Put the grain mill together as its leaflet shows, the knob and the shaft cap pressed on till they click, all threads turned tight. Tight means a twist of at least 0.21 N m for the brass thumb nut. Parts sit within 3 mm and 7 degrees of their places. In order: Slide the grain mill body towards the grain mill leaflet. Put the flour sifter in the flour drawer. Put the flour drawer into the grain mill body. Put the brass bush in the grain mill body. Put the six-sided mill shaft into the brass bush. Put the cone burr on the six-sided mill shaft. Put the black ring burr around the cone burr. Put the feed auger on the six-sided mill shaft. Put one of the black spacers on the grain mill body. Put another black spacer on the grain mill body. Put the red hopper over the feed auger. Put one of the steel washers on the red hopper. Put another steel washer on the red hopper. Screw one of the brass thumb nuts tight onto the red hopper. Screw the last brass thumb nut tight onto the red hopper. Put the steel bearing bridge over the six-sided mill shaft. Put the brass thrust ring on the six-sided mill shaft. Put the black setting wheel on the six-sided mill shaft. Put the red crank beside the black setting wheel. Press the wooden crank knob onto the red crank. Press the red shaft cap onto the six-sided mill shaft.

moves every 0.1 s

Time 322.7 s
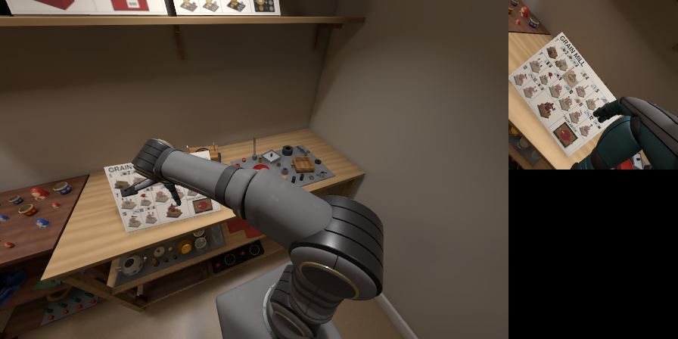C541 R441595336500600500461500592081t513490603i518589604m503590605e523547274

R501500501
R501500501 B504500500
B514500499
B528499498
B540498497
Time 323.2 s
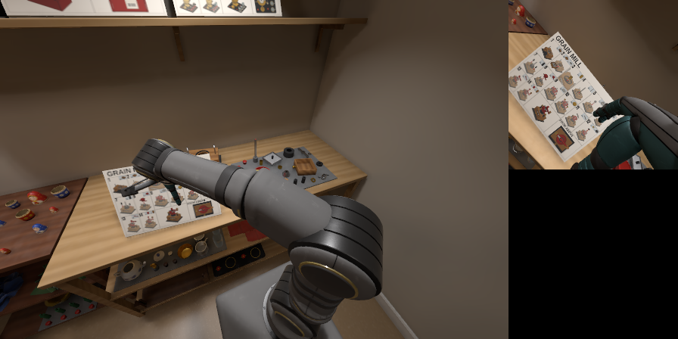C542 R443596338500600501462500592081t513490603i518589604m503590605e525549274

B550498496
B557498495
B561498495
B560498495
B557498495
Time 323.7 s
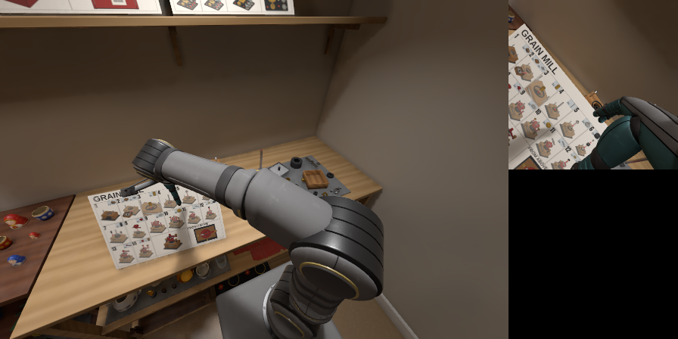C542 R442597337500600500461500592081t513490603i518589604m503590605e524550272

B550498496
B540498497
B527499497
B514500498
hold
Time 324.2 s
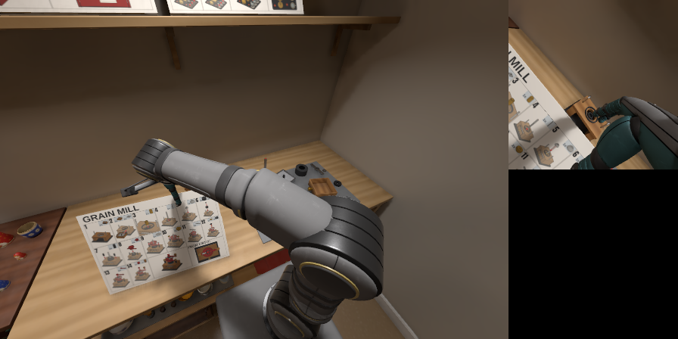C542 R445596335500600500461500592081t513490603i518589604m503590605e527548273

hold
hold
hold
R500486501
R501470501
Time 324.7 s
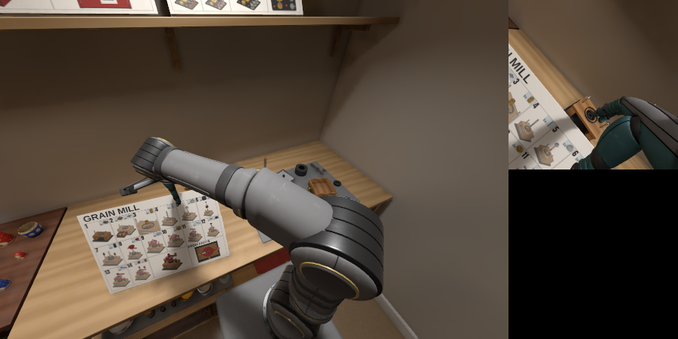C542 R447593333500600500461500592081t513490603i518589604m503590605e528548271

R501455501
R501448501
R500444501
R500444501
R501449501
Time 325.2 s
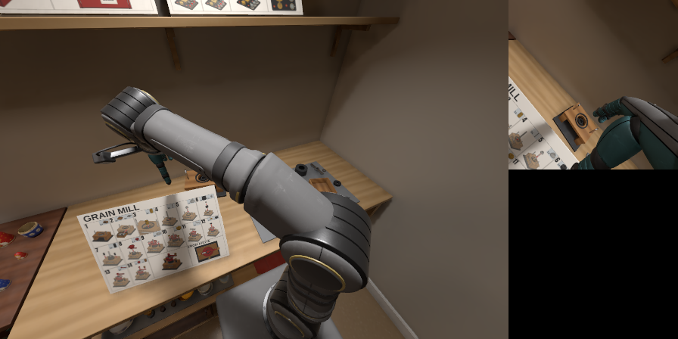C542 R446572333500600500461500592081t513490603i518589604m503590605e526548273

R501458501
R501473501
hold
hold
hold
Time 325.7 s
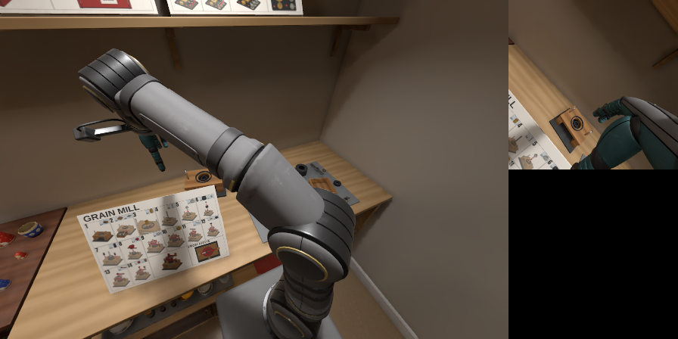C542 R447563333500600500461500592081t513490603i518589604m503590605e522548275

hold
hold
hold
R501499502
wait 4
R499502505500501501500
R494509516500502503500
R487520532501505506500
R480534550501507509500
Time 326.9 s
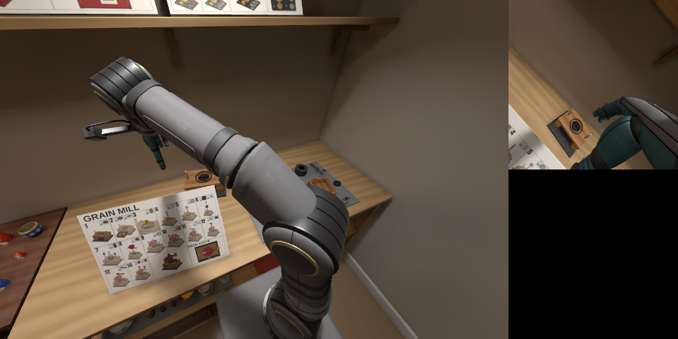C542 R445565337497600501463498593081t513490603i518589604m503590605e521549276

R478548567501510513500
R480561582501513517500e482509531
R488573593501515521500e485512538
R499582600500517525500e489515545
R513588600499518529500e495518549
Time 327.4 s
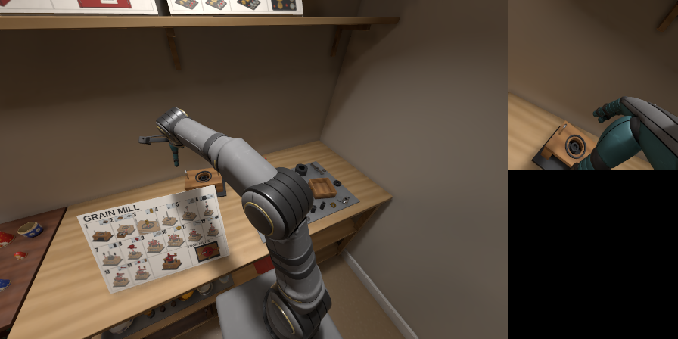C542 R437594374471596504484491598081t513490603i518589604m503590605e513553289

R527589594498520532500e502521551
R539586584498520533500e510523551
R547579571498520534500e516524548
R552568558499519533500
R551556545499518530500
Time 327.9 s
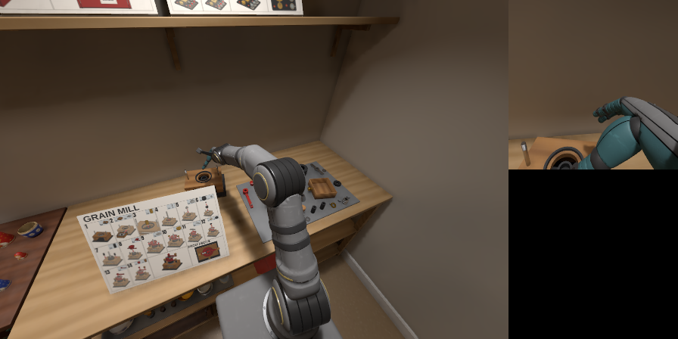C542 R451626405434574514515495599081t513490603i518589604m503590605e517562309

R546543532500516525500
R537531521500512519500e516515519
R524519512500508513500
R513510506
hold
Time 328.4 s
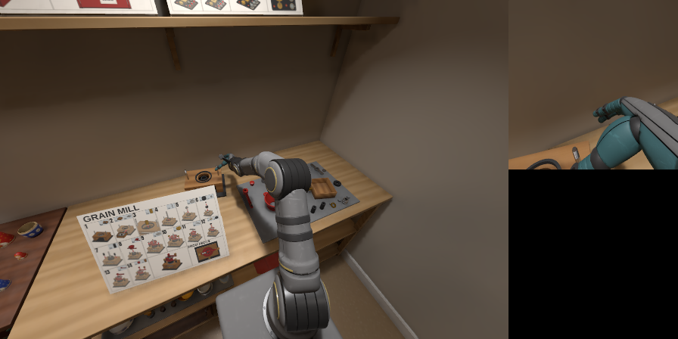C542 R462636413422558523529500596081t513490603i518589604m503590605e523568318

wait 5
R500499500
R500499499
hold
hold
hold
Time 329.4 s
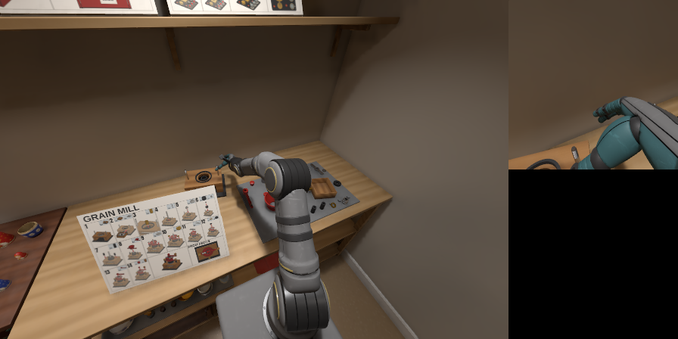C542 R463636412422558523529500596081t513490603i518589604m503590605e523568318

R501508500t500503501i500497501m500497500
R501515500t500509501i500491501m500491500
R501521500t500512501i500489501m500488500
R501520500t500512500i500488500m500488500
R501514500t500511500i500489500m500488500
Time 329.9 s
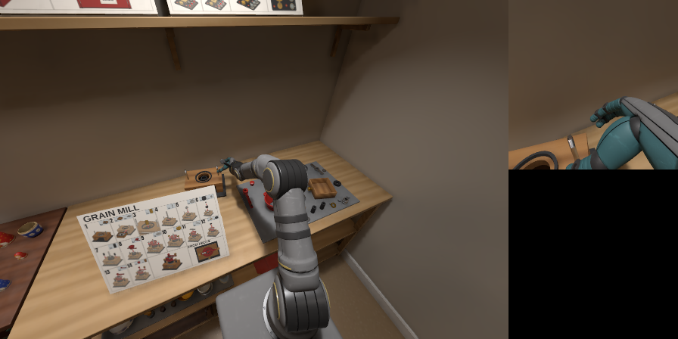C542 R463642412422558523529500596061t513503605i518576605m503577605e522570320

Rt500511500i500489500m500489500
Rt500509500i500495500m500496500
Rt500502500i500500499m500499500
Rt500502500i500498500m500498500
Rt501513498i500490499m500494499
R497503500t500501500i500498500m500499500
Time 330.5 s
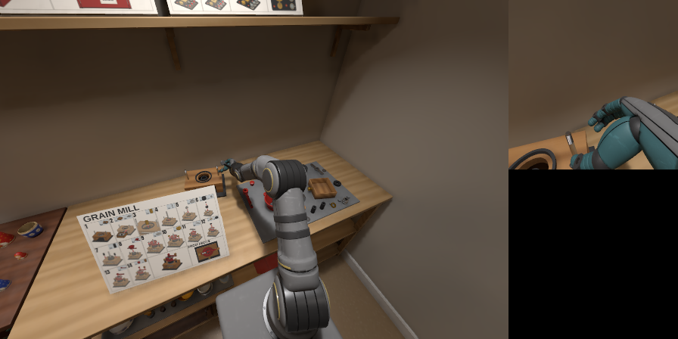C542 R463643412422558523529500596041t513513604i518566605m504568605e522571320

R491510500t500512498i500492499m500495499
R485515501t499494500i500504500m500501500
R482516503
R481516504t500493501
R482514505
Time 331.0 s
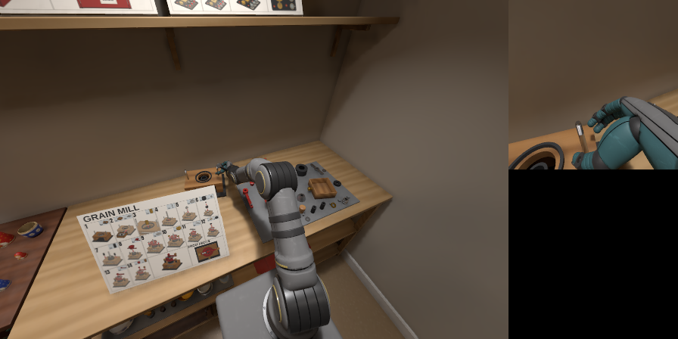C542 R457648413422558523529500596041t512513604i518566605m504567605e517575322

R485511504
R491507503
R496503502501501500500
hold
hold
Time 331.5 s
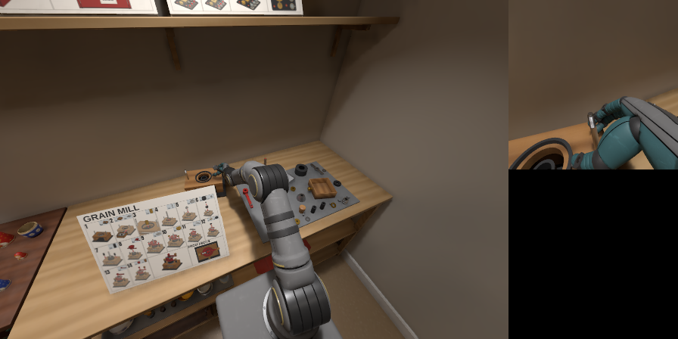C542 R453652414422558524529500596042t513512605i518566605m504567605e513578324

R500499500500500500500
hold
hold
Rt500504500i500498501m500498501
Rt500506500i500495501m500496501
Rt500506500i500495500m500495500
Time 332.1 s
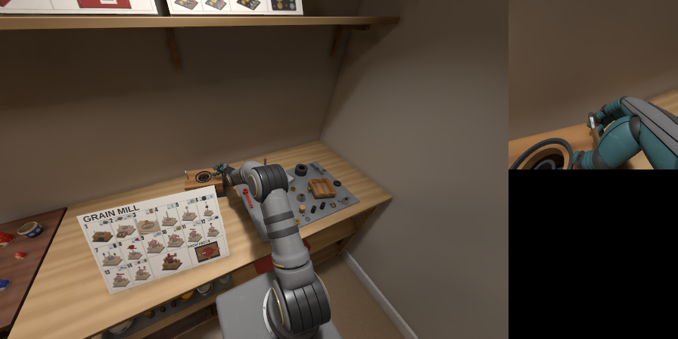C542 R453652414422558524529500596035t513516605i518564606m504564606e513578324

Rt500505500i500494500m500494500
Rt500504500i500493500m500494500
Rt500504500m500495500
Rt500504500i500494500m500494500
Rt500504500i500493500m500494500
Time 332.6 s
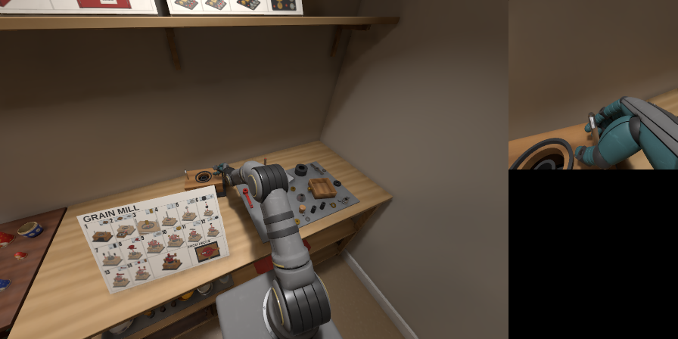C542 R453652414422558524529500596022t513522605i518556606m504557605e513578324

Rt500504500i500493500m500495500
Rt500504500i500493500m500494500
Rt500505500i500493500m500494500
Rt500505500i500493500m500494500
Rt500505500i500494499m500494500
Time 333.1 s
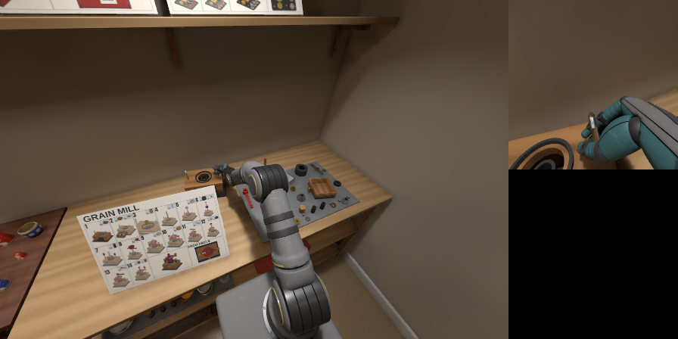C542 R453652414422558524529500596005t513529605i518545606m504547606e513578324

Rt500505500m500494500
Rt499505500
Rt499506500
Rt500504499i500498500m500498499
Rt501513495i499491497m500495498
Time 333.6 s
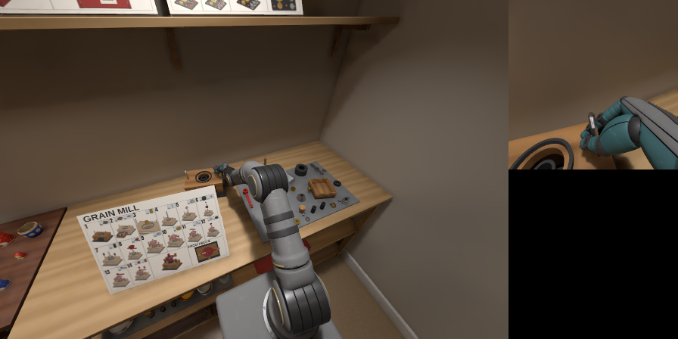C542 R453652414422558524529500596000t513534605i518543606m504542605e513578324

Rt502520491i498486494m500493496
Rt503524488i498482491m501491495
Rt505529483i496479488m501489494
R503499497m502490495
R506499492t506527485
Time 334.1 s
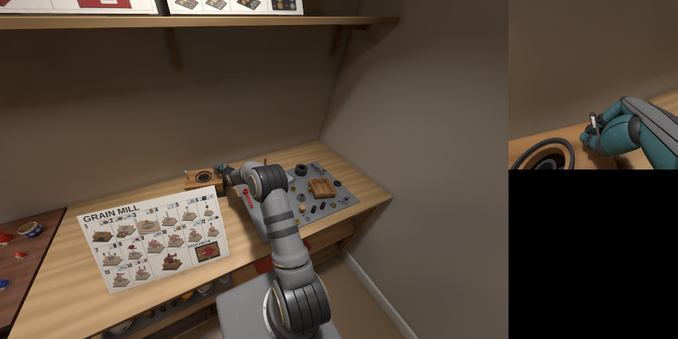C542 R453652414422558524529500596000t511539603i518539604m503539605e513578323

R508499487i497481489m501490494
R511499482t506525486
R513499478t505525485
R514499476
R513499475
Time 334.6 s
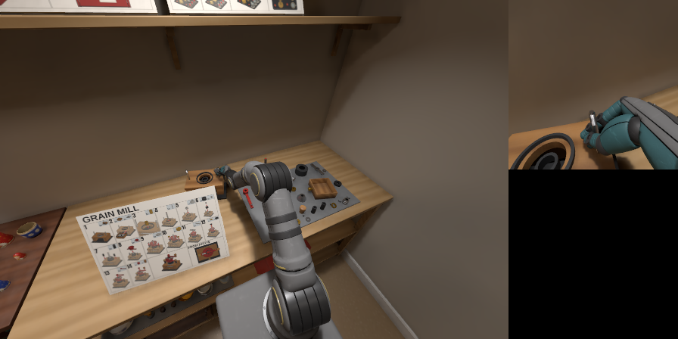C542 R455651410422558524529500596000t512541602i518543606m504541606e514574323

R512499476
R511499476
R511499475
R509499479
R507500485
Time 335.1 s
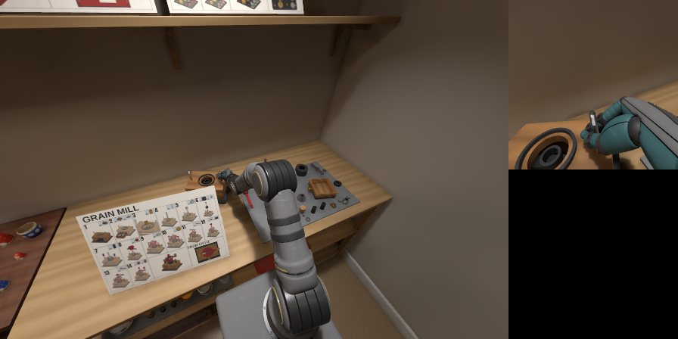C542 R458651404422558524529500596000t512541602i518543606m504541606e515570319

hold
hold
hold
hold
R503498498t503519490i497481491m500491495
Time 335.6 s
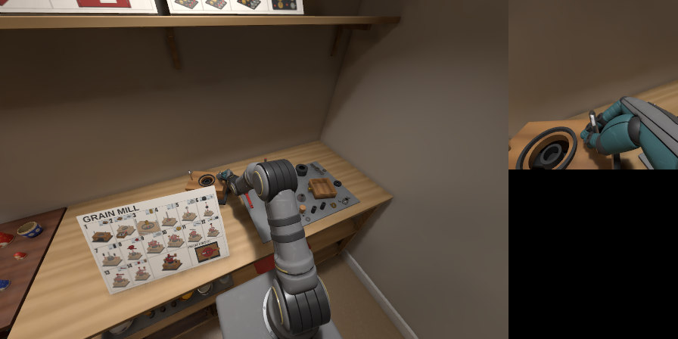C542 R458651403422558524529500596000t512541602i518543606m504541606e515569319

R502497501t501507497i499493497m500497498
R502497502t500499500i500501500m500501500
hold
R502497501t500499499i500502500m500502500
Rt500498500i500502500m500503500
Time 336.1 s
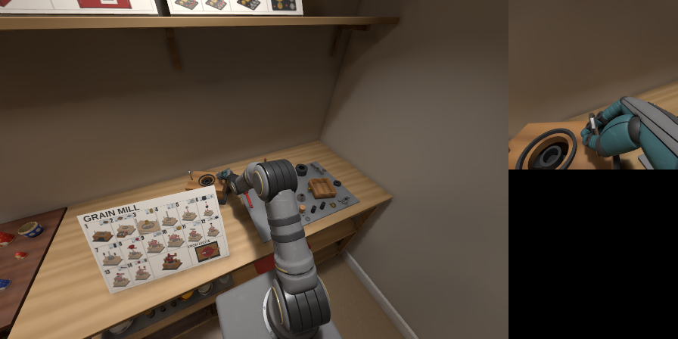C542 R459651402422558524529500596000t513539603i519545606m505542606e516570318

R501497501t500491501i500509501m500510500
R501496500t499484502i500511500m500514500
R501491500t499479502i499516500m499515500
R500484500t500480501i499515499m499516500
R500473500t500487500i499510499m499512500
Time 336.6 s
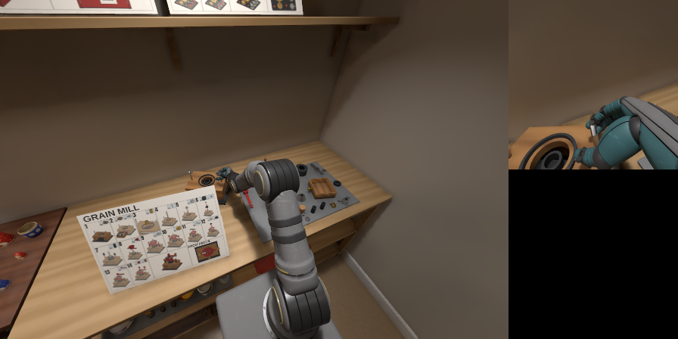C542 R459647402422558524529500596034t512516605i518564606m504562606e517568316

R500465500
R500462500
R500466500
R501477501
hold
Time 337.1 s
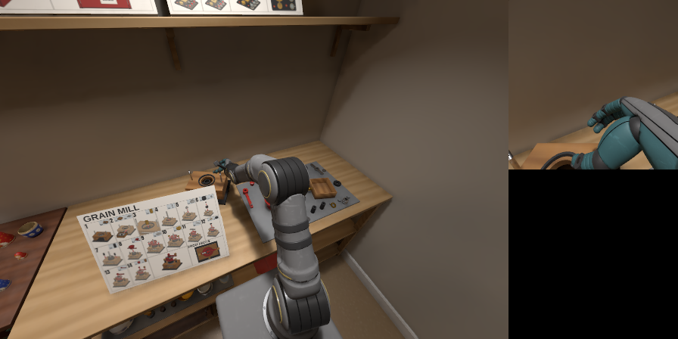C542 R459635402422558524529500596042t512512604i518566605m503567606e519562311

hold
R500498500
hold
hold
R500487500
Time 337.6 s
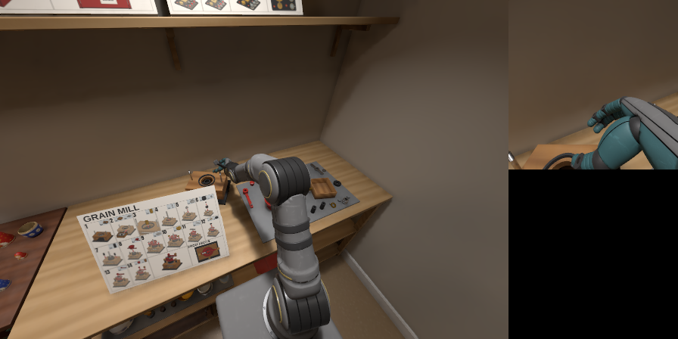C542 R459634402422558524529500596042t512512604i518566605m503567606e519562310

R500474501
R501461501
R501455500
R500457500
R500463500
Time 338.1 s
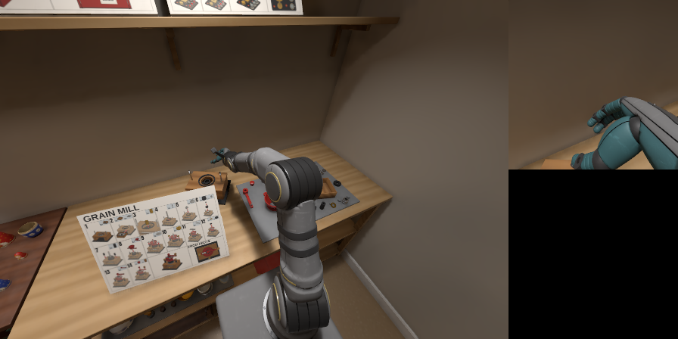C542 R459618402422558524529500596042t512512604i518566605m503567606e522558305

R501476501
hold
hold
R500499500
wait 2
R500500501
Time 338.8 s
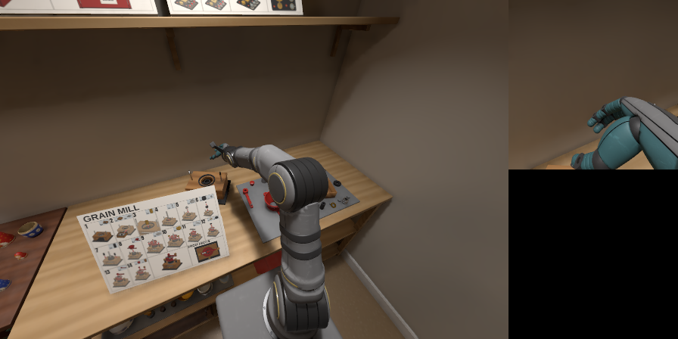C542 R459614402422558524529500596042t512512604i518566605m503567606e524556303

R500503503499500499500
R499508506498499497500
R497515510496499496500
R495522513494497494500
R491529515493495493500e493518525
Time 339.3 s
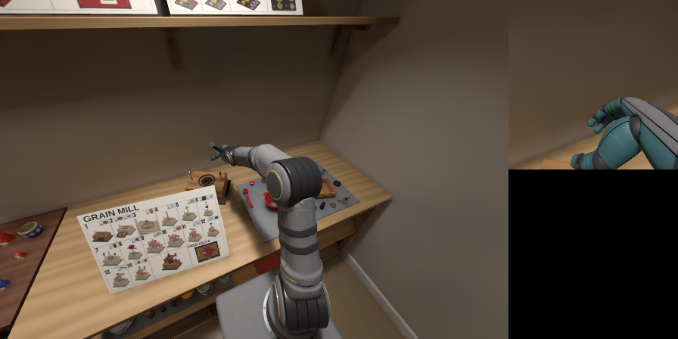C542 R458618404424562521528502596042t512512604i518566605m503567606e523559307

R487534514492492493500e491523528
R479538511491488494500e488527530
R473540507491484496500e487532531
R467539503493480499500e486535530
R463535500496477503500e485537528
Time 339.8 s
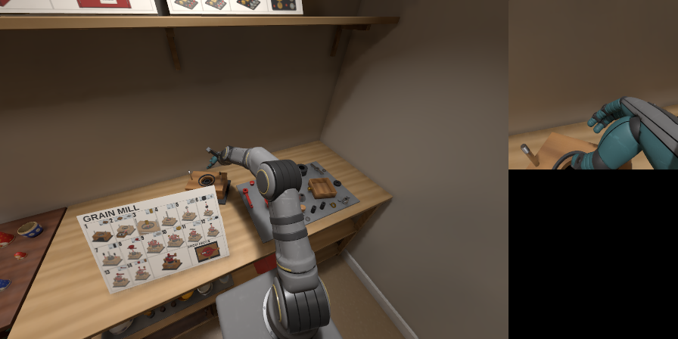C542 R448635408428569497508513599042t512512604i518566605m503567606e518570319

R462529499500476506500e485538525
R462522498503476509500e486538522
R465516498506479510500e487536518
R470510499508482511500e489532514
R476506499509486510500e492526510
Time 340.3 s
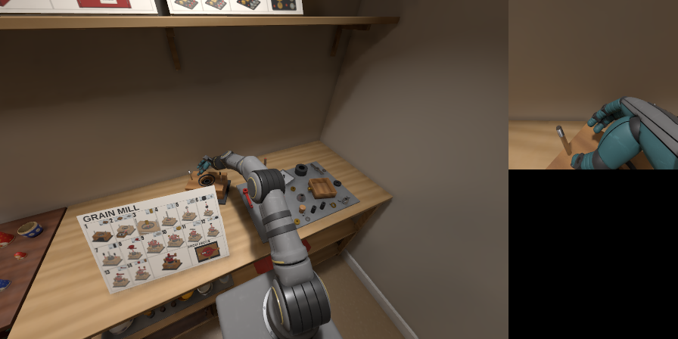C542 R434643406425561477476507597042t512512604i518566605m503567606e512585327

R483503500508491508500e494519507
R490501500505495505500
R495500500
R498499500501499502500
hold
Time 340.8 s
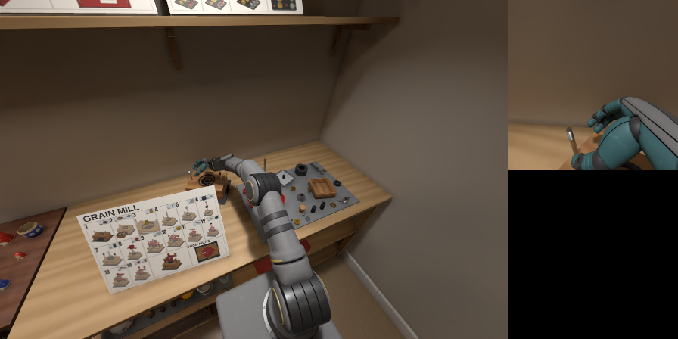C542 R430644406422558476470500595042t512512604i518566605m503567606e511590329

hold
R501500500500500500500
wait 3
R501500500
hold
hold
R494505498
R488510495
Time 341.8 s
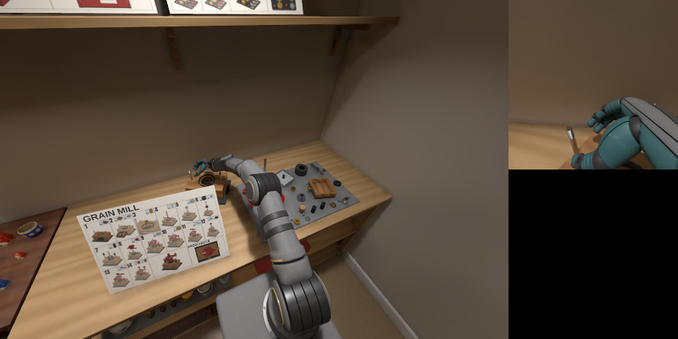C542 R430644406422558476470500595042t512512604i518566605m503567606e511591329

R483513494
R482513494
R482513494
R483513494
R488509496
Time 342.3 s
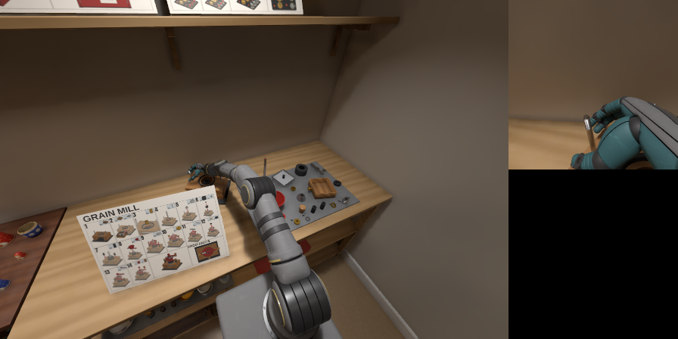C542 R422651403422558475470500595042t512512604i518566605m503567606e507595330

hold
hold
R500500500
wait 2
Rt501506500i500495500m500495500
hold
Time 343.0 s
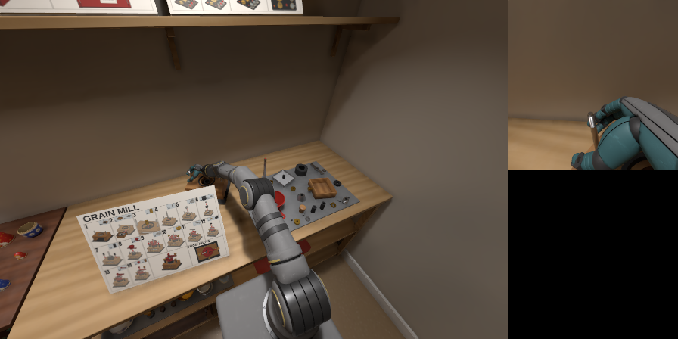C542 R421651403422558476470500595037t512515605i518564605m503564606e506596330

Ri500495500m500494500
Rt500504500i500495500m500494500
Rt500504500i500495500m500494500
Rt500504500i500495500m500494500
Rt500504500i500494500m500494500
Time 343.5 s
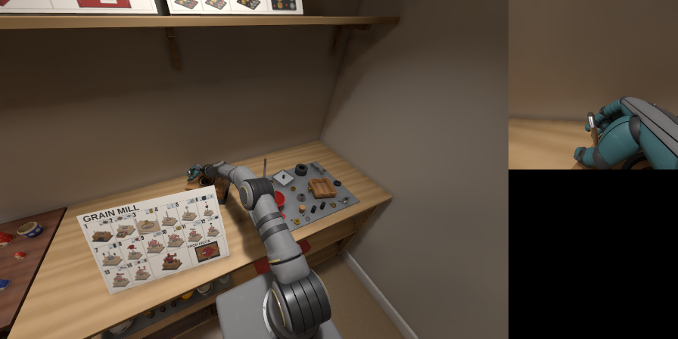C542 R421651403422558476470500595024t513520605i518557605m503556606e506596330

Rt500504500i500494500m500494500
Rt500505500i500494500m500494500
Ri500494500m500494500
Rt500505500i500494500m500494500
Rt500505500i500494500m500494500
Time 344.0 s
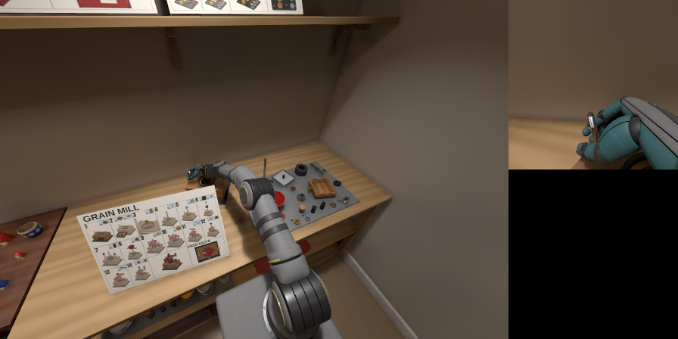C542 R421651403422558476470500595008t513527605i518548606m503547606e506596330

Rt500505500i500494500m500494500
Rt500505500i500495500
Rt499505500m500498499
Rt499505500
Rt500502499i500498499m500498499
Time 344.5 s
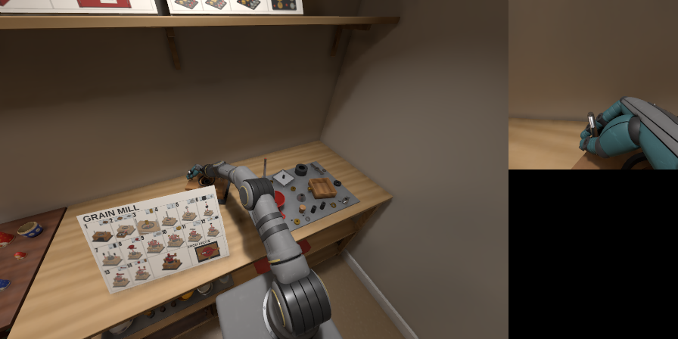C542 R421651403422558476470500595000t512533605i518543606m503542605e506596330

Rt501508496i499493497m500496498
Rt502518492i498486494m501492497
Rt503520490i498485493m501492496
R501499499t502511495i498491496m500495497
R505499495t503519491i497486493m500493496
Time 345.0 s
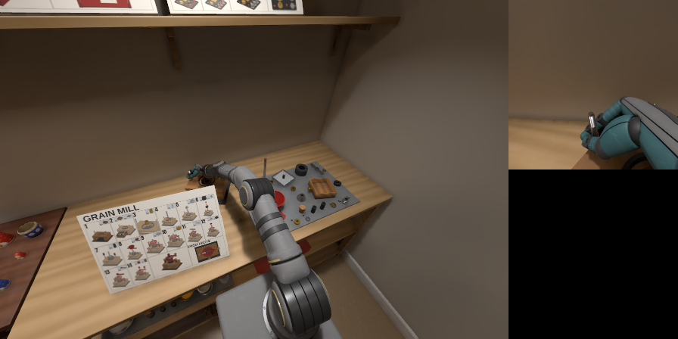C542 R421651403422558476470500595000t512537603i517542605m504540605e506596330

R509499490t505525486i497480489m500490494
R512499485
R515499481
R517498478t504521487
R519498478
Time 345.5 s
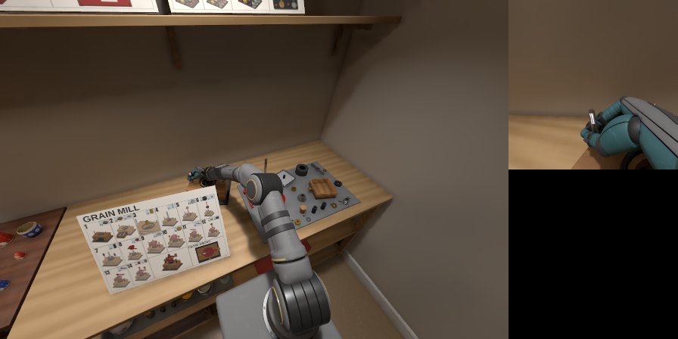C542 R423651399422558475470500595000t513542601i519545606m504543606e511590331

R520498479
R521499481
R522499481
R523498481
R524498482e523487497
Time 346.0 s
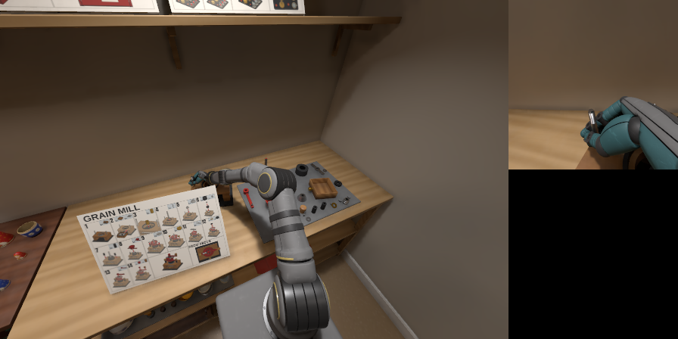C542 R428651392422558475469500595000t513542601i519545606m504543607e520585331

R523498483
R523499484
R523499484
R520499489
hold
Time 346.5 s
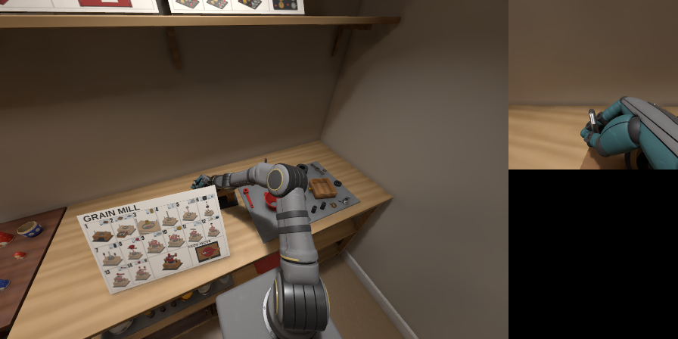C542 R432651386423558475469500595000t513543601i519545606m504543606e526581330

Ri496475487
R511498500
hold
hold
R504498503t502510495i498487495m500493497
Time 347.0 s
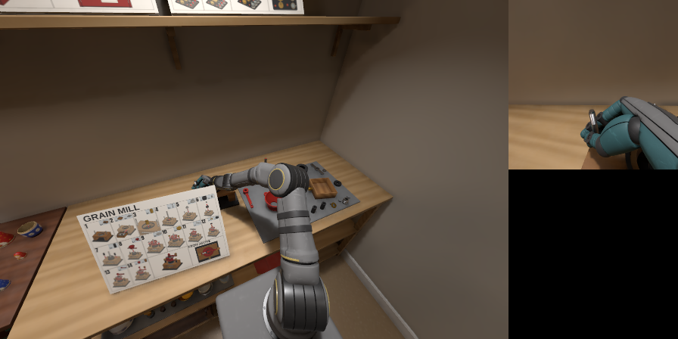C542 R434651383423558474469500595000t513542601i519544606m504542606e528581328

R499498504t500501500i500501500m500501500
R498498505t500499500
R498497506t500499499i500502500m500503500
R498498505t500499499i500502500m500503500
R499498504t500499499i500503500m500504500
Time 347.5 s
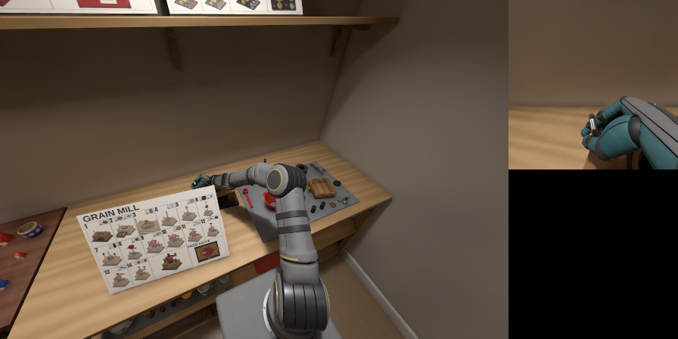C542 R432651385423558475470500595000t513537602i519547606m504545606e526582328

R500498503t500490501i499508499m500511500
R501497502t500480502i499513499m500511499
Rt500471501i499516499m500514499
R500496500t500480501i499514500m500513499
R500491500t500491501m499511500
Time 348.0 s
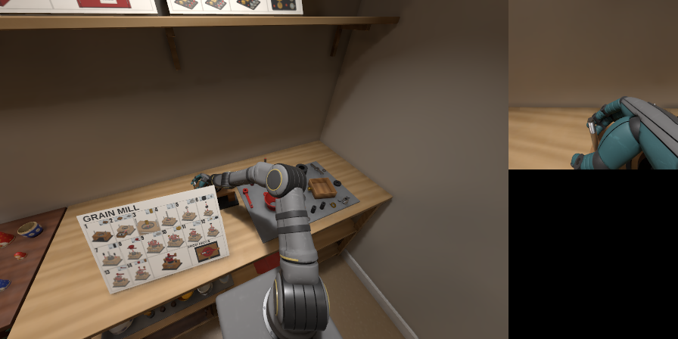C542 R432650385422558476470500595037t513512604i518563605m504560605e525581328

R500483500t500500501
R500473500i500501500
R500465500m500501500
R500463499
R501466499
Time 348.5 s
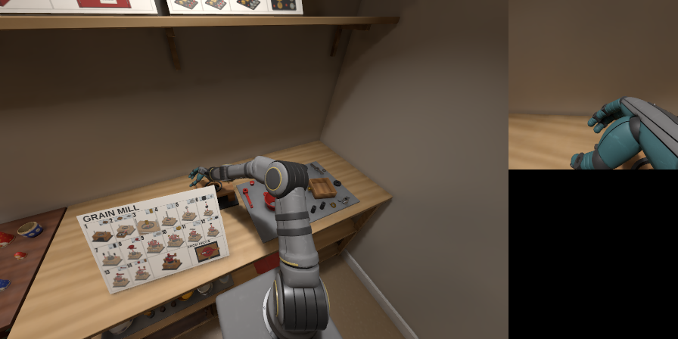C542 R432638385422558476470500595042t513512605i518567605m503567605e524575323

R501476500
hold
hold
hold
hold
R517497506501502497500t500503500i500497500m500497500
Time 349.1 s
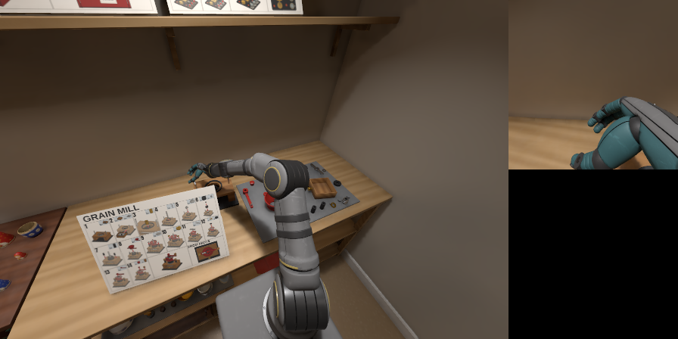C542 R432634385422558476470500595042t513512605i518567605m503567605e523571321

R535493511502505494500t500505500i500495500m500495500
R553490516502508491500i500495500m500495500
R561488519502509490500t500502500i500499500m500499500
R565488520502510489500t501509498i500494499m500497499
R566488521502510488500t500502500i500498500m500498500
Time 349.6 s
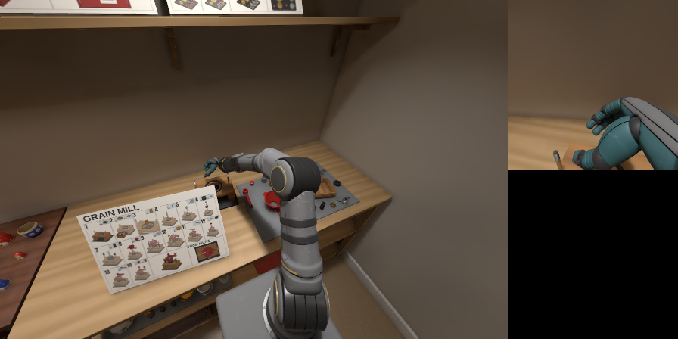C542 R451631392427567485480500598032t513518605i518562605m503562605e527564314

R566487521502510488500t500507498i500495499m500497499
R566487521501510488500t499498500i500501500m500499500
R566487521501510488500t500498500
R566487522501510488500
R566488522501510488500
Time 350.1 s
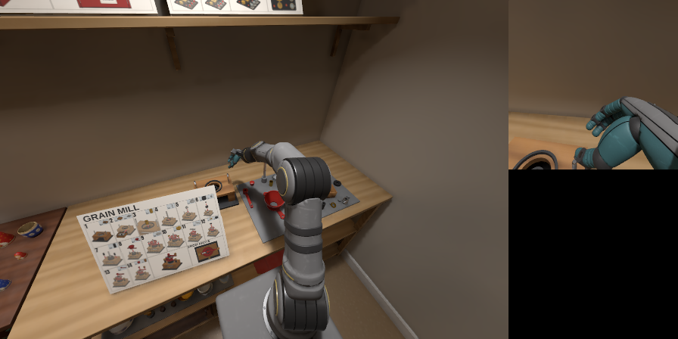C542 R479626401438579496494500600028t513519604i518560605m503560605e528559307

R566488522500510488500
R566488521500510488500
R565488521499510488500
R565488521499510488500
R565488522499510488500
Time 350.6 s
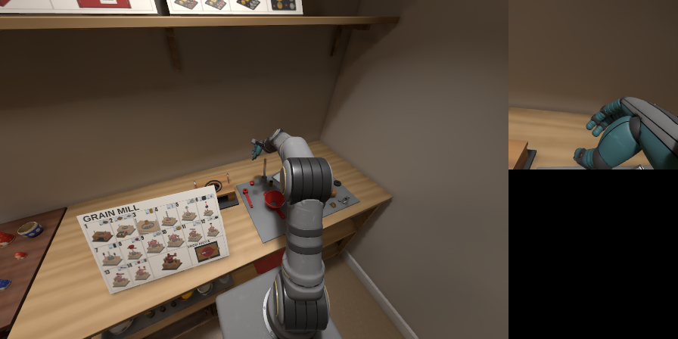C542 R506621410452588504508500600029t513519604i518560605m503560605e529559307

R566488522499510488500
R566489522498511488500
R565494522497511487500
R563502522497512486500
R554520519497513485500
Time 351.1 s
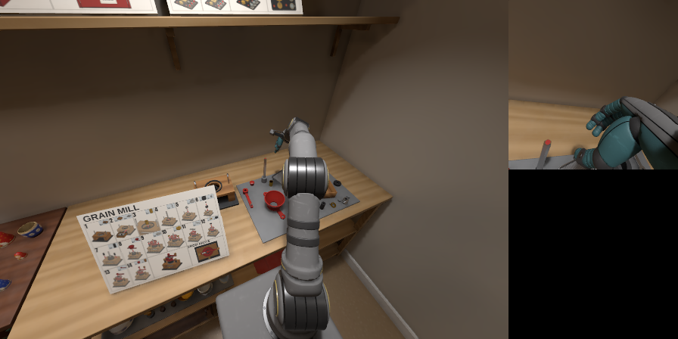C542 R531618418467594507521501598029t513519604i518560605m503560605e531564314

R542539515496513485500
R525555509496513486500
R511564505496512487500
R503569502496511488500
R499570501496510489500
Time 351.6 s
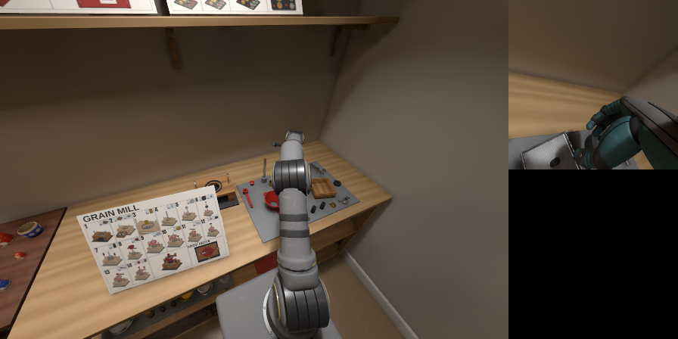C542 R545636423487599505539500592029t513519604i518560605m503560605e526573322

R498564501496509490500
R498554500496507491500
R499535500497505494500
hold
R500506500
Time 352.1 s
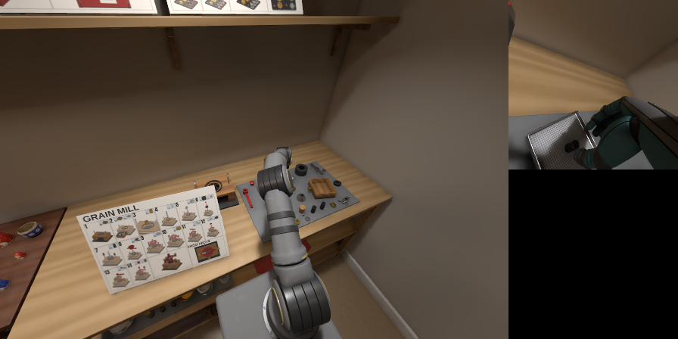C542 R546659423500600500549500587029t513519604i518560605m503560605e518584328

hold
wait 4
R499500500
hold
hold
hold
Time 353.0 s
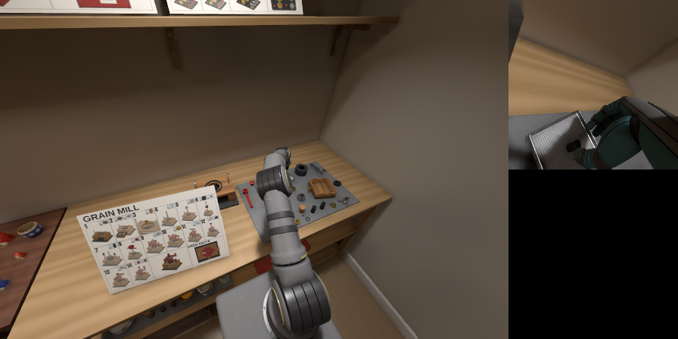C542 R545660423500600500549500587029t513519604i518560605m503560605e518584328

R501506501500497500500
R502513502500495500500
R503517503
R502517502500497500500
R501516501
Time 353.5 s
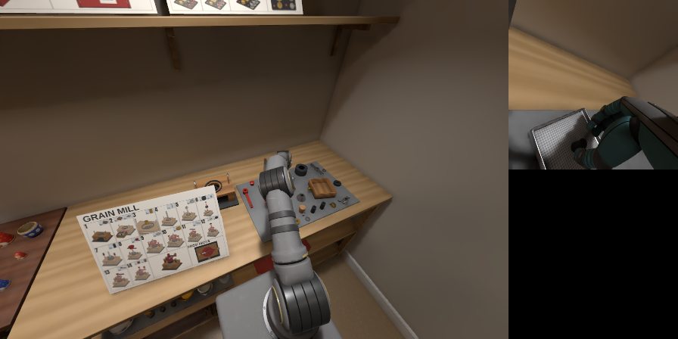C542 R546665424500600500545500589029t513519604i518560605m503560605e520586330

R501516500
R501511500
hold
R500502500
hold
hold
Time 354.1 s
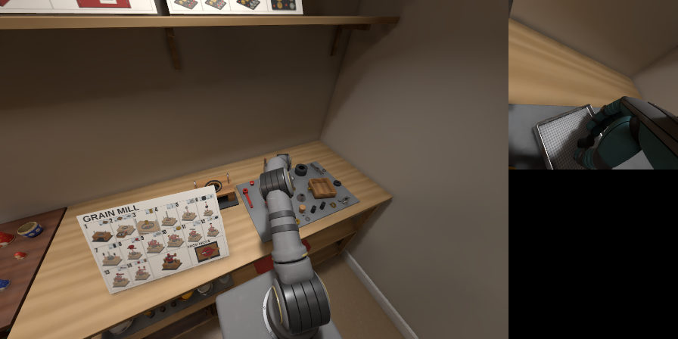C542 R546669424500600500544500590029t513519604i518560605m503560605e520588331

hold
Rt500504500i500496500m500496500
hold
Rm500496500
Rt500503500i500496500m500496500
Rt500503500i500496500m500496500
Rt500503500i500496500m500496500
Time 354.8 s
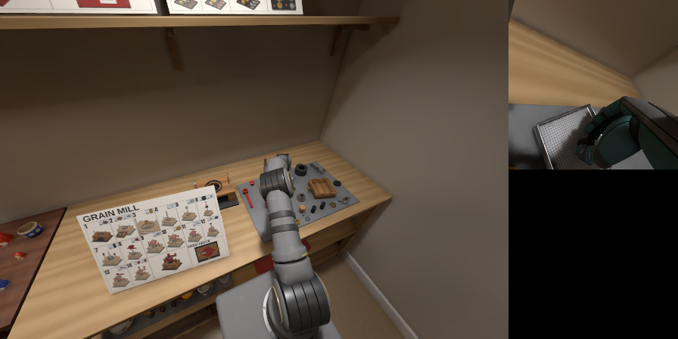C542 R546669424500600500544500590017t513524604i518554605m503553605e520588331

Rt500503500i500496500m500496500
Rt500503500i500496500m500496500
Rt499503500i500496500m500496500
Rt499504500i500496500m500496500
Rt500499500i500496500m500496500
Rt500501500i500498500m500500501
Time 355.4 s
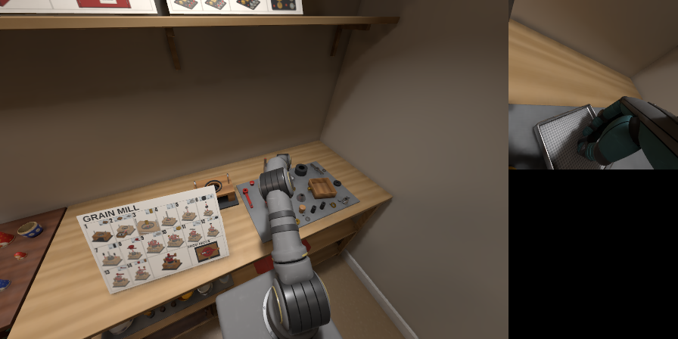C542 R546669424500600500544500590009t513526605i518548605m503548606e520588331

Rt500506498i500498499m500499499
Rt501512497i500496498m500498499
Rt501515495i500493497m500496497
Rt501509497i500496498m500497498
Ri499495498m500496498
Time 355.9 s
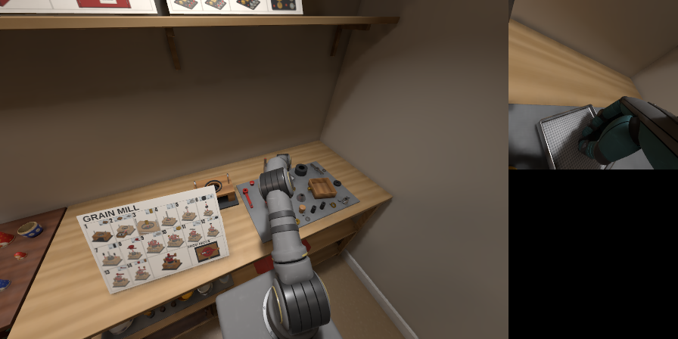C542 R546669424500600500544500590006t513529604i518547605m503549605e520588331

Rt500507498m501495498
hold
hold
R500488500500497500500
R500476500500493500500
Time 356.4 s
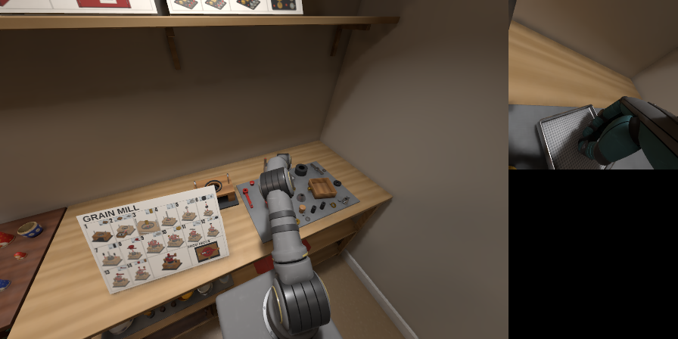C542 R546667424500600500543500590006t513529604i518547605m504548605e520588330

R502469499500487500500
R504469497500482500500
R511473494500479500500
R516477491500477500500t501510497
R521481488500476501500t501511496i500494498m500495498
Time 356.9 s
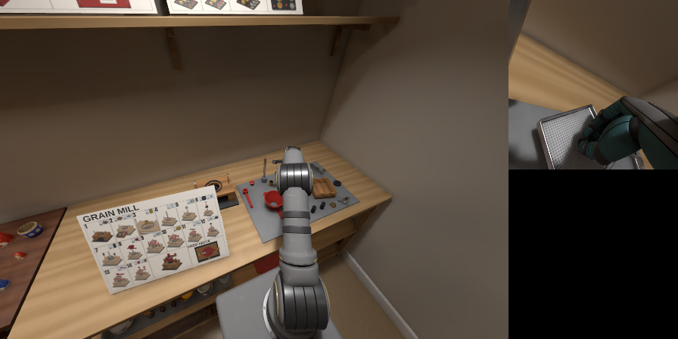C542 R549657423500600500521500598006t513529604i518547605m504548605e531579326

R524483486500476501500t501513496
R525484485501477501500m500494498
R524485486501478500500t500512496
R517489490500484500500t500511496i499493497m500494497
R509494495500491500500
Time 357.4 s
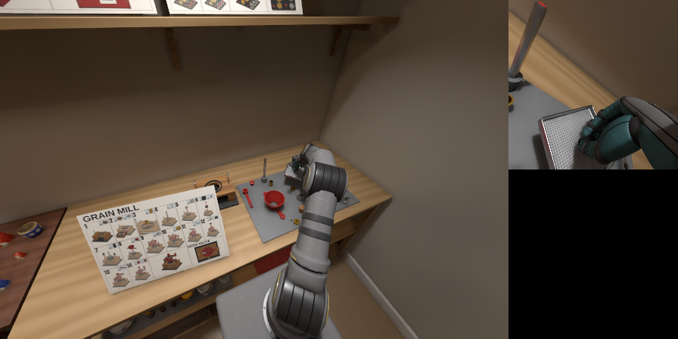C542 R558651417500600500489500599005t513530604i518547605m503548605e547575321

hold
hold
hold
R500499500
B498497500
B490487500
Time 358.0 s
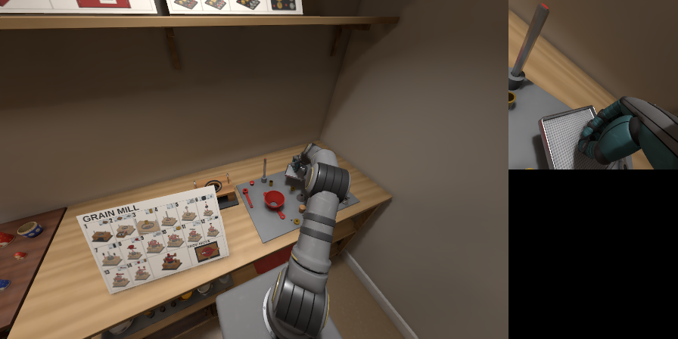C542 R559650417500600500487500599005t513530604i518546604m503548605e549575320

B480474500
B473465500
B471462500
B474466500
B482475500
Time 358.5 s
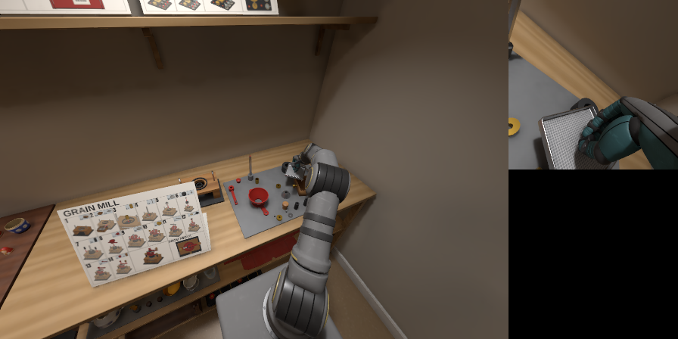C543 R557650416500600500486500599005t513530604i518546604m503548605e547574319

Rt499508498i499496499 B491488500
Rt499507498m501495498
Rt499509497
Rt500511496i500494498m501494497
Rt500512496
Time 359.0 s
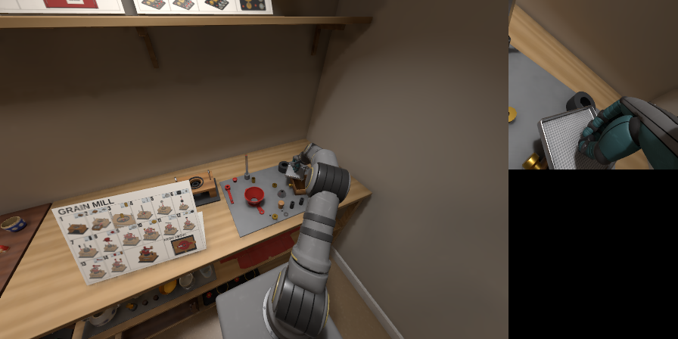C542 R557651419500600500488500599006t513529604i517547605m503548605e546576323

hold
hold
R508495495500492500500
R516491490500485500500
R523487486500479500500
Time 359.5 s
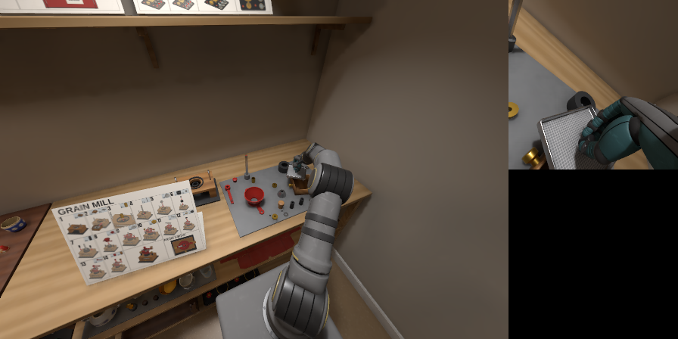C542 R559651418500600500481500598005t513529604i518546605m503548605e548576321

R525485485500477500500
R525485485500476500500
R523486486500478501500
R517490490500484501500
hold
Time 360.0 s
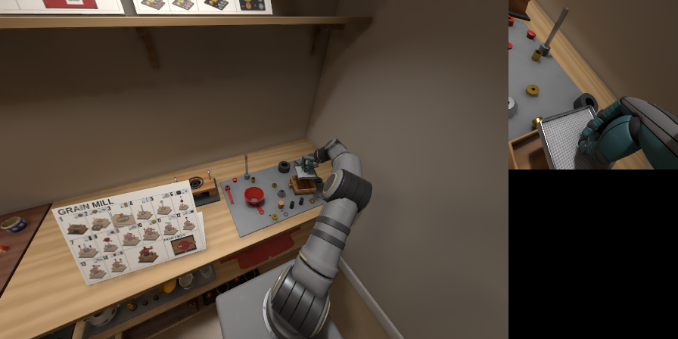C542 R568645412500600500452500588005t513529604i518546605m503548605e557579319

hold
R500499499
hold
hold
R498508500502500498500
R498516499504499497500
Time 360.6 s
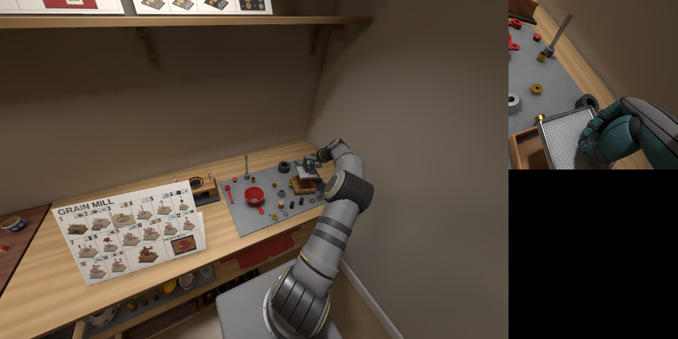C542 R569645411500600501450500586005t513529604i518546605m503548605e558580319

R497523498506499496500
R497524498507499496500
R497523499506499496500
R497521499505499497500
R499519499
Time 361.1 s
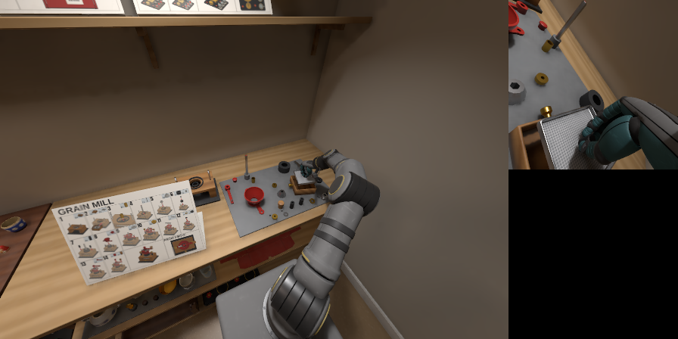C542 R568655411506599509448495585005t513529604i518546605m503548605e560580317

R499516500
R499511500
hold
hold
hold
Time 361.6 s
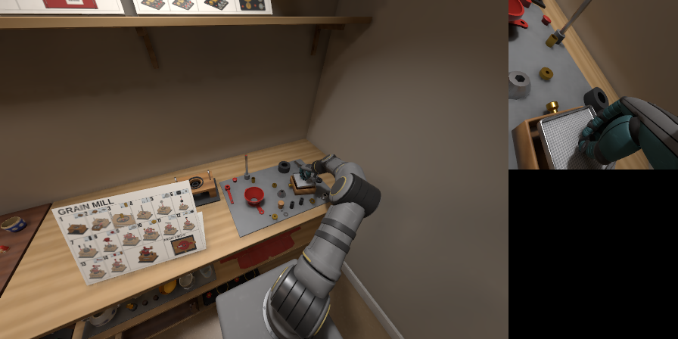C542 R568659411506599510448495585005t513529604i518546605m503548605e561581317

hold
R500501500
R500503500
R501505500
R501506500501500500500t501511496m501493496
R500506499
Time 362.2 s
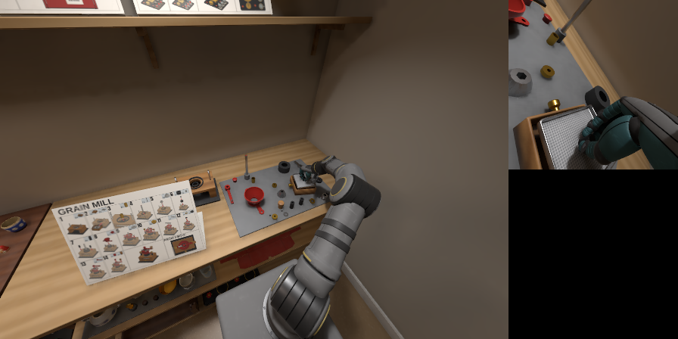C542 R568660411506599510448494585005t513529604i518546605m503548605e562582317

R498504498
R497503498
R497502497
R497502497
R498503498
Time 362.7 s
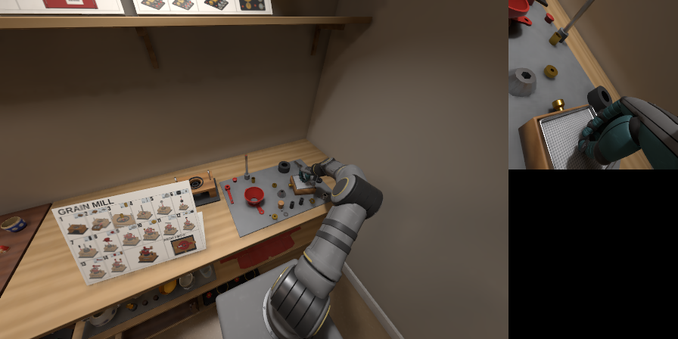C542 R567662410506599511448494585005t513529604i518546605m504548605e562582317

R499505499
R499507500
R500507501499500501500
R501507502497500502500
R502506502496500503500
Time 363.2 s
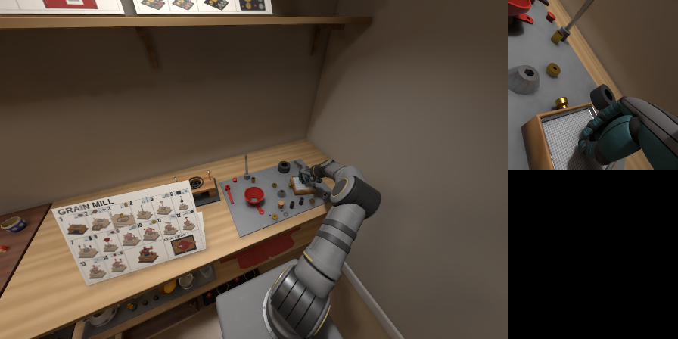C542 R567665410505599509448495585005t513529604i518546605m504548605e563583318

R502506503495500504500
R502506503495500504500
R502507503495500504500
R501507502
R501507501
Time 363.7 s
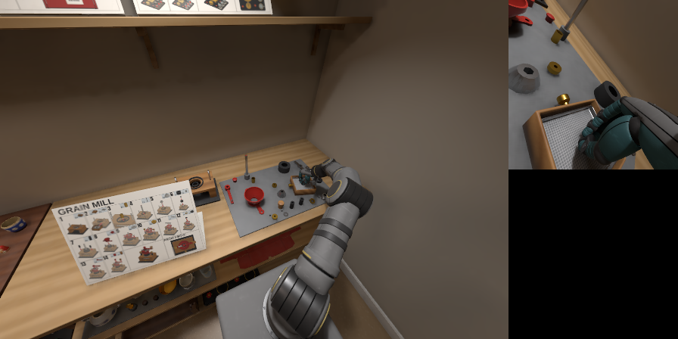C542 R568668411500600503448497585005t513529604i518546605m504548605e563589321

R500505500
hold
hold
hold
R500500500499500500500t500509497i499495498m500495497
Rt500503499i500498499m500498499
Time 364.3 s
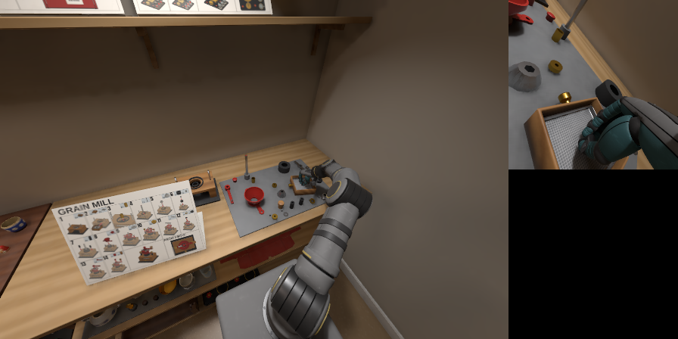C542 R568669411499600502448498585006t513529604i518547605m503548605e563590321

R500499500t500499500i500501500m500501500
R500497501t500499500i500501500m500501500
R500492501t500498500i500502500m500502500
R499485501t500498500i500502500m500502500
R499478500t500494500i500508500m500507500
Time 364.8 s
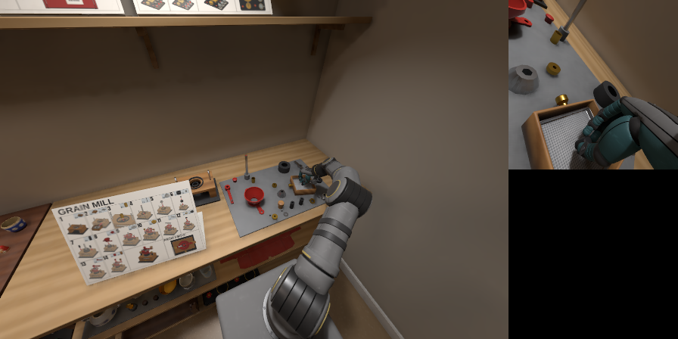C542 R568666411499600502448498585012t513526604i518549605m503551605e562589321

R499476500t500494500i500508500m500507500
R500481500t500496500
hold
Ri500502500
hold
hold
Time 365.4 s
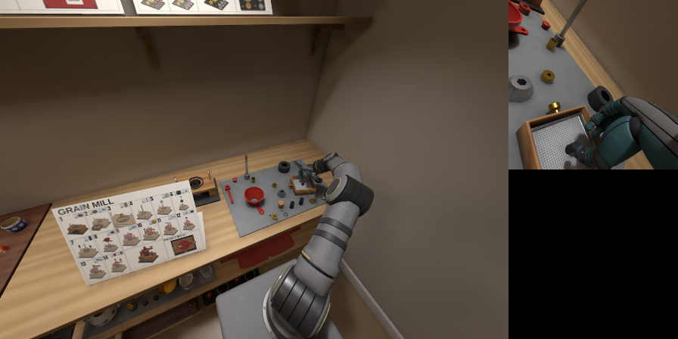C542 R568660411499600502448498585024t513521604i518558605m503557605e561585320

hold
R498500501500501500500
R493498505501504501500
R484496511502509503500
R472492519504517506500
R462489525506526509500e476483504
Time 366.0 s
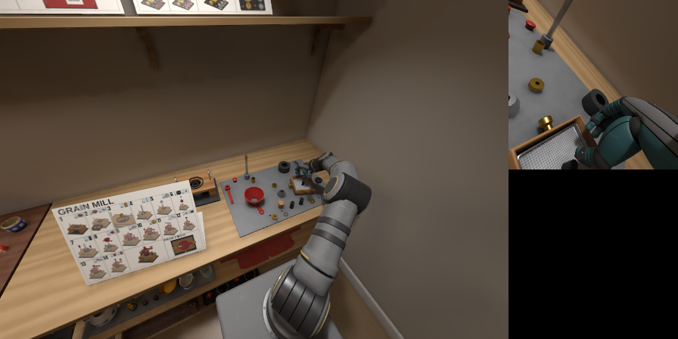C542 R562659415496600505459494591024t513521604i518558605m503557605e559584321

R454486528507534512500e468478504
R453483526509542514500e462474502
R457480521510549517500
R465477511513554518500
R476476499515558519500
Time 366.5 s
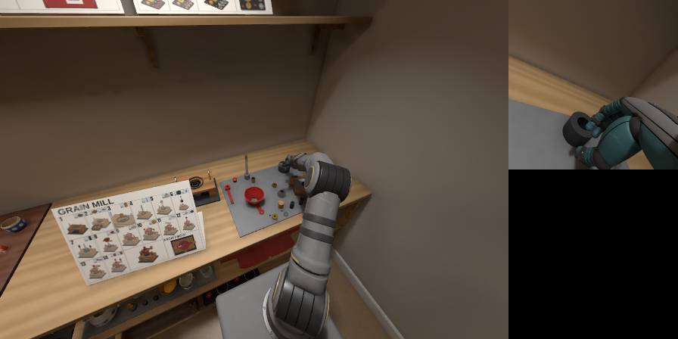C542 R544651425483595526525478594024t513521604i518558605m503558605e544574321

R488474485517559518500e458471484
R501475471519559516500e461473480
R510475460520556513500e465476478
R516476453520551510500e470479478
R518478451518544507500e476483479
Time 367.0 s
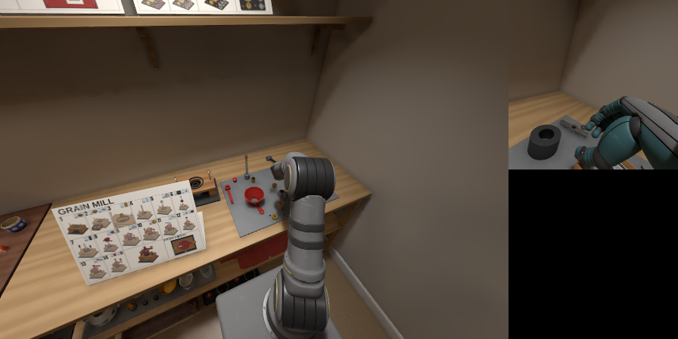C542 R546640413498580560587471540024t513521604i518558605m503558605e529563313

R517482455515535504500e483487482
R513487464511526502500e488492487
R508492478507516500500
R504496489
hold
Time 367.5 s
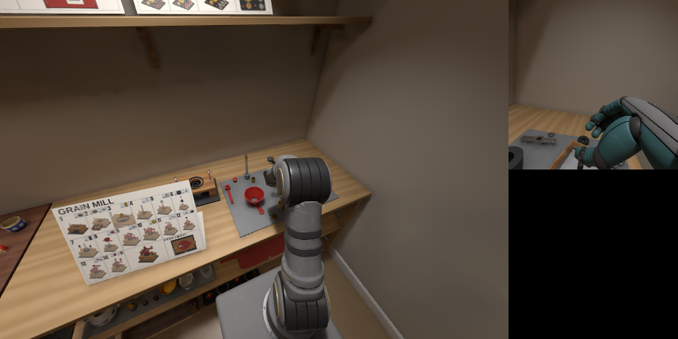C542 R550636402515572568595470510024t513521604i518558605m503558605e524559308

hold
hold
R500516501t500497500i500502500m500503500
R500532501t500492500i500508500m500508500
R501549501t500490500i500509500m500510500
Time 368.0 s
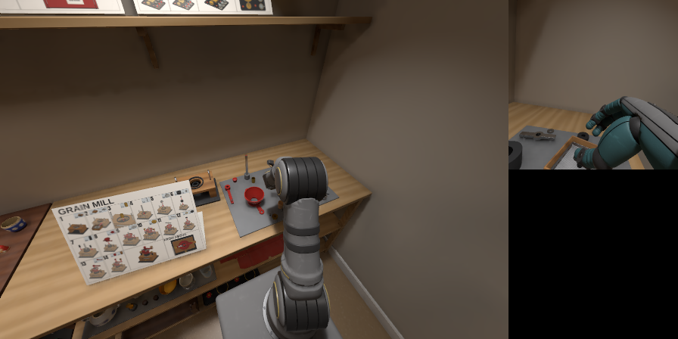C542 R551640402516572568595470509029t513519604i518560605m503560605e524560310

R501555501499500500500
R501553501
R500545500m500501500
R500530500
hold
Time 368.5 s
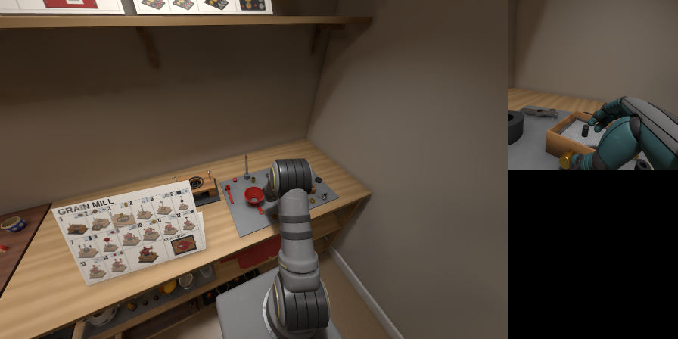C542 R551660402516572567595470509044t513511604i518567605m503568605e523571322

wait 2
R500500500
hold
R501504503
R502510508
R504514512
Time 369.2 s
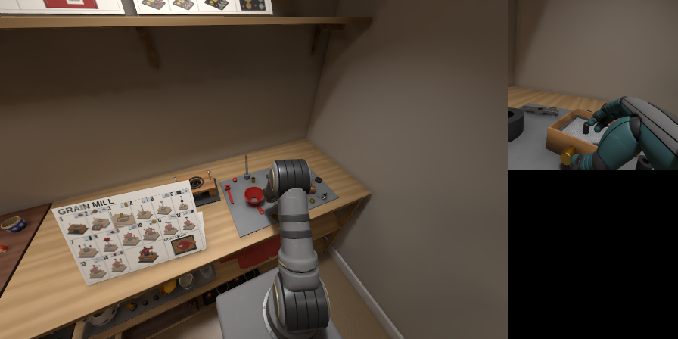C542 R551662403516572567595470510044t513511604i518567605m503568605e523573324

R504516514501501501500
R504515513
R503514513
R503511510500500500500
R502507506
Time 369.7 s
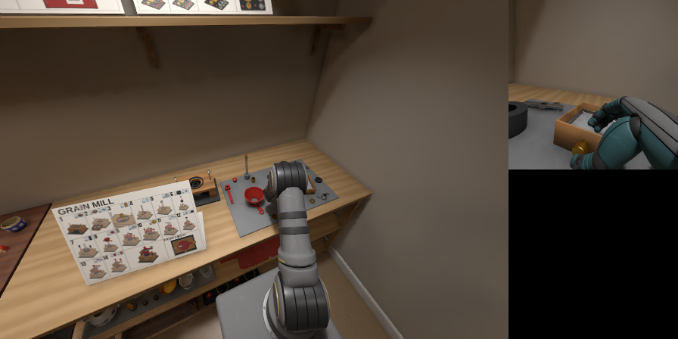C542 R552668408516572568595471508044t513511604i518567605m503568605e523579328

R501503503
hold
hold
hold
Rt500505500i499495500m500495500
hold
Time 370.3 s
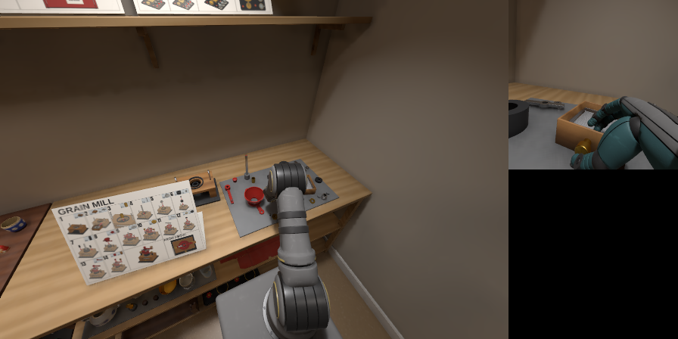C542 R553669409516572568595471509040t513513604i518565605m503565605e523580329

Rt500505500i500495500m500495500
Rt500504500i500496500m500495500
Rt500503500i500496500m500495500
Rt500503500i500496500m500495500
Rt500503500i500496500m500495500
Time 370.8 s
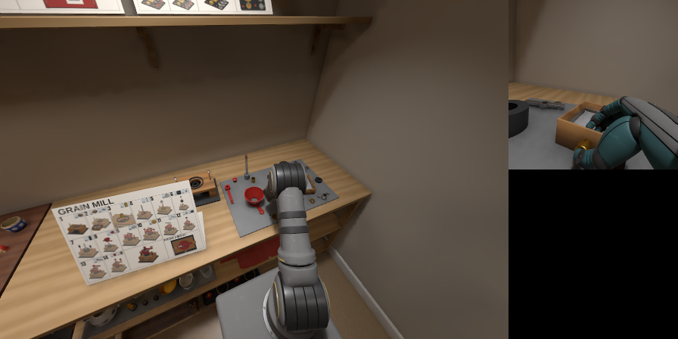C542 R553669409516572568595471509027t513518604i518558605m503558605e523580329

Rt499503500i500496500m500498500
Rt499504500i500501500m500501500
Rt500508499i500495499m500498499
Rt502517495i500489497m500494498
Rt502521493i499485495m500492497
Rt501516495i499488496m500495498
Rt501517495i499487496m500494499
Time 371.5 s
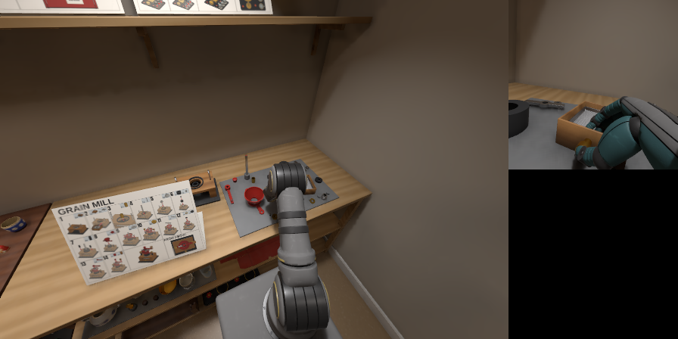C542 R553669409516572568595471509022t513522604i517557605m503555604e523580329

hold
hold
hold
R500487500500498500500
R500472500500496500500
R501454500500490500500
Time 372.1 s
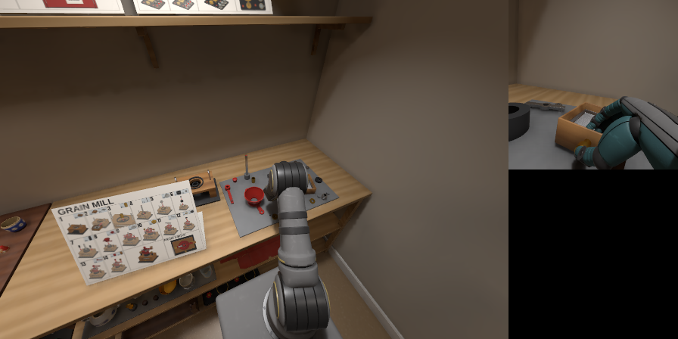C542 R552666409514572568595471511022t513521604i517557605m503555605e523577327

R502443500500485500500t501520494i501485496m500494498
R501438499500480500500t501523493i501484495
R499438497500478500500t501525491i500482494m501493497
R492445493500477500500
R485455489500476499500
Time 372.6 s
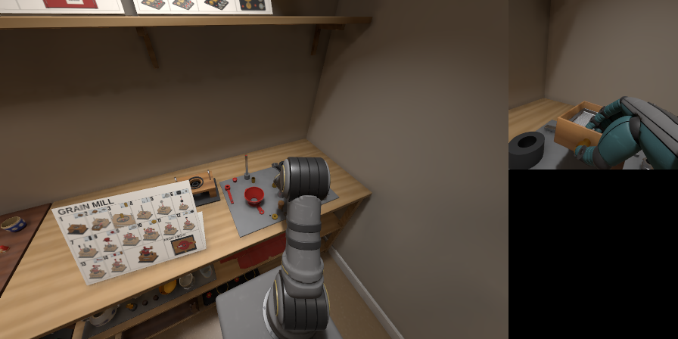C542 R552644409498572569590471532021t514522604i518556605m504554605e527561311

R474468484500476499500
R466480479500476500500
R456491474500476500500
R450500471500476500500
R445505469500476500500
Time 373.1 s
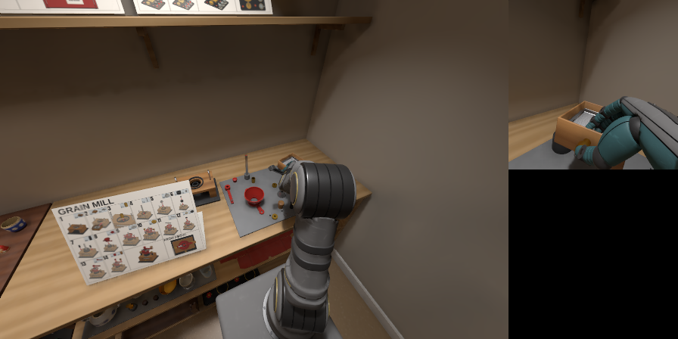C542 R536634399473572564572471563021t514522604i517556605m504555605e528553297

R443507468500476500500
R442508468500476500500
R442508468500476501500
R442508468500476501500
R442508468500476501500
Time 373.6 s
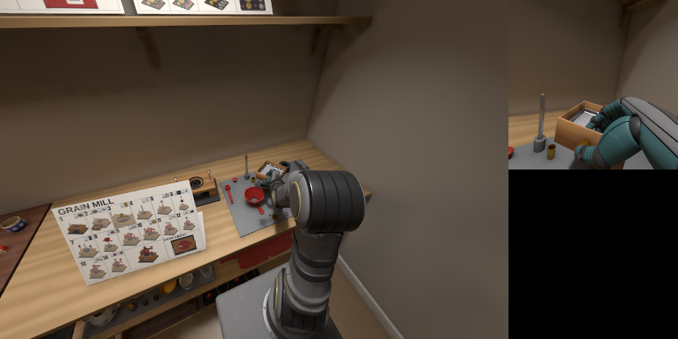C542 R512637386454572551547471583021t514522604i517556605m504555605e527551291

R442508468500475501500
R442508469500475501500
R442508469500476501500
R441508469501476501500
R441508469501476501500
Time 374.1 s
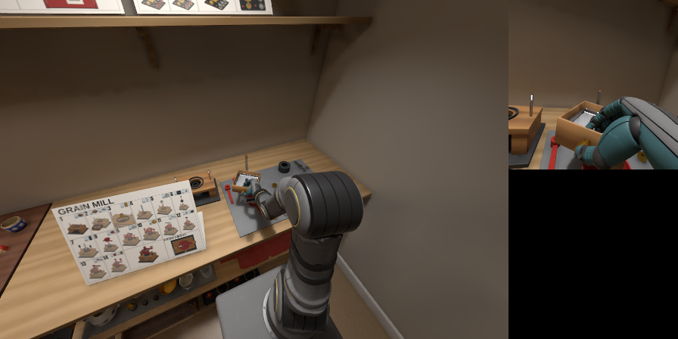C542 R488640372439572533517471594021t514522604i517556605m504555605e525551290

R443508469500475500500
R447513471500475500500
R454520475500476501500
R466533483500477501500e503520549
R476543490500479501500
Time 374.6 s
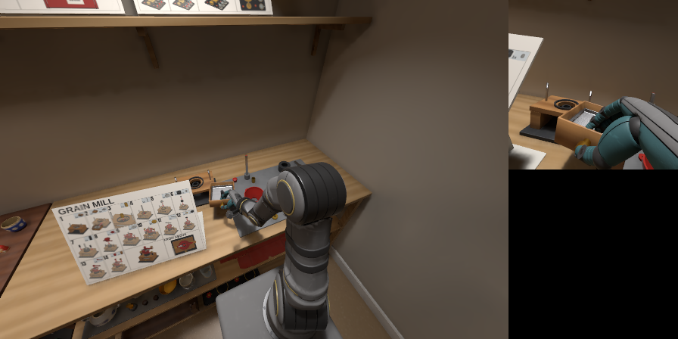C542 R467647360432572511484471594021t514522604i517556605m504555605e524554299

R478543494500483501500
R476536493500489501500
R472525492500494501500
R471517490
R470513490
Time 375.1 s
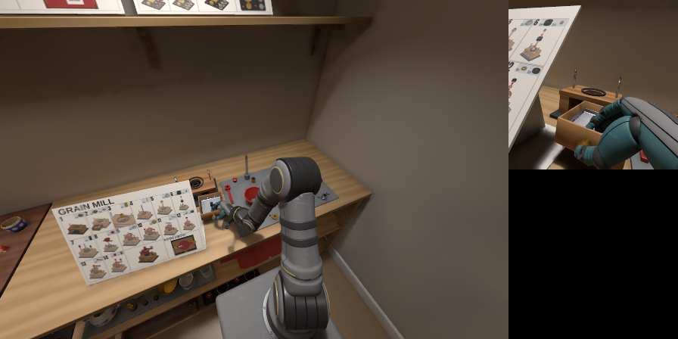C542 R457661357430572499469471591021t514522604i517556605m504555605e522565316

R472510491
R480506494
hold
R497501499
hold
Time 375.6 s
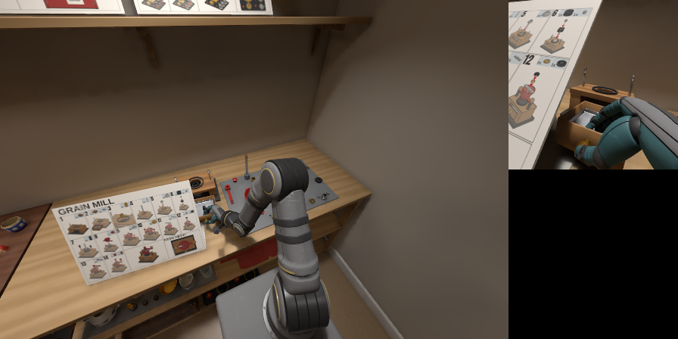C542 R449664354430572499469471591021t514522604i517556605m504555605e518568318

hold
hold
R499499501501500500500
R497499501501501500500
R495499502501501499500
R494500502501502499500
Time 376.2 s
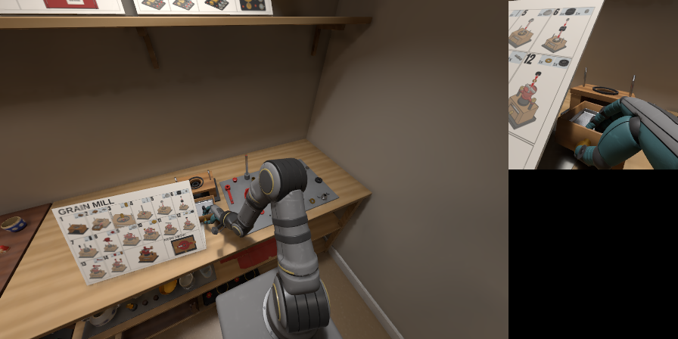C542 R448665354431572500470471591021t514522604i517556605m504555605e517568319

R493500502501502499500
R493500502501502499500
R493500502501502500500
R493500502502502500500
R493499502502503500500
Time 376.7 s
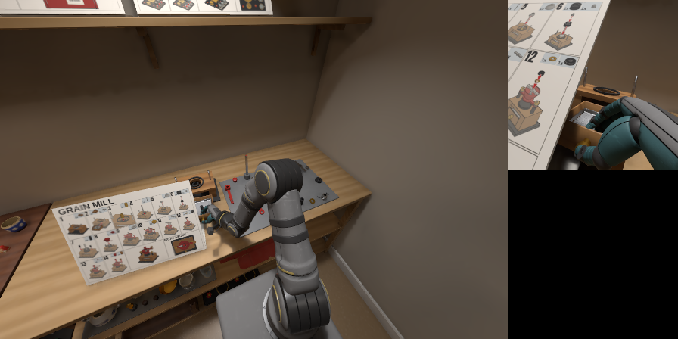C542 R445665355431573503472470591021t514522604i517556605m504555605e514568319

R493499502501503499500
R494500501
R493500501501502499500
R494500502501502499500t500524491
R493500502501502499500
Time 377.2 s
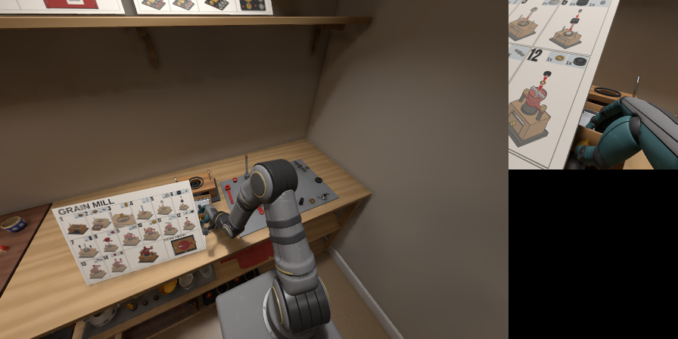C542 R442665356433574506475470592021t514522604i517556605m504555605e512569318

R494500503501502499500
R495500504
R496499505501501500500
R497499506
R497499506
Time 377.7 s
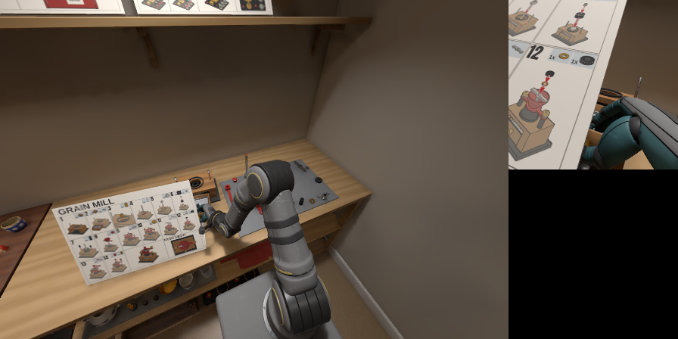C542 R440665357433574508476469592021t513522604i517556605m504555605e510570318

R497499505
R497499503
R496499501
R496500500
R496500501
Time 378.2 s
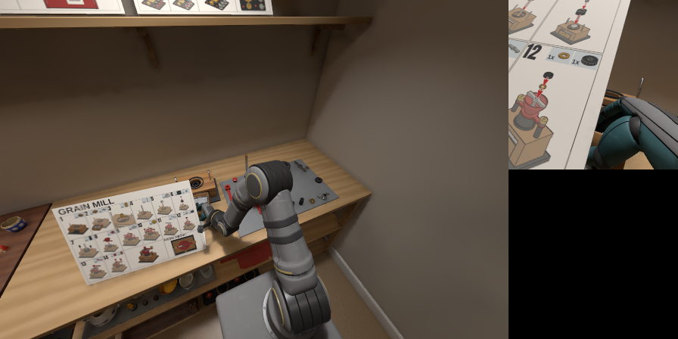C542 R438665359433574508476469592021t513522604i517556605m504555605e510570319

R497500503
R497499504
R498499506500499500500
R500499507500498500500
R501500508
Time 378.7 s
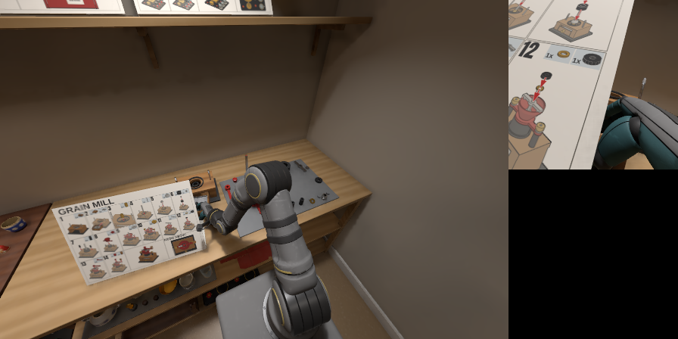C542 R437666360433574508476469592021t514522604i517556605m504554605e509571319

R502500508500497500500m499494498
R502500508501497500500
R502500508501496500500
R502500506
R502500504
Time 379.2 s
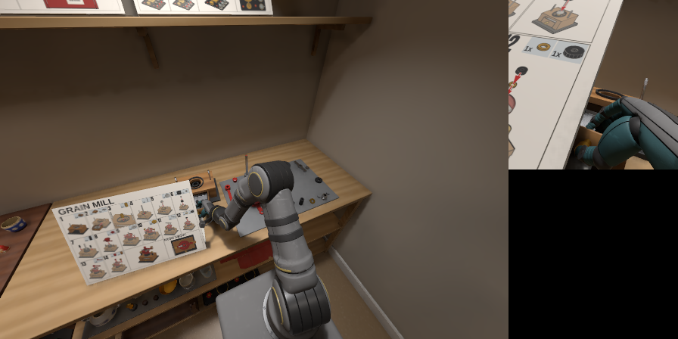C542 R438666363433574505472469591021t513522604i517557605m503554605e511572321

hold
hold
hold
R501500504500498501500
R502502508499497501500
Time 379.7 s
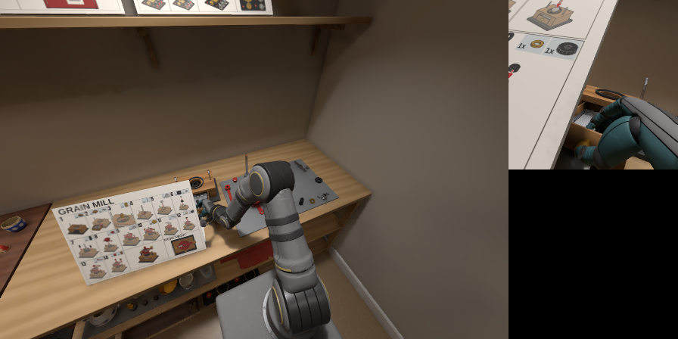C542 R438666364433574504471469591021t513522604i517557605m503554605e512572322

R502503513499496501500
R500504516
R497503518
R495502520
R495501521
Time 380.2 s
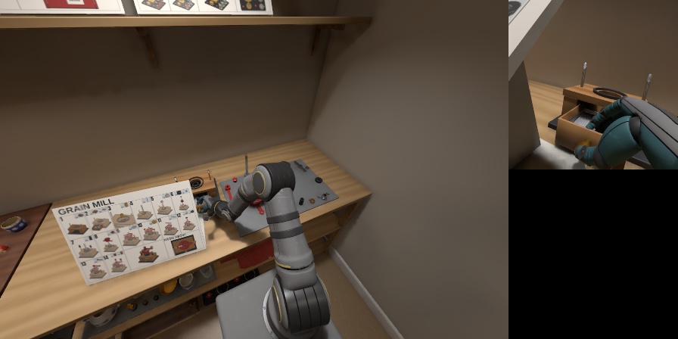C542 R437668371433574501468470590021t513522604i517556605m503555605e513576325

R495500520
R496499514
hold
hold
hold
hold
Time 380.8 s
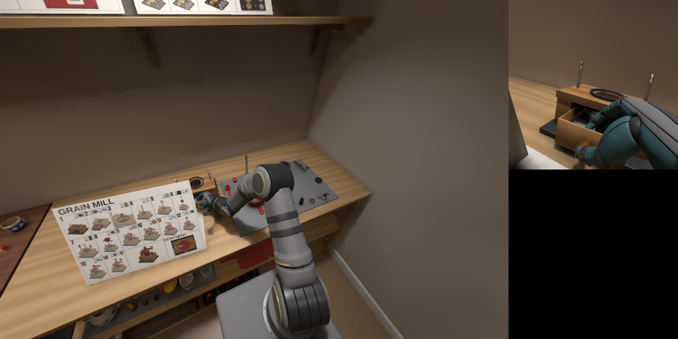C542 R436668375432574501469470590022t513521604i517557605m502555605e513578326

R501500500t500513496i500490497m500497499
Rt501500500i500499500m500499500
Rt500499500i500501500m500501500
Rt500499500i500502500m500502500
Rt500499500i500502500m500503500
Rt500498500i500502500m500503500
Rt500494500i500506500m500506500
Rt500495500i500505500m501506500
Rt500497500i500502500
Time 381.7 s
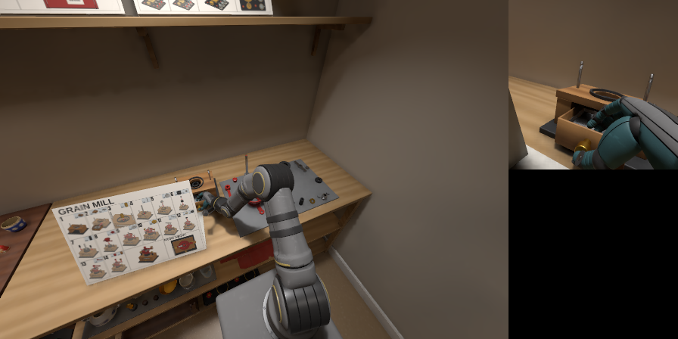C542 R436668375432574502469469590036t513515604i517564605m503563605e513578326

hold
R503494501
R507485503i501500500
R512480498501500501500
R515482488503499505500
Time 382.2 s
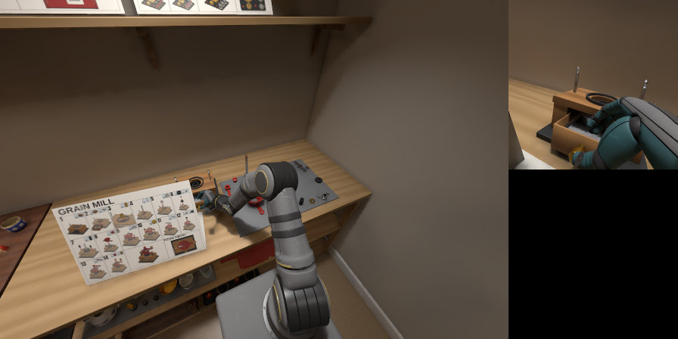C542 R438664375432573502469469590037t513514604i518563606m503564605e515576325

R515490476506498508500
R514500466507497511500
R509510466507497510500
R502520473505498508500
R494524485503498505500
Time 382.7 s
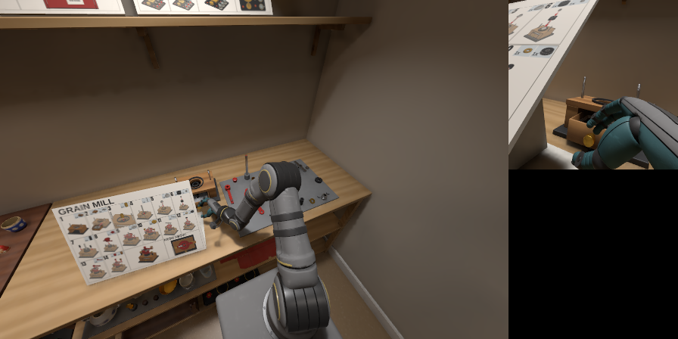C542 R442665364424565506470458586037t513514604i518564606m503564605e517577326

R490524496
R489518507
R490511516
R491504521
R491502524
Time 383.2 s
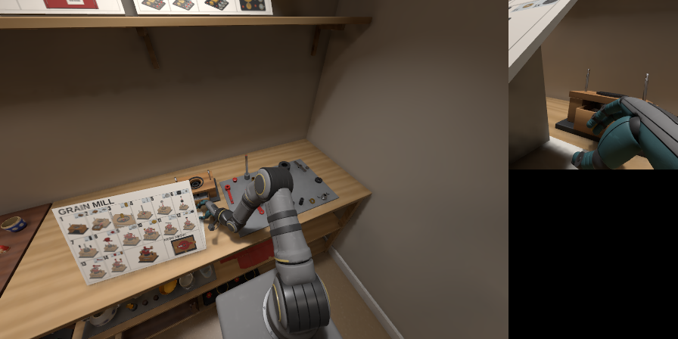C542 R437671367422563505470456585036t513514604i518564606m504563605e514585331

R493500521
hold
Rm500502501
hold
R499500502m500503501
hold
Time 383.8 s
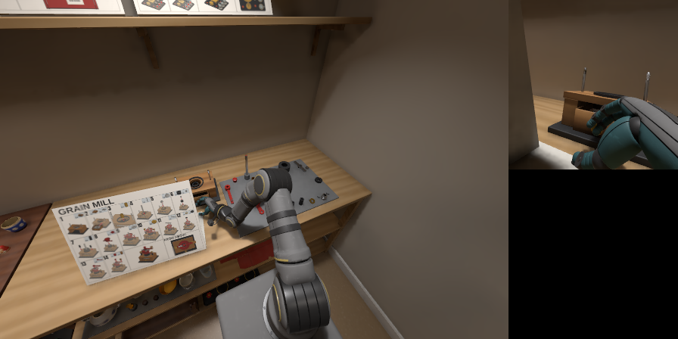C542 R436671372422563506471456585036t513514604i518564606m504562605e514586332

Rm500504501
R499500501
R498500503
R498500504499500500500m499504501
R497500505
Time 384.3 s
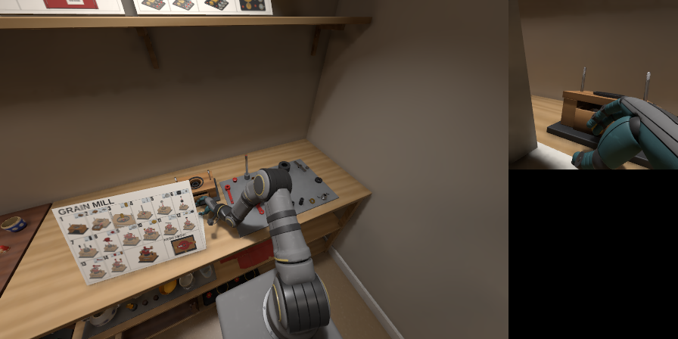C542 R435671372422563506471456585036t513514604i518564606m504563605e514587332

R497500506
R497501506m500504501
R497501506
R497501506
R497501506
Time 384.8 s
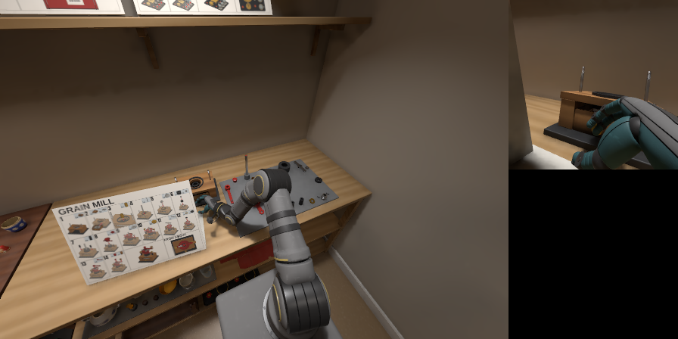C542 R435671375422563506471456585036t513514604i518564606m504561605e513587332

R500500501500500500500m500506501
R499501499
Rm499509501
hold
Rm499508501
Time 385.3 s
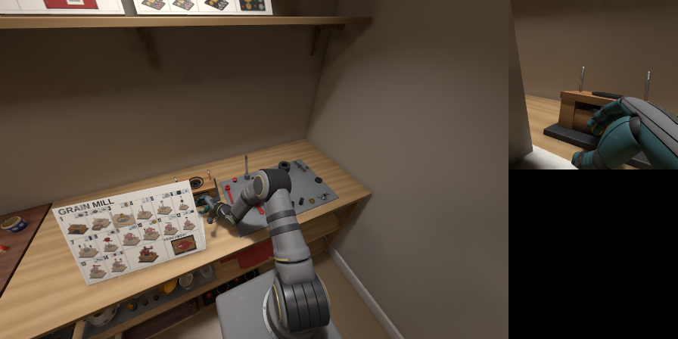C542 R435671374422563506471456585036t513514604i518564606m503563605e513587332

hold
hold
R502499496m500508501
R506497489
R512487486
R519475488m500499500
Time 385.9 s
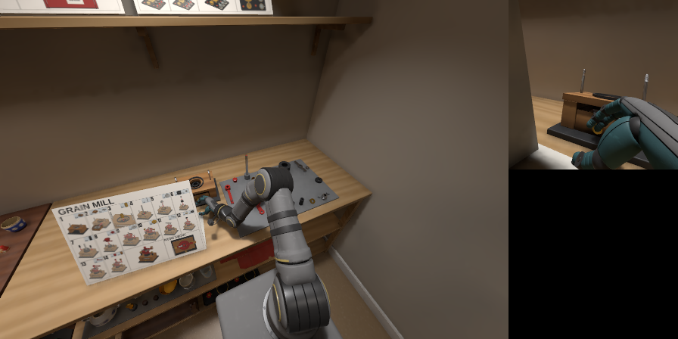C542 R437669371422563506471456585040t513514604i518564606m503570606e515585331

R521468493m500495500
R520469497m500494499
R514477499
R508487500
hold
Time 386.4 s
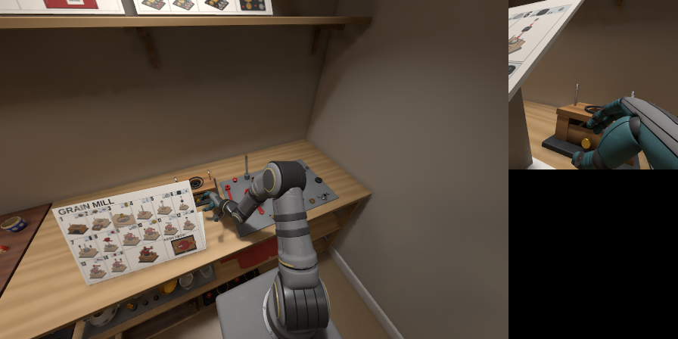C542 R443659370422563506471456585037t513514604i518564606m503564605e519575325

hold
hold
R507485502499503495500i500499500
R516474505498507490500t500505500i500496499m500499500
R533474510498510486500t500502500i500499500
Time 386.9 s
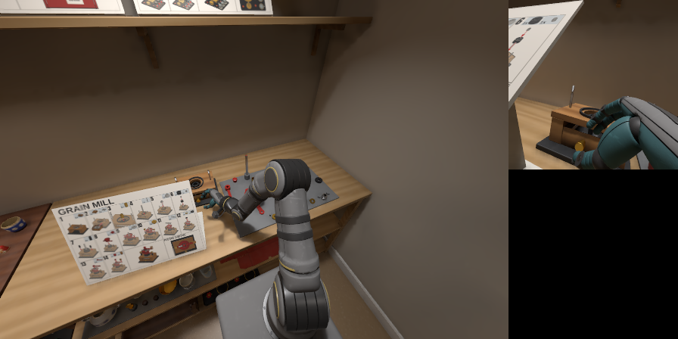C542 R446655370427568508472459587034t513516604i518561605m503564605e520570321

R549484514497512484500t500505500i500496500m500498500
R560494518497513483500t500499500i500501500m500499500
R565499520496513483500
R566500522495513483500
R565501523495512483500
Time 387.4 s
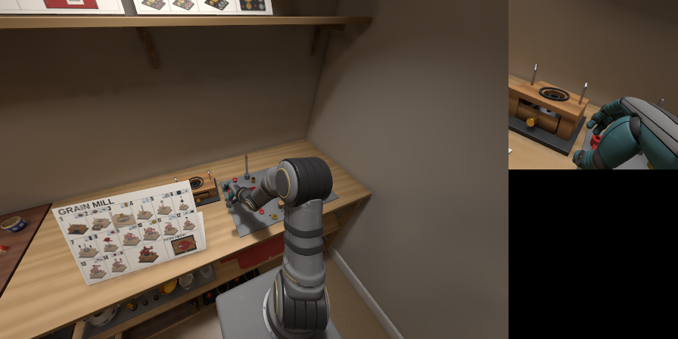C542 R472653378447583515480470593033t513516604i518562605m503562605e525559309

R563501528494513482500
R558502535493513482500
R550502545492514482500
R541502554492514482500
R530501562492514483500
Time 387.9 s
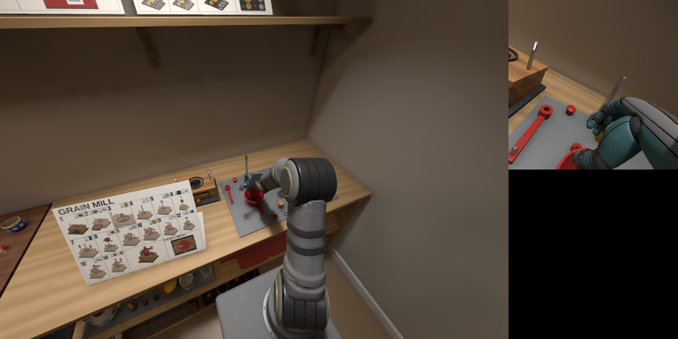C542 R492654393470594514490482598034t513516604i518562605m503562605e527559309

R521502566491513484500
R515503568491513484500
R512507566490513485500
R508517552491512486500
R504525535492510488500
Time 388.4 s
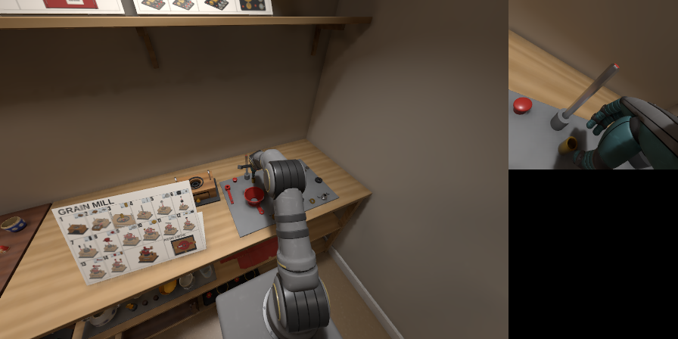C542 R501657418493600504506497600034t513516604i518562605m503562605e519573323

R501522518495507492500
R499513508
R499505502500501498500
hold
hold
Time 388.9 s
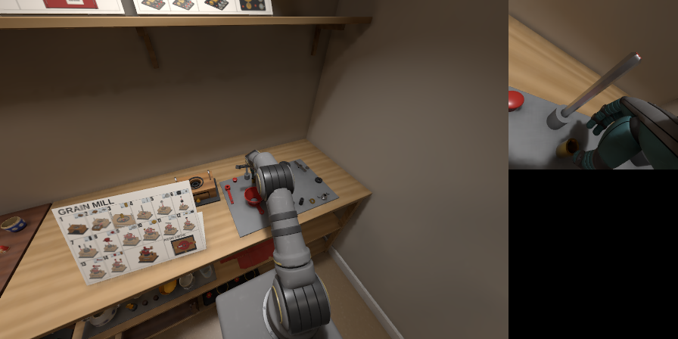C542 R501663423500600499512501599034t513516604i518562605m503562605e515580328

hold
R498507499
R496513498
R496517497501500500500
R497517498
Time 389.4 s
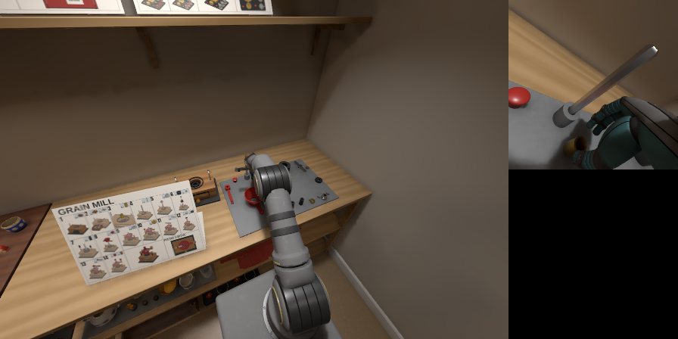C542 R500667422500600500512500599034t513516604i518562605m503562605e513581328

R499516499
R500516500
R501512500
hold
hold
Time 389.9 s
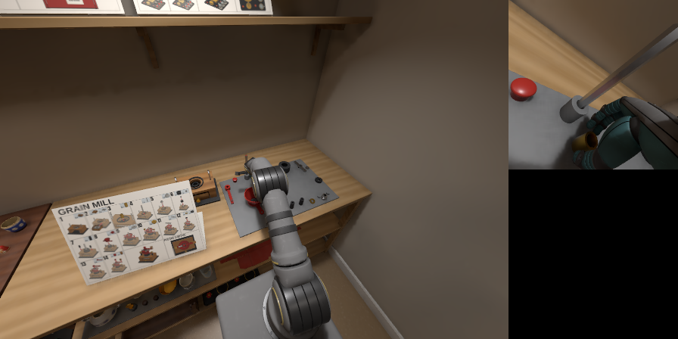C542 R500672422500600500512500599034t513516604i518562605m503562605e512584330

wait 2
Rt500504500i500496500m500496500
hold
Rt500504500i500496500m500496500
Rt500504500i500496500m500496500
Rt500504500i500496500m500496500
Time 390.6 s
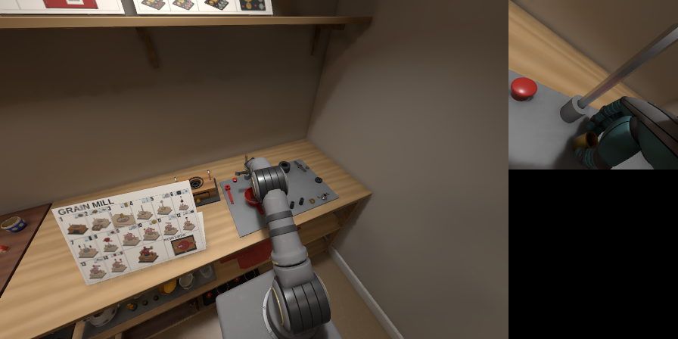C542 R500672422500600500512500599026t513520604i518558605m503558605e512584330

Rt500504500i500496500m500496500
Rt500504500i500496500m500496500
Rt500504500i500496500m500496500
Rt500499500i500496500m500495500
Rt500502500i500499500m500499500
Rt500509498i499496499m500498499
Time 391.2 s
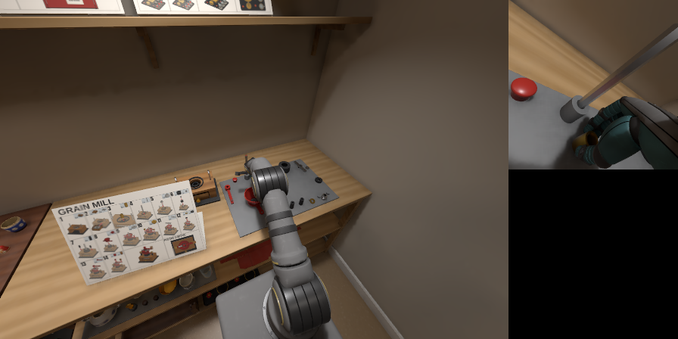C542 R500672422500600500512500599017t513522605i518552605m503552606e512584330

Rt501517495i499493497m500498498
Rt501517494i499491497m501496498
Rt501517495i500490497m501493498
R500499500t501515495
Ri499489496
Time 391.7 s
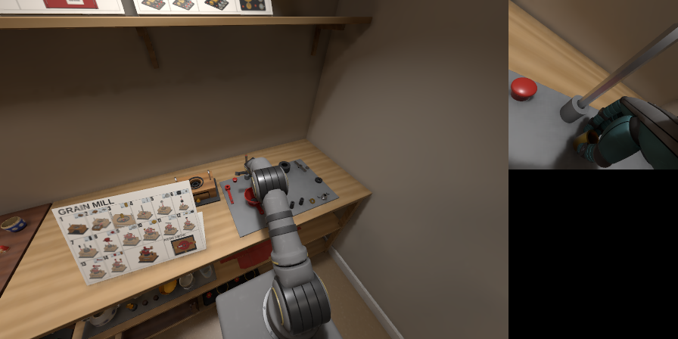C542 R500672422500600500512500599014t513526604i518552605m504553606e512584330

Rm500493497
hold
R500497500
R500485500500499500500
R500469500500498500500
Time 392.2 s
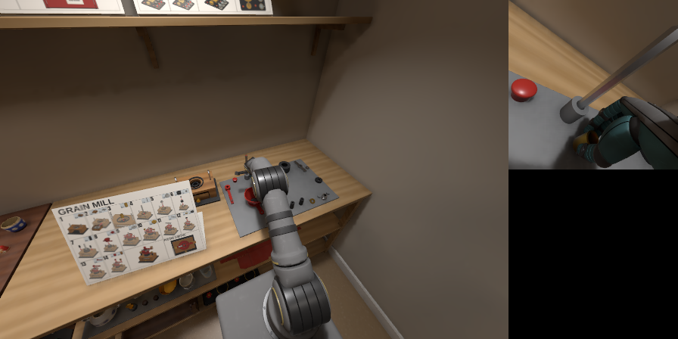C542 R500671422500600500512500599014t513525604i517551605m503552605e512583329

R501452500500495500500
R501440500500492500500
R501433500499490500500
R500430500499490500500e525478486
R496431499500489500500
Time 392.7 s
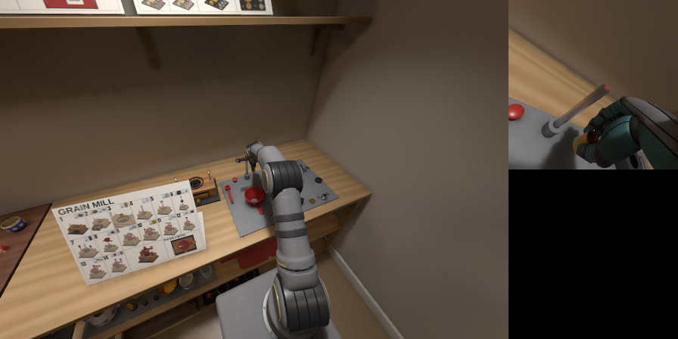C542 R500650422500600500503500600014t513525604i517551605m503552605e519574324

R490433497500488500500
R474443493500487501500
R459456489500486501500
R446474485500487500500
R438489483500488500500
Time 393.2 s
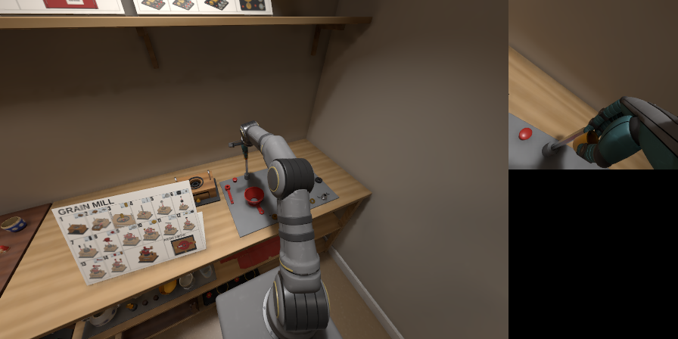C542 R488626419500600501484499599014t513525604i517551605m503552605e521569320

R434500482499489500500
R433505482500489500500
R433506482500489501500
R434506481500489501500
R434506481500490501500
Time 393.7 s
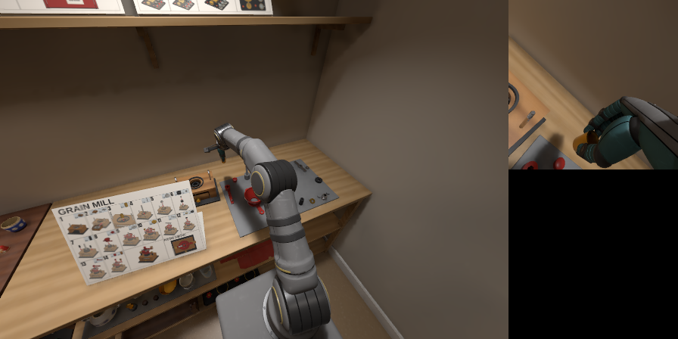C542 R464627413500600500470500595014t513525604i517551605m503552605e511571320

R434507481500490500500
R433508482500490500500
R435511482500489500500
R441522484500488501500
R450534486500487501500
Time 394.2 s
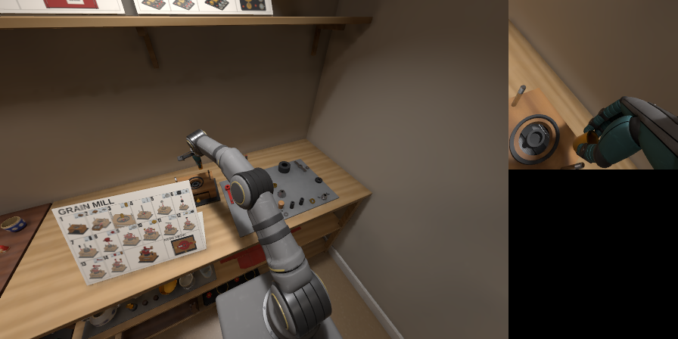C542 R436630405500600500456500590014t513525604i517551605m503552605e499580322

R466541490500489501500
R481541494501491500500
R493529498
hold
R500505500500499501500
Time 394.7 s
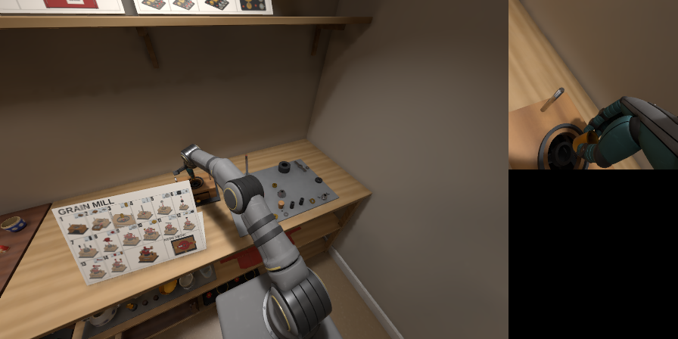C542 R425645402500600500444500583014t513525604i517551605m503552605e495588324

hold
hold
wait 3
R502499500
hold
hold
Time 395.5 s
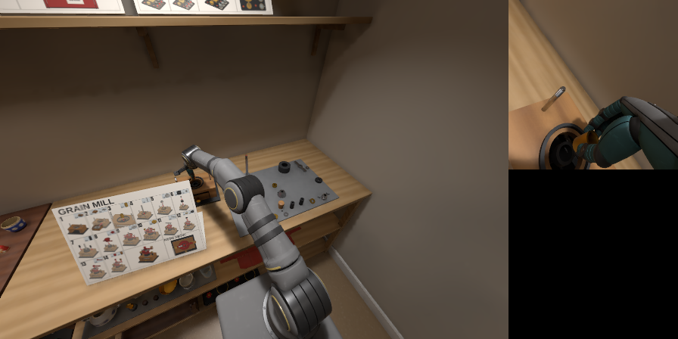C542 R425646402499600500444499583014t513525604i517551605m503552605e495587324

hold
R502507498501500499500
R502515497503500499500
R502519497
R502517498502500499500
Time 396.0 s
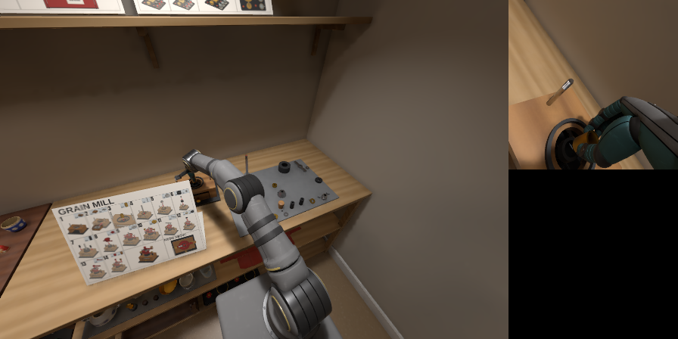C542 R425650401500600503444498583014t513525604i517551605m503552605e495587324

R502511499
hold
hold
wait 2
R500500500
R500502500
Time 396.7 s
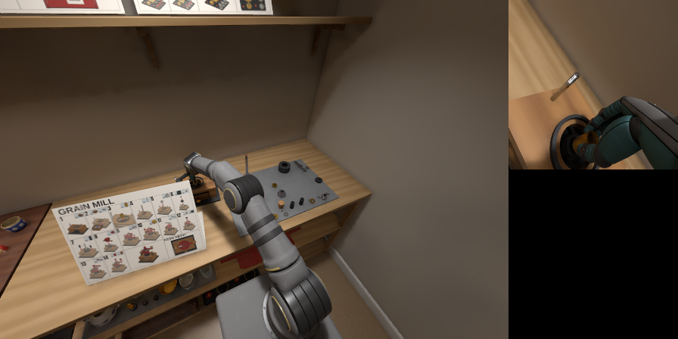C542 R426653401501600503444498583014t513525604i517551605m503552605e494587324

R500504499
R500505500
R500505500
R501505500
R501505500
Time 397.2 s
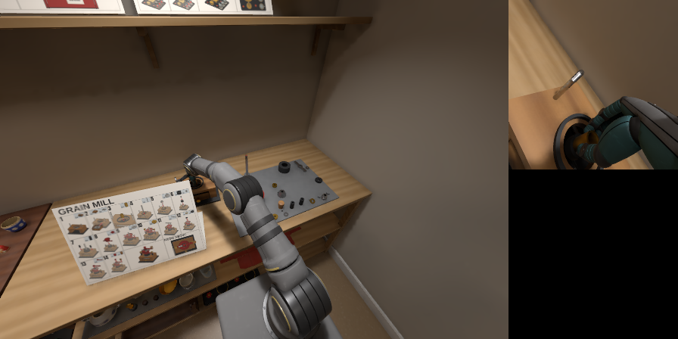C542 R425655401501600503444498583014t513525604i517551605m503552605e494588324

R501505500
R501506500
R501506500
R501505500
hold
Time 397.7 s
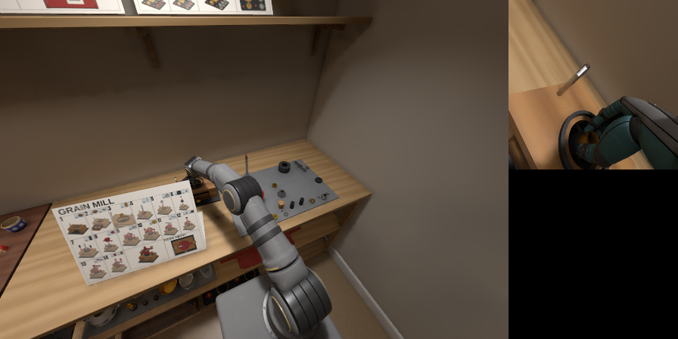C542 R425657401501600503444498583014t513525604i517551605m503552605e494589324

hold
Rt500512497i500493498m501495498
R500499500t500504499i500498499m500498499
Rt500499500i500501500m500501500
R500497500t500499500i500501500m500501500
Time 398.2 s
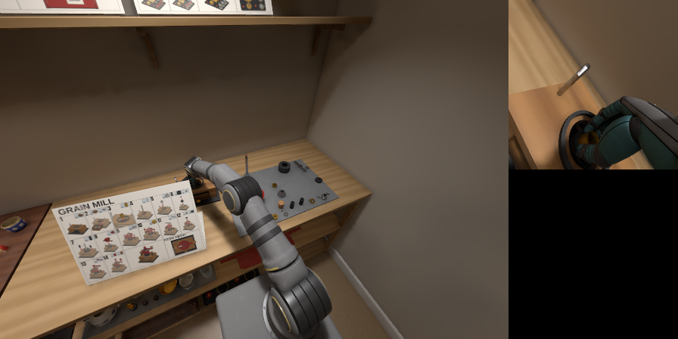C542 R425657401501600503444498583016t512524604i518552605m503553605e494589324

R501489500t500498500i500502500m500502500
R501479500t500498500i500502500m500502500
R501468500t500495500i500506500m500506500
R501465500t500496500m500505500
R501472500t500498500
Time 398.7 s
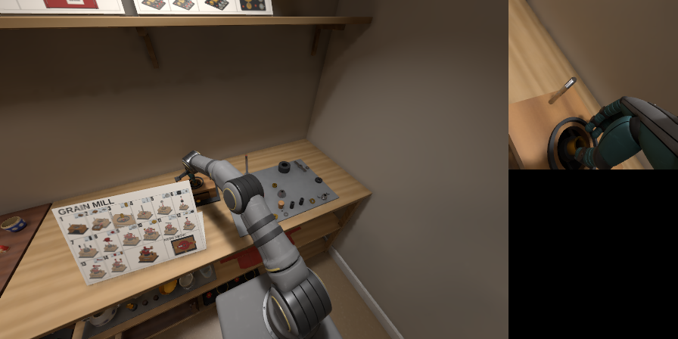C542 R425649401501600503444498583026t512520604i518557605m503559605e495586323

Ri500502500
hold
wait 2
R500499500
Rt501499500i500502500m501499499
Rt500493501i499509502m501492495
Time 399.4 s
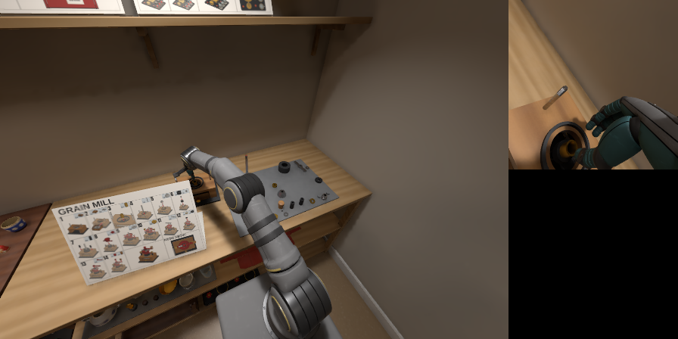C542 R425645401501600503444498583028t512519604i518559605m503560605e495585323

Rt500482501i497519501m501480480
Rt500476500i496522500m501480468
Rt500477498i496520497m501487468
Ri498512497m501495479
Ri499506498m501499490
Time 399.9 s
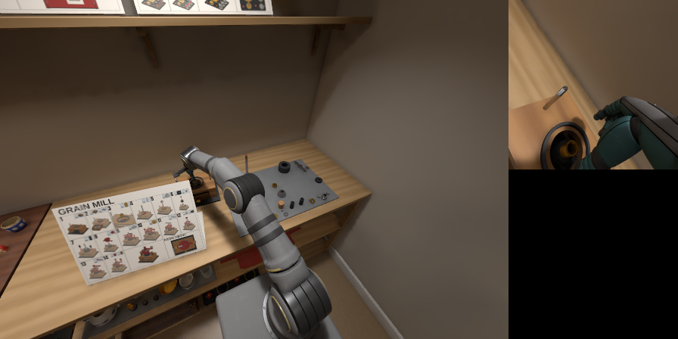C542 R425645401501600503444498583057t512492604i513586605m505537568e495585323

Rm500499495
Rm500500496
R505492502500502502500t500505501i499493501e507496502
R512477504498506505500t500511501i499489501m500500499
R525469510496509508500t501514501i500489501
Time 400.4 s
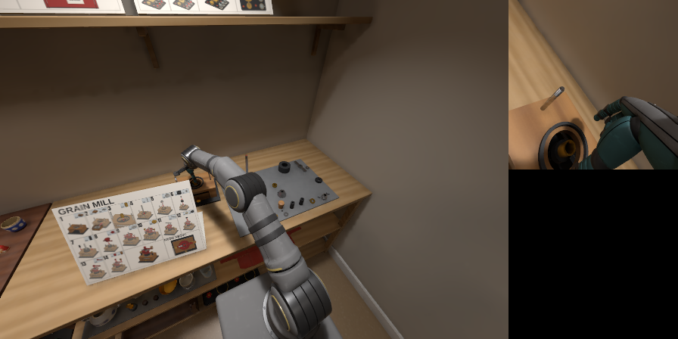C542 R427643401499600503446497584052t512495604i513582605m505537562e497583323

R542471516494512509500t500512500i500489500
R556479521493513510500t500511500i500488500
R563485524494514511500t500512500i500488500
R566487525495514511500t500512500i500488500
R567488525495514511500t500510500i500495500
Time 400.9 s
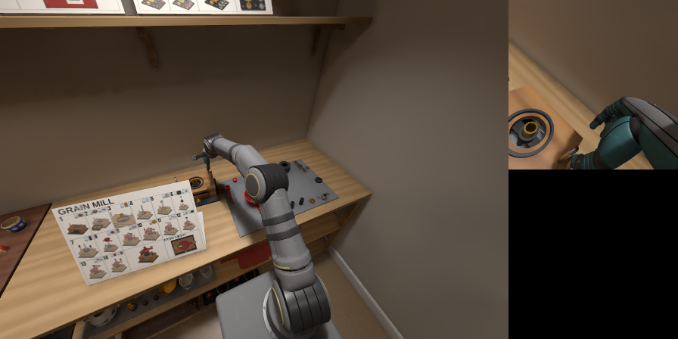C542 R447634409484599496463497593025t513513605i513564605m505537563e511575324

R567488524495513511500i500495500
R567488524496513511500t500502500i500496500
R567488524496513512500i500497500
R566488524497514512500t501506499i501492499m500500499
R566489524497514512500t500503499i500497499m500500499
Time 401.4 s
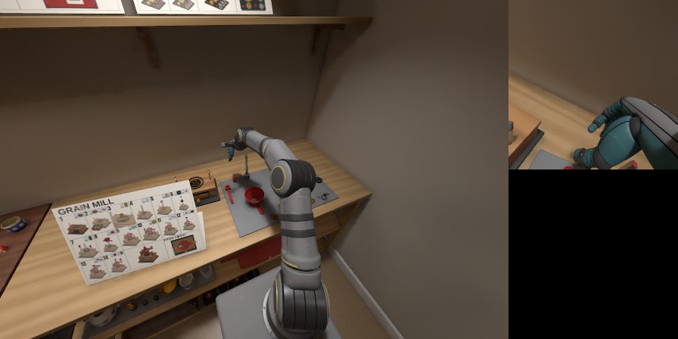C542 R474629419467594495481498598015t513520605i513558605m505537562e526573324

R567491524498514512500t500501500i500501500m500500501
R563499523498515513500m500500501
R558513521499516514500
R544527515500516514500t500499500
R529537509500514512500
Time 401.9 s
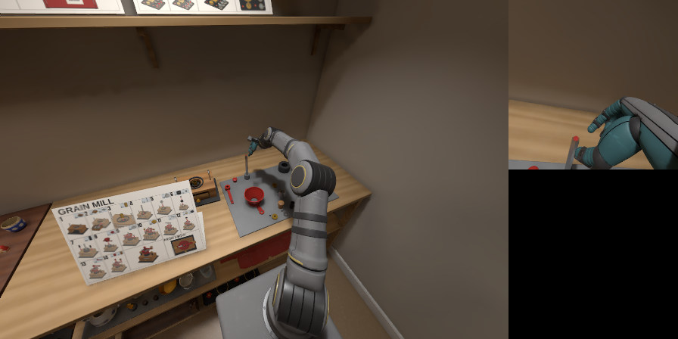C542 R498630428450586502503499600015t513521605i513559605m505537563e538576325

R515533504500510508500
R506521502
R501510501500503502500
hold
hold
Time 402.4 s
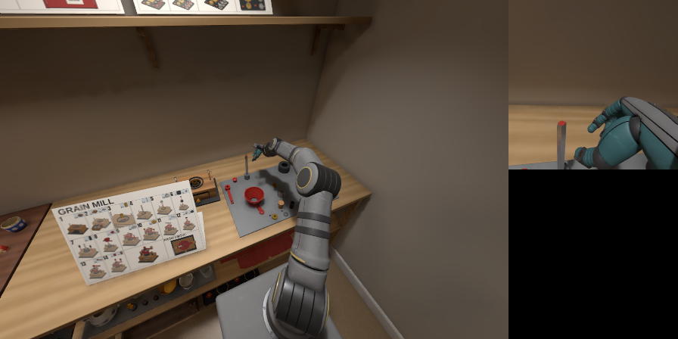C542 R501639429444582507512500599015t513520604i513559605m505537563e542579326

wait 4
R499500500
hold
hold
hold
R493509499
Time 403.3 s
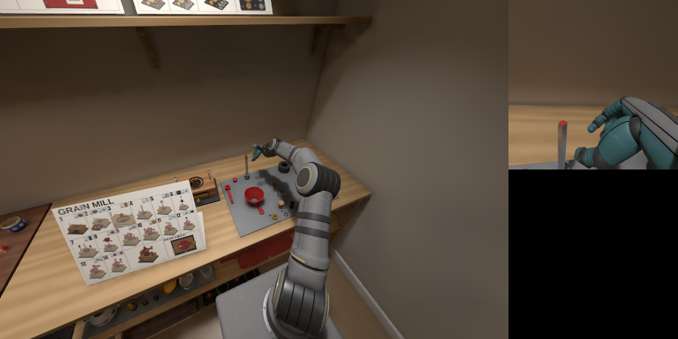C542 R501639429444582507513500599015t513520604i513559605m505537563e541579326

R486518499
R482524500
R481524500
R484523501
R485520501
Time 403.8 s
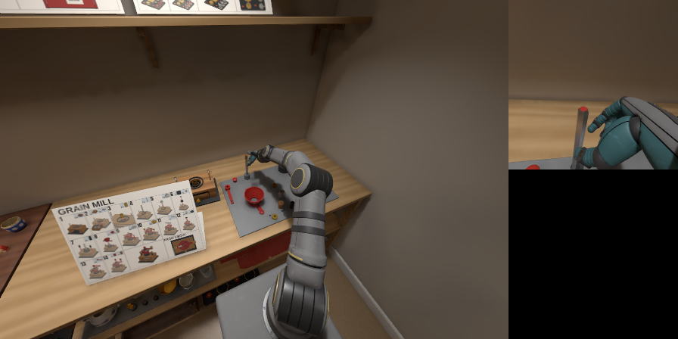C542 R494648429444582507512500599015t513520604i513559605m505537563e539582329

R490514501
hold
hold
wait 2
Rt500505500i500496500
hold
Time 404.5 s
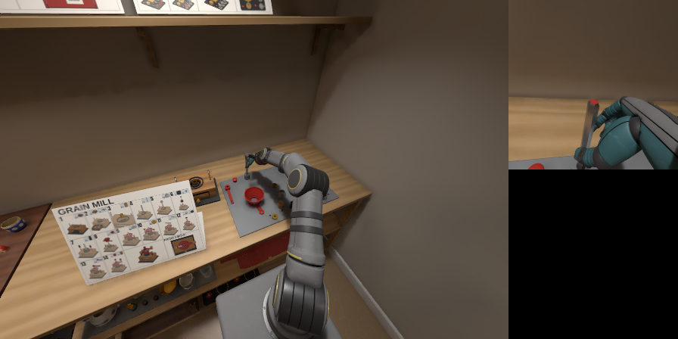C542 R492651429444582507513500599014t513521604i513558605m505537563e537584330

Ri500495500
Rt500504500i500495500
Rt500504500i500495500
Rt500504500i500495500
Rt500504500i500495500
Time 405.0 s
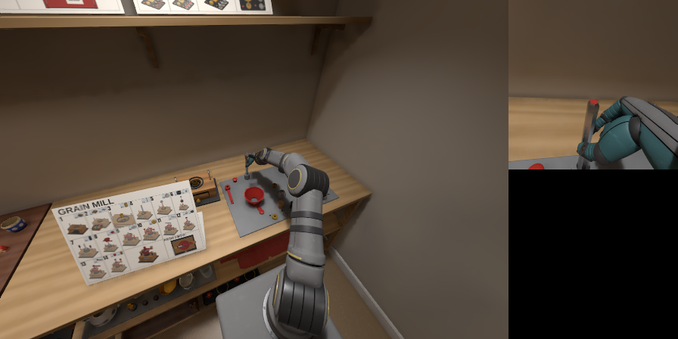C542 R492651429444582507513500599004t513528604i513551605m505537563e537584330

Rt500504500i501495500
Rt500503499i501496499m500500499
Rt500507497i501492497m500500498
Rt501512496i502488495m500500497
Rt501512496
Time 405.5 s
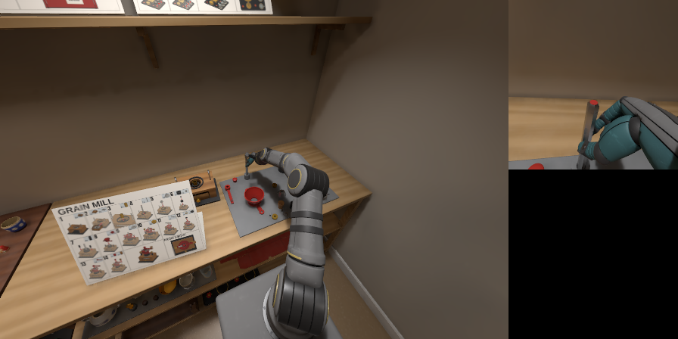C542 R492651429444582507513500599001t513529604i513548605m505537561e537584330

Rt501513496m500500497
hold
Rm500500497
hold
hold
R500487500t502512496i501488496m500500497
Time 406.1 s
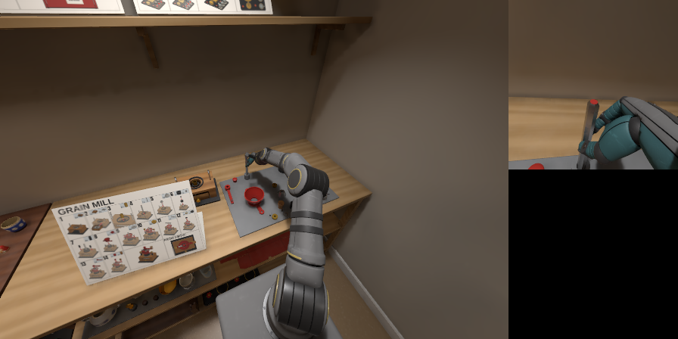C542 R492651429444582507513500599001t513529604i514548605m505537557e537584330

R500475500
R500463500
R498459499m500501498
R485460497
R470463495
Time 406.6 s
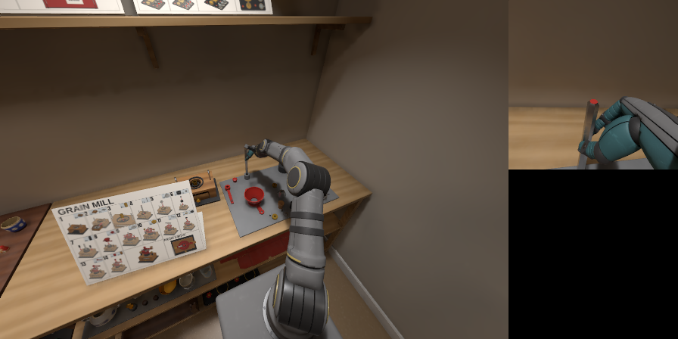C542 R491638429444582507513500599001t513529604i513548606m505538553e535578327

R455471493500501499500
R445478491
R439483490501502500500
R437485489
R437486488500502500500e462498494
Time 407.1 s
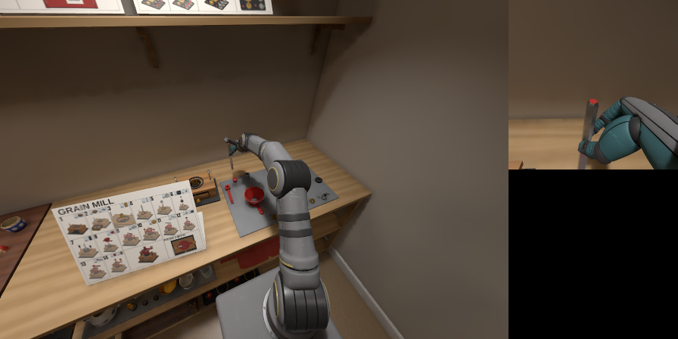C542 R472630426444583508514500599001t513529604i513548606m505538553e520573324

R438486485e463499492
R440486479500502500500e464497488
R442486473
R446486466
R449487462501501500500
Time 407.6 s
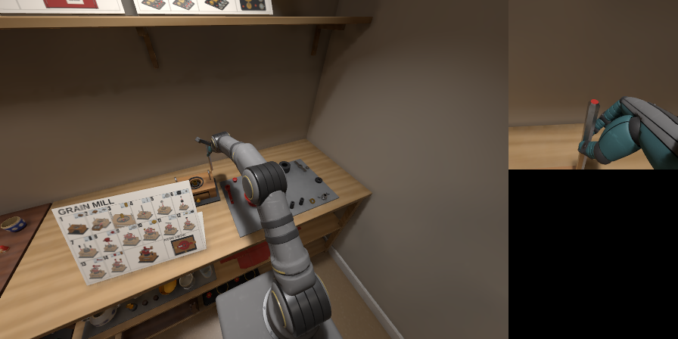C542 R444624417444583509516500599001t513529604i513548606m505538553e506572319

R452489458
R456493458500502500500
R467506466
R479518478
R490518489
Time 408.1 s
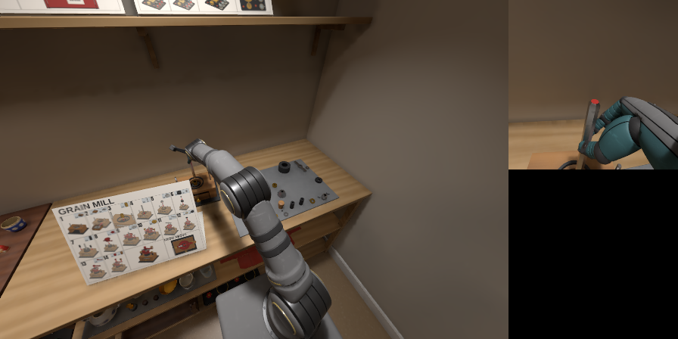C542 R428624402445583511518499598001t513529604i513548606m505538553e496569309

hold
hold
hold
hold
hold
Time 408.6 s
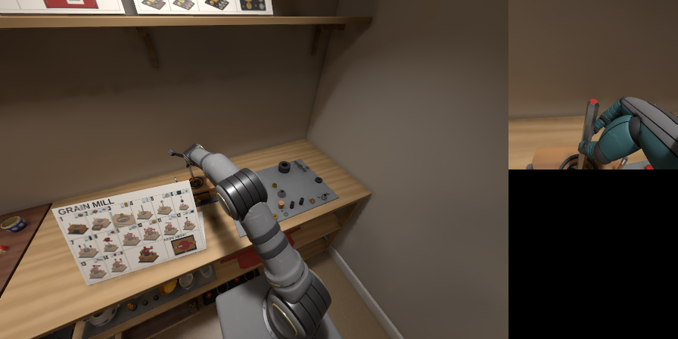C542 R427627401445583511518500598001t513529604i513548606m505538553e495569309

hold
R502499500
hold
R502499501
hold
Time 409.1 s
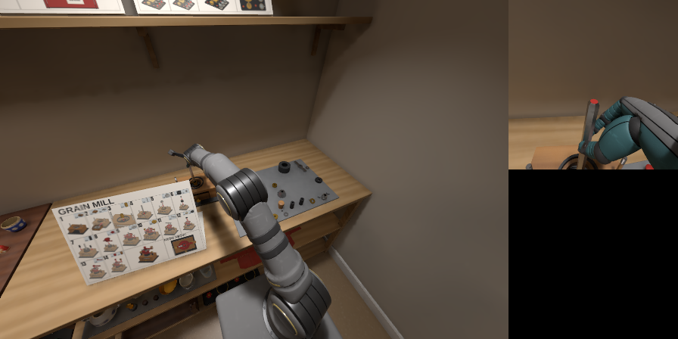C542 R427627401445583510518500598001t513529604i513548606m505538553e495569309

hold
hold
R501500500500501500500
R501502500501503500500
R501503500501504501500
R501504500501504501500
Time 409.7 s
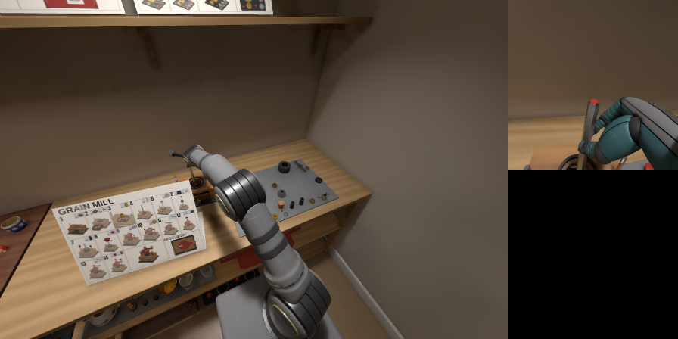C542 R427627401445582512520499598001t513529604i513548606m505538553e494569308

R501504500
R501504500
R501504500
R501505500
R501506500
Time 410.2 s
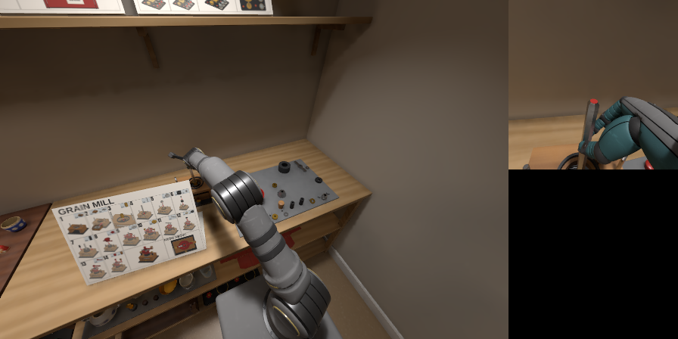C542 R427629401444582514523499597001t513529604i513548606m505538553e493570307

R501506500
R501506500
R501506500
R501506500
R501506500t503512496i502488495
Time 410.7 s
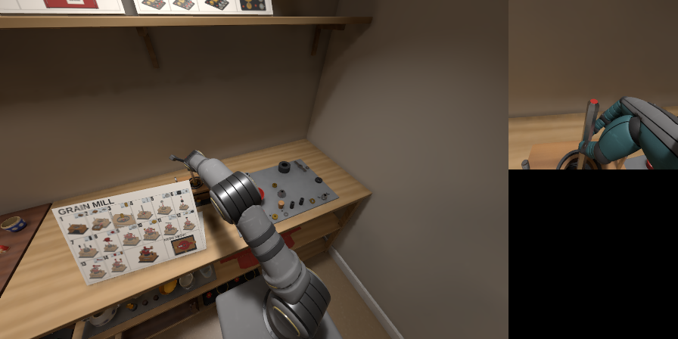C542 R427632401444582514523499597001t513529604i513548606m505538553e492571308

R501506500
R501506500
R501506500
R501506501
R501505501
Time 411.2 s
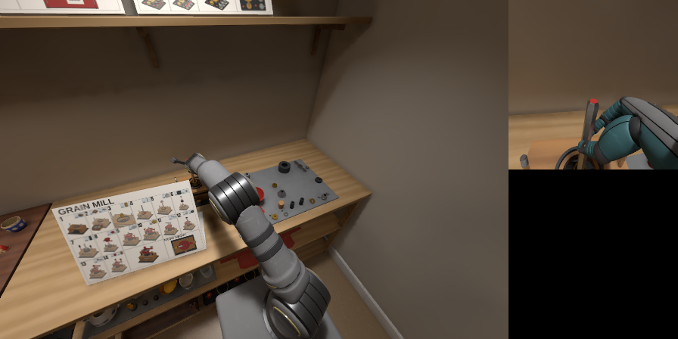C542 R427635401444582514523499597002t514529604i513548605m505538553e491571308

R501503500
R500501500
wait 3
Rt501509497i501491497
Rt500503499i500497499
R501498500t500499500i500501500
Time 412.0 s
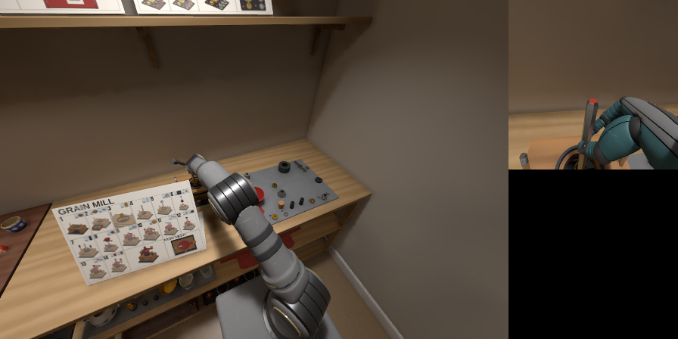C542 R427636401444582514523499597003t514528604i513549605m505538553e491572308

R501496500t500499500i500501500
R502489500t500498500i500502500
R502479500t501498500i500502500
R504465500t500494500i499506500m500500501
R506455499i500507500m500501503
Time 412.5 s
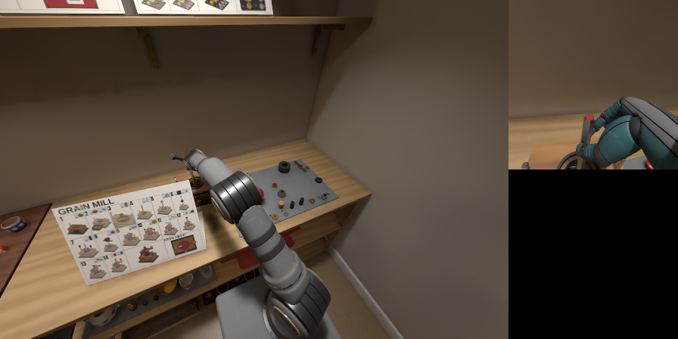C542 R427631401444582514523499597008t514525605i513552605m505538553e492570307

R508452499t499496500m500500504
R507456498500500500500i500503500m500499507
R505470499
Rm500500502
Rm500500502
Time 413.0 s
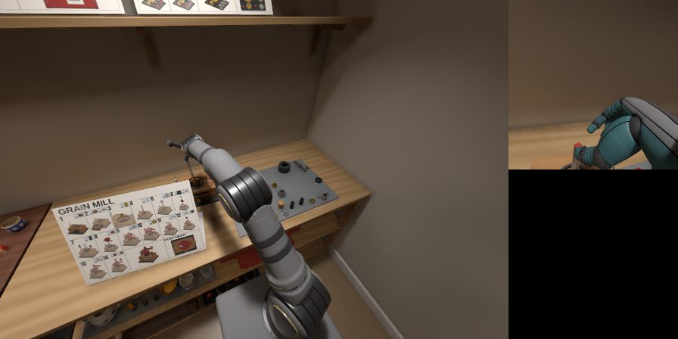C542 R429615401444582514523499597014t513521605i513558605m505537560e497565305

hold
Rm500499502
hold
R501494500
R501483500
R501474500
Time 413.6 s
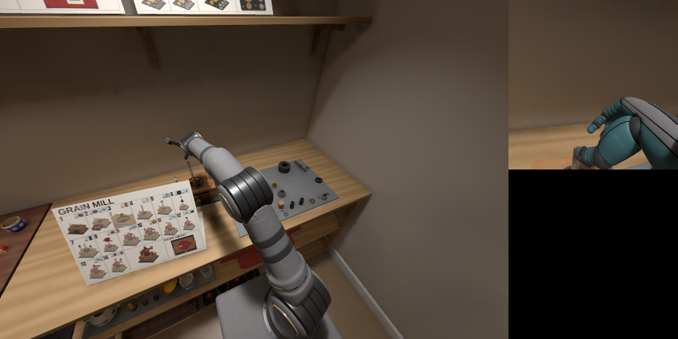C542 R429612401444582514523498597014t513521605i513558605m505536562e497565305

R501472500
R500476500
hold
hold
hold
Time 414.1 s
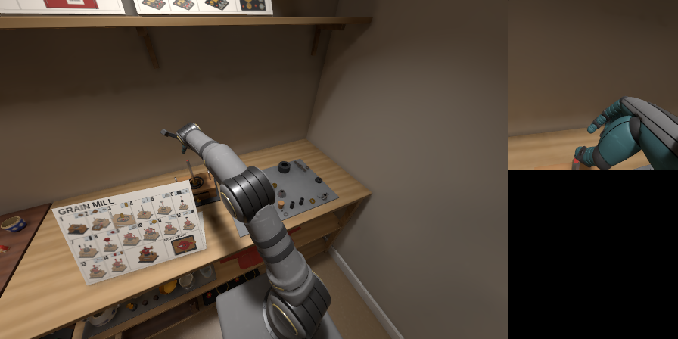C542 R429605401445582514523499597014t513521605i513558605m505536562e498564305

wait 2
R502500501
R505503503500499499500
R512508505499498496500
R520515509498496493500
R530523512498494491500
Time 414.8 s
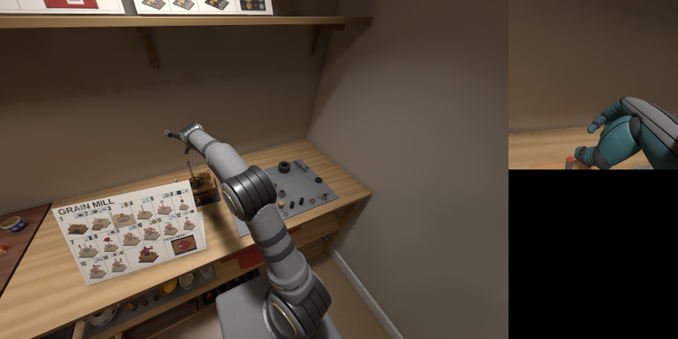C542 R432608402447584512521498598014t513521605i513558605m505536562e499564306

R540530515497492488500
R550536517496490486500
R558541517495488485500e517504516
R566545515495486484500e520504517
R572547513495484485500e523504517
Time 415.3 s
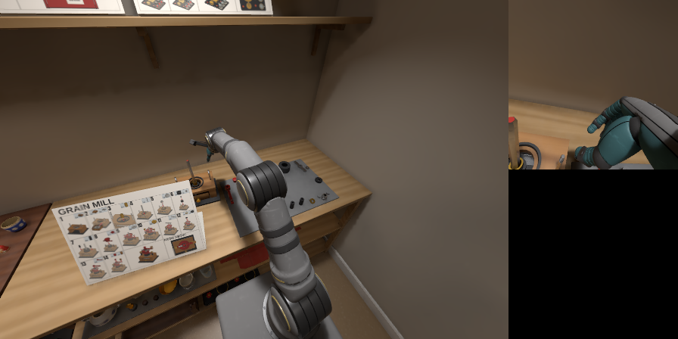C542 R450621407461592503508501600014t513521605i513558605m505536562e506566312

R578548510494482485500e528505518
R581548506495481487500e531505517
R583547502496479488500e535506516
R584545497497479490500e537506513
R582542494499478492500e539506511
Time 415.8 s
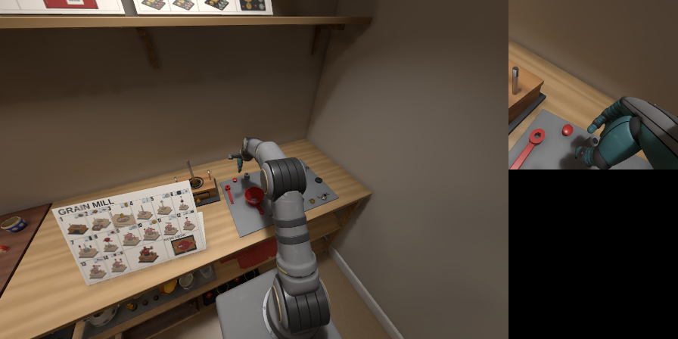C542 R483641410481598489483508598014t513521605i513558605m505536562e519568319

R579539490501479494500e539506508
R575536488503480495500e539505505
R571532486505481496500e538505502
R565528485506483496500e536505500
R559525485507484497500e534505497
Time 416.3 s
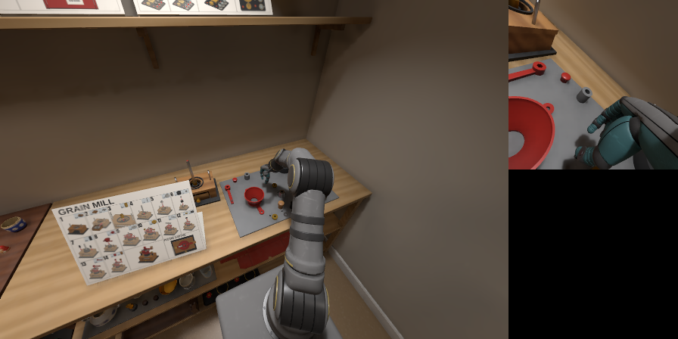C542 R517658405494599489455507589014t513521605i513558605m505536562e535570321

R551521485507486497500e531505496
R544517486507488497500e527504495
R537514488507491497500e523503495
R529511490506493498500e519503495
R522508492505495499500e514502496
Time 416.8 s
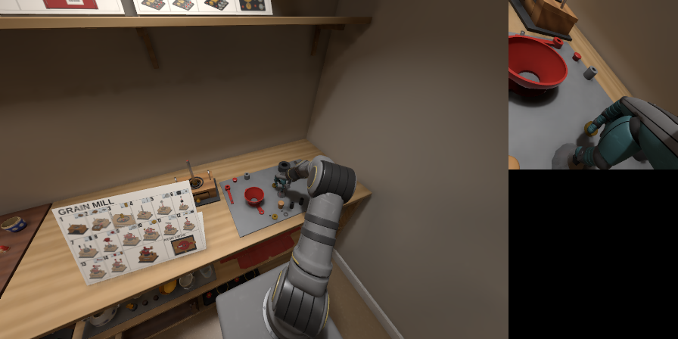C542 R535665399498600498441501581014t513521605i513558605m505536562e546572319

R514505495503496499500
hold
R503501499
hold
hold
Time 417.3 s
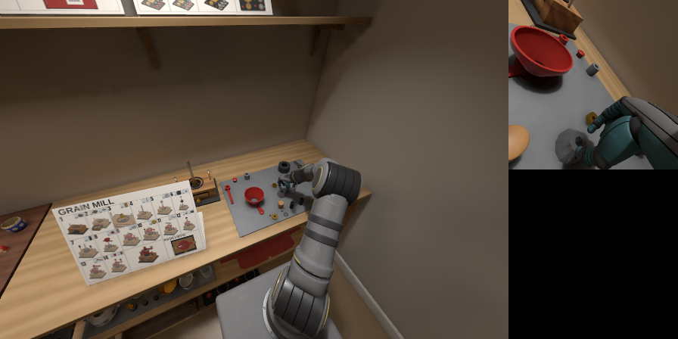C542 R539667398499600501438499579014t513521605i513558605m505536562e548572318

hold
hold
hold
R499500500
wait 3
Rt500499500i500501500
R500500500t500493500i500507500
R500500500501500500500t500487500i500512500
Rt500485500i500515500
Ri500510500
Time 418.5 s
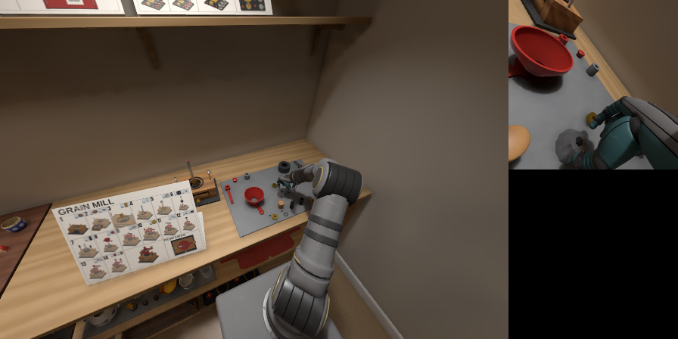C542 R539667398499600501439499579030t513511605i513569606m505536562e548572318

R500500500
hold
hold
R500501500500498500500
R499503500499493500500
R499506500499488500500
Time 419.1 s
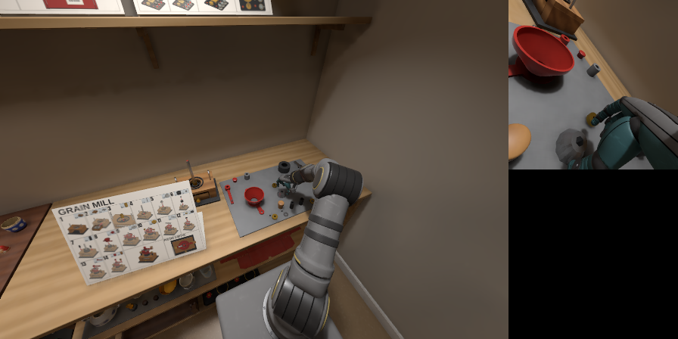C542 R539667398499600501438499578038t513505605i513574606m505536562e548572318

R499507501499487500500
R499507501500489500500
R499507501500492500500
R499507500500494500500
R499507500500495500500
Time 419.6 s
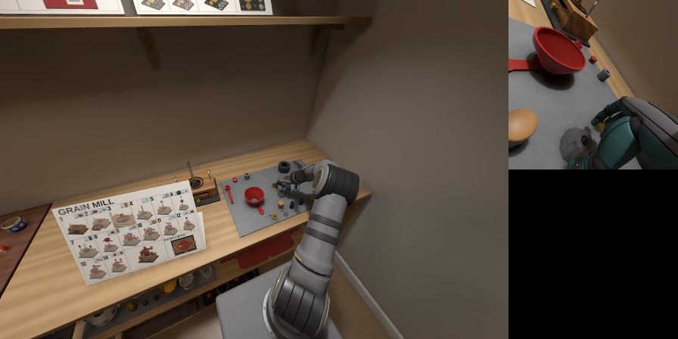C542 R539670398499600500426499567038t513505605i513574606m505536562e550576321

R499507500
R500507501
R500507501
R500507500
R500507500
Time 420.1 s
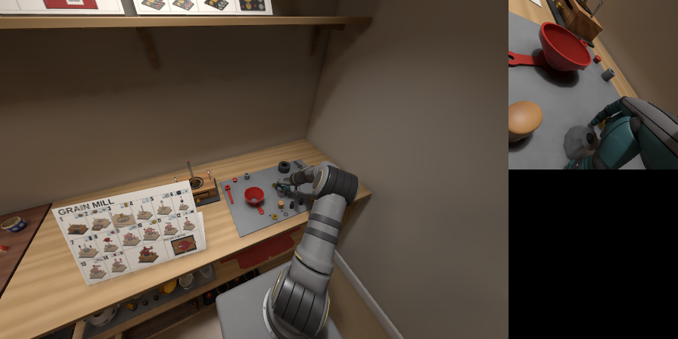C542 R538673398499600500424499565038t513505605i513574606m505536562e551579322

R500507500
R500506500
R499505500
R499504500
R500504500
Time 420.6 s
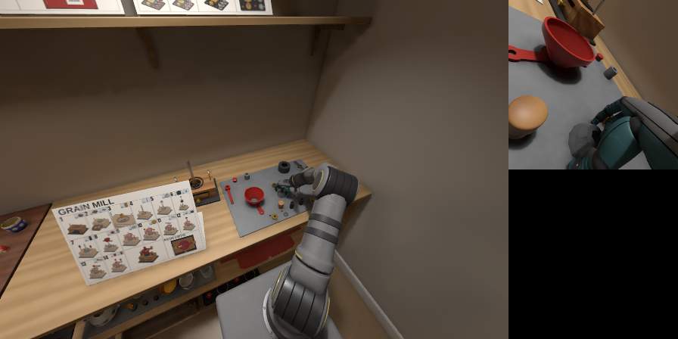C542 R538676398499600500424499565038t513505605i513574606m505536562e551580323

R500504500
R500500500
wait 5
Rt500504500i500497500
Rt500506500i500496500
hold
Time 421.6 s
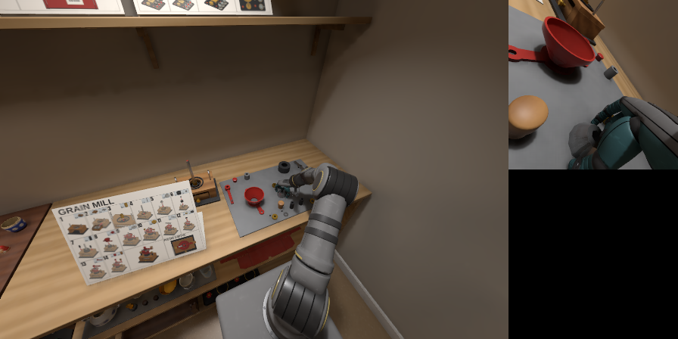C542 R538675398499600500424499565033t513508605i513570606m505536562e551580323

Ri500496500
R500502501t500504500i500496500
Rt500504500i500496500
Rt500504500i500495500
R500503500i500500499
Rt500505500
Ri500501500
Rt500505500
hold
R499502501
Rt500505500
hold
Rt500502500i500499500
Rt500509499i500492499m500500499
Rt501516498i501485498m500500497
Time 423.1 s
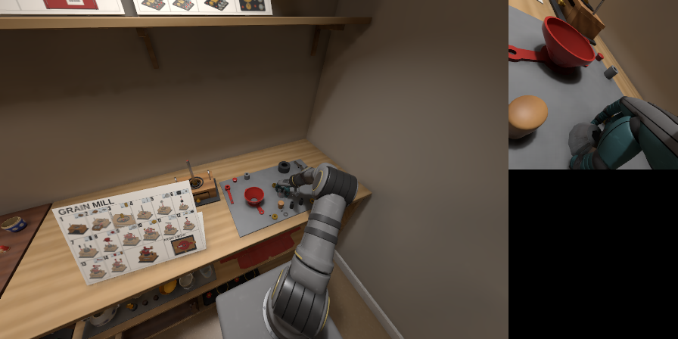C542 R538675398500600500424500565029t513510605i513568605m505536562e551580323

R500503500t501520497i502482497
Ri502484498m500500497
Rt501521496i502483497m500500497
hold
Rm500500497
hold
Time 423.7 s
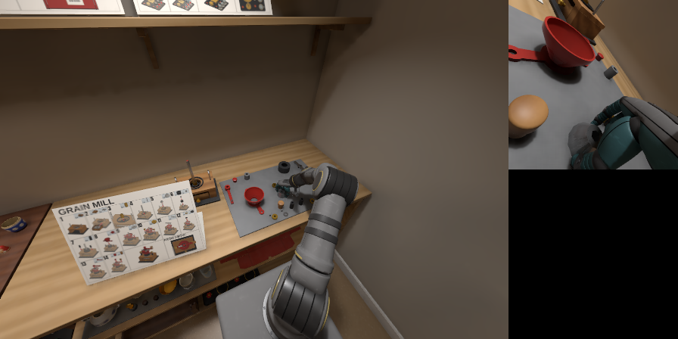C542 R539676398499600500424499565027t513512604i513566605m505536556e551580323

R499502501
R499493501m500500498
R499479501500499500500
R490465500500498500500
R478455499500497500500m500501499
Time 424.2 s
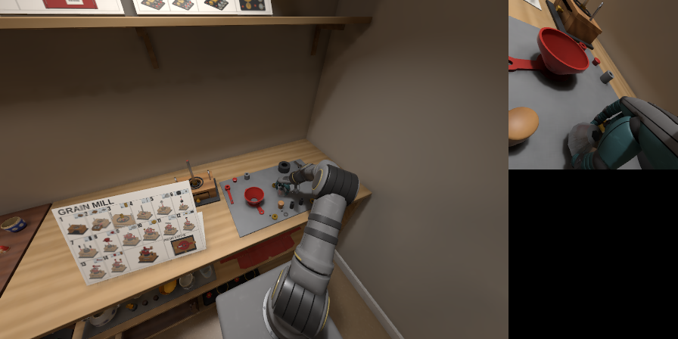C542 R537669398500600500423499564027t512512604i513566605m505537554e550577321

R463456498500497500500
R452459498500497500500
R445464497500496500500
R442466497500496500500
R441467497500496501500
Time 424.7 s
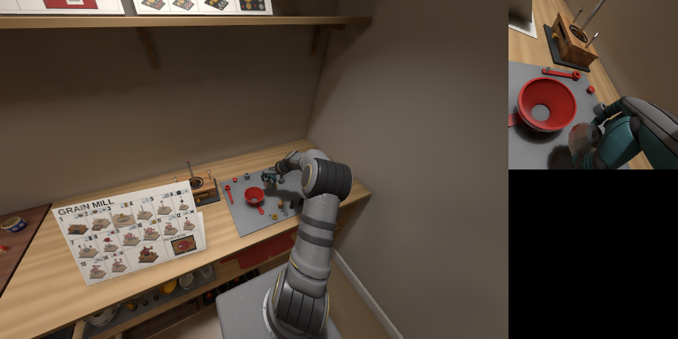C542 R517653397500600501420499560027t512512604i513566605m505537553e540567317

R441467496500496501500
R441467497500496501500
R442467497500497500500t503520497
R446469497500497500500
R453473497500497500500
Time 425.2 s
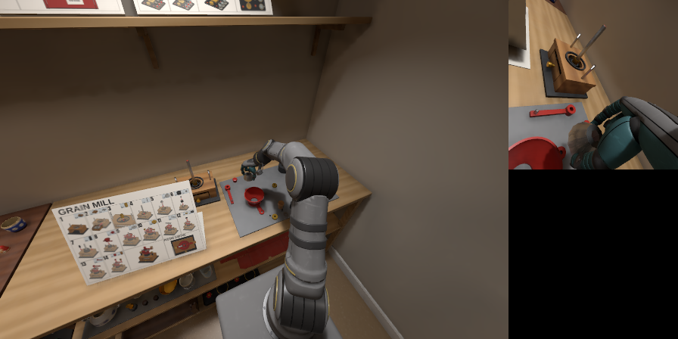C542 R493640396499600500417499556027t513512605i513566605m505537553e530563313

R467480498
R482489499
hold
hold
hold
B502500500
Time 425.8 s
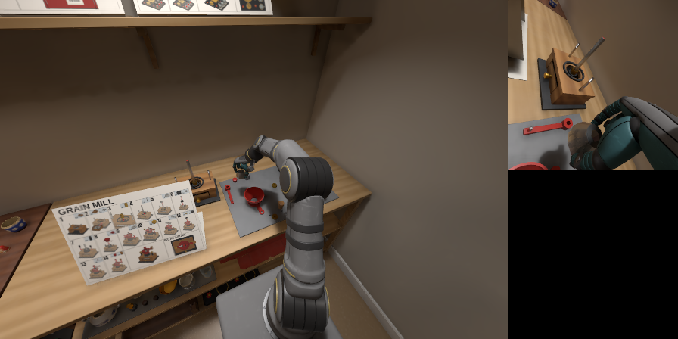C542 R487636396499600500417499555027t514512605i513566605m505537553e527562312

B512500500
B526500500
B535500500
B533500500
B522500500
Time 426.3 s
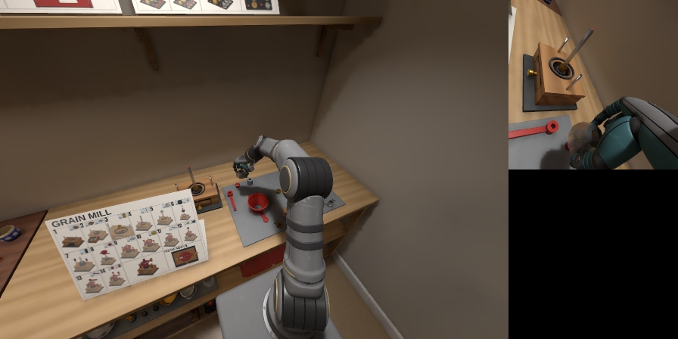C542 R486634395499600500417499555027t514512605i513566605m505537553e526559313

hold
hold
hold
hold
hold
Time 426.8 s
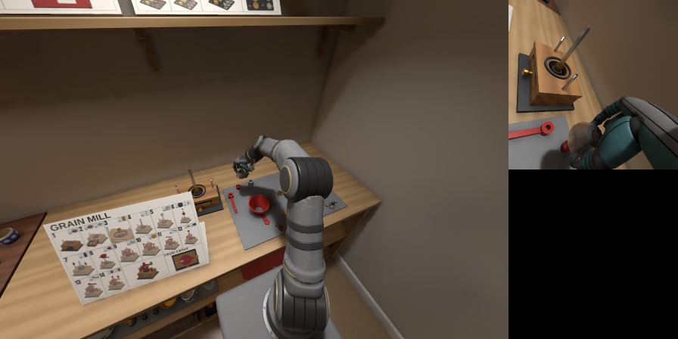C542 R486636396499600500417499555027t514512605i513566605m505537553e526561312

hold
hold
R484490499500499500500
R468481498500498500500
R452472497500497500500
R444468497500497500500
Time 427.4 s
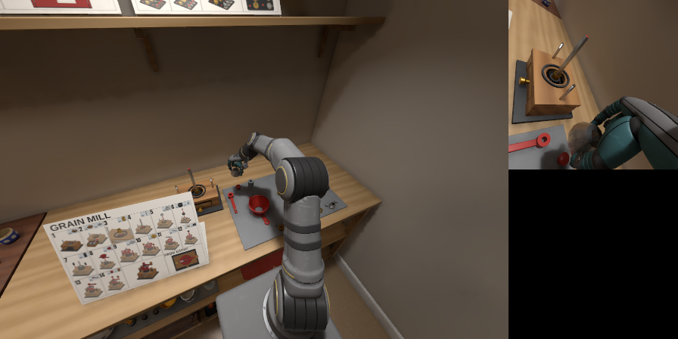C542 R478631395499600500416499554027t514512605i513566605m505537553e523561312

R440466497500496500500
R439466497500496500500
R439466497500496500500
R439465497500496500500t500519496
R439466496500496500500
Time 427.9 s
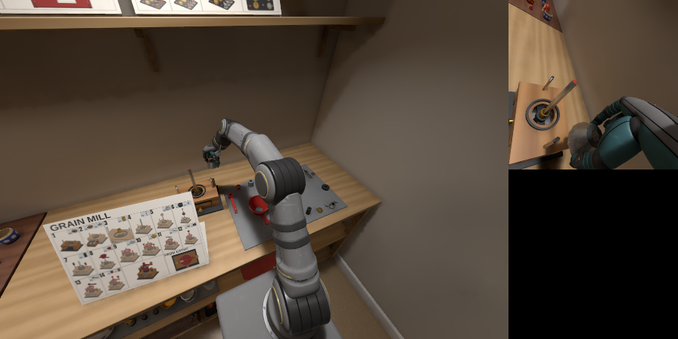C542 R453618394500600500413500549027t514512605i513566605m505537553e512565314

R441470496
R452487497501497501500
R466505498501497501500
R482512499
hold
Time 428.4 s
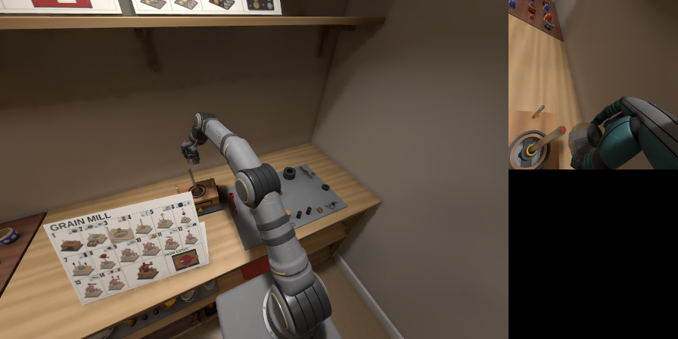C542 R434614393500600500411500545027t512512605i513566605m505537553e502573319

hold
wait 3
Rt502520496
hold
R502499500
hold
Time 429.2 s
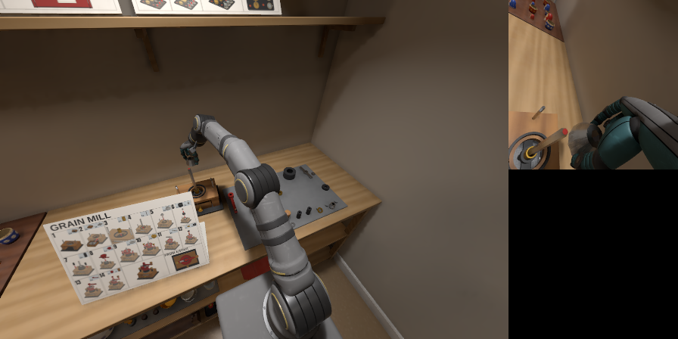C542 R434615393499600501411499545027t513512605i513566605m505537553e502573319

hold
R501498500
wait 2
R497499493498500500500
R494500486497501499500
R493503483496502499500
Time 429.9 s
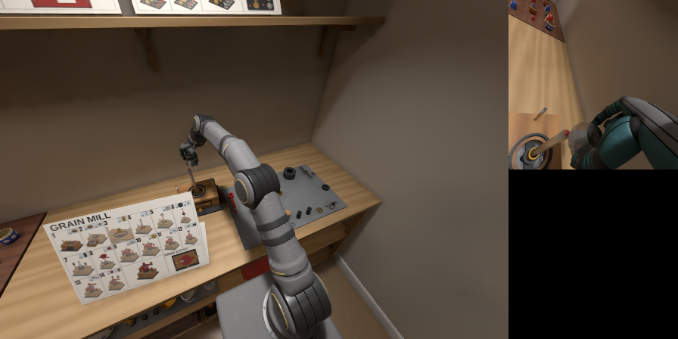C542 R433615391500600499411500545027t513512605i513566605m505537553e502572318

R494506485
R496506490
R498503495499500500500
R500500498499500500500
Rt503519496
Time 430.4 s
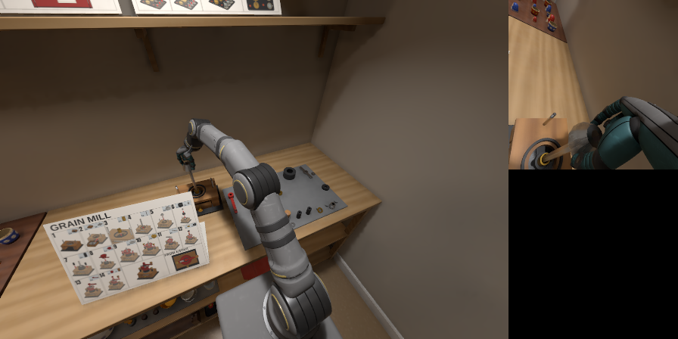C542 R431617387500600496411502546027t513512605i513566605m505537553e502570316

hold
hold
R501500501
R501501501
R501503501500501500500
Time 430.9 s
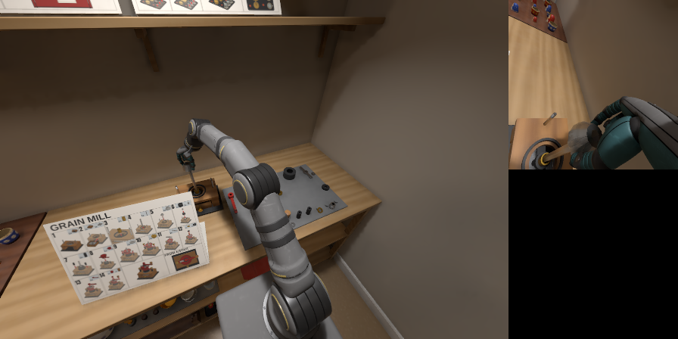C542 R431617387500600496411502546027t514512605i513566605m505537553e501571316

R501504500
R501504500
R501504500
R501505500
R501506500
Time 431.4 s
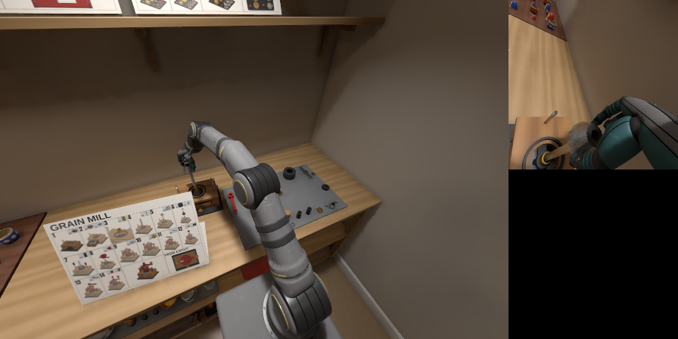C542 R431619387500600496412502547027t514512605i513566605m505537553e502571316

R501504500
R501502500
hold
hold
hold
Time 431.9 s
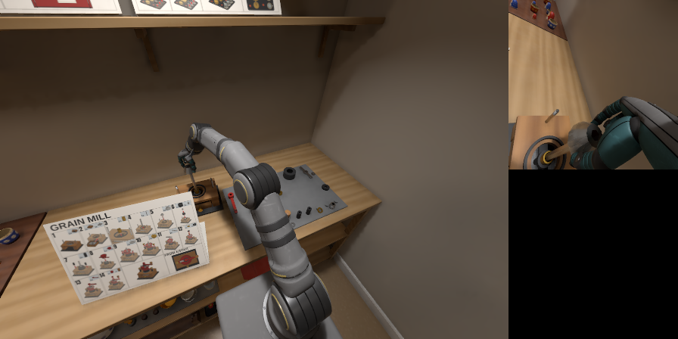C542 R431621387500600496412502547027t514512605i513566605m505537553e502571316

R500506500
R500513500500500501500t500519496
R501515501495500503500
R502513502489500506500
R502510503484500509500
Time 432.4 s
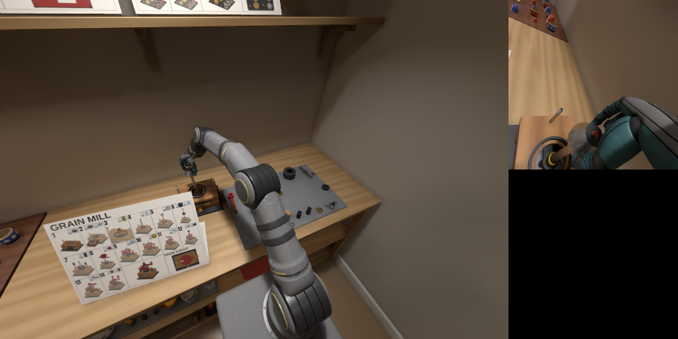C542 R431626388496599489412502547027t513512604i513566605m505537553e502572318

R503509503481500510500
R503509503480500511500
R503511503482500510500
R502518503487500507500
R501525502
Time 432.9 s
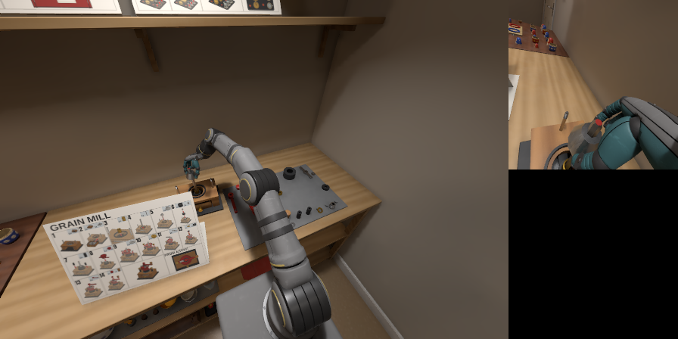C542 R431631388484593466412502547027t512512604i513566605m505537553e504583327

R500530500
R500532500
R501533500
R501533501
R501530501
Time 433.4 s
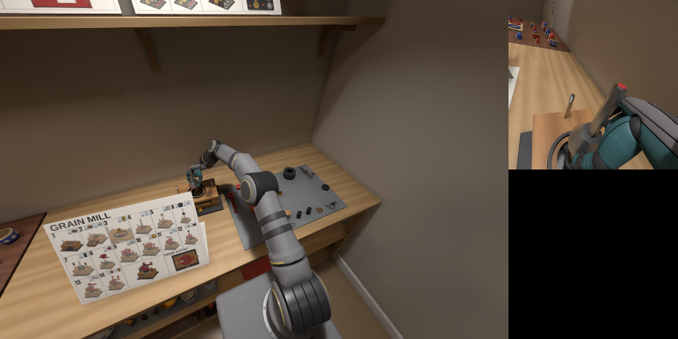C542 R431645388483592465412502547027t512512604i513566605m505537553e504587329

R501527501
R501521500t503519496
R501517500
R500510500
hold
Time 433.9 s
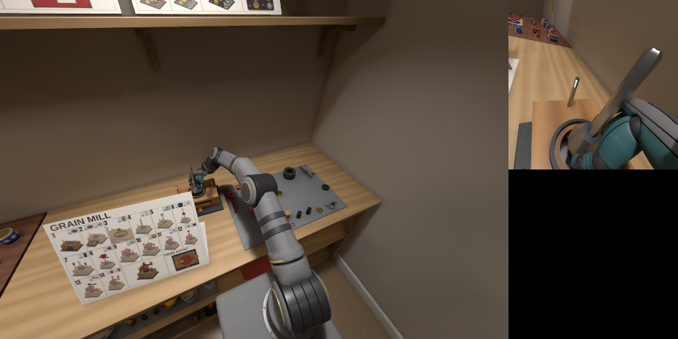C542 R431652388483592465412502547027t513512604i513566605m505537553e504591331

hold
hold
hold
Rt501510499i500491499
Rt499500500i500499500
R501499500t500499500i500501500
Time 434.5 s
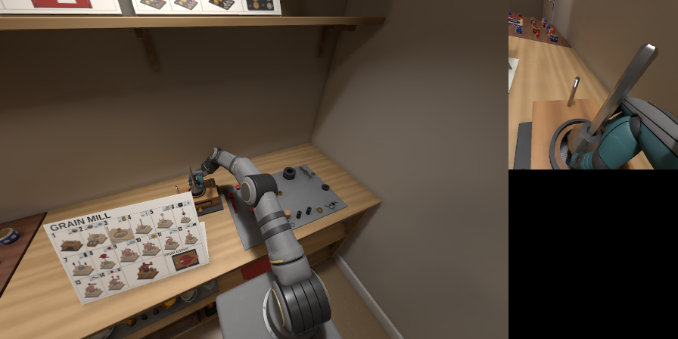C542 R431653388483592465412502547027t513512604i513567605m505537553e504591331

R501497500t500499500i500501500
R501490500t500499500i500502500
R501481500t500498500i500503500
R501468501t500494500i500505500m500499503
R502457503t500496500i500504500m500500505
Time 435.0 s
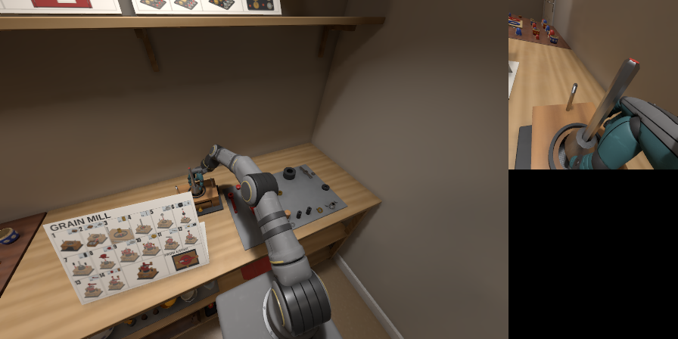C542 R431648388483592465412502547033t513508604i513571605m505537554e504589330

R502449504i500502500m500500505
R503446504m500500505
R503445504m500500504
R503445504m500500503
R502450504m500500502
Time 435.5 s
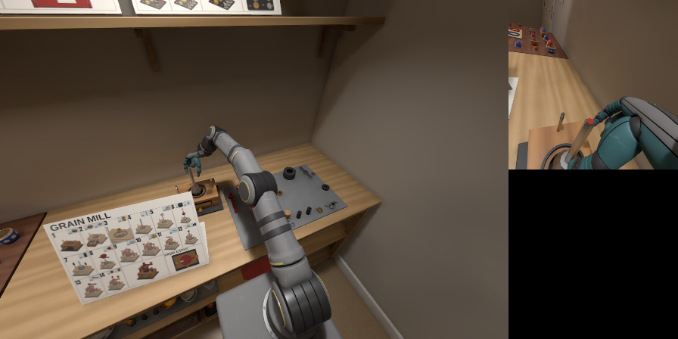C542 R432626390483592465412502547037t513506604i513573605m505537561e502587328

R503459501e481532506
R502473499e485529504
Re491518503
hold
hold
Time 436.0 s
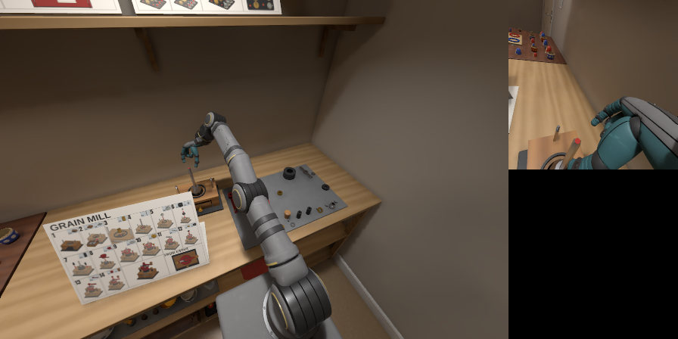C542 R433615390483592465412502547037t513506604i513573605m505537562e498596330

hold
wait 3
Rt499499500i501503500m500500504
Rt499494501i503508501m499504519
Rt500488500i505513500m499523537
Rt500486499i505512499m498544538
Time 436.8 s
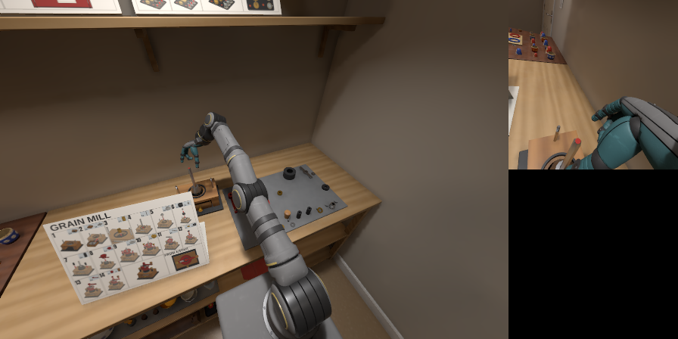C542 R432615390483592465412502547049t512500605i516581606m504540582e497596330

Rt500490498i504508498m499547523
Rm502530507
Rm502516499
Rm502507500
hold
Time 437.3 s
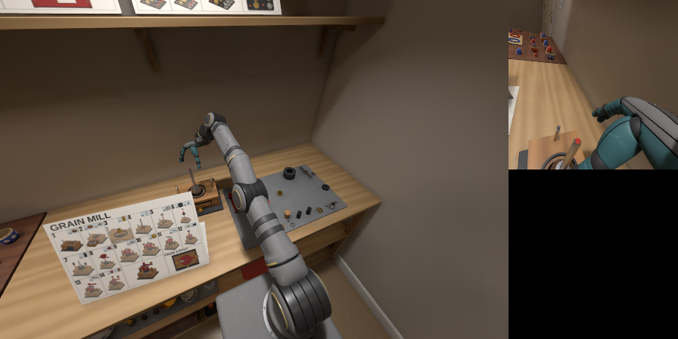C542 R432615390483592465412502547081t512490603i519588605m506590606e497596330

hold
hold
R506502506500503500500
R518509522500510500500e510499506
R540521547499521500500e523497509
R570534571499533500500e538494514
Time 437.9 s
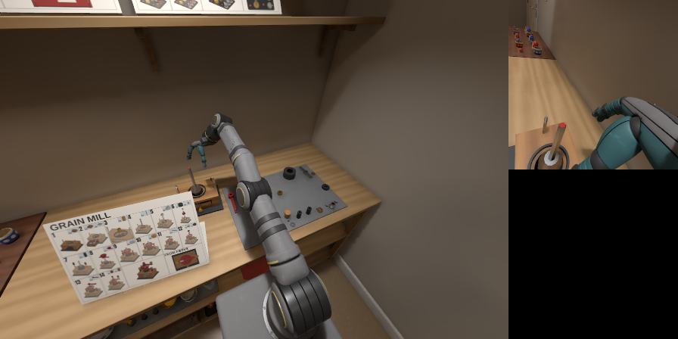C542 R437618397480592466416502555081t512490603i519588605m506590606e501596331

R605546589499544500500
R641558596499554500500
R672565588500560500500
R695568569501563499500
R702566542502561498500
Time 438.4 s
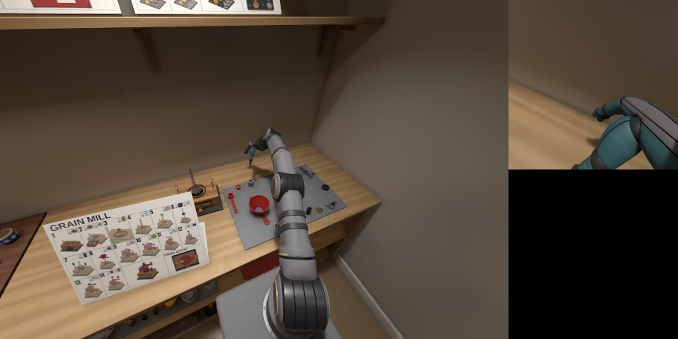C542 R493641432462591486474504597081t512490603i519588605m506590606e525594335

R692559516503556497500
R664549496503547496500
R622536487502535496500e539494487
R575521487501521497500e525496491
R537510492
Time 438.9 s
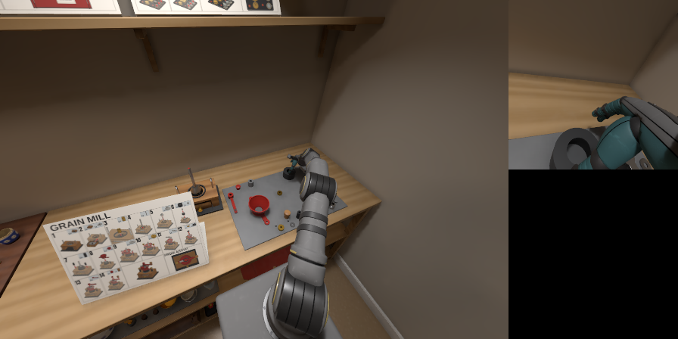C542 R556660434465593513536501593081t512490603i519588605m506590606e545592331

R514503497500504499500
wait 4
R499500500
hold
hold
R499500500
hold
R499500500
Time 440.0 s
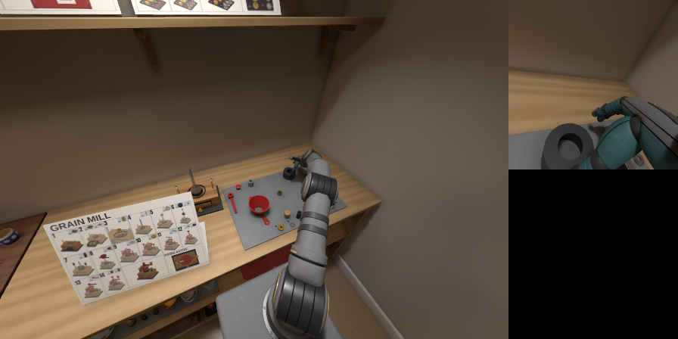C542 R557661434465593514538500593081t512490603i519588605m506590606e546592331

hold
hold
hold
hold
R499500500
hold
hold
R499500500
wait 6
R496506500501500499500
R493513500
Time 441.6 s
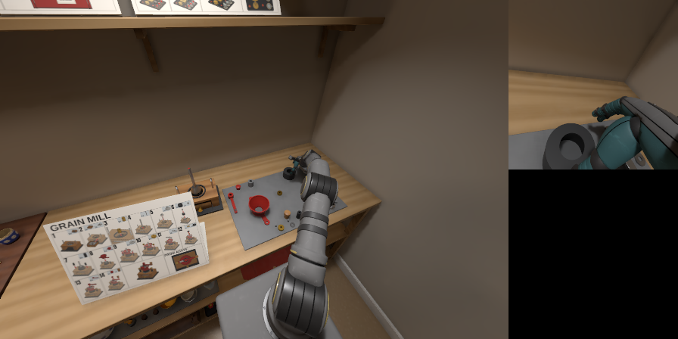C542 R557661434466593514538500593081t512490603i519588605m506590606e546592331

R491517500
R492517501
R493517502
R494516502
R496511502
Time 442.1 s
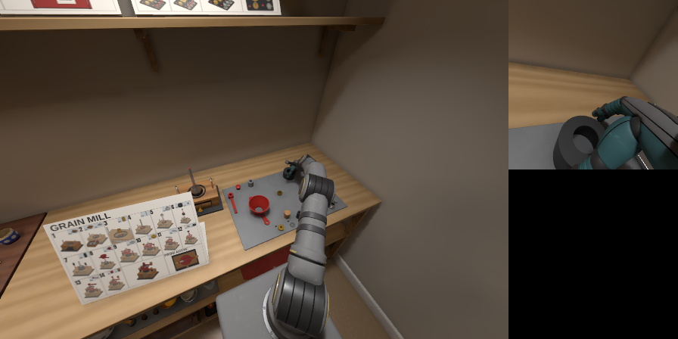C542 R554669434466593514538499593081t512490603i519588605m506590606e545595332

R498505501
hold
hold
hold
Rt500505501i501498500m500498499
Rt500509501i501495500m500495499
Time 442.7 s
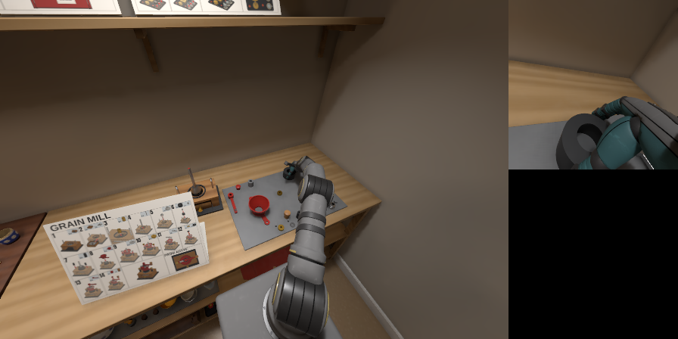C542 R553670434466593515538499593081t512491603i520587605m506589606e545596333

Ri500496500m500495500
Rt500506500i500502499m500495500
Rt500501500i500504499m500494500
hold
Rt500499500m500495500
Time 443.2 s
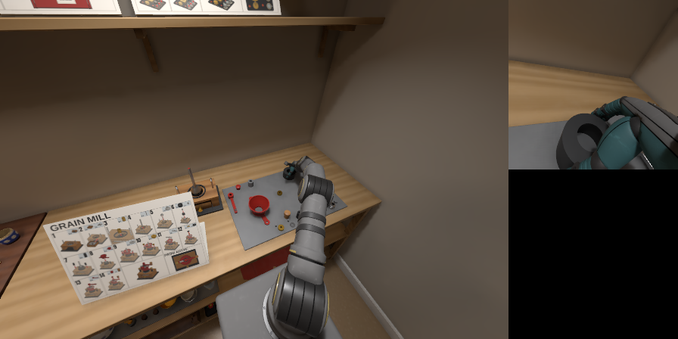C542 R553670434466593515538499593074t513497604i520586605m506580605e545596333

Rm500495500
Rm500495500
Rt500506501i500499500m500498500
Rt500519501i499493502m500493500
Rt501532499i499486503m500486499
Rt501536497i499484503m499482498
Rm499481497
Rt501534496m500481497
hold
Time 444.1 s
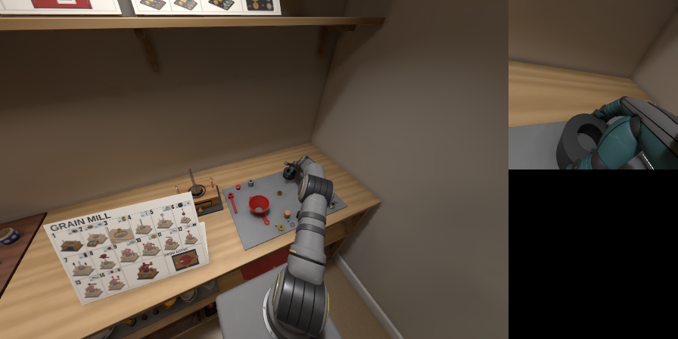C542 R553670434466593515538499592066t513500605i520581607m505577605e545595333

hold
R500485500500499500500
R497470499500497500500
R485457495500493500500
R470453489500490500500
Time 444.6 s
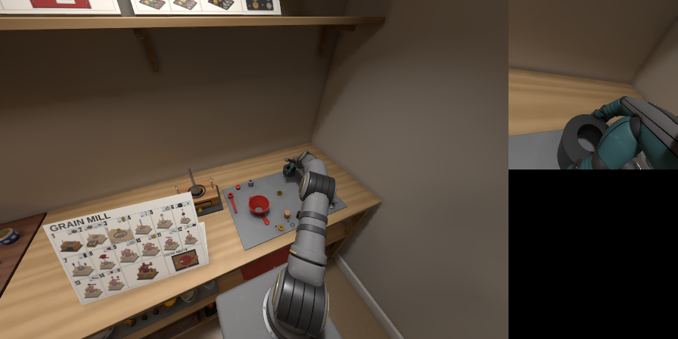C542 R551661433466593513534499594066t512501605i520581607m505578605e545591331

R455456483500488500500
R446461479500487500500
R441465477500487500500
R439467476499487501500
R438468476499487501500t504534496
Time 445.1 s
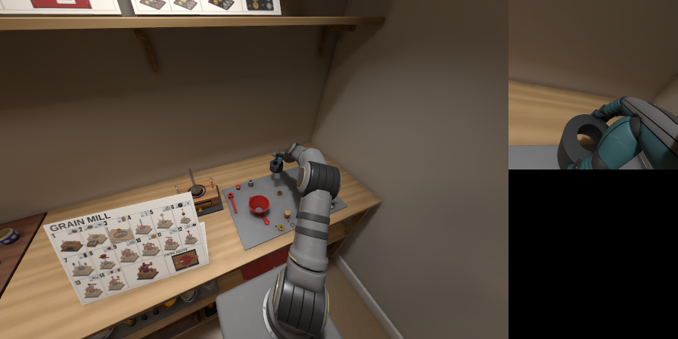C542 R528647425464593507517499599066t512501605i520581607m505578605e540575324

R438468476499487500500
R439468476500487500500
R439468477500487500500
R439468477500487500500
R439469477500487500500
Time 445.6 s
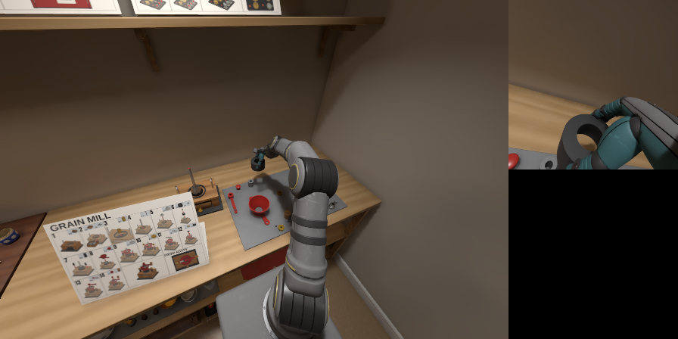C542 R503634415463593500498499600066t513501605i520581607m505578605e532566317

R439469476500487500500
R439468476500487501500
R440468476500487501500
R440468477500487500500
R440469477500487500500
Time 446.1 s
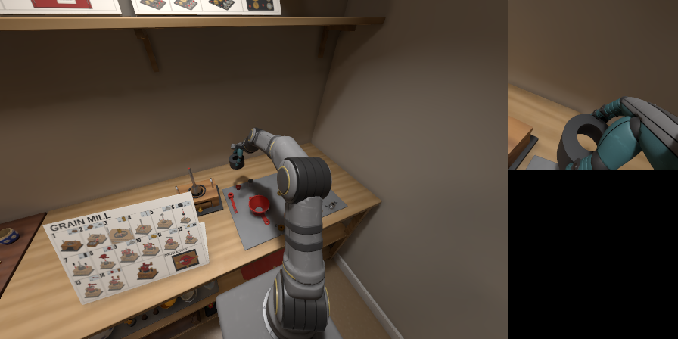C542 R478622406464593494480499598066t513501605i520581607m505578605e525561311

R439469477499487500500
R440469477500487500500
R440468477500487501500
R440468477500487501500
R440468477500487501500t502534496i497488501
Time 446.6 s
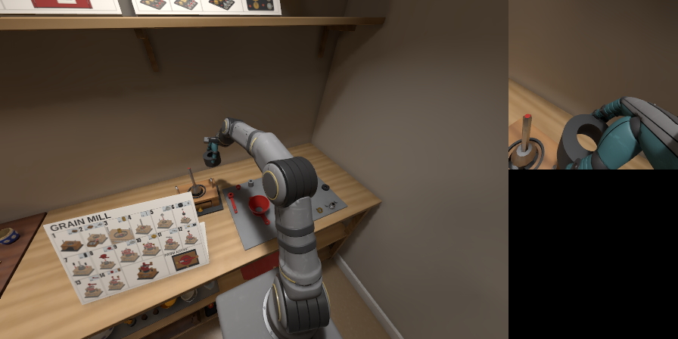C542 R452610396465593487462499593065t513501605i520581607m505578605e517560310

R440470477500487500500
R442474477500487500500
R453490481500487500500
R467507487500488501500
R482512493500492501500
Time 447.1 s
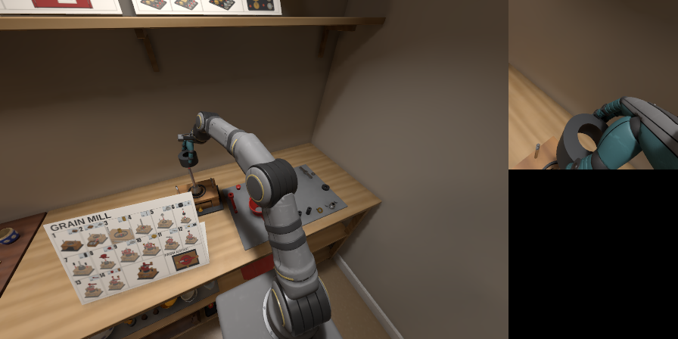C542 R432606389469593480446499584065t513501605i519579607m505578605e509564313

R493508497
hold
hold
hold
hold
Rt501534496i499491502m501480497
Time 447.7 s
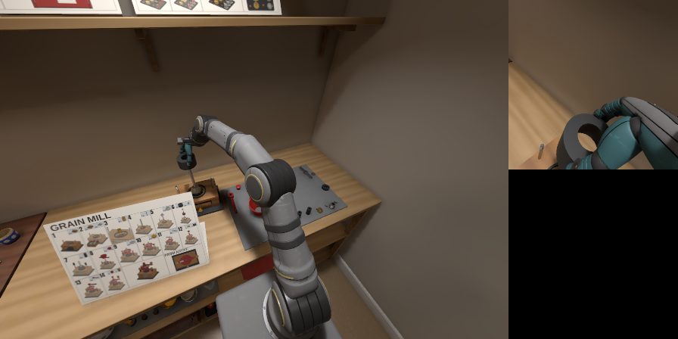C542 R431607388469593480444499583065t513501605i519579607m505578605e509565314

hold
R502497500
hold
hold
R502510500
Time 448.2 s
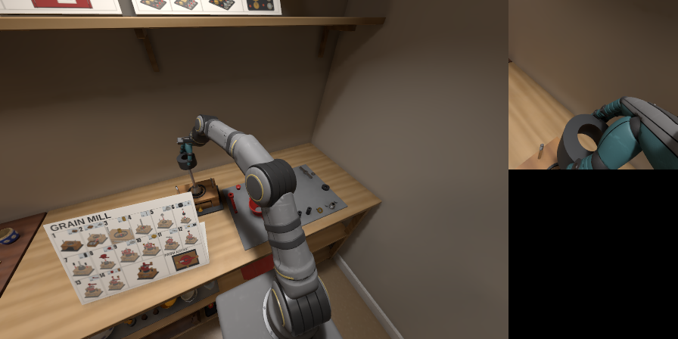C542 R431607388468593480444499583066t512502605i519581607m505578606e509565314

R501523500
R501533500
R501536499
R501537499
R502538499
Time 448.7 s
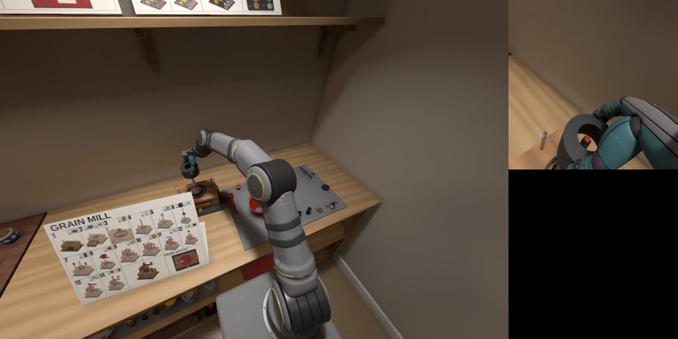C542 R431622388468593480444499583066t512502605i519581607m505578606e510566315

R502537499
R502538499
R501537499
R501537499500500501500
R501536499
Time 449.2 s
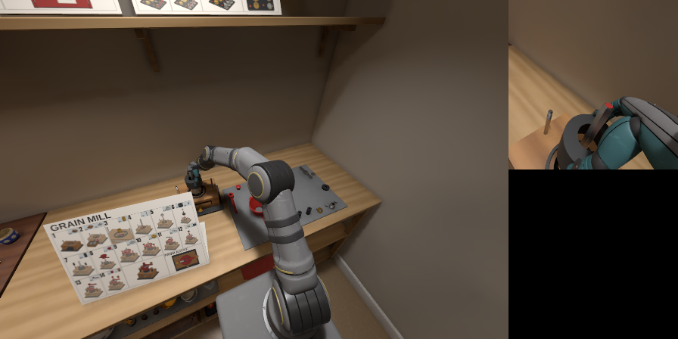C542 R431636388468593480444499583066t512502605i519581607m505578606e510570319

R502533499
R501522500
R501511499
hold
hold
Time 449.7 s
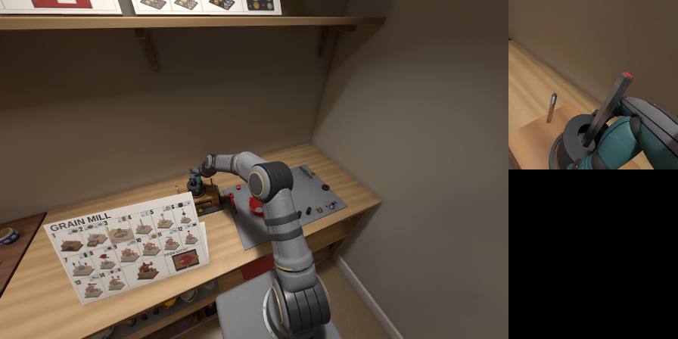C542 R431646387468592480444499583066t512502605i519581607m505578606e510573322

hold
R501498500
R501500500
R500502500501500500500
R500504500
R500504500
R501504500
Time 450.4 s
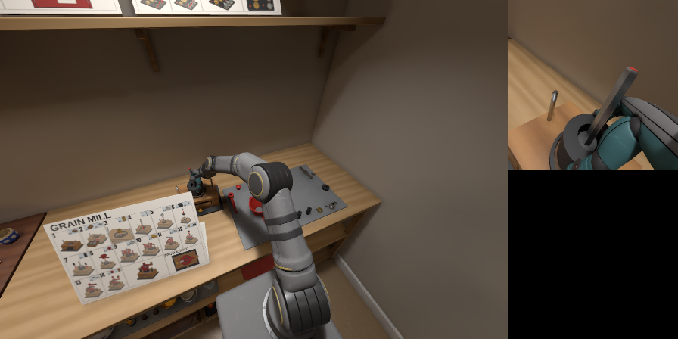C542 R431648387468593480444498583066t512502605i519581607m505578606e510573322

R501504500
R501504500
R501504500
hold
hold
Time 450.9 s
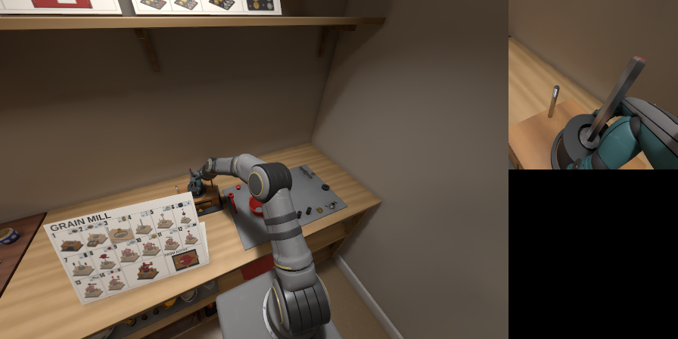C542 R431650387468593481444498583066t512502605i520581607m505578606e510574323

hold
R501501500t500517500i499494501m501490499
R501500500t499500500i499500500m500499500
R501499500t500499500i500501500m500501500
R501497500t500499500i500501500m500501500
R501488500t500499500m500502500
R502476501t500498500m500502500
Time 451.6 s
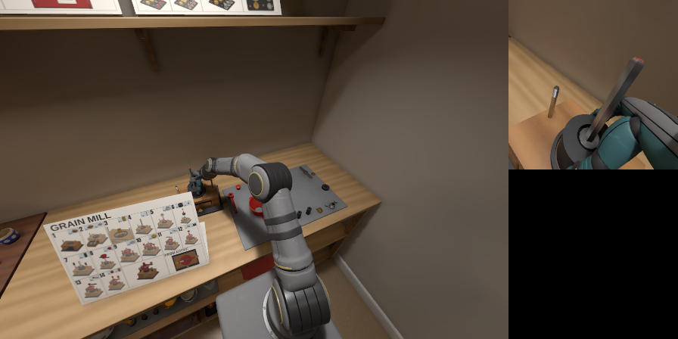C542 R431650387468593481444498583070t512499605i520583606m505581606e510574323

R503460502t500497500m500504500
R504447503t500495500i500502500m500505500
R504440503i500504499
R505438503t501497500i500504499
R505441503
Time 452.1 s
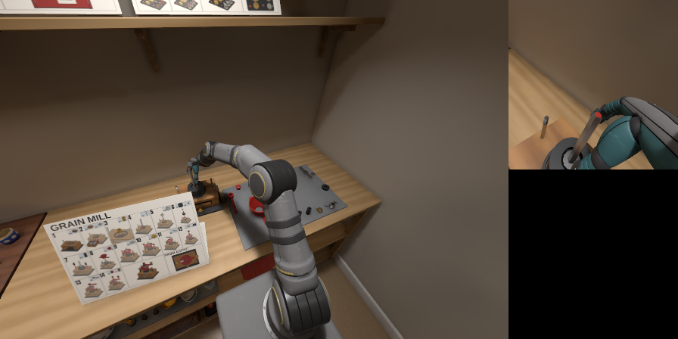C542 R432629389468593481445498583080t512493604i520585606m505586606e511568317

R505448503i500501500
R503465502
Rt500499500
hold
R501498500
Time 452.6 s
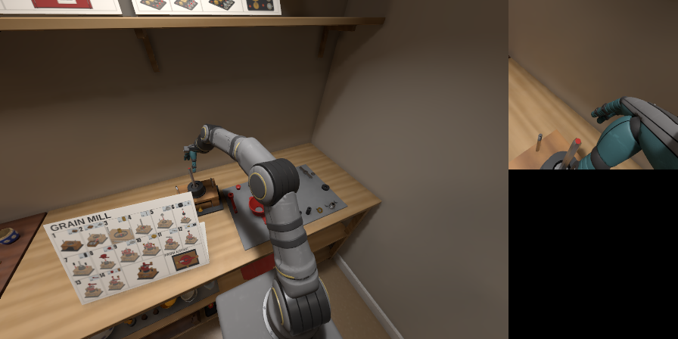C542 R433615389468593481445498583081t513492604i520586605m505586606e511565315

R501499500
hold
Rm500499500
Ri498501500m500486498
Rt500498500i495502499m499463487
Ri494502499m500454467
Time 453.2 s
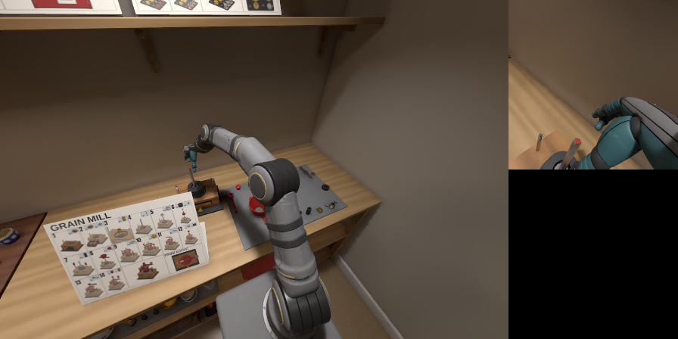C542 R433615389468593481444498583070t513491604i517587605m504560599e511565314

Rt500498499m501467461
Ri497502499m501486470
hold
hold
hold
hold
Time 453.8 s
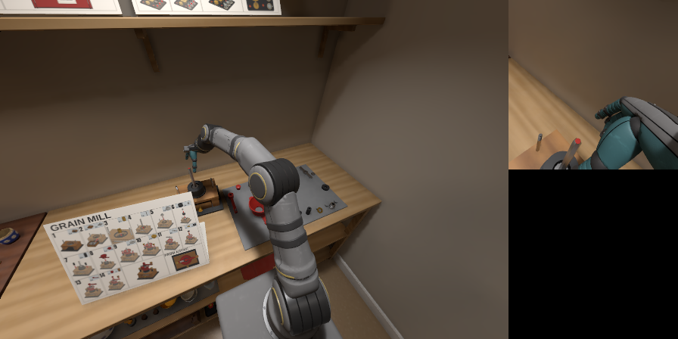C542 R433615389468593481444498583060t513490603i513589604m505537563e511565314

R518505499500501500500t500509501i500496501
R535510498500503500500t500515501i500491501
R553514497499504500500t500516501i500489501
R561516496499504500500t500514500i500487500
R565518497499505500500t500507500i500488500
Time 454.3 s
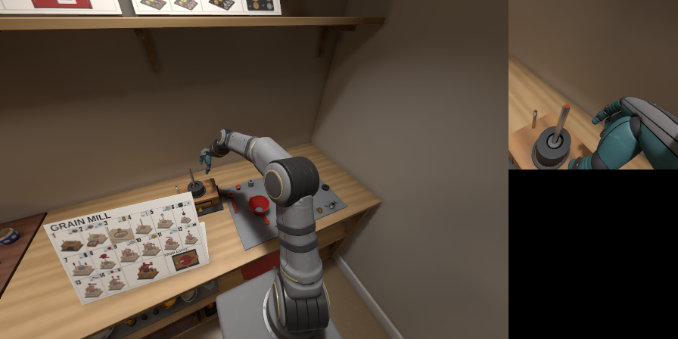C542 R450620388467592482448498585035t513508604i513574605m505537563e518561311

R566519496500505500500t500506500i500489500
R567519496500505500500t500506500i500496500m500500499
R567519496499505500500t501517498i501488499m500500497
R567519496499505500500t500499500i500499500m500499500
R567519496499505500500t501509499i501488498m500500499
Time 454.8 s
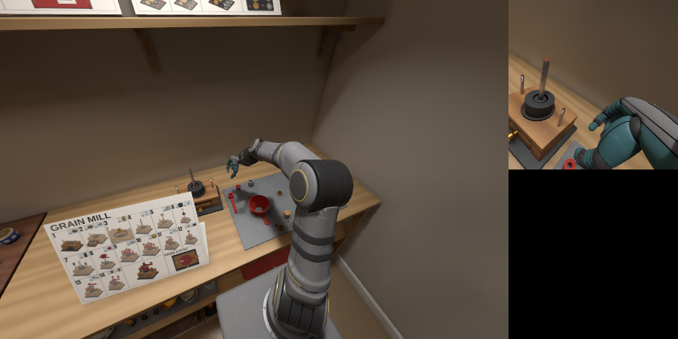C542 R475627387465592484454498589017t513519604i513562605m505537561e529556304

R566518496499505500500t499494501i499504500m500500501
R567519496499505500500m500500501
R566519496499505499500
R566519496500505499500t500497500
R566519496500505500500
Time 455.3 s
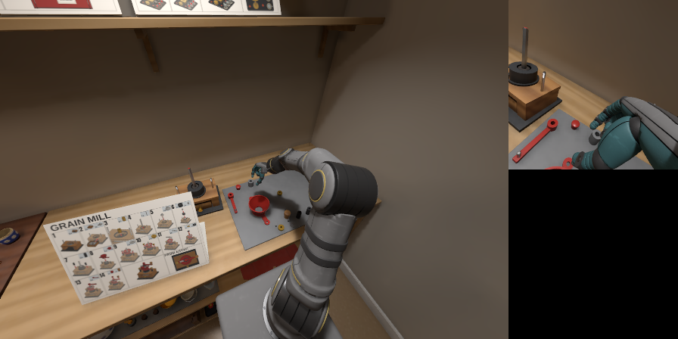C542 R502635385464592486461499592025t512514605i512566605m505536562e537556300

R567519496499505500500e525506498
R567519496499505500500
R567519496499505500500
R566519496500505500500
R566519496500505500500
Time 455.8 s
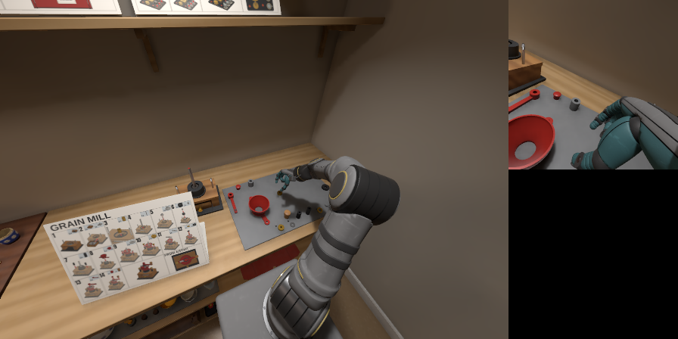C542 R532644383463592489468499595025t513513604i512566605m505536562e548559300

R566519496500505500500
R566519496499505499500
R566519496499505499500
R566519496499505499500
R566519496500505500500
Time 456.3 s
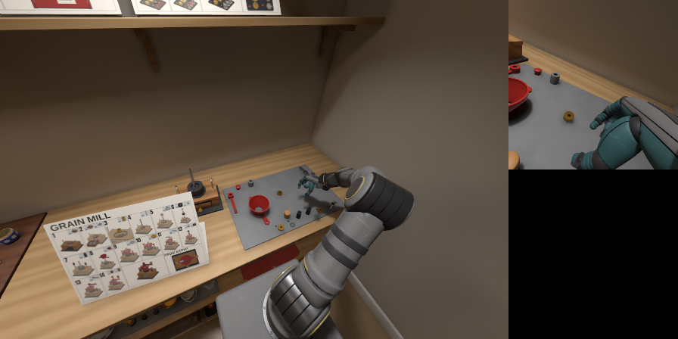C542 R559652381462592490475500597025t513513604i512566605m505536562e558565301

R566519496500506500500
R566519496500506500500
R566519496500505500500
R566519496500505500500
R565519495500505499500
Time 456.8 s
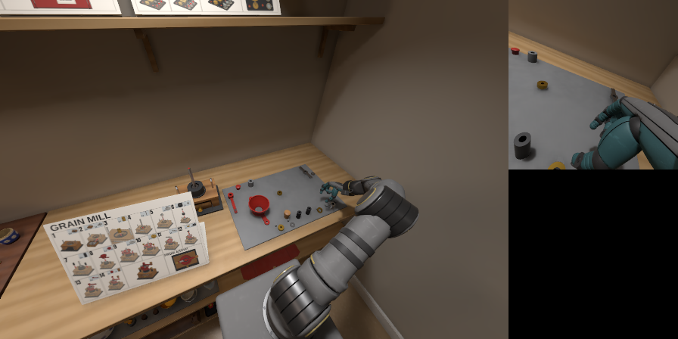C542 R587659379461592493482500598025t513513604i512566605m505536562e570577304

R558517496500505499500
R549515496500504499500
R532510498
R516505499
hold
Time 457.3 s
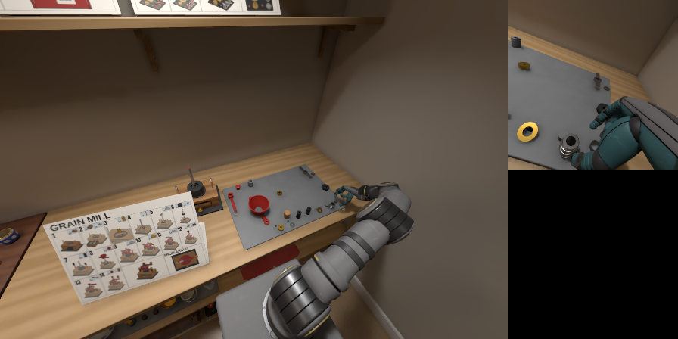C542 R602664378461592495486500599025t513513604i512566605m505536562e576590305

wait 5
R498500501
hold
hold
hold
R499499501
hold
hold
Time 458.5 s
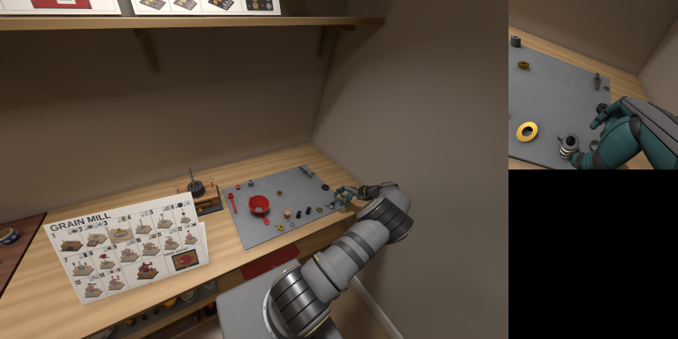C542 R602664378461592495486500599025t513513604i512566605m505536562e576590305

R493507499499501500500
R488514498
R485519498
R487520498
R492514499
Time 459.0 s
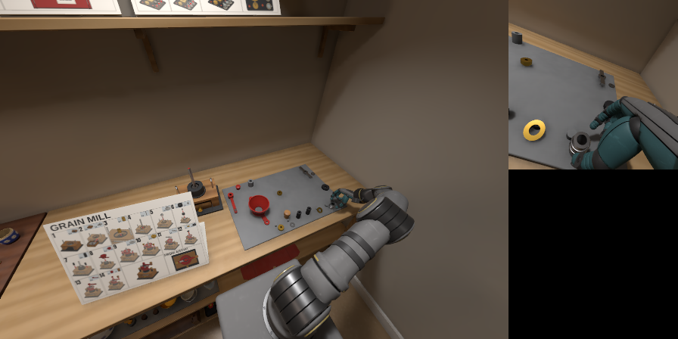C542 R599669378461592494487501599025t513513604i512566605m505536562e576589305

R496508500
hold
hold
hold
Rt500503500i500497500
Rt500506500i500495500
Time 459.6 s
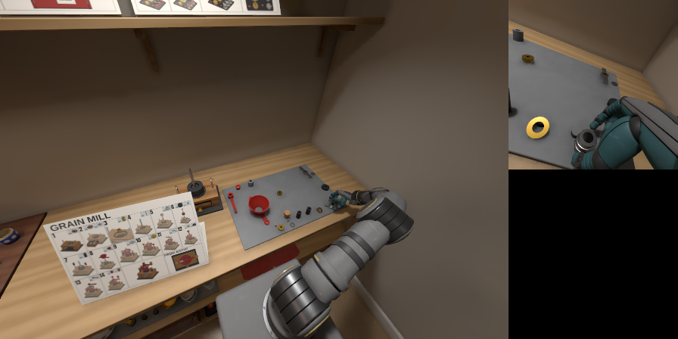C542 R598672377461592494487501599024t513514604i512565605m505536562e576589305

hold
Rt500505500i500496500
Rt500504500i500496500
Rt500504500i500496500
Rt500504500i500496500
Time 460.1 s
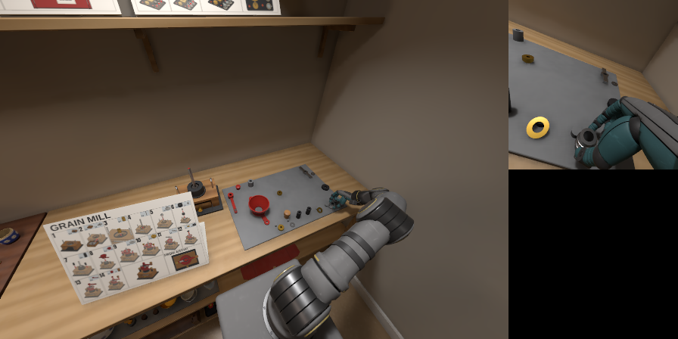C542 R598672377461592494487501599014t513521605i513559605m505536562e576589305

Rt500499500i500496500
Rt500502500i500498500
Rt500507499i501494499m500500498
Rt501512497i501491498m500500497
hold
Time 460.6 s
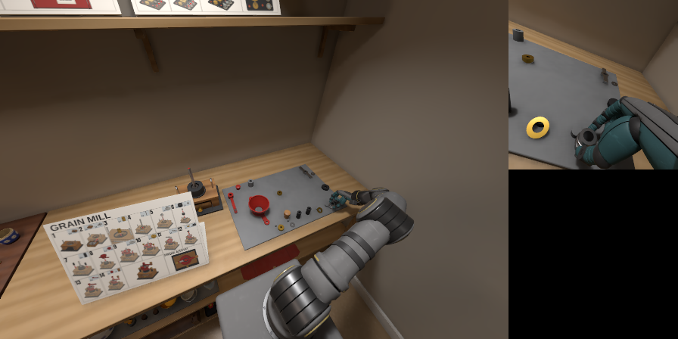C542 R598672377461592494487501599012t513523604i513558605m505536560e576589305

Rt501512497i502489497m500500497
hold
Rm500500497
Ri501489497
hold
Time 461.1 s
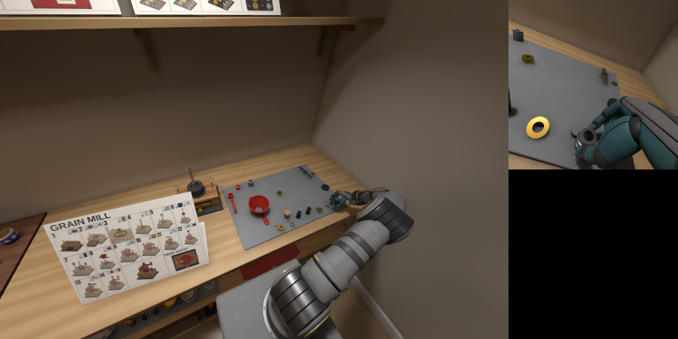C542 R598672377461592494487501599012t513523604i513557605m505536557e576589305

Rm500500497
hold
R499491500
R499477500500499500500
R490465501500498500500m500501499
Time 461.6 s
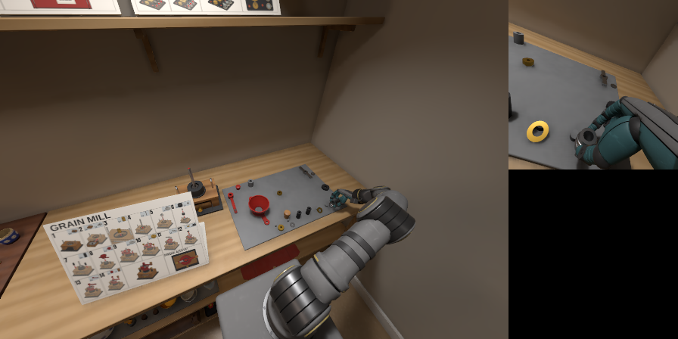C542 R598669377461592494487501599012t513523604i513557605m505536554e576588305

R474460502500496500500
R456463504500495500500
R443469505500495500500
R435474505500495500500
R432477505500495500500
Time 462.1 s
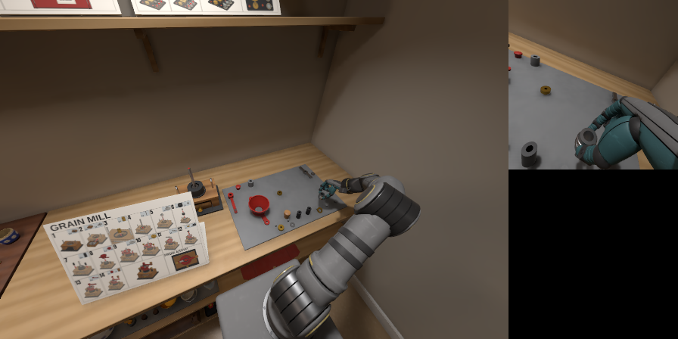C542 R578654379462592492480500598012t513523604i513557605m505537553e567573302

R431478505500494500500
R431479505500494500500
R431478505500494501500
R432479505499495501500
R432478505499495501500
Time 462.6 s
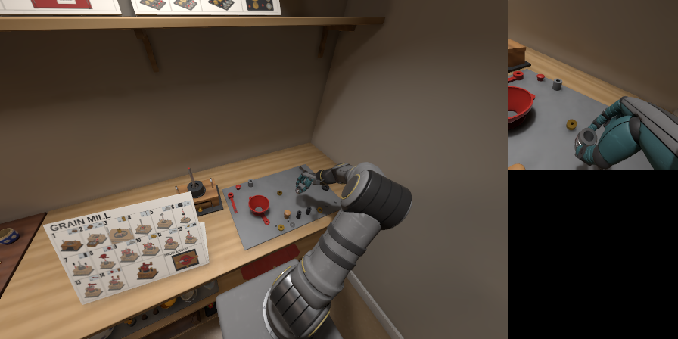C542 R550645381462592489473500596012t513523604i513557605m505537553e555562300

R432479505500495500500
R431479505500494500500
R431479505500494500500
R431478506500494500500
R432478506500495500500
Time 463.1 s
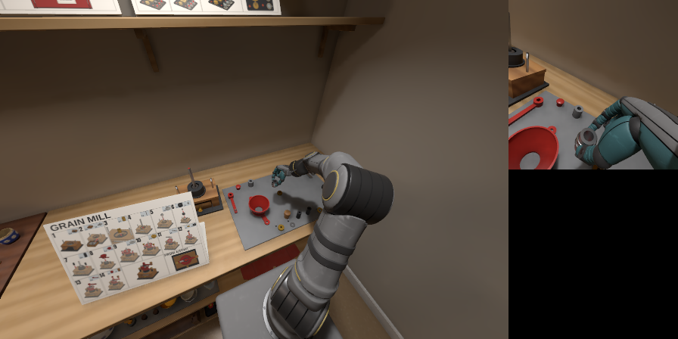C542 R522637384464592486465500594012t513523604i513557605m505537553e543557299

R432478505500495500500
R432478505500495501500
R432478505500495501500
R432478505500495500500
R432479505500495500500
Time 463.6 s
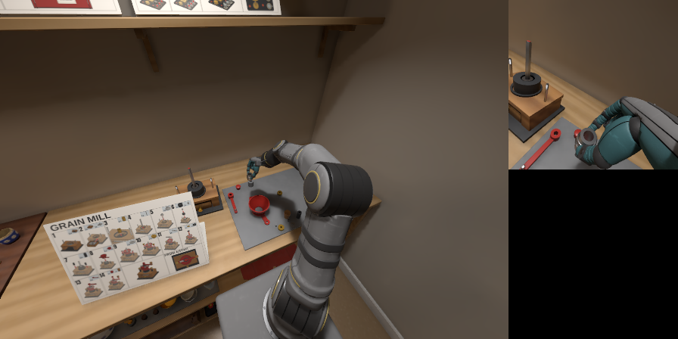C542 R494628386465592483459501591012t513523604i513557605m505537553e535555299

R432478506500495500500
R431478506500495501500
R431478506500495501500
R432479505501495501500
R432479505501495500500
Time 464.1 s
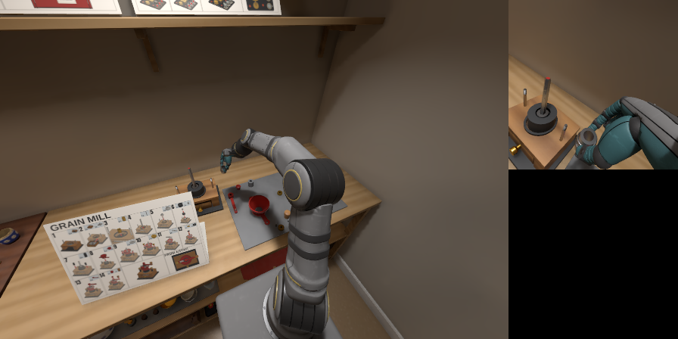C542 R468620388466592481453501588012t513523604i513557605m505537553e527557305

R432478505501495500500
R432478505500495500500
R436479505500495501500
R443482504500495501500
R457487503
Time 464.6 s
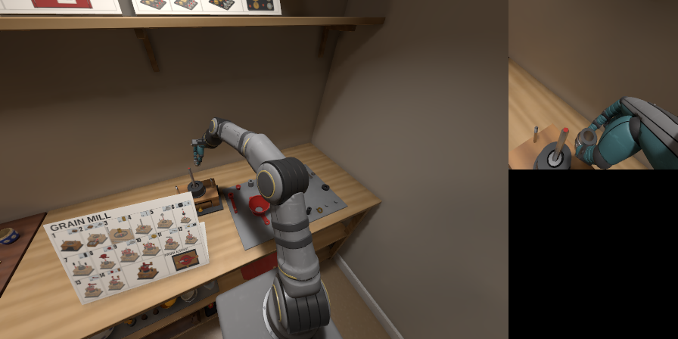C542 R439611390468592478445501584012t513523604i513557605m505537553e515564314

R475492502
hold
R498498501501500500500
R500499500
hold
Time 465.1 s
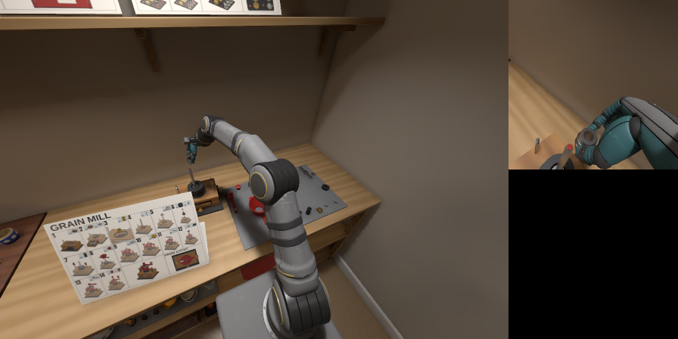C542 R435609390468592478445500583012t513523604i513557605m505537553e511566316

R500500499
R496502497
R491505495
R490509494
R492511495499500500500
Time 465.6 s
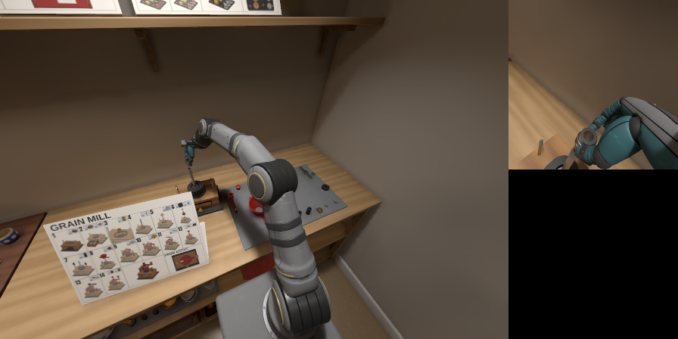C542 R432612389468592478445500583012t513523604i513557605m505537553e510566315

R496508497
hold
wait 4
R501500500
R502500500
Rt502511497
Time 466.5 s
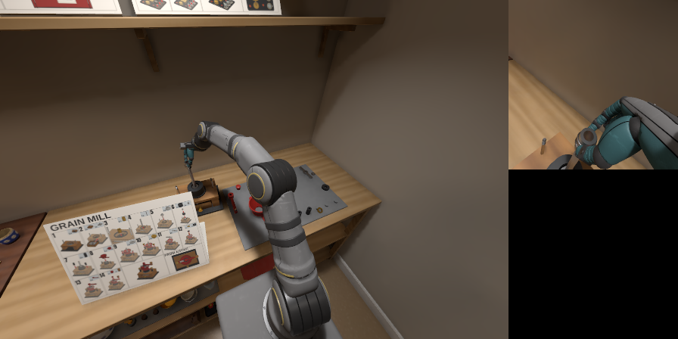C542 R431613388468592477445501583012t513523604i513557605m505537553e510566316

hold
hold
hold
R500501500
R500503501
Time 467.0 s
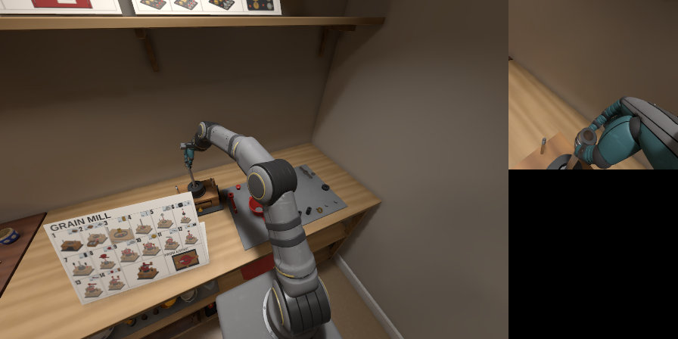C542 R431614388468592478445501583012t514523604i513557605m505537553e510566315

R500504501
R500504500
R500505500
R500505500
R501506500
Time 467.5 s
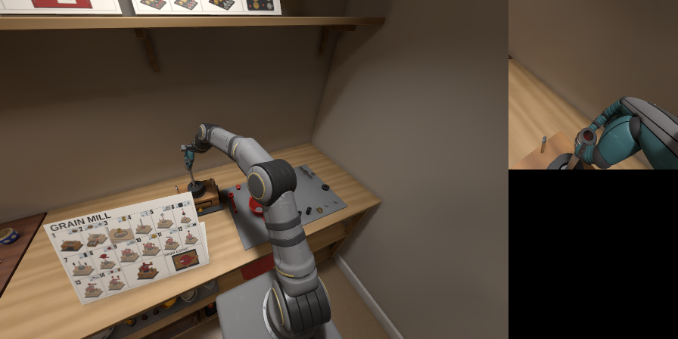C542 R431616388468592478445501583012t514523604i513557605m505537553e510567316

R501506500
hold
hold
hold
hold
R501511500
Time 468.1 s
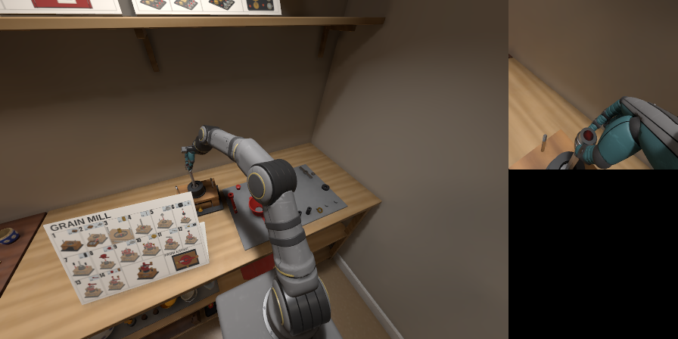C542 R431617388468592478445501583012t514523604i513557605m505537553e510567316

R501522500t499511497
R501531500
R501533500
R501534500
R501534500
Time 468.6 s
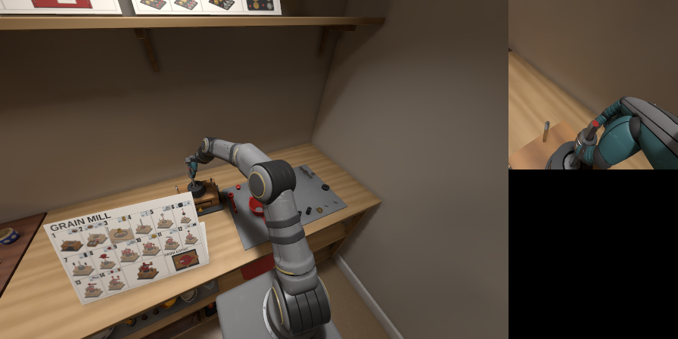C542 R431630388468592477445501583012t513523604i513557605m505537553e510569318

R501534500501500499500
R501532499
R501522500
R501512500
hold
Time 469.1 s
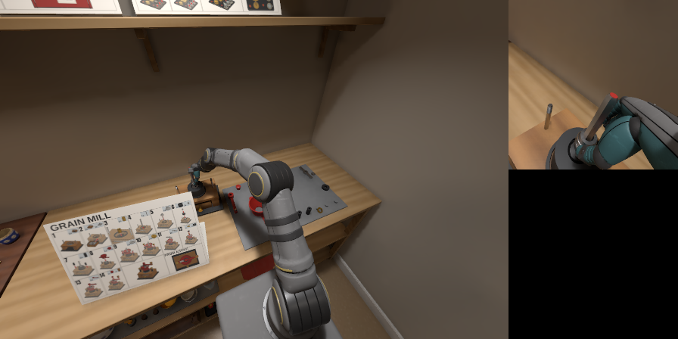C542 R432640388469592478445501583012t513523604i513557605m505537553e510572321

hold
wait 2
R501500500
R500502500500500501500t501511497
R500504500
R500505500
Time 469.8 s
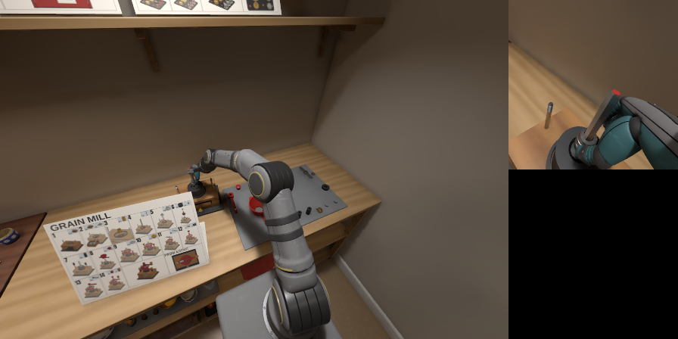C542 R431641388468592478445501583012t513523604i513557605m505537553e510572321

R501505500
R501504500499500500500
hold
R501501500
hold
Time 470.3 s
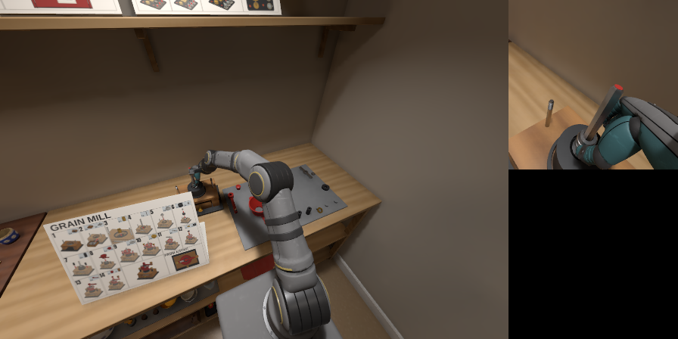C542 R431643388468592477445501583012t513523604i513557605m505537553e510573322

hold
hold
Rt502509498i501491498
R500499500t500504499i500496499
Rt500499500i500501500
R500497500i500501500
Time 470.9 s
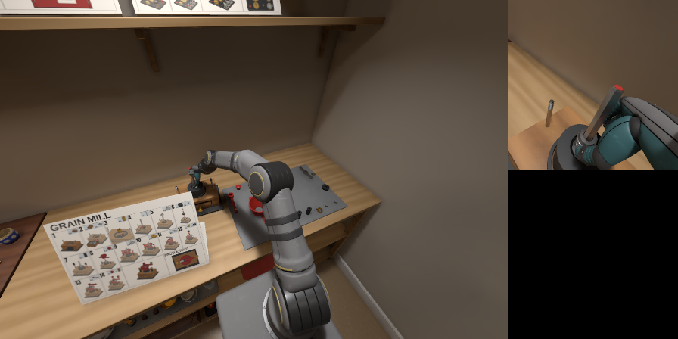C542 R431642388468592477445501583014t513521605i513559605m505537553e510573322

R501490500t499498500i500502500
R501481500t500498500i500502500
R503469501t500495500i500504500
R504459502t500495500i500504500m500499504
R505452503i500502500m500499506
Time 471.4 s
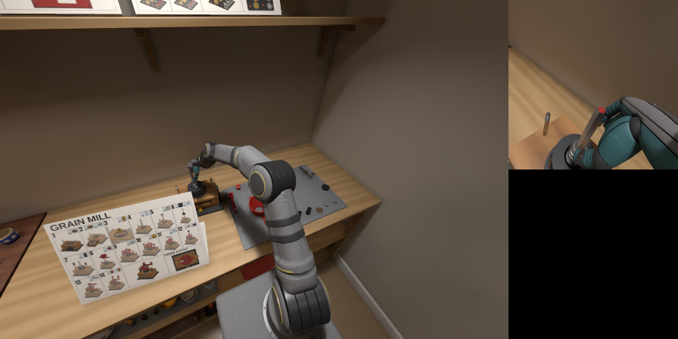C542 R432632388468592477445501583021t513517604i513563605m505537555e511570319

R505449503i500501500m500499506
R505452503m500500505
R505459503t500499500m500500504
R504473502
R502486501
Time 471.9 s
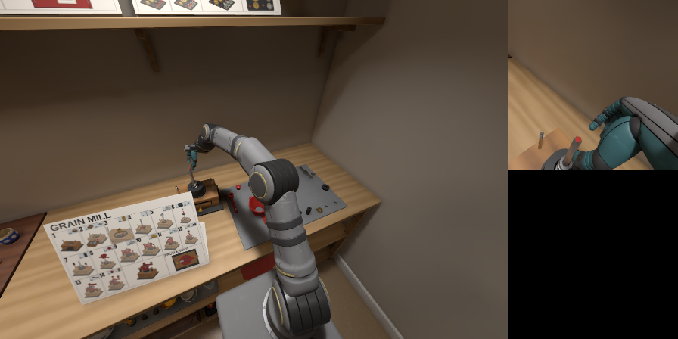C542 R434616389468592477445501583022t513515604i513563605m505536562e511566316

hold
hold
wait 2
Rt500499500i500502500
Rt500494501i501508501m500501510
Rt500485501i502516501m499510528
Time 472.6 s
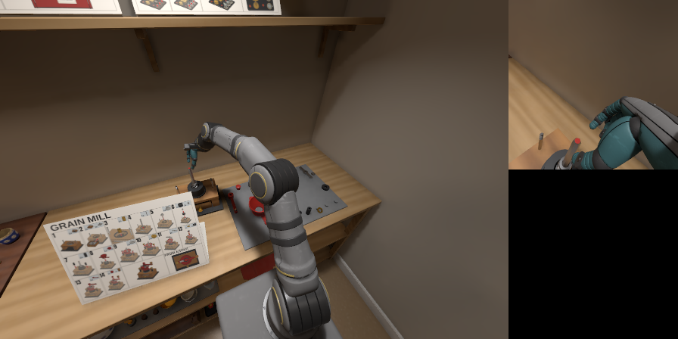C542 R434615389468592477445501583025t513514605i513566606m505536564e511566316

Rt500478499i504521499m498535539
Rt500480498i504515499m499547533
Ri503510498m500539516
Rm500522502
Rm500512499
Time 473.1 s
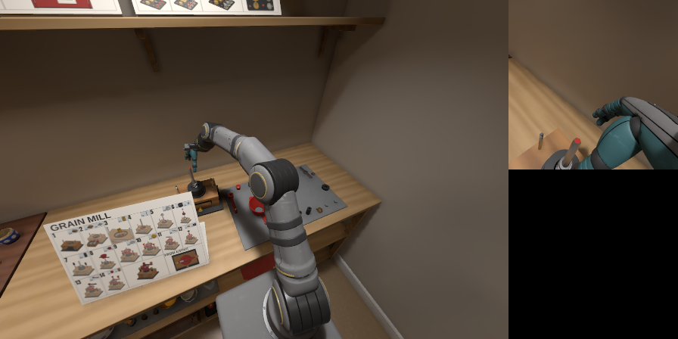C542 R434615389468592477445501583081t512490603i517587605m504583606e511566316

hold
hold
R517505498501500499500t500508501i500496500m500494500
R534511496502499498500t500514501i500490500m500488500
R551516493503499497500t500515501i500490500m500488500
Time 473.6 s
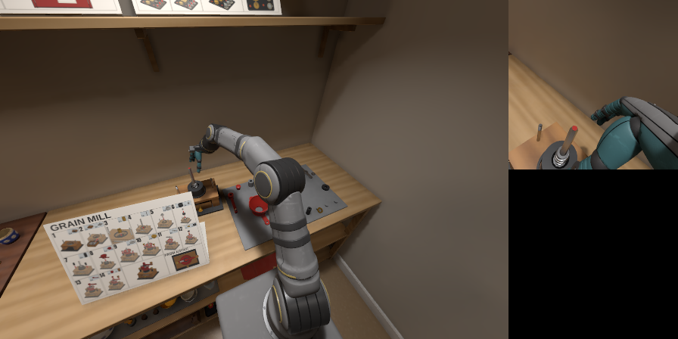C542 R440617389469593479444501583068t513499605i517579607m504581605e514564314

R559519491503499496500t500512500i500493499m500488500
R563521490503499496500t500512500i500492499m500488500e532484481
R563521490503499495500t500512500i500489500m500488500e530487482
R564522490502499495500t500505500i500488500m500489500e527489482
R564522491502499495500t500504500i500495500m500495500
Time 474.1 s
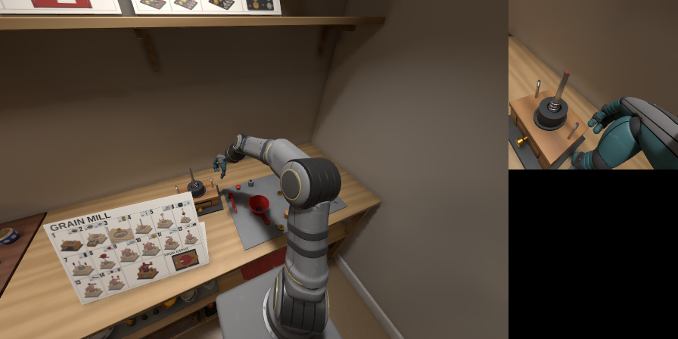C542 R466626385475595483443500583038t513514605i517565605m504564605e526558307

R564522491503499495500t500499500i500498500m500499500
R564522491503499495500t500504499i500498499m500499499
R564522490503499495500t500501500i500498500m500498500
R564522490503499495500t500502500m500499500
R564522490503499495500t500505500i500496500m500498500
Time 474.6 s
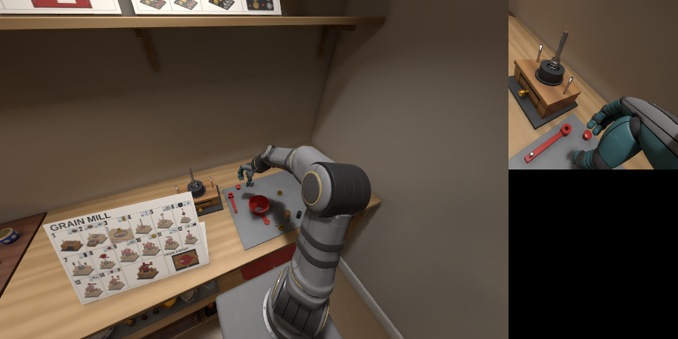C542 R490634381481597487443500582034t513516604i517563605m504562605e534555300

R564522490503498495500t500501500i500499500m500499500
R564522490503498495500
R564522491503499495500
R563522491503499496500m500501500
R563522491503499496500
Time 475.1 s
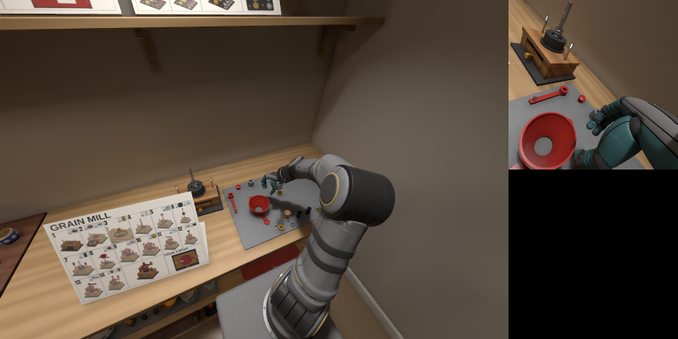C542 R516643377487599491441500581032t513517604i517561605m504561605e541555296

R563522490503499495500
R564522490503499495500
R564522490503499495500
R564522491503499495500
R563522491503499495500
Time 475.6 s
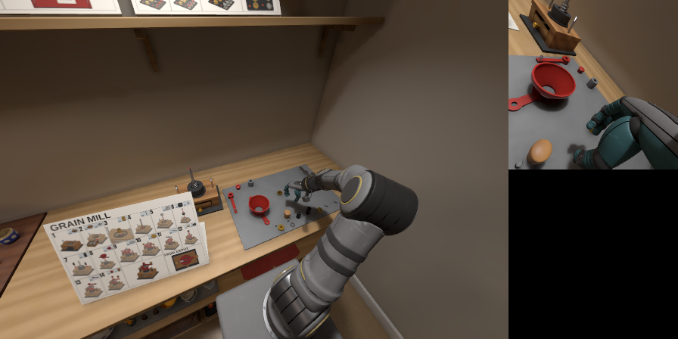C542 R545654373494600496440500580032t513517604i517561605m504562605e551558296

R562522491503499495500
R557520491503499496500
R548516493503500497500
R532510495
R516505498501500498500
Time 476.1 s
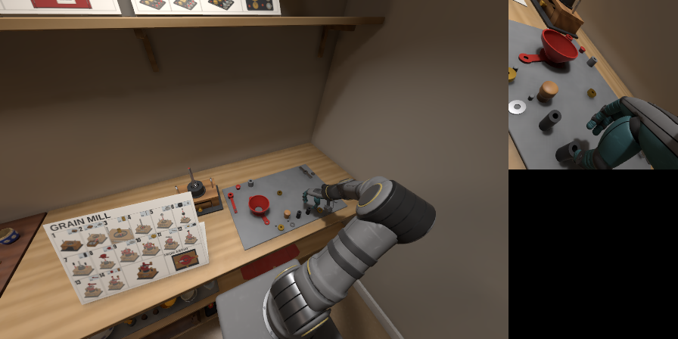C542 R565660370498600500439499579032t513517604i517561605m504562605e561564295

hold
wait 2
R499500500
hold
R498504500
R496513498
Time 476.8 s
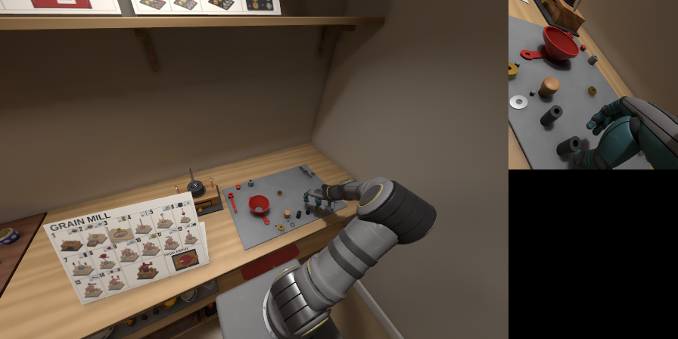C542 R566661369500600500439500579032t513517604i517561605m504562605e562564295

R496520498
R497523498
R498519500
R499512500
hold
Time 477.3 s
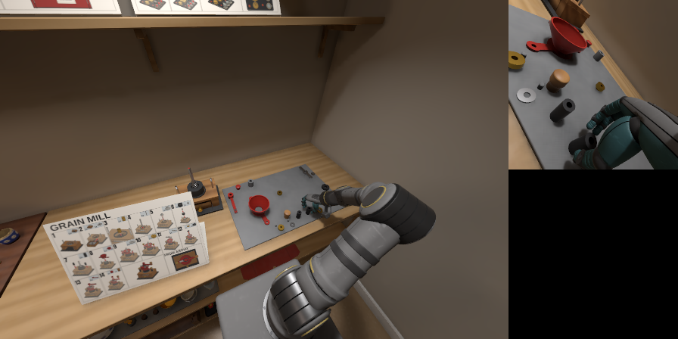C542 R565669369500600500439500579032t513517604i517561605m504562605e565568296

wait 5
R499500501
hold
hold
R499500500t500505500i500495500m500495500
hold
Rt500505500m500495500
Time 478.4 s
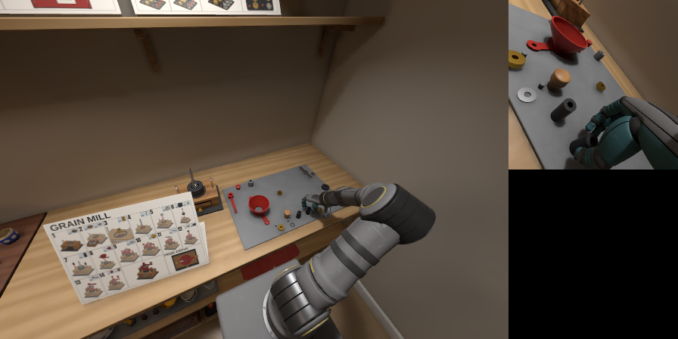C542 R565669369500600500439500579024t513521604i517557605m504558605e565568297

Rt500504500i501495500m500495500
Rt500504500i501495500m500495500
Rt500504500i500495500m500495500
Rt500504500i500495500m500495500
Rt500499500i500495500m499500500
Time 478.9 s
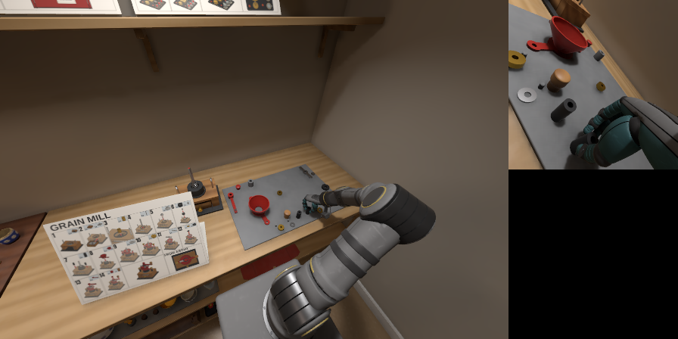C542 R565669369500600500439500579015t513524605i518551605m504552606e565568296

Ri500495500
Rt500503499i500499499m500498499
Rt501509498i500498499m501496499
Rt501513497i499496498m501495499
Rt500509498i499496499m500497499
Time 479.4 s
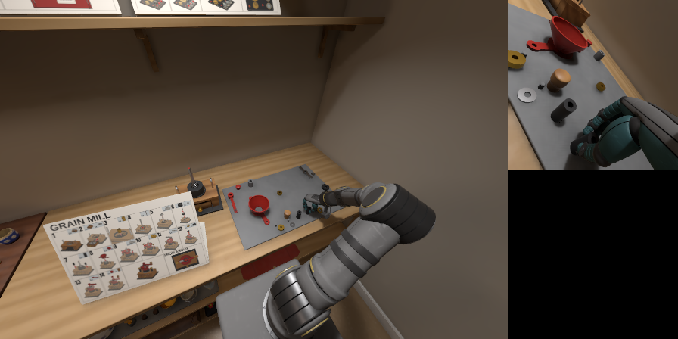C542 R565669369500600500439500579012t513526604i518549605m504552606e565568296

Rt500509497i499495498m500495498
Rt500508498
hold
Ri500496499
hold
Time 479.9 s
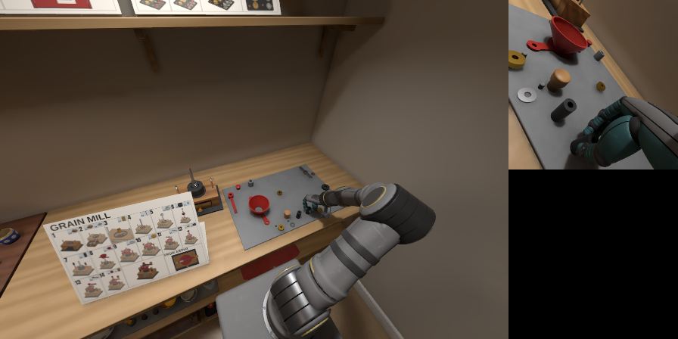C542 R565669369500600500439500579012t513526604i517549605m503552605e565568296

R500497501
R500485501
R497471501
R484462504
R468459508500501500500
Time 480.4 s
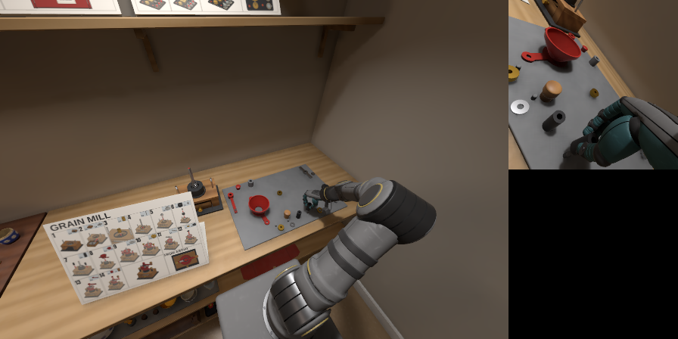C542 R563662369500600500439500579012t513526604i518549605m503552605e561564295

R452463512
R443468514t499510497i500495498
R438472514t499511497i500494498m500495498
R437474515t500512497
R436474515500501501500t500512496
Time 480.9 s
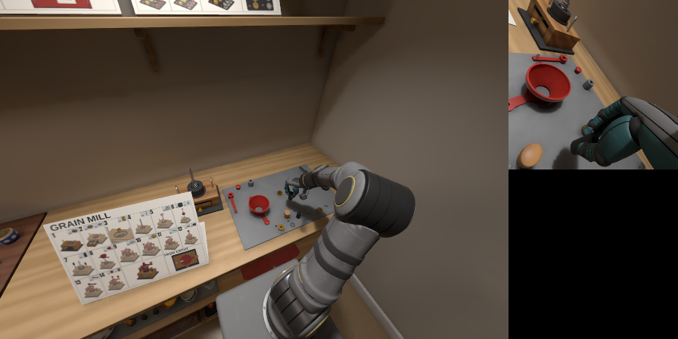C542 R539647375500600500440500580011t513526604i518548605m503552605e547556293

R436474516m501494498
R436474515
R436474515500501500500
R436474515
R436474515
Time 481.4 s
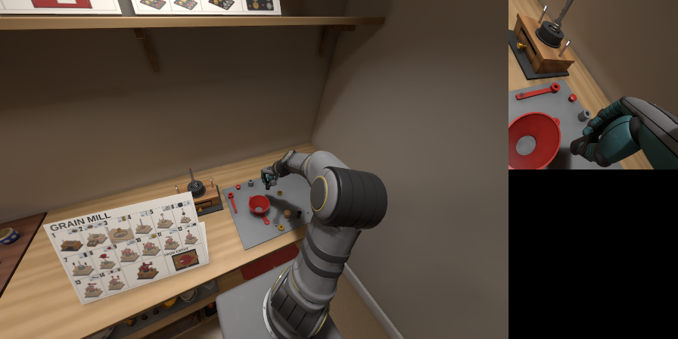C542 R513637382500600500441500581011t513527604i518548605m504552606e536553293

R436474515t499507498i499497498m500494497
R436474514
R435473512i500497499
R435473509500501500500t500508498m500495498
R435472506
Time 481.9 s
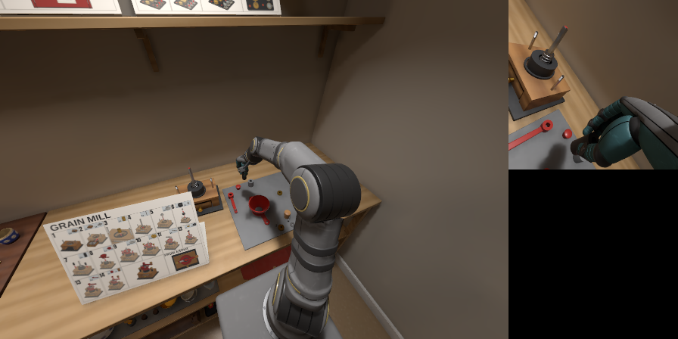C542 R489627386500600500441500581012t513526604i518548605m503552605e528553297

R436472502
R436472499500501501500
R436472497t499510498i499496499
R436472496
R436472495501501500500
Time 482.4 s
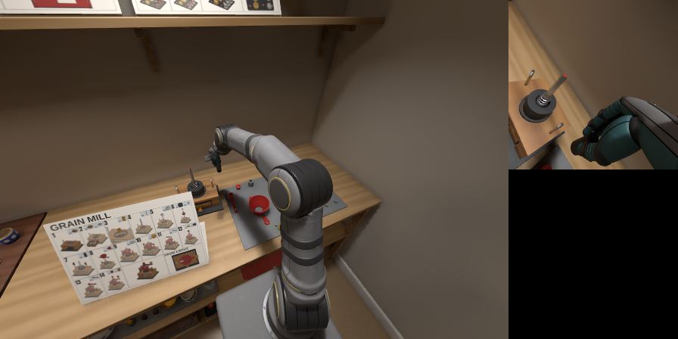C542 R459614386500600499442501581011t513526605i518548605m503552605e520555301

R436472494t500510497i500495498
R436471494
R436471494500501501500
R436472494t500511497m500494498
R435475494t500511496
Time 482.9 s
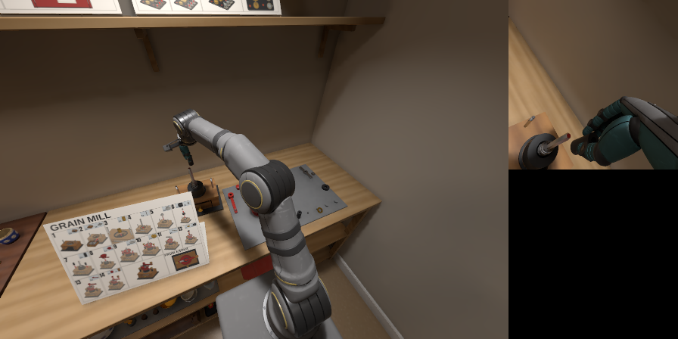C542 R433602384500600499443501582011t513526605i518548605m503552605e506561308

R436482494t500512496
R442502495501501500500i499495498m501494497
R452525496
R468546497501501500500
R483558499
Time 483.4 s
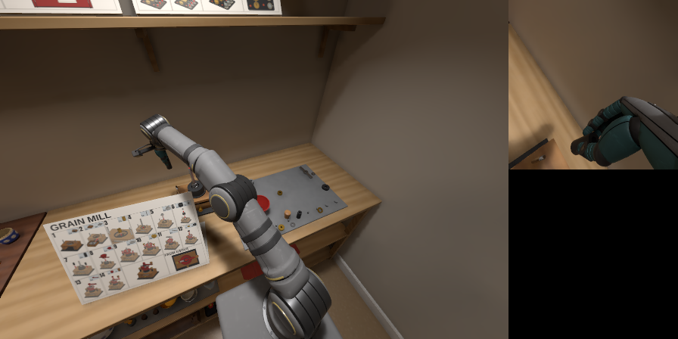C542 R412609382501600500444501583011t513527604i518548605m503552605e489577313

R495558500500501501500
R500551500
R501534500
hold
hold
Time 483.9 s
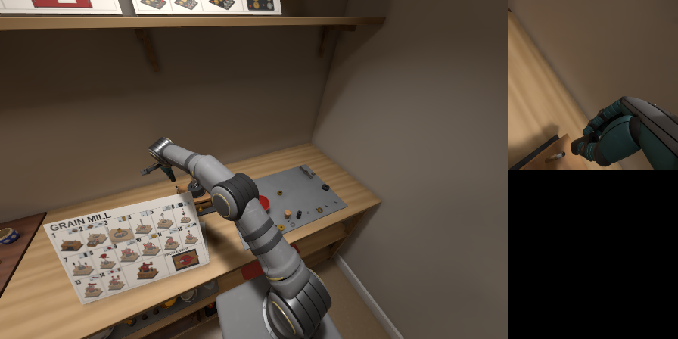C542 R411626382500600500444500583011t513527604i518548605m503552605e490576313

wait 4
R502499500
hold
hold
hold
R501506499501500499500
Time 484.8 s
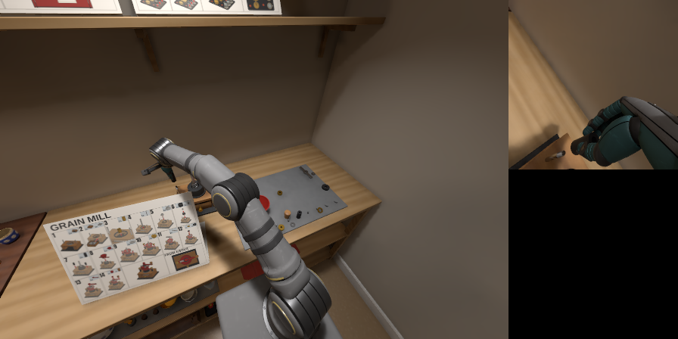C542 R411626382500600500444500583011t513527604i518548605m503552605e490575313

R501514497501500498500
R501518496e500500501
R501517497501500499500e501501502
R501511499e501501502
hold
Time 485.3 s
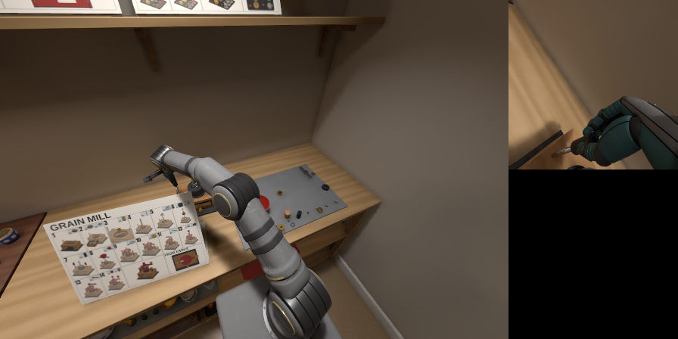C542 R412632381502600501444500583011t513527604i518548605m503552605e490575313

Rt499511496m500493497
hold
hold
R501500500
R500501500
R500503500
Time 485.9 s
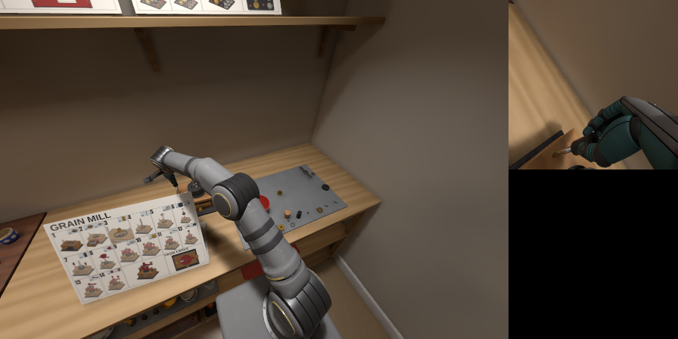C542 R411632381502600501444500583011t513527604i518548605m503552605e490575313

R500504500
R501504500
R501505500
R501505500
R501506500
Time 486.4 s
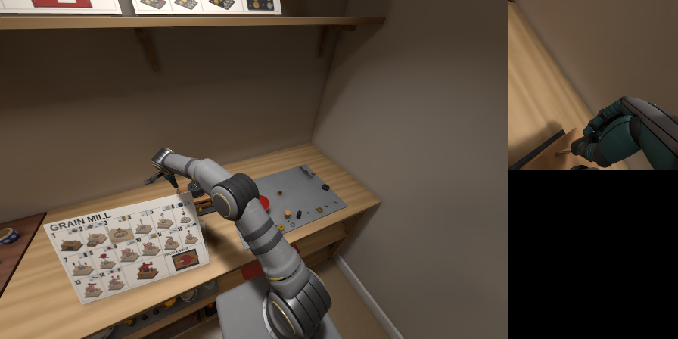C542 R411634381502600501444500583011t513527604i518548605m503552605e490576313

hold
R501503501
hold
hold
hold
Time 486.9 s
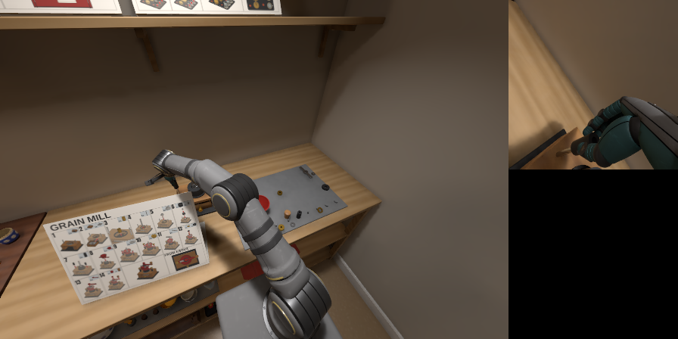C542 R411636381502600501444500583011t513527604i518548605m503552605e490576313

R501508500499500500500
R501517500
R502525500
R501527500
R501524500
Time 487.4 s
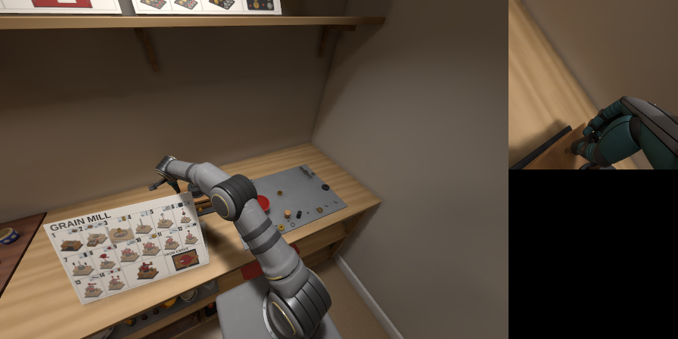C542 R411643381502600500444501583011t513527604i518548605m503552605e489578314

R501520500t498511497i500495499
R502516500
R501512500
R501508500
hold
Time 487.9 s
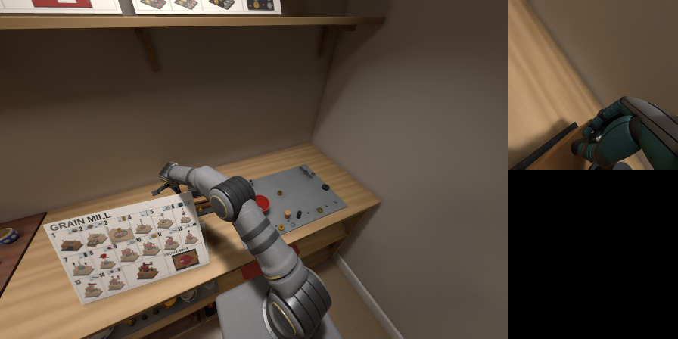C542 R412649381502600500444501583011t512526604i518547605m503552605e488580315

hold
R501500500
hold
hold
Rt500506498i500498499m501496498
R501499500t500499500i500499500m500499500
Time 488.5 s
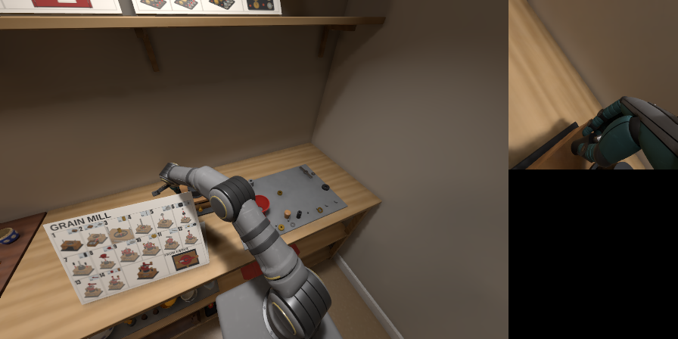C542 R411650381502600500444501583011t512526604i518548605m503552605e488580315

R501498500i500501500m500501500
R501497500t500499500i500502500m500502500
R501492500t500498500i500503500m500502500
R501485500t500497500i500503500m500503500
R501476501t500495500i500509500m500506500
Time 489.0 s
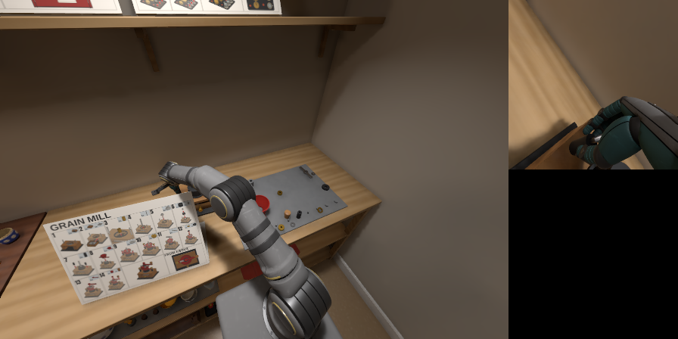C542 R412648380502600500444501583017t512523604i518551605m503555605e488579314

R501469501m500504500
R501467500
R501470500t501499500m501501500
R501479500
Ri499501500
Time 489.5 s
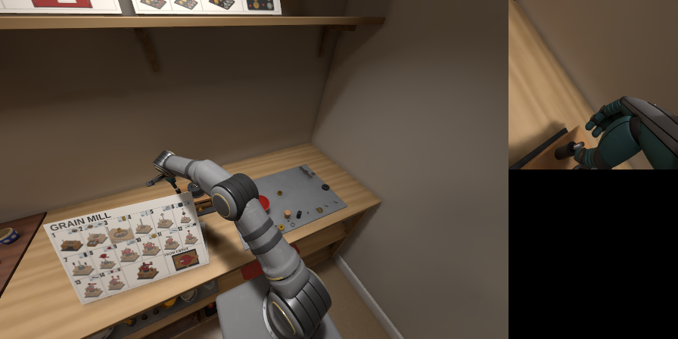C542 R412636381502600501444500583027t512519604i518559605m503559605e490576313

hold
hold
hold
R500482500t500498500i500502500m500502500
R500464501
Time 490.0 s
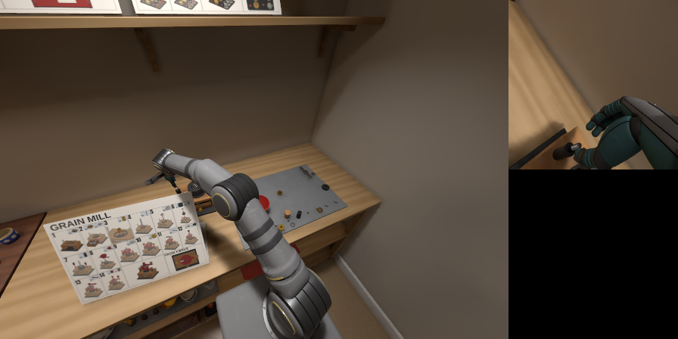C542 R412634380502600500444501583028t513519604i517560605m504560605e490576313

R501445501
R505438500
R518441498500499500500
R532450496
R548471495
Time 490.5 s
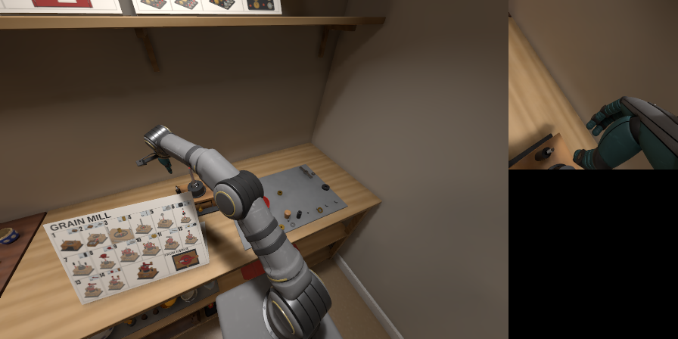C542 R414614380501600501444500583031t513517604i517561605m504561605e494570311

R559493494499499500500
R564512493
R566521493499499500500
R565524492
R565525492
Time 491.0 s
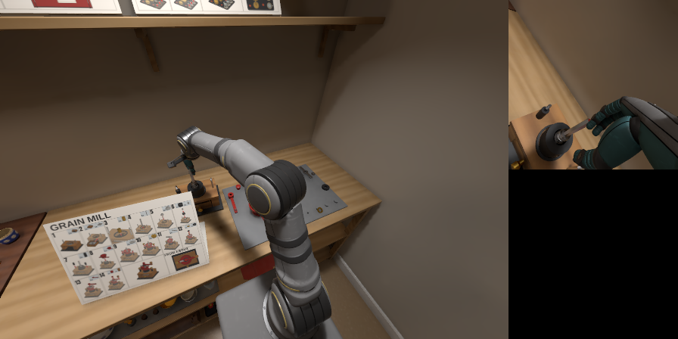C542 R440614377501600501442500582031t513517604i517561605m504561605e511556301

R565526493
R565526493
R565526493499499500500
R565525493
R564525493
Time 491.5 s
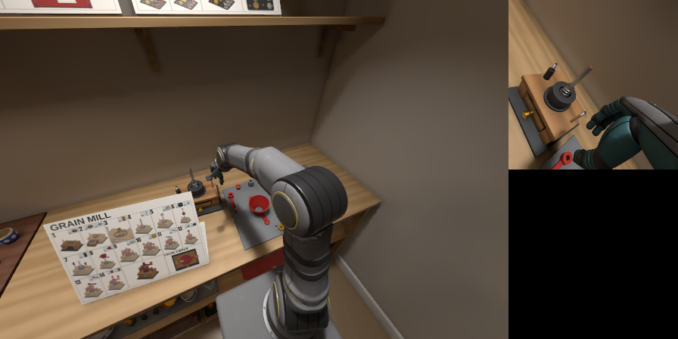C542 R467625374500600500442500581031t513517604i517561605m504561605e521551290

R564525493
R564525493500499499500
R564525493
R564525493500499500500
R564526493
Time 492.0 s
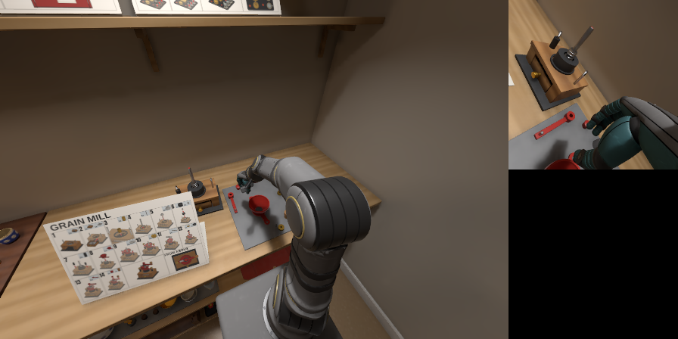C542 R493635371501600500441500581031t513517604i517561605m504561605e524549285

R565526493500499500500
R564526493
R564525493
R564525493500499500500
R564525494e525506516
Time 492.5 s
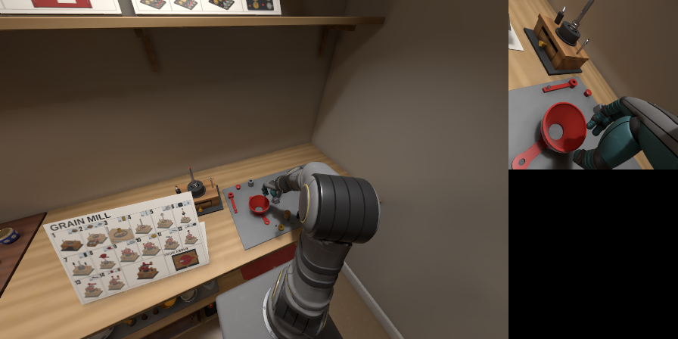C542 R520646367500600500440500580031t513517604i517561605m504561605e529550288

R564526494e529508517
R564525493
R563525493500499500500
R557523493
R548520494
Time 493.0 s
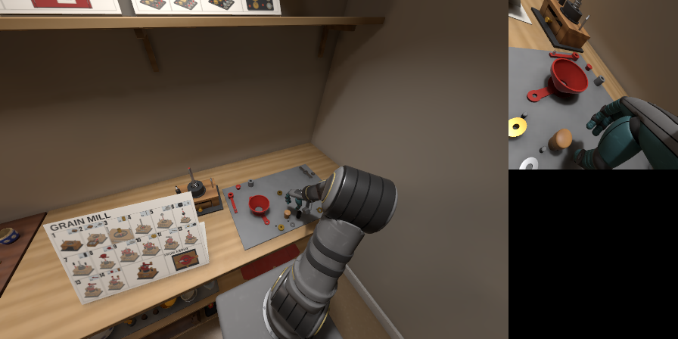C542 R546657364500600500439500580031t513517604i517561605m504561605e542555295

R531513496
R516506498
hold
hold
R500500501
hold
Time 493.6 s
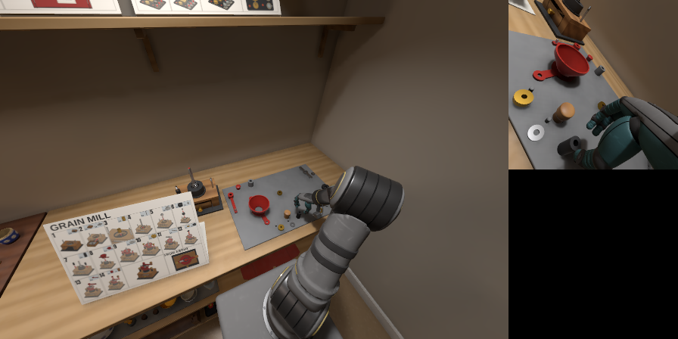C542 R554660363500600500439500580031t513517604i517561605m504561605e546557297

R499503501
R497510502499499499500
R496516502
R497518501
R498518501500500500500
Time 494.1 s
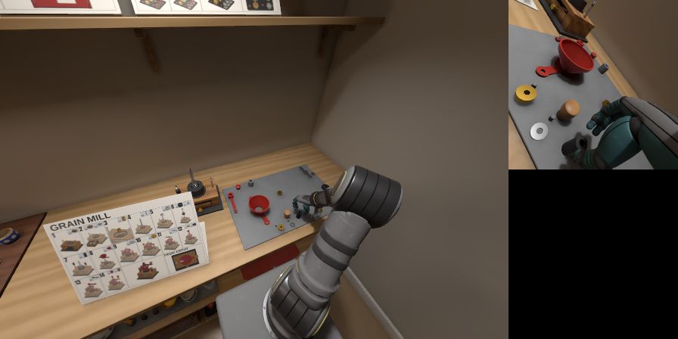C542 R553665364501600499439501579031t513517604i517561605m504561605e548558299

R499517500
R500514500
hold
hold
hold
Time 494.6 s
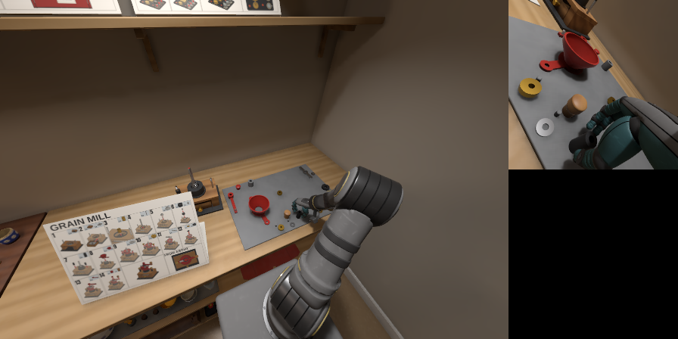C542 R553669363500600500439501579031t513517604i517561605m504561605e551561301

R499500501
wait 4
R499500501
hold
hold
Rt500505500i500495500m500495500
R500500500
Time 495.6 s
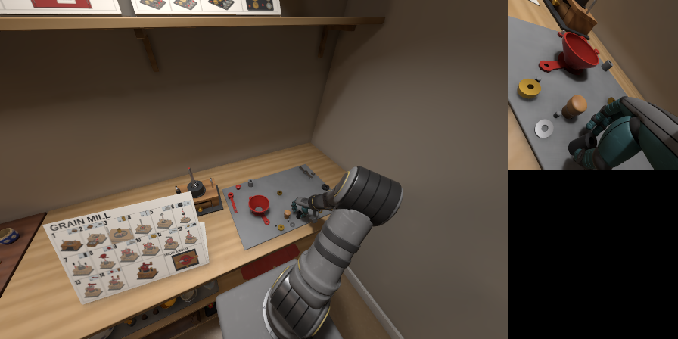C542 R552669364500600500439501579027t513519604i517559605m504559605e551561301

Rt500505500i500495500m500495500
Rt500504500i500495500m500495500
Rt500504500i500495500m500495500
Rt500504500i500495500m500495500
Rt500504500i500495500m500494500
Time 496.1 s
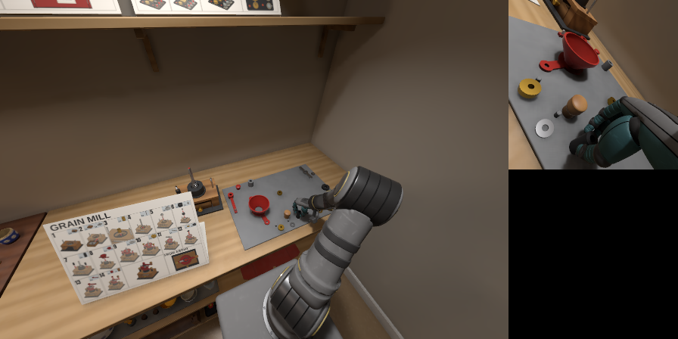C542 R552669364500600500439501579016t513524605i517552606m504552606e551561301

Rt500499500i500499500m500494500
Rt500505499i500497499m500499499
Rt501510497i500495498m500499498
Rt501511497
hold
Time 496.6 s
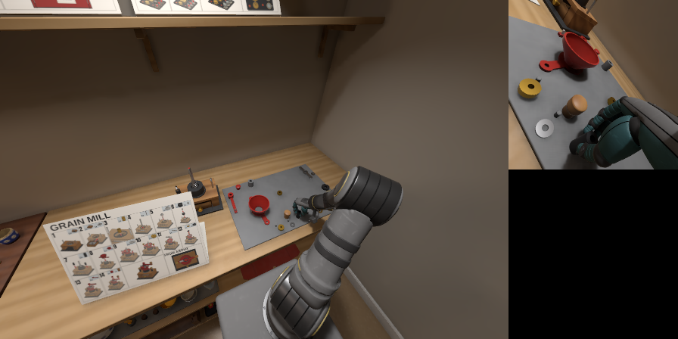C542 R552669364500600500439501579013t513525604i518551605m503551605e551561301

Rt500509498i500494498m500496499
hold
hold
R500486501500501500500
R499471501500502500500
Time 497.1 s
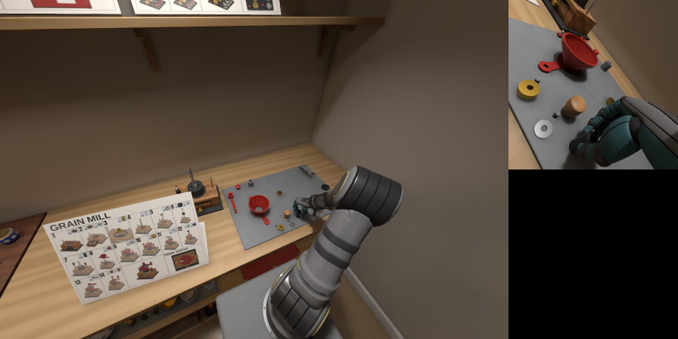C542 R552668364500600500439501579013t513526605i518550605m503551606e550560300

R495454502500505500500
R488446503500507500500
R472452508500509500500
R456463512500509500500t500510497i499494498
R444474516500510500500t500511497m500496498
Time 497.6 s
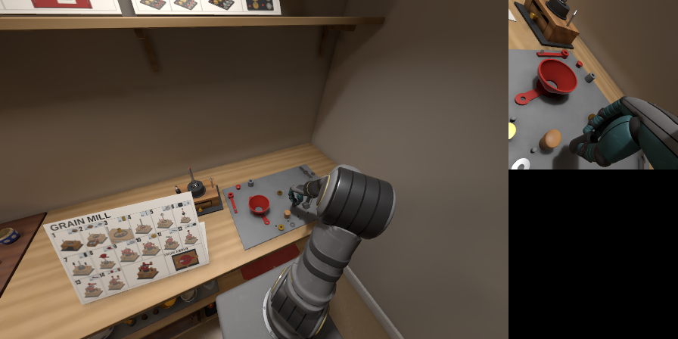C542 R543649367501600500448501586012t513526604i518550605m503551606e537552291

R438481518500509500500t501512496i499493498m501495498
R436484518500509501500
R436484518500509501500
R436484519500509501500m500495498
R436484519500509500500
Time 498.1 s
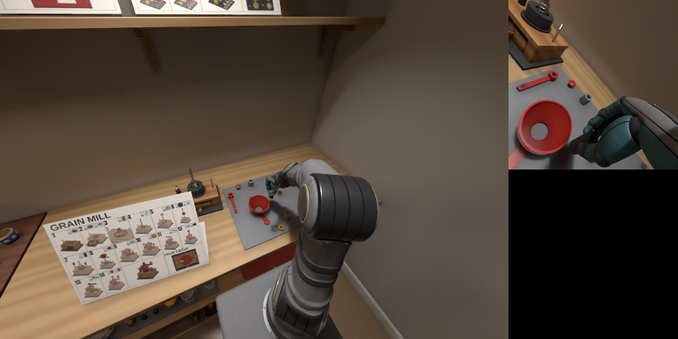C542 R517642374501600499460501592012t513526604i518550605m504551606e528550288

R435484519501509500500
R435484519501510501500
R435484519501510501500
R435484519500510501500
R436484520501510500500
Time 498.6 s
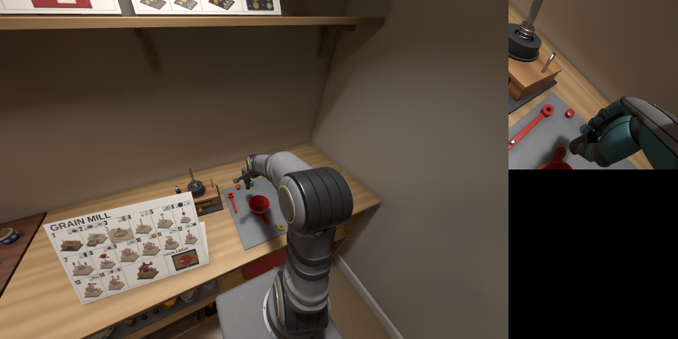C542 R493636381500600499471501596012t513526604i518550605m503551606e522551292

R436484519501510500500
R436484519501510500500
R436484519501510500500
R436485519501509500500
R437485518501509501500
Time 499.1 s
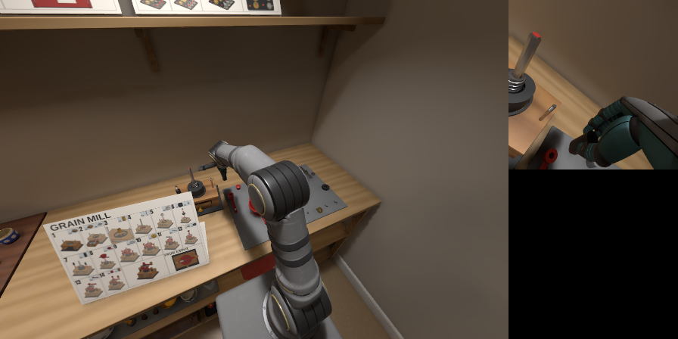C542 R464629390501600499485501599012t513526604i518550605m503551606e510556300

R443486516501508501500
R452488513501507501500
R469492509t499511497
hold
R496498502500501500500
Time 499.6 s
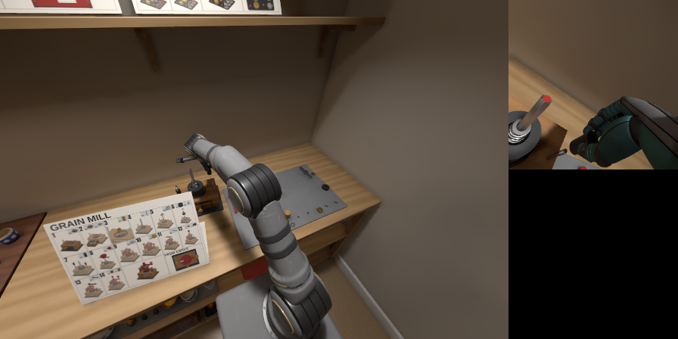C542 R449626394500600500493500600012t512526604i518550605m503551606e500564307

hold
hold
hold
R501508499502500501500
R502515499503500502500
R502518499503500502500
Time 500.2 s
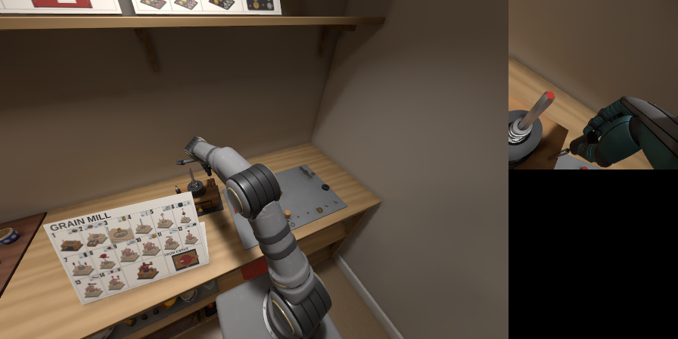C542 R449628394500600501493499600012t512526604i518550605m503551606e500564307

R502516499503500501500
R501511500
hold
hold
hold
Rt501512496m501494497
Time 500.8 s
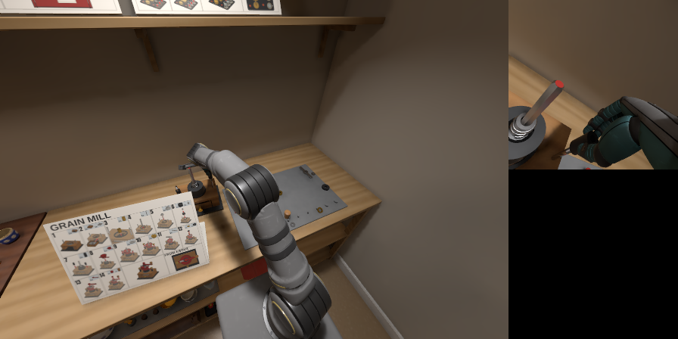C542 R449632394499600504493496600012t512526604i518550605m503551606e499564306

hold
hold
hold
R502499500
hold
hold
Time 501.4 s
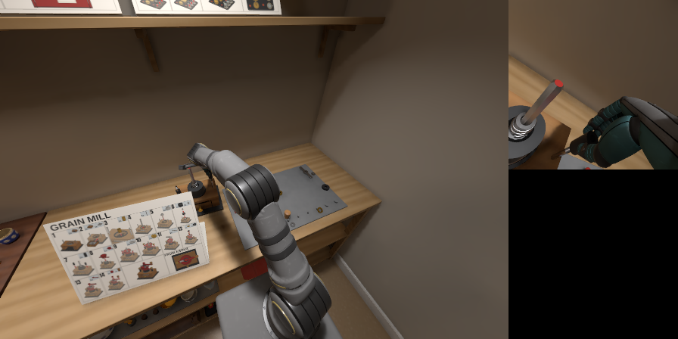C542 R449632394499600504493496600012t513526604i518550605m504551605e499563306

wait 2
R500501500
R500502501499500500500
R500504501
R500504501
R500504500
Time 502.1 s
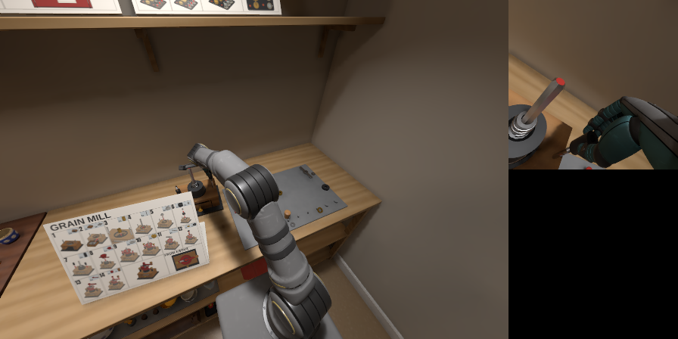C542 R449633394499600503493497600012t513526604i518550605m504551605e499564307

R501505500
R501505500
R501506500
R500505500t502512497m500495498
hold
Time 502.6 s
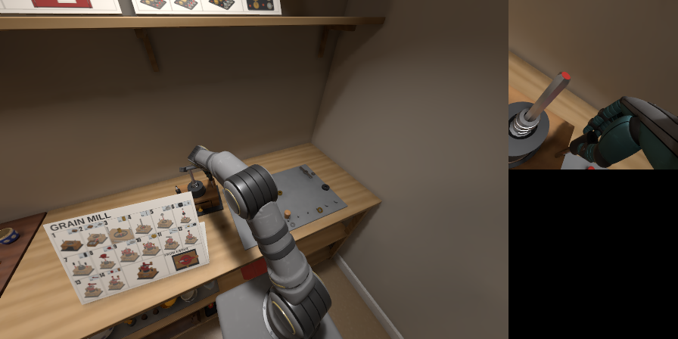C542 R449635394499600503493497600012t513526604i518550605m504551605e499564307

hold
hold
hold
R501509501
R501518501t500508497i499495498m500496498
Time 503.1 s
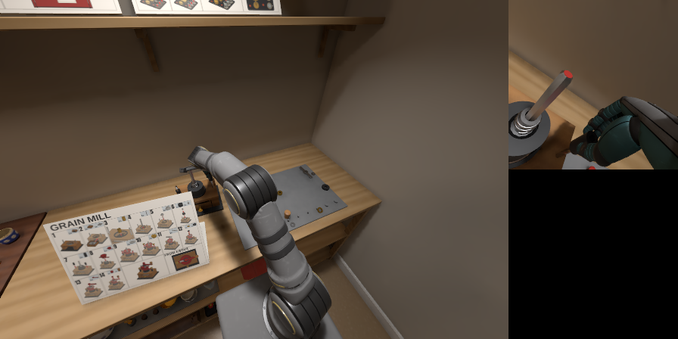C542 R449636394499600503493497600012t514526604i518550605m504551605e498565307

R502525501
R501526501501499500500
R501524500t500509498
R501520500
R501516500
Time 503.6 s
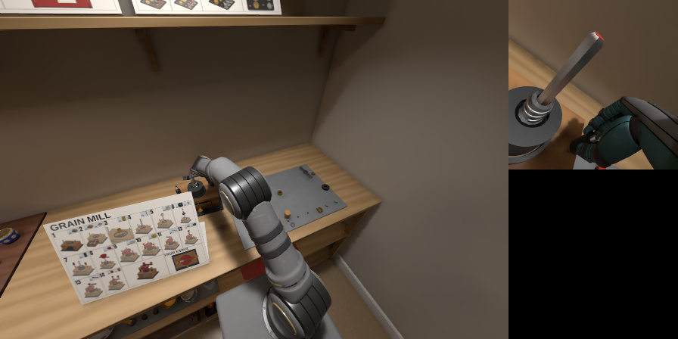C542 R449646394499600503492496600012t514525604i517550605m503550605e496567308

R501513500
R501508500
hold
hold
hold
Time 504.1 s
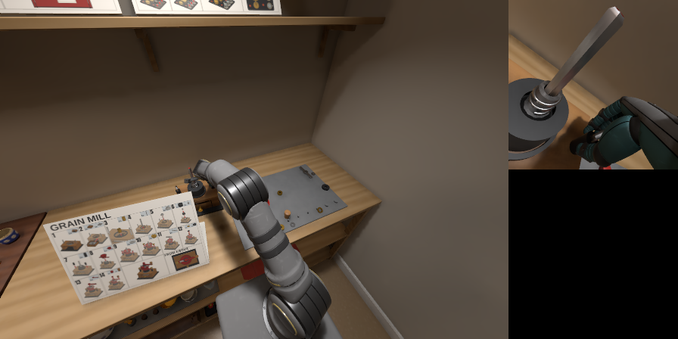C542 R449650394499600504492496600012t514525604i517550605m503550605e494568309

Rt499507498i500496499m500498499
Rt500502500i500499500m500499500
R501499501t500499500i500501500m500501500
R501496501t500498500i500501500m500501500
R501487501t500498500i500502500m500502500
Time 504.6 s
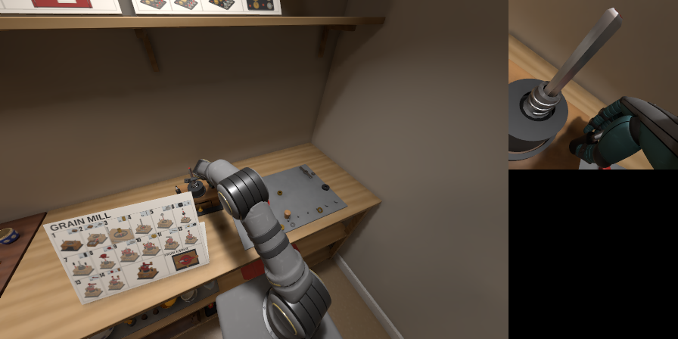C542 R449649394499600504492496600015t513524605i518552605m503552605e495568309

R500476500t500498500i500503500m500502500
R501464500t500495500i500506500m500506500
R501460500t500496500i500506500m500506500
R501468500t500498500
hold
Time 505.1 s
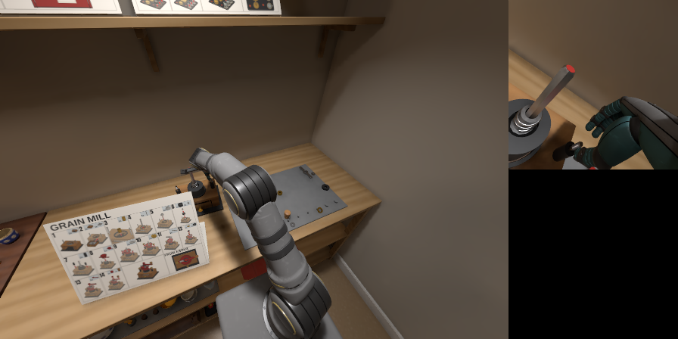C542 R449636394499600504492496600027t513519605i518558605m503558605e498565307

hold
hold
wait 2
Rt500497500i500505501m501502500
Rt499488501i501515502m501510501
Rt499477501i502521501m501520502
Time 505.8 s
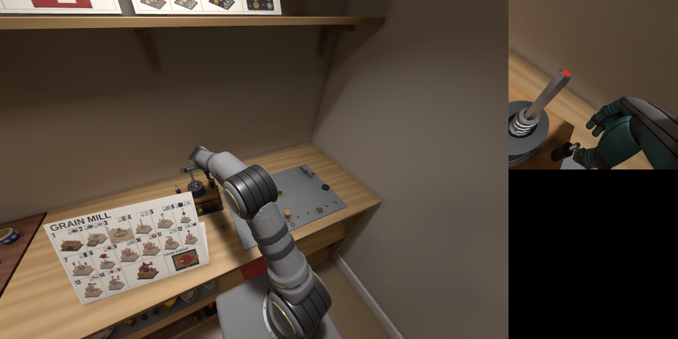C542 R449635394499600504492496600030t513518605i518561606m503560605e498564307

Rt500476499i502524498m502526500
Rt501481497i501517497m502521499
hold
Ri500503499m500505499
hold
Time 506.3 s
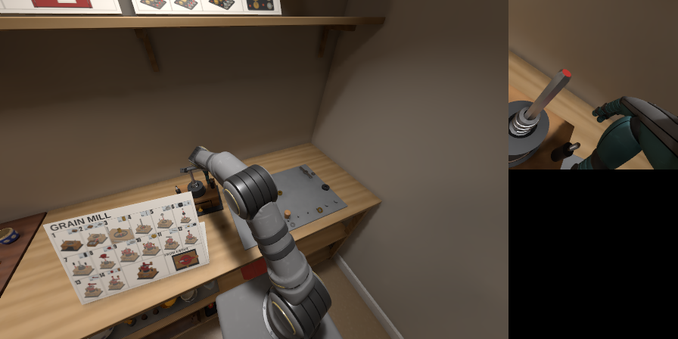C542 R449636394499600504492496600081t513490603i520589604m506589606e498564307

B500499500
B500492500
B500480500
B500466500
R503499502 B500454500
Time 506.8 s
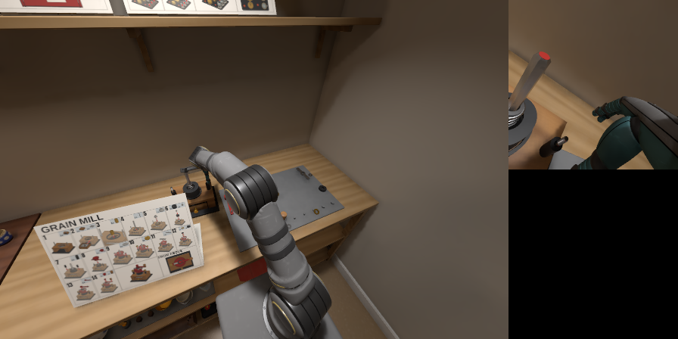C542 R448631392499600504491496600081t513490603i520589604m505589605e500560305

B500446500
B500441500
B500441500
B500444500
B500452500
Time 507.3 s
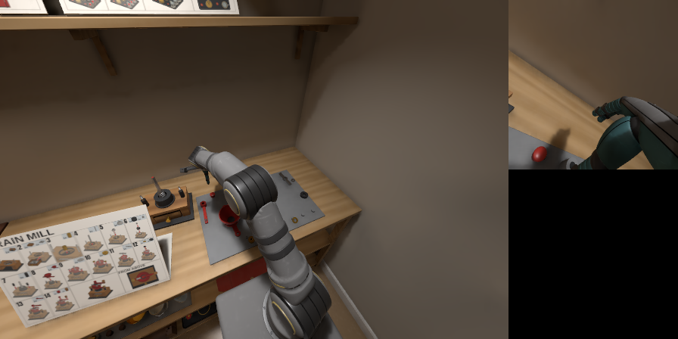C542 R450641395499600504491496600081t513490603i520589604m505589605e500570308

B500462500
B500475500
hold
hold
hold
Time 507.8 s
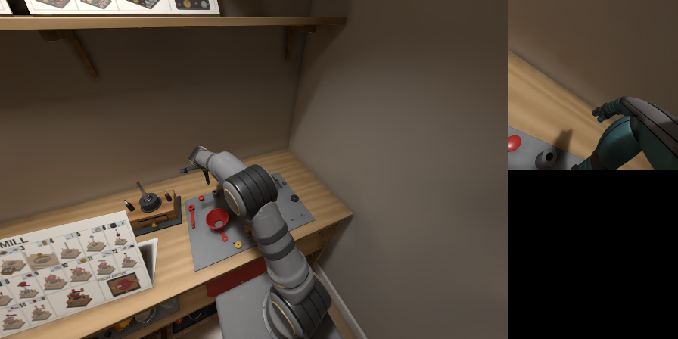C541 R446635394499600503494496600081t513490603i520589604m505589605e494564306

hold
hold
hold
hold
R501485498504502500500t499510501i500495501m500495500
R502472494509504500500t499516501i500489501m500489500
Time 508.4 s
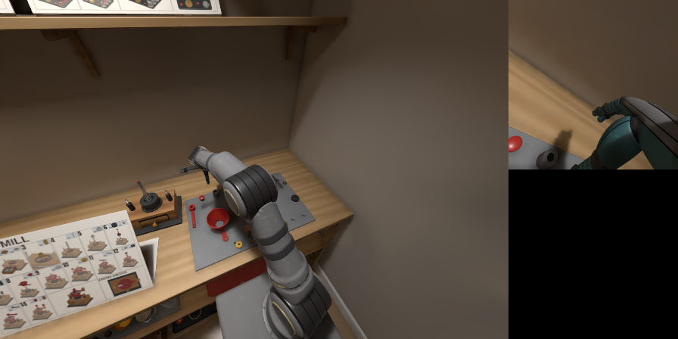C541 R446634394499600504494496600081t513492604i520588605m505588605e494563306

R503469482514506500500t500515501i500487501m500488500
R504479470517508500500t500513500i500489500m500488500
R505499459518508501500t500513500i500490500m500488500
R506516451518508500500t500514500i500490500m500488500
R507529447516507500500t500506500i500490500m500488500
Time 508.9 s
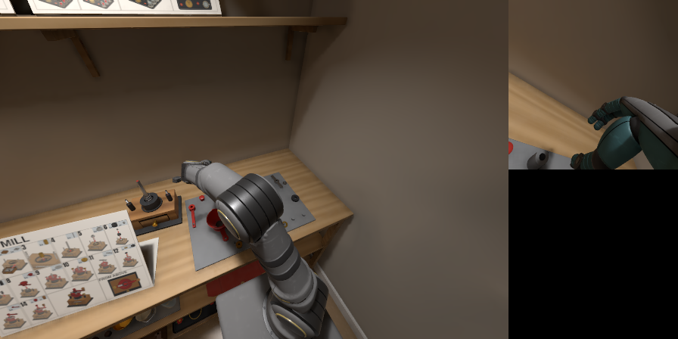C541 R447628383501596527504473596043t513514604i520569606m505569605e494556290

R507535446516507499500t500504500i500489500m500489500
R507536446516507499500t500503500i500495500m500495500
R507536447516507498500i500495500m500496500
R507536447515507498500t500501499m500498499
R507536447515507498500t500505499i500495499m500495499
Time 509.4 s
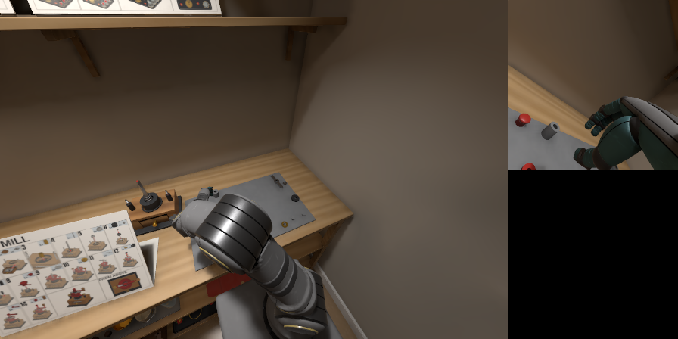C541 R450643361506588547512452587027t513519604i520559606m505559605e488557281

R507537446515507498500t500501500i500499500m500499500
R507536447515507497500
R507533453513506497500
R506527461511505497500m500501500
R505518475507504498500
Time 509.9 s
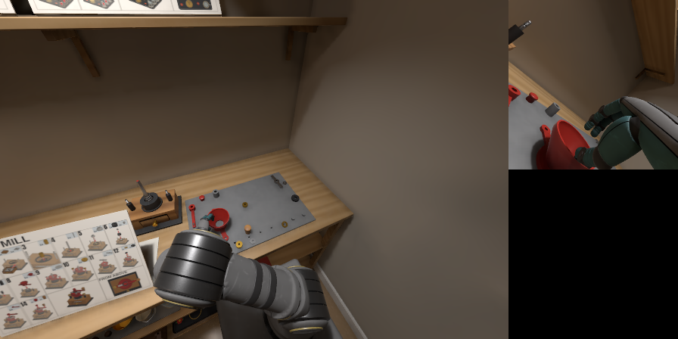C541 R452656341514577563517436575025t513520604i520558606m505558605e474567273

hold
hold
hold
hold
R499506506499503500500
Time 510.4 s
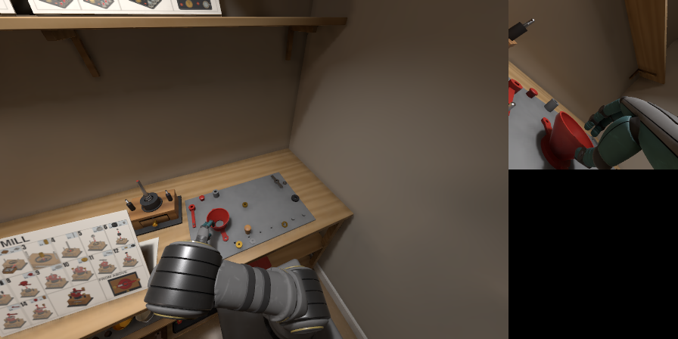C541 R453659337517574565518433572025t513520604i520558606m505558605e471570271

R498513512499505500500
R499517516499505500500
R501517516500504500500
R503515514
R504514512
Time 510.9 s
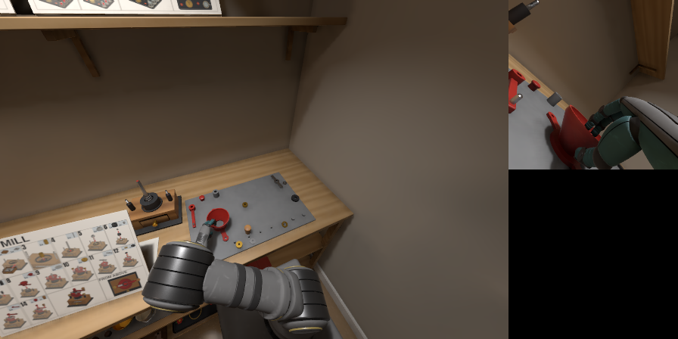C541 R453665342521575563522433571025t513520604i520558606m505558605e467576274

R503510509
hold
hold
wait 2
Rt500505500i500494500m500495500
hold
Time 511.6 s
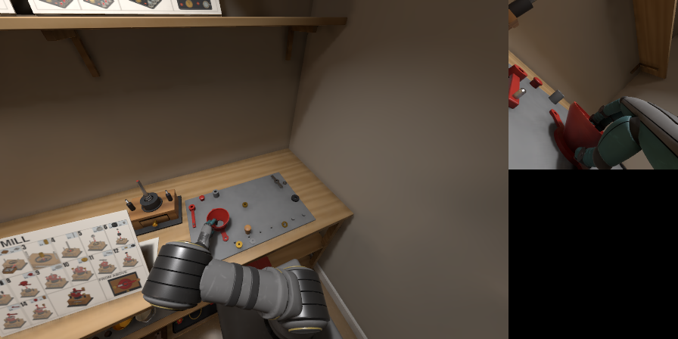C541 R453667344521575563522433571024t513521604i520557606m505557605e465578275

Rt500505500i500493499m500495500
Rt500504500i500493499m500495500
Rt500504500i500494500m500495500
Rt500504500m500495500
Rt500504500i500495500m500495500
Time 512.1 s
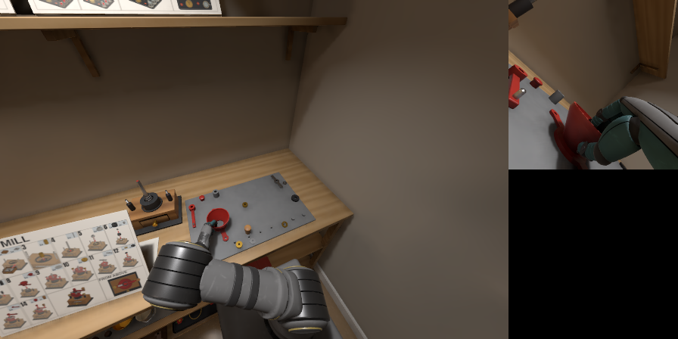C541 R453667344521575563522433571008t513528604i520547606m505549605e465578275

Rt500504500i500499500m500495500
Rt500504500m500495500
Rt500505500m500495500
Rt500505500m500500499
Rt500506498i499495498m500496498
Rt502517492i498489495m499491494
Rt503527485i497484493m499485491
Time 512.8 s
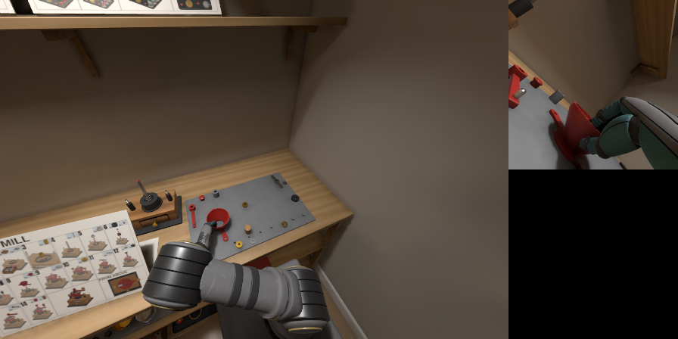C541 R453667344520575563522433571000t513534604i520545605m505544605e465578275

Rt504529484i497484493m498485491
Ri496486493
R501497501
R501486501500499501500t504528484i499486493
R501472501500498501500
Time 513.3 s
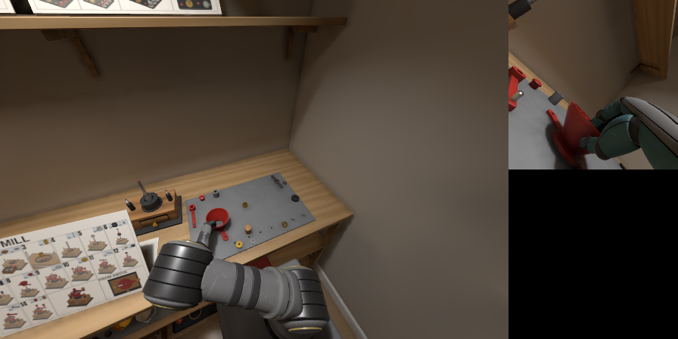C541 R453665344520575563522434572000t514534604i519544605m507543605e466577275

R502456500500494500500
R502445500500490500500
R502437501500487500500
R500434501501485500500
R496433503501484500500
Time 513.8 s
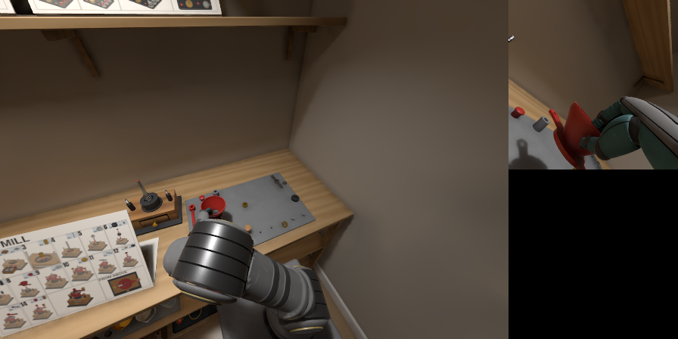C541 R453642345509575565511434575000t513534604i517544605m506543605e483560274

R491434504501484500500
R484436506501484500500
R478439508501484500500
R472441511501484500500
R468443512501484500500
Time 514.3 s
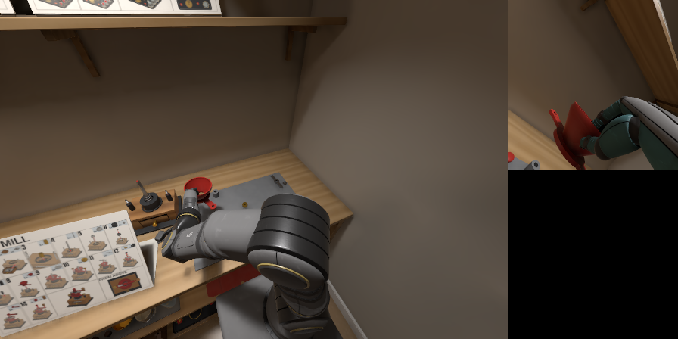C541 R444616347494575566493434575000t513534604i517544605m506543605e507549275

R466443512501485500500
R465444512501485500500
R464444512501484501500
R465445513501484501500t502528484i499486494m497486491
R469450512501486501500
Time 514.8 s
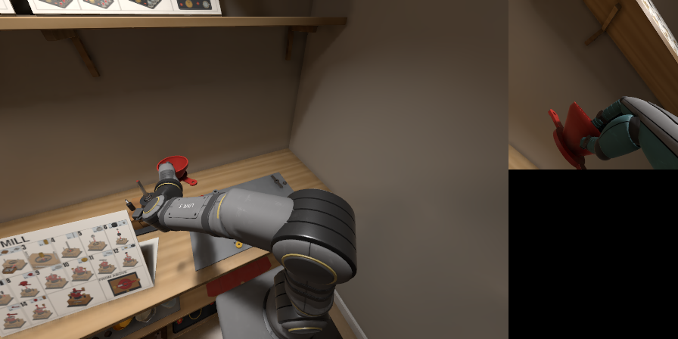C541 R429594353480575563477434572000t513534604i519544605m506543605e514548276

R474458510501488500500
R483472506500492501500i497489495
Ri497492496
R497494502500498501500
hold
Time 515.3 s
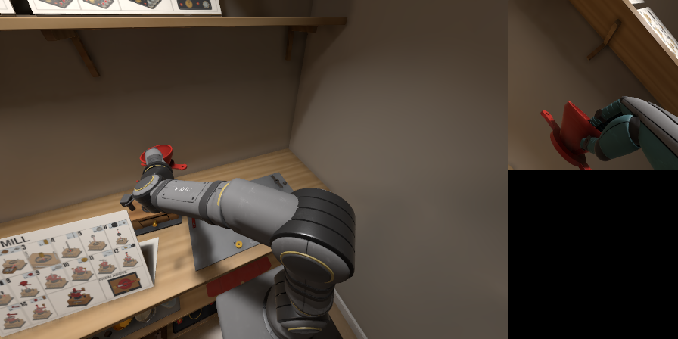C541 R423585355474575561471434569000t512534604i521543605m506544605e514548276

hold
hold
R501501500
R501506500501500500500e500507500
R501514500e501515500
R501522500e500523500
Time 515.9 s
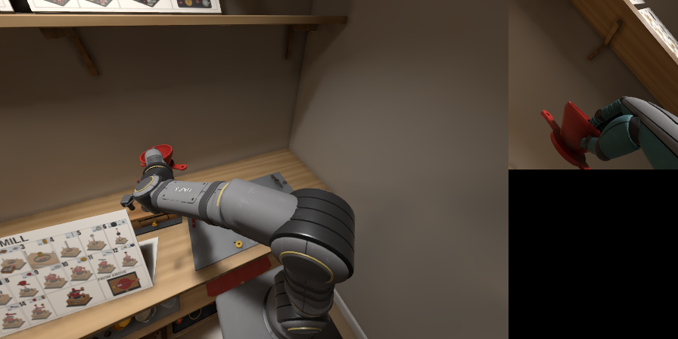C541 R423586354474575561471433569000t512534604i521543605m506544605e514549276

R501529501e499526500
R501530501e499527500
R501531501t504529484i496491496m498484490e499527500
R501528501e500527500
R501527501e500527500
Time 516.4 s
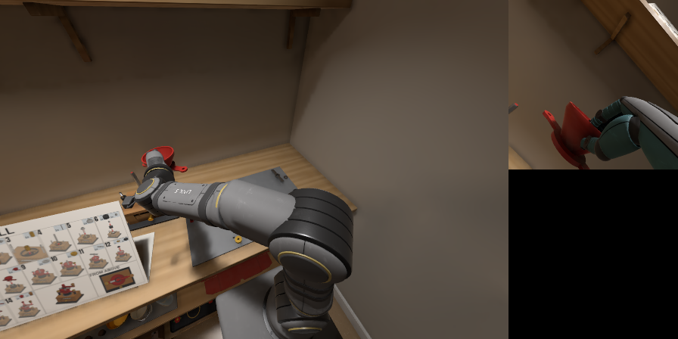C542 R421590354473575561470433568000t512534604i519544605m505544605e513552277

R501525500i497488495e501527500
R501525500e501527500
R501525500i498487494m499486491e501527500
R501526501e500527500
R501525501i500485493m499487492e500527500
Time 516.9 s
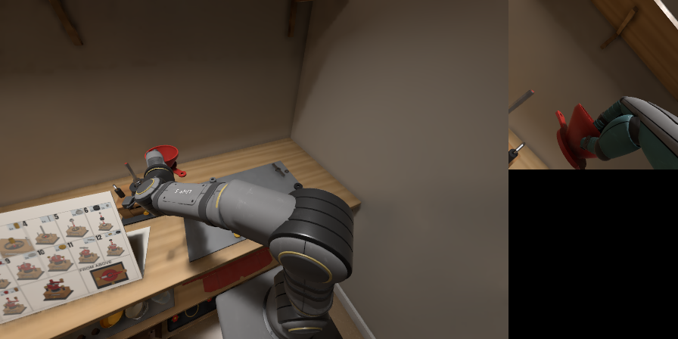C543 R426589352473575561470433568000t513534604i515544605m505542604e518551275

R501521501e501527500
R501514500e502522500
Ri497491496m498486491
Ri496494498m498484490
hold
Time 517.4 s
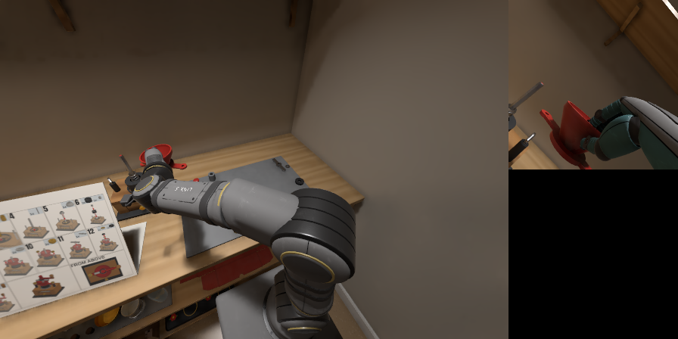C541 R422582352474575561470433568000t513534604i521543605m506544605e514545275

Ri496491496
R500500501i496489495
hold
R501496501i498488494
R501481501
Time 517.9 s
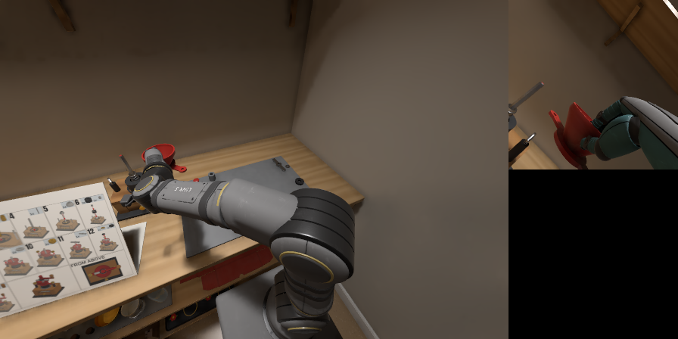C541 R422582353474575561470433568000t513534604i519544605m505543605e514545275

R501463501
R501447501i497490496m499485491
R501437500
R501432500
R501430500
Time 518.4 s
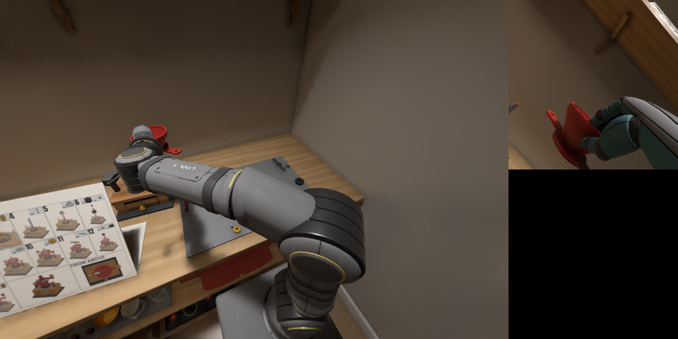C541 R422562353474575561471433569000t513534604i521544605m505543605e517545275

R501430500
R501430501
R501430501
R501431501
R501437501
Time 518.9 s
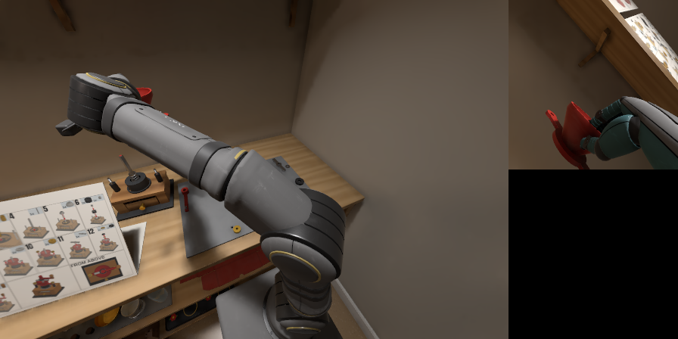C541 R422534353474575561471434569000t513534604i521544605m505543605e510546276

R501447501
R500465500
R500481500
hold
hold
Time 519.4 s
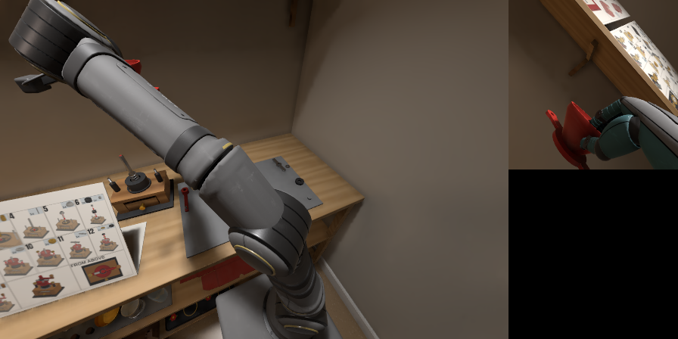C541 R422520353474575561470434569000t513534604i521544605m505543605e502548278

hold
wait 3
R500500501500499501500
R497504500500497500500
R492509500500495500500
R486517499500491500500
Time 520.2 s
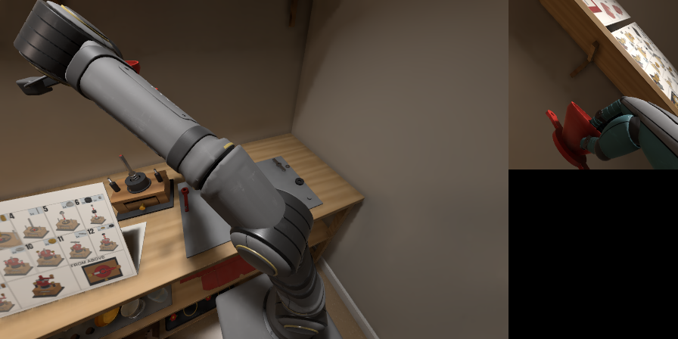C541 R421521353472575560469433568000t513534604i521544605m505543605e502548278

R478527498500486500500
R469538496500480500500
R462548493500474500500
R459552491500471500500t504529484i496489495m499485490
R464547491500472501500
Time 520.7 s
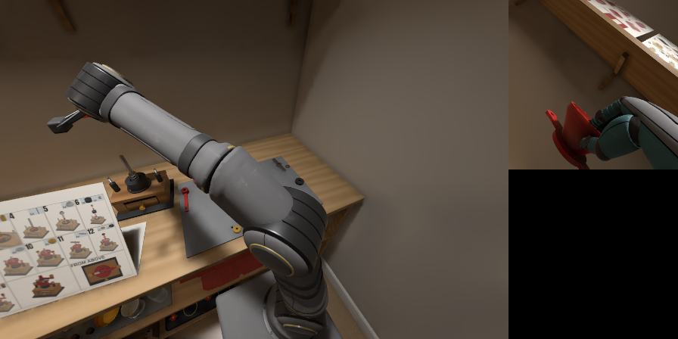C541 R407537350457575550450434556000t513534604i520544605m505543605e507547277

R471538493500476501500
R478530495500480501500i498487494m499486491
R481524497500484501500
R484521499500486501500
R485520500500487501500i501485493
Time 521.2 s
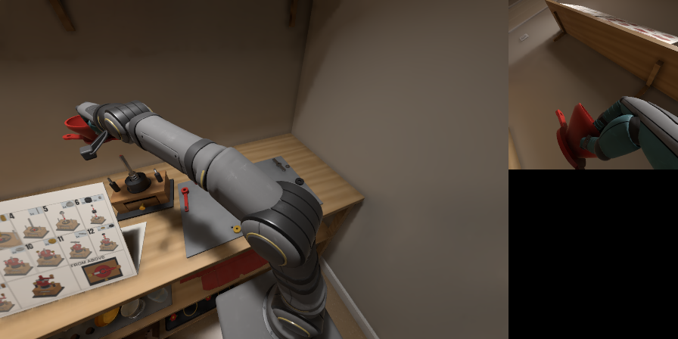C541 R396551347444575536436434540000t513534604i515544605m505542604e505547281

R485520502500487501500
R485520505500488501500
R486522510501489501500t502529484i499487494e491507521
R488525519501492501500e489509523
R493529530501497501500e489510523
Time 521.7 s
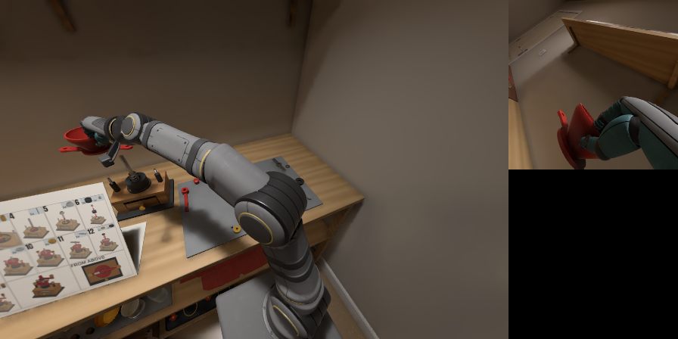C541 R390559349440575527431434530000t514534604i515544605m505542604e502550288

R500530537500502501500t501529483i501484492e491510521
R505526535500506501500m499489493
R507517525500506500500i501485493
R505509513i498490495
hold
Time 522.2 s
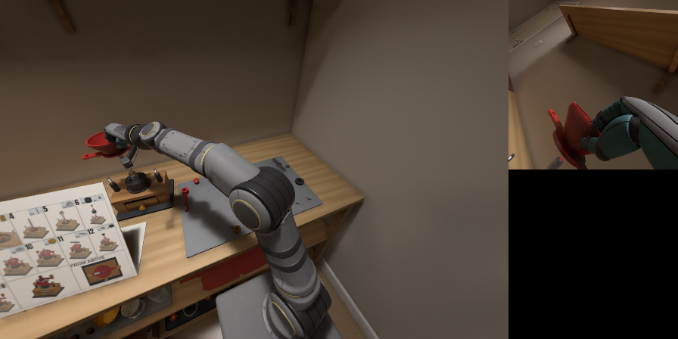C541 R390570361440575529432434532000t513534604i518543605m505543605e500553294

R502500502t501528484i499488494m499486491
hold
R501498501500500501500i498488495
Ri498490496
R501500500
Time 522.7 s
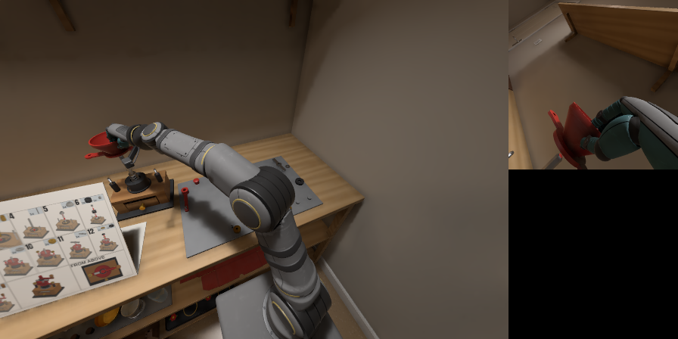C541 R391571362440575530433434533000t513534604i518544605m505543605e500553295

R500504500501500502500i499488495
R500508500501501502500
R497520501
R497522499i497492496e518511534
R501516500500501502500i497494497m499484490e528518547
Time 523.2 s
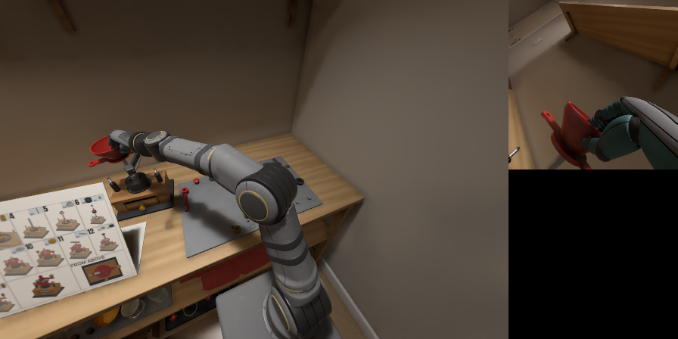C541 R390577362440574531434433533000t512534604i521543605m505544605e503554300

R505512501e532525552
R506514500501500504500i497492497e527530548
R504521500e520532542
R502527500i497490496m499485491e514532535
R501530499t503528485i498489495e509531530
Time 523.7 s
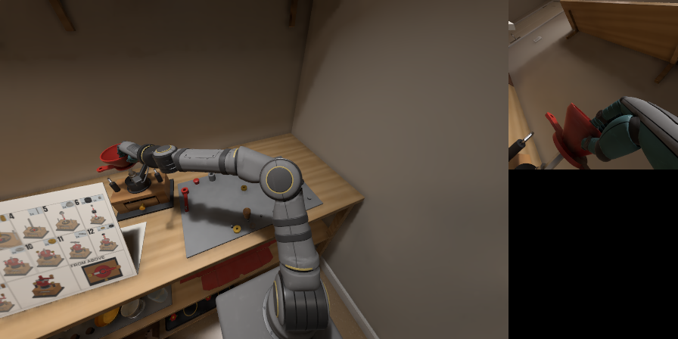C541 R391586362438572532436431533000t512534603i519544605m505544605e513565318

R500528499e506527524
R500519499m498484490e503518515
Ri498491496e501510508
hold
R501499500i497493497
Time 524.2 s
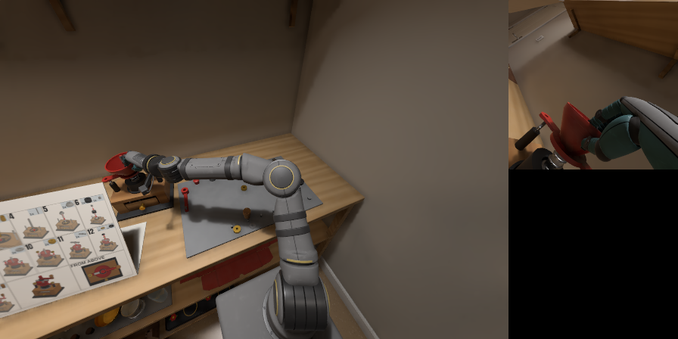C541 R391594362438572532436430533000t512534604i521543605m505544605e514572324

hold
hold
R501499500498503502500t504528485i498490496
R501500500496506504500
R501502500494509505500
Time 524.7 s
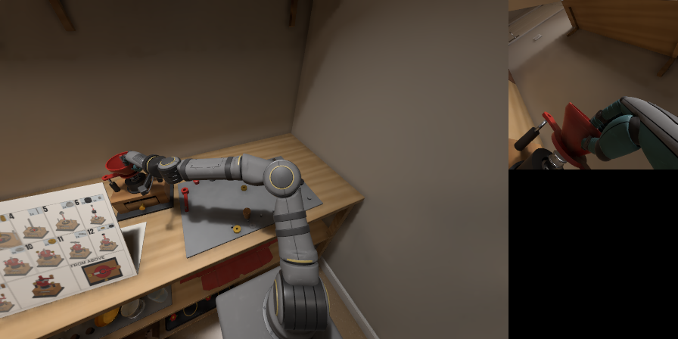C541 R391594362438571532438430535000t512534604i520544605m505544605e514573325

R501502500494511506500
R501501499495509505500
hold
hold
hold
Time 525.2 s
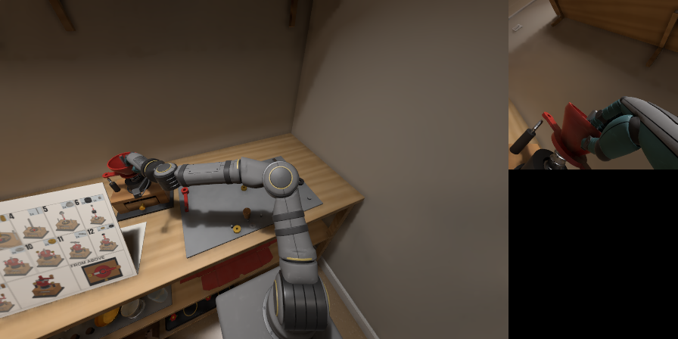C541 R391595362437570534446429546000t512534604i520544605m505544605e514576326

hold
R501499500
R501501500501498500500
R501503500501496499500
R501504500
R500503500
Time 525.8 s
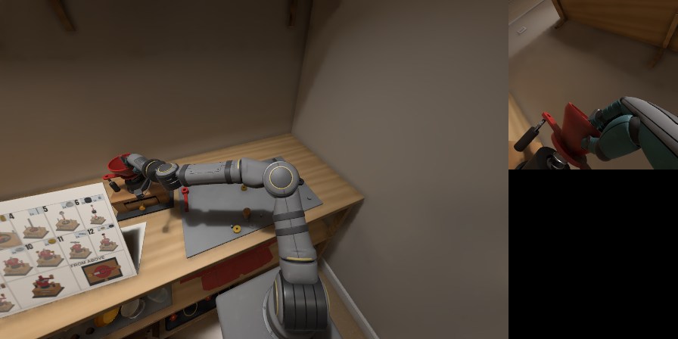C541 R391596362437570533444430544000t512534604i520544605m505544605e514576327

R500503500500499500500
R501503500
R501503500
R501504500t505528484m499483489
R501504500
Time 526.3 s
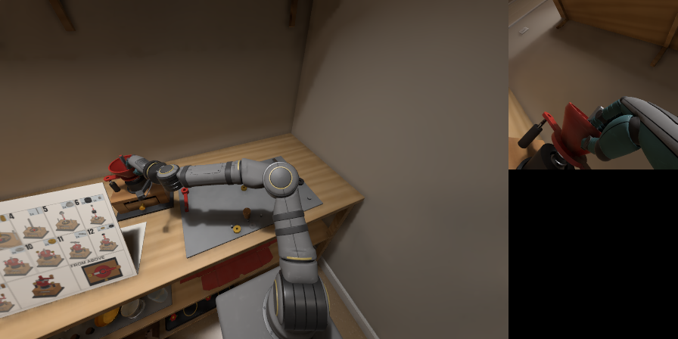C541 R391598362437571532444430544000t512534604i520544605m505544605e514577327

R501504500
Re501505503
hold
hold
hold
Ri496486493m499485491
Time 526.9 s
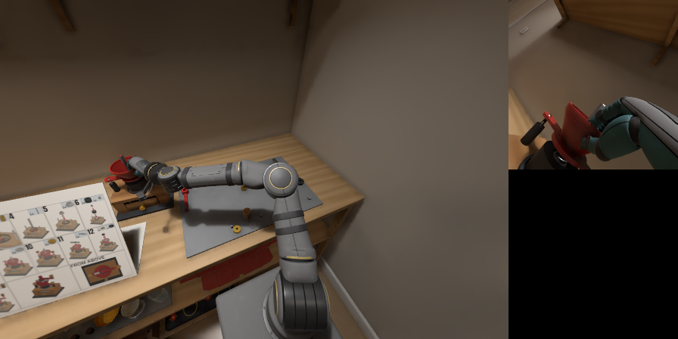C541 R391599362437571532444430544000t512534604i520544605m504544605e514578328

R501500500
R501502500
R501504500
R501505500
R501506500
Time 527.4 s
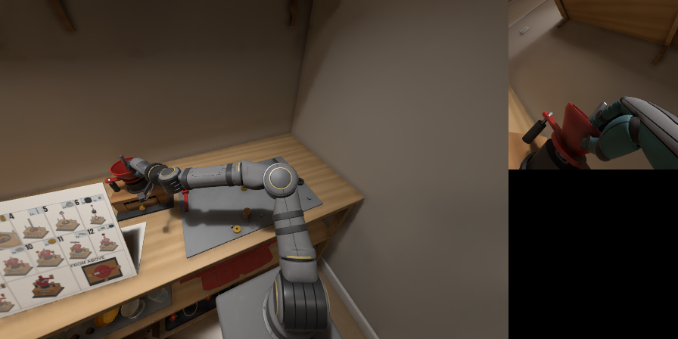C541 R391600362437571532444430544000t512534604i519543605m506544605e514579329

R501506500
R501506501
R500506500
R500504500
hold
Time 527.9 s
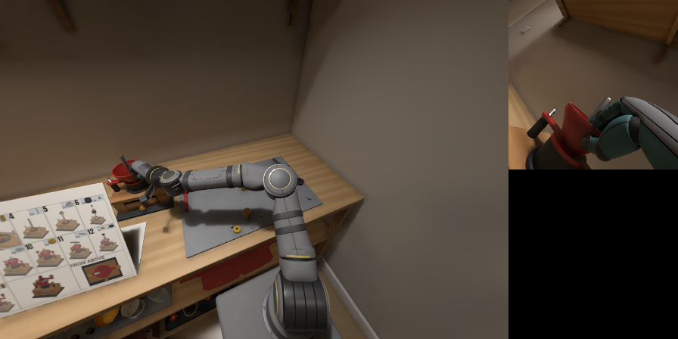C541 R391603362437571532444430544000t512534603i519543605m506544605e514581330

hold
hold
Rt503519492i498491496m498490495
Rt501505498i500498499m500497499
R502499500t500499500i500501500m501500500
Rt500499500i500501500m502501500
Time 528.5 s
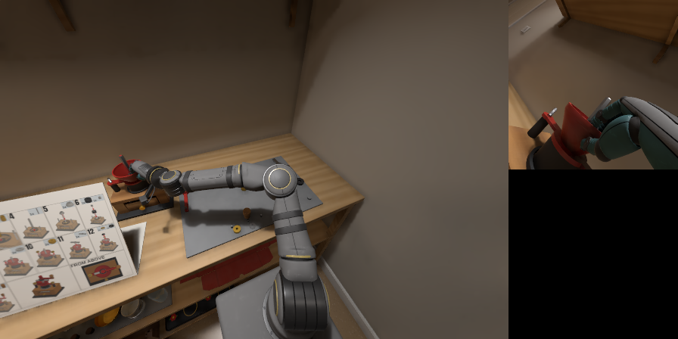C541 R391603362437570532444430544000t512533604i520545605m506545606e514581330

Rt500498500i500501500m500502499
R503497499t500498500i500502500m500502499
R506493497t500493500i500507500m500508499
R511488495t501490501i500513500m500511500
R514482494i500510500
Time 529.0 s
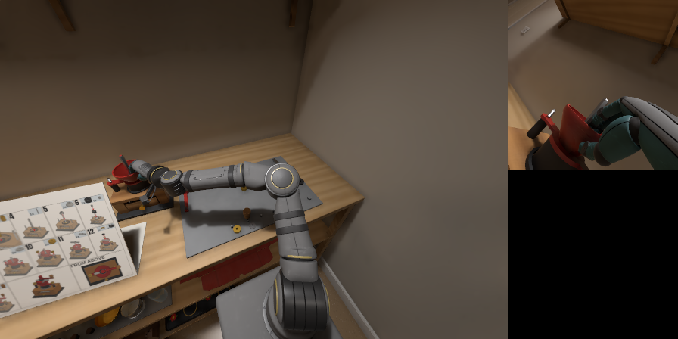C541 R392602361437570532444430544013t512526604i520552605m506553605e516580329

R515477493
R514473494
R512472495e511479486
R508479497e507485490
R504488498e503492495
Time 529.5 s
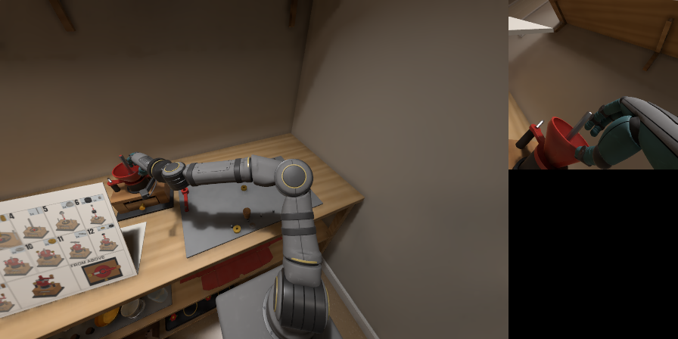C541 R397592358437570532444430543024t513521605i520558605m506558605e521572324

Re501497498
hold
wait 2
Rt500499500i500502501m499499500
Rt499492501i499509502m499492495
Rt500481501i497520501m498482481
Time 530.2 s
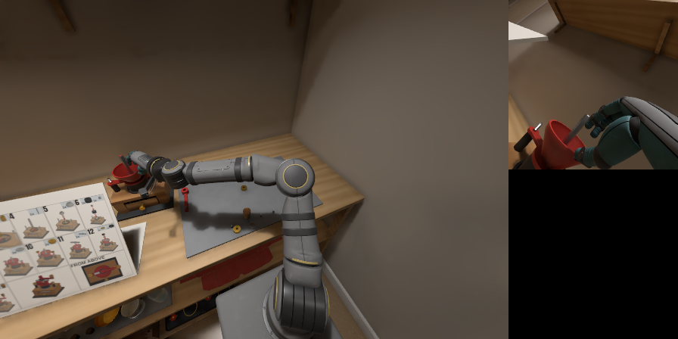C541 R398591358437570532444430544026t513520605i520561606m505556604e521571324

Rt500474499i495524499m499481468
Rt500475498i494522497m502488467
Rm502497478
Rm500498490
Rm500499495
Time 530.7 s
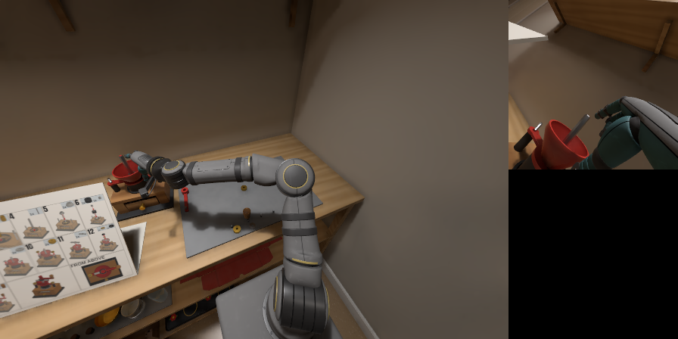C541 R398591358437570532444430544060t512490603i513588604m506537566e521571324

Rm500499497
R501500502
R503503509499500499500
R507511523498501498500
R515520540497502497500e502500500
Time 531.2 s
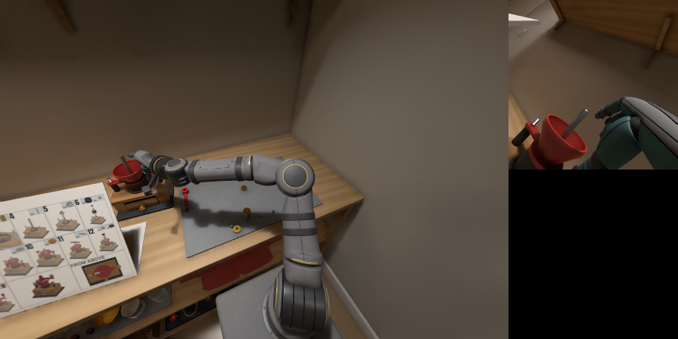C541 R399593362438572532443431545061t512489603i513589604m506536563e521571324

R525530558496504496500e504500500
R539538575495505495500e506500500
R557545587493506493500e507501500
R578549595492507490500
R601549597490509488500
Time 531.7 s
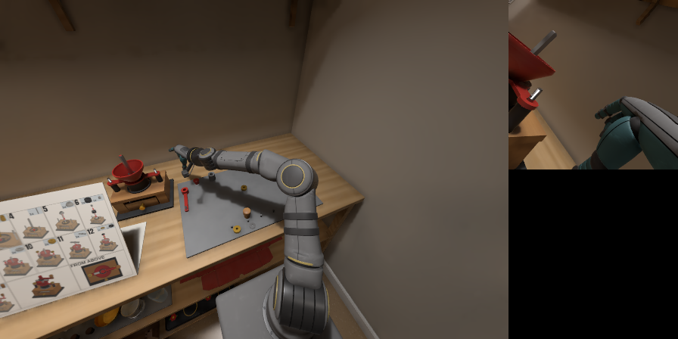C541 R420610394447580529441441555061t512489603i513589604m506536563e524572324

R623545593489511485500
R642539582487512483500
R656530567486514481500
R664519549484515480500
R664508529483517480500
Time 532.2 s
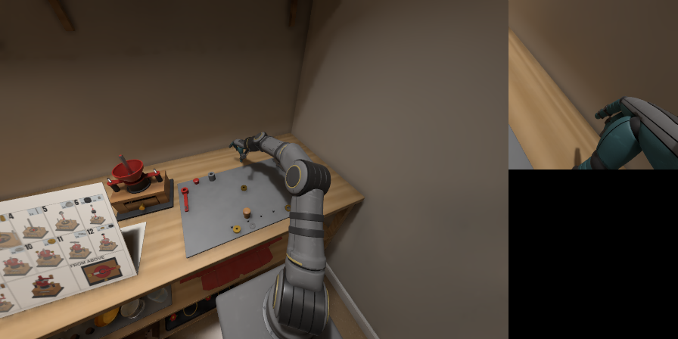C541 R474624422470593521441464572061t512489603i513589604m506536563e529571323

R656498511483518480500
R641490497483518482500
R620486488484517484500t501500500e509496495
R595484484487515487500e505496496
R568485484490512490500
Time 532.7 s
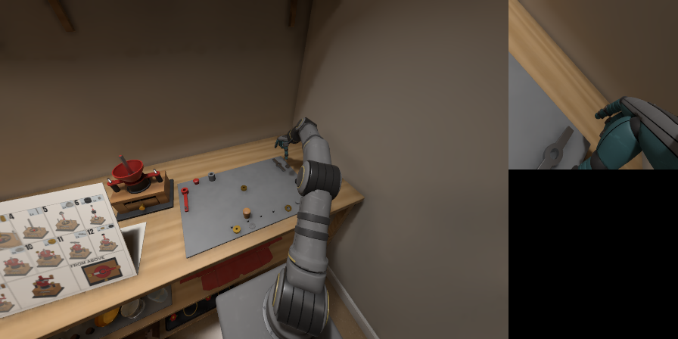C541 R534621421497600502457497590061t513489603i513589604m506536563e535570321

R542490488494508494500
R521495494
R508498498
R502499500499500499500
hold
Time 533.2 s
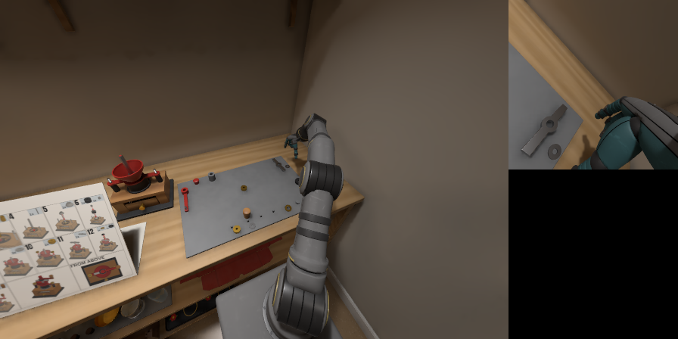C541 R542619418501600498462502592061t513489603i513589604m506536563e536570320

R499500500
hold
hold
R499500500
R498500500
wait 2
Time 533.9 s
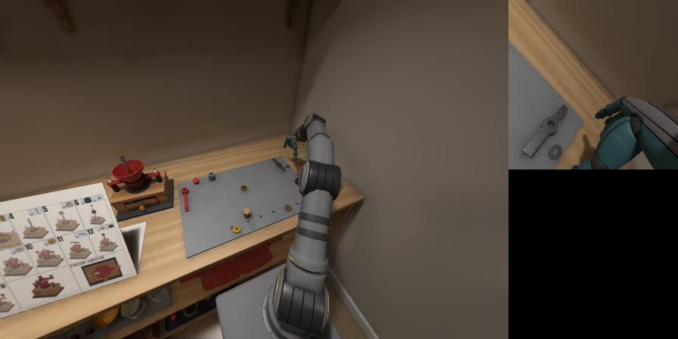C541 R542619418501600497462503592061t513489603i513589604m506536563e536570320

hold
R500503500t500502501
R500516500t500509500i500495502
R501531499t500514496i500490498
R501540499t500515490i500489496
R501540499t500512487i500489489
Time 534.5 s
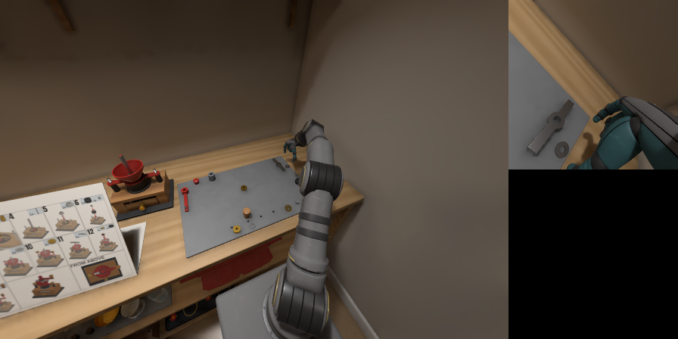C541 R542627418501600497462503592042t513503600i513578603m506536563e536570321

R501528500t500510490i500490488
R500515500t500509495i500490491
Rt499503498i500494496
Rt500503500
Rt500501500i500498500
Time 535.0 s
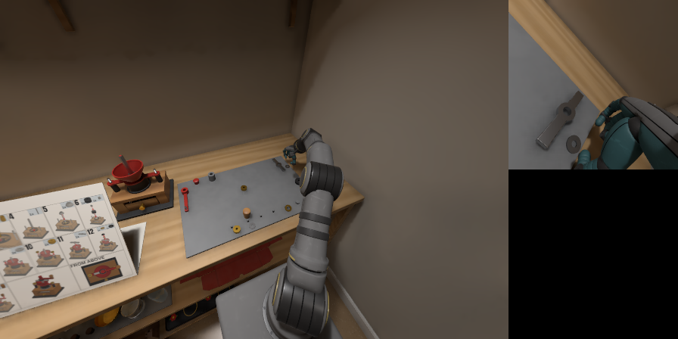C541 R542634418501600497462503592025t513514591i513566592m506536563e537571321

Rt501507499i501493498m500500498
R500501500t500501500i500498500m500500499
R500503500t500506499i501492498m500500498
R499506500t500498500i500502501m500500501
R499507500
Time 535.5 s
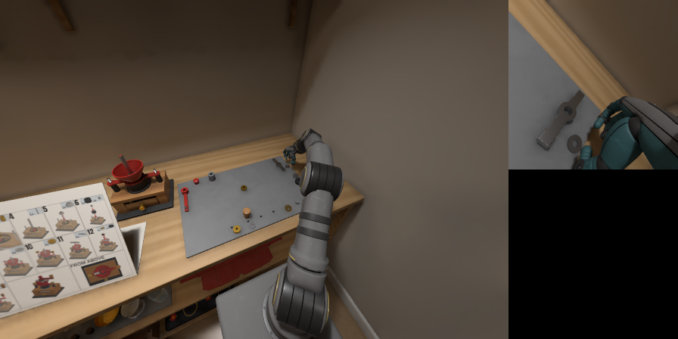C541 R542635418501600497462503592016t513519590i514559590m506536561e537572321

R499507500
R499507499
R499507499
R499507500
R499507500
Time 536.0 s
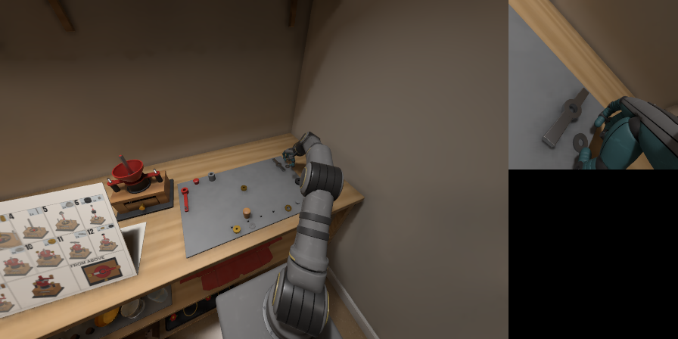C541 R541638418501600497462503592021t513516590i514563591m506536563e537572322

R500507500
R500507500
R500507500
R500507500
R500507500
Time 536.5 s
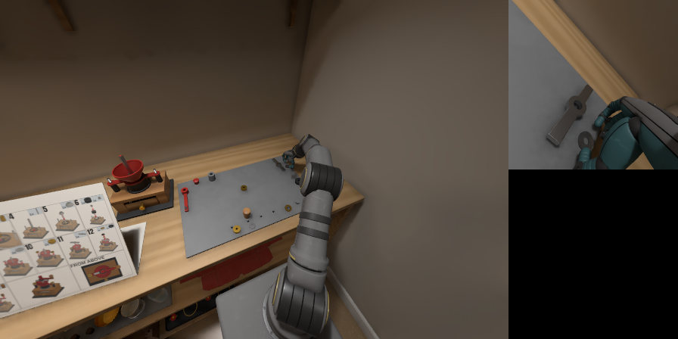C541 R541641418501600497462503592021t513516590i514563591m506536563e538573322

R500507500
R500508500
R500506499
hold
R500499500
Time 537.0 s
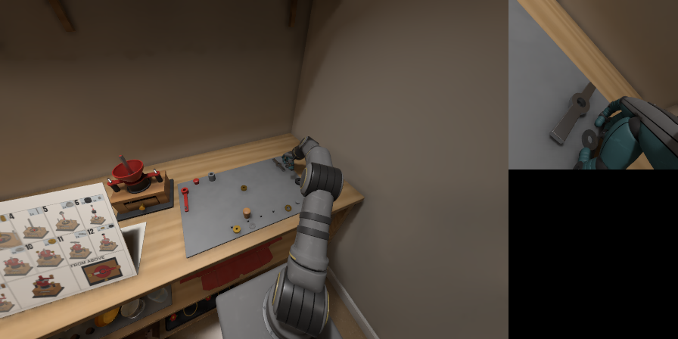C541 R541643418501600498462503592022t513516590i514563591m506536563e538573323

R500499500
hold
Ri499500501
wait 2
Rt501505500i501495500
hold
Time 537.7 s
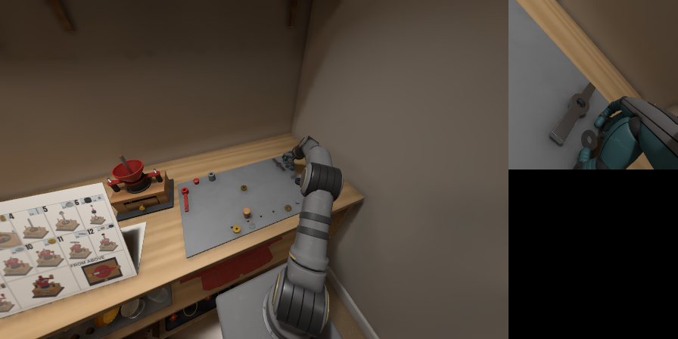C541 R541643418501600497462503592021t514516590i513563592m506536563e538573323

Ri501495500
Ri500495500
Rt500501500i500495500
Rt500502500i501495500
Rt500503500i501495500
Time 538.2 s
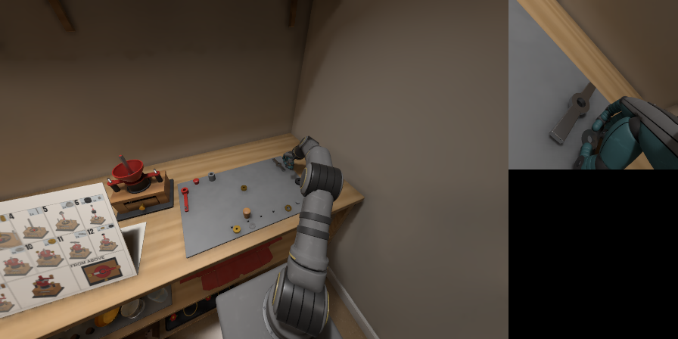C541 R541643418501600497462503592012t514521590i515554592m506536563e538573323

Ri500497500
Rt500501499i500498499m500500499
Rt500503499i500497498m500500497
Rt500503498
Rt500504498i501495498m500500497
Rm500500497
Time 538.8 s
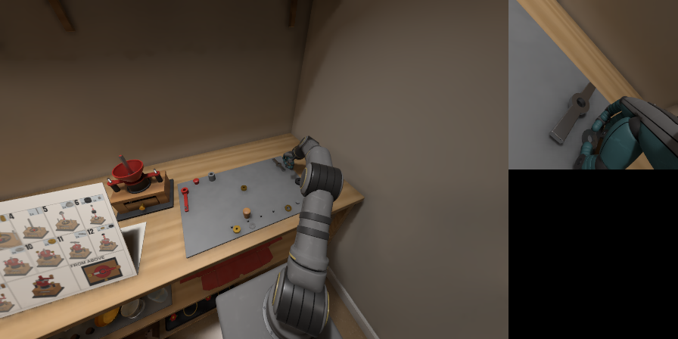C541 R541643418501600497462503592010t514522591i515554592m506536560e538573323

Rt500502499i501496499
Rm500500498
hold
R500500500
R500497500
R500493500
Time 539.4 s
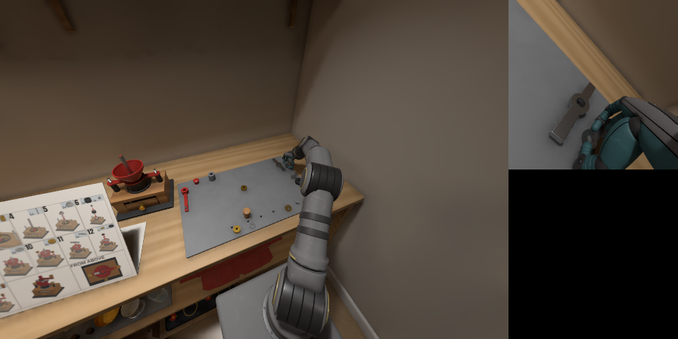C541 R541643418501600497462503592010t515522591i515554592m506536557e538573322

R500490500
R500487500
R500479500
R500469500500501500500
R500455500
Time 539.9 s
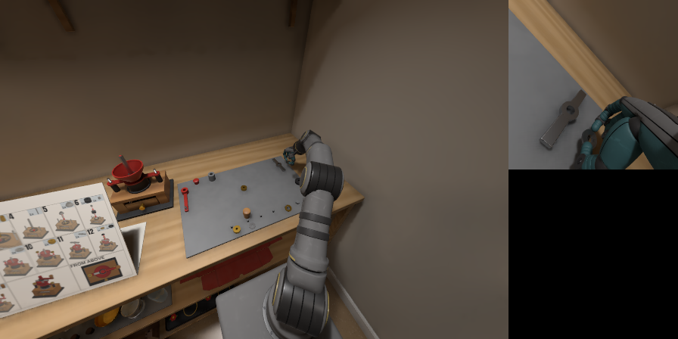C541 R541636418501600497462503592010t514522591i515554592m506536557e537571321

R498444500500501500500
R495437499
R489437497500501500500
R477441494
R465447492500501500500
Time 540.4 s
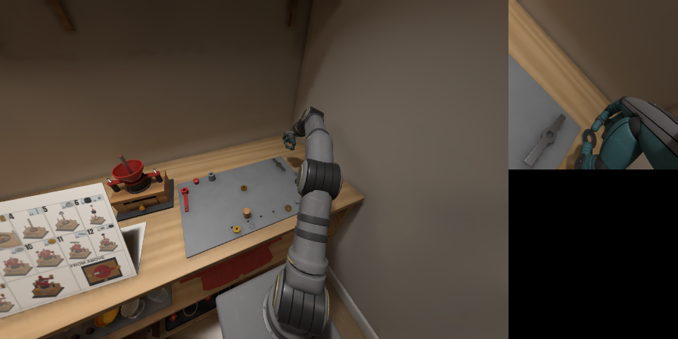C541 R538612417501600497463503593010t514522591i515554592m506536557e533567318

R454456489
R447464488500501500500
R442471486
R441474486
R440475486
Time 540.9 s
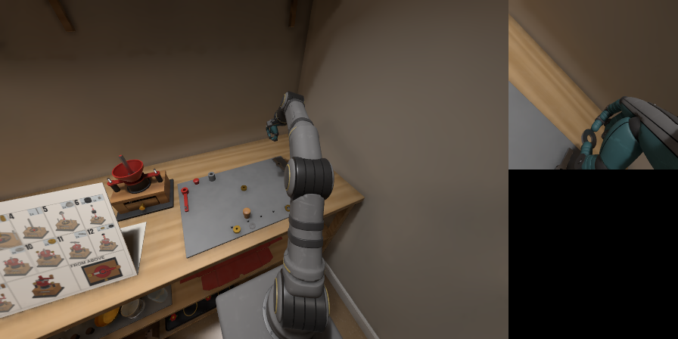C541 R517597412501600498464503593010t514522591i515554592m506536557e524559312

R441476486499501500500i500495498
R446478487i500496498
R455482489i500495498
R471487493t500503499i501495498m500501499
hold
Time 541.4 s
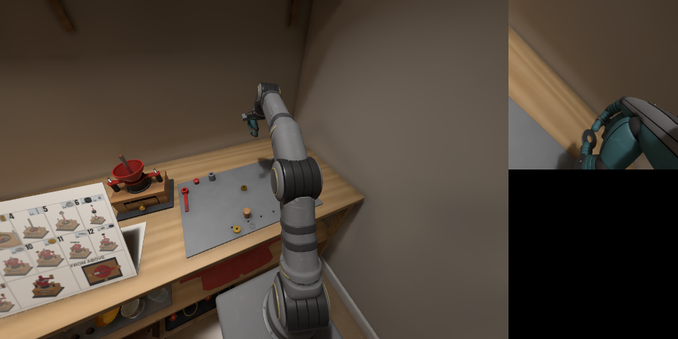C541 R496588407502600497465503594010t514522591i515554592m506537556e517557309

R495498499t500502499i501496499
Rm500500501
hold
Ri500496498
B500502500
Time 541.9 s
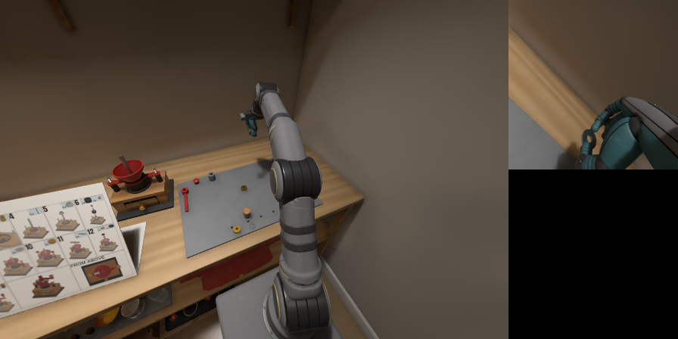C541 R495588407501600497465503594011t514522591i515554593m506537557e517557309

B500510500
B500520500
R498499499501500500500 B500531500
B500540500
B500549500
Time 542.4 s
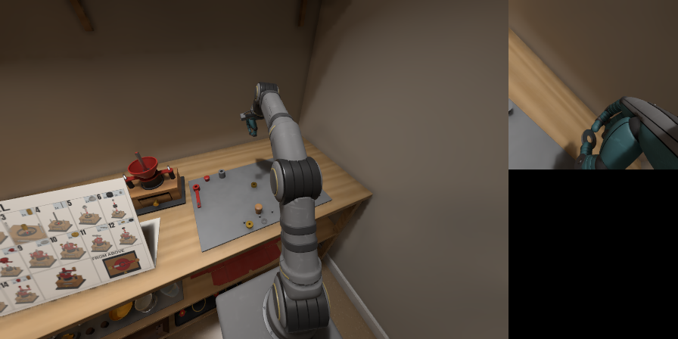C542 R496591408501600497464503593011t515522591i514554592m506537557e521560311

B500556500
B500561500
B500564500
B500567500
B500568500
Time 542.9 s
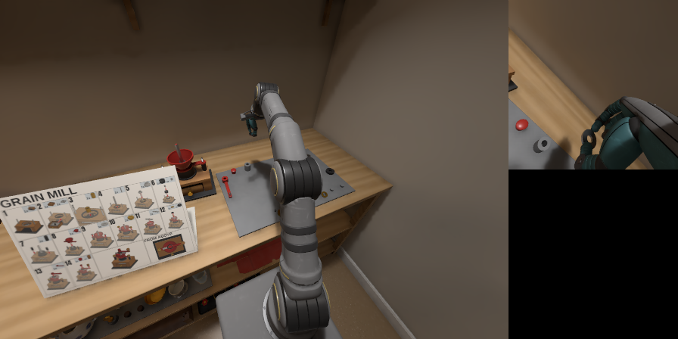C542 R498591408501600498464503593011t515522591i514554592m506537557e520560310

B500566500
B500562500
R501500501 B500557500
B500551500
B500543500
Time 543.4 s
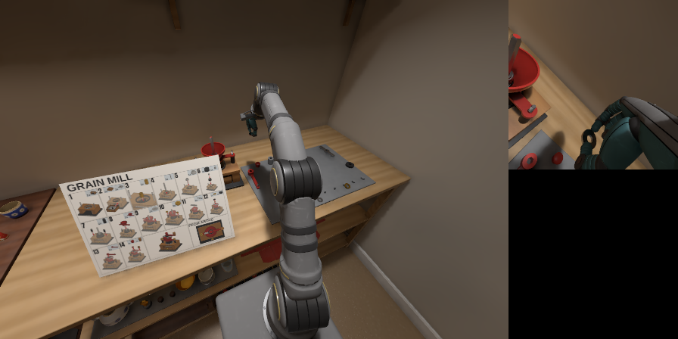C542 R498592409501600498464503593011t515522591i514554592m506537557e523560312

B500534500
B500524500
B500514500
hold
hold
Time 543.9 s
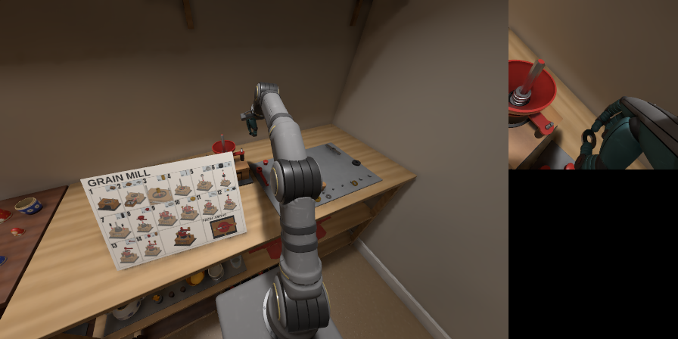C542 R502593406501600498465503593011t515522591i514554592m506537557e525561308

hold
hold
R497482499
R492466498
R477460495500501500500
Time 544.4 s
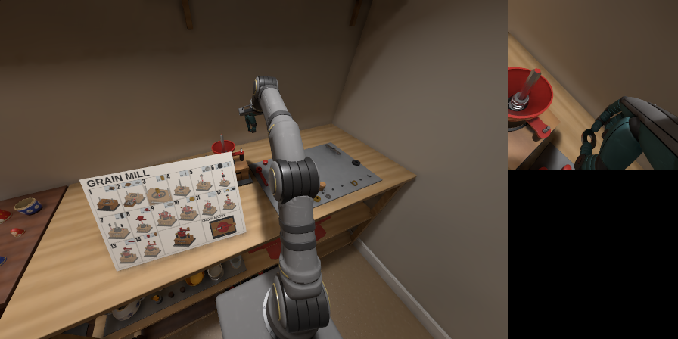C542 R500586406501600498464503593011t515522591i515554592m506537557e524562310

R460466490
R446481487
R438494484
R435503484500501500500
R434509483
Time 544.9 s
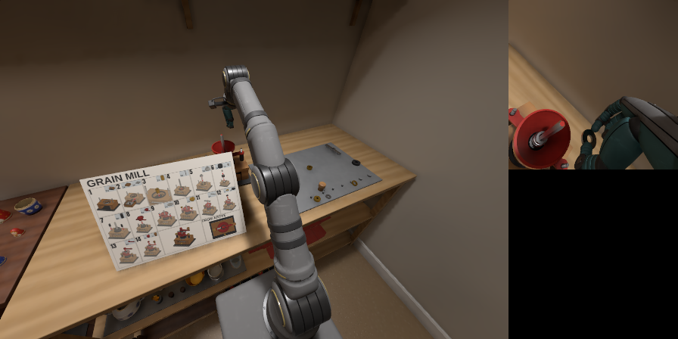C542 R477581400501600497466503594011t515522591i515554592m506537557e515566312

R436517484i501496498
R441527485t500503498
R453541489i501495498m500500499
R466552492500501501500t500504498m500500498
R480554495
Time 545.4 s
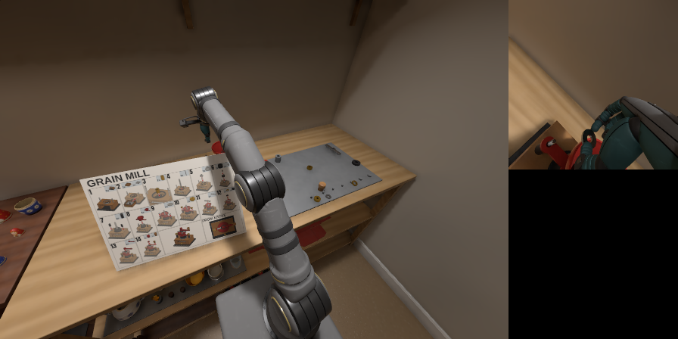C542 R456596396501600497467503594010t515522591i515554592m506537556e507566308

R491548497
R497532499m500500499
R500516500t500503498
R501506500500500500500t500502499i501496498m500500501
hold
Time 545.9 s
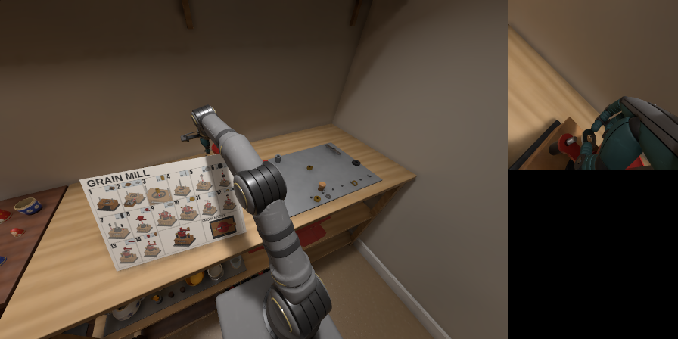C542 R455606395501600497467503594010t515523591i515554592m506537555e507564306

R501500500m500500502
Ri500496498
hold
hold
R502499501
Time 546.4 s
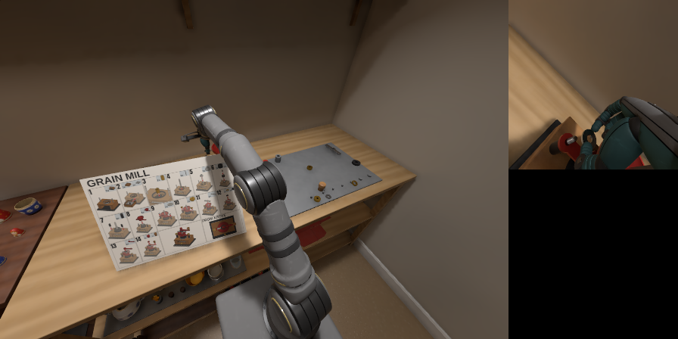C542 R455606395501600497467503594011t515522591i515554592m506537557e507564306

hold
hold
hold
hold
R496504499501500499500
R493508497501500498500
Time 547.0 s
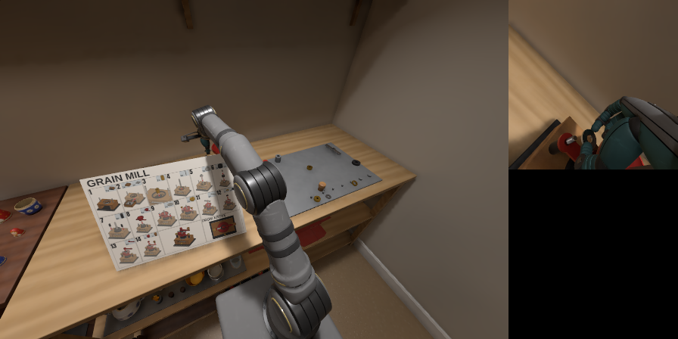C542 R455607395501600498467503594011t515522591i515554592m506537557e507564306

R492511497
R495511498501500499500
hold
hold
R500501500
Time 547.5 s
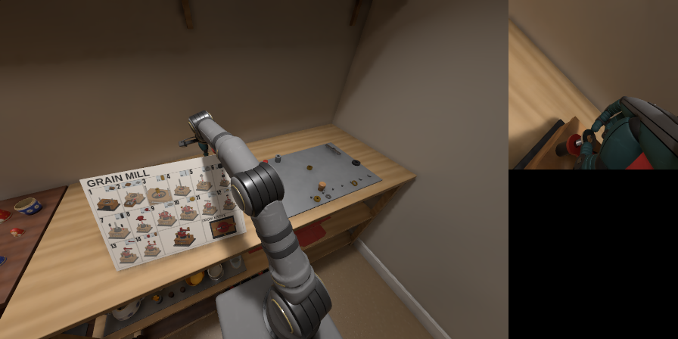C542 R453610394503600499467502594011t515522591i515554592m506537557e505564305

hold
R500500500
hold
R500500500
R500502500
R501504500
R501505500
R501505500
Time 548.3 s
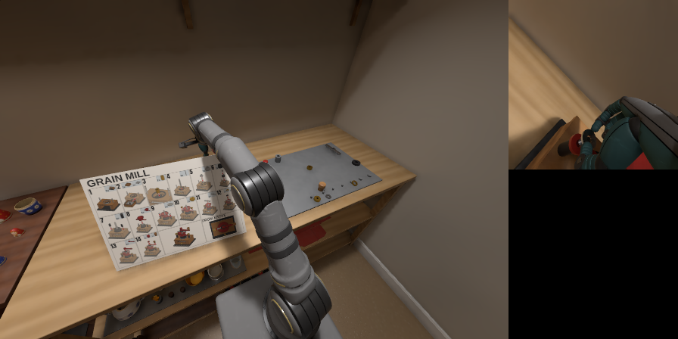C542 R453611394503600499467502594011t515522591i515554592m506537557e505564305

R500505501
R500506501
R501507500
R501507500
R501506500
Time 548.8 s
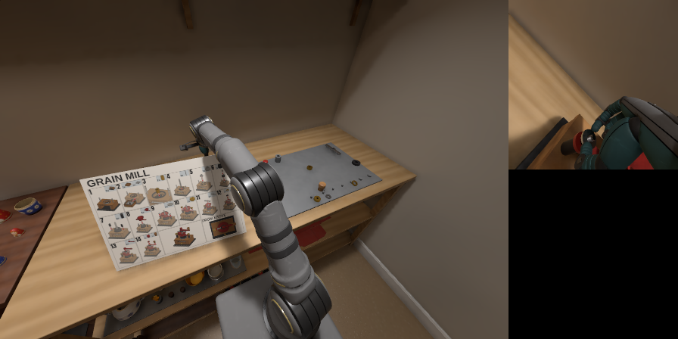C542 R453614394503600499467502594011t515522591i515554592m506537557e505564305

R500506500
R500507500
R501506500
hold
R501501501
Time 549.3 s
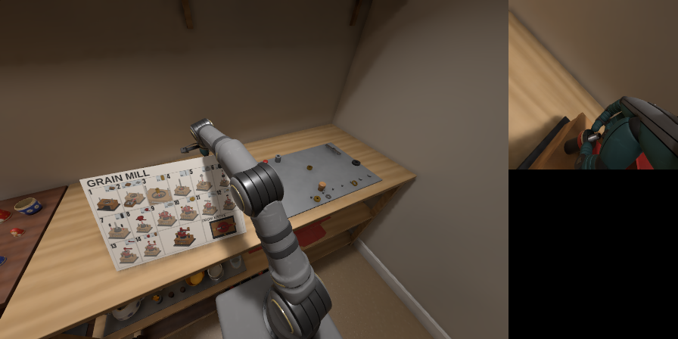C542 R453616394503600499467502594011t515522591i515554592m506537557e505564305

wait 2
Rt500503498
Rt500502498i501497499
Rt500501500i500499500
R501500500t500499500i500501500
R500499500t500498500
Rt500497500i500503500
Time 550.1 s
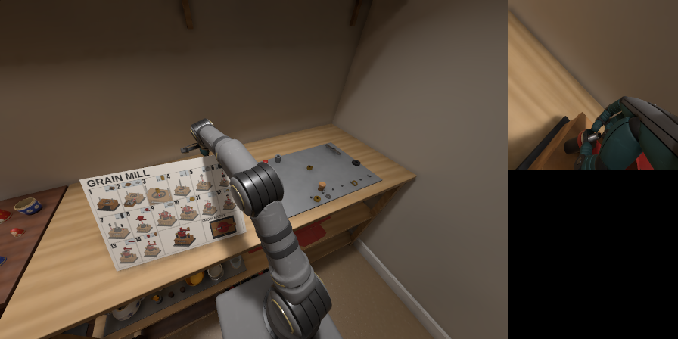C542 R453616394503600499467502594011t515522591i515554592m506537557e505564305

R500498500t499497500i499505500m500500501
R501496500t499497500i499506500m500500503
R501490500m500499504
R501482501m500499504
R501472501t500500499
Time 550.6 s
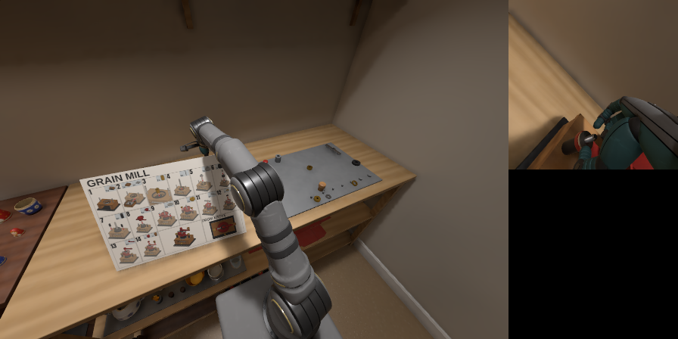C542 R453614394503600499467502594018t514518591i514561592m506536560e505564305

R500464500m500500502
R500461500
R500465500
R501476500
hold
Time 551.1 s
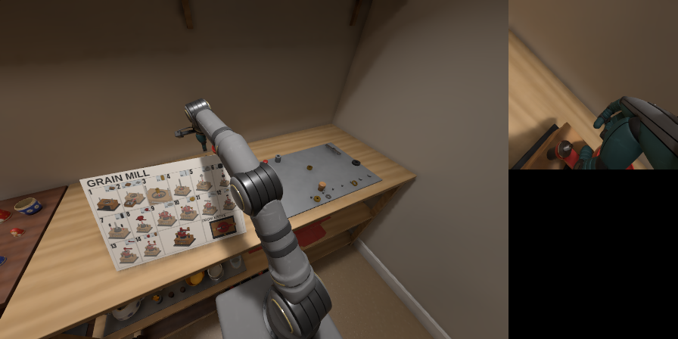C542 R453601394503600499467502594018t514518590i514561592m506536562e505565306

hold
hold
hold
R501482501500503500500t500498500i500502499
R503464500500506500500
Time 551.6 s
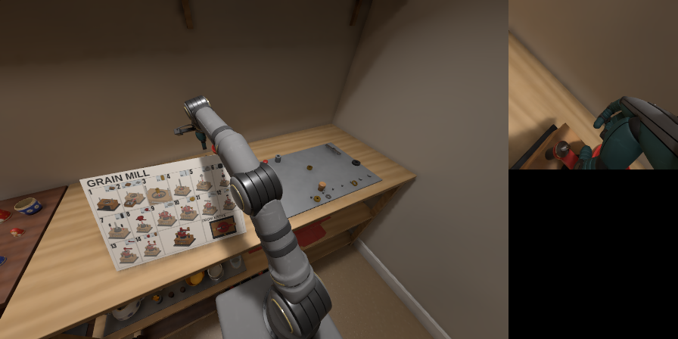C542 R453599394503600499467502594018t514518590i514561592m506536562e505565306

R514451497500511500500i500502500
R527451494500514500500
R544467491500515500500
R557487488500514500500
R564506486500513500500
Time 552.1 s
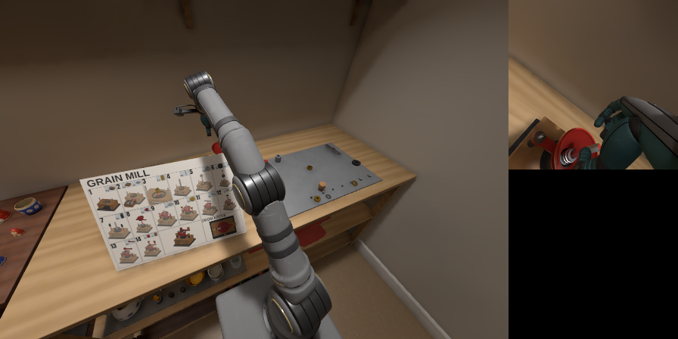C542 R465582392502600499485502599021t514516590i514563592m506536562e507562303

R566516486500512500500
R566521486499512500500
R566523486499511500500
R566524486499511500500
R566524486499511500500
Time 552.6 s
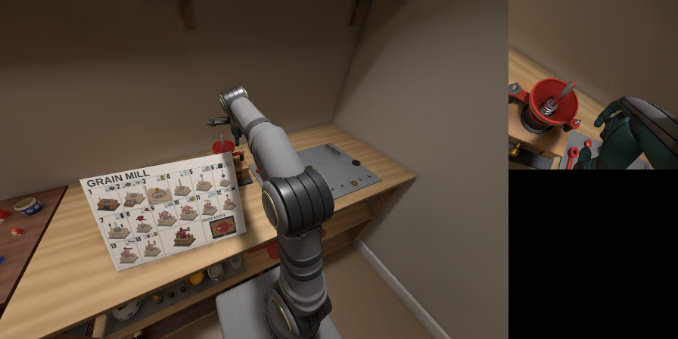C542 R492590386501600498502502600021t514516590i514563592m506536562e520552288

R565523486500511500500
R565523486500511500500
R565523486499511500500
R565523486499511500500
R565523487499511500500
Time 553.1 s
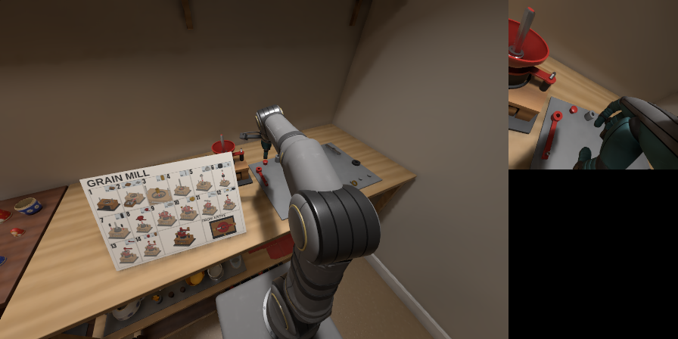C542 R518600380500600498517502598021t514516590i514563592m506536562e528550277

R565523487500511500500
R565523487500511500500
R565523486500511500500
R565523486499512500500
R565523486500512500500
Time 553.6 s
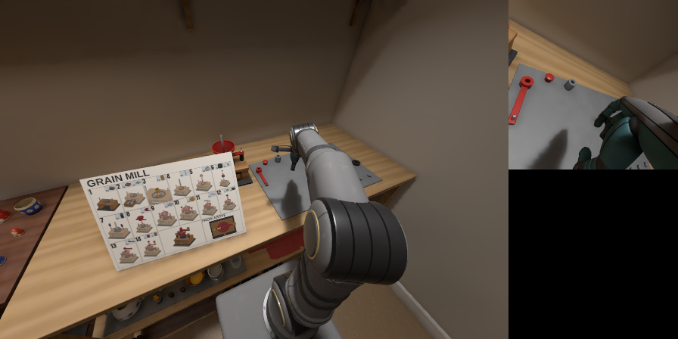C542 R545610374499600498533502595021t514516590i514563592m506536562e532550273

R565523487500511500500
R565524487500511500500
R564524487500511500500
R562527487500512500500
R556536488500512500500
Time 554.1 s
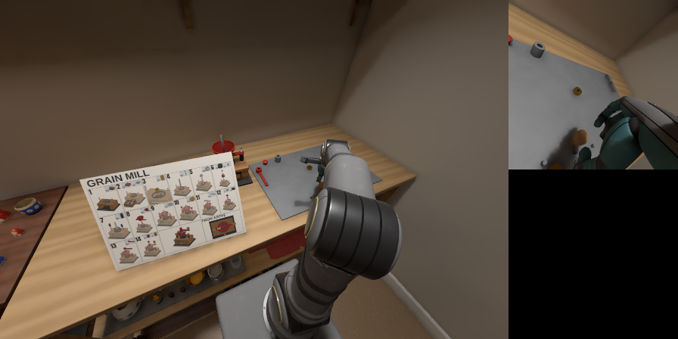C542 R572620369498600498547503588021t514516590i514563592m506536562e532550276

R547545490500513500500
R532549494500511499500
R518545497500509499500
R508531499500506499500
R503517499
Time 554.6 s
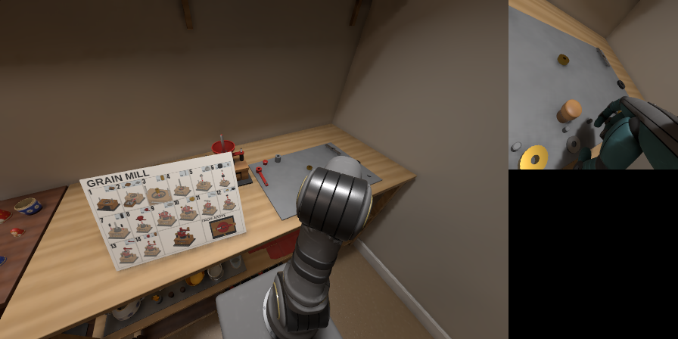C542 R584637366498600498560503580021t514516590i514563592m506536562e532552288

hold
hold
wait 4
R499500501
hold
R499500501
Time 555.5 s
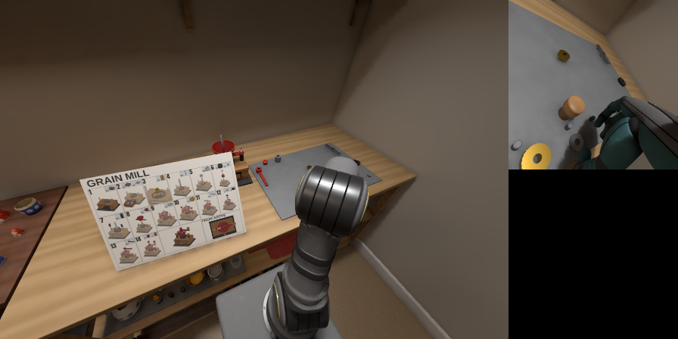C542 R584639366499600498560502580021t514516590i514563592m506536562e532552289

hold
hold
R500501501
R500503501
R501506501
R501507502
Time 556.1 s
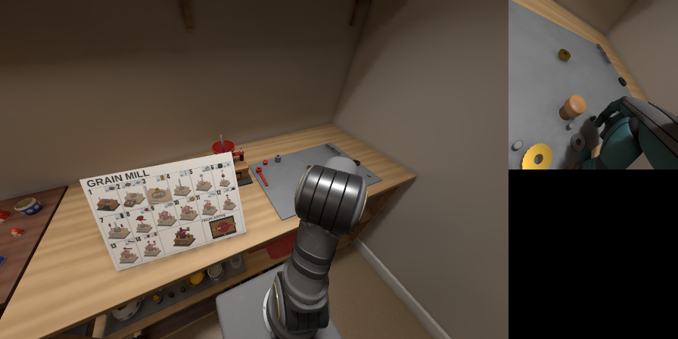C542 R585640366499600498561502580021t514516590i514563592m506536562e532552290

R501508502499500501500
R501507502
R501507502
R501507502
R501507502
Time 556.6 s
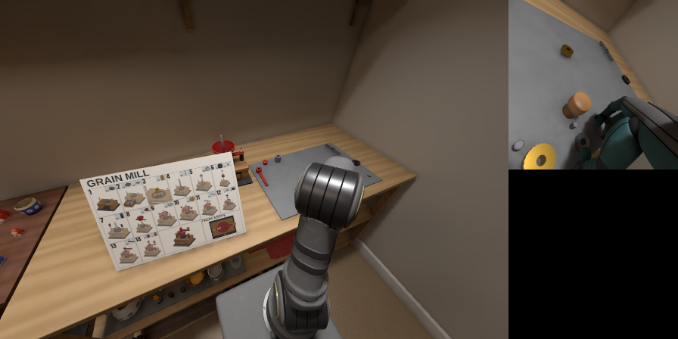C542 R585643366498600497561504580021t514516590i514563592m506536562e533553292

R501507501
R500507501
R500507500
R500507500
R500507500
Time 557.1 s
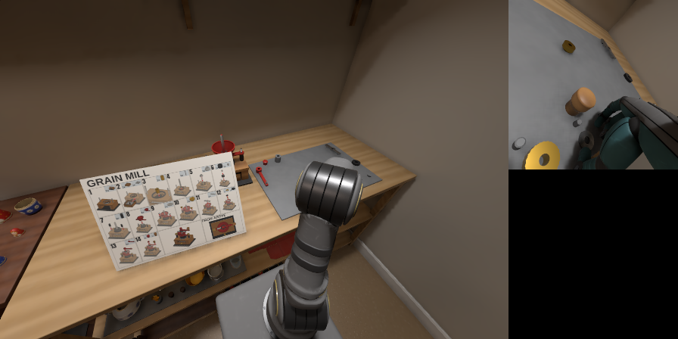C542 R585646367498600497561504580021t514516590i514563592m506536562e533554294

R499507501
R499508500
R500506500
hold
R500500500
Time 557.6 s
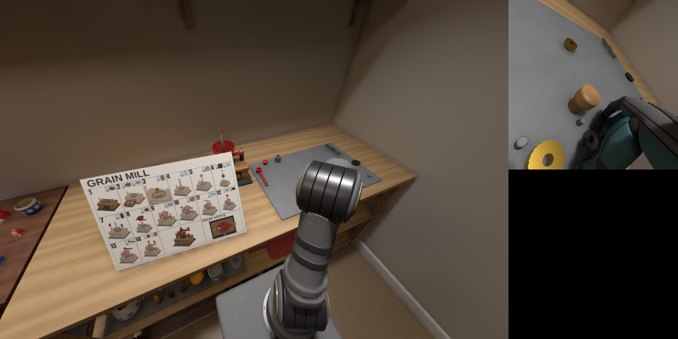C542 R585648367498600498561503580021t514516590i514563591m506536562e534554295

R499499500
Ri499501501
hold
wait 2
Rt500504500i500496500
Rt500505500i500495500
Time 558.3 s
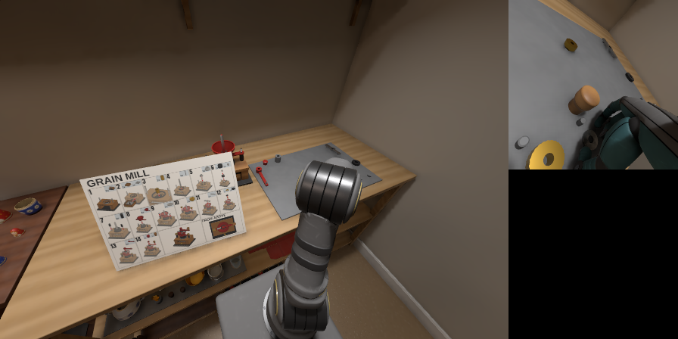C542 R585647367498600497560503580020t514516590i514563591m506536562e534554295

hold
Ri500495500
R500500500i500495500
Rt501501500i501495500
Rt501502500i501495500
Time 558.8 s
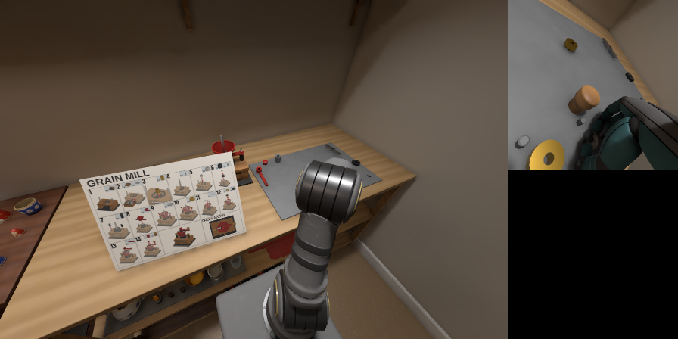C542 R585648367498600497560504580011t514521590i515554591m506536562e534554295

Rt501503500i501495500
Rt500504500i500495500
Rt500501499i500499499
Rt500503498i500497498m500500498
Rm500500497
R500501500t500505498i501495498
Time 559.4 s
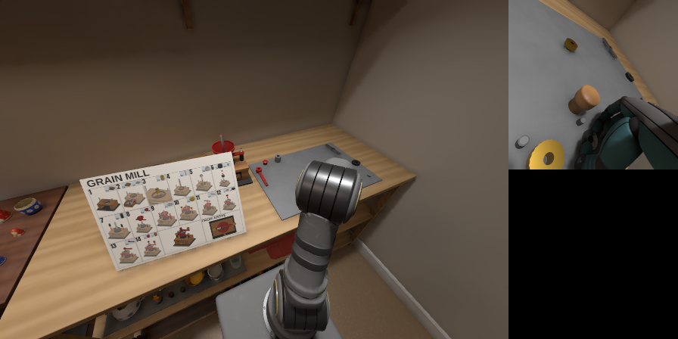C542 R585647367498600497560504580009t515523591i515553592m506536560e534554295

Rm500500497
hold
hold
Rm500500497
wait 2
R500497501
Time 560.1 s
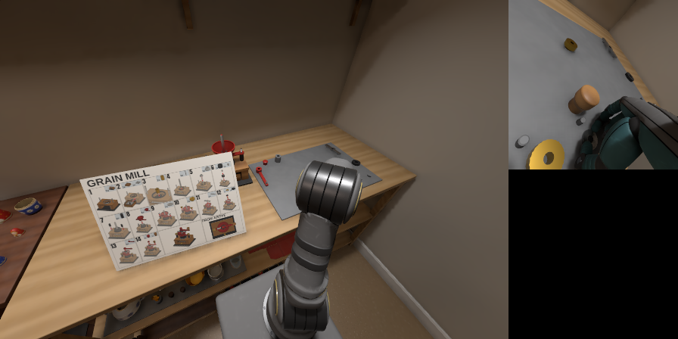C542 R585647367498600497560503580009t515523591i515553592m506536556e534554295

R500493501t500504498m500501499
R500490501
R500487500
R499478501500497500500
R498467501500493500500
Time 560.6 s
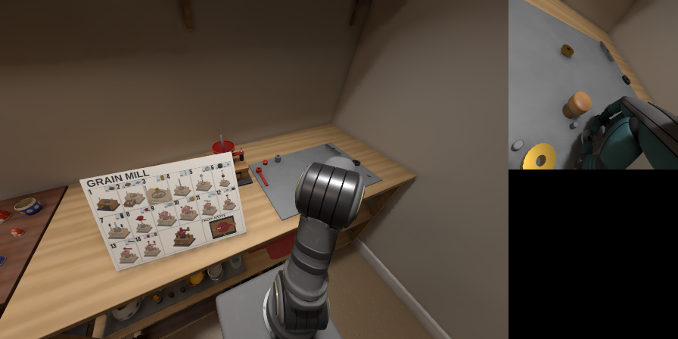C542 R585643367498600497560504580010t515523591i515553592m506537555e533553292

R489457505500488500500
R478453510500484500500
R463460517500483500500
R451471522500483500500
R443479525500483500500
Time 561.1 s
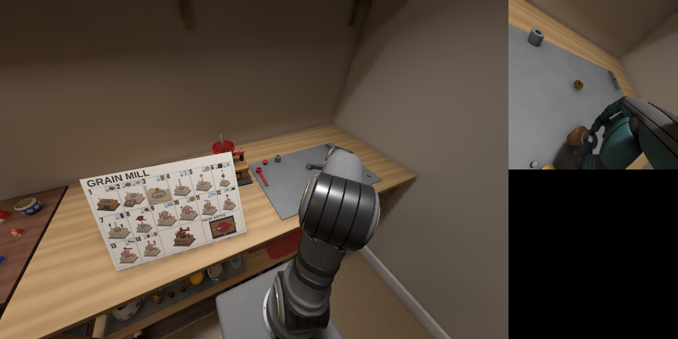C542 R572626372499600497540503591010t515523591i515553592m506537555e532551284

R439484527500483500500
R438485527500483500500
R438485527500484501500
R438485527500484501500
R438485527500484501500
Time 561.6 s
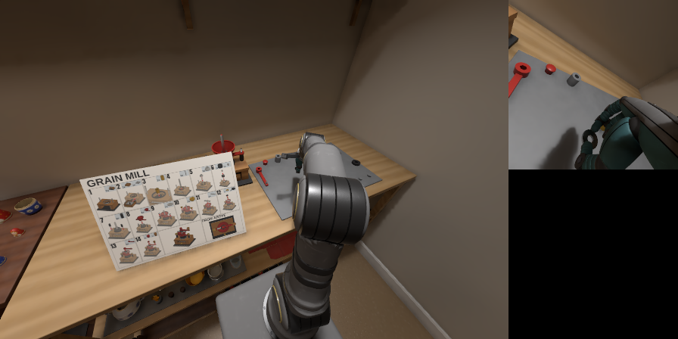C542 R547620383499600497518503598010t515523591i515553592m506537555e529551285

R437485527500484500500
R438485527500484500500
R438486527500484500500
R438486527500483500500
R438486527500483501500
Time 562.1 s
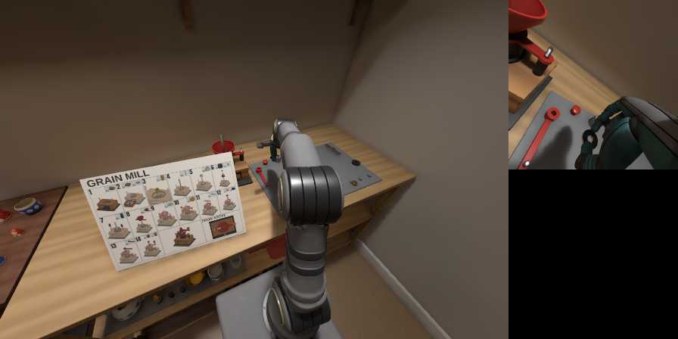C542 R524614394501600496497504600010t515523591i515553592m506537555e525553292

R438485527500484501500
R438485527500484501500
R439485526500484501500
R446487524501485500500
R455489520501488500500
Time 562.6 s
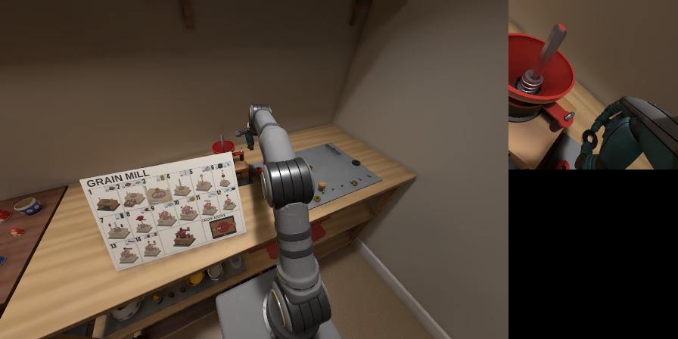C542 R497608405501600496473504596010t515523591i515553592m506537555e519559304

R470493513501492501500
hold
hold
R499499501
hold
hold
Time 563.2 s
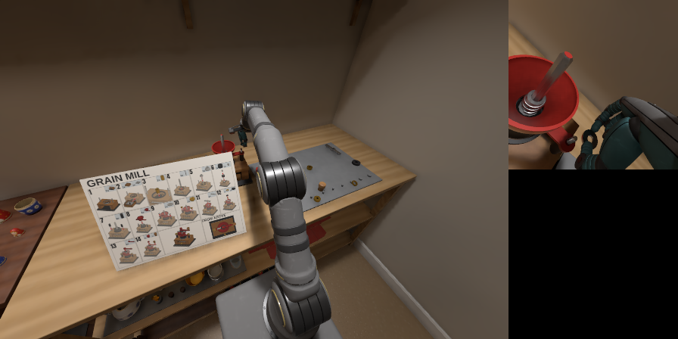C542 R492606408501600497468503595010t515523591i515553592m506537555e517563309

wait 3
R501500500
hold
hold
R498503498498500503500
R494506497497500506500
R494509497497500507500
R496510498
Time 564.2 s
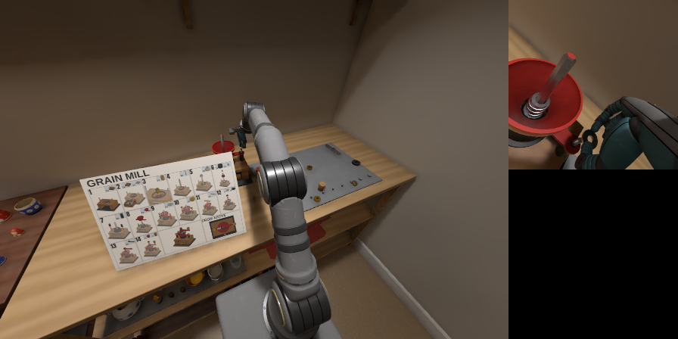C542 R490608407496600495468504595010t515523591i515553592m506537555e518563309

R498508499499500503500
R499504499
hold
hold
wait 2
R500501501
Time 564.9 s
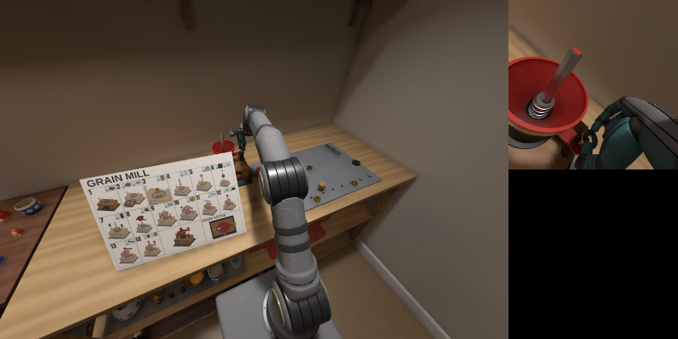C542 R490610406493600494467504594010t515523591i515553592m506537555e518562309

R500503501
R500504501
R500505500
R500505500
R500506500
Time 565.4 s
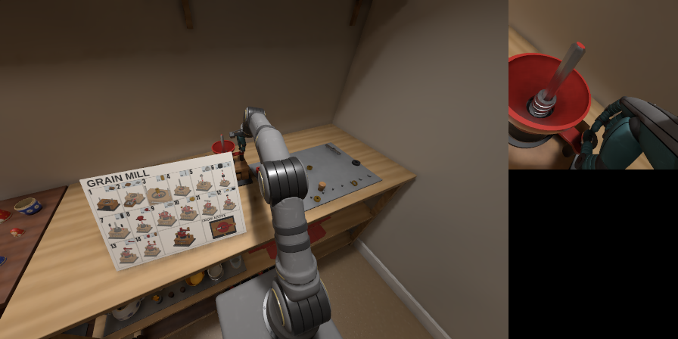C542 R489612407493600494467504594010t515523591i515553592m506537555e518563309

R500506500
R501507500
R501507500
R501506500
R500506500
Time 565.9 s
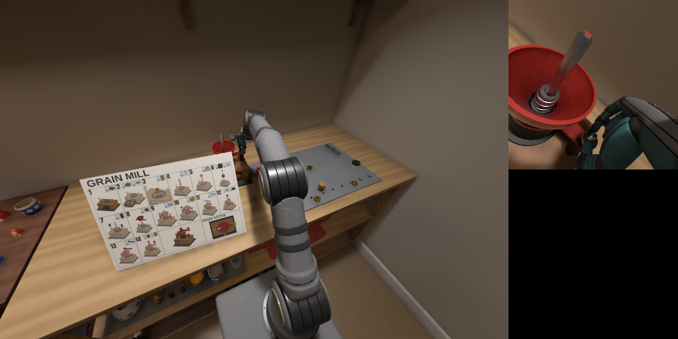C542 R489615407493600494467504594010t515523591i515553592m506537555e518563309

R500506500
R500505500
hold
hold
hold
Rt500502499i501497499
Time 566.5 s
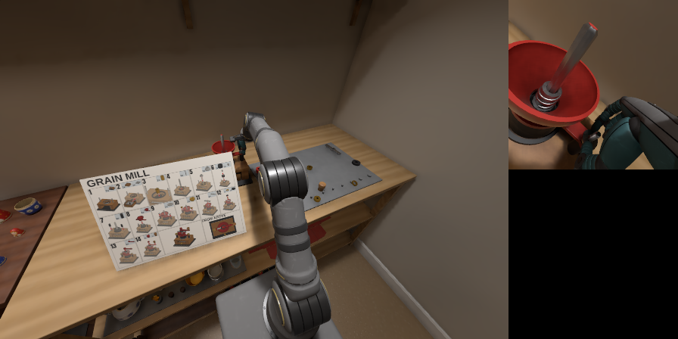C542 R489616407493600494467504594010t515523591i515553592m506537555e518563309

R501499500t500499500i500499500
Ri500501500
R500498500t500498500i500502500
Rt500497500i500503500
R500496501t499494500i499507500m500500502
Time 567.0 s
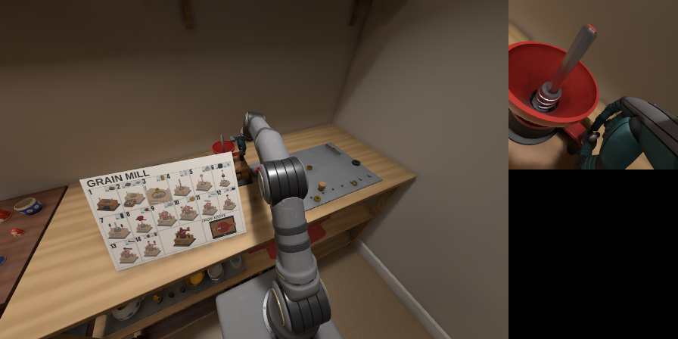C542 R489616407493600494467504594013t515521591i515556592m506537555e518563309

R500490501t499497500m500499505
R501483500m500500505
R501472500m500500505
R501463500
R500461500m500500502
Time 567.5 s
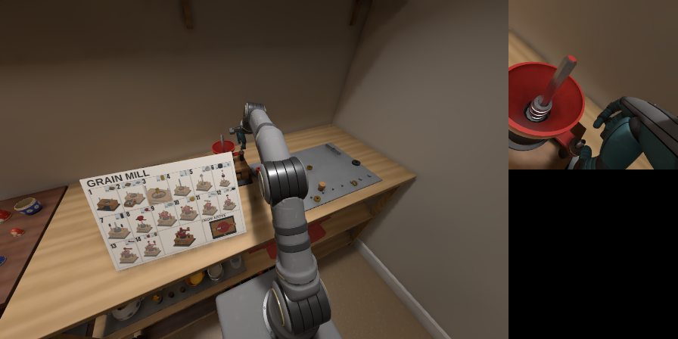C542 R489606407493600494467504594018t514518591i514561592m506537561e518563309

R500465500
R500477500
R501488500
R501495500m500500501
hold
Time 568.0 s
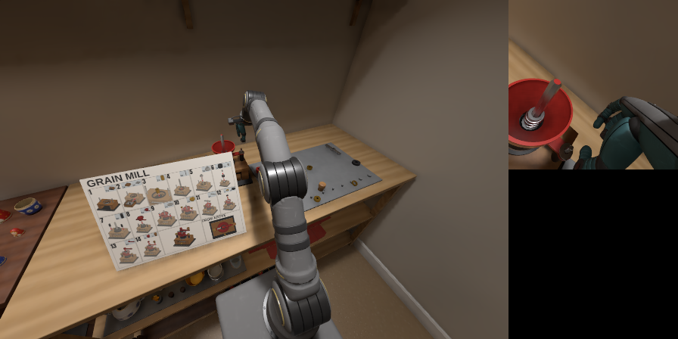C542 R490599406493600494467504594018t514518591i514561592m506537562e518563310

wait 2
Rt500499501i500501501
Rt501495507i500507508m499500510
Rt501486512i501517512m498512529
Rt499477511i505524510m499531539
Rt499477506i504520504m501549531
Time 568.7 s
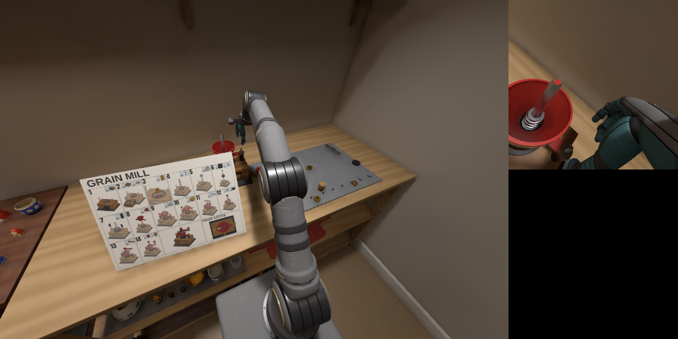C542 R490599406493600494467504594055t514501603i516583605m504554598e518563310

Rt499485501i505510500m501538515
Ri503503499m501523502
Rt499497500i502501500m501511500
hold
Rm500504500
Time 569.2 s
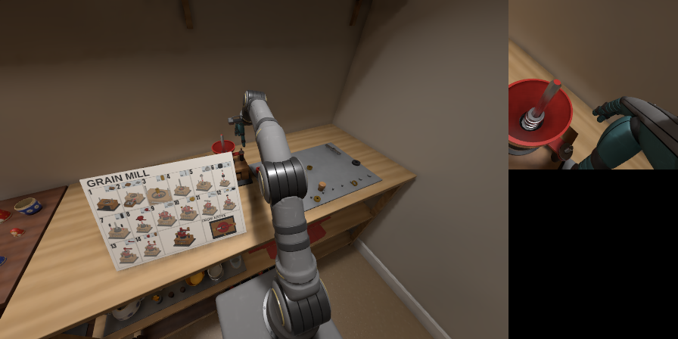C542 R490599406493600494467504594081t513489603i520590604m506589606e518563310

R507503501t500510501i500491501m500493499
R522509502501501500500t500514501i500488501m500488499
R538516503501502500500t500515501i500488501m500488500
R551521504501504499500t500513500i500488500m500488500
R558523504501504499500t500511500i500488500m500488500
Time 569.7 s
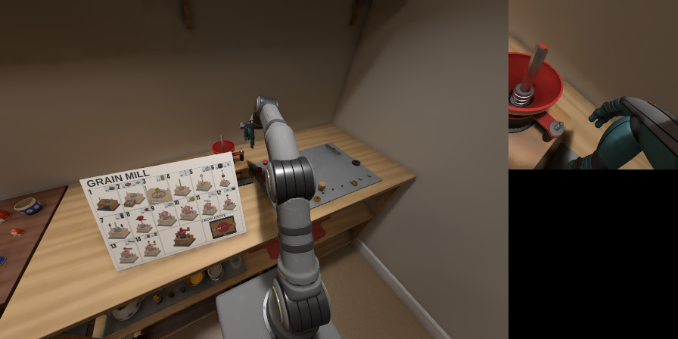C542 R502604407493600495470503595054t513507605i520573606m505574605e521562308

R561525504501504498500t500506500m500490500
R562525504501504498500t500504500m500495500
R562526504502504498500t500502500i500499500m500499500
R562526505502504499500t500507500i500497500m500499500
R562526505501504499500t500499500i500499500m500499500
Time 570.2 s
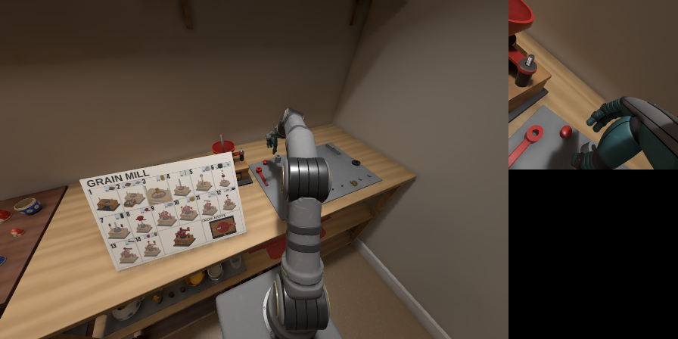C542 R527615409495600497475501597039t513515605i520565605m505567605e529561308

R562526505501504498500t500503500i500497500m500497500
R562526504501504498500t500498500i500501500m500499500
R561525504501504498500i500501500
R561525504501505498500
R561525505501504498500
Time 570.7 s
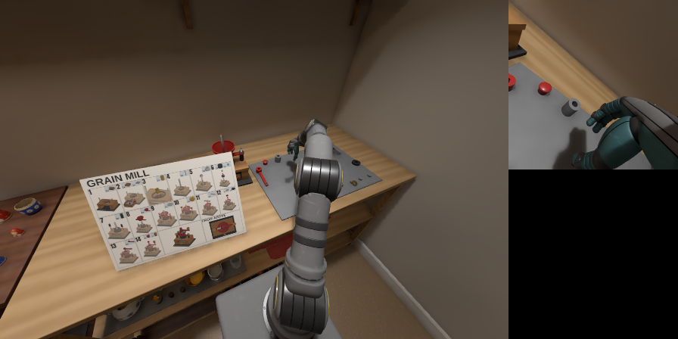C542 R553625411498600499481501598040t513513605i520566605m505565605e537565312

R561526505501504498500
R558524504501504499500
R552522503502504499500
R540517502
R524510502501502499500
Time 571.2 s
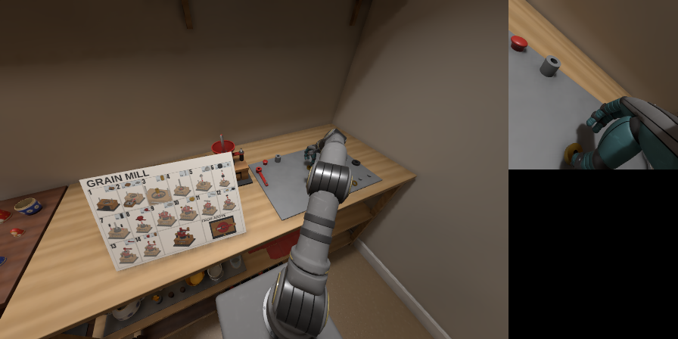C542 R574634412499600500486500599040t513513605i520566605m505565605e547573317

R511504501
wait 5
R499500500
hold
hold
hold
R499508499
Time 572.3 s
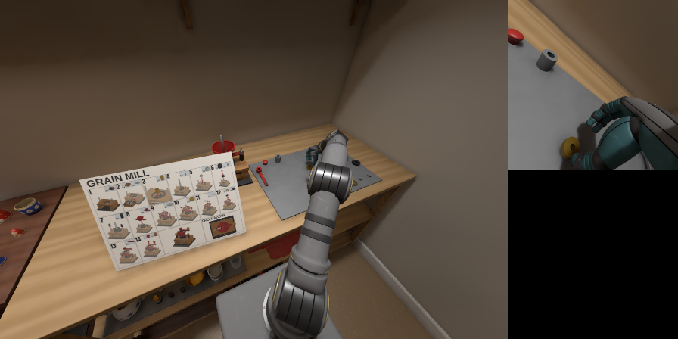C542 R575635413499600500487499599040t513513605i520566605m505565605e548574318

R498517498499500499500
R498523498
R499522499
R499516499
hold
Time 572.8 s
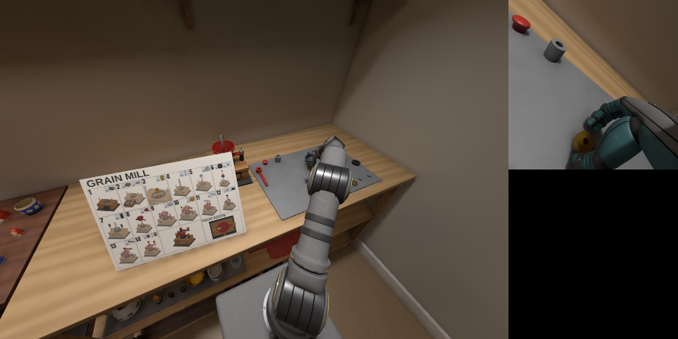C542 R575642412500600500487501599040t513513605i520566605m505565605e548575319

hold
hold
hold
Rt500503500i500497500m500498500
Rt500505500i500495500m500495500
Rt500505500i500495500
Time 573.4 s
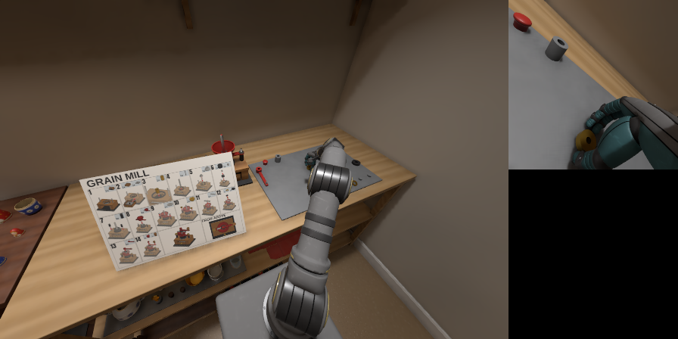C542 R575643412500600500487500599034t513516605i520562605m505562605e548575319

Rt500505500i500495500m500495500
Rt500504500i500495500m500495500
Rt500504500i500495500
Rt500505500i500495500m500495500
Rt500500499i500494500m500495500
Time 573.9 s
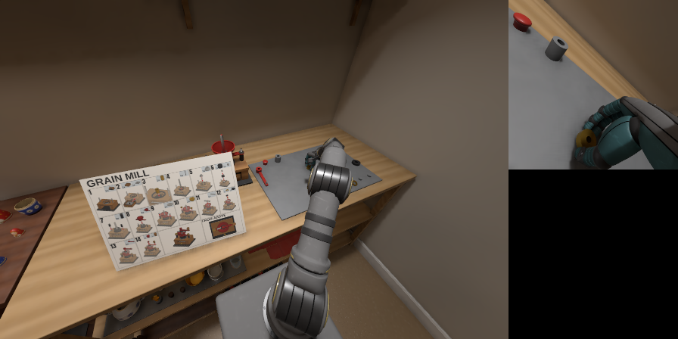C542 R575643412500600500487500599023t513520605i520556606m505556605e548575319

Rt500501500i500498500m500499500
R500500500t500507498i500498499m500499499
Rt501514497i499497498m500497498
Rt501517496i499495498m500495498
Rt502514497i499493498m500494498
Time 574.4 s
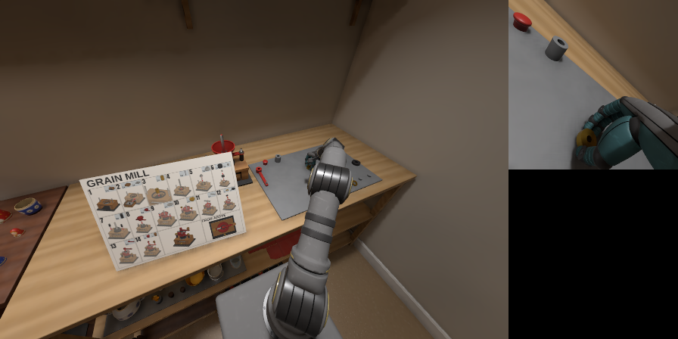C542 R575643412500600500487500599021t513522604i520555605m505556605e548575319

hold
hold
R500484500500499500500
R500468500
R500448500
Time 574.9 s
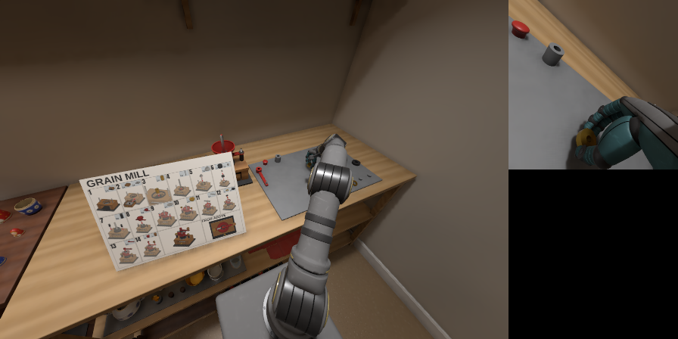C542 R575637412500600500486500599021t513522604i520555605m506556605e548574318

R500437500500498500500
R500430500500498500500
R499429499500498500500
R493429499500498500500
R486431497500498500500
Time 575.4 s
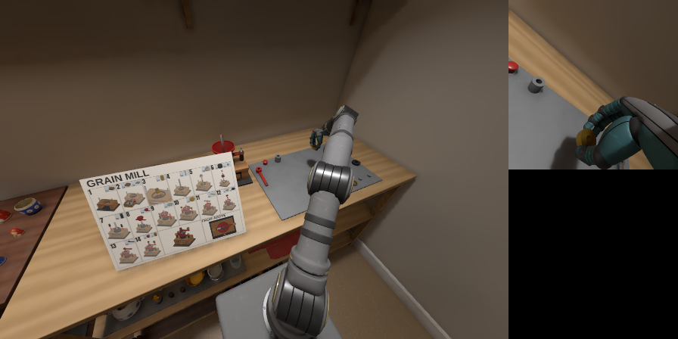C542 R574609412500600500483500599021t513522604i520555605m506556605e547572317

R472440495500497500500
R457450493500497500500
R444464491500497500500
R435475490
R431484489500498500500
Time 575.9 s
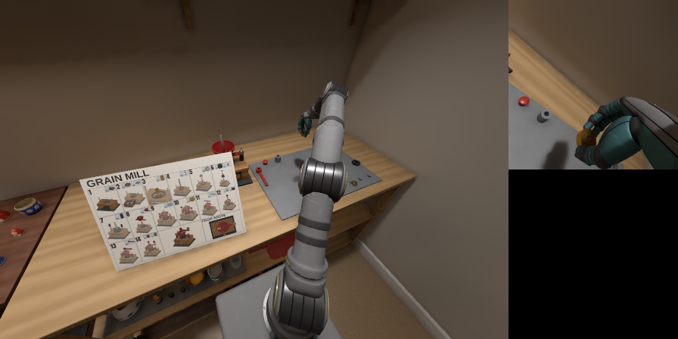C542 R554592409500600500480500598021t513522604i520555605m506556605e540566313

R429488489500498500500
R429490489499497500500
R429490489
R430490489500498500500
R430490489500498501500
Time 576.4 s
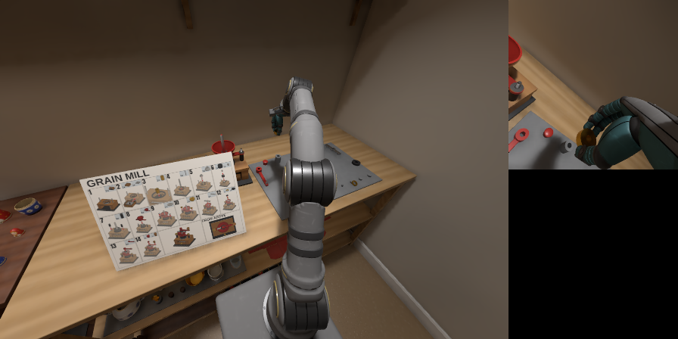C542 R525588404501600500477500597021t513522604i520555605m506556605e529559304

R430490489500497501500
R429490489
R429489489500498500500
R429489489500498500500
R430490489500498500500
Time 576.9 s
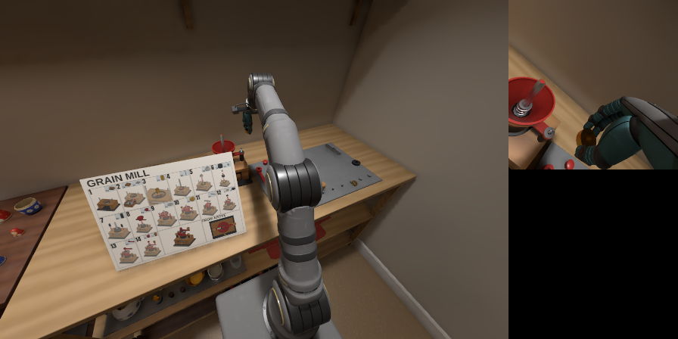C542 R496583400500600500474500596021t513522604i520555605m506556605e521558301

R430490489500497500500
R430490489
R430491489500497501500
R430497489
R433506490500497501500
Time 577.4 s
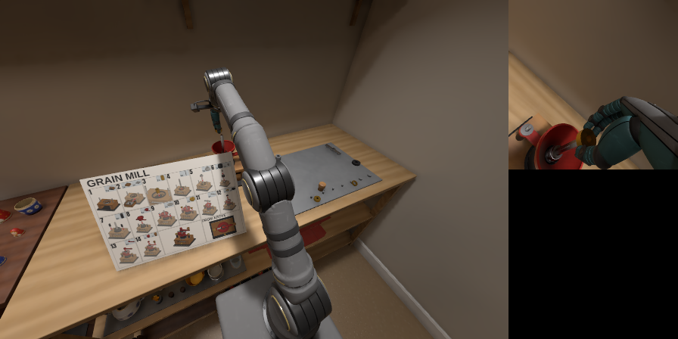C542 R470580396500600500471500596021t513522604i520555605m506556605e510563306

R443525492500497500500
R457542494500497500500
R475551496e492494486
R489548498500498501500
R497533499
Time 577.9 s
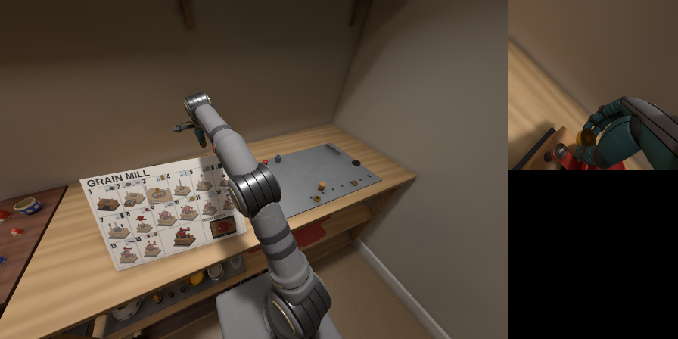C542 R453595393500600500467500595021t513522604i520555605m506556605e504564304

R501517500
hold
R501501500
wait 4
R501499501500500499500
R502499501
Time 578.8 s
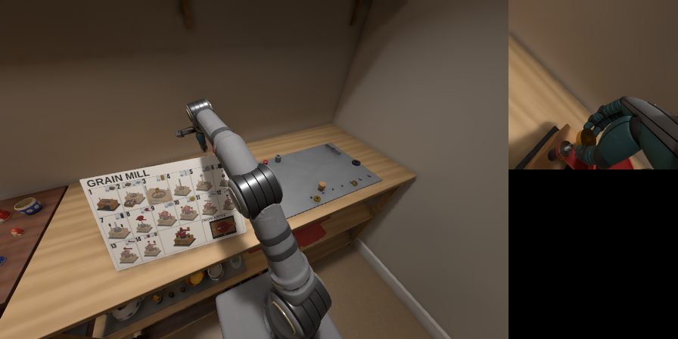C542 R453600393500600500467500594021t513522604i520555605m506556605e504563303

hold
hold
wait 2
R500507500501500500500
R500514501501500499500
R500518501
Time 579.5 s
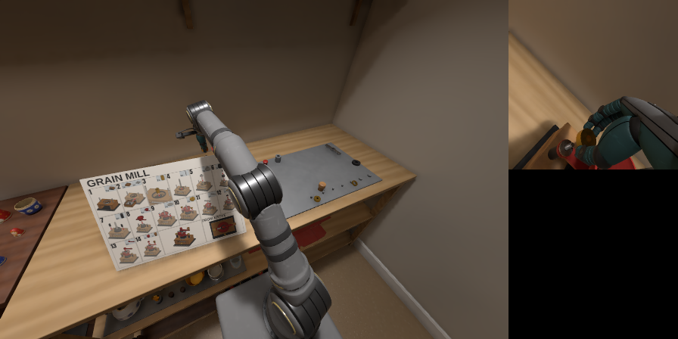C542 R453602394501600500467500594021t513522604i520555605m506556605e504563303

R500516501
R500510500
R500505500
hold
hold
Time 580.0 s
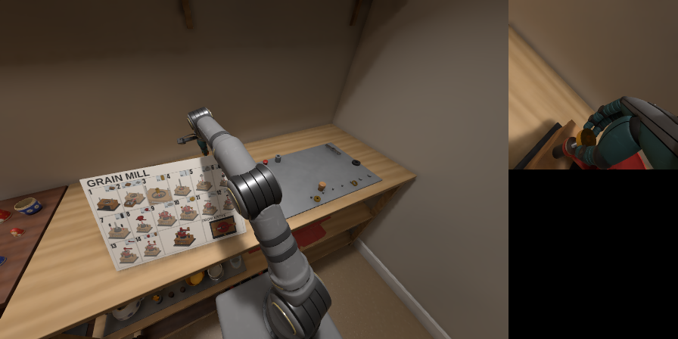C542 R453606394502600501467500594021t513522604i520555605m506556605e504563303

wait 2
R501501500501500500500
R501502500
R501503500
R501504501
R501504501
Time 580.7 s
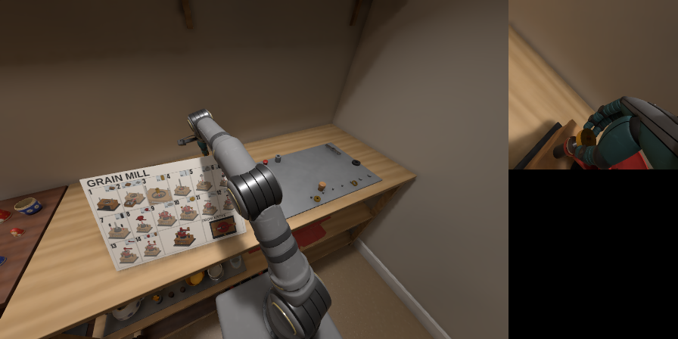C542 R453607394502600502467499594021t513522604i520555605m506556605e504563302

R501505501
R501505500
R501505500
R501505500
R501505501
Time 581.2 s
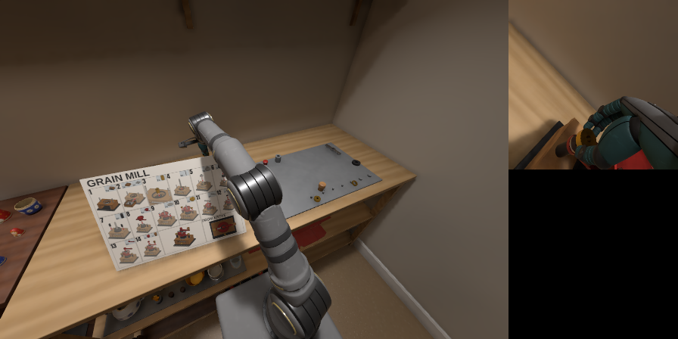C542 R453609394502600502467499594021t513522604i520555605m506556605e504563302

hold
hold
hold
R500502500502496493500t501510498i499495499m500496499
R498502497504492487500t500503499i500498499m500499499
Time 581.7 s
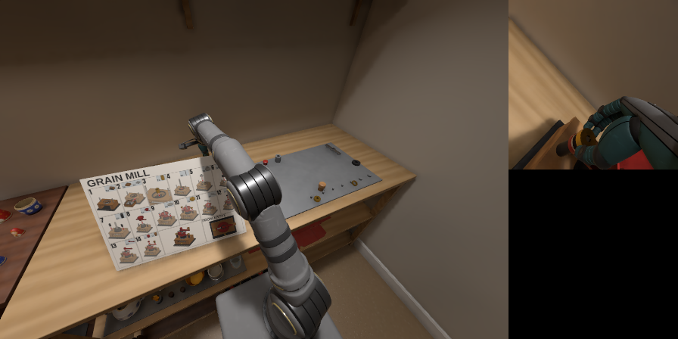C542 R453610394505600503465499594021t514522605i520555605m506556605e504563302

R491502489504492487500t500499500i500501500m500501500
R487502483503494490500t500498500i500501500m500501500
R505502489t500497500i500501500m500501500
R525501501i500501500
R529500518
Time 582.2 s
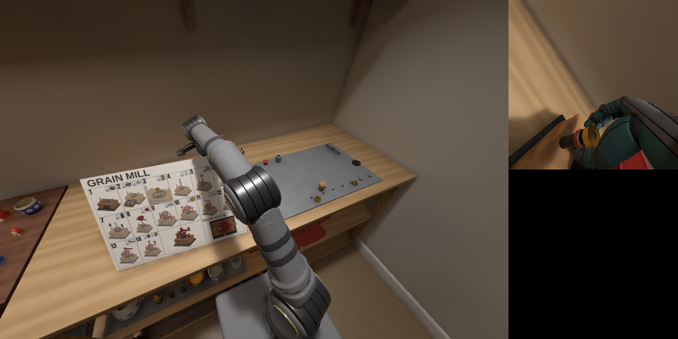C542 R455611392515599508458500591032t513520604i523564606m506565606e503562299

R516500526m499491497
R485500516i497492499m500495499
R462500498i499497499m500499500
R467501481i499500500m500501501
R486500473t504504500i500501500
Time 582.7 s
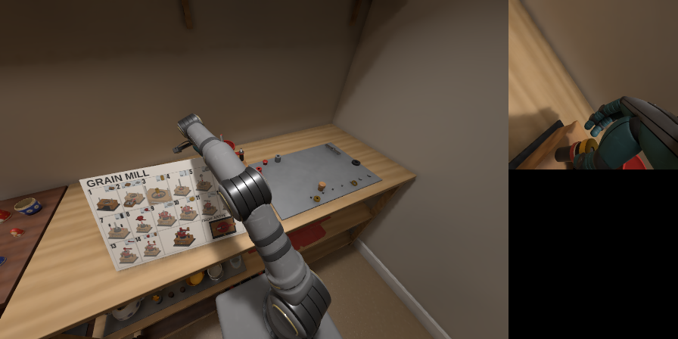C542 R449611394516598507458501591032t510514605i520558605m506558605e499567304

R518500485t504507500
R540499502t501503500m500501500
R535499519t500501500
R517500527m498492498
R485500516i498493499m499496499
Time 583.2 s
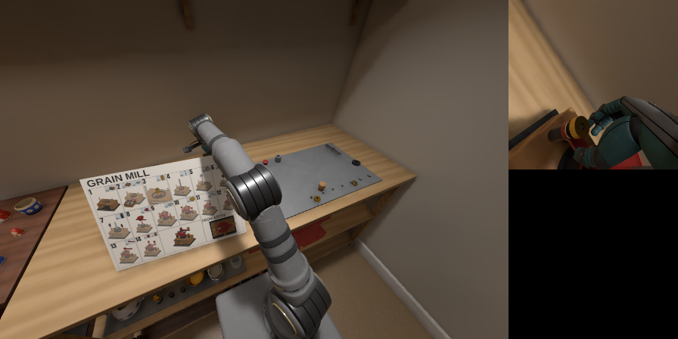C542 R457611395516598507458500591028t513520605i521561605m506560605e504563302

R462501498m500499500
R467501480i500499500
R486500472
R518500485t505507499i500501500
R540499503t501502500
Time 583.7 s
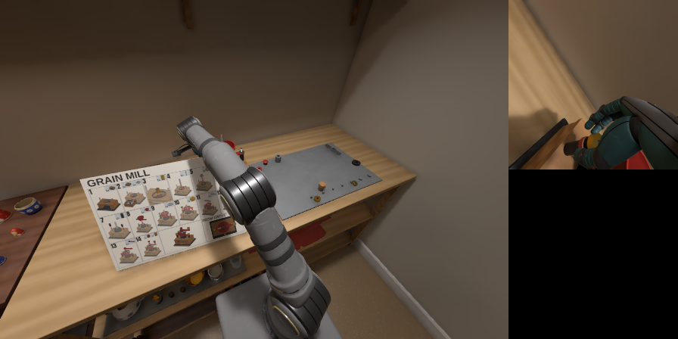C542 R451611390515599507458500591029t513520604i520559605m507564606e501563300

R535499520
R517500527m498492498
R486500516i499493500m499496499
R462501498m500499500
R467501481i500499500
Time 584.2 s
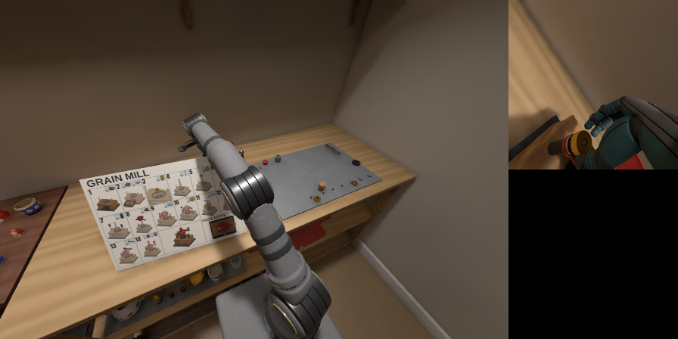C542 R451611396516598507459501591033t507513605i520559606m505559605e500566304

R486500472m500501500
R518500485t506507499
R540499502t502503499
R535499520t500501500
R517500527m499492499
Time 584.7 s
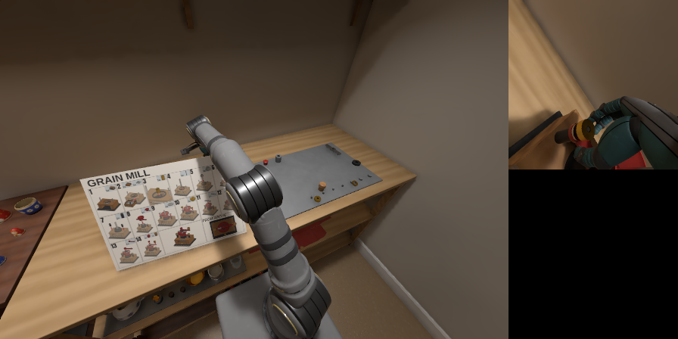C542 R457611394516599507458500591030t513520604i521564606m505561605e504562300

R486500516i498493499
R462501498m500499500
R467501481i500499500
R486500472
R518500485t506507499i500501500
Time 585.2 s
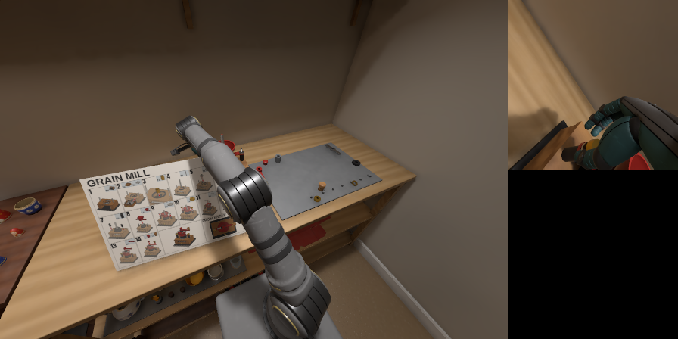C542 R449611391516598507458500591028t512519605i520559605m505559605e500565302

R540499502t502502499
R535500520
R517500527m499492498
R486500516i499493499
R462500498i500497500m500499500
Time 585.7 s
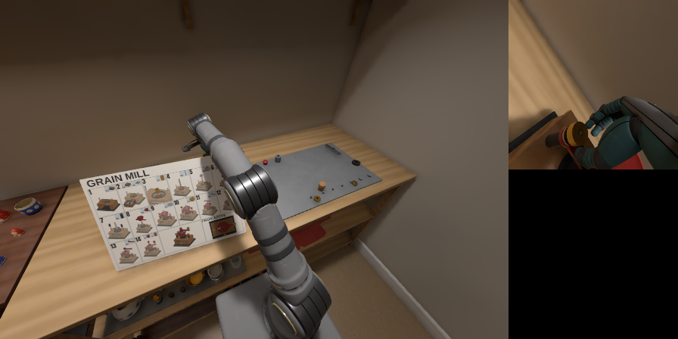C542 R454611397516598507459501591027t512519604i520559605m505559605e502565304

R467501480
R485500472t504504500
R518500485t505507500
R540499502t501502500
R535500520
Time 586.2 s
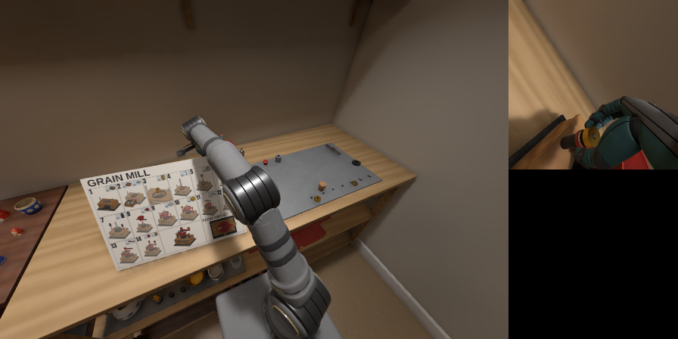C542 R454611392515599508458499591032t513520604i522564606m506565607e503562300

R517501527
R486500516i498493499
R462500498
R467500481i499500500
R486500473
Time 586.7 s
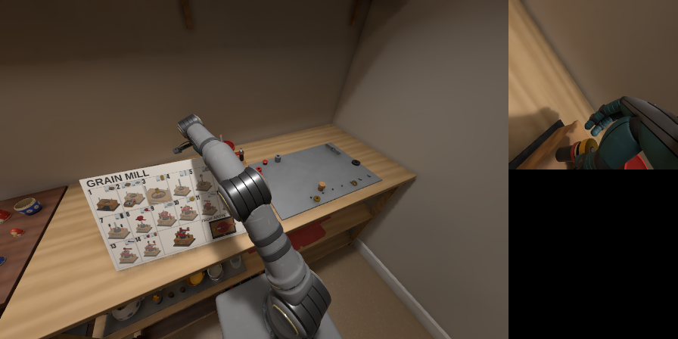C542 R449611394516598507458501591032t509514604i520558605m505559605e499567304

R518500485t505507500i500501500
R540499502t502502500
R535500519t500501500
R517501526
R485500515i499493499
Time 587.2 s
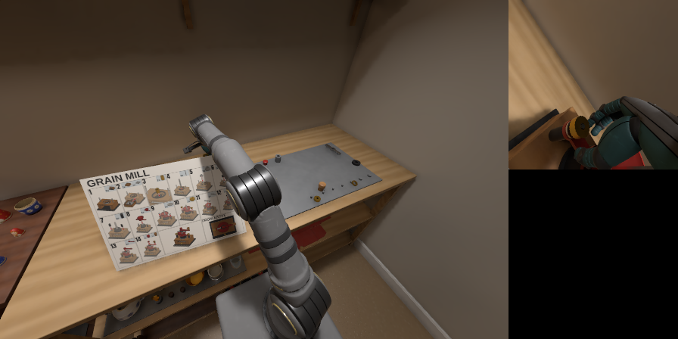C542 R457611396516599507458500591027t513520604i520561605m505559605e503563302

R463500500
R476500491i500499500
R497500490
R510500495t507508500
R511500498t504506500
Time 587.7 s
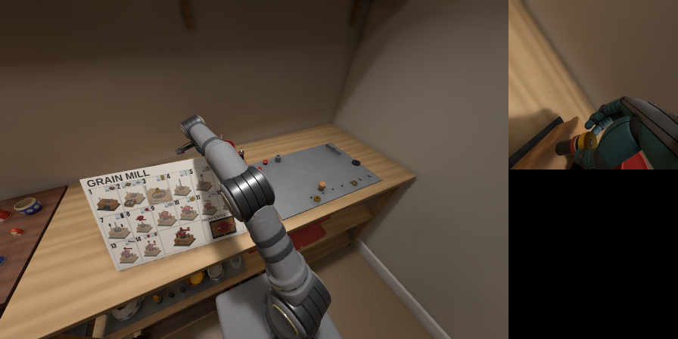C542 R452612394516598507458500591027t513519605i520559605m505559605e501565303

hold
Rt499500500
hold
hold
R493499491
R489498483
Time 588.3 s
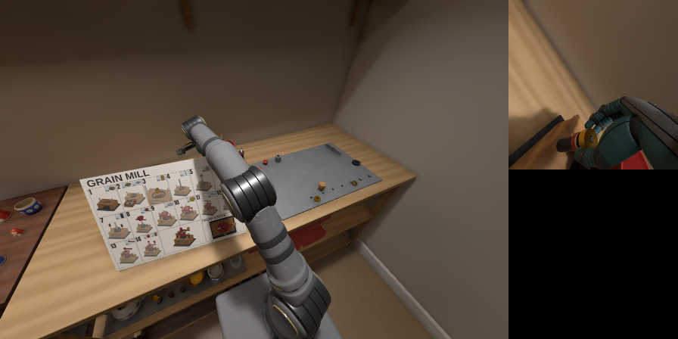C542 R452612392516598507458500591027t513520605i520559605m505560606e501564302

R507498489
R528499503
R529500519
R515500527499500500500m499491498
R485500516i498492499
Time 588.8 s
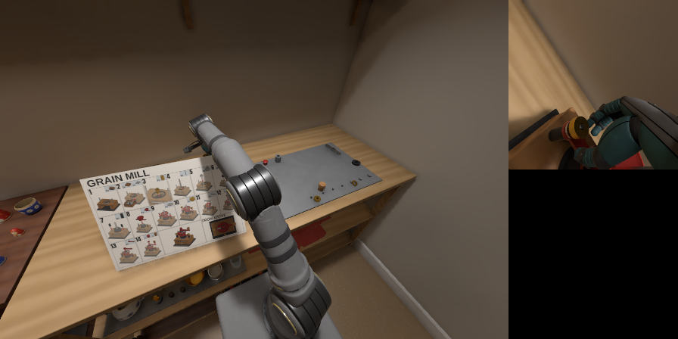C542 R457611396516599507458500591027t513520605i520560605m505559605e503563302

R462500499i499497500m500499500
R468500481m500501500
R486500473i500501500
R518500484t506507499
R540499502t502503500
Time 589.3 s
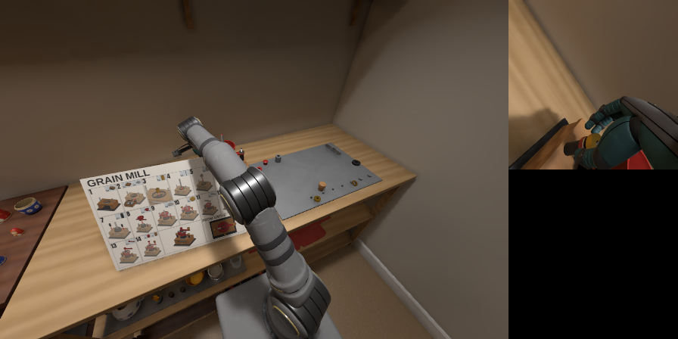C542 R451611391515599507458500591029t513520604i520559605m506564606e501563300

R535500519t500501500
R517501527m499492499
R485500516i499493499
R462500499m500499500
R467500481i500499500
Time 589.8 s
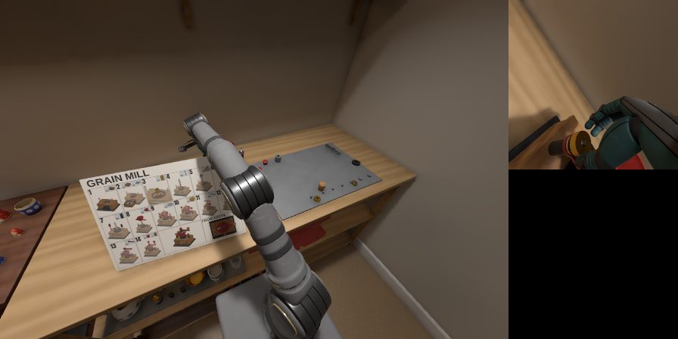C542 R451611396516599506458501591033t506513605i520559605m505559605e500566305

R486500472
R518500484t506507499
R541499502
R535500520t501501500
R517501527m499492498
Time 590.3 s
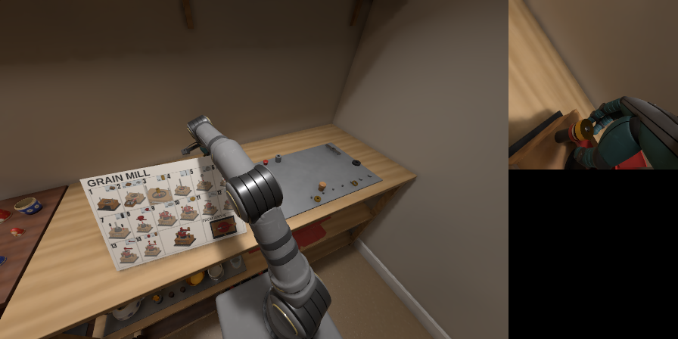C542 R456611393515599507458500591031t513520604i522565606m506562606e504562300

R485501516t499499500i498493499
R462500498m500499500
R467500481i500499500
R486499472t505504500e497488478
R518500485t506507500i500501500
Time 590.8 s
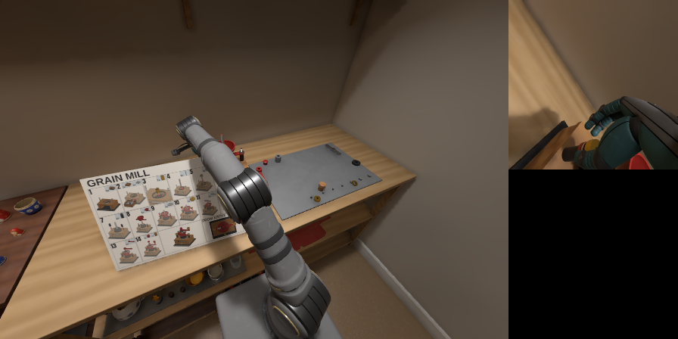C542 R449612391516599507458500591028t512518604i520559605m506559605e499565302

R540499502t502503500
R535500520t500501500
R517501527
R485500516i499493500
R462500498
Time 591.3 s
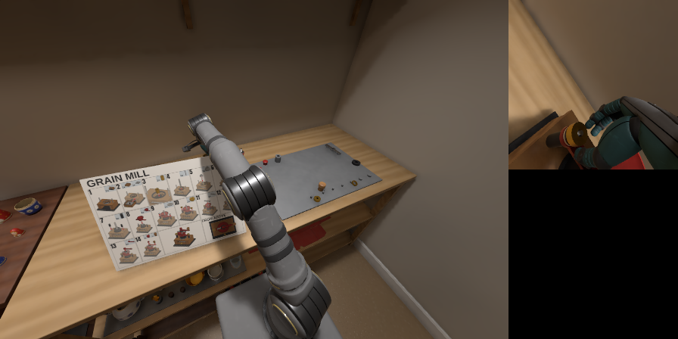C542 R456612397515599507458501591027t513520604i520560605m506559605e501565303

R468500481i500499500
R486500472
R518500485t506507500
R540500502t502502500
R535500520
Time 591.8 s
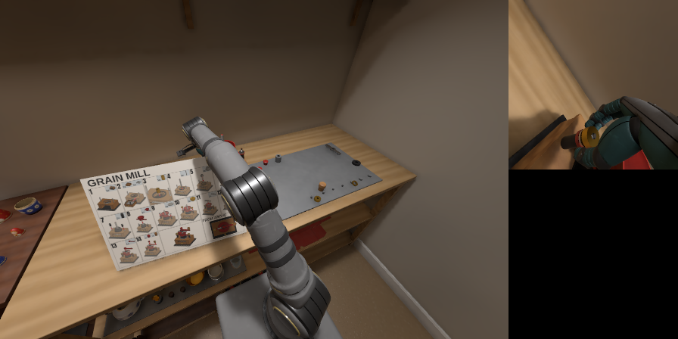C542 R454612392515599507457500590032t513520605i521564606m506565607e502562299

R517501527
R486500516i498493499m499496499
R462500498m500499500
R467500480
R485500472
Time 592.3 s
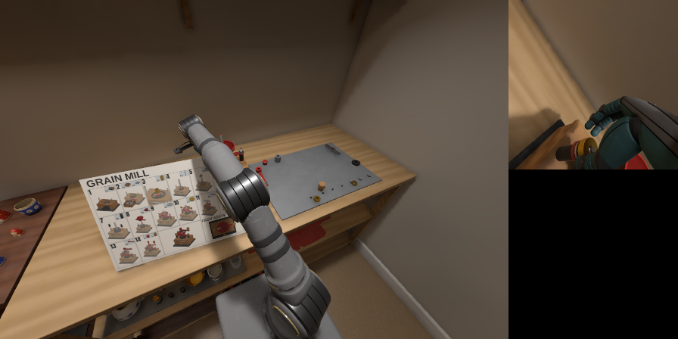C542 R448612393516599507458501591030t510516605i520559605m506559605e498567303

R517499484t507508500
R540499502t502503500
R536500520t500501499
R517501527t499500500m498492498
R490501518t499499500m499493498
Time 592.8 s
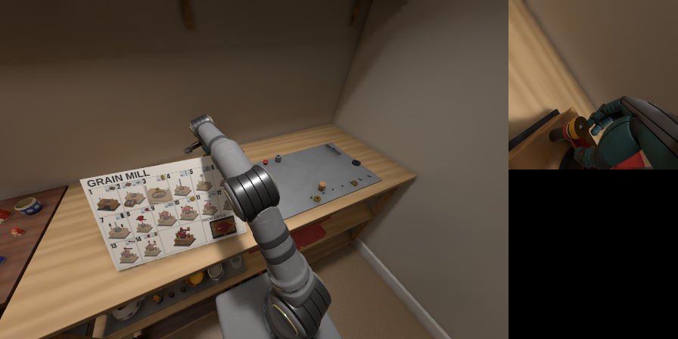C542 R457612395515599507458500591028t513520604i521561605m506560606e503563301

R462500498m500499499
R467500481
R486499472t505503500
R516499483t509507500
R540499502500499500500t503503500
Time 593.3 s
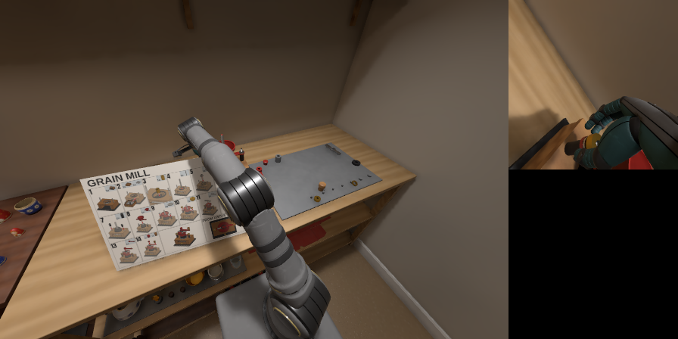C542 R451612390515599507457500590029t513519605i520559605m507563606e500564300

R535500520500492500500t500501500
R520501529500486500500m498492499
R489501517500480500500m498493499
R464500500500476500500i499497500m499498500
R476500491500475500500
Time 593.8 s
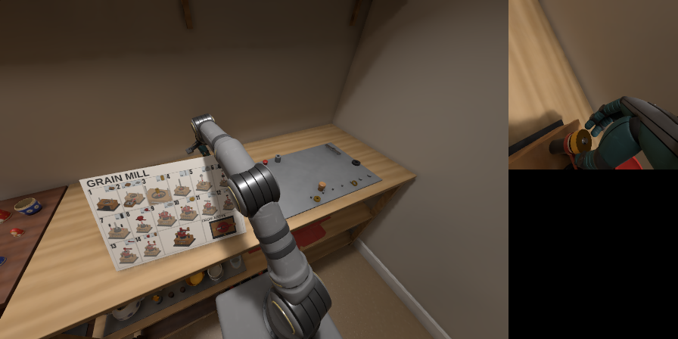C542 R451612396514598510437501578033t507513605i520559605m505558605e503565305

R499499490500474501500i500501500m500501500
R510499493500475501500t508509499i500501500
R509498497500476501500t507509499
R505499499500483501500t505506499
hold
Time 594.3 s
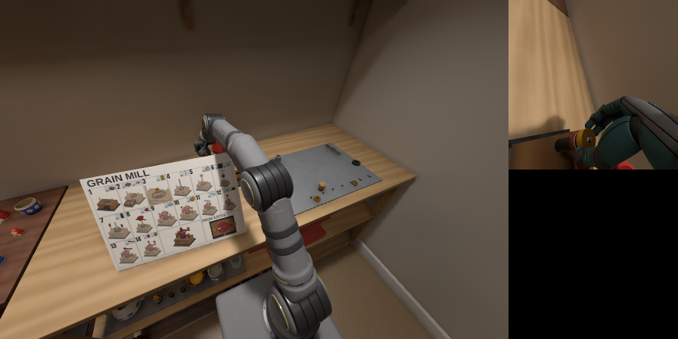C542 R453612394509599514416500554026t515520604i520559605m505559605e510564307

hold
R501500500500499500500t500503500
Rt500502500
Rt499502500
Rt498499500i500495500m500496500
R500499501t498498500
Ri500495500m500496500
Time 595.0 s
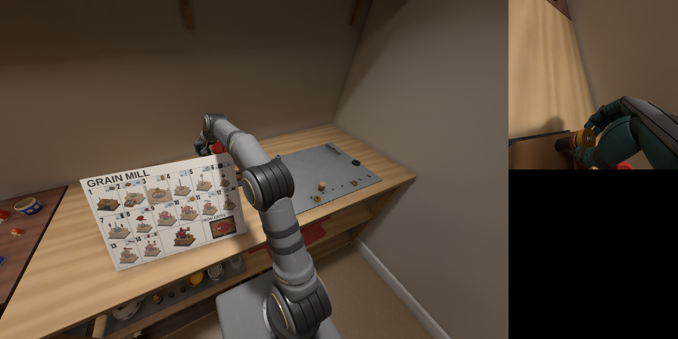C542 R453612394509599514415500553024t514520604i520556606m505556605e511564307

Rt499505499i500498499m500499499
Rt501518495i499493497m500494497
Rt502524492i499490496m500491496
R501499500500502500500t502522493i498489497
R500499500500506500500i498488497m500491497
R500499500500509500500t502522493
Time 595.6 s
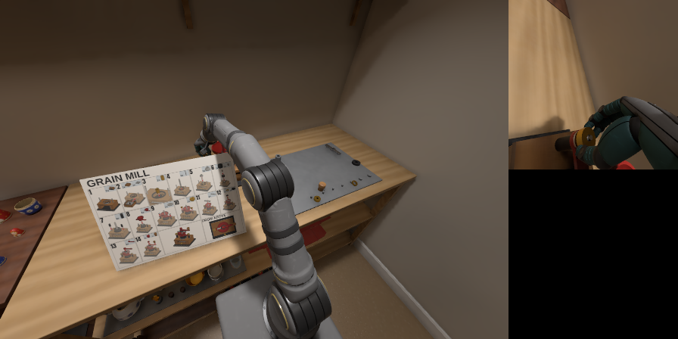C542 R453612394509599514416500554019t513523604i520556605m505554604e510564307

R500500500500511500500t502523492
R500500500500512500500i499488496m499491496
R500500501500513500500t504524491m499490496
R500499501500513500500
R500499501500513500500
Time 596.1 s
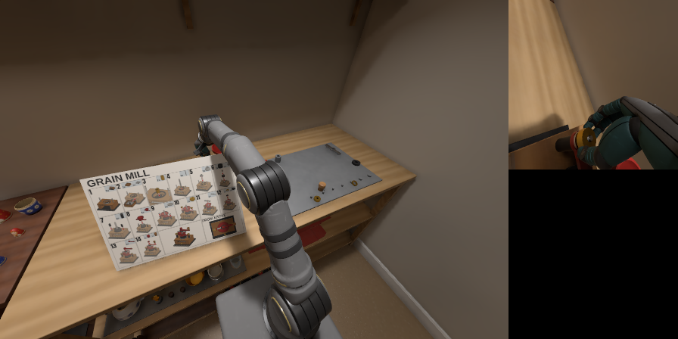C542 R453612394511599512427500568018t510523604i521555605m505554604e508563305

R500499501500512500500t506526490i497488496m500490496
R500499501500512500500t507527489i497487496m500489495
R501499501500513500500i497488496
R501499501500513500500t509525490m499490496
R501499501500513499500
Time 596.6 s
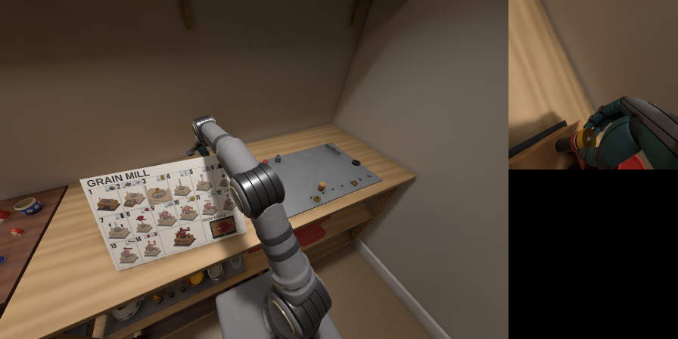C542 R453612394513599510440500580018t509523604i520554605m506554604e505563303

R501499501500513499500t510523492i498490497m499491497
R501499501500512499500t511522492
R501499501500509500500t511521493i498491497m499492497
R501499501500507500500t511520493
R501499500500505500500t511519493m499493497
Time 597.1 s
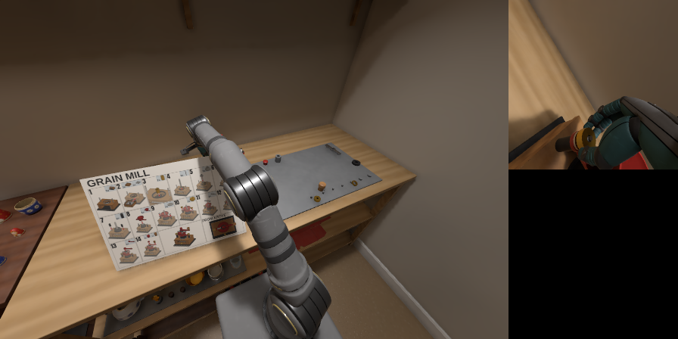C542 R453612394515599508452500588018t509523604i520554605m505554604e502564302

R500500500500505500500i498492497
R500500500500505500500i498491497
R500499500500506500500t511521493i498490497m500493497
R500499501500509500500t512524491i498488496m500491496
R500499501500511500500t511525490
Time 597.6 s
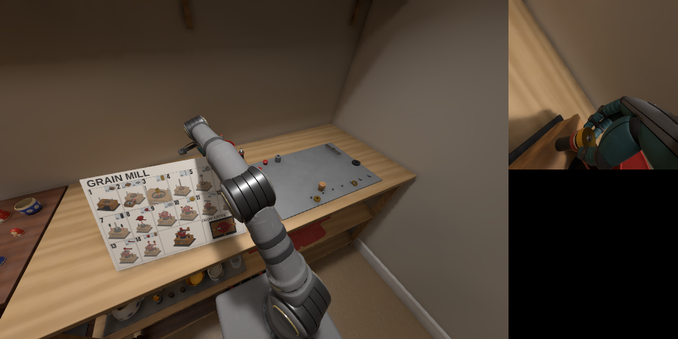C542 R453612394515599507459500591018t510523604i521554605m505554604e501564302

R500499500500512500500t512525490i497488496
R500499500500513500500
R500499500500513500500
R500499501500512500500
R500499500500510500500
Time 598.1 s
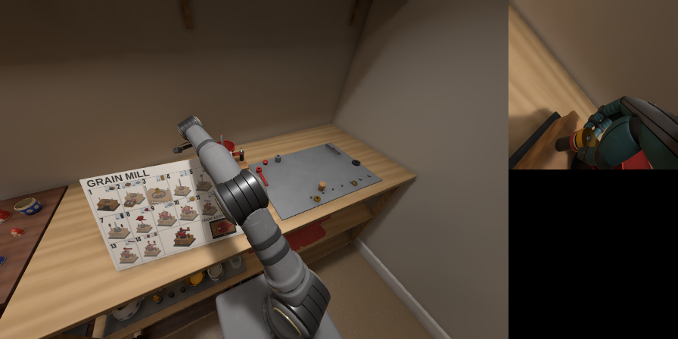C542 R453612394516599504474500597018t510523604i520554605m505554604e497566301

R500499500500508500500t513524490
R500499500500506500500
R500499500500505500500
R500499500500505500500t514524491m500492497
R500499500500505500500
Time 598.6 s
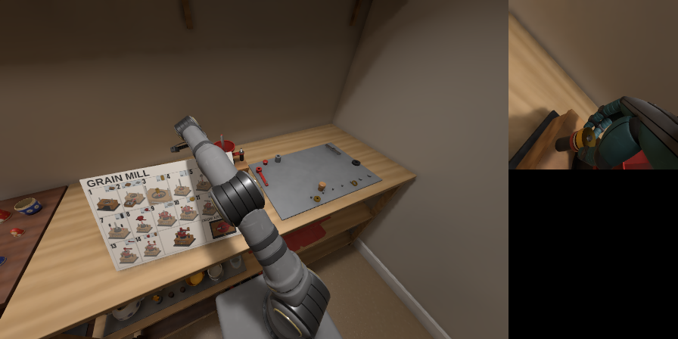C542 R453612394516599503482500598018t510523604i520554605m505554604e496567302

R500499500500505500500
R500499500500505499500
R500499500500505499500t514523492i498489497
R500499500500505500500t514522492
R500499500500505500500
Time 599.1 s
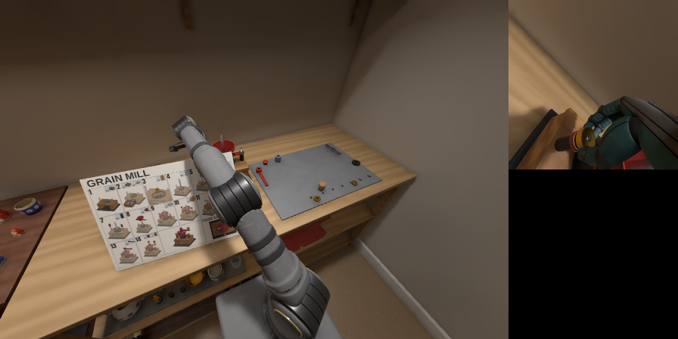C542 R453612394517598502488500599019t510523604i521554605m505554604e494569302

R500500500500499500500
Ri497489496
hold
hold
hold
R500499500t508511497i498495498m500496498
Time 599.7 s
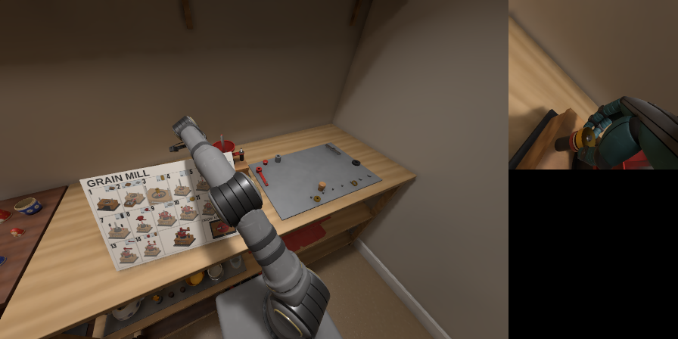C542 R453612394517598503486500599019t510523604i520554605m505554604e495568302

Rt500499500i500499500m500499500
R500498500i500501500m500501500
R501496500t501499500i500502500m500502500
R501487500t501499500i500502500m500502500
R501477500t501498500i500503500m500503500
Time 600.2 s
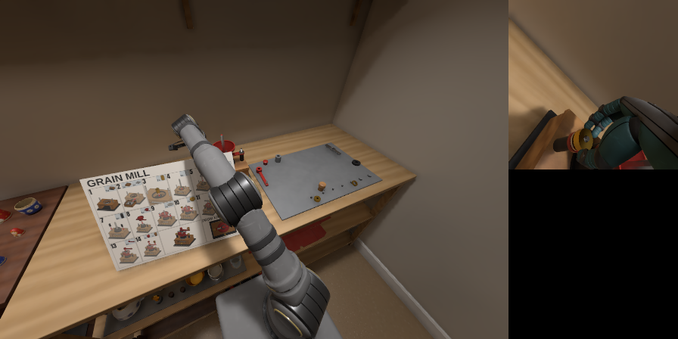C542 R453610394517598502487500599024t509520604i521557605m505556605e495568302

R501467500t502495500i500505500m500505500
R501463500t503496500i500503500m500504500
R501471501t503498500
Ri499500500
R501494500t501501500
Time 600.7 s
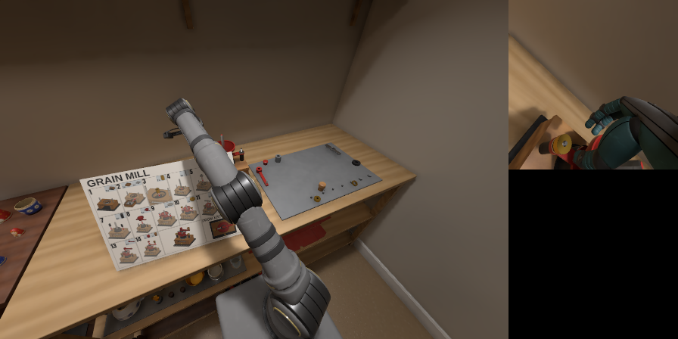C542 R453599394517598502487500599031t512517604i520561605m505561605e495570305

hold
hold
hold
B500504500
B500515500
B500530500
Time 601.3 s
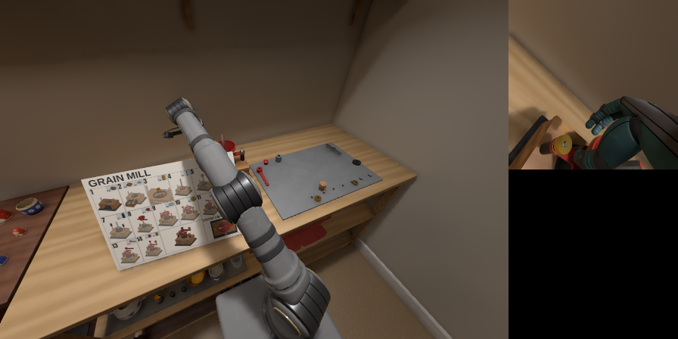C542 R452599393517599502487500599031t512517604i520561605m505561605e493570304

B500543500
B500552500
B499556500
B499554500
B500548500
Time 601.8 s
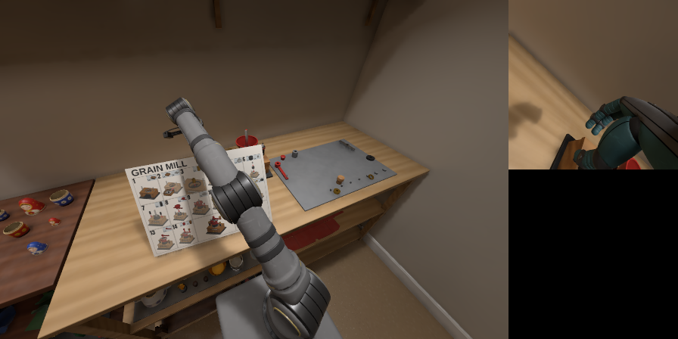C542 R449598397517598502486500599031t512517604i520561605m505561605e490569307

B500537500
B500522500
hold
hold
hold
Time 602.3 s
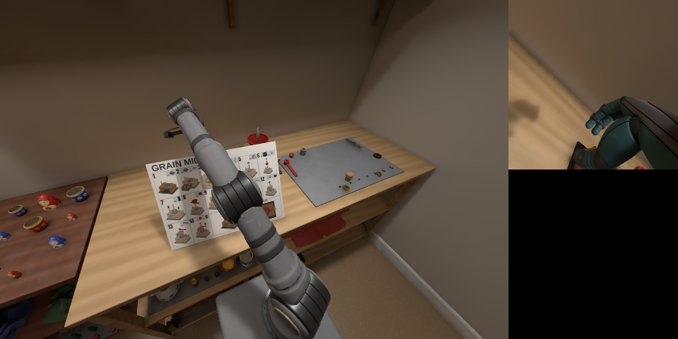C542 R450595399517598502488500599031t512517604i520561605m505561605e491567309

hold
hold
hold
R504483500t500498500i500503500m500503500
R509467501500500501500t500496500i500505500m500505500
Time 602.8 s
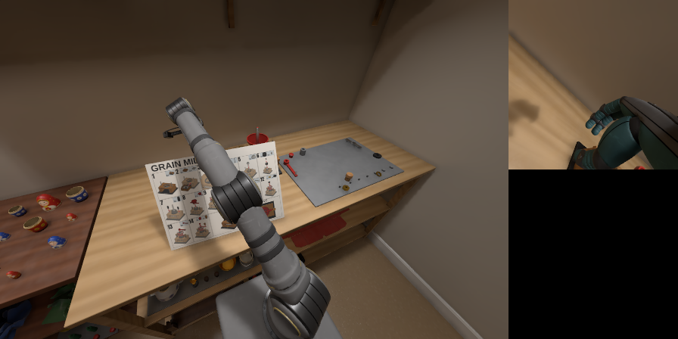C542 R450594398517598502488500599031t512517604i520561605m505561605e490567309

R525461502500500502500
R542468503
R556483503499500502500
R564497504499500502500
R567506504499500502500
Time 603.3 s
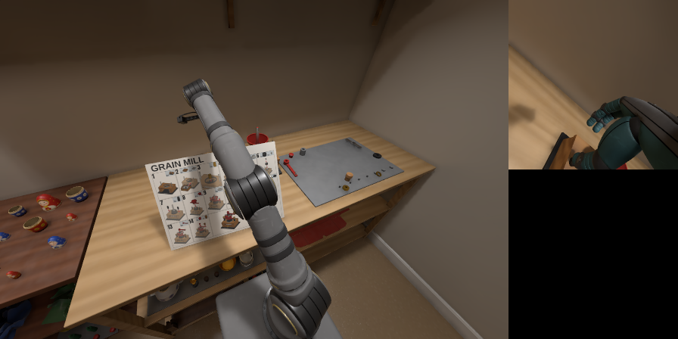C542 R466584399515599502488500599039t512514604i520566605m505566605e499560306

R569510504500500502500
R569512503500500502500
R568512503
R568512504500500502500
R568512504
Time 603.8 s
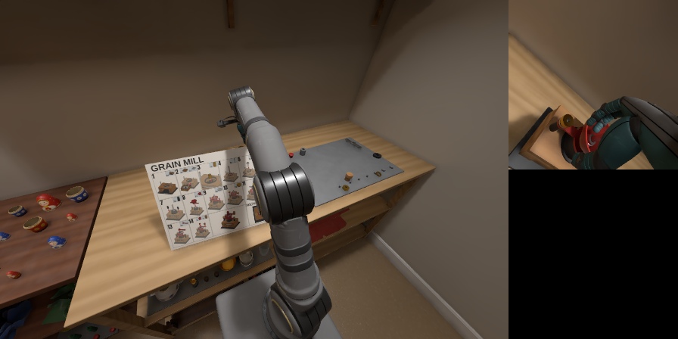C542 R491588400512599502488500599039t512514604i520566605m505566605e512552298

R568512504499500502500
R568512503
R568512501499500502500
R568512499
R568512496500500502500
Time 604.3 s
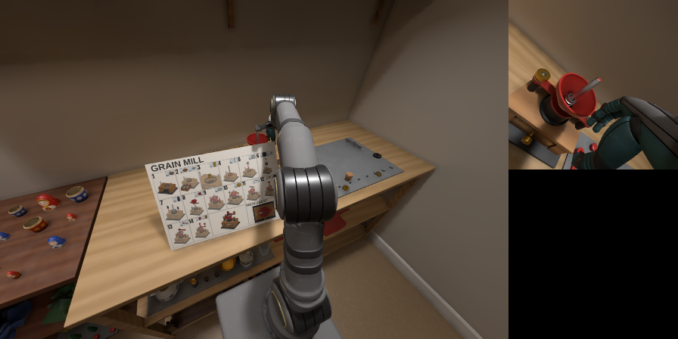C542 R522594401509600501487500599039t512514604i520566605m505566605e519550297

R567512493
R567511489500501502500
R567512486
R566512485
R566512484500500502500
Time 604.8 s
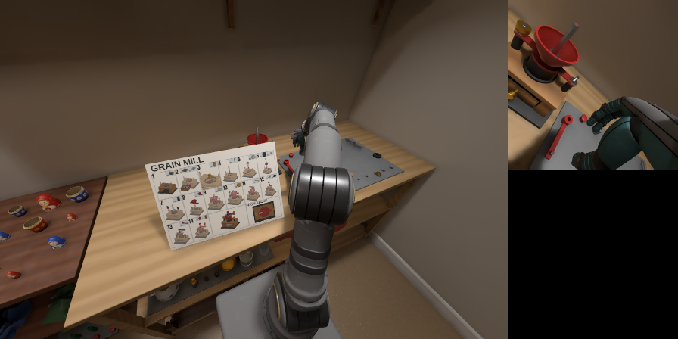C542 R549599396507600501488500599039t512514604i520566605m505566605e525550296

R566512484
R566512483500500502500
R565512483
R565512483499500501500
R565512483500500502500
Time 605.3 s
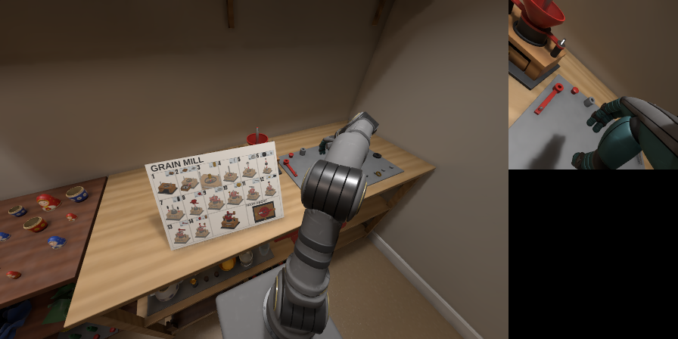C542 R576604389505600501488500599039t512514604i520566605m505566605e533552301

R565515483
R562522484500500502500
R556531486
R544544489499500502500
R532553492
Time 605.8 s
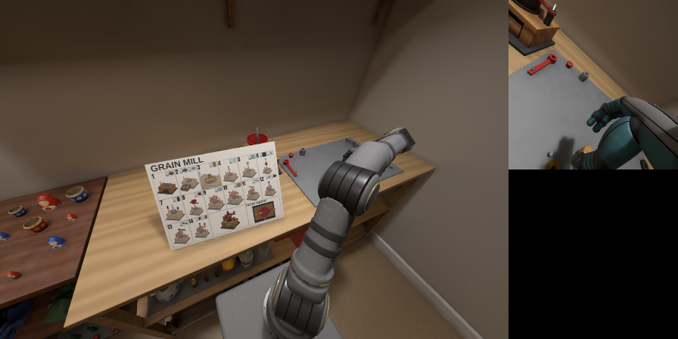C542 R600614382502600500487500599039t512514604i520566605m505566605e545560308

R518554495500500502500
R508548497
R502532499
R500517500
hold
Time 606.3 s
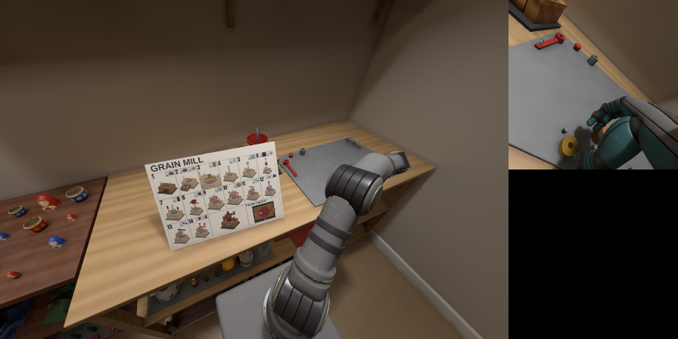C542 R605631380500600500487500599039t512514604i520566605m505566605e550564310

hold
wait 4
R499500500
R498500500
hold
hold
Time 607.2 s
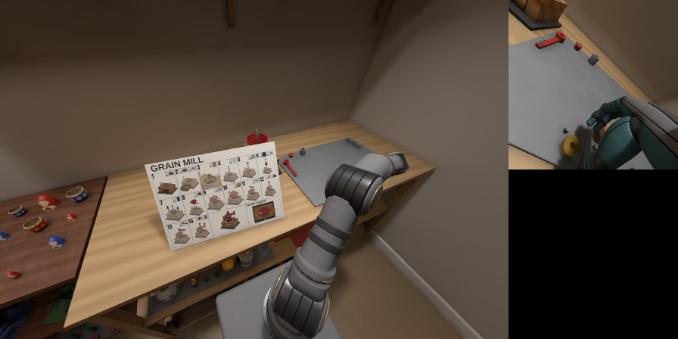C542 R604632380500600500487500599039t512514604i520566605m505566605e550564310

hold
R499508500
R498517499
R498523499e500505506
R498523499
R499516500
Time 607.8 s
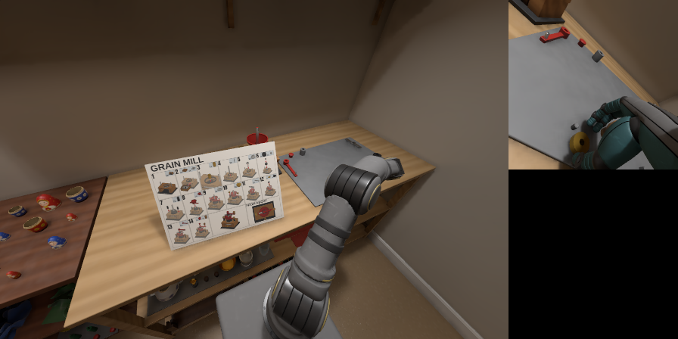C542 R604638380500600500487500599039t512514604i520566605m505566605e550565312

hold
hold
hold
hold
Rt500505500i500496500m500496500
hold
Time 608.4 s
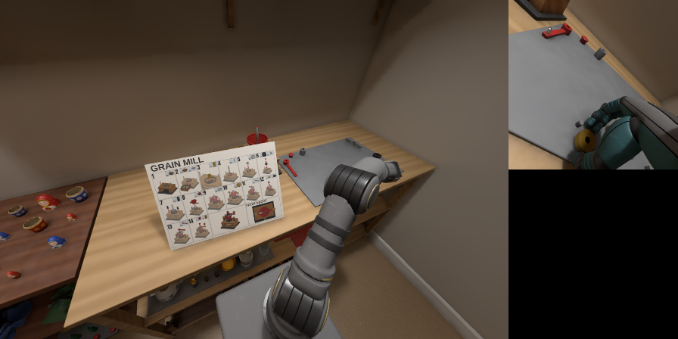C542 R604640380500600500487500599038t512514604i520565605m505565605e550566312

Rt500505500i500496500m500496500
Rt500504500i500496500m500496500
Rt500503500i500496500m500496500
Rt500503500i500496500m500496500
Rt500503500i500496500m500496500
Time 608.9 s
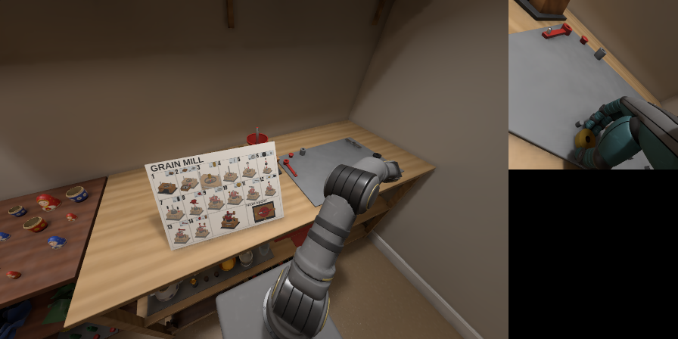C542 R604640380500600500487500599026t513520604i520558605m505558605e550566312

Rt500504500i500496500m500496500
Rt500499500i500499500m500496500
Rt500503500m500499500
Rt501508498i500498499m500498499
Rt501515496i499495499m500496498
Rt501513496
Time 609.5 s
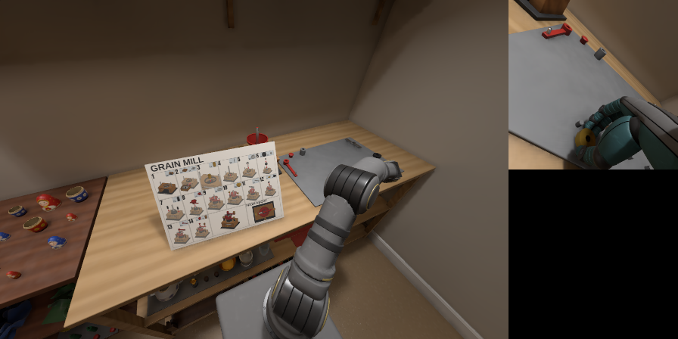C542 R604640380500600500487500599021t513523604i520557605m506557605e550566312

Rt501513497i499493499m500494498
Rt501512497m499493498
hold
hold
R500485500
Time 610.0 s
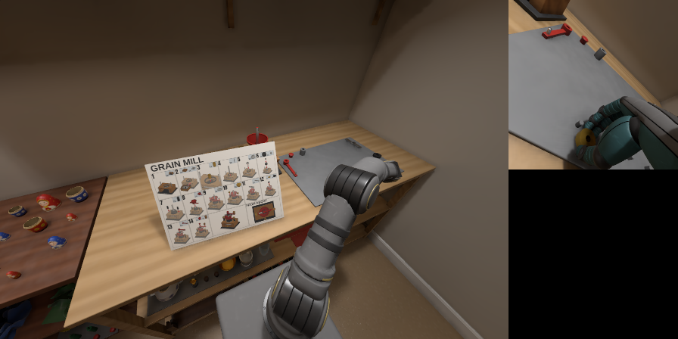C542 R604640380500600500487500599021t513523604i520556605m505556605e550566312

R497471501
R482466507500499500500
R464472514499498500500
R448482520499497500500
R439491523500496500500
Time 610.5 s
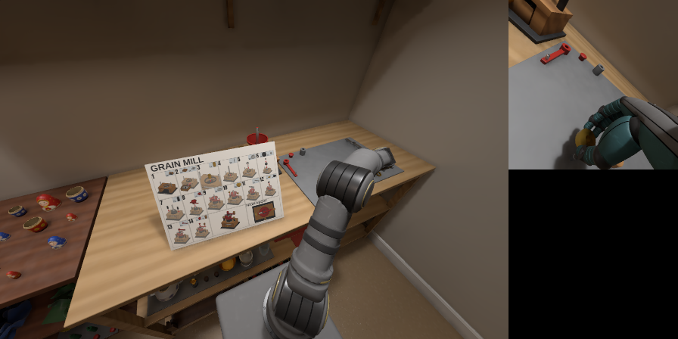C542 R592629385500600500485500599021t513523604i520556605m505556605e544561310

R435497525500496500500
R433499525500496500500
R432500525
R433500525500497500500
R440500523500497500500
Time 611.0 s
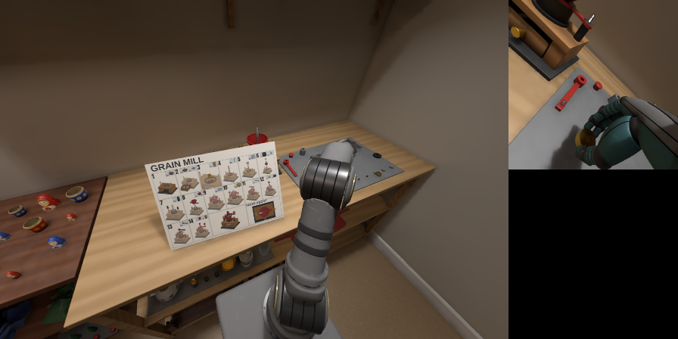C542 R565629395500600500480500598021t513523604i520556605m505556605e534557308

R449500519500497500500
R466500513
hold
hold
Rt500512497m501494498
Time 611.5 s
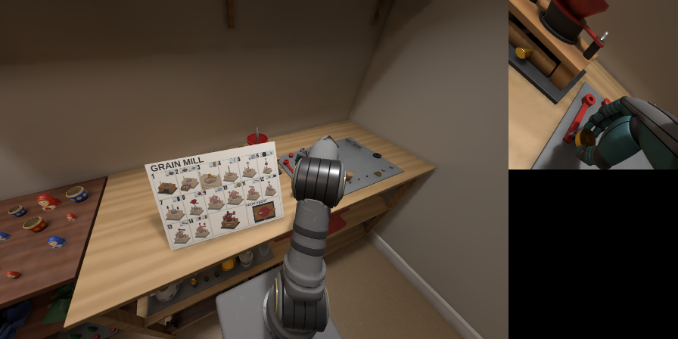C542 R555629400500600500478500598021t513523604i520556605m505556605e530557309

hold
hold
R500498500
R500494500e499494500
R500487500e499487501
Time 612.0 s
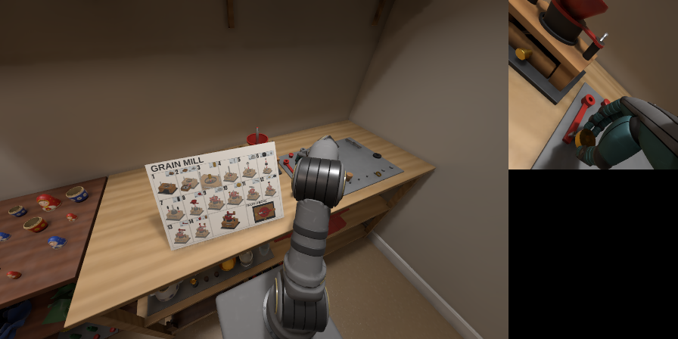C542 R554628400500600500478500598021t512523604i520556605m506556605e530556309

R500479500e499479501
R500473500e499474500
R500466500e500472499
R500467500e500472499
R500469500e500473499
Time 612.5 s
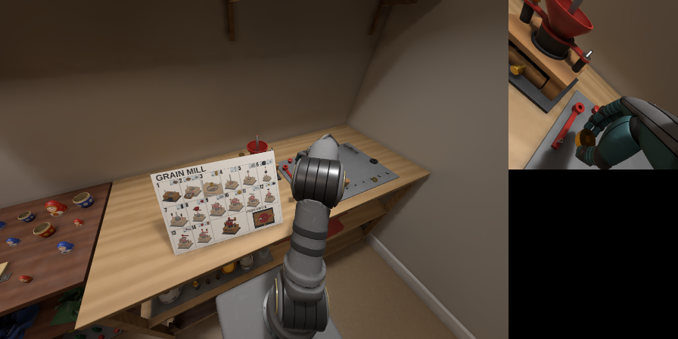C542 R554633400500600500478500597021t512523604i520556605m506556605e530562309

R500472500e500474500
R500474501e500474500
R500474501e500474501
R500474500e500473501
R500473500e500473500
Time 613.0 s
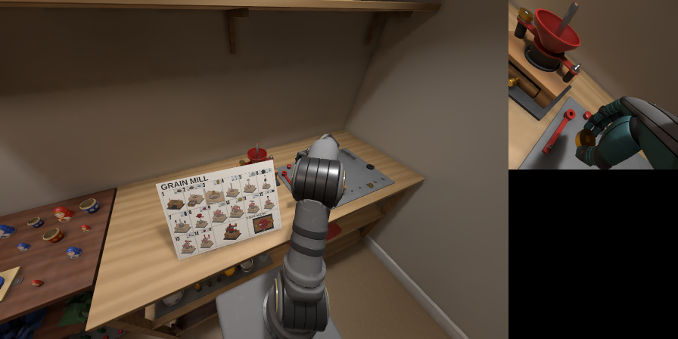C542 R556629397500600500478500598021t512523604i520556605m506556605e531559305

R500473500e500473500
R500473500e500473500
R500472500e500473500
R500473500e500473500
R500474500e501473501
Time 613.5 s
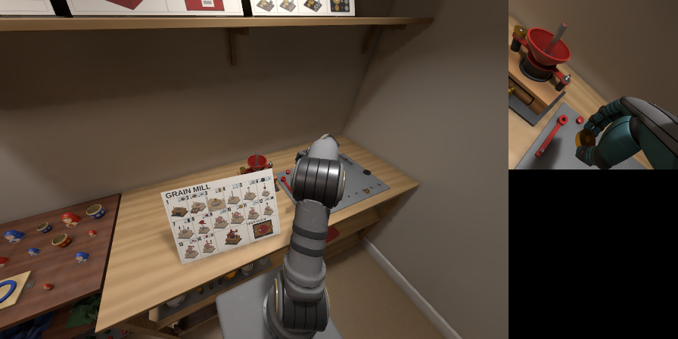C542 R555629397500600500477500597021t512523604i520556605m506556605e531559305

R500478501e501474502
R500484501e501479502
R500491500
hold
hold
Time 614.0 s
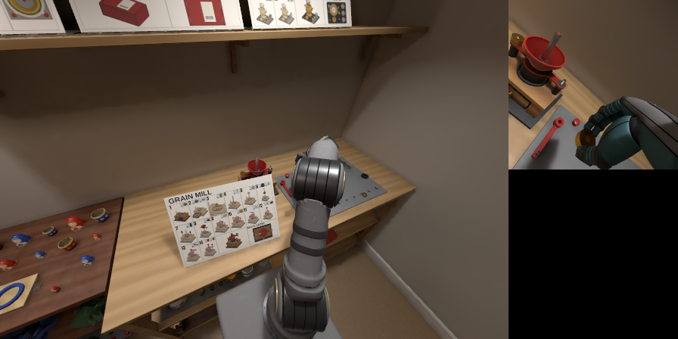C542 R554631399500600500476500597021t512523604i520556605m506556605e531559308

hold
hold
B500495500
B500482500
B500467500
B500459500
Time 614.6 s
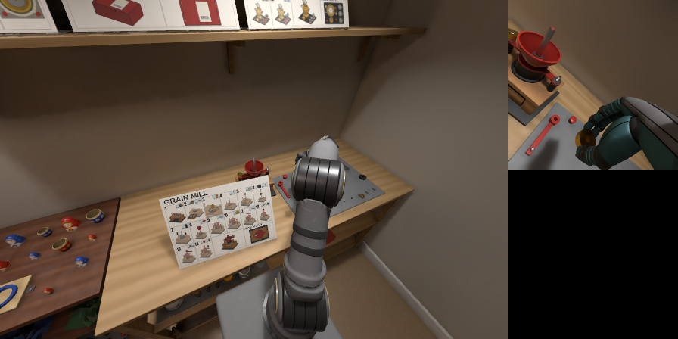C542 R555632397501600500476500597021t512523604i520556605m506556605e535560307

B500460500
B500470500
B500486500
hold
Rt502512497i499494498
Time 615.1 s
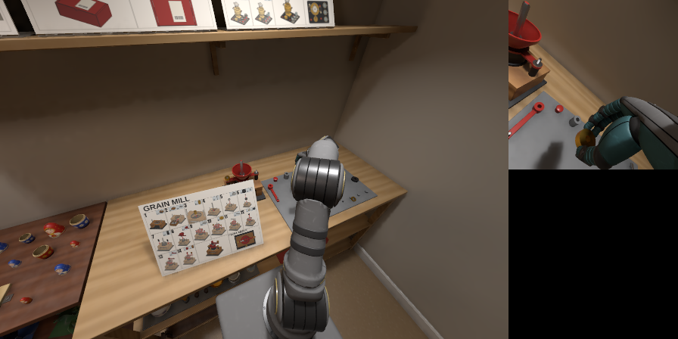C542 R555634395500600500477500597021t512523604i520556605m506556605e531561304

hold
hold
hold
Rt501508498i499496499m499496498
hold
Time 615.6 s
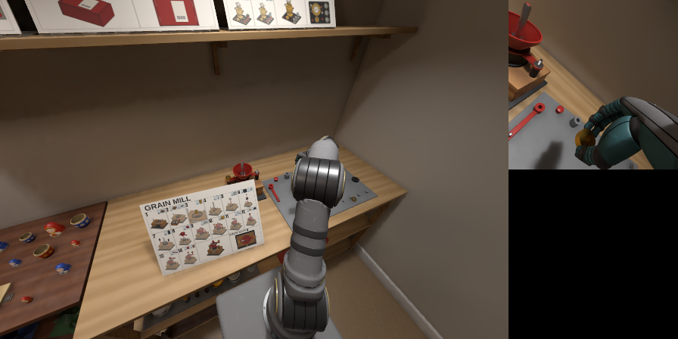C542 R554632396500600500477500597021t513522604i520556605m506556605e531559305

Rt500508498
hold
hold
R486502505500499500500
R471504511500498500500
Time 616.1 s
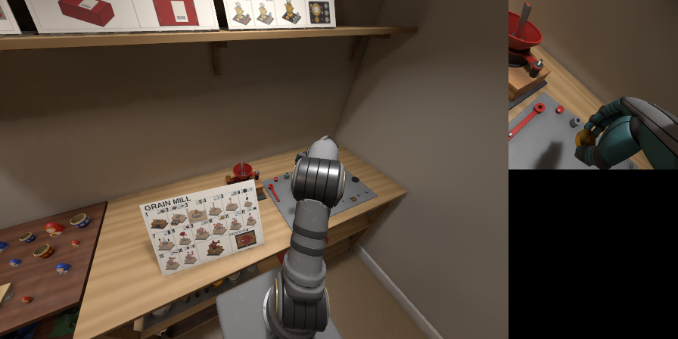C542 R554632396500600500477500597021t513522604i519556605m505556605e531559305

R456506516500497500500
R449507519500497500500
R446508520500497500500
R444508521501497500500
R443508521501497500500
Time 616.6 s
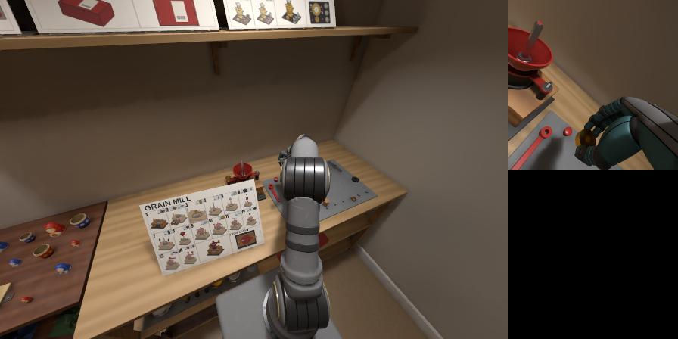C542 R534635404500600500473500596021t513522604i519556605m505556605e525562308

R443507520501497500500
R443507520500496500500
R445507520
R451507518500497501500
R459506515t499508498i500496499
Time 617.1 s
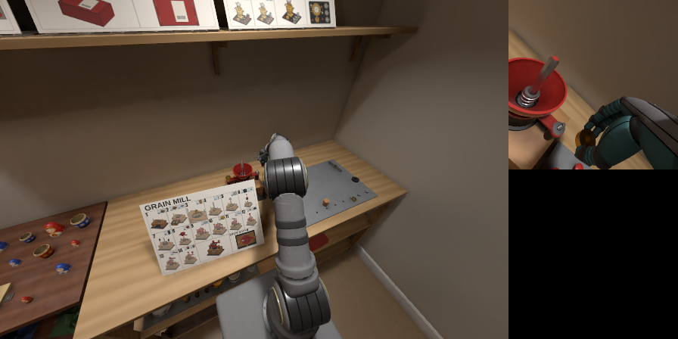C542 R511638412500600500468500595021t513522604i519556605m505556605e517567314

R473504509501498501500
hold
hold
R499500500500500500500
hold
hold
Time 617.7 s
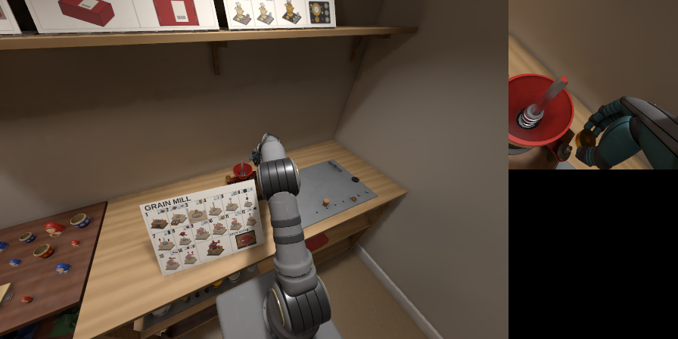C542 R504640414500600500467500594021t512522604i520556605m505556605e514569316

R501499500t500509498i499495499
R501503500t500510498m501495499
R502510500500500502500
R502516500
R503517500500500502500t501511497
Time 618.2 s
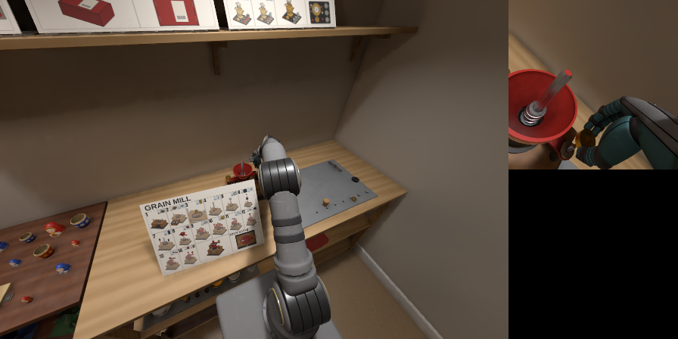C542 R505643414498600500467499594021t511522604i520556605m506556605e515570317

R502513500m499494498
hold
hold
Rt502511497i499494498
hold
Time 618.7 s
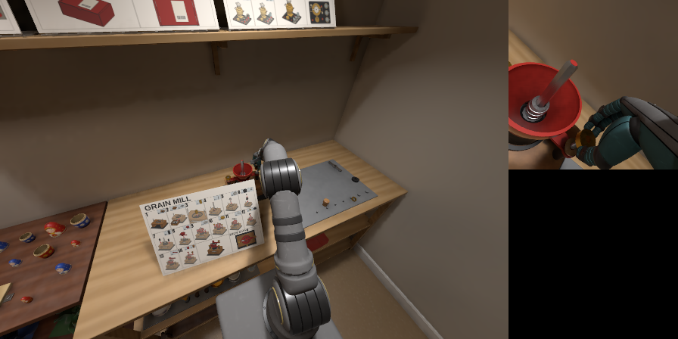C542 R505646414497600500467499594021t512523604i520556605m505556605e516570318

Rt502512497
Rm500494497
hold
hold
R501500500
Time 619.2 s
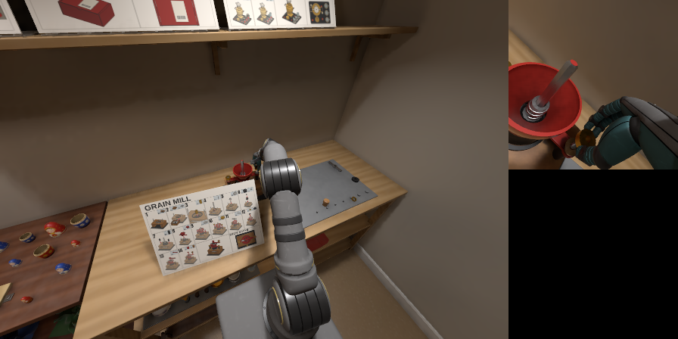C542 R505646414498600500467499594021t513522604i520556605m505556604e516570318

hold
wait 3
R500501500
R499502499
R499503499
R499504500
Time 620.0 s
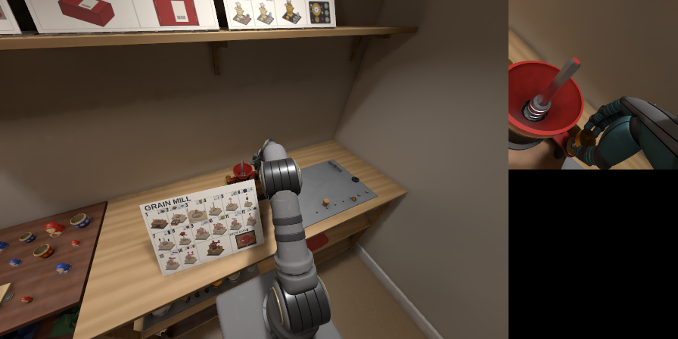C542 R505647414498600500467499594021t513522604i520556605m505556604e516570318

R500504500
R500504500
R500505500
R500505500
R501506500
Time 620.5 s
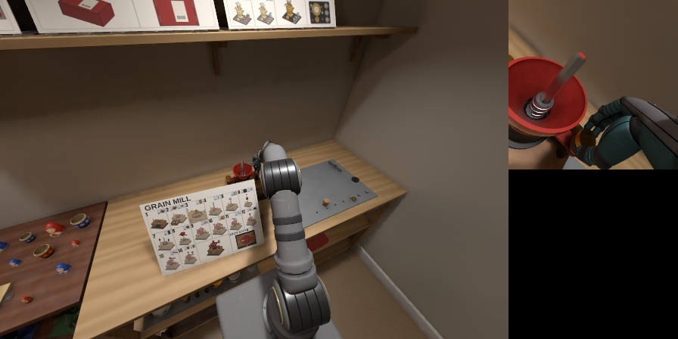C542 R504649414498600500467499594021t513522604i520556605m505556604e516571318

R501505500
R500504500
hold
hold
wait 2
R502501500497500508500t500506498i500497499m500497499
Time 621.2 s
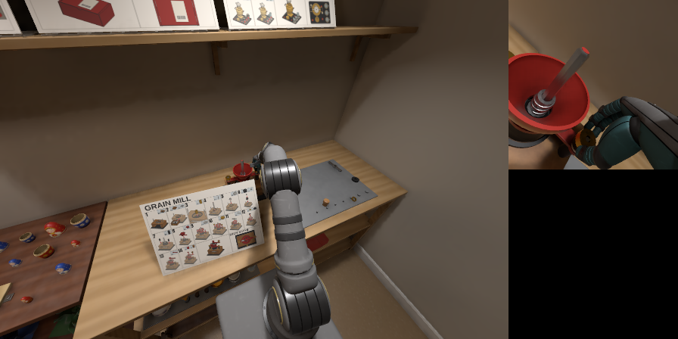C542 R505650414498600500467499594021t513523604i520556605m505556604e516572319

R502502499494500514500t501500500i500500501m500499500
R495502491494500514500t500499500i500501500m500501500
R491502484t500498500i500502500m500502500
R507501489
R527500502i500501500
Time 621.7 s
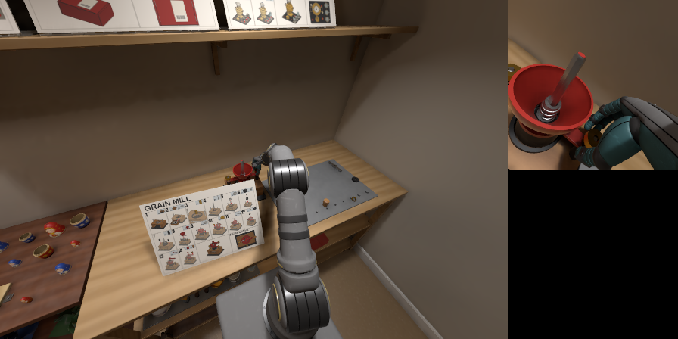C542 R503650411484599495467499594028t513521604i520558605m505565606e520571319

R528501518m500492498
R516501526i499496499m500489497
R485501515i498492499m500495499e487513509
R461500498t500499500i499497499m500500501
R466500480i500501500m500502501
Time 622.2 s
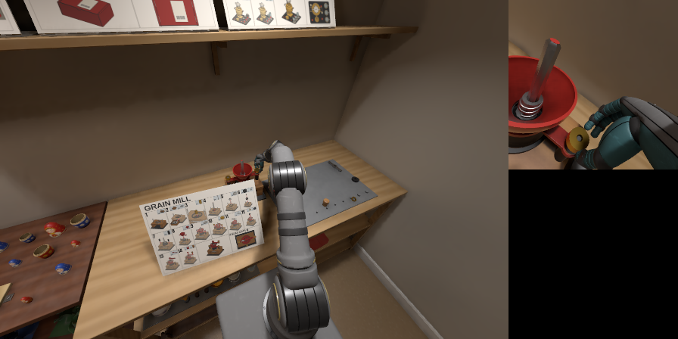C542 R505651417484599494467500594027t508517604i520557605m505556604e520576323

R485500473m500502501
R518500485t505506500
R540499502t502502500
R536500519
R517501526m499492498
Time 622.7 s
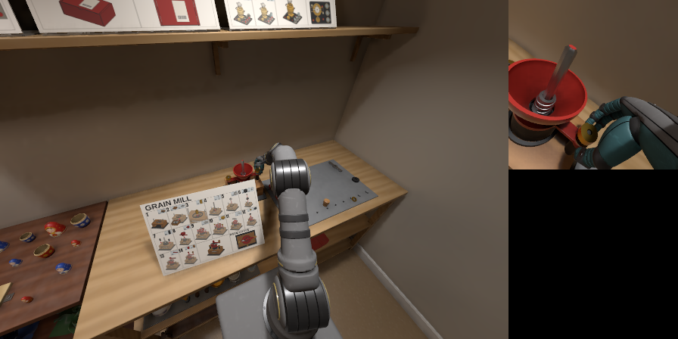C542 R508651413484598494467500594030t513520604i521564606m505561606e523573321

R485500515i498494499
R461500498i499498500m500499500
R467500480t499500500m500501500
R485500473t505503500
R517500485t504506500
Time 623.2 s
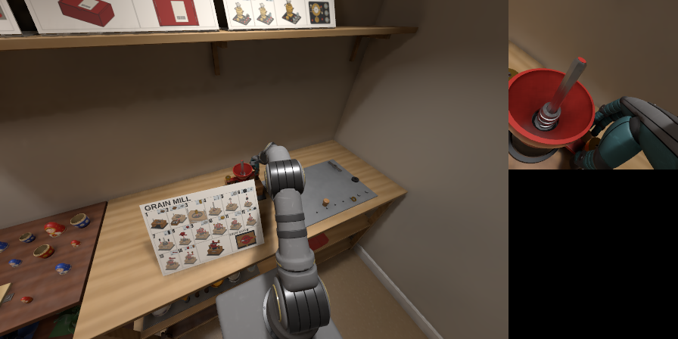C542 R500651412484599494467500594028t512518604i520559605m505559605e519573320

R540500502t501502500
R535500519
R517501526i500499500m499492499
R485500515i499494499
R461500498i500498500m500499500
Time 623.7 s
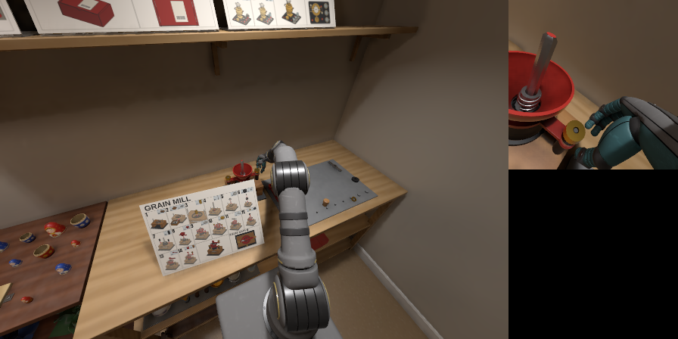C542 R508651417484598494467500594027t513520604i520559605m505559605e522576323

R467500481e484485486
R484500473
R517500485t506506500
R540500502t502502500
R536500519
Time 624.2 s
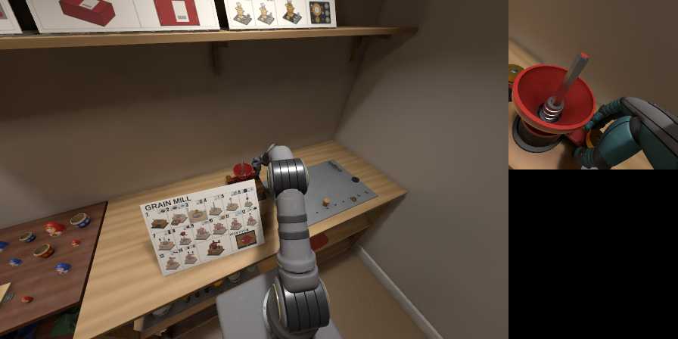C542 R505651412483598495467499594030t513520604i520560606m507566607e521572320

R517501526
R485500515t499499500
R461500498
R467500480
R485500473t505503500
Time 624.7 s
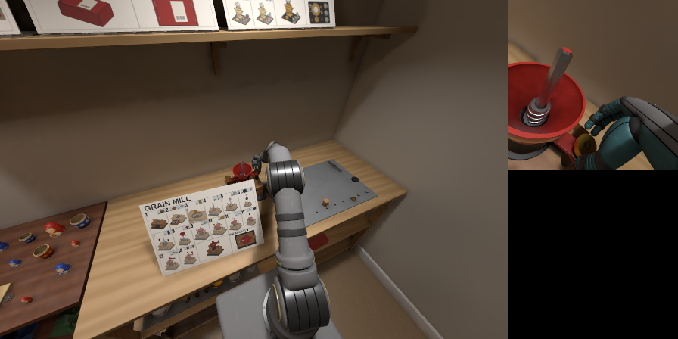C542 R503651416484599494467500594032t507514604i520559606m505559605e518575322

R517500485t505506500
R540500502t502502500
R535500519
R517501526m499492498
R484500515
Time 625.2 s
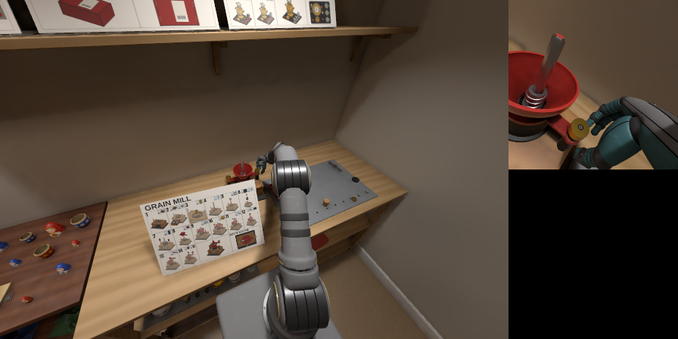C542 R510651415484598494467500594028t513520605i520560606m506559605e523575322

R461500498m500499500
R466499480m500501500
R485500472e494479482
R518500485t504506500
R540500502t501502500
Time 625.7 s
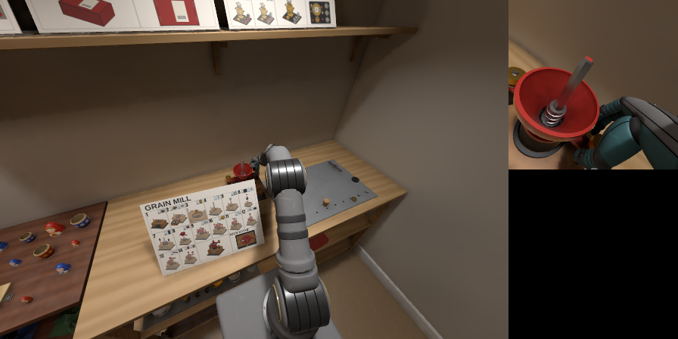C542 R502651411484599495467500594029t513519605i520559606m506561605e520571319

R535500520
R517501526m498492499
R485500515
R461500498m500499500
R467500480
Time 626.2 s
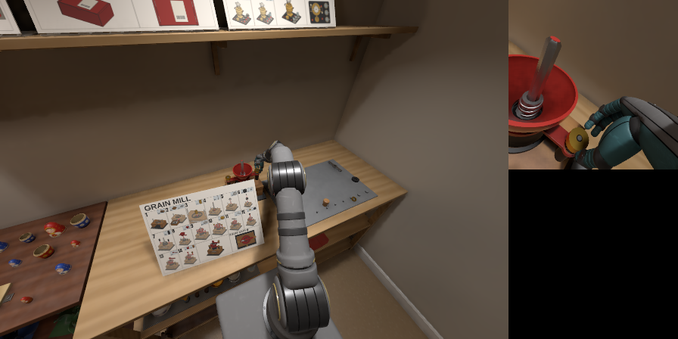C542 R505651417484599494467500594030t508516605i520559606m505559605e520576323

R485500473
R518500485t505506499
R539500502t501502500
R535500519
R517501526m498492498
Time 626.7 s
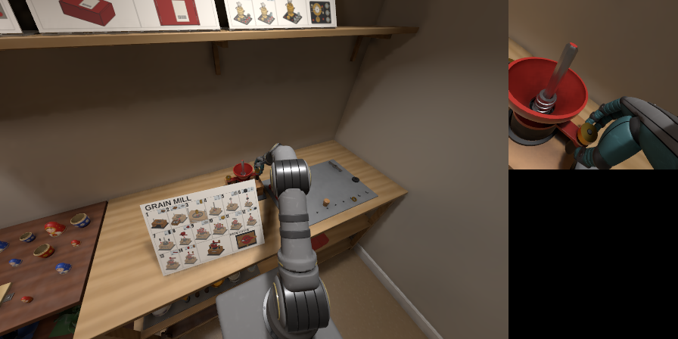C542 R508651413484599495467500594030t513520605i521564606m506562606e523573321

R485500515
R463500500m500499500
R475500491
R496500490
R509500495t506507499m500501500
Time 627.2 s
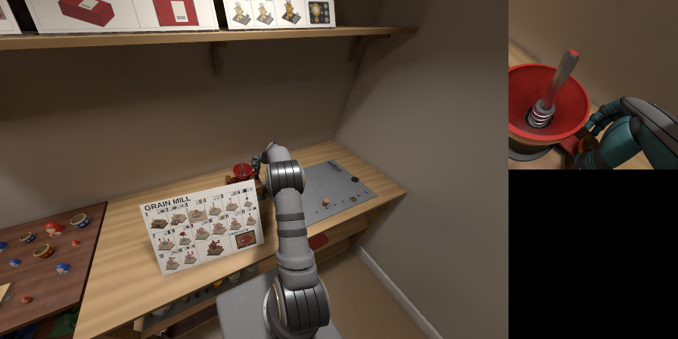C542 R502651415484599494467500594030t511516605i520559606m505559605e519575322

Rt504506499
hold
hold
hold
R493500490
R489499482
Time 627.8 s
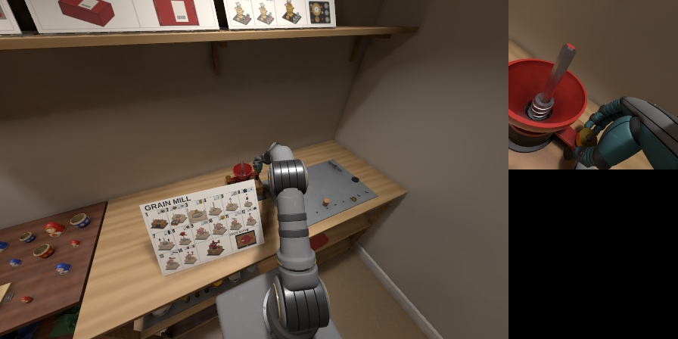C542 R504651414484599494467500594026t514521604i520559606m505560605e521574321

R507499489t499500500
R528500503t498498501m500497500e509504504
R530500519t498498500m500493499
R516501526m499490498
R485500515m500496499
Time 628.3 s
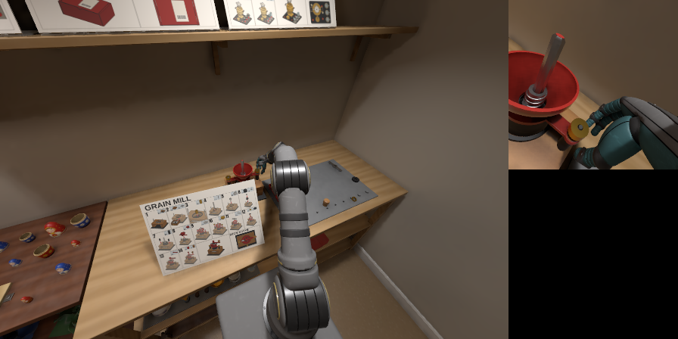C542 R510651415484598494467500594028t513520604i520561606m505559605e523575322

R461500498m500500499
R467500480m500501500
R485500473t505503500
R518500485t505506500
R539499502t502502500m500501500
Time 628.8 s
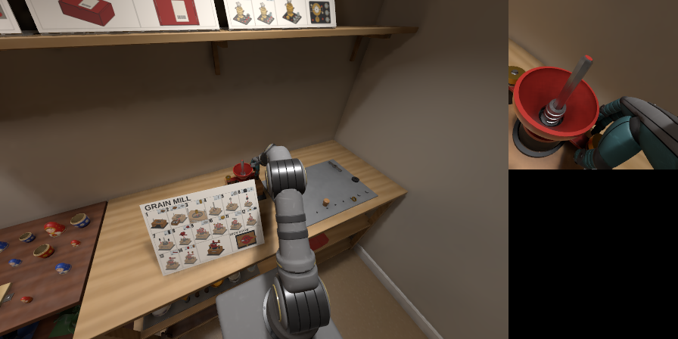C542 R501651411484599495467500594028t512518604i520559606m505559605e520571319

R536500519t500501500
R517501526m499492498
R485501515
R461500498m500499500
R467500480
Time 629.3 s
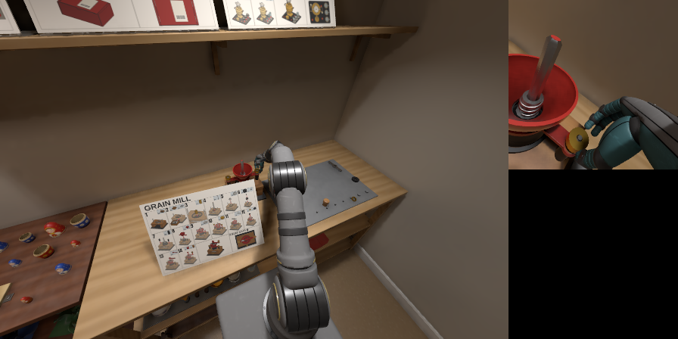C542 R505651417484599494467500594029t508517604i520559606m505559605e520576323

R485500473
R517500485t506506500
R540499502t502502500
R535500519
R517501526t500499500m499492498
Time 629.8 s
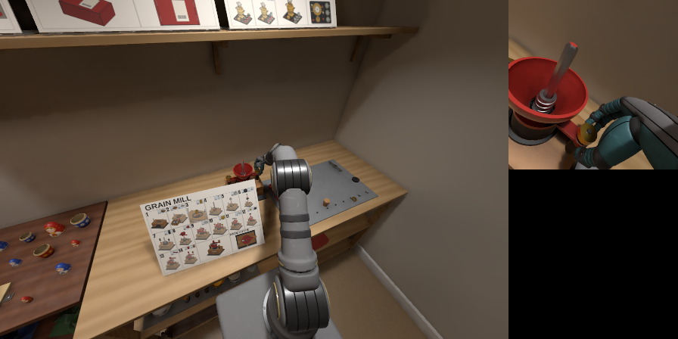C542 R509651413484599495467500594030t513520604i521564606m506562606e523573321

R485501515e487513509
R461500498m500499500
R467499480
R485500473t505504500
R518500485
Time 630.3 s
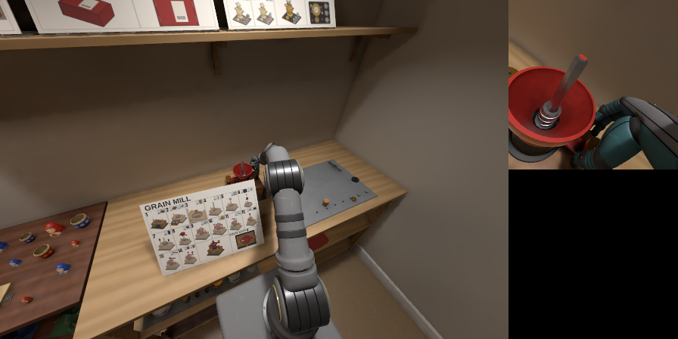C542 R501652414484599494467500594030t511516605i520559606m505559605e518573320

R539500502t501502500
R536500519
R517501526
R485500515
R461500498
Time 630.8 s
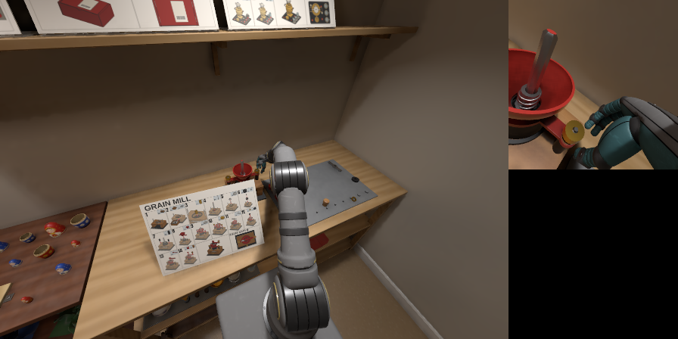C542 R508652417484598494467500594027t513520605i520559606m506559605e521577324

R467500480
R485500472
R517500485t505506500
R540500502t501502500
R536500520
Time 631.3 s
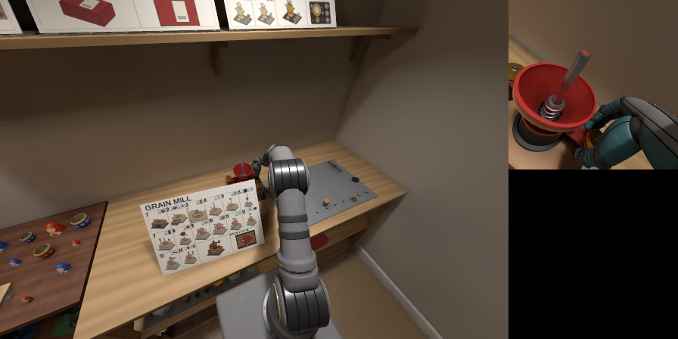C542 R505651412484598495467499594030t513520605i520560606m507566607e522572320

R517501526
R486500515i498494499
R461500498
R467500480
R484500472e493479482
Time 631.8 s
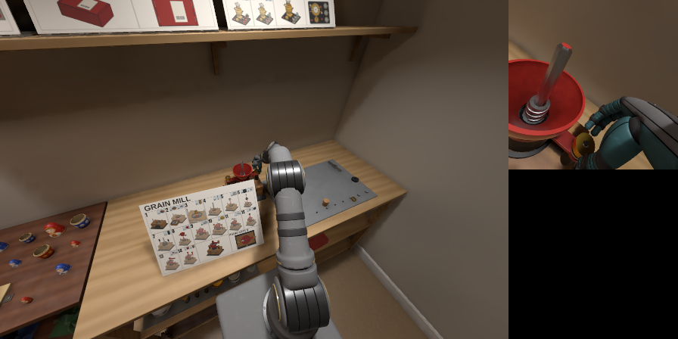C542 R502652415484599494467500594031t506515605i520559605m505559605e519575322

R515500484t509505500
R539500502t502502500i500501500
R536500520
R519501527t499500500
R487500515i498494499m499496499
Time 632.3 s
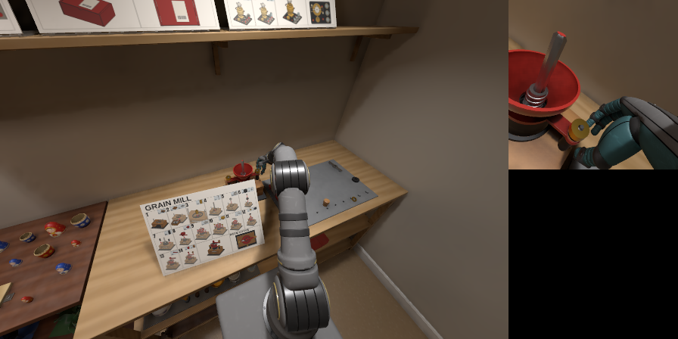C542 R510652415484598494467500594028t513520605i520561605m506560605e522576323

R462500498i500498500m500499500
R467499480
R484500473t506502500
R517500485t506506500
R539500502500498500500t502502500
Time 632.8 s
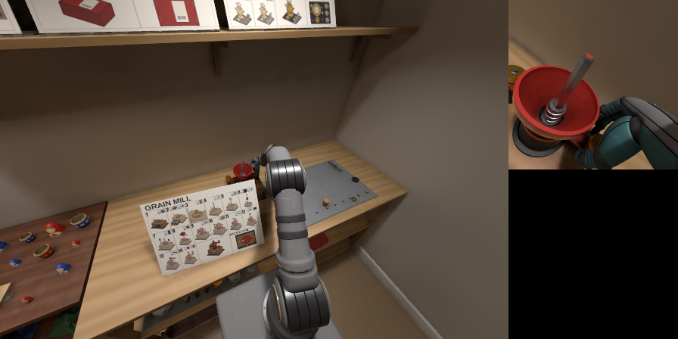C542 R501652411484599495467500594028t512518605i520559605m506559605e520572320

R535500520500492500500
R518500527500485499500m498492498
R487500516500479500500
R464500500500476500500
R475500491500475500500
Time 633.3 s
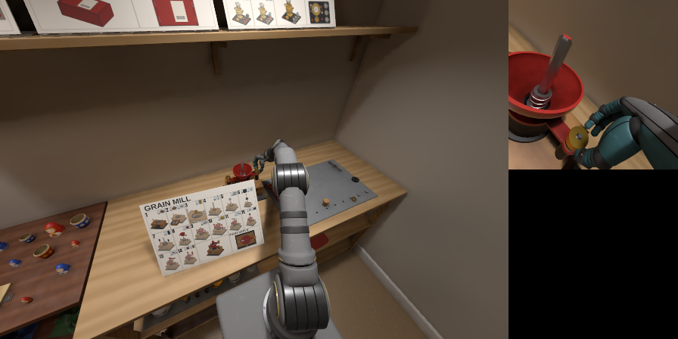C542 R505652417486599491448500585029t509517605i520559606m505559605e523581326

R496500490500475501500
R506501494500475501500t510505500m500501500
R507500497500476501500t511506500
R505500499500483500500t506505499
Rt504504499
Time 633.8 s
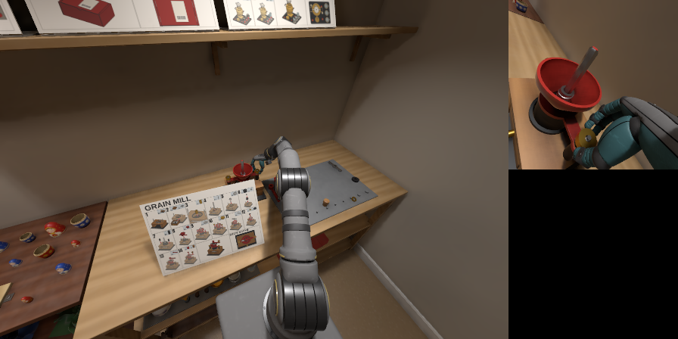C542 R505652414489599487422500563027t515520605i520559606m505559605e528588330

Rt501503499
R500499500500499500500
Rt499501500
Rt498500500
hold
Rt497498500i500494500m500495500
hold
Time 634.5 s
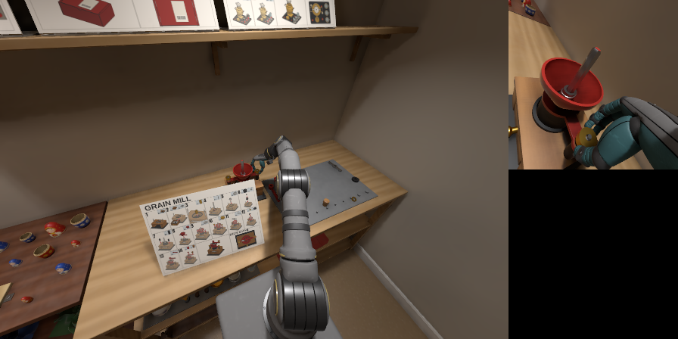C542 R505652414490599487420500561026t515520604i520558606m505559605e528589331

Rm500495500
Rt499504500i499497499m500499500
R501500500t500512498i499494498m500496498
Rt501519495i498491497m500493497
R501500500500502500500t501520494i498489496m500491496
R501500500500506500500t501520493i498488496
R501499500500510500500t501523492i498487496m499489496
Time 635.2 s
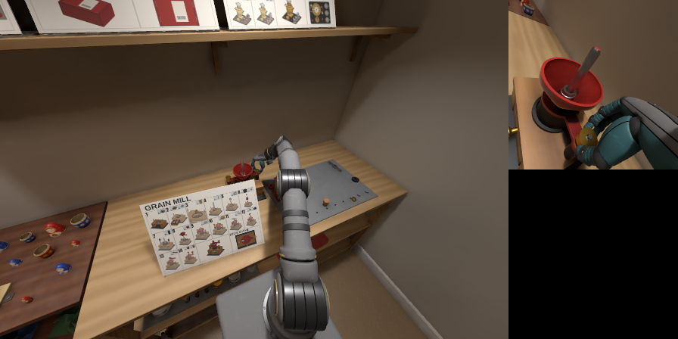C542 R505652414490599487421500562020t514522604i520555605m506555605e528589330

R501499500500512500500t502524491i498486495m499489495
R501499501500513500500t503527489i498485494m499487494
R501500501500513500500
R501499501500513500500i497486495
R502499501500513500500t504525490
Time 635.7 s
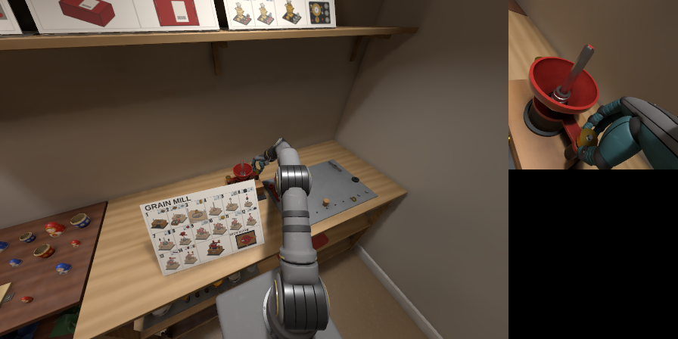C542 R505652414487599489434500575019t511523604i521553605m505555605e526583328

R502499501500513500500
R502499501500513500500t506524491i498488496m500488495
R502499501500514500500t507523492
R503499501501514500500e490490493
R502500501501512500500t508522492i498489496
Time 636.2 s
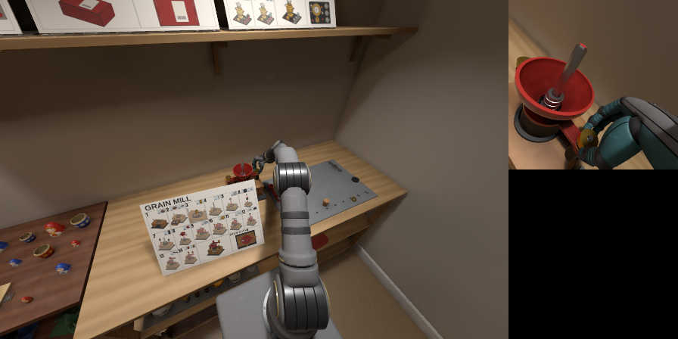C542 R505652414485598491448500585019t509523604i520553605m506556605e524578325

R502499501500510499500
R502499501500507499500t509521493m498488495
R502499501500506500500
R503499501500505500500t510521493
R503499501500505500500
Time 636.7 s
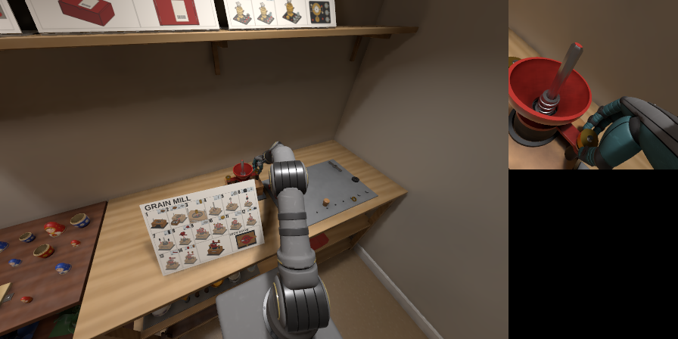C542 R505652414485599492456500590019t510523604i521553605m505556605e522576323

R503500501500505500500
R503500501500506500500
R502499501500506500500t509522492
R502499501500505500500
R502499501500505500500
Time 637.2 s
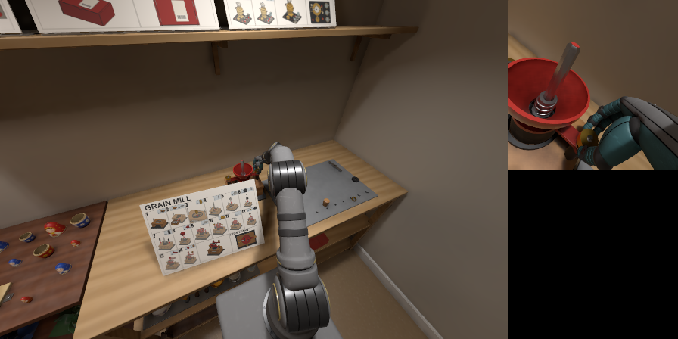C542 R505652414484598493462500593019t511523604i521553605m505556605e521575322

R502499501500505500500t509523491i497489496m500487494
R503499501500505500500
R503499501500505500500t509524491
R503499501501506499500i498488496
R503499501501506499500t508524490
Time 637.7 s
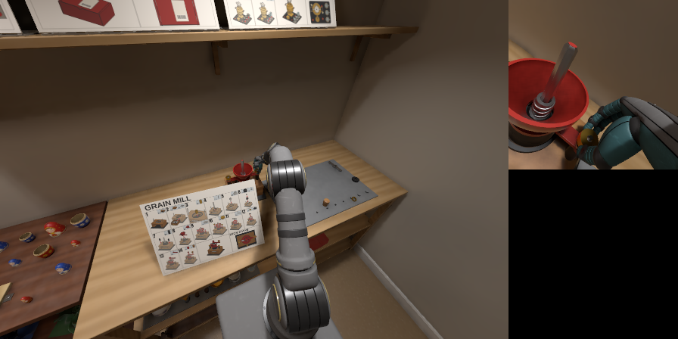C542 R505652414484598494468500595019t512523604i520553605m506556605e520574321

R503499501500506500500
R503499501500505500500
R502499501500505500500
R502499501500505500500t508523491
R502499501500505500500
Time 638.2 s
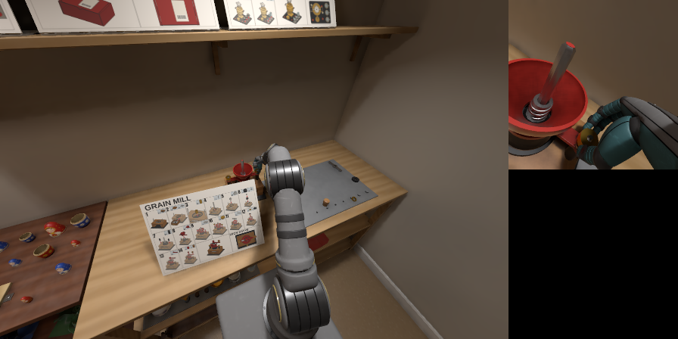C542 R505652414483599495473500596019t512523603i521553605m506556605e519573321

R502499501500506500500
R503499501500506499500
R503499501500506500500
R503499501500505500500
R503499501500505500500
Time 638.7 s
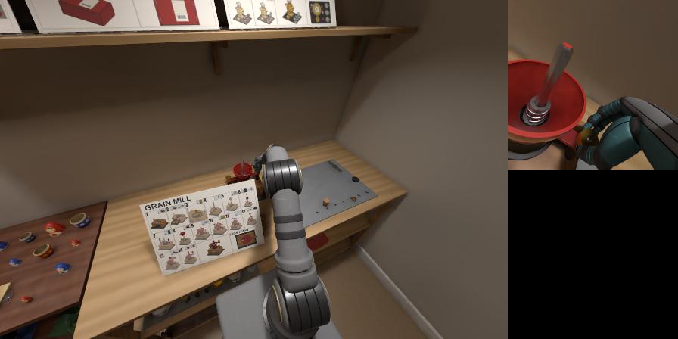C542 R505652414483598496480500598019t512523604i521553605m506556605e517573320

R503499501500505500500
R503499501500506500500t509523491i497489496
R503499501500506500500
R503499501500506499500
R502499500500507499500
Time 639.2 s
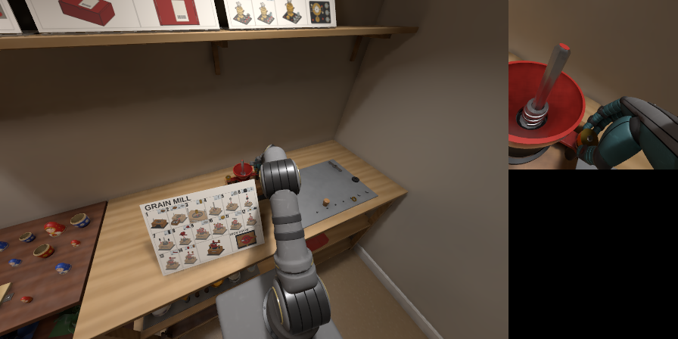C542 R505652414483598497486500599019t513523604i521553605m506556605e516572319

R503499500500510500500
R503499500500510500500
R503499501500509500500
R503499501500507500500
R503499501500507500500
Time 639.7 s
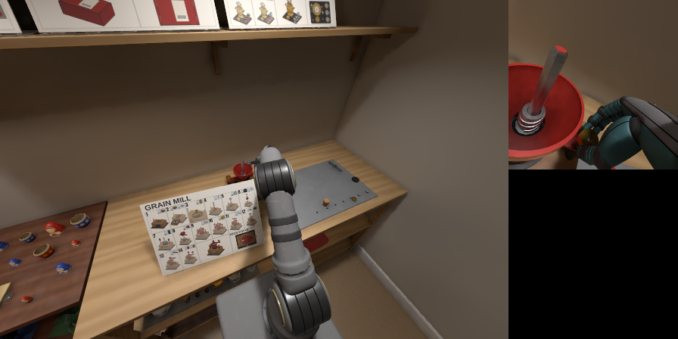C542 R505652414483599499496500600019t512523604i521553605m506557605e513572318

R503499500500506500500t510524491m498485494
R501500500500500500500
hold
hold
Rm501487495
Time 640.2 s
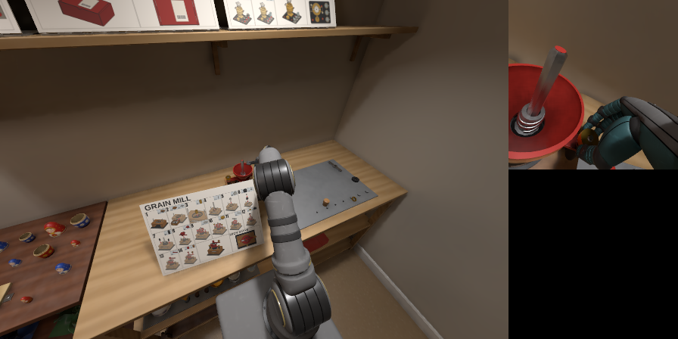C542 R504652414483599499497500600018t513523604i521553605m503556605e512572318

hold
Rt508520493i497490497m501489496
R501499500t504509498i499496499m500495498
Rt499500500i500500499m499500500
R501498500t500499500i500501500m499501500
R501497500t501499500i500502500m499501500
R501489500t501498500i499502500m500502500
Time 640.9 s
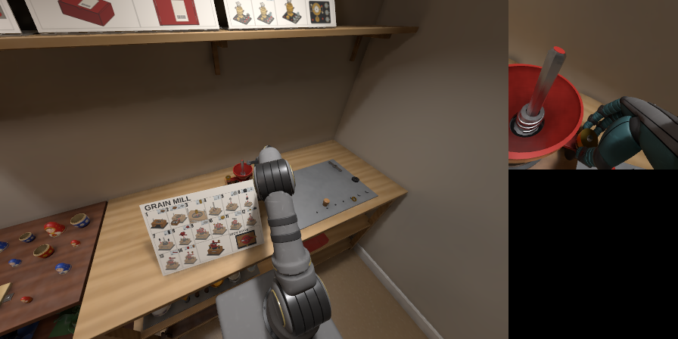C542 R505651414483599499497500600023t512521604i521556605m504558605e512571318

R500479500t501496500i499503500m500504500
R500468500i499503500m500503500
R500462500i500504500m500501500
R500468500t500499500m501500500
Ri500502500
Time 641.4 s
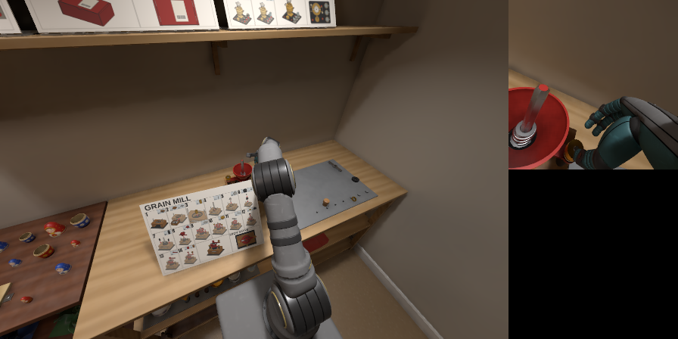C542 R504640414483598500497500600030t513518604i521560605m504561605e511568314

hold
Rm501501500
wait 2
Rt500500501
Rt499495501i499506501m500503500
Rt499486502i499514502m500511502
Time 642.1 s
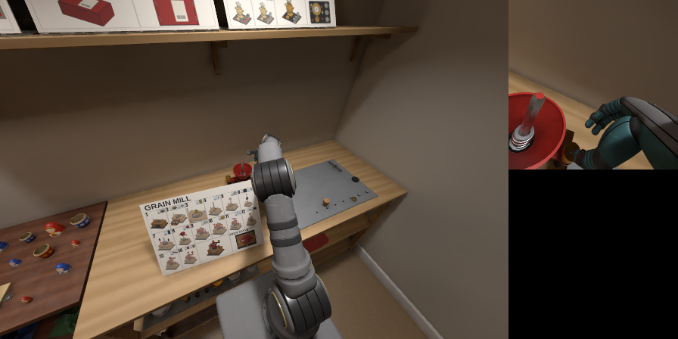C542 R504638414483599499497500600033t513516605i520562606m505562605e511568314

Rt500477500i498523500m499521501
Rt500477498i498521498m498522500
Ri498514497m498518498
hold
hold
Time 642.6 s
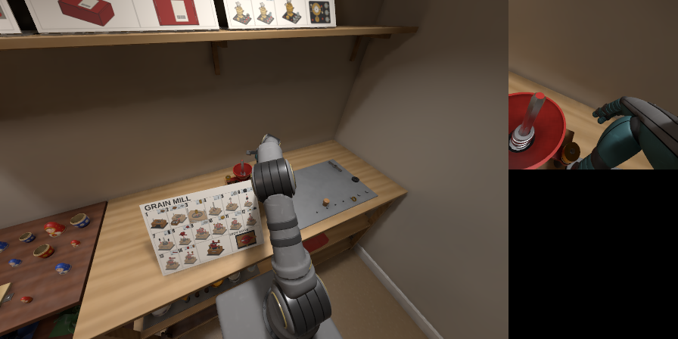C542 R504638414483599499497500600081t512491604i518588605m503587606e511568314

hold
B500499500
B500494500
B500485500
B500476500
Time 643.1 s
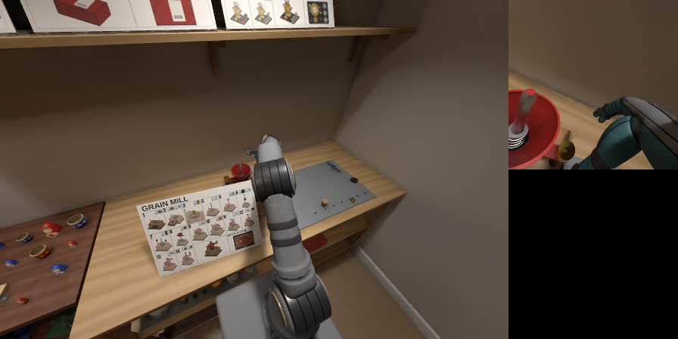C542 R508639414483599499497500600081t512490603i518589604m503590605e514569314

B500468500
B500460500
B500453500
B500447500
B500441500
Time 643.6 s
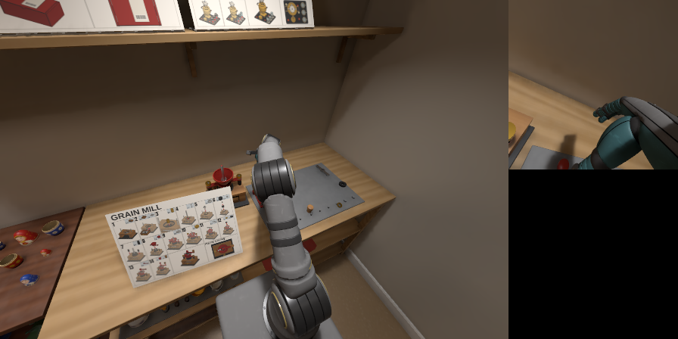C542 R510638418483599499498500600081t512490603i518589604m503590605e514567317

B500436500
B500433500
B500431500
B500430500
B500430500
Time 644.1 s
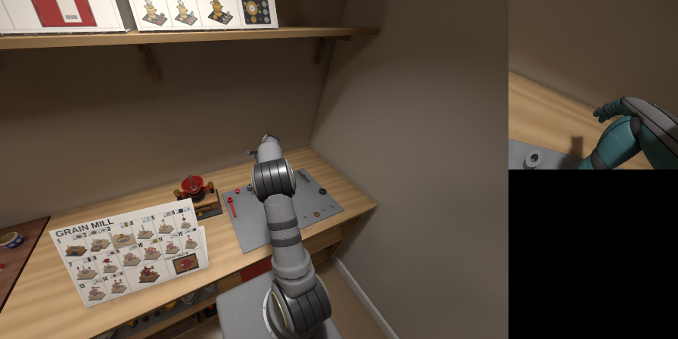C542 R512637416483599499497500600081t512490603i518589604m503590605e516566315

B501431501
B501433501
B500437500
B499441500
B500447500
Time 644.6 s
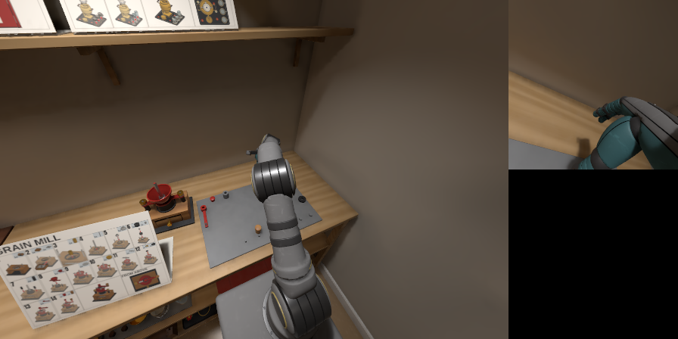C542 R506634416483598499498500600081t512490603i518589604m503590605e513564316

B500453500
B500460500
R499499500 B500467500
B500476500
B500485500
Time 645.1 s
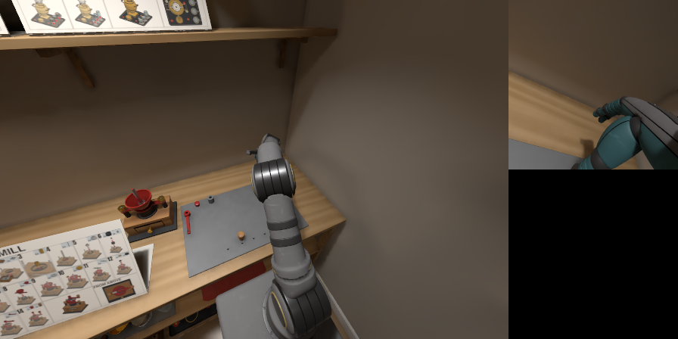C542 R502638415483598499496500600081t512490603i518589604m503590605e510568314

B500493500
hold
hold
hold
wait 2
R500501500499501500500
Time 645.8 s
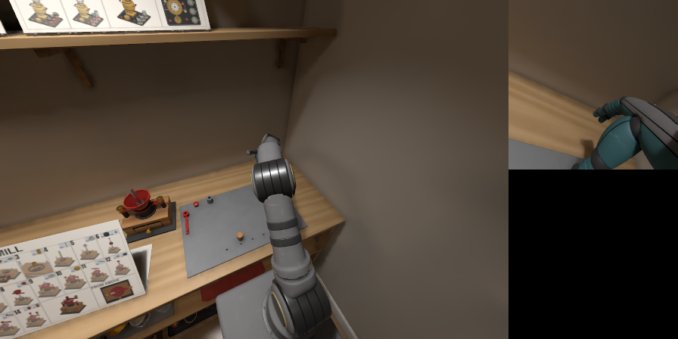C542 R504636416483599499498500600081t512490603i518589604m503590605e510566316

R500505499497502500500
R500512498495505500500e499505505
R501519496492508500500e500507507
R502526495489513500500e499510510
R504532494486517499500e498514513
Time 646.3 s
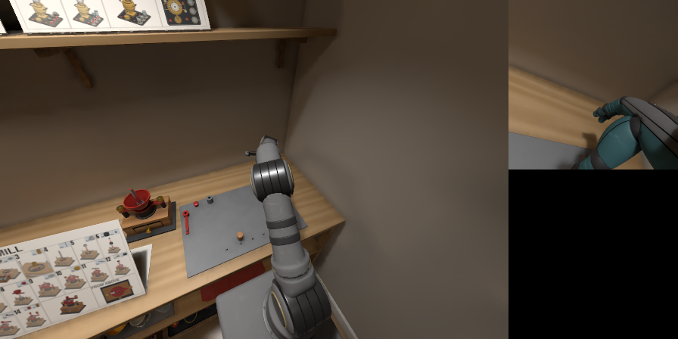C542 R504641415482598493506509599081t512490603i518589604m503590605e510568318

R507536494485522498500e497517515
R512539494486526495500e498520516
R516540495488529493500e498522517
R520540497491532491500e498524517
R523537500494534489500e498526517
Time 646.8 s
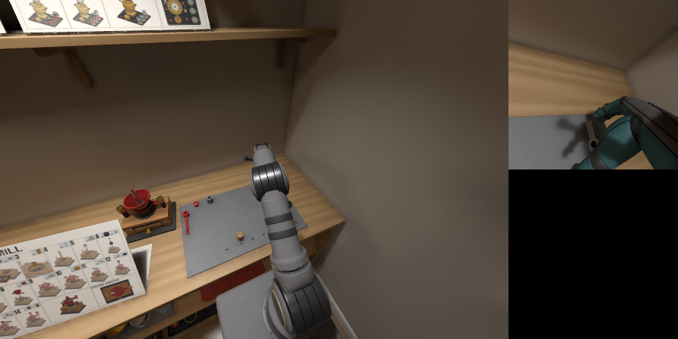C542 R508655412483597481537525589081t512490603i518589604m503590605e509576324

R526534502499534488500e499525516
R526528505503533487500e499525514
R526523506507530487500e500522512
R524518508509526488500e500521510
R521514508510522490500e500518508
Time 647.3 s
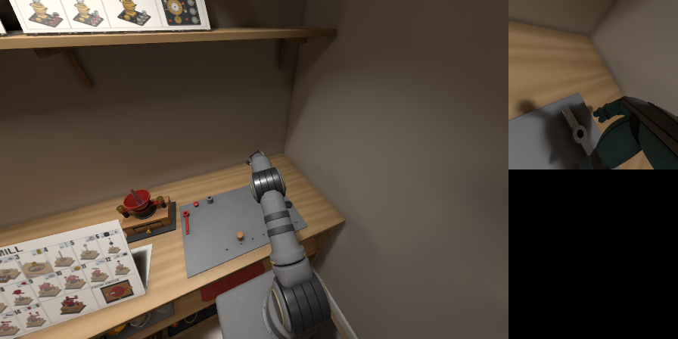C542 R519669414493599489579513560081t512490603i518589604m503590605e509586330

R516510507510517492500e500514506
R512506505508512494500e500510504
R507503503506507496500e499505502
R504501502503504498500
hold
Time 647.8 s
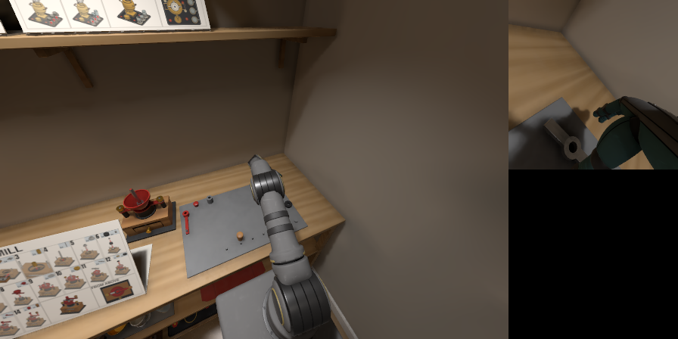C542 R524672416500600499589501547081t512490603i518589604m503590605e509590332

hold
R500500500
hold
R500500500t500501500i500499500m500498500
Rt500507501i500493501m500492500
R501501501t500512501i500488501m500487500
Rt500515501i500486501m500487501
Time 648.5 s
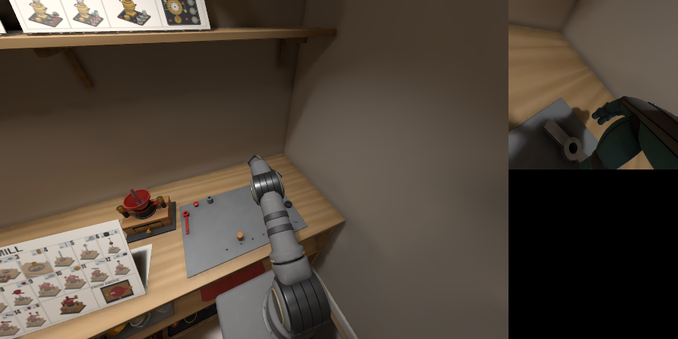C542 R524672417500600500589500546074t512496604i517582605m503583605e509590332

Rt500513500i500488500m500488500
Rt500511500i500489500m500489500
Ri500496500m500497500
Rt500502500m500499500
Rt500502500i500499500m500499500
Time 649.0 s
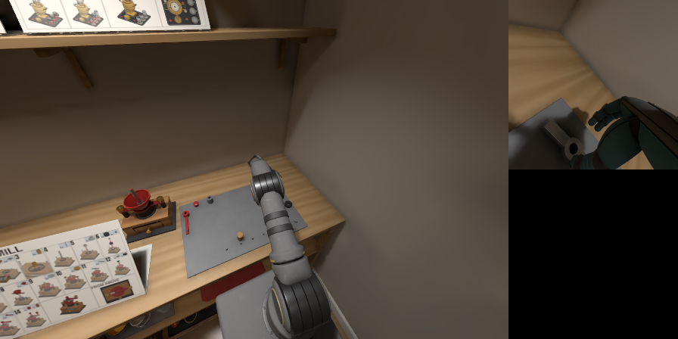C542 R525672417500600500589500546047t513511605i517569606m503570605e509591332

R500502500t501500500i500499500m500499500
R499511499t500505500i500496500m500498500
R498519499t501516498i500489499m500494499
R498523499t500501500i500499500m500499500
R499521499t500496500m500499500
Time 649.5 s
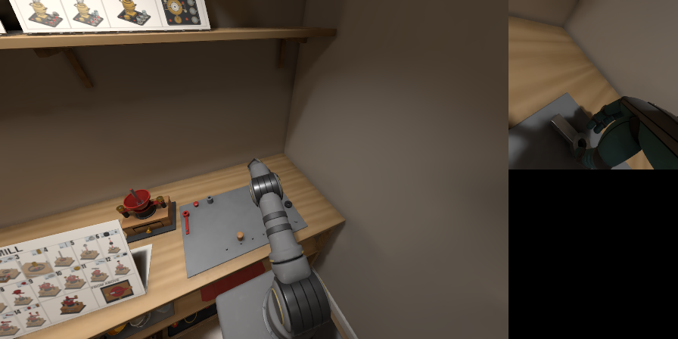C542 R524677417500600500589500546031t513520604i517562605m503566605e509593333

hold
R500507500
R500502500
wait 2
Rt500502500i500498500m500498500
Rt500505500i500495500m500495500
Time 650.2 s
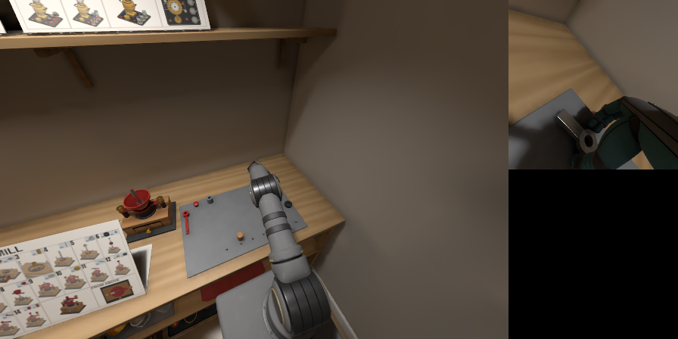C542 R524681416500600500589500546041t513512604i517566606m503566605e508596334

Rt500505500i500494500
Rt500505500i500494500m500495500
Rt500504500i500494500m500495500
Rt500504500i500494500m500495500
Rt500504500i500494500m500495500
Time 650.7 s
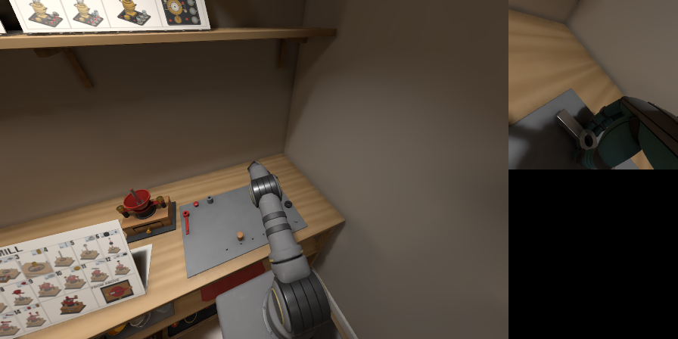C542 R524681416500600500589500546028t513518604i517558606m503559605e508596334

Rt500501500i500493500m500495500
Rt500499500i500499499m500495500
Rt500503500i500496499m500499500
Rt501511498i500494498m500499499
Rt501517496i500490497m500498498
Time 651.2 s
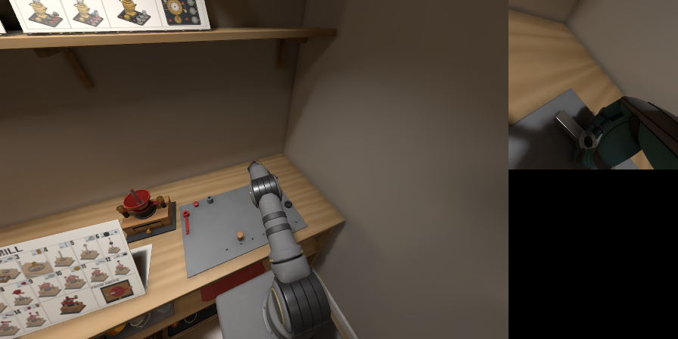C542 R524681416500600500589500546024t513518605i518554606m503555605e508596334

Rt501517496i500490497m500497498
Ri499489497m500495499
hold
Ri499488497
Rt502516496i499488496m501495498
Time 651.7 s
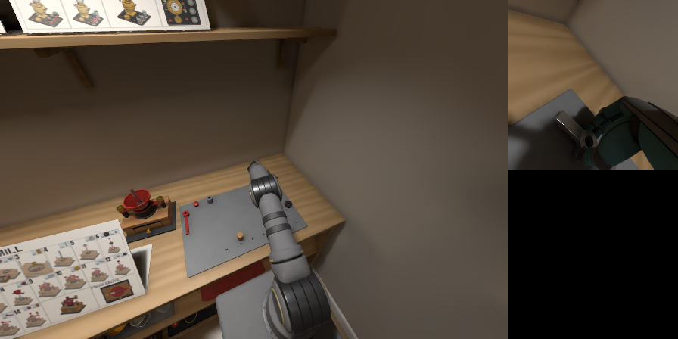C542 R524681416500600500589500546021t513520605i518554606m503555605e508596334

hold
Rt502517495
R500495500500499500500
R500482500500497500500
R496468499500493500500
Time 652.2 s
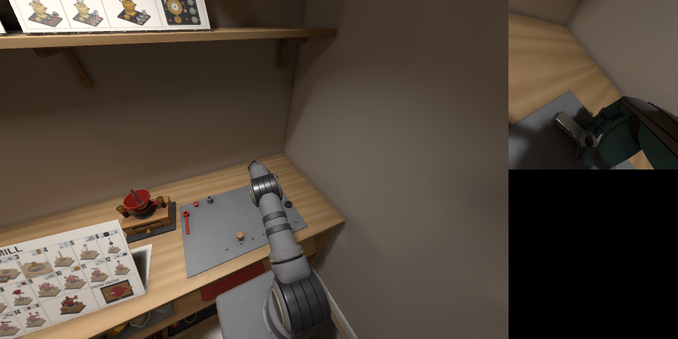C542 R524678416500600500588500547021t513520604i517553606m504555605e508594333

R486458496500488500500
R474455491500483500500
R461457487500481500500
R453461485500480500500
R449464484499479500500
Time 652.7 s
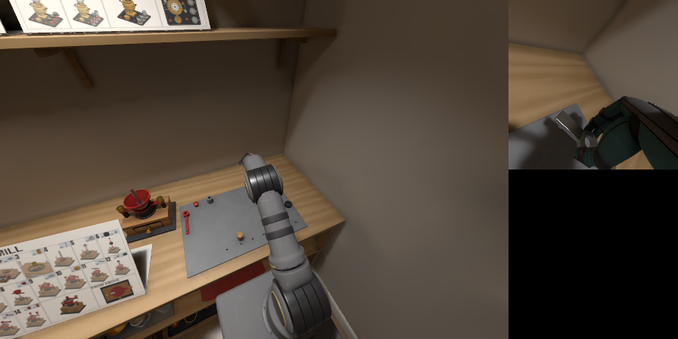C542 R510661412500600501574500567021t513520604i517553606m504555605e506579325

R447465483499479500500
R447465483499479500500
R447465483500480500500e499477479
R448465483500480500500
R449466484500480500500
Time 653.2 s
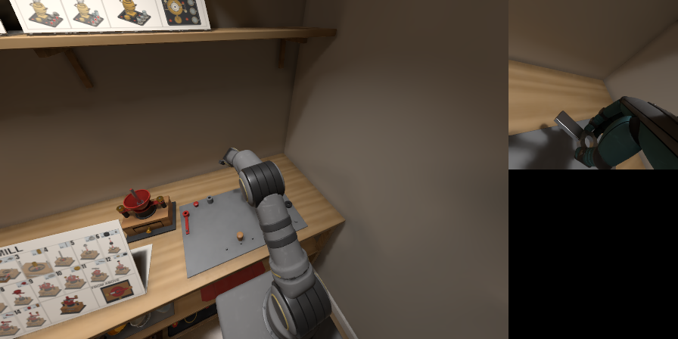C542 R489647406500600500551500586021t513520604i517553606m504555605e504568316

R455470486500482500500
R465477489500486500500
R479486493
R490493497499496501500
hold
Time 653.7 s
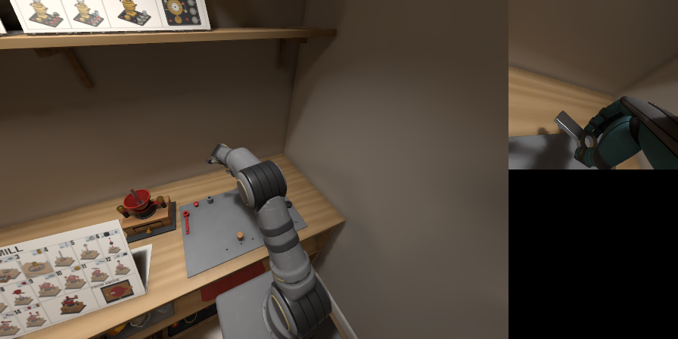C542 R477639402500600500537500593021t513520604i517553606m504555605e504564312

R500499500
hold
hold
B500505500
B500516500
B500529500
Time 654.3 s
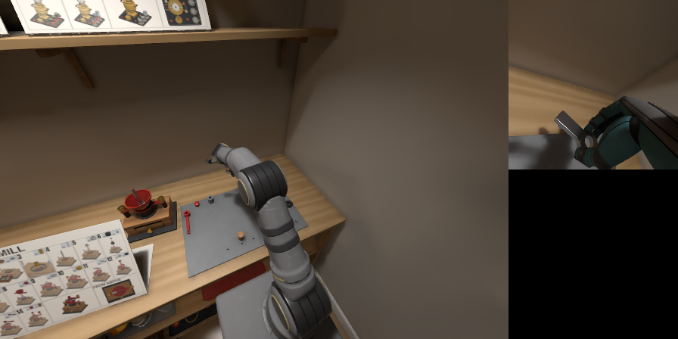C542 R477640402499600500537501593021t513521604i517553606m504555605e502564311

B500542500
B500551500
B500558499
B500561499
B500562500
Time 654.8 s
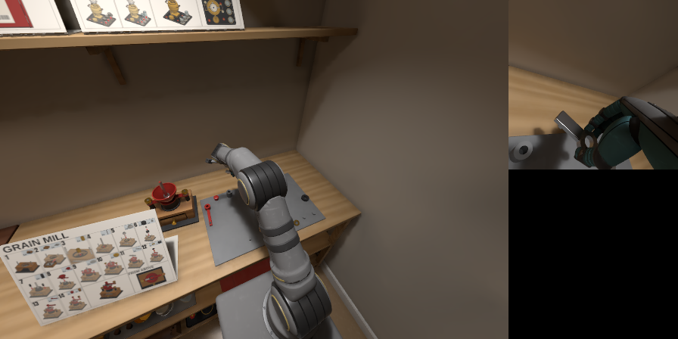C542 R476642399500600500537501593021t513521604i517553606m504555605e503567309

B500559500
B500553500
B500544500
B500533500
B500520500
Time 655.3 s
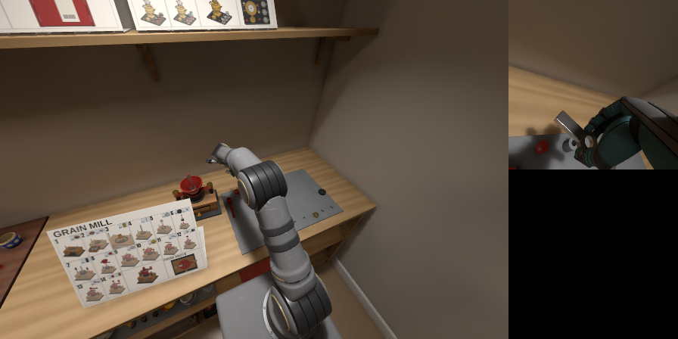C542 R481640400500600500536500593021t513521604i517553606m504555605e509565310

hold
hold
hold
hold
R484490495500494500500
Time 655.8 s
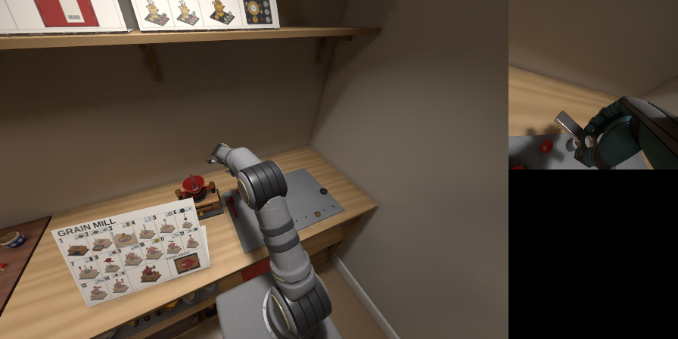C541 R477640404500600500536500593021t513521604i517553606m504555605e505565314

R470480491500488500500
R455470486500483500500
R448465483500480500500
R444464482500479500500t503517495
R442463482500478500500
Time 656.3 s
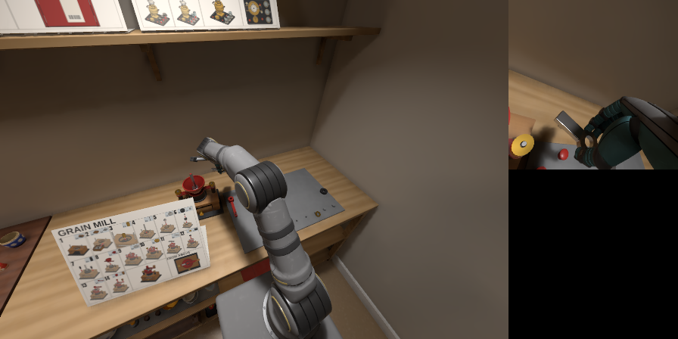C541 R460629399500600500514500599021t513521604i517553606m504555605e504563311

R442462482500478500500
R442462482500478500500
R443465482500478501500
R447471483500478501500
R459489487500479501500
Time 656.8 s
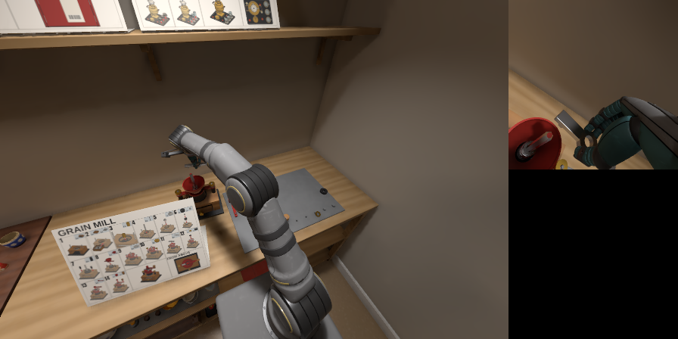C541 R436615391500600500483500599021t514521604i517554606m504555605e500565311

R474507491500481500500
R487512496500487500500
R495509498
hold
hold
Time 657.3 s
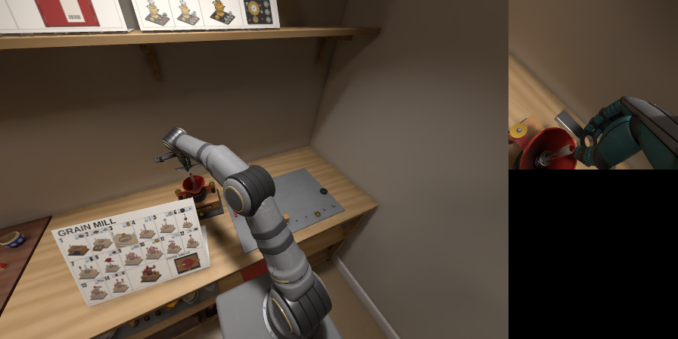C541 R429617389501600500466500594021t514521604i517554606m504555605e499567312

R501499500500500501500
hold
hold
Rt500517495m500494497
R501501501
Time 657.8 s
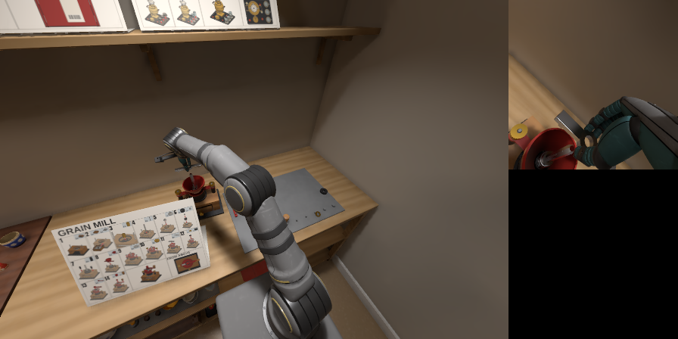C541 R429617389500600500466500594021t514521604i517554606m503555605e499566312

R501503501501500500500
R501505501501501500500
R501506500
R501507500501501501500
R501507500502501501500
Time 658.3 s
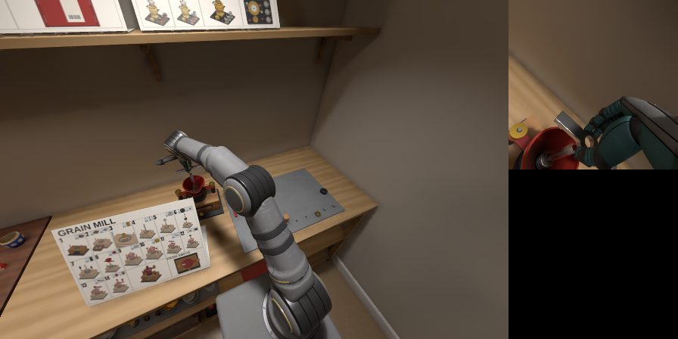C541 R429620389499600501467499594021t513521604i517553606m503555605e499566312

R501507500
R501506501
R501506501501501500500
R501507501
R501507500501501501500
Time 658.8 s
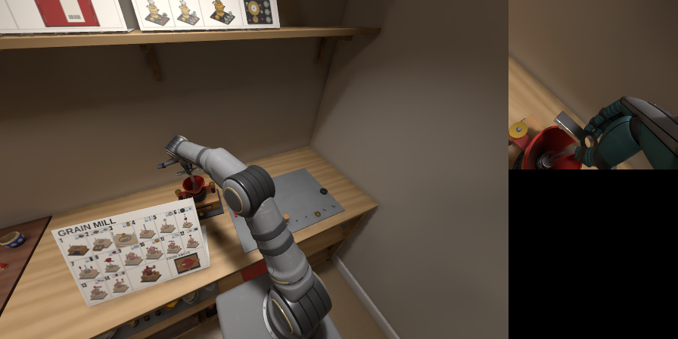C541 R429623389499600503468497595021t513521604i517553606m503555605e499566311

R501507500
R501506500
R501505500
R501505500
R501505500
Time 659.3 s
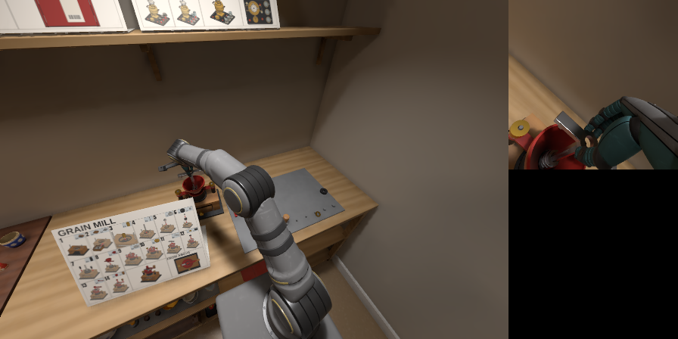C541 R429625389498600503468496595021t513521604i517553606m503555605e498566311

R501504501
R501504501
R501504501
R501505500
R501506500
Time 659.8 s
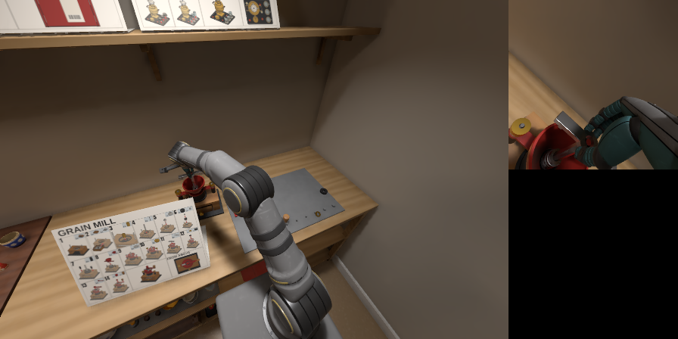C541 R429628389498600503468496595021t513521604i517553606m503555605e498566311

hold
hold
hold
hold
R501508500
R501516499
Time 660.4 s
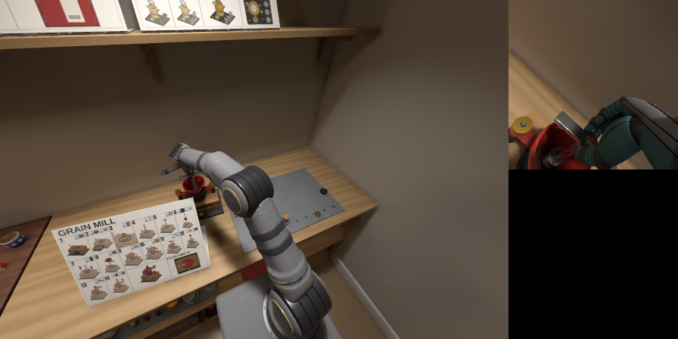C541 R429629389498600504468496595021t513521604i517553606m503555605e498567312

R501522499
R500522499
R501515499
hold
Rm500495498
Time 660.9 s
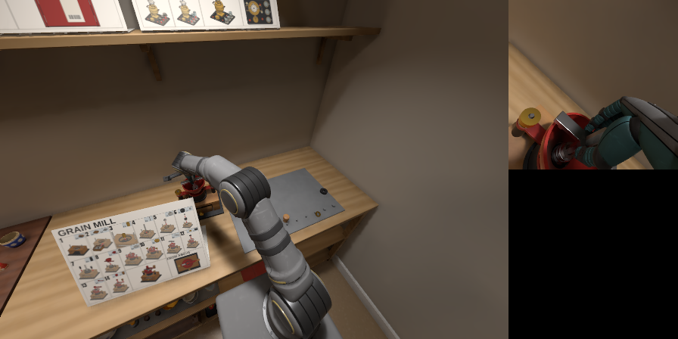C541 R429637388498600503468496595021t513521604i517553606m503555605e497568312

hold
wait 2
R500501500
R500503500
R500504501
R501505501
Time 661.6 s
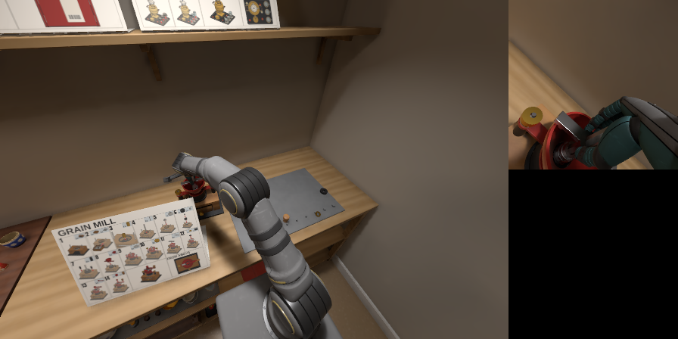C541 R429638388498600503468496595021t513521604i517553606m503555605e496568312

R501505501
R501504500
R501503500
R501501500500500499500
hold
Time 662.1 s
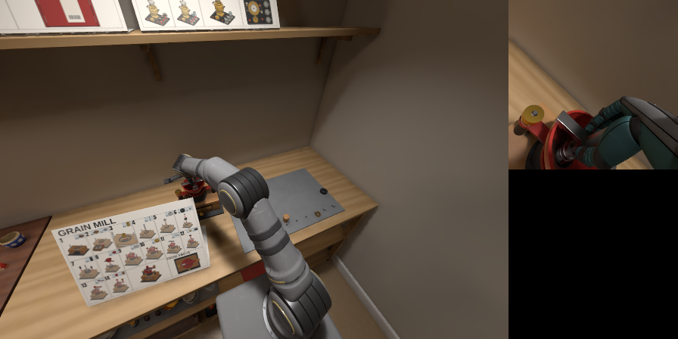C541 R429640388499600504468496595021t513521604i517553606m503555605e496569312

hold
hold
Rt501513497i500490497m501496499
Rt500505499i500496499m500498500
R501499501t500499500i500501500m500501500
R501497501t500499500
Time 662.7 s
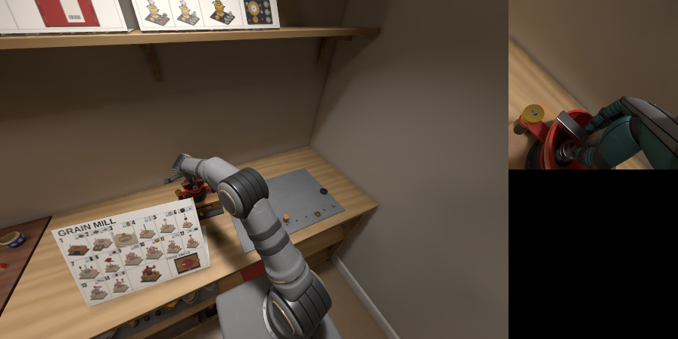C541 R429639388499600503468497595024t513519604i518555606m503556605e496569312

R501491501t500498500i500502500m500502500
R501483500t500498500i500502500m500502500
R501471500t500496500i500506500m500505500
R501463500t500494500i500509500m500507500
R500461500t500496500
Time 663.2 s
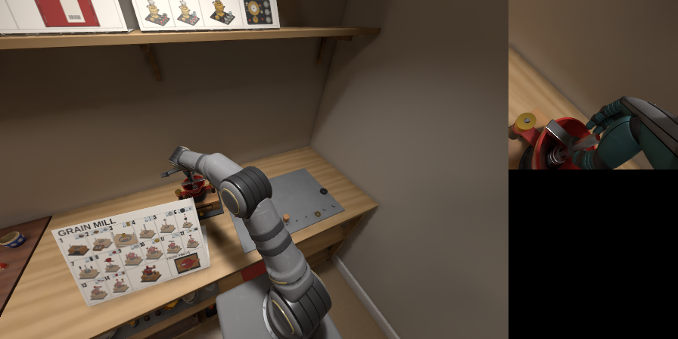C541 R429632389499600504468496595033t513515604i518561606m503561605e497567311

R501464500t500498500
R501476500m501501500
hold
Rt500501500
hold
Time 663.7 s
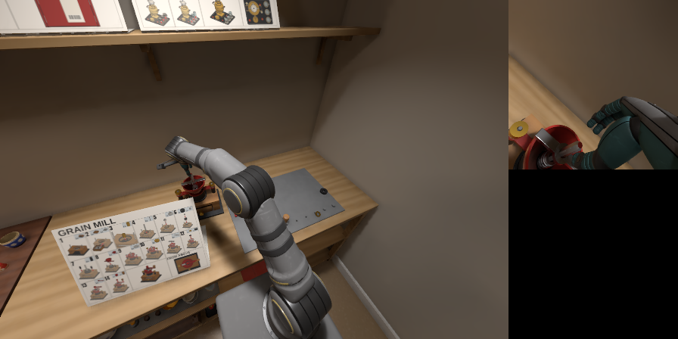C541 R429623388499600503468496595039t513513604i518565606m504564605e498565311

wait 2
Rt500497500i499503500m500497498
Rt500490501i498511501m500485490
Rt500482500i496519499m501475474
Rt500479499i496518498m501477466
Rt500484498i497513497m501487471
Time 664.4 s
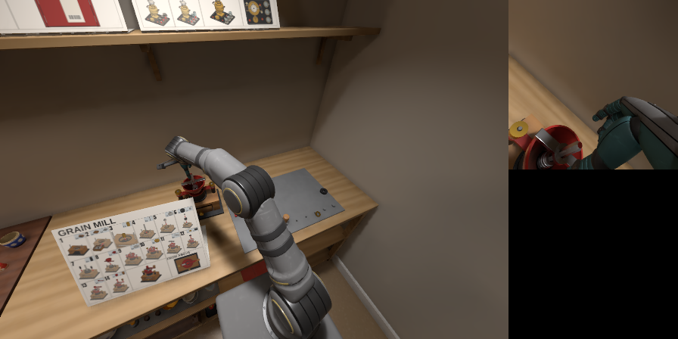C541 R429623388499600503468496595050t512498605i514582606m504540581e498566311

Rm501496482
hold
Rm500500496
hold
R502499500t501501500i500495501
R514504501500502500500t500507501i500489496
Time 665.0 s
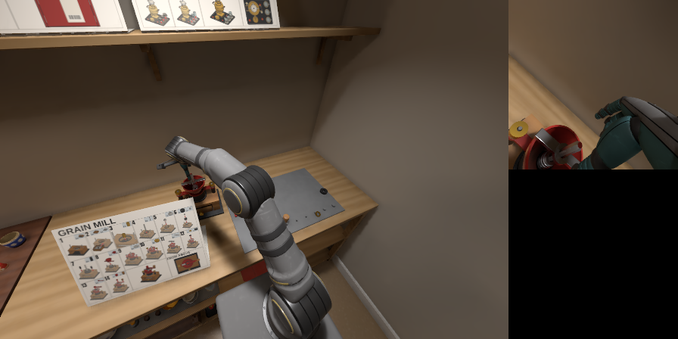C541 R429623388499600503468496595059t512490603i513588604m505536562e498565310

R530510502500504500500t500510499i500484489e517488496
R547516502499506500500t500512494i500486487e523484493
R557520502499507500500t500513488i500490491
R562522502499508500500t500510488i500497496
R564523503499508500500t500509492i500497499
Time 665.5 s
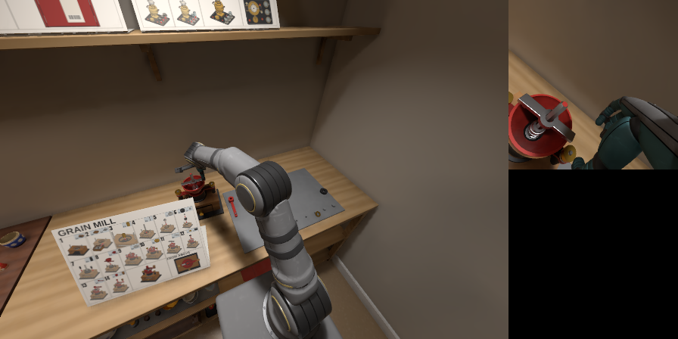C541 R447629389499600503476497597031t513508594i513567592m505536562e506560307

R565523503499508500500t500503496
R564524503499508500500t500503498
R564524502499509500500t500502499
R565523503499509500500t500505499i500497499m500500499
R565523503499509500500t500501500i500499500m501500500
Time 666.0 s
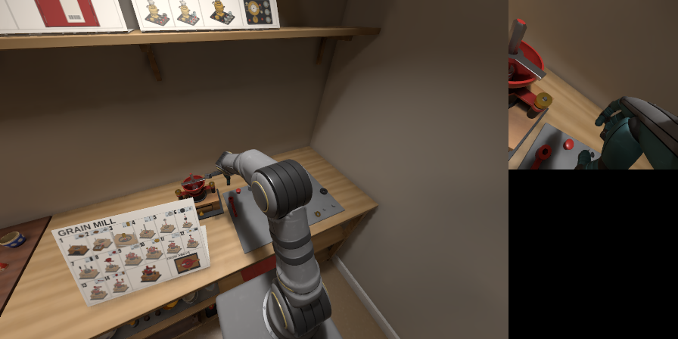C541 R473639391499600502487498599025t513514590i513565591m505536562e514555304

R564523502498508499500t500499500
R564523501498508499500t500499501m500500501
R565523500499509499500
R565523498499509500500
R564523495499509500500
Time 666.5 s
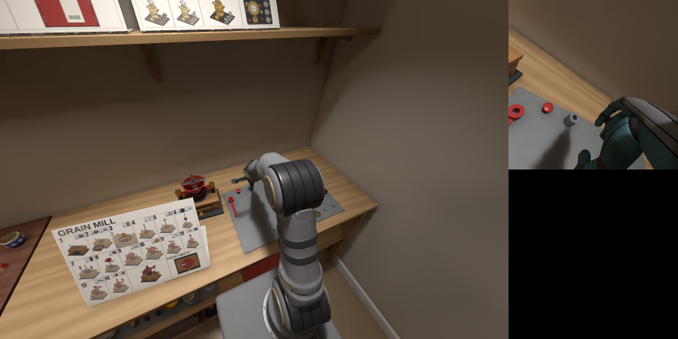C541 R500648391500600501500499600024t513514591i513565591m505536563e519555304

R564523493499508500500
R564523491499508500500
R564522489499508500500
R563522488499509500500
R563522487499509500500
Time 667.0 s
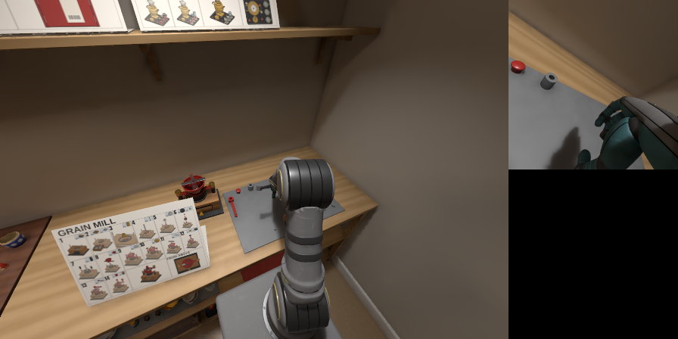C541 R526658388499600500511501599024t513514591i513565591m505536563e524555306

R563522487499509500500
R564522488499508500500
R564522488499508500500
R564522487499508500500
R563522487499509500500e526512512
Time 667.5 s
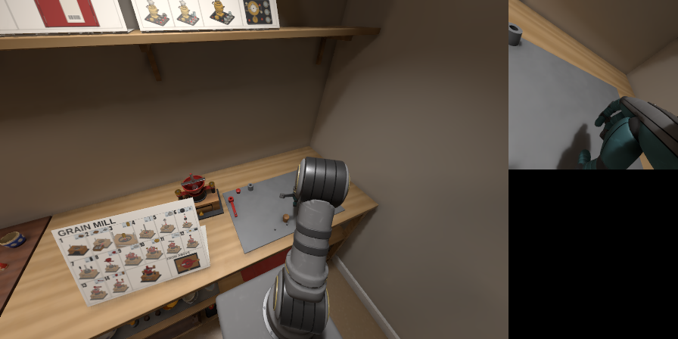C541 R552667383499600498523502597024t513514591i513565591m505536563e534559311

R563521487499509500500
R563521487499508500500
R558519489500508500500
R550517490500507500500
R534512493
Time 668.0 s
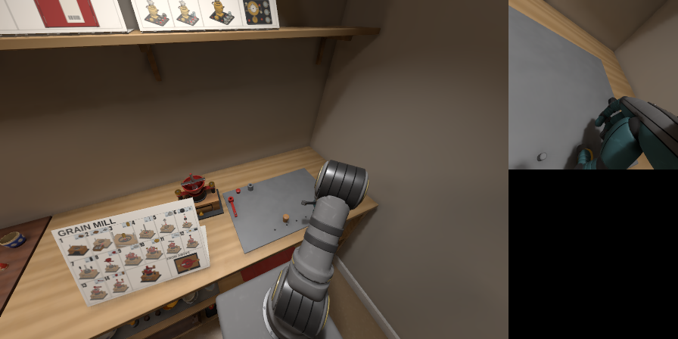C541 R577676378498600497534503594024t513514591i513565591m505536563e547565315

hold
hold
R502500500
hold
hold
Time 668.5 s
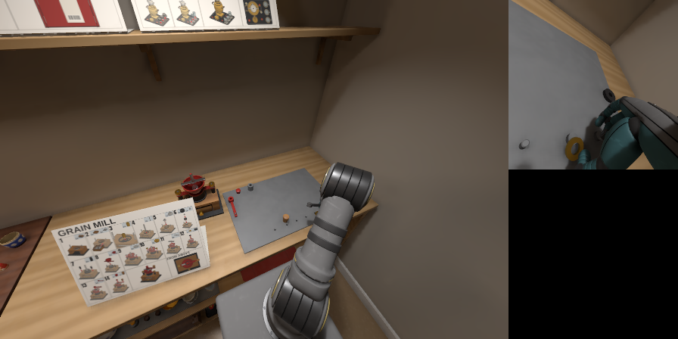C541 R582677377498600497536503593024t513514591i513565591m505536563e550566315

R500500499501507503500
R501501498503513507500
R501501497505518509500
R501502496506520510500
R501502496507520510500
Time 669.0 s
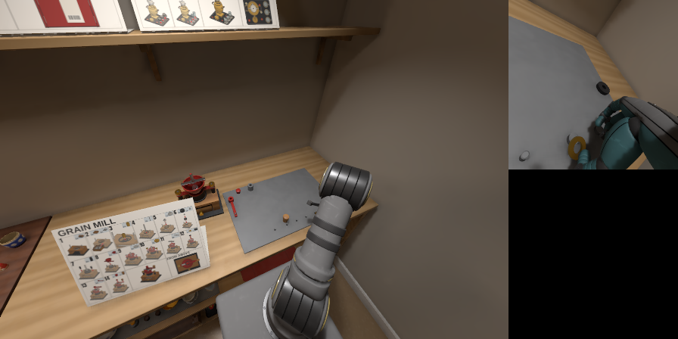C541 R582678376488599504554503584024t513514591i513565591m505536563e549566315

R501502496507520509500
R501502496507520509500
R501502496508520509500
R501502495509520508500
R500502495509520507500
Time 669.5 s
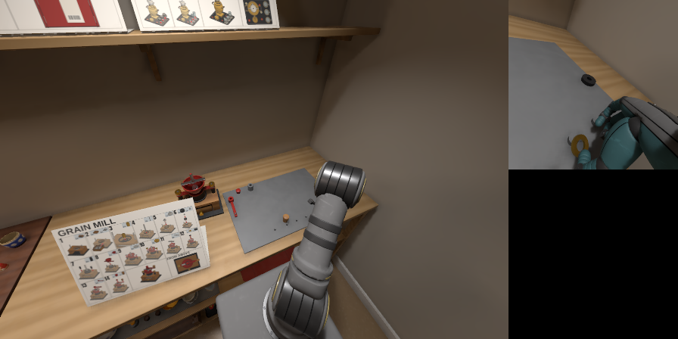C541 R582679375479596520575503566024t513514591i513565591m505536563e547567317

R500502495509520507500
R500502496509519506500
R500502497507514504500
hold
hold
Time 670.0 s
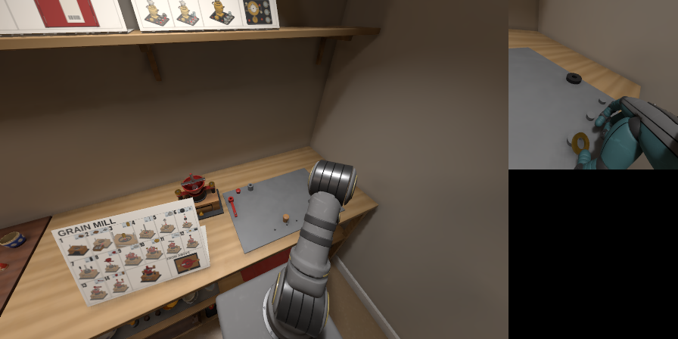C541 R582679374478591534587503549024t513514591i513565591m505536563e544567319

hold
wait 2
R500502501
R500503501
R499505502
R499506502
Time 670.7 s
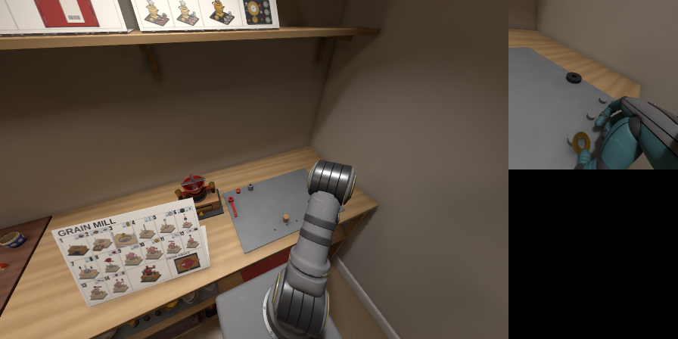C541 R582680374478591534587503549024t513514591i513565591m505536563e544568320

R498506502
R498506502
R498506502
R499506502
R499506503
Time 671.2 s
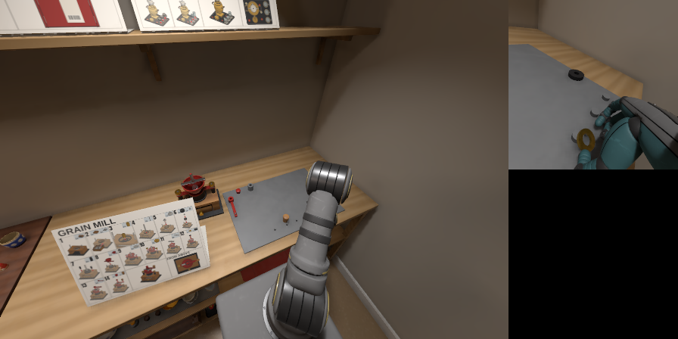C541 R581683375478591534587503549024t513514591i513565591m505536563e544570322

R499505503
hold
R499502501
hold
hold
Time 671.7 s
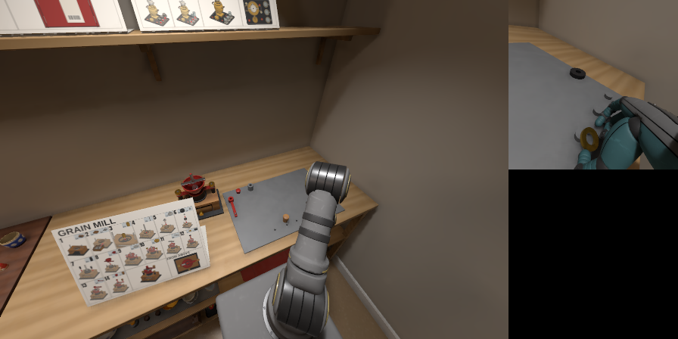C541 R581684375478591534587502549024t513514591i513565591m505536563e544571323

hold
Rt501505499i501495500
hold
Rt501504500i501495500
Ri500495500
Rt500501500i500495500
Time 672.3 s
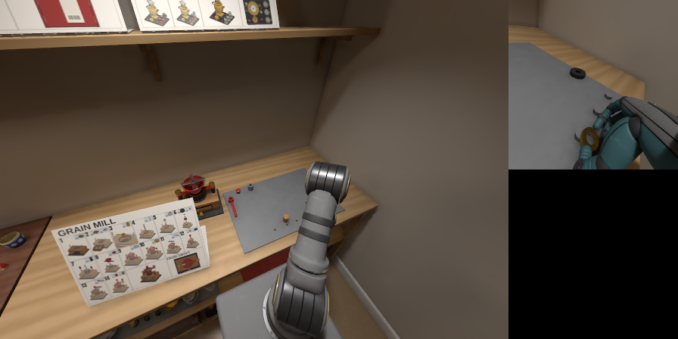C541 R581685375478591534587503549016t514519591i514558591m505536563e544571323

Rt500502500i500495500
Rt500503500i500495500
Rt500504500i500497500
Rt500501499i500499499m500500499
Rt501503498i501497498m500500498
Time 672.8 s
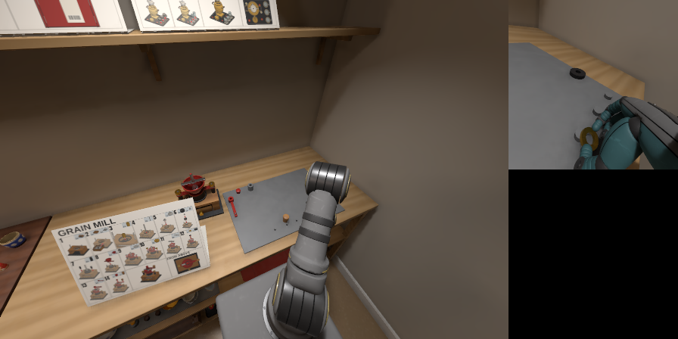C541 R581684375478591534587502549013t514520591i514555592m505536563e544571323

Rm500500497
Rt501504499i501495499m500500497
Rt500504499m500500497
Ri501494498m500500497
hold
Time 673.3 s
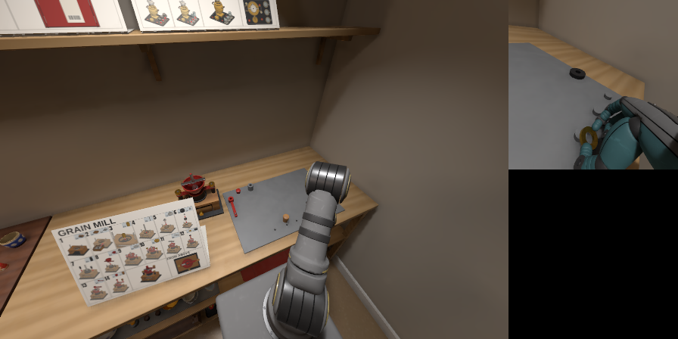C541 R581684375478591534587502549012t515521591i515555592m505536558e544571323

Rm500500497
R500499500
R500491500
R500481500m500500498
R500473500
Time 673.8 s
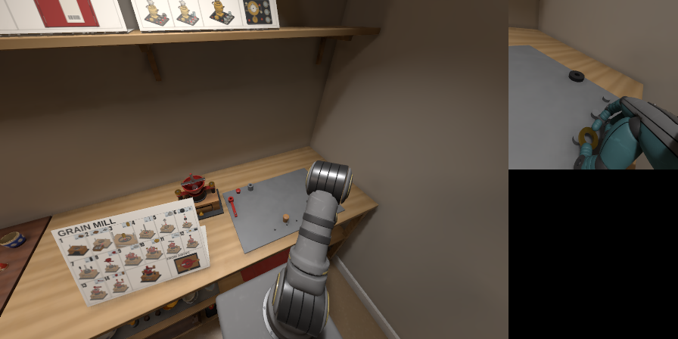C541 R581681375478591534587502549012t514521591i515555592m505537555e543569321

R500472501
R499480501m500501499
R500489501
hold
R500498500
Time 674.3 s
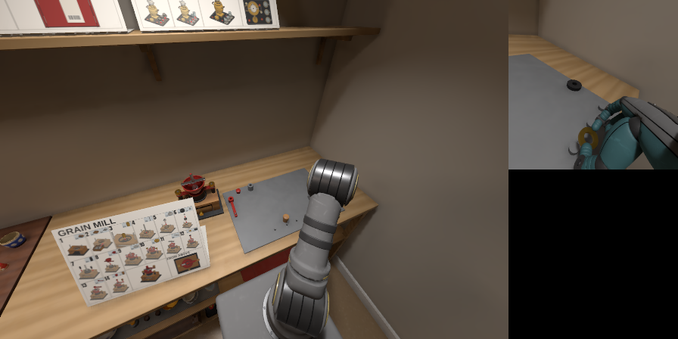C541 R581675375478591534587502549012t514521591i515555592m505537553e542564316

hold
hold
R499500502
R494499509499498500500
R484496523498494499500e489502506
R469492540497489498500e481503509
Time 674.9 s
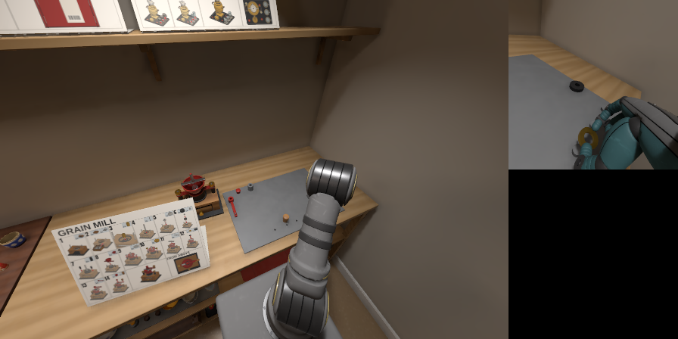C541 R579674378478592533586503551012t514521591i515555592m505537553e541564317

R451487557495484497500e473504512
R430480569494479496500
R405471577493476494500
R378461578493473492500
R349450570493471490500e444505503
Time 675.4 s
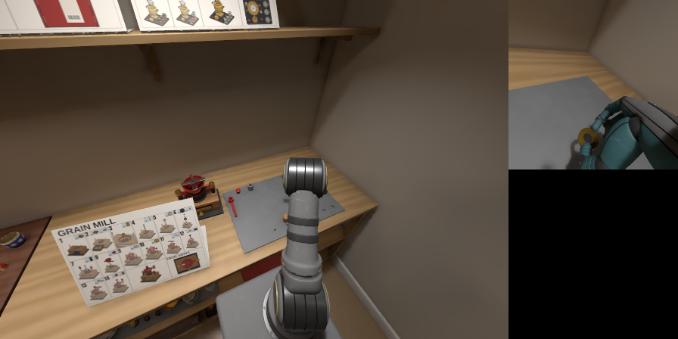C541 R554667401476595520571503571012t515521591i515555592m505537553e526566321

R327440552493471489500e442505497
R316431526494472488500e441505491
R316426498495475488500
R327426472496478489500
R347431452497481490500
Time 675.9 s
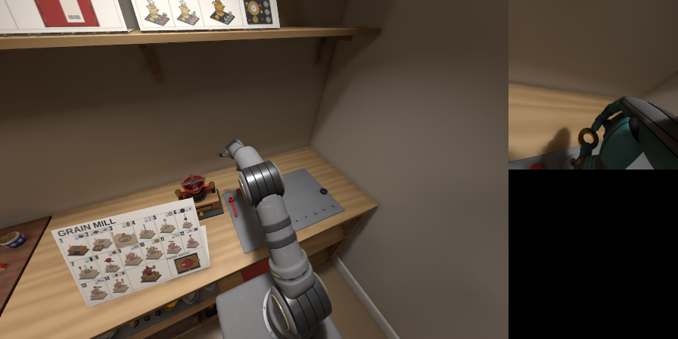C541 R476638413489599502536502593012t515521591i515555592m505537553e503569317

R373438442497484491500
R401448441498488493500
R428460447498491495500
R452472460499494496500
R473483475499496498500
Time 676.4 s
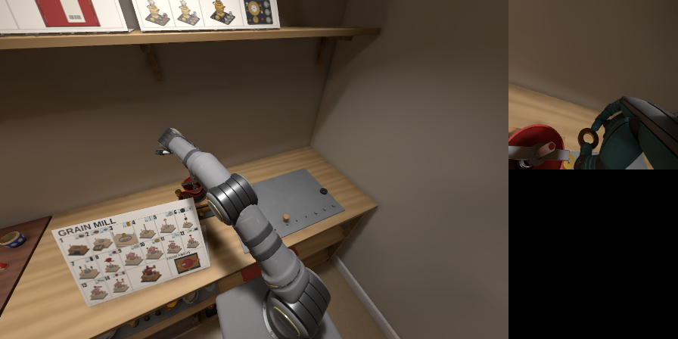C541 R438619393499600499520501598012t515521591i515554592m505537553e489571309

R488492488
hold
hold
hold
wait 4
R502500501
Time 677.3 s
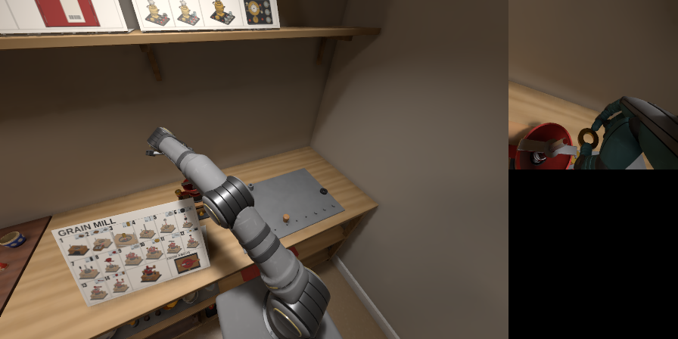C541 R433616388500600498517502598012t515521591i515555592m505537553e488572308

hold
hold
hold
R501507500
R500515500
R500520500
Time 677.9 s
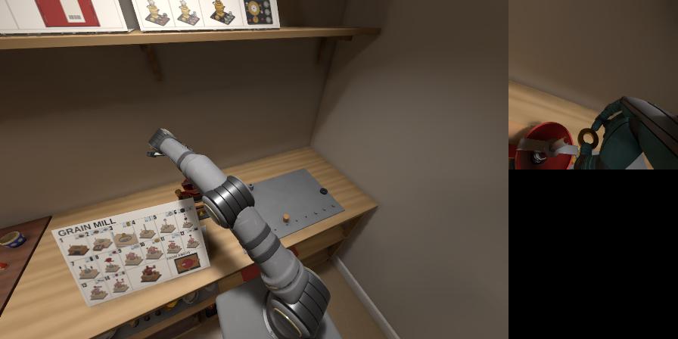C541 R433617388500600498517502598012t515521591i515555592m505537553e488571308

R501519500
R501513501
hold
hold
hold
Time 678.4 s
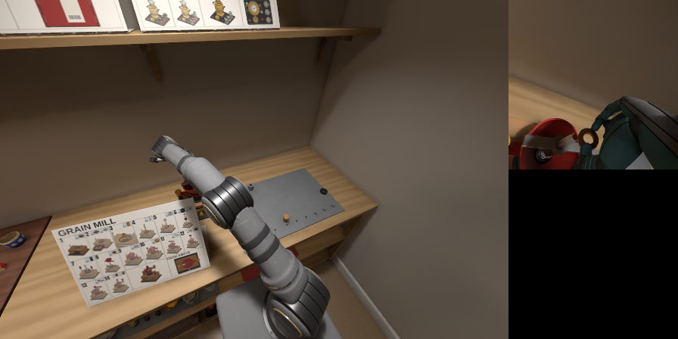C541 R433623388500600498517502598012t515521591i515555592m505537553e488572308

R501500500
hold
R500500500499500500500
R499502501
R498504502499500501500
R497505503
R496505503499500502500
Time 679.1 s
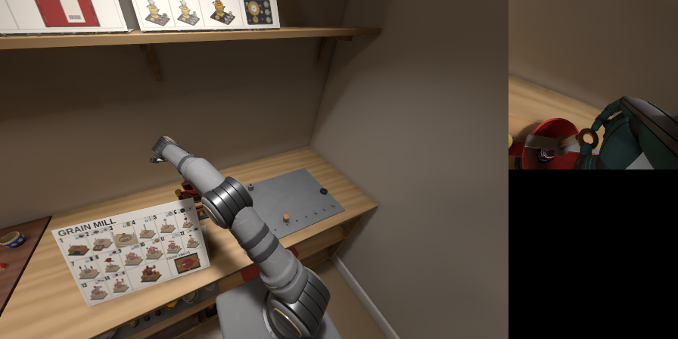C541 R432625388500600497517503598012t515521591i515555592m505537553e487573309

R496505503
R497505502
R499506501
R500506500500500501500
R501506500
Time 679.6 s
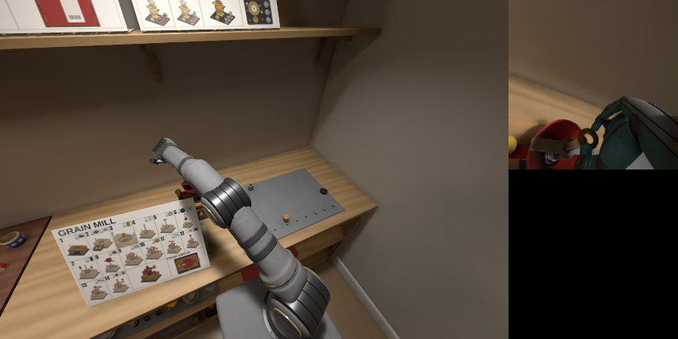C541 R431627389498600496517504598012t515521591i515555592m505537553e486575310

R501505500
R501505500t500504497i500495498
R501506500
R501506500
R501506500
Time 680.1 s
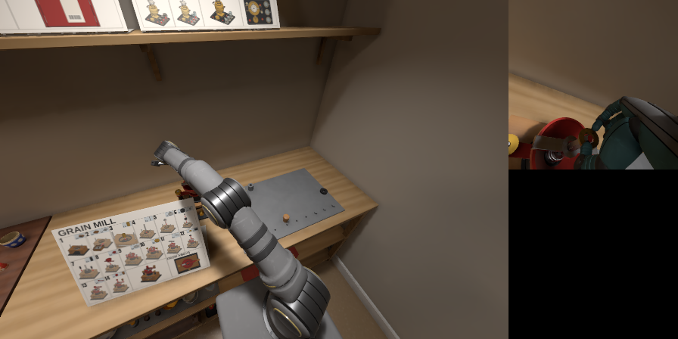C541 R431630389498600497517504598012t515522591i514556592m505537553e486574310

R501507500
R501507500
R501507500
R501507500
R501507500
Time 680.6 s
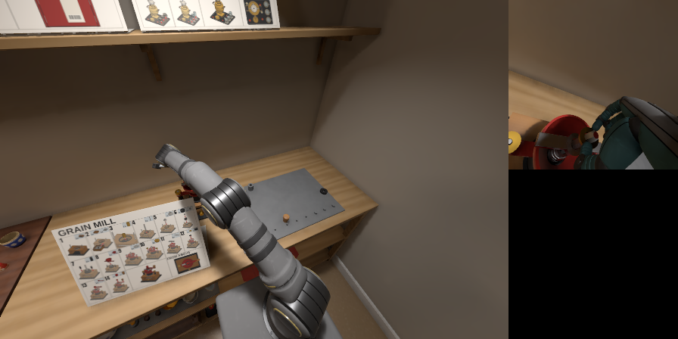C541 R431633389498600497517504598012t515522590i514556592m505537553e486575310

R501507500
R501507500
R501507500
R501507500
R501507500
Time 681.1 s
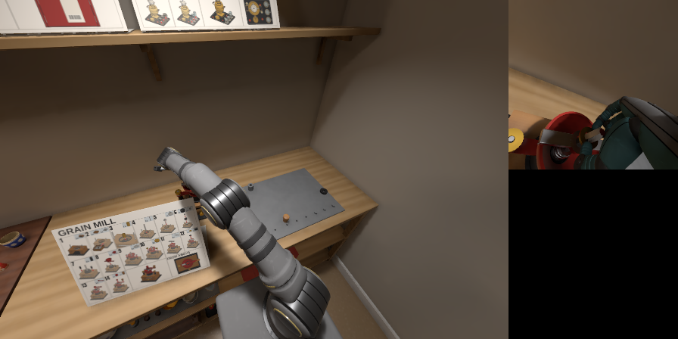C541 R431636389498600497517504598012t515522590i514556592m505538553e486575310

R501508500
R501509501
R501498501t497503499
hold
R501493500
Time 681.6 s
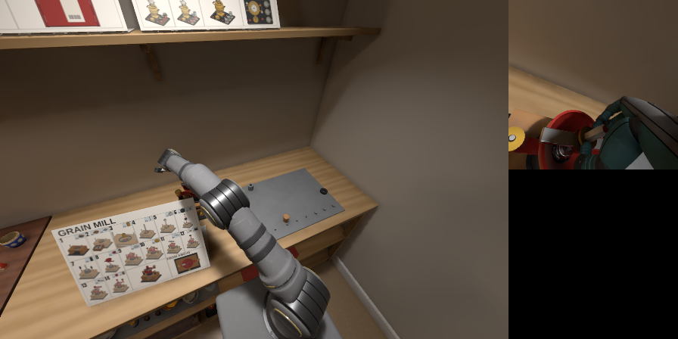C541 R431637389498600496517504598012t515522591i514556592m505538553e486575310

hold
hold
hold
R501500501t499502498i501495498
R501502501m500500501
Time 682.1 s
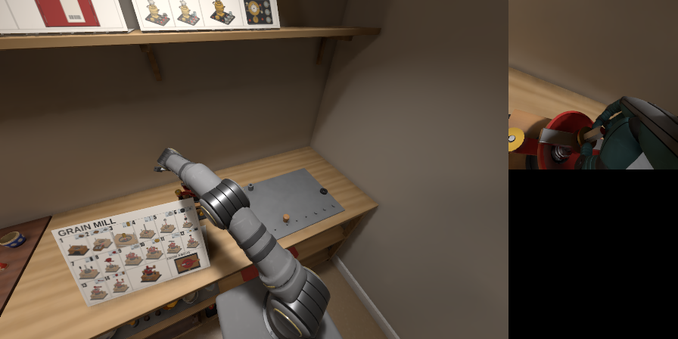C541 R431636389498600497517504598012t514522591i514555592m505538553e486575310

R501505501
R500506500m500500502
R500507500
R500507500
R501506501
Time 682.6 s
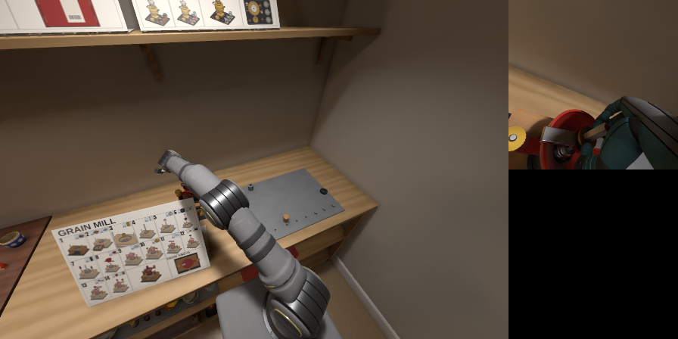C541 R431638389498600497517504598012t514522591i515555592m505538555e485576310

hold
hold
hold
R501500500
hold
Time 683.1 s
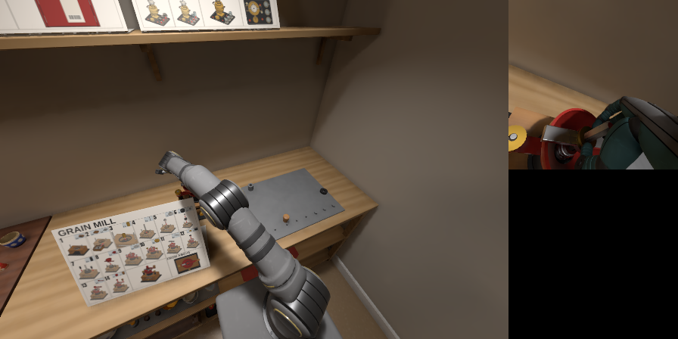C541 R431639389498600497517504598012t514522591i515555592m505538555e485576310

Ri501496498
Rt500501499i500498499
R501499500t500499500i500501500
R501498500t500498500
Rt500497500i500502500
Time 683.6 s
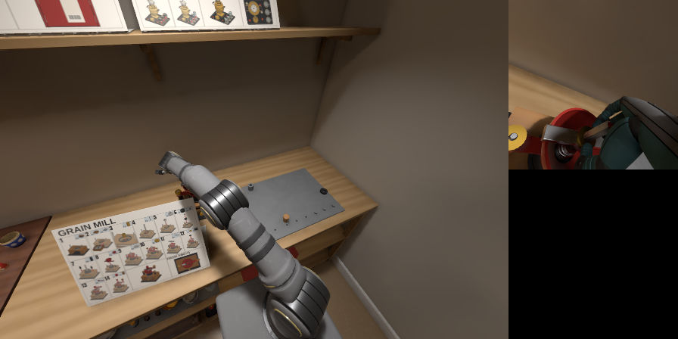C541 R431639389498600497517504598013t514521591i515556592m505538555e485576310

R500497501t500497500i500503500
R500497501t499495500i499507500m500500501
R501491501t499497500m500500502
R501484500t500498500i499504499m500501504
R501473500m500499506
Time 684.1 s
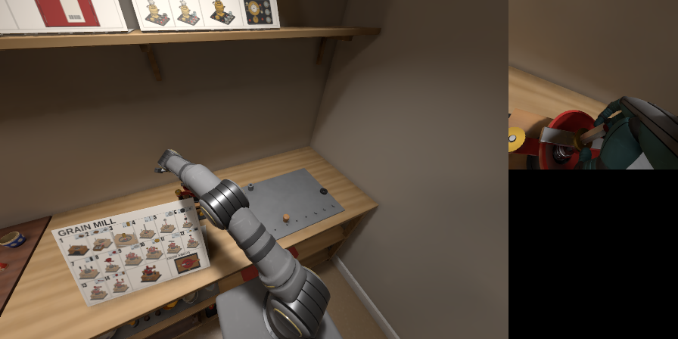C541 R431637389498600497517504598022t513516591i514563592m505538557e485576310

R501465500
R501462500
R501464500
R501475500
hold
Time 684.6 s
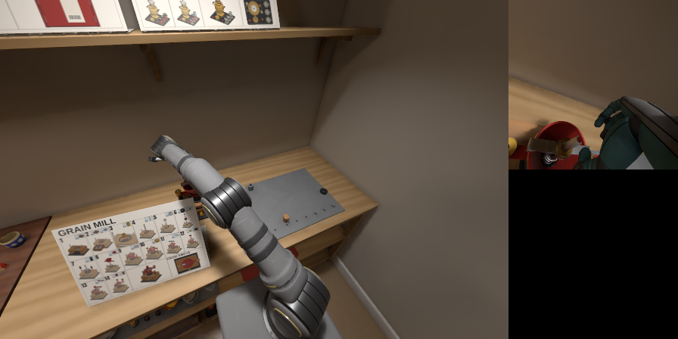C541 R431623389498600497517504598021t514516591i513563591m505536562e487574310

hold
hold
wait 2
Rt500499502i500502504m500500503
Rt500493509i500510511m500501516
Rt502483513i501519513m499517534
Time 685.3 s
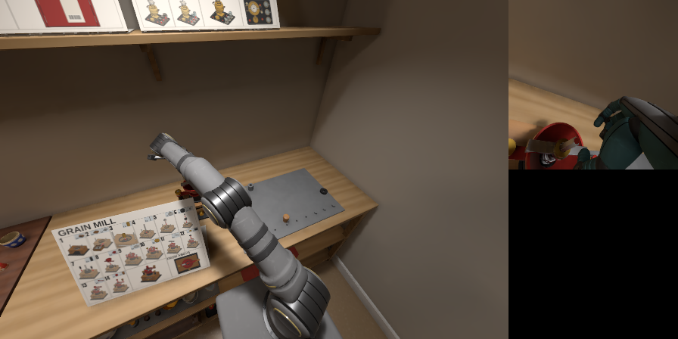C541 R431622389498600497517504598025t514514594i513567596m505536567e487574310

Rt500478510i504521508m498545538
Rt500481504i504512503m499546527
Rt498489500i503505500m500533509
Ri502502500m500518501
Rt499498500
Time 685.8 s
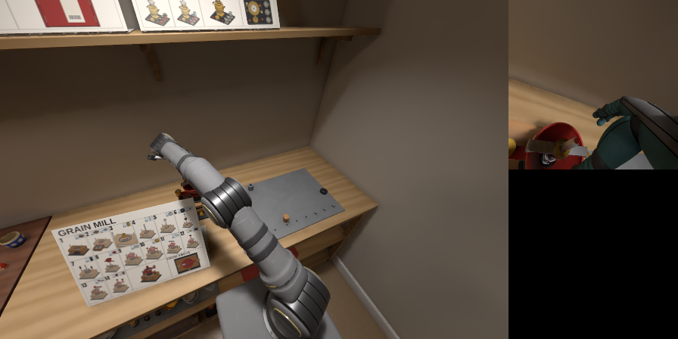C541 R431622389498600497517504598081t513490603i517587605m503584605e487574310

hold
Rt500502501i500499501m500500499
R511503502t500511501i500493501m500493500
R528508504500501500500t500511501i500488501m500488500
R546513507500502500500t500511501i500490500m500487500
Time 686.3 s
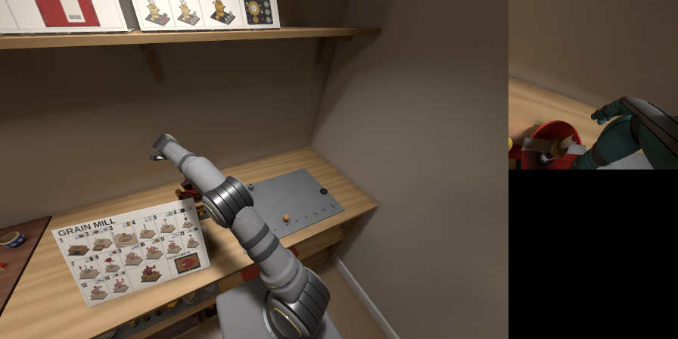C541 R433623389498600497518504598072t513497605i518581607m503583605e488572309

R558516508500502500500t500508500m500490500
R564518509500502500500t500506499i500500499m500495500
R567520509500502500500t500500499i500497499m500497500
R567520509500502500500t500501499i500497500
R568520509500503499500i500499500m500498500
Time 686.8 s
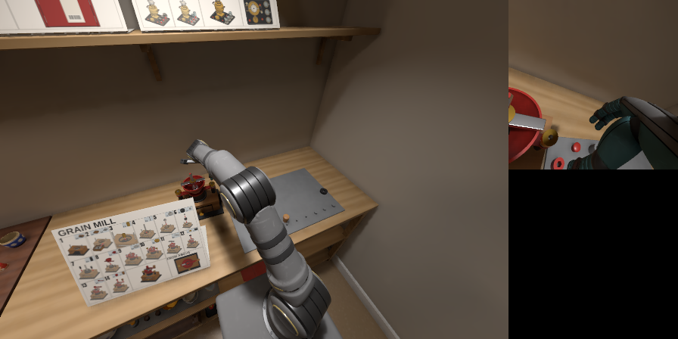C541 R458631393498600497520503598056t513505605i518573605m503572605e499562306

R567520508t500507500i500496500m500497500
R567520509500503499500t500501500i500499500m500501500
R567520509m500501500
R567520509501502500500
R567521509501502500500
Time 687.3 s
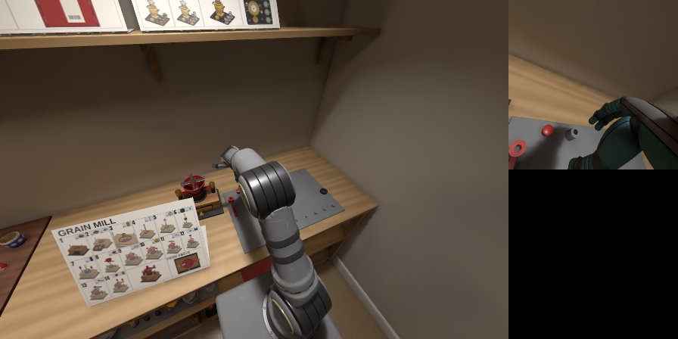C541 R483639397498600498523503597052t513507604i518572605m503572605e508558306

R567520509501503500500
R567520509
R567520509500503499500
R566520509
R566520509500502499500
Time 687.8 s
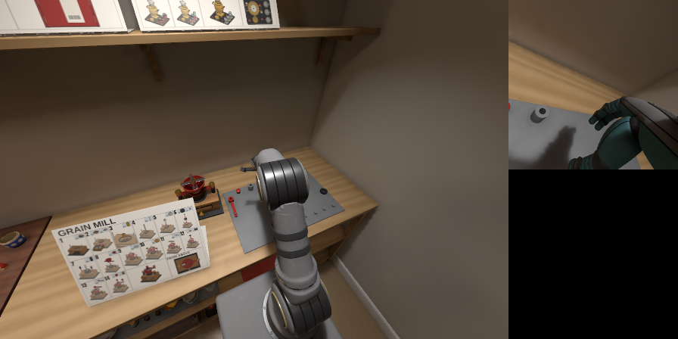C541 R510647401498600498526502596053t513507604i518572605m503572605e515559310

R566521509500502500500
R567520509501503500500
R567520509
R567520509501502500500
R566520509501502500500
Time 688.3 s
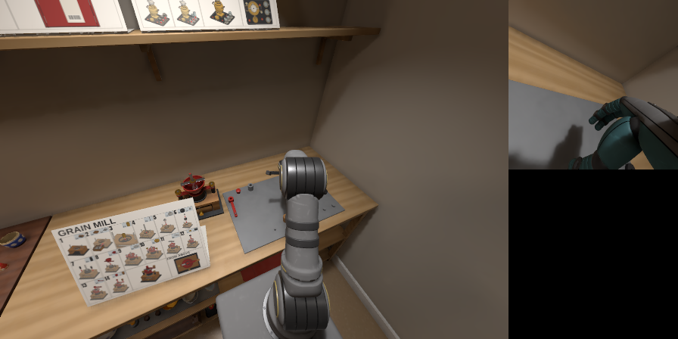C541 R540656405499600499530501595053t513507604i518572605m503572605e528563317

R566521509501503500500
R566520509
R566520509500502499500
R567520508500502499500
R567520508501502499500
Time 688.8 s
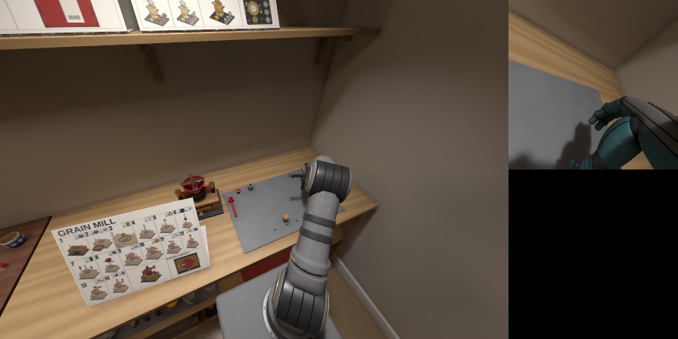C541 R568665409500600499533501595053t513507604i518572605m503572605e545572323

R567520508501503500500
R566520509
R562519508501503500500
R555517507
R540512505
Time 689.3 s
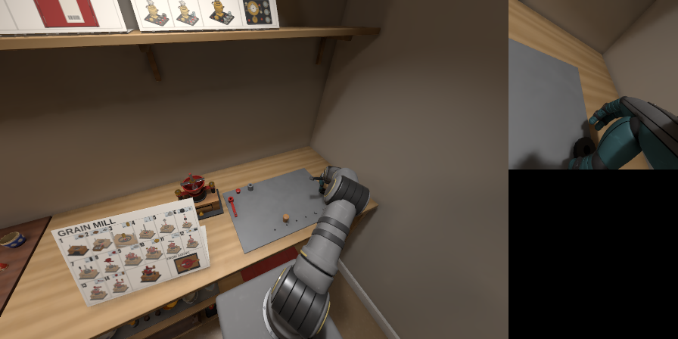C541 R594673413499600499536501593053t513507604i518572605m503572605e561588324

R522507503
R509503501
hold
hold
hold
hold
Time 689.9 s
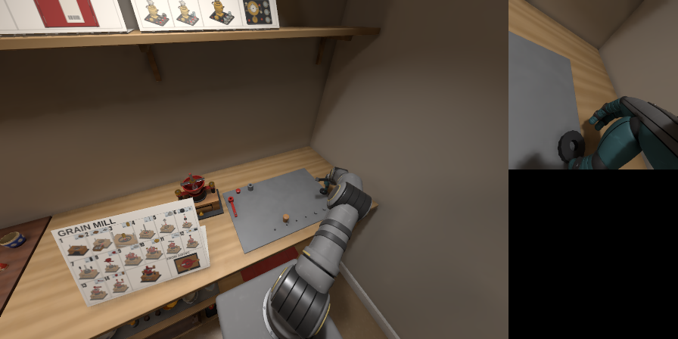C541 R600675414500600500536500593053t513507604i518572605m503572605e564592324

hold
R498499500
R497499500
hold
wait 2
R500501501
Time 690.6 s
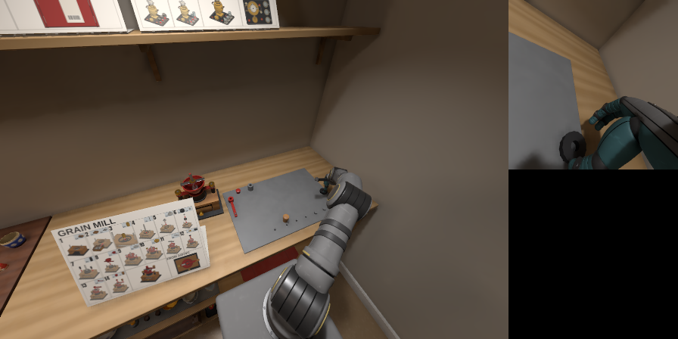C541 R599675414500600500536500593053t513507604i518572605m503572605e564592324

R499507501
R498515501
R498520500
R499519500
R499514500
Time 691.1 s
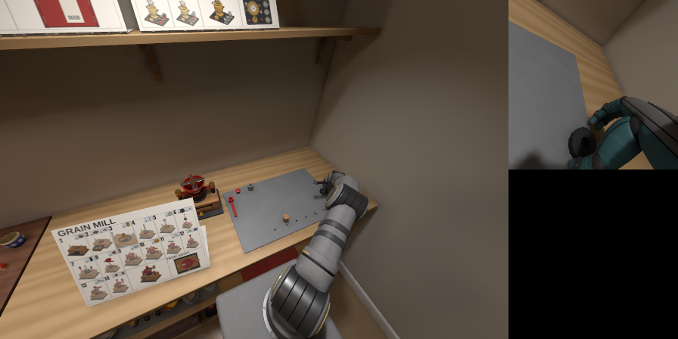C541 R599681414500600500536500593053t513507604i518572605m503572605e564595326

hold
hold
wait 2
Rt500505500i500495500m500495500
hold
Rt500505500i500495500m500495500
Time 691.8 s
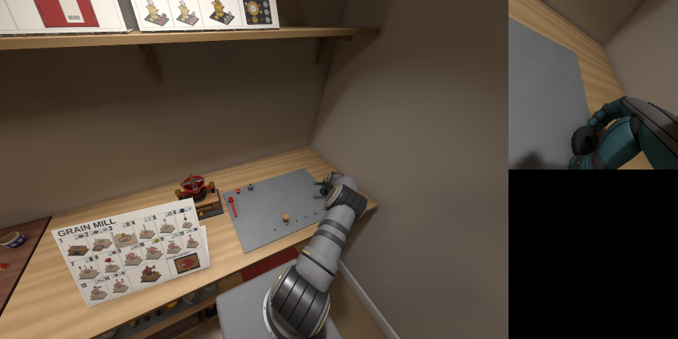C541 R599682414500600500536500593047t513509604i518569605m503569605e564596326

Rt500505500i500495500m500500499
Rt500504500i500495500m500501500
Rt500504500i500495500
Rt500504500i500495500
Rt500504500i500499500
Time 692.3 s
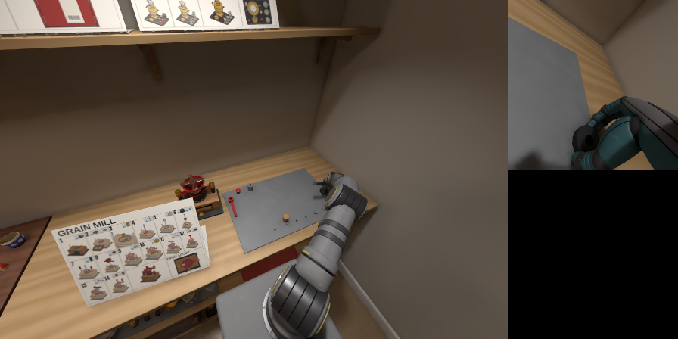C541 R599682414500600500536500593040t513514605i518563606m503570605e564596326

Rt500505499i500496499m500498499
Rt501510498i500492498m500496499
Rt501515497i499488498m500494499
Rt501509499i499492499m500497500
Rt501505499i499494499
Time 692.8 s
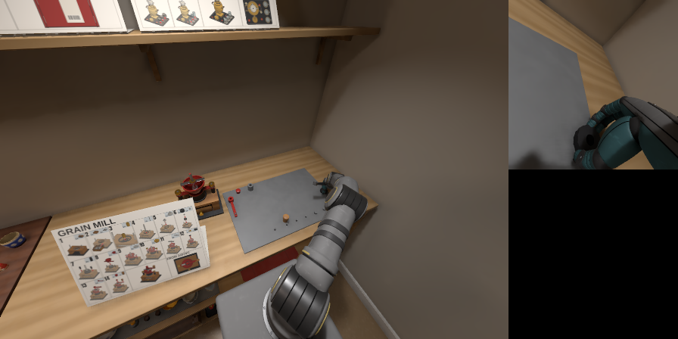C541 R599682414500600500536500593034t512517604i518563605m503565604e564596326

Rt501506499i500492499
Rt501509499i500491499m500499500
Rt501507499i500493499
Rt501506499i500494499m501500500
hold
R500498500t501509498i499492498m500499500
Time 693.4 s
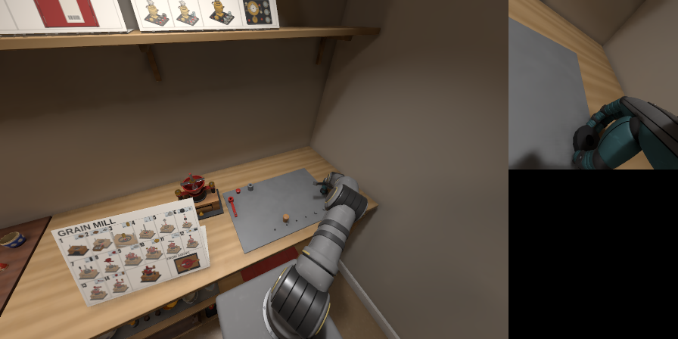C541 R599682414500600500536500593035t513516604i518562606m504565605e564596326

R500485500t501508499i499493499
R497471500500498499500t501506499i499494499m499500500e501481492
R483461498500496499500t501507499i500493499
R466460496500494500500t502509499i500492499m500499500
R450465494500493500500t501507499i500493499m500499500
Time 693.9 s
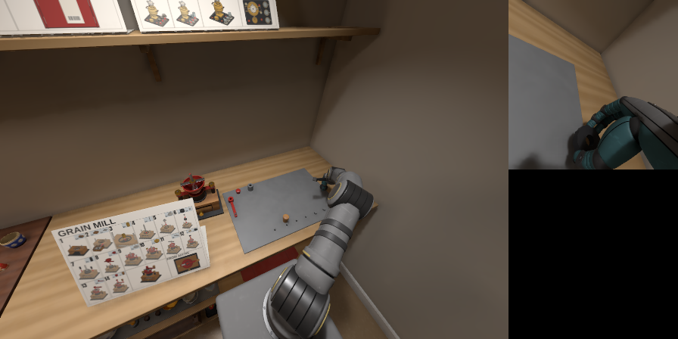C541 R594672413500600500533500594035t513516604i518562606m503565605e563588323

R440471492500492500500
R435475491499492500500t501508499i499492498
R433477491499492500500t501510498i499491498
R433478491499492501500t502512498i499490498m500498500
R433478490500492501500t502514498
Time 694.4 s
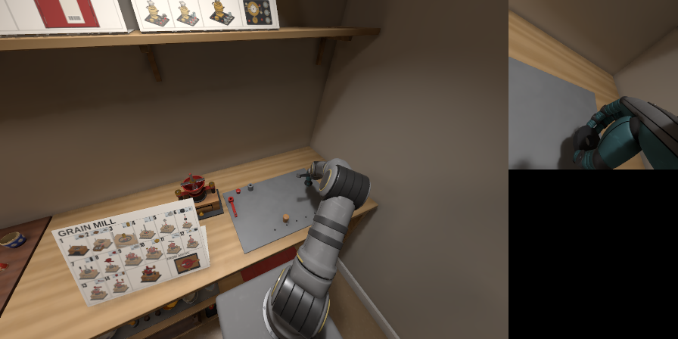C541 R569661410501600500522500597034t513517604i518562605m503565605e551571319

R433478490500492501500t502515497i500489497m500497499
R433477491500492500500i500488497
R433478491499492500500t502516496i499486497m501495499
R433478491499492500500t501514497i499488498m501497500
R434478491499492500500t501511498i499490498m500498500
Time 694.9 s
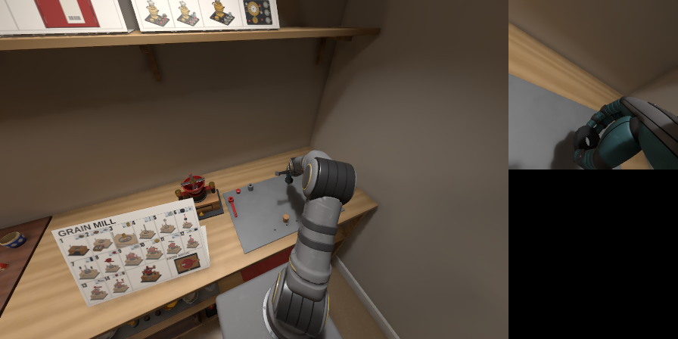C541 R541652405500600500511500599033t513517604i518562605m504564605e538561314

R433477491500492500500
R434477491500493500500
R433478491500493501500
R434478491499492501500
R433478491499492500500
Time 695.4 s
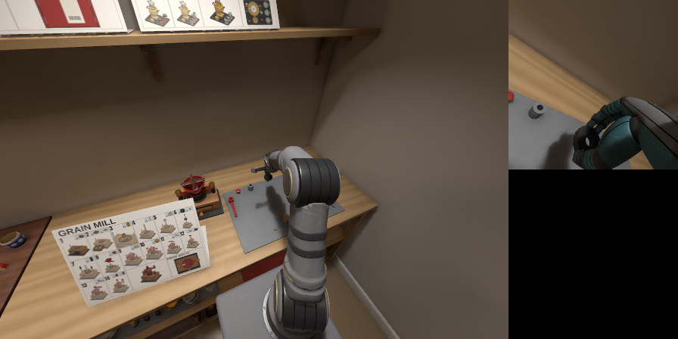C541 R517644402500600500502500600034t513517604i518562605m503564605e526556308

R433478491500492500500e485497491
R433477491500492500500
R434477491500492500500
R434477491500492501500t502514497i500489498m500497499
R434478491500492501500t501513497
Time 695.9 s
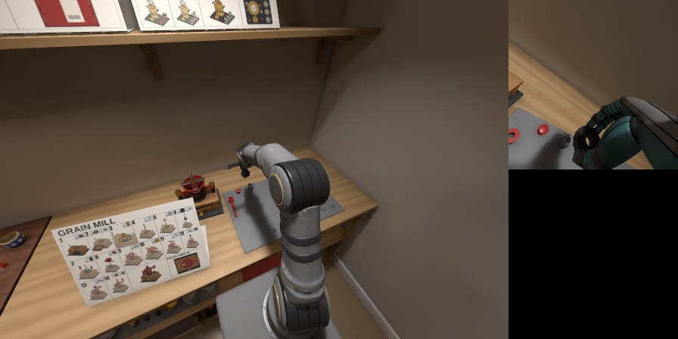C541 R486633397500600500489500599033t513517604i518562605m503564605e520555305

R433478491500492501500t501512498i499490498
R434478491500492500500m501498500
R434478491500492500500t502513498i499489498
R434478491500492500500t502512498i500490498
R434478491500492500500
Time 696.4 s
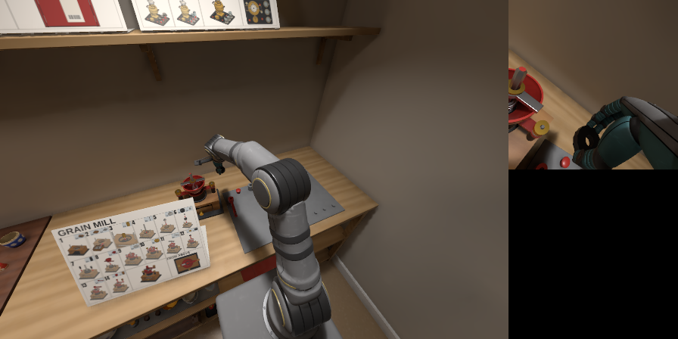C541 R461625394500600500479500598034t513517605i518562606m504564605e512558307

R434478491500492500500t501513497i499489498
R435478491500492501500
R441480492500493501500t501512498i499490498
R451483494500494501500
R468489496t502513497m500497499
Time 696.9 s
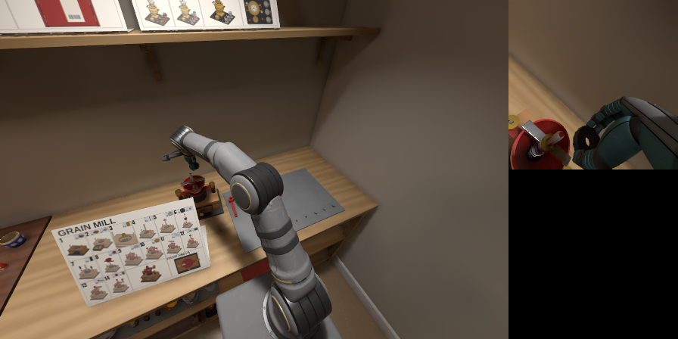C541 R433616390500600500468500595034t513517605i518562606m504564605e502565312

R483494498t502512498m500498499
hold
hold
R501499500
hold
R501501500
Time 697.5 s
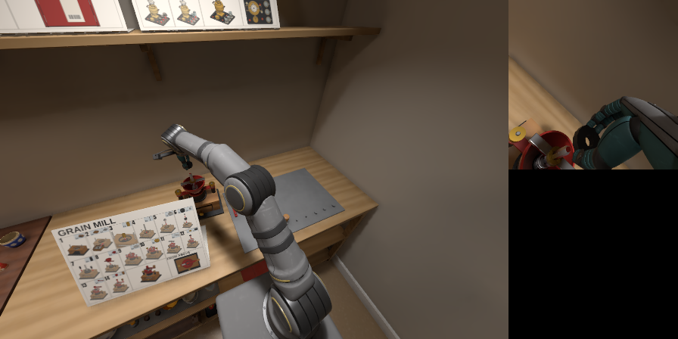C541 R429614389500600500466500594034t513517605i518562606m504564605e499567313

R501503501
R501505501
R501506500
R501507500
R501507500
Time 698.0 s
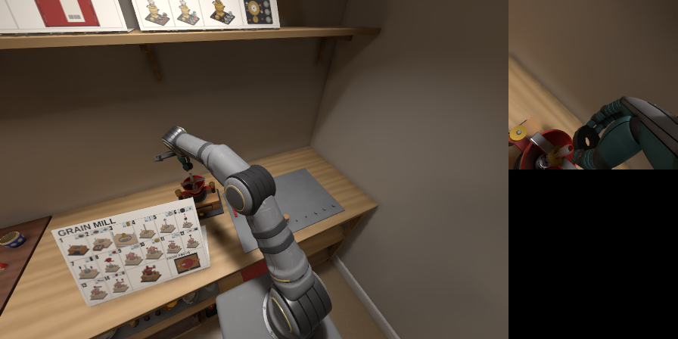C541 R429616389500600500466500594034t513517605i518562606m504564605e499567313

R501507500500500499500
R501507500
R501507500
R500507500
R500507500
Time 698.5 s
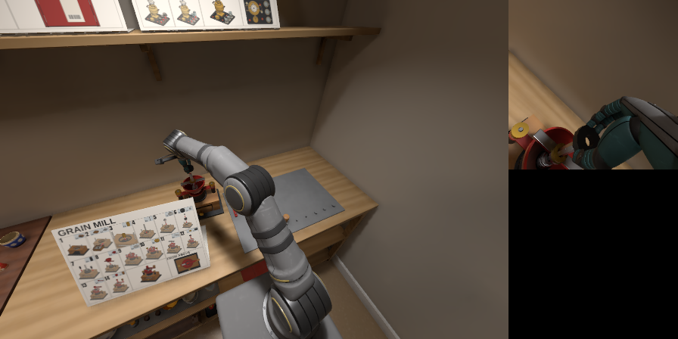C541 R429620389501600500466500594034t513517605i518562606m504564605e499567313

R500507500
R501507500
R501507500501500500500
R501507500
R500507500
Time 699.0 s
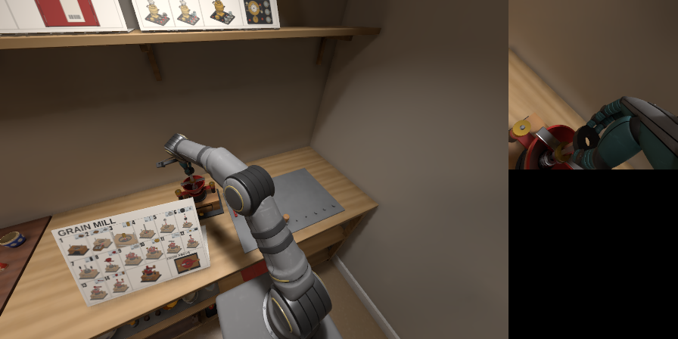C541 R429623389501600500466500594034t513517605i518562606m504564605e499567313

R500506500
R501506500
R501505500
R501505500
R501505501
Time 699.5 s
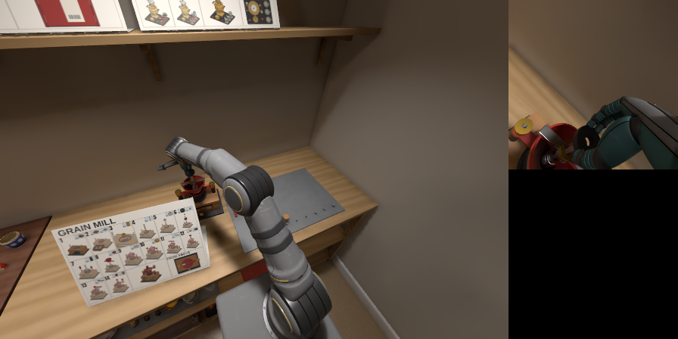C541 R429625388501600501466500594034t513517605i518562606m504564605e498567313

R501506501
R501506500
R501507500
R502506500
R502507500
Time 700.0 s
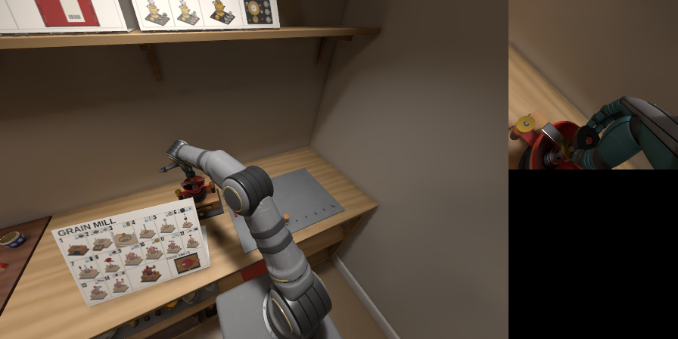C541 R429628389501600501466500594034t513517605i518562606m504564605e498568313

R502506500
R501507500
R501506500
R501506500
R501506500
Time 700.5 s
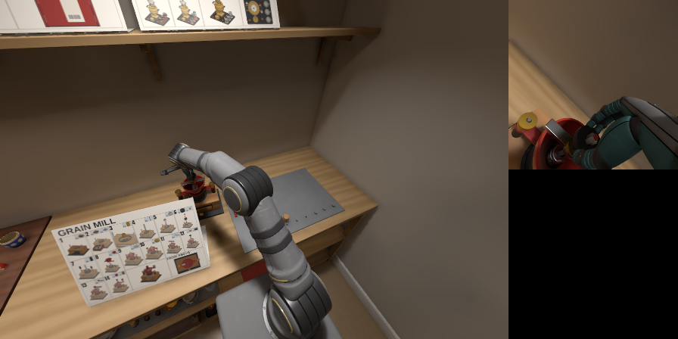C541 R429631388501600501466500594034t513517605i518562606m504564605e498568313

R501507500
R502507500
R502507500
R502506500
R501506500
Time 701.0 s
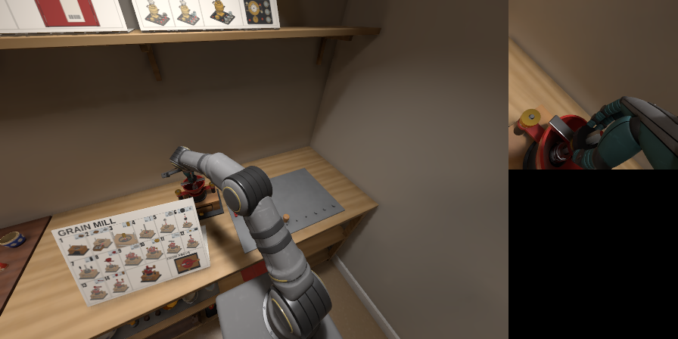C541 R429634388501600501466500594034t514517605i518562606m504564605e498568313

R501506500
R501506500
Rt500512498
hold
Rt500513497
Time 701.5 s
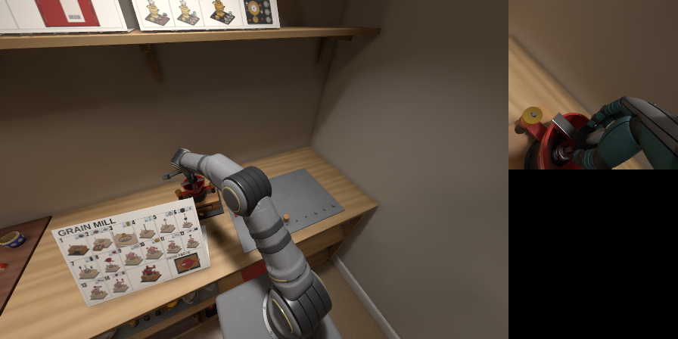C541 R429636388501600501466499594034t513517605i518562606m504564605e497569314

R501500500t501514497i500488498
Rt501515497i500488497m500497500
hold
hold
hold
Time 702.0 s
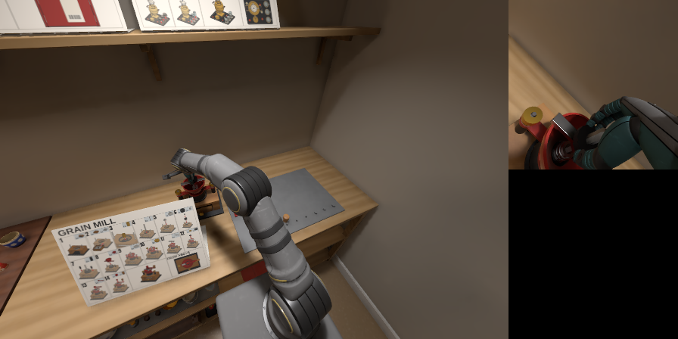C541 R429636388501600501466500594033t513517604i519561605m504564605e497569313

hold
R501499500t502514497i499489498
Rt501506499i499495499m500499500
R501498500t500499500i500501500m500501500
R501496500t500499500i500501500
R501487501t500498500i500501500m500502500
R501476501t500498500i500502500m500502500
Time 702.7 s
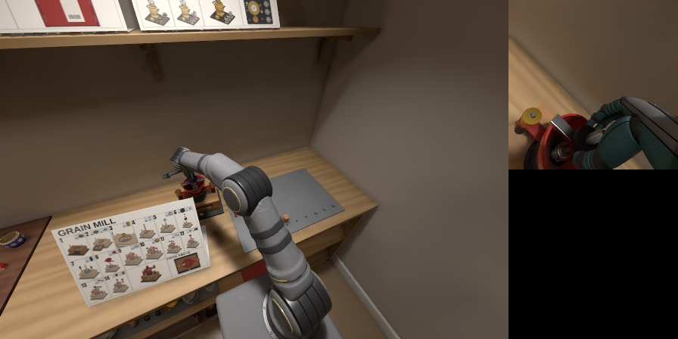C541 R429634388501600501466500594038t513515605i519564606m504566605e498568313

R501465501t500496500i500504500m500504500
R501461501t500494500i500506500m500505500
R501470500i499505500m500502500
Rt500497500
hold
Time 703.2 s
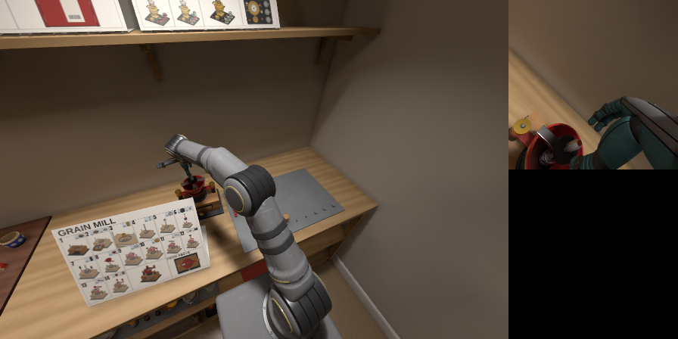C541 R429622388501600501466499594048t513509605i518570606m503570605e499566312

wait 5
R502500500
hold
hold
hold
hold
R514508503500504500500t500502500
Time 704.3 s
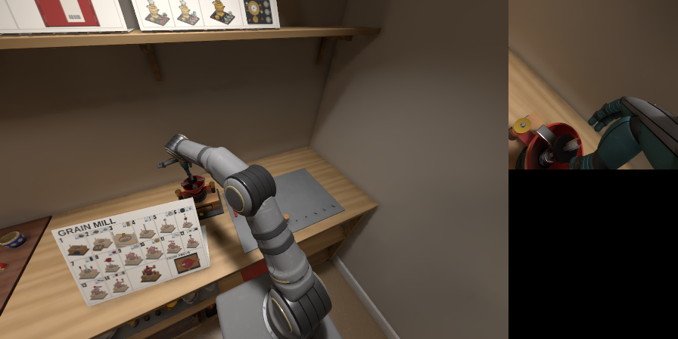C541 R430622388501600501466500594048t512509605i518570606m503569605e499566312

R528517506500507500500t500507500i500497500m500498500
R542526509500511501500t500502500i500498500
R549531511499513501500t500504500i500498500
R552534512499514500500t500499500
R553535512499514500500
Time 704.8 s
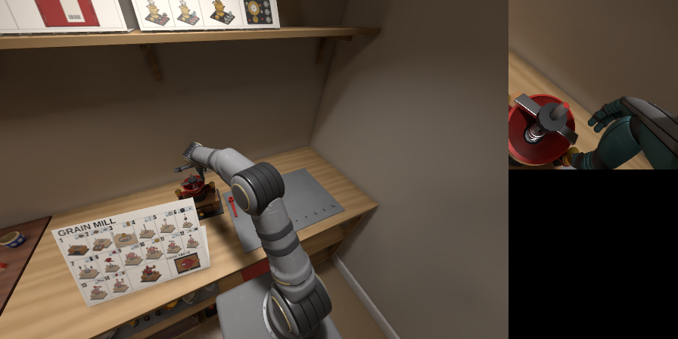C541 R445632392500600500480500598042t513513605i518568606m503568605e503563310

R552536511500514500500
R550539510500514500500
R544544509500515500500
R538550508500516500500
R528555506500516500500
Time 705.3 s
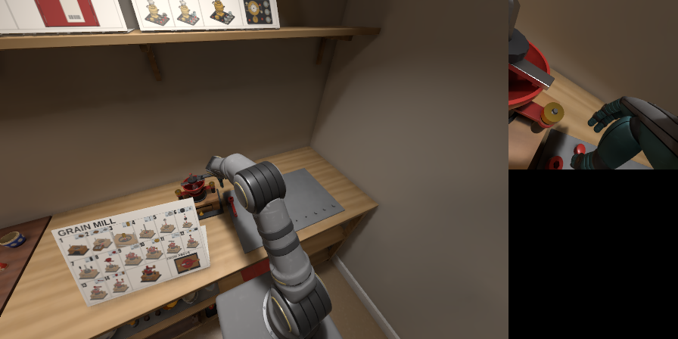C541 R464649396500600500501500600043t512512605i518568606m503568605e503564312

R520557504500515500500
R511553502500513500500
R505545501500510500500
R502529500
R501515500500503500500
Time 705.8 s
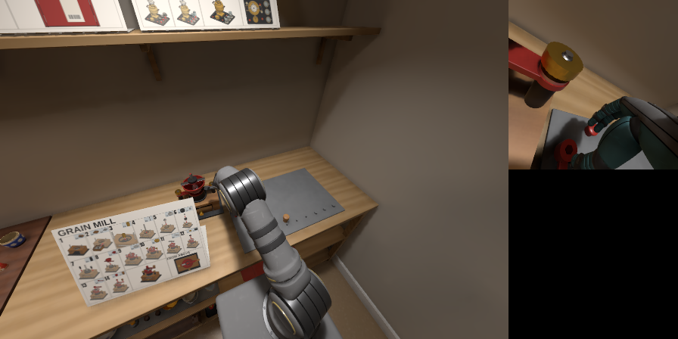C541 R469670397500600499518501598043t512512605i518568606m503568605e494573316

hold
hold
hold
hold
R499509499500499500500e498504502
R498517497501497499500e494509503
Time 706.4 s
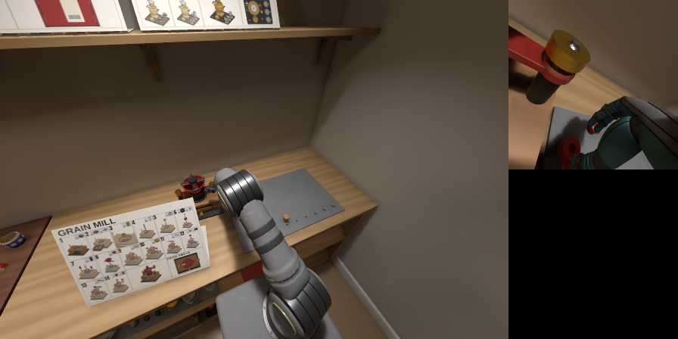C541 R469672397500600500519501598043t512512605i518568606m503568605e493574316

R498524498e490513504
R499523499
R500516500
R501508500
hold
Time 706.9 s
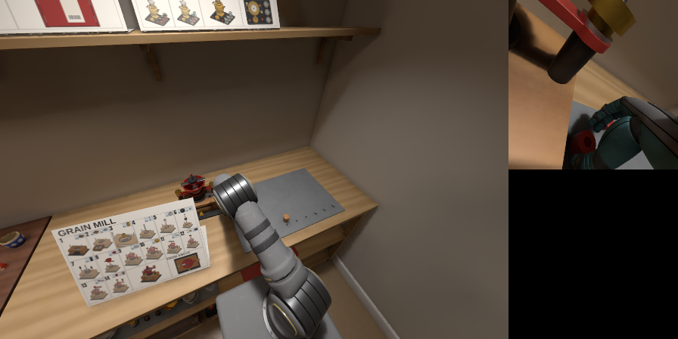C541 R469680396501600500516500599043t512512605i518568606m503568605e490579318

hold
hold
Rt500503500i500497500m500497500
Rt500505500i500495500m500495500
Ri500495500m500495500
Rt500505500i500494500m500495500
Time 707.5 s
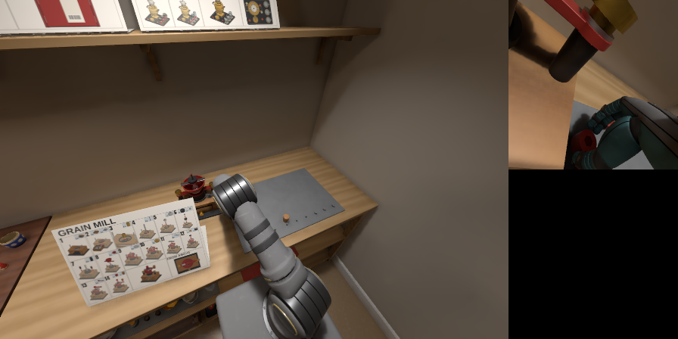C541 R469680396500600500516500599035t513516605i518564606m504563605e490579318

Rt500504500i500494500m500495500
Rt500504500i500494500m500495500
Rt500505500i500494500m500495500
Rt500505500i500494500m500495500
Rt500500499i500497500m500495500
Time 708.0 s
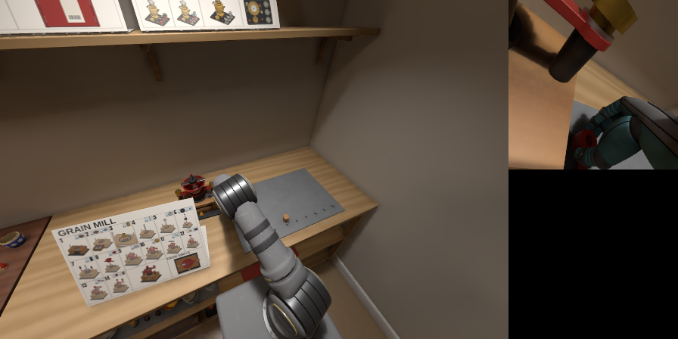C541 R469680396500600500516500599024t513520605i518556606m504557605e490579318

Rt500506498i500495498m500498499
Rt501517495i499490496m500496498
Rt503527491i499485494m500494497
Rt503527490i499484494m500492497
Rt502525491m501491496
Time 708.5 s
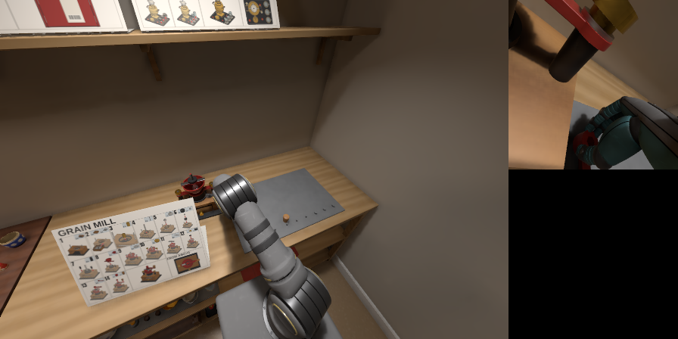C541 R469680396500600500516500599018t513524604i517553605m503556605e490579318

Ri499484494m501490496
hold
hold
R500486500
R500471500
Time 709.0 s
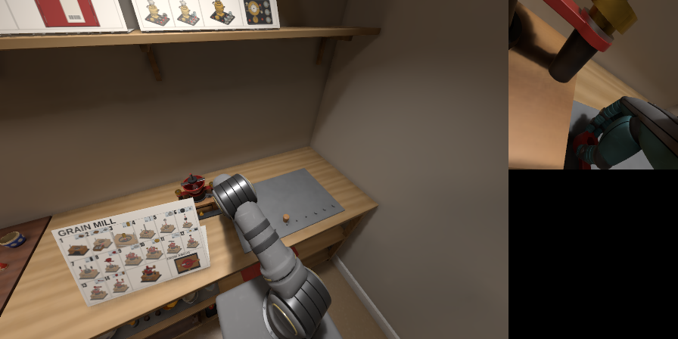C541 R469679396501600500516500599018t513524604i517552605m503556605e490578317

R501453501
R501442500
R501436500
R501433500
R501433500
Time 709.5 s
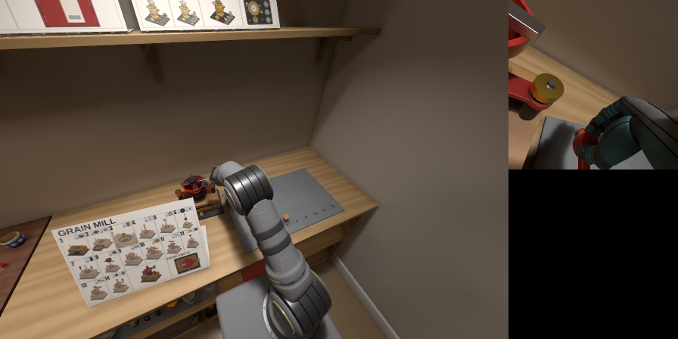C541 R468659396500600501516499599018t513524604i517552605m503556605e499567312

R501434501
R501440501
R501450500
R501466500
hold
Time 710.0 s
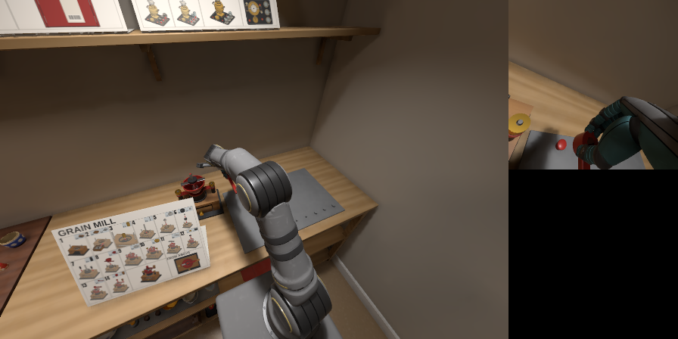C541 R469634396500600501516499599018t513524604i517552605m503556605e506560307

hold
hold
hold
hold
R499500500499499500500
R496499500499495500500
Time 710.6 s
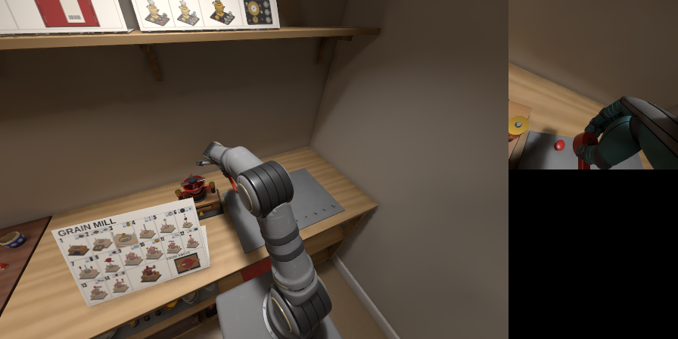C541 R468632396500600500516500599018t513524604i517552605m503556605e506559307

R491498500500490500500
R485496499500485500500e500500498
R479495498500480501500e498500497
R475494497500475500500e498500498
R474493496500472500500e500499499
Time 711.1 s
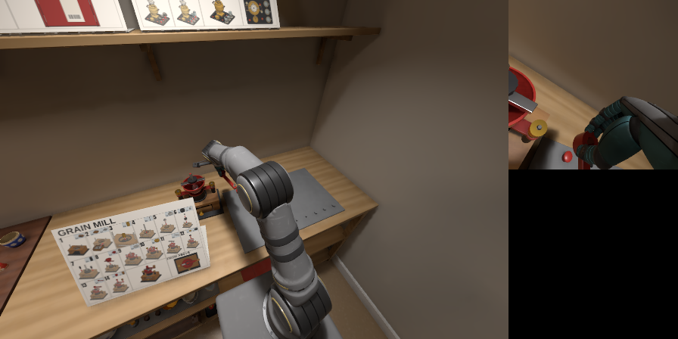C541 R462631395500600500494500600018t513524604i517552605m503556605e506559307

R472491495500470500500e502500501
R471490494500468501500e503501504
R470488494500467501500e503503506
R470487494500465500500e503504509
R469485494500463500500e501507512
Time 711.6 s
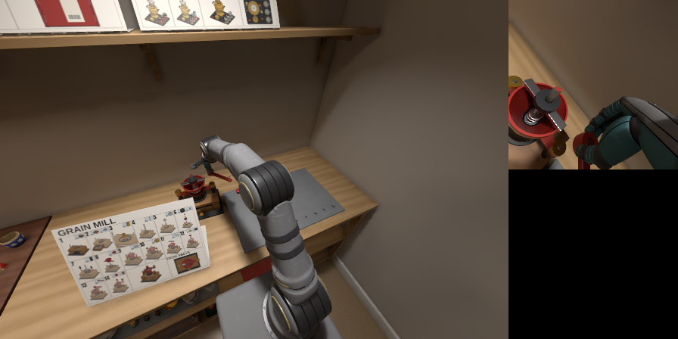C541 R448626393501600500447500584018t513524604i517552605m503556605e507560308

R468483493500461500500e499510515
R466480493500458501500t501524491i500485495e495515518
R466477493500457501500e491520520
R469477493500460501500e487523521
R475479494500466501500e486524519
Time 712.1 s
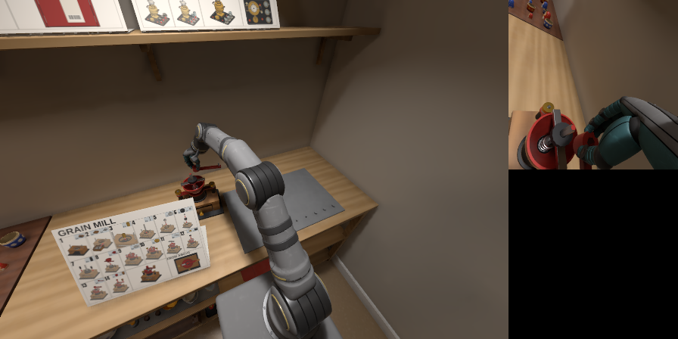C541 R435618389500600500409500542018t511524604i517552605m503556605e504566315

R481483495500474501500e487524517
R486487496500481501500e488521514
R490490497500486501500
R494493498500491500500t504524491i500486495
R497496499500494500500
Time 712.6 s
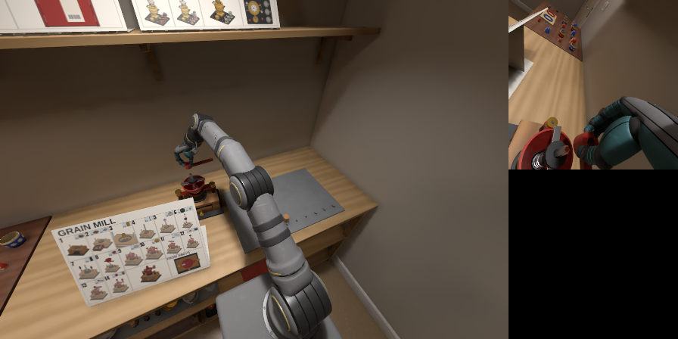C541 R430614388500600500402500519018t511524604i518552605m504556605e500574321

hold
hold
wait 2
R501500500500501500500
R501502500500503499500
R501504500499506497500
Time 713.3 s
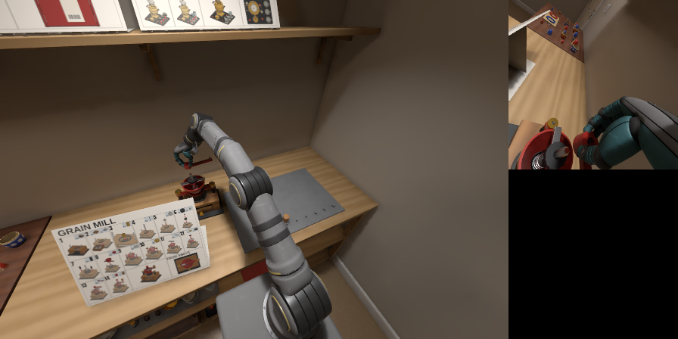C541 R429614388500600500402500518018t512524604i518551605m504556605e499575321

R500505500498508496500
R500506499498508496500
R500507499498508497500
R500507499498508497500t504525491i499487495
R500506500499507497500
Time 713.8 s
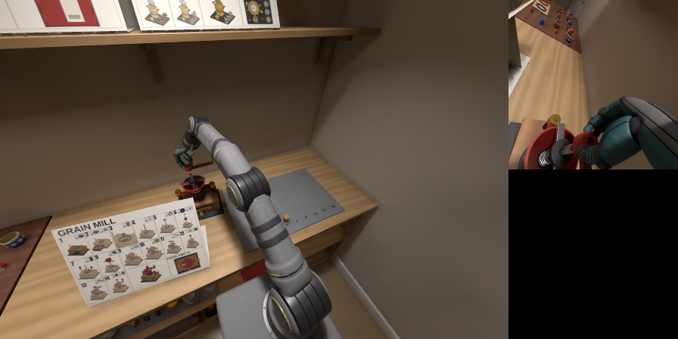C541 R429617387505600497404505529018t512524604i519551605m504556605e498575320

R500506500499507497500
R501507500498506497500t504524490m500489495
R501507500498505497500
R501507500499504498500
R500507500
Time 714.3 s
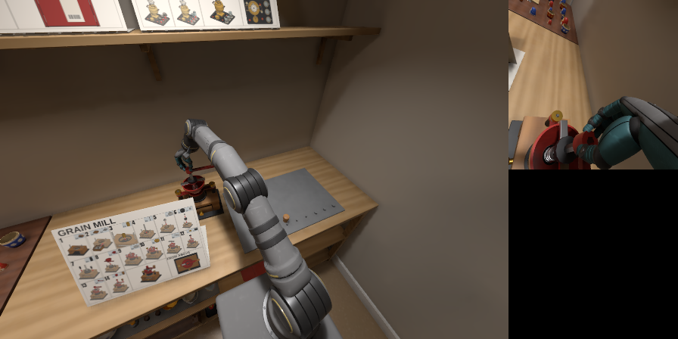C541 R429620387508599494407510537017t513524604i519551605m503556605e496575319

R501506500500501500500
R501505500
R501505500
R501505500
R501504500
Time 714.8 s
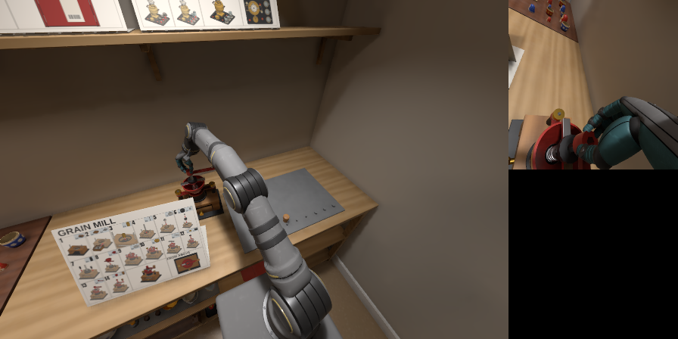C541 R429622387508599494408510537017t513524604i519551605m503556605e496575319

R501504500
R501506500
R501499500
hold
R500499501
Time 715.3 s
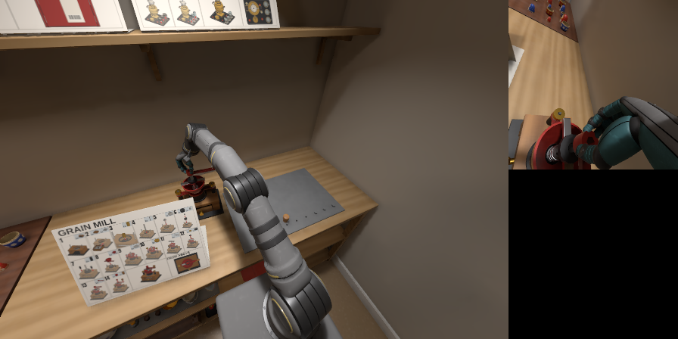C541 R429623387508600495408510537017t514524604i519551605m503555604e496575319

hold
hold
hold
R501495500
R501489500
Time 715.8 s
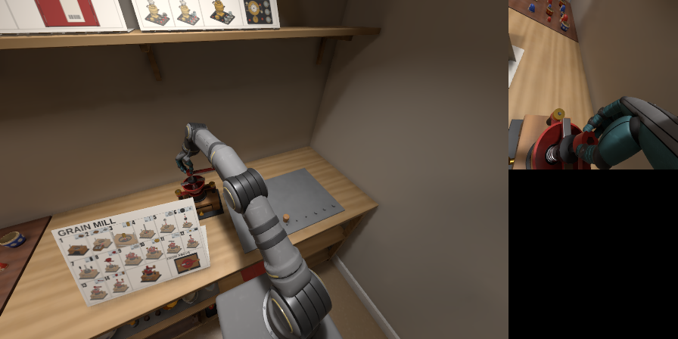C541 R429623387508599494408510537017t514524604i519551605m503555604e496575319

R501483501
R501480500
R501478500499500500500
R501479500
R501484500
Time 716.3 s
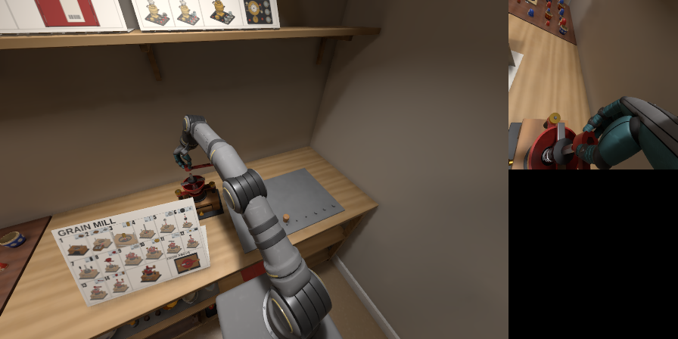C541 R429615387508599494408510537017t514524604i519551605m503555604e496576320

hold
hold
hold
hold
hold
R501502500502499501500
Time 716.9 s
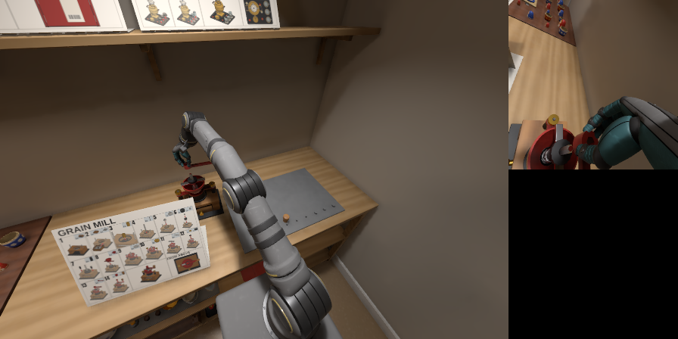C541 R429613387508599494408510537017t514524604i519551605m503555604e495577320

R501504500504498502500
R502506499505497502500
R502506499505496503500
R502507499506496503500
R502506499506497503500
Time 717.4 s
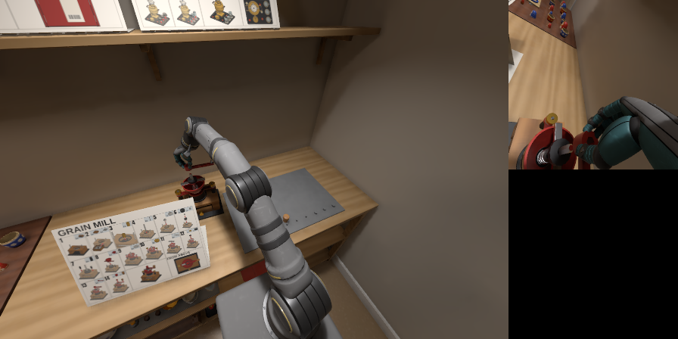C541 R429616387505600501406504533017t514524604i519551605m503555604e498572318

R502507498506497503500
R501507498505497502500
R501507499504497502500
R501507500504498502500
R502506500504498502500t501524491i498486494m501490496
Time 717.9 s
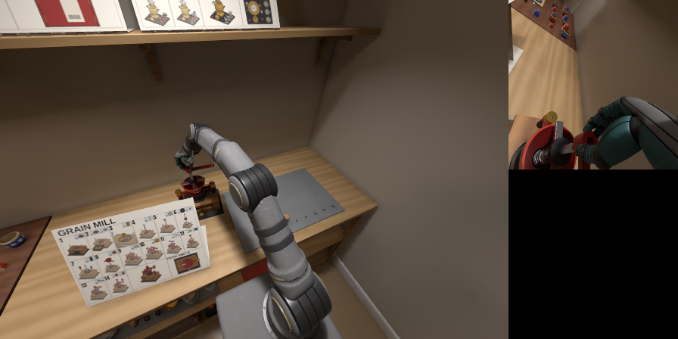C541 R430619387501600508405499530017t514524604i519551605m503555604e501568315

R502507499503498502500
R502507499
R501506500
R501506500
R501505500
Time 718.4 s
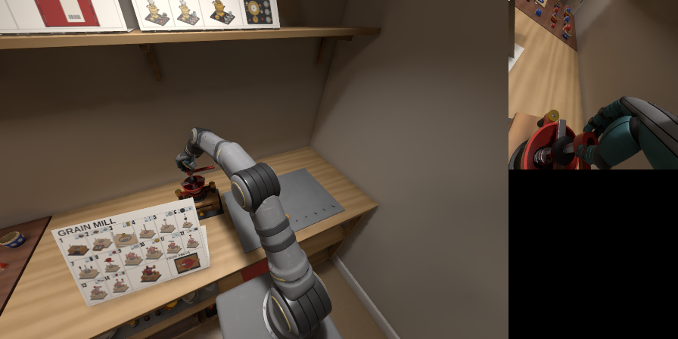C541 R430622387500600510404497529017t512523604i519551605m503555604e502567315

R501505500
R501505500
R501506500
R501506500
R501506500
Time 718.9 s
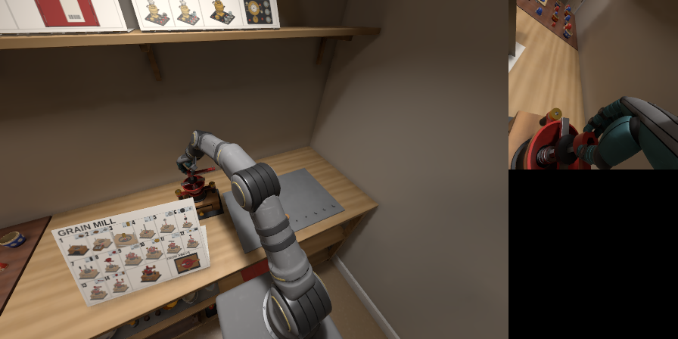C541 R430624387500600510404497529017t512523604i519551605m503555604e502567315

R501507500501500500500
R501507500
R501507500
R501506500
R501507500
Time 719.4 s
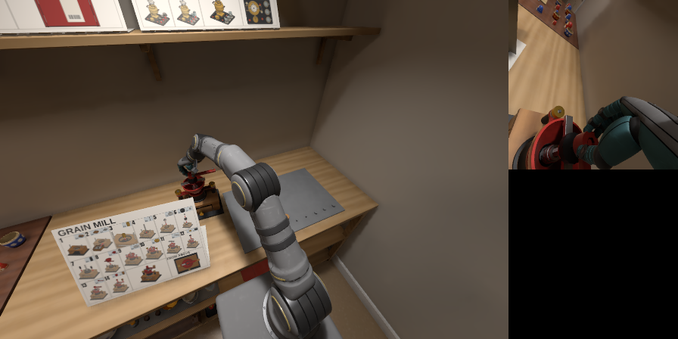C541 R430627387500599511404496529017t512523604i519551605m503555604e502567315

R501507500
R501507500t504525491i498487495
R501507500
R501507500
hold
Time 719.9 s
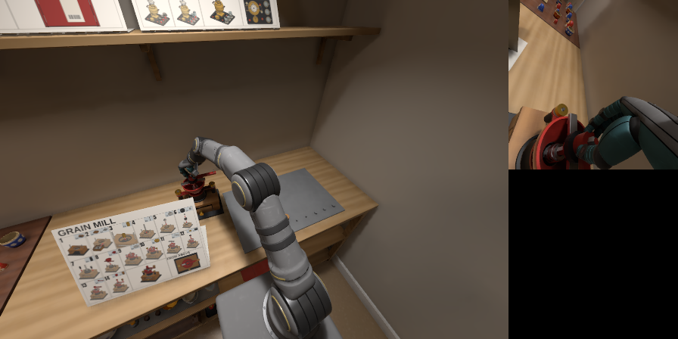C541 R430630387500599511404497529017t513524604i517551605m503555604e502568316

hold
hold
hold
Rt502517495i500491497m501493497
R501499500t500504499i500498499m500498499
R501498500t500499500i500501500m500501500
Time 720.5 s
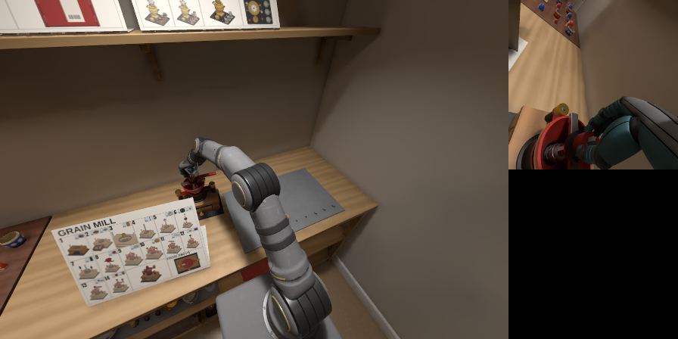C541 R430631387500599511404497529018t513523604i518551605m503556605e502568316

R501497500t500499500i499502500m500501500
R501491500t500498500i499502500m500502500
R501485501t500498500i500502500m500502500
R501478501t500493500i500508500m500507500
R501475500t500493500i500510500m500507500
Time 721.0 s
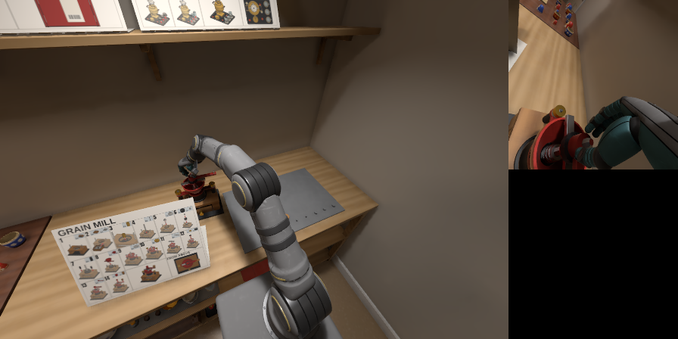C541 R430627387500599511404497529026t512519604i517556605m503560605e502567315

R501481500m500505500
R500489500
hold
hold
Ri501501500
hold
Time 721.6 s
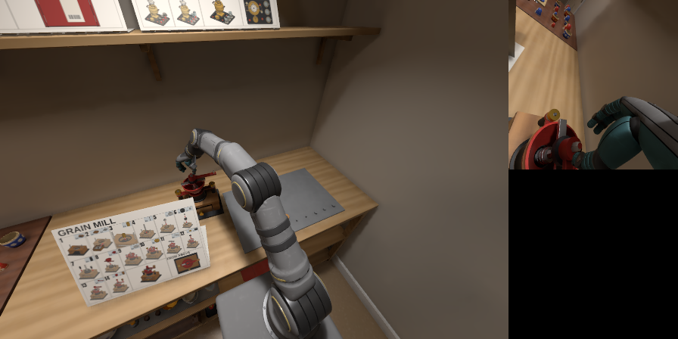C541 R430622387500599511404497529038t512514604i518564605m503565605e502566314

R506494499499500500500t500498500i500502500m501502500
R514484498
R527485495498501500500
R541498492
R552514490498501500500
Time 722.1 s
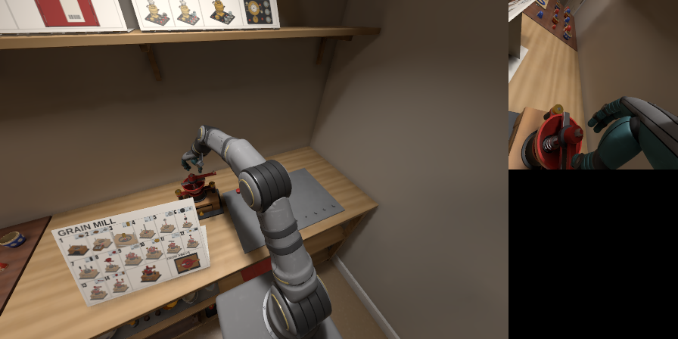C541 R439620385500600509404497529042t512512604i517566605m504567605e507562312

R558524490498501500500
R560528489498501500500
R560529488498502500500
R560529488
R560529488498501499500
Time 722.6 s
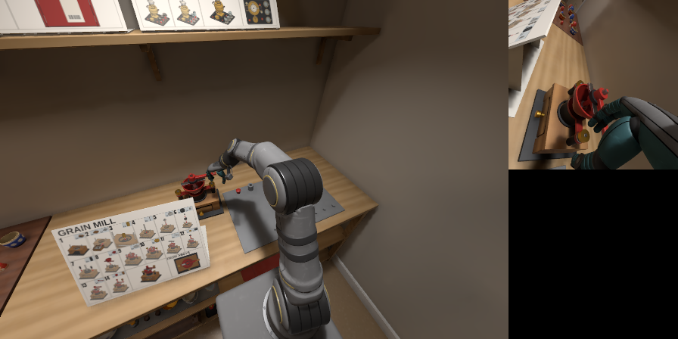C541 R464631380499600507405497531042t512512604i517566605m504567605e518556306

R559529489498501499500
R559529489498501500500
R559528489498501500500
R560528488498501500500
R559529488498501500500
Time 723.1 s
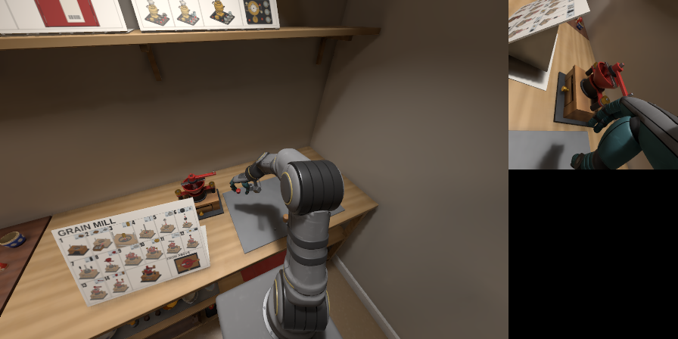C541 R488643376499600505406498533042t512512604i517566605m504567605e525554303

R559529488498501500500
R559529489498501499500
R559529489498502499500
R560529488
R559529488498501500500
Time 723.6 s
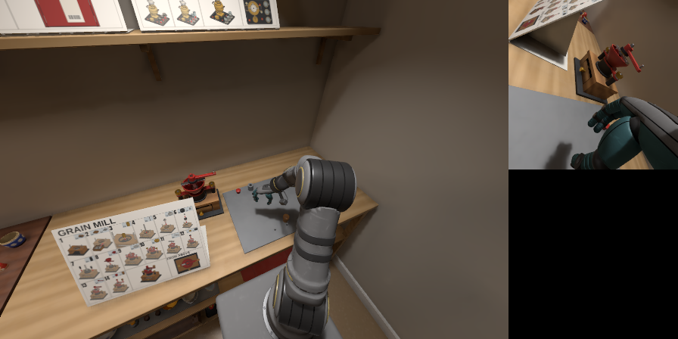C541 R513655371500600503406499535042t512512604i517566605m504567605e532555306

R559529488498501500500e518511514
R559529489497501500500
R556527490
R549524490498501500500
R537517493
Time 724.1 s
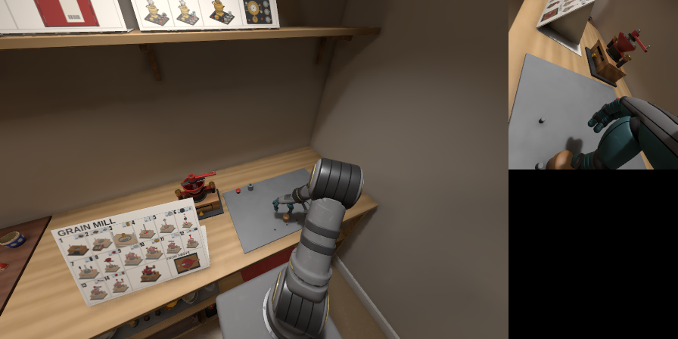C541 R535666367499600500407499536042t512512604i517566605m504567605e541561312

R521510496
R510504499500501499500
hold
R500500500
hold
hold
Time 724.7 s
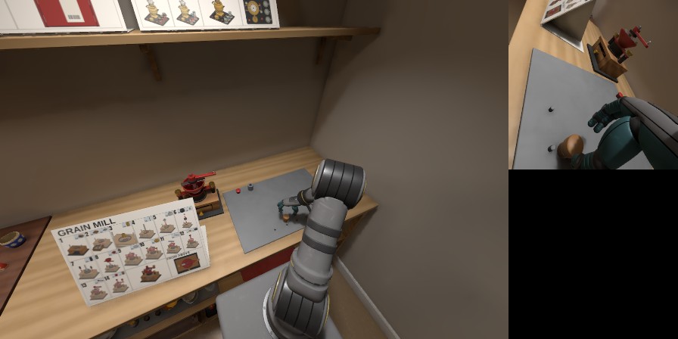C541 R539668366500600500407500537042t512512604i517566605m504567605e543562313

hold
R499500500
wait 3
R499509500
R498517500
R499523500
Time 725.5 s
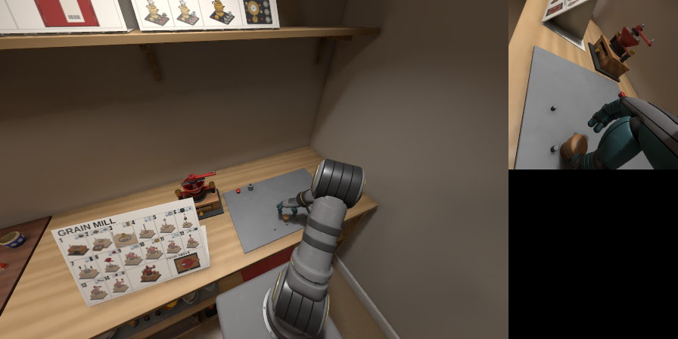C541 R538671366500600500407500536042t512512604i517566605m504567605e544563314

R499523501
R500516500
R500509500
hold
hold
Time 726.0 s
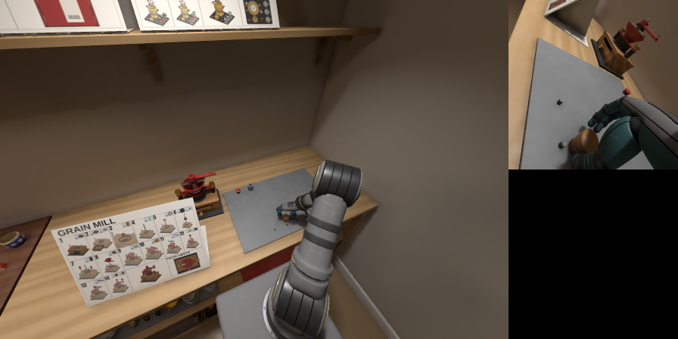C541 R538677366500600500407500537042t512512604i517566605m504567605e546567317

hold
Rt500503500i500498500m500498500
Rt500506500i500495500m500496500
Rm500496500
Rt500505500i500496500m500496500
Rt500504500i500496500m500496500
Rt500504500i500496500m500496500
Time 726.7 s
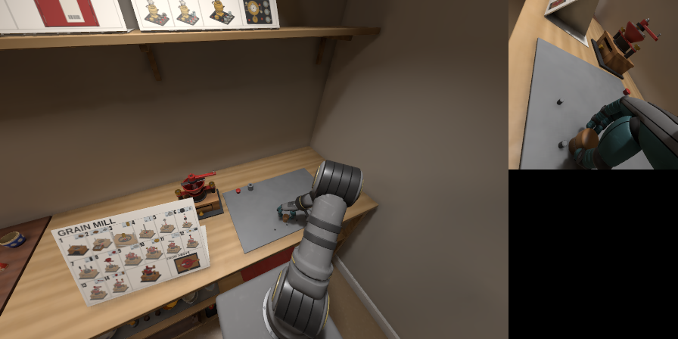C541 R538677366500600500407500537030t512519604i517560605m504561605e546567317

Rt500504500i500496500m500496500
Rt500504500i500496500m500496500
Rt500499500i500501500m500496500
Rt501506499i500497500m500499500
Rt502518495i500490497m500496498
Rt503527490i500484495m500494497
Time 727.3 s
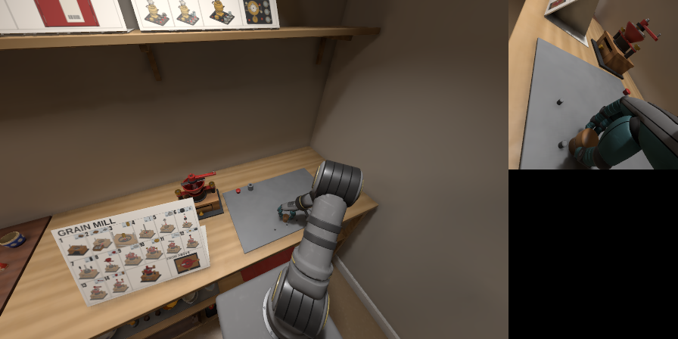C541 R538677366500600500407500537024t513521604i517557605m504558605e546567317

Rt502521493i500488496
Rt501521493i499486496m500492498
hold
Rt502521493
Rt502522492i499485495m500491497
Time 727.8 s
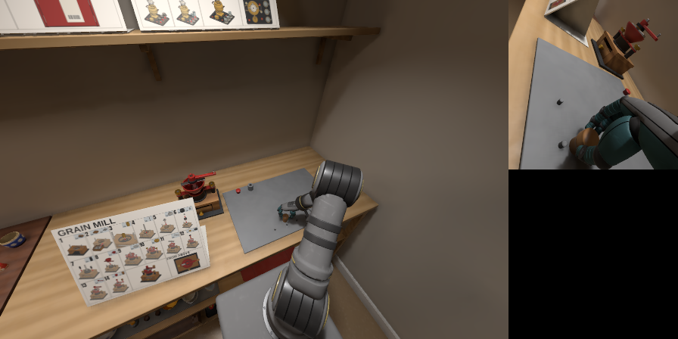C541 R538677366500600500407500537022t513523604i518557605m503558605e546567317

hold
Rt502523492
R499492500t502524491i500484494
R499479500m501490497
R493465503t503525490i499484494m501490496
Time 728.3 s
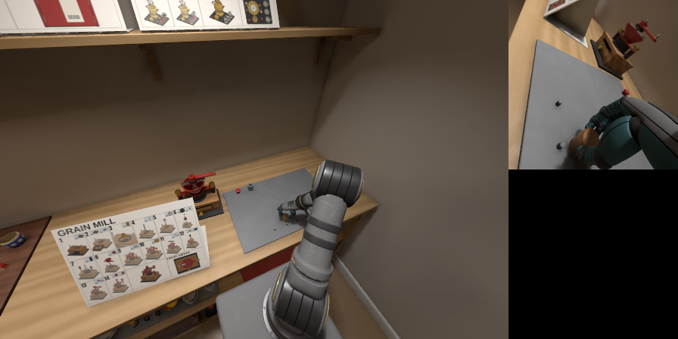C541 R538674366500600500407500537022t512523604i518556605m503558605e545565316

R481457507t503526490
R468456512500501500500i499483494
R456459516t503527489
R449462518
R445465519500501500500t503528489
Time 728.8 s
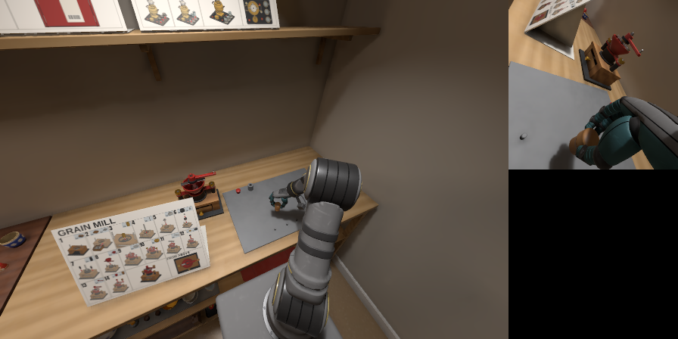C541 R525657371500600500407500537021t512523604i518556605m503558605e536557308

R444465520
R444465520
R445465520500501500500
R444466520
R444466520500502501500
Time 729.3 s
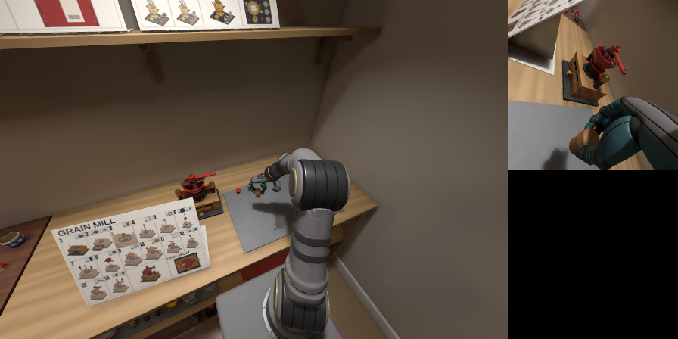C541 R502643378501600500408501539021t512523604i518556605m503558605e528555305

R444466520
R445465520
R445465520500501500500
R445465520
R444466520501501500500
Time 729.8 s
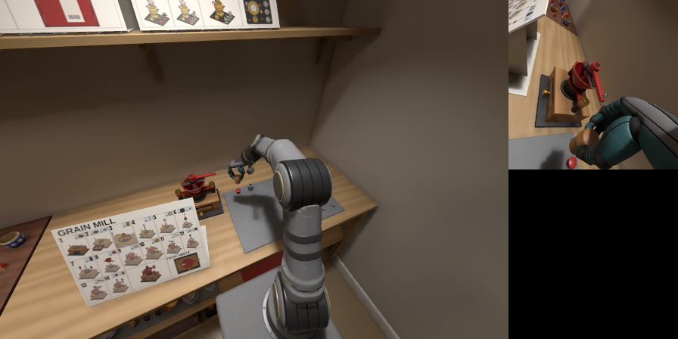C541 R479629386501600499408501540021t512523604i518556605m503558605e522556307

R444466520501502501500
R445466520
R448468519
R454471517
R466479512500501500500
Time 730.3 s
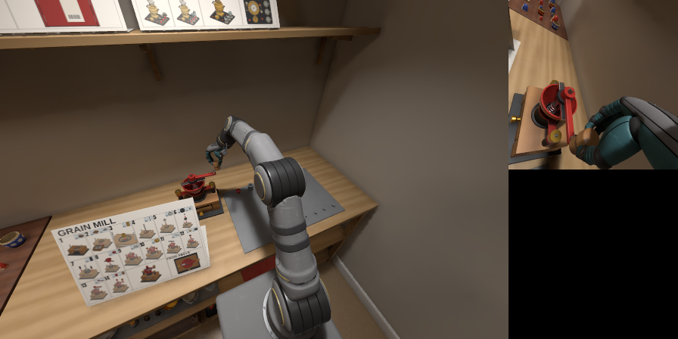C541 R457615394500600500409500542021t512523604i518556605m503558605e513562314

R481487507
hold
hold
R500500500
hold
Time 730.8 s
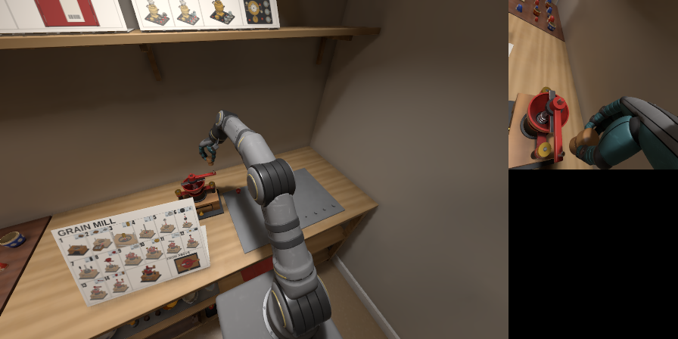C541 R452612396500600500409500542021t512523604i518556605m503558605e510565317

hold
hold
R501499500
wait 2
R503506501
R504513501
R504517501501500501500t504528489i498482494m501489496
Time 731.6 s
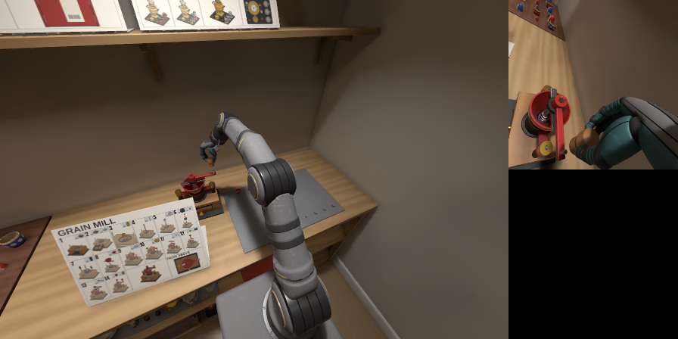C541 R453615396500600500409500542021t512523604i518556605m503558605e510565317

R504518501
R503515501
R502513501
R501508501
hold
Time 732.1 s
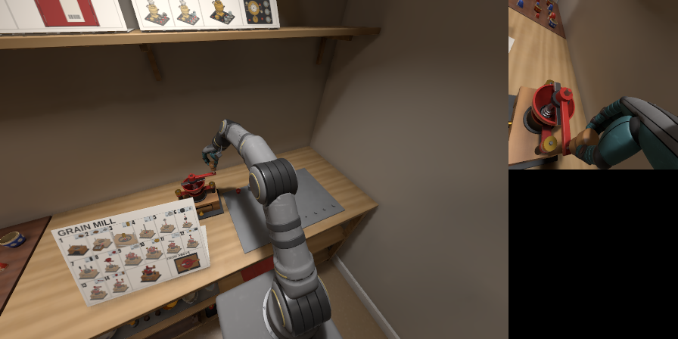C541 R454620396499600500409499542022t513523604i516556605m504557605e511565317

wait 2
R500500500
R500502500499500500500
R500503500
R500504500
R500504500
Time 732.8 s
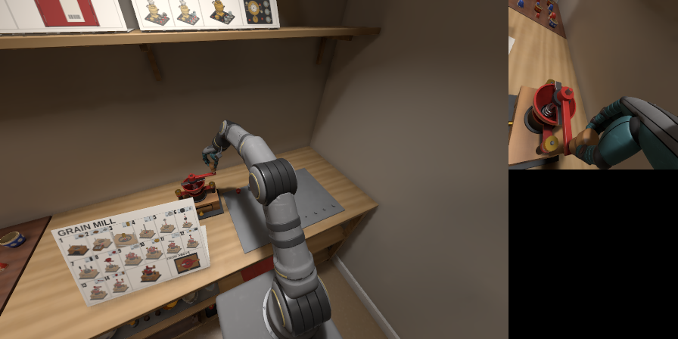C541 R454621396499600500409500542022t513523604i516556605m504557605e511565317

R500505500
R500505500
R500505500
R500505500
R501506500
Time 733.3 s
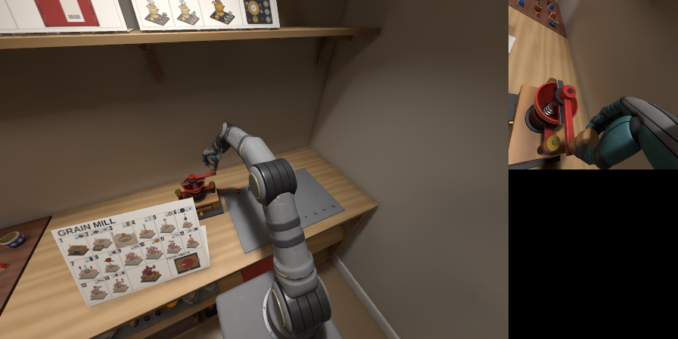C541 R453624396499600500409500542022t513523604i516556605m504557605e511565318

R501506500
Rt502528489
hold
hold
hold
R500501500
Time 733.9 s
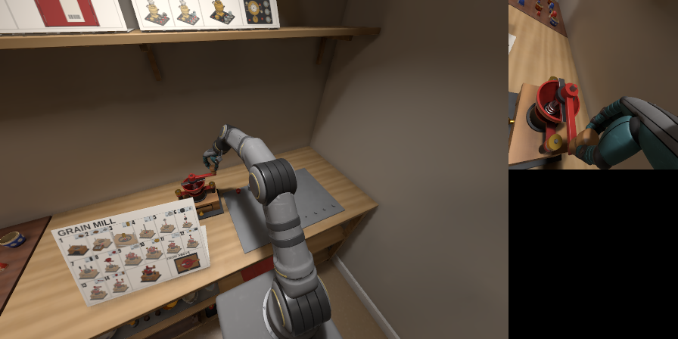C541 R453625396499600500409500542022t513523604i516556605m504557605e511566318

R500502500
R500504500
R501505501
R501506501500500499500
R501507500
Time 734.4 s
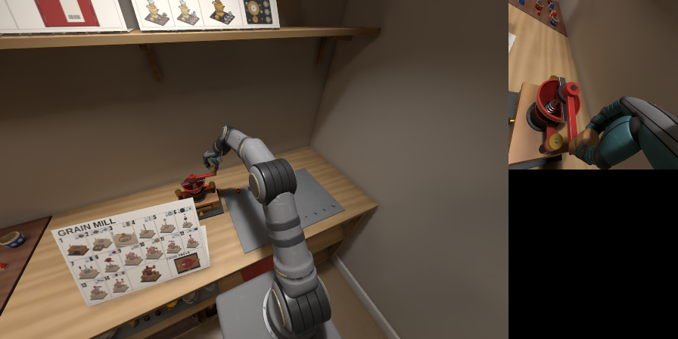C541 R453626396499600500409500542022t513523604i516556605m504557605e511566318

R500507500
R500509500
hold
hold
hold
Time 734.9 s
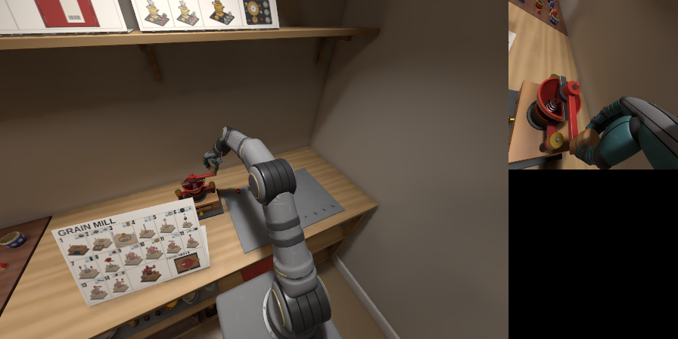C541 R453627397500600500409500542022t513523604i516556605m504557605e510566319

Rt501528489
hold
hold
R500509500
R500511500
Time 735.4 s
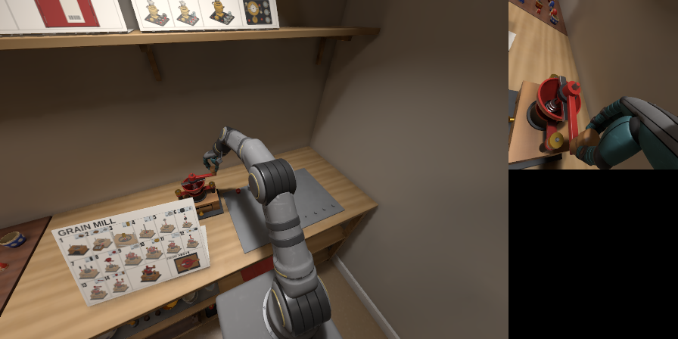C541 R453627397500600501410500543022t512523604i516556605m504557605e510566319

R499514500
R499515500
R499517500t504529488i501483494m500491497
R499501502500500500500
R500499502499500500500
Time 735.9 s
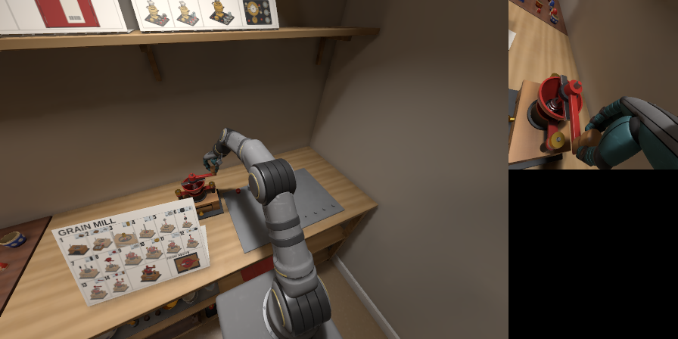C541 R453628397500600501410499543021t511523604i518554604m504558605e510566319

R500498501
hold
hold
hold
R500498500499500499500
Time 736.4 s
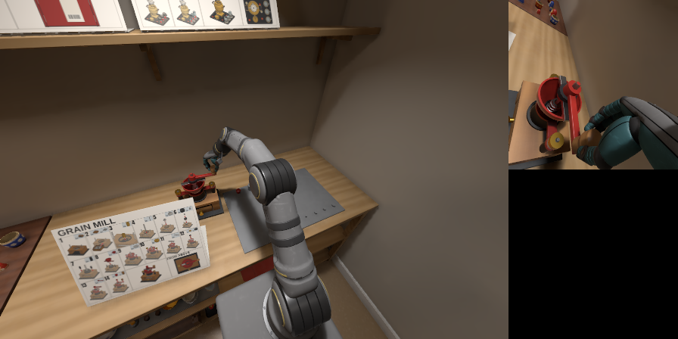C541 R453628396499600500410499543021t511523604i518554604m504558605e511566318

R500496499
R500494499499500499500
R500493499499500499500
hold
hold
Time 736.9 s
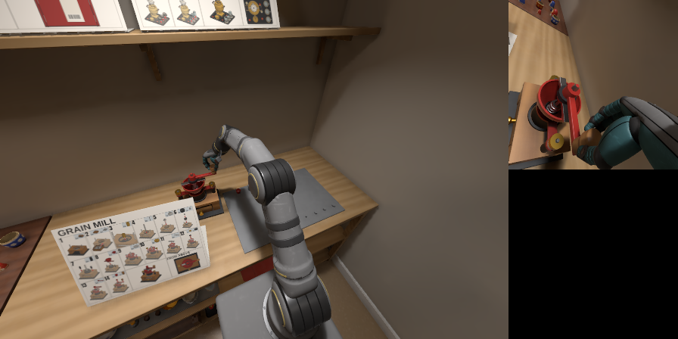C541 R453626396501600499410501543021t512523604i519554605m504559605e510566318

hold
R501499500
hold
Rt504527489m500488496
hold
Rt503521493i499488496m500491497
Rt501507498i499496499m501497499
R501498500t500499500i500501500m501500500
Rt500499500i500501500m501501500
R501498500t500499500i500502500m500502500
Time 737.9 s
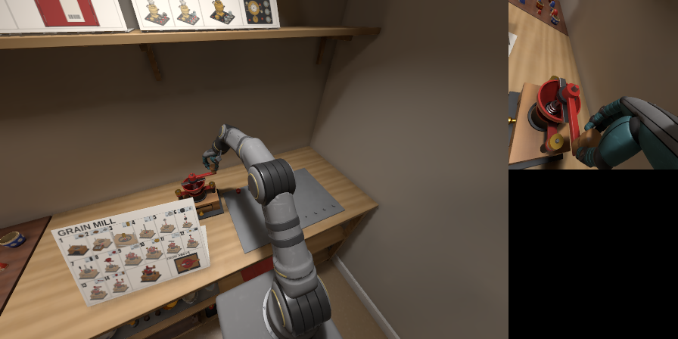C541 R453625396501600499410501543024t511521604i519556605m504560605e511566318

R501498500t500498500i500502500m500502500
R500496500t500493500i500506500m500506500
R500491500t501493500i500507500
R500486500i499506500m500502500
R501480500
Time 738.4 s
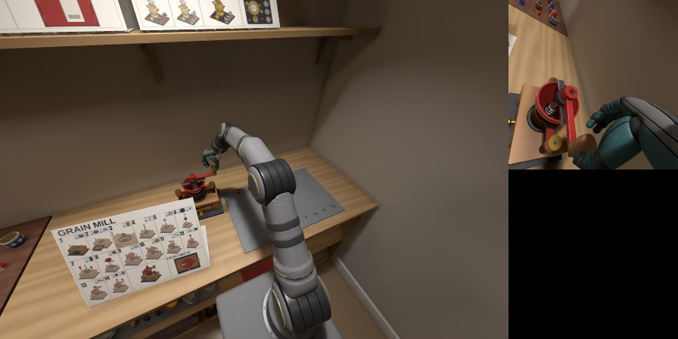C541 R453624396501600499410501543036t512516604i519563605m504566606e510566317

R501478500
R501483500
hold
hold
hold
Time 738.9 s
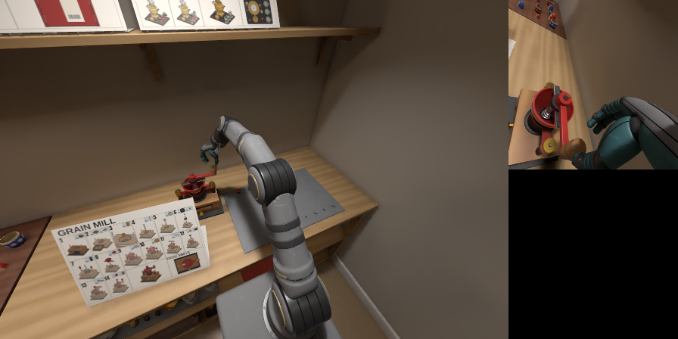C541 R453617396501600499410501543038t512514604i518564605m504565606e510565317

hold
R507490505500501500500
R516484510500503500500
R529494517500504500500
R538511523500504500500
R543527526500504500500
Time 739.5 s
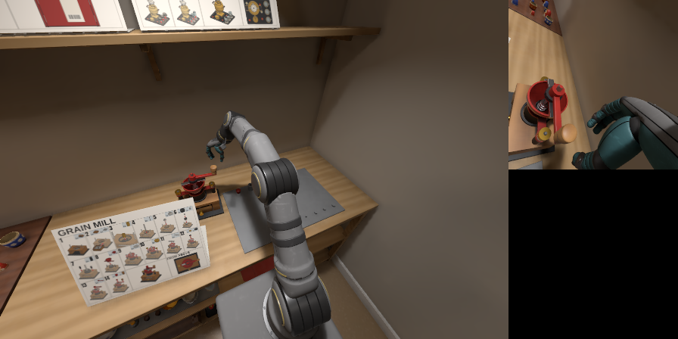C541 R459615399501600499411501545038t512514604i518564605m504565606e513566319

R544536527500504500500
R540544524500505500500
R534550520501505501500
R525556515501505500500
R517560509501505500500
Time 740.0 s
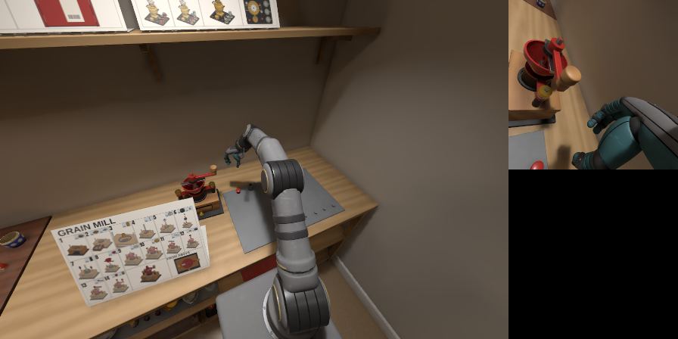C541 R476634410500600499414501552038t512514604i518564605m504565606e518571325

R510563505501504500500
R505563502501504500500
R502564501500504500500
R500563500500504500500
R500557499500504500500
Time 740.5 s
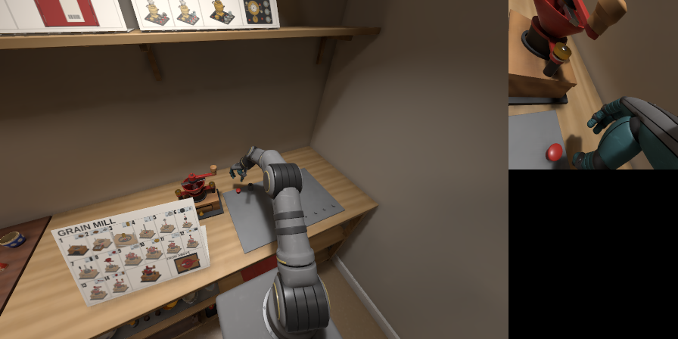C541 R478660411500600499417501556038t512514604i518564605m504565606e519579331

R501548499501504500500
R501531499
hold
hold
R500501500
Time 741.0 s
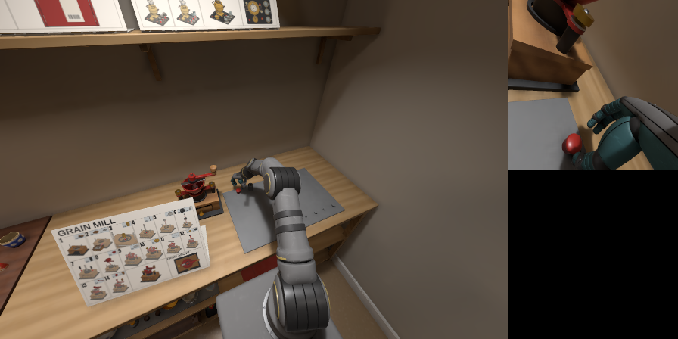C541 R478673411500600500419500559038t512514604i518564605m504565606e520585334

hold
hold
R498508499
R497517498
R497524498
R498523499
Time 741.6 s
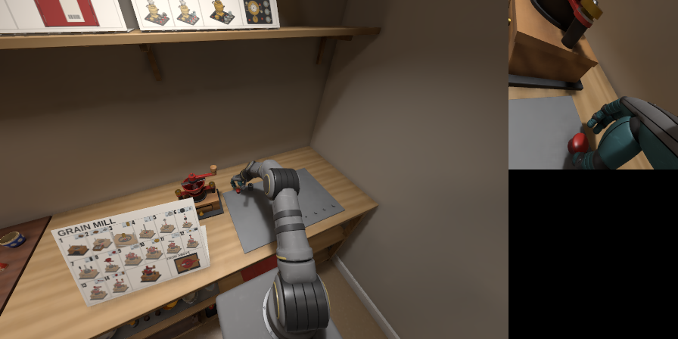C541 R477677411500600500419500559038t512514604i518564605m504565606e520587335

R499517500
hold
hold
hold
hold
Rt500505500i500496500m500494499
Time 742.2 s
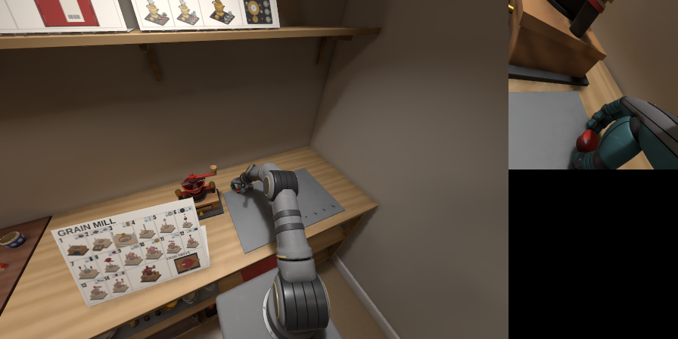C541 R477681411500600500419500559038t512514604i518564605m504565606e520590336

hold
Ri500496500m500495500
Rt500504500i500496500m500496500
Ri500496500m500496500
Rt500503500i500496500m500495500
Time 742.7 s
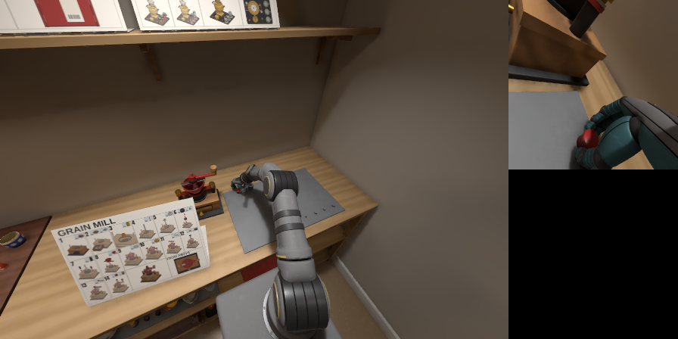C541 R477681410500600500419500559024t512520604i518558605m504557605e520590336

Rt500503500i500496500m500496500
Rt500503500i500496500m500496500
Rt500503500i500496500m500495500
Rt500499500i500496500m500501500
Ri500496500
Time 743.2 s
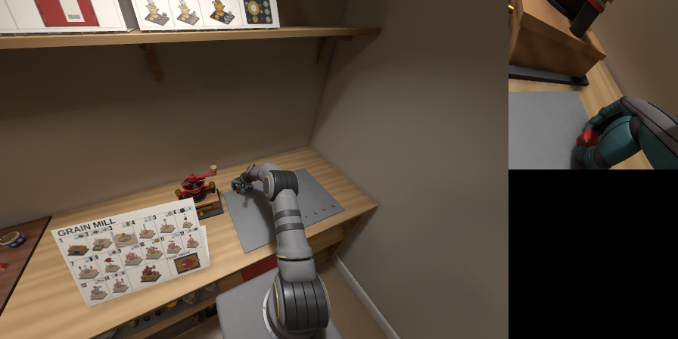C541 R477681411500600500419500559019t512521604i518553605m504553605e520590336

Rt500503500i500499500m500498500
Rt501510498i500497499m500495499
Rt501512498i500497499
Rt501508498m500497499
Rt501508498i499495498m500496498
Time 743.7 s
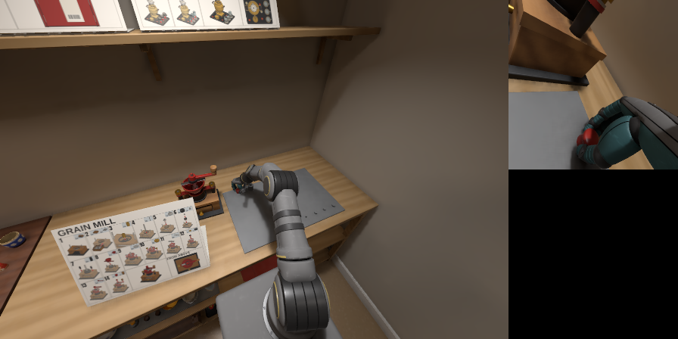C541 R477681410500600500419500559016t513524604i518552605m503552606e520590336

Rt501509498i499494498
Rt500510497m500495498
hold
hold
R501485500
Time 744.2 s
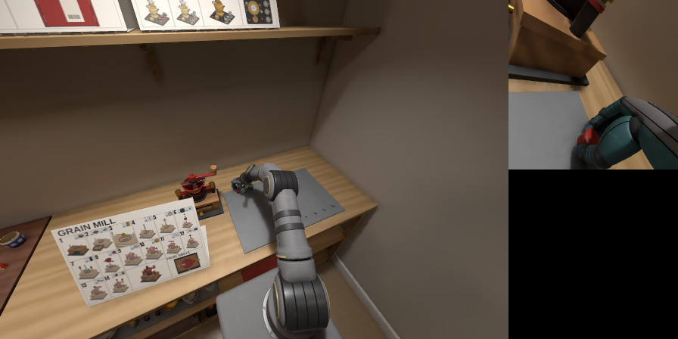C541 R477681410500600500419500559015t513524604i517552605m503552605e520590336

R501470500
R501452500
R500441500500501500500e493467482
R500435500e492466480
R500432500i500494498
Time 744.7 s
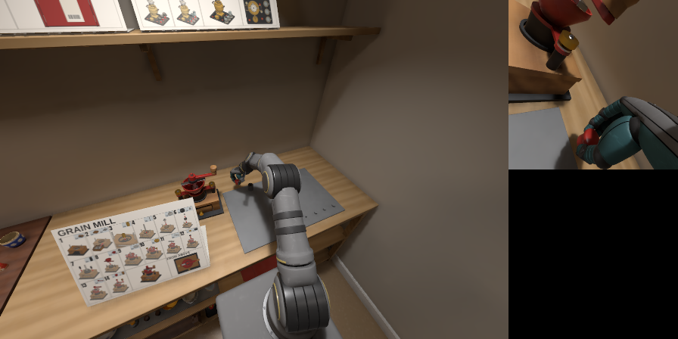C541 R477663411500600500420500560015t513524604i517552605m503552605e519579331

R501431500500501500500
R501431499t499510497
R499431499499501500500
R497432498499501500500
R488435494t500511497
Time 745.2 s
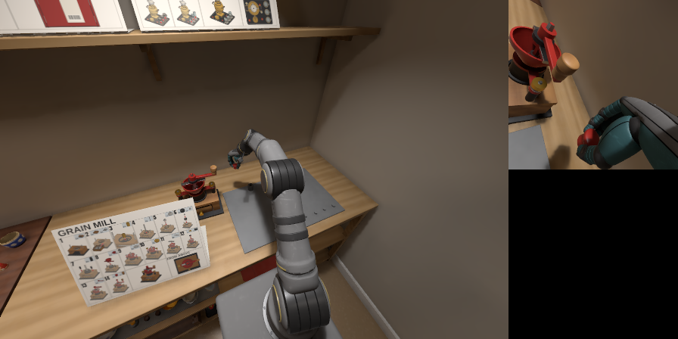C541 R477635410500600500421500561015t512524604i518551605m503552605e517569323

R479440490500502500500
R465451484m501495498
R454462479
R445475475500501500500
R441482473
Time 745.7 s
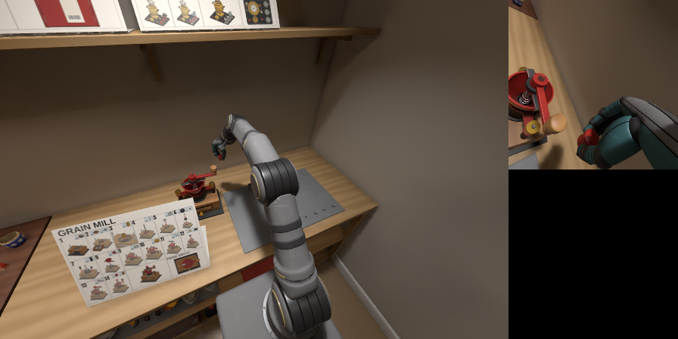C541 R462616404500600500422500562015t512524604i518551605m504552605e512564316

R440487472500501500500
R440489472t501509497
R439491472500501501500
R441495473500501501500
R454507479
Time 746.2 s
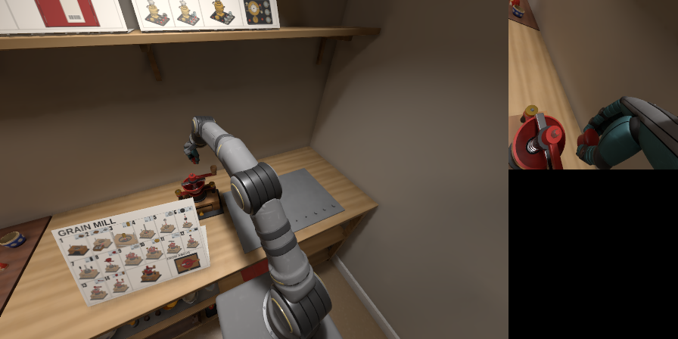C541 R435612391500600500423500564015t513524604i518551605m504552605e502564312

R470519486500501500500
R486519493
R494512497
hold
hold
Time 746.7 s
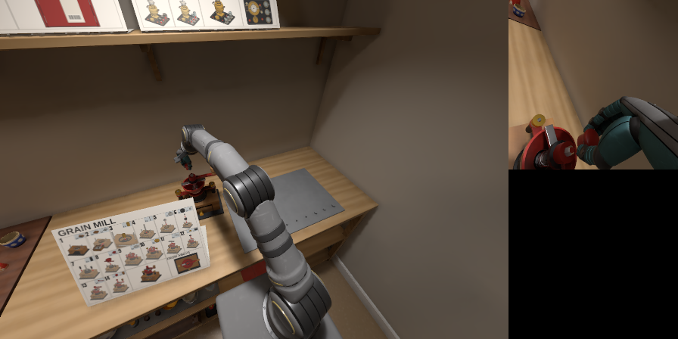C541 R430617388500600500423500564015t513524604i518551605m504552605e498566311

hold
hold
R503507500503500502500
R504515500506500504500
R504518500506500504500
R504517500505501503500
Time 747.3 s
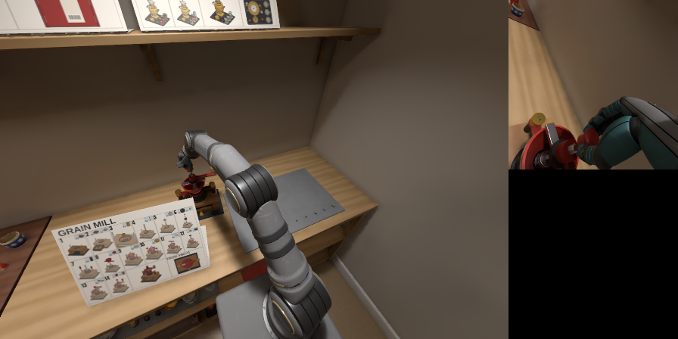C541 R430620388498600504423496564015t513524604i518551605m504552605e500564309

R503511500
hold
R501502500
hold
hold
hold
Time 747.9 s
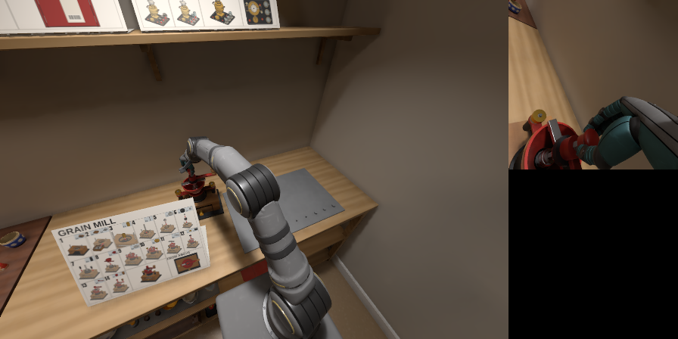C541 R431624388496600507424492564015t513524604i518551605m504552605e501563309

R500500501
R500502501500499500500
R500503501
R500504501
R500505501
R500505500
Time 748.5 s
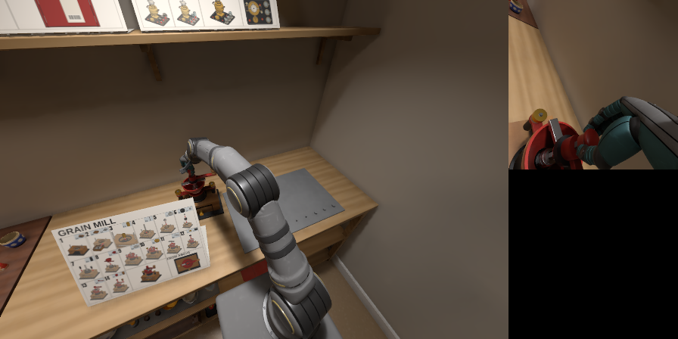C541 R430625388496600507423492564015t513524604i518551605m504552605e500564309

R500506500
R501506500
R501505500
hold
hold
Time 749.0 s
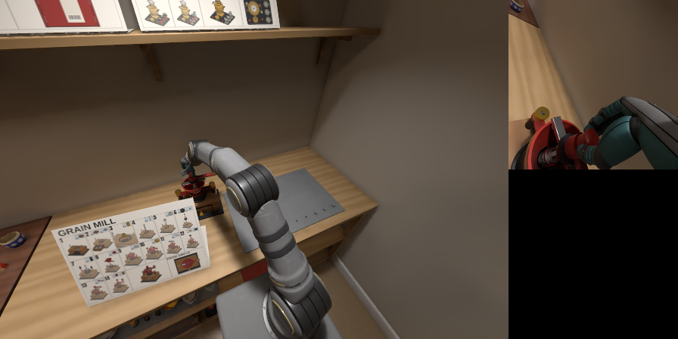C541 R430627388496600507423492564015t513524604i518551605m504552605e500564310

hold
hold
R501502500
R501504500
R501506500
R501507500t500510498
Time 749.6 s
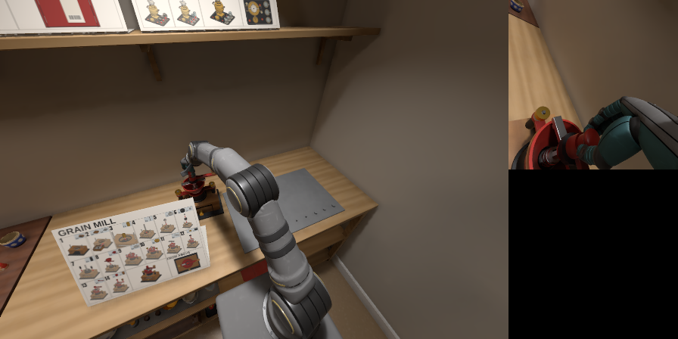C541 R430628388495600507423492564015t513524603i518551605m504552605e500564310

R501507501499500500500t500511498i499494498m500494498
Rt501513497i499493498
Rt501514497
Rt501514496
Rm500493497
hold
R500504500
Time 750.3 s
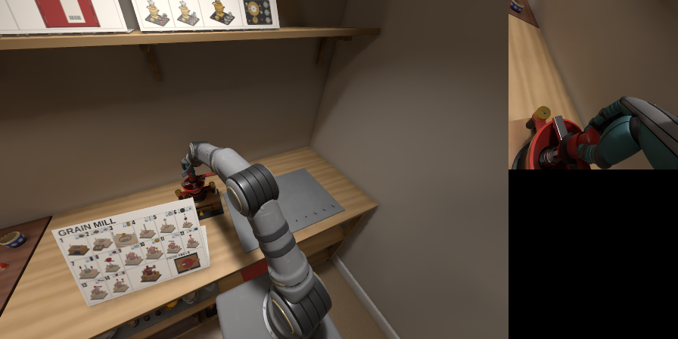C541 R430628389495600507423492564014t513525604i517551605m503552605e500564311

R499500500500501499500
R498498499500503499500
R497497499501503498500
R497497499501503498500
Rt500511497i500494498m501494498
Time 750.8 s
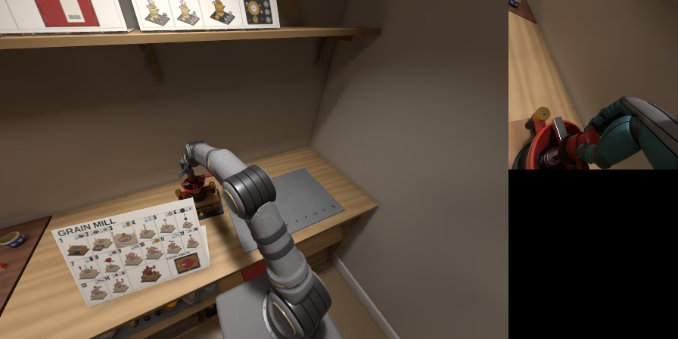C541 R429628388498600508425493566014t513525604i517551605m503552605e499564309

Rt500509497i500495498m501495498
R501498500t500511497i500494498m501494498
Rt500513496i500493497
Rt500514496
Rt500511497i500494498m500495498
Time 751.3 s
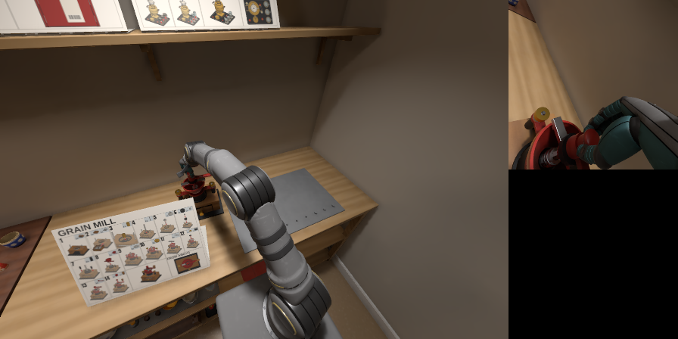C541 R429628388498600508426493566014t512524604i518551604m503552605e498564308

R501499500t500504499i500498500m500498499
Rt500499500i500501500m500501500
Rt500498500i499502500m500501500
Rt500498500i499502500m500502500
R501498500t500498500i500503500m500502500
R501497500t501495500i500507500m500507500
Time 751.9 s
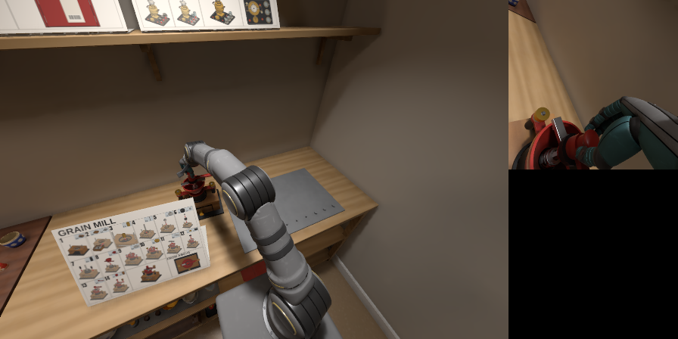C541 R429628388498600508426493566020t512522604i517553605m503554605e498564308

R501490498t501489500i500512500m500512500
R503481494t500485500i500517500m500515500
R507472482t500482500i500519500m500517500
R512466470t500482501i500518501m500519500
R515462461t501484499i500515500m500519499
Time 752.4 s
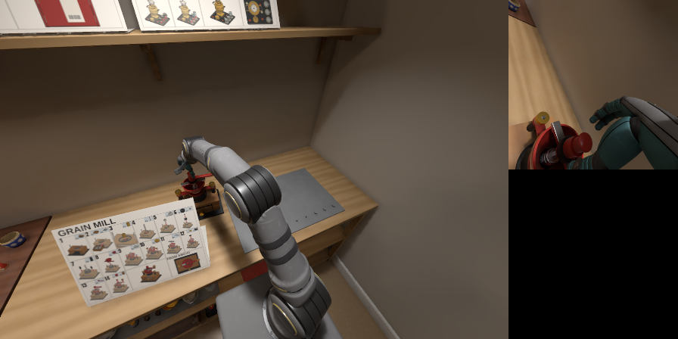C541 R431620383498600508426493567063t512501605i517577605m503576606e501560303

R516461457t500489498i500510499m500514499
R515464460t500494498i500507498
R513469465i500504499
R509479477
R506489488
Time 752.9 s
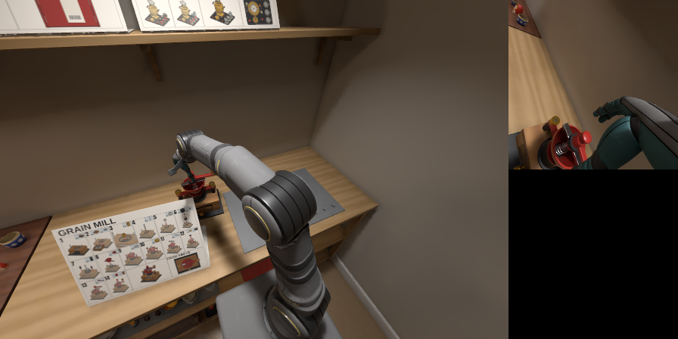C541 R436606368498600509426492566081t513490603i518589604m503590605e511551291

hold
hold
hold
hold
hold
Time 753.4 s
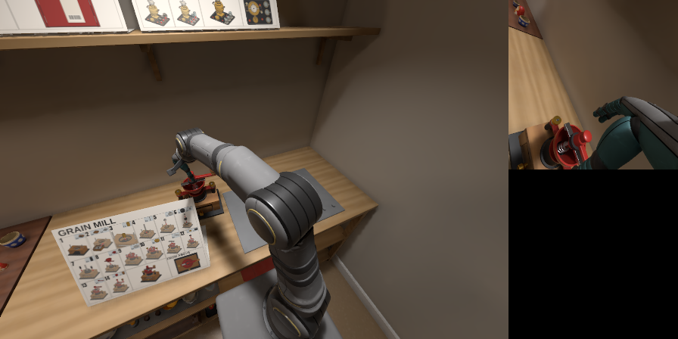C541 R437605366498600508426493566081t513489603i518589604m503590605e512551290

hold
hold
hold
hold
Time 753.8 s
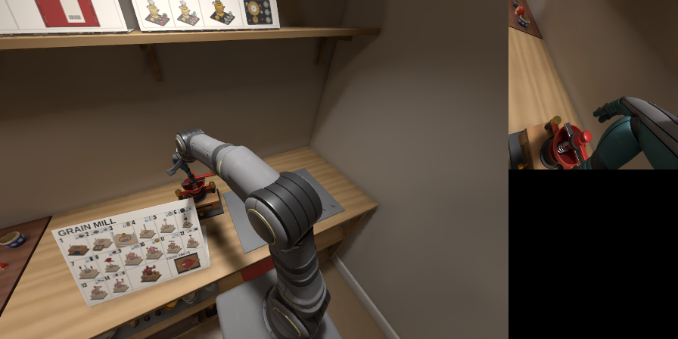C541 R437605367498600508426493566081t513489603i518589604m503590605e512551290

hold
hold
hold
hold
hold
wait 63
done
